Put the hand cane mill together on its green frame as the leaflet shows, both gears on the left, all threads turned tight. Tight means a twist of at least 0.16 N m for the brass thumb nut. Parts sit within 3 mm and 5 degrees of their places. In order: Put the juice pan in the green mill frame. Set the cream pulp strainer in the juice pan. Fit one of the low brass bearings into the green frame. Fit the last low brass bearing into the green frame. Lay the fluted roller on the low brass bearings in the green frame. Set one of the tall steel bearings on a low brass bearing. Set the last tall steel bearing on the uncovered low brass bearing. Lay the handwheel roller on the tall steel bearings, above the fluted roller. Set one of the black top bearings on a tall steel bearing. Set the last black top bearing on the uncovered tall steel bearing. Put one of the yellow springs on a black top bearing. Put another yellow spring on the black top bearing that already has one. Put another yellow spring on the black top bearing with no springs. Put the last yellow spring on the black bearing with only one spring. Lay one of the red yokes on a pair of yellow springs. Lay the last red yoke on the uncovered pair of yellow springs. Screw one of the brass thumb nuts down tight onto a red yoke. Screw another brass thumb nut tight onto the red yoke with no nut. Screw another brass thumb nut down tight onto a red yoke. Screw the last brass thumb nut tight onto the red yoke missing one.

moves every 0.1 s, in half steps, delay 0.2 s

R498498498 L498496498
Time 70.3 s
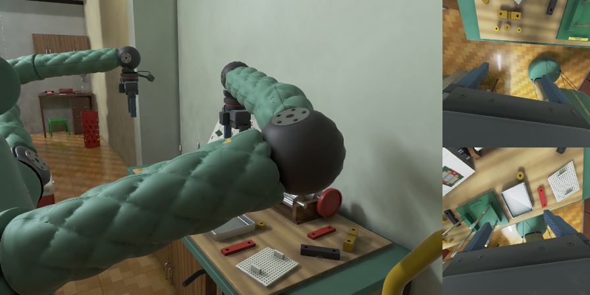C515 R512564478500600500533500406110e526528354 L413551569500600500533500406110e288513556

hold
L498496496
L498492496
Re502500508 L500488496e510492508
Re504498508 L500486498e510488510
L498484498e510486510
R500500496e504498508 L498482496e508488508
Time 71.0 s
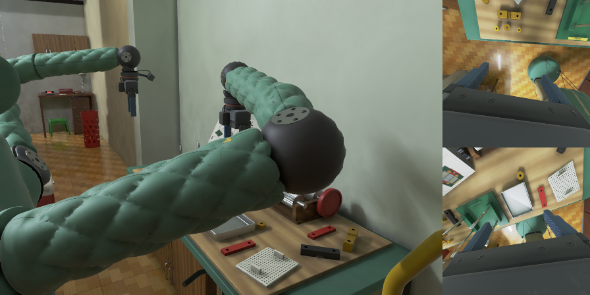C515 R512564478500600500533500406110e527527354 L413549569500600500533500406110e288512556

Re504496508 L498480496e510484508
Re504496508 L498478496e510482508
Re506494508 L498474498e510478510
Re506492508 L498472498e510476510
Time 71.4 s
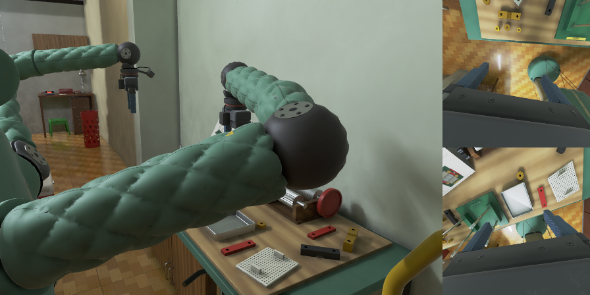C515 R512564478500600500533500406110e527525354 L413546569500600500533500406110e288508556

Re506490508 L500470498e510474510
Re506490508 L500468496e510474508
Re506490508 L498466496e510472508
Re506488508 L498464496e510468508
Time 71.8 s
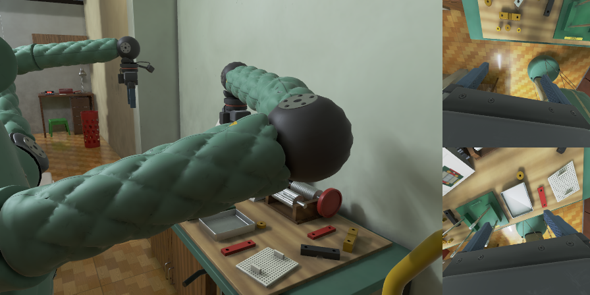C515 R512564478500600500533500406110e528522353 L413540569500600500533500406110e288503556

Re506486508 L498462496e510466508
Re506486508 L498460498e510464510
Re506486508 L498458498e510464510
Re506484510 L498456498e510460510
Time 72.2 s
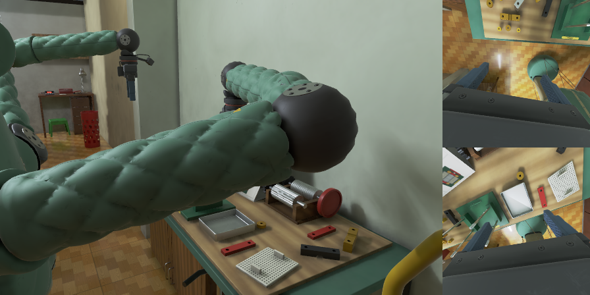C515 R512564478500600500533500406110e529518353 L413533569500600500533500406110e288495556

Re506484510 L498456496e510460510
Re506484510 L498454496e510458510
Re506484510 L500452496e512456510
Re506482510 L500450496e512456508
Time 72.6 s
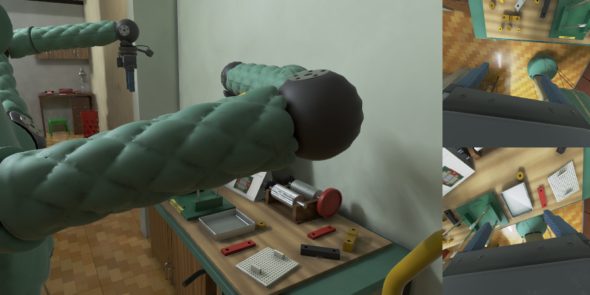C515 R512564478500600500533500406110e531514353 L413525569500600500533500406110e288487556

Re506484510 L498450496e512458508
Re506486510 L498450498e510458508
Re506484510 L498446498e512456510
Re506484510 L498448496e512456510
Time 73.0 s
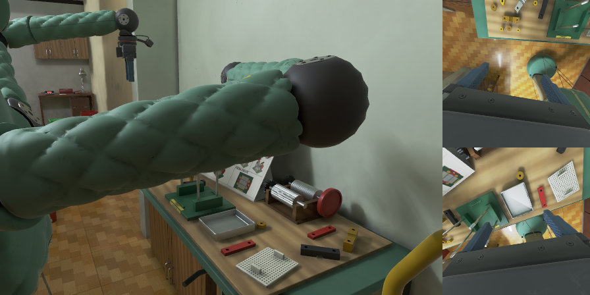C515 R512564478500600500533500406110e532510353 L413515569500600500533500406110e288478556

Re506484510 L498446496e512454510
Re504482510 L498446496e512454508
Re504484510 L498452496e512458510
Re504484510 L498454498e512458510
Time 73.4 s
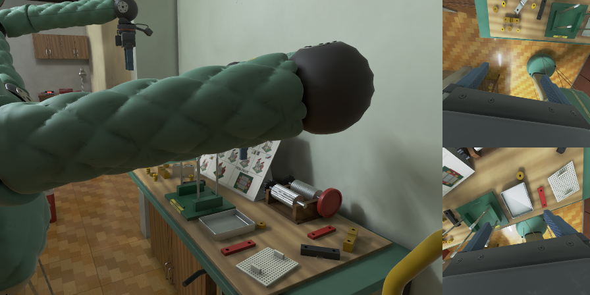C515 R512564478500600500533500406110e533505353 L413504569500600500533500406110e288468556

Re504484512 L498456498e512458510
Re504484512 L498452496e512458510
Re504484510 L498452496e512458510
Re502484510 L498452496e512456510
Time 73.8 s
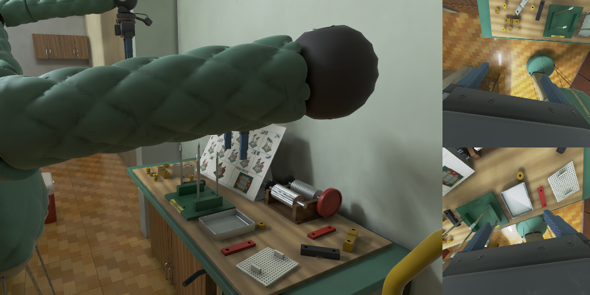C515 R512564478500600500533500406110e533501354 L413496569500600500533500406110e288459556

Re502484512 L498454496e512456510
Re502484512 L498454496e512458510
Re502484512 L498454496e512458510
Re502486512 L498452496e512456510
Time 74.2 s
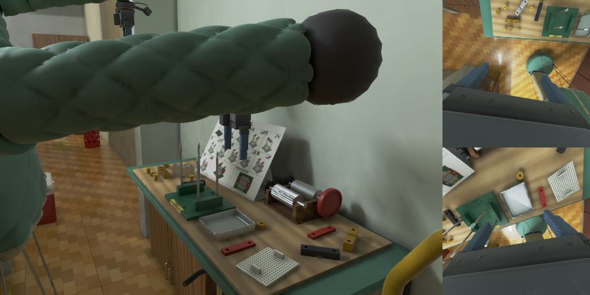C515 R512564478500600500533500406110e534496354 L413486569500600500533500406110e288450556

Re502484512 L498450496e512456510
Re502484512 L498452496e512458510
Re500486512 L498454496e514460512
Re500486512 L498456498e514460512
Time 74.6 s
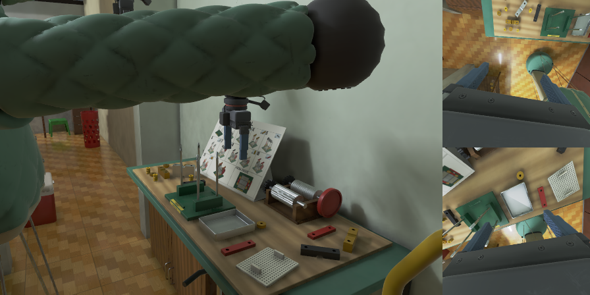C515 R512564478500600500533500406110e535492355 L413477569500600500533500406110e288441556

Re500486512 L498456498e512458510
Re500484512 L498456496e512458510
Re500486512 L498458494e512460512
R498496496e500484512 L498460496e512458512
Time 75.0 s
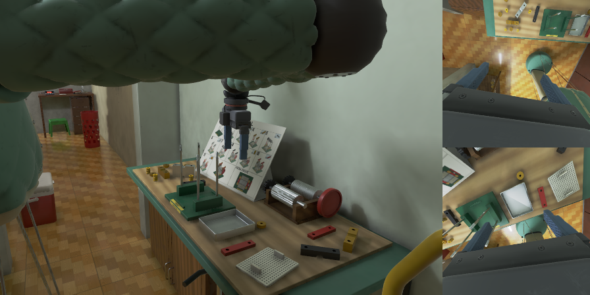C515 R512564478500600500533500406110e535488355 L413469569500600500533500406110e288432556

Re500486512 L498464496e512462512
Re500488512 L498466496e514466512
Re498492512 L498468496e514472512
R498496498e498492512 L498468496e514474512
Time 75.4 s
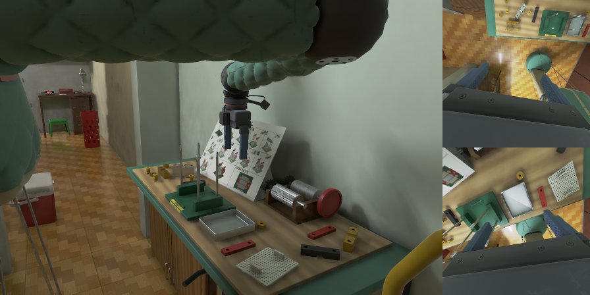C515 R512564478500600500533500406110e535484356 L413461569500600500533500406110e288424556

Re498492512 L498470496e514476510
Re498494512 L498472496e514476510
Re498496510 L498474496e514480512
Re498496510 L498476496e514482512
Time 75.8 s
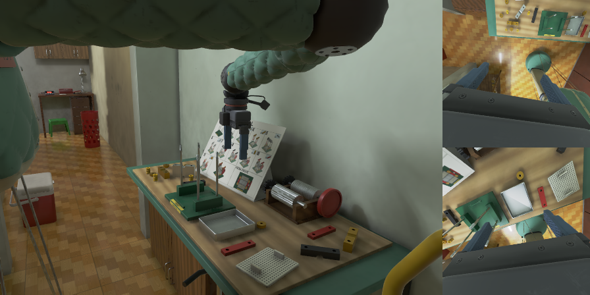C515 R512564478500600500533500406110e535481357 L413456569500600500533500406110e288418556

R498496496e498498510 L498480496e514486512
Re498500510 L498482496e514488512
L498484496e514488512
L498488496e514492510
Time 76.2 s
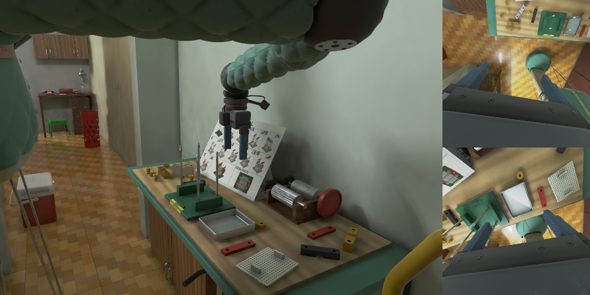C515 R512564478500600500533500406110e535480357 L413452569500600500533500406110e288415556

L498490496e514494510
L498492496
hold
hold
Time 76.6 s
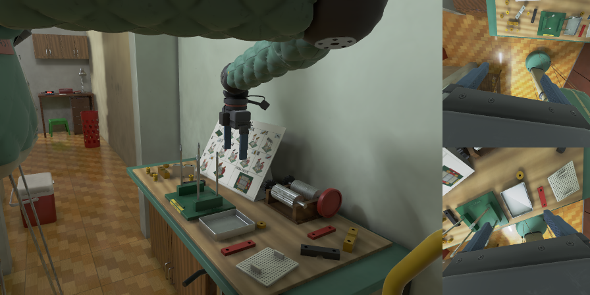C515 R512564478500600500533500406110e535479357 L413451569500600500533500406110e288413556

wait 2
L498498496
L498502500500498498500
L498510504498498498500e513518522
L498516508496496498500e513528528
L500524512496496498500e513534530
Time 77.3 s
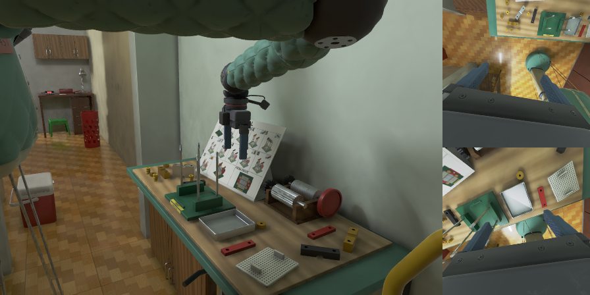C515 R512564478500600500533500406110e535479357 L413452570501600500534499406110e287415556

L502530514496494496500e513540532
L504536514494494496500e513548536
L507542516494494496500e515554538
L511550516492494496500e519562541
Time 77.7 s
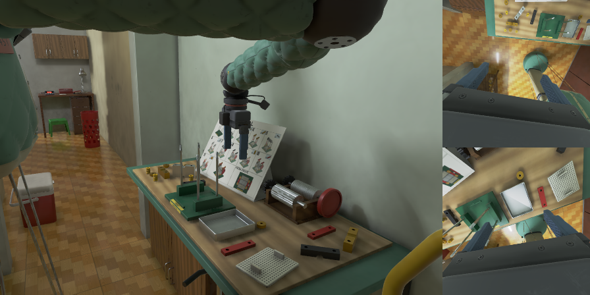C515 R512564478500600500533500406110e535479357 L414458573503600496537495407110e287422561

L514554514492492496500e523568545
L520560513492492496500e526574547
L526566511490494496500e532578549
L532570507490494496500e538580549
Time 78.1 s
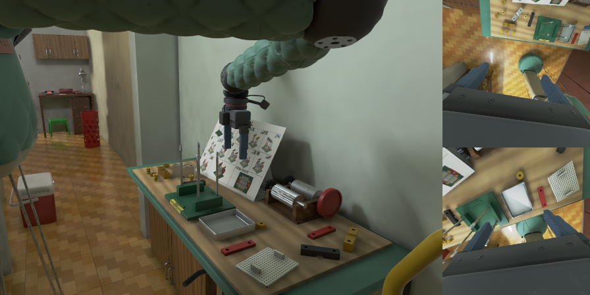C515 R512564478500600500533500406110e535479357 L416469577506599490542489410110e289435567

L540574501490494496500e546586551
L546576495492496498500e552586550
L554576488492498498500e560586550
L560576484492498498500e568582548
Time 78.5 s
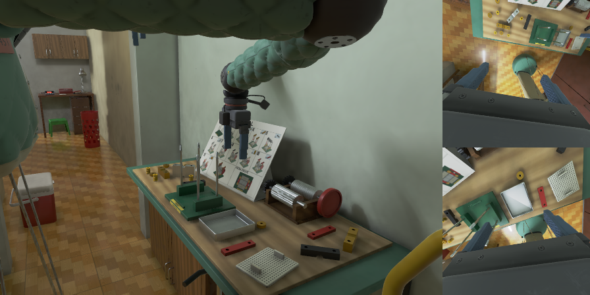C515 R512564478500600500533500406110e535479357 L425487579509598482545480413110e295450576

L565574476494498500500e578582548
L571574468494500500500e585580545
L577570462496500500500e591570541
L579566457498502502500
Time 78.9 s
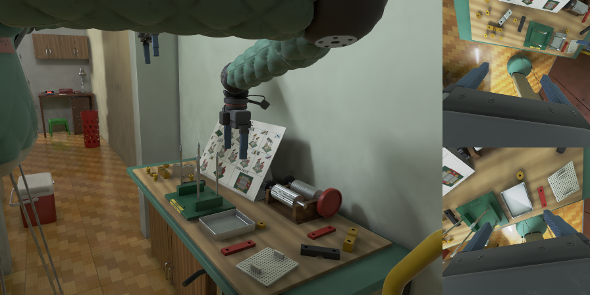C515 R512564478500600500533500406110e535479357 L437501576509597478546476415110e308465584

L580560449
L580556445500504502500
Re500506512 L576550444502504502500e605536525
Re500506512 L576546442502506502500e607522521
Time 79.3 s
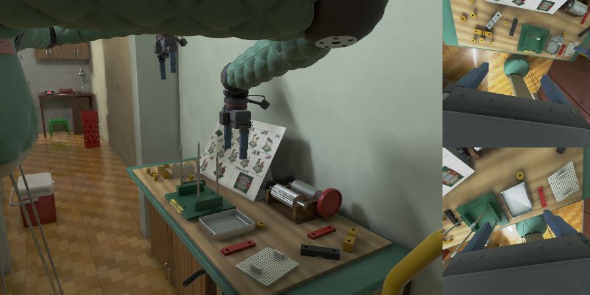C515 R512564478500600500533500406110e535479357 L454516567507597476545475414110e327477591

L578542437506506502500e613514518
L584544429508506504500e629518516
L578532433508506502500e616502510
L564528442508506502500e600496505
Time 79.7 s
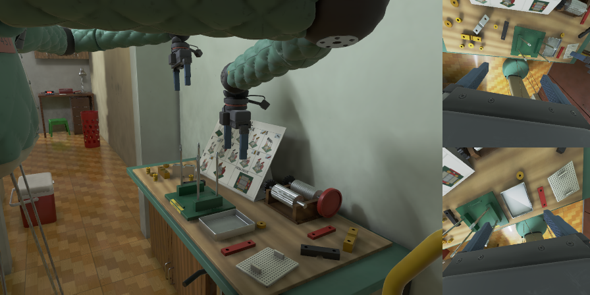C515 R512564478500600500533500406110e535479357 L470526556504597478542478412110e347480594

L556524444510506502500
L550518446512506502500e596490499
L545516453512506502500e586482497
L541510459512504500500e582478495
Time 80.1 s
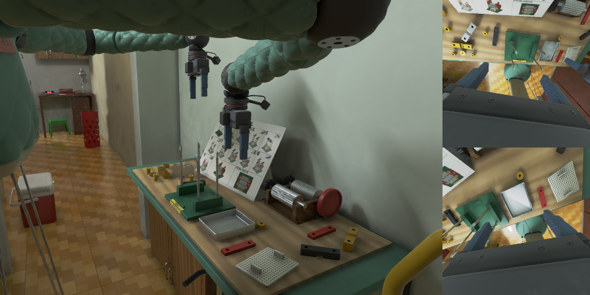C515 R512564478500600500533500406110e535479357 L484532544501599484539485409110e365478594

Re498508512 L537512461510504500500e576480492
L533508465510504500500e570480490
L527506471510504500500e562480490
L523504475510504500500e556486490
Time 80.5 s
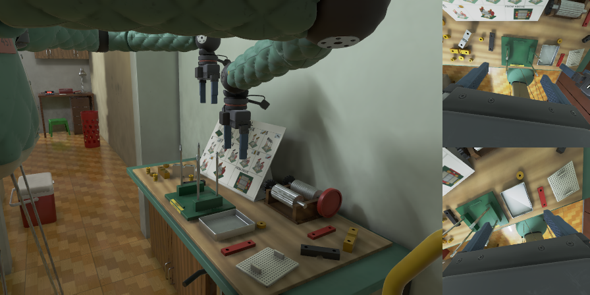C515 R512564478500600500533500406110e535479357 L492535536500600492536492407110e378473593

L519500479508502500500e550488490
L513500484506502500500e542486491
L508502488e536490491
L506498490504500500500
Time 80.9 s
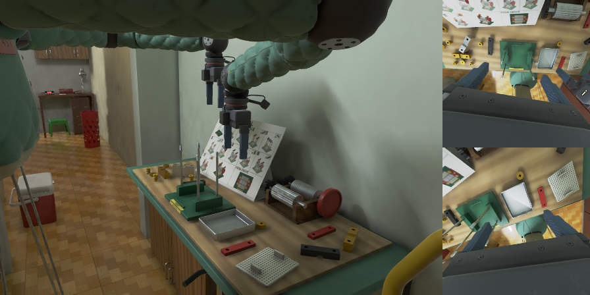C515 R512564478500600500533500406110e535479357 L497537532500600498534498406110e386469592

L504496494502500500500
hold
hold
L498496496
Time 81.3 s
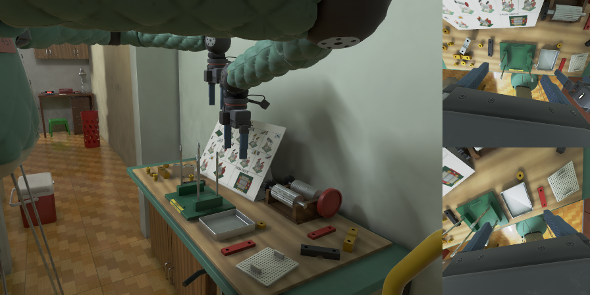C515 R512564478500600500533500406110e535479357 L499537531500600500534500406110e388468591

hold
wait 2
L496494494
L496492494
hold
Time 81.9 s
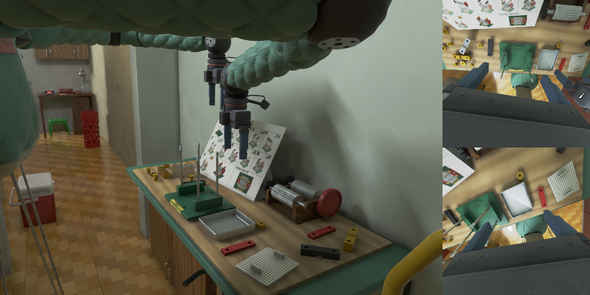C515 R512564478500600500533500406110e535479357 L498537531500600500534500406110e388468591

hold
hold
R506490488500502500500 L498506488500506500500
R513482476500504500500 L495518476500514500460
R527468455500510500500 L495536454502526500460
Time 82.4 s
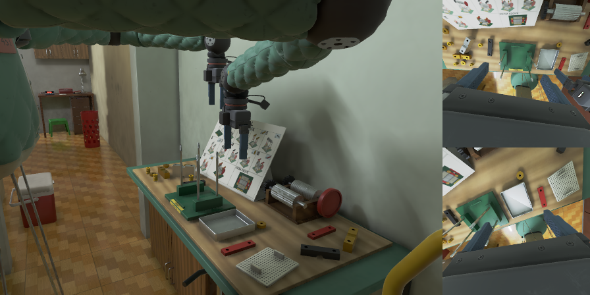C515 R512564478500600500533500406110e535479356 L498537530500600500532500405110e388468591

R538456437500514500500 L492552436502538500460
R553440416502520500500 L489574414500550500460e558524486
R561430404502522500500 L487588404500560500460
R563428402500522500500 L487592398500564500460
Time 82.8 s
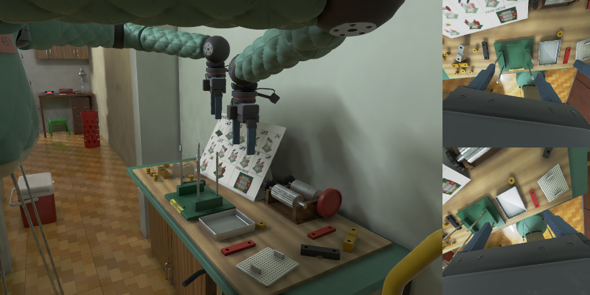C515 R520556466500600500524500403110e535474342 L497549518500600500507500400067e395472590

R559436408498520500500 L487596398500564500477
R553442420498518500500 L487594398498564500500e581546469
R542456435500516500500e488482444 L487594398498564500500e587546461
R528486451500512500500 L487594400500564498500e589546457
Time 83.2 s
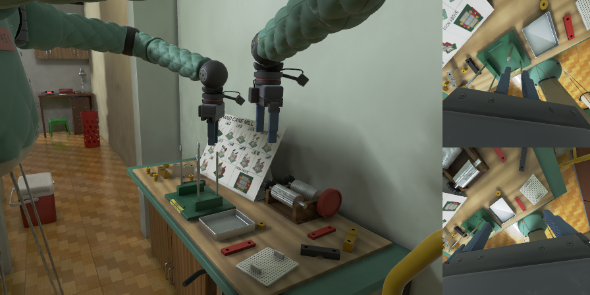C515 R533542448500600500509500400110e533467322 L495569498499600500462500407024e410480585

R521506465500508500500 L487592400500564498500
R509524478 L487596402500560500500
R504520490 L489596410500556500500
R498512496 L490592434500540500500e563554452
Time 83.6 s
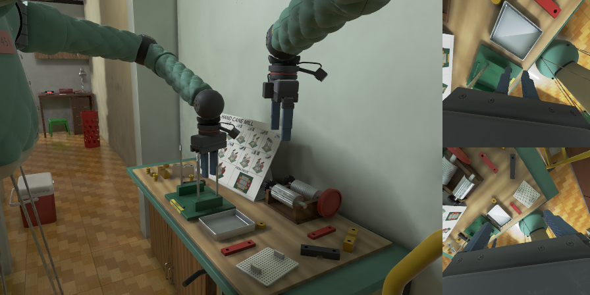C515 R538543440500600501503501400110e532466315 L492591475500600500422500437024e427490576

L491586458500526500500e543550463
R496496500 L495570480500512498500e525540475
L496552494
L498534498
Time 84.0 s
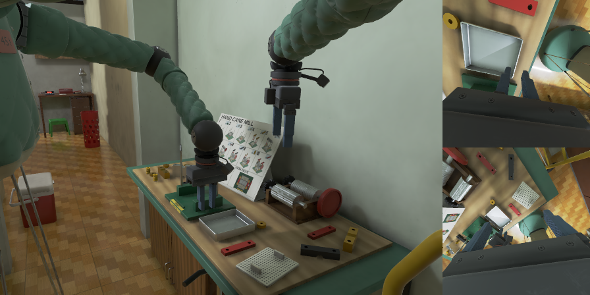C515 R538545439500600500503500400110e532467315 L491607468500600501413500451024e436500568

L498520498500500500500
hold
hold
L498498500
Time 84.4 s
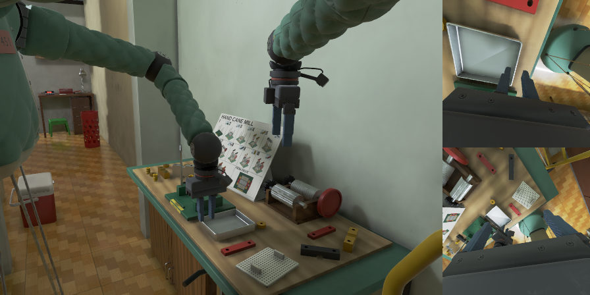C515 R538544440500600500503500400110e532467315 L491612467500600501413500451024e437503567

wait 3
R496496498 L498498500
R496494498 L498498502
hold
hold
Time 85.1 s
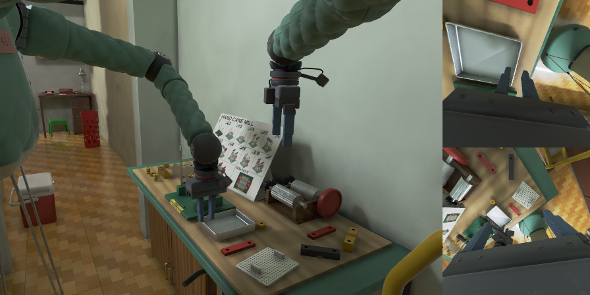C515 R538544440500600500503500400110e532467315 L491613468500600501413500451024e436503567

hold
L500506498
L502518500
L502532500
L500538500
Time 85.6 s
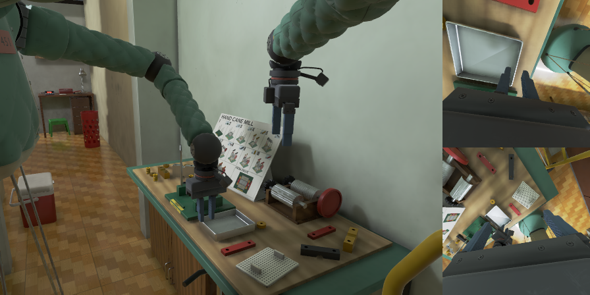C515 R538544440500600500503500400110e532467315 L491614468500600501413500451024e437504567

L500532498
L498520500
L498508500
hold
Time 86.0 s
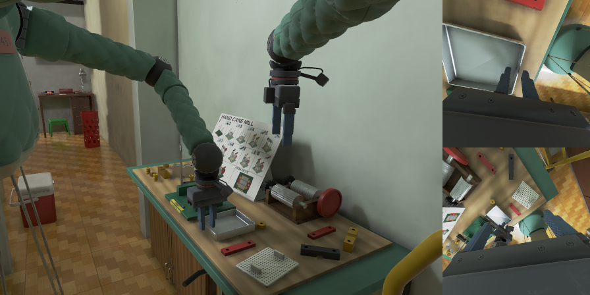C515 R538544440500600500503500400110e532467315 L492621468500600501413500451024e437508565

L498498498
L498498498498502500476
hold
L498498500500500500500
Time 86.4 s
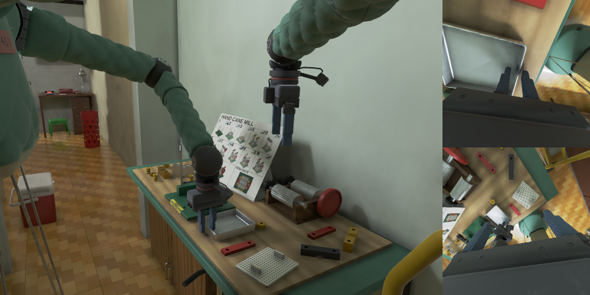C515 R538544440500600500503500400110e532467315 L492622468500600500412500452021e437509565

hold
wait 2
L498484500e508490498
L498466500e508480500
L500436498e502468508
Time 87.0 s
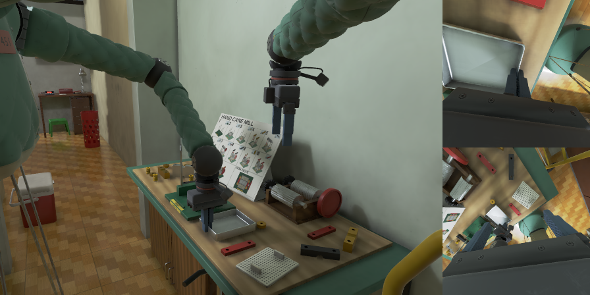C515 R538544440500600500503500400110e532467315 L492622468500600500412500452003e437508565

L498408498e498456512
L498382500e497440516
L498362498e495428518
L498354498e493424518
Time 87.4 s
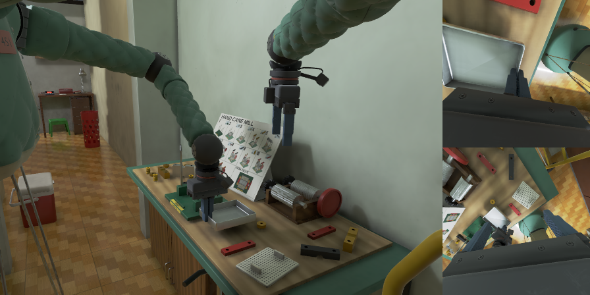C515 R538544440500600500503500400110e532467315 L492604468500600500413500452003e436498569

L498358498e492428514
L496368504e488430514
L490386514
L475418537
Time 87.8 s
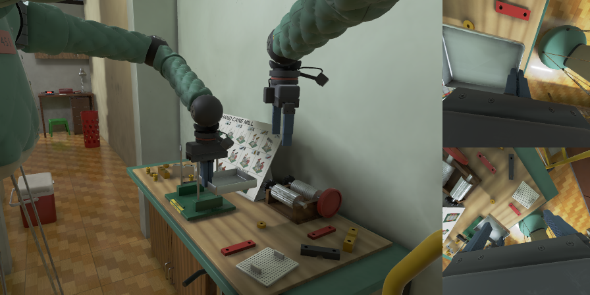C515 R538544440500600500503500400110e532467315 L492576469500600500413500452003e432482573

L462440565
L443468594e394486555
L434480612e370488558
L430488620e356492557
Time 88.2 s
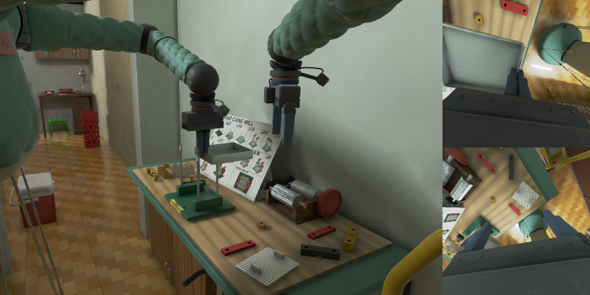C515 R538544439500600501503501400110e532467315 L486564478500600500412500452003e416475582

L432492614e361496544
L441502598
L456518573
L472554549
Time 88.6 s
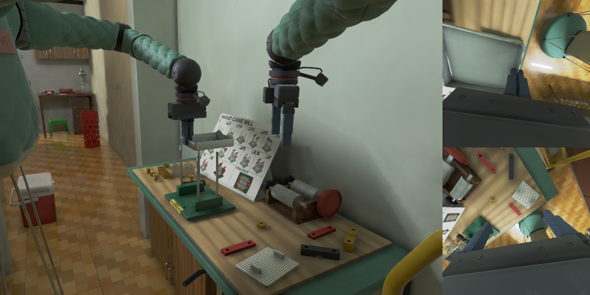C515 R537544440500600500503500400110e532467315 L472562502500600499412500452003e387474592

L485584526
L492614508e526538495
L498622500
L498614498
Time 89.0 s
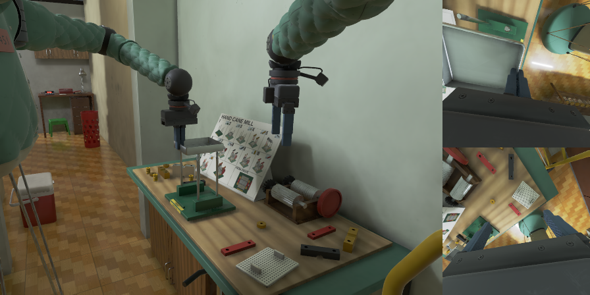C515 R538544440500600500503500400110e532467314 L467576511499600500412499452003e381480593

L496600498
L498578496
L498554496e530524491
L500534498
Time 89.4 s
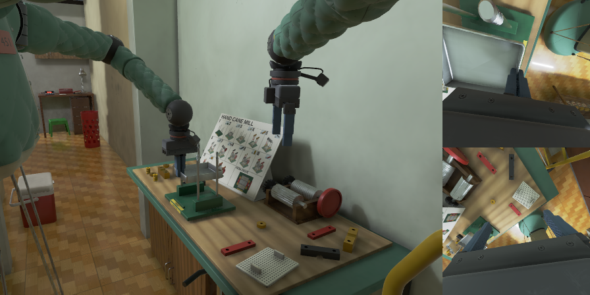C515 R538544440500600500503500400110e532467315 L467599512499600500412499452003e386490591

L500518496
L500508496
hold
L498496500
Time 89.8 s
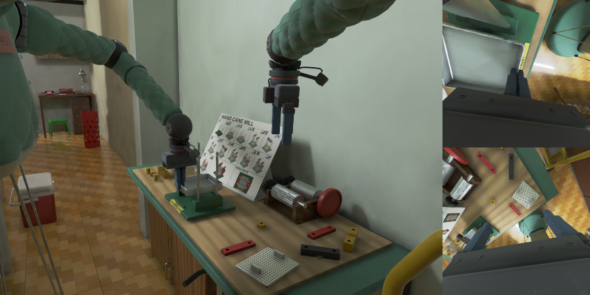C515 R538544440500600500503500400110e532467315 L467607511499600500412499452003e389492590

hold
hold
hold
hold
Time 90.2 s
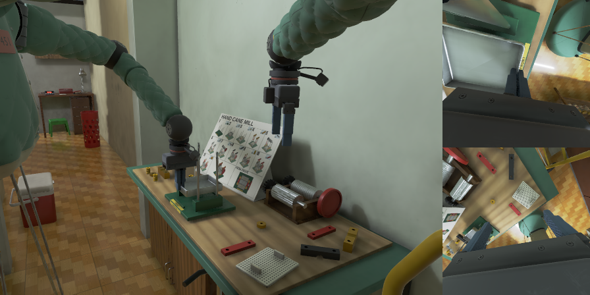C515 R538544440500600500503500400110e532467315 L467607512499600500412499452003e388492590

hold
hold
hold
L500496496
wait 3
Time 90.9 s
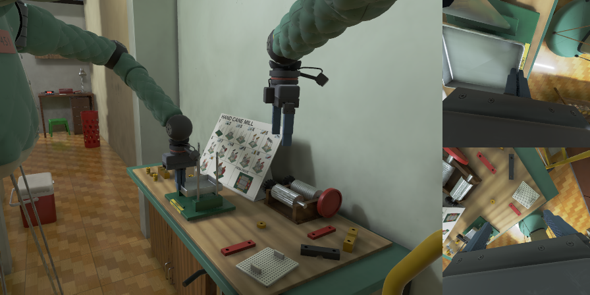C515 R538544440500600500503500400110e532467315 L467607511499600500412499452003e389492590

L500500494500502498500
L500506492
L500510492
L498510496
hold
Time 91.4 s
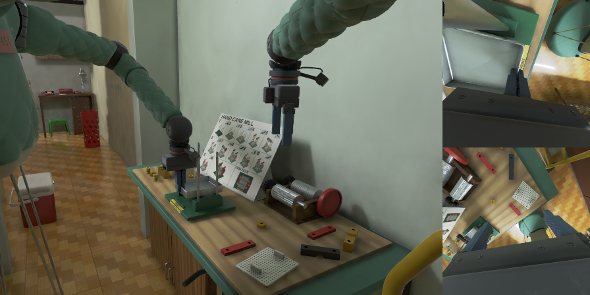C515 R538544440500600500503500400110e532467315 L467608511500600500412500452003e390493590

hold
hold
L500508496
L500522496
L498530498
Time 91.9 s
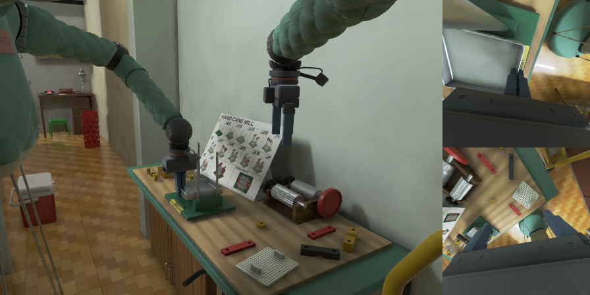C515 R538544440500600500503500400110e532467315 L467610511500600500412500452003e390493590

L500528498
L500522498
L498512498
L498502498
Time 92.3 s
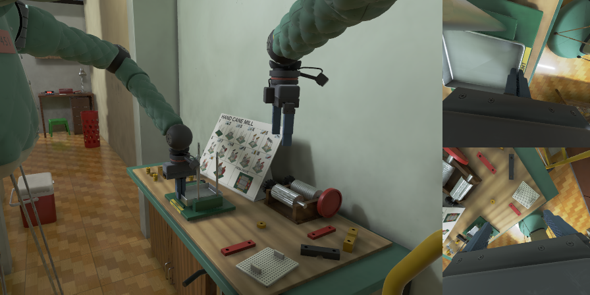C515 R538544440500600500503500400110e532467315 L467616511500600500412500452003e392497589

hold
hold
hold
R500486492500502500500 L500498498500500500510
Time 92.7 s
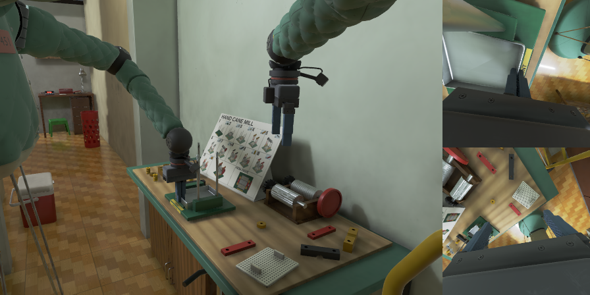C515 R538544440500600500503500400110e532467315 L467618511500600500412500452003e392497589

R499470484 L500494498e514496498
R503444468500504500500 L498482498e510488500
R505424454500506500500 L498466498
R506398442500508500500 L496436496
R506382434500510500500e478454449 L498408496502500500511
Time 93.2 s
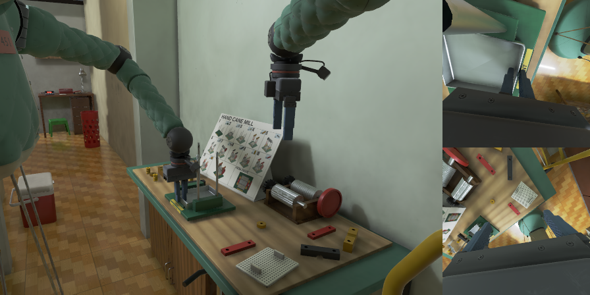C515 R538536436500600500501500400110e530462308 L467616511500600500412500452013e392495589

R508372430500510500500e474448447 L498378498
R508376432500510500500e472452449 L498362498
R508384436500508500500e475462457 L500352498
R508398442500508500500e477466465 L502356494
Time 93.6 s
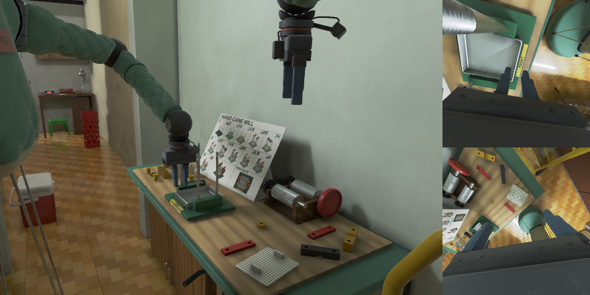C515 R540513423500600500494501400110e524452295 L467596511501600500412501452024e384485592

R508414452498506500500 L509368484500498502500
R505438462498506502500e494488496 L519390465e532460495
R503470470e494498488 L534430441500496500500e576472486
R503494474500504500500 L549468420500494500500e611488474
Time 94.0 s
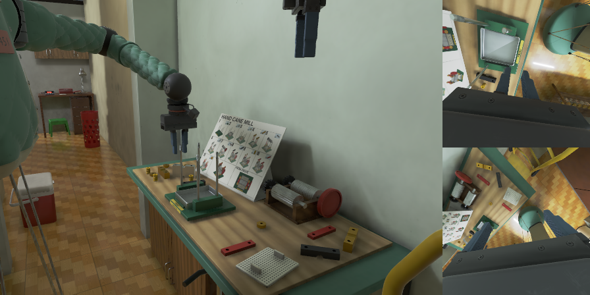C515 R542493412501600500489500401110e519446287 L468568508500600500412501452024e382476593

R503512482 L561510398500492502500e645510461
R500516492e506508506 L566536388500492502500e658524447
L566554382500492500500e660536435
L564560384500492498500e650542427
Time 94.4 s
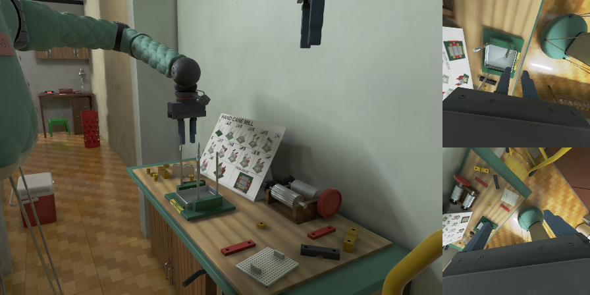C515 R543493408500600500487500401110e517446284 L481565489499600500415500447024e408475585

R494496498 L564560386500492498500e640546422
L564560388500492498500e629550416
L566560384498492498500e623554406
L566560386498492498500
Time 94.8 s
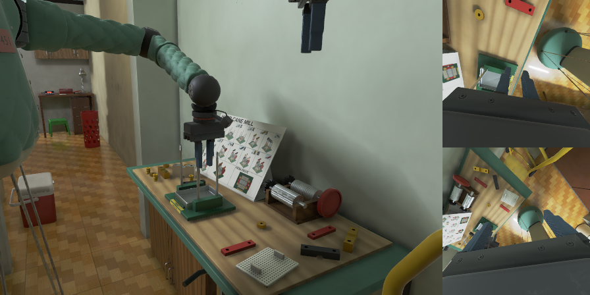C515 R543494408500600500487500401110e517446284 L493576468500600501418500443024e437484570

L566562386500492498500
L567560390500492498500
L567560390500492498500e587558389
L563560396500492498500e575554392
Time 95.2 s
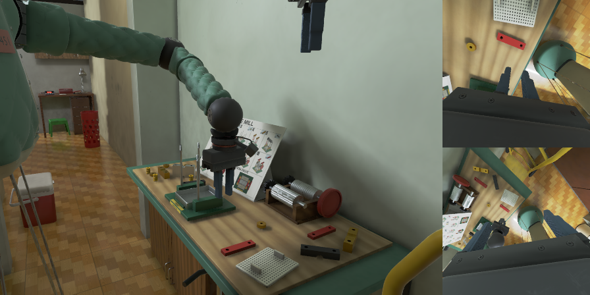C515 R543494408500600500487500401110e517446284 L508589444500600501421500438024e459496549

L553560410498494498500e559554402
L542558431498494498500
L525558459
R496496504 L511552482500498498500
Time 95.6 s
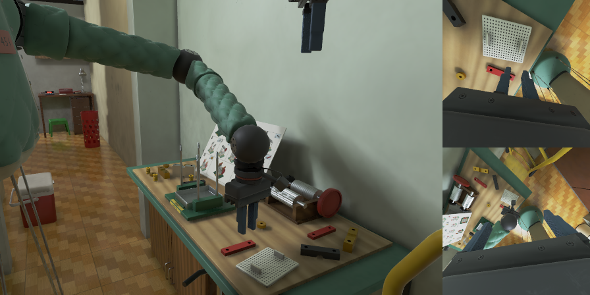C515 R543494407500600500487500401110e517446284 L520602423499600500424500434024e471505530

L502538500
L498522502
hold
hold
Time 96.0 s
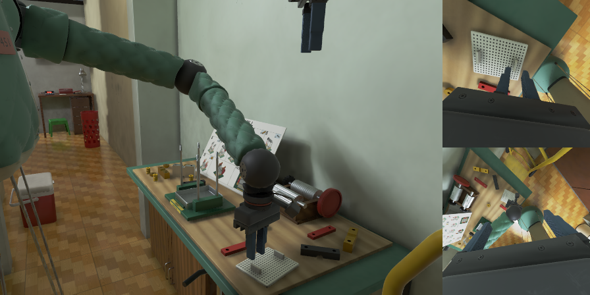C515 R543494408500600500487500401110e518446284 L523612419500600500425500433024e472511526

hold
hold
L498498502
hold
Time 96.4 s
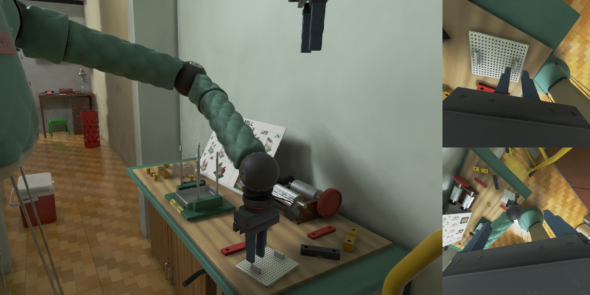C515 R543494407500600500487500401110e517446284 L523613419500600500425500433024e472512525

L498498504
R494496504 L496498506
hold
R496496504
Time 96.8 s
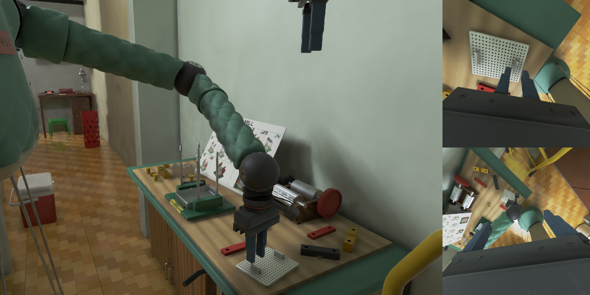C515 R543494408500600500487500401110e518446284 L523613420500600500425500433024e472512526

hold
hold
L500506500
L502516500
L500528500e503518482
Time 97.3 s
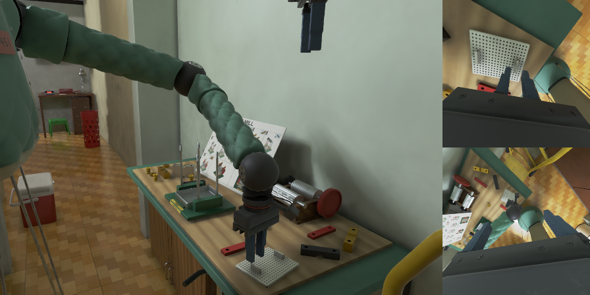C515 R543494408500600500487500401110e518446285 L523613420500600500425500433024e472512526

L500534500
L498530500
L496520502
hold
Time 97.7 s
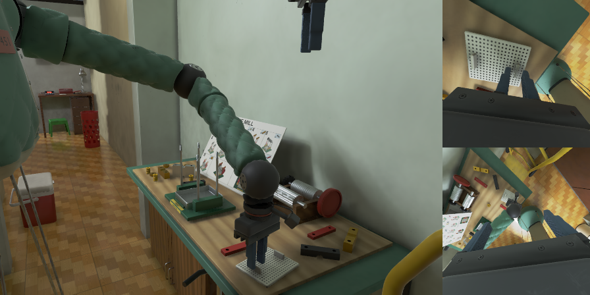C515 R543494408500600500487500401110e518446285 L523620419500600500425500433024e472515524

hold
L498498500500500500476
L498498500
hold
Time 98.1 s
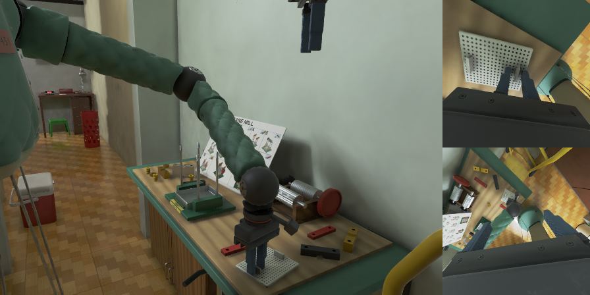C515 R543494408500600500487500401110e518446285 L523621420500600500425500433024e471516524

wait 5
L498496500
hold
hold
L496496500
hold
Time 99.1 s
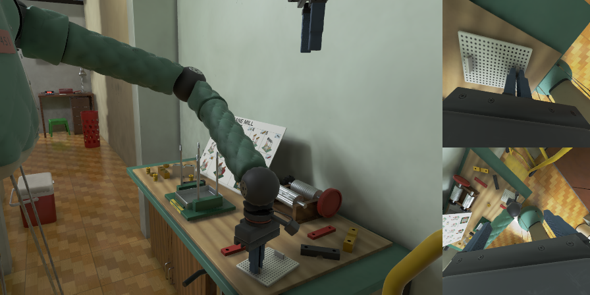C515 R543494408500600500487500401110e518446285 L523621419500600500425500433005e471516523

L498494502
L498484502
L496468502
L494440506
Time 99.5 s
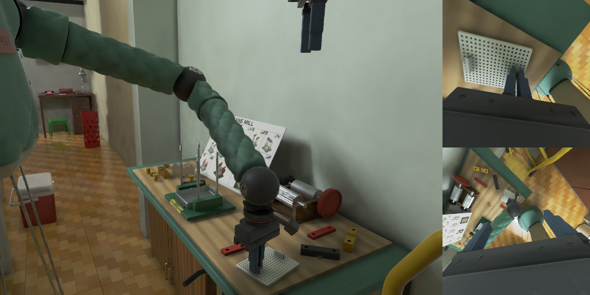C515 R543494408500600500487500401110e518446285 L523619419500600500425500433005e471516524

L490414512e503454522
L481394531500502500500e493438542
L472384551500504500500e480432561
L458394575500506502500e462434577
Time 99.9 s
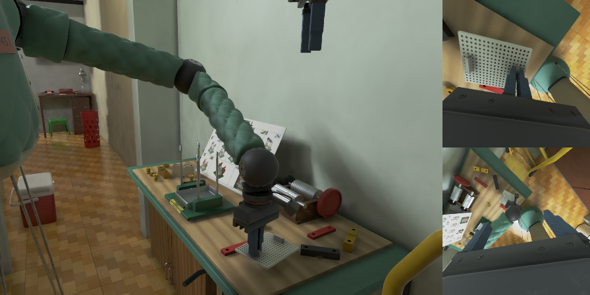C515 R543494408500600500487500401110e518446285 L522605422501600500425500434005e471506530

L449408594500506502500
L441424608500508500500
L438438612500508500500e421458595
L436440616500508502500e413456593
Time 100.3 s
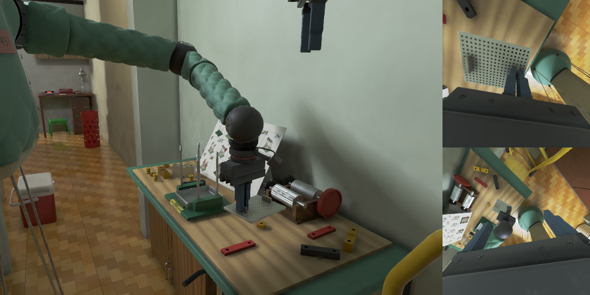C515 R543494408500600500487500401110e518446285 L512586440501600500422500437005e459493549

L436438616500508502500e405452591
L438440614500508500500e399460583
L438442614502508500500e391462582
L438442616502508502500e384464576
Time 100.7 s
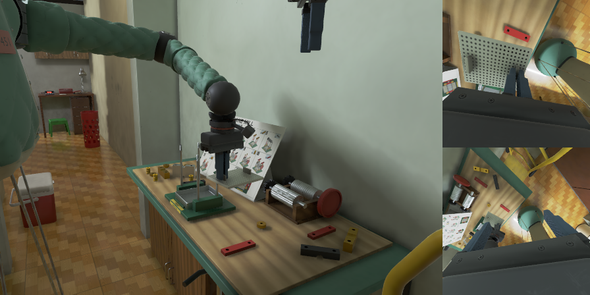C515 R543494408500600500487500401110e517446284 L500573463501600499419500442005e439483569

L436440618500508502500e374466572
Re506506514 L436440616500508500500e372466562
L436446612500508500500e372472552
Re508506514 L439456610502506500500
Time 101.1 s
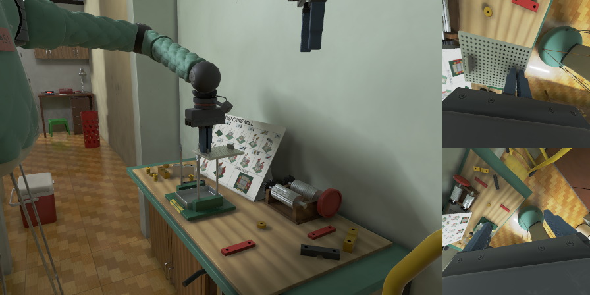C515 R542494408500600500487500401110e517446284 L487562487500600500415500447005e412475584

L443478604502506502500
L453520584500506502500
L468548563500504500500e446516510
L479592539e484528503
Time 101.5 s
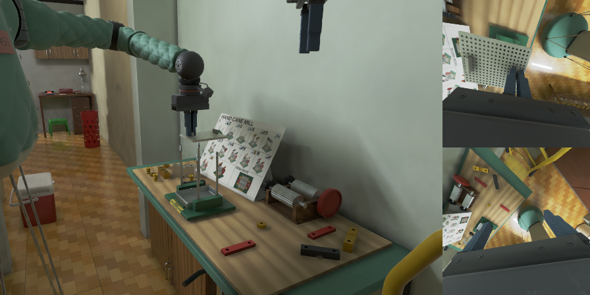C515 R542493409500600500487500401110e518447284 L475559510500600499413500451005e385474592

L489616520502502500500e512542498
L494632506e532554493
L496630500e542554489
L498616496e544546489
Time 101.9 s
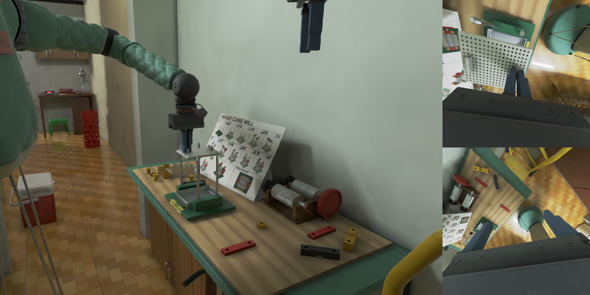C515 R543494409500600500487500401110e518446284 L473580514499600500412499452005e384481592

L496600496
L498574498
L498552498
L500532498
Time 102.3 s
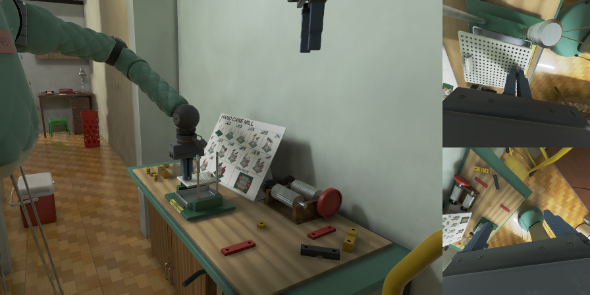C515 R542494409500600500487500401110e518446284 L472602514499600500412499452005e389490590

L498520498
L500506498
hold
hold
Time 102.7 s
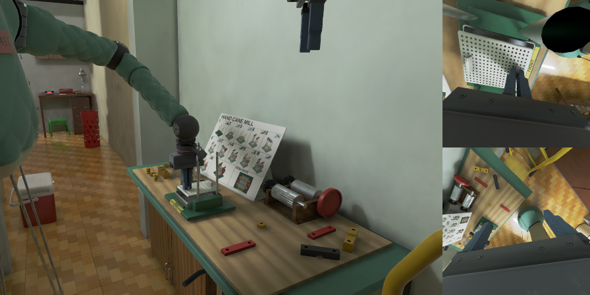C515 R542494409500600500487500401110e518446284 L472608514500600500412500452005e391493590

hold
L498498498
L498498496
hold
L500498496
hold
L498498496
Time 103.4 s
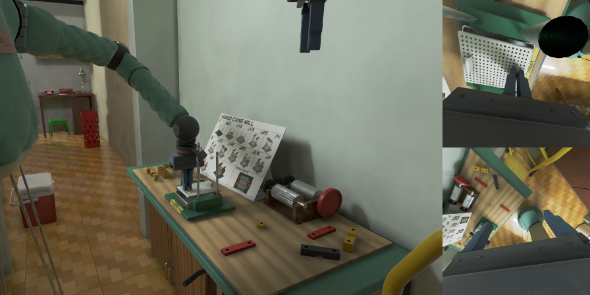C515 R542494409500600500487500401110e518446284 L473608514500600500412500452005e391493590

hold
L498496498
hold
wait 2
L498506498
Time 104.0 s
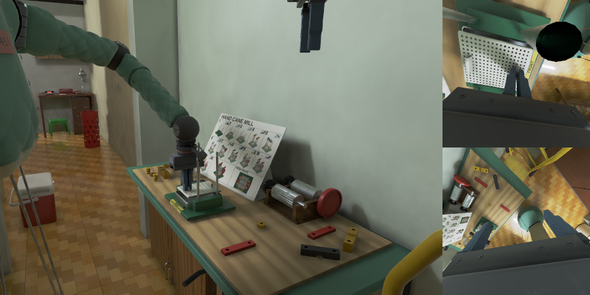C515 R542494409500600500487500401110e518446284 L473608514500600500412500452005e391493590

L498514496
L498524496
L498526498
L498524500
L498518500e520508493
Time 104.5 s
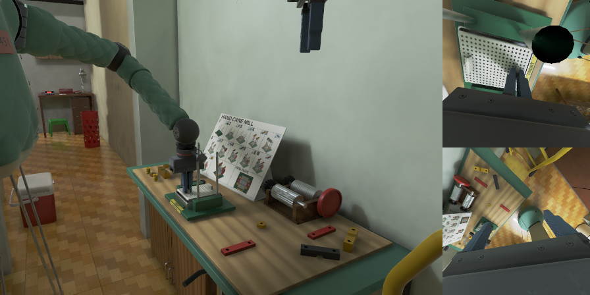C515 R542494409500600500487500401110e518447284 L472612513500600500412500452005e393495589

L498512498
L498506498
L498502498
hold
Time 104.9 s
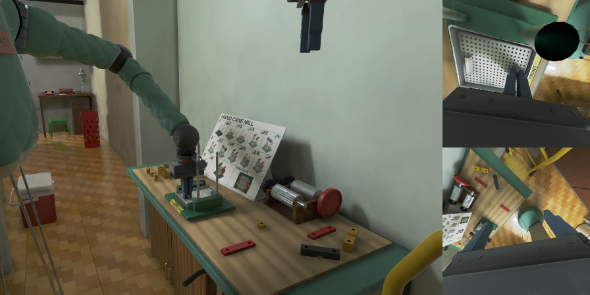C515 R542494409500600500487500401110e518447284 L473616513500600500412500452005e394496589

hold
L498498498500500500510
hold
hold
hold
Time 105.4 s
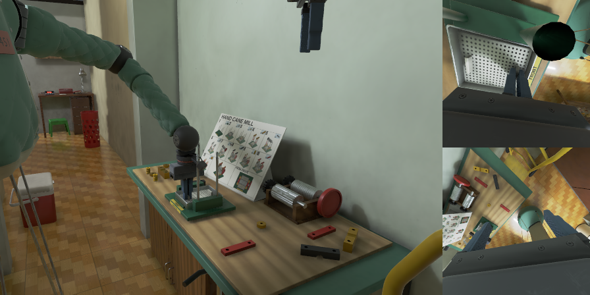C515 R542494409500600500487500401110e518447284 L473616514500600500412500452008e394496588

L498496498
L498484498
L498468498
L498440498
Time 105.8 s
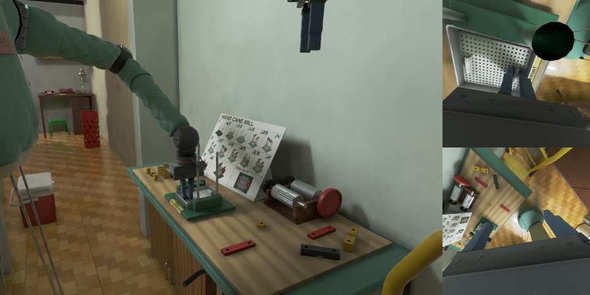C515 R543494409500600500487500401110e518447284 L472615513500600500412500452015e394496589

L498414498500500500540
L500386498500500500540e482450511
L500366498500500500540e478444511
L498362500500498500540e476444509
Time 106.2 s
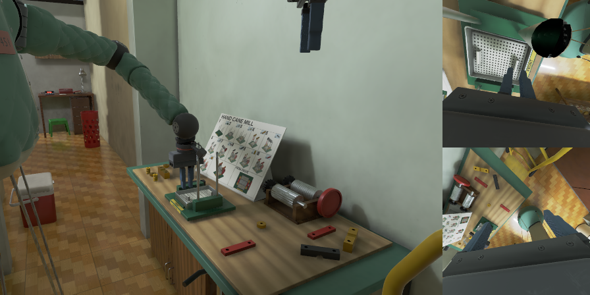C515 R542494409500600500487500401110e518446284 L472599513500600500412500452023e388489591

L494366506500496500540e468450509
L489384520500488502540
L481410539500478502539
L472448563500464500500
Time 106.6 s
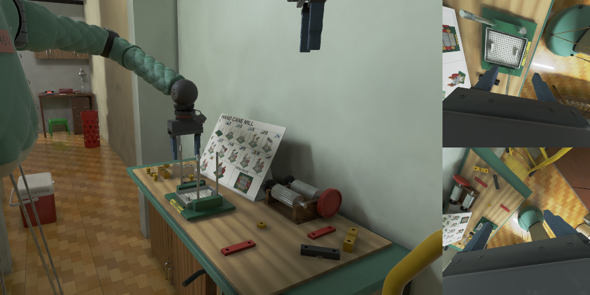C515 R542494408500600500487500401110e518446284 L471573515500600500414500449093e379478593

L463488583500454500500
L455524601500444502500
L451546610500440502500e422510500
L448560616502436500500e420508499
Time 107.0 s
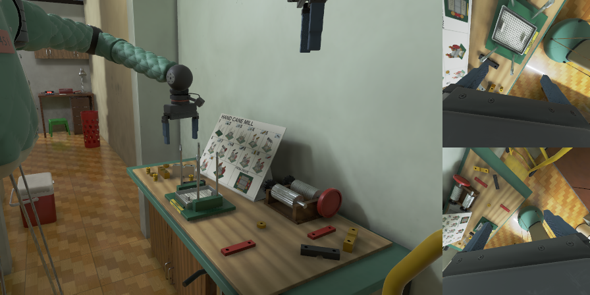C515 R542494409500600500487500401110e518446284 L465569531500600500434500425110e360478595

L450558612502438500500
L450558612502436500500
L449558610500438500500
L450558612500438500500
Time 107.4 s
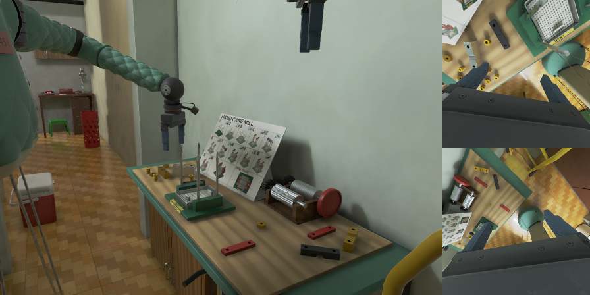C515 R542494409500600500487500401110e518447284 L454582556500600500474500403110e342480593

L450556614502436500500
L452556612502438500500
L453554604502442500500
L461554585502452500500
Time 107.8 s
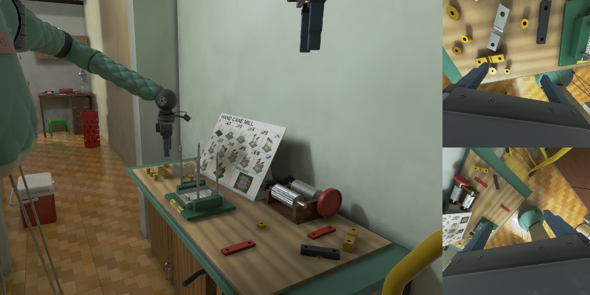C515 R542494409500600500487500401110e518447284 L444594579500600499519500402110e331481592

L470554563502464500500
L483552537500478500500e530506507
L492544514e536506507
L498532502502498498500e534506507
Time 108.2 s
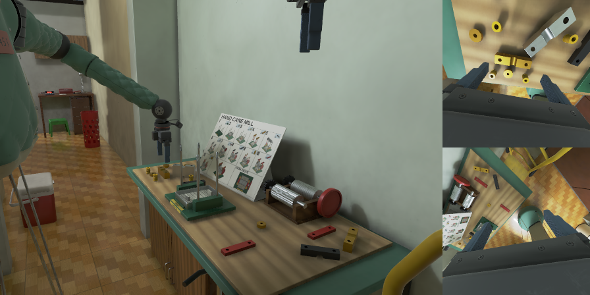C515 R542494409500600500487500401110e518447284 L438607594500600499546499411110e331482591

L496520498
L500504498
L498498496
hold
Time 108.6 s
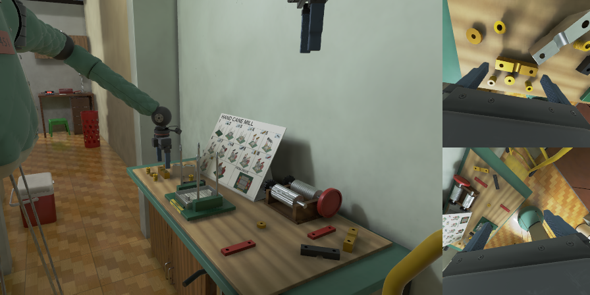C515 R542494409500600500487500401110e518447284 L438612594500600500546500411110e333483592

hold
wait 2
L500496498
L500494498
hold
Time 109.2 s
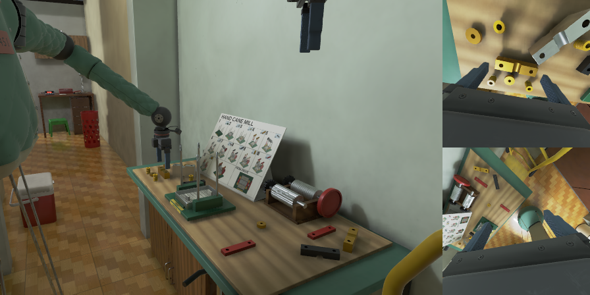C515 R542494409500600500487500401110e518447284 L438612594500600500546500411110e333483592

hold
hold
L500508496
L500522496
L498538498
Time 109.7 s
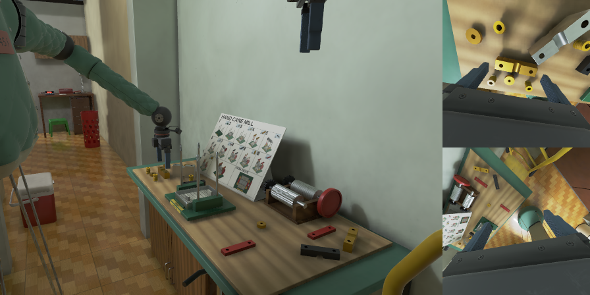C515 R542494409500600500487500401110e518447284 L438611594500600500546500411110e334483592

L498546498
L498538498
L498522496
L496508498
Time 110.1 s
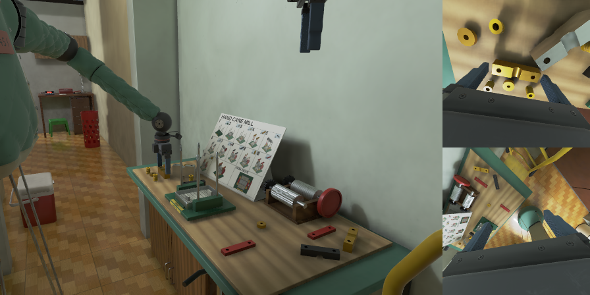C515 R543494409500600500487500401110e518447284 L438621594500600500546500411110e339485593

L498500498
hold
L500496498500500500479
hold
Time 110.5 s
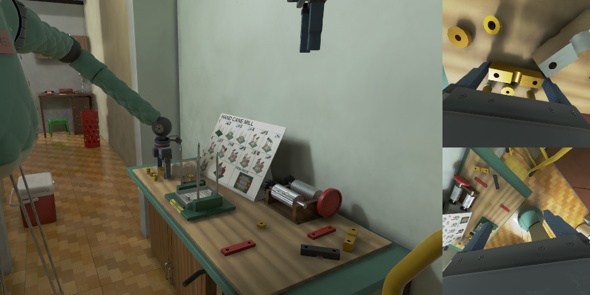C515 R542494409500600500487500401110e518447284 L438623594500600500546500411110e340486593

hold
hold
hold
hold
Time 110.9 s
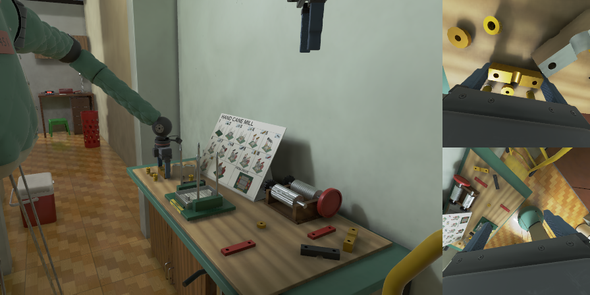C515 R542494409500600500487500401110e518447284 L438622594500600500546500411100e340486593

L498482498
L500466496500502500500
L507442484500512500500
L517422467500522500500
L532408441500538500500
L544402423500554500500
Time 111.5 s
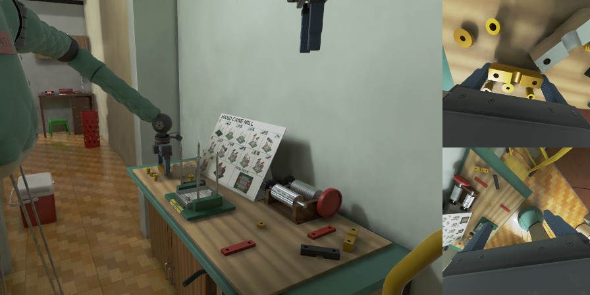C515 R542494409500600500487500401110e518447284 L439615593500600500541500409100e336484592

L553398410500564500500
L555398408500568500500e544484509
L555400408500566500500e552486506
L557394406500568500500e558486508
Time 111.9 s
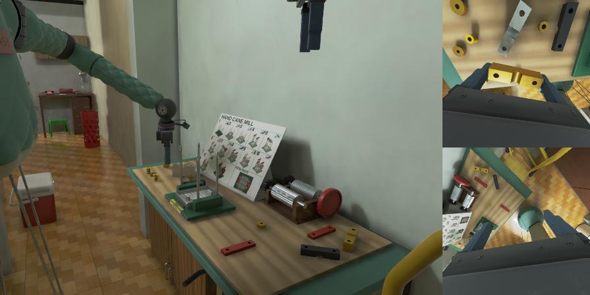C515 R542494408500600500487500401110e518447284 L448596577500600500504500400100e337481593

L555394404500568500500e564484508
L553398406500566500500
L553398406500566500500
L551400410500564500500
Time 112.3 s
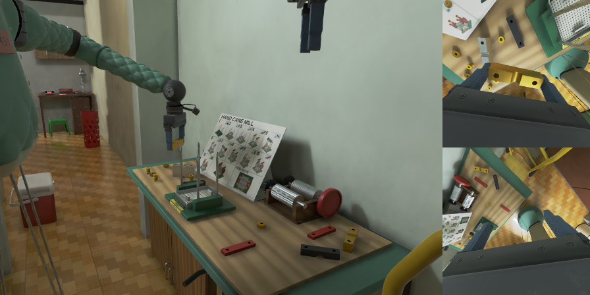C515 R542494409500600500487500401110e518447284 L461574556500600500452500412100e346478594

L546414423500556500500
L540424431500548500500
Re506504512 L530448447500536500500e566482500
L523470459500528500500e558484498
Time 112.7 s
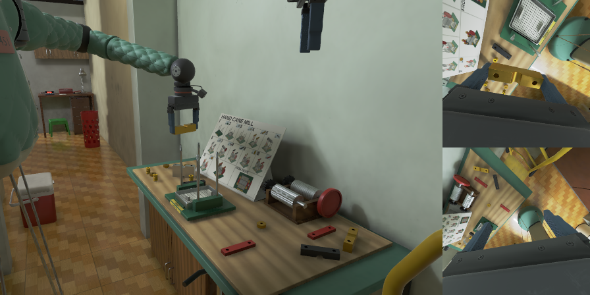C515 R543494409500600500487500401110e518446284 L470558542500600500423500436100e359474595

L513500474500520500500
L505522484500510500500
L500528492
L500518496
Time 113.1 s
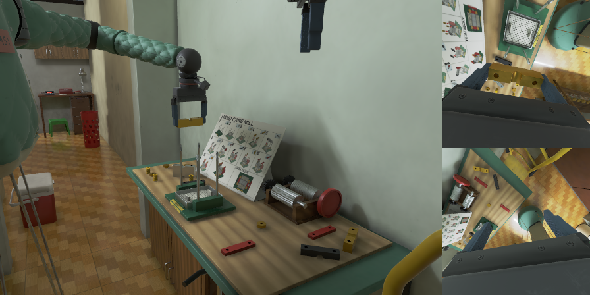C515 R542494409500600500487500401110e518446284 L474555535500600500413500451100e366473594

hold
hold
L498494496
hold
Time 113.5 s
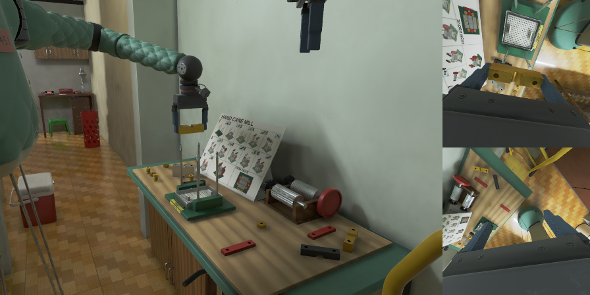C515 R542494409500600500487500401110e518446284 L474560534500600500413500451100e367474594

hold
hold
hold
L496494498
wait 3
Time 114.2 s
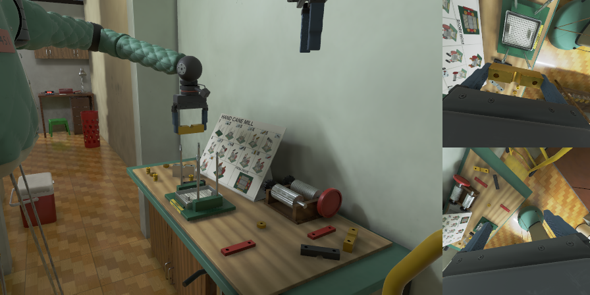C515 R542494409500600500487500401110e518446284 L474560534500600500413500451100e366474594

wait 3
L498504498500502500500
L496516496
L496528496
L498532498
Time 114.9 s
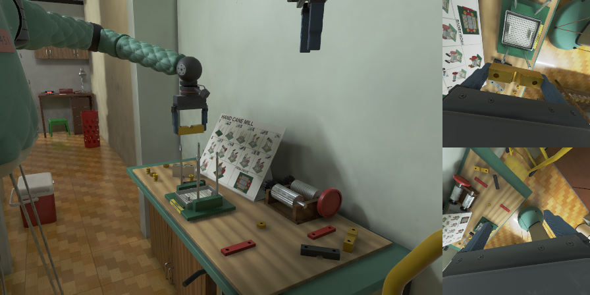C515 R542494409500600500487500401110e518446284 L474562534500600500412500452100e367475594

L498528498
L498520498
L498514496
L498506496
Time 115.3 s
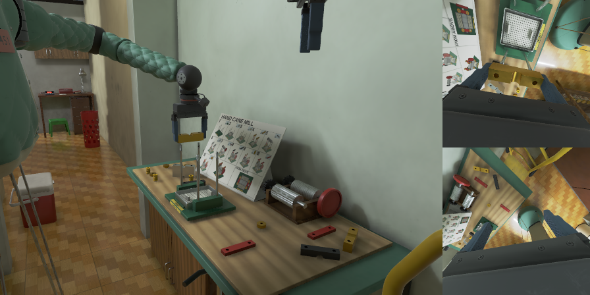C515 R543494409500600500487500401110e518446284 L474569535500600500412500452100e368477594

L498500496
hold
hold
hold
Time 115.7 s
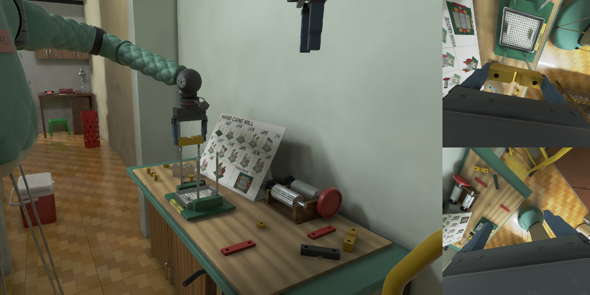C515 R542494409500600500487500401110e518446284 L474570534500600500412500452100e368478594

L500506498e520498499
L498518498e524502497
L498522498
L498516496
L498508496
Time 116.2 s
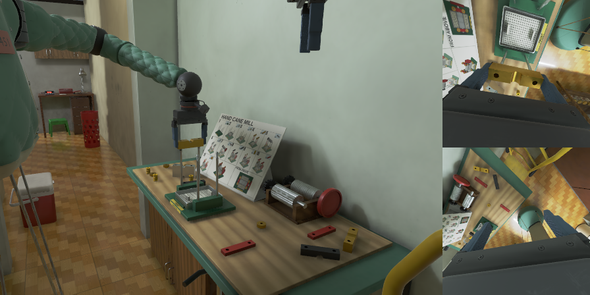C515 R543494409500600500487500401110e518446284 L474574534500600500412500452100e370478594

hold
L498494498
hold
L498496498498500498500
L500504498492500494500
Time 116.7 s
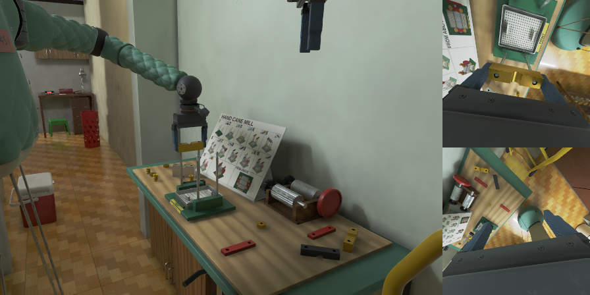C515 R542494409500600500487500401110e518446284 L474576534500600500412500452100e370479594

L498516496484500491500
L498528494472500485500
L498536494463500479500
L500538496461500477500
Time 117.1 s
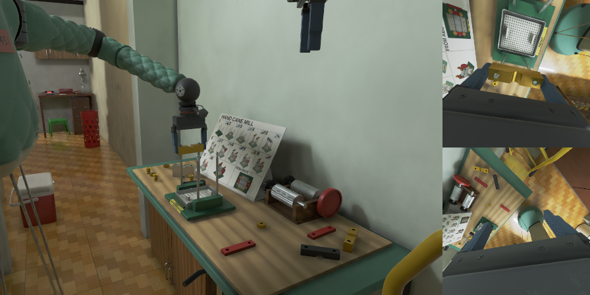C515 R542494409500600500487500401110e518446284 L474581534508599485413499452100e364481594

L500540498463500479500
L500548498476500485500
L498550500488500492500
L498556498e530518499
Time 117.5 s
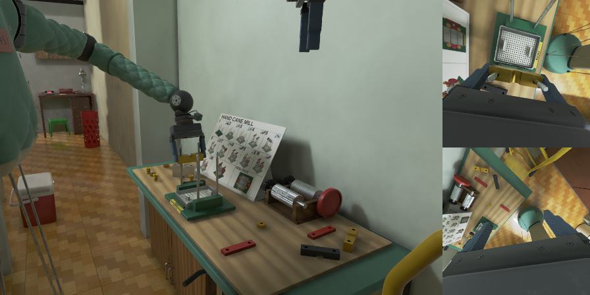C515 R542494409500600500487500401110e518446284 L474589533519592465412500452100e357485594

L498560500e538516499
L496560500
L496554500
L496538500
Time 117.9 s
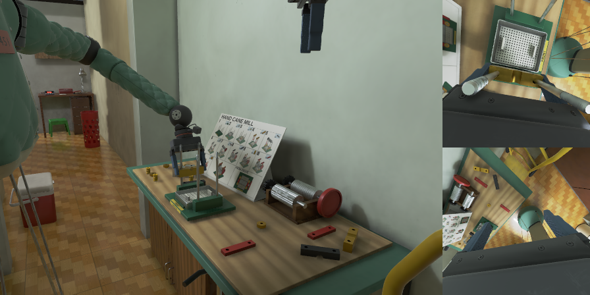C515 R543494409500600500487500401110e518446284 L474603533520591463412500452100e361489594

L496520500
hold
L496498500
hold
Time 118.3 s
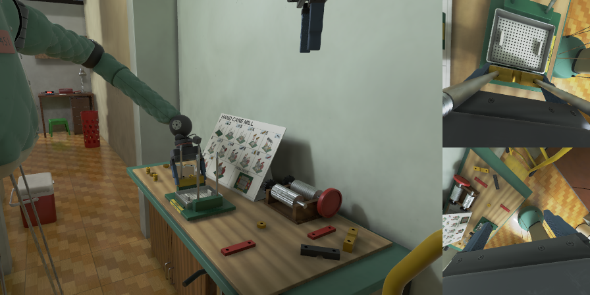C515 R542494409500600500487500401110e518446284 L474609533520591463412500452100e363491594

hold
L498494498
hold
hold
hold
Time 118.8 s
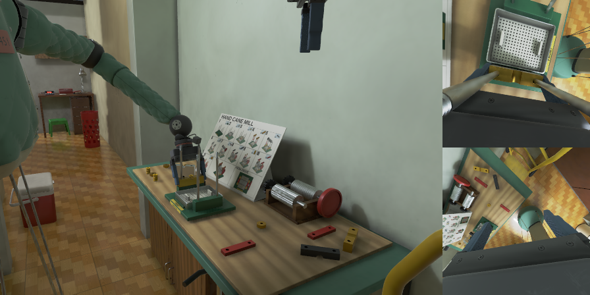C515 R542494409500600500487500401110e518446284 L474609533520591463412500452100e363491594

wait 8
L498496498500500500510
hold
hold
hold
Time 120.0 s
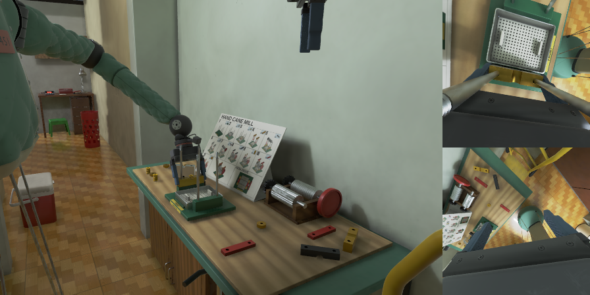C515 R542494409500600500487500401110e518446284 L474609533520591463412500452109e363491594

hold
L498486498
L498472498
L498444498
L498416498
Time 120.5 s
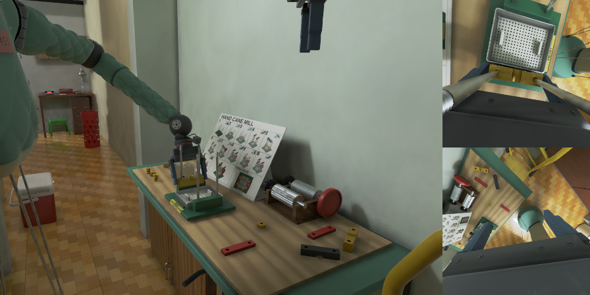C515 R542494409500600500487500401110e518446284 L474607534520591463412500452110e362490594

L498386498
L502366496e472464503
L512364488e490464502
L527372477500498502500
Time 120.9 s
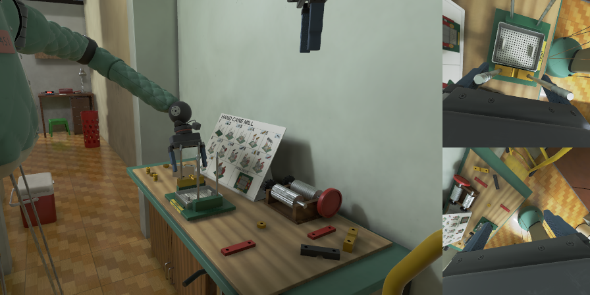C515 R542494409500600500487500401110e518446284 L474589534521591463412500452110e354484594

L553400462502494502500
L576434448504490502500
L596476435504488504500e632496496
L610502424504486504500e658498487
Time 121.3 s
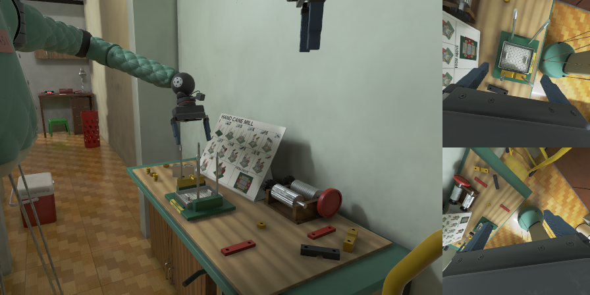C515 R542494408500600500487500401110e518446284 L482566528521591465414500449110e361480594

L614518422506486504500
L613524418506486502500
L612526420506486502500
L610526422504486502500e656518447
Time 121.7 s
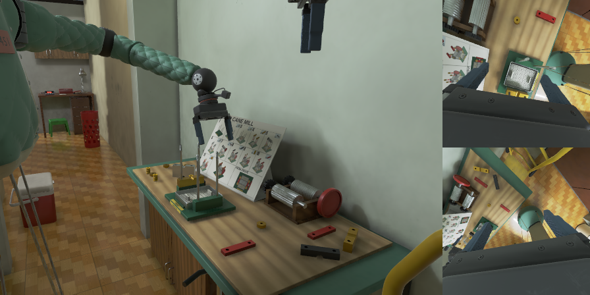C515 R543494409500600500487500401110e518446284 L505567514521593470419499441110e392480591

L610526422504486502500e652516439
L612526422506486502500e650518429
L614528422506486504500e646520421
L614528422504486504500e641524411
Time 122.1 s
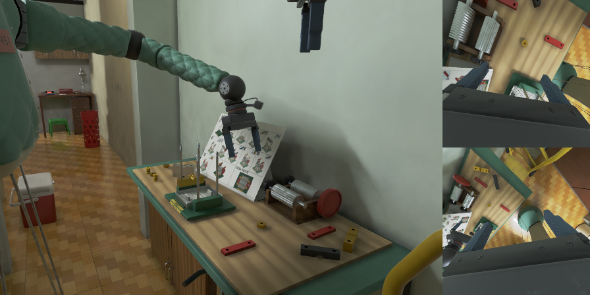C515 R542494409500600500487500401110e518446284 L528573498522594475426499433110e421483580

L612530422504484504500e635528404
L612528422506484502500e623530400
L610526424506486502500e621534390
L612526424504486504500e616536380
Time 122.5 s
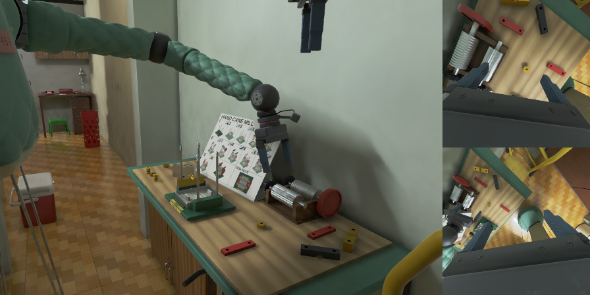C515 R543494408500600500487500401110e518446284 L552580482520596480433499426110e447486562

L610526426504486504500e604538377
L610530426504486502500e600544367
L604544431504486502500e592554359
L592558441504488502500e576562360
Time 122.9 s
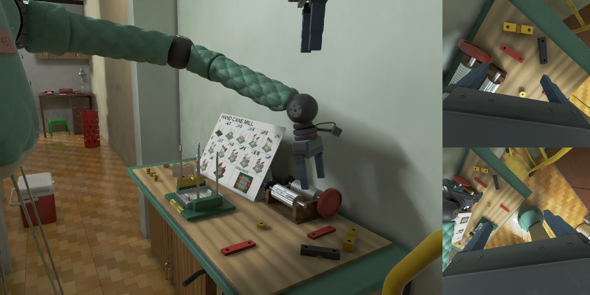C515 R543494408500600500487500401110e517446284 L576586466519597486441499419110e468492539

L565576458502492502500e552572378
L539582475502494500500e537574399
L516574491e520566427
L504558498e510556446
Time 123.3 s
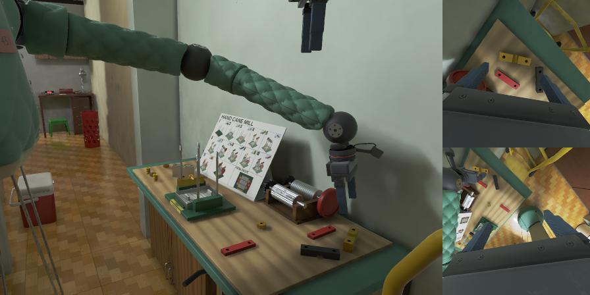C515 R543494408500600500487500401110e518446285 L594601454517598489447499415110e479502517

L498538506e507542460
L496524504
hold
L498500502
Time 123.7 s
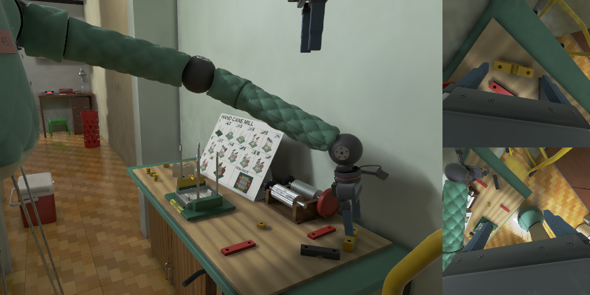C515 R543494408500600500487500401110e518446285 L595611453517598489448500415110e479508513

hold
hold
hold
hold
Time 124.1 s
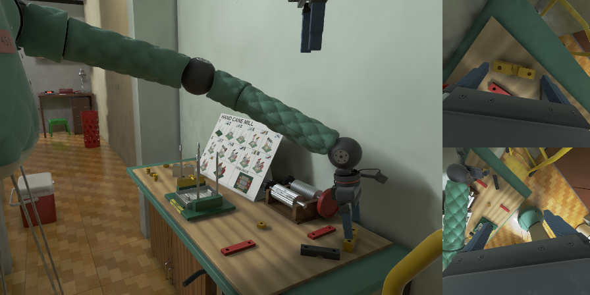C515 R543494408500600500487500401110e518446284 L595612453518598489448500415110e479509512

L496496502
L496496504
L496496504
hold
L496494502
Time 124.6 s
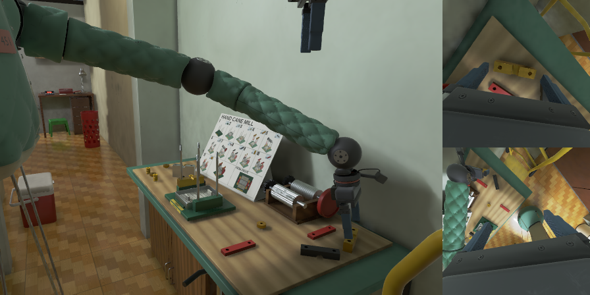C515 R543494408500600500487500401110e518446284 L595612454518598489448500415110e479509513

hold
L496498502
L498508500
L500520502
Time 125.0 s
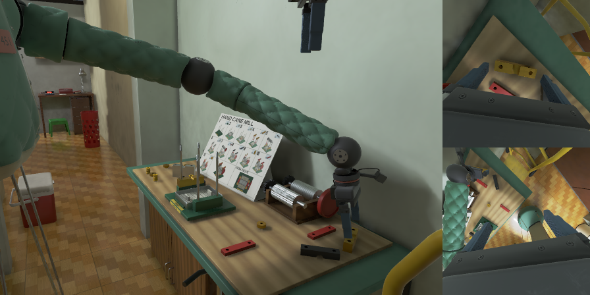C515 R543494408500600500487500401110e518446284 L595611454518598489448500415110e479509513

L498536502
L496544500
L496536500
L498518500
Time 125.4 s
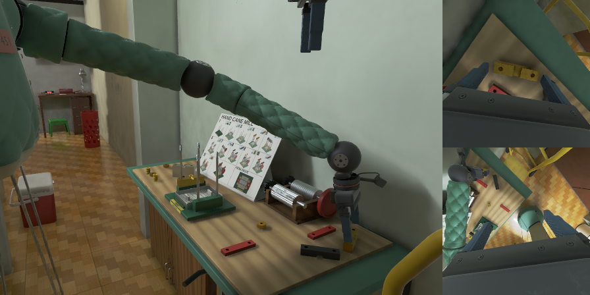C515 R543494408500600500487500401110e518446284 L595618454518598489448500415110e479514510

L496506502
hold
hold
L498496500500500500479
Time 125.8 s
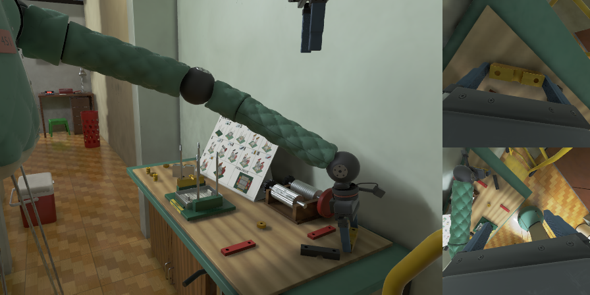C515 R543494408500600500487500401110e518446284 L595622454518598489448500415110e479516509

L498496500
hold
hold
hold
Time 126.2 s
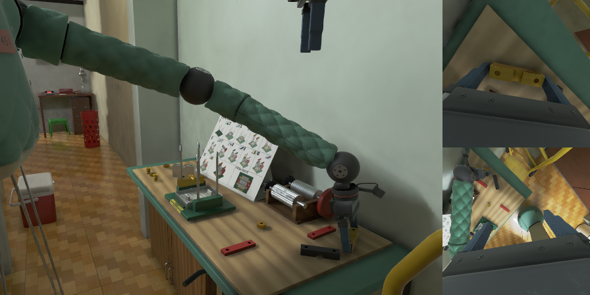C515 R543494408500600500487500401110e518446284 L595622454517598489448500415100e479516508

hold
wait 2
L496482502
L492466502e508494490
L478442511500502498500e501472522
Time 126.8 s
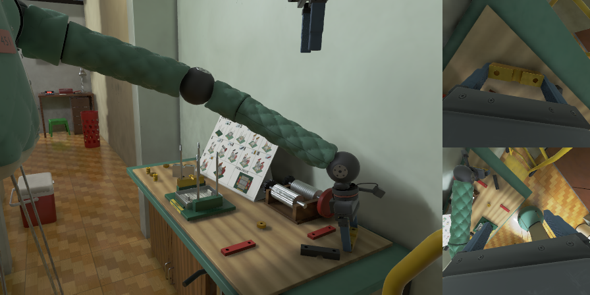C515 R543494408500600500487500401110e518446285 L595622454517598489448500415100e479516509

L455426519500506500500e486464552
L423418538498510500500e473456585
L399422547498514500500e455454601
L386422558500516500500e441452610
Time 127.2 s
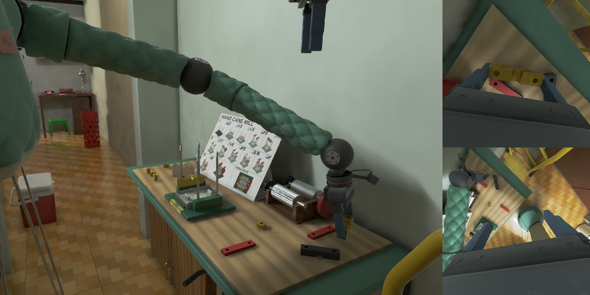C515 R543494408500600500487500401110e518446285 L585608459517598488444500417100e475506523

L382422556500518502500e439456600
L382422556500518502500e433456596
L384424554500516502500e427458590
L382422556500516500500e423456587
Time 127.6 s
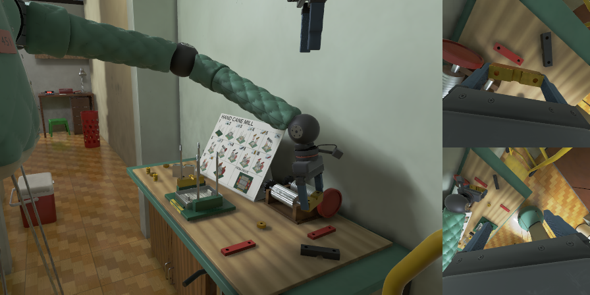C515 R542494408500600500487500401110e517446284 L561593470516598487434501425100e460493548

L382422556498518500500e417456583
L380424556498518502500
L380422556500516502500
L380422558500516502500
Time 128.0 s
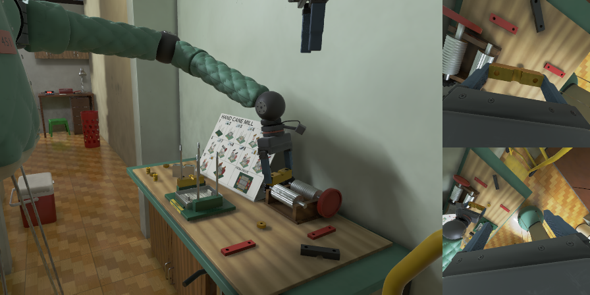C515 R543494408500600500487500401110e517446284 L540580480515598485427500432100e441482567

L382422558500518500500e398464563
L384424556500518500500e396464555
L384424554500516500500e390470552
L392430549500514502500e395478543
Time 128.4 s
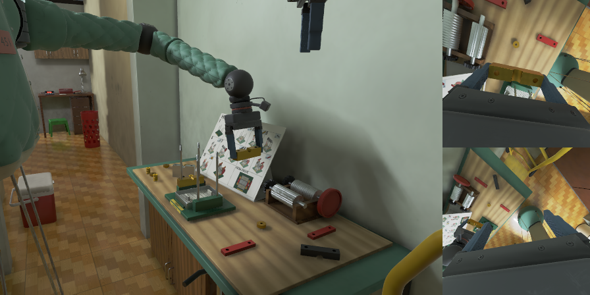C515 R542494408500600500487500401110e517446284 L516565492513598483419501441100e418474581

Re508510514 L403440545500514502500e405484535
Re508504512 L423454534500512502500e425488524
L439478526500510500500e444498516
L459504517500506500500
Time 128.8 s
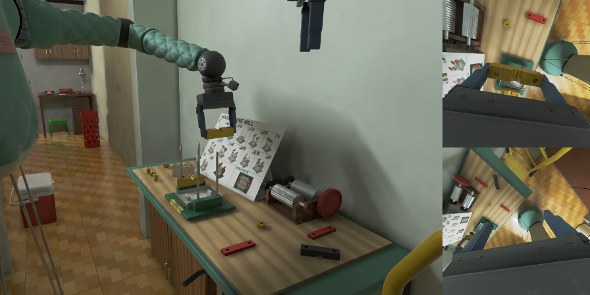C515 R542494409500600500487500401110e518447284 L497553501511598482414500449100e396470589

L478524509
L490528502
L496518498
hold
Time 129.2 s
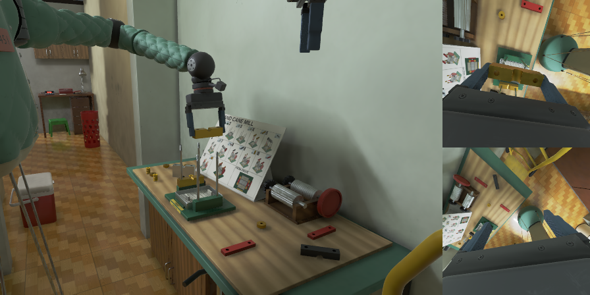C515 R543494409500600500487500401110e518446284 L491557504510598482413500451100e390472591

L496498496
hold
hold
hold
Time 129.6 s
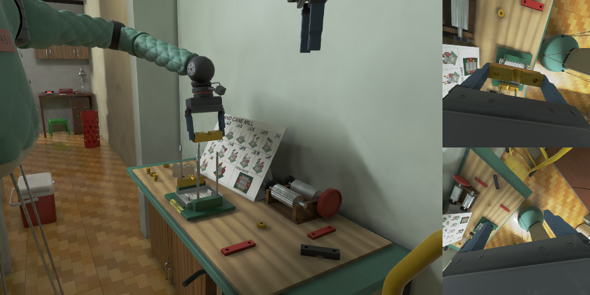C515 R542494409500600500487500401110e518446284 L491559504510598482413500451100e390472591

hold
L500496496
L502496494
hold
L500494496
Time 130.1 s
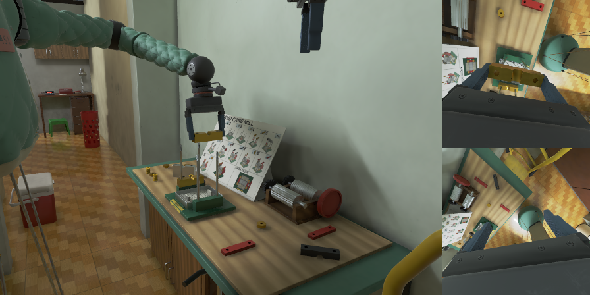C515 R543494409500600500487500401110e518446284 L491559504510598482413500451100e391472591

hold
hold
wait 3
L496506496500502500500
L496518494
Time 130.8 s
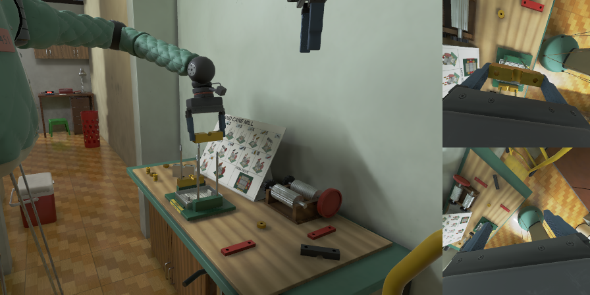C515 R542494409500600500487500401110e518446284 L491559503510598482413500451100e391472591

L496528496
L498532498
L498530498
L498524498e522512493
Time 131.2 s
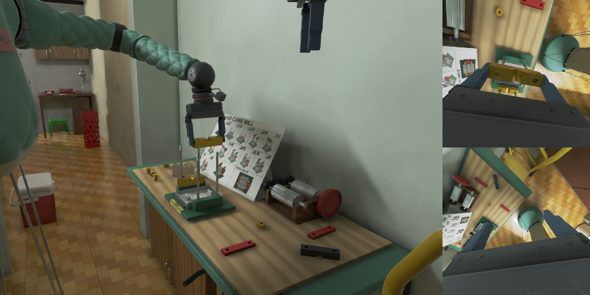C515 R542494409500600500487500401110e518446284 L491565503510598482412500452100e392475591

L498514498e518504495
L498506498e516502495
L498500496
hold
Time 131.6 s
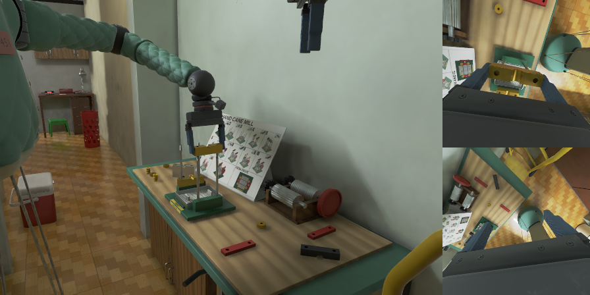C515 R543494409500600500487500401110e518447284 L491570503510598482412500452100e393476590

hold
hold
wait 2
L498506498
L498518498
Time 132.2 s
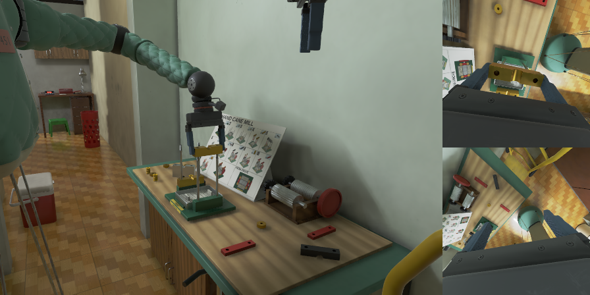C515 R542494409500600500487500401110e518446284 L491571503510598482412500452100e393476590

L498522498
L498518498
L496508498
L498500498
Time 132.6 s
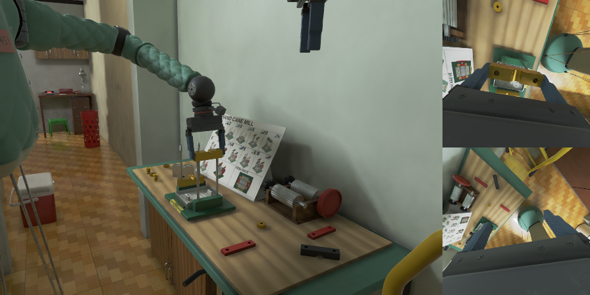C515 R543494409500600500487500401110e518446284 L491576503510598482412500452100e394479590

L498494498
hold
hold
hold
L498502498506500504500
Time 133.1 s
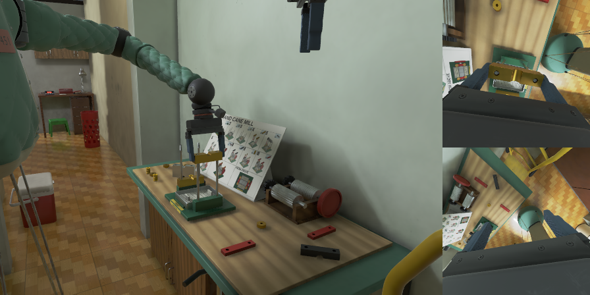C515 R542494409500600500487500401110e518446284 L491576503510598482412500452100e394479590

L498510498514500508500
L498516500526500513500
L498520500535500519500e599490465
Re506506512 L498524500539502523500e611490456
L498526498541502523500e614496450
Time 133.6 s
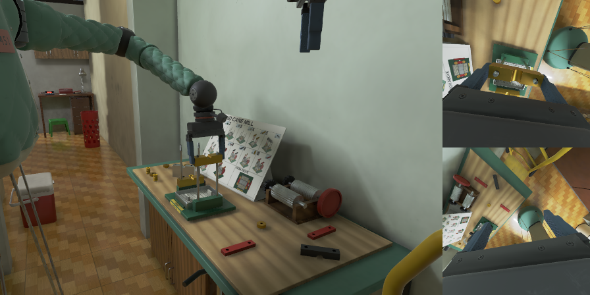C515 R542494409500600500487500401110e518447284 L491579503504600495413500452100e406478586

L498526498541502521500e614498444
L496526498539502521500e608502443
L496526498533500519500e596510443
L498526498526502515500e575516454
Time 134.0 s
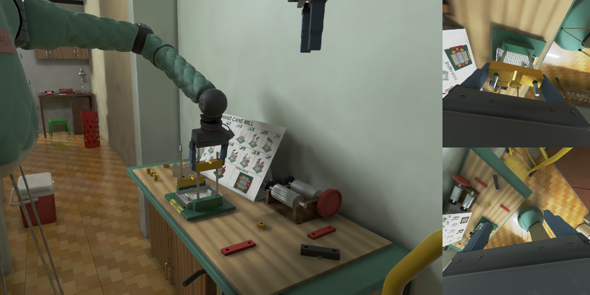C515 R543494409500600500487500401110e518446284 L491585504488597522412500452100e426476577

L498538498e553524464
L496550496
L498558496500500500500
L498556498502500500500
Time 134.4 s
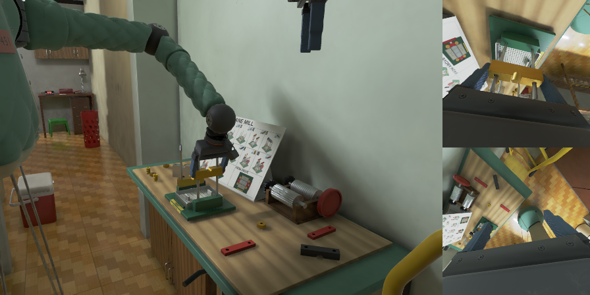C515 R543494408500600500487500401110e518447284 L490594504480591536412500452100e435480571

L498556496
L500546496
L500532496e517524483
L498516496e516514485
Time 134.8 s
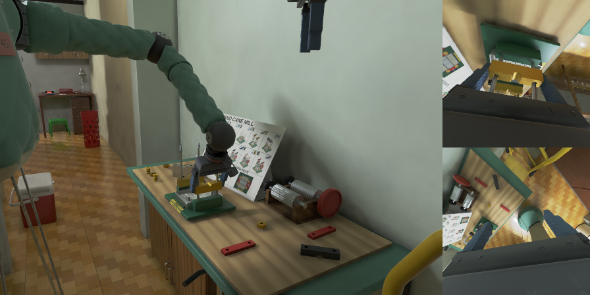C515 R543494408500600500487500401110e518447284 L490605504480591537412500452100e438487569

L500504496e512508490
Le508508494
hold
hold
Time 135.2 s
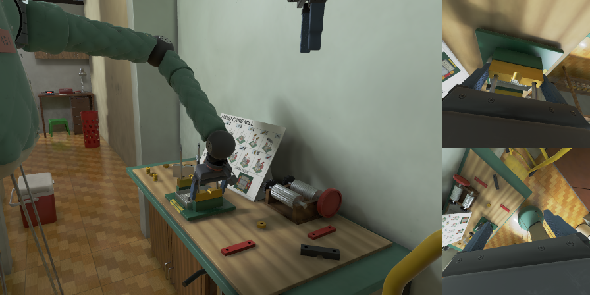C515 R542494408500600500487500401110e518446284 L490609504480590537412500452100e439488568

L500496498
hold
hold
hold
L498494498
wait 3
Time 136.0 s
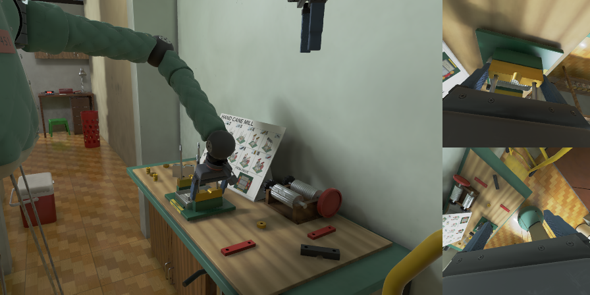C515 R543494408500600500487500401110e518446284 L490609504480591537412500452100e439488568

hold
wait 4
L498496500500500500510
hold
hold
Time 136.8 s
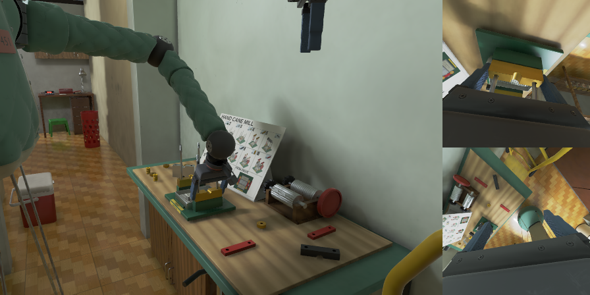C515 R543494408500600500487500401110e518446284 L490609504480591537412500452101e439488568

hold
L498494500
L498484498
L498464498
L498436498
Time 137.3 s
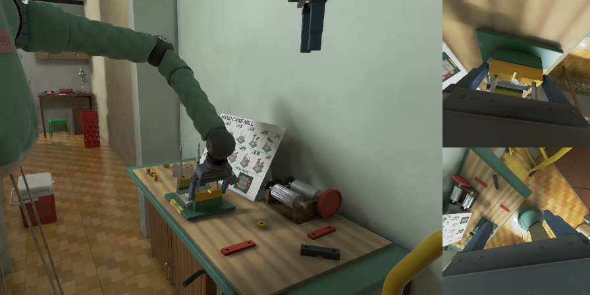C515 R543494408500600500487500401110e518446284 L491608504480591537412500452110e439488568

L498408500e490454510
L496384500e486440512
Re506506512 L496374500e484434513
L498376500e482440511
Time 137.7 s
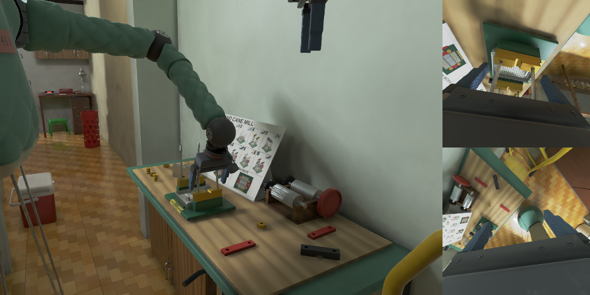C515 R543494408500600500487500401110e518446284 L491593504480591537412500452110e435478571

L502384502e484446509
L508404502498500500500e490454504
L524430499496500498460e500468498
L542470501492500498460e510496494
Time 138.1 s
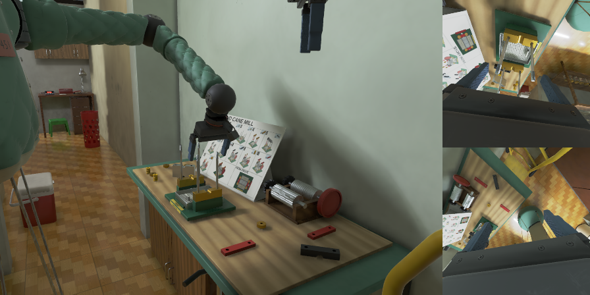C515 R543494408500600500487500401110e518446284 L491569504480591537412500452110e430465574

L570500502490500494466e526514485
L596524505486500490500e537526479
L612546502482500489500e543544475
L622556502480498489500e547554470
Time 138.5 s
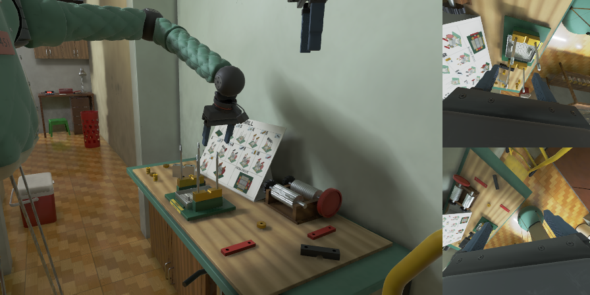C515 R543493408500600500487500401110e518446284 L502564504483593531412500452068e433465573

L626556504478498487500e551558466
Re506500512 L624552504480500487500e551558464
L624552504480500487500e553562458
L618552502480500487500e551566456
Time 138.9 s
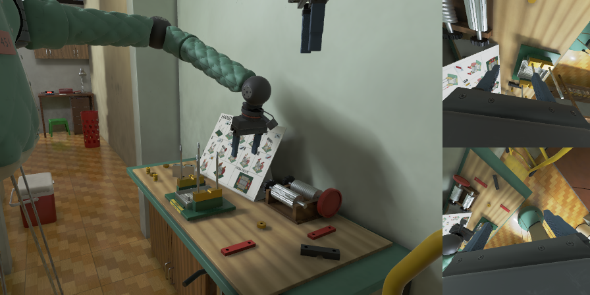C515 R543494408500600500487500401110e518445284 L528575505490598517413499451068e441475567

L610552502482500487500e551566452
L588556501486500488500e545564455
L560556502490500490500e539556459
L530552501
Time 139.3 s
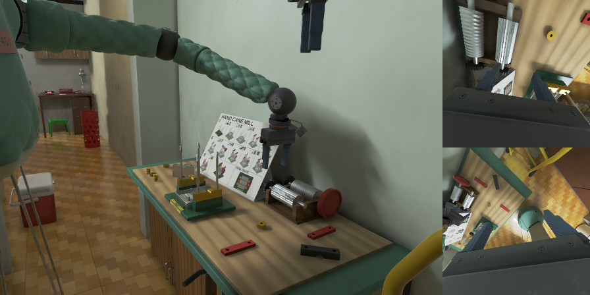C515 R543494408500600500487500401110e517445284 L551586505497600504413499451068e450486560

L510540502
L498528500
L498514500
L498506500
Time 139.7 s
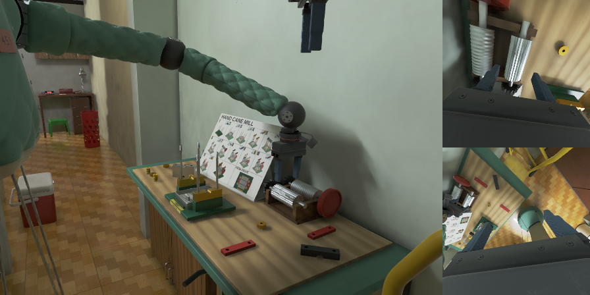C515 R543494408500600500487500401110e517446284 L558596505500600500413500451068e452492557

hold
hold
hold
hold
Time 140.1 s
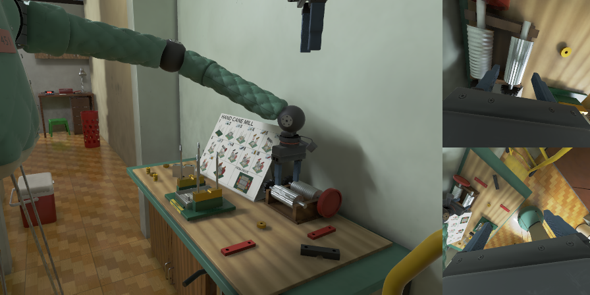C515 R543494408500600500487500401110e517446284 L558598505500600500413500451068e452492556

hold
L494496504
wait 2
L496498500
hold
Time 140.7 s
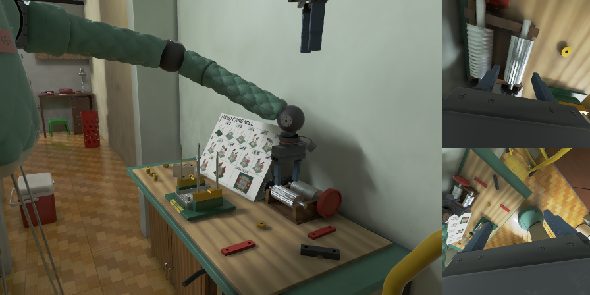C515 R543494408500600500487500401110e517446284 L558598506500600500413500451068e452492557

hold
L498504500
L498514502498500500500
L498530502
L498544502
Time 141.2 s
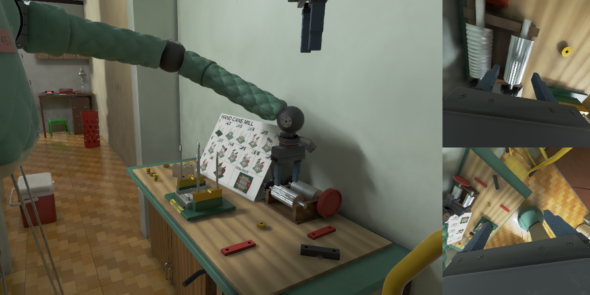C515 R543494408500600500487500401110e517446284 L558599506500600500413500451068e452493557

L498550500e521538471
L496548500
L498532500
L496522500
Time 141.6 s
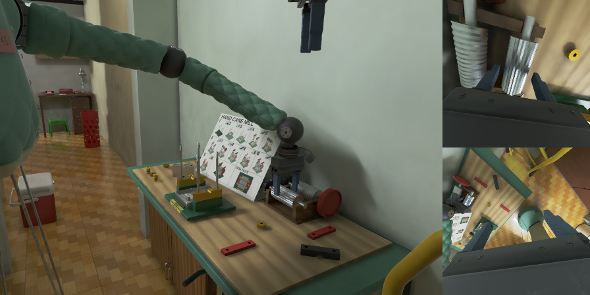C515 R543494408500600500487500401110e517446284 L558609506500600500413499451068e453499554

L496508500
hold
L498496500500500500472
hold
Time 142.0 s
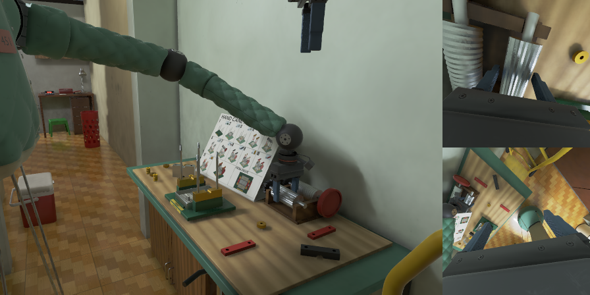C515 R543494408500600500487500401110e517446284 L558613506500600500413500451068e453501554

hold
hold
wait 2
L498484502
L498466502
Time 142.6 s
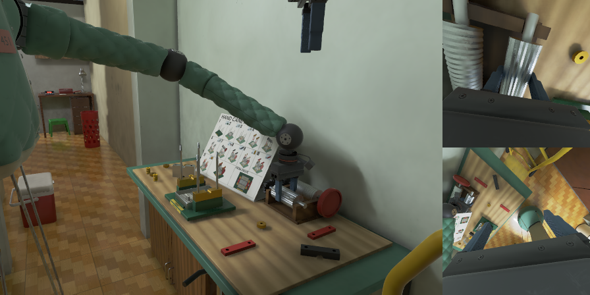C515 R543494408500600500487500401110e517446284 L558612506500600500413500451052e453501553

L498430500e504474502
L494400500e502456508
L482376505e491446520
L462376509e479450529
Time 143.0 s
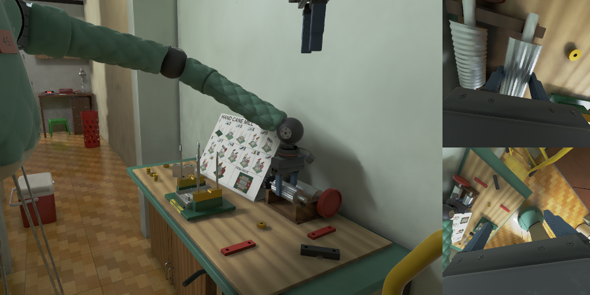C515 R543494408500600500487500401110e517445284 L557599506500600500413500451052e452494556

L430392516498500502500e457456543
L399414521496500506500e438462554
L375430528496500506500e426468558
L367432528496500506500e416468559
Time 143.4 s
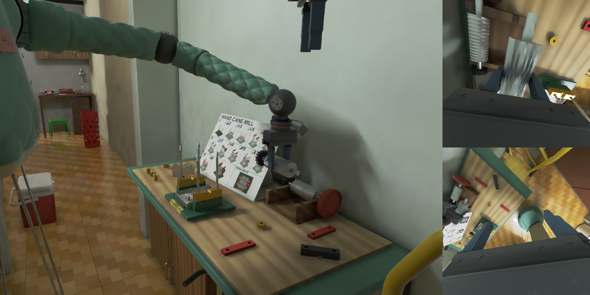C515 R543494408500600500487500401110e517445284 L545582508498600499413498451052e440483567

L367432528496500506500e408472557
L367432526496500508500e406472553
L367434526496500508500e401476547
Re508510512 L371432524496500506500e403480543
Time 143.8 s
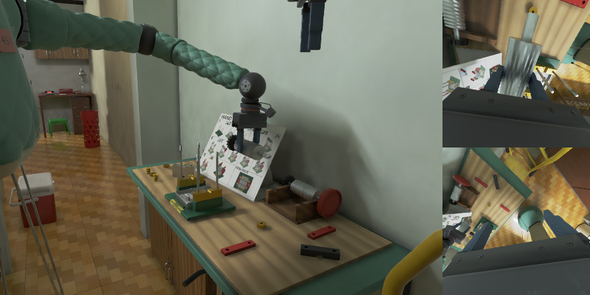C515 R542494409500600500487500401110e517446284 L517569514494600496413493451052e418475581

Re508510514 L379436522496502506500e405484535
L387444522498502506500e409488529
L406462517498500506500e429492520
Re508504512 L426488512e448502514
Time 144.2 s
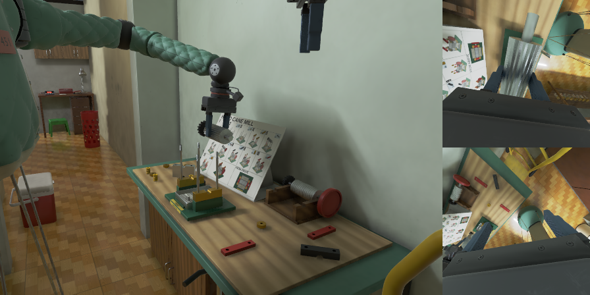C515 R542494409500600500487500401110e517446284 L490557519490599494413489452052e395471590

L450528508498500504500e478516505
L472566503e504530500
L488598500e528538493
L498616498e540542491
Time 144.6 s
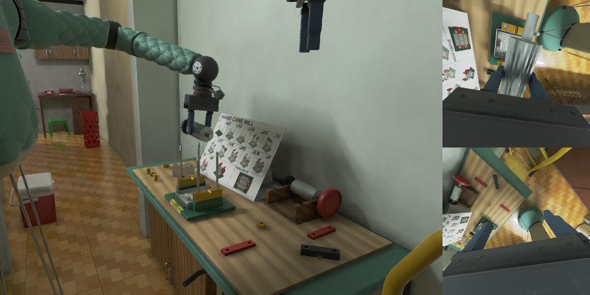C515 R542494409500600500487500401110e518447284 L481567521488599493413486452052e386474592

L498616498e542548489
L498596498e538542489
L496574498
L496554496
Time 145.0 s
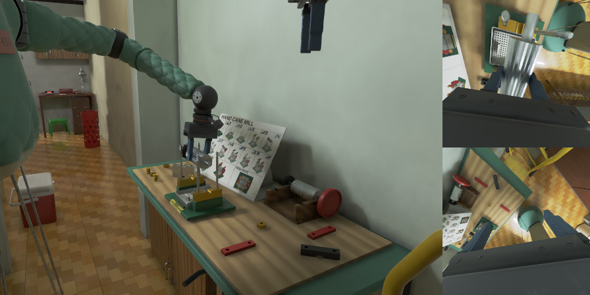C515 R543494409500600500487500401110e518446284 L481588521488599493413486452052e392482590

L498530496
L500514496
L500502500
hold
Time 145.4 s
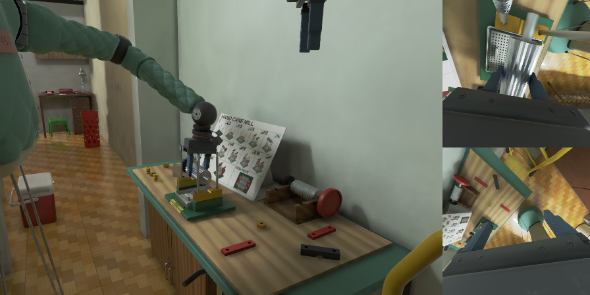C515 R542494409500600500487500401110e518446284 L481598521488599493413486452052e394487590

hold
hold
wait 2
L500492494
hold
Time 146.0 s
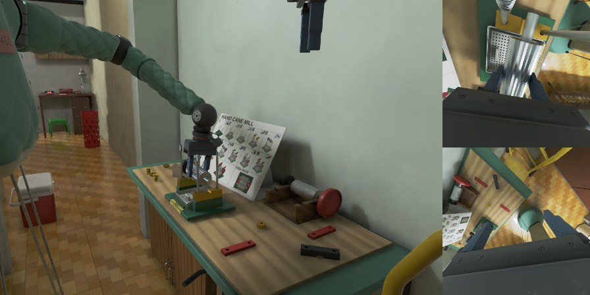C515 R542494409500600500487500401110e518446284 L481598521488599493413486452052e394487590

L500490494
hold
L500490498
hold
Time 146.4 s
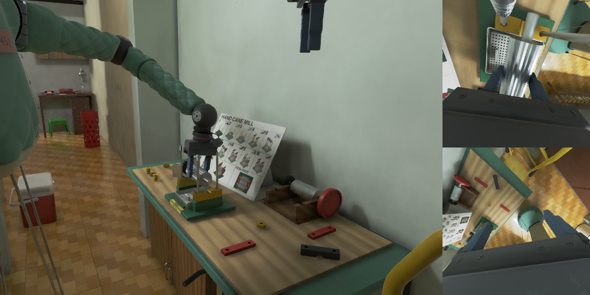C515 R542494409500600500487500401110e518446284 L481598521488599493413486452052e394487589

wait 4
L496500496
L496510496500498500500
L496520496
L498522496
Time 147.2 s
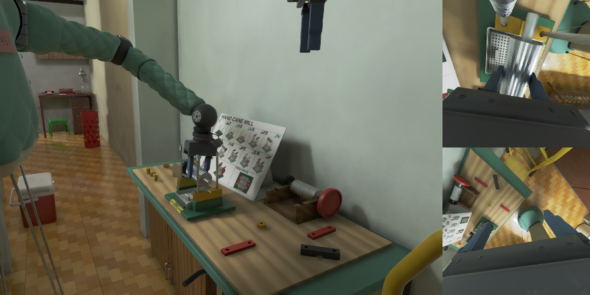C515 R542494409500600500487500401110e518446284 L481601520488599493414486451052e395488589

L498520496e526510491
L500514498
L500506498
L498502498
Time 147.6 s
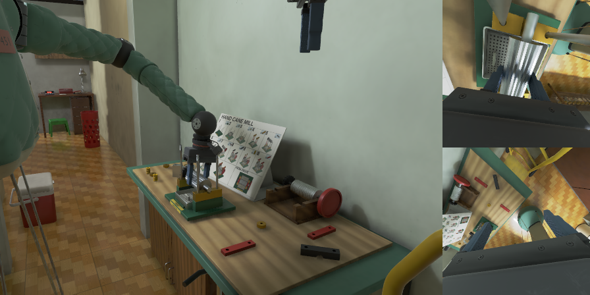C515 R543494409500600500487500401110e518446284 L481606520488599493414486451052e397490589

hold
hold
L498500498500500500511
hold
hold
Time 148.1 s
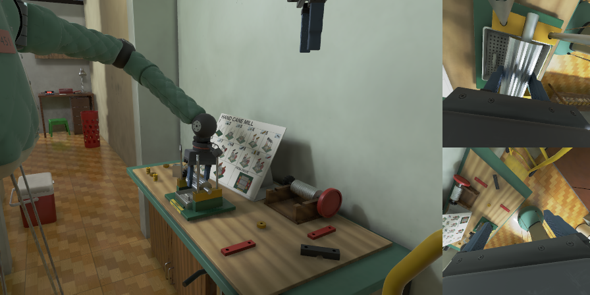C515 R542494409500600500487500401110e518446284 L481607520488599493414486452052e397490588

hold
L498498498
hold
L498488498
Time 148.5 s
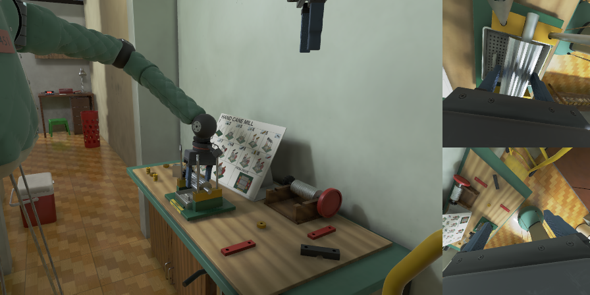C515 R542494409500600500487500401110e518446284 L481607520488599493414486452063e397491588

L498476498
L498452498502500500540
L498426498502500500540
L498396498500500500540e488460506
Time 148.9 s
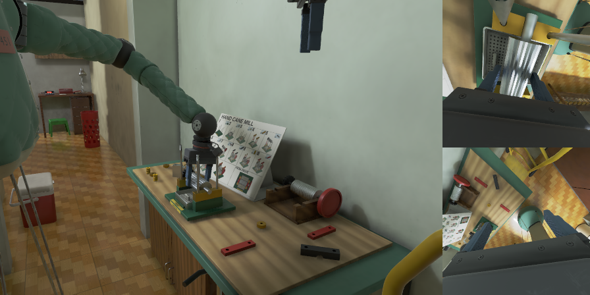C515 R542494409500600500487500401110e518446284 L481605520488599493414486452063e396489589

L498372498500500500536e480452509
L496368504500502500500e476450509
L493376518500506500500e474454507
L487402538500510500500
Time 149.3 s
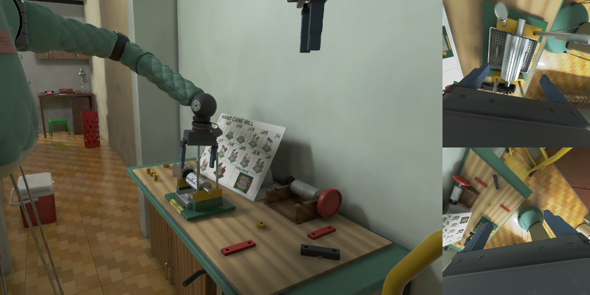C515 R542494409500600500487500401110e518446284 L480580521489599493413487452110e389479591

L482438561502516498500
L475480587502524496500
L467520607502530496500
L464548619502532494500e438514506
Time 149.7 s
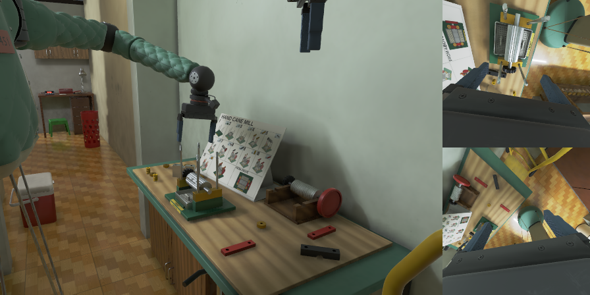C515 R542494408500600500487500401110e518446284 L478566530490599495409488460110e376474594

L464558621504532492500e442510504
L464562623504534492500
L464562619502534494500
L466562617502534494500
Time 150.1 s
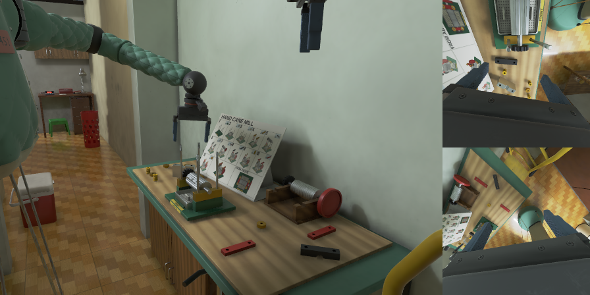C515 R542494409500600500487500401110e518446284 L470578558494600498401493485110e360477595

L466560615502532492500
L469560603502528492500e482512499
L473560587502524494500e500506500
L484556557502516496500
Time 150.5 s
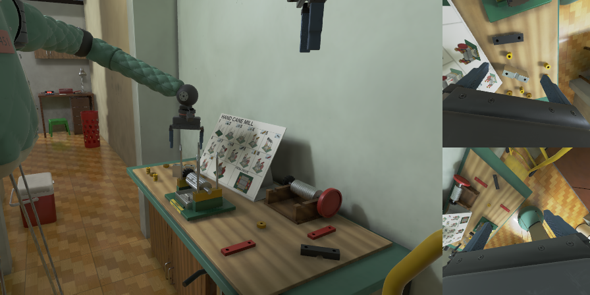C515 R542494409500600500487500401110e518446284 L464589579497600499400497505110e350480594

L491552528502508498500
L496542508500504498500
L498528500
L498512498
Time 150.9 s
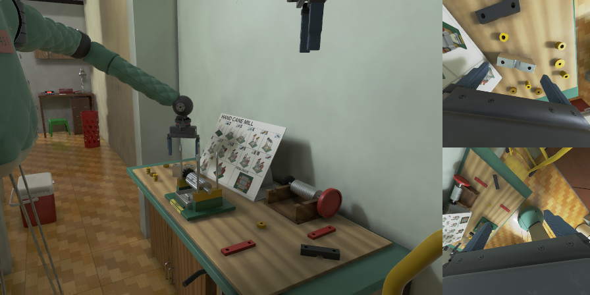C515 R542494409500600500487500401110e518446284 L461602590500600500401500515110e352482594

L498502496
hold
L498496498
hold
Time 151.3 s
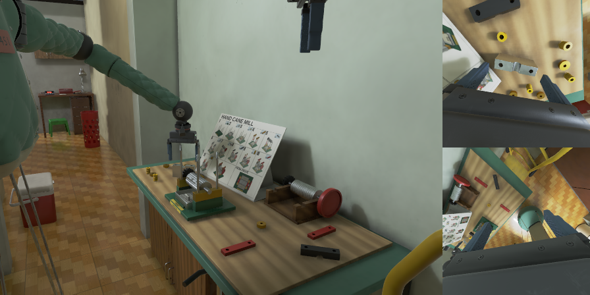C515 R542494409500600500487500401110e518446284 L461605590500600499401500516110e352483594

L500502498
L500514498
L498528498
L498542498
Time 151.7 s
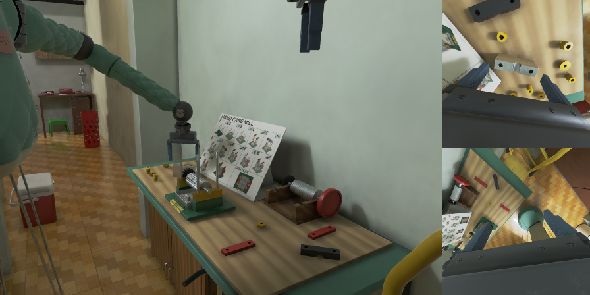C515 R542494409500600500487500401110e518446284 L461606590500600499401500516110e353483594

L500540498502500500500
L500530496
L498514498
L498504498
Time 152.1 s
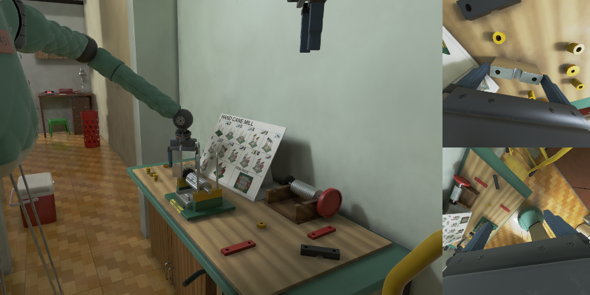C515 R543494409500600500487500401110e518446284 L461615590500600500401500516110e357486594

hold
hold
L498496498500500500479
hold
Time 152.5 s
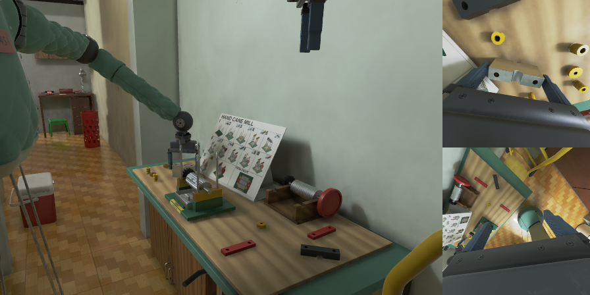C515 R542494409500600500487500401110e518446284 L461616590500600500401500516110e357486594

hold
hold
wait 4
L500484498
L500470494500498500500
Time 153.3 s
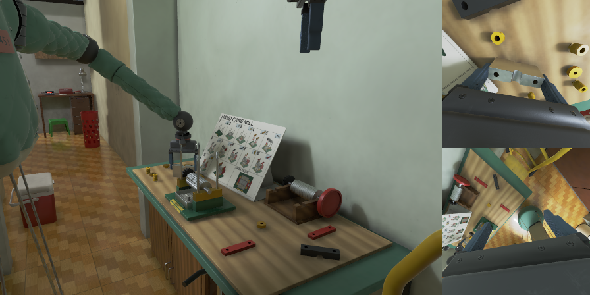C515 R542494409500600500487500401110e518446284 L461616590500600500401500516100e357486594

L503442484500496500500e502482502
L505418470500490500500
L512392446500482500500
L516388423500476500500
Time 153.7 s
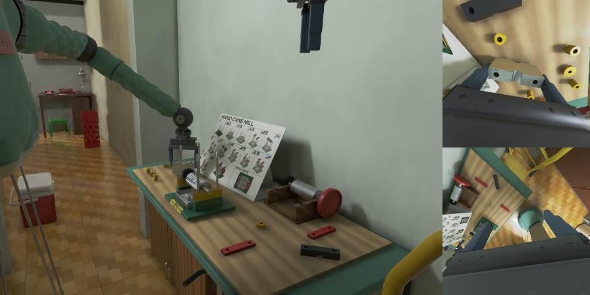C515 R543494409500600500487500401110e517447284 L462607588500600500401500512100e354483594

L519388413500474498500
L519390411500472500500
L521386411500470500500e522478501
L521388411500470500500e530478501
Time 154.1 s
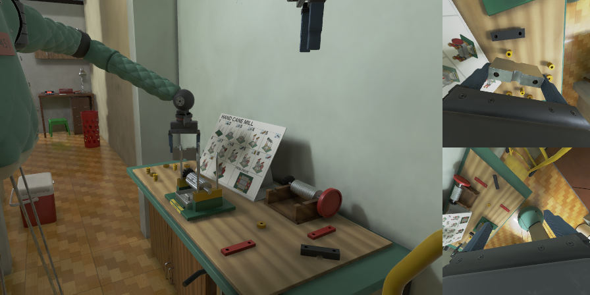C515 R542494408500600500487500401110e517447284 L465586572500600500400500494100e350480594

L521386409500470500500e534476503
L517390409500472500500e540480501
L519388413500472498500e542480501
L517396417500474500500e548476500
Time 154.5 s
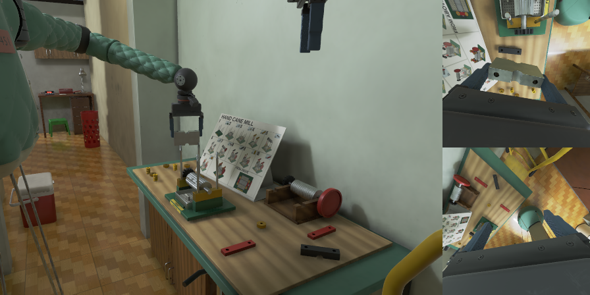C515 R542494409500600500487500401110e518446284 L469565555500600500404500473100e354475594

L514412430500478500500e546478501
L512426442500482500500e548480498
L510448452500484500500e544484499
L509472462500488500500
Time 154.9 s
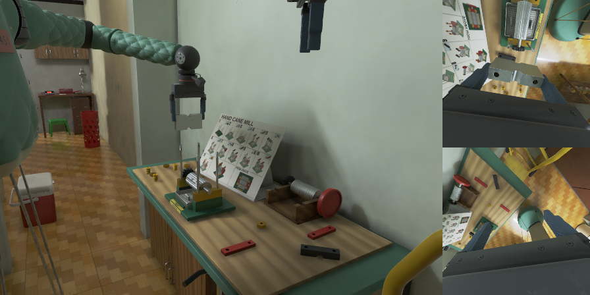C515 R542494409500600500487500401110e518446284 L472548540500600500410500457100e360471594

L503500474
L502516486500496498500
L498520492
L498512496
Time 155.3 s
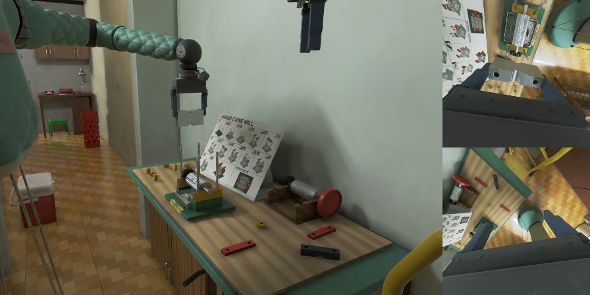C515 R543494409500600500487500401110e518446284 L474549535500600500413500452100e364470594

L498500496
hold
hold
hold
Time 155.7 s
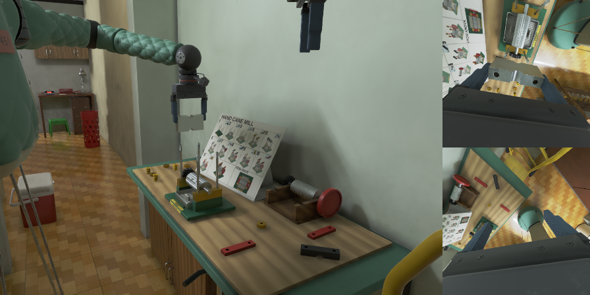C515 R542494409500600500487500401110e518446284 L474551535500600500413500452100e364471594

hold
L498492498
hold
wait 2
L498500496
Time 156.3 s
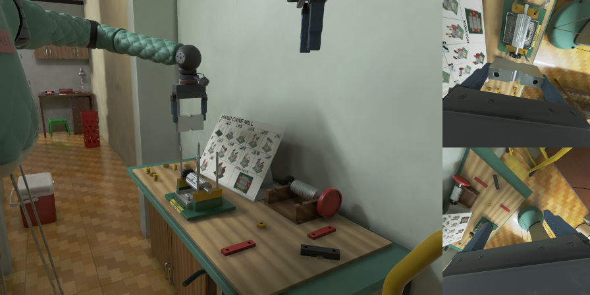C515 R542494409500600500487500401110e518446284 L474551535500600500413500452100e364471594

L498512498
R498498496 L496522498
L496528498
L498528498
L498526498e526502497
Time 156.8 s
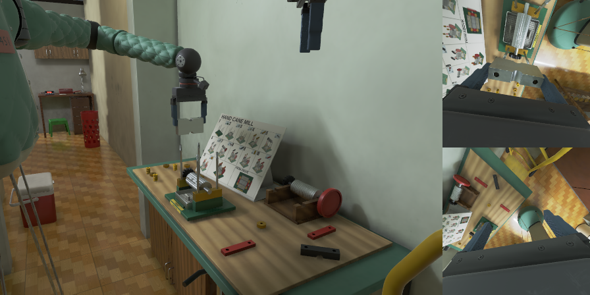C515 R542494409500600500487500401110e518446284 L473555535500600500413500452100e365473594

L498520496
L498512496500500500500
L498506496
L498502498
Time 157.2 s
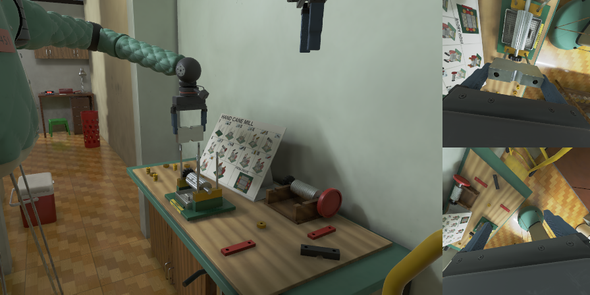C515 R542494409500600500487500401110e518446284 L473562535500600500413500452100e366474594

hold
hold
hold
L498502496
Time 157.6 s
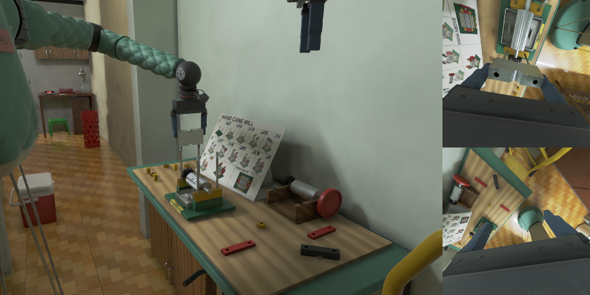C515 R542494409500600500487500401110e518446284 L473564535500600500412500452100e366474594

L498514496
L498520498
L498516498
L498506498
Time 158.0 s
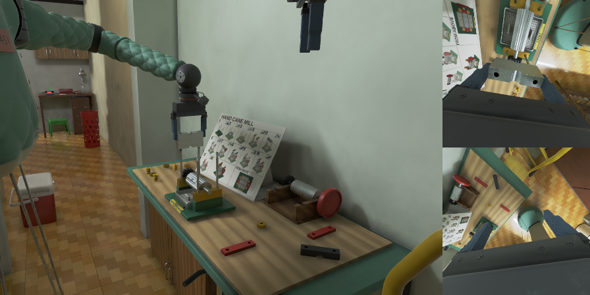C515 R542494409500600500487500401110e518446284 L473568535500600500413500452100e367476594

hold
hold
hold
L498502496
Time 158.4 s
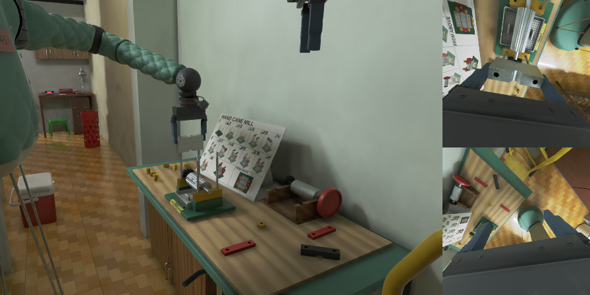C515 R542494409500600500487500401110e518446284 L473570535500600500412500452100e367476594

L498514496
L500526496494500498500
L500530496488500492500
L500532496478500487500
L498534494467500481500
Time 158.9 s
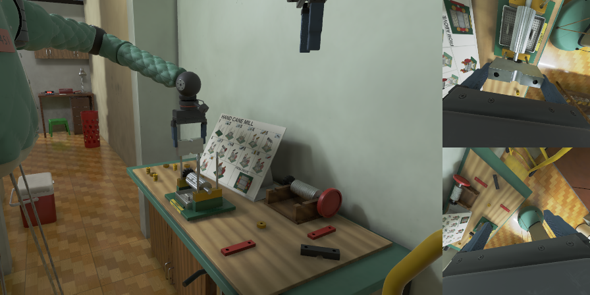C515 R542494409500600500487500401110e518446284 L473575535501600497413499452100e367479594

L498534494461500479500
L498534494461500479500
L500532496469500483500
L500530498480500487500e498510500
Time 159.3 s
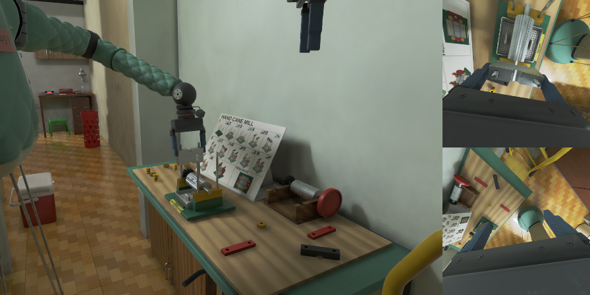C515 R542494409500600500487500401110e518446284 L474584534513596475412500452100e357483594

L500532498490500492500
L498532498
L496524498
L496510498
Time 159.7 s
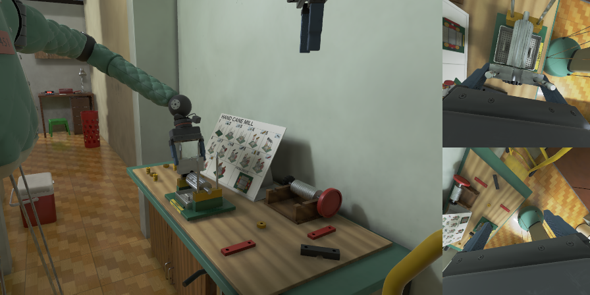C515 R543494409500600500487500401110e517447284 L474592534520591464412500452100e357485594

L498498498
hold
hold
hold
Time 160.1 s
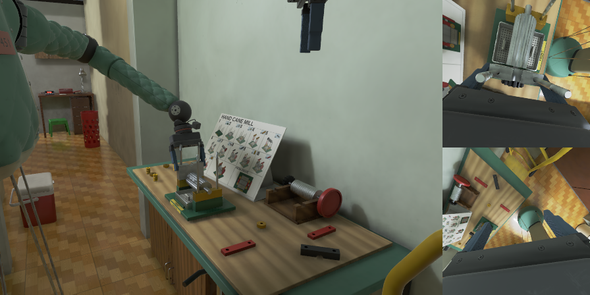C515 R542494409500600500487500401110e518447284 L474595534520591464413500452100e358486594

L498492498
hold
hold
hold
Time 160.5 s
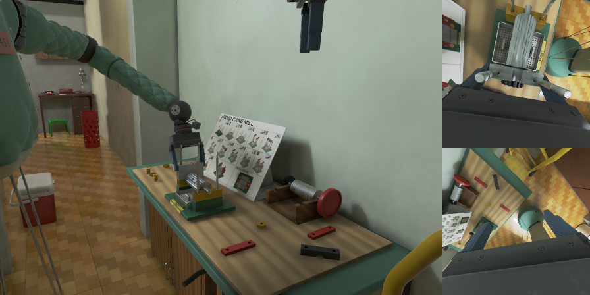C515 R542494409500600500487500401110e518447284 L474595534520591464413500452100e358486594

L500498498500500500510
hold
hold
hold
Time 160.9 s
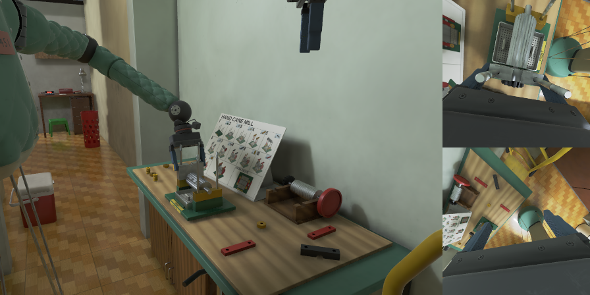C515 R542494409500600500487500401110e518447284 L474595534520591464413500452110e358486594

L498496496
L498488496
L496474496
L498448498
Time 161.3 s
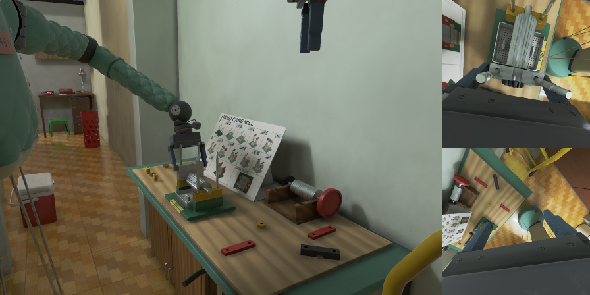C515 R543494409500600500487500401110e518447284 L474595534520591463413500452110e358486594

L498420498
L500398498
L498392500
L503402516500494502500e484478501
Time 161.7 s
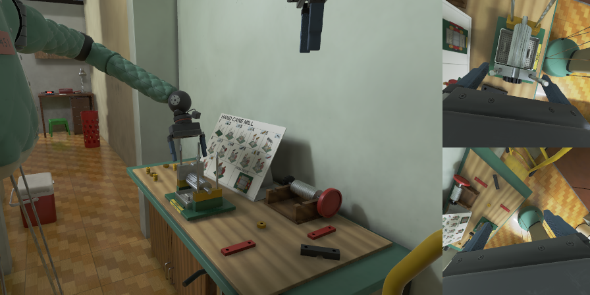C515 R542494409500600500487500401110e518447284 L474581534520591464413500452110e352483594

L505428538502486502500e486480500
L510458570506474504500e490484500
L511486598508466508500
L514502622510458510500
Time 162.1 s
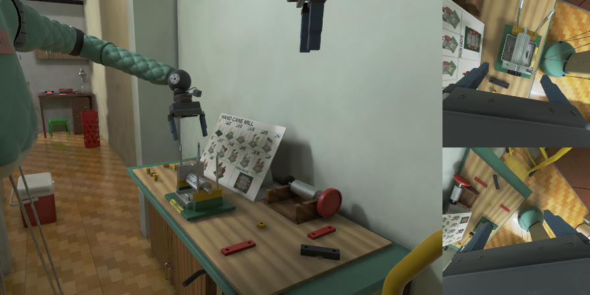C515 R542494409500600500487500401110e518447284 L475565545523592469420500440110e345478594

L516506634512452510500
L517506642512450512500
L514506640510450514500
L514506638508450514500e540496505
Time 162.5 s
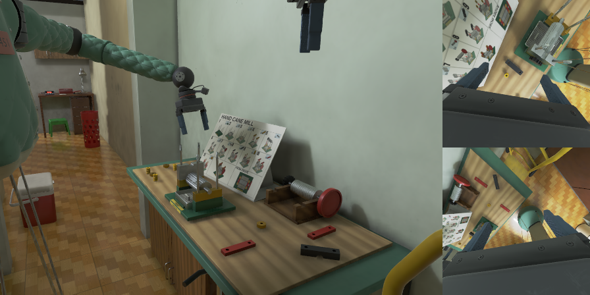C515 R542494409500600500487500401110e518447284 L478567570524595482441499420110e344478594

L514506640508450514500e550494504
L512506638509450516500e558496504
L512506640507450516500e568500504
L512506638505450516500e578500504
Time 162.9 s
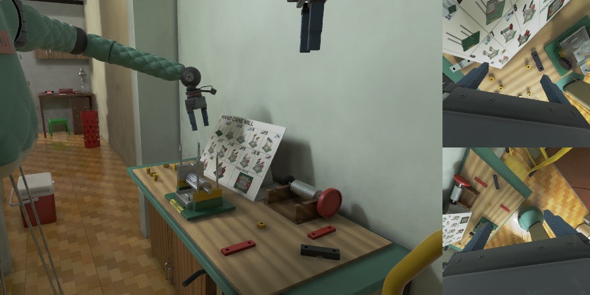C515 R542494409500600500487500401110e518447284 L481569599518598494472499404110e350477594

L512504638505450516500
L512504630503452516500
L510506618500456514500
L509518598500464512500
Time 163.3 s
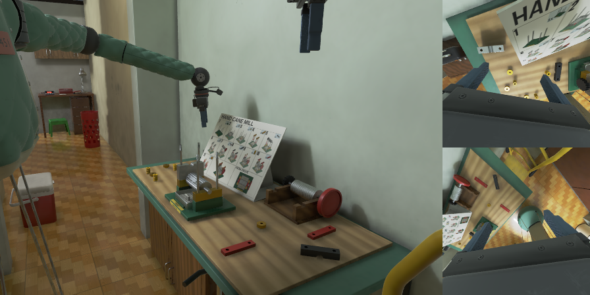C515 R542494409500600500487500401110e518447284 L484571628507600500507499400110e362477595

L506534574500472510500e592520491
L503566546502482506500e582530489
L501590520502492502500e574540490
L498604504e566548488
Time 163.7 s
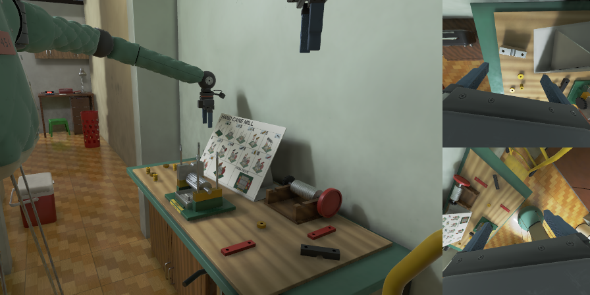C515 R542494409500600500487500401110e517447284 L486579644500600499529499404110e376481594

L500596498502500500500e560550486
L498576496e554546488
L498556496e548538488
L498534498
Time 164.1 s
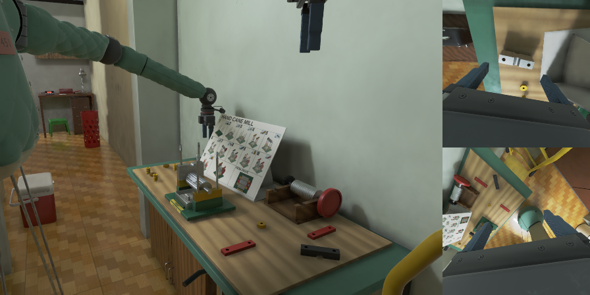C515 R542494409500600500487500401110e517447284 L486601645499600500529500404110e383488592

L500520496
L498508496
hold
hold
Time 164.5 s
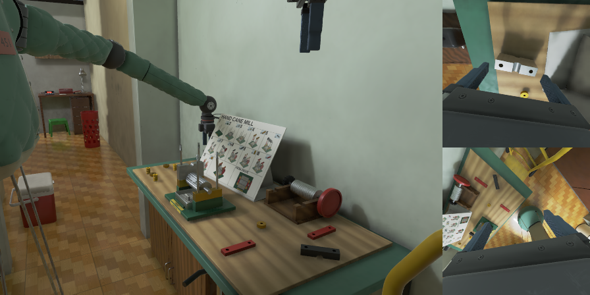C515 R542494409500600500487500401110e517447284 L486605645500600500529500404110e385491591

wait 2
L498506498
L498520498
L498536496
L498544496
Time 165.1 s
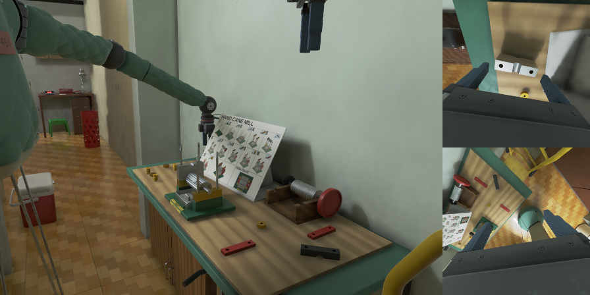C515 R542494409500600500487500401110e517447284 L486606645500600500529500404110e386492591

L498536498
L498522496
L498506498
hold
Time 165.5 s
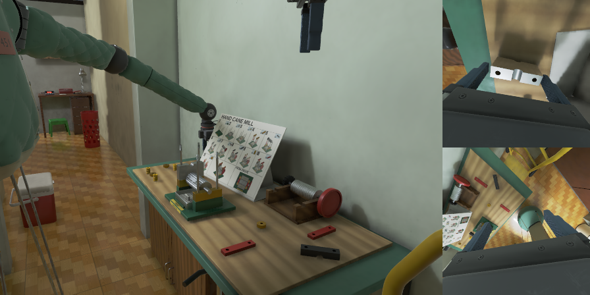C515 R543494409500600500487500401110e517447284 L486615645500600500529500404110e389497590

hold
L498494496500498500479
hold
L500496498500500500500
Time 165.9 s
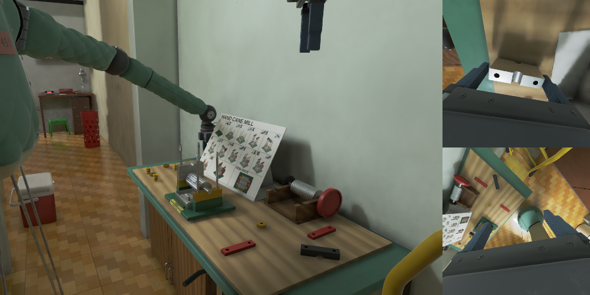C515 R542494409500600500487500401110e517447284 L486616645500600500529500404110e389497590

hold
hold
L498496498
hold
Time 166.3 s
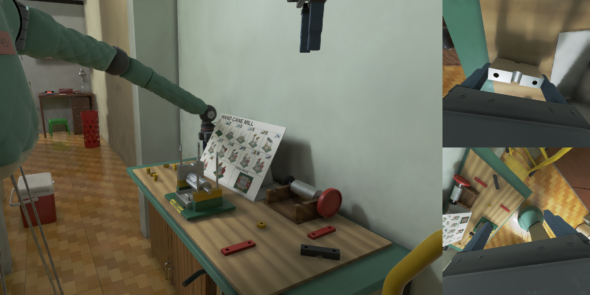C515 R542494409500600500487500401110e517447284 L486616645500600500530500405100e389497590

hold
L498482498
L498464498e516492497
L500430498e502474502
L500398496e492462506
L500364494e482454509
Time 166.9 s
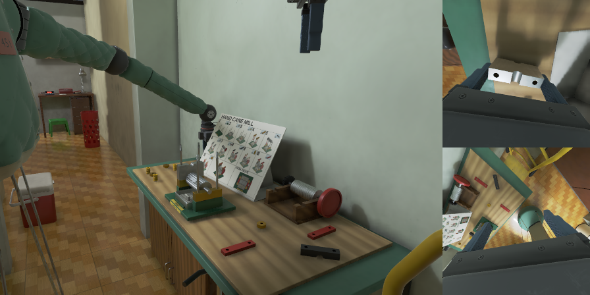C515 R543494409500600500487500401110e517447284 L485613646500600500530500405100e387493591

L500346496e480448507
L500342498e482450505
Re511502522 L500356494e492460502
L501382478500506500500e490472502
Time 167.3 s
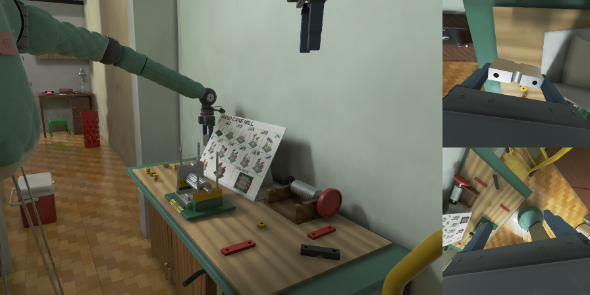C515 R542493408500600500487500401110e517446283 L485587645500600500530500405100e377482593

L505402454500514500500e490476502
L503432416500522500500e488482500
L504450384500530500500e486486500
L504462366500536500500e492490500
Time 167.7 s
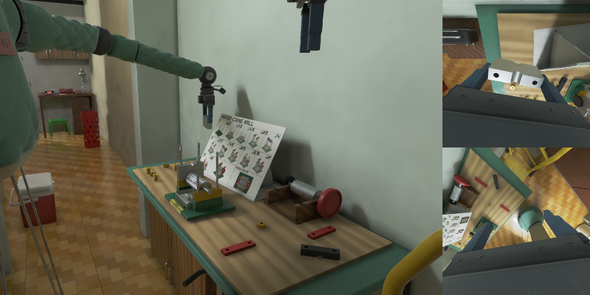C515 R543494409500600500487500401110e517446284 L486566639500600500524500403100e369475594

L505464356498538500500e498494500
L505464354498540500500e506496500
L505466356500540500500e516496499
L505468354500540500500e518496499
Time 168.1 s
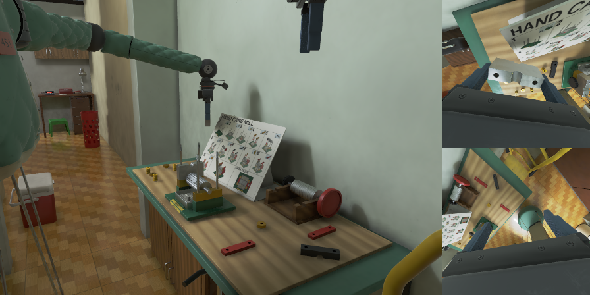C515 R542494408500600500487500401110e517446284 L487560612500600500499500400100e363473594

L505468354500540500500e526494499
L505466354498540500500e536490497
L505466356498540500500e548486496
L505466352500540500500
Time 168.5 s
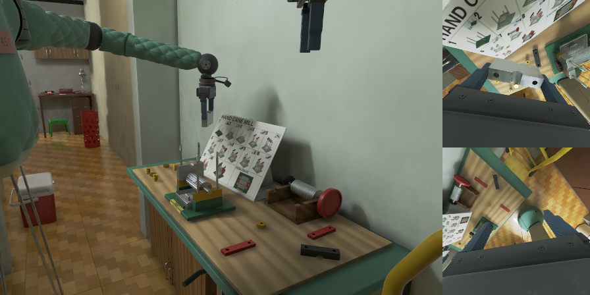C515 R542494409500600500487500401110e517446284 L488555583500600501471501404100e364472594

L505462352500540500500
L503468356500538500500
L505468356498540500500e574486492
L505468354500540500500e586480487
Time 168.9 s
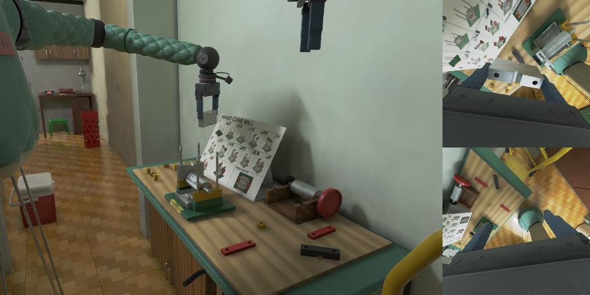C515 R542494409500600500487500401110e517447284 L489550554500600500445500416100e372470594

L505466352500540500500e596482483
L504470362500538500500e595486479
L502472374498534500500e591488477
L501484398500526500500e579494479
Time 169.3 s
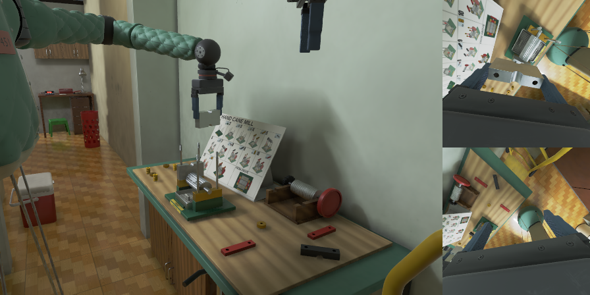C515 R542494409500600500487500401110e517446284 L491545525500600500424500435100e387466591

L501494420500522500500e571496480
L500518450500514500500e552508486
L499530472500508500500e536516491
L498528490e522516495
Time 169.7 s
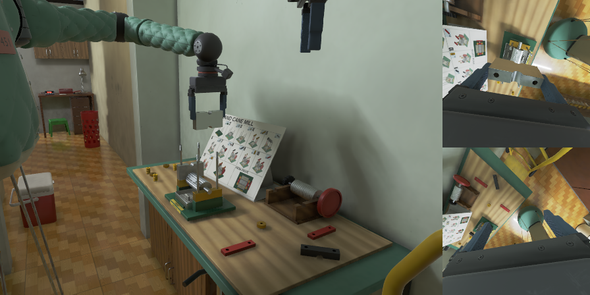C515 R542494408500600500487500401110e518446284 L491544505500600500414500450100e399466588

L498516496e518508495
hold
L496496498
hold
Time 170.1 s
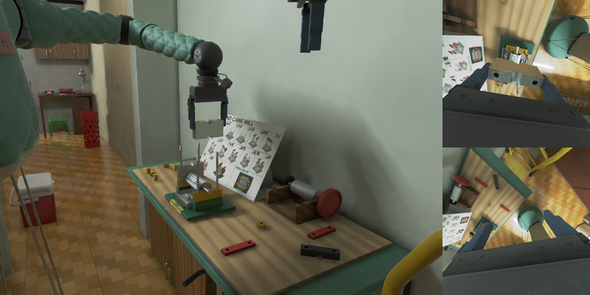C515 R543494409500600500487500401110e517446284 L491551504500600500413500451100e401467588

hold
hold
hold
hold
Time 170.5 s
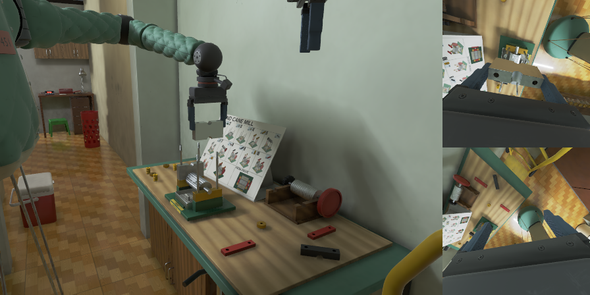C515 R542494408500600500487500401110e517446284 L491551504500600500413500451100e401467588

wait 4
L496502498
L496512496
L496524496
L496526496
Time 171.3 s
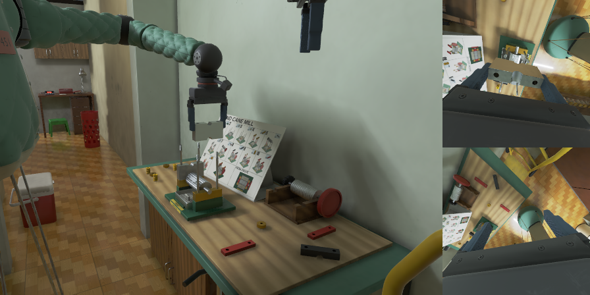C515 R542494408500600500487500401110e517446284 L491553503500600500413500451100e401468588

L496528498
L498528498
L498522498
L498514496
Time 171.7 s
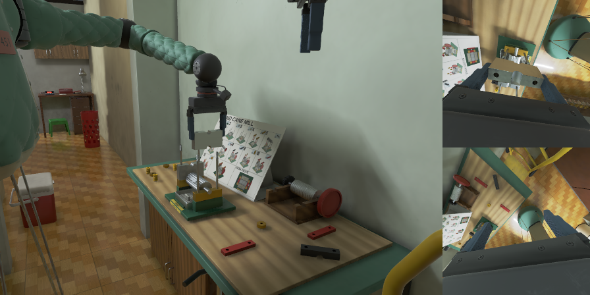C515 R543494409500600500487500401110e517446284 L491560503500600500413500451100e402472588

L498506498
L498502498e514500496
hold
L498494498
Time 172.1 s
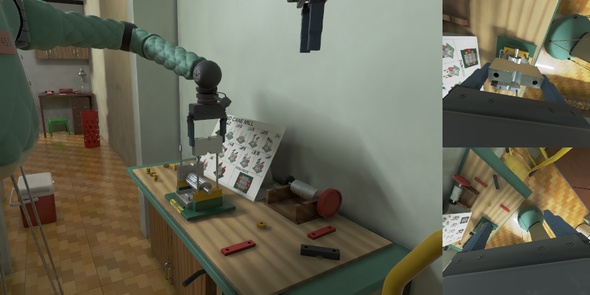C515 R542494409500600500487500401110e517446284 L491564503500600500413500451100e403473587

hold
hold
L498502498
L498514498
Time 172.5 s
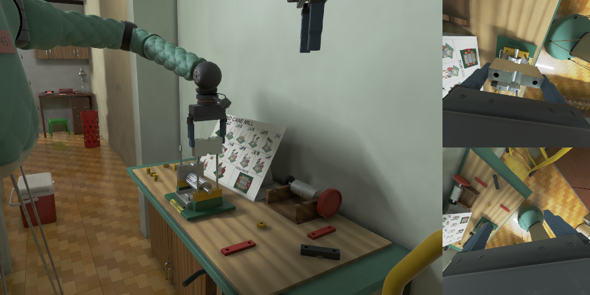C515 R542494409500600500487500401110e517446284 L491564503500600500413500451100e403473587

L498520498
L498516498
L498506498
hold
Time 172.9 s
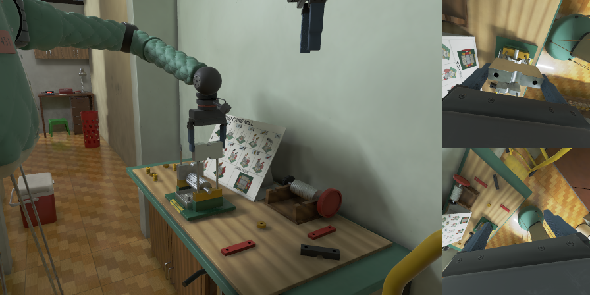C515 R542494409500600500487500401110e517446284 L491569503500600500413500451100e404475587

hold
hold
L498498496
L500496496
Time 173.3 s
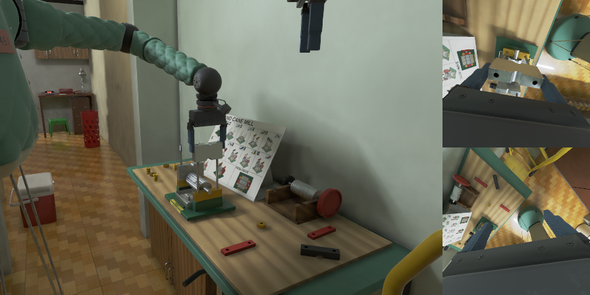C515 R542494408500600500487500401110e518446284 L491569503500600500413500451100e404475587

hold
L500490500
L498488502
L496490502
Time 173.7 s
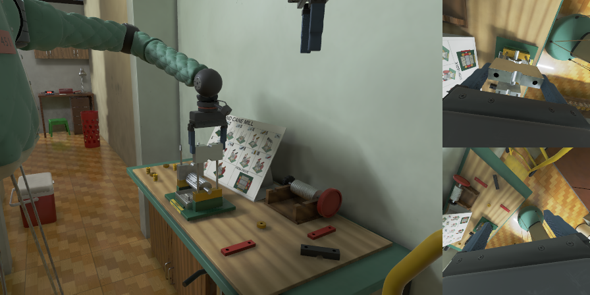C515 R543494409500600500487500401110e517446284 L491569503500600500413500451100e404476587

L494490502
L494492500
L492492498
hold
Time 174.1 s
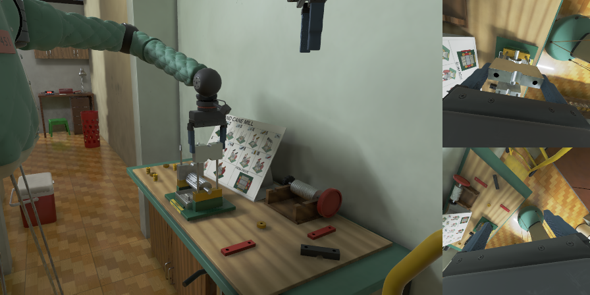C515 R542494408500600500487500401110e517446284 L491569503501600500413500451100e403476587

L496492496
L498492494
hold
L500492496
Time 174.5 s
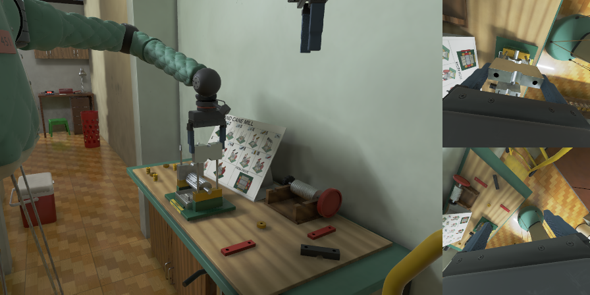C515 R542494409500600500487500401110e517446284 L491569503500600501413501451100e404476587

L500494498
L498496500
hold
hold
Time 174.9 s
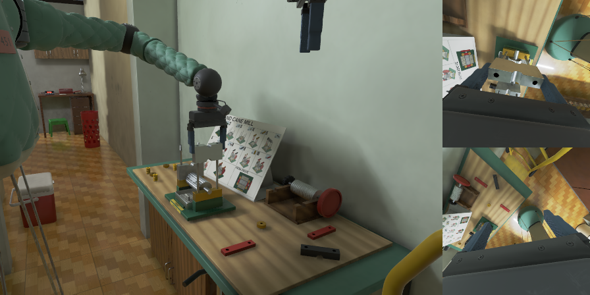C515 R542494409500600500487500401110e517446284 L491570503500600500413500451100e404476587

hold
L498502498
L498514498e518506493
L496526498506500504500e532506489
L498530500512500508500
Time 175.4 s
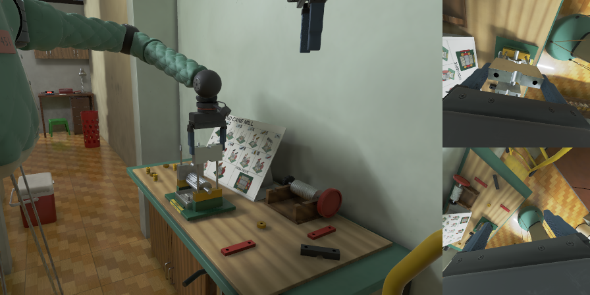C515 R542494409500600500487500401110e517446284 L491572503500600500413500451100e405477587

L498534500524500513500
L496538502535500519500
L496538502541500523500
L496536502539498521500
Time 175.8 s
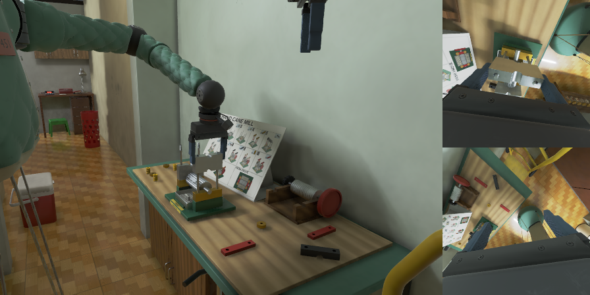C515 R543494408500600500487500401110e517446284 L491580503492599515412500452100e416478582

L496534500530498515500e586512449
L496534500522500511500e565516460
L496534500e543524471
L496536500506498502500e527526481
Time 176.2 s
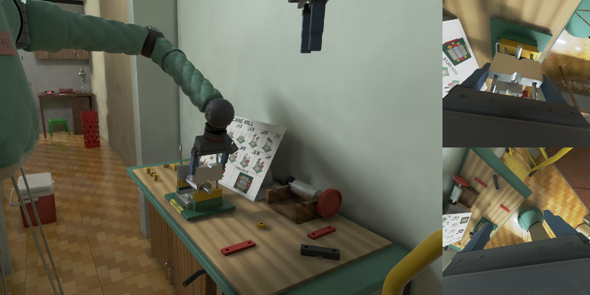C515 R543494408500600500487500401110e518446284 L491589504480592535412500452100e432480574

L496526500e520524485
L498512500e514516490
Le512506492
hold
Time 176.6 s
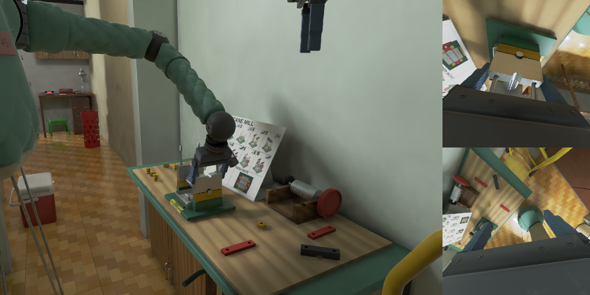C515 R543494408500600500487500401110e517446284 L490595504480591537413500451100e434484572

hold
hold
L498492500500500500500
hold
hold
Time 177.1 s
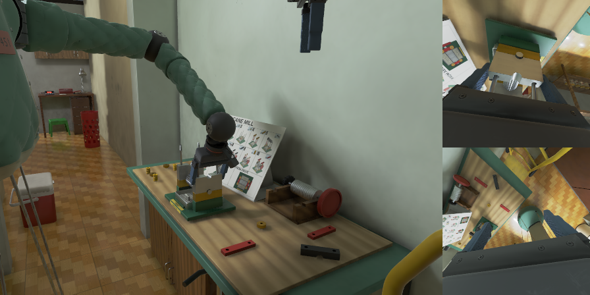C515 R543494408500600500487500401110e517446284 L490595504480591537413500451100e434484572

L498492498
L498498500500500500510
hold
hold
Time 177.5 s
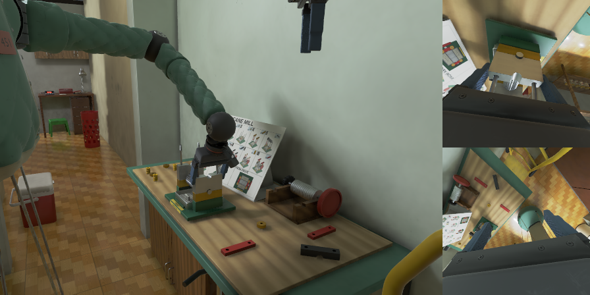C515 R543494408500600500487500401110e517446284 L491595504480591536413500451100e434484572

hold
L498498500
L498490500
L496478498502500500500
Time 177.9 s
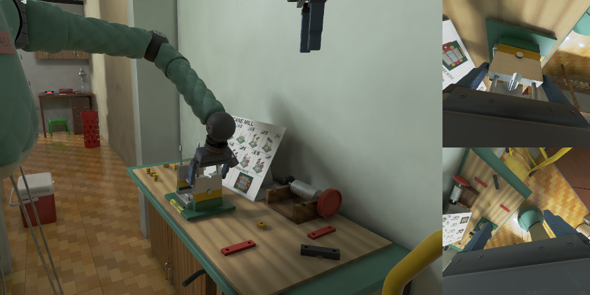C515 R542494408500600500487500401110e517446284 L491595504480591536413500451110e434484572

L496452498
L496426500
L498404500e490454508
Re508506512 L500394500e490446506
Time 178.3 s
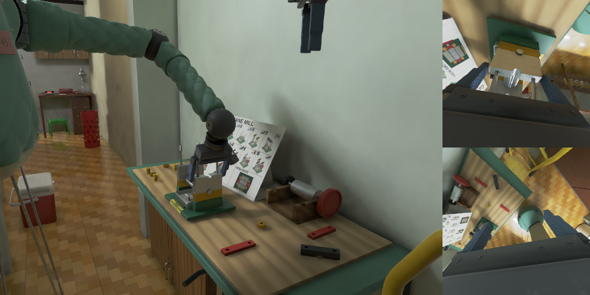C515 R543494408500600500487500401110e517446284 L490589504480591537413500451110e433480573

L512408500498500500500e498456500
L530430503496498500460e504472496
L558468504492498498460e520490487
L586496505490500494460
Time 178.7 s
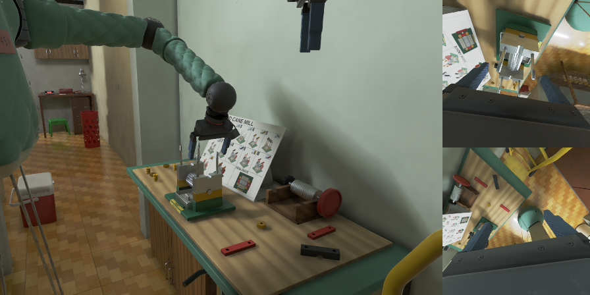C515 R542494408500600500487500401110e517447284 L492570504480591536413500452110e430470575

L608518507488500492479
L622532508486500490500
L630534508484500489500e555538462
L632534508484502489500e559538456
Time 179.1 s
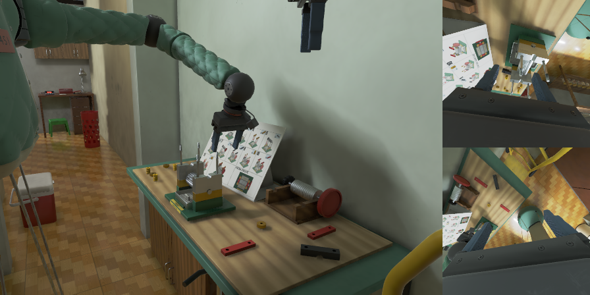C515 R543494408500600500487500401110e518446284 L511570505483594529413499451069e436473571

L630532508484502489500e561544452
L630532508484500489500e564548446
L634532508484500489500e566554440
L632536508484500489500e568558434
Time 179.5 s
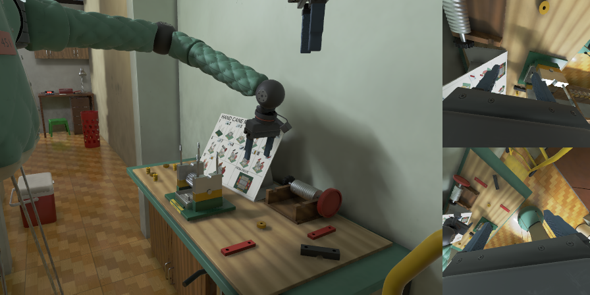C515 R543494408500600500487500401110e517446284 L539577507489598518413499451069e447479563

L630534508486500488500e570560426
L622530508486500488500e568558422
L604536505488500490500e561560420
L578542506490500490500e552562428
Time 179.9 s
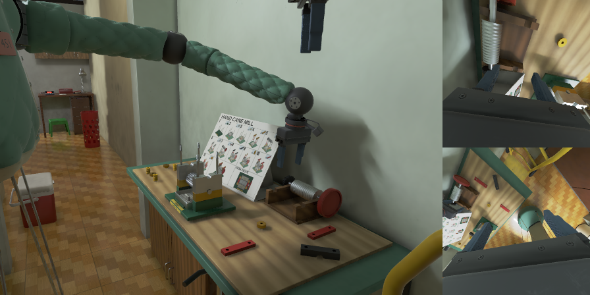C515 R543494408500600500487500401110e517446284 L566584508495600507413499451069e459488550

L548546502e538556439
L520544505e525548453
L504534502e519538463
L498524502500500498500e517530469
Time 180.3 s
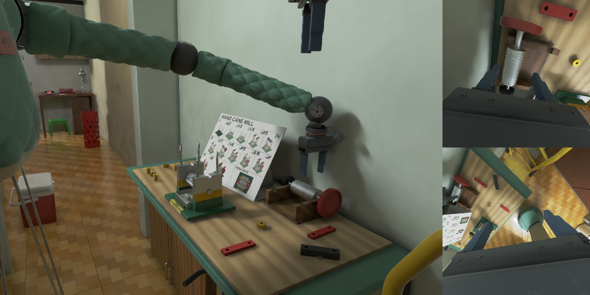C515 R543494408500600500487500401110e517446284 L581593509499600500413499451069e465497542

hold
L498502500
hold
hold
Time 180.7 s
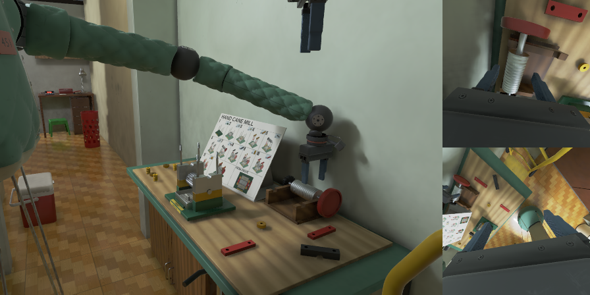C515 R543494408500600500487500401110e517446284 L582598509500600500413500451069e465499541

hold
hold
L496496502
L496496504
hold
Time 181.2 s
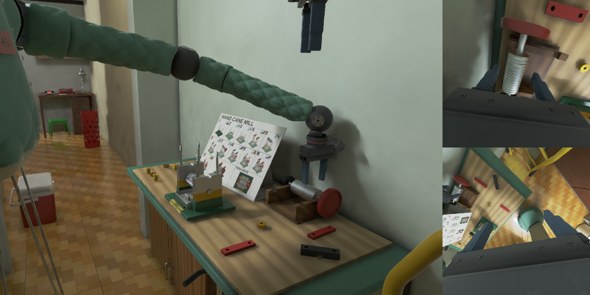C515 R543494408500600500487500401110e517446284 L582598509500600500413500451069e465499541

L496496502
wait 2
L498506500
L498518500
L496534500500498500500
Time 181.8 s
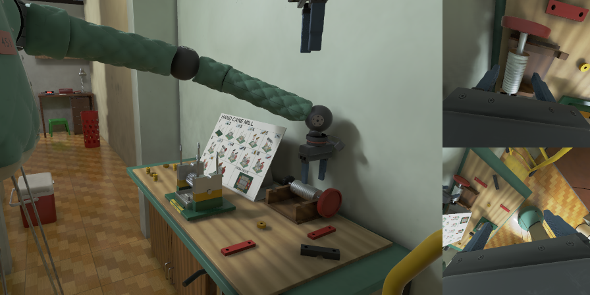C515 R543494408500600500487500401110e517446284 L582598510500600500413500451069e465499541

L496544500
L496550500
L498544502
L496530502
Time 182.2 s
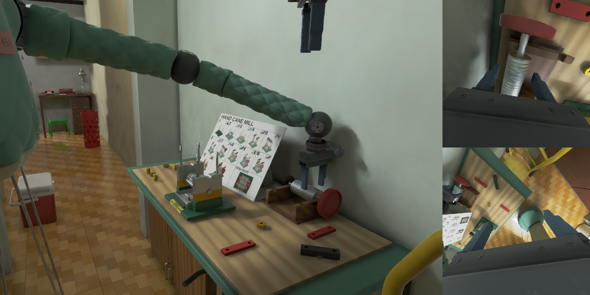C515 R543494408500600500487500401110e517446284 L582606509500600500413500450069e466505538

L496518500
hold
L498500500
L496496502500500500472
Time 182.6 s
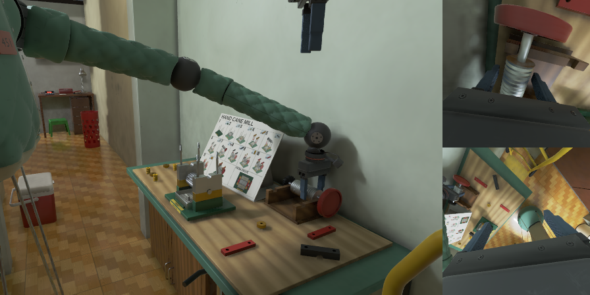C515 R543494408500600500487500401110e517446284 L582613510500600500413500450069e466508536

hold
hold
hold
hold
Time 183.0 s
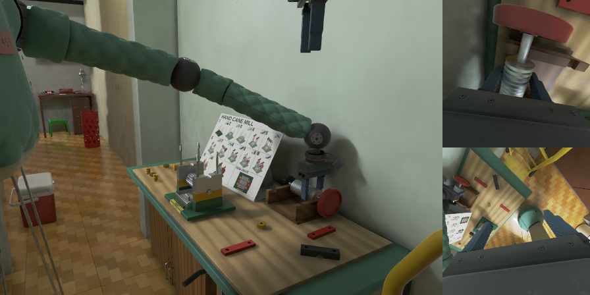C515 R543494408500600500487500401110e517446284 L582613510500600500413500450052e466508536

hold
L498484500e513502478
L498468500e511492484
L500432502e510476494
L498398502e508460504
L496370500e504446510
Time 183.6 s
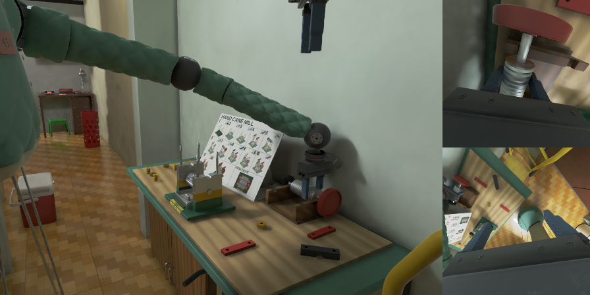C515 R543494408500600500487500401110e517446284 L582610510499600500413500450052e466504538

L496346500e502440512
L500336500e504434508
L500342502e504436504
L494364500e506444500
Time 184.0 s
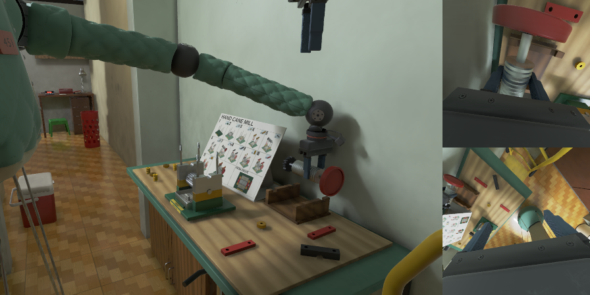C515 R542494408500600500487500401110e517446284 L581585510500600500413500450052e463489545

L486378502e500454504
Re511510516 L462410503e487470518
Re508502514 L432438506e467480535
L398464509e446482558
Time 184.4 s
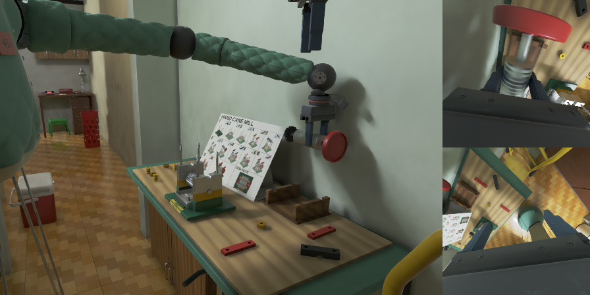C515 R543494408500600500487500401110e517447284 L578559509500600500413500450052e459478551

L372482508e430496566
L356492509e418502569
L354494509e416502565
L358494509e418496557
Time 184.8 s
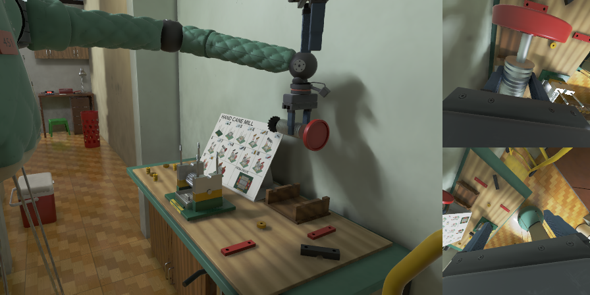C515 R543494408500600500487500401110e517446284 L558556511500600500413500450052e442474567

L356496507e414502555
L356496507500502500500e410504551
L360492506e411502545
Re508506514 L354496507e405506543
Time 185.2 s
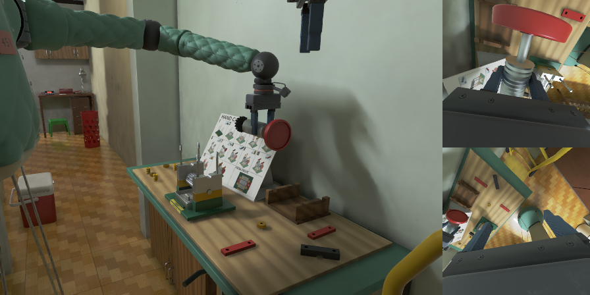C515 R542494408500600500487500401110e517446284 L529557512500600500413500450052e421473580

Re508500514 L358494505e405504537
L370502504e417510529
L390508504e427514522
L420534503e458518511
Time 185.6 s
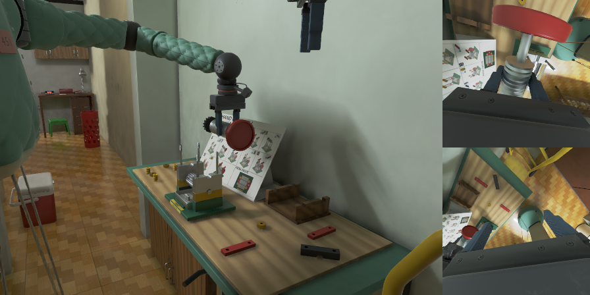C515 R542494409500600500487500401110e517446284 L500558514501600500413501451052e399474589

L448564500e482528505
Re506502512 L476578499500502502500e510534498
L492580498e520534495
L498568496e526528493
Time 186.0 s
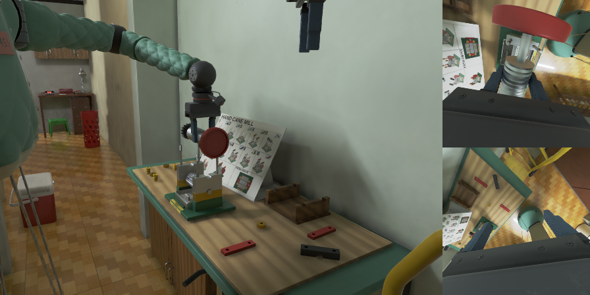C515 R542494409500600500487500401110e517446284 L485568514500600500413500451052e391479591

L496546496
L496524496
L496510496
L498500496
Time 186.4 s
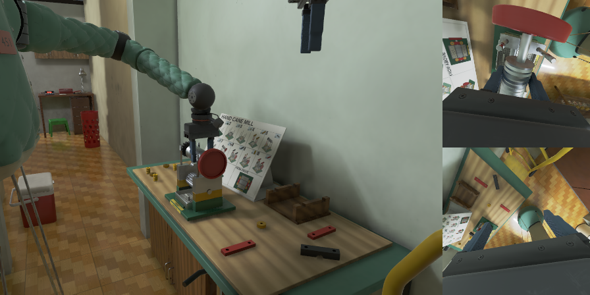C515 R543494409500600500487500401110e517445284 L485583515500600500412500452052e394484590

hold
L500490498
hold
hold
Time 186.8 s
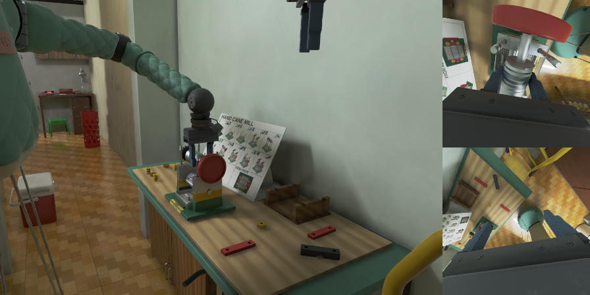C515 R542494409500600500487500401110e517446284 L485585514500600500412500452052e394484590

hold
L498488496
L500488494
hold
hold
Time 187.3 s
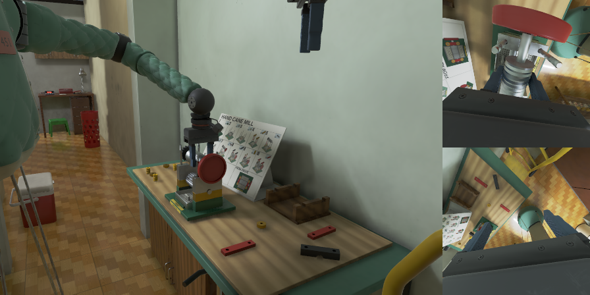C515 R542494409500600500487500401110e517445284 L485585514500600500412500452052e394484590

hold
hold
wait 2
L498498496500498500500
L498506494
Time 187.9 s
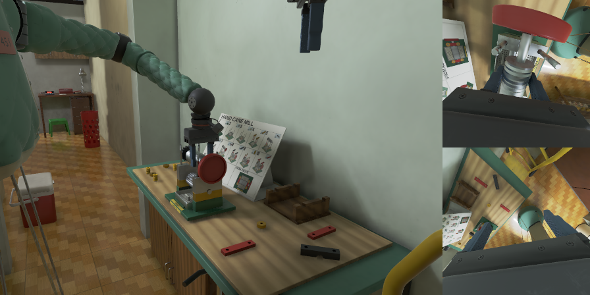C515 R542494409500600500487500401110e517446284 L485585514500600500412500452052e394484590

L498516494
L498520496
L498518498
L498510498
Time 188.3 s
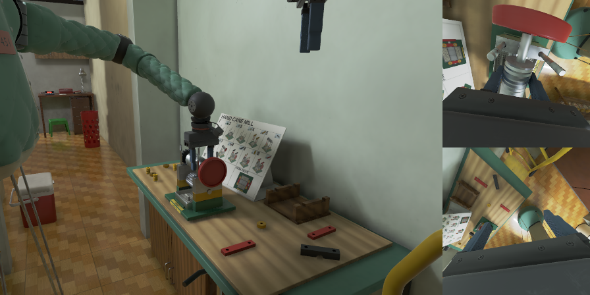C515 R542494409500600500487500401110e517446284 L485591514500600500413500451052e396487589

L498502498
L498500498
L498496498
hold
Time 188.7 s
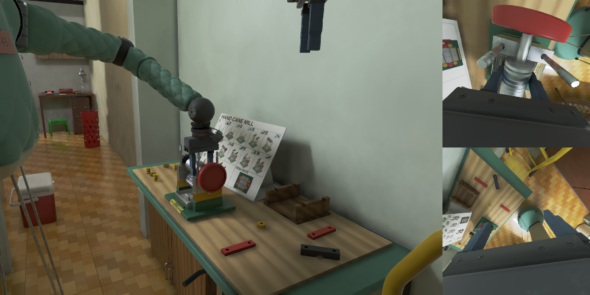C515 R542494409500600500487500401110e517445284 L485593514500600500413500451052e396488589

hold
L498500496500500500511
hold
hold
hold
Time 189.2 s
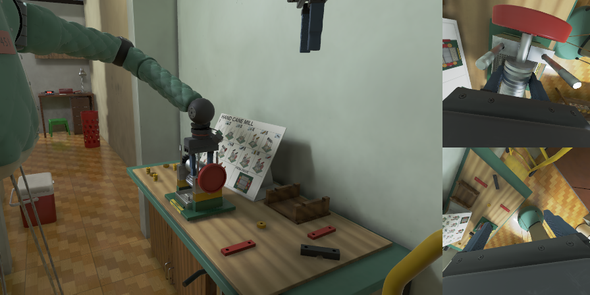C515 R542494409500600500487500401110e517446284 L485593514500600500413500451061e396489589

L498492500
L498480500e510492498
L498458502500500500540e502480502
L496430506500500500540e492472504
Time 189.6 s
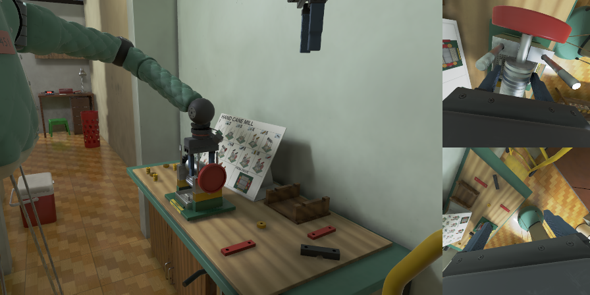C515 R543494409500600500487500401110e517446284 L485591514500600500413500451072e396488589

L493410522500502500527e474466509
L487398546500506500500e450456516
L480406575500508500500
L475426603500510500500
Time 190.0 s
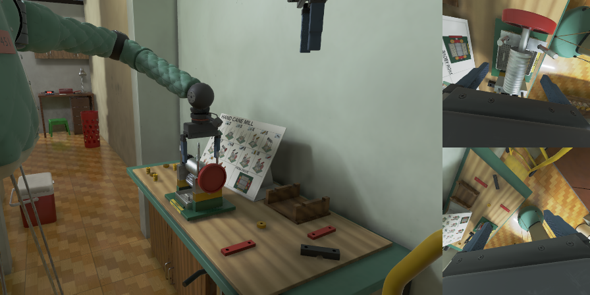C515 R542494408500600500487500401110e517446284 L484573521500600500411500454110e388480591

L468454621500512500500
L468476627500512500500e420492509
L470504623500512500500e436498504
L475532605502510500500
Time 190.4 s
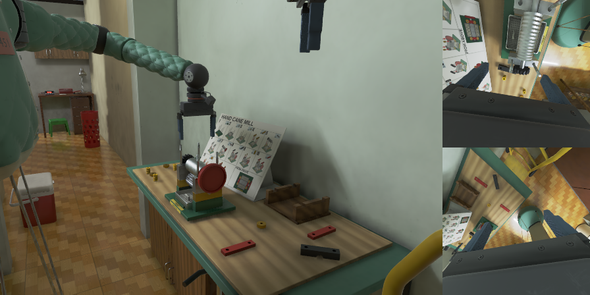C515 R542494409500600500487500401110e517446284 L478565542500600499408500460110e367476594

L481566581502508500500
L486596554502506500500
L491616528e534528499
L494624508e554532496
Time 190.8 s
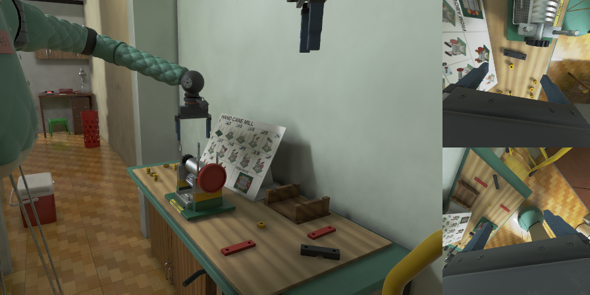C515 R542494409500600500487500401110e517446284 L474578561500600499406500466110e360479594

L498618500e558532496
L498602496
L498580496
L498558496
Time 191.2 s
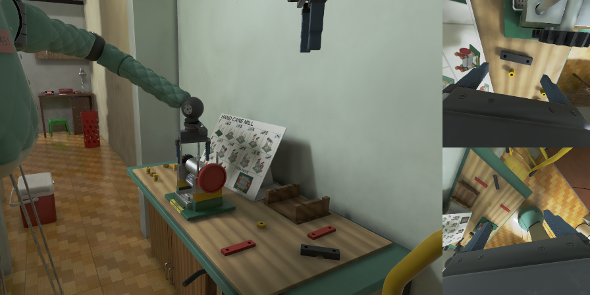C515 R543494409500600500487500401110e517446284 L474603562500600500406500466110e367485594

L496542498
L498524498
L498512496
hold
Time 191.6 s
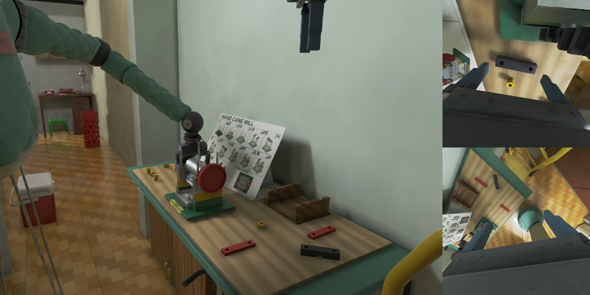C515 R542494409500600500487500401110e517446284 L474613562500600500406500466110e371489593

hold
L500496498
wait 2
L500506498
L500518498
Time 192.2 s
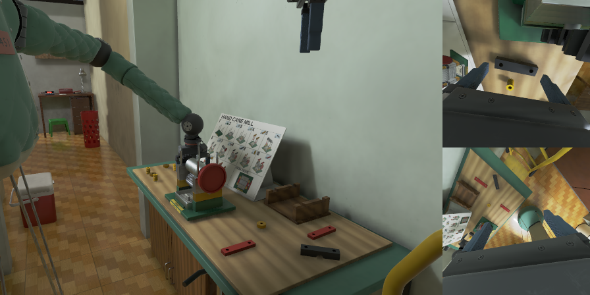C515 R542494409500600500487500401110e517446284 L474614562500600500406500466110e371490593

L500532498
L498540498
L498534498
L500520498e530510495
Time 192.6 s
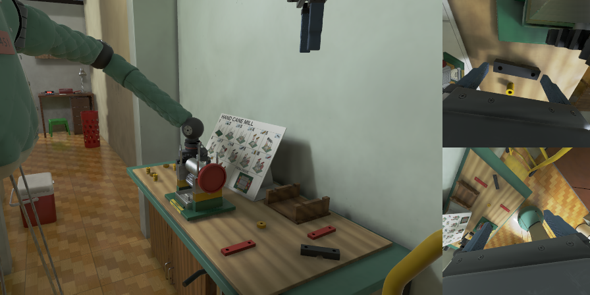C515 R542494409500600500487500401110e517446284 L474620562500600500406500466110e374492593

L500506496
hold
hold
L498496498500500500481
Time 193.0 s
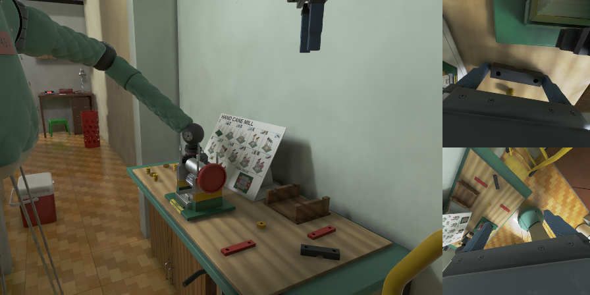C515 R542494409500600500487500401110e517446284 L474623562500600500406500466110e376493592

hold
hold
hold
hold
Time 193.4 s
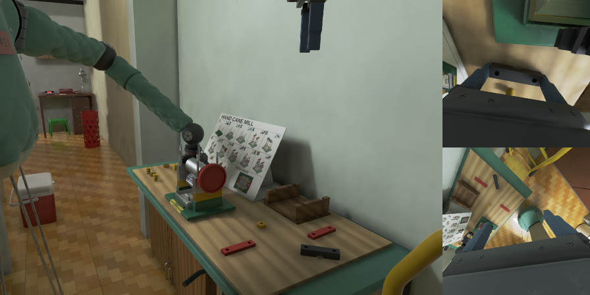C515 R542494409500600500487500401110e517446284 L474623562500600500406500466100e376493592

hold
L498486498
L498470498
L498442496
L500416490
L499390482500498500500e484464505
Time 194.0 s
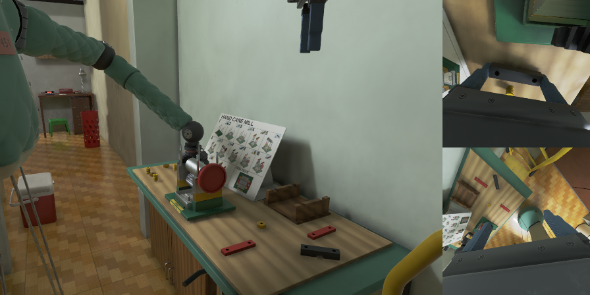C515 R543494409500600500487500401110e517446284 L474618562500600500406500466100e373491593

L499376470500494502500
L501370458500492500500
L498376448500492500500
L498376442500492500500
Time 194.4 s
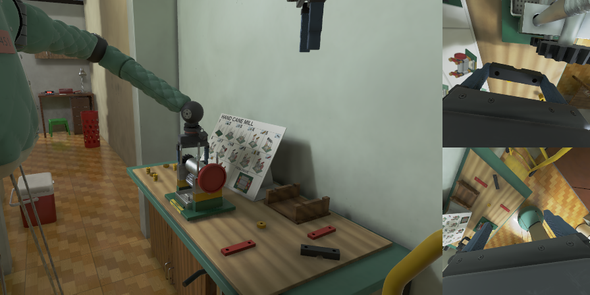C515 R542494408500600500487500401110e517446284 L474592556500600500407500462100e366484594

L498376438500490502500e506468502
L498382438500490502500e516472499
L500390444500490500500e518476499
L498408452500492500500e516482499
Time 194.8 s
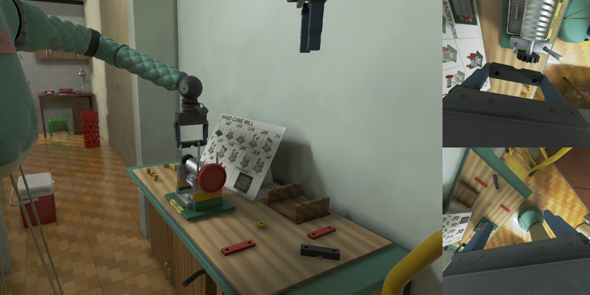C515 R542494409500600500487500401110e517446284 L474571545500600500410500457100e363478594

L499426462498494500500e520482497
L497450468498496502500
L497472474500496500500
L499500482
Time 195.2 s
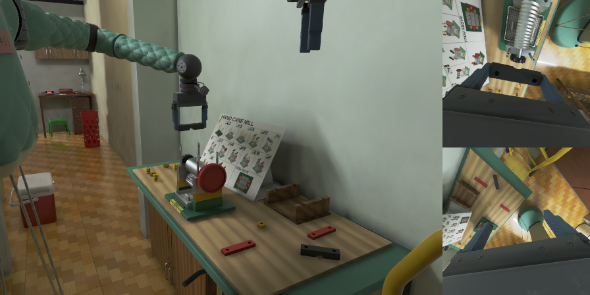C515 R542494409500600500487500401110e517446284 L474556538500600500412500453100e363474594

L500520488500498500500
L498524494
L498514496
L498504496
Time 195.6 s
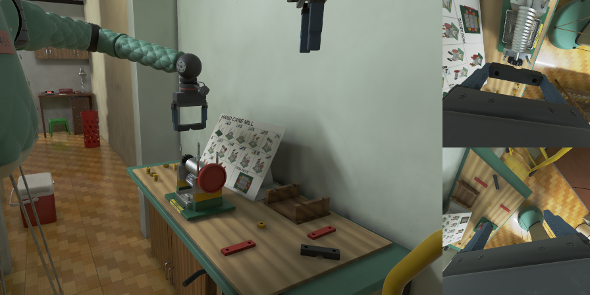C515 R542494409500600500487500401110e517446284 L474559535500600500413500451100e365475594

L498498496
hold
hold
hold
hold
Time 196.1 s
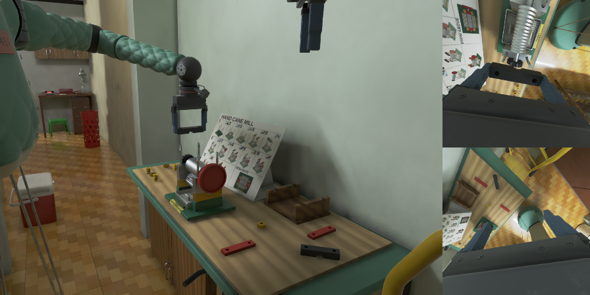C515 R542494409500600500487500401110e517446284 L474560535500600500413500451100e365475594

hold
L498506496
L498518494
L498528494500502500500
L498532496
L498532498
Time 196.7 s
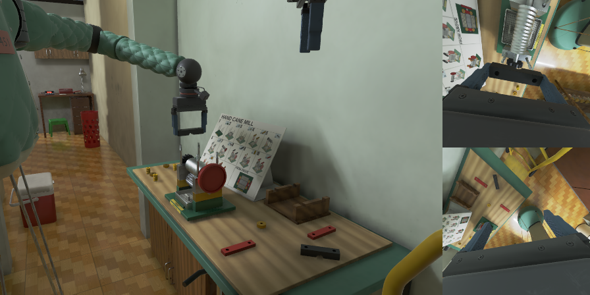C515 R542494409500600500487500401110e517446284 L474563535500600500413500451100e366477594

L498524498e520504499
L498514498
L498506496
L498502496
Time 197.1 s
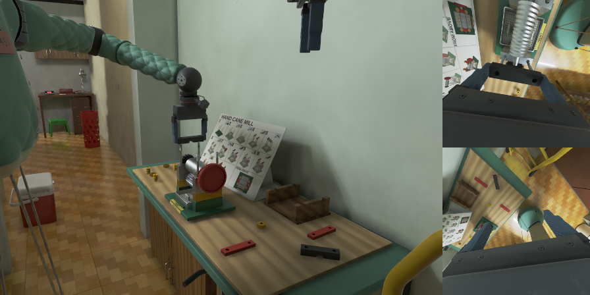C515 R542494409500600500487500401110e517446284 L474571535500600500412500452100e368478594

hold
hold
hold
L498506498
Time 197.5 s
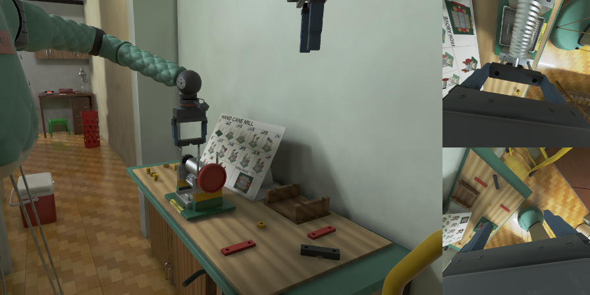C515 R542494409500600500487500401110e517446284 L474572535500600500412500452100e368478594

L498518498
L498524496
L498520496
hold
hold
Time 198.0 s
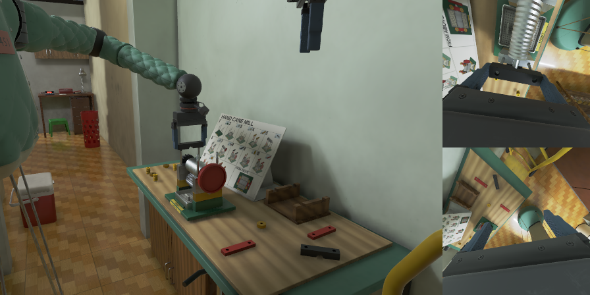C515 R542494409500600500487500401110e517446284 L473577535500600500412500452100e369480594

L500494498
hold
L498498498
L498510498
L498526498
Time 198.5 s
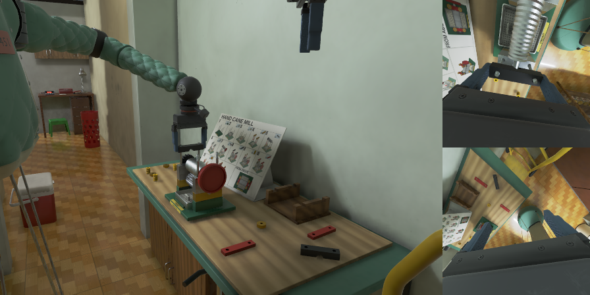C515 R542494409500600500487500401110e517446284 L474577535500600500412500452100e369480594

L498542498
L498550498e534516495
L498540496e532514495
L498522496e524506497
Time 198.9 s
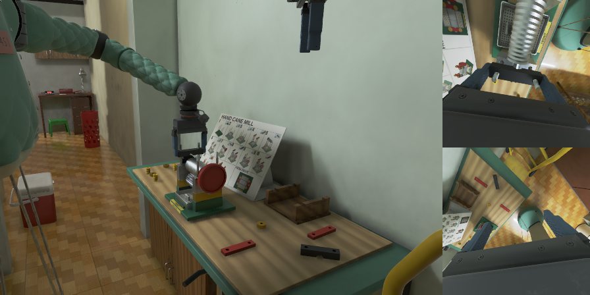C515 R542494409500600500487500401110e517446284 L473586535500600499412499452100e372483594

L498506498
L498498498
hold
hold
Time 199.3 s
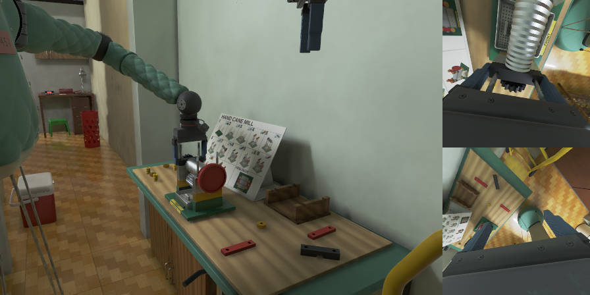C515 R542494409500600500487500401110e517446284 L473589535500600500412500452100e373483594

L500496498500500500510
hold
hold
hold
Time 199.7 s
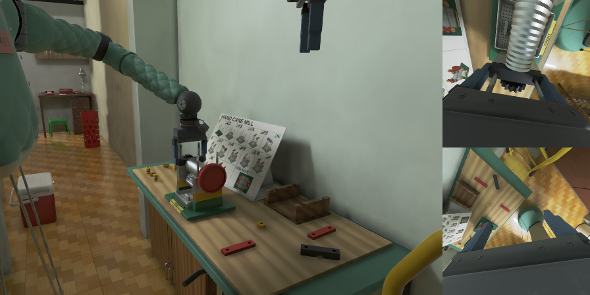C515 R542494409500600500487500401110e517446284 L474589535500600500412500452103e373483594

hold
L498484498
L498468498
L498440498
L500418496
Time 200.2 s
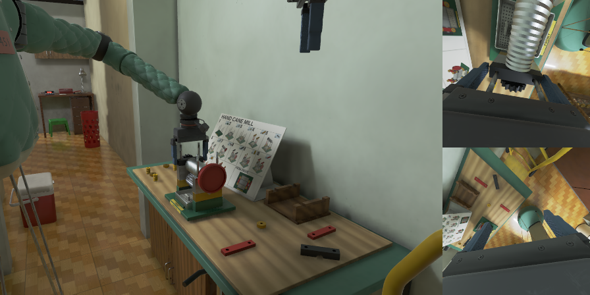C515 R542494409500600500487500401110e517446284 L474588535500600499412500452110e372483594

L504394490502496500500
L511384484502490500500e512468500
L525402469500480500500e540472497
L543430455500468500500e570480492
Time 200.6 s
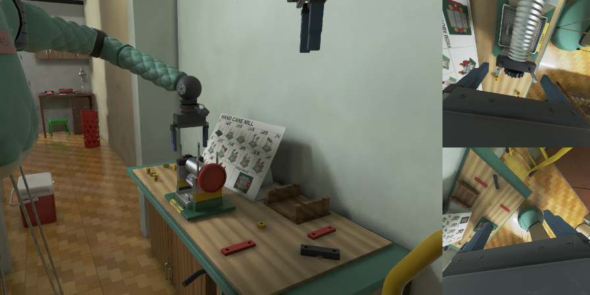C515 R542494409500600500487500401110e517446284 L475567534500600500414500449110e369477594

L562472434500456502500e606492487
L577504419500446502500e633502478
L585530411500438500500e645512469
L589542405500434498500
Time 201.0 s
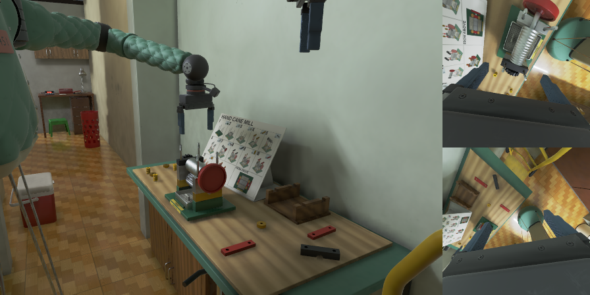C515 R542494408500600500487500401110e517446284 L484559524500600500428500430110e386475592

L587546405500432500500
L587546403500432500500
L587546407500434498500e632540438
L587548407500436498500e630536430
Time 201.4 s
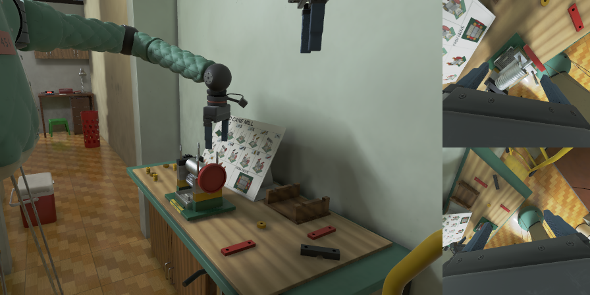C515 R543494409500600500487500401110e517446284 L503568505499600500469500405110e414480583

L587548407500434498500
L587548407500434498500
L589548407500434498500
L589548409500434498500e603552407
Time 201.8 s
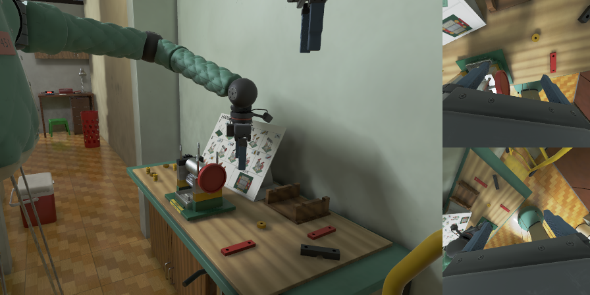C515 R543494408500600500487500401110e517446284 L522579486499600500515500401110e438488569

L587548409500434498500e599550401
L587548409500434498500e593554395
L587548413502434498500e585556391
L589548411500432498500e582556383
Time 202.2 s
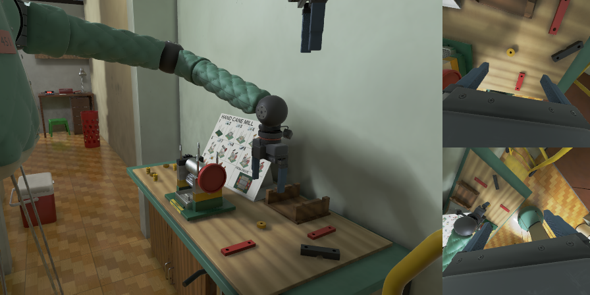C515 R543494408500600500487500401110e517445284 L543590465499600500563501423110e457497550

L583544415500436498500
L577544419500442498500
L564544438502454496500
L547550454500464498500e535546411
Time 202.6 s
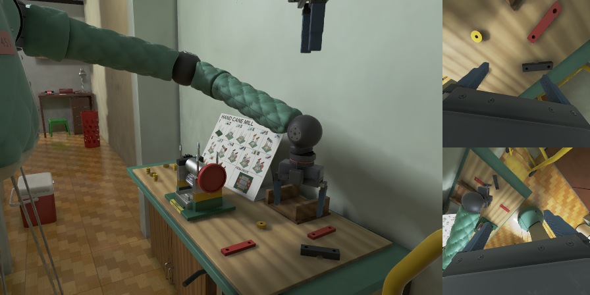C515 R543494408500600500487500401110e517445284 L561600446499600500591501459110e471507529

L525548477500478498500
L510544492500490498500
L500534502
L498520502
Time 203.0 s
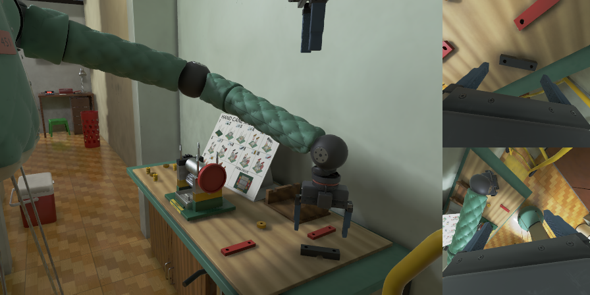C515 R543494408500600500487500401110e517445285 L568609439499600500597501476110e476514517

L498508504
hold
hold
hold
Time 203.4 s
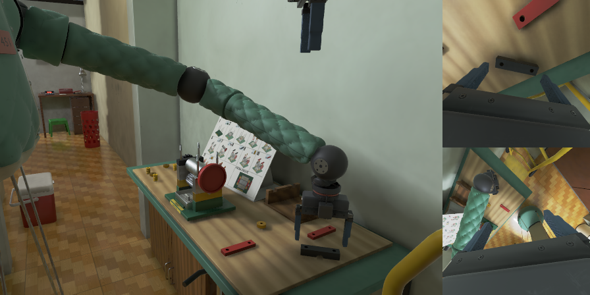C515 R543494408500600500487500401110e517445284 L568614439499600500597501476110e476516516

hold
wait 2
L496496504
L496496506
L498496504
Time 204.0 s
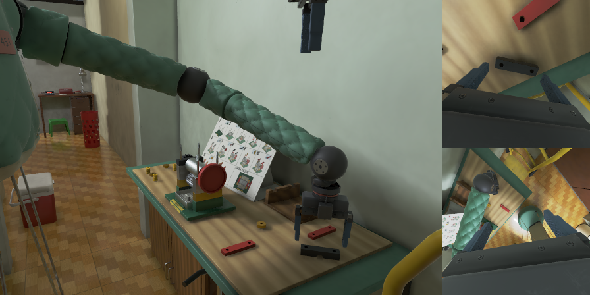C515 R543494408500600500487500401110e517445285 L568614439500600500597500476110e475516516

hold
hold
L498506502
L500518502
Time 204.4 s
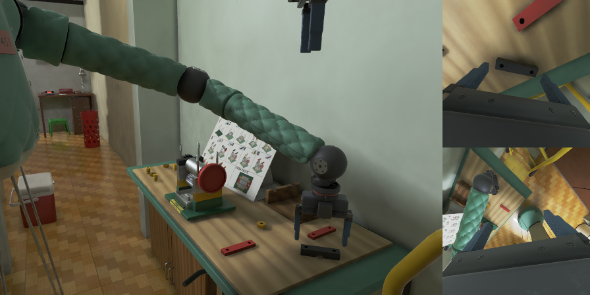C515 R543494408500600500487500401110e517445284 L568614440500600500597500476110e475516517

L500534502
L498540502e505528468
L496534502
L498518500500500498500
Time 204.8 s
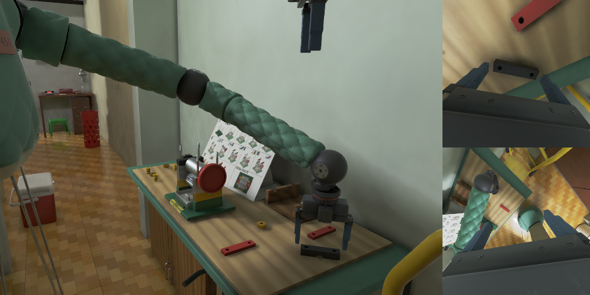C515 R543494408500600500487500401110e517445285 L569619440499600500597501476110e475519514

L498506500
hold
hold
L498496500500500500481
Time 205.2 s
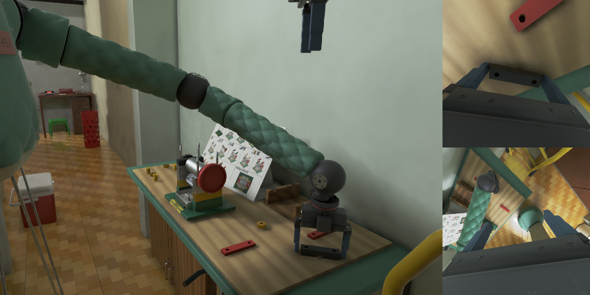C515 R543494408500600500487500401110e517445285 L569623440500600500597500476110e475521514

hold
hold
L496498502
hold
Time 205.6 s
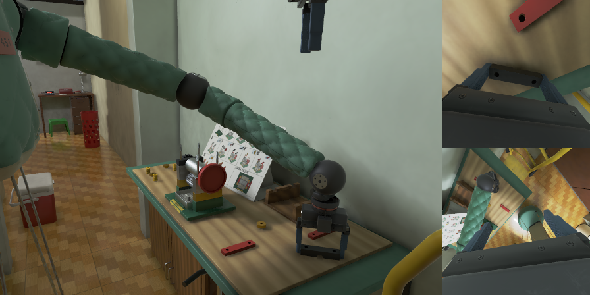C515 R543494408500600500487500401110e517445285 L569623440500600500597500476100e475521513

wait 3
L498484502
L496470502500502500500
L486448510500510500500
L471434521500522500500e495470532
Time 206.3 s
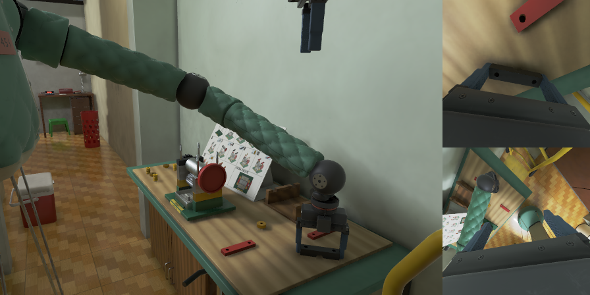C515 R543494408500600500487500401110e517445285 L569622440500600500597500476100e475520514

L451428540500540500500e482458559
L432426554500558500500e470454577
L416426569498572500500e457452591
L408422575498578502500e449450594
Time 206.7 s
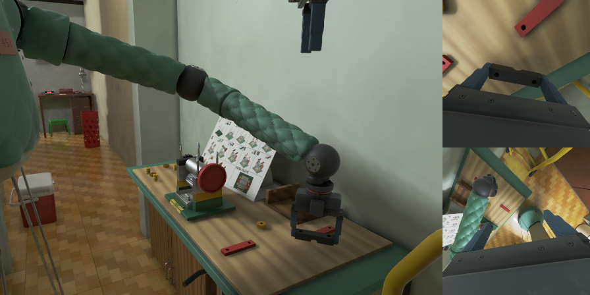C515 R543494408500600500487500401110e517445285 L560608447501600501587500451100e470510529

L406420577500582502500e447442590
L406420575500582502500e441446586
L408420575500582502500e437444582
L404418577500582502500e429444580
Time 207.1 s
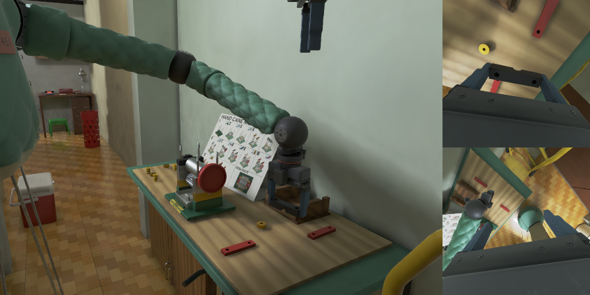C515 R542494408500600500487500401110e517445284 L541593462501600500547500412100e458497550

L404420575500582500500e422448577
L404416577500582500500e416444575
L406422575500580502500e416450567
L406418579500582502500e404450567
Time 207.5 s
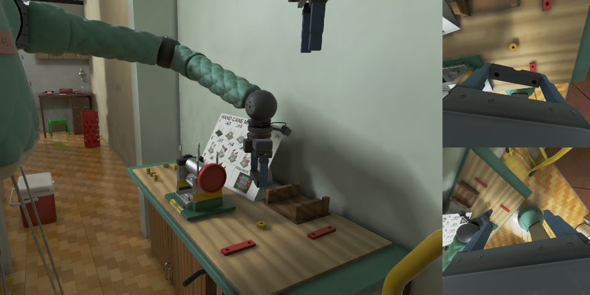C515 R543494408500600500487500401110e517446284 L525579476501600500497500400100e440485567

Re508504510 L406420575500580502500e402456559
L410422573502578500500e404458551
L420436563502568500500e413472541
L434442554500560500500e423476532
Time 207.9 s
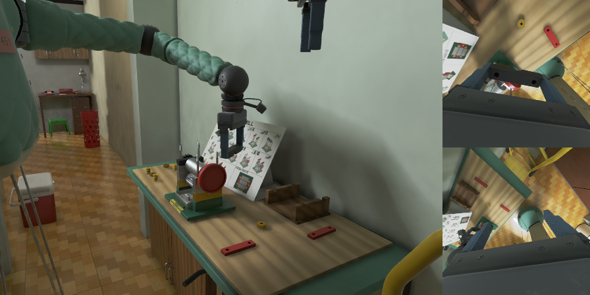C515 R542494408500600500487500401110e517446284 L504562493500600500438500421100e419474581

L447462542500546502500
L459482531500536502500
L473512519500522502500
L486528510500512500500
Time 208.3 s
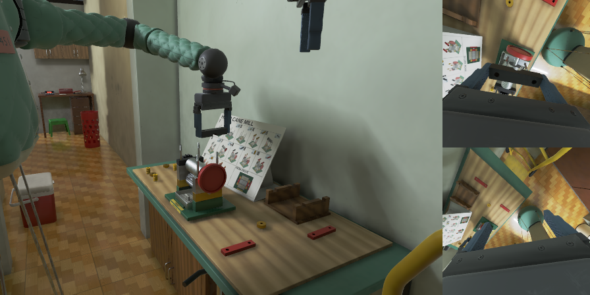C515 R542493408500600500487500401110e517445284 L494554501500600500417500445100e403471587

L494530502
L498518498
L498506498
hold
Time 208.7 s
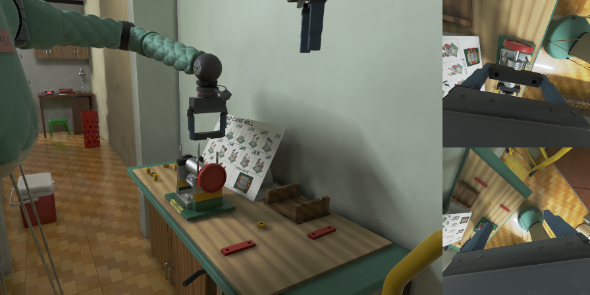C515 R543494409500600500487500401110e518446284 L491560504500600500412500452100e402474588

hold
hold
hold
hold
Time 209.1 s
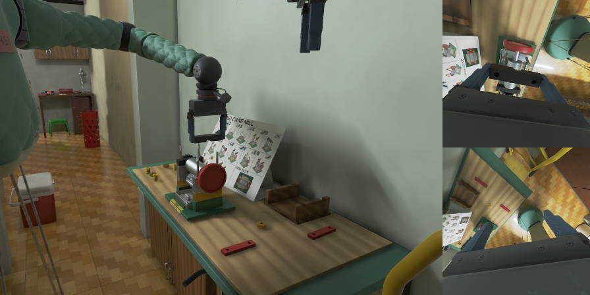C515 R542494408500600500487500401110e517445284 L491560504500600500413500452100e401474588

L500496496
L500496494
L500496494
hold
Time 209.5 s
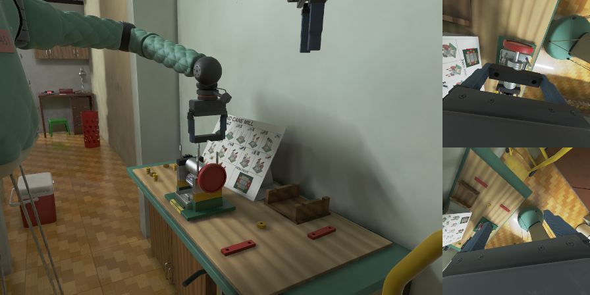C515 R543494409500600500487500401110e517446284 L491561503500600500413500452100e402474588

hold
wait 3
L498506498
L498518498
L496530496e520512493
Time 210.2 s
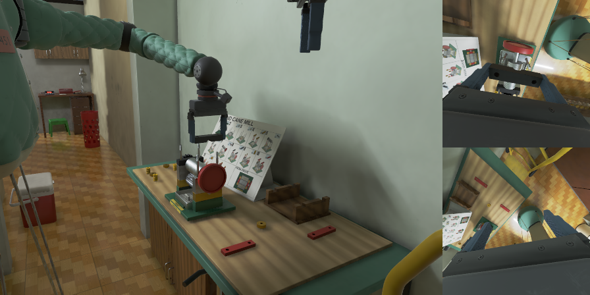C515 R542494408500600500487500401110e517445284 L491561503500600500413500452100e402474588

L496534496
L498528498
L498522500
L498514498
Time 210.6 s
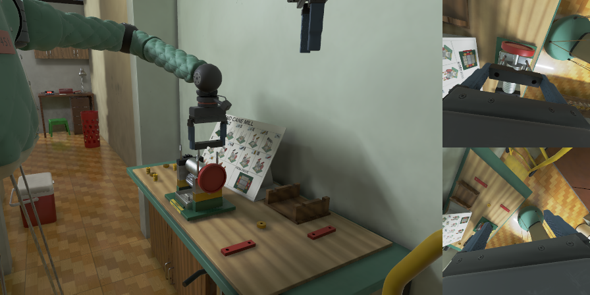C515 R543494408500600500487500401110e517446284 L491568503500600500412500452100e404477587

L498508498
L498502498
hold
hold
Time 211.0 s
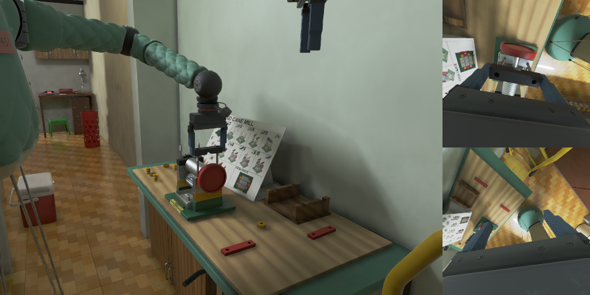C515 R542494408500600500487500401110e517446284 L491571503500600500412500452100e404478587

hold
L498506498
L498518498
L496524498
L498520500
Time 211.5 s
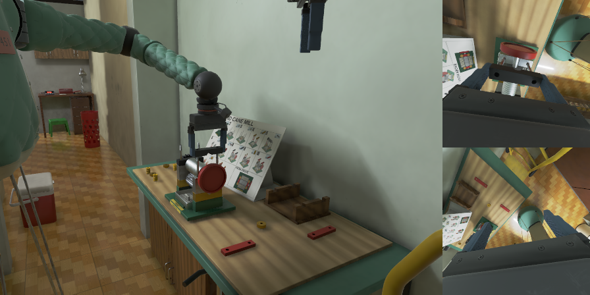C515 R542494408500600500487500401110e517446284 L491573503500600500412500452100e405479587

L498512500
L498502498
hold
hold
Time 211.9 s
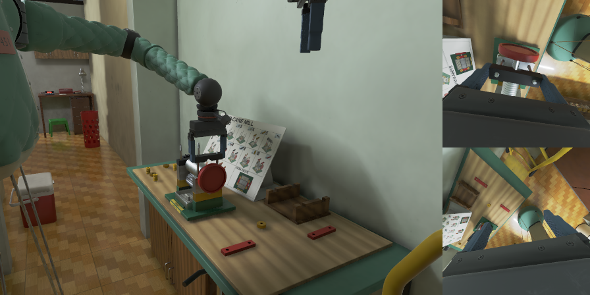C515 R543494408500600500487500401110e517446284 L491577503500600500412500452100e405481587

hold
L498510498
L498526498e520514491
L498544498e522518491
L500550500e524522489
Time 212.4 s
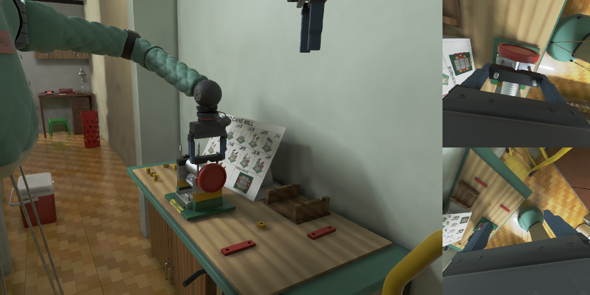C515 R542494408500600500487500401110e517446284 L491580503500600500413500452100e406482586

L498540500
L496524500
L496506498
hold
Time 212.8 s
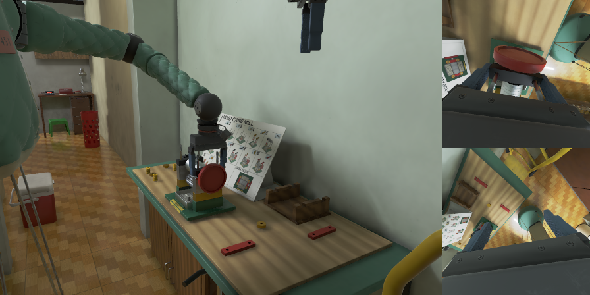C515 R543494408500600500487500401110e517446284 L491589503500600500412500452100e408486585

hold
hold
L498496498500500500510
hold
hold
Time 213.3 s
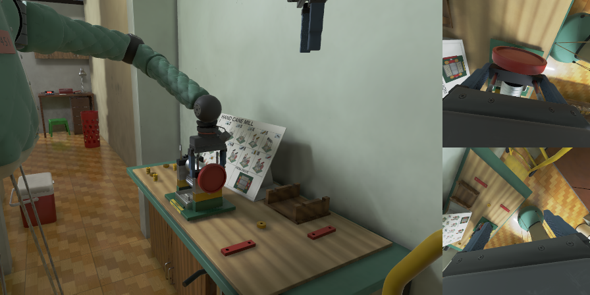C515 R542494408500600500487500401110e517446284 L491590503500600500412500452100e408486585

hold
L498496500
L498486500
L498470498
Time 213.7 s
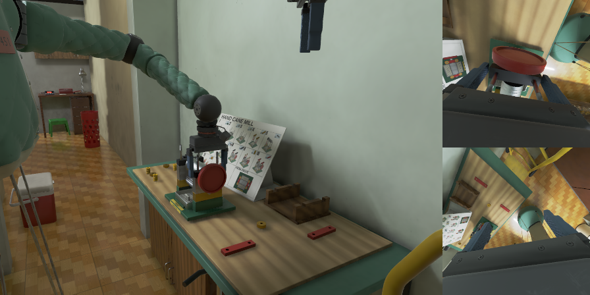C515 R542494408500600500487500401110e517446284 L491589503500600500412500452110e408486585

L498442498
L498420500
L496408508e488460506
L493410518500504500460e482462507
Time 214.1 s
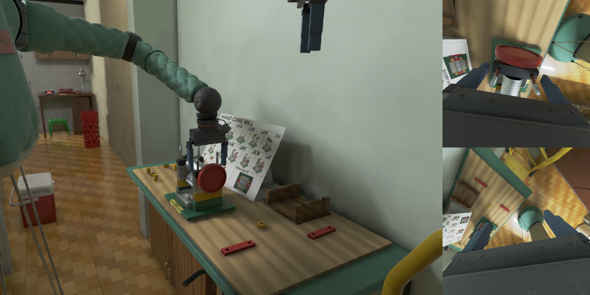C515 R543494409500600500487500401110e517446284 L491579503500600500412500452110e405482586

L485430544500506500460e462470513
L476458571500510502460e442482516
L469484601500514502460e423496520
L464496619500516500466e409502521
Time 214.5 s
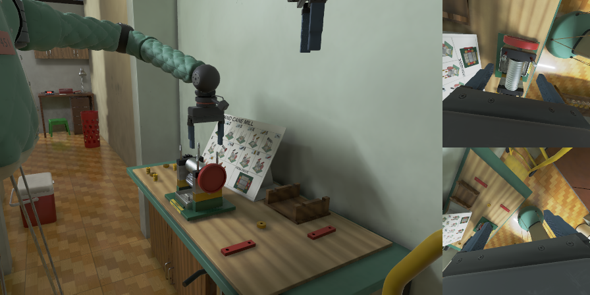C515 R542494408500600500487500401110e517446284 L488565514500600500410500457070e395475590

L460500633500516500500e404502517
L460500633502518500500e406502515
L460500629502518500500e418502507
L462500627502518500500
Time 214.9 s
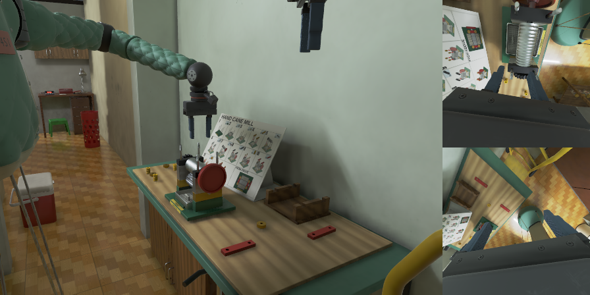C515 R542494409500600500487500401110e517446284 L481565538500600499406500467037e373475594

L464498621500516500500
L466502615500516500500
L471516597502512500500
L476536575502510500500
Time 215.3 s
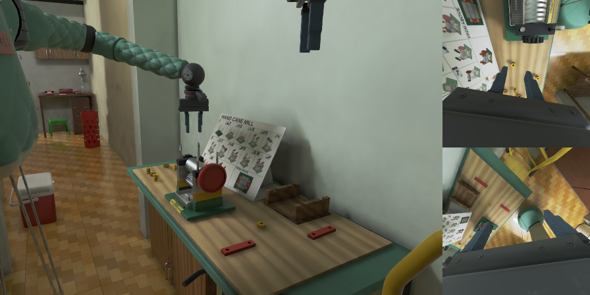C515 R542494409500600500487500401110e517446284 L474566564500600499402500478037e355476594

L485568542502506500500e514508502
L493596520
L498614504
L498620498
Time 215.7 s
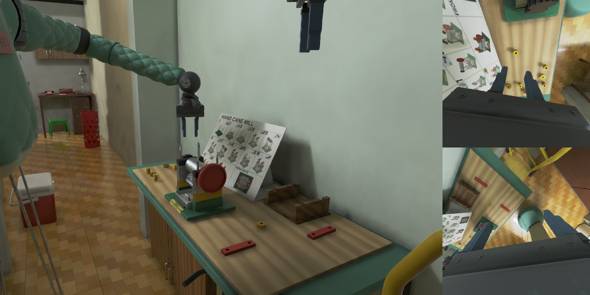C515 R542494409500600500487500401110e517446284 L470579575500600500401500483037e353478594

L498612496e560530498
Re506506510 L498590496e554524496
L498566496e544518499
L496550496
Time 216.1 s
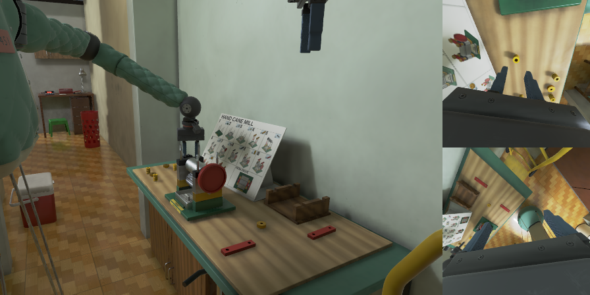C515 R543494409500600500487500401110e518446284 L470603575499600500401499483037e362483594

L500530498
L498518498
L500506498
hold
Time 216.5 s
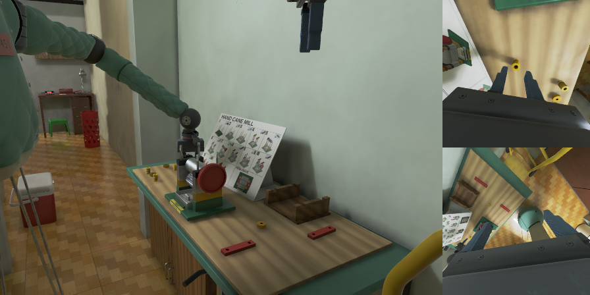C515 R542494409500600500487500401110e517447284 L470611575500600500401500483037e365486594

hold
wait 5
L498506496
L498520496
L498534498
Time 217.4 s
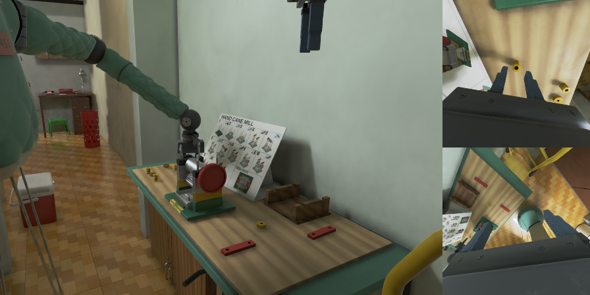C515 R542494409500600500487500401110e517447284 L470612575500600500401500483037e366487594

L498542498
L500536498
L498524496
hold
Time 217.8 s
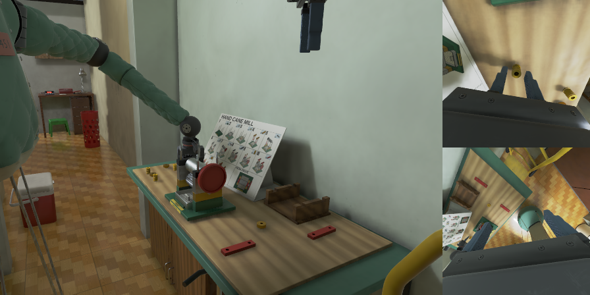C515 R542494409500600500487500401110e517447284 L470621575500600500401500483037e369490594

hold
L498496498
L498496498500500500473
hold
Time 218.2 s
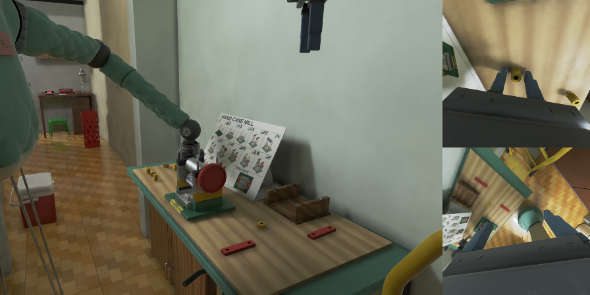C515 R542494409500600500487500401110e517447284 L470622575500600500401500483037e370490593

hold
hold
hold
hold
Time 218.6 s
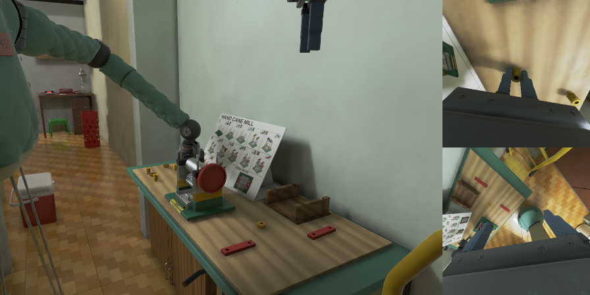C515 R542494409500600500487500401110e517447284 L470622575500600500401500483019e370491593

L500484498
L500468496
L502444488500502500500e498480502
L503422478500504500500e496474502
L511400458500506500500e496472502
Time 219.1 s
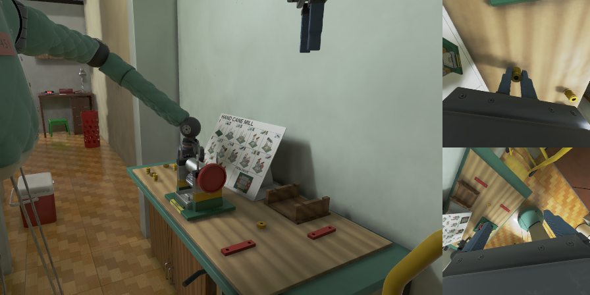C515 R542494409500600500487500401110e517447284 L470616574500600500401500484019e367488594

L516386441500508500500e500472502
L518382433500510500500e506472502
L520380431500510502500
L520382431500510502500
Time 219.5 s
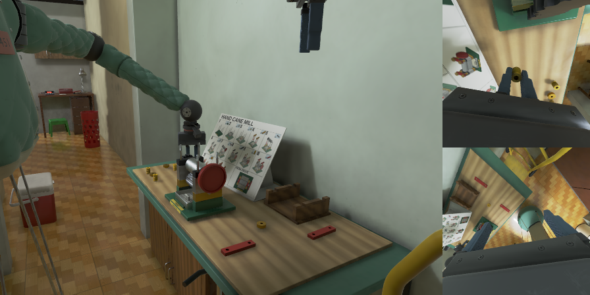C515 R542494408500600500487500401110e517447284 L473595564501600500401501489019e364482594

L522380431500510500500
L518388435498508500500e528472499
L516396439498508500500e534470497
L514408448500508500500
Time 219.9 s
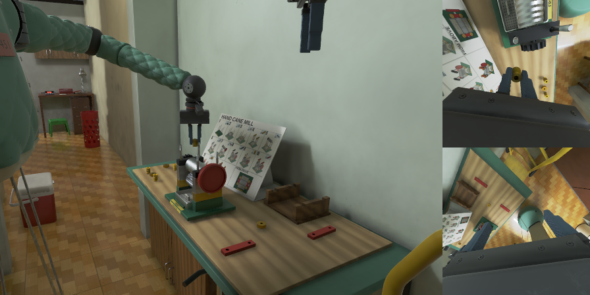C515 R542494409500600500487500401110e517447284 L478571551500600500400500495019e365477594

L511430456500506502500
L509448464500504502500
L507470472
L503502482500502500500
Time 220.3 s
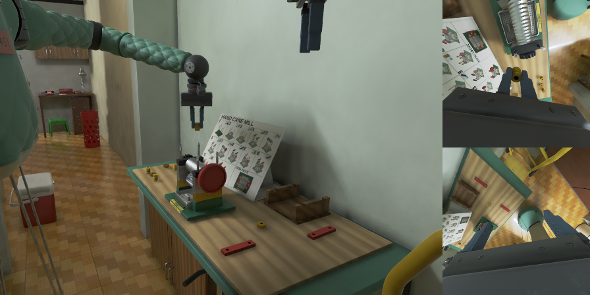C515 R542494409500600500487500401110e518446284 L480556542500600500400500500019e368472594

L502522488
L500526494
L498518496
hold
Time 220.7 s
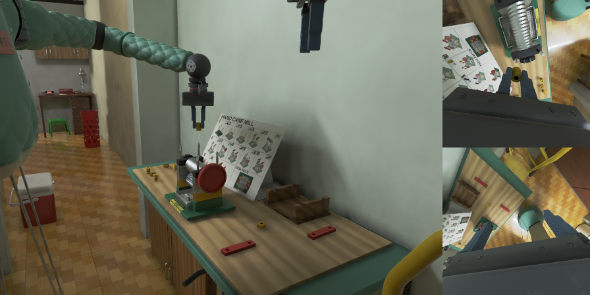C515 R542494409500600500487500401110e518446284 L481559539500600500400500501019e371473594

hold
hold
hold
hold
hold
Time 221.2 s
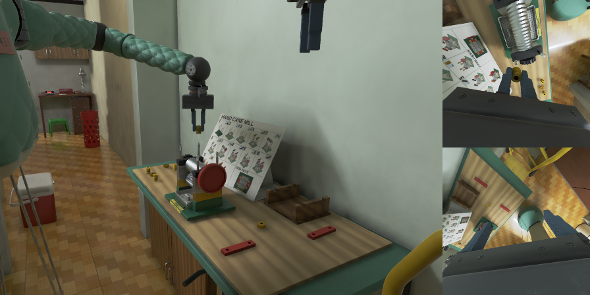C515 R542494409500600500487500401110e517446284 L481560539500600500400500501019e371473594

L500508498
L500518496
L500528496
L500530496e524506497
L498528496e526506497
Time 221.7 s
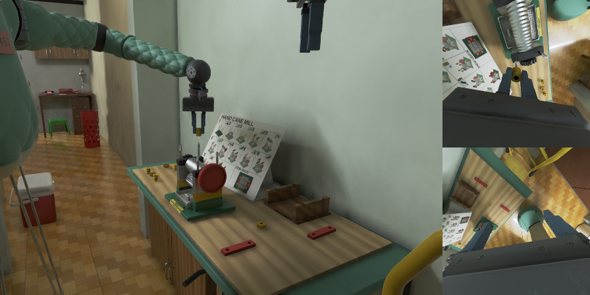C515 R542494409500600500487500401110e518446284 L482564539500600500400500501019e372475594

L498518496e522504497
L498514496
L498508498
hold
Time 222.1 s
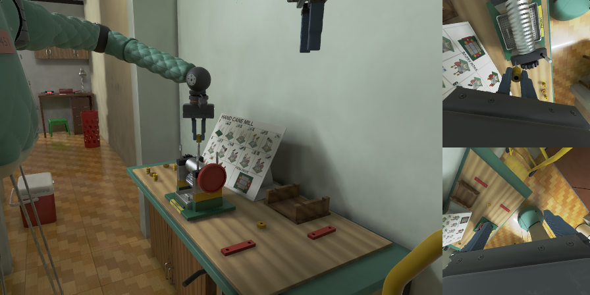C515 R542494409500600500487500401110e518446284 L482570539500600500400500501019e374475594

L498498498
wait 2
L500508496
L500520496
L498524498
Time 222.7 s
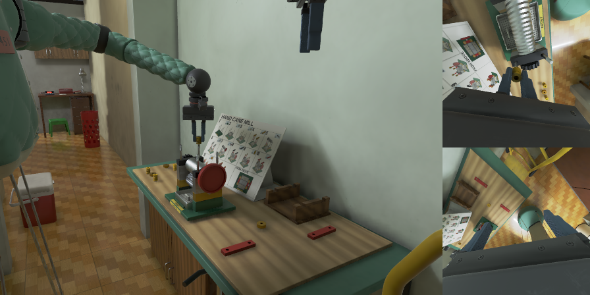C515 R542494409500600500487500401110e518446284 L481570539500600500400500501019e374476594

L498520498
L498512498
hold
hold
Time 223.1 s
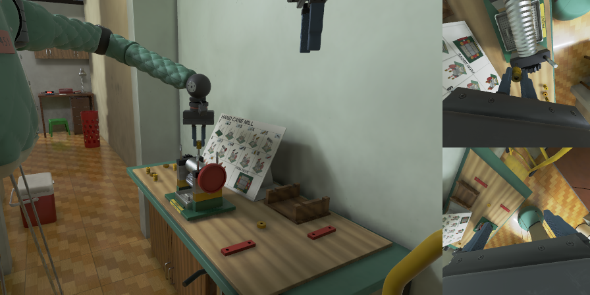C515 R542494409500600500487500401110e518446284 L481576539500600500400500501019e375478594

hold
L498504498
L498516498
L498526498
L500530496
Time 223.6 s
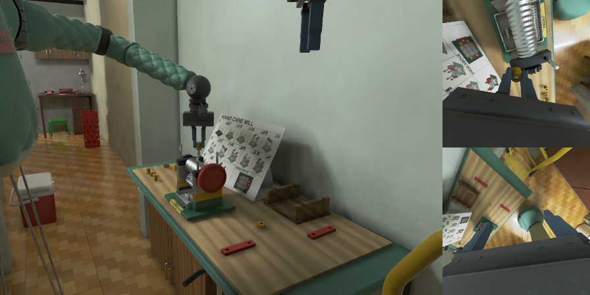C515 R542494409500600500487500401110e518446284 L481577539500600500400500501019e375478594

L500524496
L498512498
L498502498
hold
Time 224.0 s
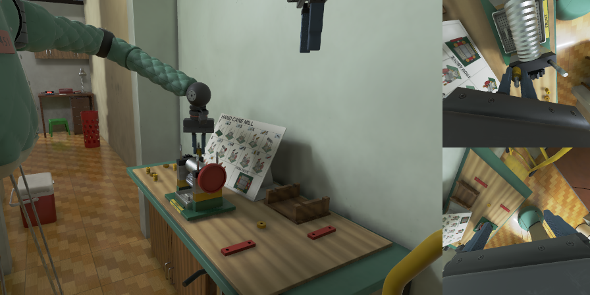C515 R542494409500600500487500401110e518446284 L482583539500600500400500501019e377480593

hold
hold
hold
hold
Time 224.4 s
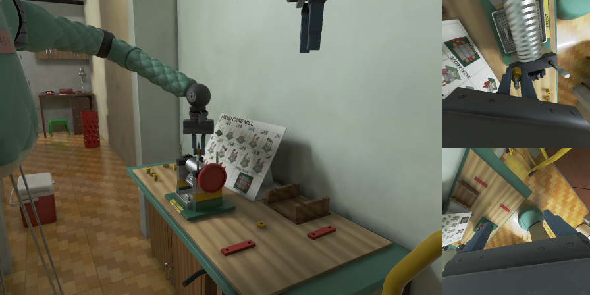C515 R542494409500600500487500401110e518446284 L482583539500600500400500501019e377480593

L498498496500500500511
hold
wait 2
L498490498
Re506504512 L498476498e512490500
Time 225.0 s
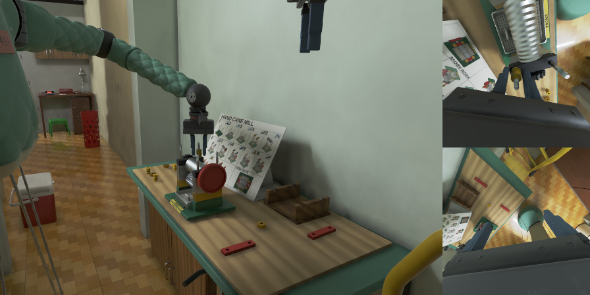C515 R542494409500600500487500401110e518446284 L481583539500600500400500501030e377480593

L500452498e506484500
L500424498e496476502
L494414498500500500506e492478502
L492414502500498500500e488476500
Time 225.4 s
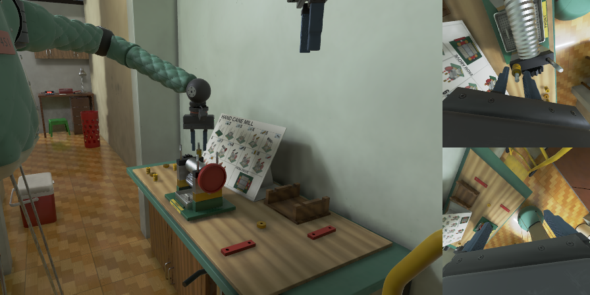C515 R542494409500600500487500401110e517446284 L481575539500600500400500501030e375477594

L480440511500494500500
L465476523500490500500
L445514540500484500500
L428548552500480502500
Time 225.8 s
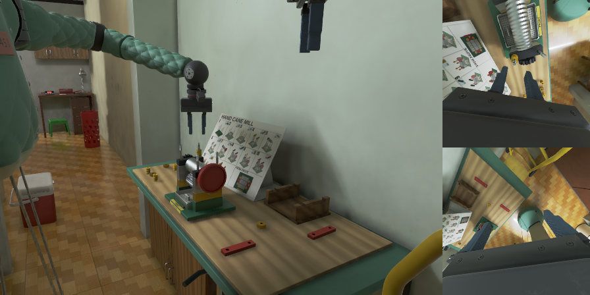C515 R542494409500600500487500401110e517446284 L477563543501600500400501496036e366474594

L414568563500476502500
L408576567500472500500
L406578569502472500500
L406578567502472500500
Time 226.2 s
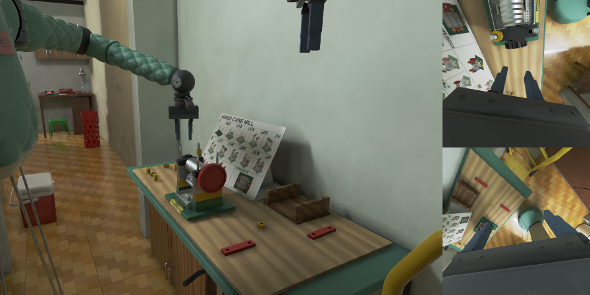C515 R542494409500600500487500401110e517446284 L461576555500600499402500480036e348479594

L406578567500472500500
L406576569500472500500
L416572563500476500500
L432570550502480500500
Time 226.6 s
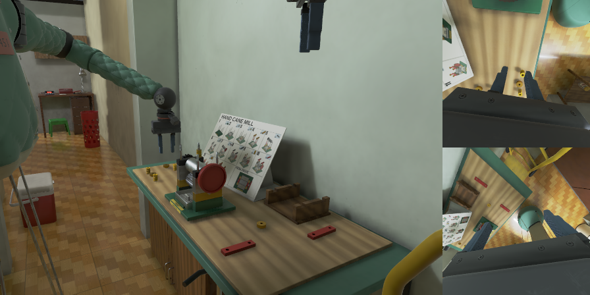C515 R542494409500600500487500401110e517446284 L442593569500600499408500461036e330481591

L453566532502486500500
L474558515500492500500
L490542504e534506509
L498526500e532502507
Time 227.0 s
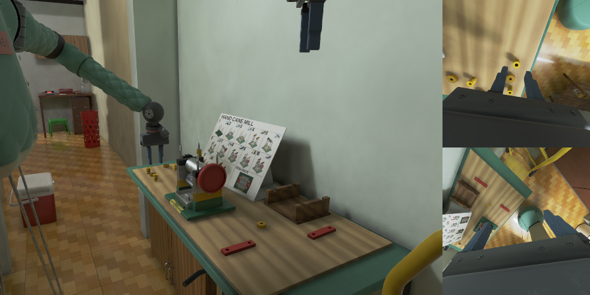C515 R542494409500600500487500401110e517446284 L431609577500600499413499451036e326482590

L500512498
L498504496
hold
hold
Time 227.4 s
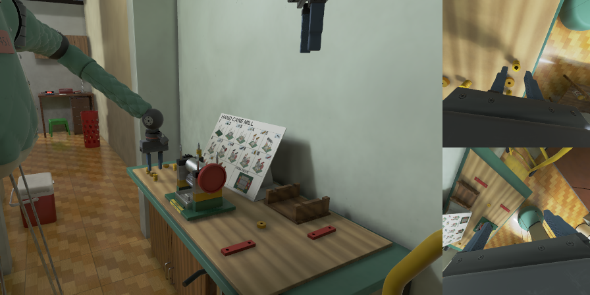C515 R543494409500600500487500401110e518446284 L431612577500600499413500451036e329482591

hold
L500508498
L500520498
L500536498502500500500
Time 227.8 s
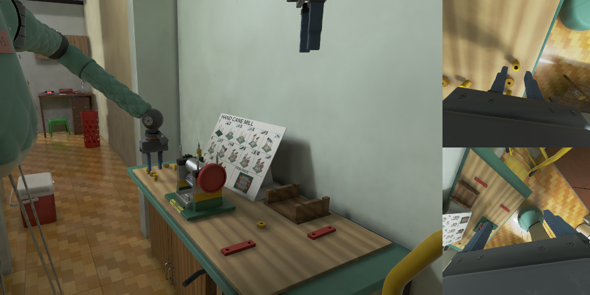C515 R542494409500600500487500401110e518446284 L431612577500600499413500451036e329483591

L500542498
L498536498
L498522498
L498508498
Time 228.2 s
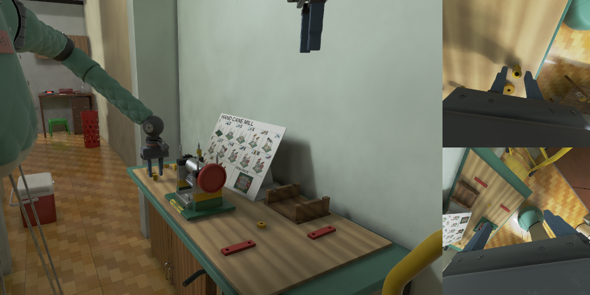C515 R543494409500600500487500401110e518446284 L432621577500600500413500451036e335485592

hold
hold
L498496498500500500474
L498496498
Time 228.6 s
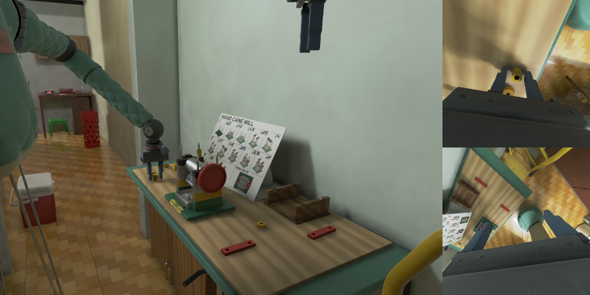C515 R542494409500600500487500401110e517446284 L431622577500600500413500451036e335485592

hold
hold
hold
hold
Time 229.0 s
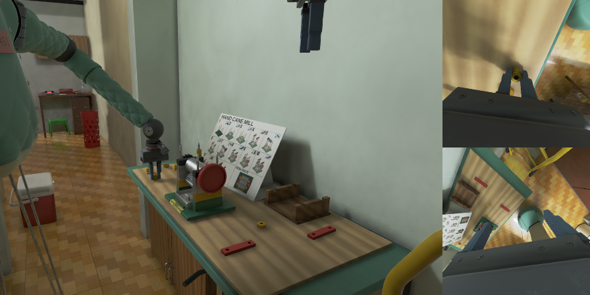C515 R542494409500600500487500401110e518446284 L431622578500600500413500451019e335485592

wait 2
L500482496
L502466494
L509440484
L521418467
L538398443
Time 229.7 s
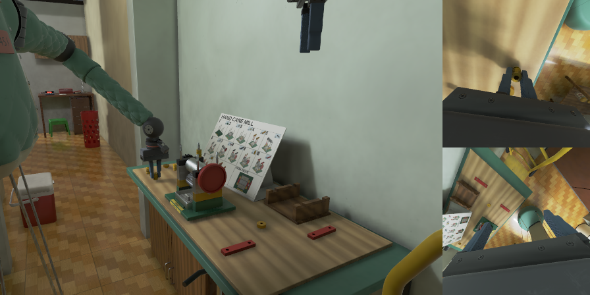C515 R542494409500600500487500401110e517446284 L432618577500600500413500451019e332484592

L550394426
L557390420e538486511
L557390418
L561384416
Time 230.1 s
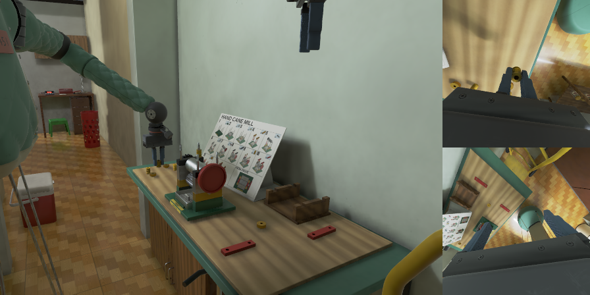C515 R542494408500600500487500401110e517446284 L441596563500600500413500451019e333482592

L557388416
L553392420
L554394422e578478510
L548404428e578476510
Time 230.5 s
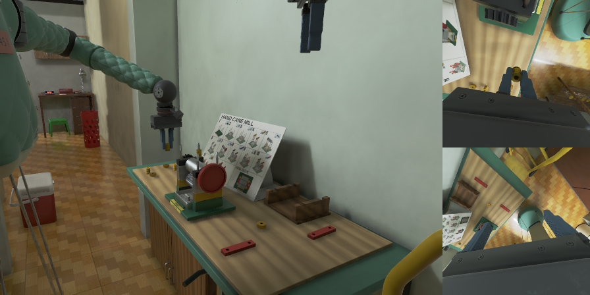C515 R543494409500600500487500401110e518446284 L452576549500600501413500451018e342479593

L542420437e576476504
L532444449
L527462461
L515496476
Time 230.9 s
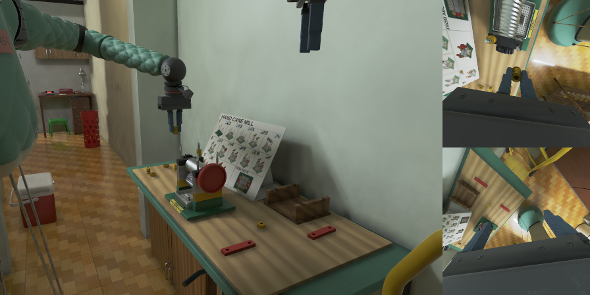C515 R542494409500600500487500401110e518446284 L463557534500600500413500451018e355474594

L507522484
L502528492
L500520496
hold
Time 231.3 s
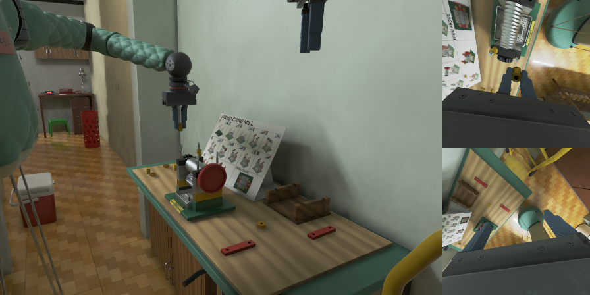C515 R542494409500600500487500401110e518446284 L465558531500600500413500451018e360474595

hold
L498496496
hold
hold
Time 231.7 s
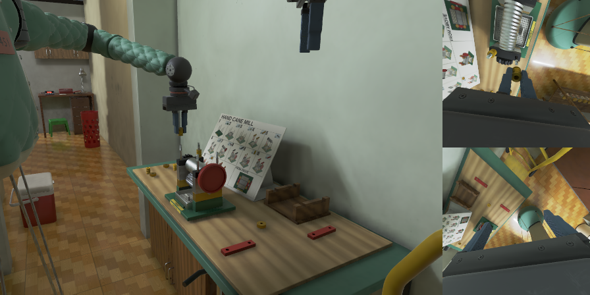C515 R542494409500600500487500401110e517446284 L465561531500600500413500451018e360475595

hold
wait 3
L500506498
L500518498
L500528498
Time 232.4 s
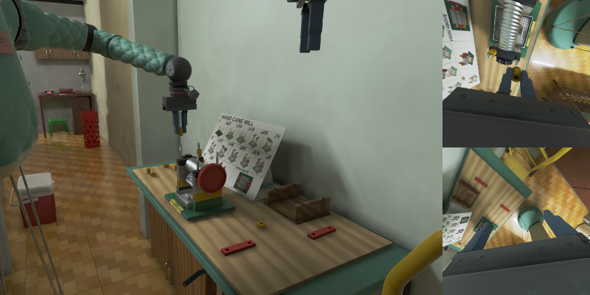C515 R542494409500600500487500401110e518446284 L465562531500600500413500451018e360475595

L498532498
L498528496
L498520496
L498512496
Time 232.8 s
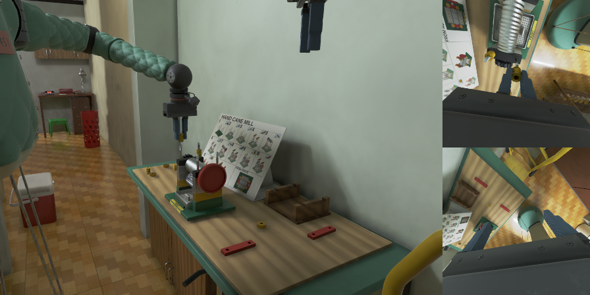C515 R542494409500600500487500401110e518446284 L466568531500600500413500451018e362477595

L498508498
L498504498
hold
hold
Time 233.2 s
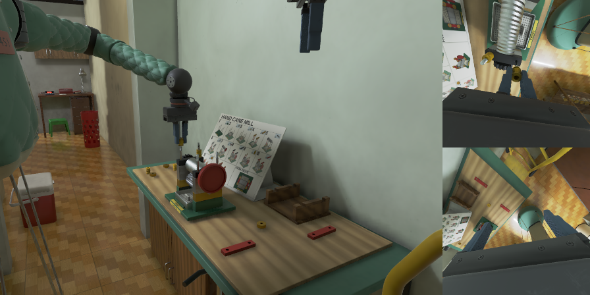C515 R542494409500600500487500401110e517446284 L466570531500600500413500451018e363478595

hold
L498508496e522496499
L498520496
L500524498
L498520498
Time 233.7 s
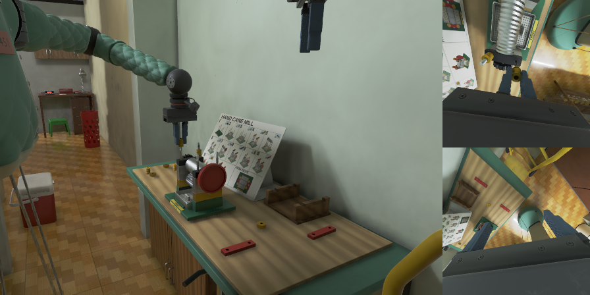C515 R542494409500600500487500401110e518446284 L465572531500600500413500451018e364477594

L498512498
hold
hold
hold
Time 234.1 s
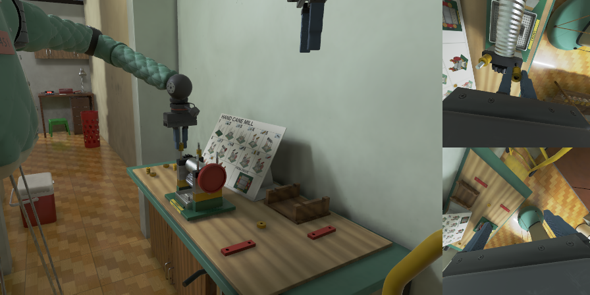C515 R542494409500600500487500401110e518446284 L466575531500600500413500451018e364478594

L496504496
L496502494
L498502494
L500502494
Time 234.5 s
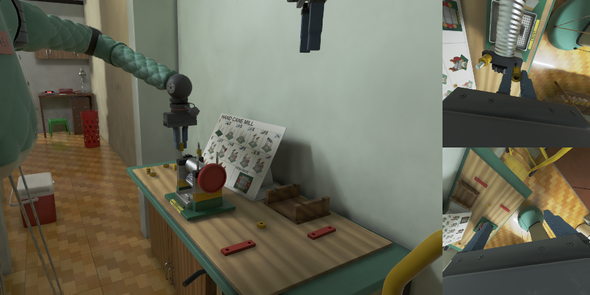C515 R542494409500600500487500401110e518446285 L466575531500600500413500451018e364478594

L502496498
hold
L500494500
L500494502
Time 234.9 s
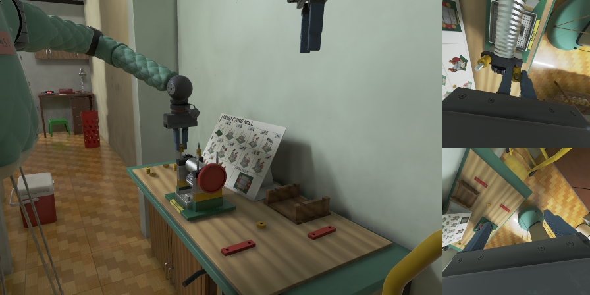C515 R542494409500600500487500401110e517446284 L466576531500600500413500451018e365478594

L498496502
L496496502
L494496500
L494496498
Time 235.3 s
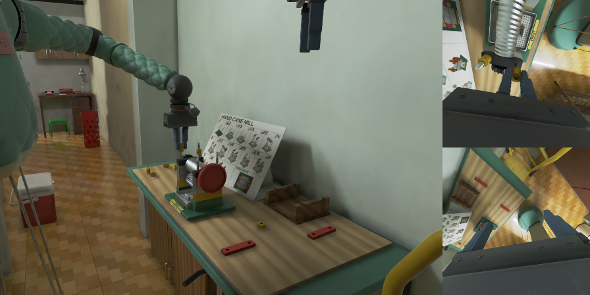C515 R542494408500600500487500401110e518446284 L466575531500600500413500451018e364478594

L496498496
L498498494
L500500496
L500500498
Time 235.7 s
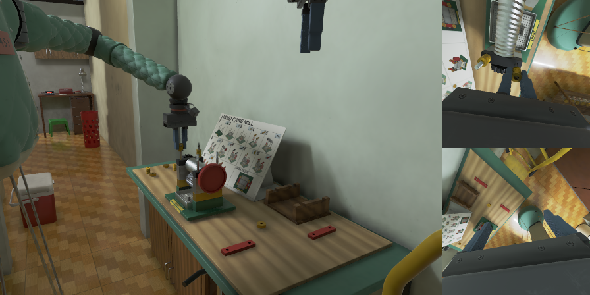C515 R542494409500600500487500401110e518446284 L465576531500600500413500451018e364479594

L500500500
L500498498
hold
hold
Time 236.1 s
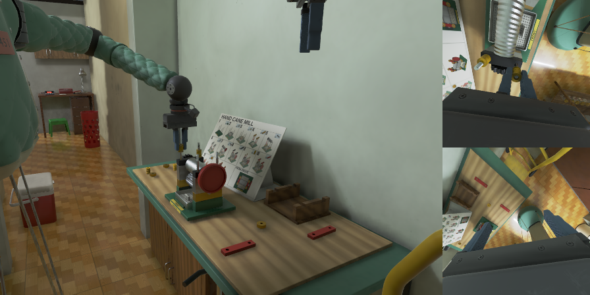C515 R542494409500600500487500401110e517446284 L465576531500600500413500451018e364479594

L498506498
L498516498
L498526498
L498528498
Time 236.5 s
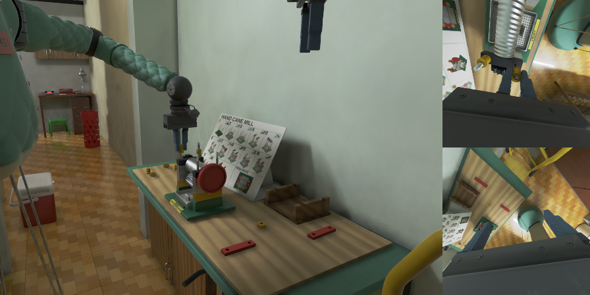C515 R542494409500600500487500401110e517446284 L466578531500600500413500451018e365479594

L498524498
L500512498
hold
L498498498
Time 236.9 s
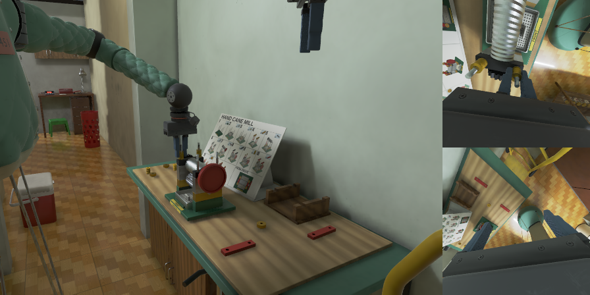C515 R542494409500600500487500401110e518446284 L466583531500600500413500451018e366481594

hold
hold
L500498498500500500512
hold
hold
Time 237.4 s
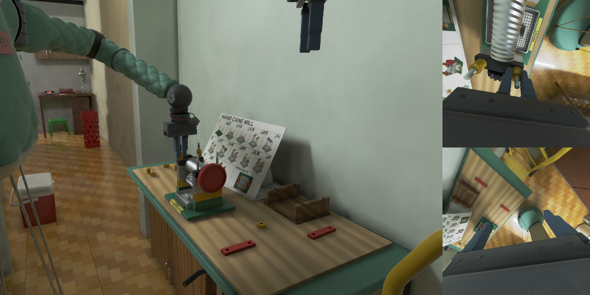C515 R542494409500600500487500401110e518446284 L466583531500600500413500451018e366481594

hold
L498494498
L498484496
L498470496
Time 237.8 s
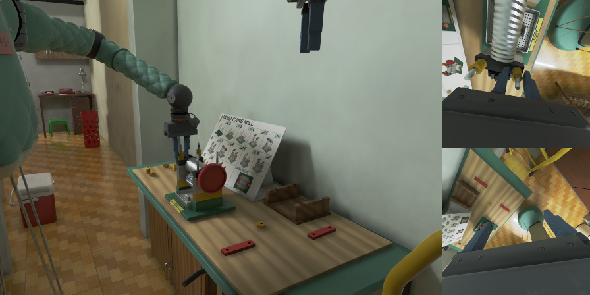C515 R542494409500600500487500401110e518446284 L466583531500600500413500451030e366481594

L498448498e498482502
L496430502e494478500
L494430514500498500500e484482501
L491450530500494500506e478488501
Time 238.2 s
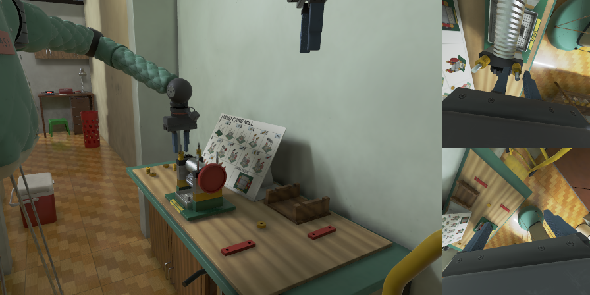C515 R542494409500600500487500401110e517446284 L465574531500600500413500451030e363478594

L486484556500492500500
L484512579500490500500
L477538599500488500500
L476546611502486500500
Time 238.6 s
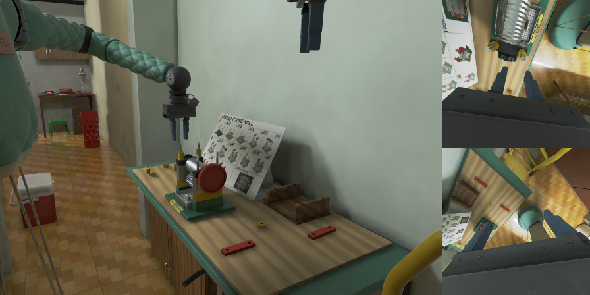C515 R542494409500600500487500401110e518446284 L463570542500600500416500447036e354477594

L472552619502486500500
L472552621502486500500e472502499
L472552619500484500500
L474550621500484500500
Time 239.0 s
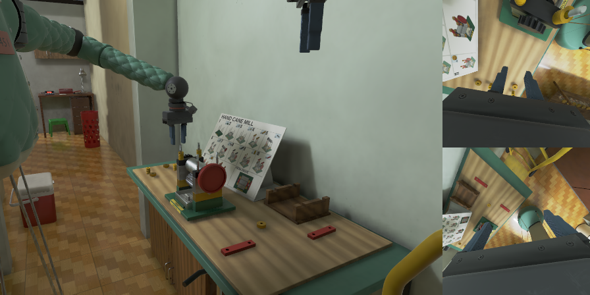C515 R542494409500600500487500401110e517446284 L458581566500600500421500439036e343479594

L474550619502486500500
L474550619502486498500
L474548613502486500500
L474550611502486500500
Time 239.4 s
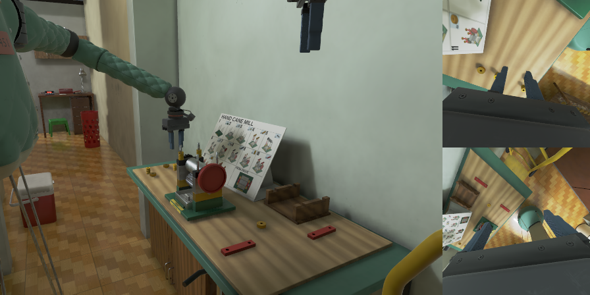C515 R542494409500600500487500401110e517446284 L453592591500600499428500431036e338481593

L481550589502488500500e534506505
L484552567502490500500
L493548536
L494544514
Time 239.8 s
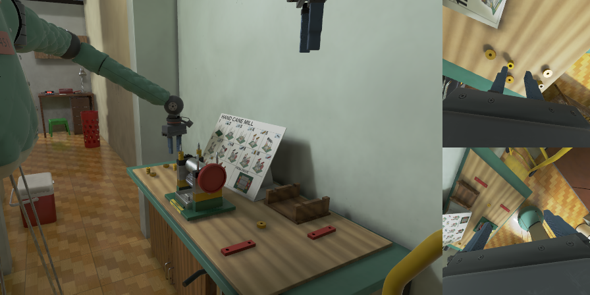C515 R542494409500600500487500401110e517446284 L449603611500600500435500424036e341482593

L498528502
L498516498
hold
L498500498
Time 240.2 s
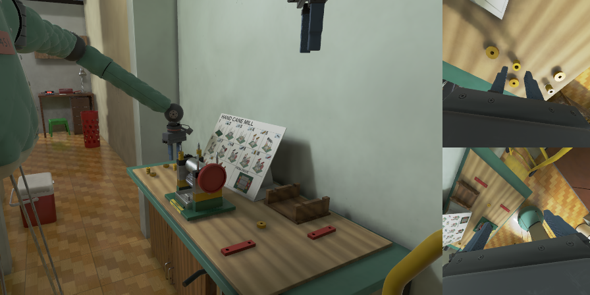C515 R542494409500600500487500401110e517446284 L448611614500600500435500424036e344484593

hold
hold
L500508496
L500520496
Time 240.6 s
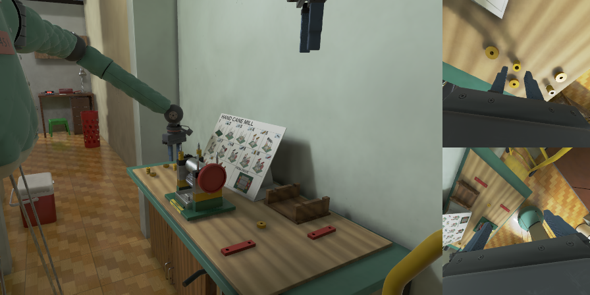C515 R542494409500600500487500401110e517446284 L448612614500600500435500424036e345484594

L498536496
L500542498500500498500
L498534498
L498520498
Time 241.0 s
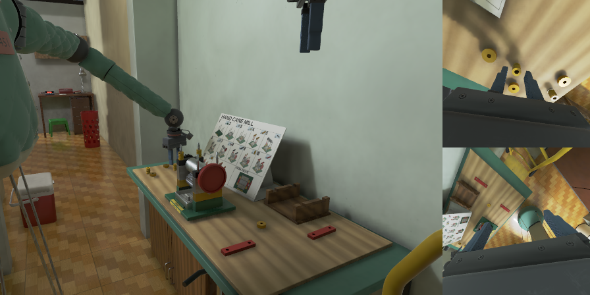C515 R542494409500600500487500401110e517446284 L448619613500600500435500424036e349486594

L498506496
hold
L500496498
L500496498500500500474
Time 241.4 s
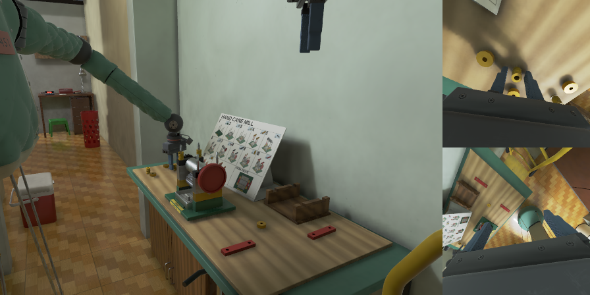C515 R542494409500600500487500401110e517446284 L448622613500600500435500424036e350487594

hold
hold
hold
hold
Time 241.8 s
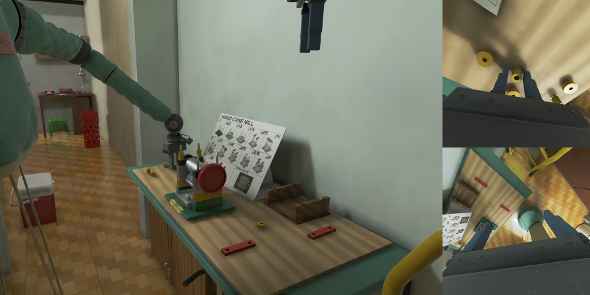C515 R542494409500600500487500401110e517446284 L448622613500600500435500424019e350487594

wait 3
L498484498
L498466498
L500438496e490484500
L502414490e484476501
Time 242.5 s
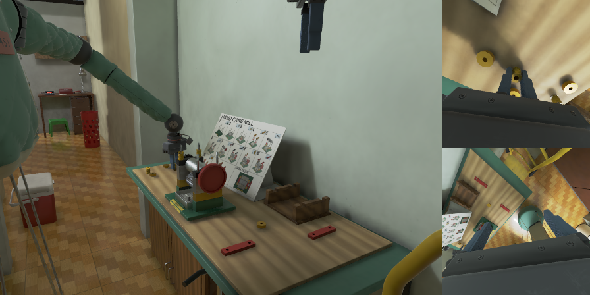C515 R542494409500600500487500401110e517446284 L448620614500600500435500424019e348486594

L507388478
L517376459
L528382435
L539400413
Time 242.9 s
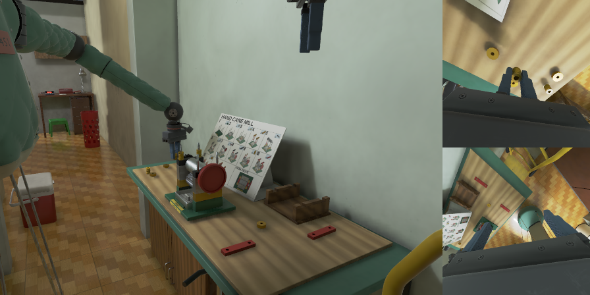C515 R542494409500600500487500401110e517446284 L450599609501600500435501424019e339481593

L549422394
L554438386e554490508
L556448380e566490508
L558448376e576490508
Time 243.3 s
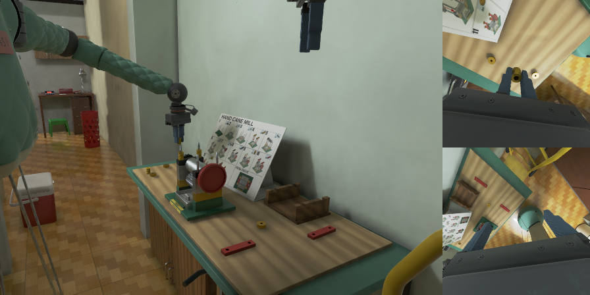C515 R542494408500600500487500401110e517446284 L458583593500600500435501424019e341479593

L554454376e582494505
L556452376e590490505
L554452378e594490501
L556450376e604488497
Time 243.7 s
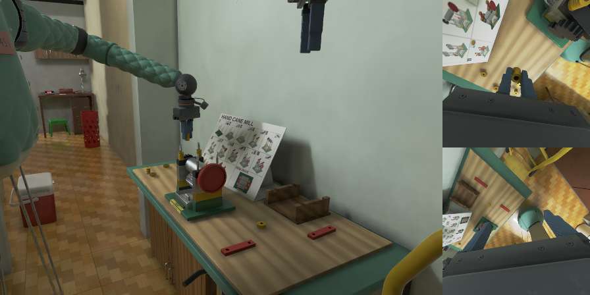C515 R543494409500600500487500401110e517446284 L470574568500600500435500424019e354477594

L556452376e610486495
L556452378e614488490
L556452378e620486484
L556452378e621484480
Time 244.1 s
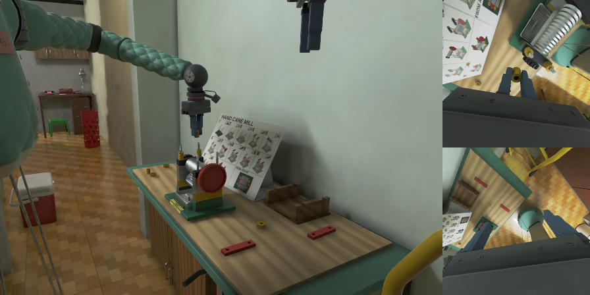C515 R542494409500600500487500401110e517446284 L482565543500600500435501424019e373474594

L550456386e615484476
L543462401e603488475
L535476419e589490475
L528494435
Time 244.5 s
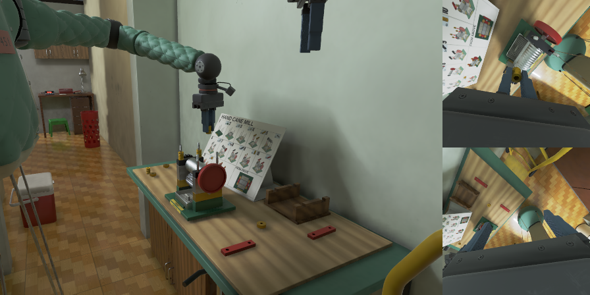C515 R543494409500600500487500401110e518446284 L493556520500600500435500424019e394470590

L517518459
L507532480
L500532492
L498518498
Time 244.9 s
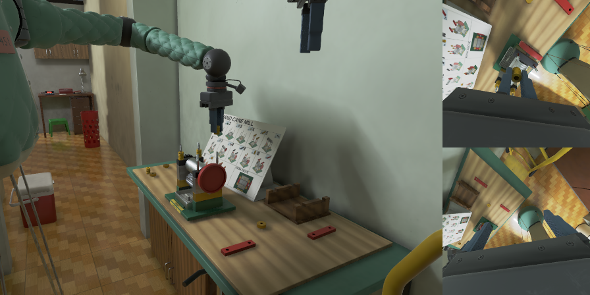C515 R543494408500600500487500401110e517446284 L499557508500600500435500424019e404471587

L496508498
hold
L498498498
hold
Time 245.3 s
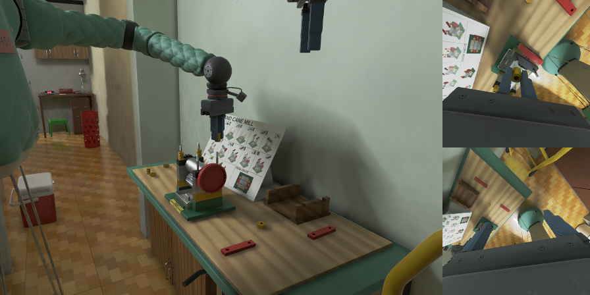C515 R542494409500600500487500401110e517446284 L499561508500600500435500424019e405473587

hold
hold
hold
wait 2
L498498500
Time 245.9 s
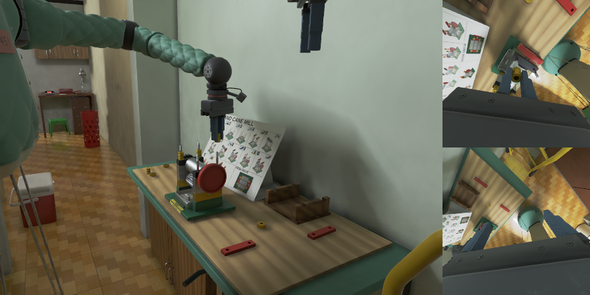C515 R542494408500600500487500401110e517446284 L499561508500600500435500424019e405473587

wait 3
L498506496
L498516496
L498528496
L498530498
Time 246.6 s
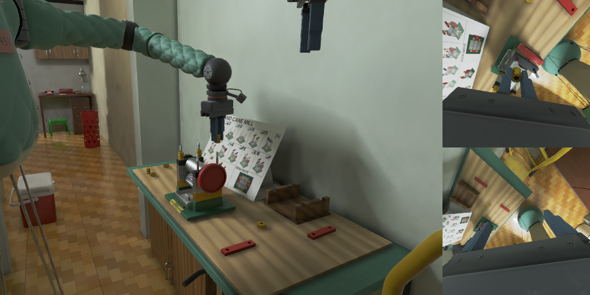C515 R542494408500600500487500401110e517446284 L499563508500600500435500424019e405474587

L498528498
L498520498e518508493
L498514498
L498506498
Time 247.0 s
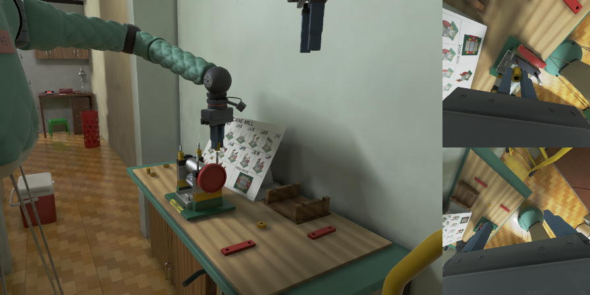C515 R543494409500600500487500401110e517446284 L499569508500600500435500424019e406476586

hold
L498498500
L498498500
hold
L498500498
L498508498
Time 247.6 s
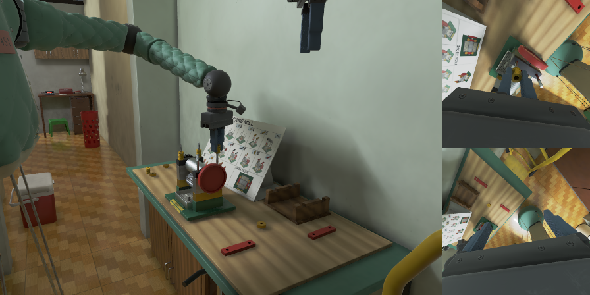C515 R542494408500600500487500401110e517446284 L499571508500600500435500424019e407476586

L498520498
L498524498
L498522498
L498512498
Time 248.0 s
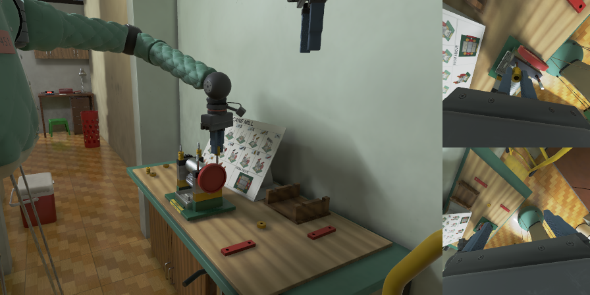C515 R542494408500600500487500401110e517446284 L499574508500600500435500424019e407478586

hold
hold
hold
L498504500
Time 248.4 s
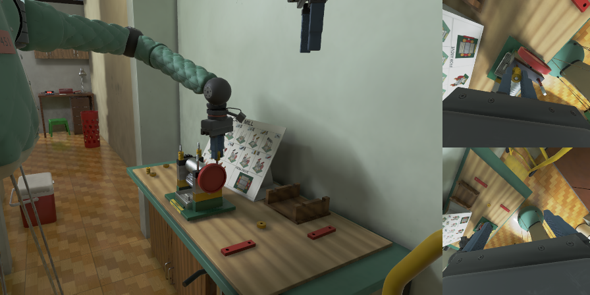C515 R542494408500600500487500401110e517446284 L499576508500600500435500424019e408479586

L498516500
L498526498
L498530498
L498524500
L498514500e516506493
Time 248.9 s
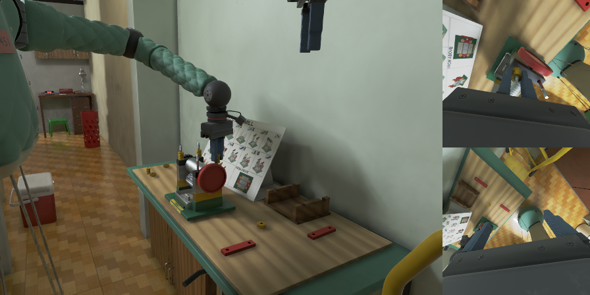C515 R542494408500600500487500401110e517446284 L499580508500600500435500424019e409482585

hold
L498498498
hold
hold
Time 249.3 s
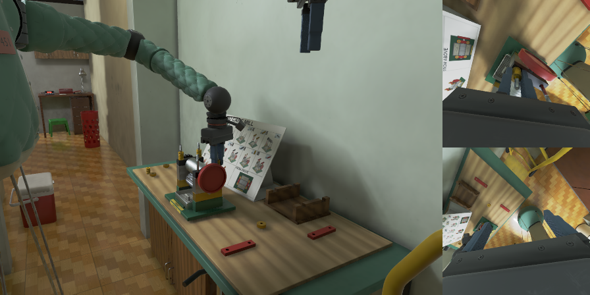C515 R542494408500600500487500401110e517446284 L499583508500600500435500424019e409482585

L498498498500500500511
hold
hold
hold
hold
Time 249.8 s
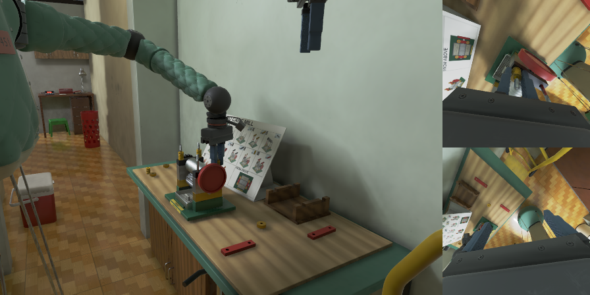C515 R543494408500600500487500401110e517446284 L499584508500600500435500424030e409482585

hold
L498490498
L498478498
L498452500
L496424502
L486404512500502500506e482462509
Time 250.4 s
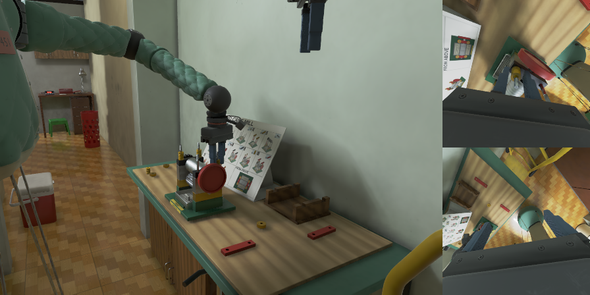C515 R543494408500600500487500401110e517446284 L499581508500600500435500424030e408480585

Re506502512 L473400527e460458513
L456422549500504500500e437468520
L436458570500508500500
L421494589500510502500
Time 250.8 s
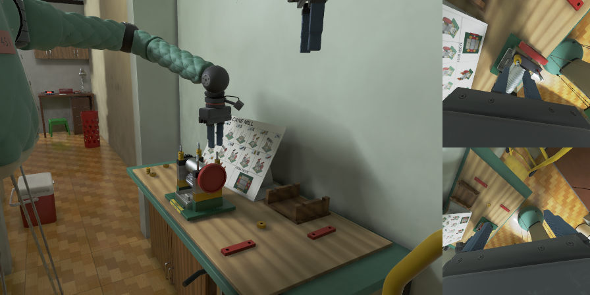C515 R543494408500600500487500401110e517445284 L495563512501600500434500425036e397472589

L415524597500510502500
L411540601500510500500
L411548599500512500500e388518512
L409550601502512500500e390516504
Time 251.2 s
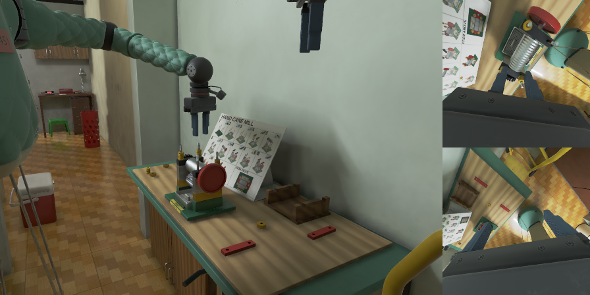C515 R542494409500600500487500401110e517445284 L479563530500600500429500429036e371475594

L413544599502510500500e394514499
L409546601502510500500e396510495
L409546599500512500500
L411544599500512500500
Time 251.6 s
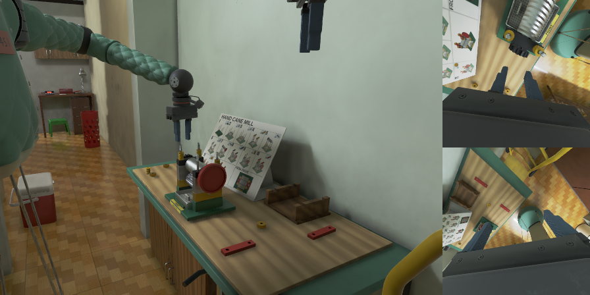C515 R542494409500600500487500401110e517446284 L459575554500600500423500436036e345478594

L411546601500510500500
L411546601502510500500
L411548601502510500500
L409548599502512502500
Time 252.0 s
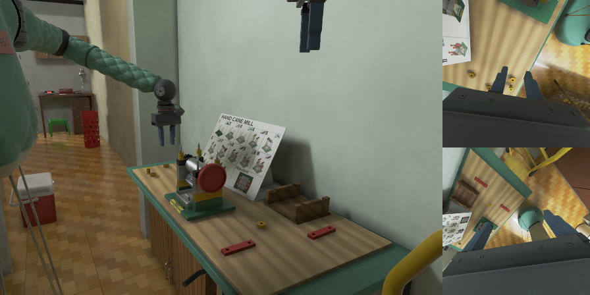C515 R542494409500600500487500401110e517446284 L441585575501600499418500443036e324480590

L413548595500512500500
L429556580500508500500
L444568560502506500500
L469568535
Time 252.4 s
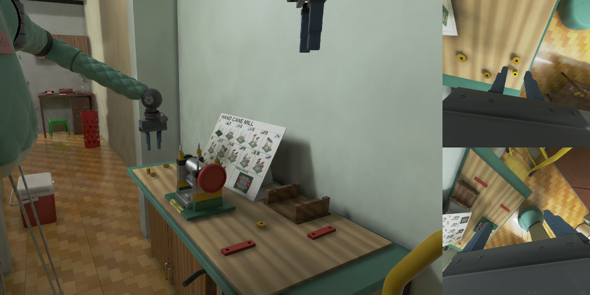C515 R542494409500600500487500401110e517446284 L425595593500600499414500449036e312480586

L485562517502502500500
L496544504
L496528498
L496512496
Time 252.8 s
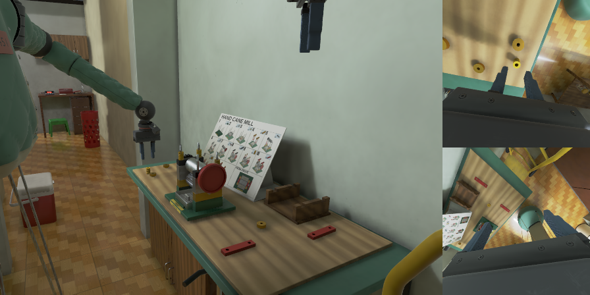C515 R543494409500600500487500401110e517446284 L419610600500600500413500451036e316480587

hold
hold
hold
hold
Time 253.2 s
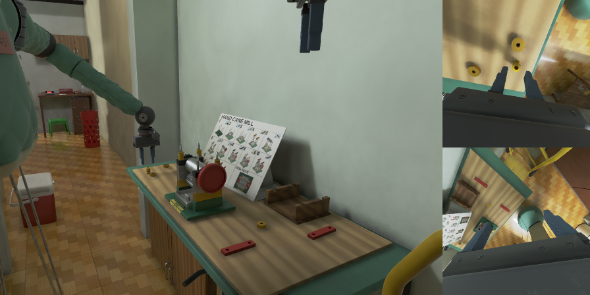C515 R542494409500600500487500401110e517446284 L418612600500600500413500451036e317481588

hold
L500496498
L502496498
hold
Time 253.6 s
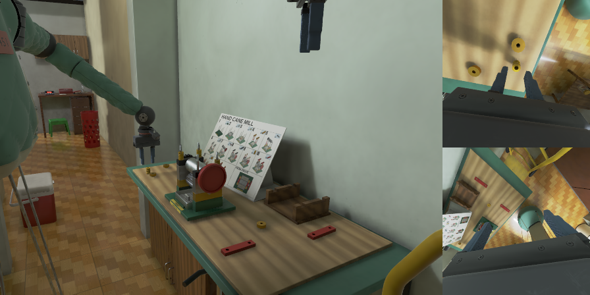C515 R542494409500600500487500401110e517446284 L419612600500600500413500451036e317481588

hold
hold
L498506496
L500518496
L500532498
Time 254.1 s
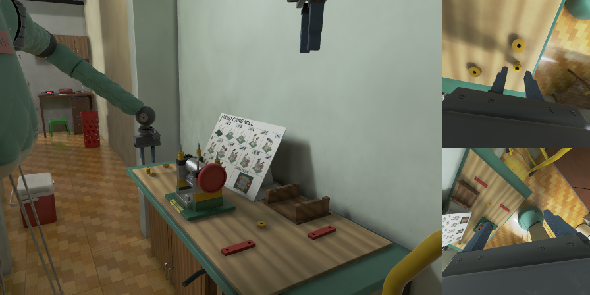C515 R542494409500600500487500401110e517446284 L419612600500600500413500451036e318481588

L500540498
L498536498
L498522498
L496508498
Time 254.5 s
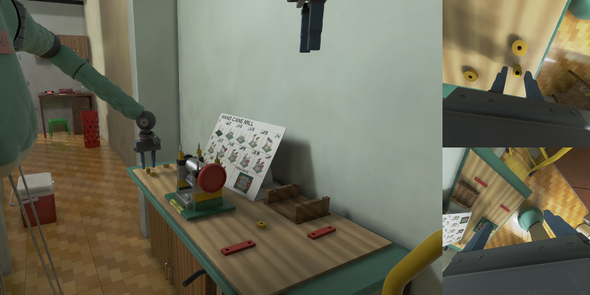C515 R542494409500600500487500401110e517446284 L419620600500600500413500451036e323482589

hold
hold
L500496496500500500474
hold
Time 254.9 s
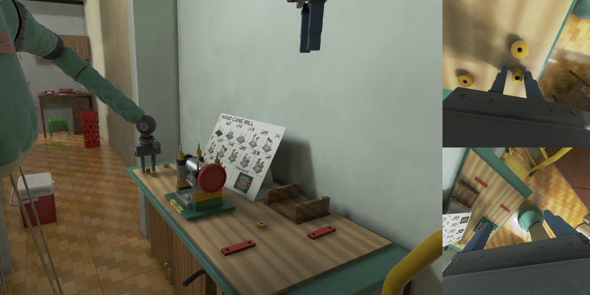C515 R542494409500600500487500401110e517446284 L419622600500600500413500451036e324483590

L500496498
hold
hold
hold
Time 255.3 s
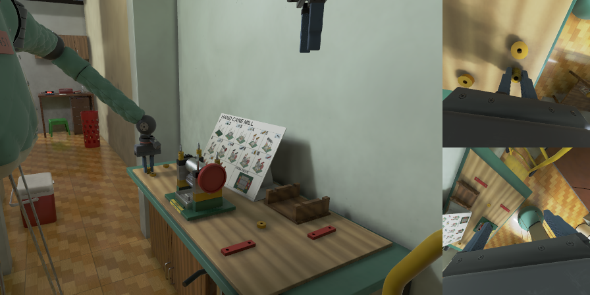C515 R542494409500600500487500401110e517446284 L419622600500600500413500451019e324483590

hold
hold
L498496498
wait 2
L498482496
L498466496
L500436496
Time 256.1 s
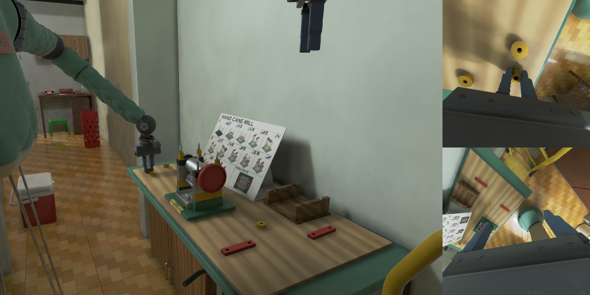C515 R542494409500600500487500401110e517446284 L419622600500600500413500451019e323483590

L502412492
L511386478
L523378461
L538384437
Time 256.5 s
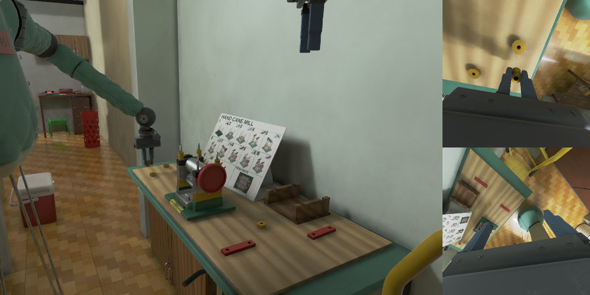C515 R542494409500600500487500401110e517446284 L420605598500600500413500451019e314480587

L551402416
L563422400
L569438390
L570450386
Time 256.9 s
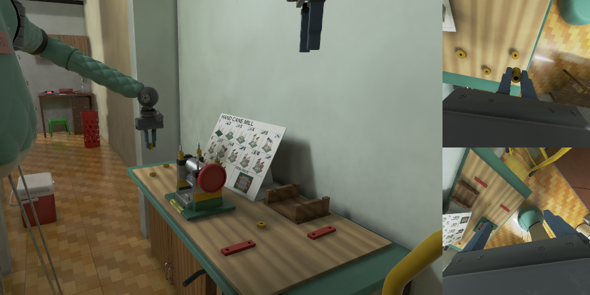C515 R542494408500600500487500401110e517446284 L428586585500600500413501451019e314478587

L568454384
Re506504510 L568454384e601502525
L568452386e611496524
L574448380
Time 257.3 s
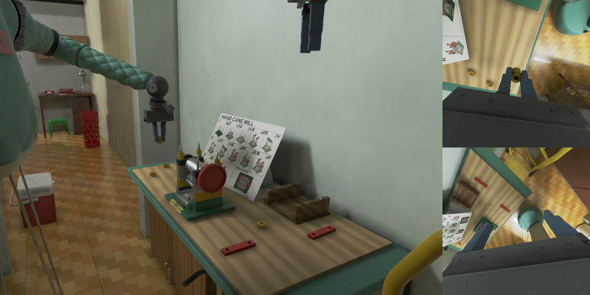C515 R543494409500600500487500401110e518446284 L443576562500600500413500451019e328480591

L574450376
L572454382
L572452384e642490505
L568452386e646484497
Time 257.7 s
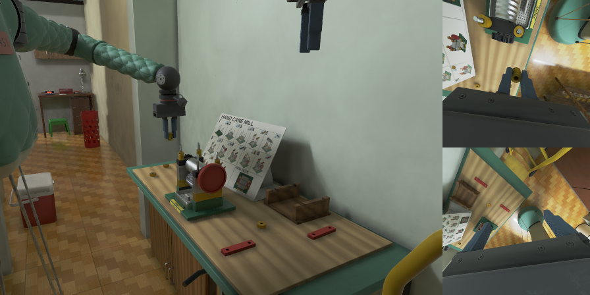C515 R542494409500600500487500401110e518446284 L458566539500600500413500450019e352479594

L568452386e646484491
L563456394e636488486
L555462404e627488478
L545476419
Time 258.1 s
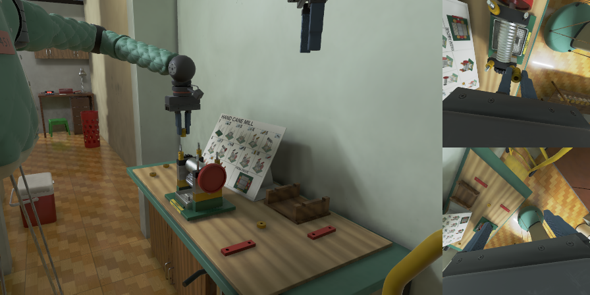C515 R543494409500600500487500401110e518446284 L473557516500600500413500451019e380475593

L538494435
L523516461
L509532480
L502532494
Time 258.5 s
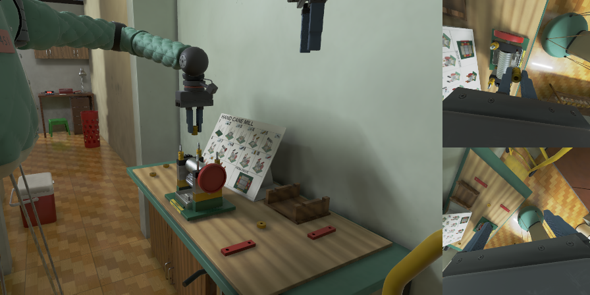C515 R543494408500600500487500401110e518446284 L482554500500600500413500451019e397475589

L498522498
hold
hold
hold
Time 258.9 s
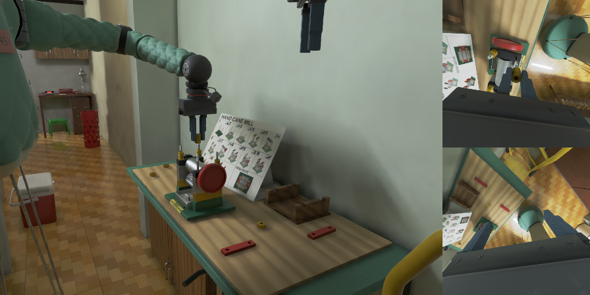C515 R542494408500600500487500401110e517446284 L483560499500600500413500451019e399477589

hold
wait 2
L498498500
L498500500
hold
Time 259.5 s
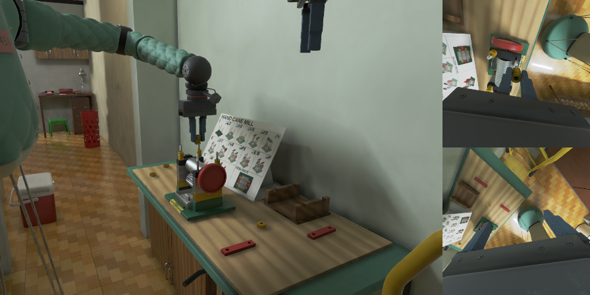C515 R543494408500600500487500401110e517446284 L483560499500600500413500451019e398477589

hold
L498496498
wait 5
L498506496
L498518496
L498528496
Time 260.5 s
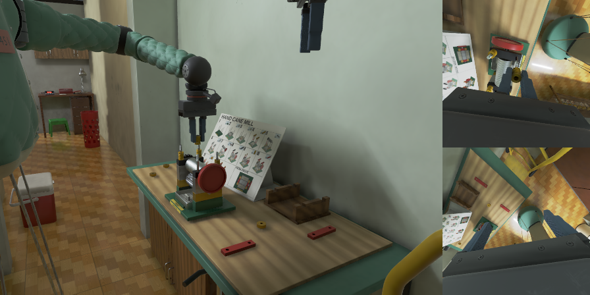C515 R542494408500600500487500401110e517446284 L483561499500600500413500451019e399478589

L498530496e516512495
L498528498e518510493
L498520500
L498512498
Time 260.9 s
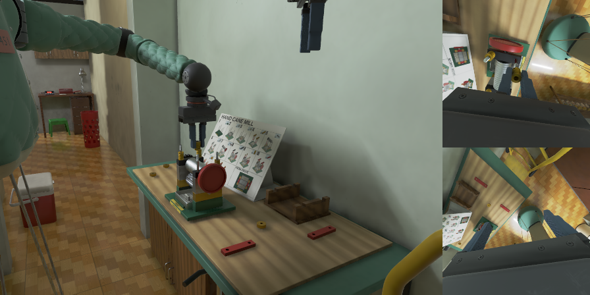C515 R542494408500600500487500401110e517446284 L483567499500600500413500451019e400480588

L498508498
hold
hold
hold
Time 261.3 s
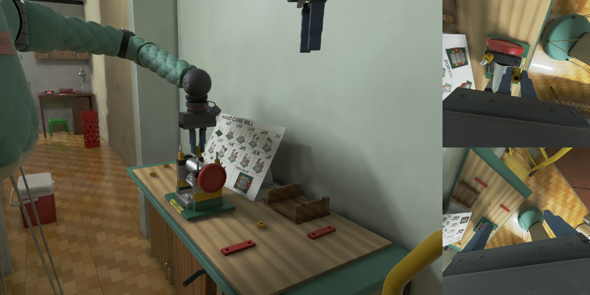C515 R542494408500600500487500401110e517446284 L483570499500600500413500451019e400481588

L498508498
L498520498
L498526498
L498522498
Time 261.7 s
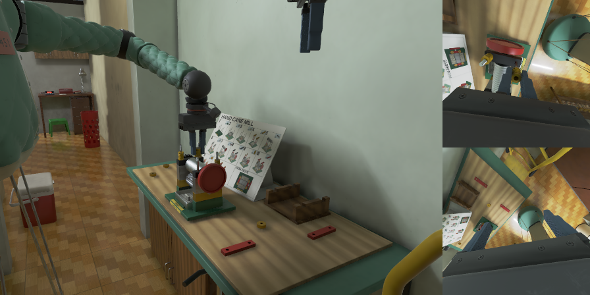C515 R542494408500600500487500401110e517446284 L483572499500600500413500451019e401482588

L496512498
hold
hold
hold
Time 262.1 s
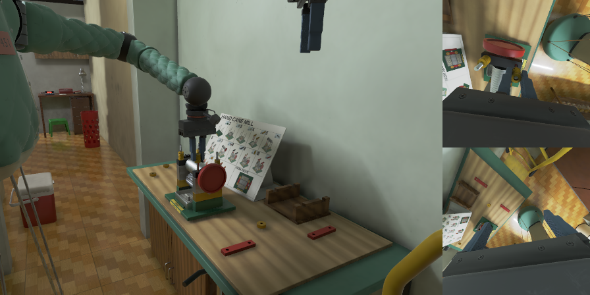C515 R542494409500600500487500401110e517446284 L483576499500600500413500451019e401484588

L500506498
L500516498
L498526498
L498530500
L498524500
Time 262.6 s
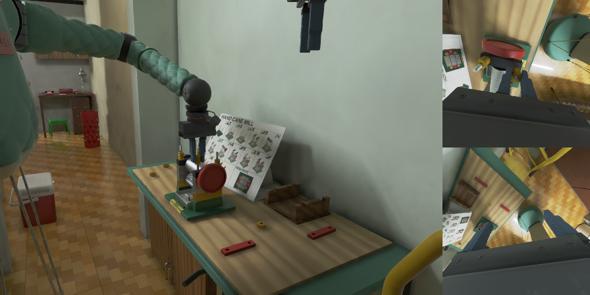C515 R542494408500600500487500401110e517446284 L483578499500600500413500451019e402486587

L498514498
L498504498
hold
hold
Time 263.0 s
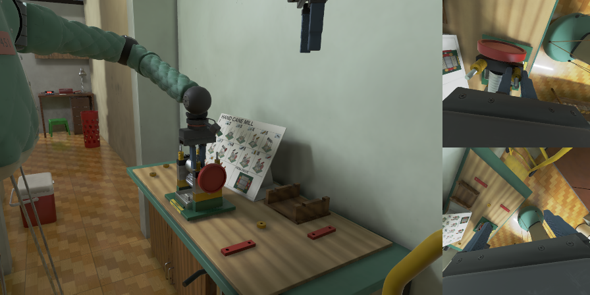C515 R542494409500600500487500401110e517446284 L483583499500600500413500451019e402488587

hold
L498496498500500500511
hold
hold
hold
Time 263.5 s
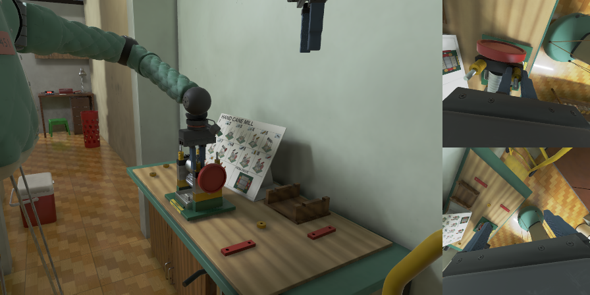C515 R542494408500600500487500401110e517446284 L483583499500600500413500451030e402488587

L498492500
L498480500e510486498
L498462498
L500438496
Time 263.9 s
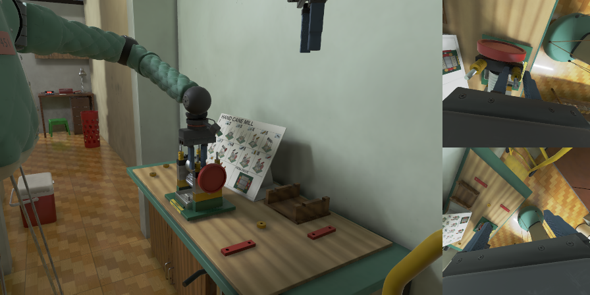C515 R542494408500600500487500401110e517446284 L483582499500600500413500451030e402486587

L502434492
L507442482
L515472468
L528502451
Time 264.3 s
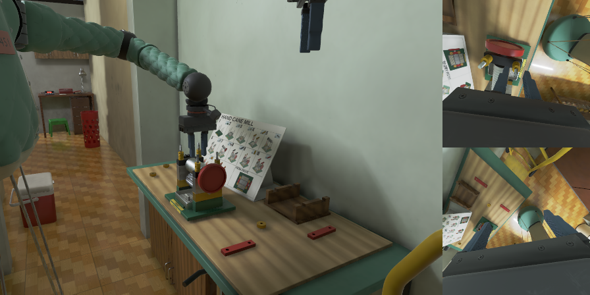C515 R542494408500600500487500401110e517446284 L484570497500600500413500451030e402481588

L538536435500500500540e593520461
L547558416500500500540
L551568408500500500540
L551572404500500500540
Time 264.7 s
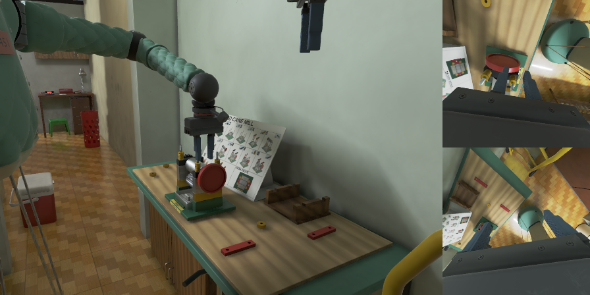C515 R543494408500600500487500401110e517446284 L492576485500600500413500451053e418485581

L551572404500500498539
L553574402e603556419
L551570406e595554415
L551570408e587556413
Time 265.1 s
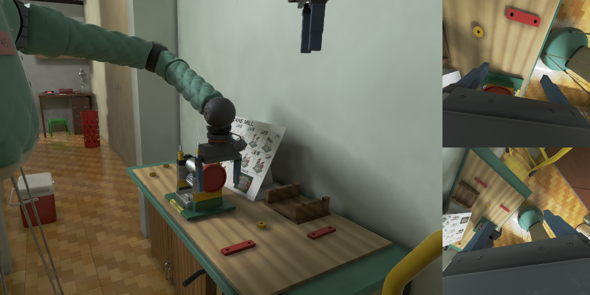C515 R543494408500600500487500401110e517446284 L503591465500600500413500450110e439496567

L544568425
L532566443
L519562461
L507550484
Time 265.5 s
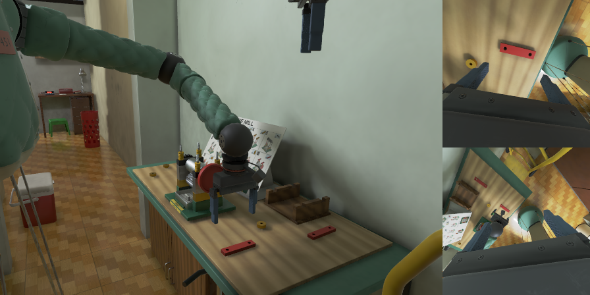C515 R543494408500600500487500401110e517446284 L513606448500600500413500451110e454507551

L500538496
L498524502
L498512502
L498504500
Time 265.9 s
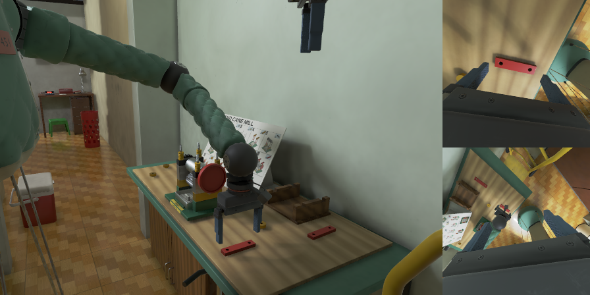C515 R542494408500600500487500401110e517446284 L514615446500600500413500451110e455512548

hold
hold
hold
hold
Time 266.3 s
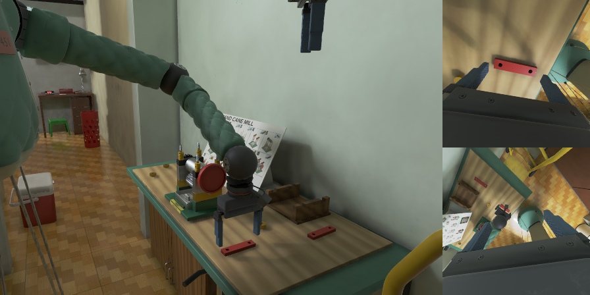C515 R543494408500600500487500401110e517446284 L514616446500600500413500451110e455513547

hold
L496496504e506498494
hold
hold
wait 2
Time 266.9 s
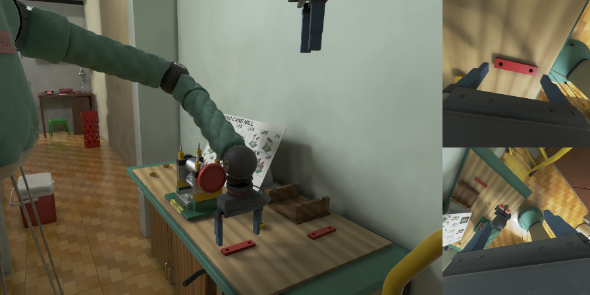C515 R543494408500600500487500401110e517446284 L514616447500600500413500451110e455512548

L498506502500502500500
L500516502
L500526502
L500530502
L498526502
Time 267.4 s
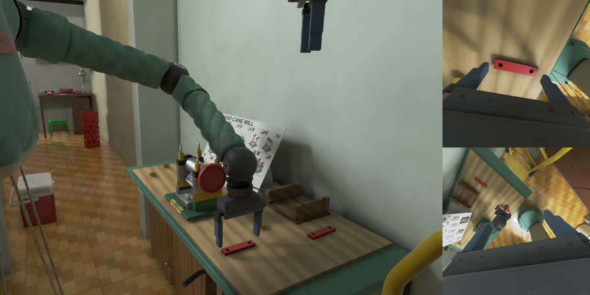C515 R543494408500600500487500401110e517446284 L514618447500600500413500451110e455514547

L498516500
L496506500
hold
hold
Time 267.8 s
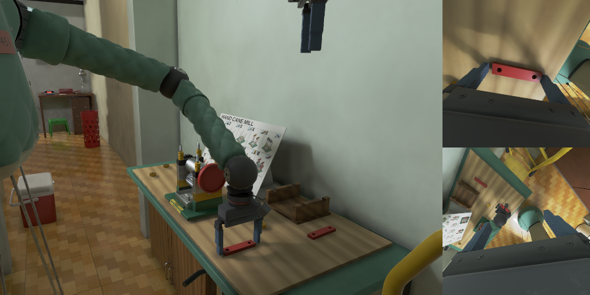C515 R543494408500600500487500401110e517446284 L515623447500600500413500451110e455517546

L498498502500500500481
hold
hold
hold
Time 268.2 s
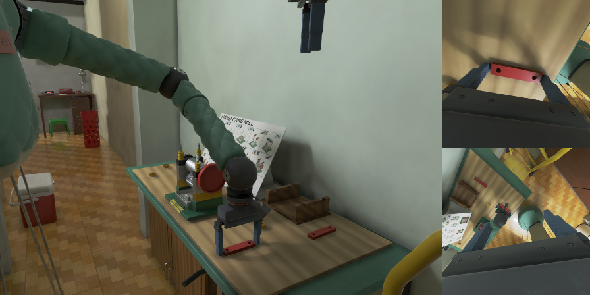C515 R543494408500600500487500401110e517446284 L514624447500600500413500451100e455517546

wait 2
L498484500
L496470502
L492446514e500468514
L485426530
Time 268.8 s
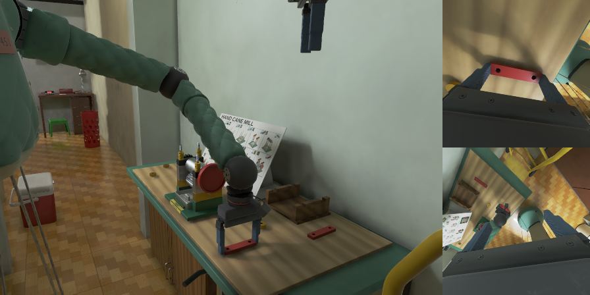C515 R543494408500600500487500401110e517446284 L514621447500600500413500451100e455515547

L478408555
L466402575
L463398585
L463396589e434434570
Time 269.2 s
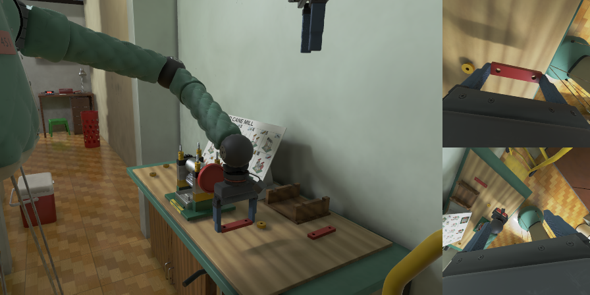C515 R543494408500600500487500401110e517446284 L510605457500600500413500451100e448505557

L463400587e432436564
L463398587e428436560
L463398587e422438559
L463400587
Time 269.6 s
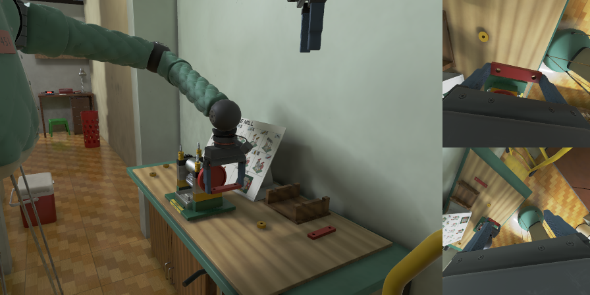C515 R543494408500600500487500401110e517446284 L503584475501600500413500451100e432490572

L463400587
L465406581
L470418569
L474432559e445468524
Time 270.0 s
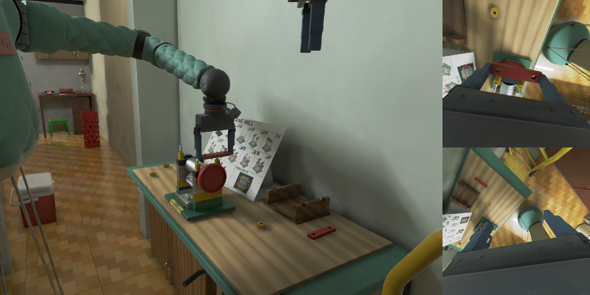C515 R542494408500600500487500401110e517446284 L496565492500600500413500451100e413480583

L479454547e458474515
L485474538e472490509
L489506522e488508504
L494524512
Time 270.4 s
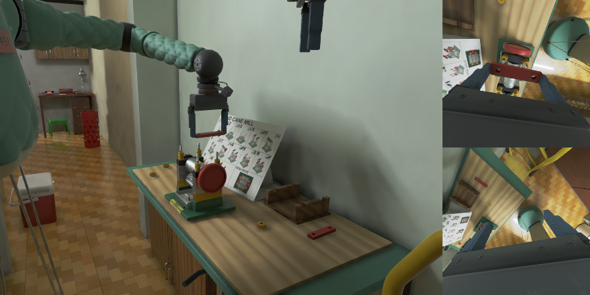C515 R542494408500600500487500401110e517446284 L491555503500600500413500451100e401474588

L496526504500502500500
L498518500
hold
hold
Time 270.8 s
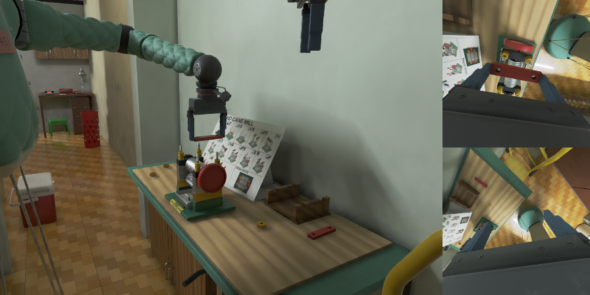C515 R543494409500600500487500401110e517446284 L491560504500600500412500452100e400477588

hold
hold
hold
L498498498
L498498496
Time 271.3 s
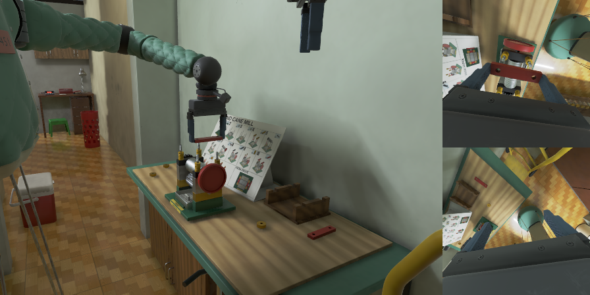C515 R542494408500600500487500401110e517446284 L491561504500600500412500452100e400477588

L498498494
hold
hold
hold
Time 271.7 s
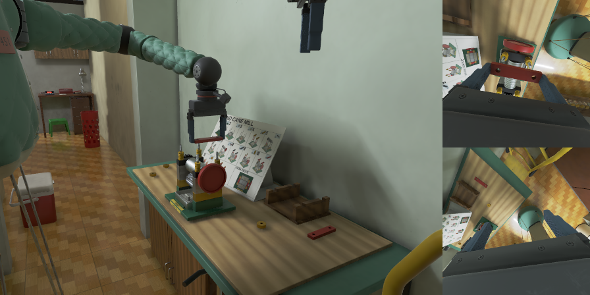C515 R542494408500600500487500401110e517446284 L491561504500600500412500452100e401477588

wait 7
L498506498
L498518498
L498530498
L498534498
L498532498
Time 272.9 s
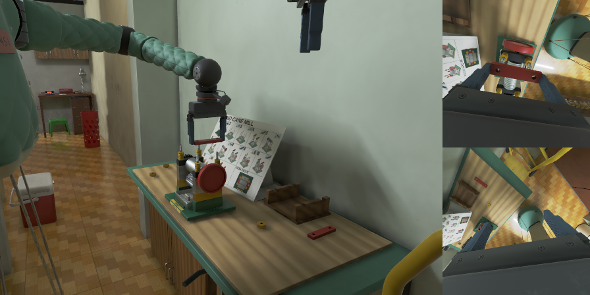C515 R542494408500600500487500401110e517446284 L491565504500600500412500452100e401479588

L498524498
L498516498
L498508498e514502496
L498502498
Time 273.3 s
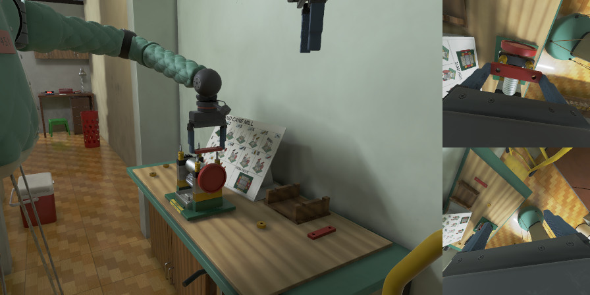C515 R542494409500600500487500401110e517446284 L491571504500600500412500452100e402482588

hold
hold
L498504498
L498512498
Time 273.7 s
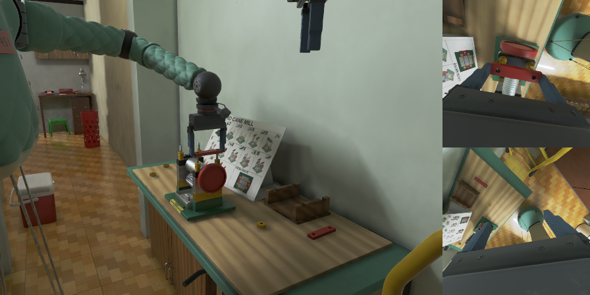C515 R542494408500600500487500401110e517446284 L491572504500600500412500452100e402481587

L498518498
L498520498
L498518498
L498512498
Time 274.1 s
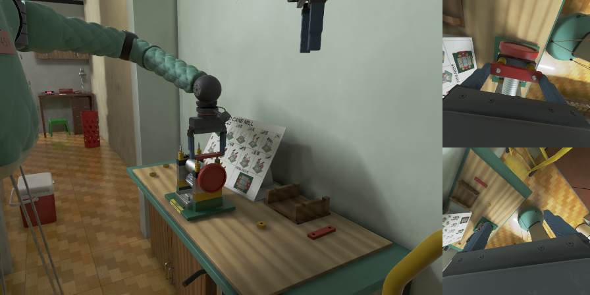C515 R543494408500600500487500401110e517446284 L491576504500600500412500452100e403483587

hold
L498498500
hold
hold
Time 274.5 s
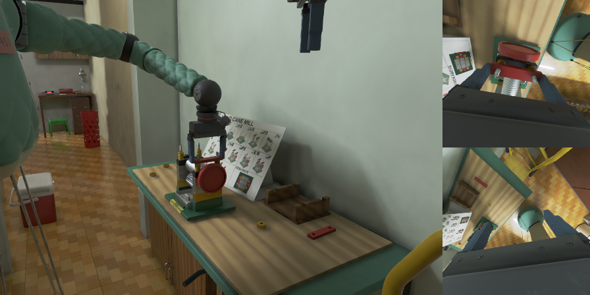C515 R542494408500600500487500401110e517446284 L491578504500600500412500452100e403484587

L498498498500500500510
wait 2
L498496498
L498494498
L498484498
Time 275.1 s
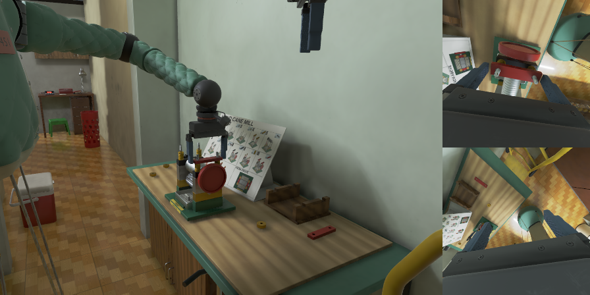C515 R542494408500600500487500401110e517446284 L491578504500600500412500452110e403484587

L500470498
L508446496
L518432489e524470493
L537446481500498500500
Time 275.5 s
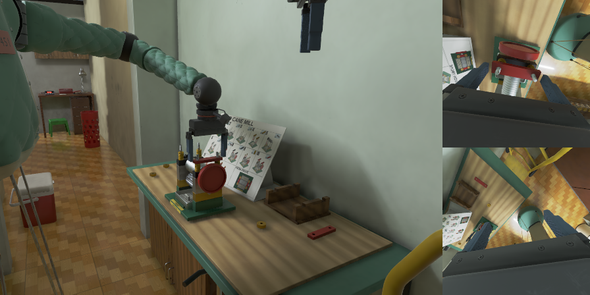C515 R542494408500600500487500401110e517446284 L491574504500600500412500452110e403482587

L559472472
L585508463
L603536455
L612554450502498500500e620534436
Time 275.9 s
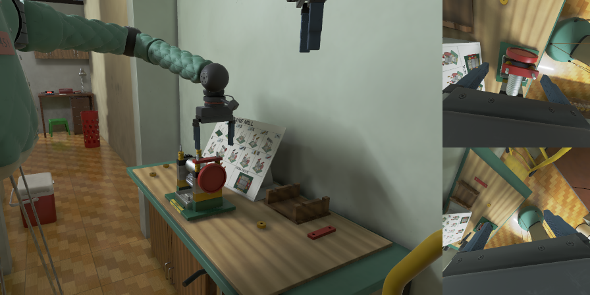C515 R542494408500600500487500401110e517446284 L500565500500600500413500451110e414479583

L610560450e616536430
L610560450500498498500e610542424
L610562450500498498500e605550419
L611558452e599546415
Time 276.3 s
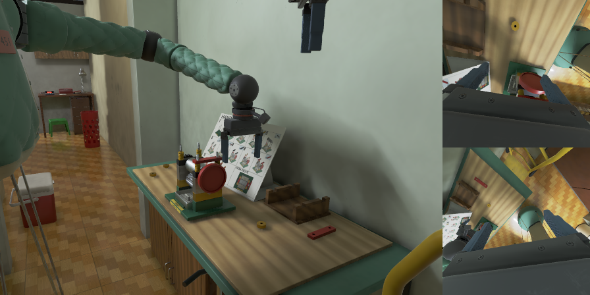C515 R543494408500600500487500401110e517446284 L524577490499600500413499450110e437486570

L614562450500498498500e603550403
L615562452
L614562450500498498500
L611562452
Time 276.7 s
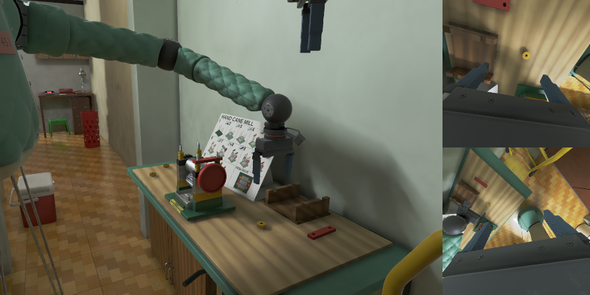C515 R542494408500600500487500401110e517446284 L548589480499600500414499449110e456495552

L605558457502498498500e580556377
L587558465e564552386
L565556474500498496500e547552402
L538556485
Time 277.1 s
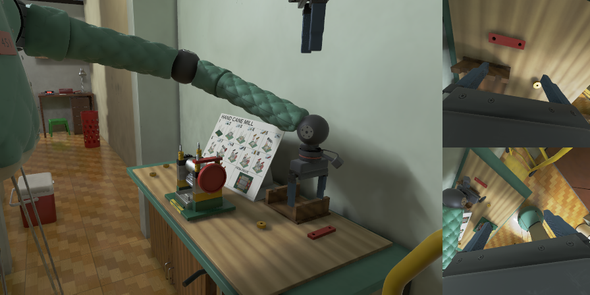C515 R543494408500600500487500401110e517446284 L573604469498600500415499448110e471504531

L514546496
L502534502
L498522504
L498508500
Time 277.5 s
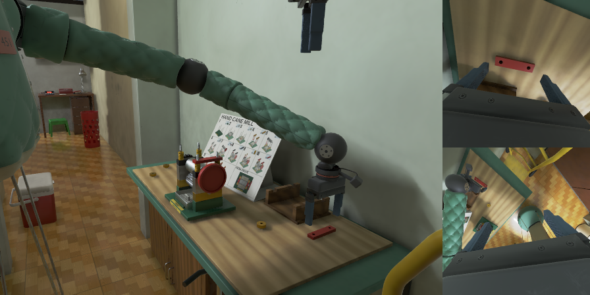C515 R543494408500600500487500401110e517445284 L578614467500600500415499448110e473511523

L498500500
hold
hold
hold
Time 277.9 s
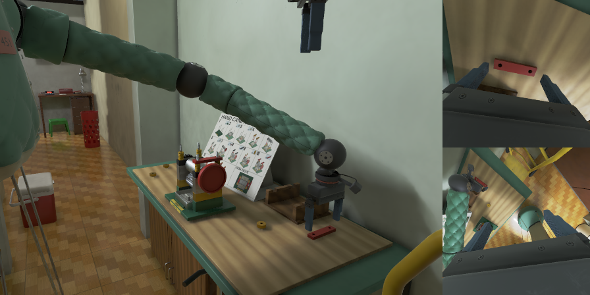C515 R543494408500600500487500401110e517446284 L579616467500600500415500448110e473512522

hold
L496496502
L496496504
hold
hold
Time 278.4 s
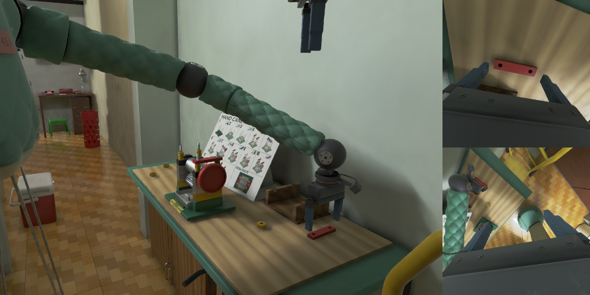C515 R543494408500600500487500401110e517446284 L578616467500600500415500448110e473512523

hold
L498504502
L498512504
L498524504
L498530502
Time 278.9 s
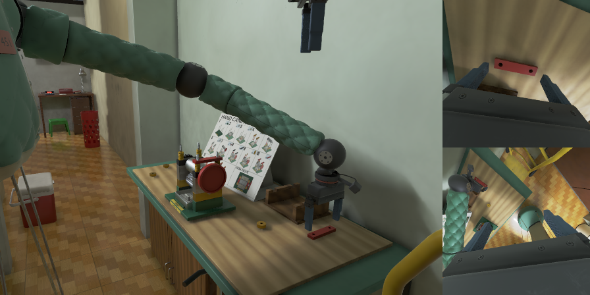C515 R543494408500600500487500401110e517446284 L578617468500600500415500448110e473513522

L496526500
L498514502
L498504502
hold
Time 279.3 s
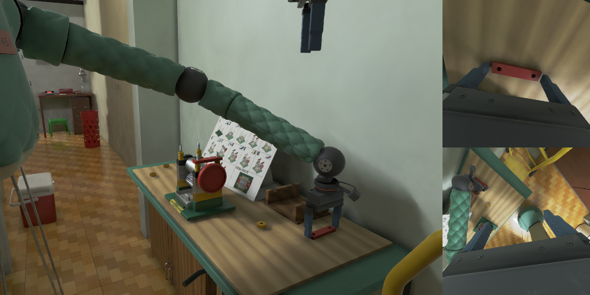C515 R543494408500600500487500401110e517446284 L579623468500600500415500448110e473517520

hold
L496496502500500500481
hold
hold
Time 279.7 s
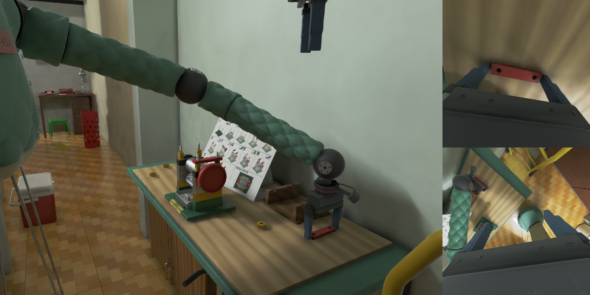C515 R543494408500600500487500401110e517446284 L579623468500600500415500448110e473517520

L498496500
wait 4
Le511504476
L498496500
hold
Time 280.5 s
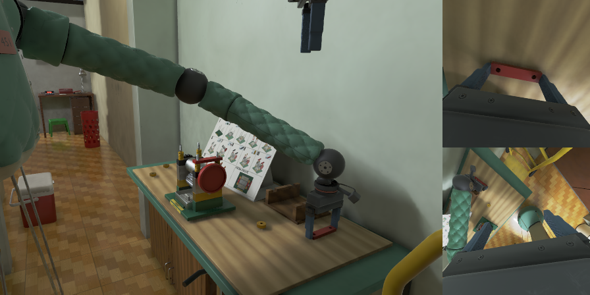C515 R543494408500600500487500401110e517446284 L579623468500600500415500448100e473516520

L496496500
hold
L496494500
L498482502
L498464502
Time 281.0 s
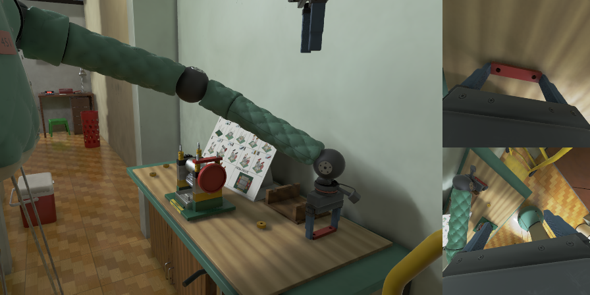C515 R543494408500600500487500401110e517446284 L579623468500600500415500448100e474516520

L496434502
L490408504
L476380515e495444538
L457372527e484434557
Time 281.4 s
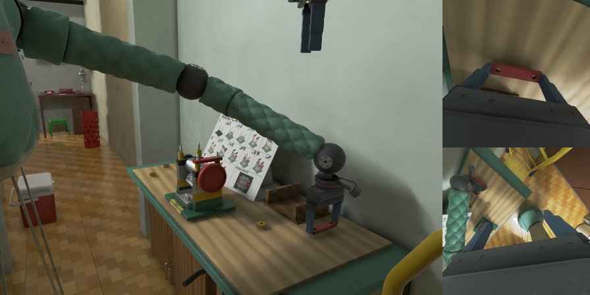C515 R543494408500600500487500401110e517446284 L578615468500600500415500448100e473510525

L431380544e462440577
L410396557500502502500e447446588
L394422569e433458592
L386440574e421468593
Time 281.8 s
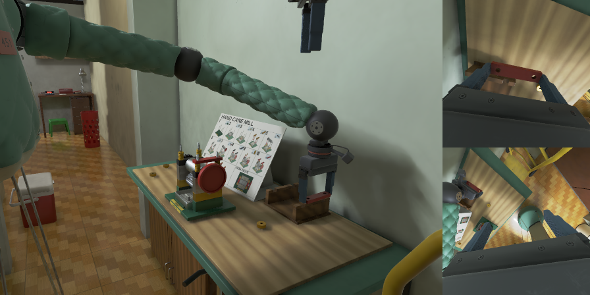C515 R543494408500600500487500401110e517446284 L566589476501600500415501448100e464495544

L380450576e413472591
L380450576498502502500e409474585
L380452574e404476579
L380450576500502502500e398474575
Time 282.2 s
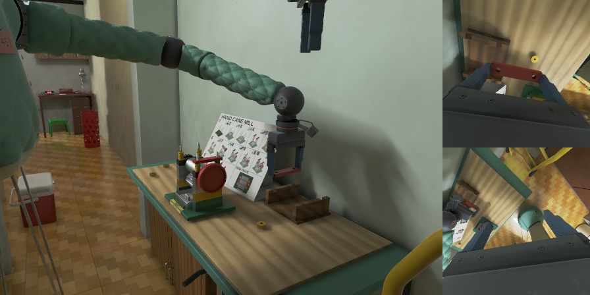C515 R543494408500600500487500401110e517446284 L545579489501600500414501449100e444486564

L382452576e394478569
L380452576500502502500e390478564
L382452576e386478558
L380454576e380482552
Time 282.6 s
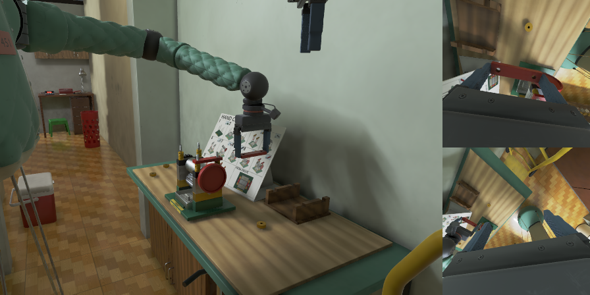C515 R542494408500600500487500401110e517446284 L521569504500600500414500450100e420480580

L380452576500502500500e371488546
L380450574e369484540
L390458568e377486528
L398460563
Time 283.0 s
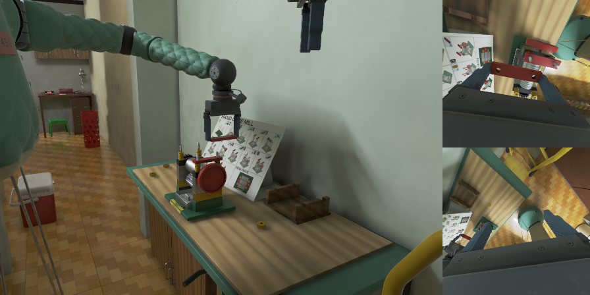C515 R542494409500600500487500401110e517446284 L497560520501600500413501451100e391476591

L418474551500502502500
L435490540
L457514525
L476532511
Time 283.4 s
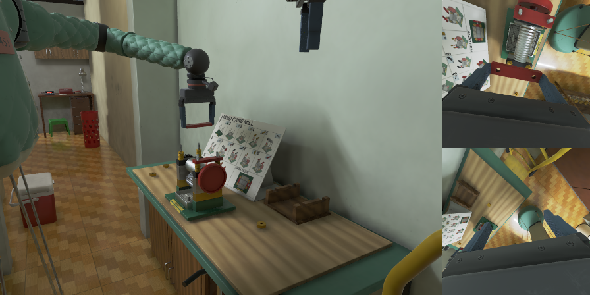C515 R542494409500600500487500401110e517446284 L478554532501600500412501452100e368475594

L490532502
L496520500
L498506498
hold
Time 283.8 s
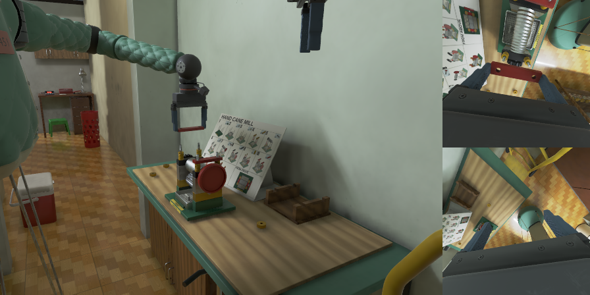C515 R543494409500600500487500401110e518446284 L474560535500600500412500452100e365477594

hold
hold
L500496496
L502496494
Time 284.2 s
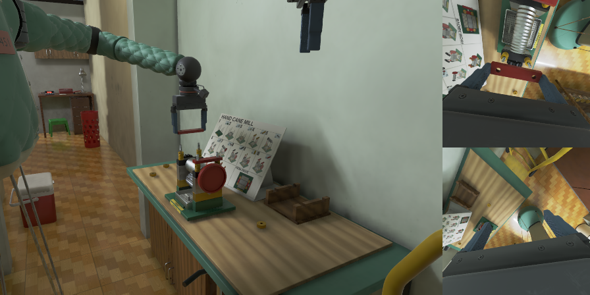C515 R542494409500600500487500401110e517446284 L473560535500600500412500452100e365477594

hold
L500496496
hold
hold
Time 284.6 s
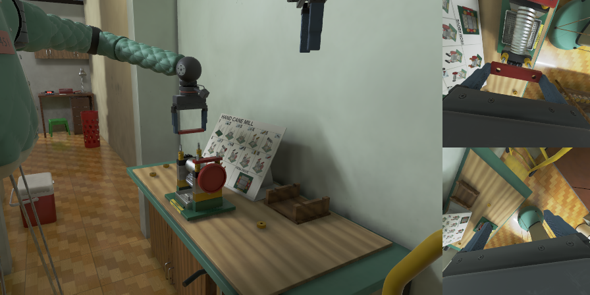C515 R542494409500600500487500401110e517446284 L474560535500600500412500452100e365477594

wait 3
L498508498
L496520498
L494532498
L496534498e520506499
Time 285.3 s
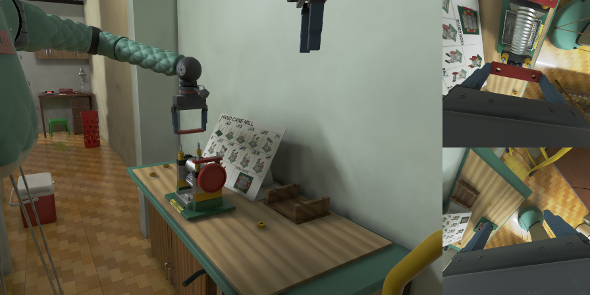C515 R542494409500600500487500401110e517446284 L474563535500600500412500452100e365478594

L496532498
L498526498
L498516498
L498508498
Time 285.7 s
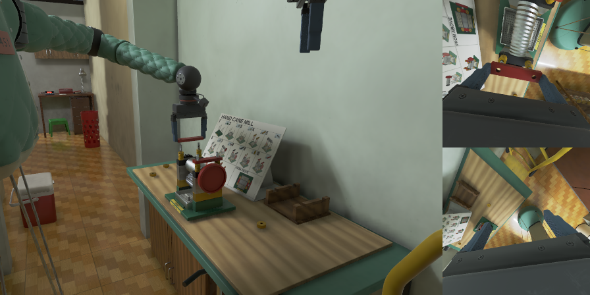C515 R542494409500600500487500401110e517446284 L473569535500600500412500452100e367479594

L498502498
hold
hold
L498504496
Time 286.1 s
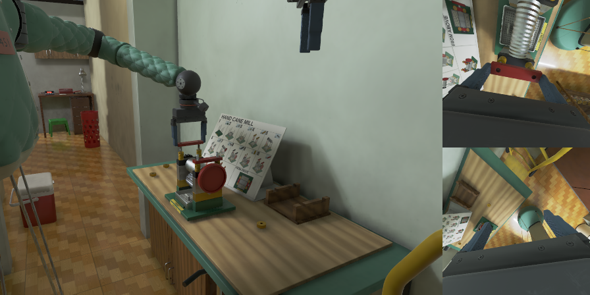C515 R542494409500600500487500401110e517446284 L473572535500600500412500452100e367480594

L498512496
L500518498
L500518498
L498516496
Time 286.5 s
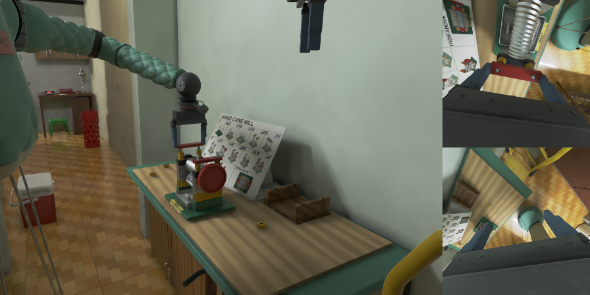C515 R542494409500600500487500401110e517446284 L473575535500600500412500452100e368481594

L498510496
L498504498
hold
hold
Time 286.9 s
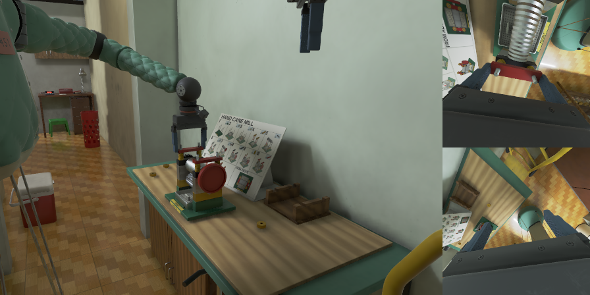C515 R542494409500600500487500401110e517446284 L473578535500600500412500452100e368482594

hold
L498498496500500500510
hold
hold
hold
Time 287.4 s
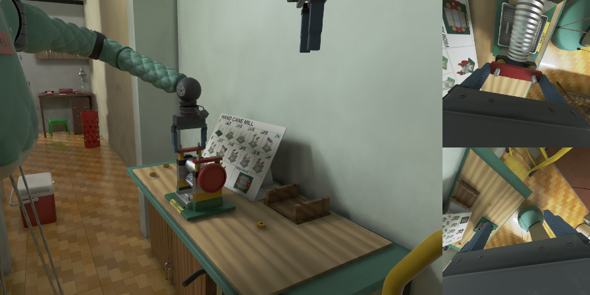C515 R542494409500600500487500401110e517446284 L473578535500600500412500452110e368482594

L500494498
L500484498
L500468496502498500500
L506450490500492500500
L515436480500482500460e526482499
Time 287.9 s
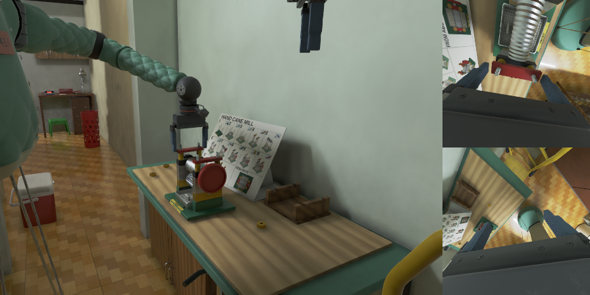C515 R542494409500600500487500401110e517446284 L473575535500600500413500451110e368481594

L533448465500466500460e558486494
L550474448500450500460e588498489
L570494430500430500460e615508482
L585498413500414500467e635514474
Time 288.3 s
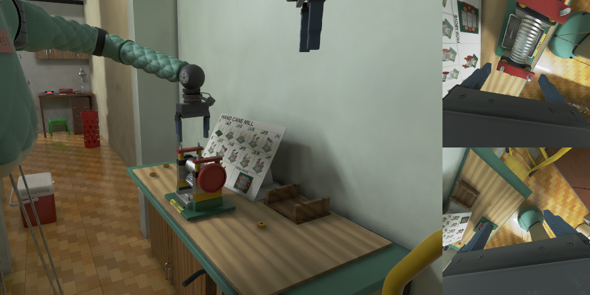C515 R542494408500600500487500401110e517446284 L480566529500600500426500433079e376479594

L593500407500408500500e643514465
L591504405500406500500e645518455
L591502403500404500500e640520450
L589498405500406500500e632524444
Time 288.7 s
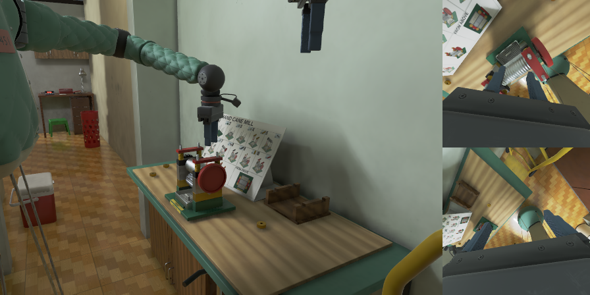C515 R543494409500600500487500401110e518446284 L499567511500600500481500402046e403481587

L593500403500404498500e632524436
L591506409500406498500e622526432
L587514411500408498500e614532428
L578530421500418500500e600542429
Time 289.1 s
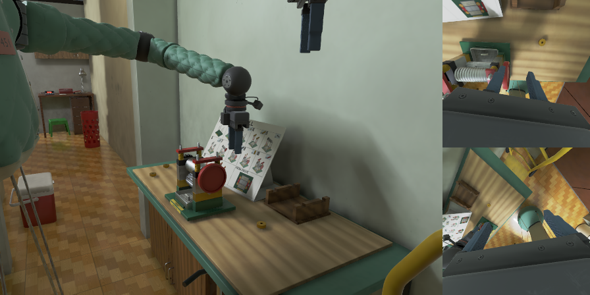C515 R542494408500600500487500401110e517446284 L518568491500600500546500411046e428485576

L562562438500434500500e582554433
L547596454500450498500e564568440
L523618477500470498500e539574455
L510628490500486498500e527574461
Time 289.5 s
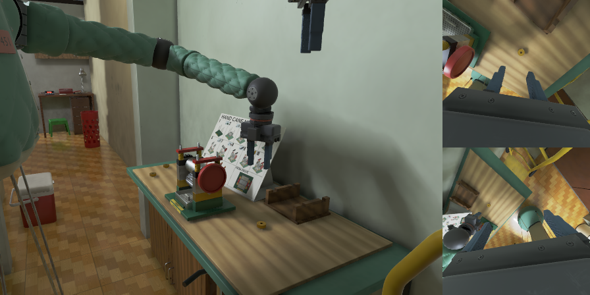C515 R543494408500600500487500401110e517446284 L532580478499600500582501443046e444494563

L500620500500496498500e515568470
L496602502e509562474
L494580504500500498500e507550478
L496560502e507540480
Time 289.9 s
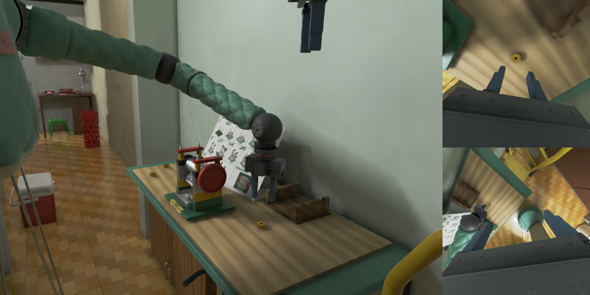C515 R543494408500600500487500401110e517446284 L534604476499600500586501449046e447506558

L498536502e507526484
L498522502
L496508502
hold
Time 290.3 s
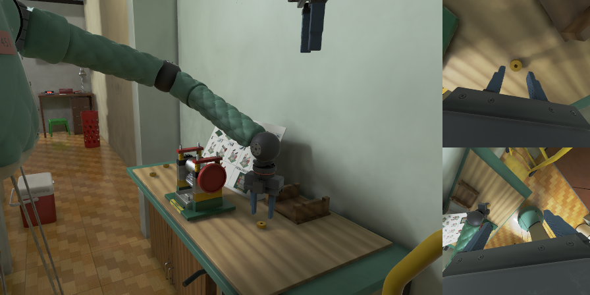C515 R543494408500600500487500401110e517446284 L534614476500600500586500449046e447511556

hold
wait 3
L498498504
hold
L496498504
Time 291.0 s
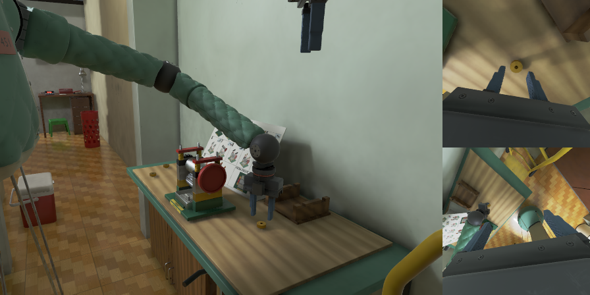C515 R543494408500600500487500401110e517446284 L534615476500600500586500449046e447511556

hold
hold
L498506502
L498516502
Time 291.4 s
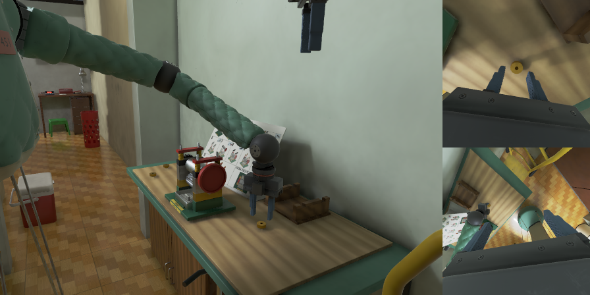C515 R543494408500600500487500401110e517446284 L534615477500600500586500449046e447511556

L498528502
L500534502
L498530502
L496518500
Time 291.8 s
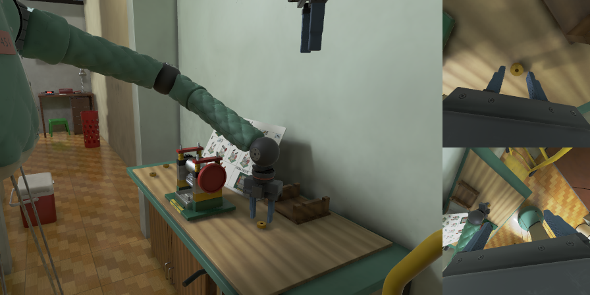C515 R543494408500600500487500401110e517446284 L534620477500600500586500449046e447515555

L498506502
hold
hold
L496498500500500500474
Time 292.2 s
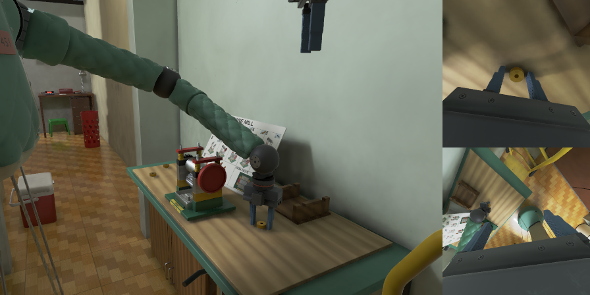C515 R543494408500600500487500401110e517446284 L534623477500600500586500449046e447516554

hold
hold
L498496502
hold
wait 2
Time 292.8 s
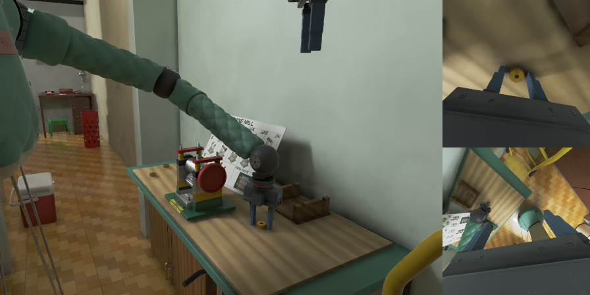C515 R543494408500600500487500401110e517446284 L534623477500600500586500449028e447516554

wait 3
L498484500e510494494
L496468502
L488440510500494500500
L473420521500488500500
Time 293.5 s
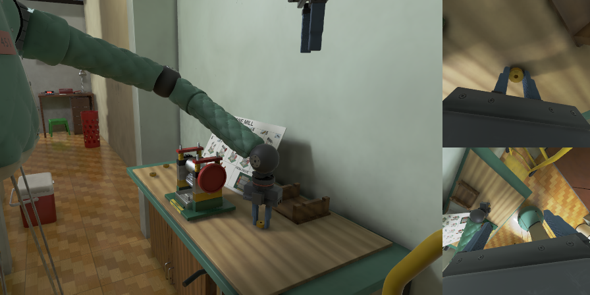C515 R543494408500600500487500401110e517446284 L534620477500600500586500449028e447514555

L457398537500480500500e465452545
L444388550500472500500e452442556
L436382556500468500500
L434384556500468502500
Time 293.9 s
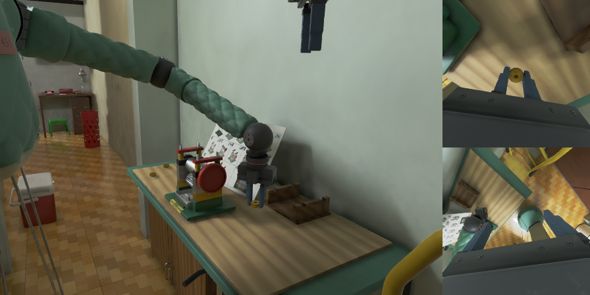C515 R543494408500600500487500401110e517446284 L526601484501600500592499461028e438504566

L436384556500468502500e432452552
L438382556500468502500e431448548
L440386552500470502500e431448544
L442392550500472502500e433454538
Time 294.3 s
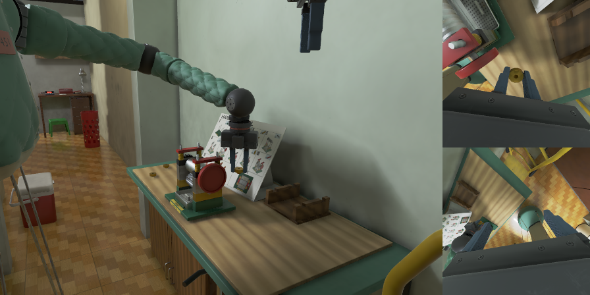C515 R542494408500600500487500401110e517446284 L513577495501600500599499483028e422492578

L447404546500474502500e439460532
L455418537500476500500e449470524
L465446527500482500500e464480515
L473468523500486502500
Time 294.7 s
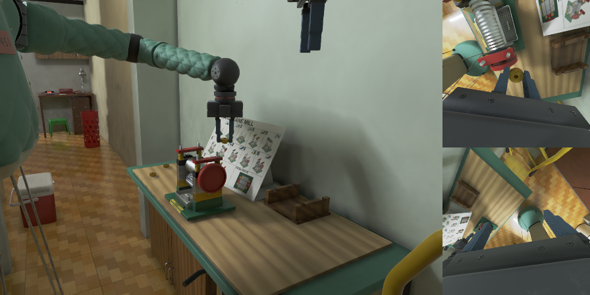C515 R542494408500600500487500401110e517446284 L503558504501600500600499502028e407483586

L482500515500492502500
L490522508500496500500
L494528502500498500500
L496518498
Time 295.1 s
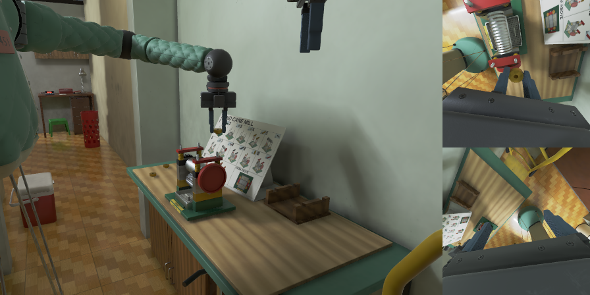C515 R542494408500600500487500401110e517446284 L499557508500600500600500509028e402483588

hold
hold
L498498498
hold
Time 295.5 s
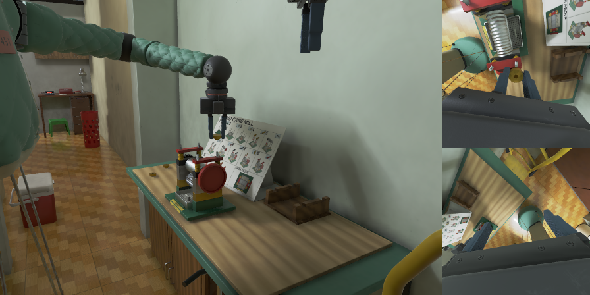C515 R542494409500600500487500401110e517446284 L499560508500600500600500509028e402484588

hold
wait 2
L500496496
hold
hold
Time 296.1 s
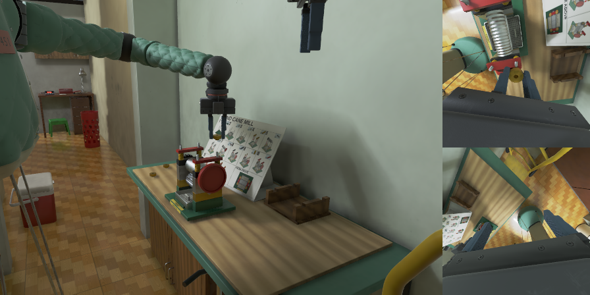C515 R543494408500600500487500401110e517446284 L499560508500600500600500509028e402484587

hold
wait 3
L498508498
L496522498
L496532498
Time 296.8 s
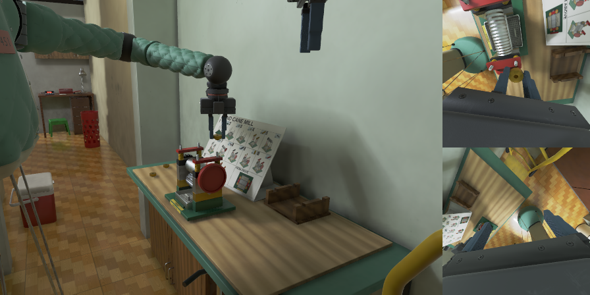C515 R542494408500600500487500401110e517446284 L499561508500600500600500509028e402484587

L498536498
L498534498
L498528500e516510493
L498516500
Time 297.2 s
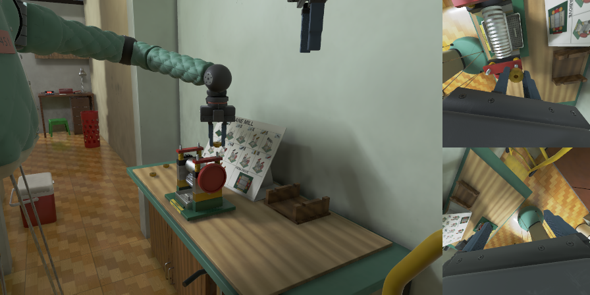C515 R543494408500600500487500401110e517446284 L499568508500600500600500509028e403488587

L500508498
L498504498
hold
hold
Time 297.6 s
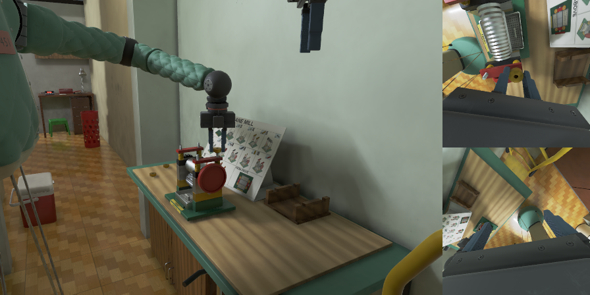C515 R542494408500600500487500401110e517446284 L499572508500600500600500509028e403489587

hold
L498502498
L498508498
L498510498
L498506498500508500500
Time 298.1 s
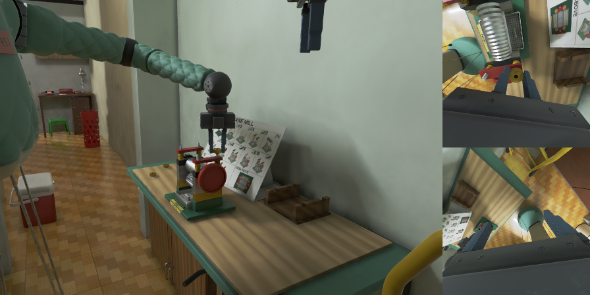C515 R542494408500600500487500401110e517446284 L499573508500600500600500509028e403489587

L498500498500546500500
L498500498500588500500e516492495
L498500498500610500500
L498500498500612500490
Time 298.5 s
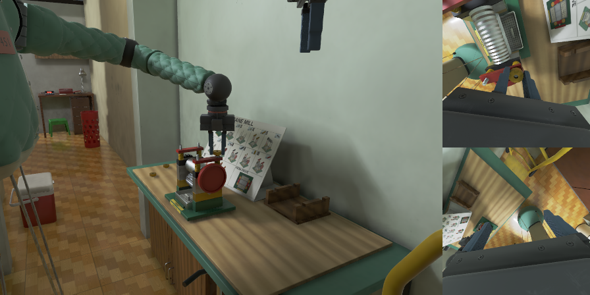C515 R542494408500600500487500401110e517446284 L499573508500600500597500477028e404489586

L498500498500614500500e518494493
L498500498500614500500
L498500498500618500500e520488493
L498500498500614500500
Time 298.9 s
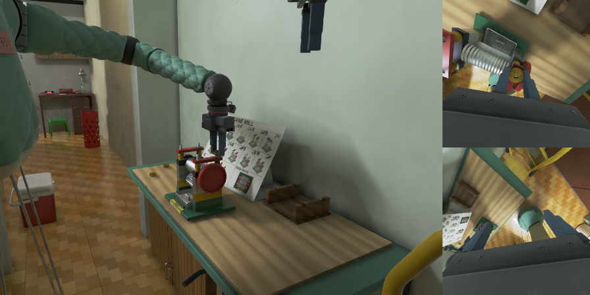C515 R542494408500600500487500401110e517446284 L499574508500600500542500409027e405486586

L498500498500616500500
L498500498500616500500e518494493
L496500498500616500500
L496500498500616500500e518490493
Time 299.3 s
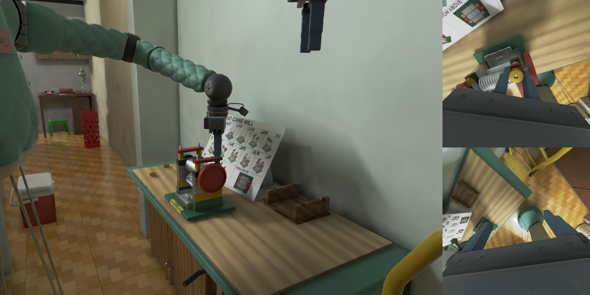C515 R542494408500600500487500401110e517446284 L499574507500600500472500404027e406484586

L496500498500618500500
L496500498500616500500e518488493
L496500498500616500500
L496500500500616500500
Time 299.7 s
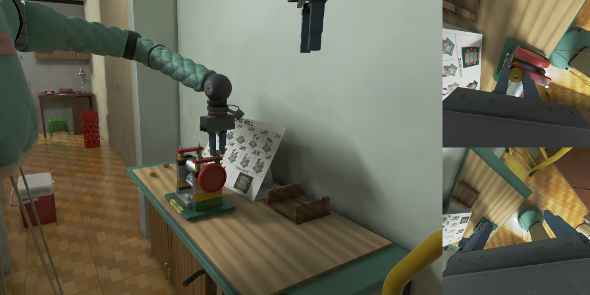C515 R542494408500600500487500401110e517446284 L499574507500600500406500465027e407481586

L496500500500618500500e512496496
L496500500500616500500
L496500500500614500500e516492493
L496500500500616500500
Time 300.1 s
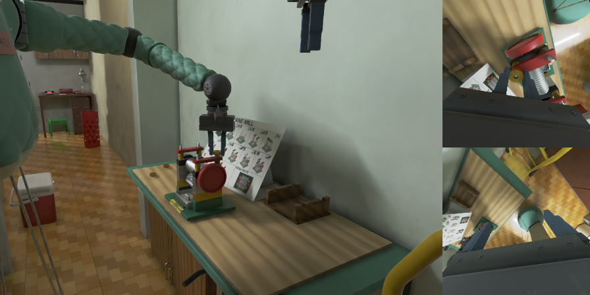C515 R542494408500600500487500401110e517446284 L499574507500600500407500536027e407479586

L496500500500616500500e516492493
L498500500500614500500
L498500500500614500500e518490493
L498500500500616500500
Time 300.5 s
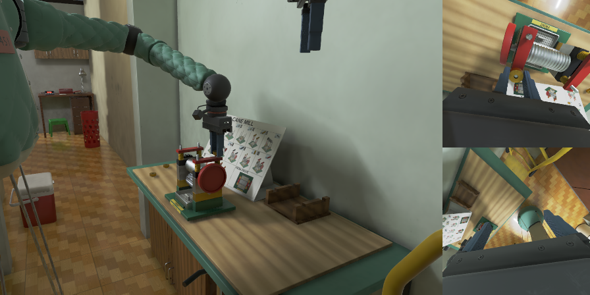C515 R542494408500600500487500401110e518446284 L498574507500600500463500593027e408477586

L498500500500612500500
L498500500500576500500
L498500500500536500500
hold
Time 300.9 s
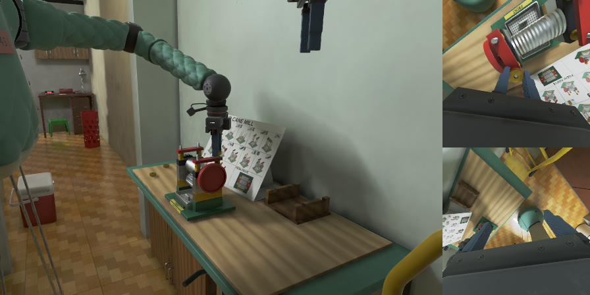C515 R543494408500600500487500401110e517446284 L498574508500600500535500594027e408475586

hold
L498496498500500500500
hold
hold
hold
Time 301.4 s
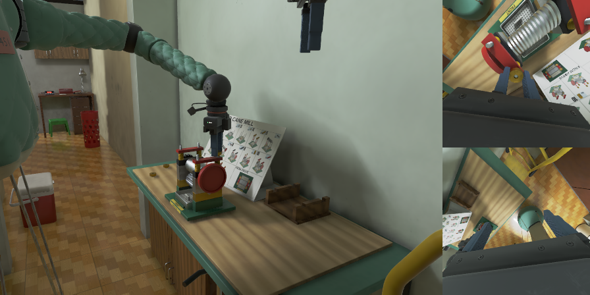C515 R543494408500600500487500401110e517446284 L498574508500600500539500592027e408475586

L498496498500500500511
hold
hold
hold
L498498500
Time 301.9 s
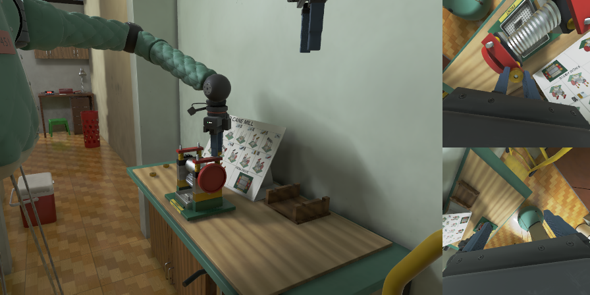C515 R542494408500600500487500401110e517446284 L498574508500600500539500592038e408475586

L498498500500472500500
L500500498500430500500
L500498496500402500500e512512496
L500498498502392500500
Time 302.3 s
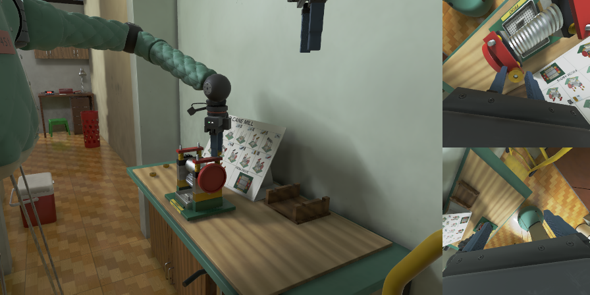C515 R542494408500600500487500401110e517446284 L499574508500600500509500600038e408476586

L500496498502386500500
L498498498500386500500e510514496
L498498498500388500500
L498498500500388500500
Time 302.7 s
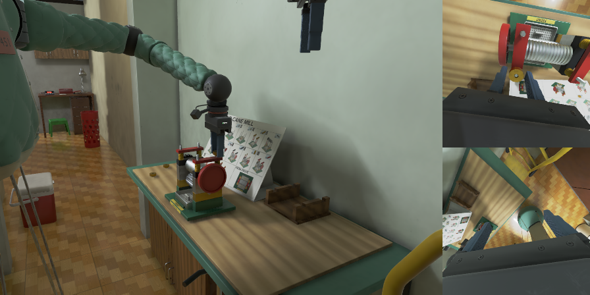C515 R543494408500600500487500401110e517446284 L499574507500600500442500581038e407478586

L498498500500388500500e508518496
L498496500500388500500
L496498498500390500500e510510496
L496500498500386500500
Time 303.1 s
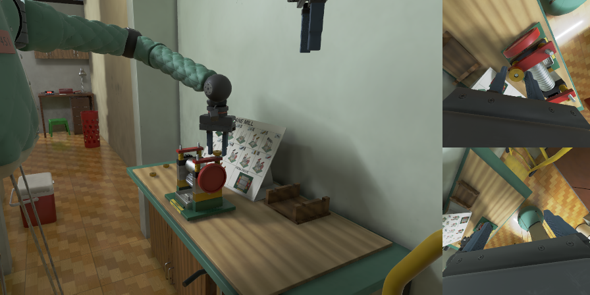C515 R542494408500600500487500401110e517445284 L499574508500600500401500516038e406480586

L500496496500388500500
L498496498500388500500e508516496
L498498498500390500500
L498498498500388500500e510512496
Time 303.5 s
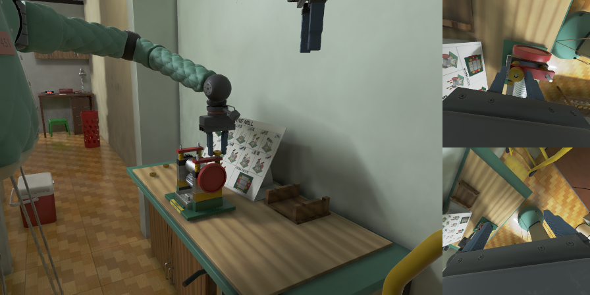C515 R543494408500600500487500401110e517446284 L499574508500600500421500439038e406483586

L498498498500388500500
L498496500500388500500
L498498498500390500500e508516496
L498498498500388500500
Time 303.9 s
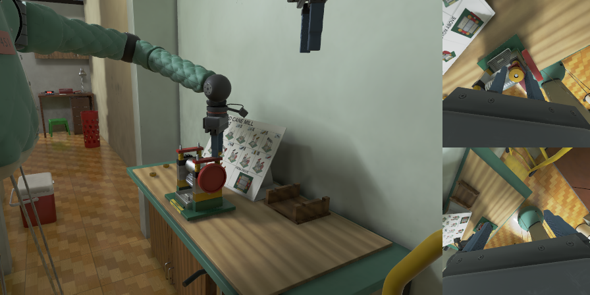C515 R543494408500600500487500401110e517446284 L499574508500600500500500400038e405486586

L498496498500390500500e512512494
L498498500500386500500
L498496498500388500500
L498498498500386500500e508516496
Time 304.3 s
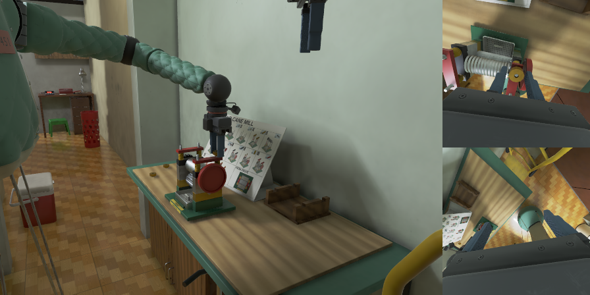C515 R542494408500600500487500401110e517446284 L499574508500600500564500423038e404488586

L498496498500388500500
L498496498500386500500e508514496
L498498498500390500500
L498498500500402500481e508512496
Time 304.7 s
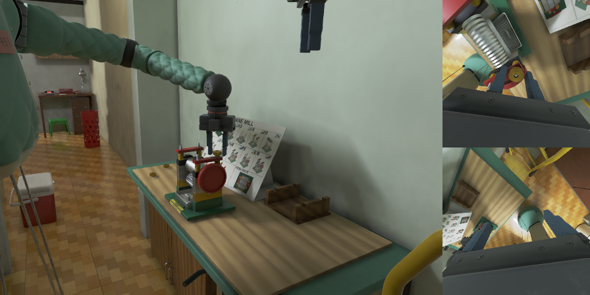C515 R542494408500600500487500401110e517446284 L499574507500600500600500493038e403490586

L498498500500442500500
hold
hold
hold
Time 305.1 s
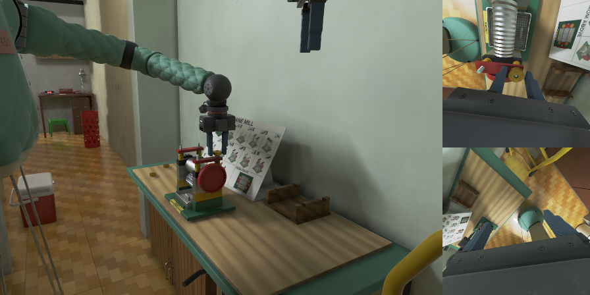C515 R542494408500600500487500401110e517446284 L499574508500600500592500538038e403491586

hold
hold
hold
L498496498500512500500
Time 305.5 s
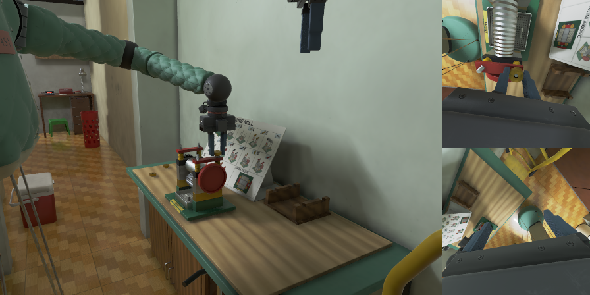C515 R542494408500600500487500401110e517446284 L499574508500600500592500538028e403491586

L498496498500554500500
L498496498500592500500e516492495
L498496498500610500500
L498496498500612500500
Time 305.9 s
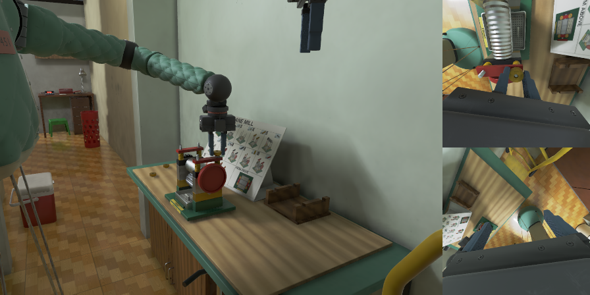C515 R542494409500600500487500401110e517446284 L499574508500600500600500504027e403491586

L498496498500614500500e516490495
L498498498500612500500
L498498498500614500500
L498498498500612500500e516490495
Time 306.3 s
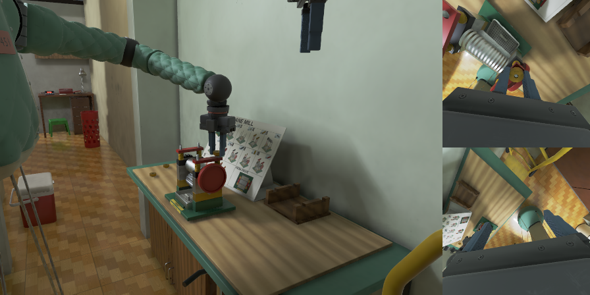C515 R542494408500600500487500401110e517446284 L499574508500600500572500431027e404488586

L496498498500614500500
L496498498500614500500
L496498498500614500500e514494496
L496498498500614500500
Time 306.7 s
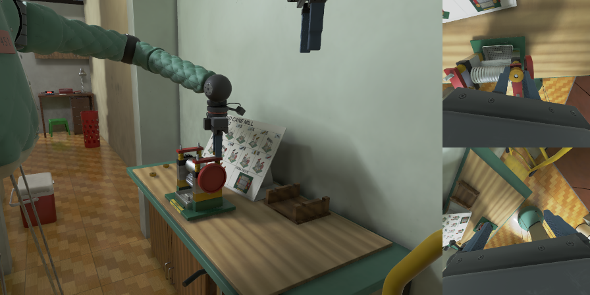C515 R543494408500600500487500401110e517446284 L499574507500600500501500400027e405486586

L496498498500614500500e516486495
L498498498500612500500
L498498500500614500500
L498498500500614500500e514492496
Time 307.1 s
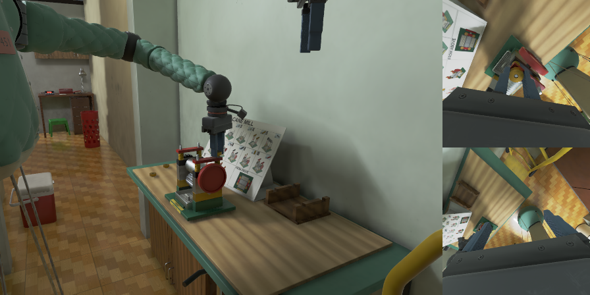C515 R542494408500600500487500401110e517446284 L499574507500600500428500430027e406483586

L496498500500614500500
L498498500500614500500
L498498500500614502500e518494493
L498498500500612500500
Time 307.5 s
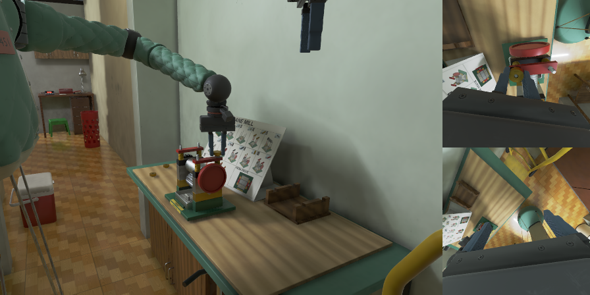C515 R543494408500600500487500401110e517446284 L499574507500600500401500515027e406481586

L498498500500612500500e518488493
L498498500500612500500
L498498500500612500500
L498498500500612500500e514492496
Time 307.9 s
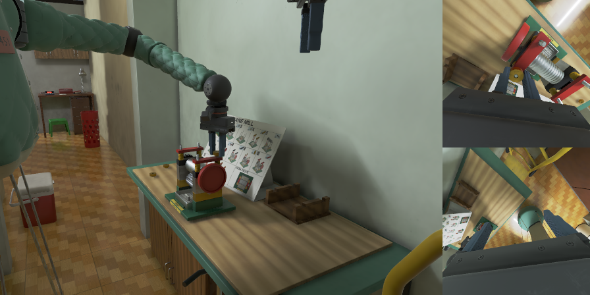C515 R542494408500600500487500401110e517446284 L499574507500600500435500576027e407478586

L498498500500614500500
L498498500500614500500e518490493
L498498498500610500500
L498498498500574500500
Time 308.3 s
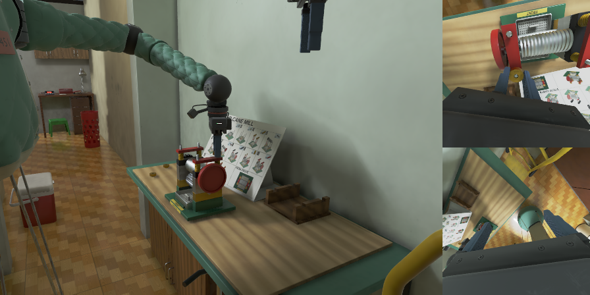C515 R542494408500600500487500401110e517446284 L499574507500600500508500600027e408476585

hold
L498498498500506500500
hold
hold
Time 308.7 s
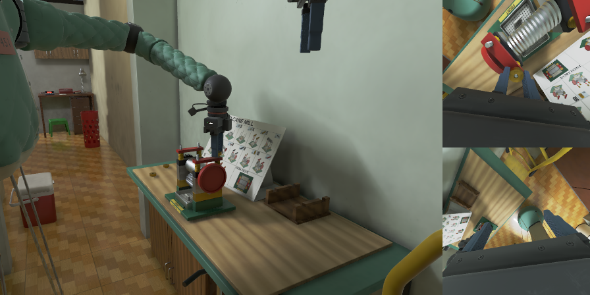C515 R542494408500600500487500401110e517446284 L499574508500600500540500592027e409475585

L498498498500500500511
hold
hold
hold
L498496500500494500500
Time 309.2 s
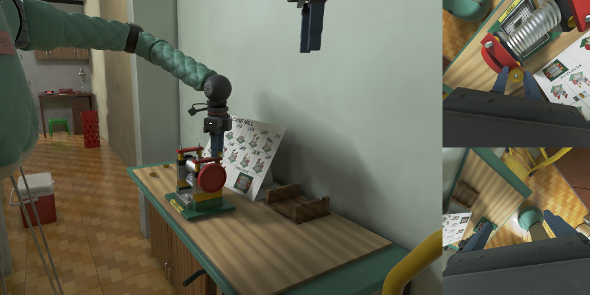C515 R542494408500600500487500401110e517446284 L499574507500600500541500591038e409476585

L498496500500458500500
L498496498500418500500e508508498
L498498498500396500500
L498496498502388500500e508512498
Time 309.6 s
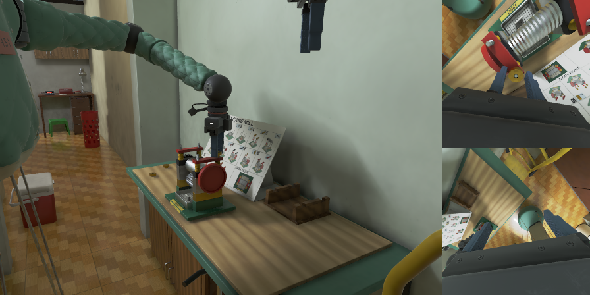C515 R542494408500600500487500401110e517446284 L499574508500600500522500597038e408476585

L498498500502388500500
L498496500500386500500e506512498
L498498498500388500500
L498498498500388500500e510510496
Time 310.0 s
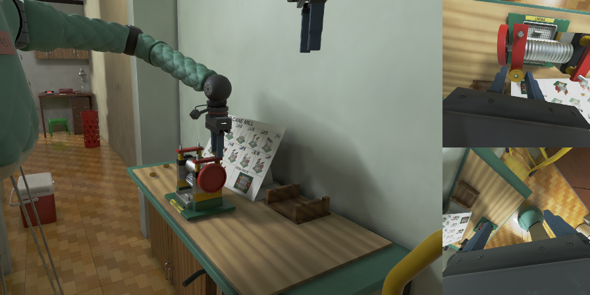C515 R542494408500600500487500401110e517446284 L499574508500600500446500584038e407478586

L498498498502388500500
L498496500502388500500
L498498498500388500500e508520496
L498498498500388500500
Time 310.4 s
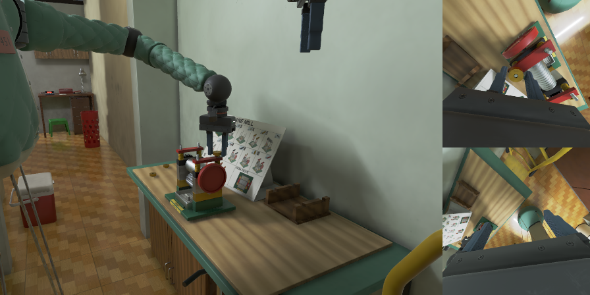C515 R542494408500600500487500401110e517446284 L499574508500600500402500519038e407481586

L498496498500388500500e510510496
L498498498500388500500
L498498498500386500500
L498498498500388500500e508518496
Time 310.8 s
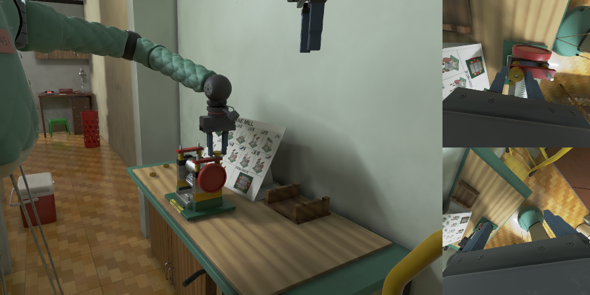C515 R542494408500600500487500401110e517446284 L499574508500600500418500443038e406483586

L498496498500388500500
L498496498502386500500e510514496
L498498498500386500500
L498498498500388500500e508514496
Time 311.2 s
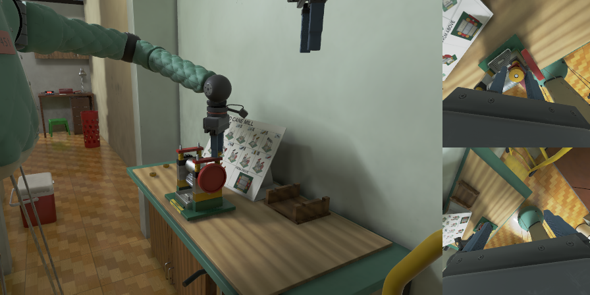C515 R542494408500600500487500401110e517446284 L499574508500600500484500401038e405485586

L498498500500388500500
L498496500502388500500
L498498498500388500500e508516496
L498498498500388500500
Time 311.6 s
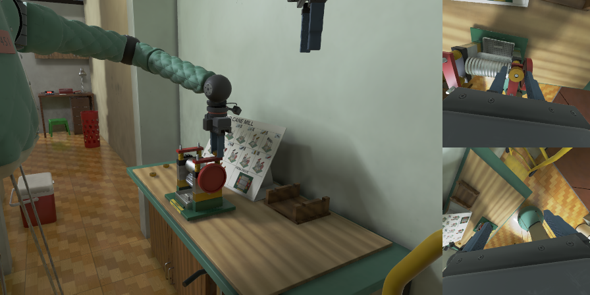C515 R542494408500600500487500401110e517446284 L499574508500600500561500421038e404488586

L498496498500386498500
L498498498500386500500e504516498
L498498498500388500481
L500496500502416500500
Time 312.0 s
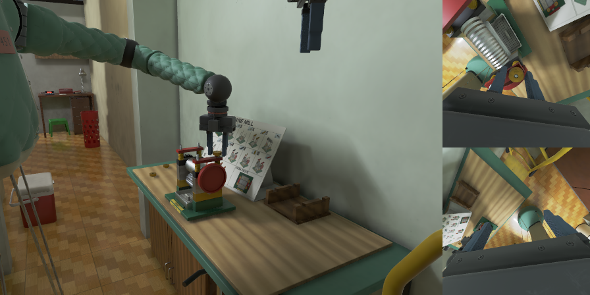C515 R543494408500600500487500401110e517446284 L499574507500600500599500489038e403491586

L498496500500460500500
L498498498
hold
L498498498500528500500e514496496
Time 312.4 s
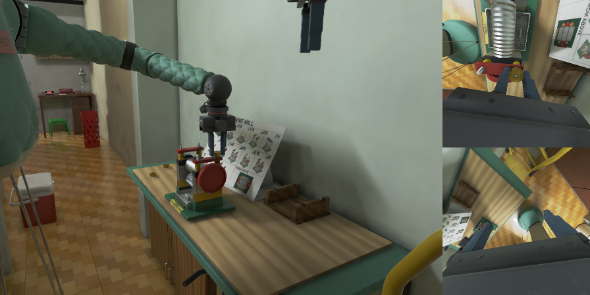C515 R542494408500600500487500401110e517446284 L499574508500600500593500536028e403492586

L498498498500572500500
L498498498500602500500e516492495
L498498498500612500500
L498498498500614500500e518486495
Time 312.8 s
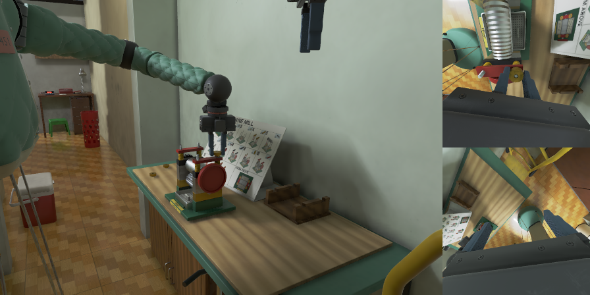C515 R542494408500600500487500401110e517446284 L499574508500600500600500505027e404491586

L498498498500612500500
L496498498500612500500
L496498498500610500490e514494496
L496498498500614500500
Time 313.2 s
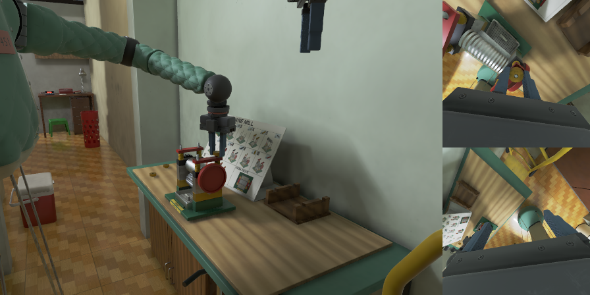C515 R542494408500600500487500401110e517446284 L499574508500600500573500432027e404488586

L496498498500614500500e518490493
L496498498500614500500
L496498498500612500500e518490493
L496498498500612500500
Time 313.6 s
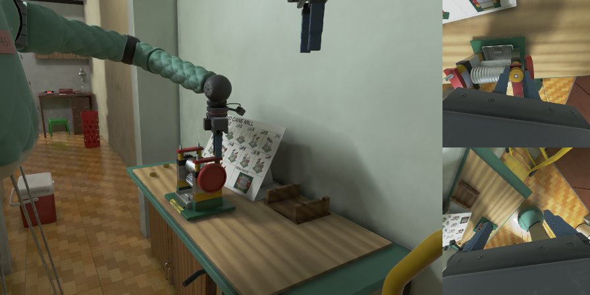C515 R543494408500600500487500401110e517446284 L499574508500600500500500400027e405485586

L496498500500612500500
L496498500500612500500e514490496
L496498500500612500500
L496498500500612502500
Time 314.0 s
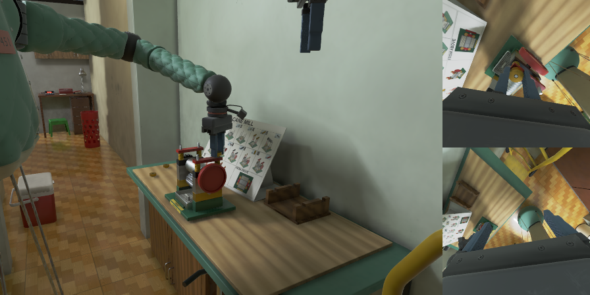C515 R543494408500600500487500401110e517446284 L499574507501600500422501438027e406483586

L496498500500612502500e518494493
L498498500500612500500
L498498500500612500500e518490493
L498498500500612500500
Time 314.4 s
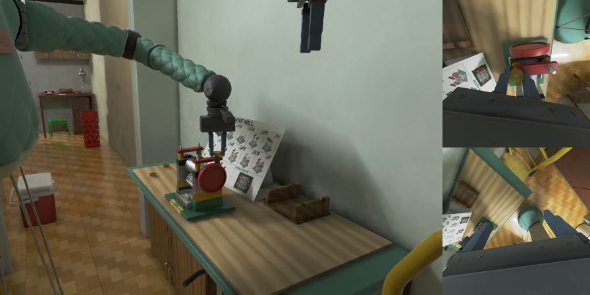C515 R542494408500600500487500401110e517446284 L499574507500600500400500504027e407481586

L498498500500612500500
L498498500500612500500e514492496
L498498500500612500500
L498498500500610500500e520490491
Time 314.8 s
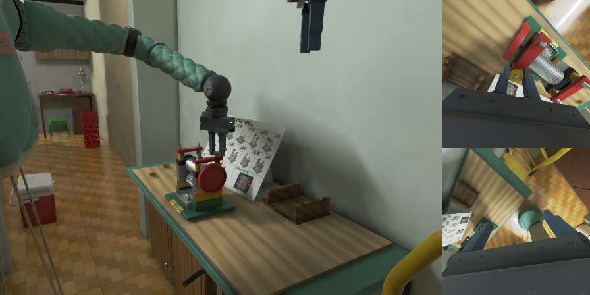C515 R542494408500600500487500401110e517446284 L499574507500600500434500575027e407478586

L498498500500614500500
L498498500500612500500
L498498500500596500500e514496496
L498498500500554500500
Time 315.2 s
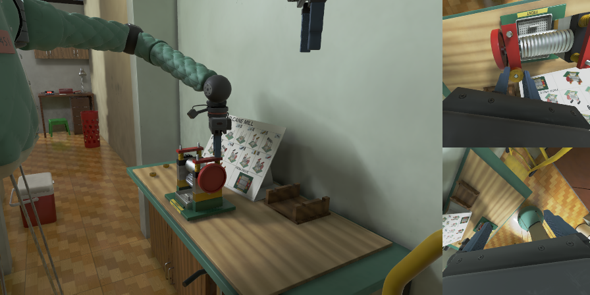C515 R542494408500600500487500401110e517446284 L499574508500600500508500600027e408476585

hold
hold
L498498498500500500511
hold
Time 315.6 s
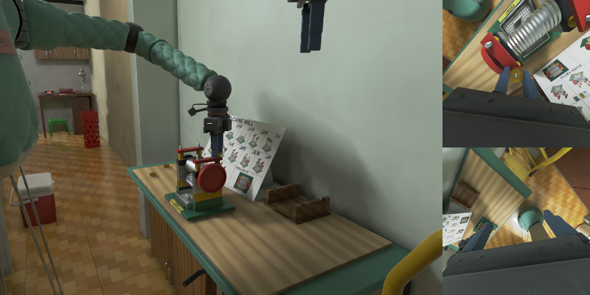C515 R543494408500600500487500401110e517446284 L499574508500600500541500591027e409475585

hold
hold
L498496498500496500500
L498496498500464500500
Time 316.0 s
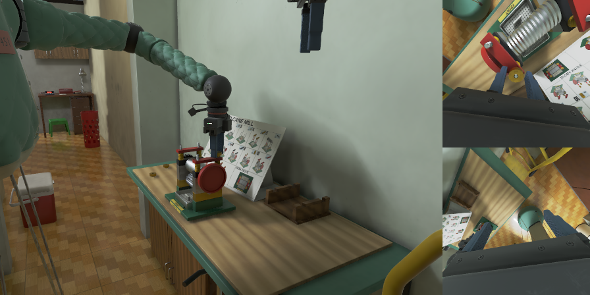C515 R543494409500600500487500401110e517446284 L499575508500600500541500591038e409475585

L498498498500422500500e508510498
L496498498500396500500
L498496498502386500500
L498496500502388500500e510514496
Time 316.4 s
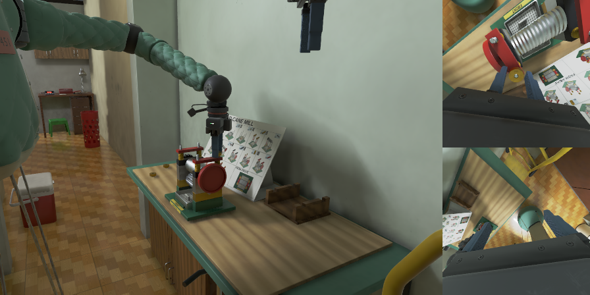C515 R542494408500600500487500401110e517446284 L499575507500600500506500600038e408476586

L498498500500388500500
L498498498500388500500e510512496
L496500498500388500500
L500496498502390500500
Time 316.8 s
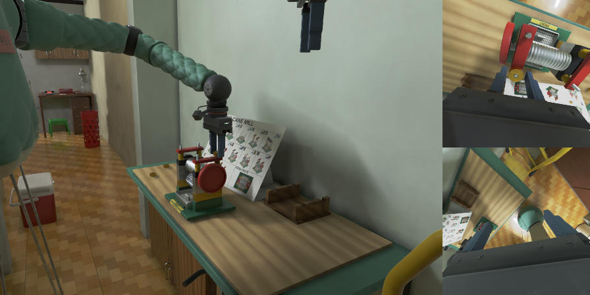C515 R542494408500600500487500401110e517446284 L499574508500600500432500573038e407479586

L498496500500386500500e508516496
L498498498500388500500
L498498498500388500500e510512496
L498498498500390500500
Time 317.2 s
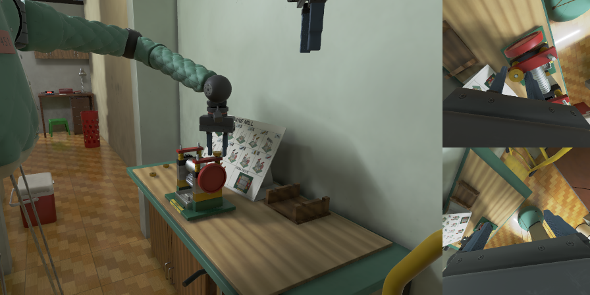C515 R543494408500600500487500401110e517446284 L499574508500600500400500501038e406481586

L498496498500386500500
L498496498500390500500e508516496
L498498498500388500500
L498496498502388500500e510512496
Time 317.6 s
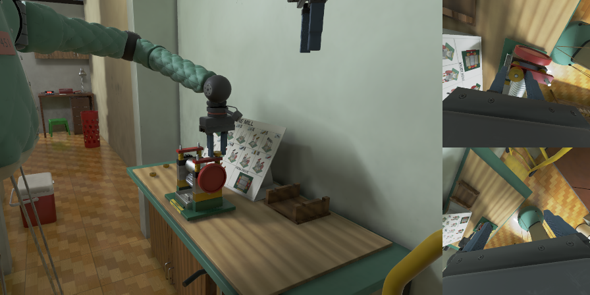C515 R542494408500600500487500401110e517446284 L499575507500600500430500429038e406484586

L498498500500386500500
L498498498500388500500e508516496
L498498498500390500500
L498496498500388500500e512512494
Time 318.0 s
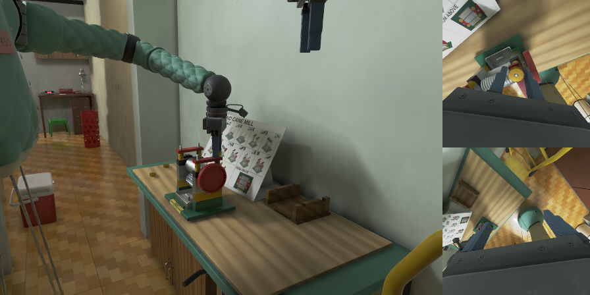C515 R542494408500600500487500401110e517446284 L499575508500600500512500401038e405486586

L498498500500388500500
L498498500500386500500
L498498498500388500500e508516496
L498496498500390500500
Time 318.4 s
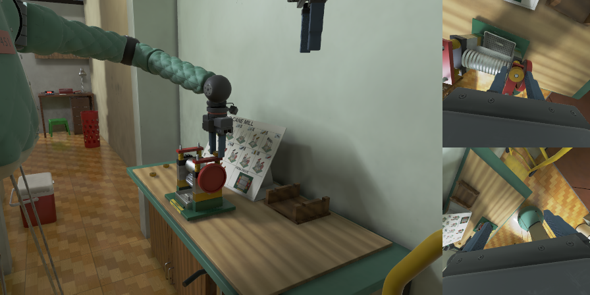C515 R542494408500600500487500401110e517446284 L499574508500600500574500433038e404489586

L498496498500386500500
L498498498500388500500e506518496
L498498498502410500481
L498496498502454500500
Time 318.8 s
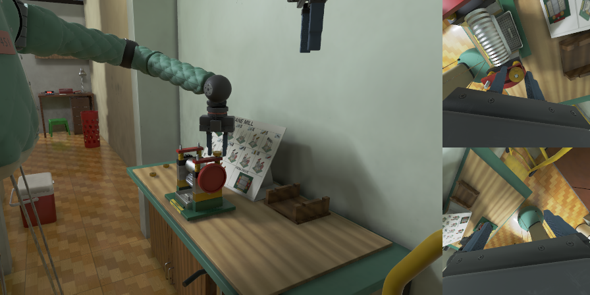C515 R542494408500600500487500401110e517446284 L499575507500600500600500506038e403492586

L498498498500488500500
hold
L496498498500524500500
L496498498500568500500e514496496
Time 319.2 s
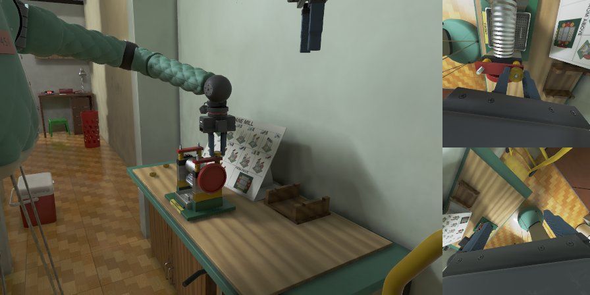C515 R543494408500600500487500401110e517446284 L499574507500600500593500536028e403492586

L496498498500600500500
L496498498500612500500e516490495
L496498498500616500500
L496498498500614500500e516488495
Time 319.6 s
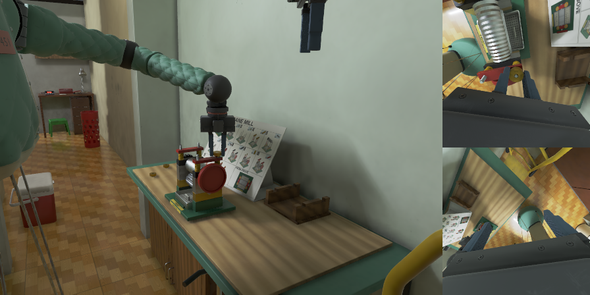C515 R543494408500600500487500401110e517446284 L499574507500600500597500477027e404490586

L496498498500614500500
L496498498500616500500e516488495
L496498498500612500500
L496498498500612500500
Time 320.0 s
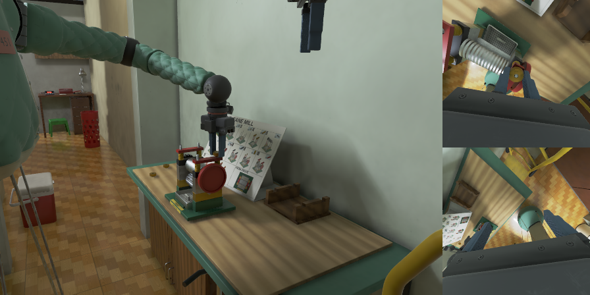C515 R543494408500600500487500401110e517446284 L499574508500600500559500419027e405487586

L496498498500612500500e518490493
L496498498500612502500
L496498498500614502500
L496498498500616500500e514492496
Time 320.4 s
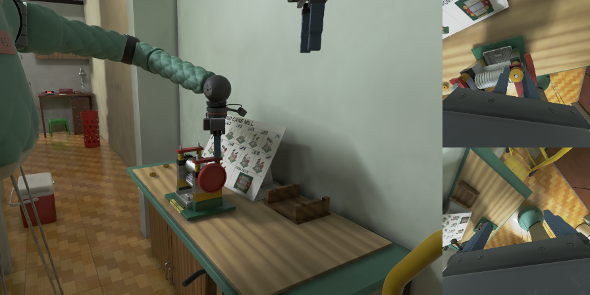C515 R543494408500600500487500401110e517446284 L499575507501600500484500401027e405485586

L496498498500616500500
L496498498500616502500e520488493
L496498498500616500500
L496498498500612500500
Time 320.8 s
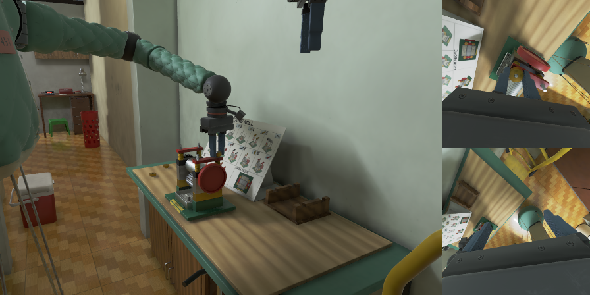C515 R543494408500600500487500401110e517446284 L499575507500600500417500444027e406482586

L496498498500612502500e516492495
L496498498500612500500
L496498498500616500500e518490493
L496498498500612500500
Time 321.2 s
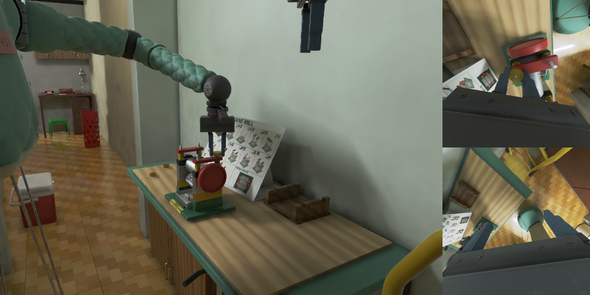C515 R542494408500600500487500401110e517446284 L499575507500600500402500521027e407480586

L496498498500614500500e518488493
L496498498500614500500
L496498498500614500500
L496498498500610500500e518494493
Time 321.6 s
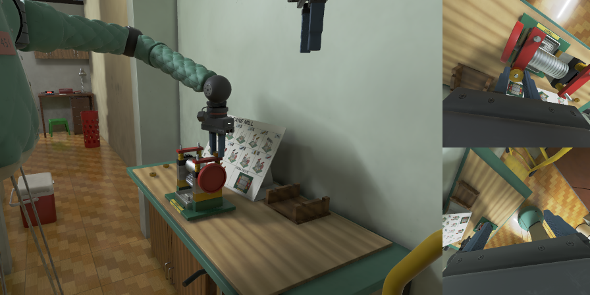C515 R543494408500600500487500401110e517445284 L499575507500600500448500586027e408477586

L496498498500612500500
L496498498500598500500
L496498498500562500500
hold
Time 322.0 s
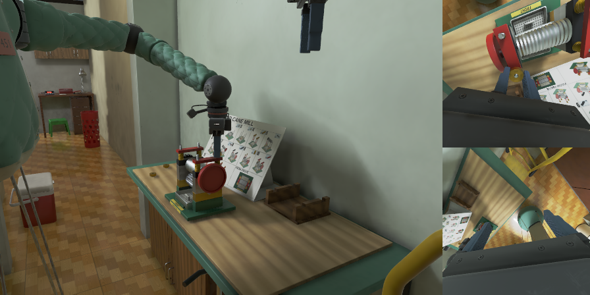C515 R543494408500600500487500401110e517446284 L499575507500600500532500595027e408476585

hold
L498496498
hold
hold
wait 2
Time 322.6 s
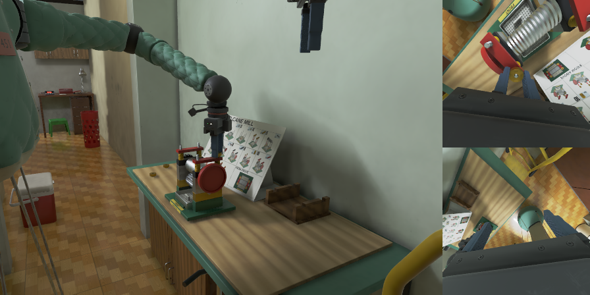C515 R542494408500600500487500401110e517446284 L499575507500600500541500591027e409476585

L498496498500500500511
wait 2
L498498500
L498498500500476500500
L498498500500432500500
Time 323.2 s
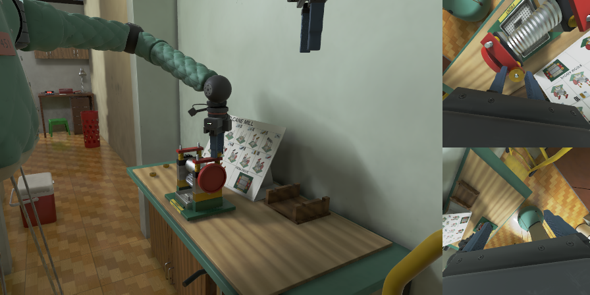C515 R542494408500600500487500401110e517446284 L499575507500600500541500591038e409476585

L498498498502398500500e508514498
L498498498502386500500
L498498498500388500500e510512496
L498498500500386500500
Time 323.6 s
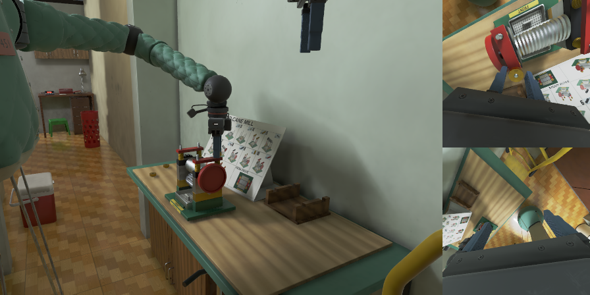C515 R542494408500600500487500401110e517446284 L499575507500600500491500600038e408478586

L498498500500384500500
L498498498500386500500e510512496
L498498498502386500500
L500496498502386500500
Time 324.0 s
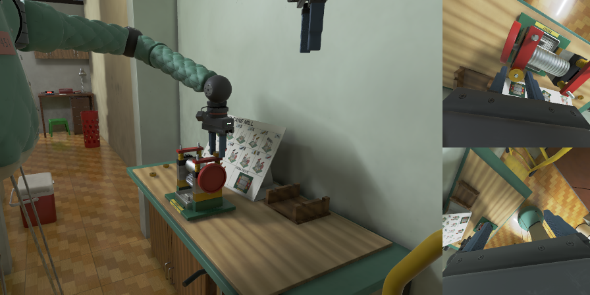C515 R542494408500600500487500401110e517446284 L499575508500600500421500562038e407480586

L498496498500384500500e508518496
L498498498500384500500
L498498498500386500500e510512496
L498498498500388500500
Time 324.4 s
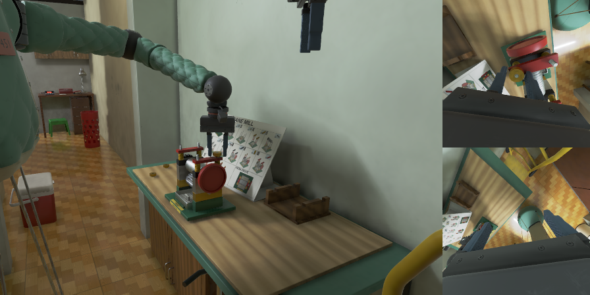C515 R543494408500600500487500401110e517446284 L499575508500600500401500484038e406482586

L498496498500386500500
L496498498500384500500e508514496
L498498500500388500500
L498496500502386500500
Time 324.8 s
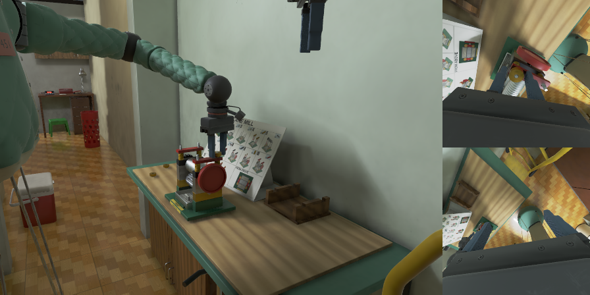C515 R542494408500600500487500401110e517446284 L499575507500600500443500418038e406485586

L498498498500386500500e508518496
L498498496500384500500
L498496498500386500500
L498496500500386500500e506518496
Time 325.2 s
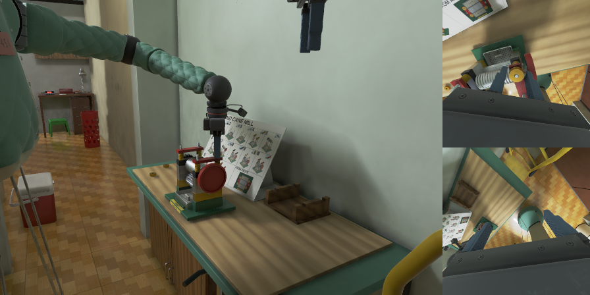C515 R542494408500600500487500401110e517446284 L499575507500600500521500402038e405487586

L498498500500386500500
L498498498500408500481e510508496
L498498498500448500500
hold
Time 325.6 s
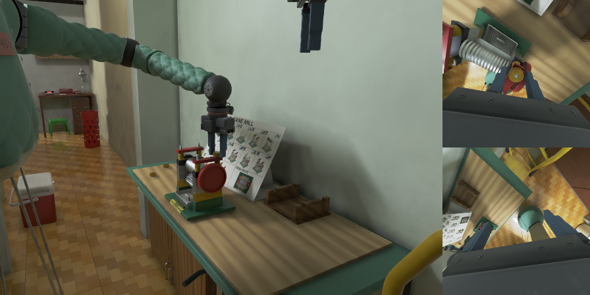C515 R542494408500600500487500401110e517446284 L499575508500600500585500447038e404490586

hold
hold
hold
L498496498500522500500
L498496498500566500500
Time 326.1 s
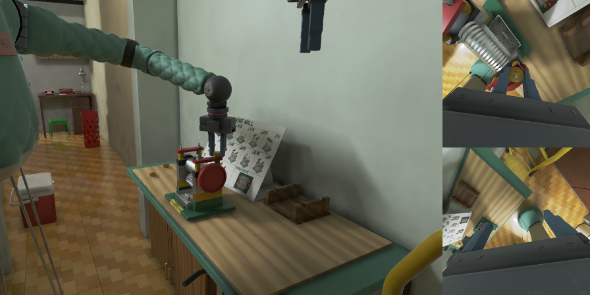C515 R542494408500600500487500401110e517446284 L499575508500600500591500460028e404490586

L498496498500600500500
L498496498500612500490e516490495
L498496498500616500500
L498498498500616500500e516490495
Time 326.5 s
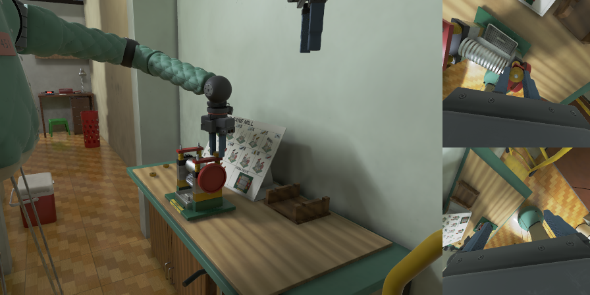C515 R542494408500600500487500401110e517446284 L499575508500600500560500420027e405488586

L498498498500618500500
L498498498500614500500e516488495
L498498498500618500500
L498498498500618500500
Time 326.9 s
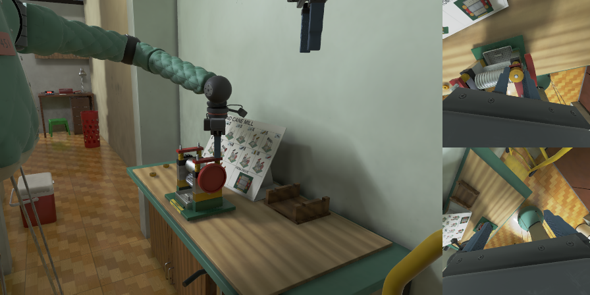C515 R542494408500600500487500401110e517446284 L499575507500600500482500402027e406486586

L498498498498616500500e514492496
L498498498498618500500
L498498498500614500500e518490493
L498496500500594500500
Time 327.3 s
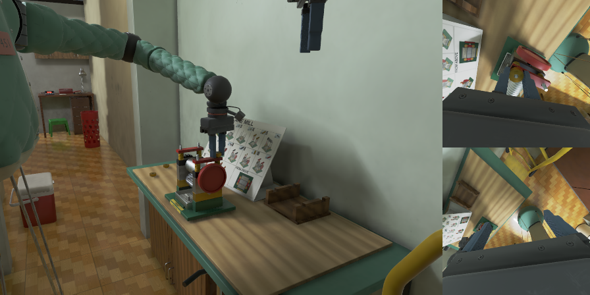C515 R542494408500600500487500401110e517446284 L499575507500600500415500447027e406483586

L498496498500570500500
L498496500500554500500
L498496498500550500500
L498496498500548500500e514494496
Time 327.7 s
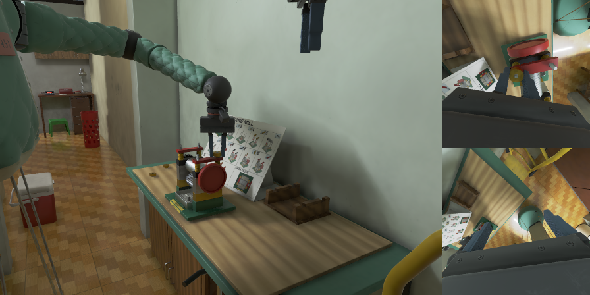C515 R543494408500600500487500401110e517446284 L499575507500600500400500506027e407482586

L498496498500548500500
L498496498500548500500
L498496498500548500500
L498496500500548500500
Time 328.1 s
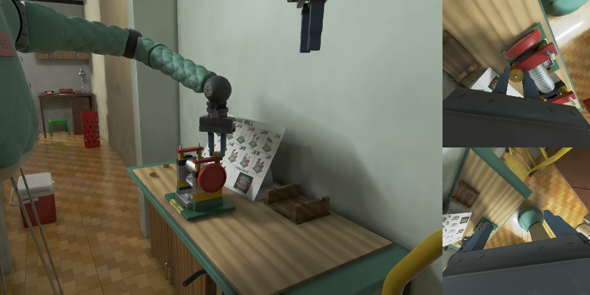C515 R542494408500600500487500401110e517447284 L499575507500600500410500544027e407480586

L498496500500548500500e516494493
L498496498500538500500
L498496498500500500500
hold
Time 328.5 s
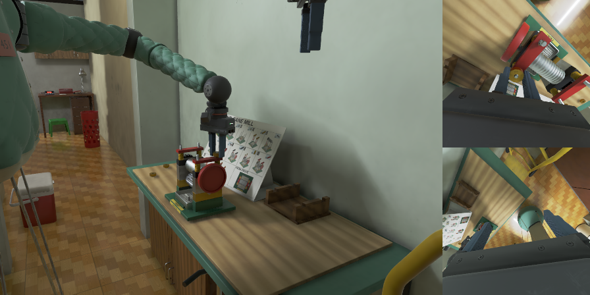C515 R542494408500600500487500401110e517446284 L499575507500600500426500567027e408479586

hold
hold
hold
L498496498500498500511
hold
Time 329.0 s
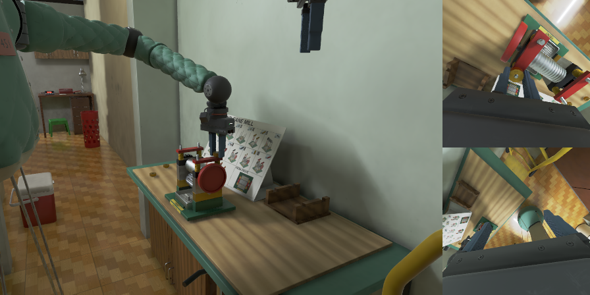C515 R542494408500600500487500401110e517446284 L499575507500600500424500565027e407479586

hold
hold
hold
L498490500
L498478500
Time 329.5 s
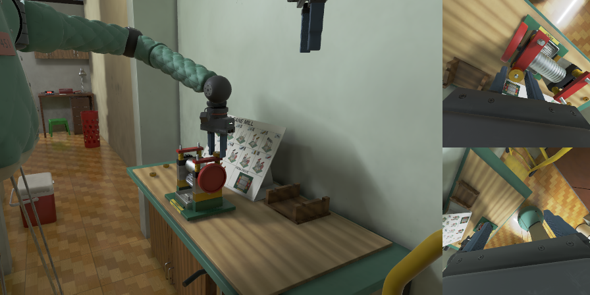C515 R542494408500600500487500401110e517446284 L499575507500600500424500565038e407479586

L492458504500496500500
L484442511500488500508
L471446529500476500500
L454466550500462500500
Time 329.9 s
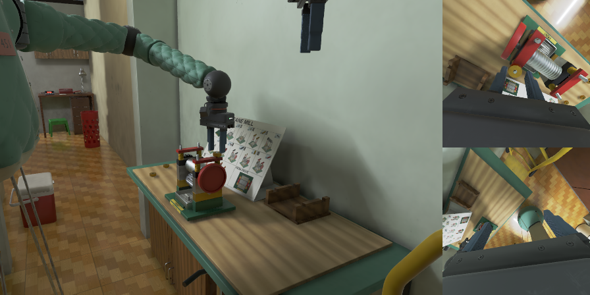C515 R543494408500600500487500401110e517446284 L498568509500600500422500562038e404477587

L434494570500444500500e417504525
L419506589500428500500e393506525
L409512599500422500500e379510522
L407514603500420500500e374510516
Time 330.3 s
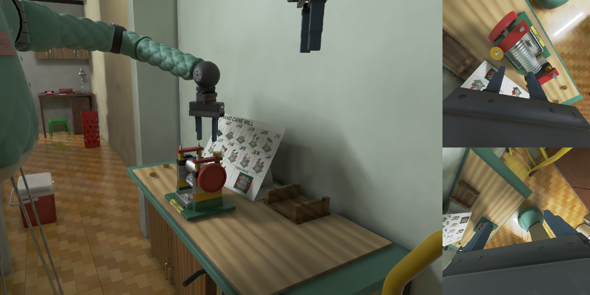C515 R542494408500600500487500401110e517446284 L483565525500600500402500521046e384476592

L407514601500418500500
L407514603500418502500
L405514603500416502500
L405512603502416502500
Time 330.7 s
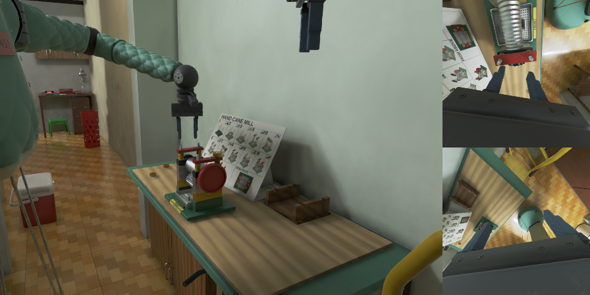C515 R542494409500600500487500401110e517446284 L466568544500600499404500471046e355479594

L405512603502416500500
L407514601500420500500
L407516603500418500500
L409518599500420500500
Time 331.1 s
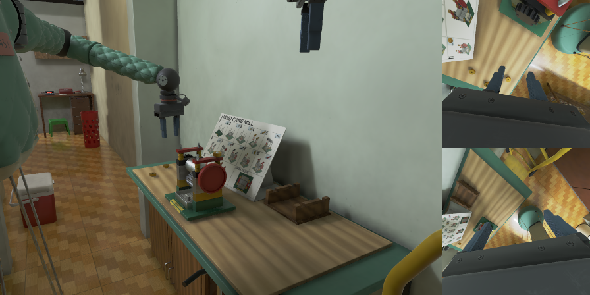C515 R542494409500600500487500401110e517447284 L444572569500600499443500418046e327480591

L415536593502426502500
L428562576500438502500e464506485
L450592554500454500500
L467614535502470500500
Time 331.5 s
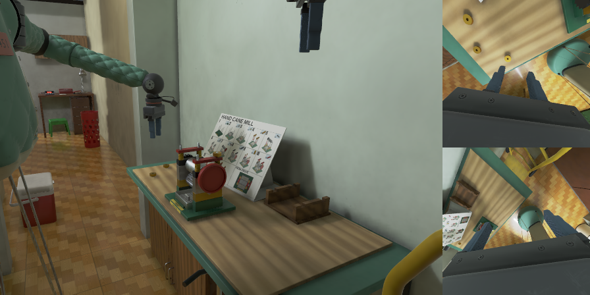C515 R542494408500600500487500401110e517447284 L428583587500600499490499400046e311479586

L485614517502486500500
L492606506
L498584498
L498562496
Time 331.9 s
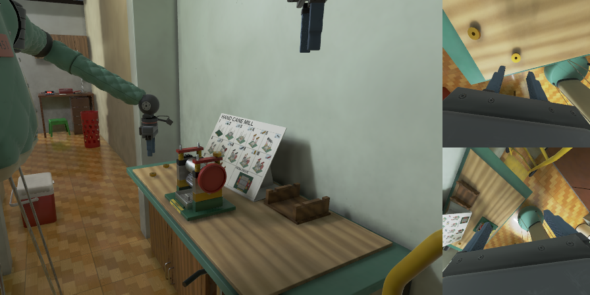C515 R543494409500600500487500401110e518447284 L425604591500600500500500400046e317481588

L498540496
L498524496
L500510498e526504507
Le520500505
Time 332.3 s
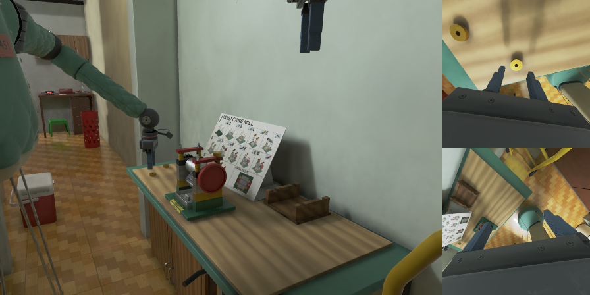C515 R542494409500600500487500401110e517447284 L425614590500600500500500400046e323483589

hold
hold
L498498498
L500504498
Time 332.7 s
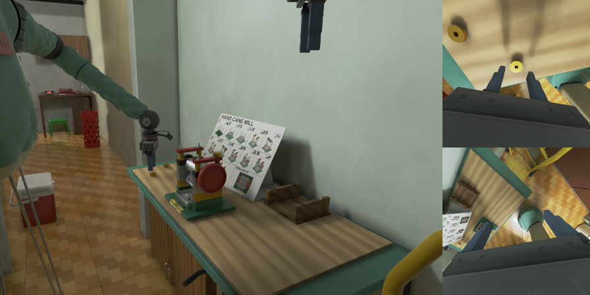C515 R542494409500600500487500401110e517447284 L425615590500600500500500400046e324483590

L504514498
L504526498
L502534500
L500528500e540508511
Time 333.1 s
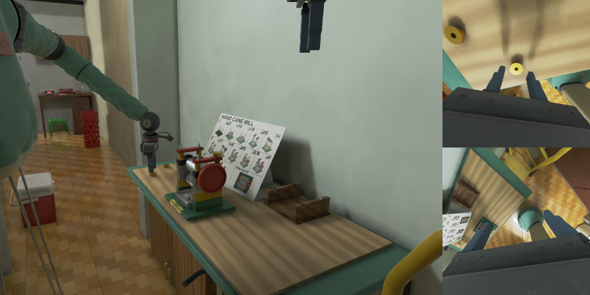C515 R542494409500600500487500401110e517447284 L426618590500600500500500400046e327484590

L500518498
hold
hold
hold
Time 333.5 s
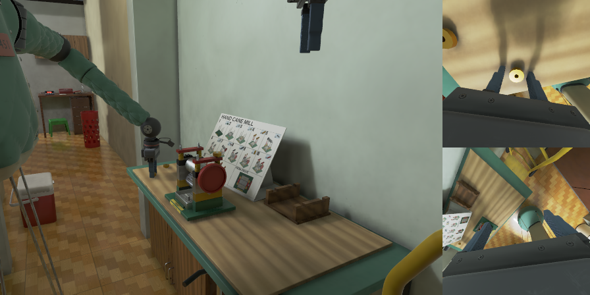C515 R543494409500600500487500401110e517447284 L426623591500600500500500400046e330485591

L498496498500500500473
hold
hold
hold
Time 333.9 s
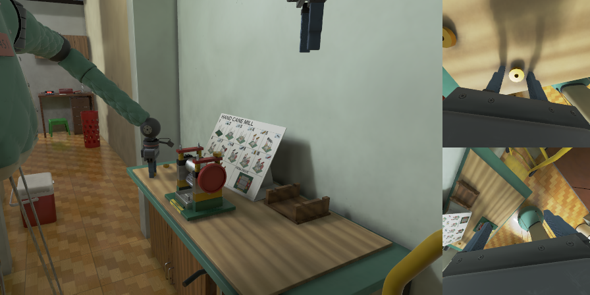C515 R542494409500600500487500401110e517447284 L426623591500600500500500400029e330484591

hold
hold
L500482498
L502466496500498500500
L507444484500488500500
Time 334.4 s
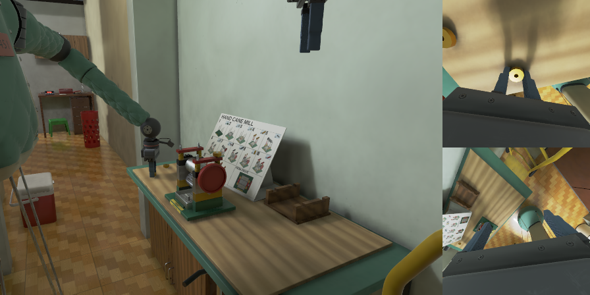C515 R542494409500600500487500401110e517447284 L426621591500600500500500400028e329484591

L517430465500474500500
L532416445500454500500
L548410424500438500500
L557404412500428502500
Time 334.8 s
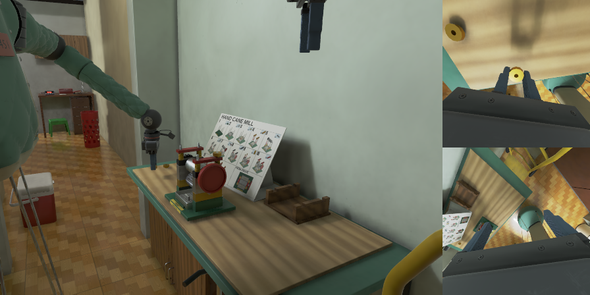C515 R542494409500600500487500401110e517447284 L430609585501600500518500402028e325483590

L559402406500422502500
L559400406500422500500
L557402408500422500500
L557400406498420500500e564490514
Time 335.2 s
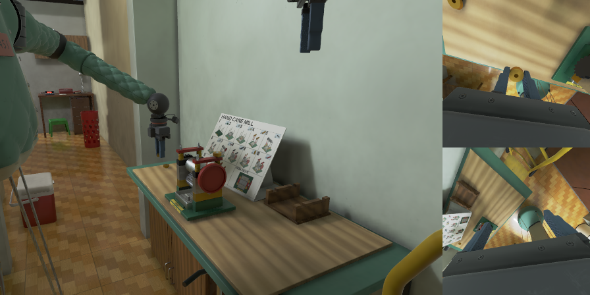C515 R543494409500600500487500401110e517447284 L444587564500600501571500430028e329482591

L555402408498422500500e572486514
L557400410500424500500e580484513
L555404412500426500500e586484511
L549414418500432500500e584484509
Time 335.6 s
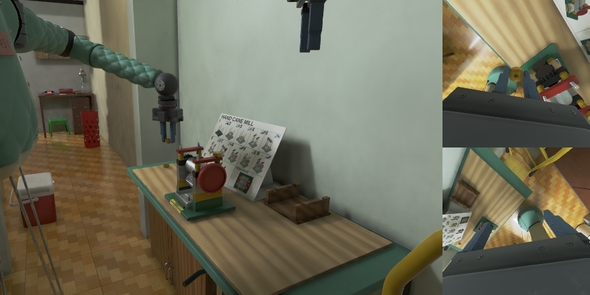C515 R542494409500600500487500401110e517447284 L454570548500600500596500471028e341479593

L542428431500442500500e578484506
L530450447500456500500e564488504
L523470459500466500500e556492502
L513504474500478500500e544502503
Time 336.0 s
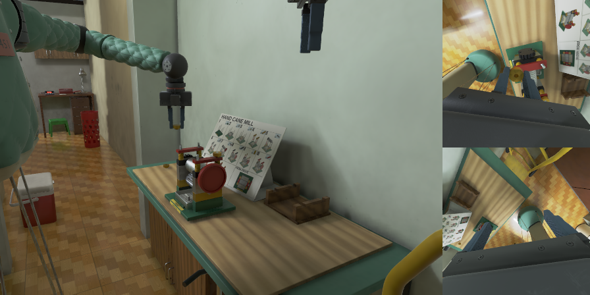C515 R543494409500600500487500401110e518446284 L463555534500600500599500513028e354476594

L507526484500488500500e536506501
L502530492
L500520496500498498500
L498508496
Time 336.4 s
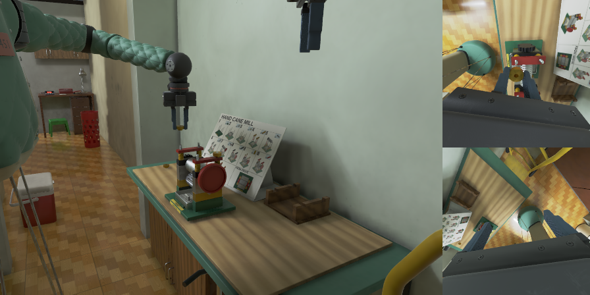C515 R542494409500600500487500401110e517446285 L466559531500600500597500524028e360476595

hold
hold
hold
hold
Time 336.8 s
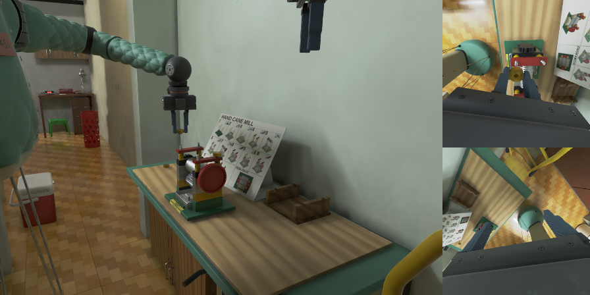C515 R542494409500600500487500401110e517446284 L465560530500600500597500524028e360477595

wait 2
L500508498
L500520496
L500532496
L498536496
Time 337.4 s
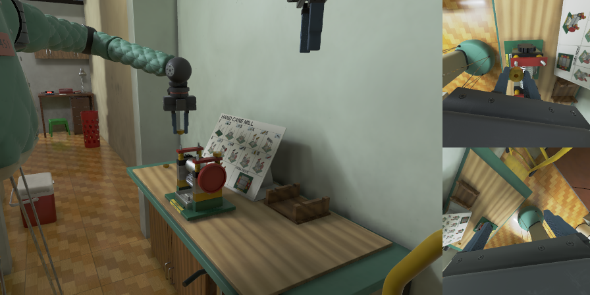C515 R542494409500600500487500401110e517446284 L466562530500600500597500524028e360478595

L498534498
L498526498
L498516496
L498510496
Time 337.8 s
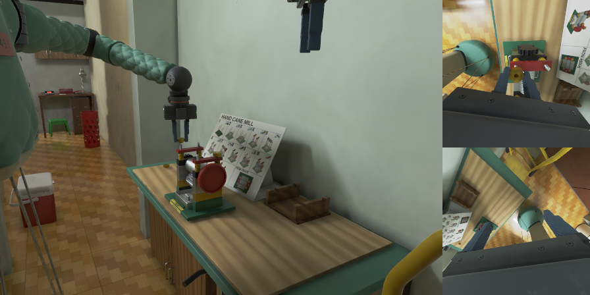C515 R542494409500600500487500401110e517446284 L466570530500600500597500524028e362480594

hold
hold
hold
L498502498
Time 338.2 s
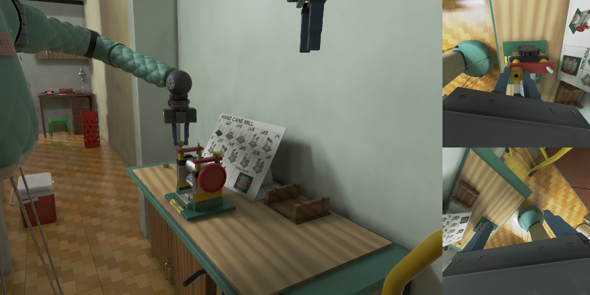C515 R542494409500600500487500401110e517446284 L466572530500600500597500524028e362480594

L498510498
L498510498
L500504498500508500500e520498499
L500500498500546500500e520492499
L500500498500588500500
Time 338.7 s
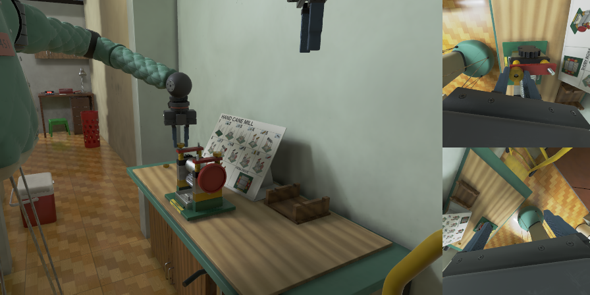C515 R542494409500600500487500401110e517447284 L466574530500600500597500522028e363481594

L500500498500612500500
L500500498500618500500e520494499
L500500498500616500500
L500498498500616500500
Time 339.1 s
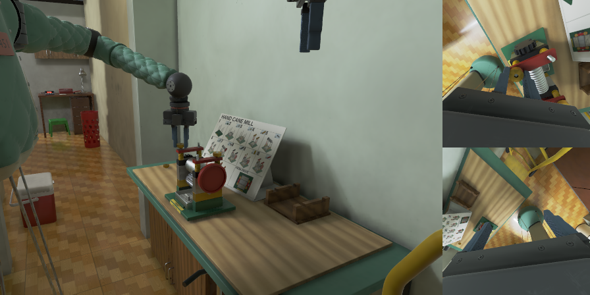C515 R542494409500600500487500401110e518447285 L466574530500600500593500463028e364479594

L500498498500618500500
L500498498500618498500e516494499
L500498498500614498500
L500498498500616500500
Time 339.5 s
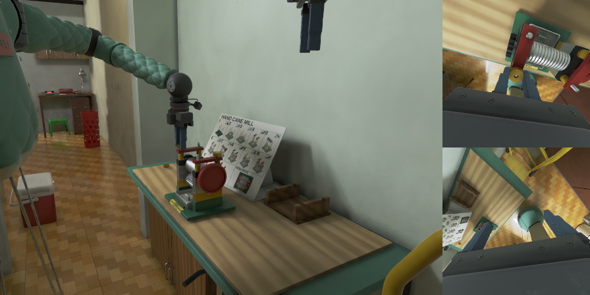C515 R542494409500600500487500401110e517447285 L466574530500600500536500407028e364479594

L500498498500616500500e520494499
L500498498500616500500
L500498498500618500500
L500498498500616498500e518494499
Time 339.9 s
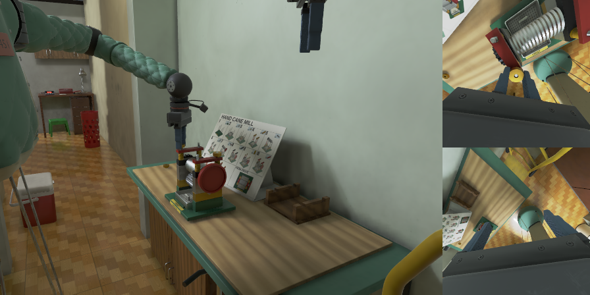C515 R542494409500600500487500401110e518446285 L466574530500600500456500410027e365477594

L500498498500614498500
L500498498500616500500
Re504504510 L500498498500618500500e518494499
L500498498500616498500
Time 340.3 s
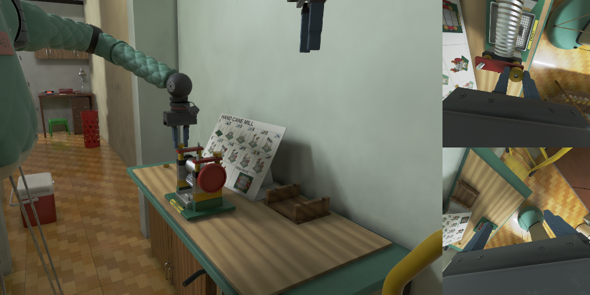C515 R542494409500600500487500401110e518446285 L466574530500600500404500472027e365476594

L500498498500614498500e518492497
L500498498500618500500
L500498498500616500500
L500498498500614498500e516496497
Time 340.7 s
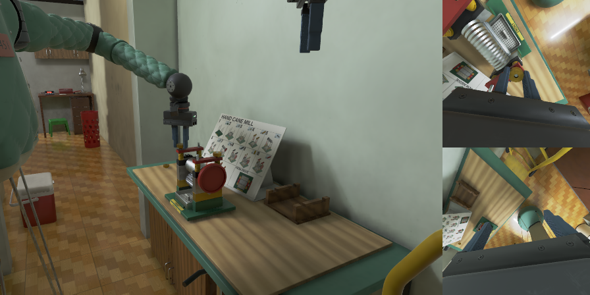C515 R542494409500600500487500401110e517446285 L466574530500600500415500553027e366474594

L500498498500614498500
L500498498500616500500e518490499
L500498498500612500500
L500498498500576500500
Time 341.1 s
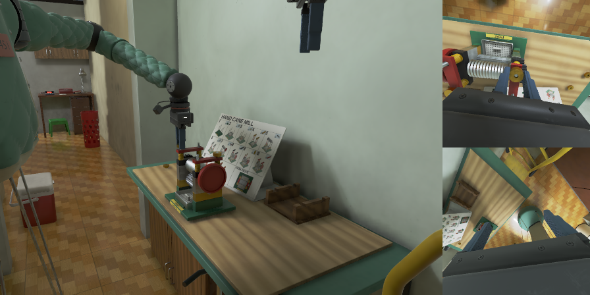C515 R542494409500600500487500401110e517446285 L466574530500600500492500600027e366473594

L500498498500536500500
hold
hold
L498496498500500500500
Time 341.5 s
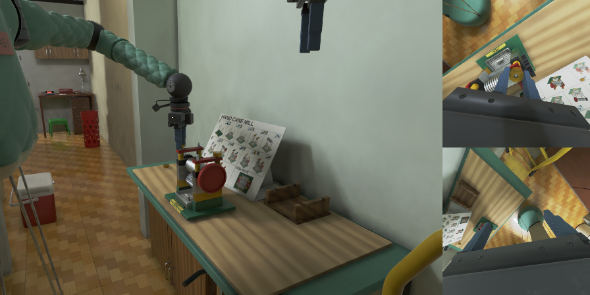C515 R542494409500600500487500401110e517446285 L466574530500600500526500596027e367473594

hold
hold
hold
hold
hold
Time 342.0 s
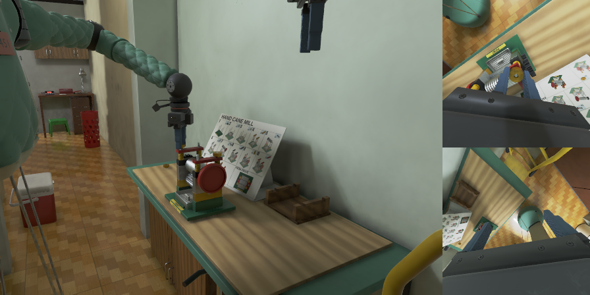C515 R542494409500600500487500401110e517446284 L466574530500600500527500596027e366473594

hold
hold
hold
L498496498500500500511
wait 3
L498498496500480500500
L500498496500440500500
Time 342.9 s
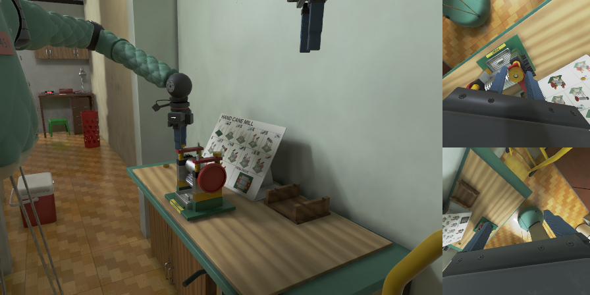C515 R542494409500600500487500401110e517446284 L465574530500600500527500596038e366473594

L500498496500406500500
L498498498500392500500e512502500
L498498498500388500500
L498496498500388500500
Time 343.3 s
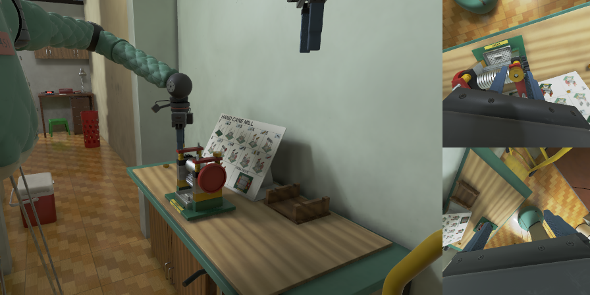C515 R542494409500600500487500401110e517446284 L466574530500600500480500598038e366474594

L498498496500386500500e514508498
L498498496500386500500
L500496496502390500500
L498496498502388500500e514506500
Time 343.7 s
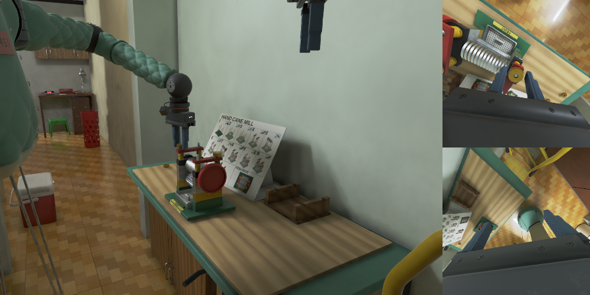C515 R542494409500600500487500401110e517446284 L466574530500600500415500553038e365476594

L498496498500388500500
L498498498500388500500
L498498498500386500500e514506500
L500496498500388500500
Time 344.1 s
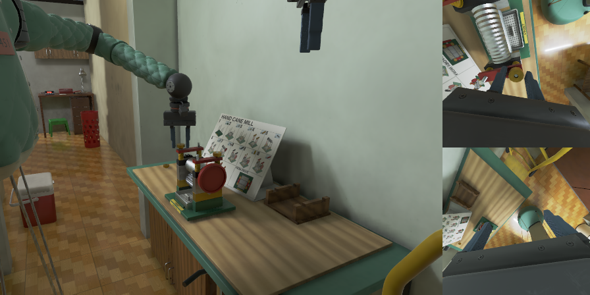C515 R542494409500600500487500401110e517446284 L466574530500600500403500476038e364477594

L500496496500390500500
L498498496500388500500e514504500
L498498496500388500500
L498496498500390500500
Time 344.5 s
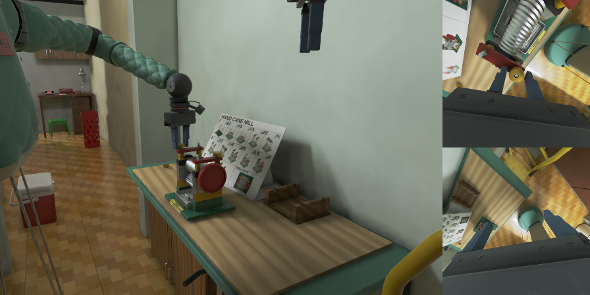C515 R542494409500600500487500401110e517446284 L466574530500600500450500413038e364478594

L498498498500388500500e512506500
L500496498500388500500
L500496496500388500500
L498496496500386500500e512506500
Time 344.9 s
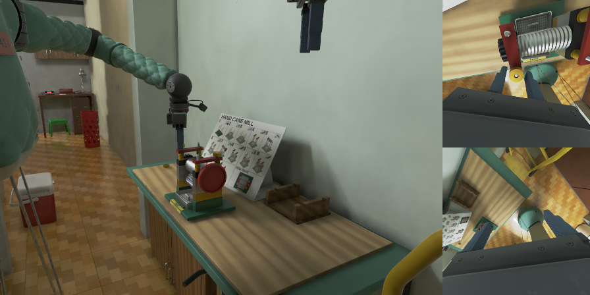C515 R542494409500600500487500401110e517446284 L466574530500600500527500404038e364479594

L498498498500388500500
L498496498500388500500
L498498498500386500500e512504500
L498496498500386500500
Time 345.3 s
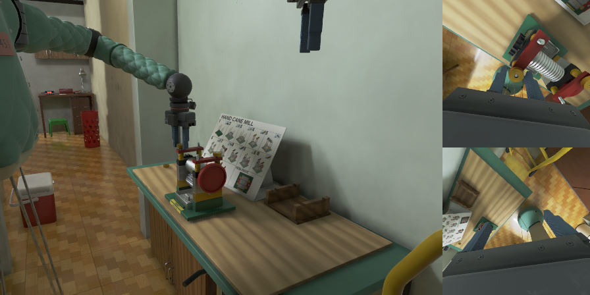C515 R542494409500600500487500401110e517446284 L466574530500600500588500453038e363481594

L498496498500386500500
L498498496500396500481
L500496496500434500500
L498498496500472500500
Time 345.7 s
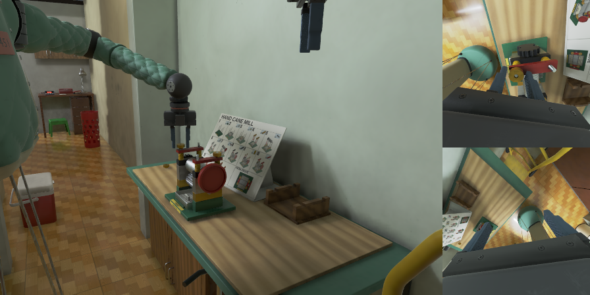C515 R542494409500600500487500401110e517446284 L466574530500600500595500531038e363482594

L498496498
L498496498500508500500e516496499
L498496498500546500500e518494499
L498498498502586500500
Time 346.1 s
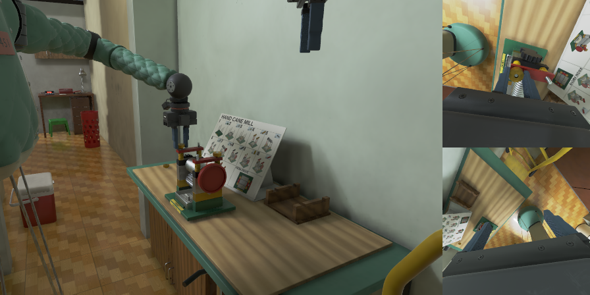C515 R542494409500600500487500401110e517446284 L466574530500600500587500550028e363482594

L498498498500608500500e518496499
L498498498500612500500
L498498498500612500500
L498498498500612500500e518496499
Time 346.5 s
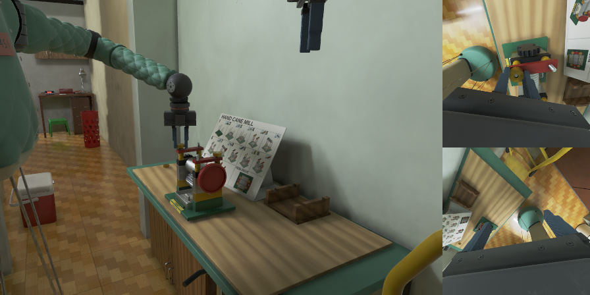C515 R542494409500600500487500401110e517445284 L466574530500600500600500491028e363480594

L498498498500612498500
L498498498500612498500
L498498498500612500500e518494499
L498498498500612500500
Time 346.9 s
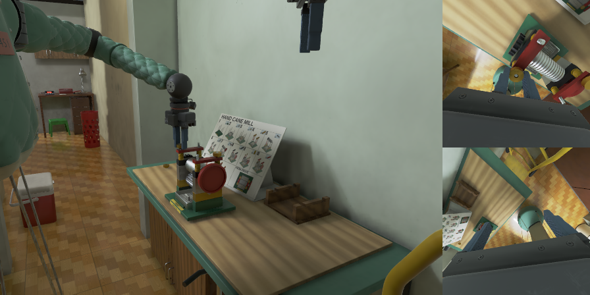C515 R542494409500600500487500401110e517446284 L466574530500600500563500422028e363480594

L500498498500612500500
L500498498500614500500e520494499
L500498498500614500500
L500498496500612500500
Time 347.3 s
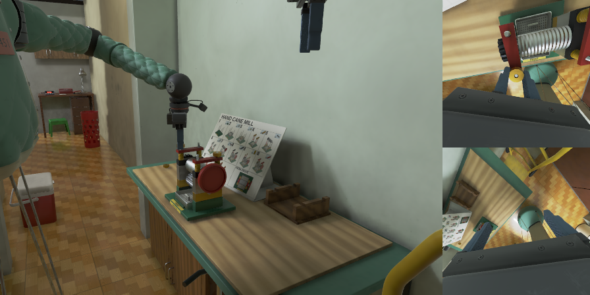C515 R542494409500600500487500401110e517446284 L466574530500600500487500401028e364478594

L498498496500612500500e518496499
L498498496500612500500
L498498496500612500500e518490501
L498498496500612500500
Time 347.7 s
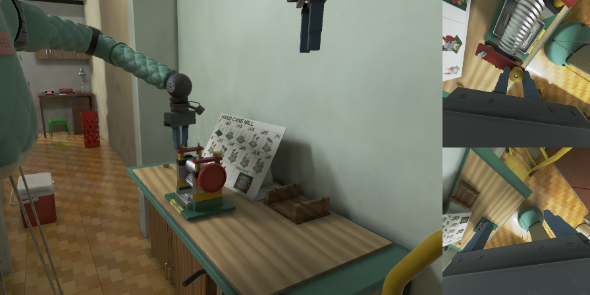C515 R542494409500600500487500401110e517446284 L466574530500600500419500441027e365477594

L498498496500612500500
L498498496500614500500e516498501
L498498496500614500500
Re506504512 L498498496500612500500e518492499
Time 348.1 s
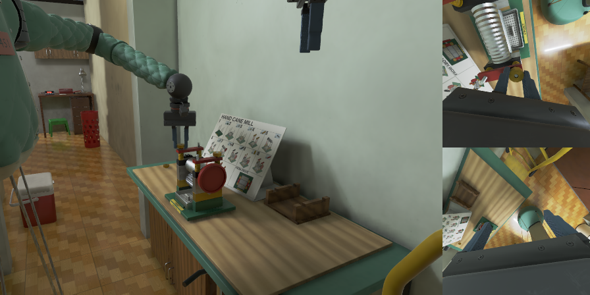C515 R542494409500600500487500401110e517446284 L466574530500600500401500517027e365476594

L498498496500614500500
L498498496500614500500
L498498496500614500500e516492499
L498498496500612500500
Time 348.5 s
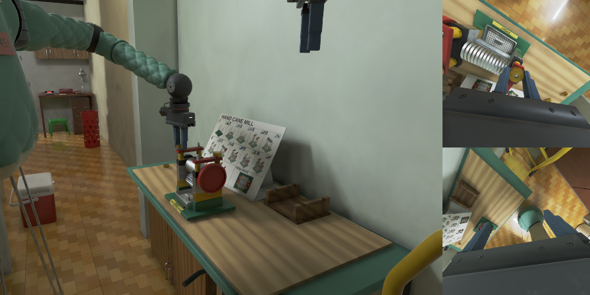C515 R542494409500600500487500401110e517446284 L466574530500600500444500583027e366475594

L498498496500610500500
L498498496500582500500e516494499
L498498498500538500500
hold
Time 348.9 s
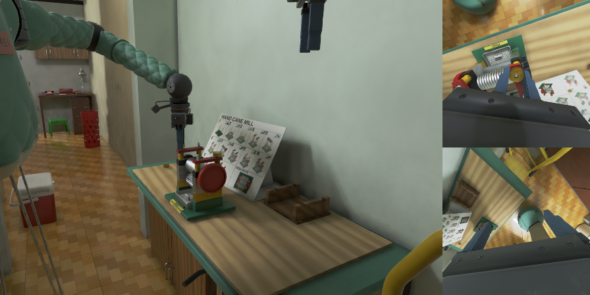C515 R542494409500600500487500401110e517445284 L466574530500600500519500598027e366474594

hold
L498498498500498500511
hold
hold
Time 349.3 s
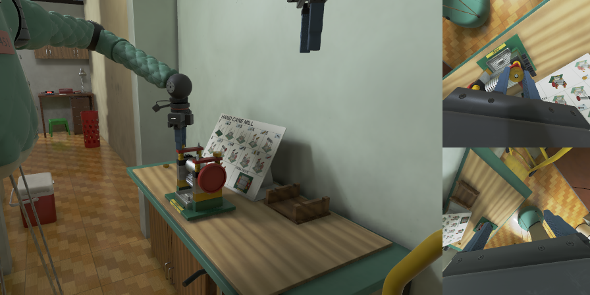C515 R542494409500600500487500401110e517445284 L466574530500600500528500596028e366473594

L498498498500500500500
L498496496
L498496496500468500500
L500496498500424500500
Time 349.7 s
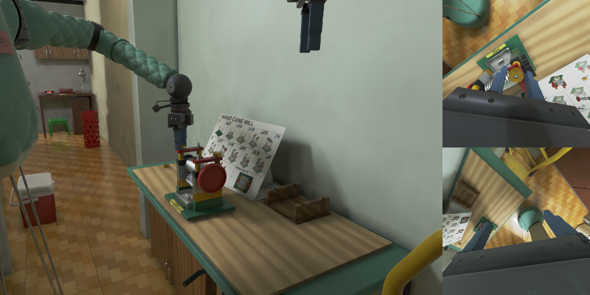C515 R542494409500600500487500401110e517445284 L466575530500600500528500596039e366473594

L498496498500396500500e514506498
L498496498500390500500
L500496496500386500500
L498496496500388500500e512504500
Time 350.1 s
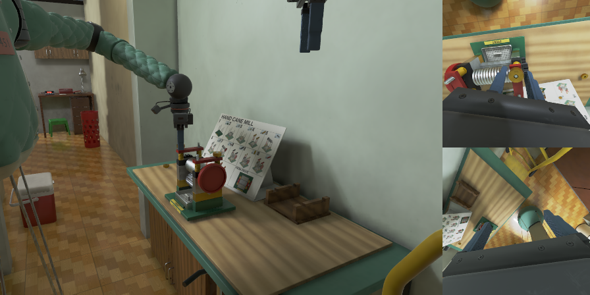C515 R542494409500600500487500401110e517446284 L466574530500600500455500589039e366474594

L498496498500388500500
L498496498500388500500
L498498498500388500500e516508499
L500498496500386500500
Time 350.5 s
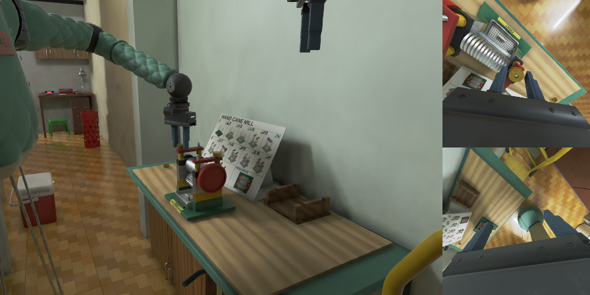C515 R542494409500600500487500401110e517446284 L466574530500600500408500539039e365476594

L500498496500386500500
L498498498500388502500e516506499
L498496498500388502500
L500496498500388500500
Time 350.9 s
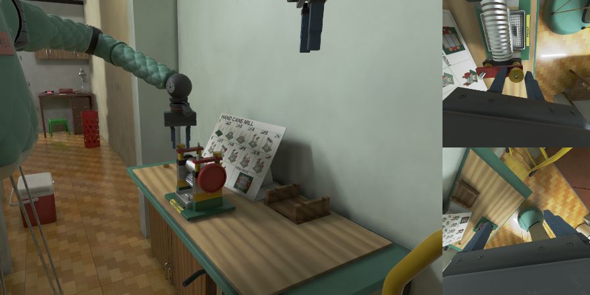C515 R542494409500600500487500401110e517446284 L466574530500600500412500452039e365477594

L498498496500386500500e512506500
L498496498500390500500
L498496498500388500500
L498498498500386500500e512504500
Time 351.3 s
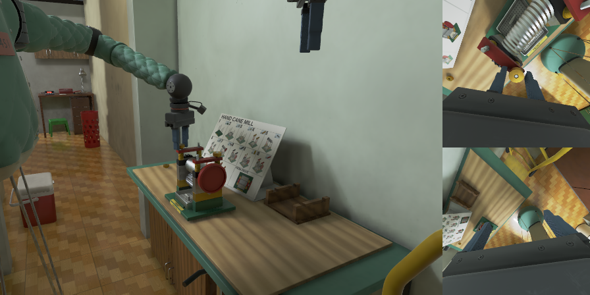C515 R542494409500600500487500401110e517446284 L466574530500600500464500407039e364478594

L500496496500388500500
L500496496500390500500
L498498496500386500500e512508500
L498498498500386502500
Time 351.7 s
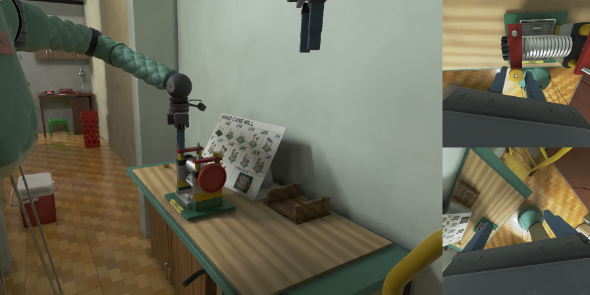C515 R542494409500600500487500401110e517445284 L466574530500600500542500409039e364480594

L498496498500388500500
L498496498500388500500e512502500
L498496498500388500500
L498496498500388500500
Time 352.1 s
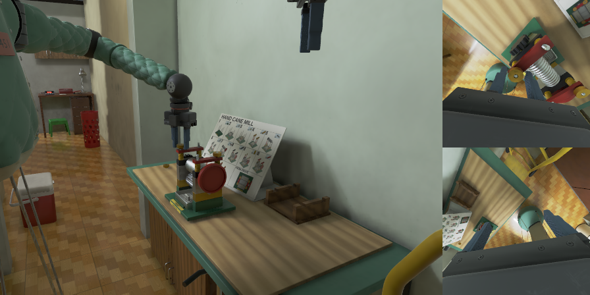C515 R542494409500600500487500401110e517446284 L466574530500600500595500469039e363481594

L498498496500388500500
L500498496500408500481e514506500
L498498496500448500500
L498496498
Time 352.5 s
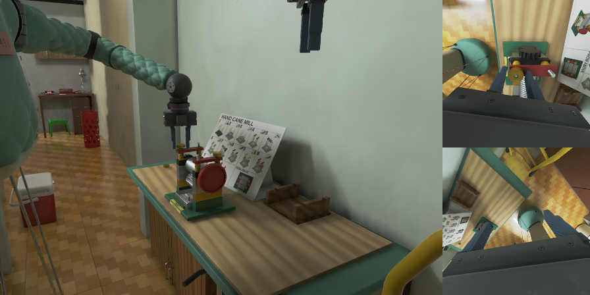C515 R542494409500600500487500401110e517446284 L466574530500600500590500543039e363482594

hold
L498496498502522500500
L498496498502562500500
L498496498500596500500e518494499
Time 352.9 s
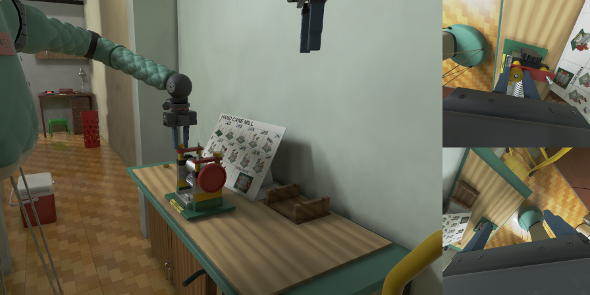C515 R542494409500600500487500401110e517446284 L466574530500600500590500544028e363482594

L498496498500610500500
L498496498500612500500
L498496498500614500500e516496499
L500496498500612500500
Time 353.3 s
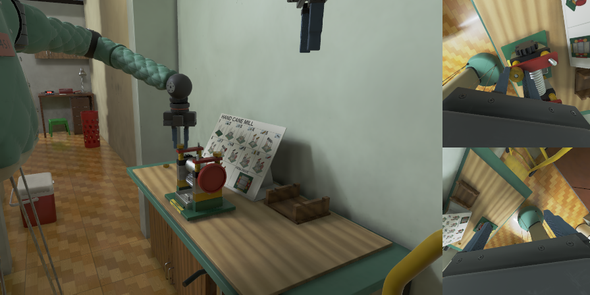C515 R542494409500600500487500401110e517446284 L466574530500600500596500472028e363481594

L500496498500612500500e520492499
L500496498500612500500
L500496498500612500500
Re506506510 L500496498500610500500e516494499
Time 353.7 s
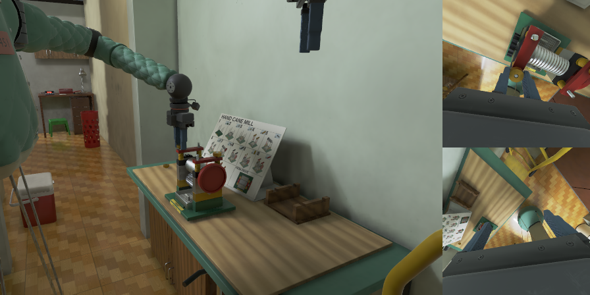C515 R542494409500600500487500401110e517446284 L466574530500600500546500411028e364479594

L500496498500612500490
L500496498500614500500
L500496498500614500500e518494499
L500496496500610500500
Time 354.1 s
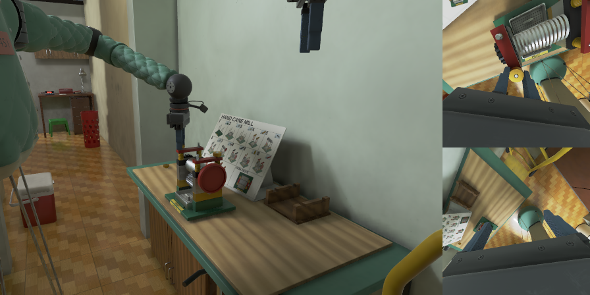C515 R542494409500600500487500401110e517446284 L466575530500600500468500405027e364479594

L500496496500612500500e520492499
L500496496500614500500
L500496496500612500500
L498496496500612500500e518494499
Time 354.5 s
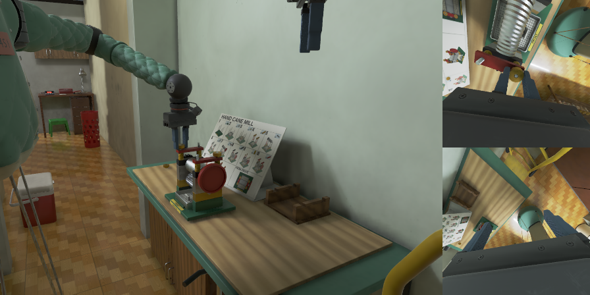C515 R542494409500600500487500401110e517446284 L466575530500600500410500457027e365477594

L498496496500612500500
L498496496500614500500
Re506504512 L498496496500614500500e518492499
L498496496500612500500
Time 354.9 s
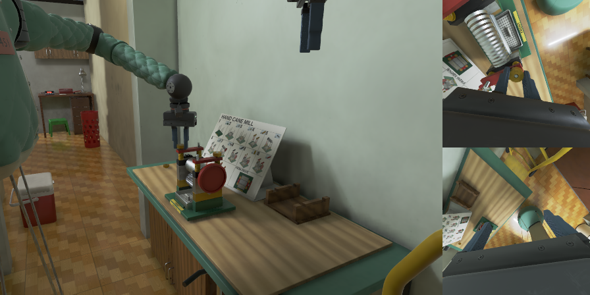C515 R542494409500600500487500401110e517446284 L466575530500600500406500535027e365476594

L498496496500612500500
L498496496500614500500e520492497
L498496496500614500500
L498496496500614500500
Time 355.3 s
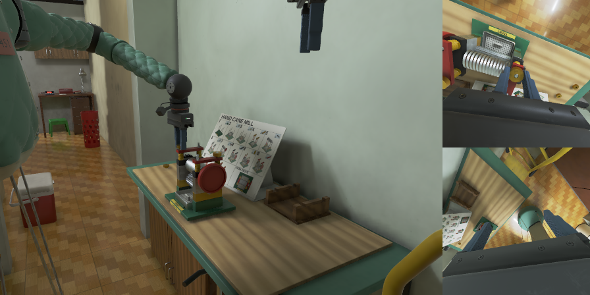C515 R542494409500600500487500401110e517446284 L466575530500600500460500591027e366475594

L498496496500600500500
L498496498500566500500e520492497
hold
hold
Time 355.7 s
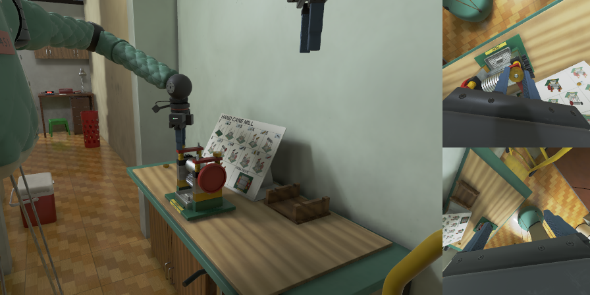C515 R542494409500600500487500401110e517445284 L466575530500600500527500596027e366473594

hold
L498496498500500500511
hold
hold
hold
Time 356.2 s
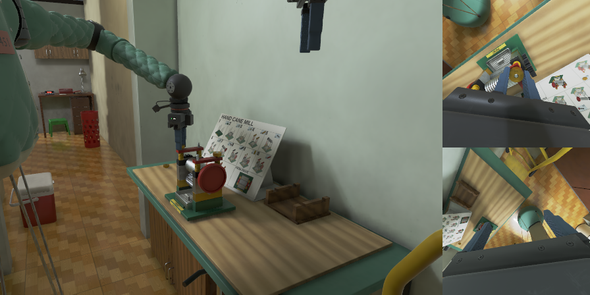C515 R542494409500600500487500401110e517445284 L466575530500600500527500596030e366473594

L498496496500490500500
L500498496500450500500
L500498498500412500500
L498498498500394500500e514508498
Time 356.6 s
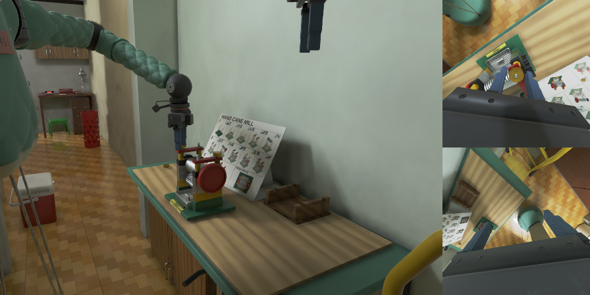C515 R542494409500600500487500401110e517445284 L466575530500600500513500599038e366473594

L498498498500390500500
L498496498500388500500
L498496498500388500500e516504497
L498496496500388500500
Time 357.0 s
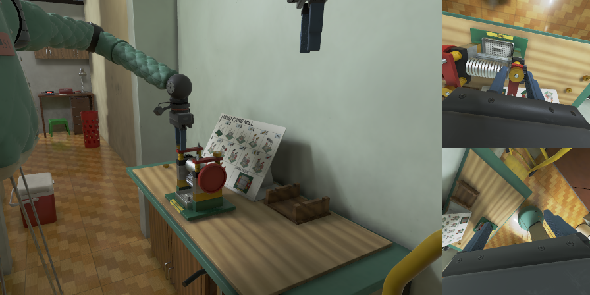C515 R542494409500600500487500401110e517446284 L466575530500600500440500580038e365475594

L500496496500388500500
L498498496500386502500e514508502
L498498498500388502500
L498498498500386500500
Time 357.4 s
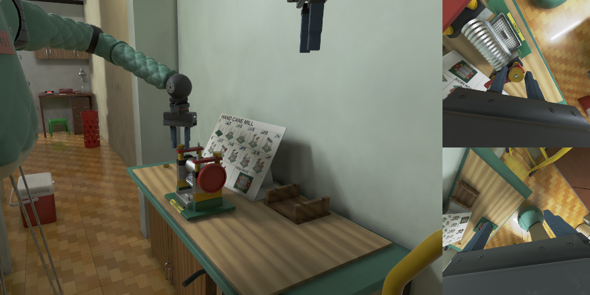C515 R542494409500600500487500401110e517446284 L466575530500600500401500512038e365476594

L498496498500388500500e512504500
L498496498500388500500
L500496498502386500500
L498498496500386500500e518506497
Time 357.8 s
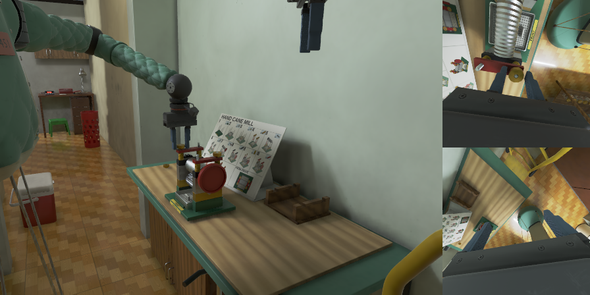C515 R542494409500600500487500401110e517446284 L466575530500600500430500429038e364477594

L500496496500388500500
L500496498500390500500
L498498498500388500500
L498498496500388500500e514504500
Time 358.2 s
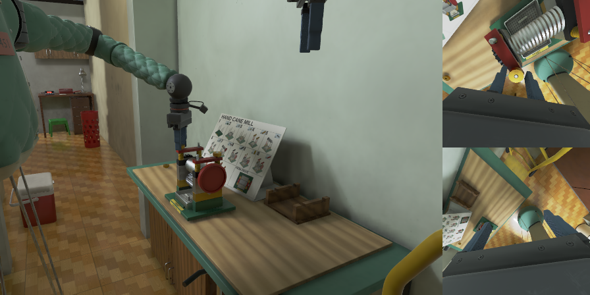C515 R542494409500600500487500401110e517446284 L466575530500600500493500400038e364479594

L498496496500390500500
L498496498500388500500
L498498498500386500500e512506500
L500496498500388500500
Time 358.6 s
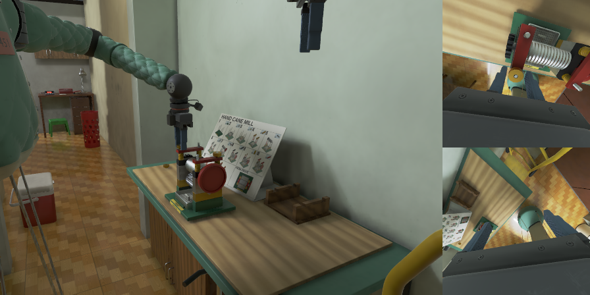C515 R542494409500600500487500401110e517446284 L466575530500600500567500426038e364480594

L500496496500386500500
L498496496500388500500e510508500
L496498498500386500500
L498496498500392500481e512502500
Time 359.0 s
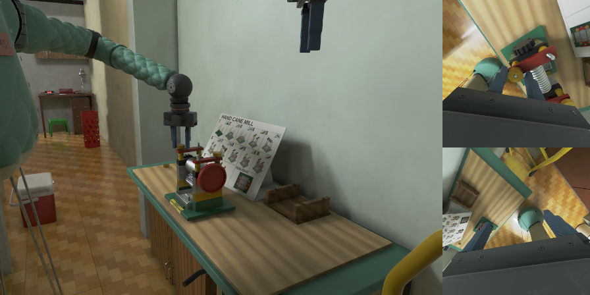C515 R542494409500600500487500401110e517446284 L466575530500600500600500506038e363481594

L498498498500422500500
hold
hold
hold
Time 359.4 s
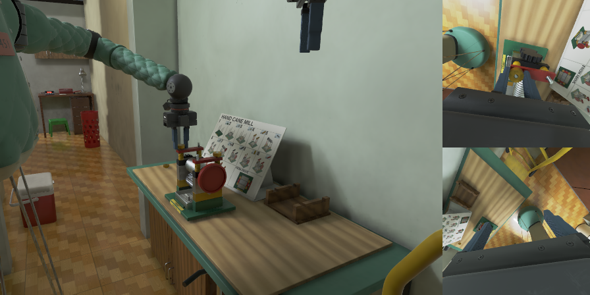C515 R542494409500600500487500401110e517446284 L466575530500600500587500548029e363481594

L500496498500536500500
L500496498500580500500
L500496496500606498500e516496499
L500496496500614498500
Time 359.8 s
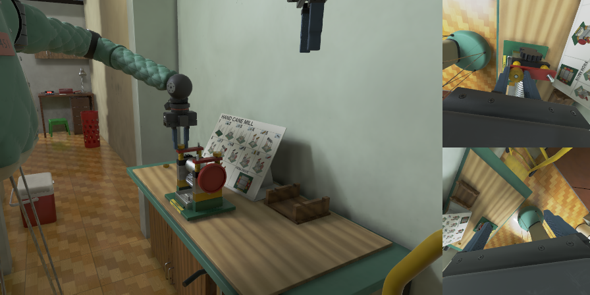C515 R542494409500600500487500401110e517446284 L466575530500600500597500525029e363482594

L500496496500612500500
L498496498500614500500e518492499
L498496498500612498500
L500496498500614498500
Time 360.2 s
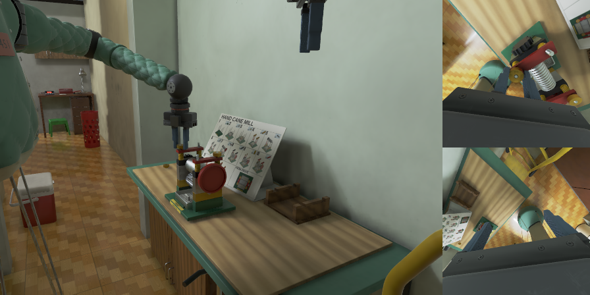C515 R542494409500600500487500401110e517446284 L466575530500600500585500447028e364480594

L498496498500612500500
L498496498500612500500e520490499
L498498496500614500500
L500498496500612500500
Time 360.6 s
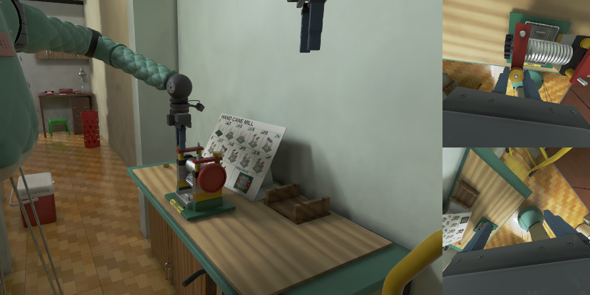C515 R542494409500600500487500401110e517446284 L466575530500600500520500402028e364479594

L498498498500614500500
L498498498500614500500e520492499
L498498498500612500500
L500498498500610498500
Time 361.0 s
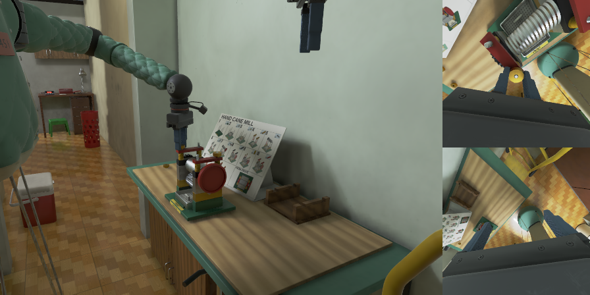C515 R542494409500600500487500401110e517446284 L466575530500600500436500424028e365478594

L500498498500614498500e516496499
L498498498500612500500
L498498498502612500500
L500498498502612498500e518494499
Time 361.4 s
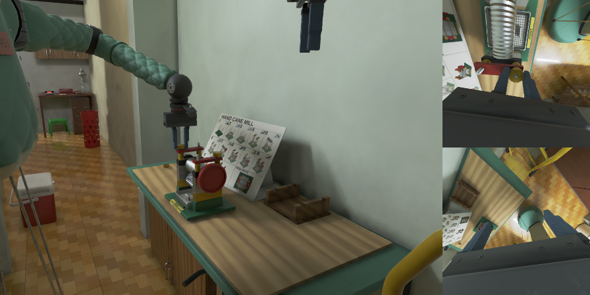C515 R542494409500600500487500401110e517446284 L466575530500600500400500494028e365477594

L500498498500612498500
L500498498500612500500
Re504506510 L500498498500614500500e518494499
L500498498500614498500
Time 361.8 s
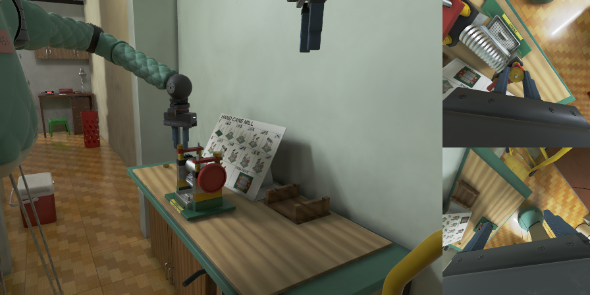C515 R542494409500600500487500401110e517445284 L466575530500600500420500559028e366476594

L500498498500614498500e518492497
L498498498500614500500
L498498498500612500500
L498498498500588500500e516492499
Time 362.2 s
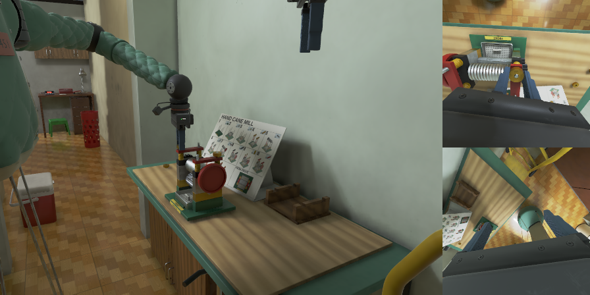C515 R542494409500600500487500401110e517445284 L466575530500600500488500599028e367474594

L498496498500546500500
hold
hold
hold
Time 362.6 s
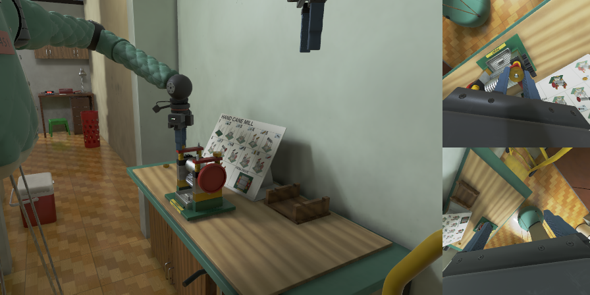C515 R542494409500600500487500401110e517445284 L466575530500600500528500596028e367473594

L498496498500500500511
hold
hold
hold
L498498496500476500500
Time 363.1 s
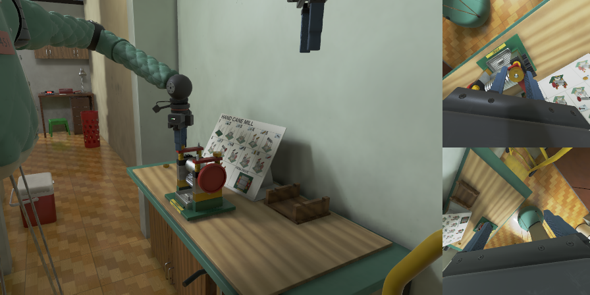C515 R542494409500600500487500401110e517445284 L466575530500600500528500596039e367473594

L500498496500432500500
L500498496500398500500
L498498498500388500500e514506498
L498496498500384500500
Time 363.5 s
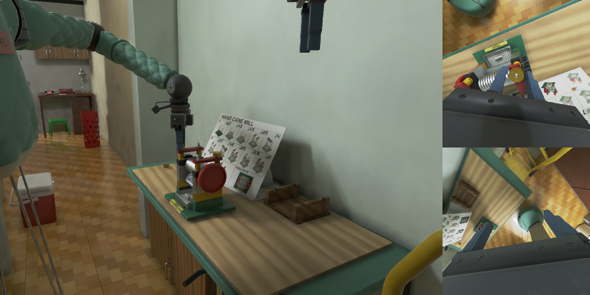C515 R542494409500600500487500401110e517445284 L466575530500600500488500599039e366474594

L498496498500386500500
L498496496500386500500e512508500
L498498496500384500500
L500496496500386500500e518504499
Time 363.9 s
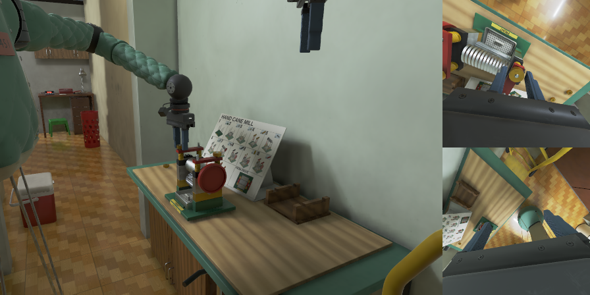C515 R542494409500600500487500401110e517445284 L466575530500600500419500559039e365476594

L498498498500386502500
L498496498500386502500
L498498498500388500500e514502500
L498496498502386500500
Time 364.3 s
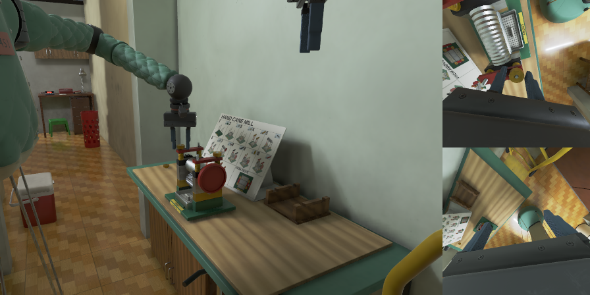C515 R542494409500600500487500401110e517445284 L466575530500600500402500481039e365477594

L500496498502386500500
L498498496500386500500
L498498496500386500500e512508500
L498496496500386500500
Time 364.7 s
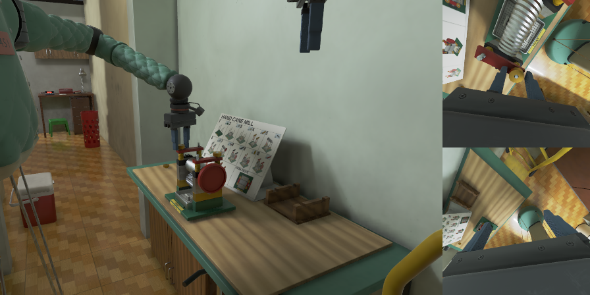C515 R542494409500600500487500401110e517445284 L466575530500600500455500411039e365478594

L500496498500384500500e514504500
L498498498500386500500
L498496498500386500500
L498496496500388500500e512504500
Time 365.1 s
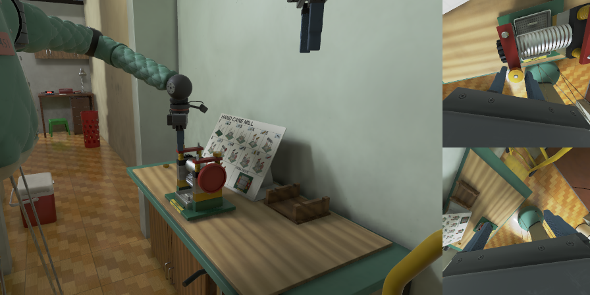C515 R542494409500600500487500401110e517446284 L466575530500600500525500403039e364479594

L498498496500384500500
L500496498500386500500
L498498498500406500481e512504500
L498498498500448500500
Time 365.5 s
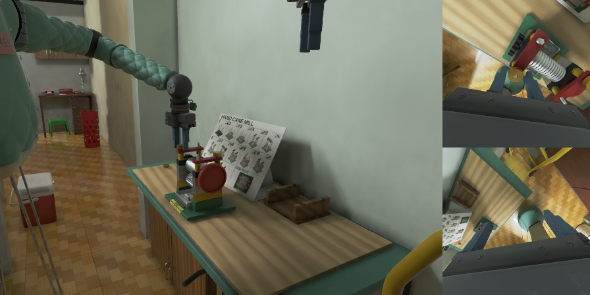C515 R542494409500600500487500401110e517445284 L466575530500600500587500451039e364481594

hold
L500496496
L500496496500522500500
L500496496500564500500
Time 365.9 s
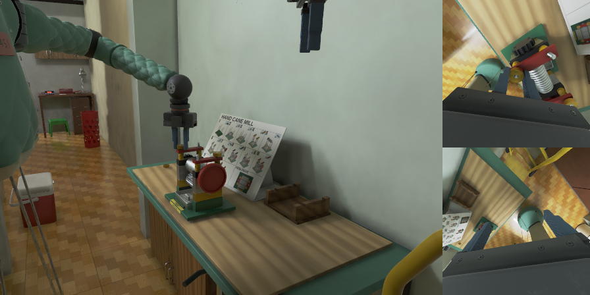C515 R542494409500600500487500401110e517445284 L466575530500600500596500471028e364480594

L500496496500600498490
L500496496500616498500e516492499
L500496496500618500500
L500496496500618500500
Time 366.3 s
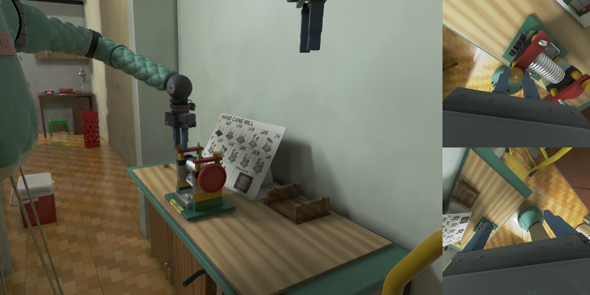C515 R542494409500600500487500401110e517445284 L466575530500600500564500423027e364480594

L500496496500616498500
Re506504512 L500496496500616500500e516492499
L500496496500616500500
L500496496500614500500
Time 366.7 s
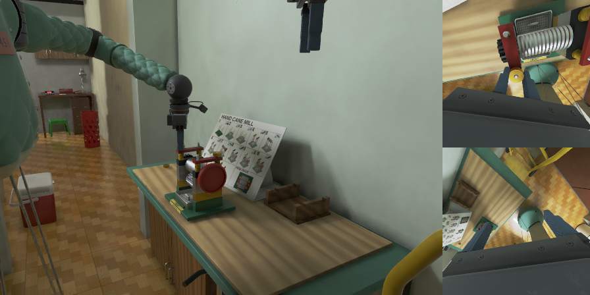C515 R542494409500600500487500401110e517445284 L466575530500600500485500401027e365479594

L500496496498616500500e516494499
L500496496498614500500
Re506502514 L500496496500614500500e516492499
L500496496500594500500
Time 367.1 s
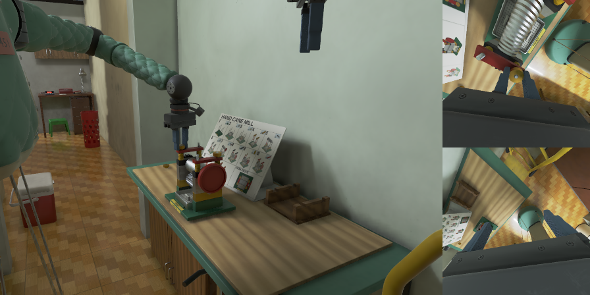C515 R542494409500600500487500401110e517445284 L466575530500600500417500444027e365478594

L500496496500564500500
L500496496500548500500
L500496496500546500500e518496499
L500496496500546500500
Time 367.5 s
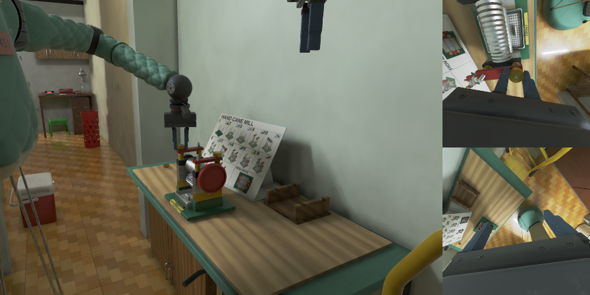C515 R542494409500600500487500401110e517445284 L466575530500600500400500494027e366477594

L500496496500544500500
L500496496500544500500
L500496496500546500500
Re506502512 L500496496500536500500e516494499
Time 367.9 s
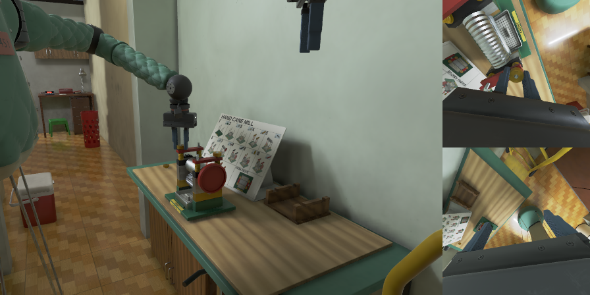C515 R542494409500600500487500401110e517445284 L466575530500600500403500525027e366477594

L498496498500498500500
hold
hold
hold
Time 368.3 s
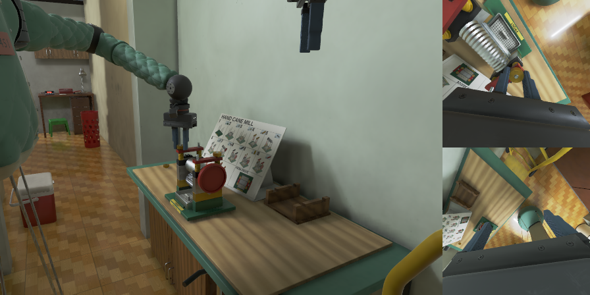C515 R542494409500600500487500401110e517445284 L466575530500600500406500534027e366476594

hold
L500496496500498500511
hold
hold
hold
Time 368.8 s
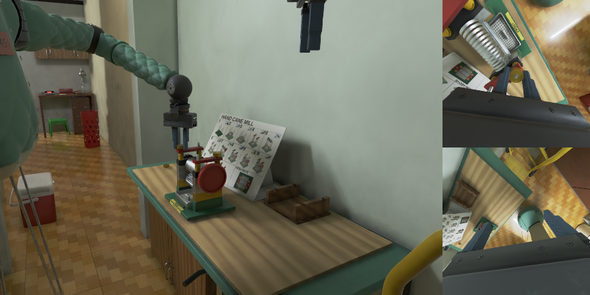C515 R542494409500600500487500401110e517445284 L466575530500600500406500533039e366476594

hold
L498488498
L498476500
L498460506500496500500
L496448512500490500508
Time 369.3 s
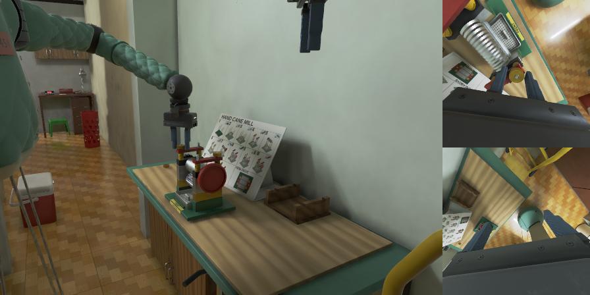C515 R542494409500600500487500401110e517445284 L466574530500600500406500533038e365476594

L495458530500478500500
L496486552502466500500
L494518578500452500500
L493538600500440500500
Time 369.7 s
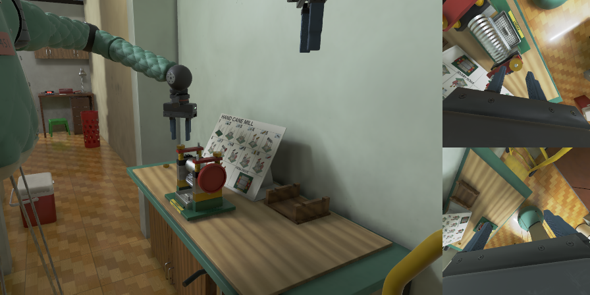C515 R542494409500600500487500401110e517445284 L465566535500600500402500522046e358475595

L492550618500430500500
L492554620502428500500e482508501
L492554620502426500500e490504500
L492552624502426500500
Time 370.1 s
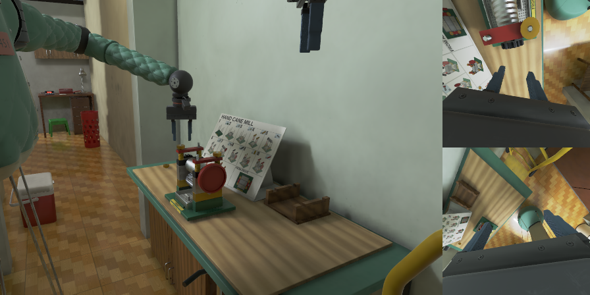C515 R542494409500600500487500401110e517445284 L464575557500600500402500479046e350478594

L490552622502426500500
L490554624502424498500
L492554624502424498500
L494552622500428500500e536506503
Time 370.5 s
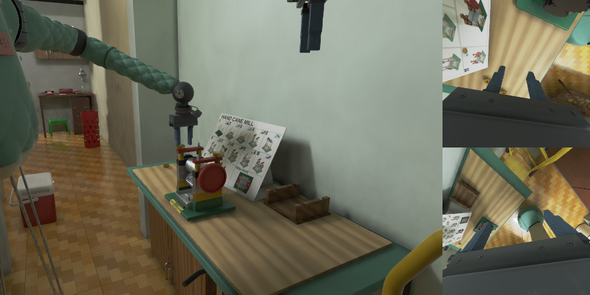C515 R542494409500600500487500401110e517445284 L463587583499600500427499431046e347480594

L494552620500428500500
L494546610502434498500
L493548594502442500500
L494550572502456500500
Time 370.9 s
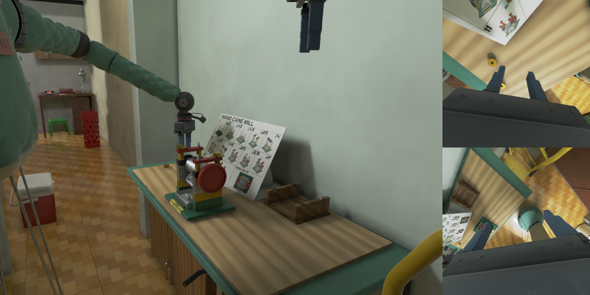C515 R542494409500600500487500401110e517445284 L461600611500600499477499403046e351482594

L497550544502472500500
L497546520502486500500
L500534504
L498522498
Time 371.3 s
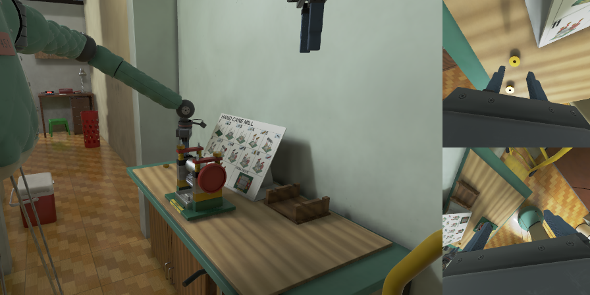C515 R542494409500600500487500401110e517445284 L460610622500600500499500400046e357486594

L498510496
hold
hold
hold
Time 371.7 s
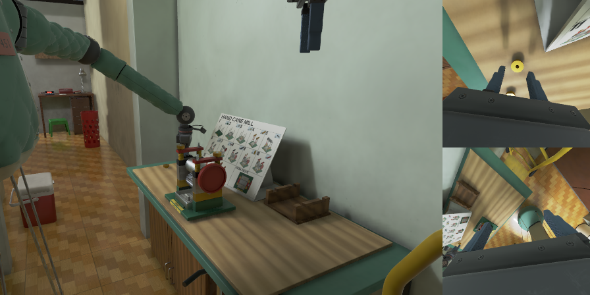C515 R542494409500600500487500401110e517445284 L460615623500600500500500400046e359487594

hold
hold
L500494496
Le522500499
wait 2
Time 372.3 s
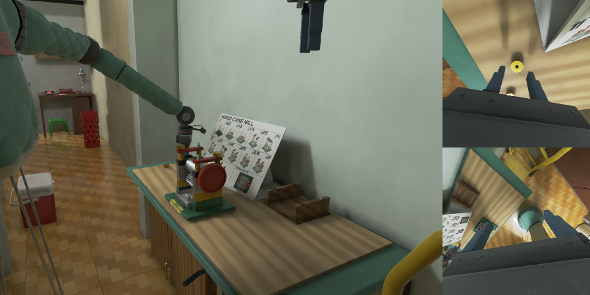C515 R542494409500600500487500401110e517445284 L460614622500600500500500400046e359487594

hold
L500504498
L502516498
L504528498
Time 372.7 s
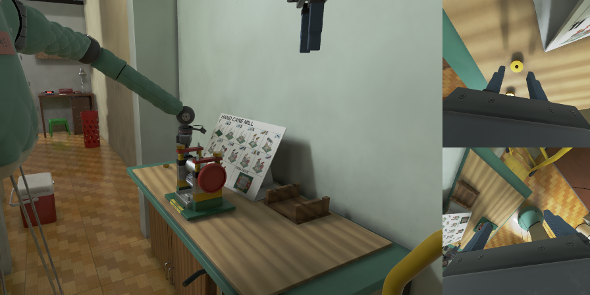C515 R542494409500600500487500401110e517445284 L460615622500600500500500400046e360486594

L502534500
L500530498
L498518498
L498506498
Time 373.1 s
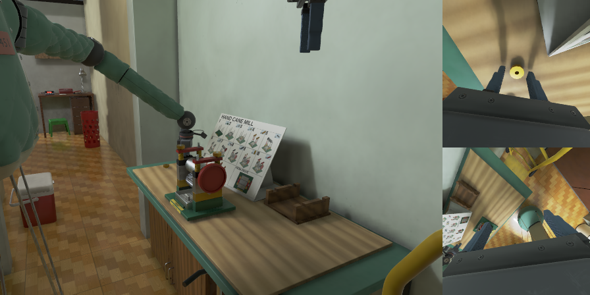C515 R543494409500600500487500401110e517445284 L461622623500600500500500400046e364489594

hold
hold
L498494498500500500473
L498496498
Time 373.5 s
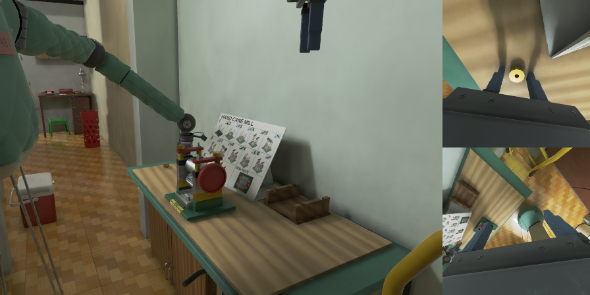C515 R542494409500600500487500401110e517445284 L461623623500600500500500400046e364490594

hold
hold
hold
hold
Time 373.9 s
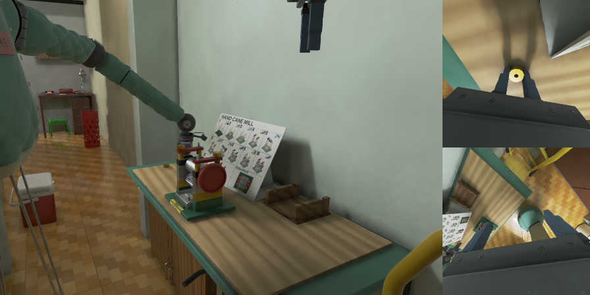C515 R542494409500600500487500401110e517445284 L461623623500600500500500400027e364490594

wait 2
L498482498
L500466494500498500500
L503446482500488498500e498482502
L507434464500478500500
L514422436500460500500
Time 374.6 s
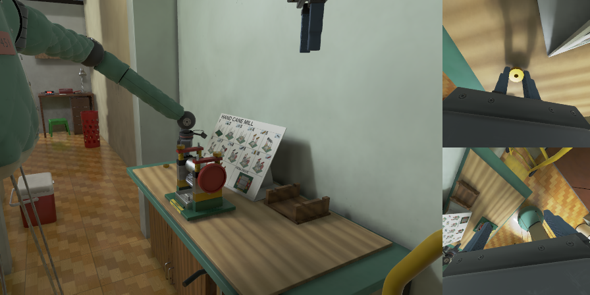C515 R542494409500600500487500401110e517445284 L461618621500600500503500400027e361488594

L517420411500444500500
L523416395500432500500
L524412389500426500500e506478502
L526414389498428500500
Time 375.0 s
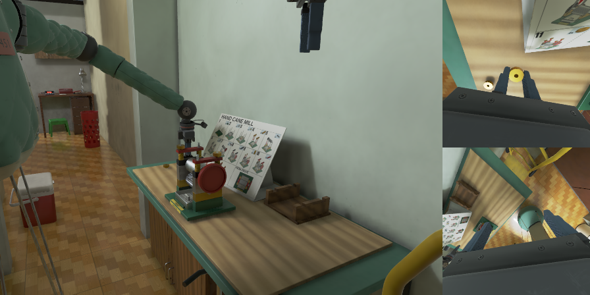C515 R542494408500600500487500401110e517445284 L465602605501600501539500408027e355483594

L528410385498426500500
L524412387498426502500
L524410387498424500500
L526410385498424500500e538480503
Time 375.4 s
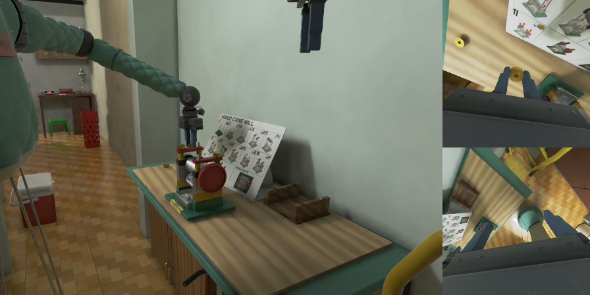C515 R542494409500600500487500401110e517445284 L471585583500600501580500440027e354479594

L526410387500426500500
L526410385500426500500
L523418393498430500500
L521426405498438500500e556478498
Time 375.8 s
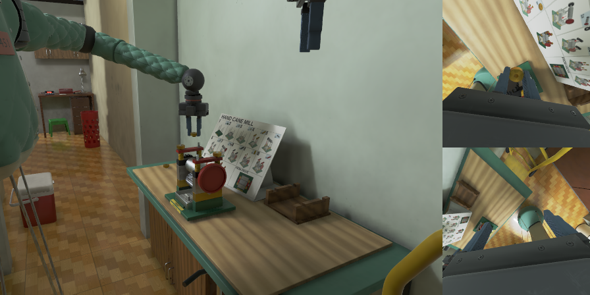C515 R542494409500600500487500401110e517445284 L476567560501600501599500489027e359475595

L519438419498446500500
L514456436500458500500
L508478448500468500500
L505506466500480500500
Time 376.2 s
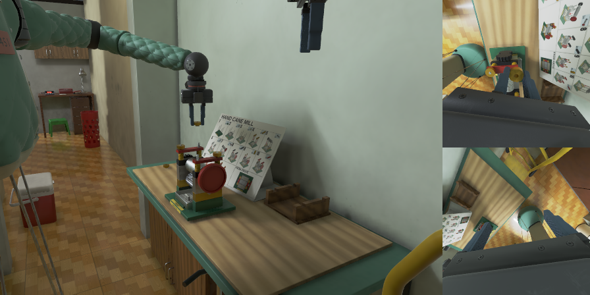C515 R542494409500600500487500401110e517444284 L480555543500600500596500528027e367471594

L503528480500488500500
L500530492
L498520496
L498508498
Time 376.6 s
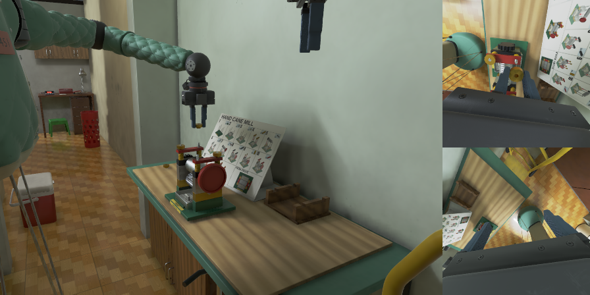C515 R542494409500600500487500401110e517444284 L481559539500600500593500538027e371473594

L498500498500500500500
hold
hold
hold
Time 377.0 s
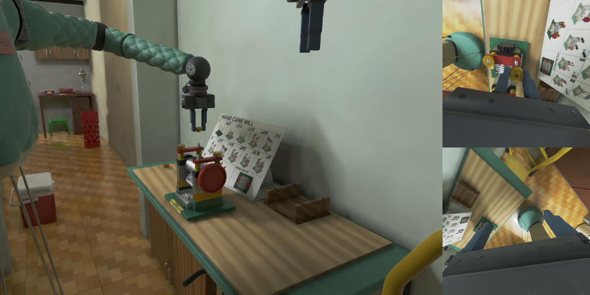C515 R542494409500600500487500401110e517444284 L481560539500600500593500538027e371473594

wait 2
L500508496
L500520496
L500532496e526508497
L500534498e526506497
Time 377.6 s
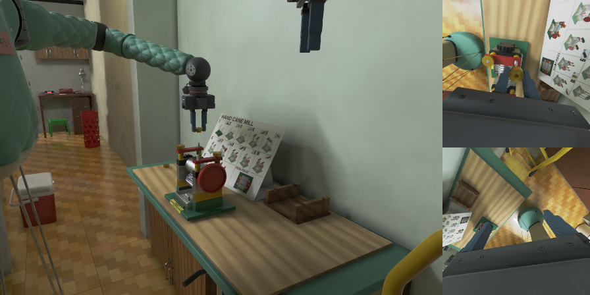C515 R542494409500600500487500401110e517444284 L482563539500600500593500538027e372474594

L498532498
L498526496
L498516496
L498510496
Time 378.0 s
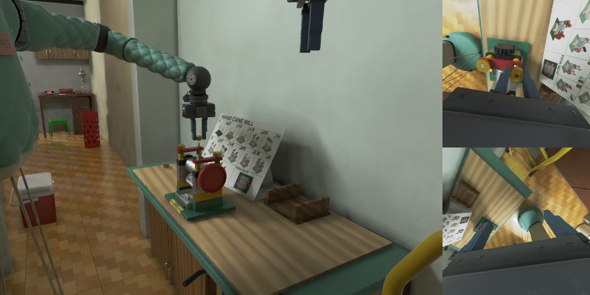C515 R542494409500600500487500401110e517445284 L482570539500600500593500538027e374475594

hold
hold
hold
L498502498
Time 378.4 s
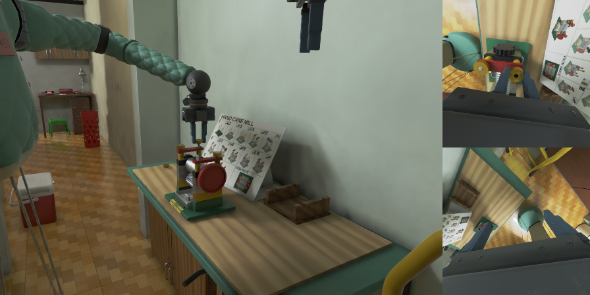C515 R542494409500600500487500401110e517445284 L482572539500600500593500538027e374476594

L498508498
L498510498
L500504498500508500500
L500500498500546500500
L500498498500590500500e520494499
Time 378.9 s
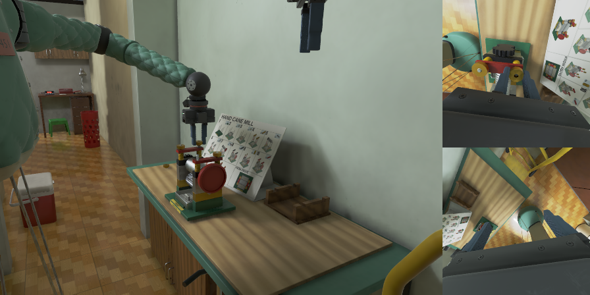C515 R542494409500600500487500401110e517445284 L481574539500600500593500537028e374477594

L500498498500614500500
L500500498500620500500e520496499
L500500498500618500500
Re506504512 L500500498500618500500e518494497
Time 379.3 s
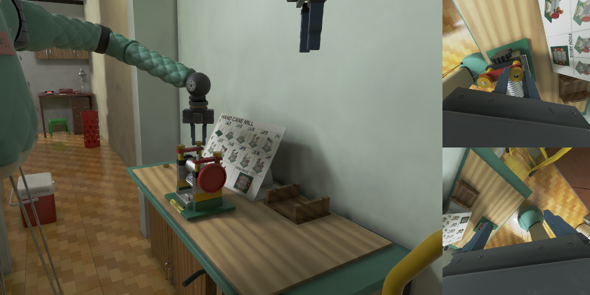C515 R542494409500600500487500401110e517445284 L481574539500600500597500476027e375476594

L500500498500616500500
L500500498500616500500e518496497
L500500498500616500500
L500500498500616500500e518496497
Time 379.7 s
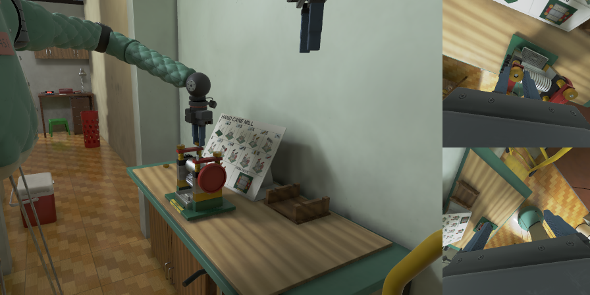C515 R542494409500600500487500401110e517445284 L481574539500600500547500412027e376475594

L500500498500620500500
L500500498500618500500e520492497
L500500498500620500500
L500500498500618500500e520492497
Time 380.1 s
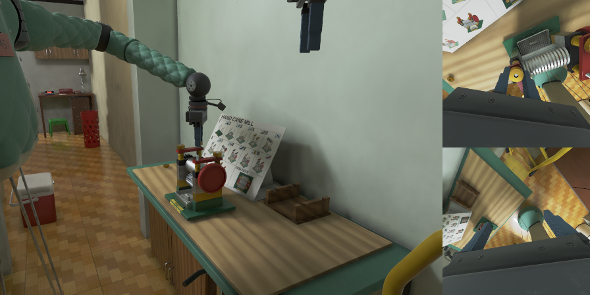C515 R542494409500600500487500401110e517445285 L481574539500600500466500406027e376474594

L500500498500616500500
L500500498500618500500e520492497
L500500498500616500500
L500500498500618500500
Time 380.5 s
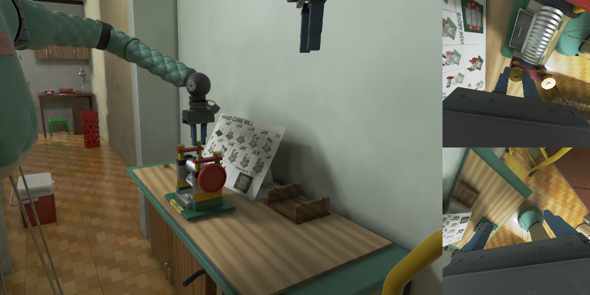C515 R542494409500600500487500401110e517444284 L481574539500600500408500462027e376472593

L500500498500618500500e518496497
L500500498500618500500
L500500496500618500500
L500500496500618500500e520494497
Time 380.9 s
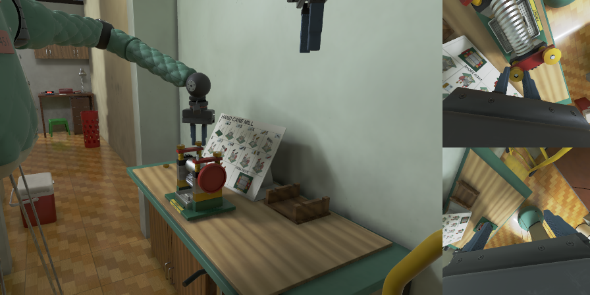C515 R542494409500600500487500401110e517445284 L481574539500600500410500543027e377471593

L500500498500616500500
L500500498500616500500
L500500498500614500500e518496497
L500500498500578500500
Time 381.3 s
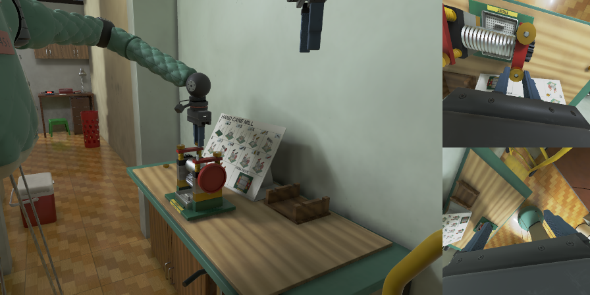C515 R542494409500600500487500401110e517444284 L481574539500600500473500596027e377470593

L500500498500536500500
hold
hold
L498496498
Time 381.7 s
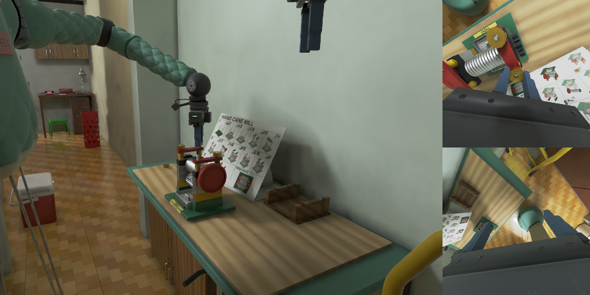C515 R542494409500600500487500401110e517444284 L481574539500600500518500598027e378469593

hold
hold
hold
hold
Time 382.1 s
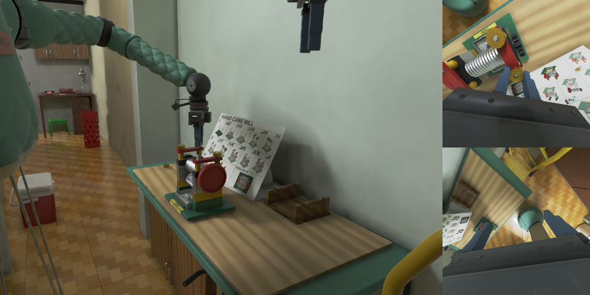C515 R542494409500600500487500401110e517444284 L481574539500600500518500598027e378469593

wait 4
L498496496500500500511
hold
hold
hold
L498496498500480500500
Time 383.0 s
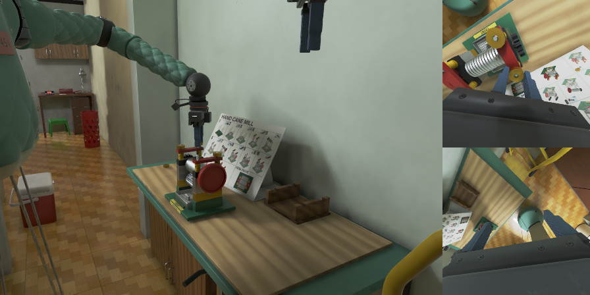C515 R542494409500600500487500401110e517444284 L481574539500600500518500598038e378469593

L498498498500438500500
L498500498500402500500e516508497
L498498498500388500500
L500496498500388500500e512504500
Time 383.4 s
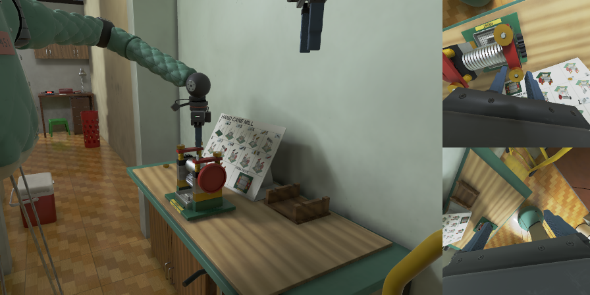C515 R542494409500600500487500401110e517444284 L481574539500600500470500595038e377470593

L498496498500388500500
L498498496502388500500e518504497
L498498496502388500500
L500494496500388500500e516506497
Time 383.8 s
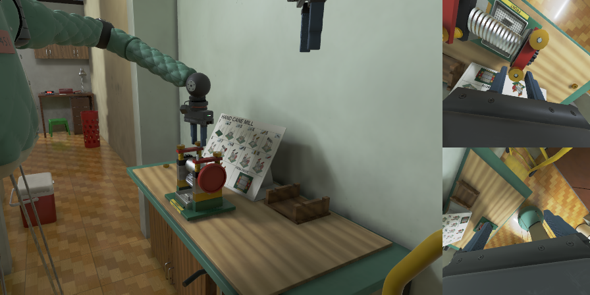C515 R542494409500600500487500401110e517444284 L481574539500600500415500553038e376471593

L498496498500386500500
L498498498500386500500e516506497
L498498498500388500500
L498496498500388500500e516506497
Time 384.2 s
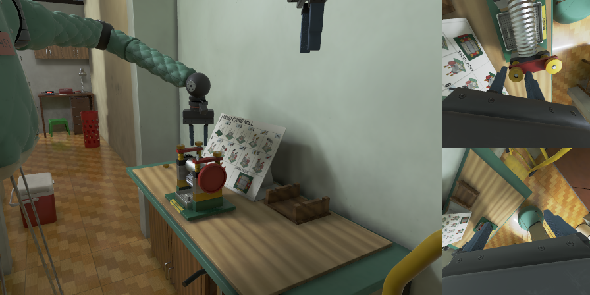C515 R542494409500600500487500401110e517445284 L481574539500600500403500476038e376473593

L498496496500388500500
L500496496500386500500e518502497
L498498498500388500500
L498496498500390500500
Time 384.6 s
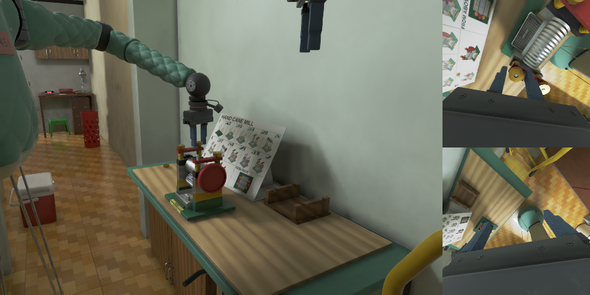C515 R542494409500600500487500401110e517444284 L481574539500600500459500409038e376474594

L498496498500388500500e514508498
L498496498500388500500
L500496498500386500500e518506497
L498498496500386500500
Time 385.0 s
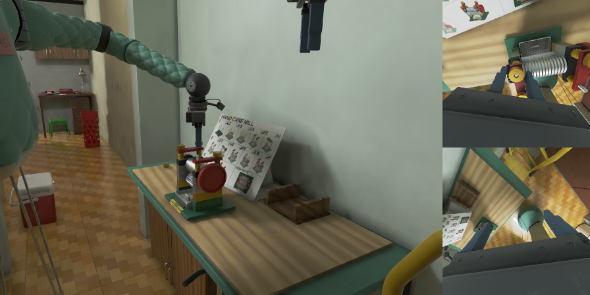C515 R542494409500600500487500401110e517445284 L481574539500600500527500404038e375475594

L498496496500390500500e516506499
L498498498500388500500
L500496498500386500500e514504500
L498498498500388500500
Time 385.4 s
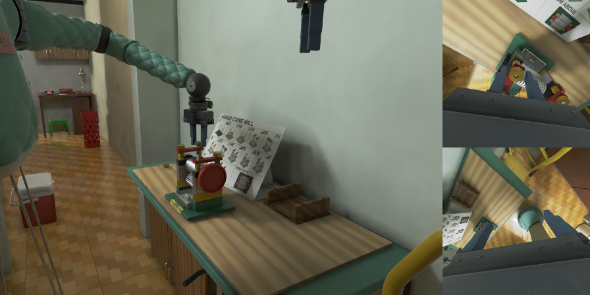C515 R542494409500600500487500401110e517444284 L481574539500600500589500454038e375476594

L498496498502390500500
L498496498502386500500e512506500
L498496496500398500481
L498496496500436500500
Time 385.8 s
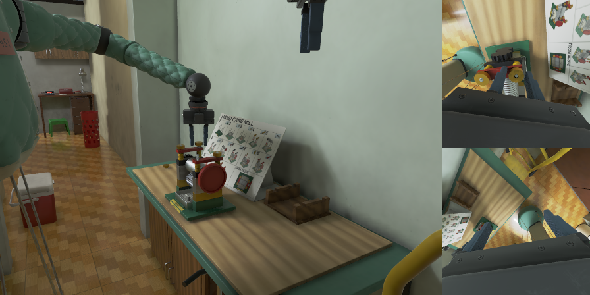C515 R542494409500600500487500401110e517444284 L481574539500600500595500532038e374477594

hold
hold
hold
hold
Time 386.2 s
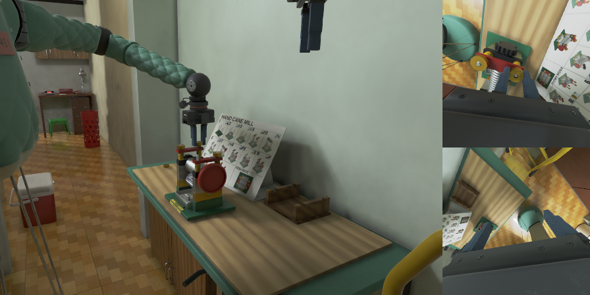C515 R542494409500600500487500401110e517444284 L481574539500600500582500557028e374478594

L498498496500510500500
L498498496500550500500e520498497
L498498496500590500500
L498498496500608500500e516494499
L498498496500612500500
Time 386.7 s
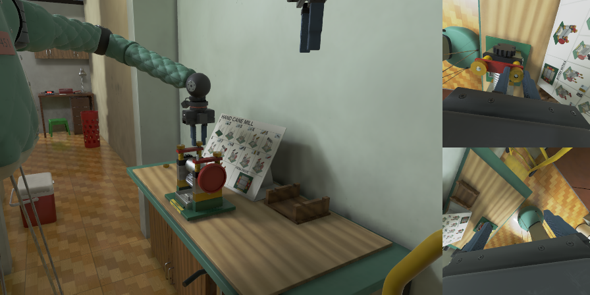C515 R542494409500600500487500401110e517444284 L481574539500600500596500528027e375477594

L498498496500614500500e518494499
L498498496500616500500
L498498496500616500500
Re506504510 L498498496500612500500e518496497
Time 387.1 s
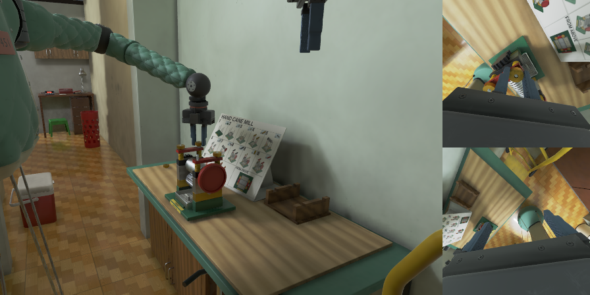C515 R542494409500600500487500401110e517444284 L481574539500600500587500450027e375476594

L498498496500614500500
L498498496500614500500e518494497
L498498498500612500500
Re506504510 L496498498500614500500e518494497
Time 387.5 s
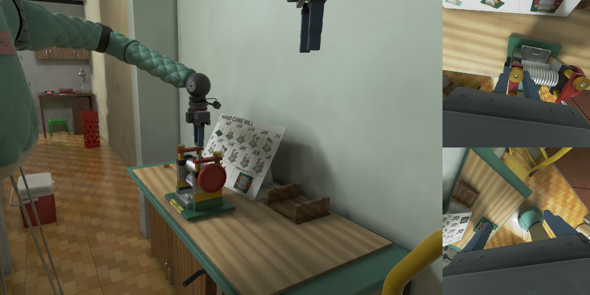C515 R542494409500600500487500401110e517444284 L481574539500600500524500403027e375475594

L496498498500614500500
L498498498500614500500
Re506504510 L498498498500612500500e520494497
L498498498500610500500
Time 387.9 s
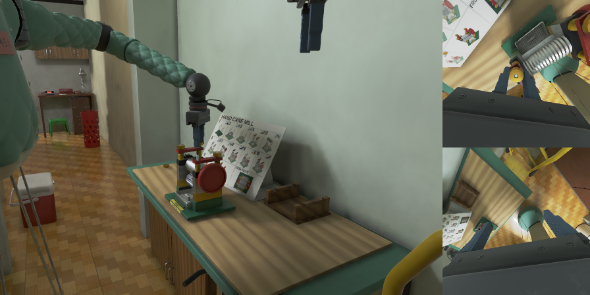C515 R542494409500600500487500401110e517444284 L481574539500600500446500416027e375474594

L498498498500612500500
L498498498502612500500e520494497
L498498498502610500500
L498498498500614500500
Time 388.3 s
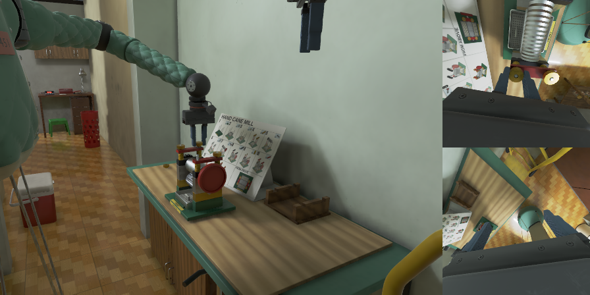C515 R542494409500600500487500401110e517444284 L481574539500600500402500480027e376473593

L498498498500612500500e518496497
L498498498502612500500
L498498498502612500500e520492497
L498498498500612500500
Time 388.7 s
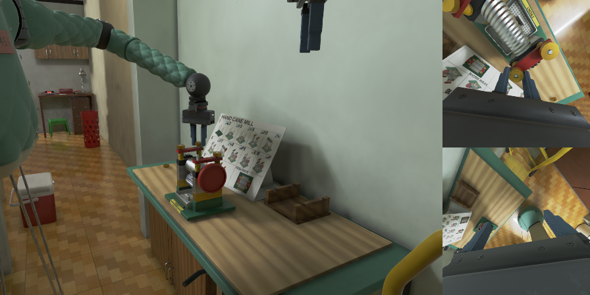C515 R542494409500600500487500401110e517444284 L481574539500600500418500557028e377471593

L498498498500614500500e518496497
L498498498500612500500
L498498498500610500500e518496497
L498498498500576500500
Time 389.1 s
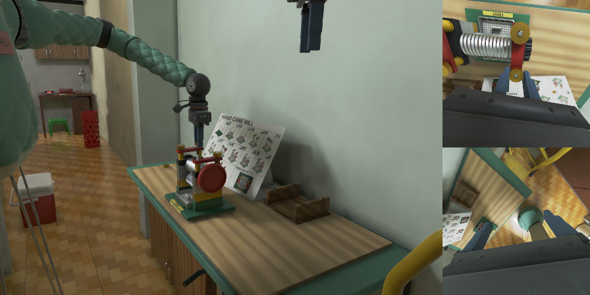C515 R542494409500600500487500401110e517444284 L481574539500600500484500599027e377471593

L498498498500534500500
hold
hold
L498498498500498500511
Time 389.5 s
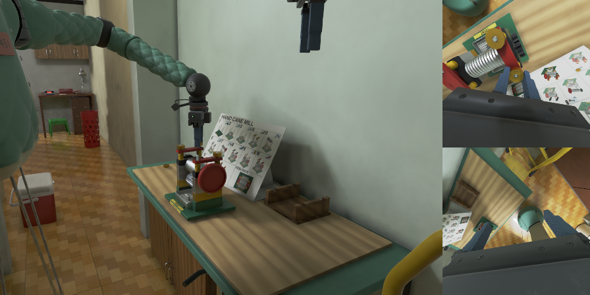C515 R542494409500600500487500401110e517444284 L481574539500600500519500598027e377470593

hold
hold
hold
L500496496500498500500
L500494496500464500500
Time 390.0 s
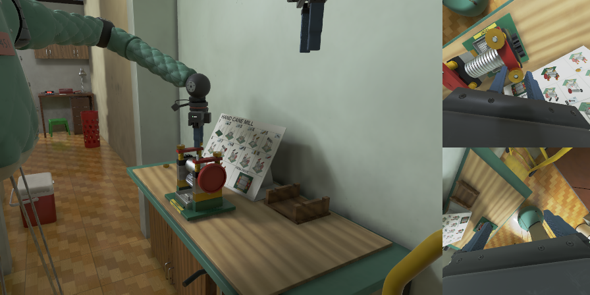C515 R542494409500600500487500401110e517444284 L481574539500600500518500598038e377470593

L498494496502420500500e518500497
L498496498502394500500
L500496498500388500500e518502497
L498498498500388500500
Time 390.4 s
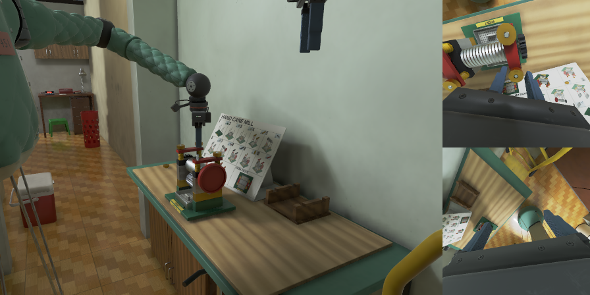C515 R542494409500600500487500401110e517444284 L481574539500600500473500596038e377470593

L498496498500386500500
L498498496500386500500e516506497
L500496496500388500500
L500496496502390500500
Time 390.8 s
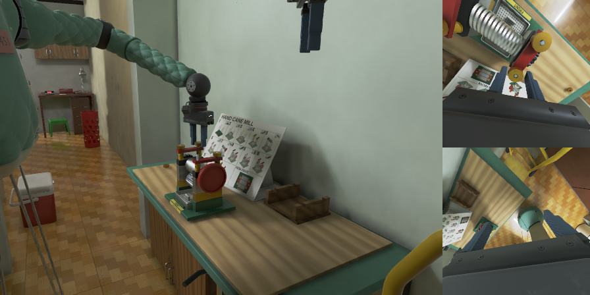C515 R542494409500600500487500401110e517444284 L481574539500600500411500546038e377471593

L498496498502388500500e516506497
L498498498500388500500
L498496498500388500500
L496498498500386500500e514508498
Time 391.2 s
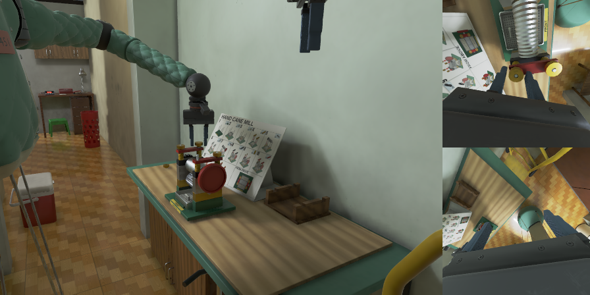C515 R542494409500600500487500401110e517444284 L482574539500600500405500469038e376472593

L498496496500388500500
L500496496500388500500e518502497
L500496498500388500500
L498496498500388500500
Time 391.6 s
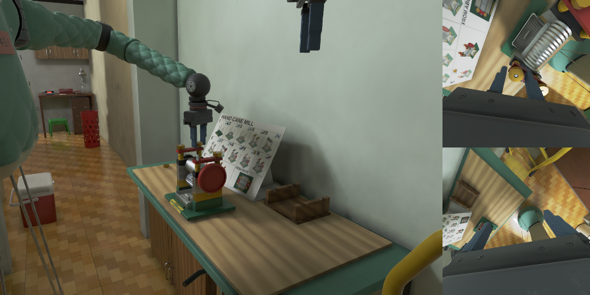C515 R542494409500600500487500401110e517444284 L481574539500600500457500410038e376474594

L496498498500386500500e512510498
L498496498500390500500
L500496498500386500500e516504497
L500496496500386500500
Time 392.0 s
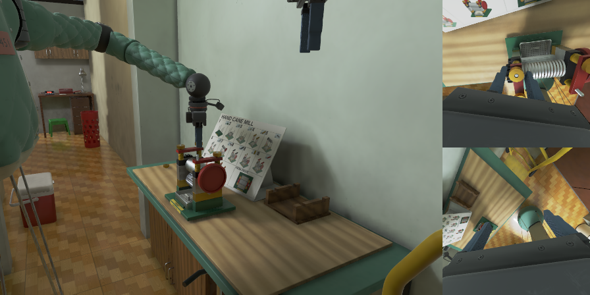C515 R542494409500600500487500401110e517444284 L481574539500600500534500406038e375475594

L498498496500386500500
L498498498500388500500e512506500
L498496498500388500500
L498496498502386500500
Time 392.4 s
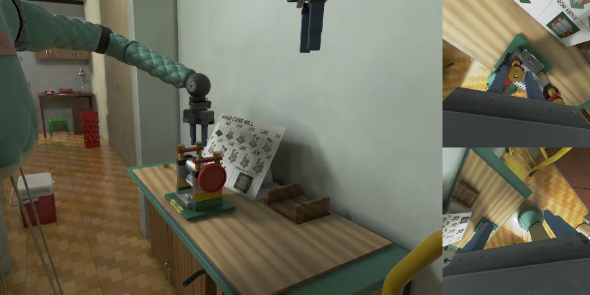C515 R542494409500600500487500401110e517444284 L481574539500600500592500460038e375476594

L498498496502386500500e514506500
L500496498500390500500
L500496498500412500481
L498498498500456500500
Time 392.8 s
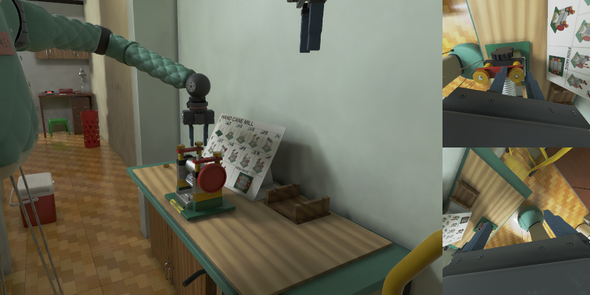C515 R542494409500600500487500401110e517444284 L481574539500600500592500539038e375477594

hold
hold
hold
hold
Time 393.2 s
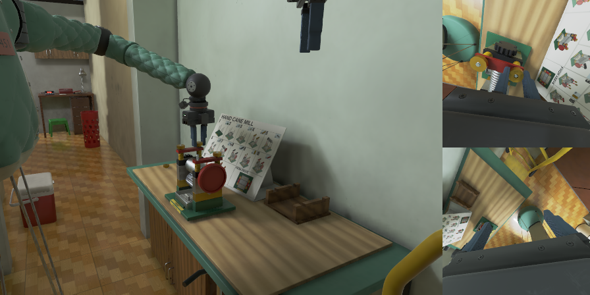C515 R542494409500600500487500401110e517444284 L481574539500600500583500556028e374478594

L498496498500524500500e520494497
L498496498500566500500
L498496498500600500500
L498496496500610500500e516496499
L498496496500614500490
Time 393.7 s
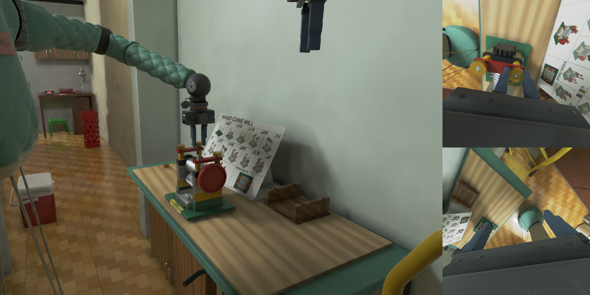C515 R542494409500600500487500401110e517444284 L481574539500600500596500530027e375477594

L498496496500612500500e518494499
L498496496500612500500
L498496498500612500500e518496499
L498496498500612500500
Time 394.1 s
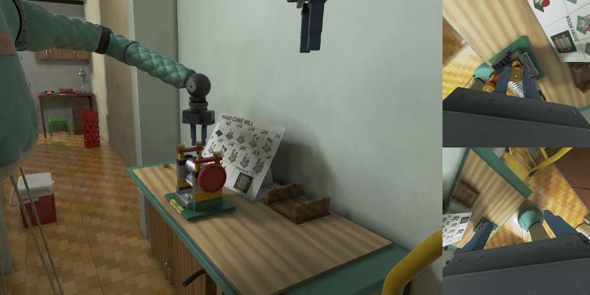C515 R542494409500600500487500401110e517444284 L481574539500600500587500451027e375476594

Re506504510 L498496498500614500500e518492497
L498496498500612500500
L498496498500610500500
L498496498500610500500e518494497
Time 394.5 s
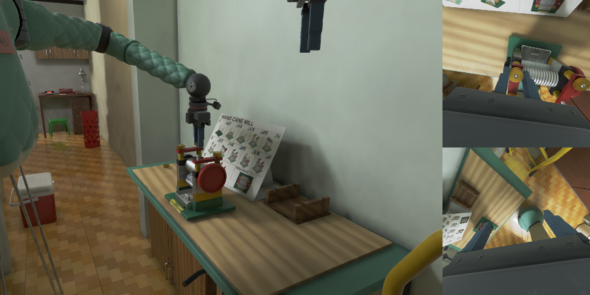C515 R542494409500600500487500401110e517444284 L481574539500600500525500403027e376475594

L498496498500612500500
L498496498500614500500
Re504506510 L498496498500612500500e518494497
Re506510510 L498496498500614500500
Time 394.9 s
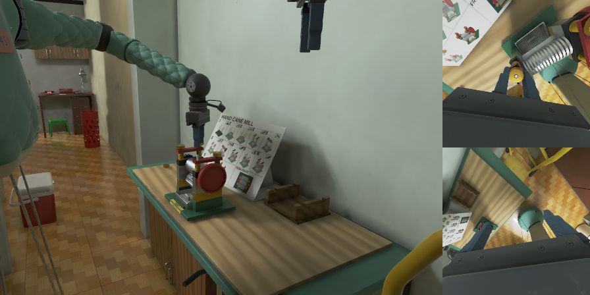C515 R542494409500600500487500401110e517443284 L481574539500600500449500414027e376474594

L498496498500614500500
L498496498500612500500
L498496498500612500500e518496497
L498496498500612500500
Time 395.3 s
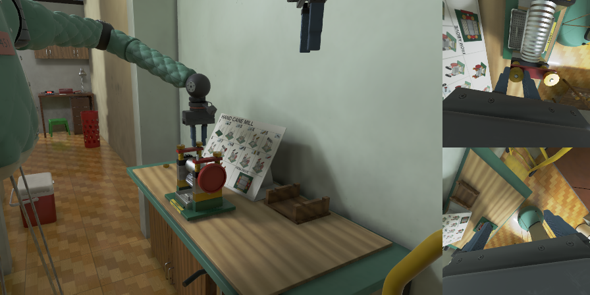C515 R542494409500600500487500401110e517444284 L481574539500600500402500478027e376473593

L498496498500612500500e518496497
L498496498500614500500
L498496498500614500500e520490497
L498496498500614500500
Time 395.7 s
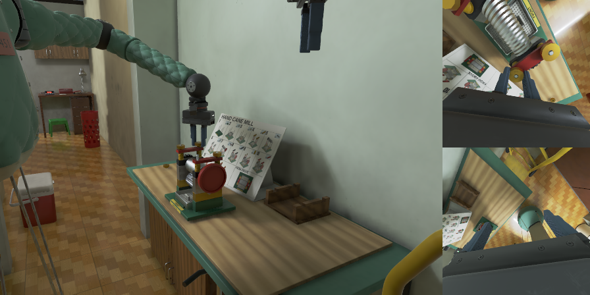C515 R542494409500600500487500401110e517444284 L481575539500600500422500563027e377472593

L498496498500614500500
L498496498500612500500e518494497
L498496498500600500500
L498496498500558500500
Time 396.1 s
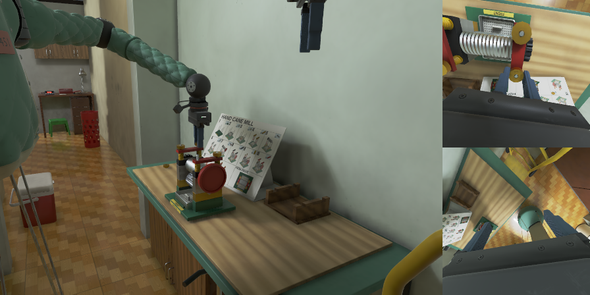C515 R542494409500600500487500401110e517444284 L481575539500600500492500600027e377470593

L498496498500522500500
hold
hold
L498496498500500500511
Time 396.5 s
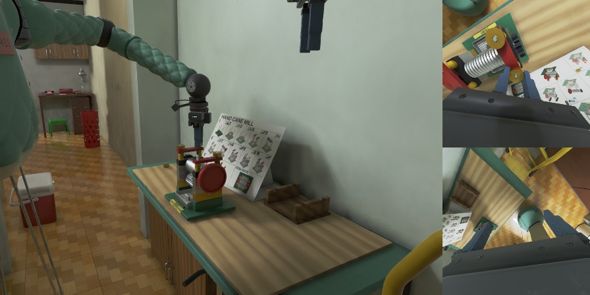C515 R542494409500600500487500401110e517444284 L481575539500600500519500598027e378470593

hold
hold
hold
L500496496500486500500
L500496496500446500500
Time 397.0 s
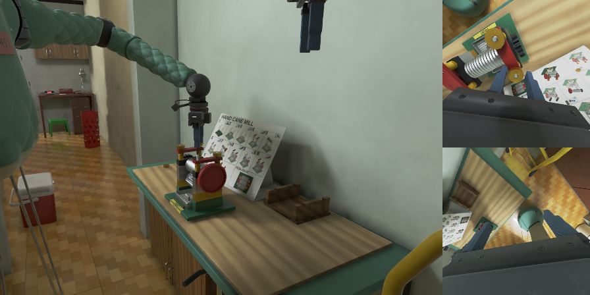C515 R542494409500600500487500401110e517444284 L481575539500600500519500598038e377470593

L498498496500408500500e516506497
L498498498502390500500
L498496498502388500500e518502497
L498496496500388500500
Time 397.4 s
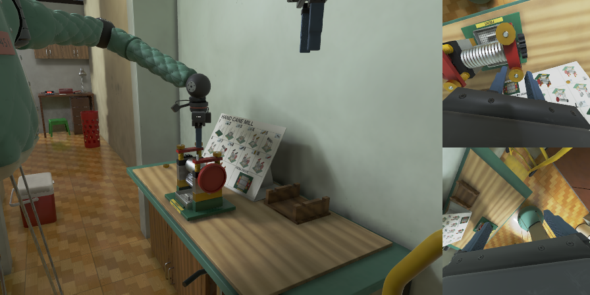C515 R542494409500600500487500401110e517444284 L481575539500600500474500597038e377471593

L498496496500386500500
L498498498500388500500e514510498
L500496498500386500500
L500496496500388500500e518502497
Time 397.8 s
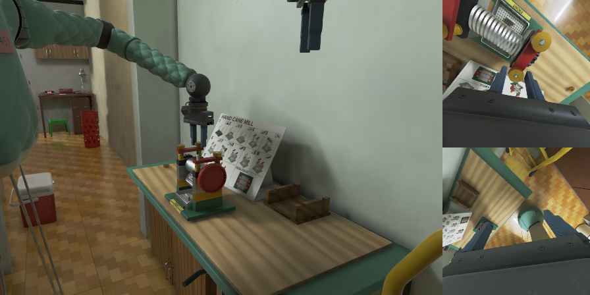C515 R542494409500600500487500401110e517444284 L481574539500600500412500548038e377472593

L500496496502388500500
L498498498502390500500
L496500498500386500500e514508498
L498494498500388500500
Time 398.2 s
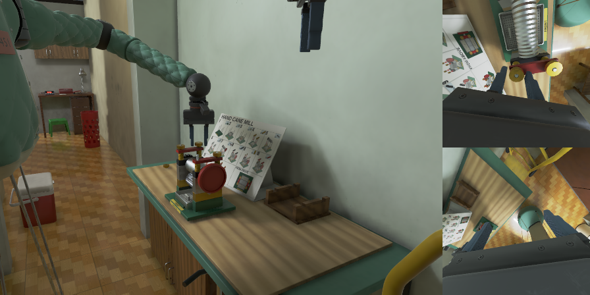C515 R542494409500600500487500401110e517444284 L482575539500600500404500471038e377473593

L500494496500388500500
L498496496500388500500e516506497
L498498498500388500500
L498498498500388500500
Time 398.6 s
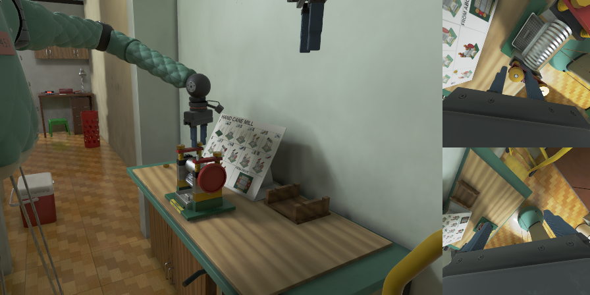C515 R542494409500600500487500401110e517444284 L481574539500600500456500410038e376474594

L498498498500388500500e510510498
L500496498500386500500
L498496498500390500500e514506500
L498496496500388500500
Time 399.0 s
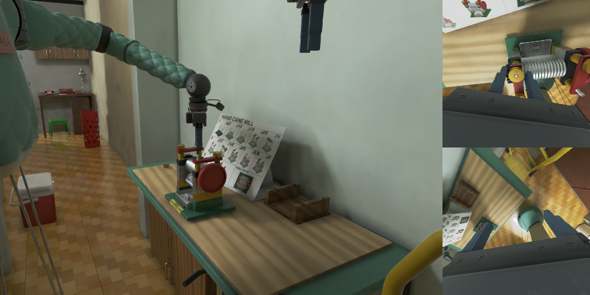C515 R542494409500600500487500401110e517444284 L481575539500600500534500406038e375475594

L498496496502388500500e514504500
L498498498500386500500
L500496498500390500500e512504500
L498496498500390500500
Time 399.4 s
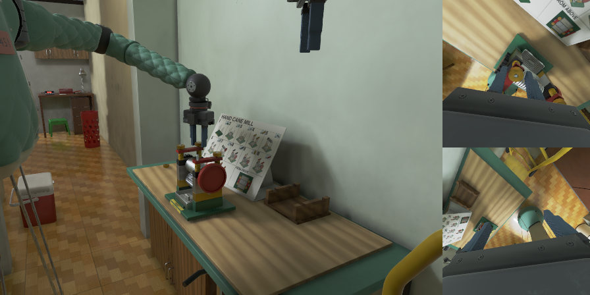C515 R542494409500600500487500401110e517444284 L481575539500600500591500459038e375477594

L498496498502388500500e512504500
L498498498502392500481
L500496496500428500500
L498496496500470500500
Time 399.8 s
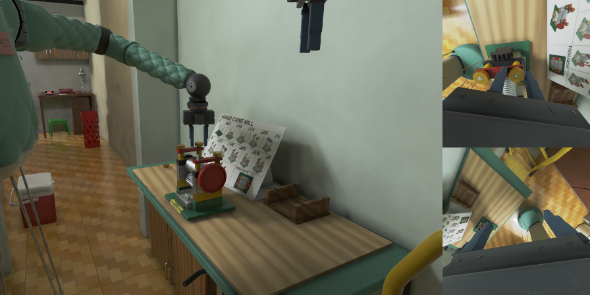C515 R542494409500600500487500401110e517444284 L481575539500600500593500537038e375478594

hold
hold
hold
L498498498500504500500
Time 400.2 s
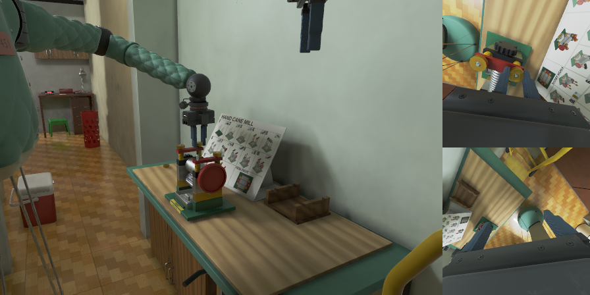C515 R542494409500600500487500401110e517444284 L481574539500600500583500556028e374478594

L498498498500540500500e520496497
L498498498500582498500
L498498498500608500500e516494499
L498498498500614500500
L498498498500614500500e518494499
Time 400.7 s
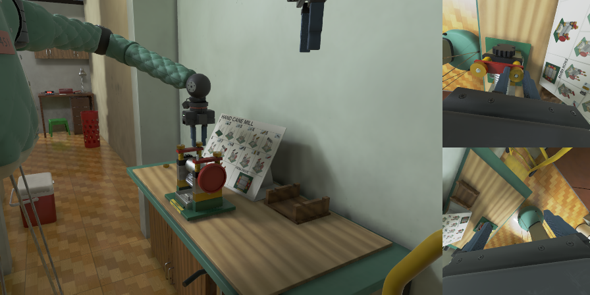C515 R542494409500600500487500401110e517444284 L481575539500600500597500523028e375477594

L498498498500612500500
L498498498500612500500
L498498498500614500500e518496499
L498498498500610500500
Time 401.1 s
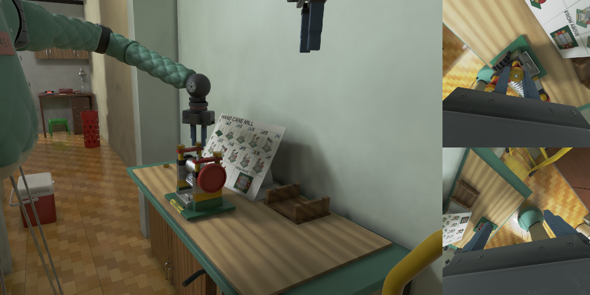C515 R542494409500600500487500401110e517444284 L481575539500600500583500444027e375476594

Re506504510 L498498498500610500500e520492497
L498498498500612500500
L498498498500612500500
L500498498500614500500e518494497
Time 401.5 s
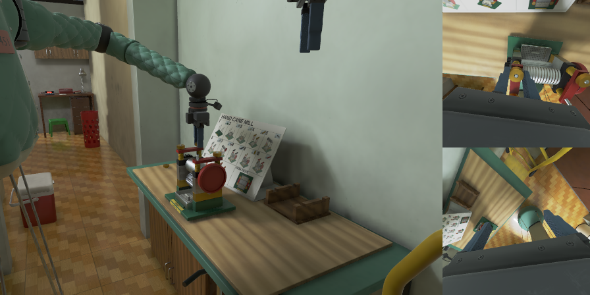C515 R542494409500600500487500401110e517444284 L481575539500600500519500402027e376475594

L500498498500614500500
L500498496500614500500e520494497
L498498496500612500500
L498498496500612500500e518496497
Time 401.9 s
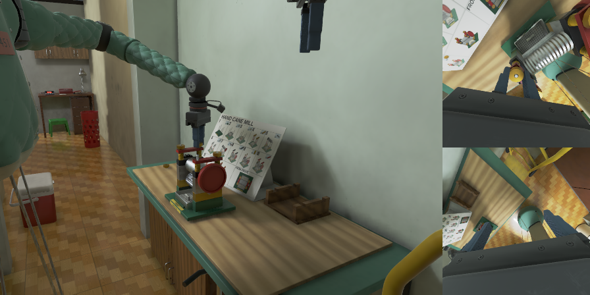C515 R542494409500600500487500401110e517444284 L481575539500600500433500426027e376474593

L498498496500612500500
L498498496500612500500e520490497
L498498496500612500500
L498498496500612500500
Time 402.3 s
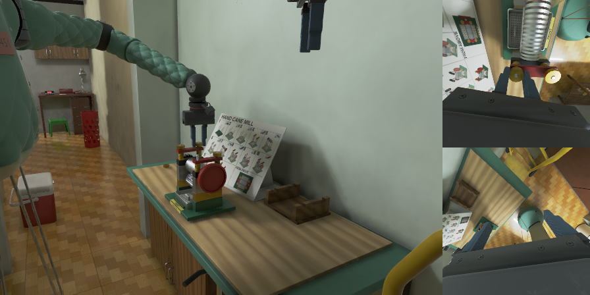C515 R542494409500600500487500401110e517444284 L481575539500600500400500497027e377472593

L498498496500614500500e518494497
L498498496500612500500
L498498496500612500500
L498498496500612500500e518496497
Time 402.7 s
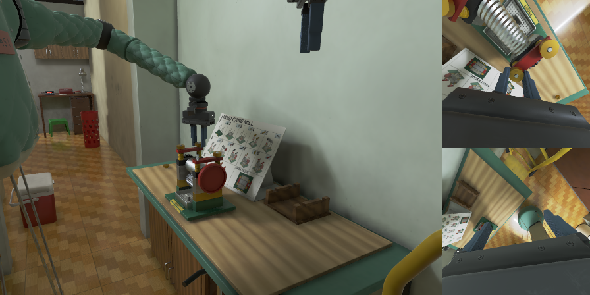C515 R542494409500600500487500401110e517444284 L481575539500600500422500562027e377471593

L498498496500614500500
L498498496500612500500e518496497
L498498498500584500500
L498498498500542500500
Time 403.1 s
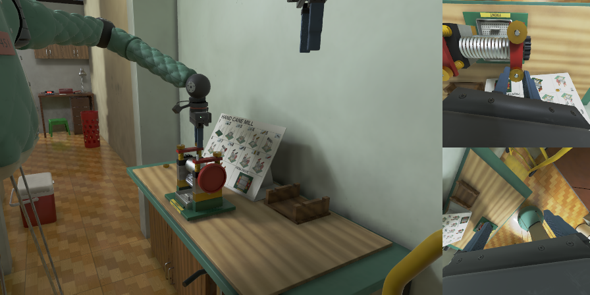C515 R542494409500600500487500401110e517444284 L481575539500600500491500600027e377470593

hold
hold
L498498498500500500511
hold
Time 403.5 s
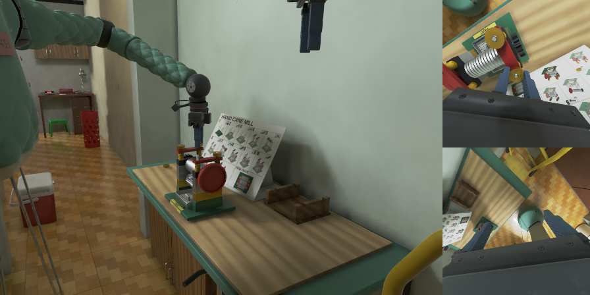C515 R542494409500600500487500401110e517444284 L481575539500600500519500598027e377470593

hold
hold
hold
L498496496500472500500
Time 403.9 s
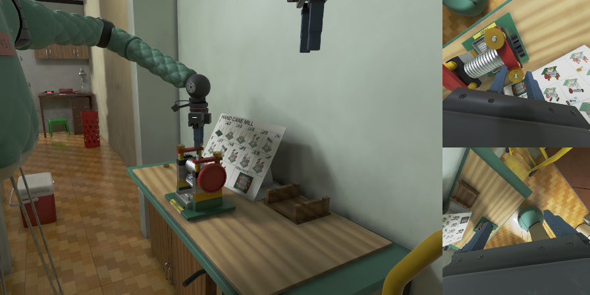C515 R542494409500600500487500401110e517444284 L481575539500600500519500598038e377470593

L498496496500428500500e518498497
L498496498500396500500
L500494498500386500500
L498498498500384500500e516506497
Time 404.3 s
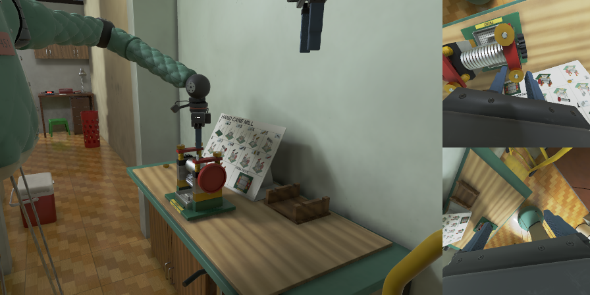C515 R542494409500600500487500401110e517444284 L481575539500600500477500597038e377470593

L498496496500384500500
L498496496500386500500
L498498498500386502500e518506497
L500496498500388500500
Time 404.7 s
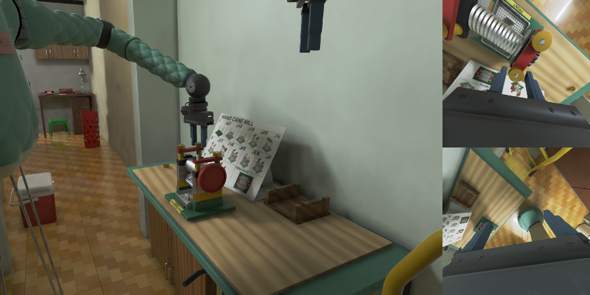C515 R542494409500600500487500401110e517444284 L481575539501600500413501549038e376472593

L500496496500388500500
L498496496500386500500e516506497
L498498498500388500500
L498496498500388500500
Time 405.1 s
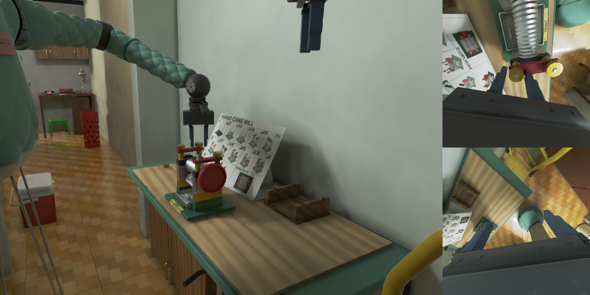C515 R542494409500600500487500401110e517444284 L481575539500600500405500470038e376473593

L498498498500386502500e518506497
L500496498500386500500
L498496496500386500500
L498496496500386500500e514508498
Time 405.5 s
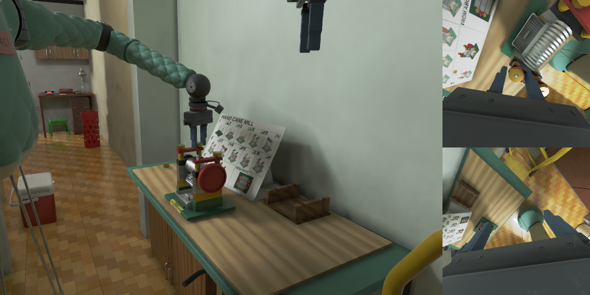C515 R542494409500600500487500401110e517444284 L482575539500600500457500410038e376474593

L498496498500388500500
L500496498500386500500
L498498498500386500500e514508500
L498498498500386500500
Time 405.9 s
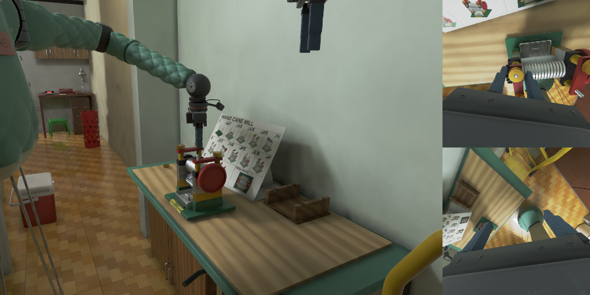C515 R542494409500600500487500401110e517444284 L481575539500600500545500410038e375476594

L498496498500386500500e516502499
L498498496500386500500
L500494496500412500481
L498498498500452500500
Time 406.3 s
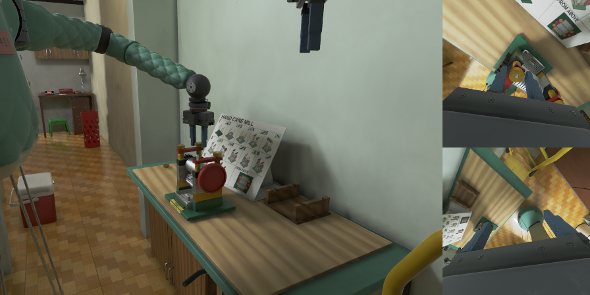C515 R542494409500600500487500401110e517444284 L481575539500600500592500461038e375476594

hold
hold
hold
hold
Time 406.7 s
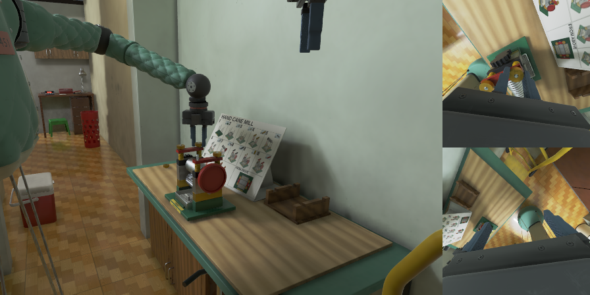C515 R542494409500600500487500401110e517444284 L481575539500600500598500482028e375477594

L498498498502526500500
L498498498502568500500e518494499
L498498498500600500500
L498498498500612500500e520494499
L498498498500614500500
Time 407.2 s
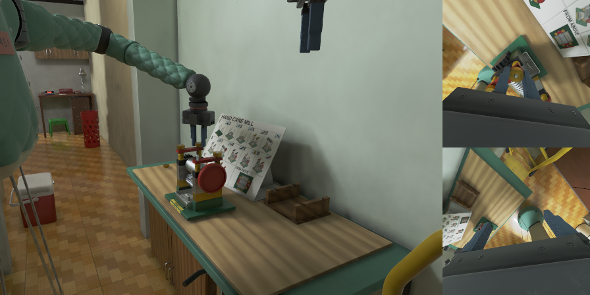C515 R542494409500600500487500401110e517444284 L481575539500600500583500444027e375476594

Re506504512 L498498498500616500490e520494497
L498498498500614500500
L498498498500612500500e518494497
L498498498500612500500
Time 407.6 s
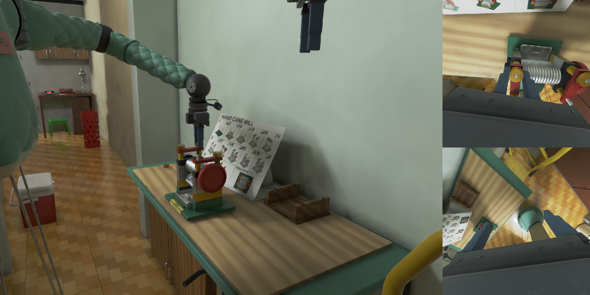C515 R542494409500600500487500401110e517444284 L481575539500600500506500400027e376475594

L498498498500614500500e518496497
L498498498500616500500
L498498498500616500500e520492497
L498498498500610500500
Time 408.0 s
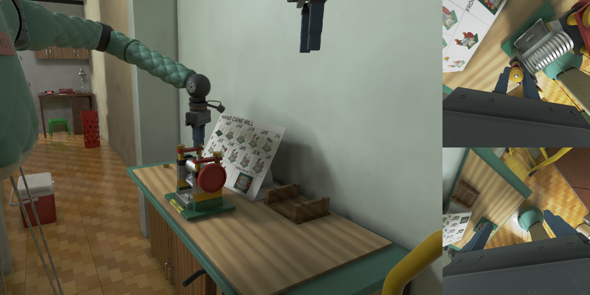C515 R542494409500600500487500401110e517444284 L481575539500600500439500421027e376474594

L498498498500588500500
L498498498500564500500
L498498498500550500500e518496497
L498498498500546500500
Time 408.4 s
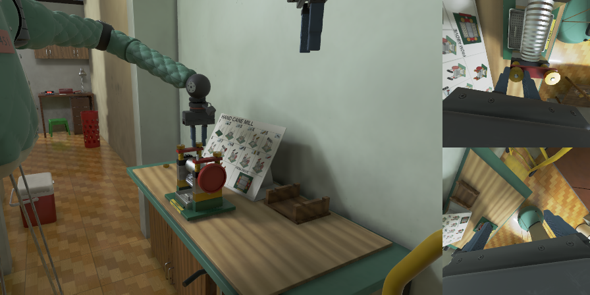C515 R542494409500600500487500401110e517444284 L481575539500600500404500473027e376473593

L498498498500546500500
L498498498500544500500
L498498498500546500500
L498498498500546500500
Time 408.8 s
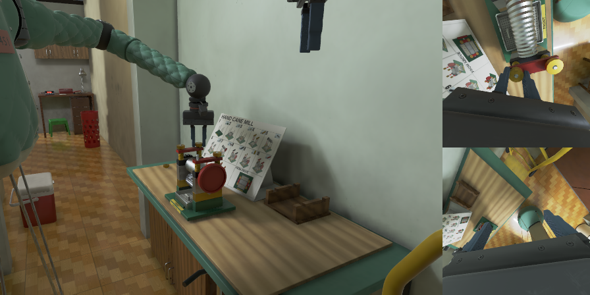C515 R542494409500600500487500401110e517444284 L481575539500600500400500510027e377472593

L498498498500546500500e518494497
L498498498500544500500
L498498498500536500500
L498496498500488500500
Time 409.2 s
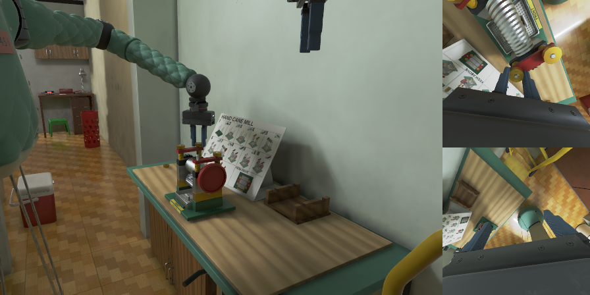C515 R542494409500600500487500401110e517444284 L481575539500600500407500537027e377472593

hold
hold
hold
R498498496
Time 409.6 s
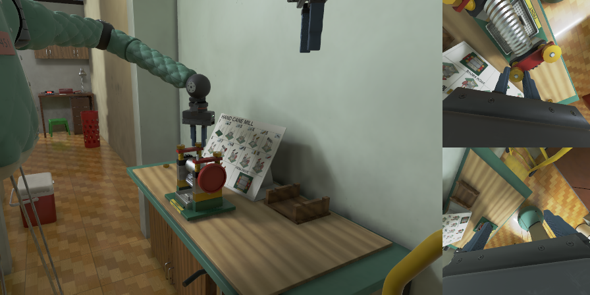C515 R542494409500600500487500401110e517444284 L481575539500600500406500533027e377472593

L498496498500498500511
hold
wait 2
L500492496
L500480496
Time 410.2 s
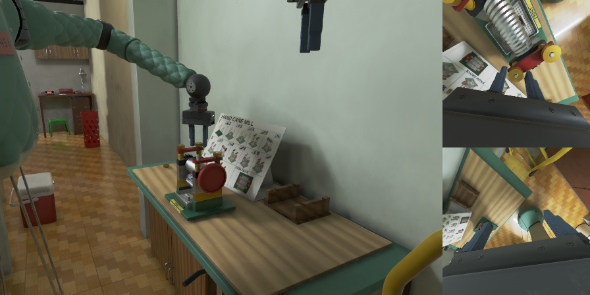C515 R542494409500600500487500401110e517444284 L481575539500600500405500532038e376472593

L498464500502496500500
L492450508502490500500
L485450520500482500508e478484503
L473476539500468500500
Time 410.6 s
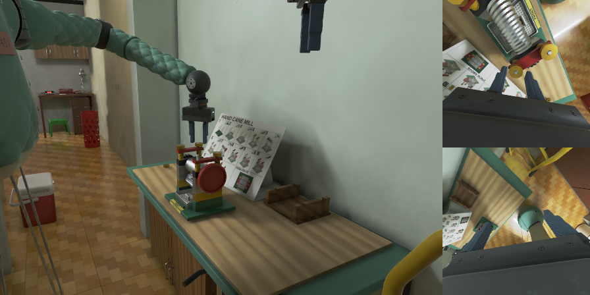C515 R543494409500600500487500401110e517444284 L481569540500600500404500529038e374471594

L462506561500452500500
L449536586500432500500
L443546598500422500500
L437554608500414500500e436522498
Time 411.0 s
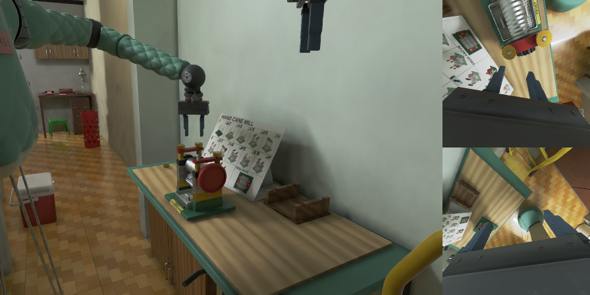C515 R542494409500600500487500401110e517444284 L472571555500600500401500489046e361472595

L437554608500414500500e442516498
L434556612502412500500e446516496
L435552608502412500500e456514495
L435554608502412500500
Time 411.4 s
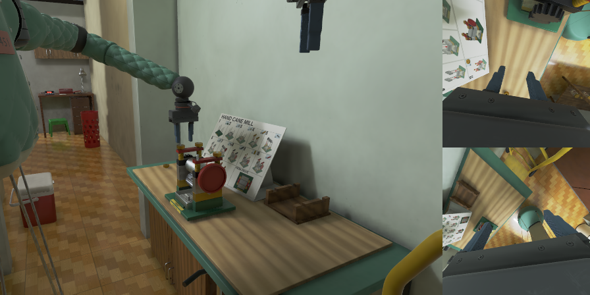C515 R542494409500600500487500401110e517444284 L461581575500600500421500439046e345477594

L437552608500414500500
L437552608500414500500
L437552608502414500500
L437552604502416500500
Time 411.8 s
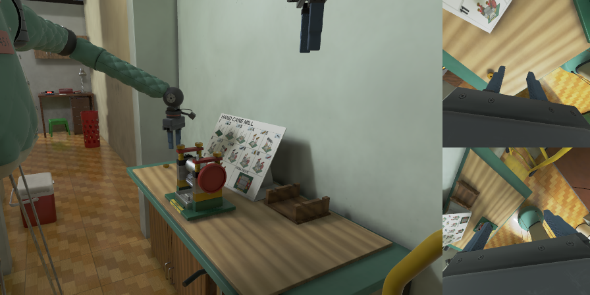C515 R542494409500600500487500401110e517444284 L448593598500600500472500404046e335479592

L445548592502426500500
L456548573502442500500
L472546549500460500500
L483548527500478500500
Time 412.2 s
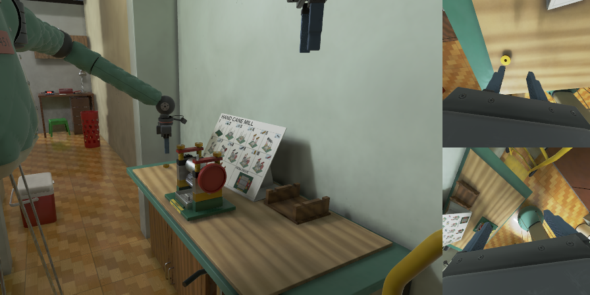C515 R542494409500600500487500401110e517444284 L437604618500600500524500403046e332481592

L494540508502492500500
L498528500502498500500
L498514498
L498504498
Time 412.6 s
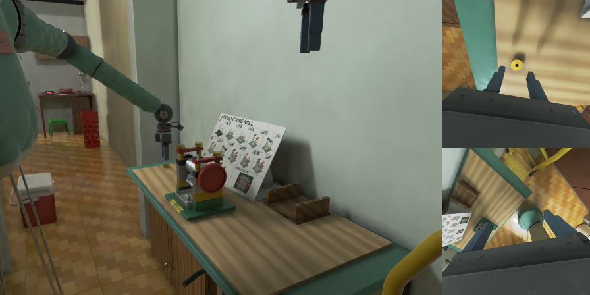C515 R543494409500600500487500401110e517444284 L435613622500600500535500406046e336483592

L498498496
hold
hold
L502504498
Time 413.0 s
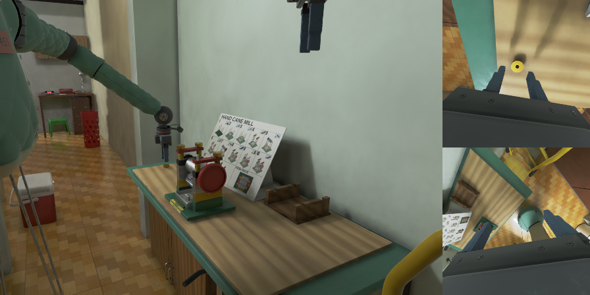C515 R542494409500600500487500401110e517444284 L435615621500600500535500406046e337483592

L504514498
L504528498
L502534498
L498528498
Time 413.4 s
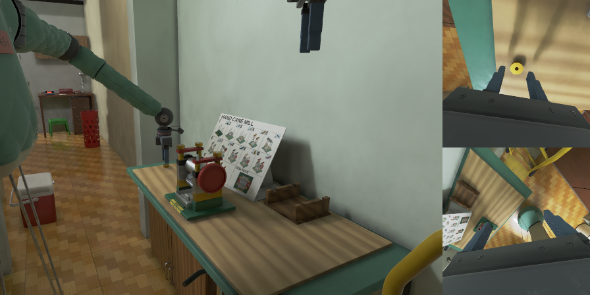C515 R542494409500600500487500401110e517444284 L436618622500600500534500406046e340484593

L498516498
L498506496
hold
hold
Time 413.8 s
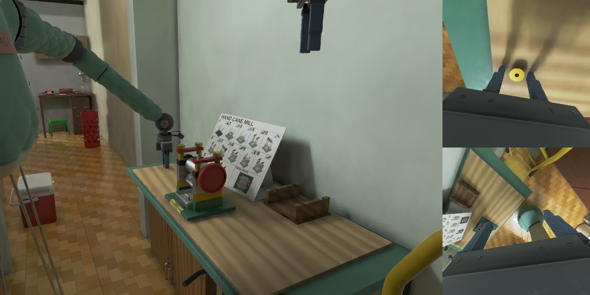C515 R542494409500600500487500401110e517444284 L436623622500600500534500406046e343485593

L498494498500500500473
hold
hold
hold
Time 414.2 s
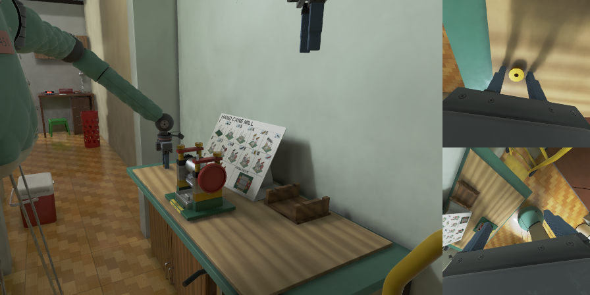C515 R542494409500600500487500401110e517444284 L436623622500600500534500406029e343485593

L500496498
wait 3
L498484498
L498468496
L500440490500498498500
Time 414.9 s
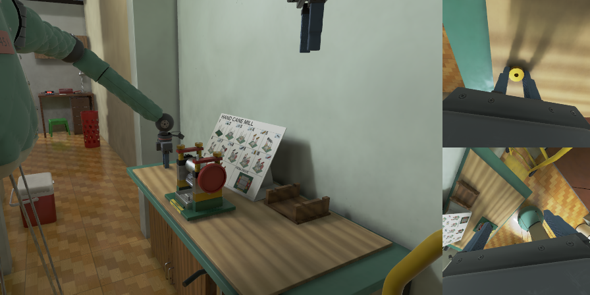C515 R542494409500600500487500401110e517444284 L436622622500600500534500406028e342485593

L505418480500496500500
L515404458500488500500
L526400429500478500500
L535414405500470500500
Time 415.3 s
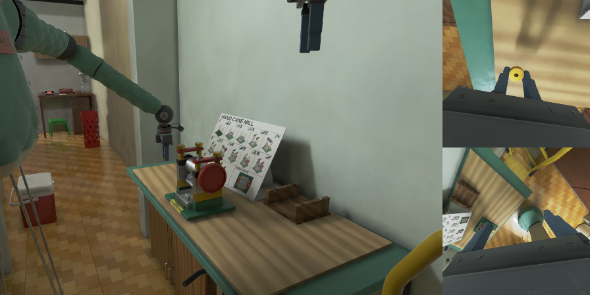C515 R542494409500600500487500401110e517444284 L437608618500600500538500407028e334482592

L542432389500466500500
L546444378498464500500e532494507
L544446381498464500500e540490511
L544446381498464500500
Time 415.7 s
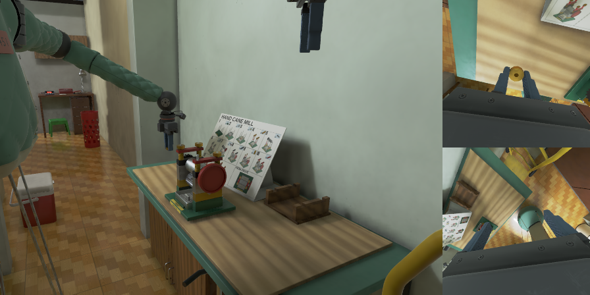C515 R542494408500600500487500401110e517444284 L446593596500600501559500419028e332480592

L544444379500462500500
L544444379500462500500
L544446379498462500500
L546446376498462500500
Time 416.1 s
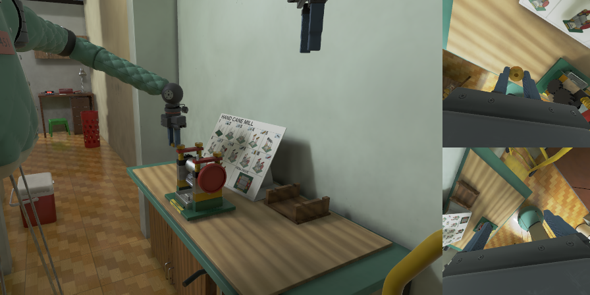C515 R542494409500600500487500401110e517444284 L455582572500600501578500437028e339479593

L544446379500462500500e588486509
L544446379500464500500
L544444379498464500500
L544444377498462500500
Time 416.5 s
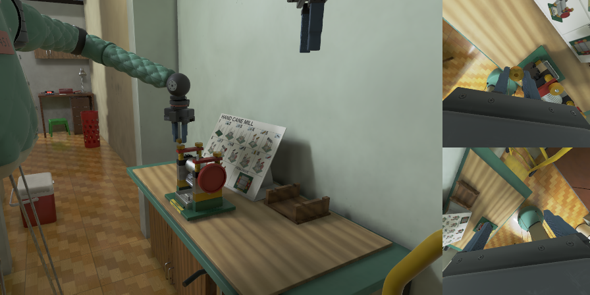C515 R543494409500600500487500401110e517444284 L465572548500600501592500460028e354477594

Re506504510 L542446381500462500500e614482494
L544446381500462500500e622476490
L542446385500464500500e622478484
L539450393498468500500e615484478
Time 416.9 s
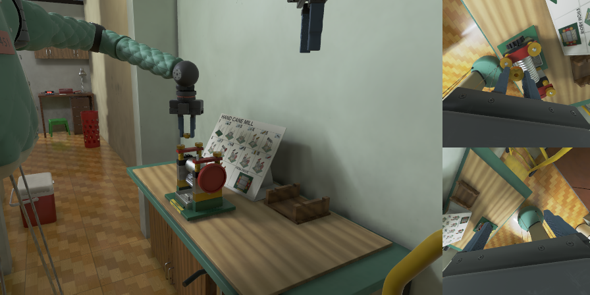C515 R542494409500600500487500401110e517444284 L474561523500600501599500486028e374473594

L533460405500472500500
L526476425500478500500
L520492441500482498500
L511516464498488498500
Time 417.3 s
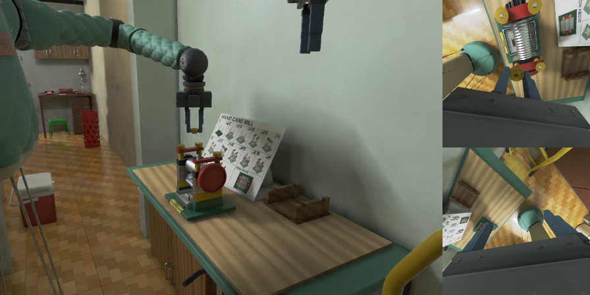C515 R543494408500600500487500401110e517444284 L482554503500600501600500507028e394470590

L503532482
L500532494500498500500
L498520500e520504493
L498506500e514498496
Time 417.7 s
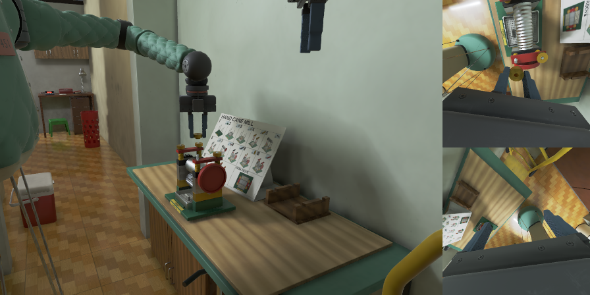C515 R542494408500600500487500401110e517444284 L484559498500600500599500513028e400473588

L498500498
hold
hold
hold
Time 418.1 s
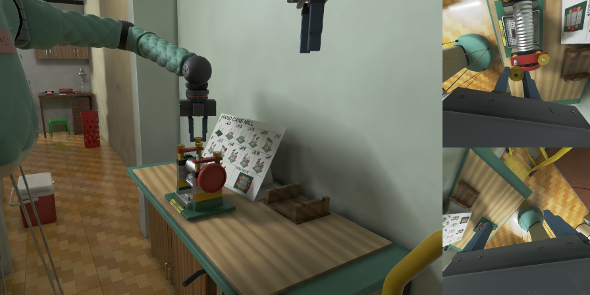C515 R542494408500600500487500401110e517444284 L484560499500600500599500513028e400473588

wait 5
L496498500
hold
hold
hold
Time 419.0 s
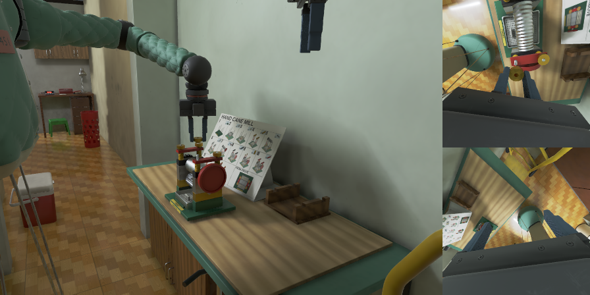C515 R542494408500600500487500401110e517444284 L483560499500600500599500513028e400473588

L498508498
L496520498
L496532498
L496534498
L498532498
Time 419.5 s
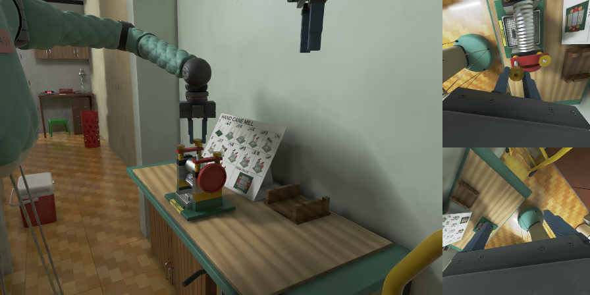C515 R542494408500600500487500401110e517444284 L483563499500600500599500513028e401475588

L498526498
L498516498
L498510498
hold
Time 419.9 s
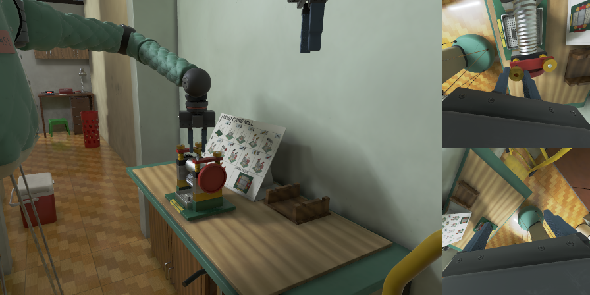C515 R543494408500600500487500401110e517444284 L483570499500600500599500513028e401478588

hold
hold
L498504500
L498510498
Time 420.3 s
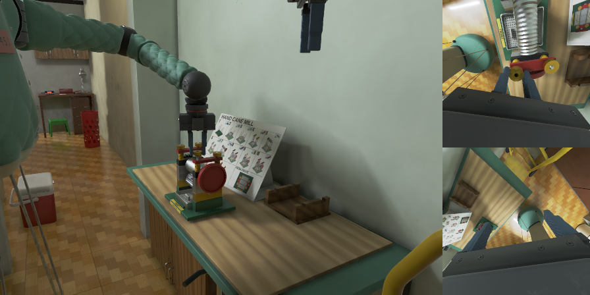C515 R543494408500600500487500401110e517444284 L483571499500600500599500513028e402478588

L498510498
L498504498500508500500e514500496
L498500500500546500500e514492496
L498500500500588500500
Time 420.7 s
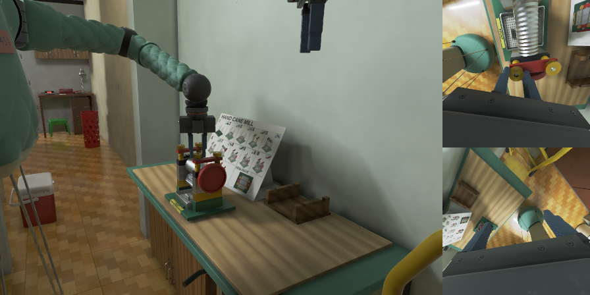C515 R542494408500600500487500401110e517444284 L483573499500600500600500507028e402479588

L498500500500610500500e518488493
L498500500500616500500
L498500500500614500500e516488495
L496500500500616500500
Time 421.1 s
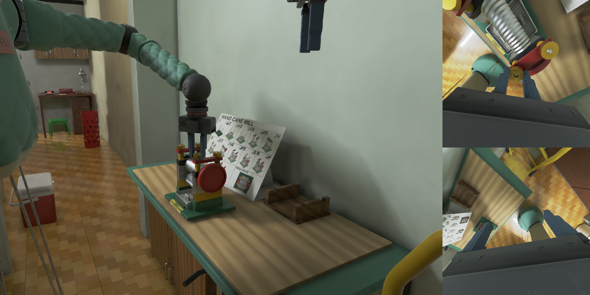C515 R542494408500600500487500401110e517444284 L483573499500600500583500444028e403476587

Re506504510 L498500500500616500500e518484493
L498500500500618500500
L498500500500616500500e520486491
L498500500502614500500
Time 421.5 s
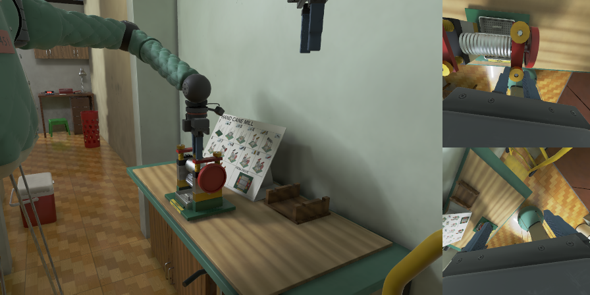C515 R542494408500600500487500401110e517444284 L483573499500600500514500401028e404473587

L498500502502616500500
L498500502500614500500e514490494
L498500502500614500500
L500500500502616500500e522484491
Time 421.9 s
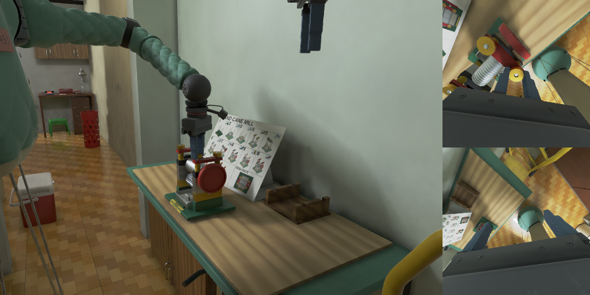C515 R543494408500600500487500401110e517444284 L483574499500600500437500422028e405470586

L500500500502616500500
L500500500500616500500e522482491
L500500500500616500500
L500500500500614500500e516486493
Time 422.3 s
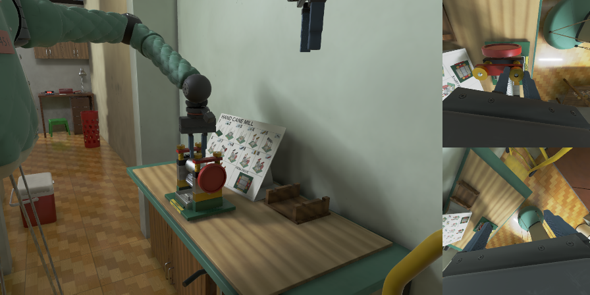C515 R542494408500600500487500401110e517444284 L483574499500600500400500494028e407466585

L500500500500618498500
L500500500500616498500e520486489
L500500500500616500500
L500500498500616500500
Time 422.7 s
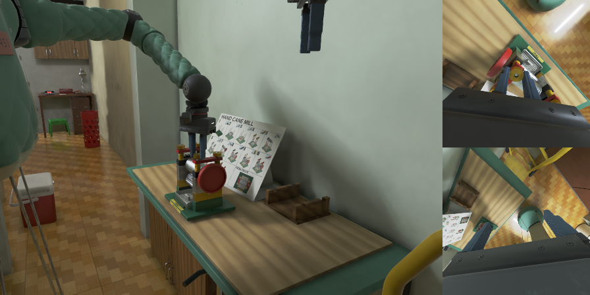C515 R543494408500600500487500401110e517444284 L483574499500600500428500569028e409463585

L500500498500616498500e516492491
L500500498500616498500
L500500498500614500500e518488491
L500500498500606500500
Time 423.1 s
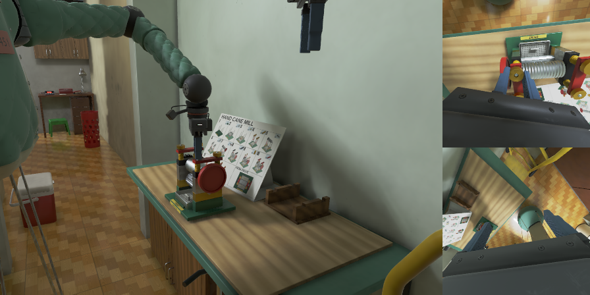C515 R542494408500600500487500401110e517444284 L483574499500600500503500600028e410460584

L500500498500568500500e516494493
L500500498500528498500
hold
L500500498500500500500
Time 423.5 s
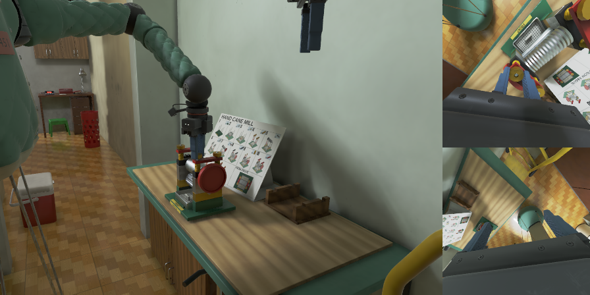C515 R542494408500600500487500401110e517444284 L483574499500600500552500586028e411458583

hold
hold
L498496498500500500500
hold
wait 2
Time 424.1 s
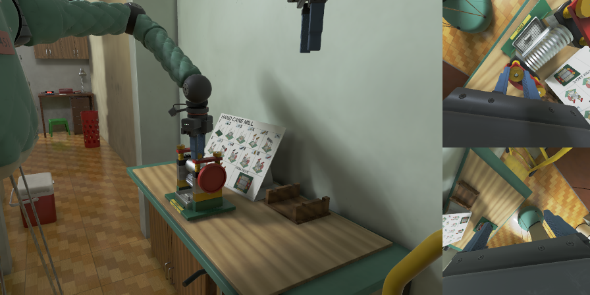C515 R543494408500600500487500401110e517444284 L483574499500600500552500585028e411458583

hold
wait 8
L498498498500500500511
hold
hold
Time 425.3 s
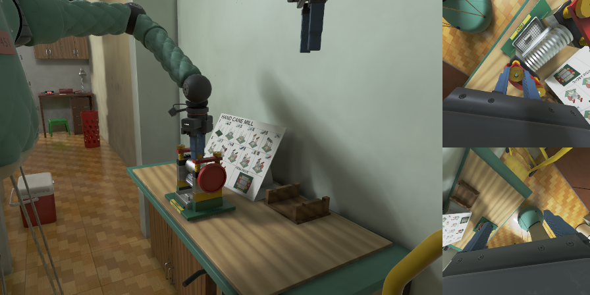C515 R542494408500600500487500401110e517444284 L483574499500600501552500585038e411458583

hold
L498498500500480500500
L496498500500440500500
L496498500500406498500e498516504
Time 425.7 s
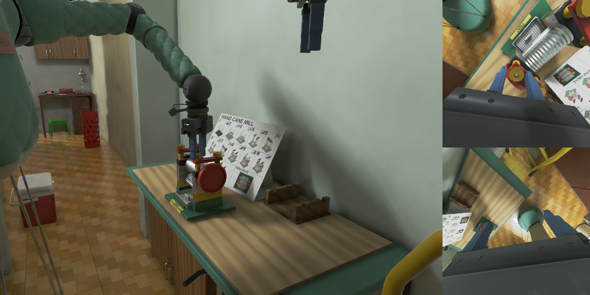C515 R543494408500600500487500401110e517444284 L483574499500600500548500588039e411458583

L496498500500390498500
L496496500500388500500e504516500
L498496500500388500500
L498498498500386500500e506516500
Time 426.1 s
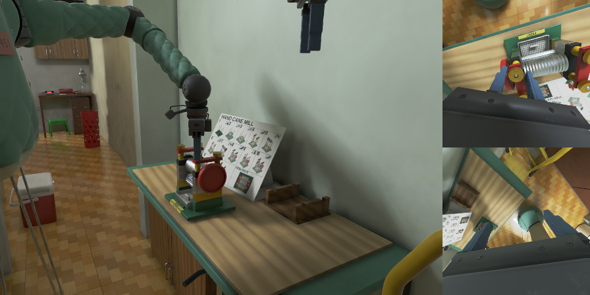C515 R542494408500600500487500401110e517444284 L483574499500600500468500595039e409461584

L498500498500388500500
L498496498500386500500
L498498498500386500500e502518502
L498498498500384500500
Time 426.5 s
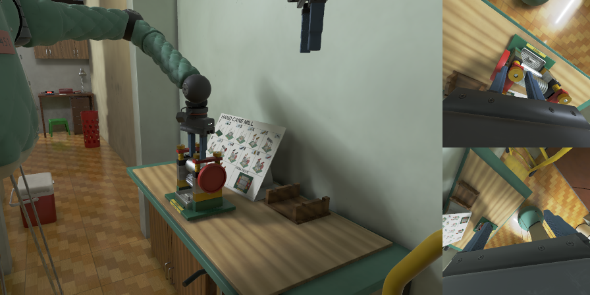C515 R543494408500600500487500401110e517444284 L483574499500600500414500552039e408465585

L498496498500384500500e504516500
L498498500500382500500
L498498500500382500500e504514500
L498498500500380500500
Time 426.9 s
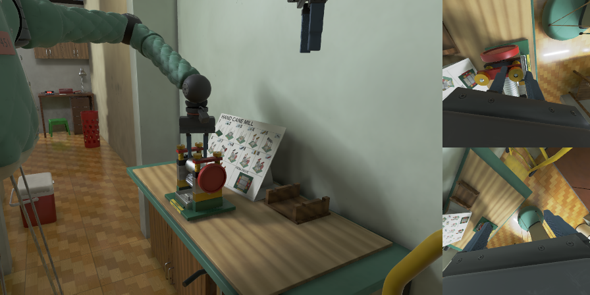C515 R542494408500600500487500401110e517444284 L483574499500600500404500472039e406468586

L498498498500382500500
L498498498500382500500e506520498
L498496498500382500500
L498498498500382500500e504516500
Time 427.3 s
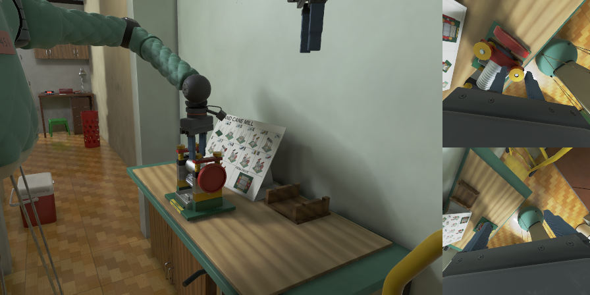C515 R542494408500600500487500401110e517444284 L483574499500600500458500409039e405471587

L498498498500380500500
L498498498500382500500e506518498
L498498498500382500500
L498498498500382500500e506516498
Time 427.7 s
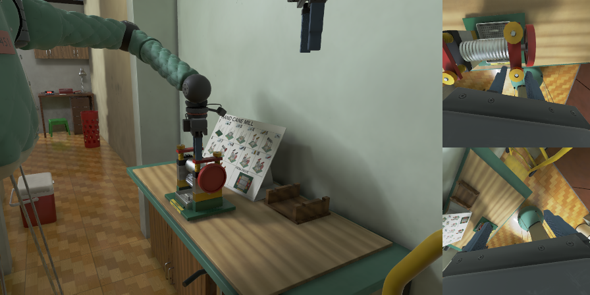C515 R542494408500600500487500401110e517444284 L483574499500600500540500408039e404475587

L498496500500380500500
L498496500500382500500e504518498
L496498498500382500500
L498498498500388498481e504516498
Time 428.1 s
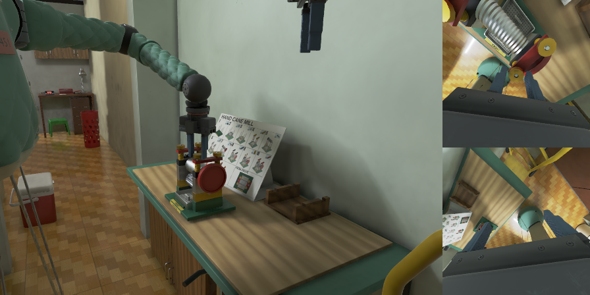C515 R542494408500600500487500401110e517444284 L483574499500600500595500470039e402478588

L498498498500424500500
L498498498500470500500
hold
L498498498500506500500
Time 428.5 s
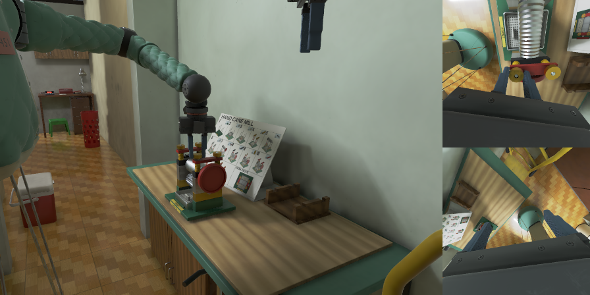C515 R542494408500600500487500401110e517444284 L483574499500600500597500524028e402480588

L498498498500542500500
L498498498502584500500e514492498
L498498498502608500500
L496498498500614500500e518486493
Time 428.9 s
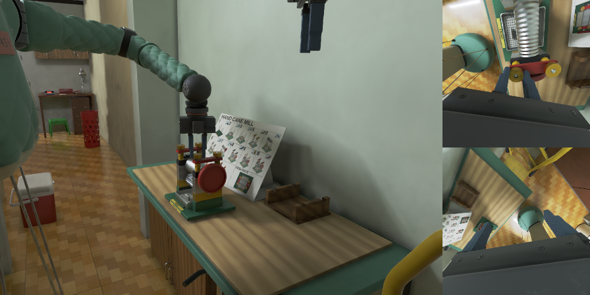C515 R542494408500600500487500401110e517444284 L483574499500600500600500496028e402479588

L496498498500612500500
L496498498500614500500e518486495
L496498498500612500500
L496498498500614500500e520484491
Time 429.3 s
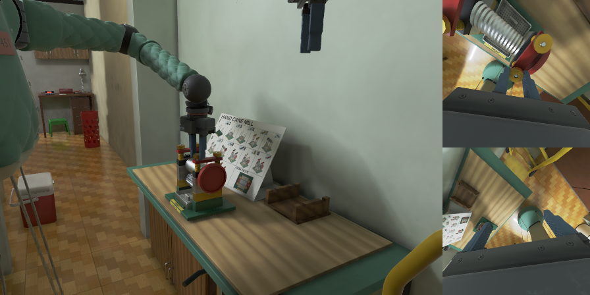C515 R543494408500600500487500401110e517444284 L483574499501600500566500425028e403476587

L496498498500612500500
L494498498500614500500e516488493
L494498500502614500500
L494498500502614502500e522484491
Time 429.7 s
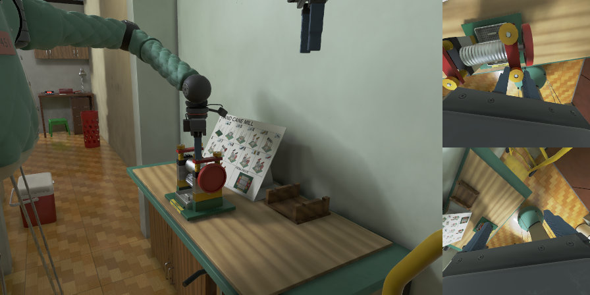C515 R543494408500600500487500401110e517444284 L483574499501600500492500400028e404473587

L494498500502614502500
L496498500502616500500e518484493
L496498500500614500500
L496498500500612500500e520482491
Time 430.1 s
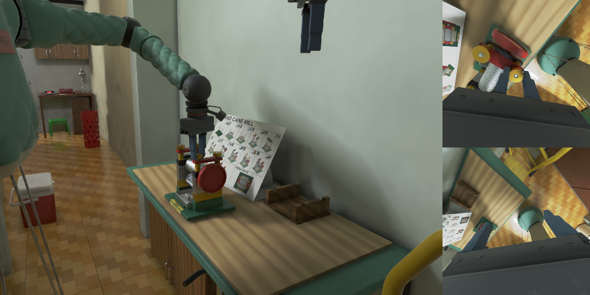C515 R543494408500600500487500401110e517444284 L483574499501600500421500439028e406469586

L496498502502614500500
L496498502502614500500
L496498502502610500500e514492494
L496498502500612500500e520484489
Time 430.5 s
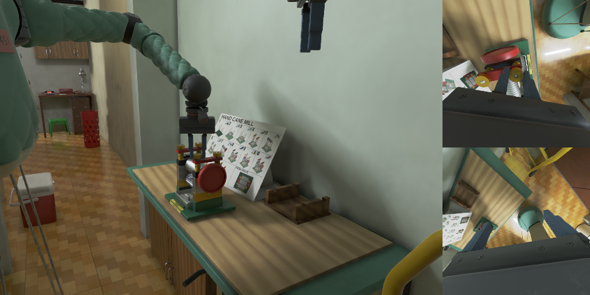C515 R542494408500600500487500401110e517443284 L483574499500600500401500515028e407466586

L498498502500614500500
L498498502502612500500
L498498500502614500500e520486491
L498498500500612500500
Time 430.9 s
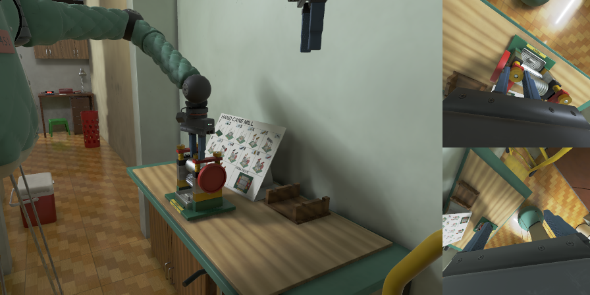C515 R542494408500600500487500401110e517443284 L483574499500600500443500582028e409463585

L498498500500614500500e520484489
L498498500500612500490
L498498500500614500500e520486489
L498498500500584500500
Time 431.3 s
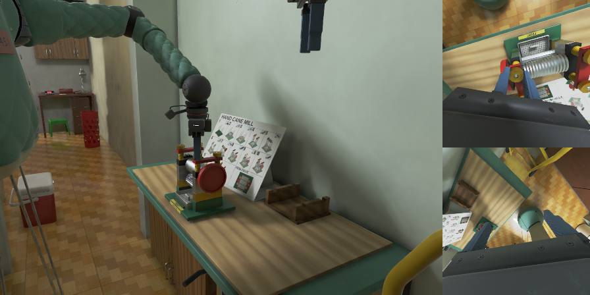C515 R543494408500600500487500401110e517444284 L483574499500600500529500596027e410460584

L498498498500540500500
L498498498500510500500
hold
hold
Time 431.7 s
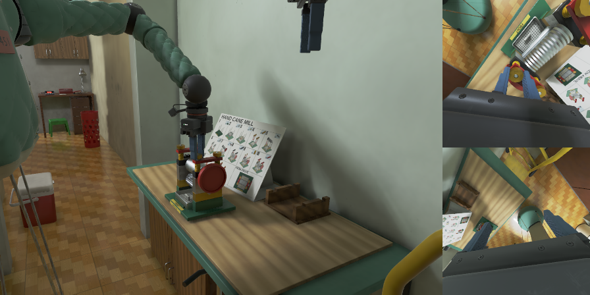C515 R543494408500600500487500401110e517444284 L483574499500600500555500584027e411458583

hold
L498498498500500500511
hold
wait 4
L498498500500490500500
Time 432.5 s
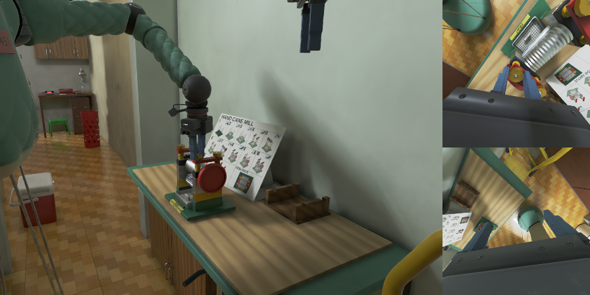C515 R542494408500600500487500401110e517444284 L483574499500600500555500584038e411458583

L498498500500448498500
L498498500500408498500e506516498
L498496498500388500500
L498496498500386500500
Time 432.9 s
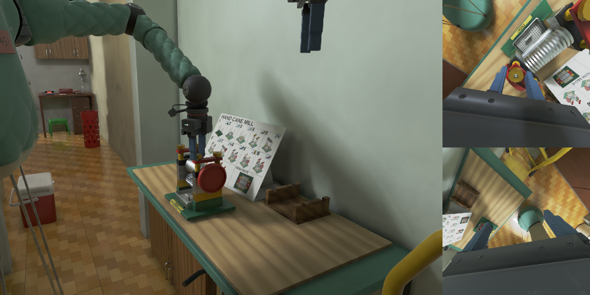C515 R543494408500600500487500401110e517444284 L483574499500600500534500594038e410460584

L496498498500386500500e504520500
L498498500500386500500
L498496500500384500500e504514500
L498498500500382500500
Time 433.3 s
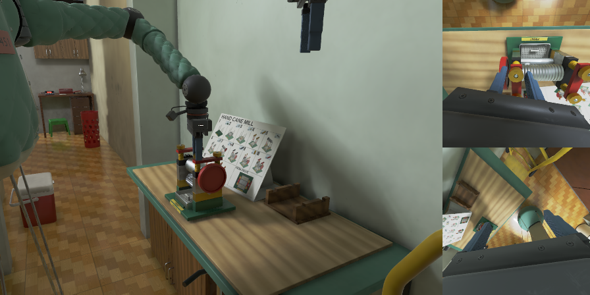C515 R542494408500600500487500401110e517444284 L483574499500600500456500590038e409463585

L498498498500382500500e508518498
L498498498500382500500
L498496498500380500500e506518498
L498498498500382500500
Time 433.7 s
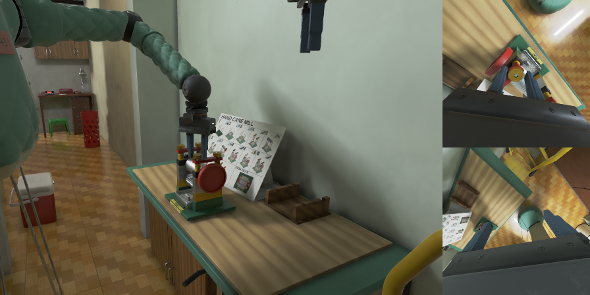C515 R542494408500600500487500401110e517443284 L483574499500600500404500527038e407466586

L498498498500384500500e504516500
L498498500500382500500
L498498500500380500500
L498498498500382500500e504518500
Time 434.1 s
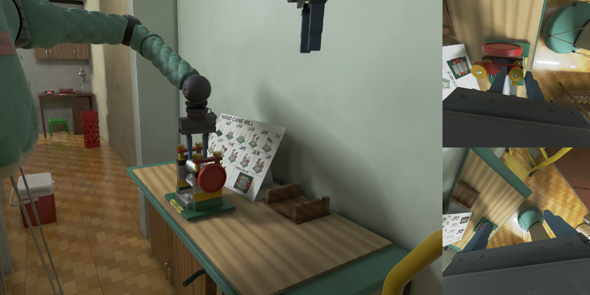C515 R543494408500600500487500401110e517444284 L483574499500600500416500446038e406469586

L498496498500382500500
L498498498500382500500
L498498498500380500500e506518498
L498498498500384500500
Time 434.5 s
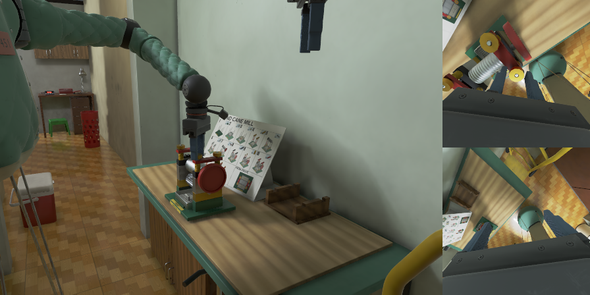C515 R542494408500600500487500401110e517444284 L483574499500600500496500400038e404473587

L498496498500382500500e506516500
L496498498500380500500
L498498500500380500500e504520498
L498498500500382500500
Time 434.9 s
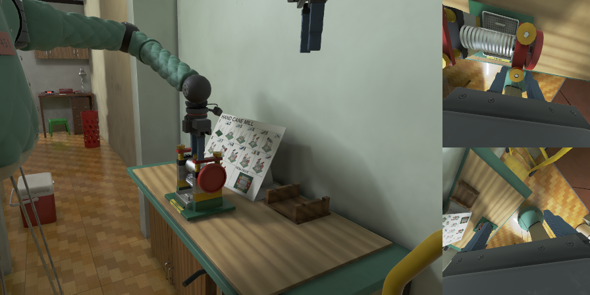C515 R543494408500600500487500401110e517444284 L483574499500600500564500423038e403476587

L498498498500384500500e506514498
L498496498500388498481
L498498498502424498500
L498498498500468500500
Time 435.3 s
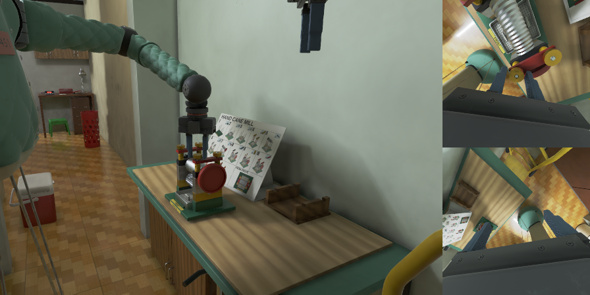C515 R542494408500600500487500401110e517444284 L483574499500600500600500497038e402479588

hold
L498496498500506500500
L498496498500544500500
L498496498500586500500e518488493
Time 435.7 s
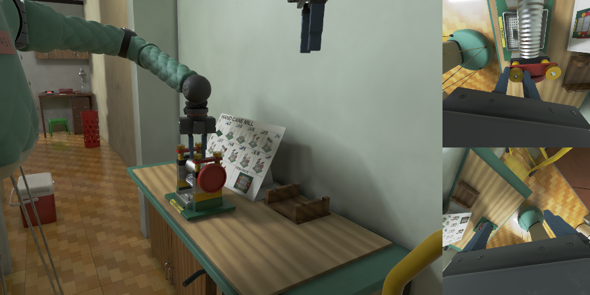C515 R543494408500600500487500401110e517444284 L483574499500600500598500521028e402480588

L496498498500612500500
L496498498500620500500e518486493
L496498498500618500500
L496498498500620500500e518484495
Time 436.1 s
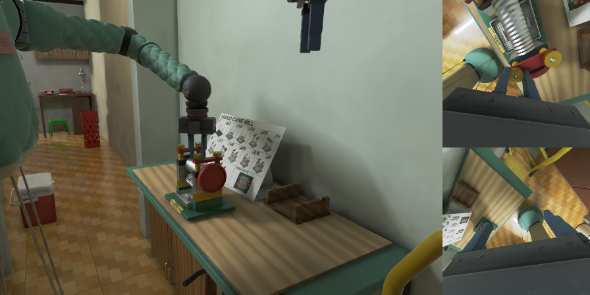C515 R543494408500600500487500401110e517444284 L483574499500600500592500461027e403477587

L496498498500620500500
L494498498500618500500e520482491
L494498498500614500500
L494498500502612500500
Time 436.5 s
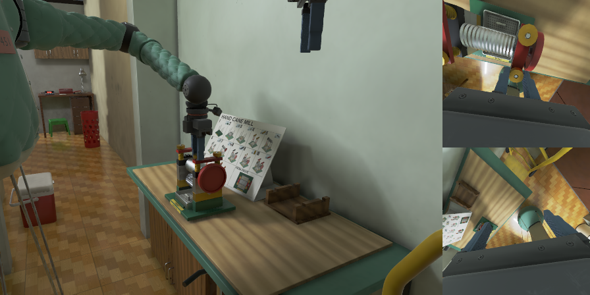C515 R543494408500600500487500401110e517444284 L483574499500600500530500405027e404474587

L494498500502614500500e520488491
L494498500502612500500
L494498500502614500500e518482493
L494498502502612502500
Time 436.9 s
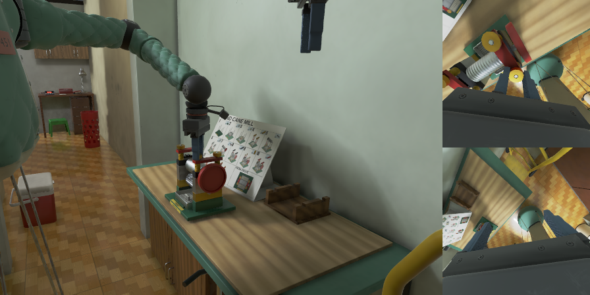C515 R543494408500600500487500401110e517443284 L483574499501600500444500417028e405471586

L494498502502614502500e520486491
L496498502502614500500
L496498502500614500500e516484493
L496498502502610500500
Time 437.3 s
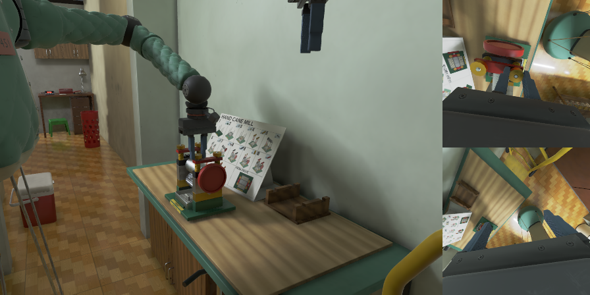C515 R543494408500600500487500401110e517444284 L483574498500600500403500474028e407468586

L496498502502612500500e520482491
L496498502502614500500
L498498502502612500500
L498498502500612500500e520488489
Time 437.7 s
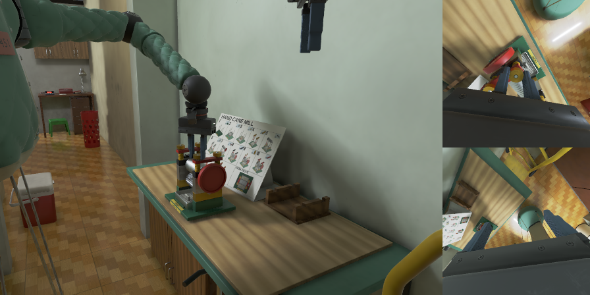C515 R543494408500600500487500401110e517444284 L483574499500600500414500552028e408464585

L498498502500614500500
L498498502502612500500
L498498500500614500500e520486489
L498498500500614500500
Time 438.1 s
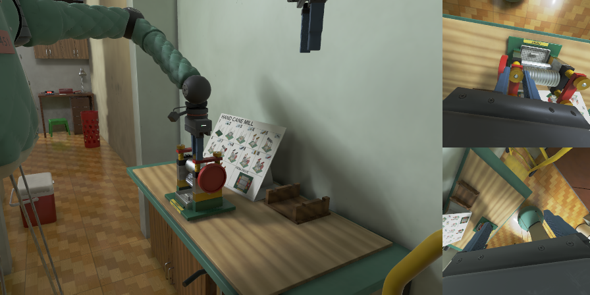C515 R542494408500600500487500401110e517444284 L483574499500600500477500597027e410461584

L498498500500606500500
L498498500500568500500
Le514496494
hold
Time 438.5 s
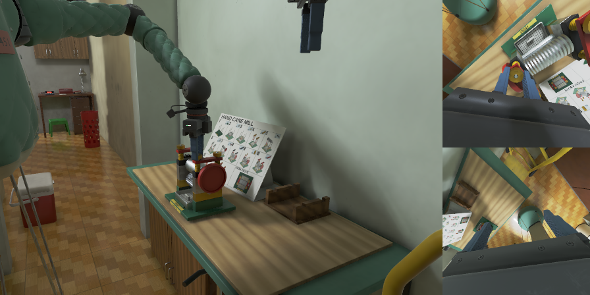C515 R543494408500600500487500401110e517444284 L483574499500600500551500586027e411459583

hold
L498498498500500500511
hold
hold
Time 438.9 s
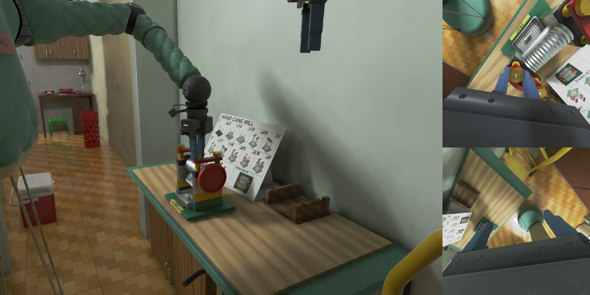C515 R542494408500600500487500401110e517444284 L483574499500600500555500584027e411458583

hold
L498496500500494500500
L498496500500456498500
L498498498500414498500e502516502
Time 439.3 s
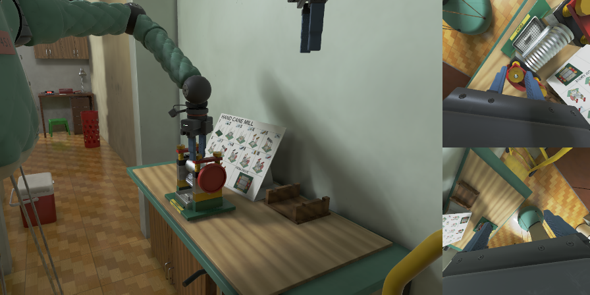C515 R543494408500600500487500401110e517444284 L483575499500600500555500584038e411458583

L496500498500388500500
L498496498500382500500e508518498
L498498500500384500500
L498498498500380500500e506516500
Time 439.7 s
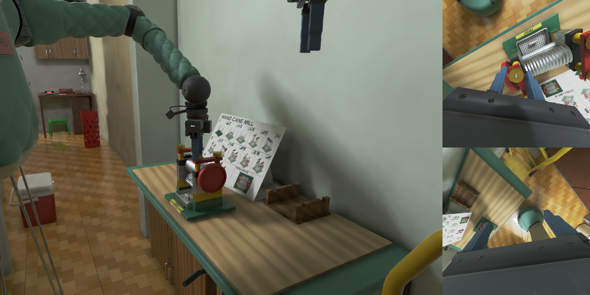C515 R542494408500600500487500401110e517444284 L483575499500600500497500600038e409461584

L498498500500384500500
L498496498500382500500
L498498498500382500500e504522500
L498498498500380500500
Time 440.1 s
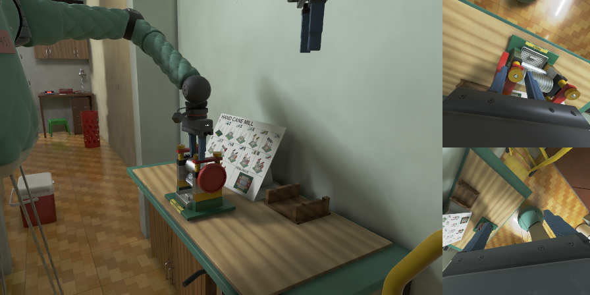C515 R543494408500600500487500401110e517444284 L483574499500600500424500565038e408465585

L498496500500382500500e508516496
L498498500500382500500
L498498498500382500500
L498498498500382500500e504520500
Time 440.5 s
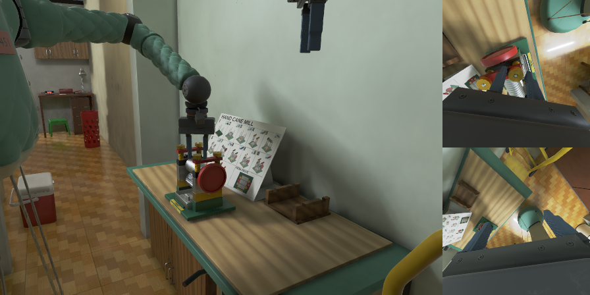C515 R542494408500600500487500401110e517444284 L483574499500600500401500485038e407468586

L496498498500380500500
L498496498500384500500e506516498
L498498498500382500500
L498498498500382500500e506518498
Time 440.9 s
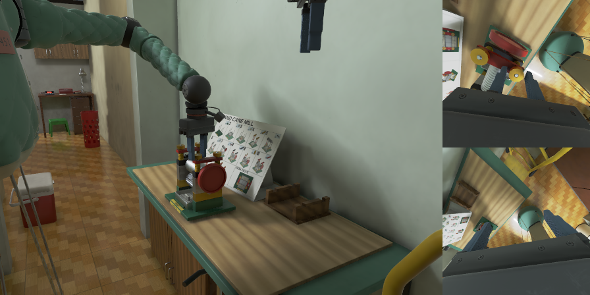C515 R542494408500600500487500401110e517444284 L483574499500600500446500416038e405472587

L498498498500380500500
L498498500500382500500e504518500
L498498500500384500500
L498496500500380500500e504518498
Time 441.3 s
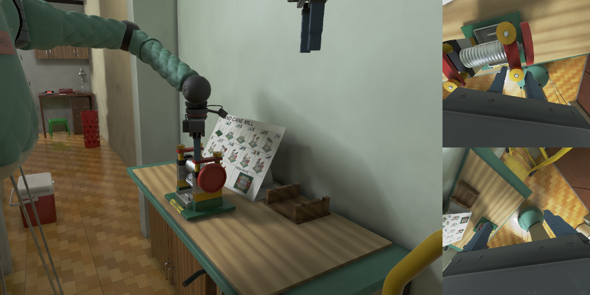C515 R543494408500600500487500401110e517444284 L483575499500600500527500404038e404475587

L498498498500380500500
L498498498500380498500e504516498
L498498498500382498500
L498496498500386500481e504518498
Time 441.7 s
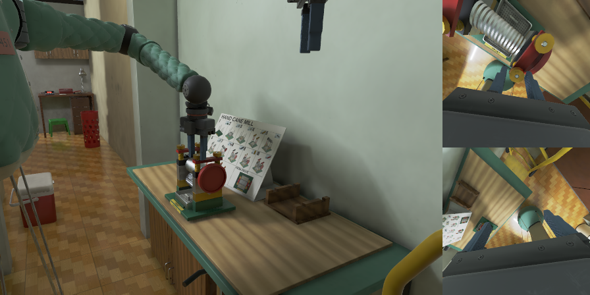C515 R542494408500600500487500401110e517444284 L483575499500600500590500456038e402478588

L498498498500426500500
L498496498500470500500
hold
L496498498500506500500
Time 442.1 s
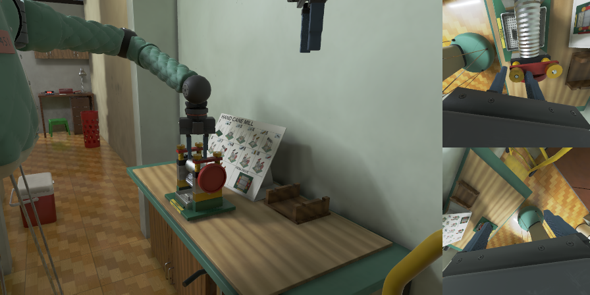C515 R542494408500600500487500401110e517444284 L483574499500600500598500519028e401480588

L496498498500544500500e516496493
L496498498500586500500
L496498498500614500500e518488493
L496498498500620500500
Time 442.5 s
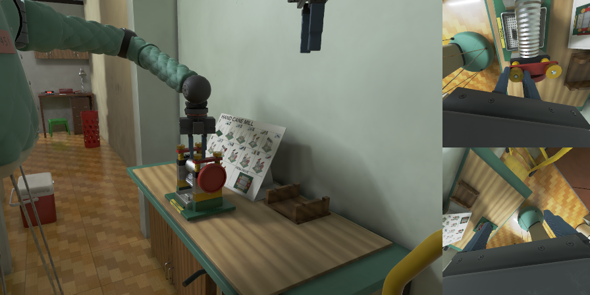C515 R542494408500600500487500401110e517444284 L483574499500600500600500492028e402479588

L496498498500618500500e520482493
L496498498502622500500
L496498498502620500500e518486493
Re506504512 L494498498500620500500e518486493
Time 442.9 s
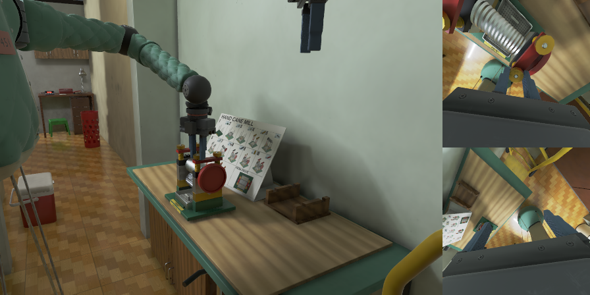C515 R543494408500600500487500401110e517444284 L483574499500600500568500426028e403476587

L494498498500622502500
L494498500502618502500e522486491
Re508506512 L494498500502622500500
L494498500500618500500e518486491
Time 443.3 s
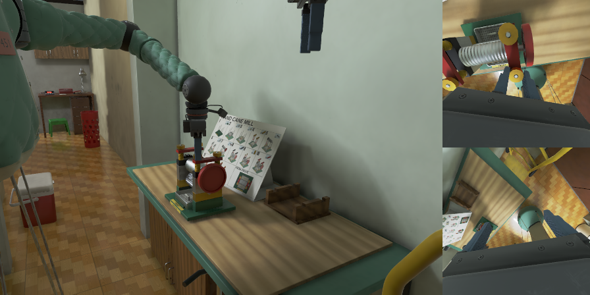C515 R543494408500600500487500401110e517443284 L483574499501600500489500401028e405473587

L494498500502618502500
L494498500502620502500e520482493
L496498500500620500500
L496498502500620500500e522482489
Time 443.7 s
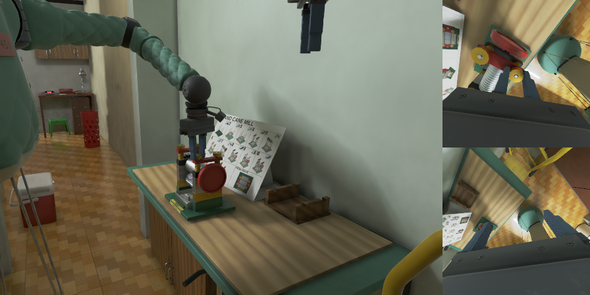C515 R543494408500600500487500401110e517444284 L483575499500600500419500442028e406469586

L496498502502620500500
L496498502502620500500
L496498502502622500500e518486491
L496498502502622500500
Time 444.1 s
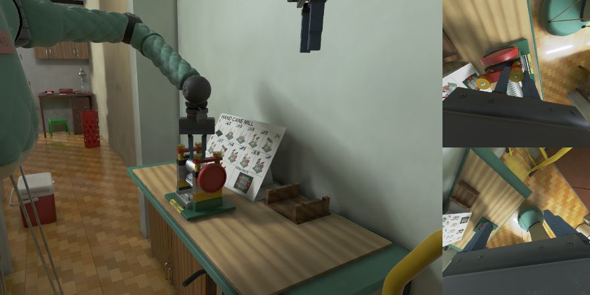C515 R542494408500600500487500401110e517444284 L483575499500600500402500521028e407466585

L496498502502622500500e524482487
L498498502500618500500
L498498500500616500500e518484491
L498498500502612500500
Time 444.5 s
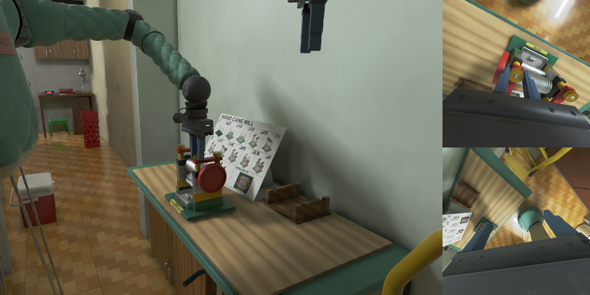C515 R543494408500600500487500401110e517444284 L483575499500600500453500588028e409462584

L498498500502612500500e522484489
L498498500500612500500
L498498500500582500500
L498498500500536500500
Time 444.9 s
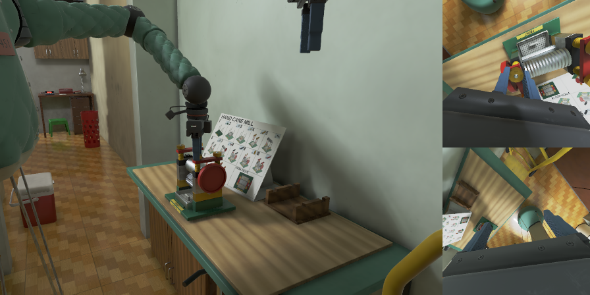C515 R543494408500600500487500401110e517443284 L483575499500600500532500595028e411459583

hold
hold
L498498498500500500511
hold
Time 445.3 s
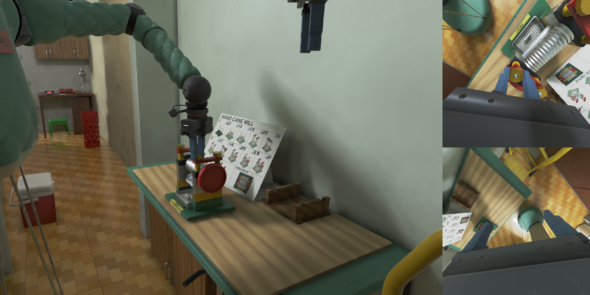C515 R542494408500600500487500401110e517444284 L483575499500600500555500583028e411458583

hold
hold
hold
L498498500500468500500e510504496
L498498500500424500500
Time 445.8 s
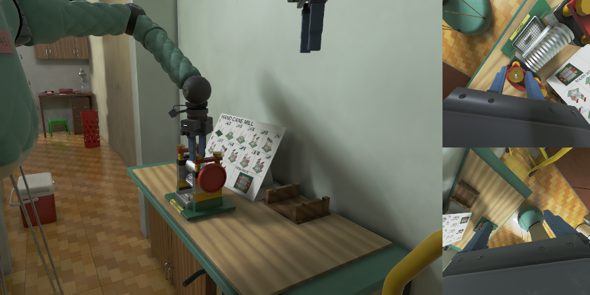C515 R543494408500600500487500401110e517444284 L483575499500600500555500583039e411458583

L498498498500394500500
L496498498502386500500e504520502
L496498500502386500500
L498498498500386498500e504516500
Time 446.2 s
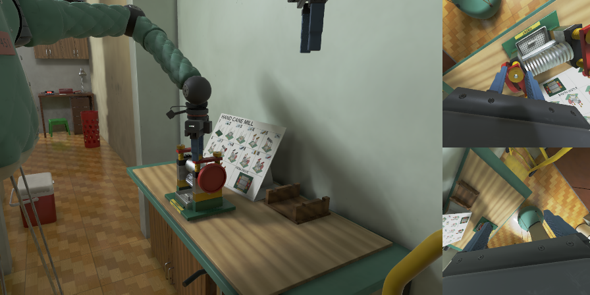C515 R542494408500600500487500401110e517444284 L483575499500600500504500600039e410461584

L498498498500386498500
L498496498500384500500e502516502
L498498500500384500500
L500498498500386500500e506518500
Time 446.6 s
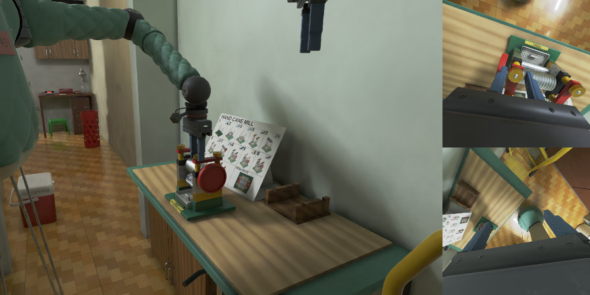C515 R542494408500600500487500401110e517444284 L483575499500600500430500571039e408464585

L498498498500386500500
L498496498500384500500e504518500
L496500500500386500500
L498498500500386500500e506516498
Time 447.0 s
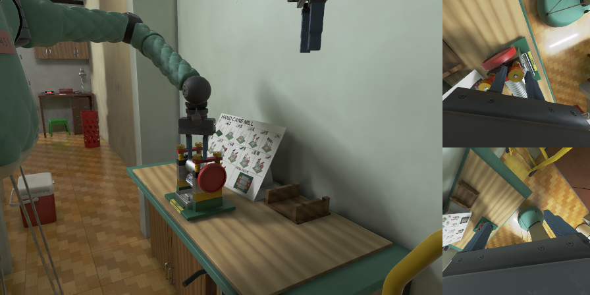C515 R543494408500600500487500401110e517444284 L483575499500600500400500498039e407468586

L498498498500388500500
L498496498500384500500e506518498
L498498498500386500500
L498498498500386500500e504516500
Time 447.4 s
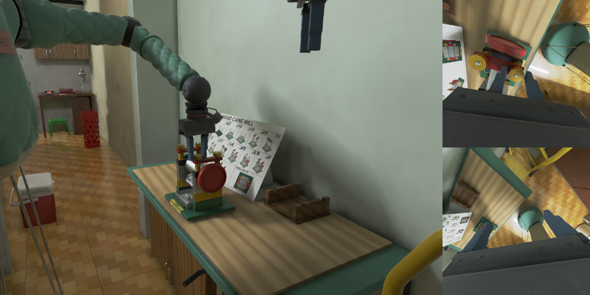C515 R542494408500600500487500401110e517444284 L483575499500600500434500425039e406471586

L498498498500386500500
L498496498500386500500e506514498
L498498498500388500500
L498498498500384500500
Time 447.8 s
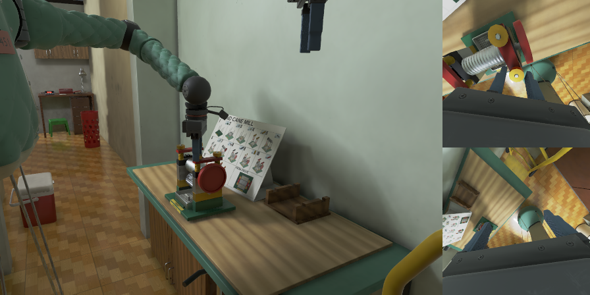C515 R542494408500600500487500401110e517444284 L483575499500600500509500400039e404474587

L498498500500388498481e500520500
L498498500500414498500
L498496500500458500500
hold
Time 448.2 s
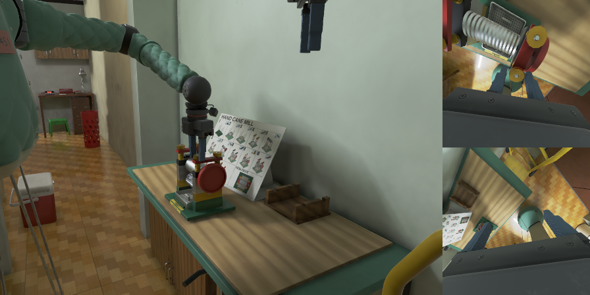C515 R542494408500600500487500401110e517444284 L483575499500600500578500437032e403477587

hold
L496496500500528500500
L496496500500572500500e518488493
L496498500500604500500
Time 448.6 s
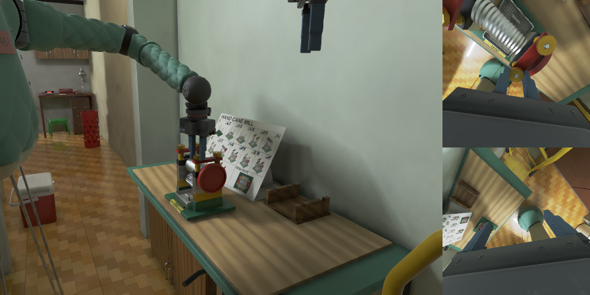C515 R543494408500600500487500401110e517444284 L483575499500600500580500440028e403478587

L496498500500614500490
L496498500500616500500e516488493
L496498500500618500500
L496498500500616500500e520484491
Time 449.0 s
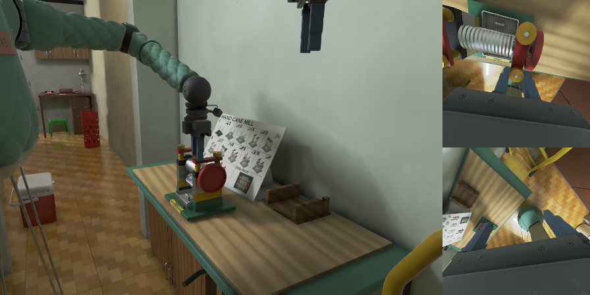C515 R543494408500600500487500401110e517444284 L483575499500600500527500404027e404475587

L496498500500614500500
L496498500500616500500e520482491
L496498500500614500500
L496498498500616500500
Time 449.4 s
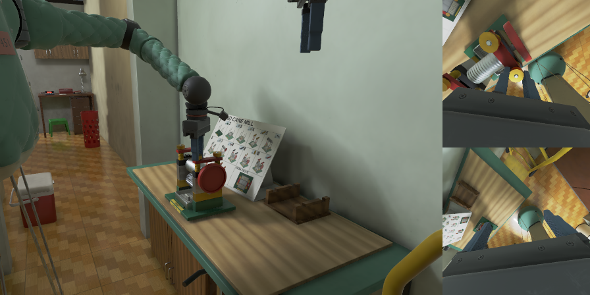C515 R543494408500600500487500401110e517444284 L483575499500600500449500414027e406471586

L496498498500616500500e520486491
L496498498500600500500
L496498498500572500500
L496498498500554500500
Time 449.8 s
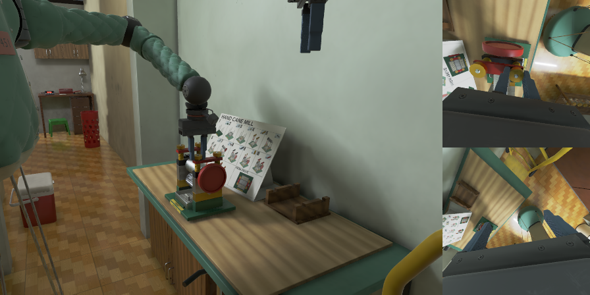C515 R543494408500600500487500401110e517444284 L483575499500600500403500477027e407468586

L496496498500548500500e512494496
L496496498500548500500
L496496498500548500500
L496496498500548500500e512494496
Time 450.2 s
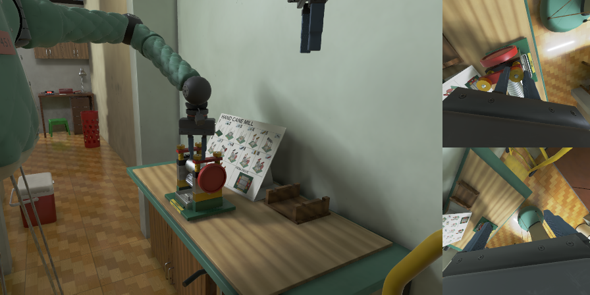C515 R543494408500600500487500401110e517444284 L483575499500600500402500519027e408466585

L496496498500548500500
L496496498500540500500
L496496498500528500500
L498498498500492500500
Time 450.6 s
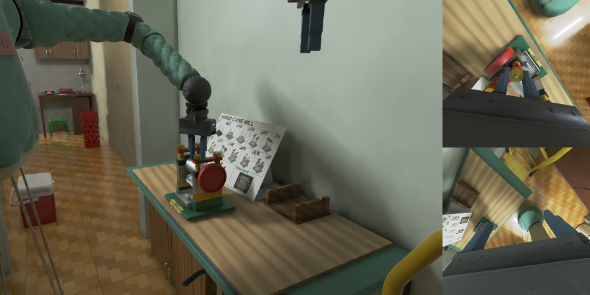C515 R543494408500600500487500401110e517444284 L483575499500600500411500546027e408465585

hold
hold
hold
hold
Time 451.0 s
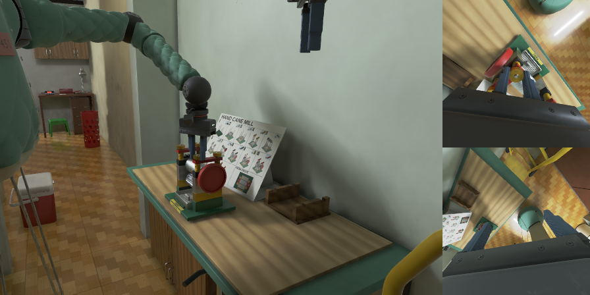C515 R542494408500600500487500401110e517444284 L483575499500600500411500545027e408466585

R498498498 L498498500500498500511
hold
hold
hold
L498492498
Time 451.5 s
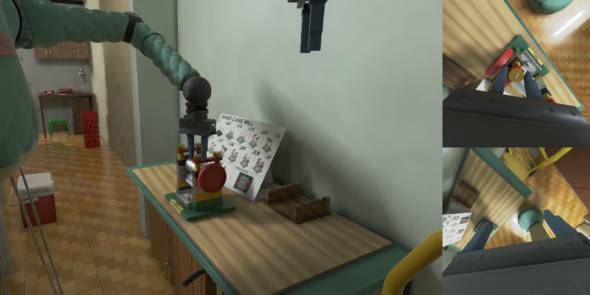C515 R542494408500600500487500401110e517444284 L483575499500600500411500545038e408466585

L498480498
L492464504
L483446519e472476507
L467434539
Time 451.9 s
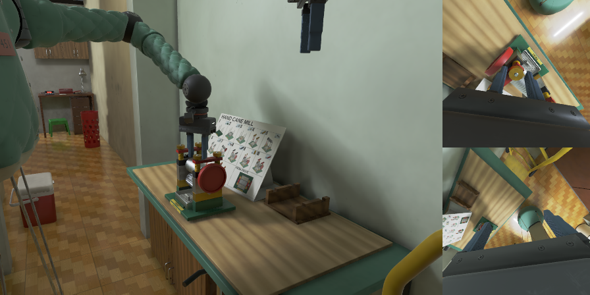C515 R543494408500600500487500401110e517444284 L483572499500600500410500545038e406465586

L448430564
L433432584
L425432594e357500527
L423430598e351506519
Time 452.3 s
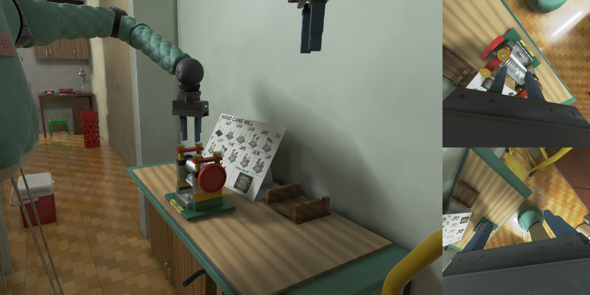C515 R542494408500600500487500401110e517444284 L472557514500600500410500544038e385461591

L425430596e350518511
L427430596e354532503
L427428596e358538495
L427428594
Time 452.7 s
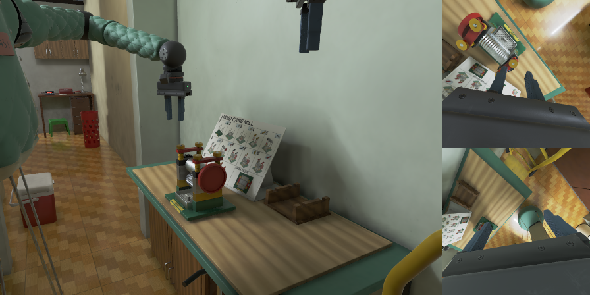C515 R542494409500600500487500401110e517444284 L456543534501600500410501544038e350465594

L429432590
L435438584
L444448572
L456466559
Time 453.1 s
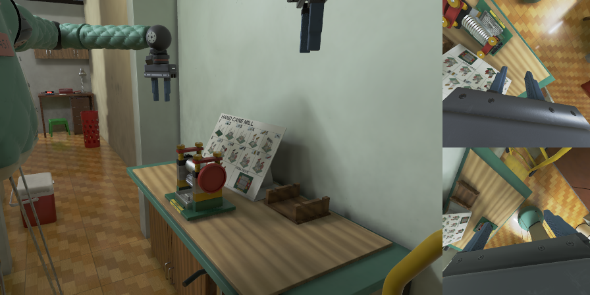C515 R542494408500600500487500401110e517445284 L444531550501600500410501544038e323477590

L469494541
L479514527
L488520512
L494516502
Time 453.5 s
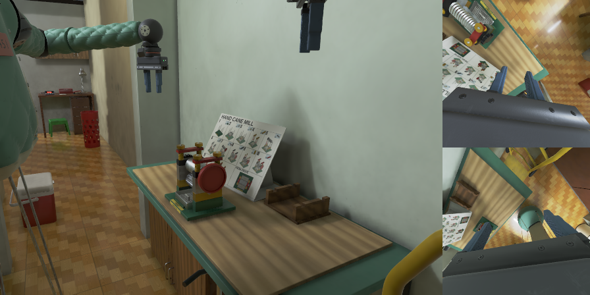C515 R542494409500600500487500401110e517445284 L437529560500600500410500545038e313482586

hold
L498500496
hold
hold
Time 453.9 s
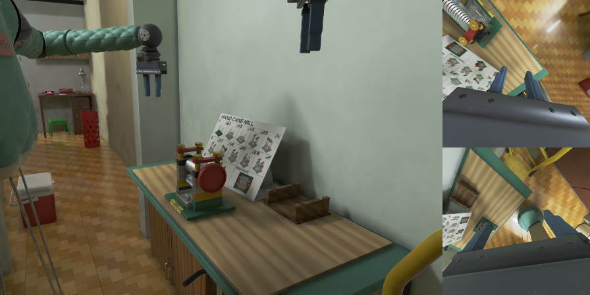C515 R542494409500600500487500401110e517445284 L436531561500600500410500544038e312483586

hold
hold
L500496496
hold
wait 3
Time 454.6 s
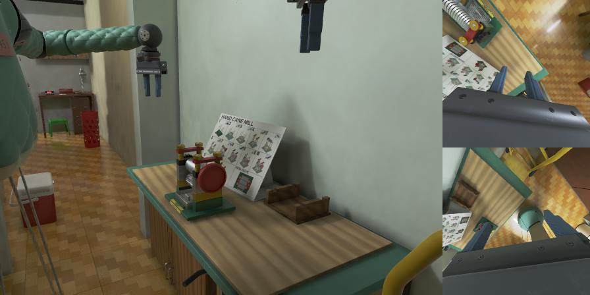C515 R542494409500600500487500401110e517445284 L436531561500600500410500544038e312483586

hold
hold
hold
hold
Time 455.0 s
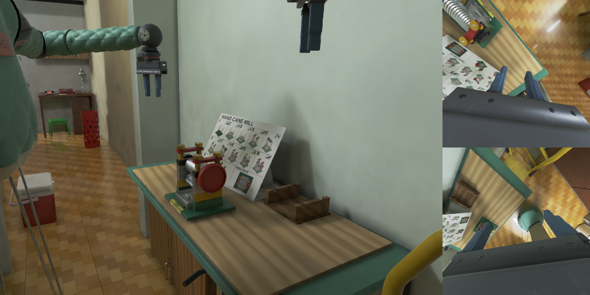C515 R542494409500600500487500401110e517445284 L436531561500600500410500544038e312483586

hold
hold
hold
hold
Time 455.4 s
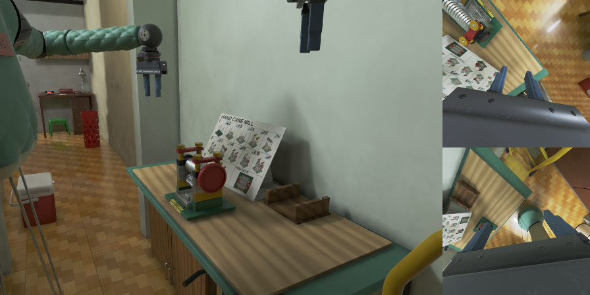C515 R542494409500600500487500401110e517445284 L436531561500600500410500544038e312483586

done
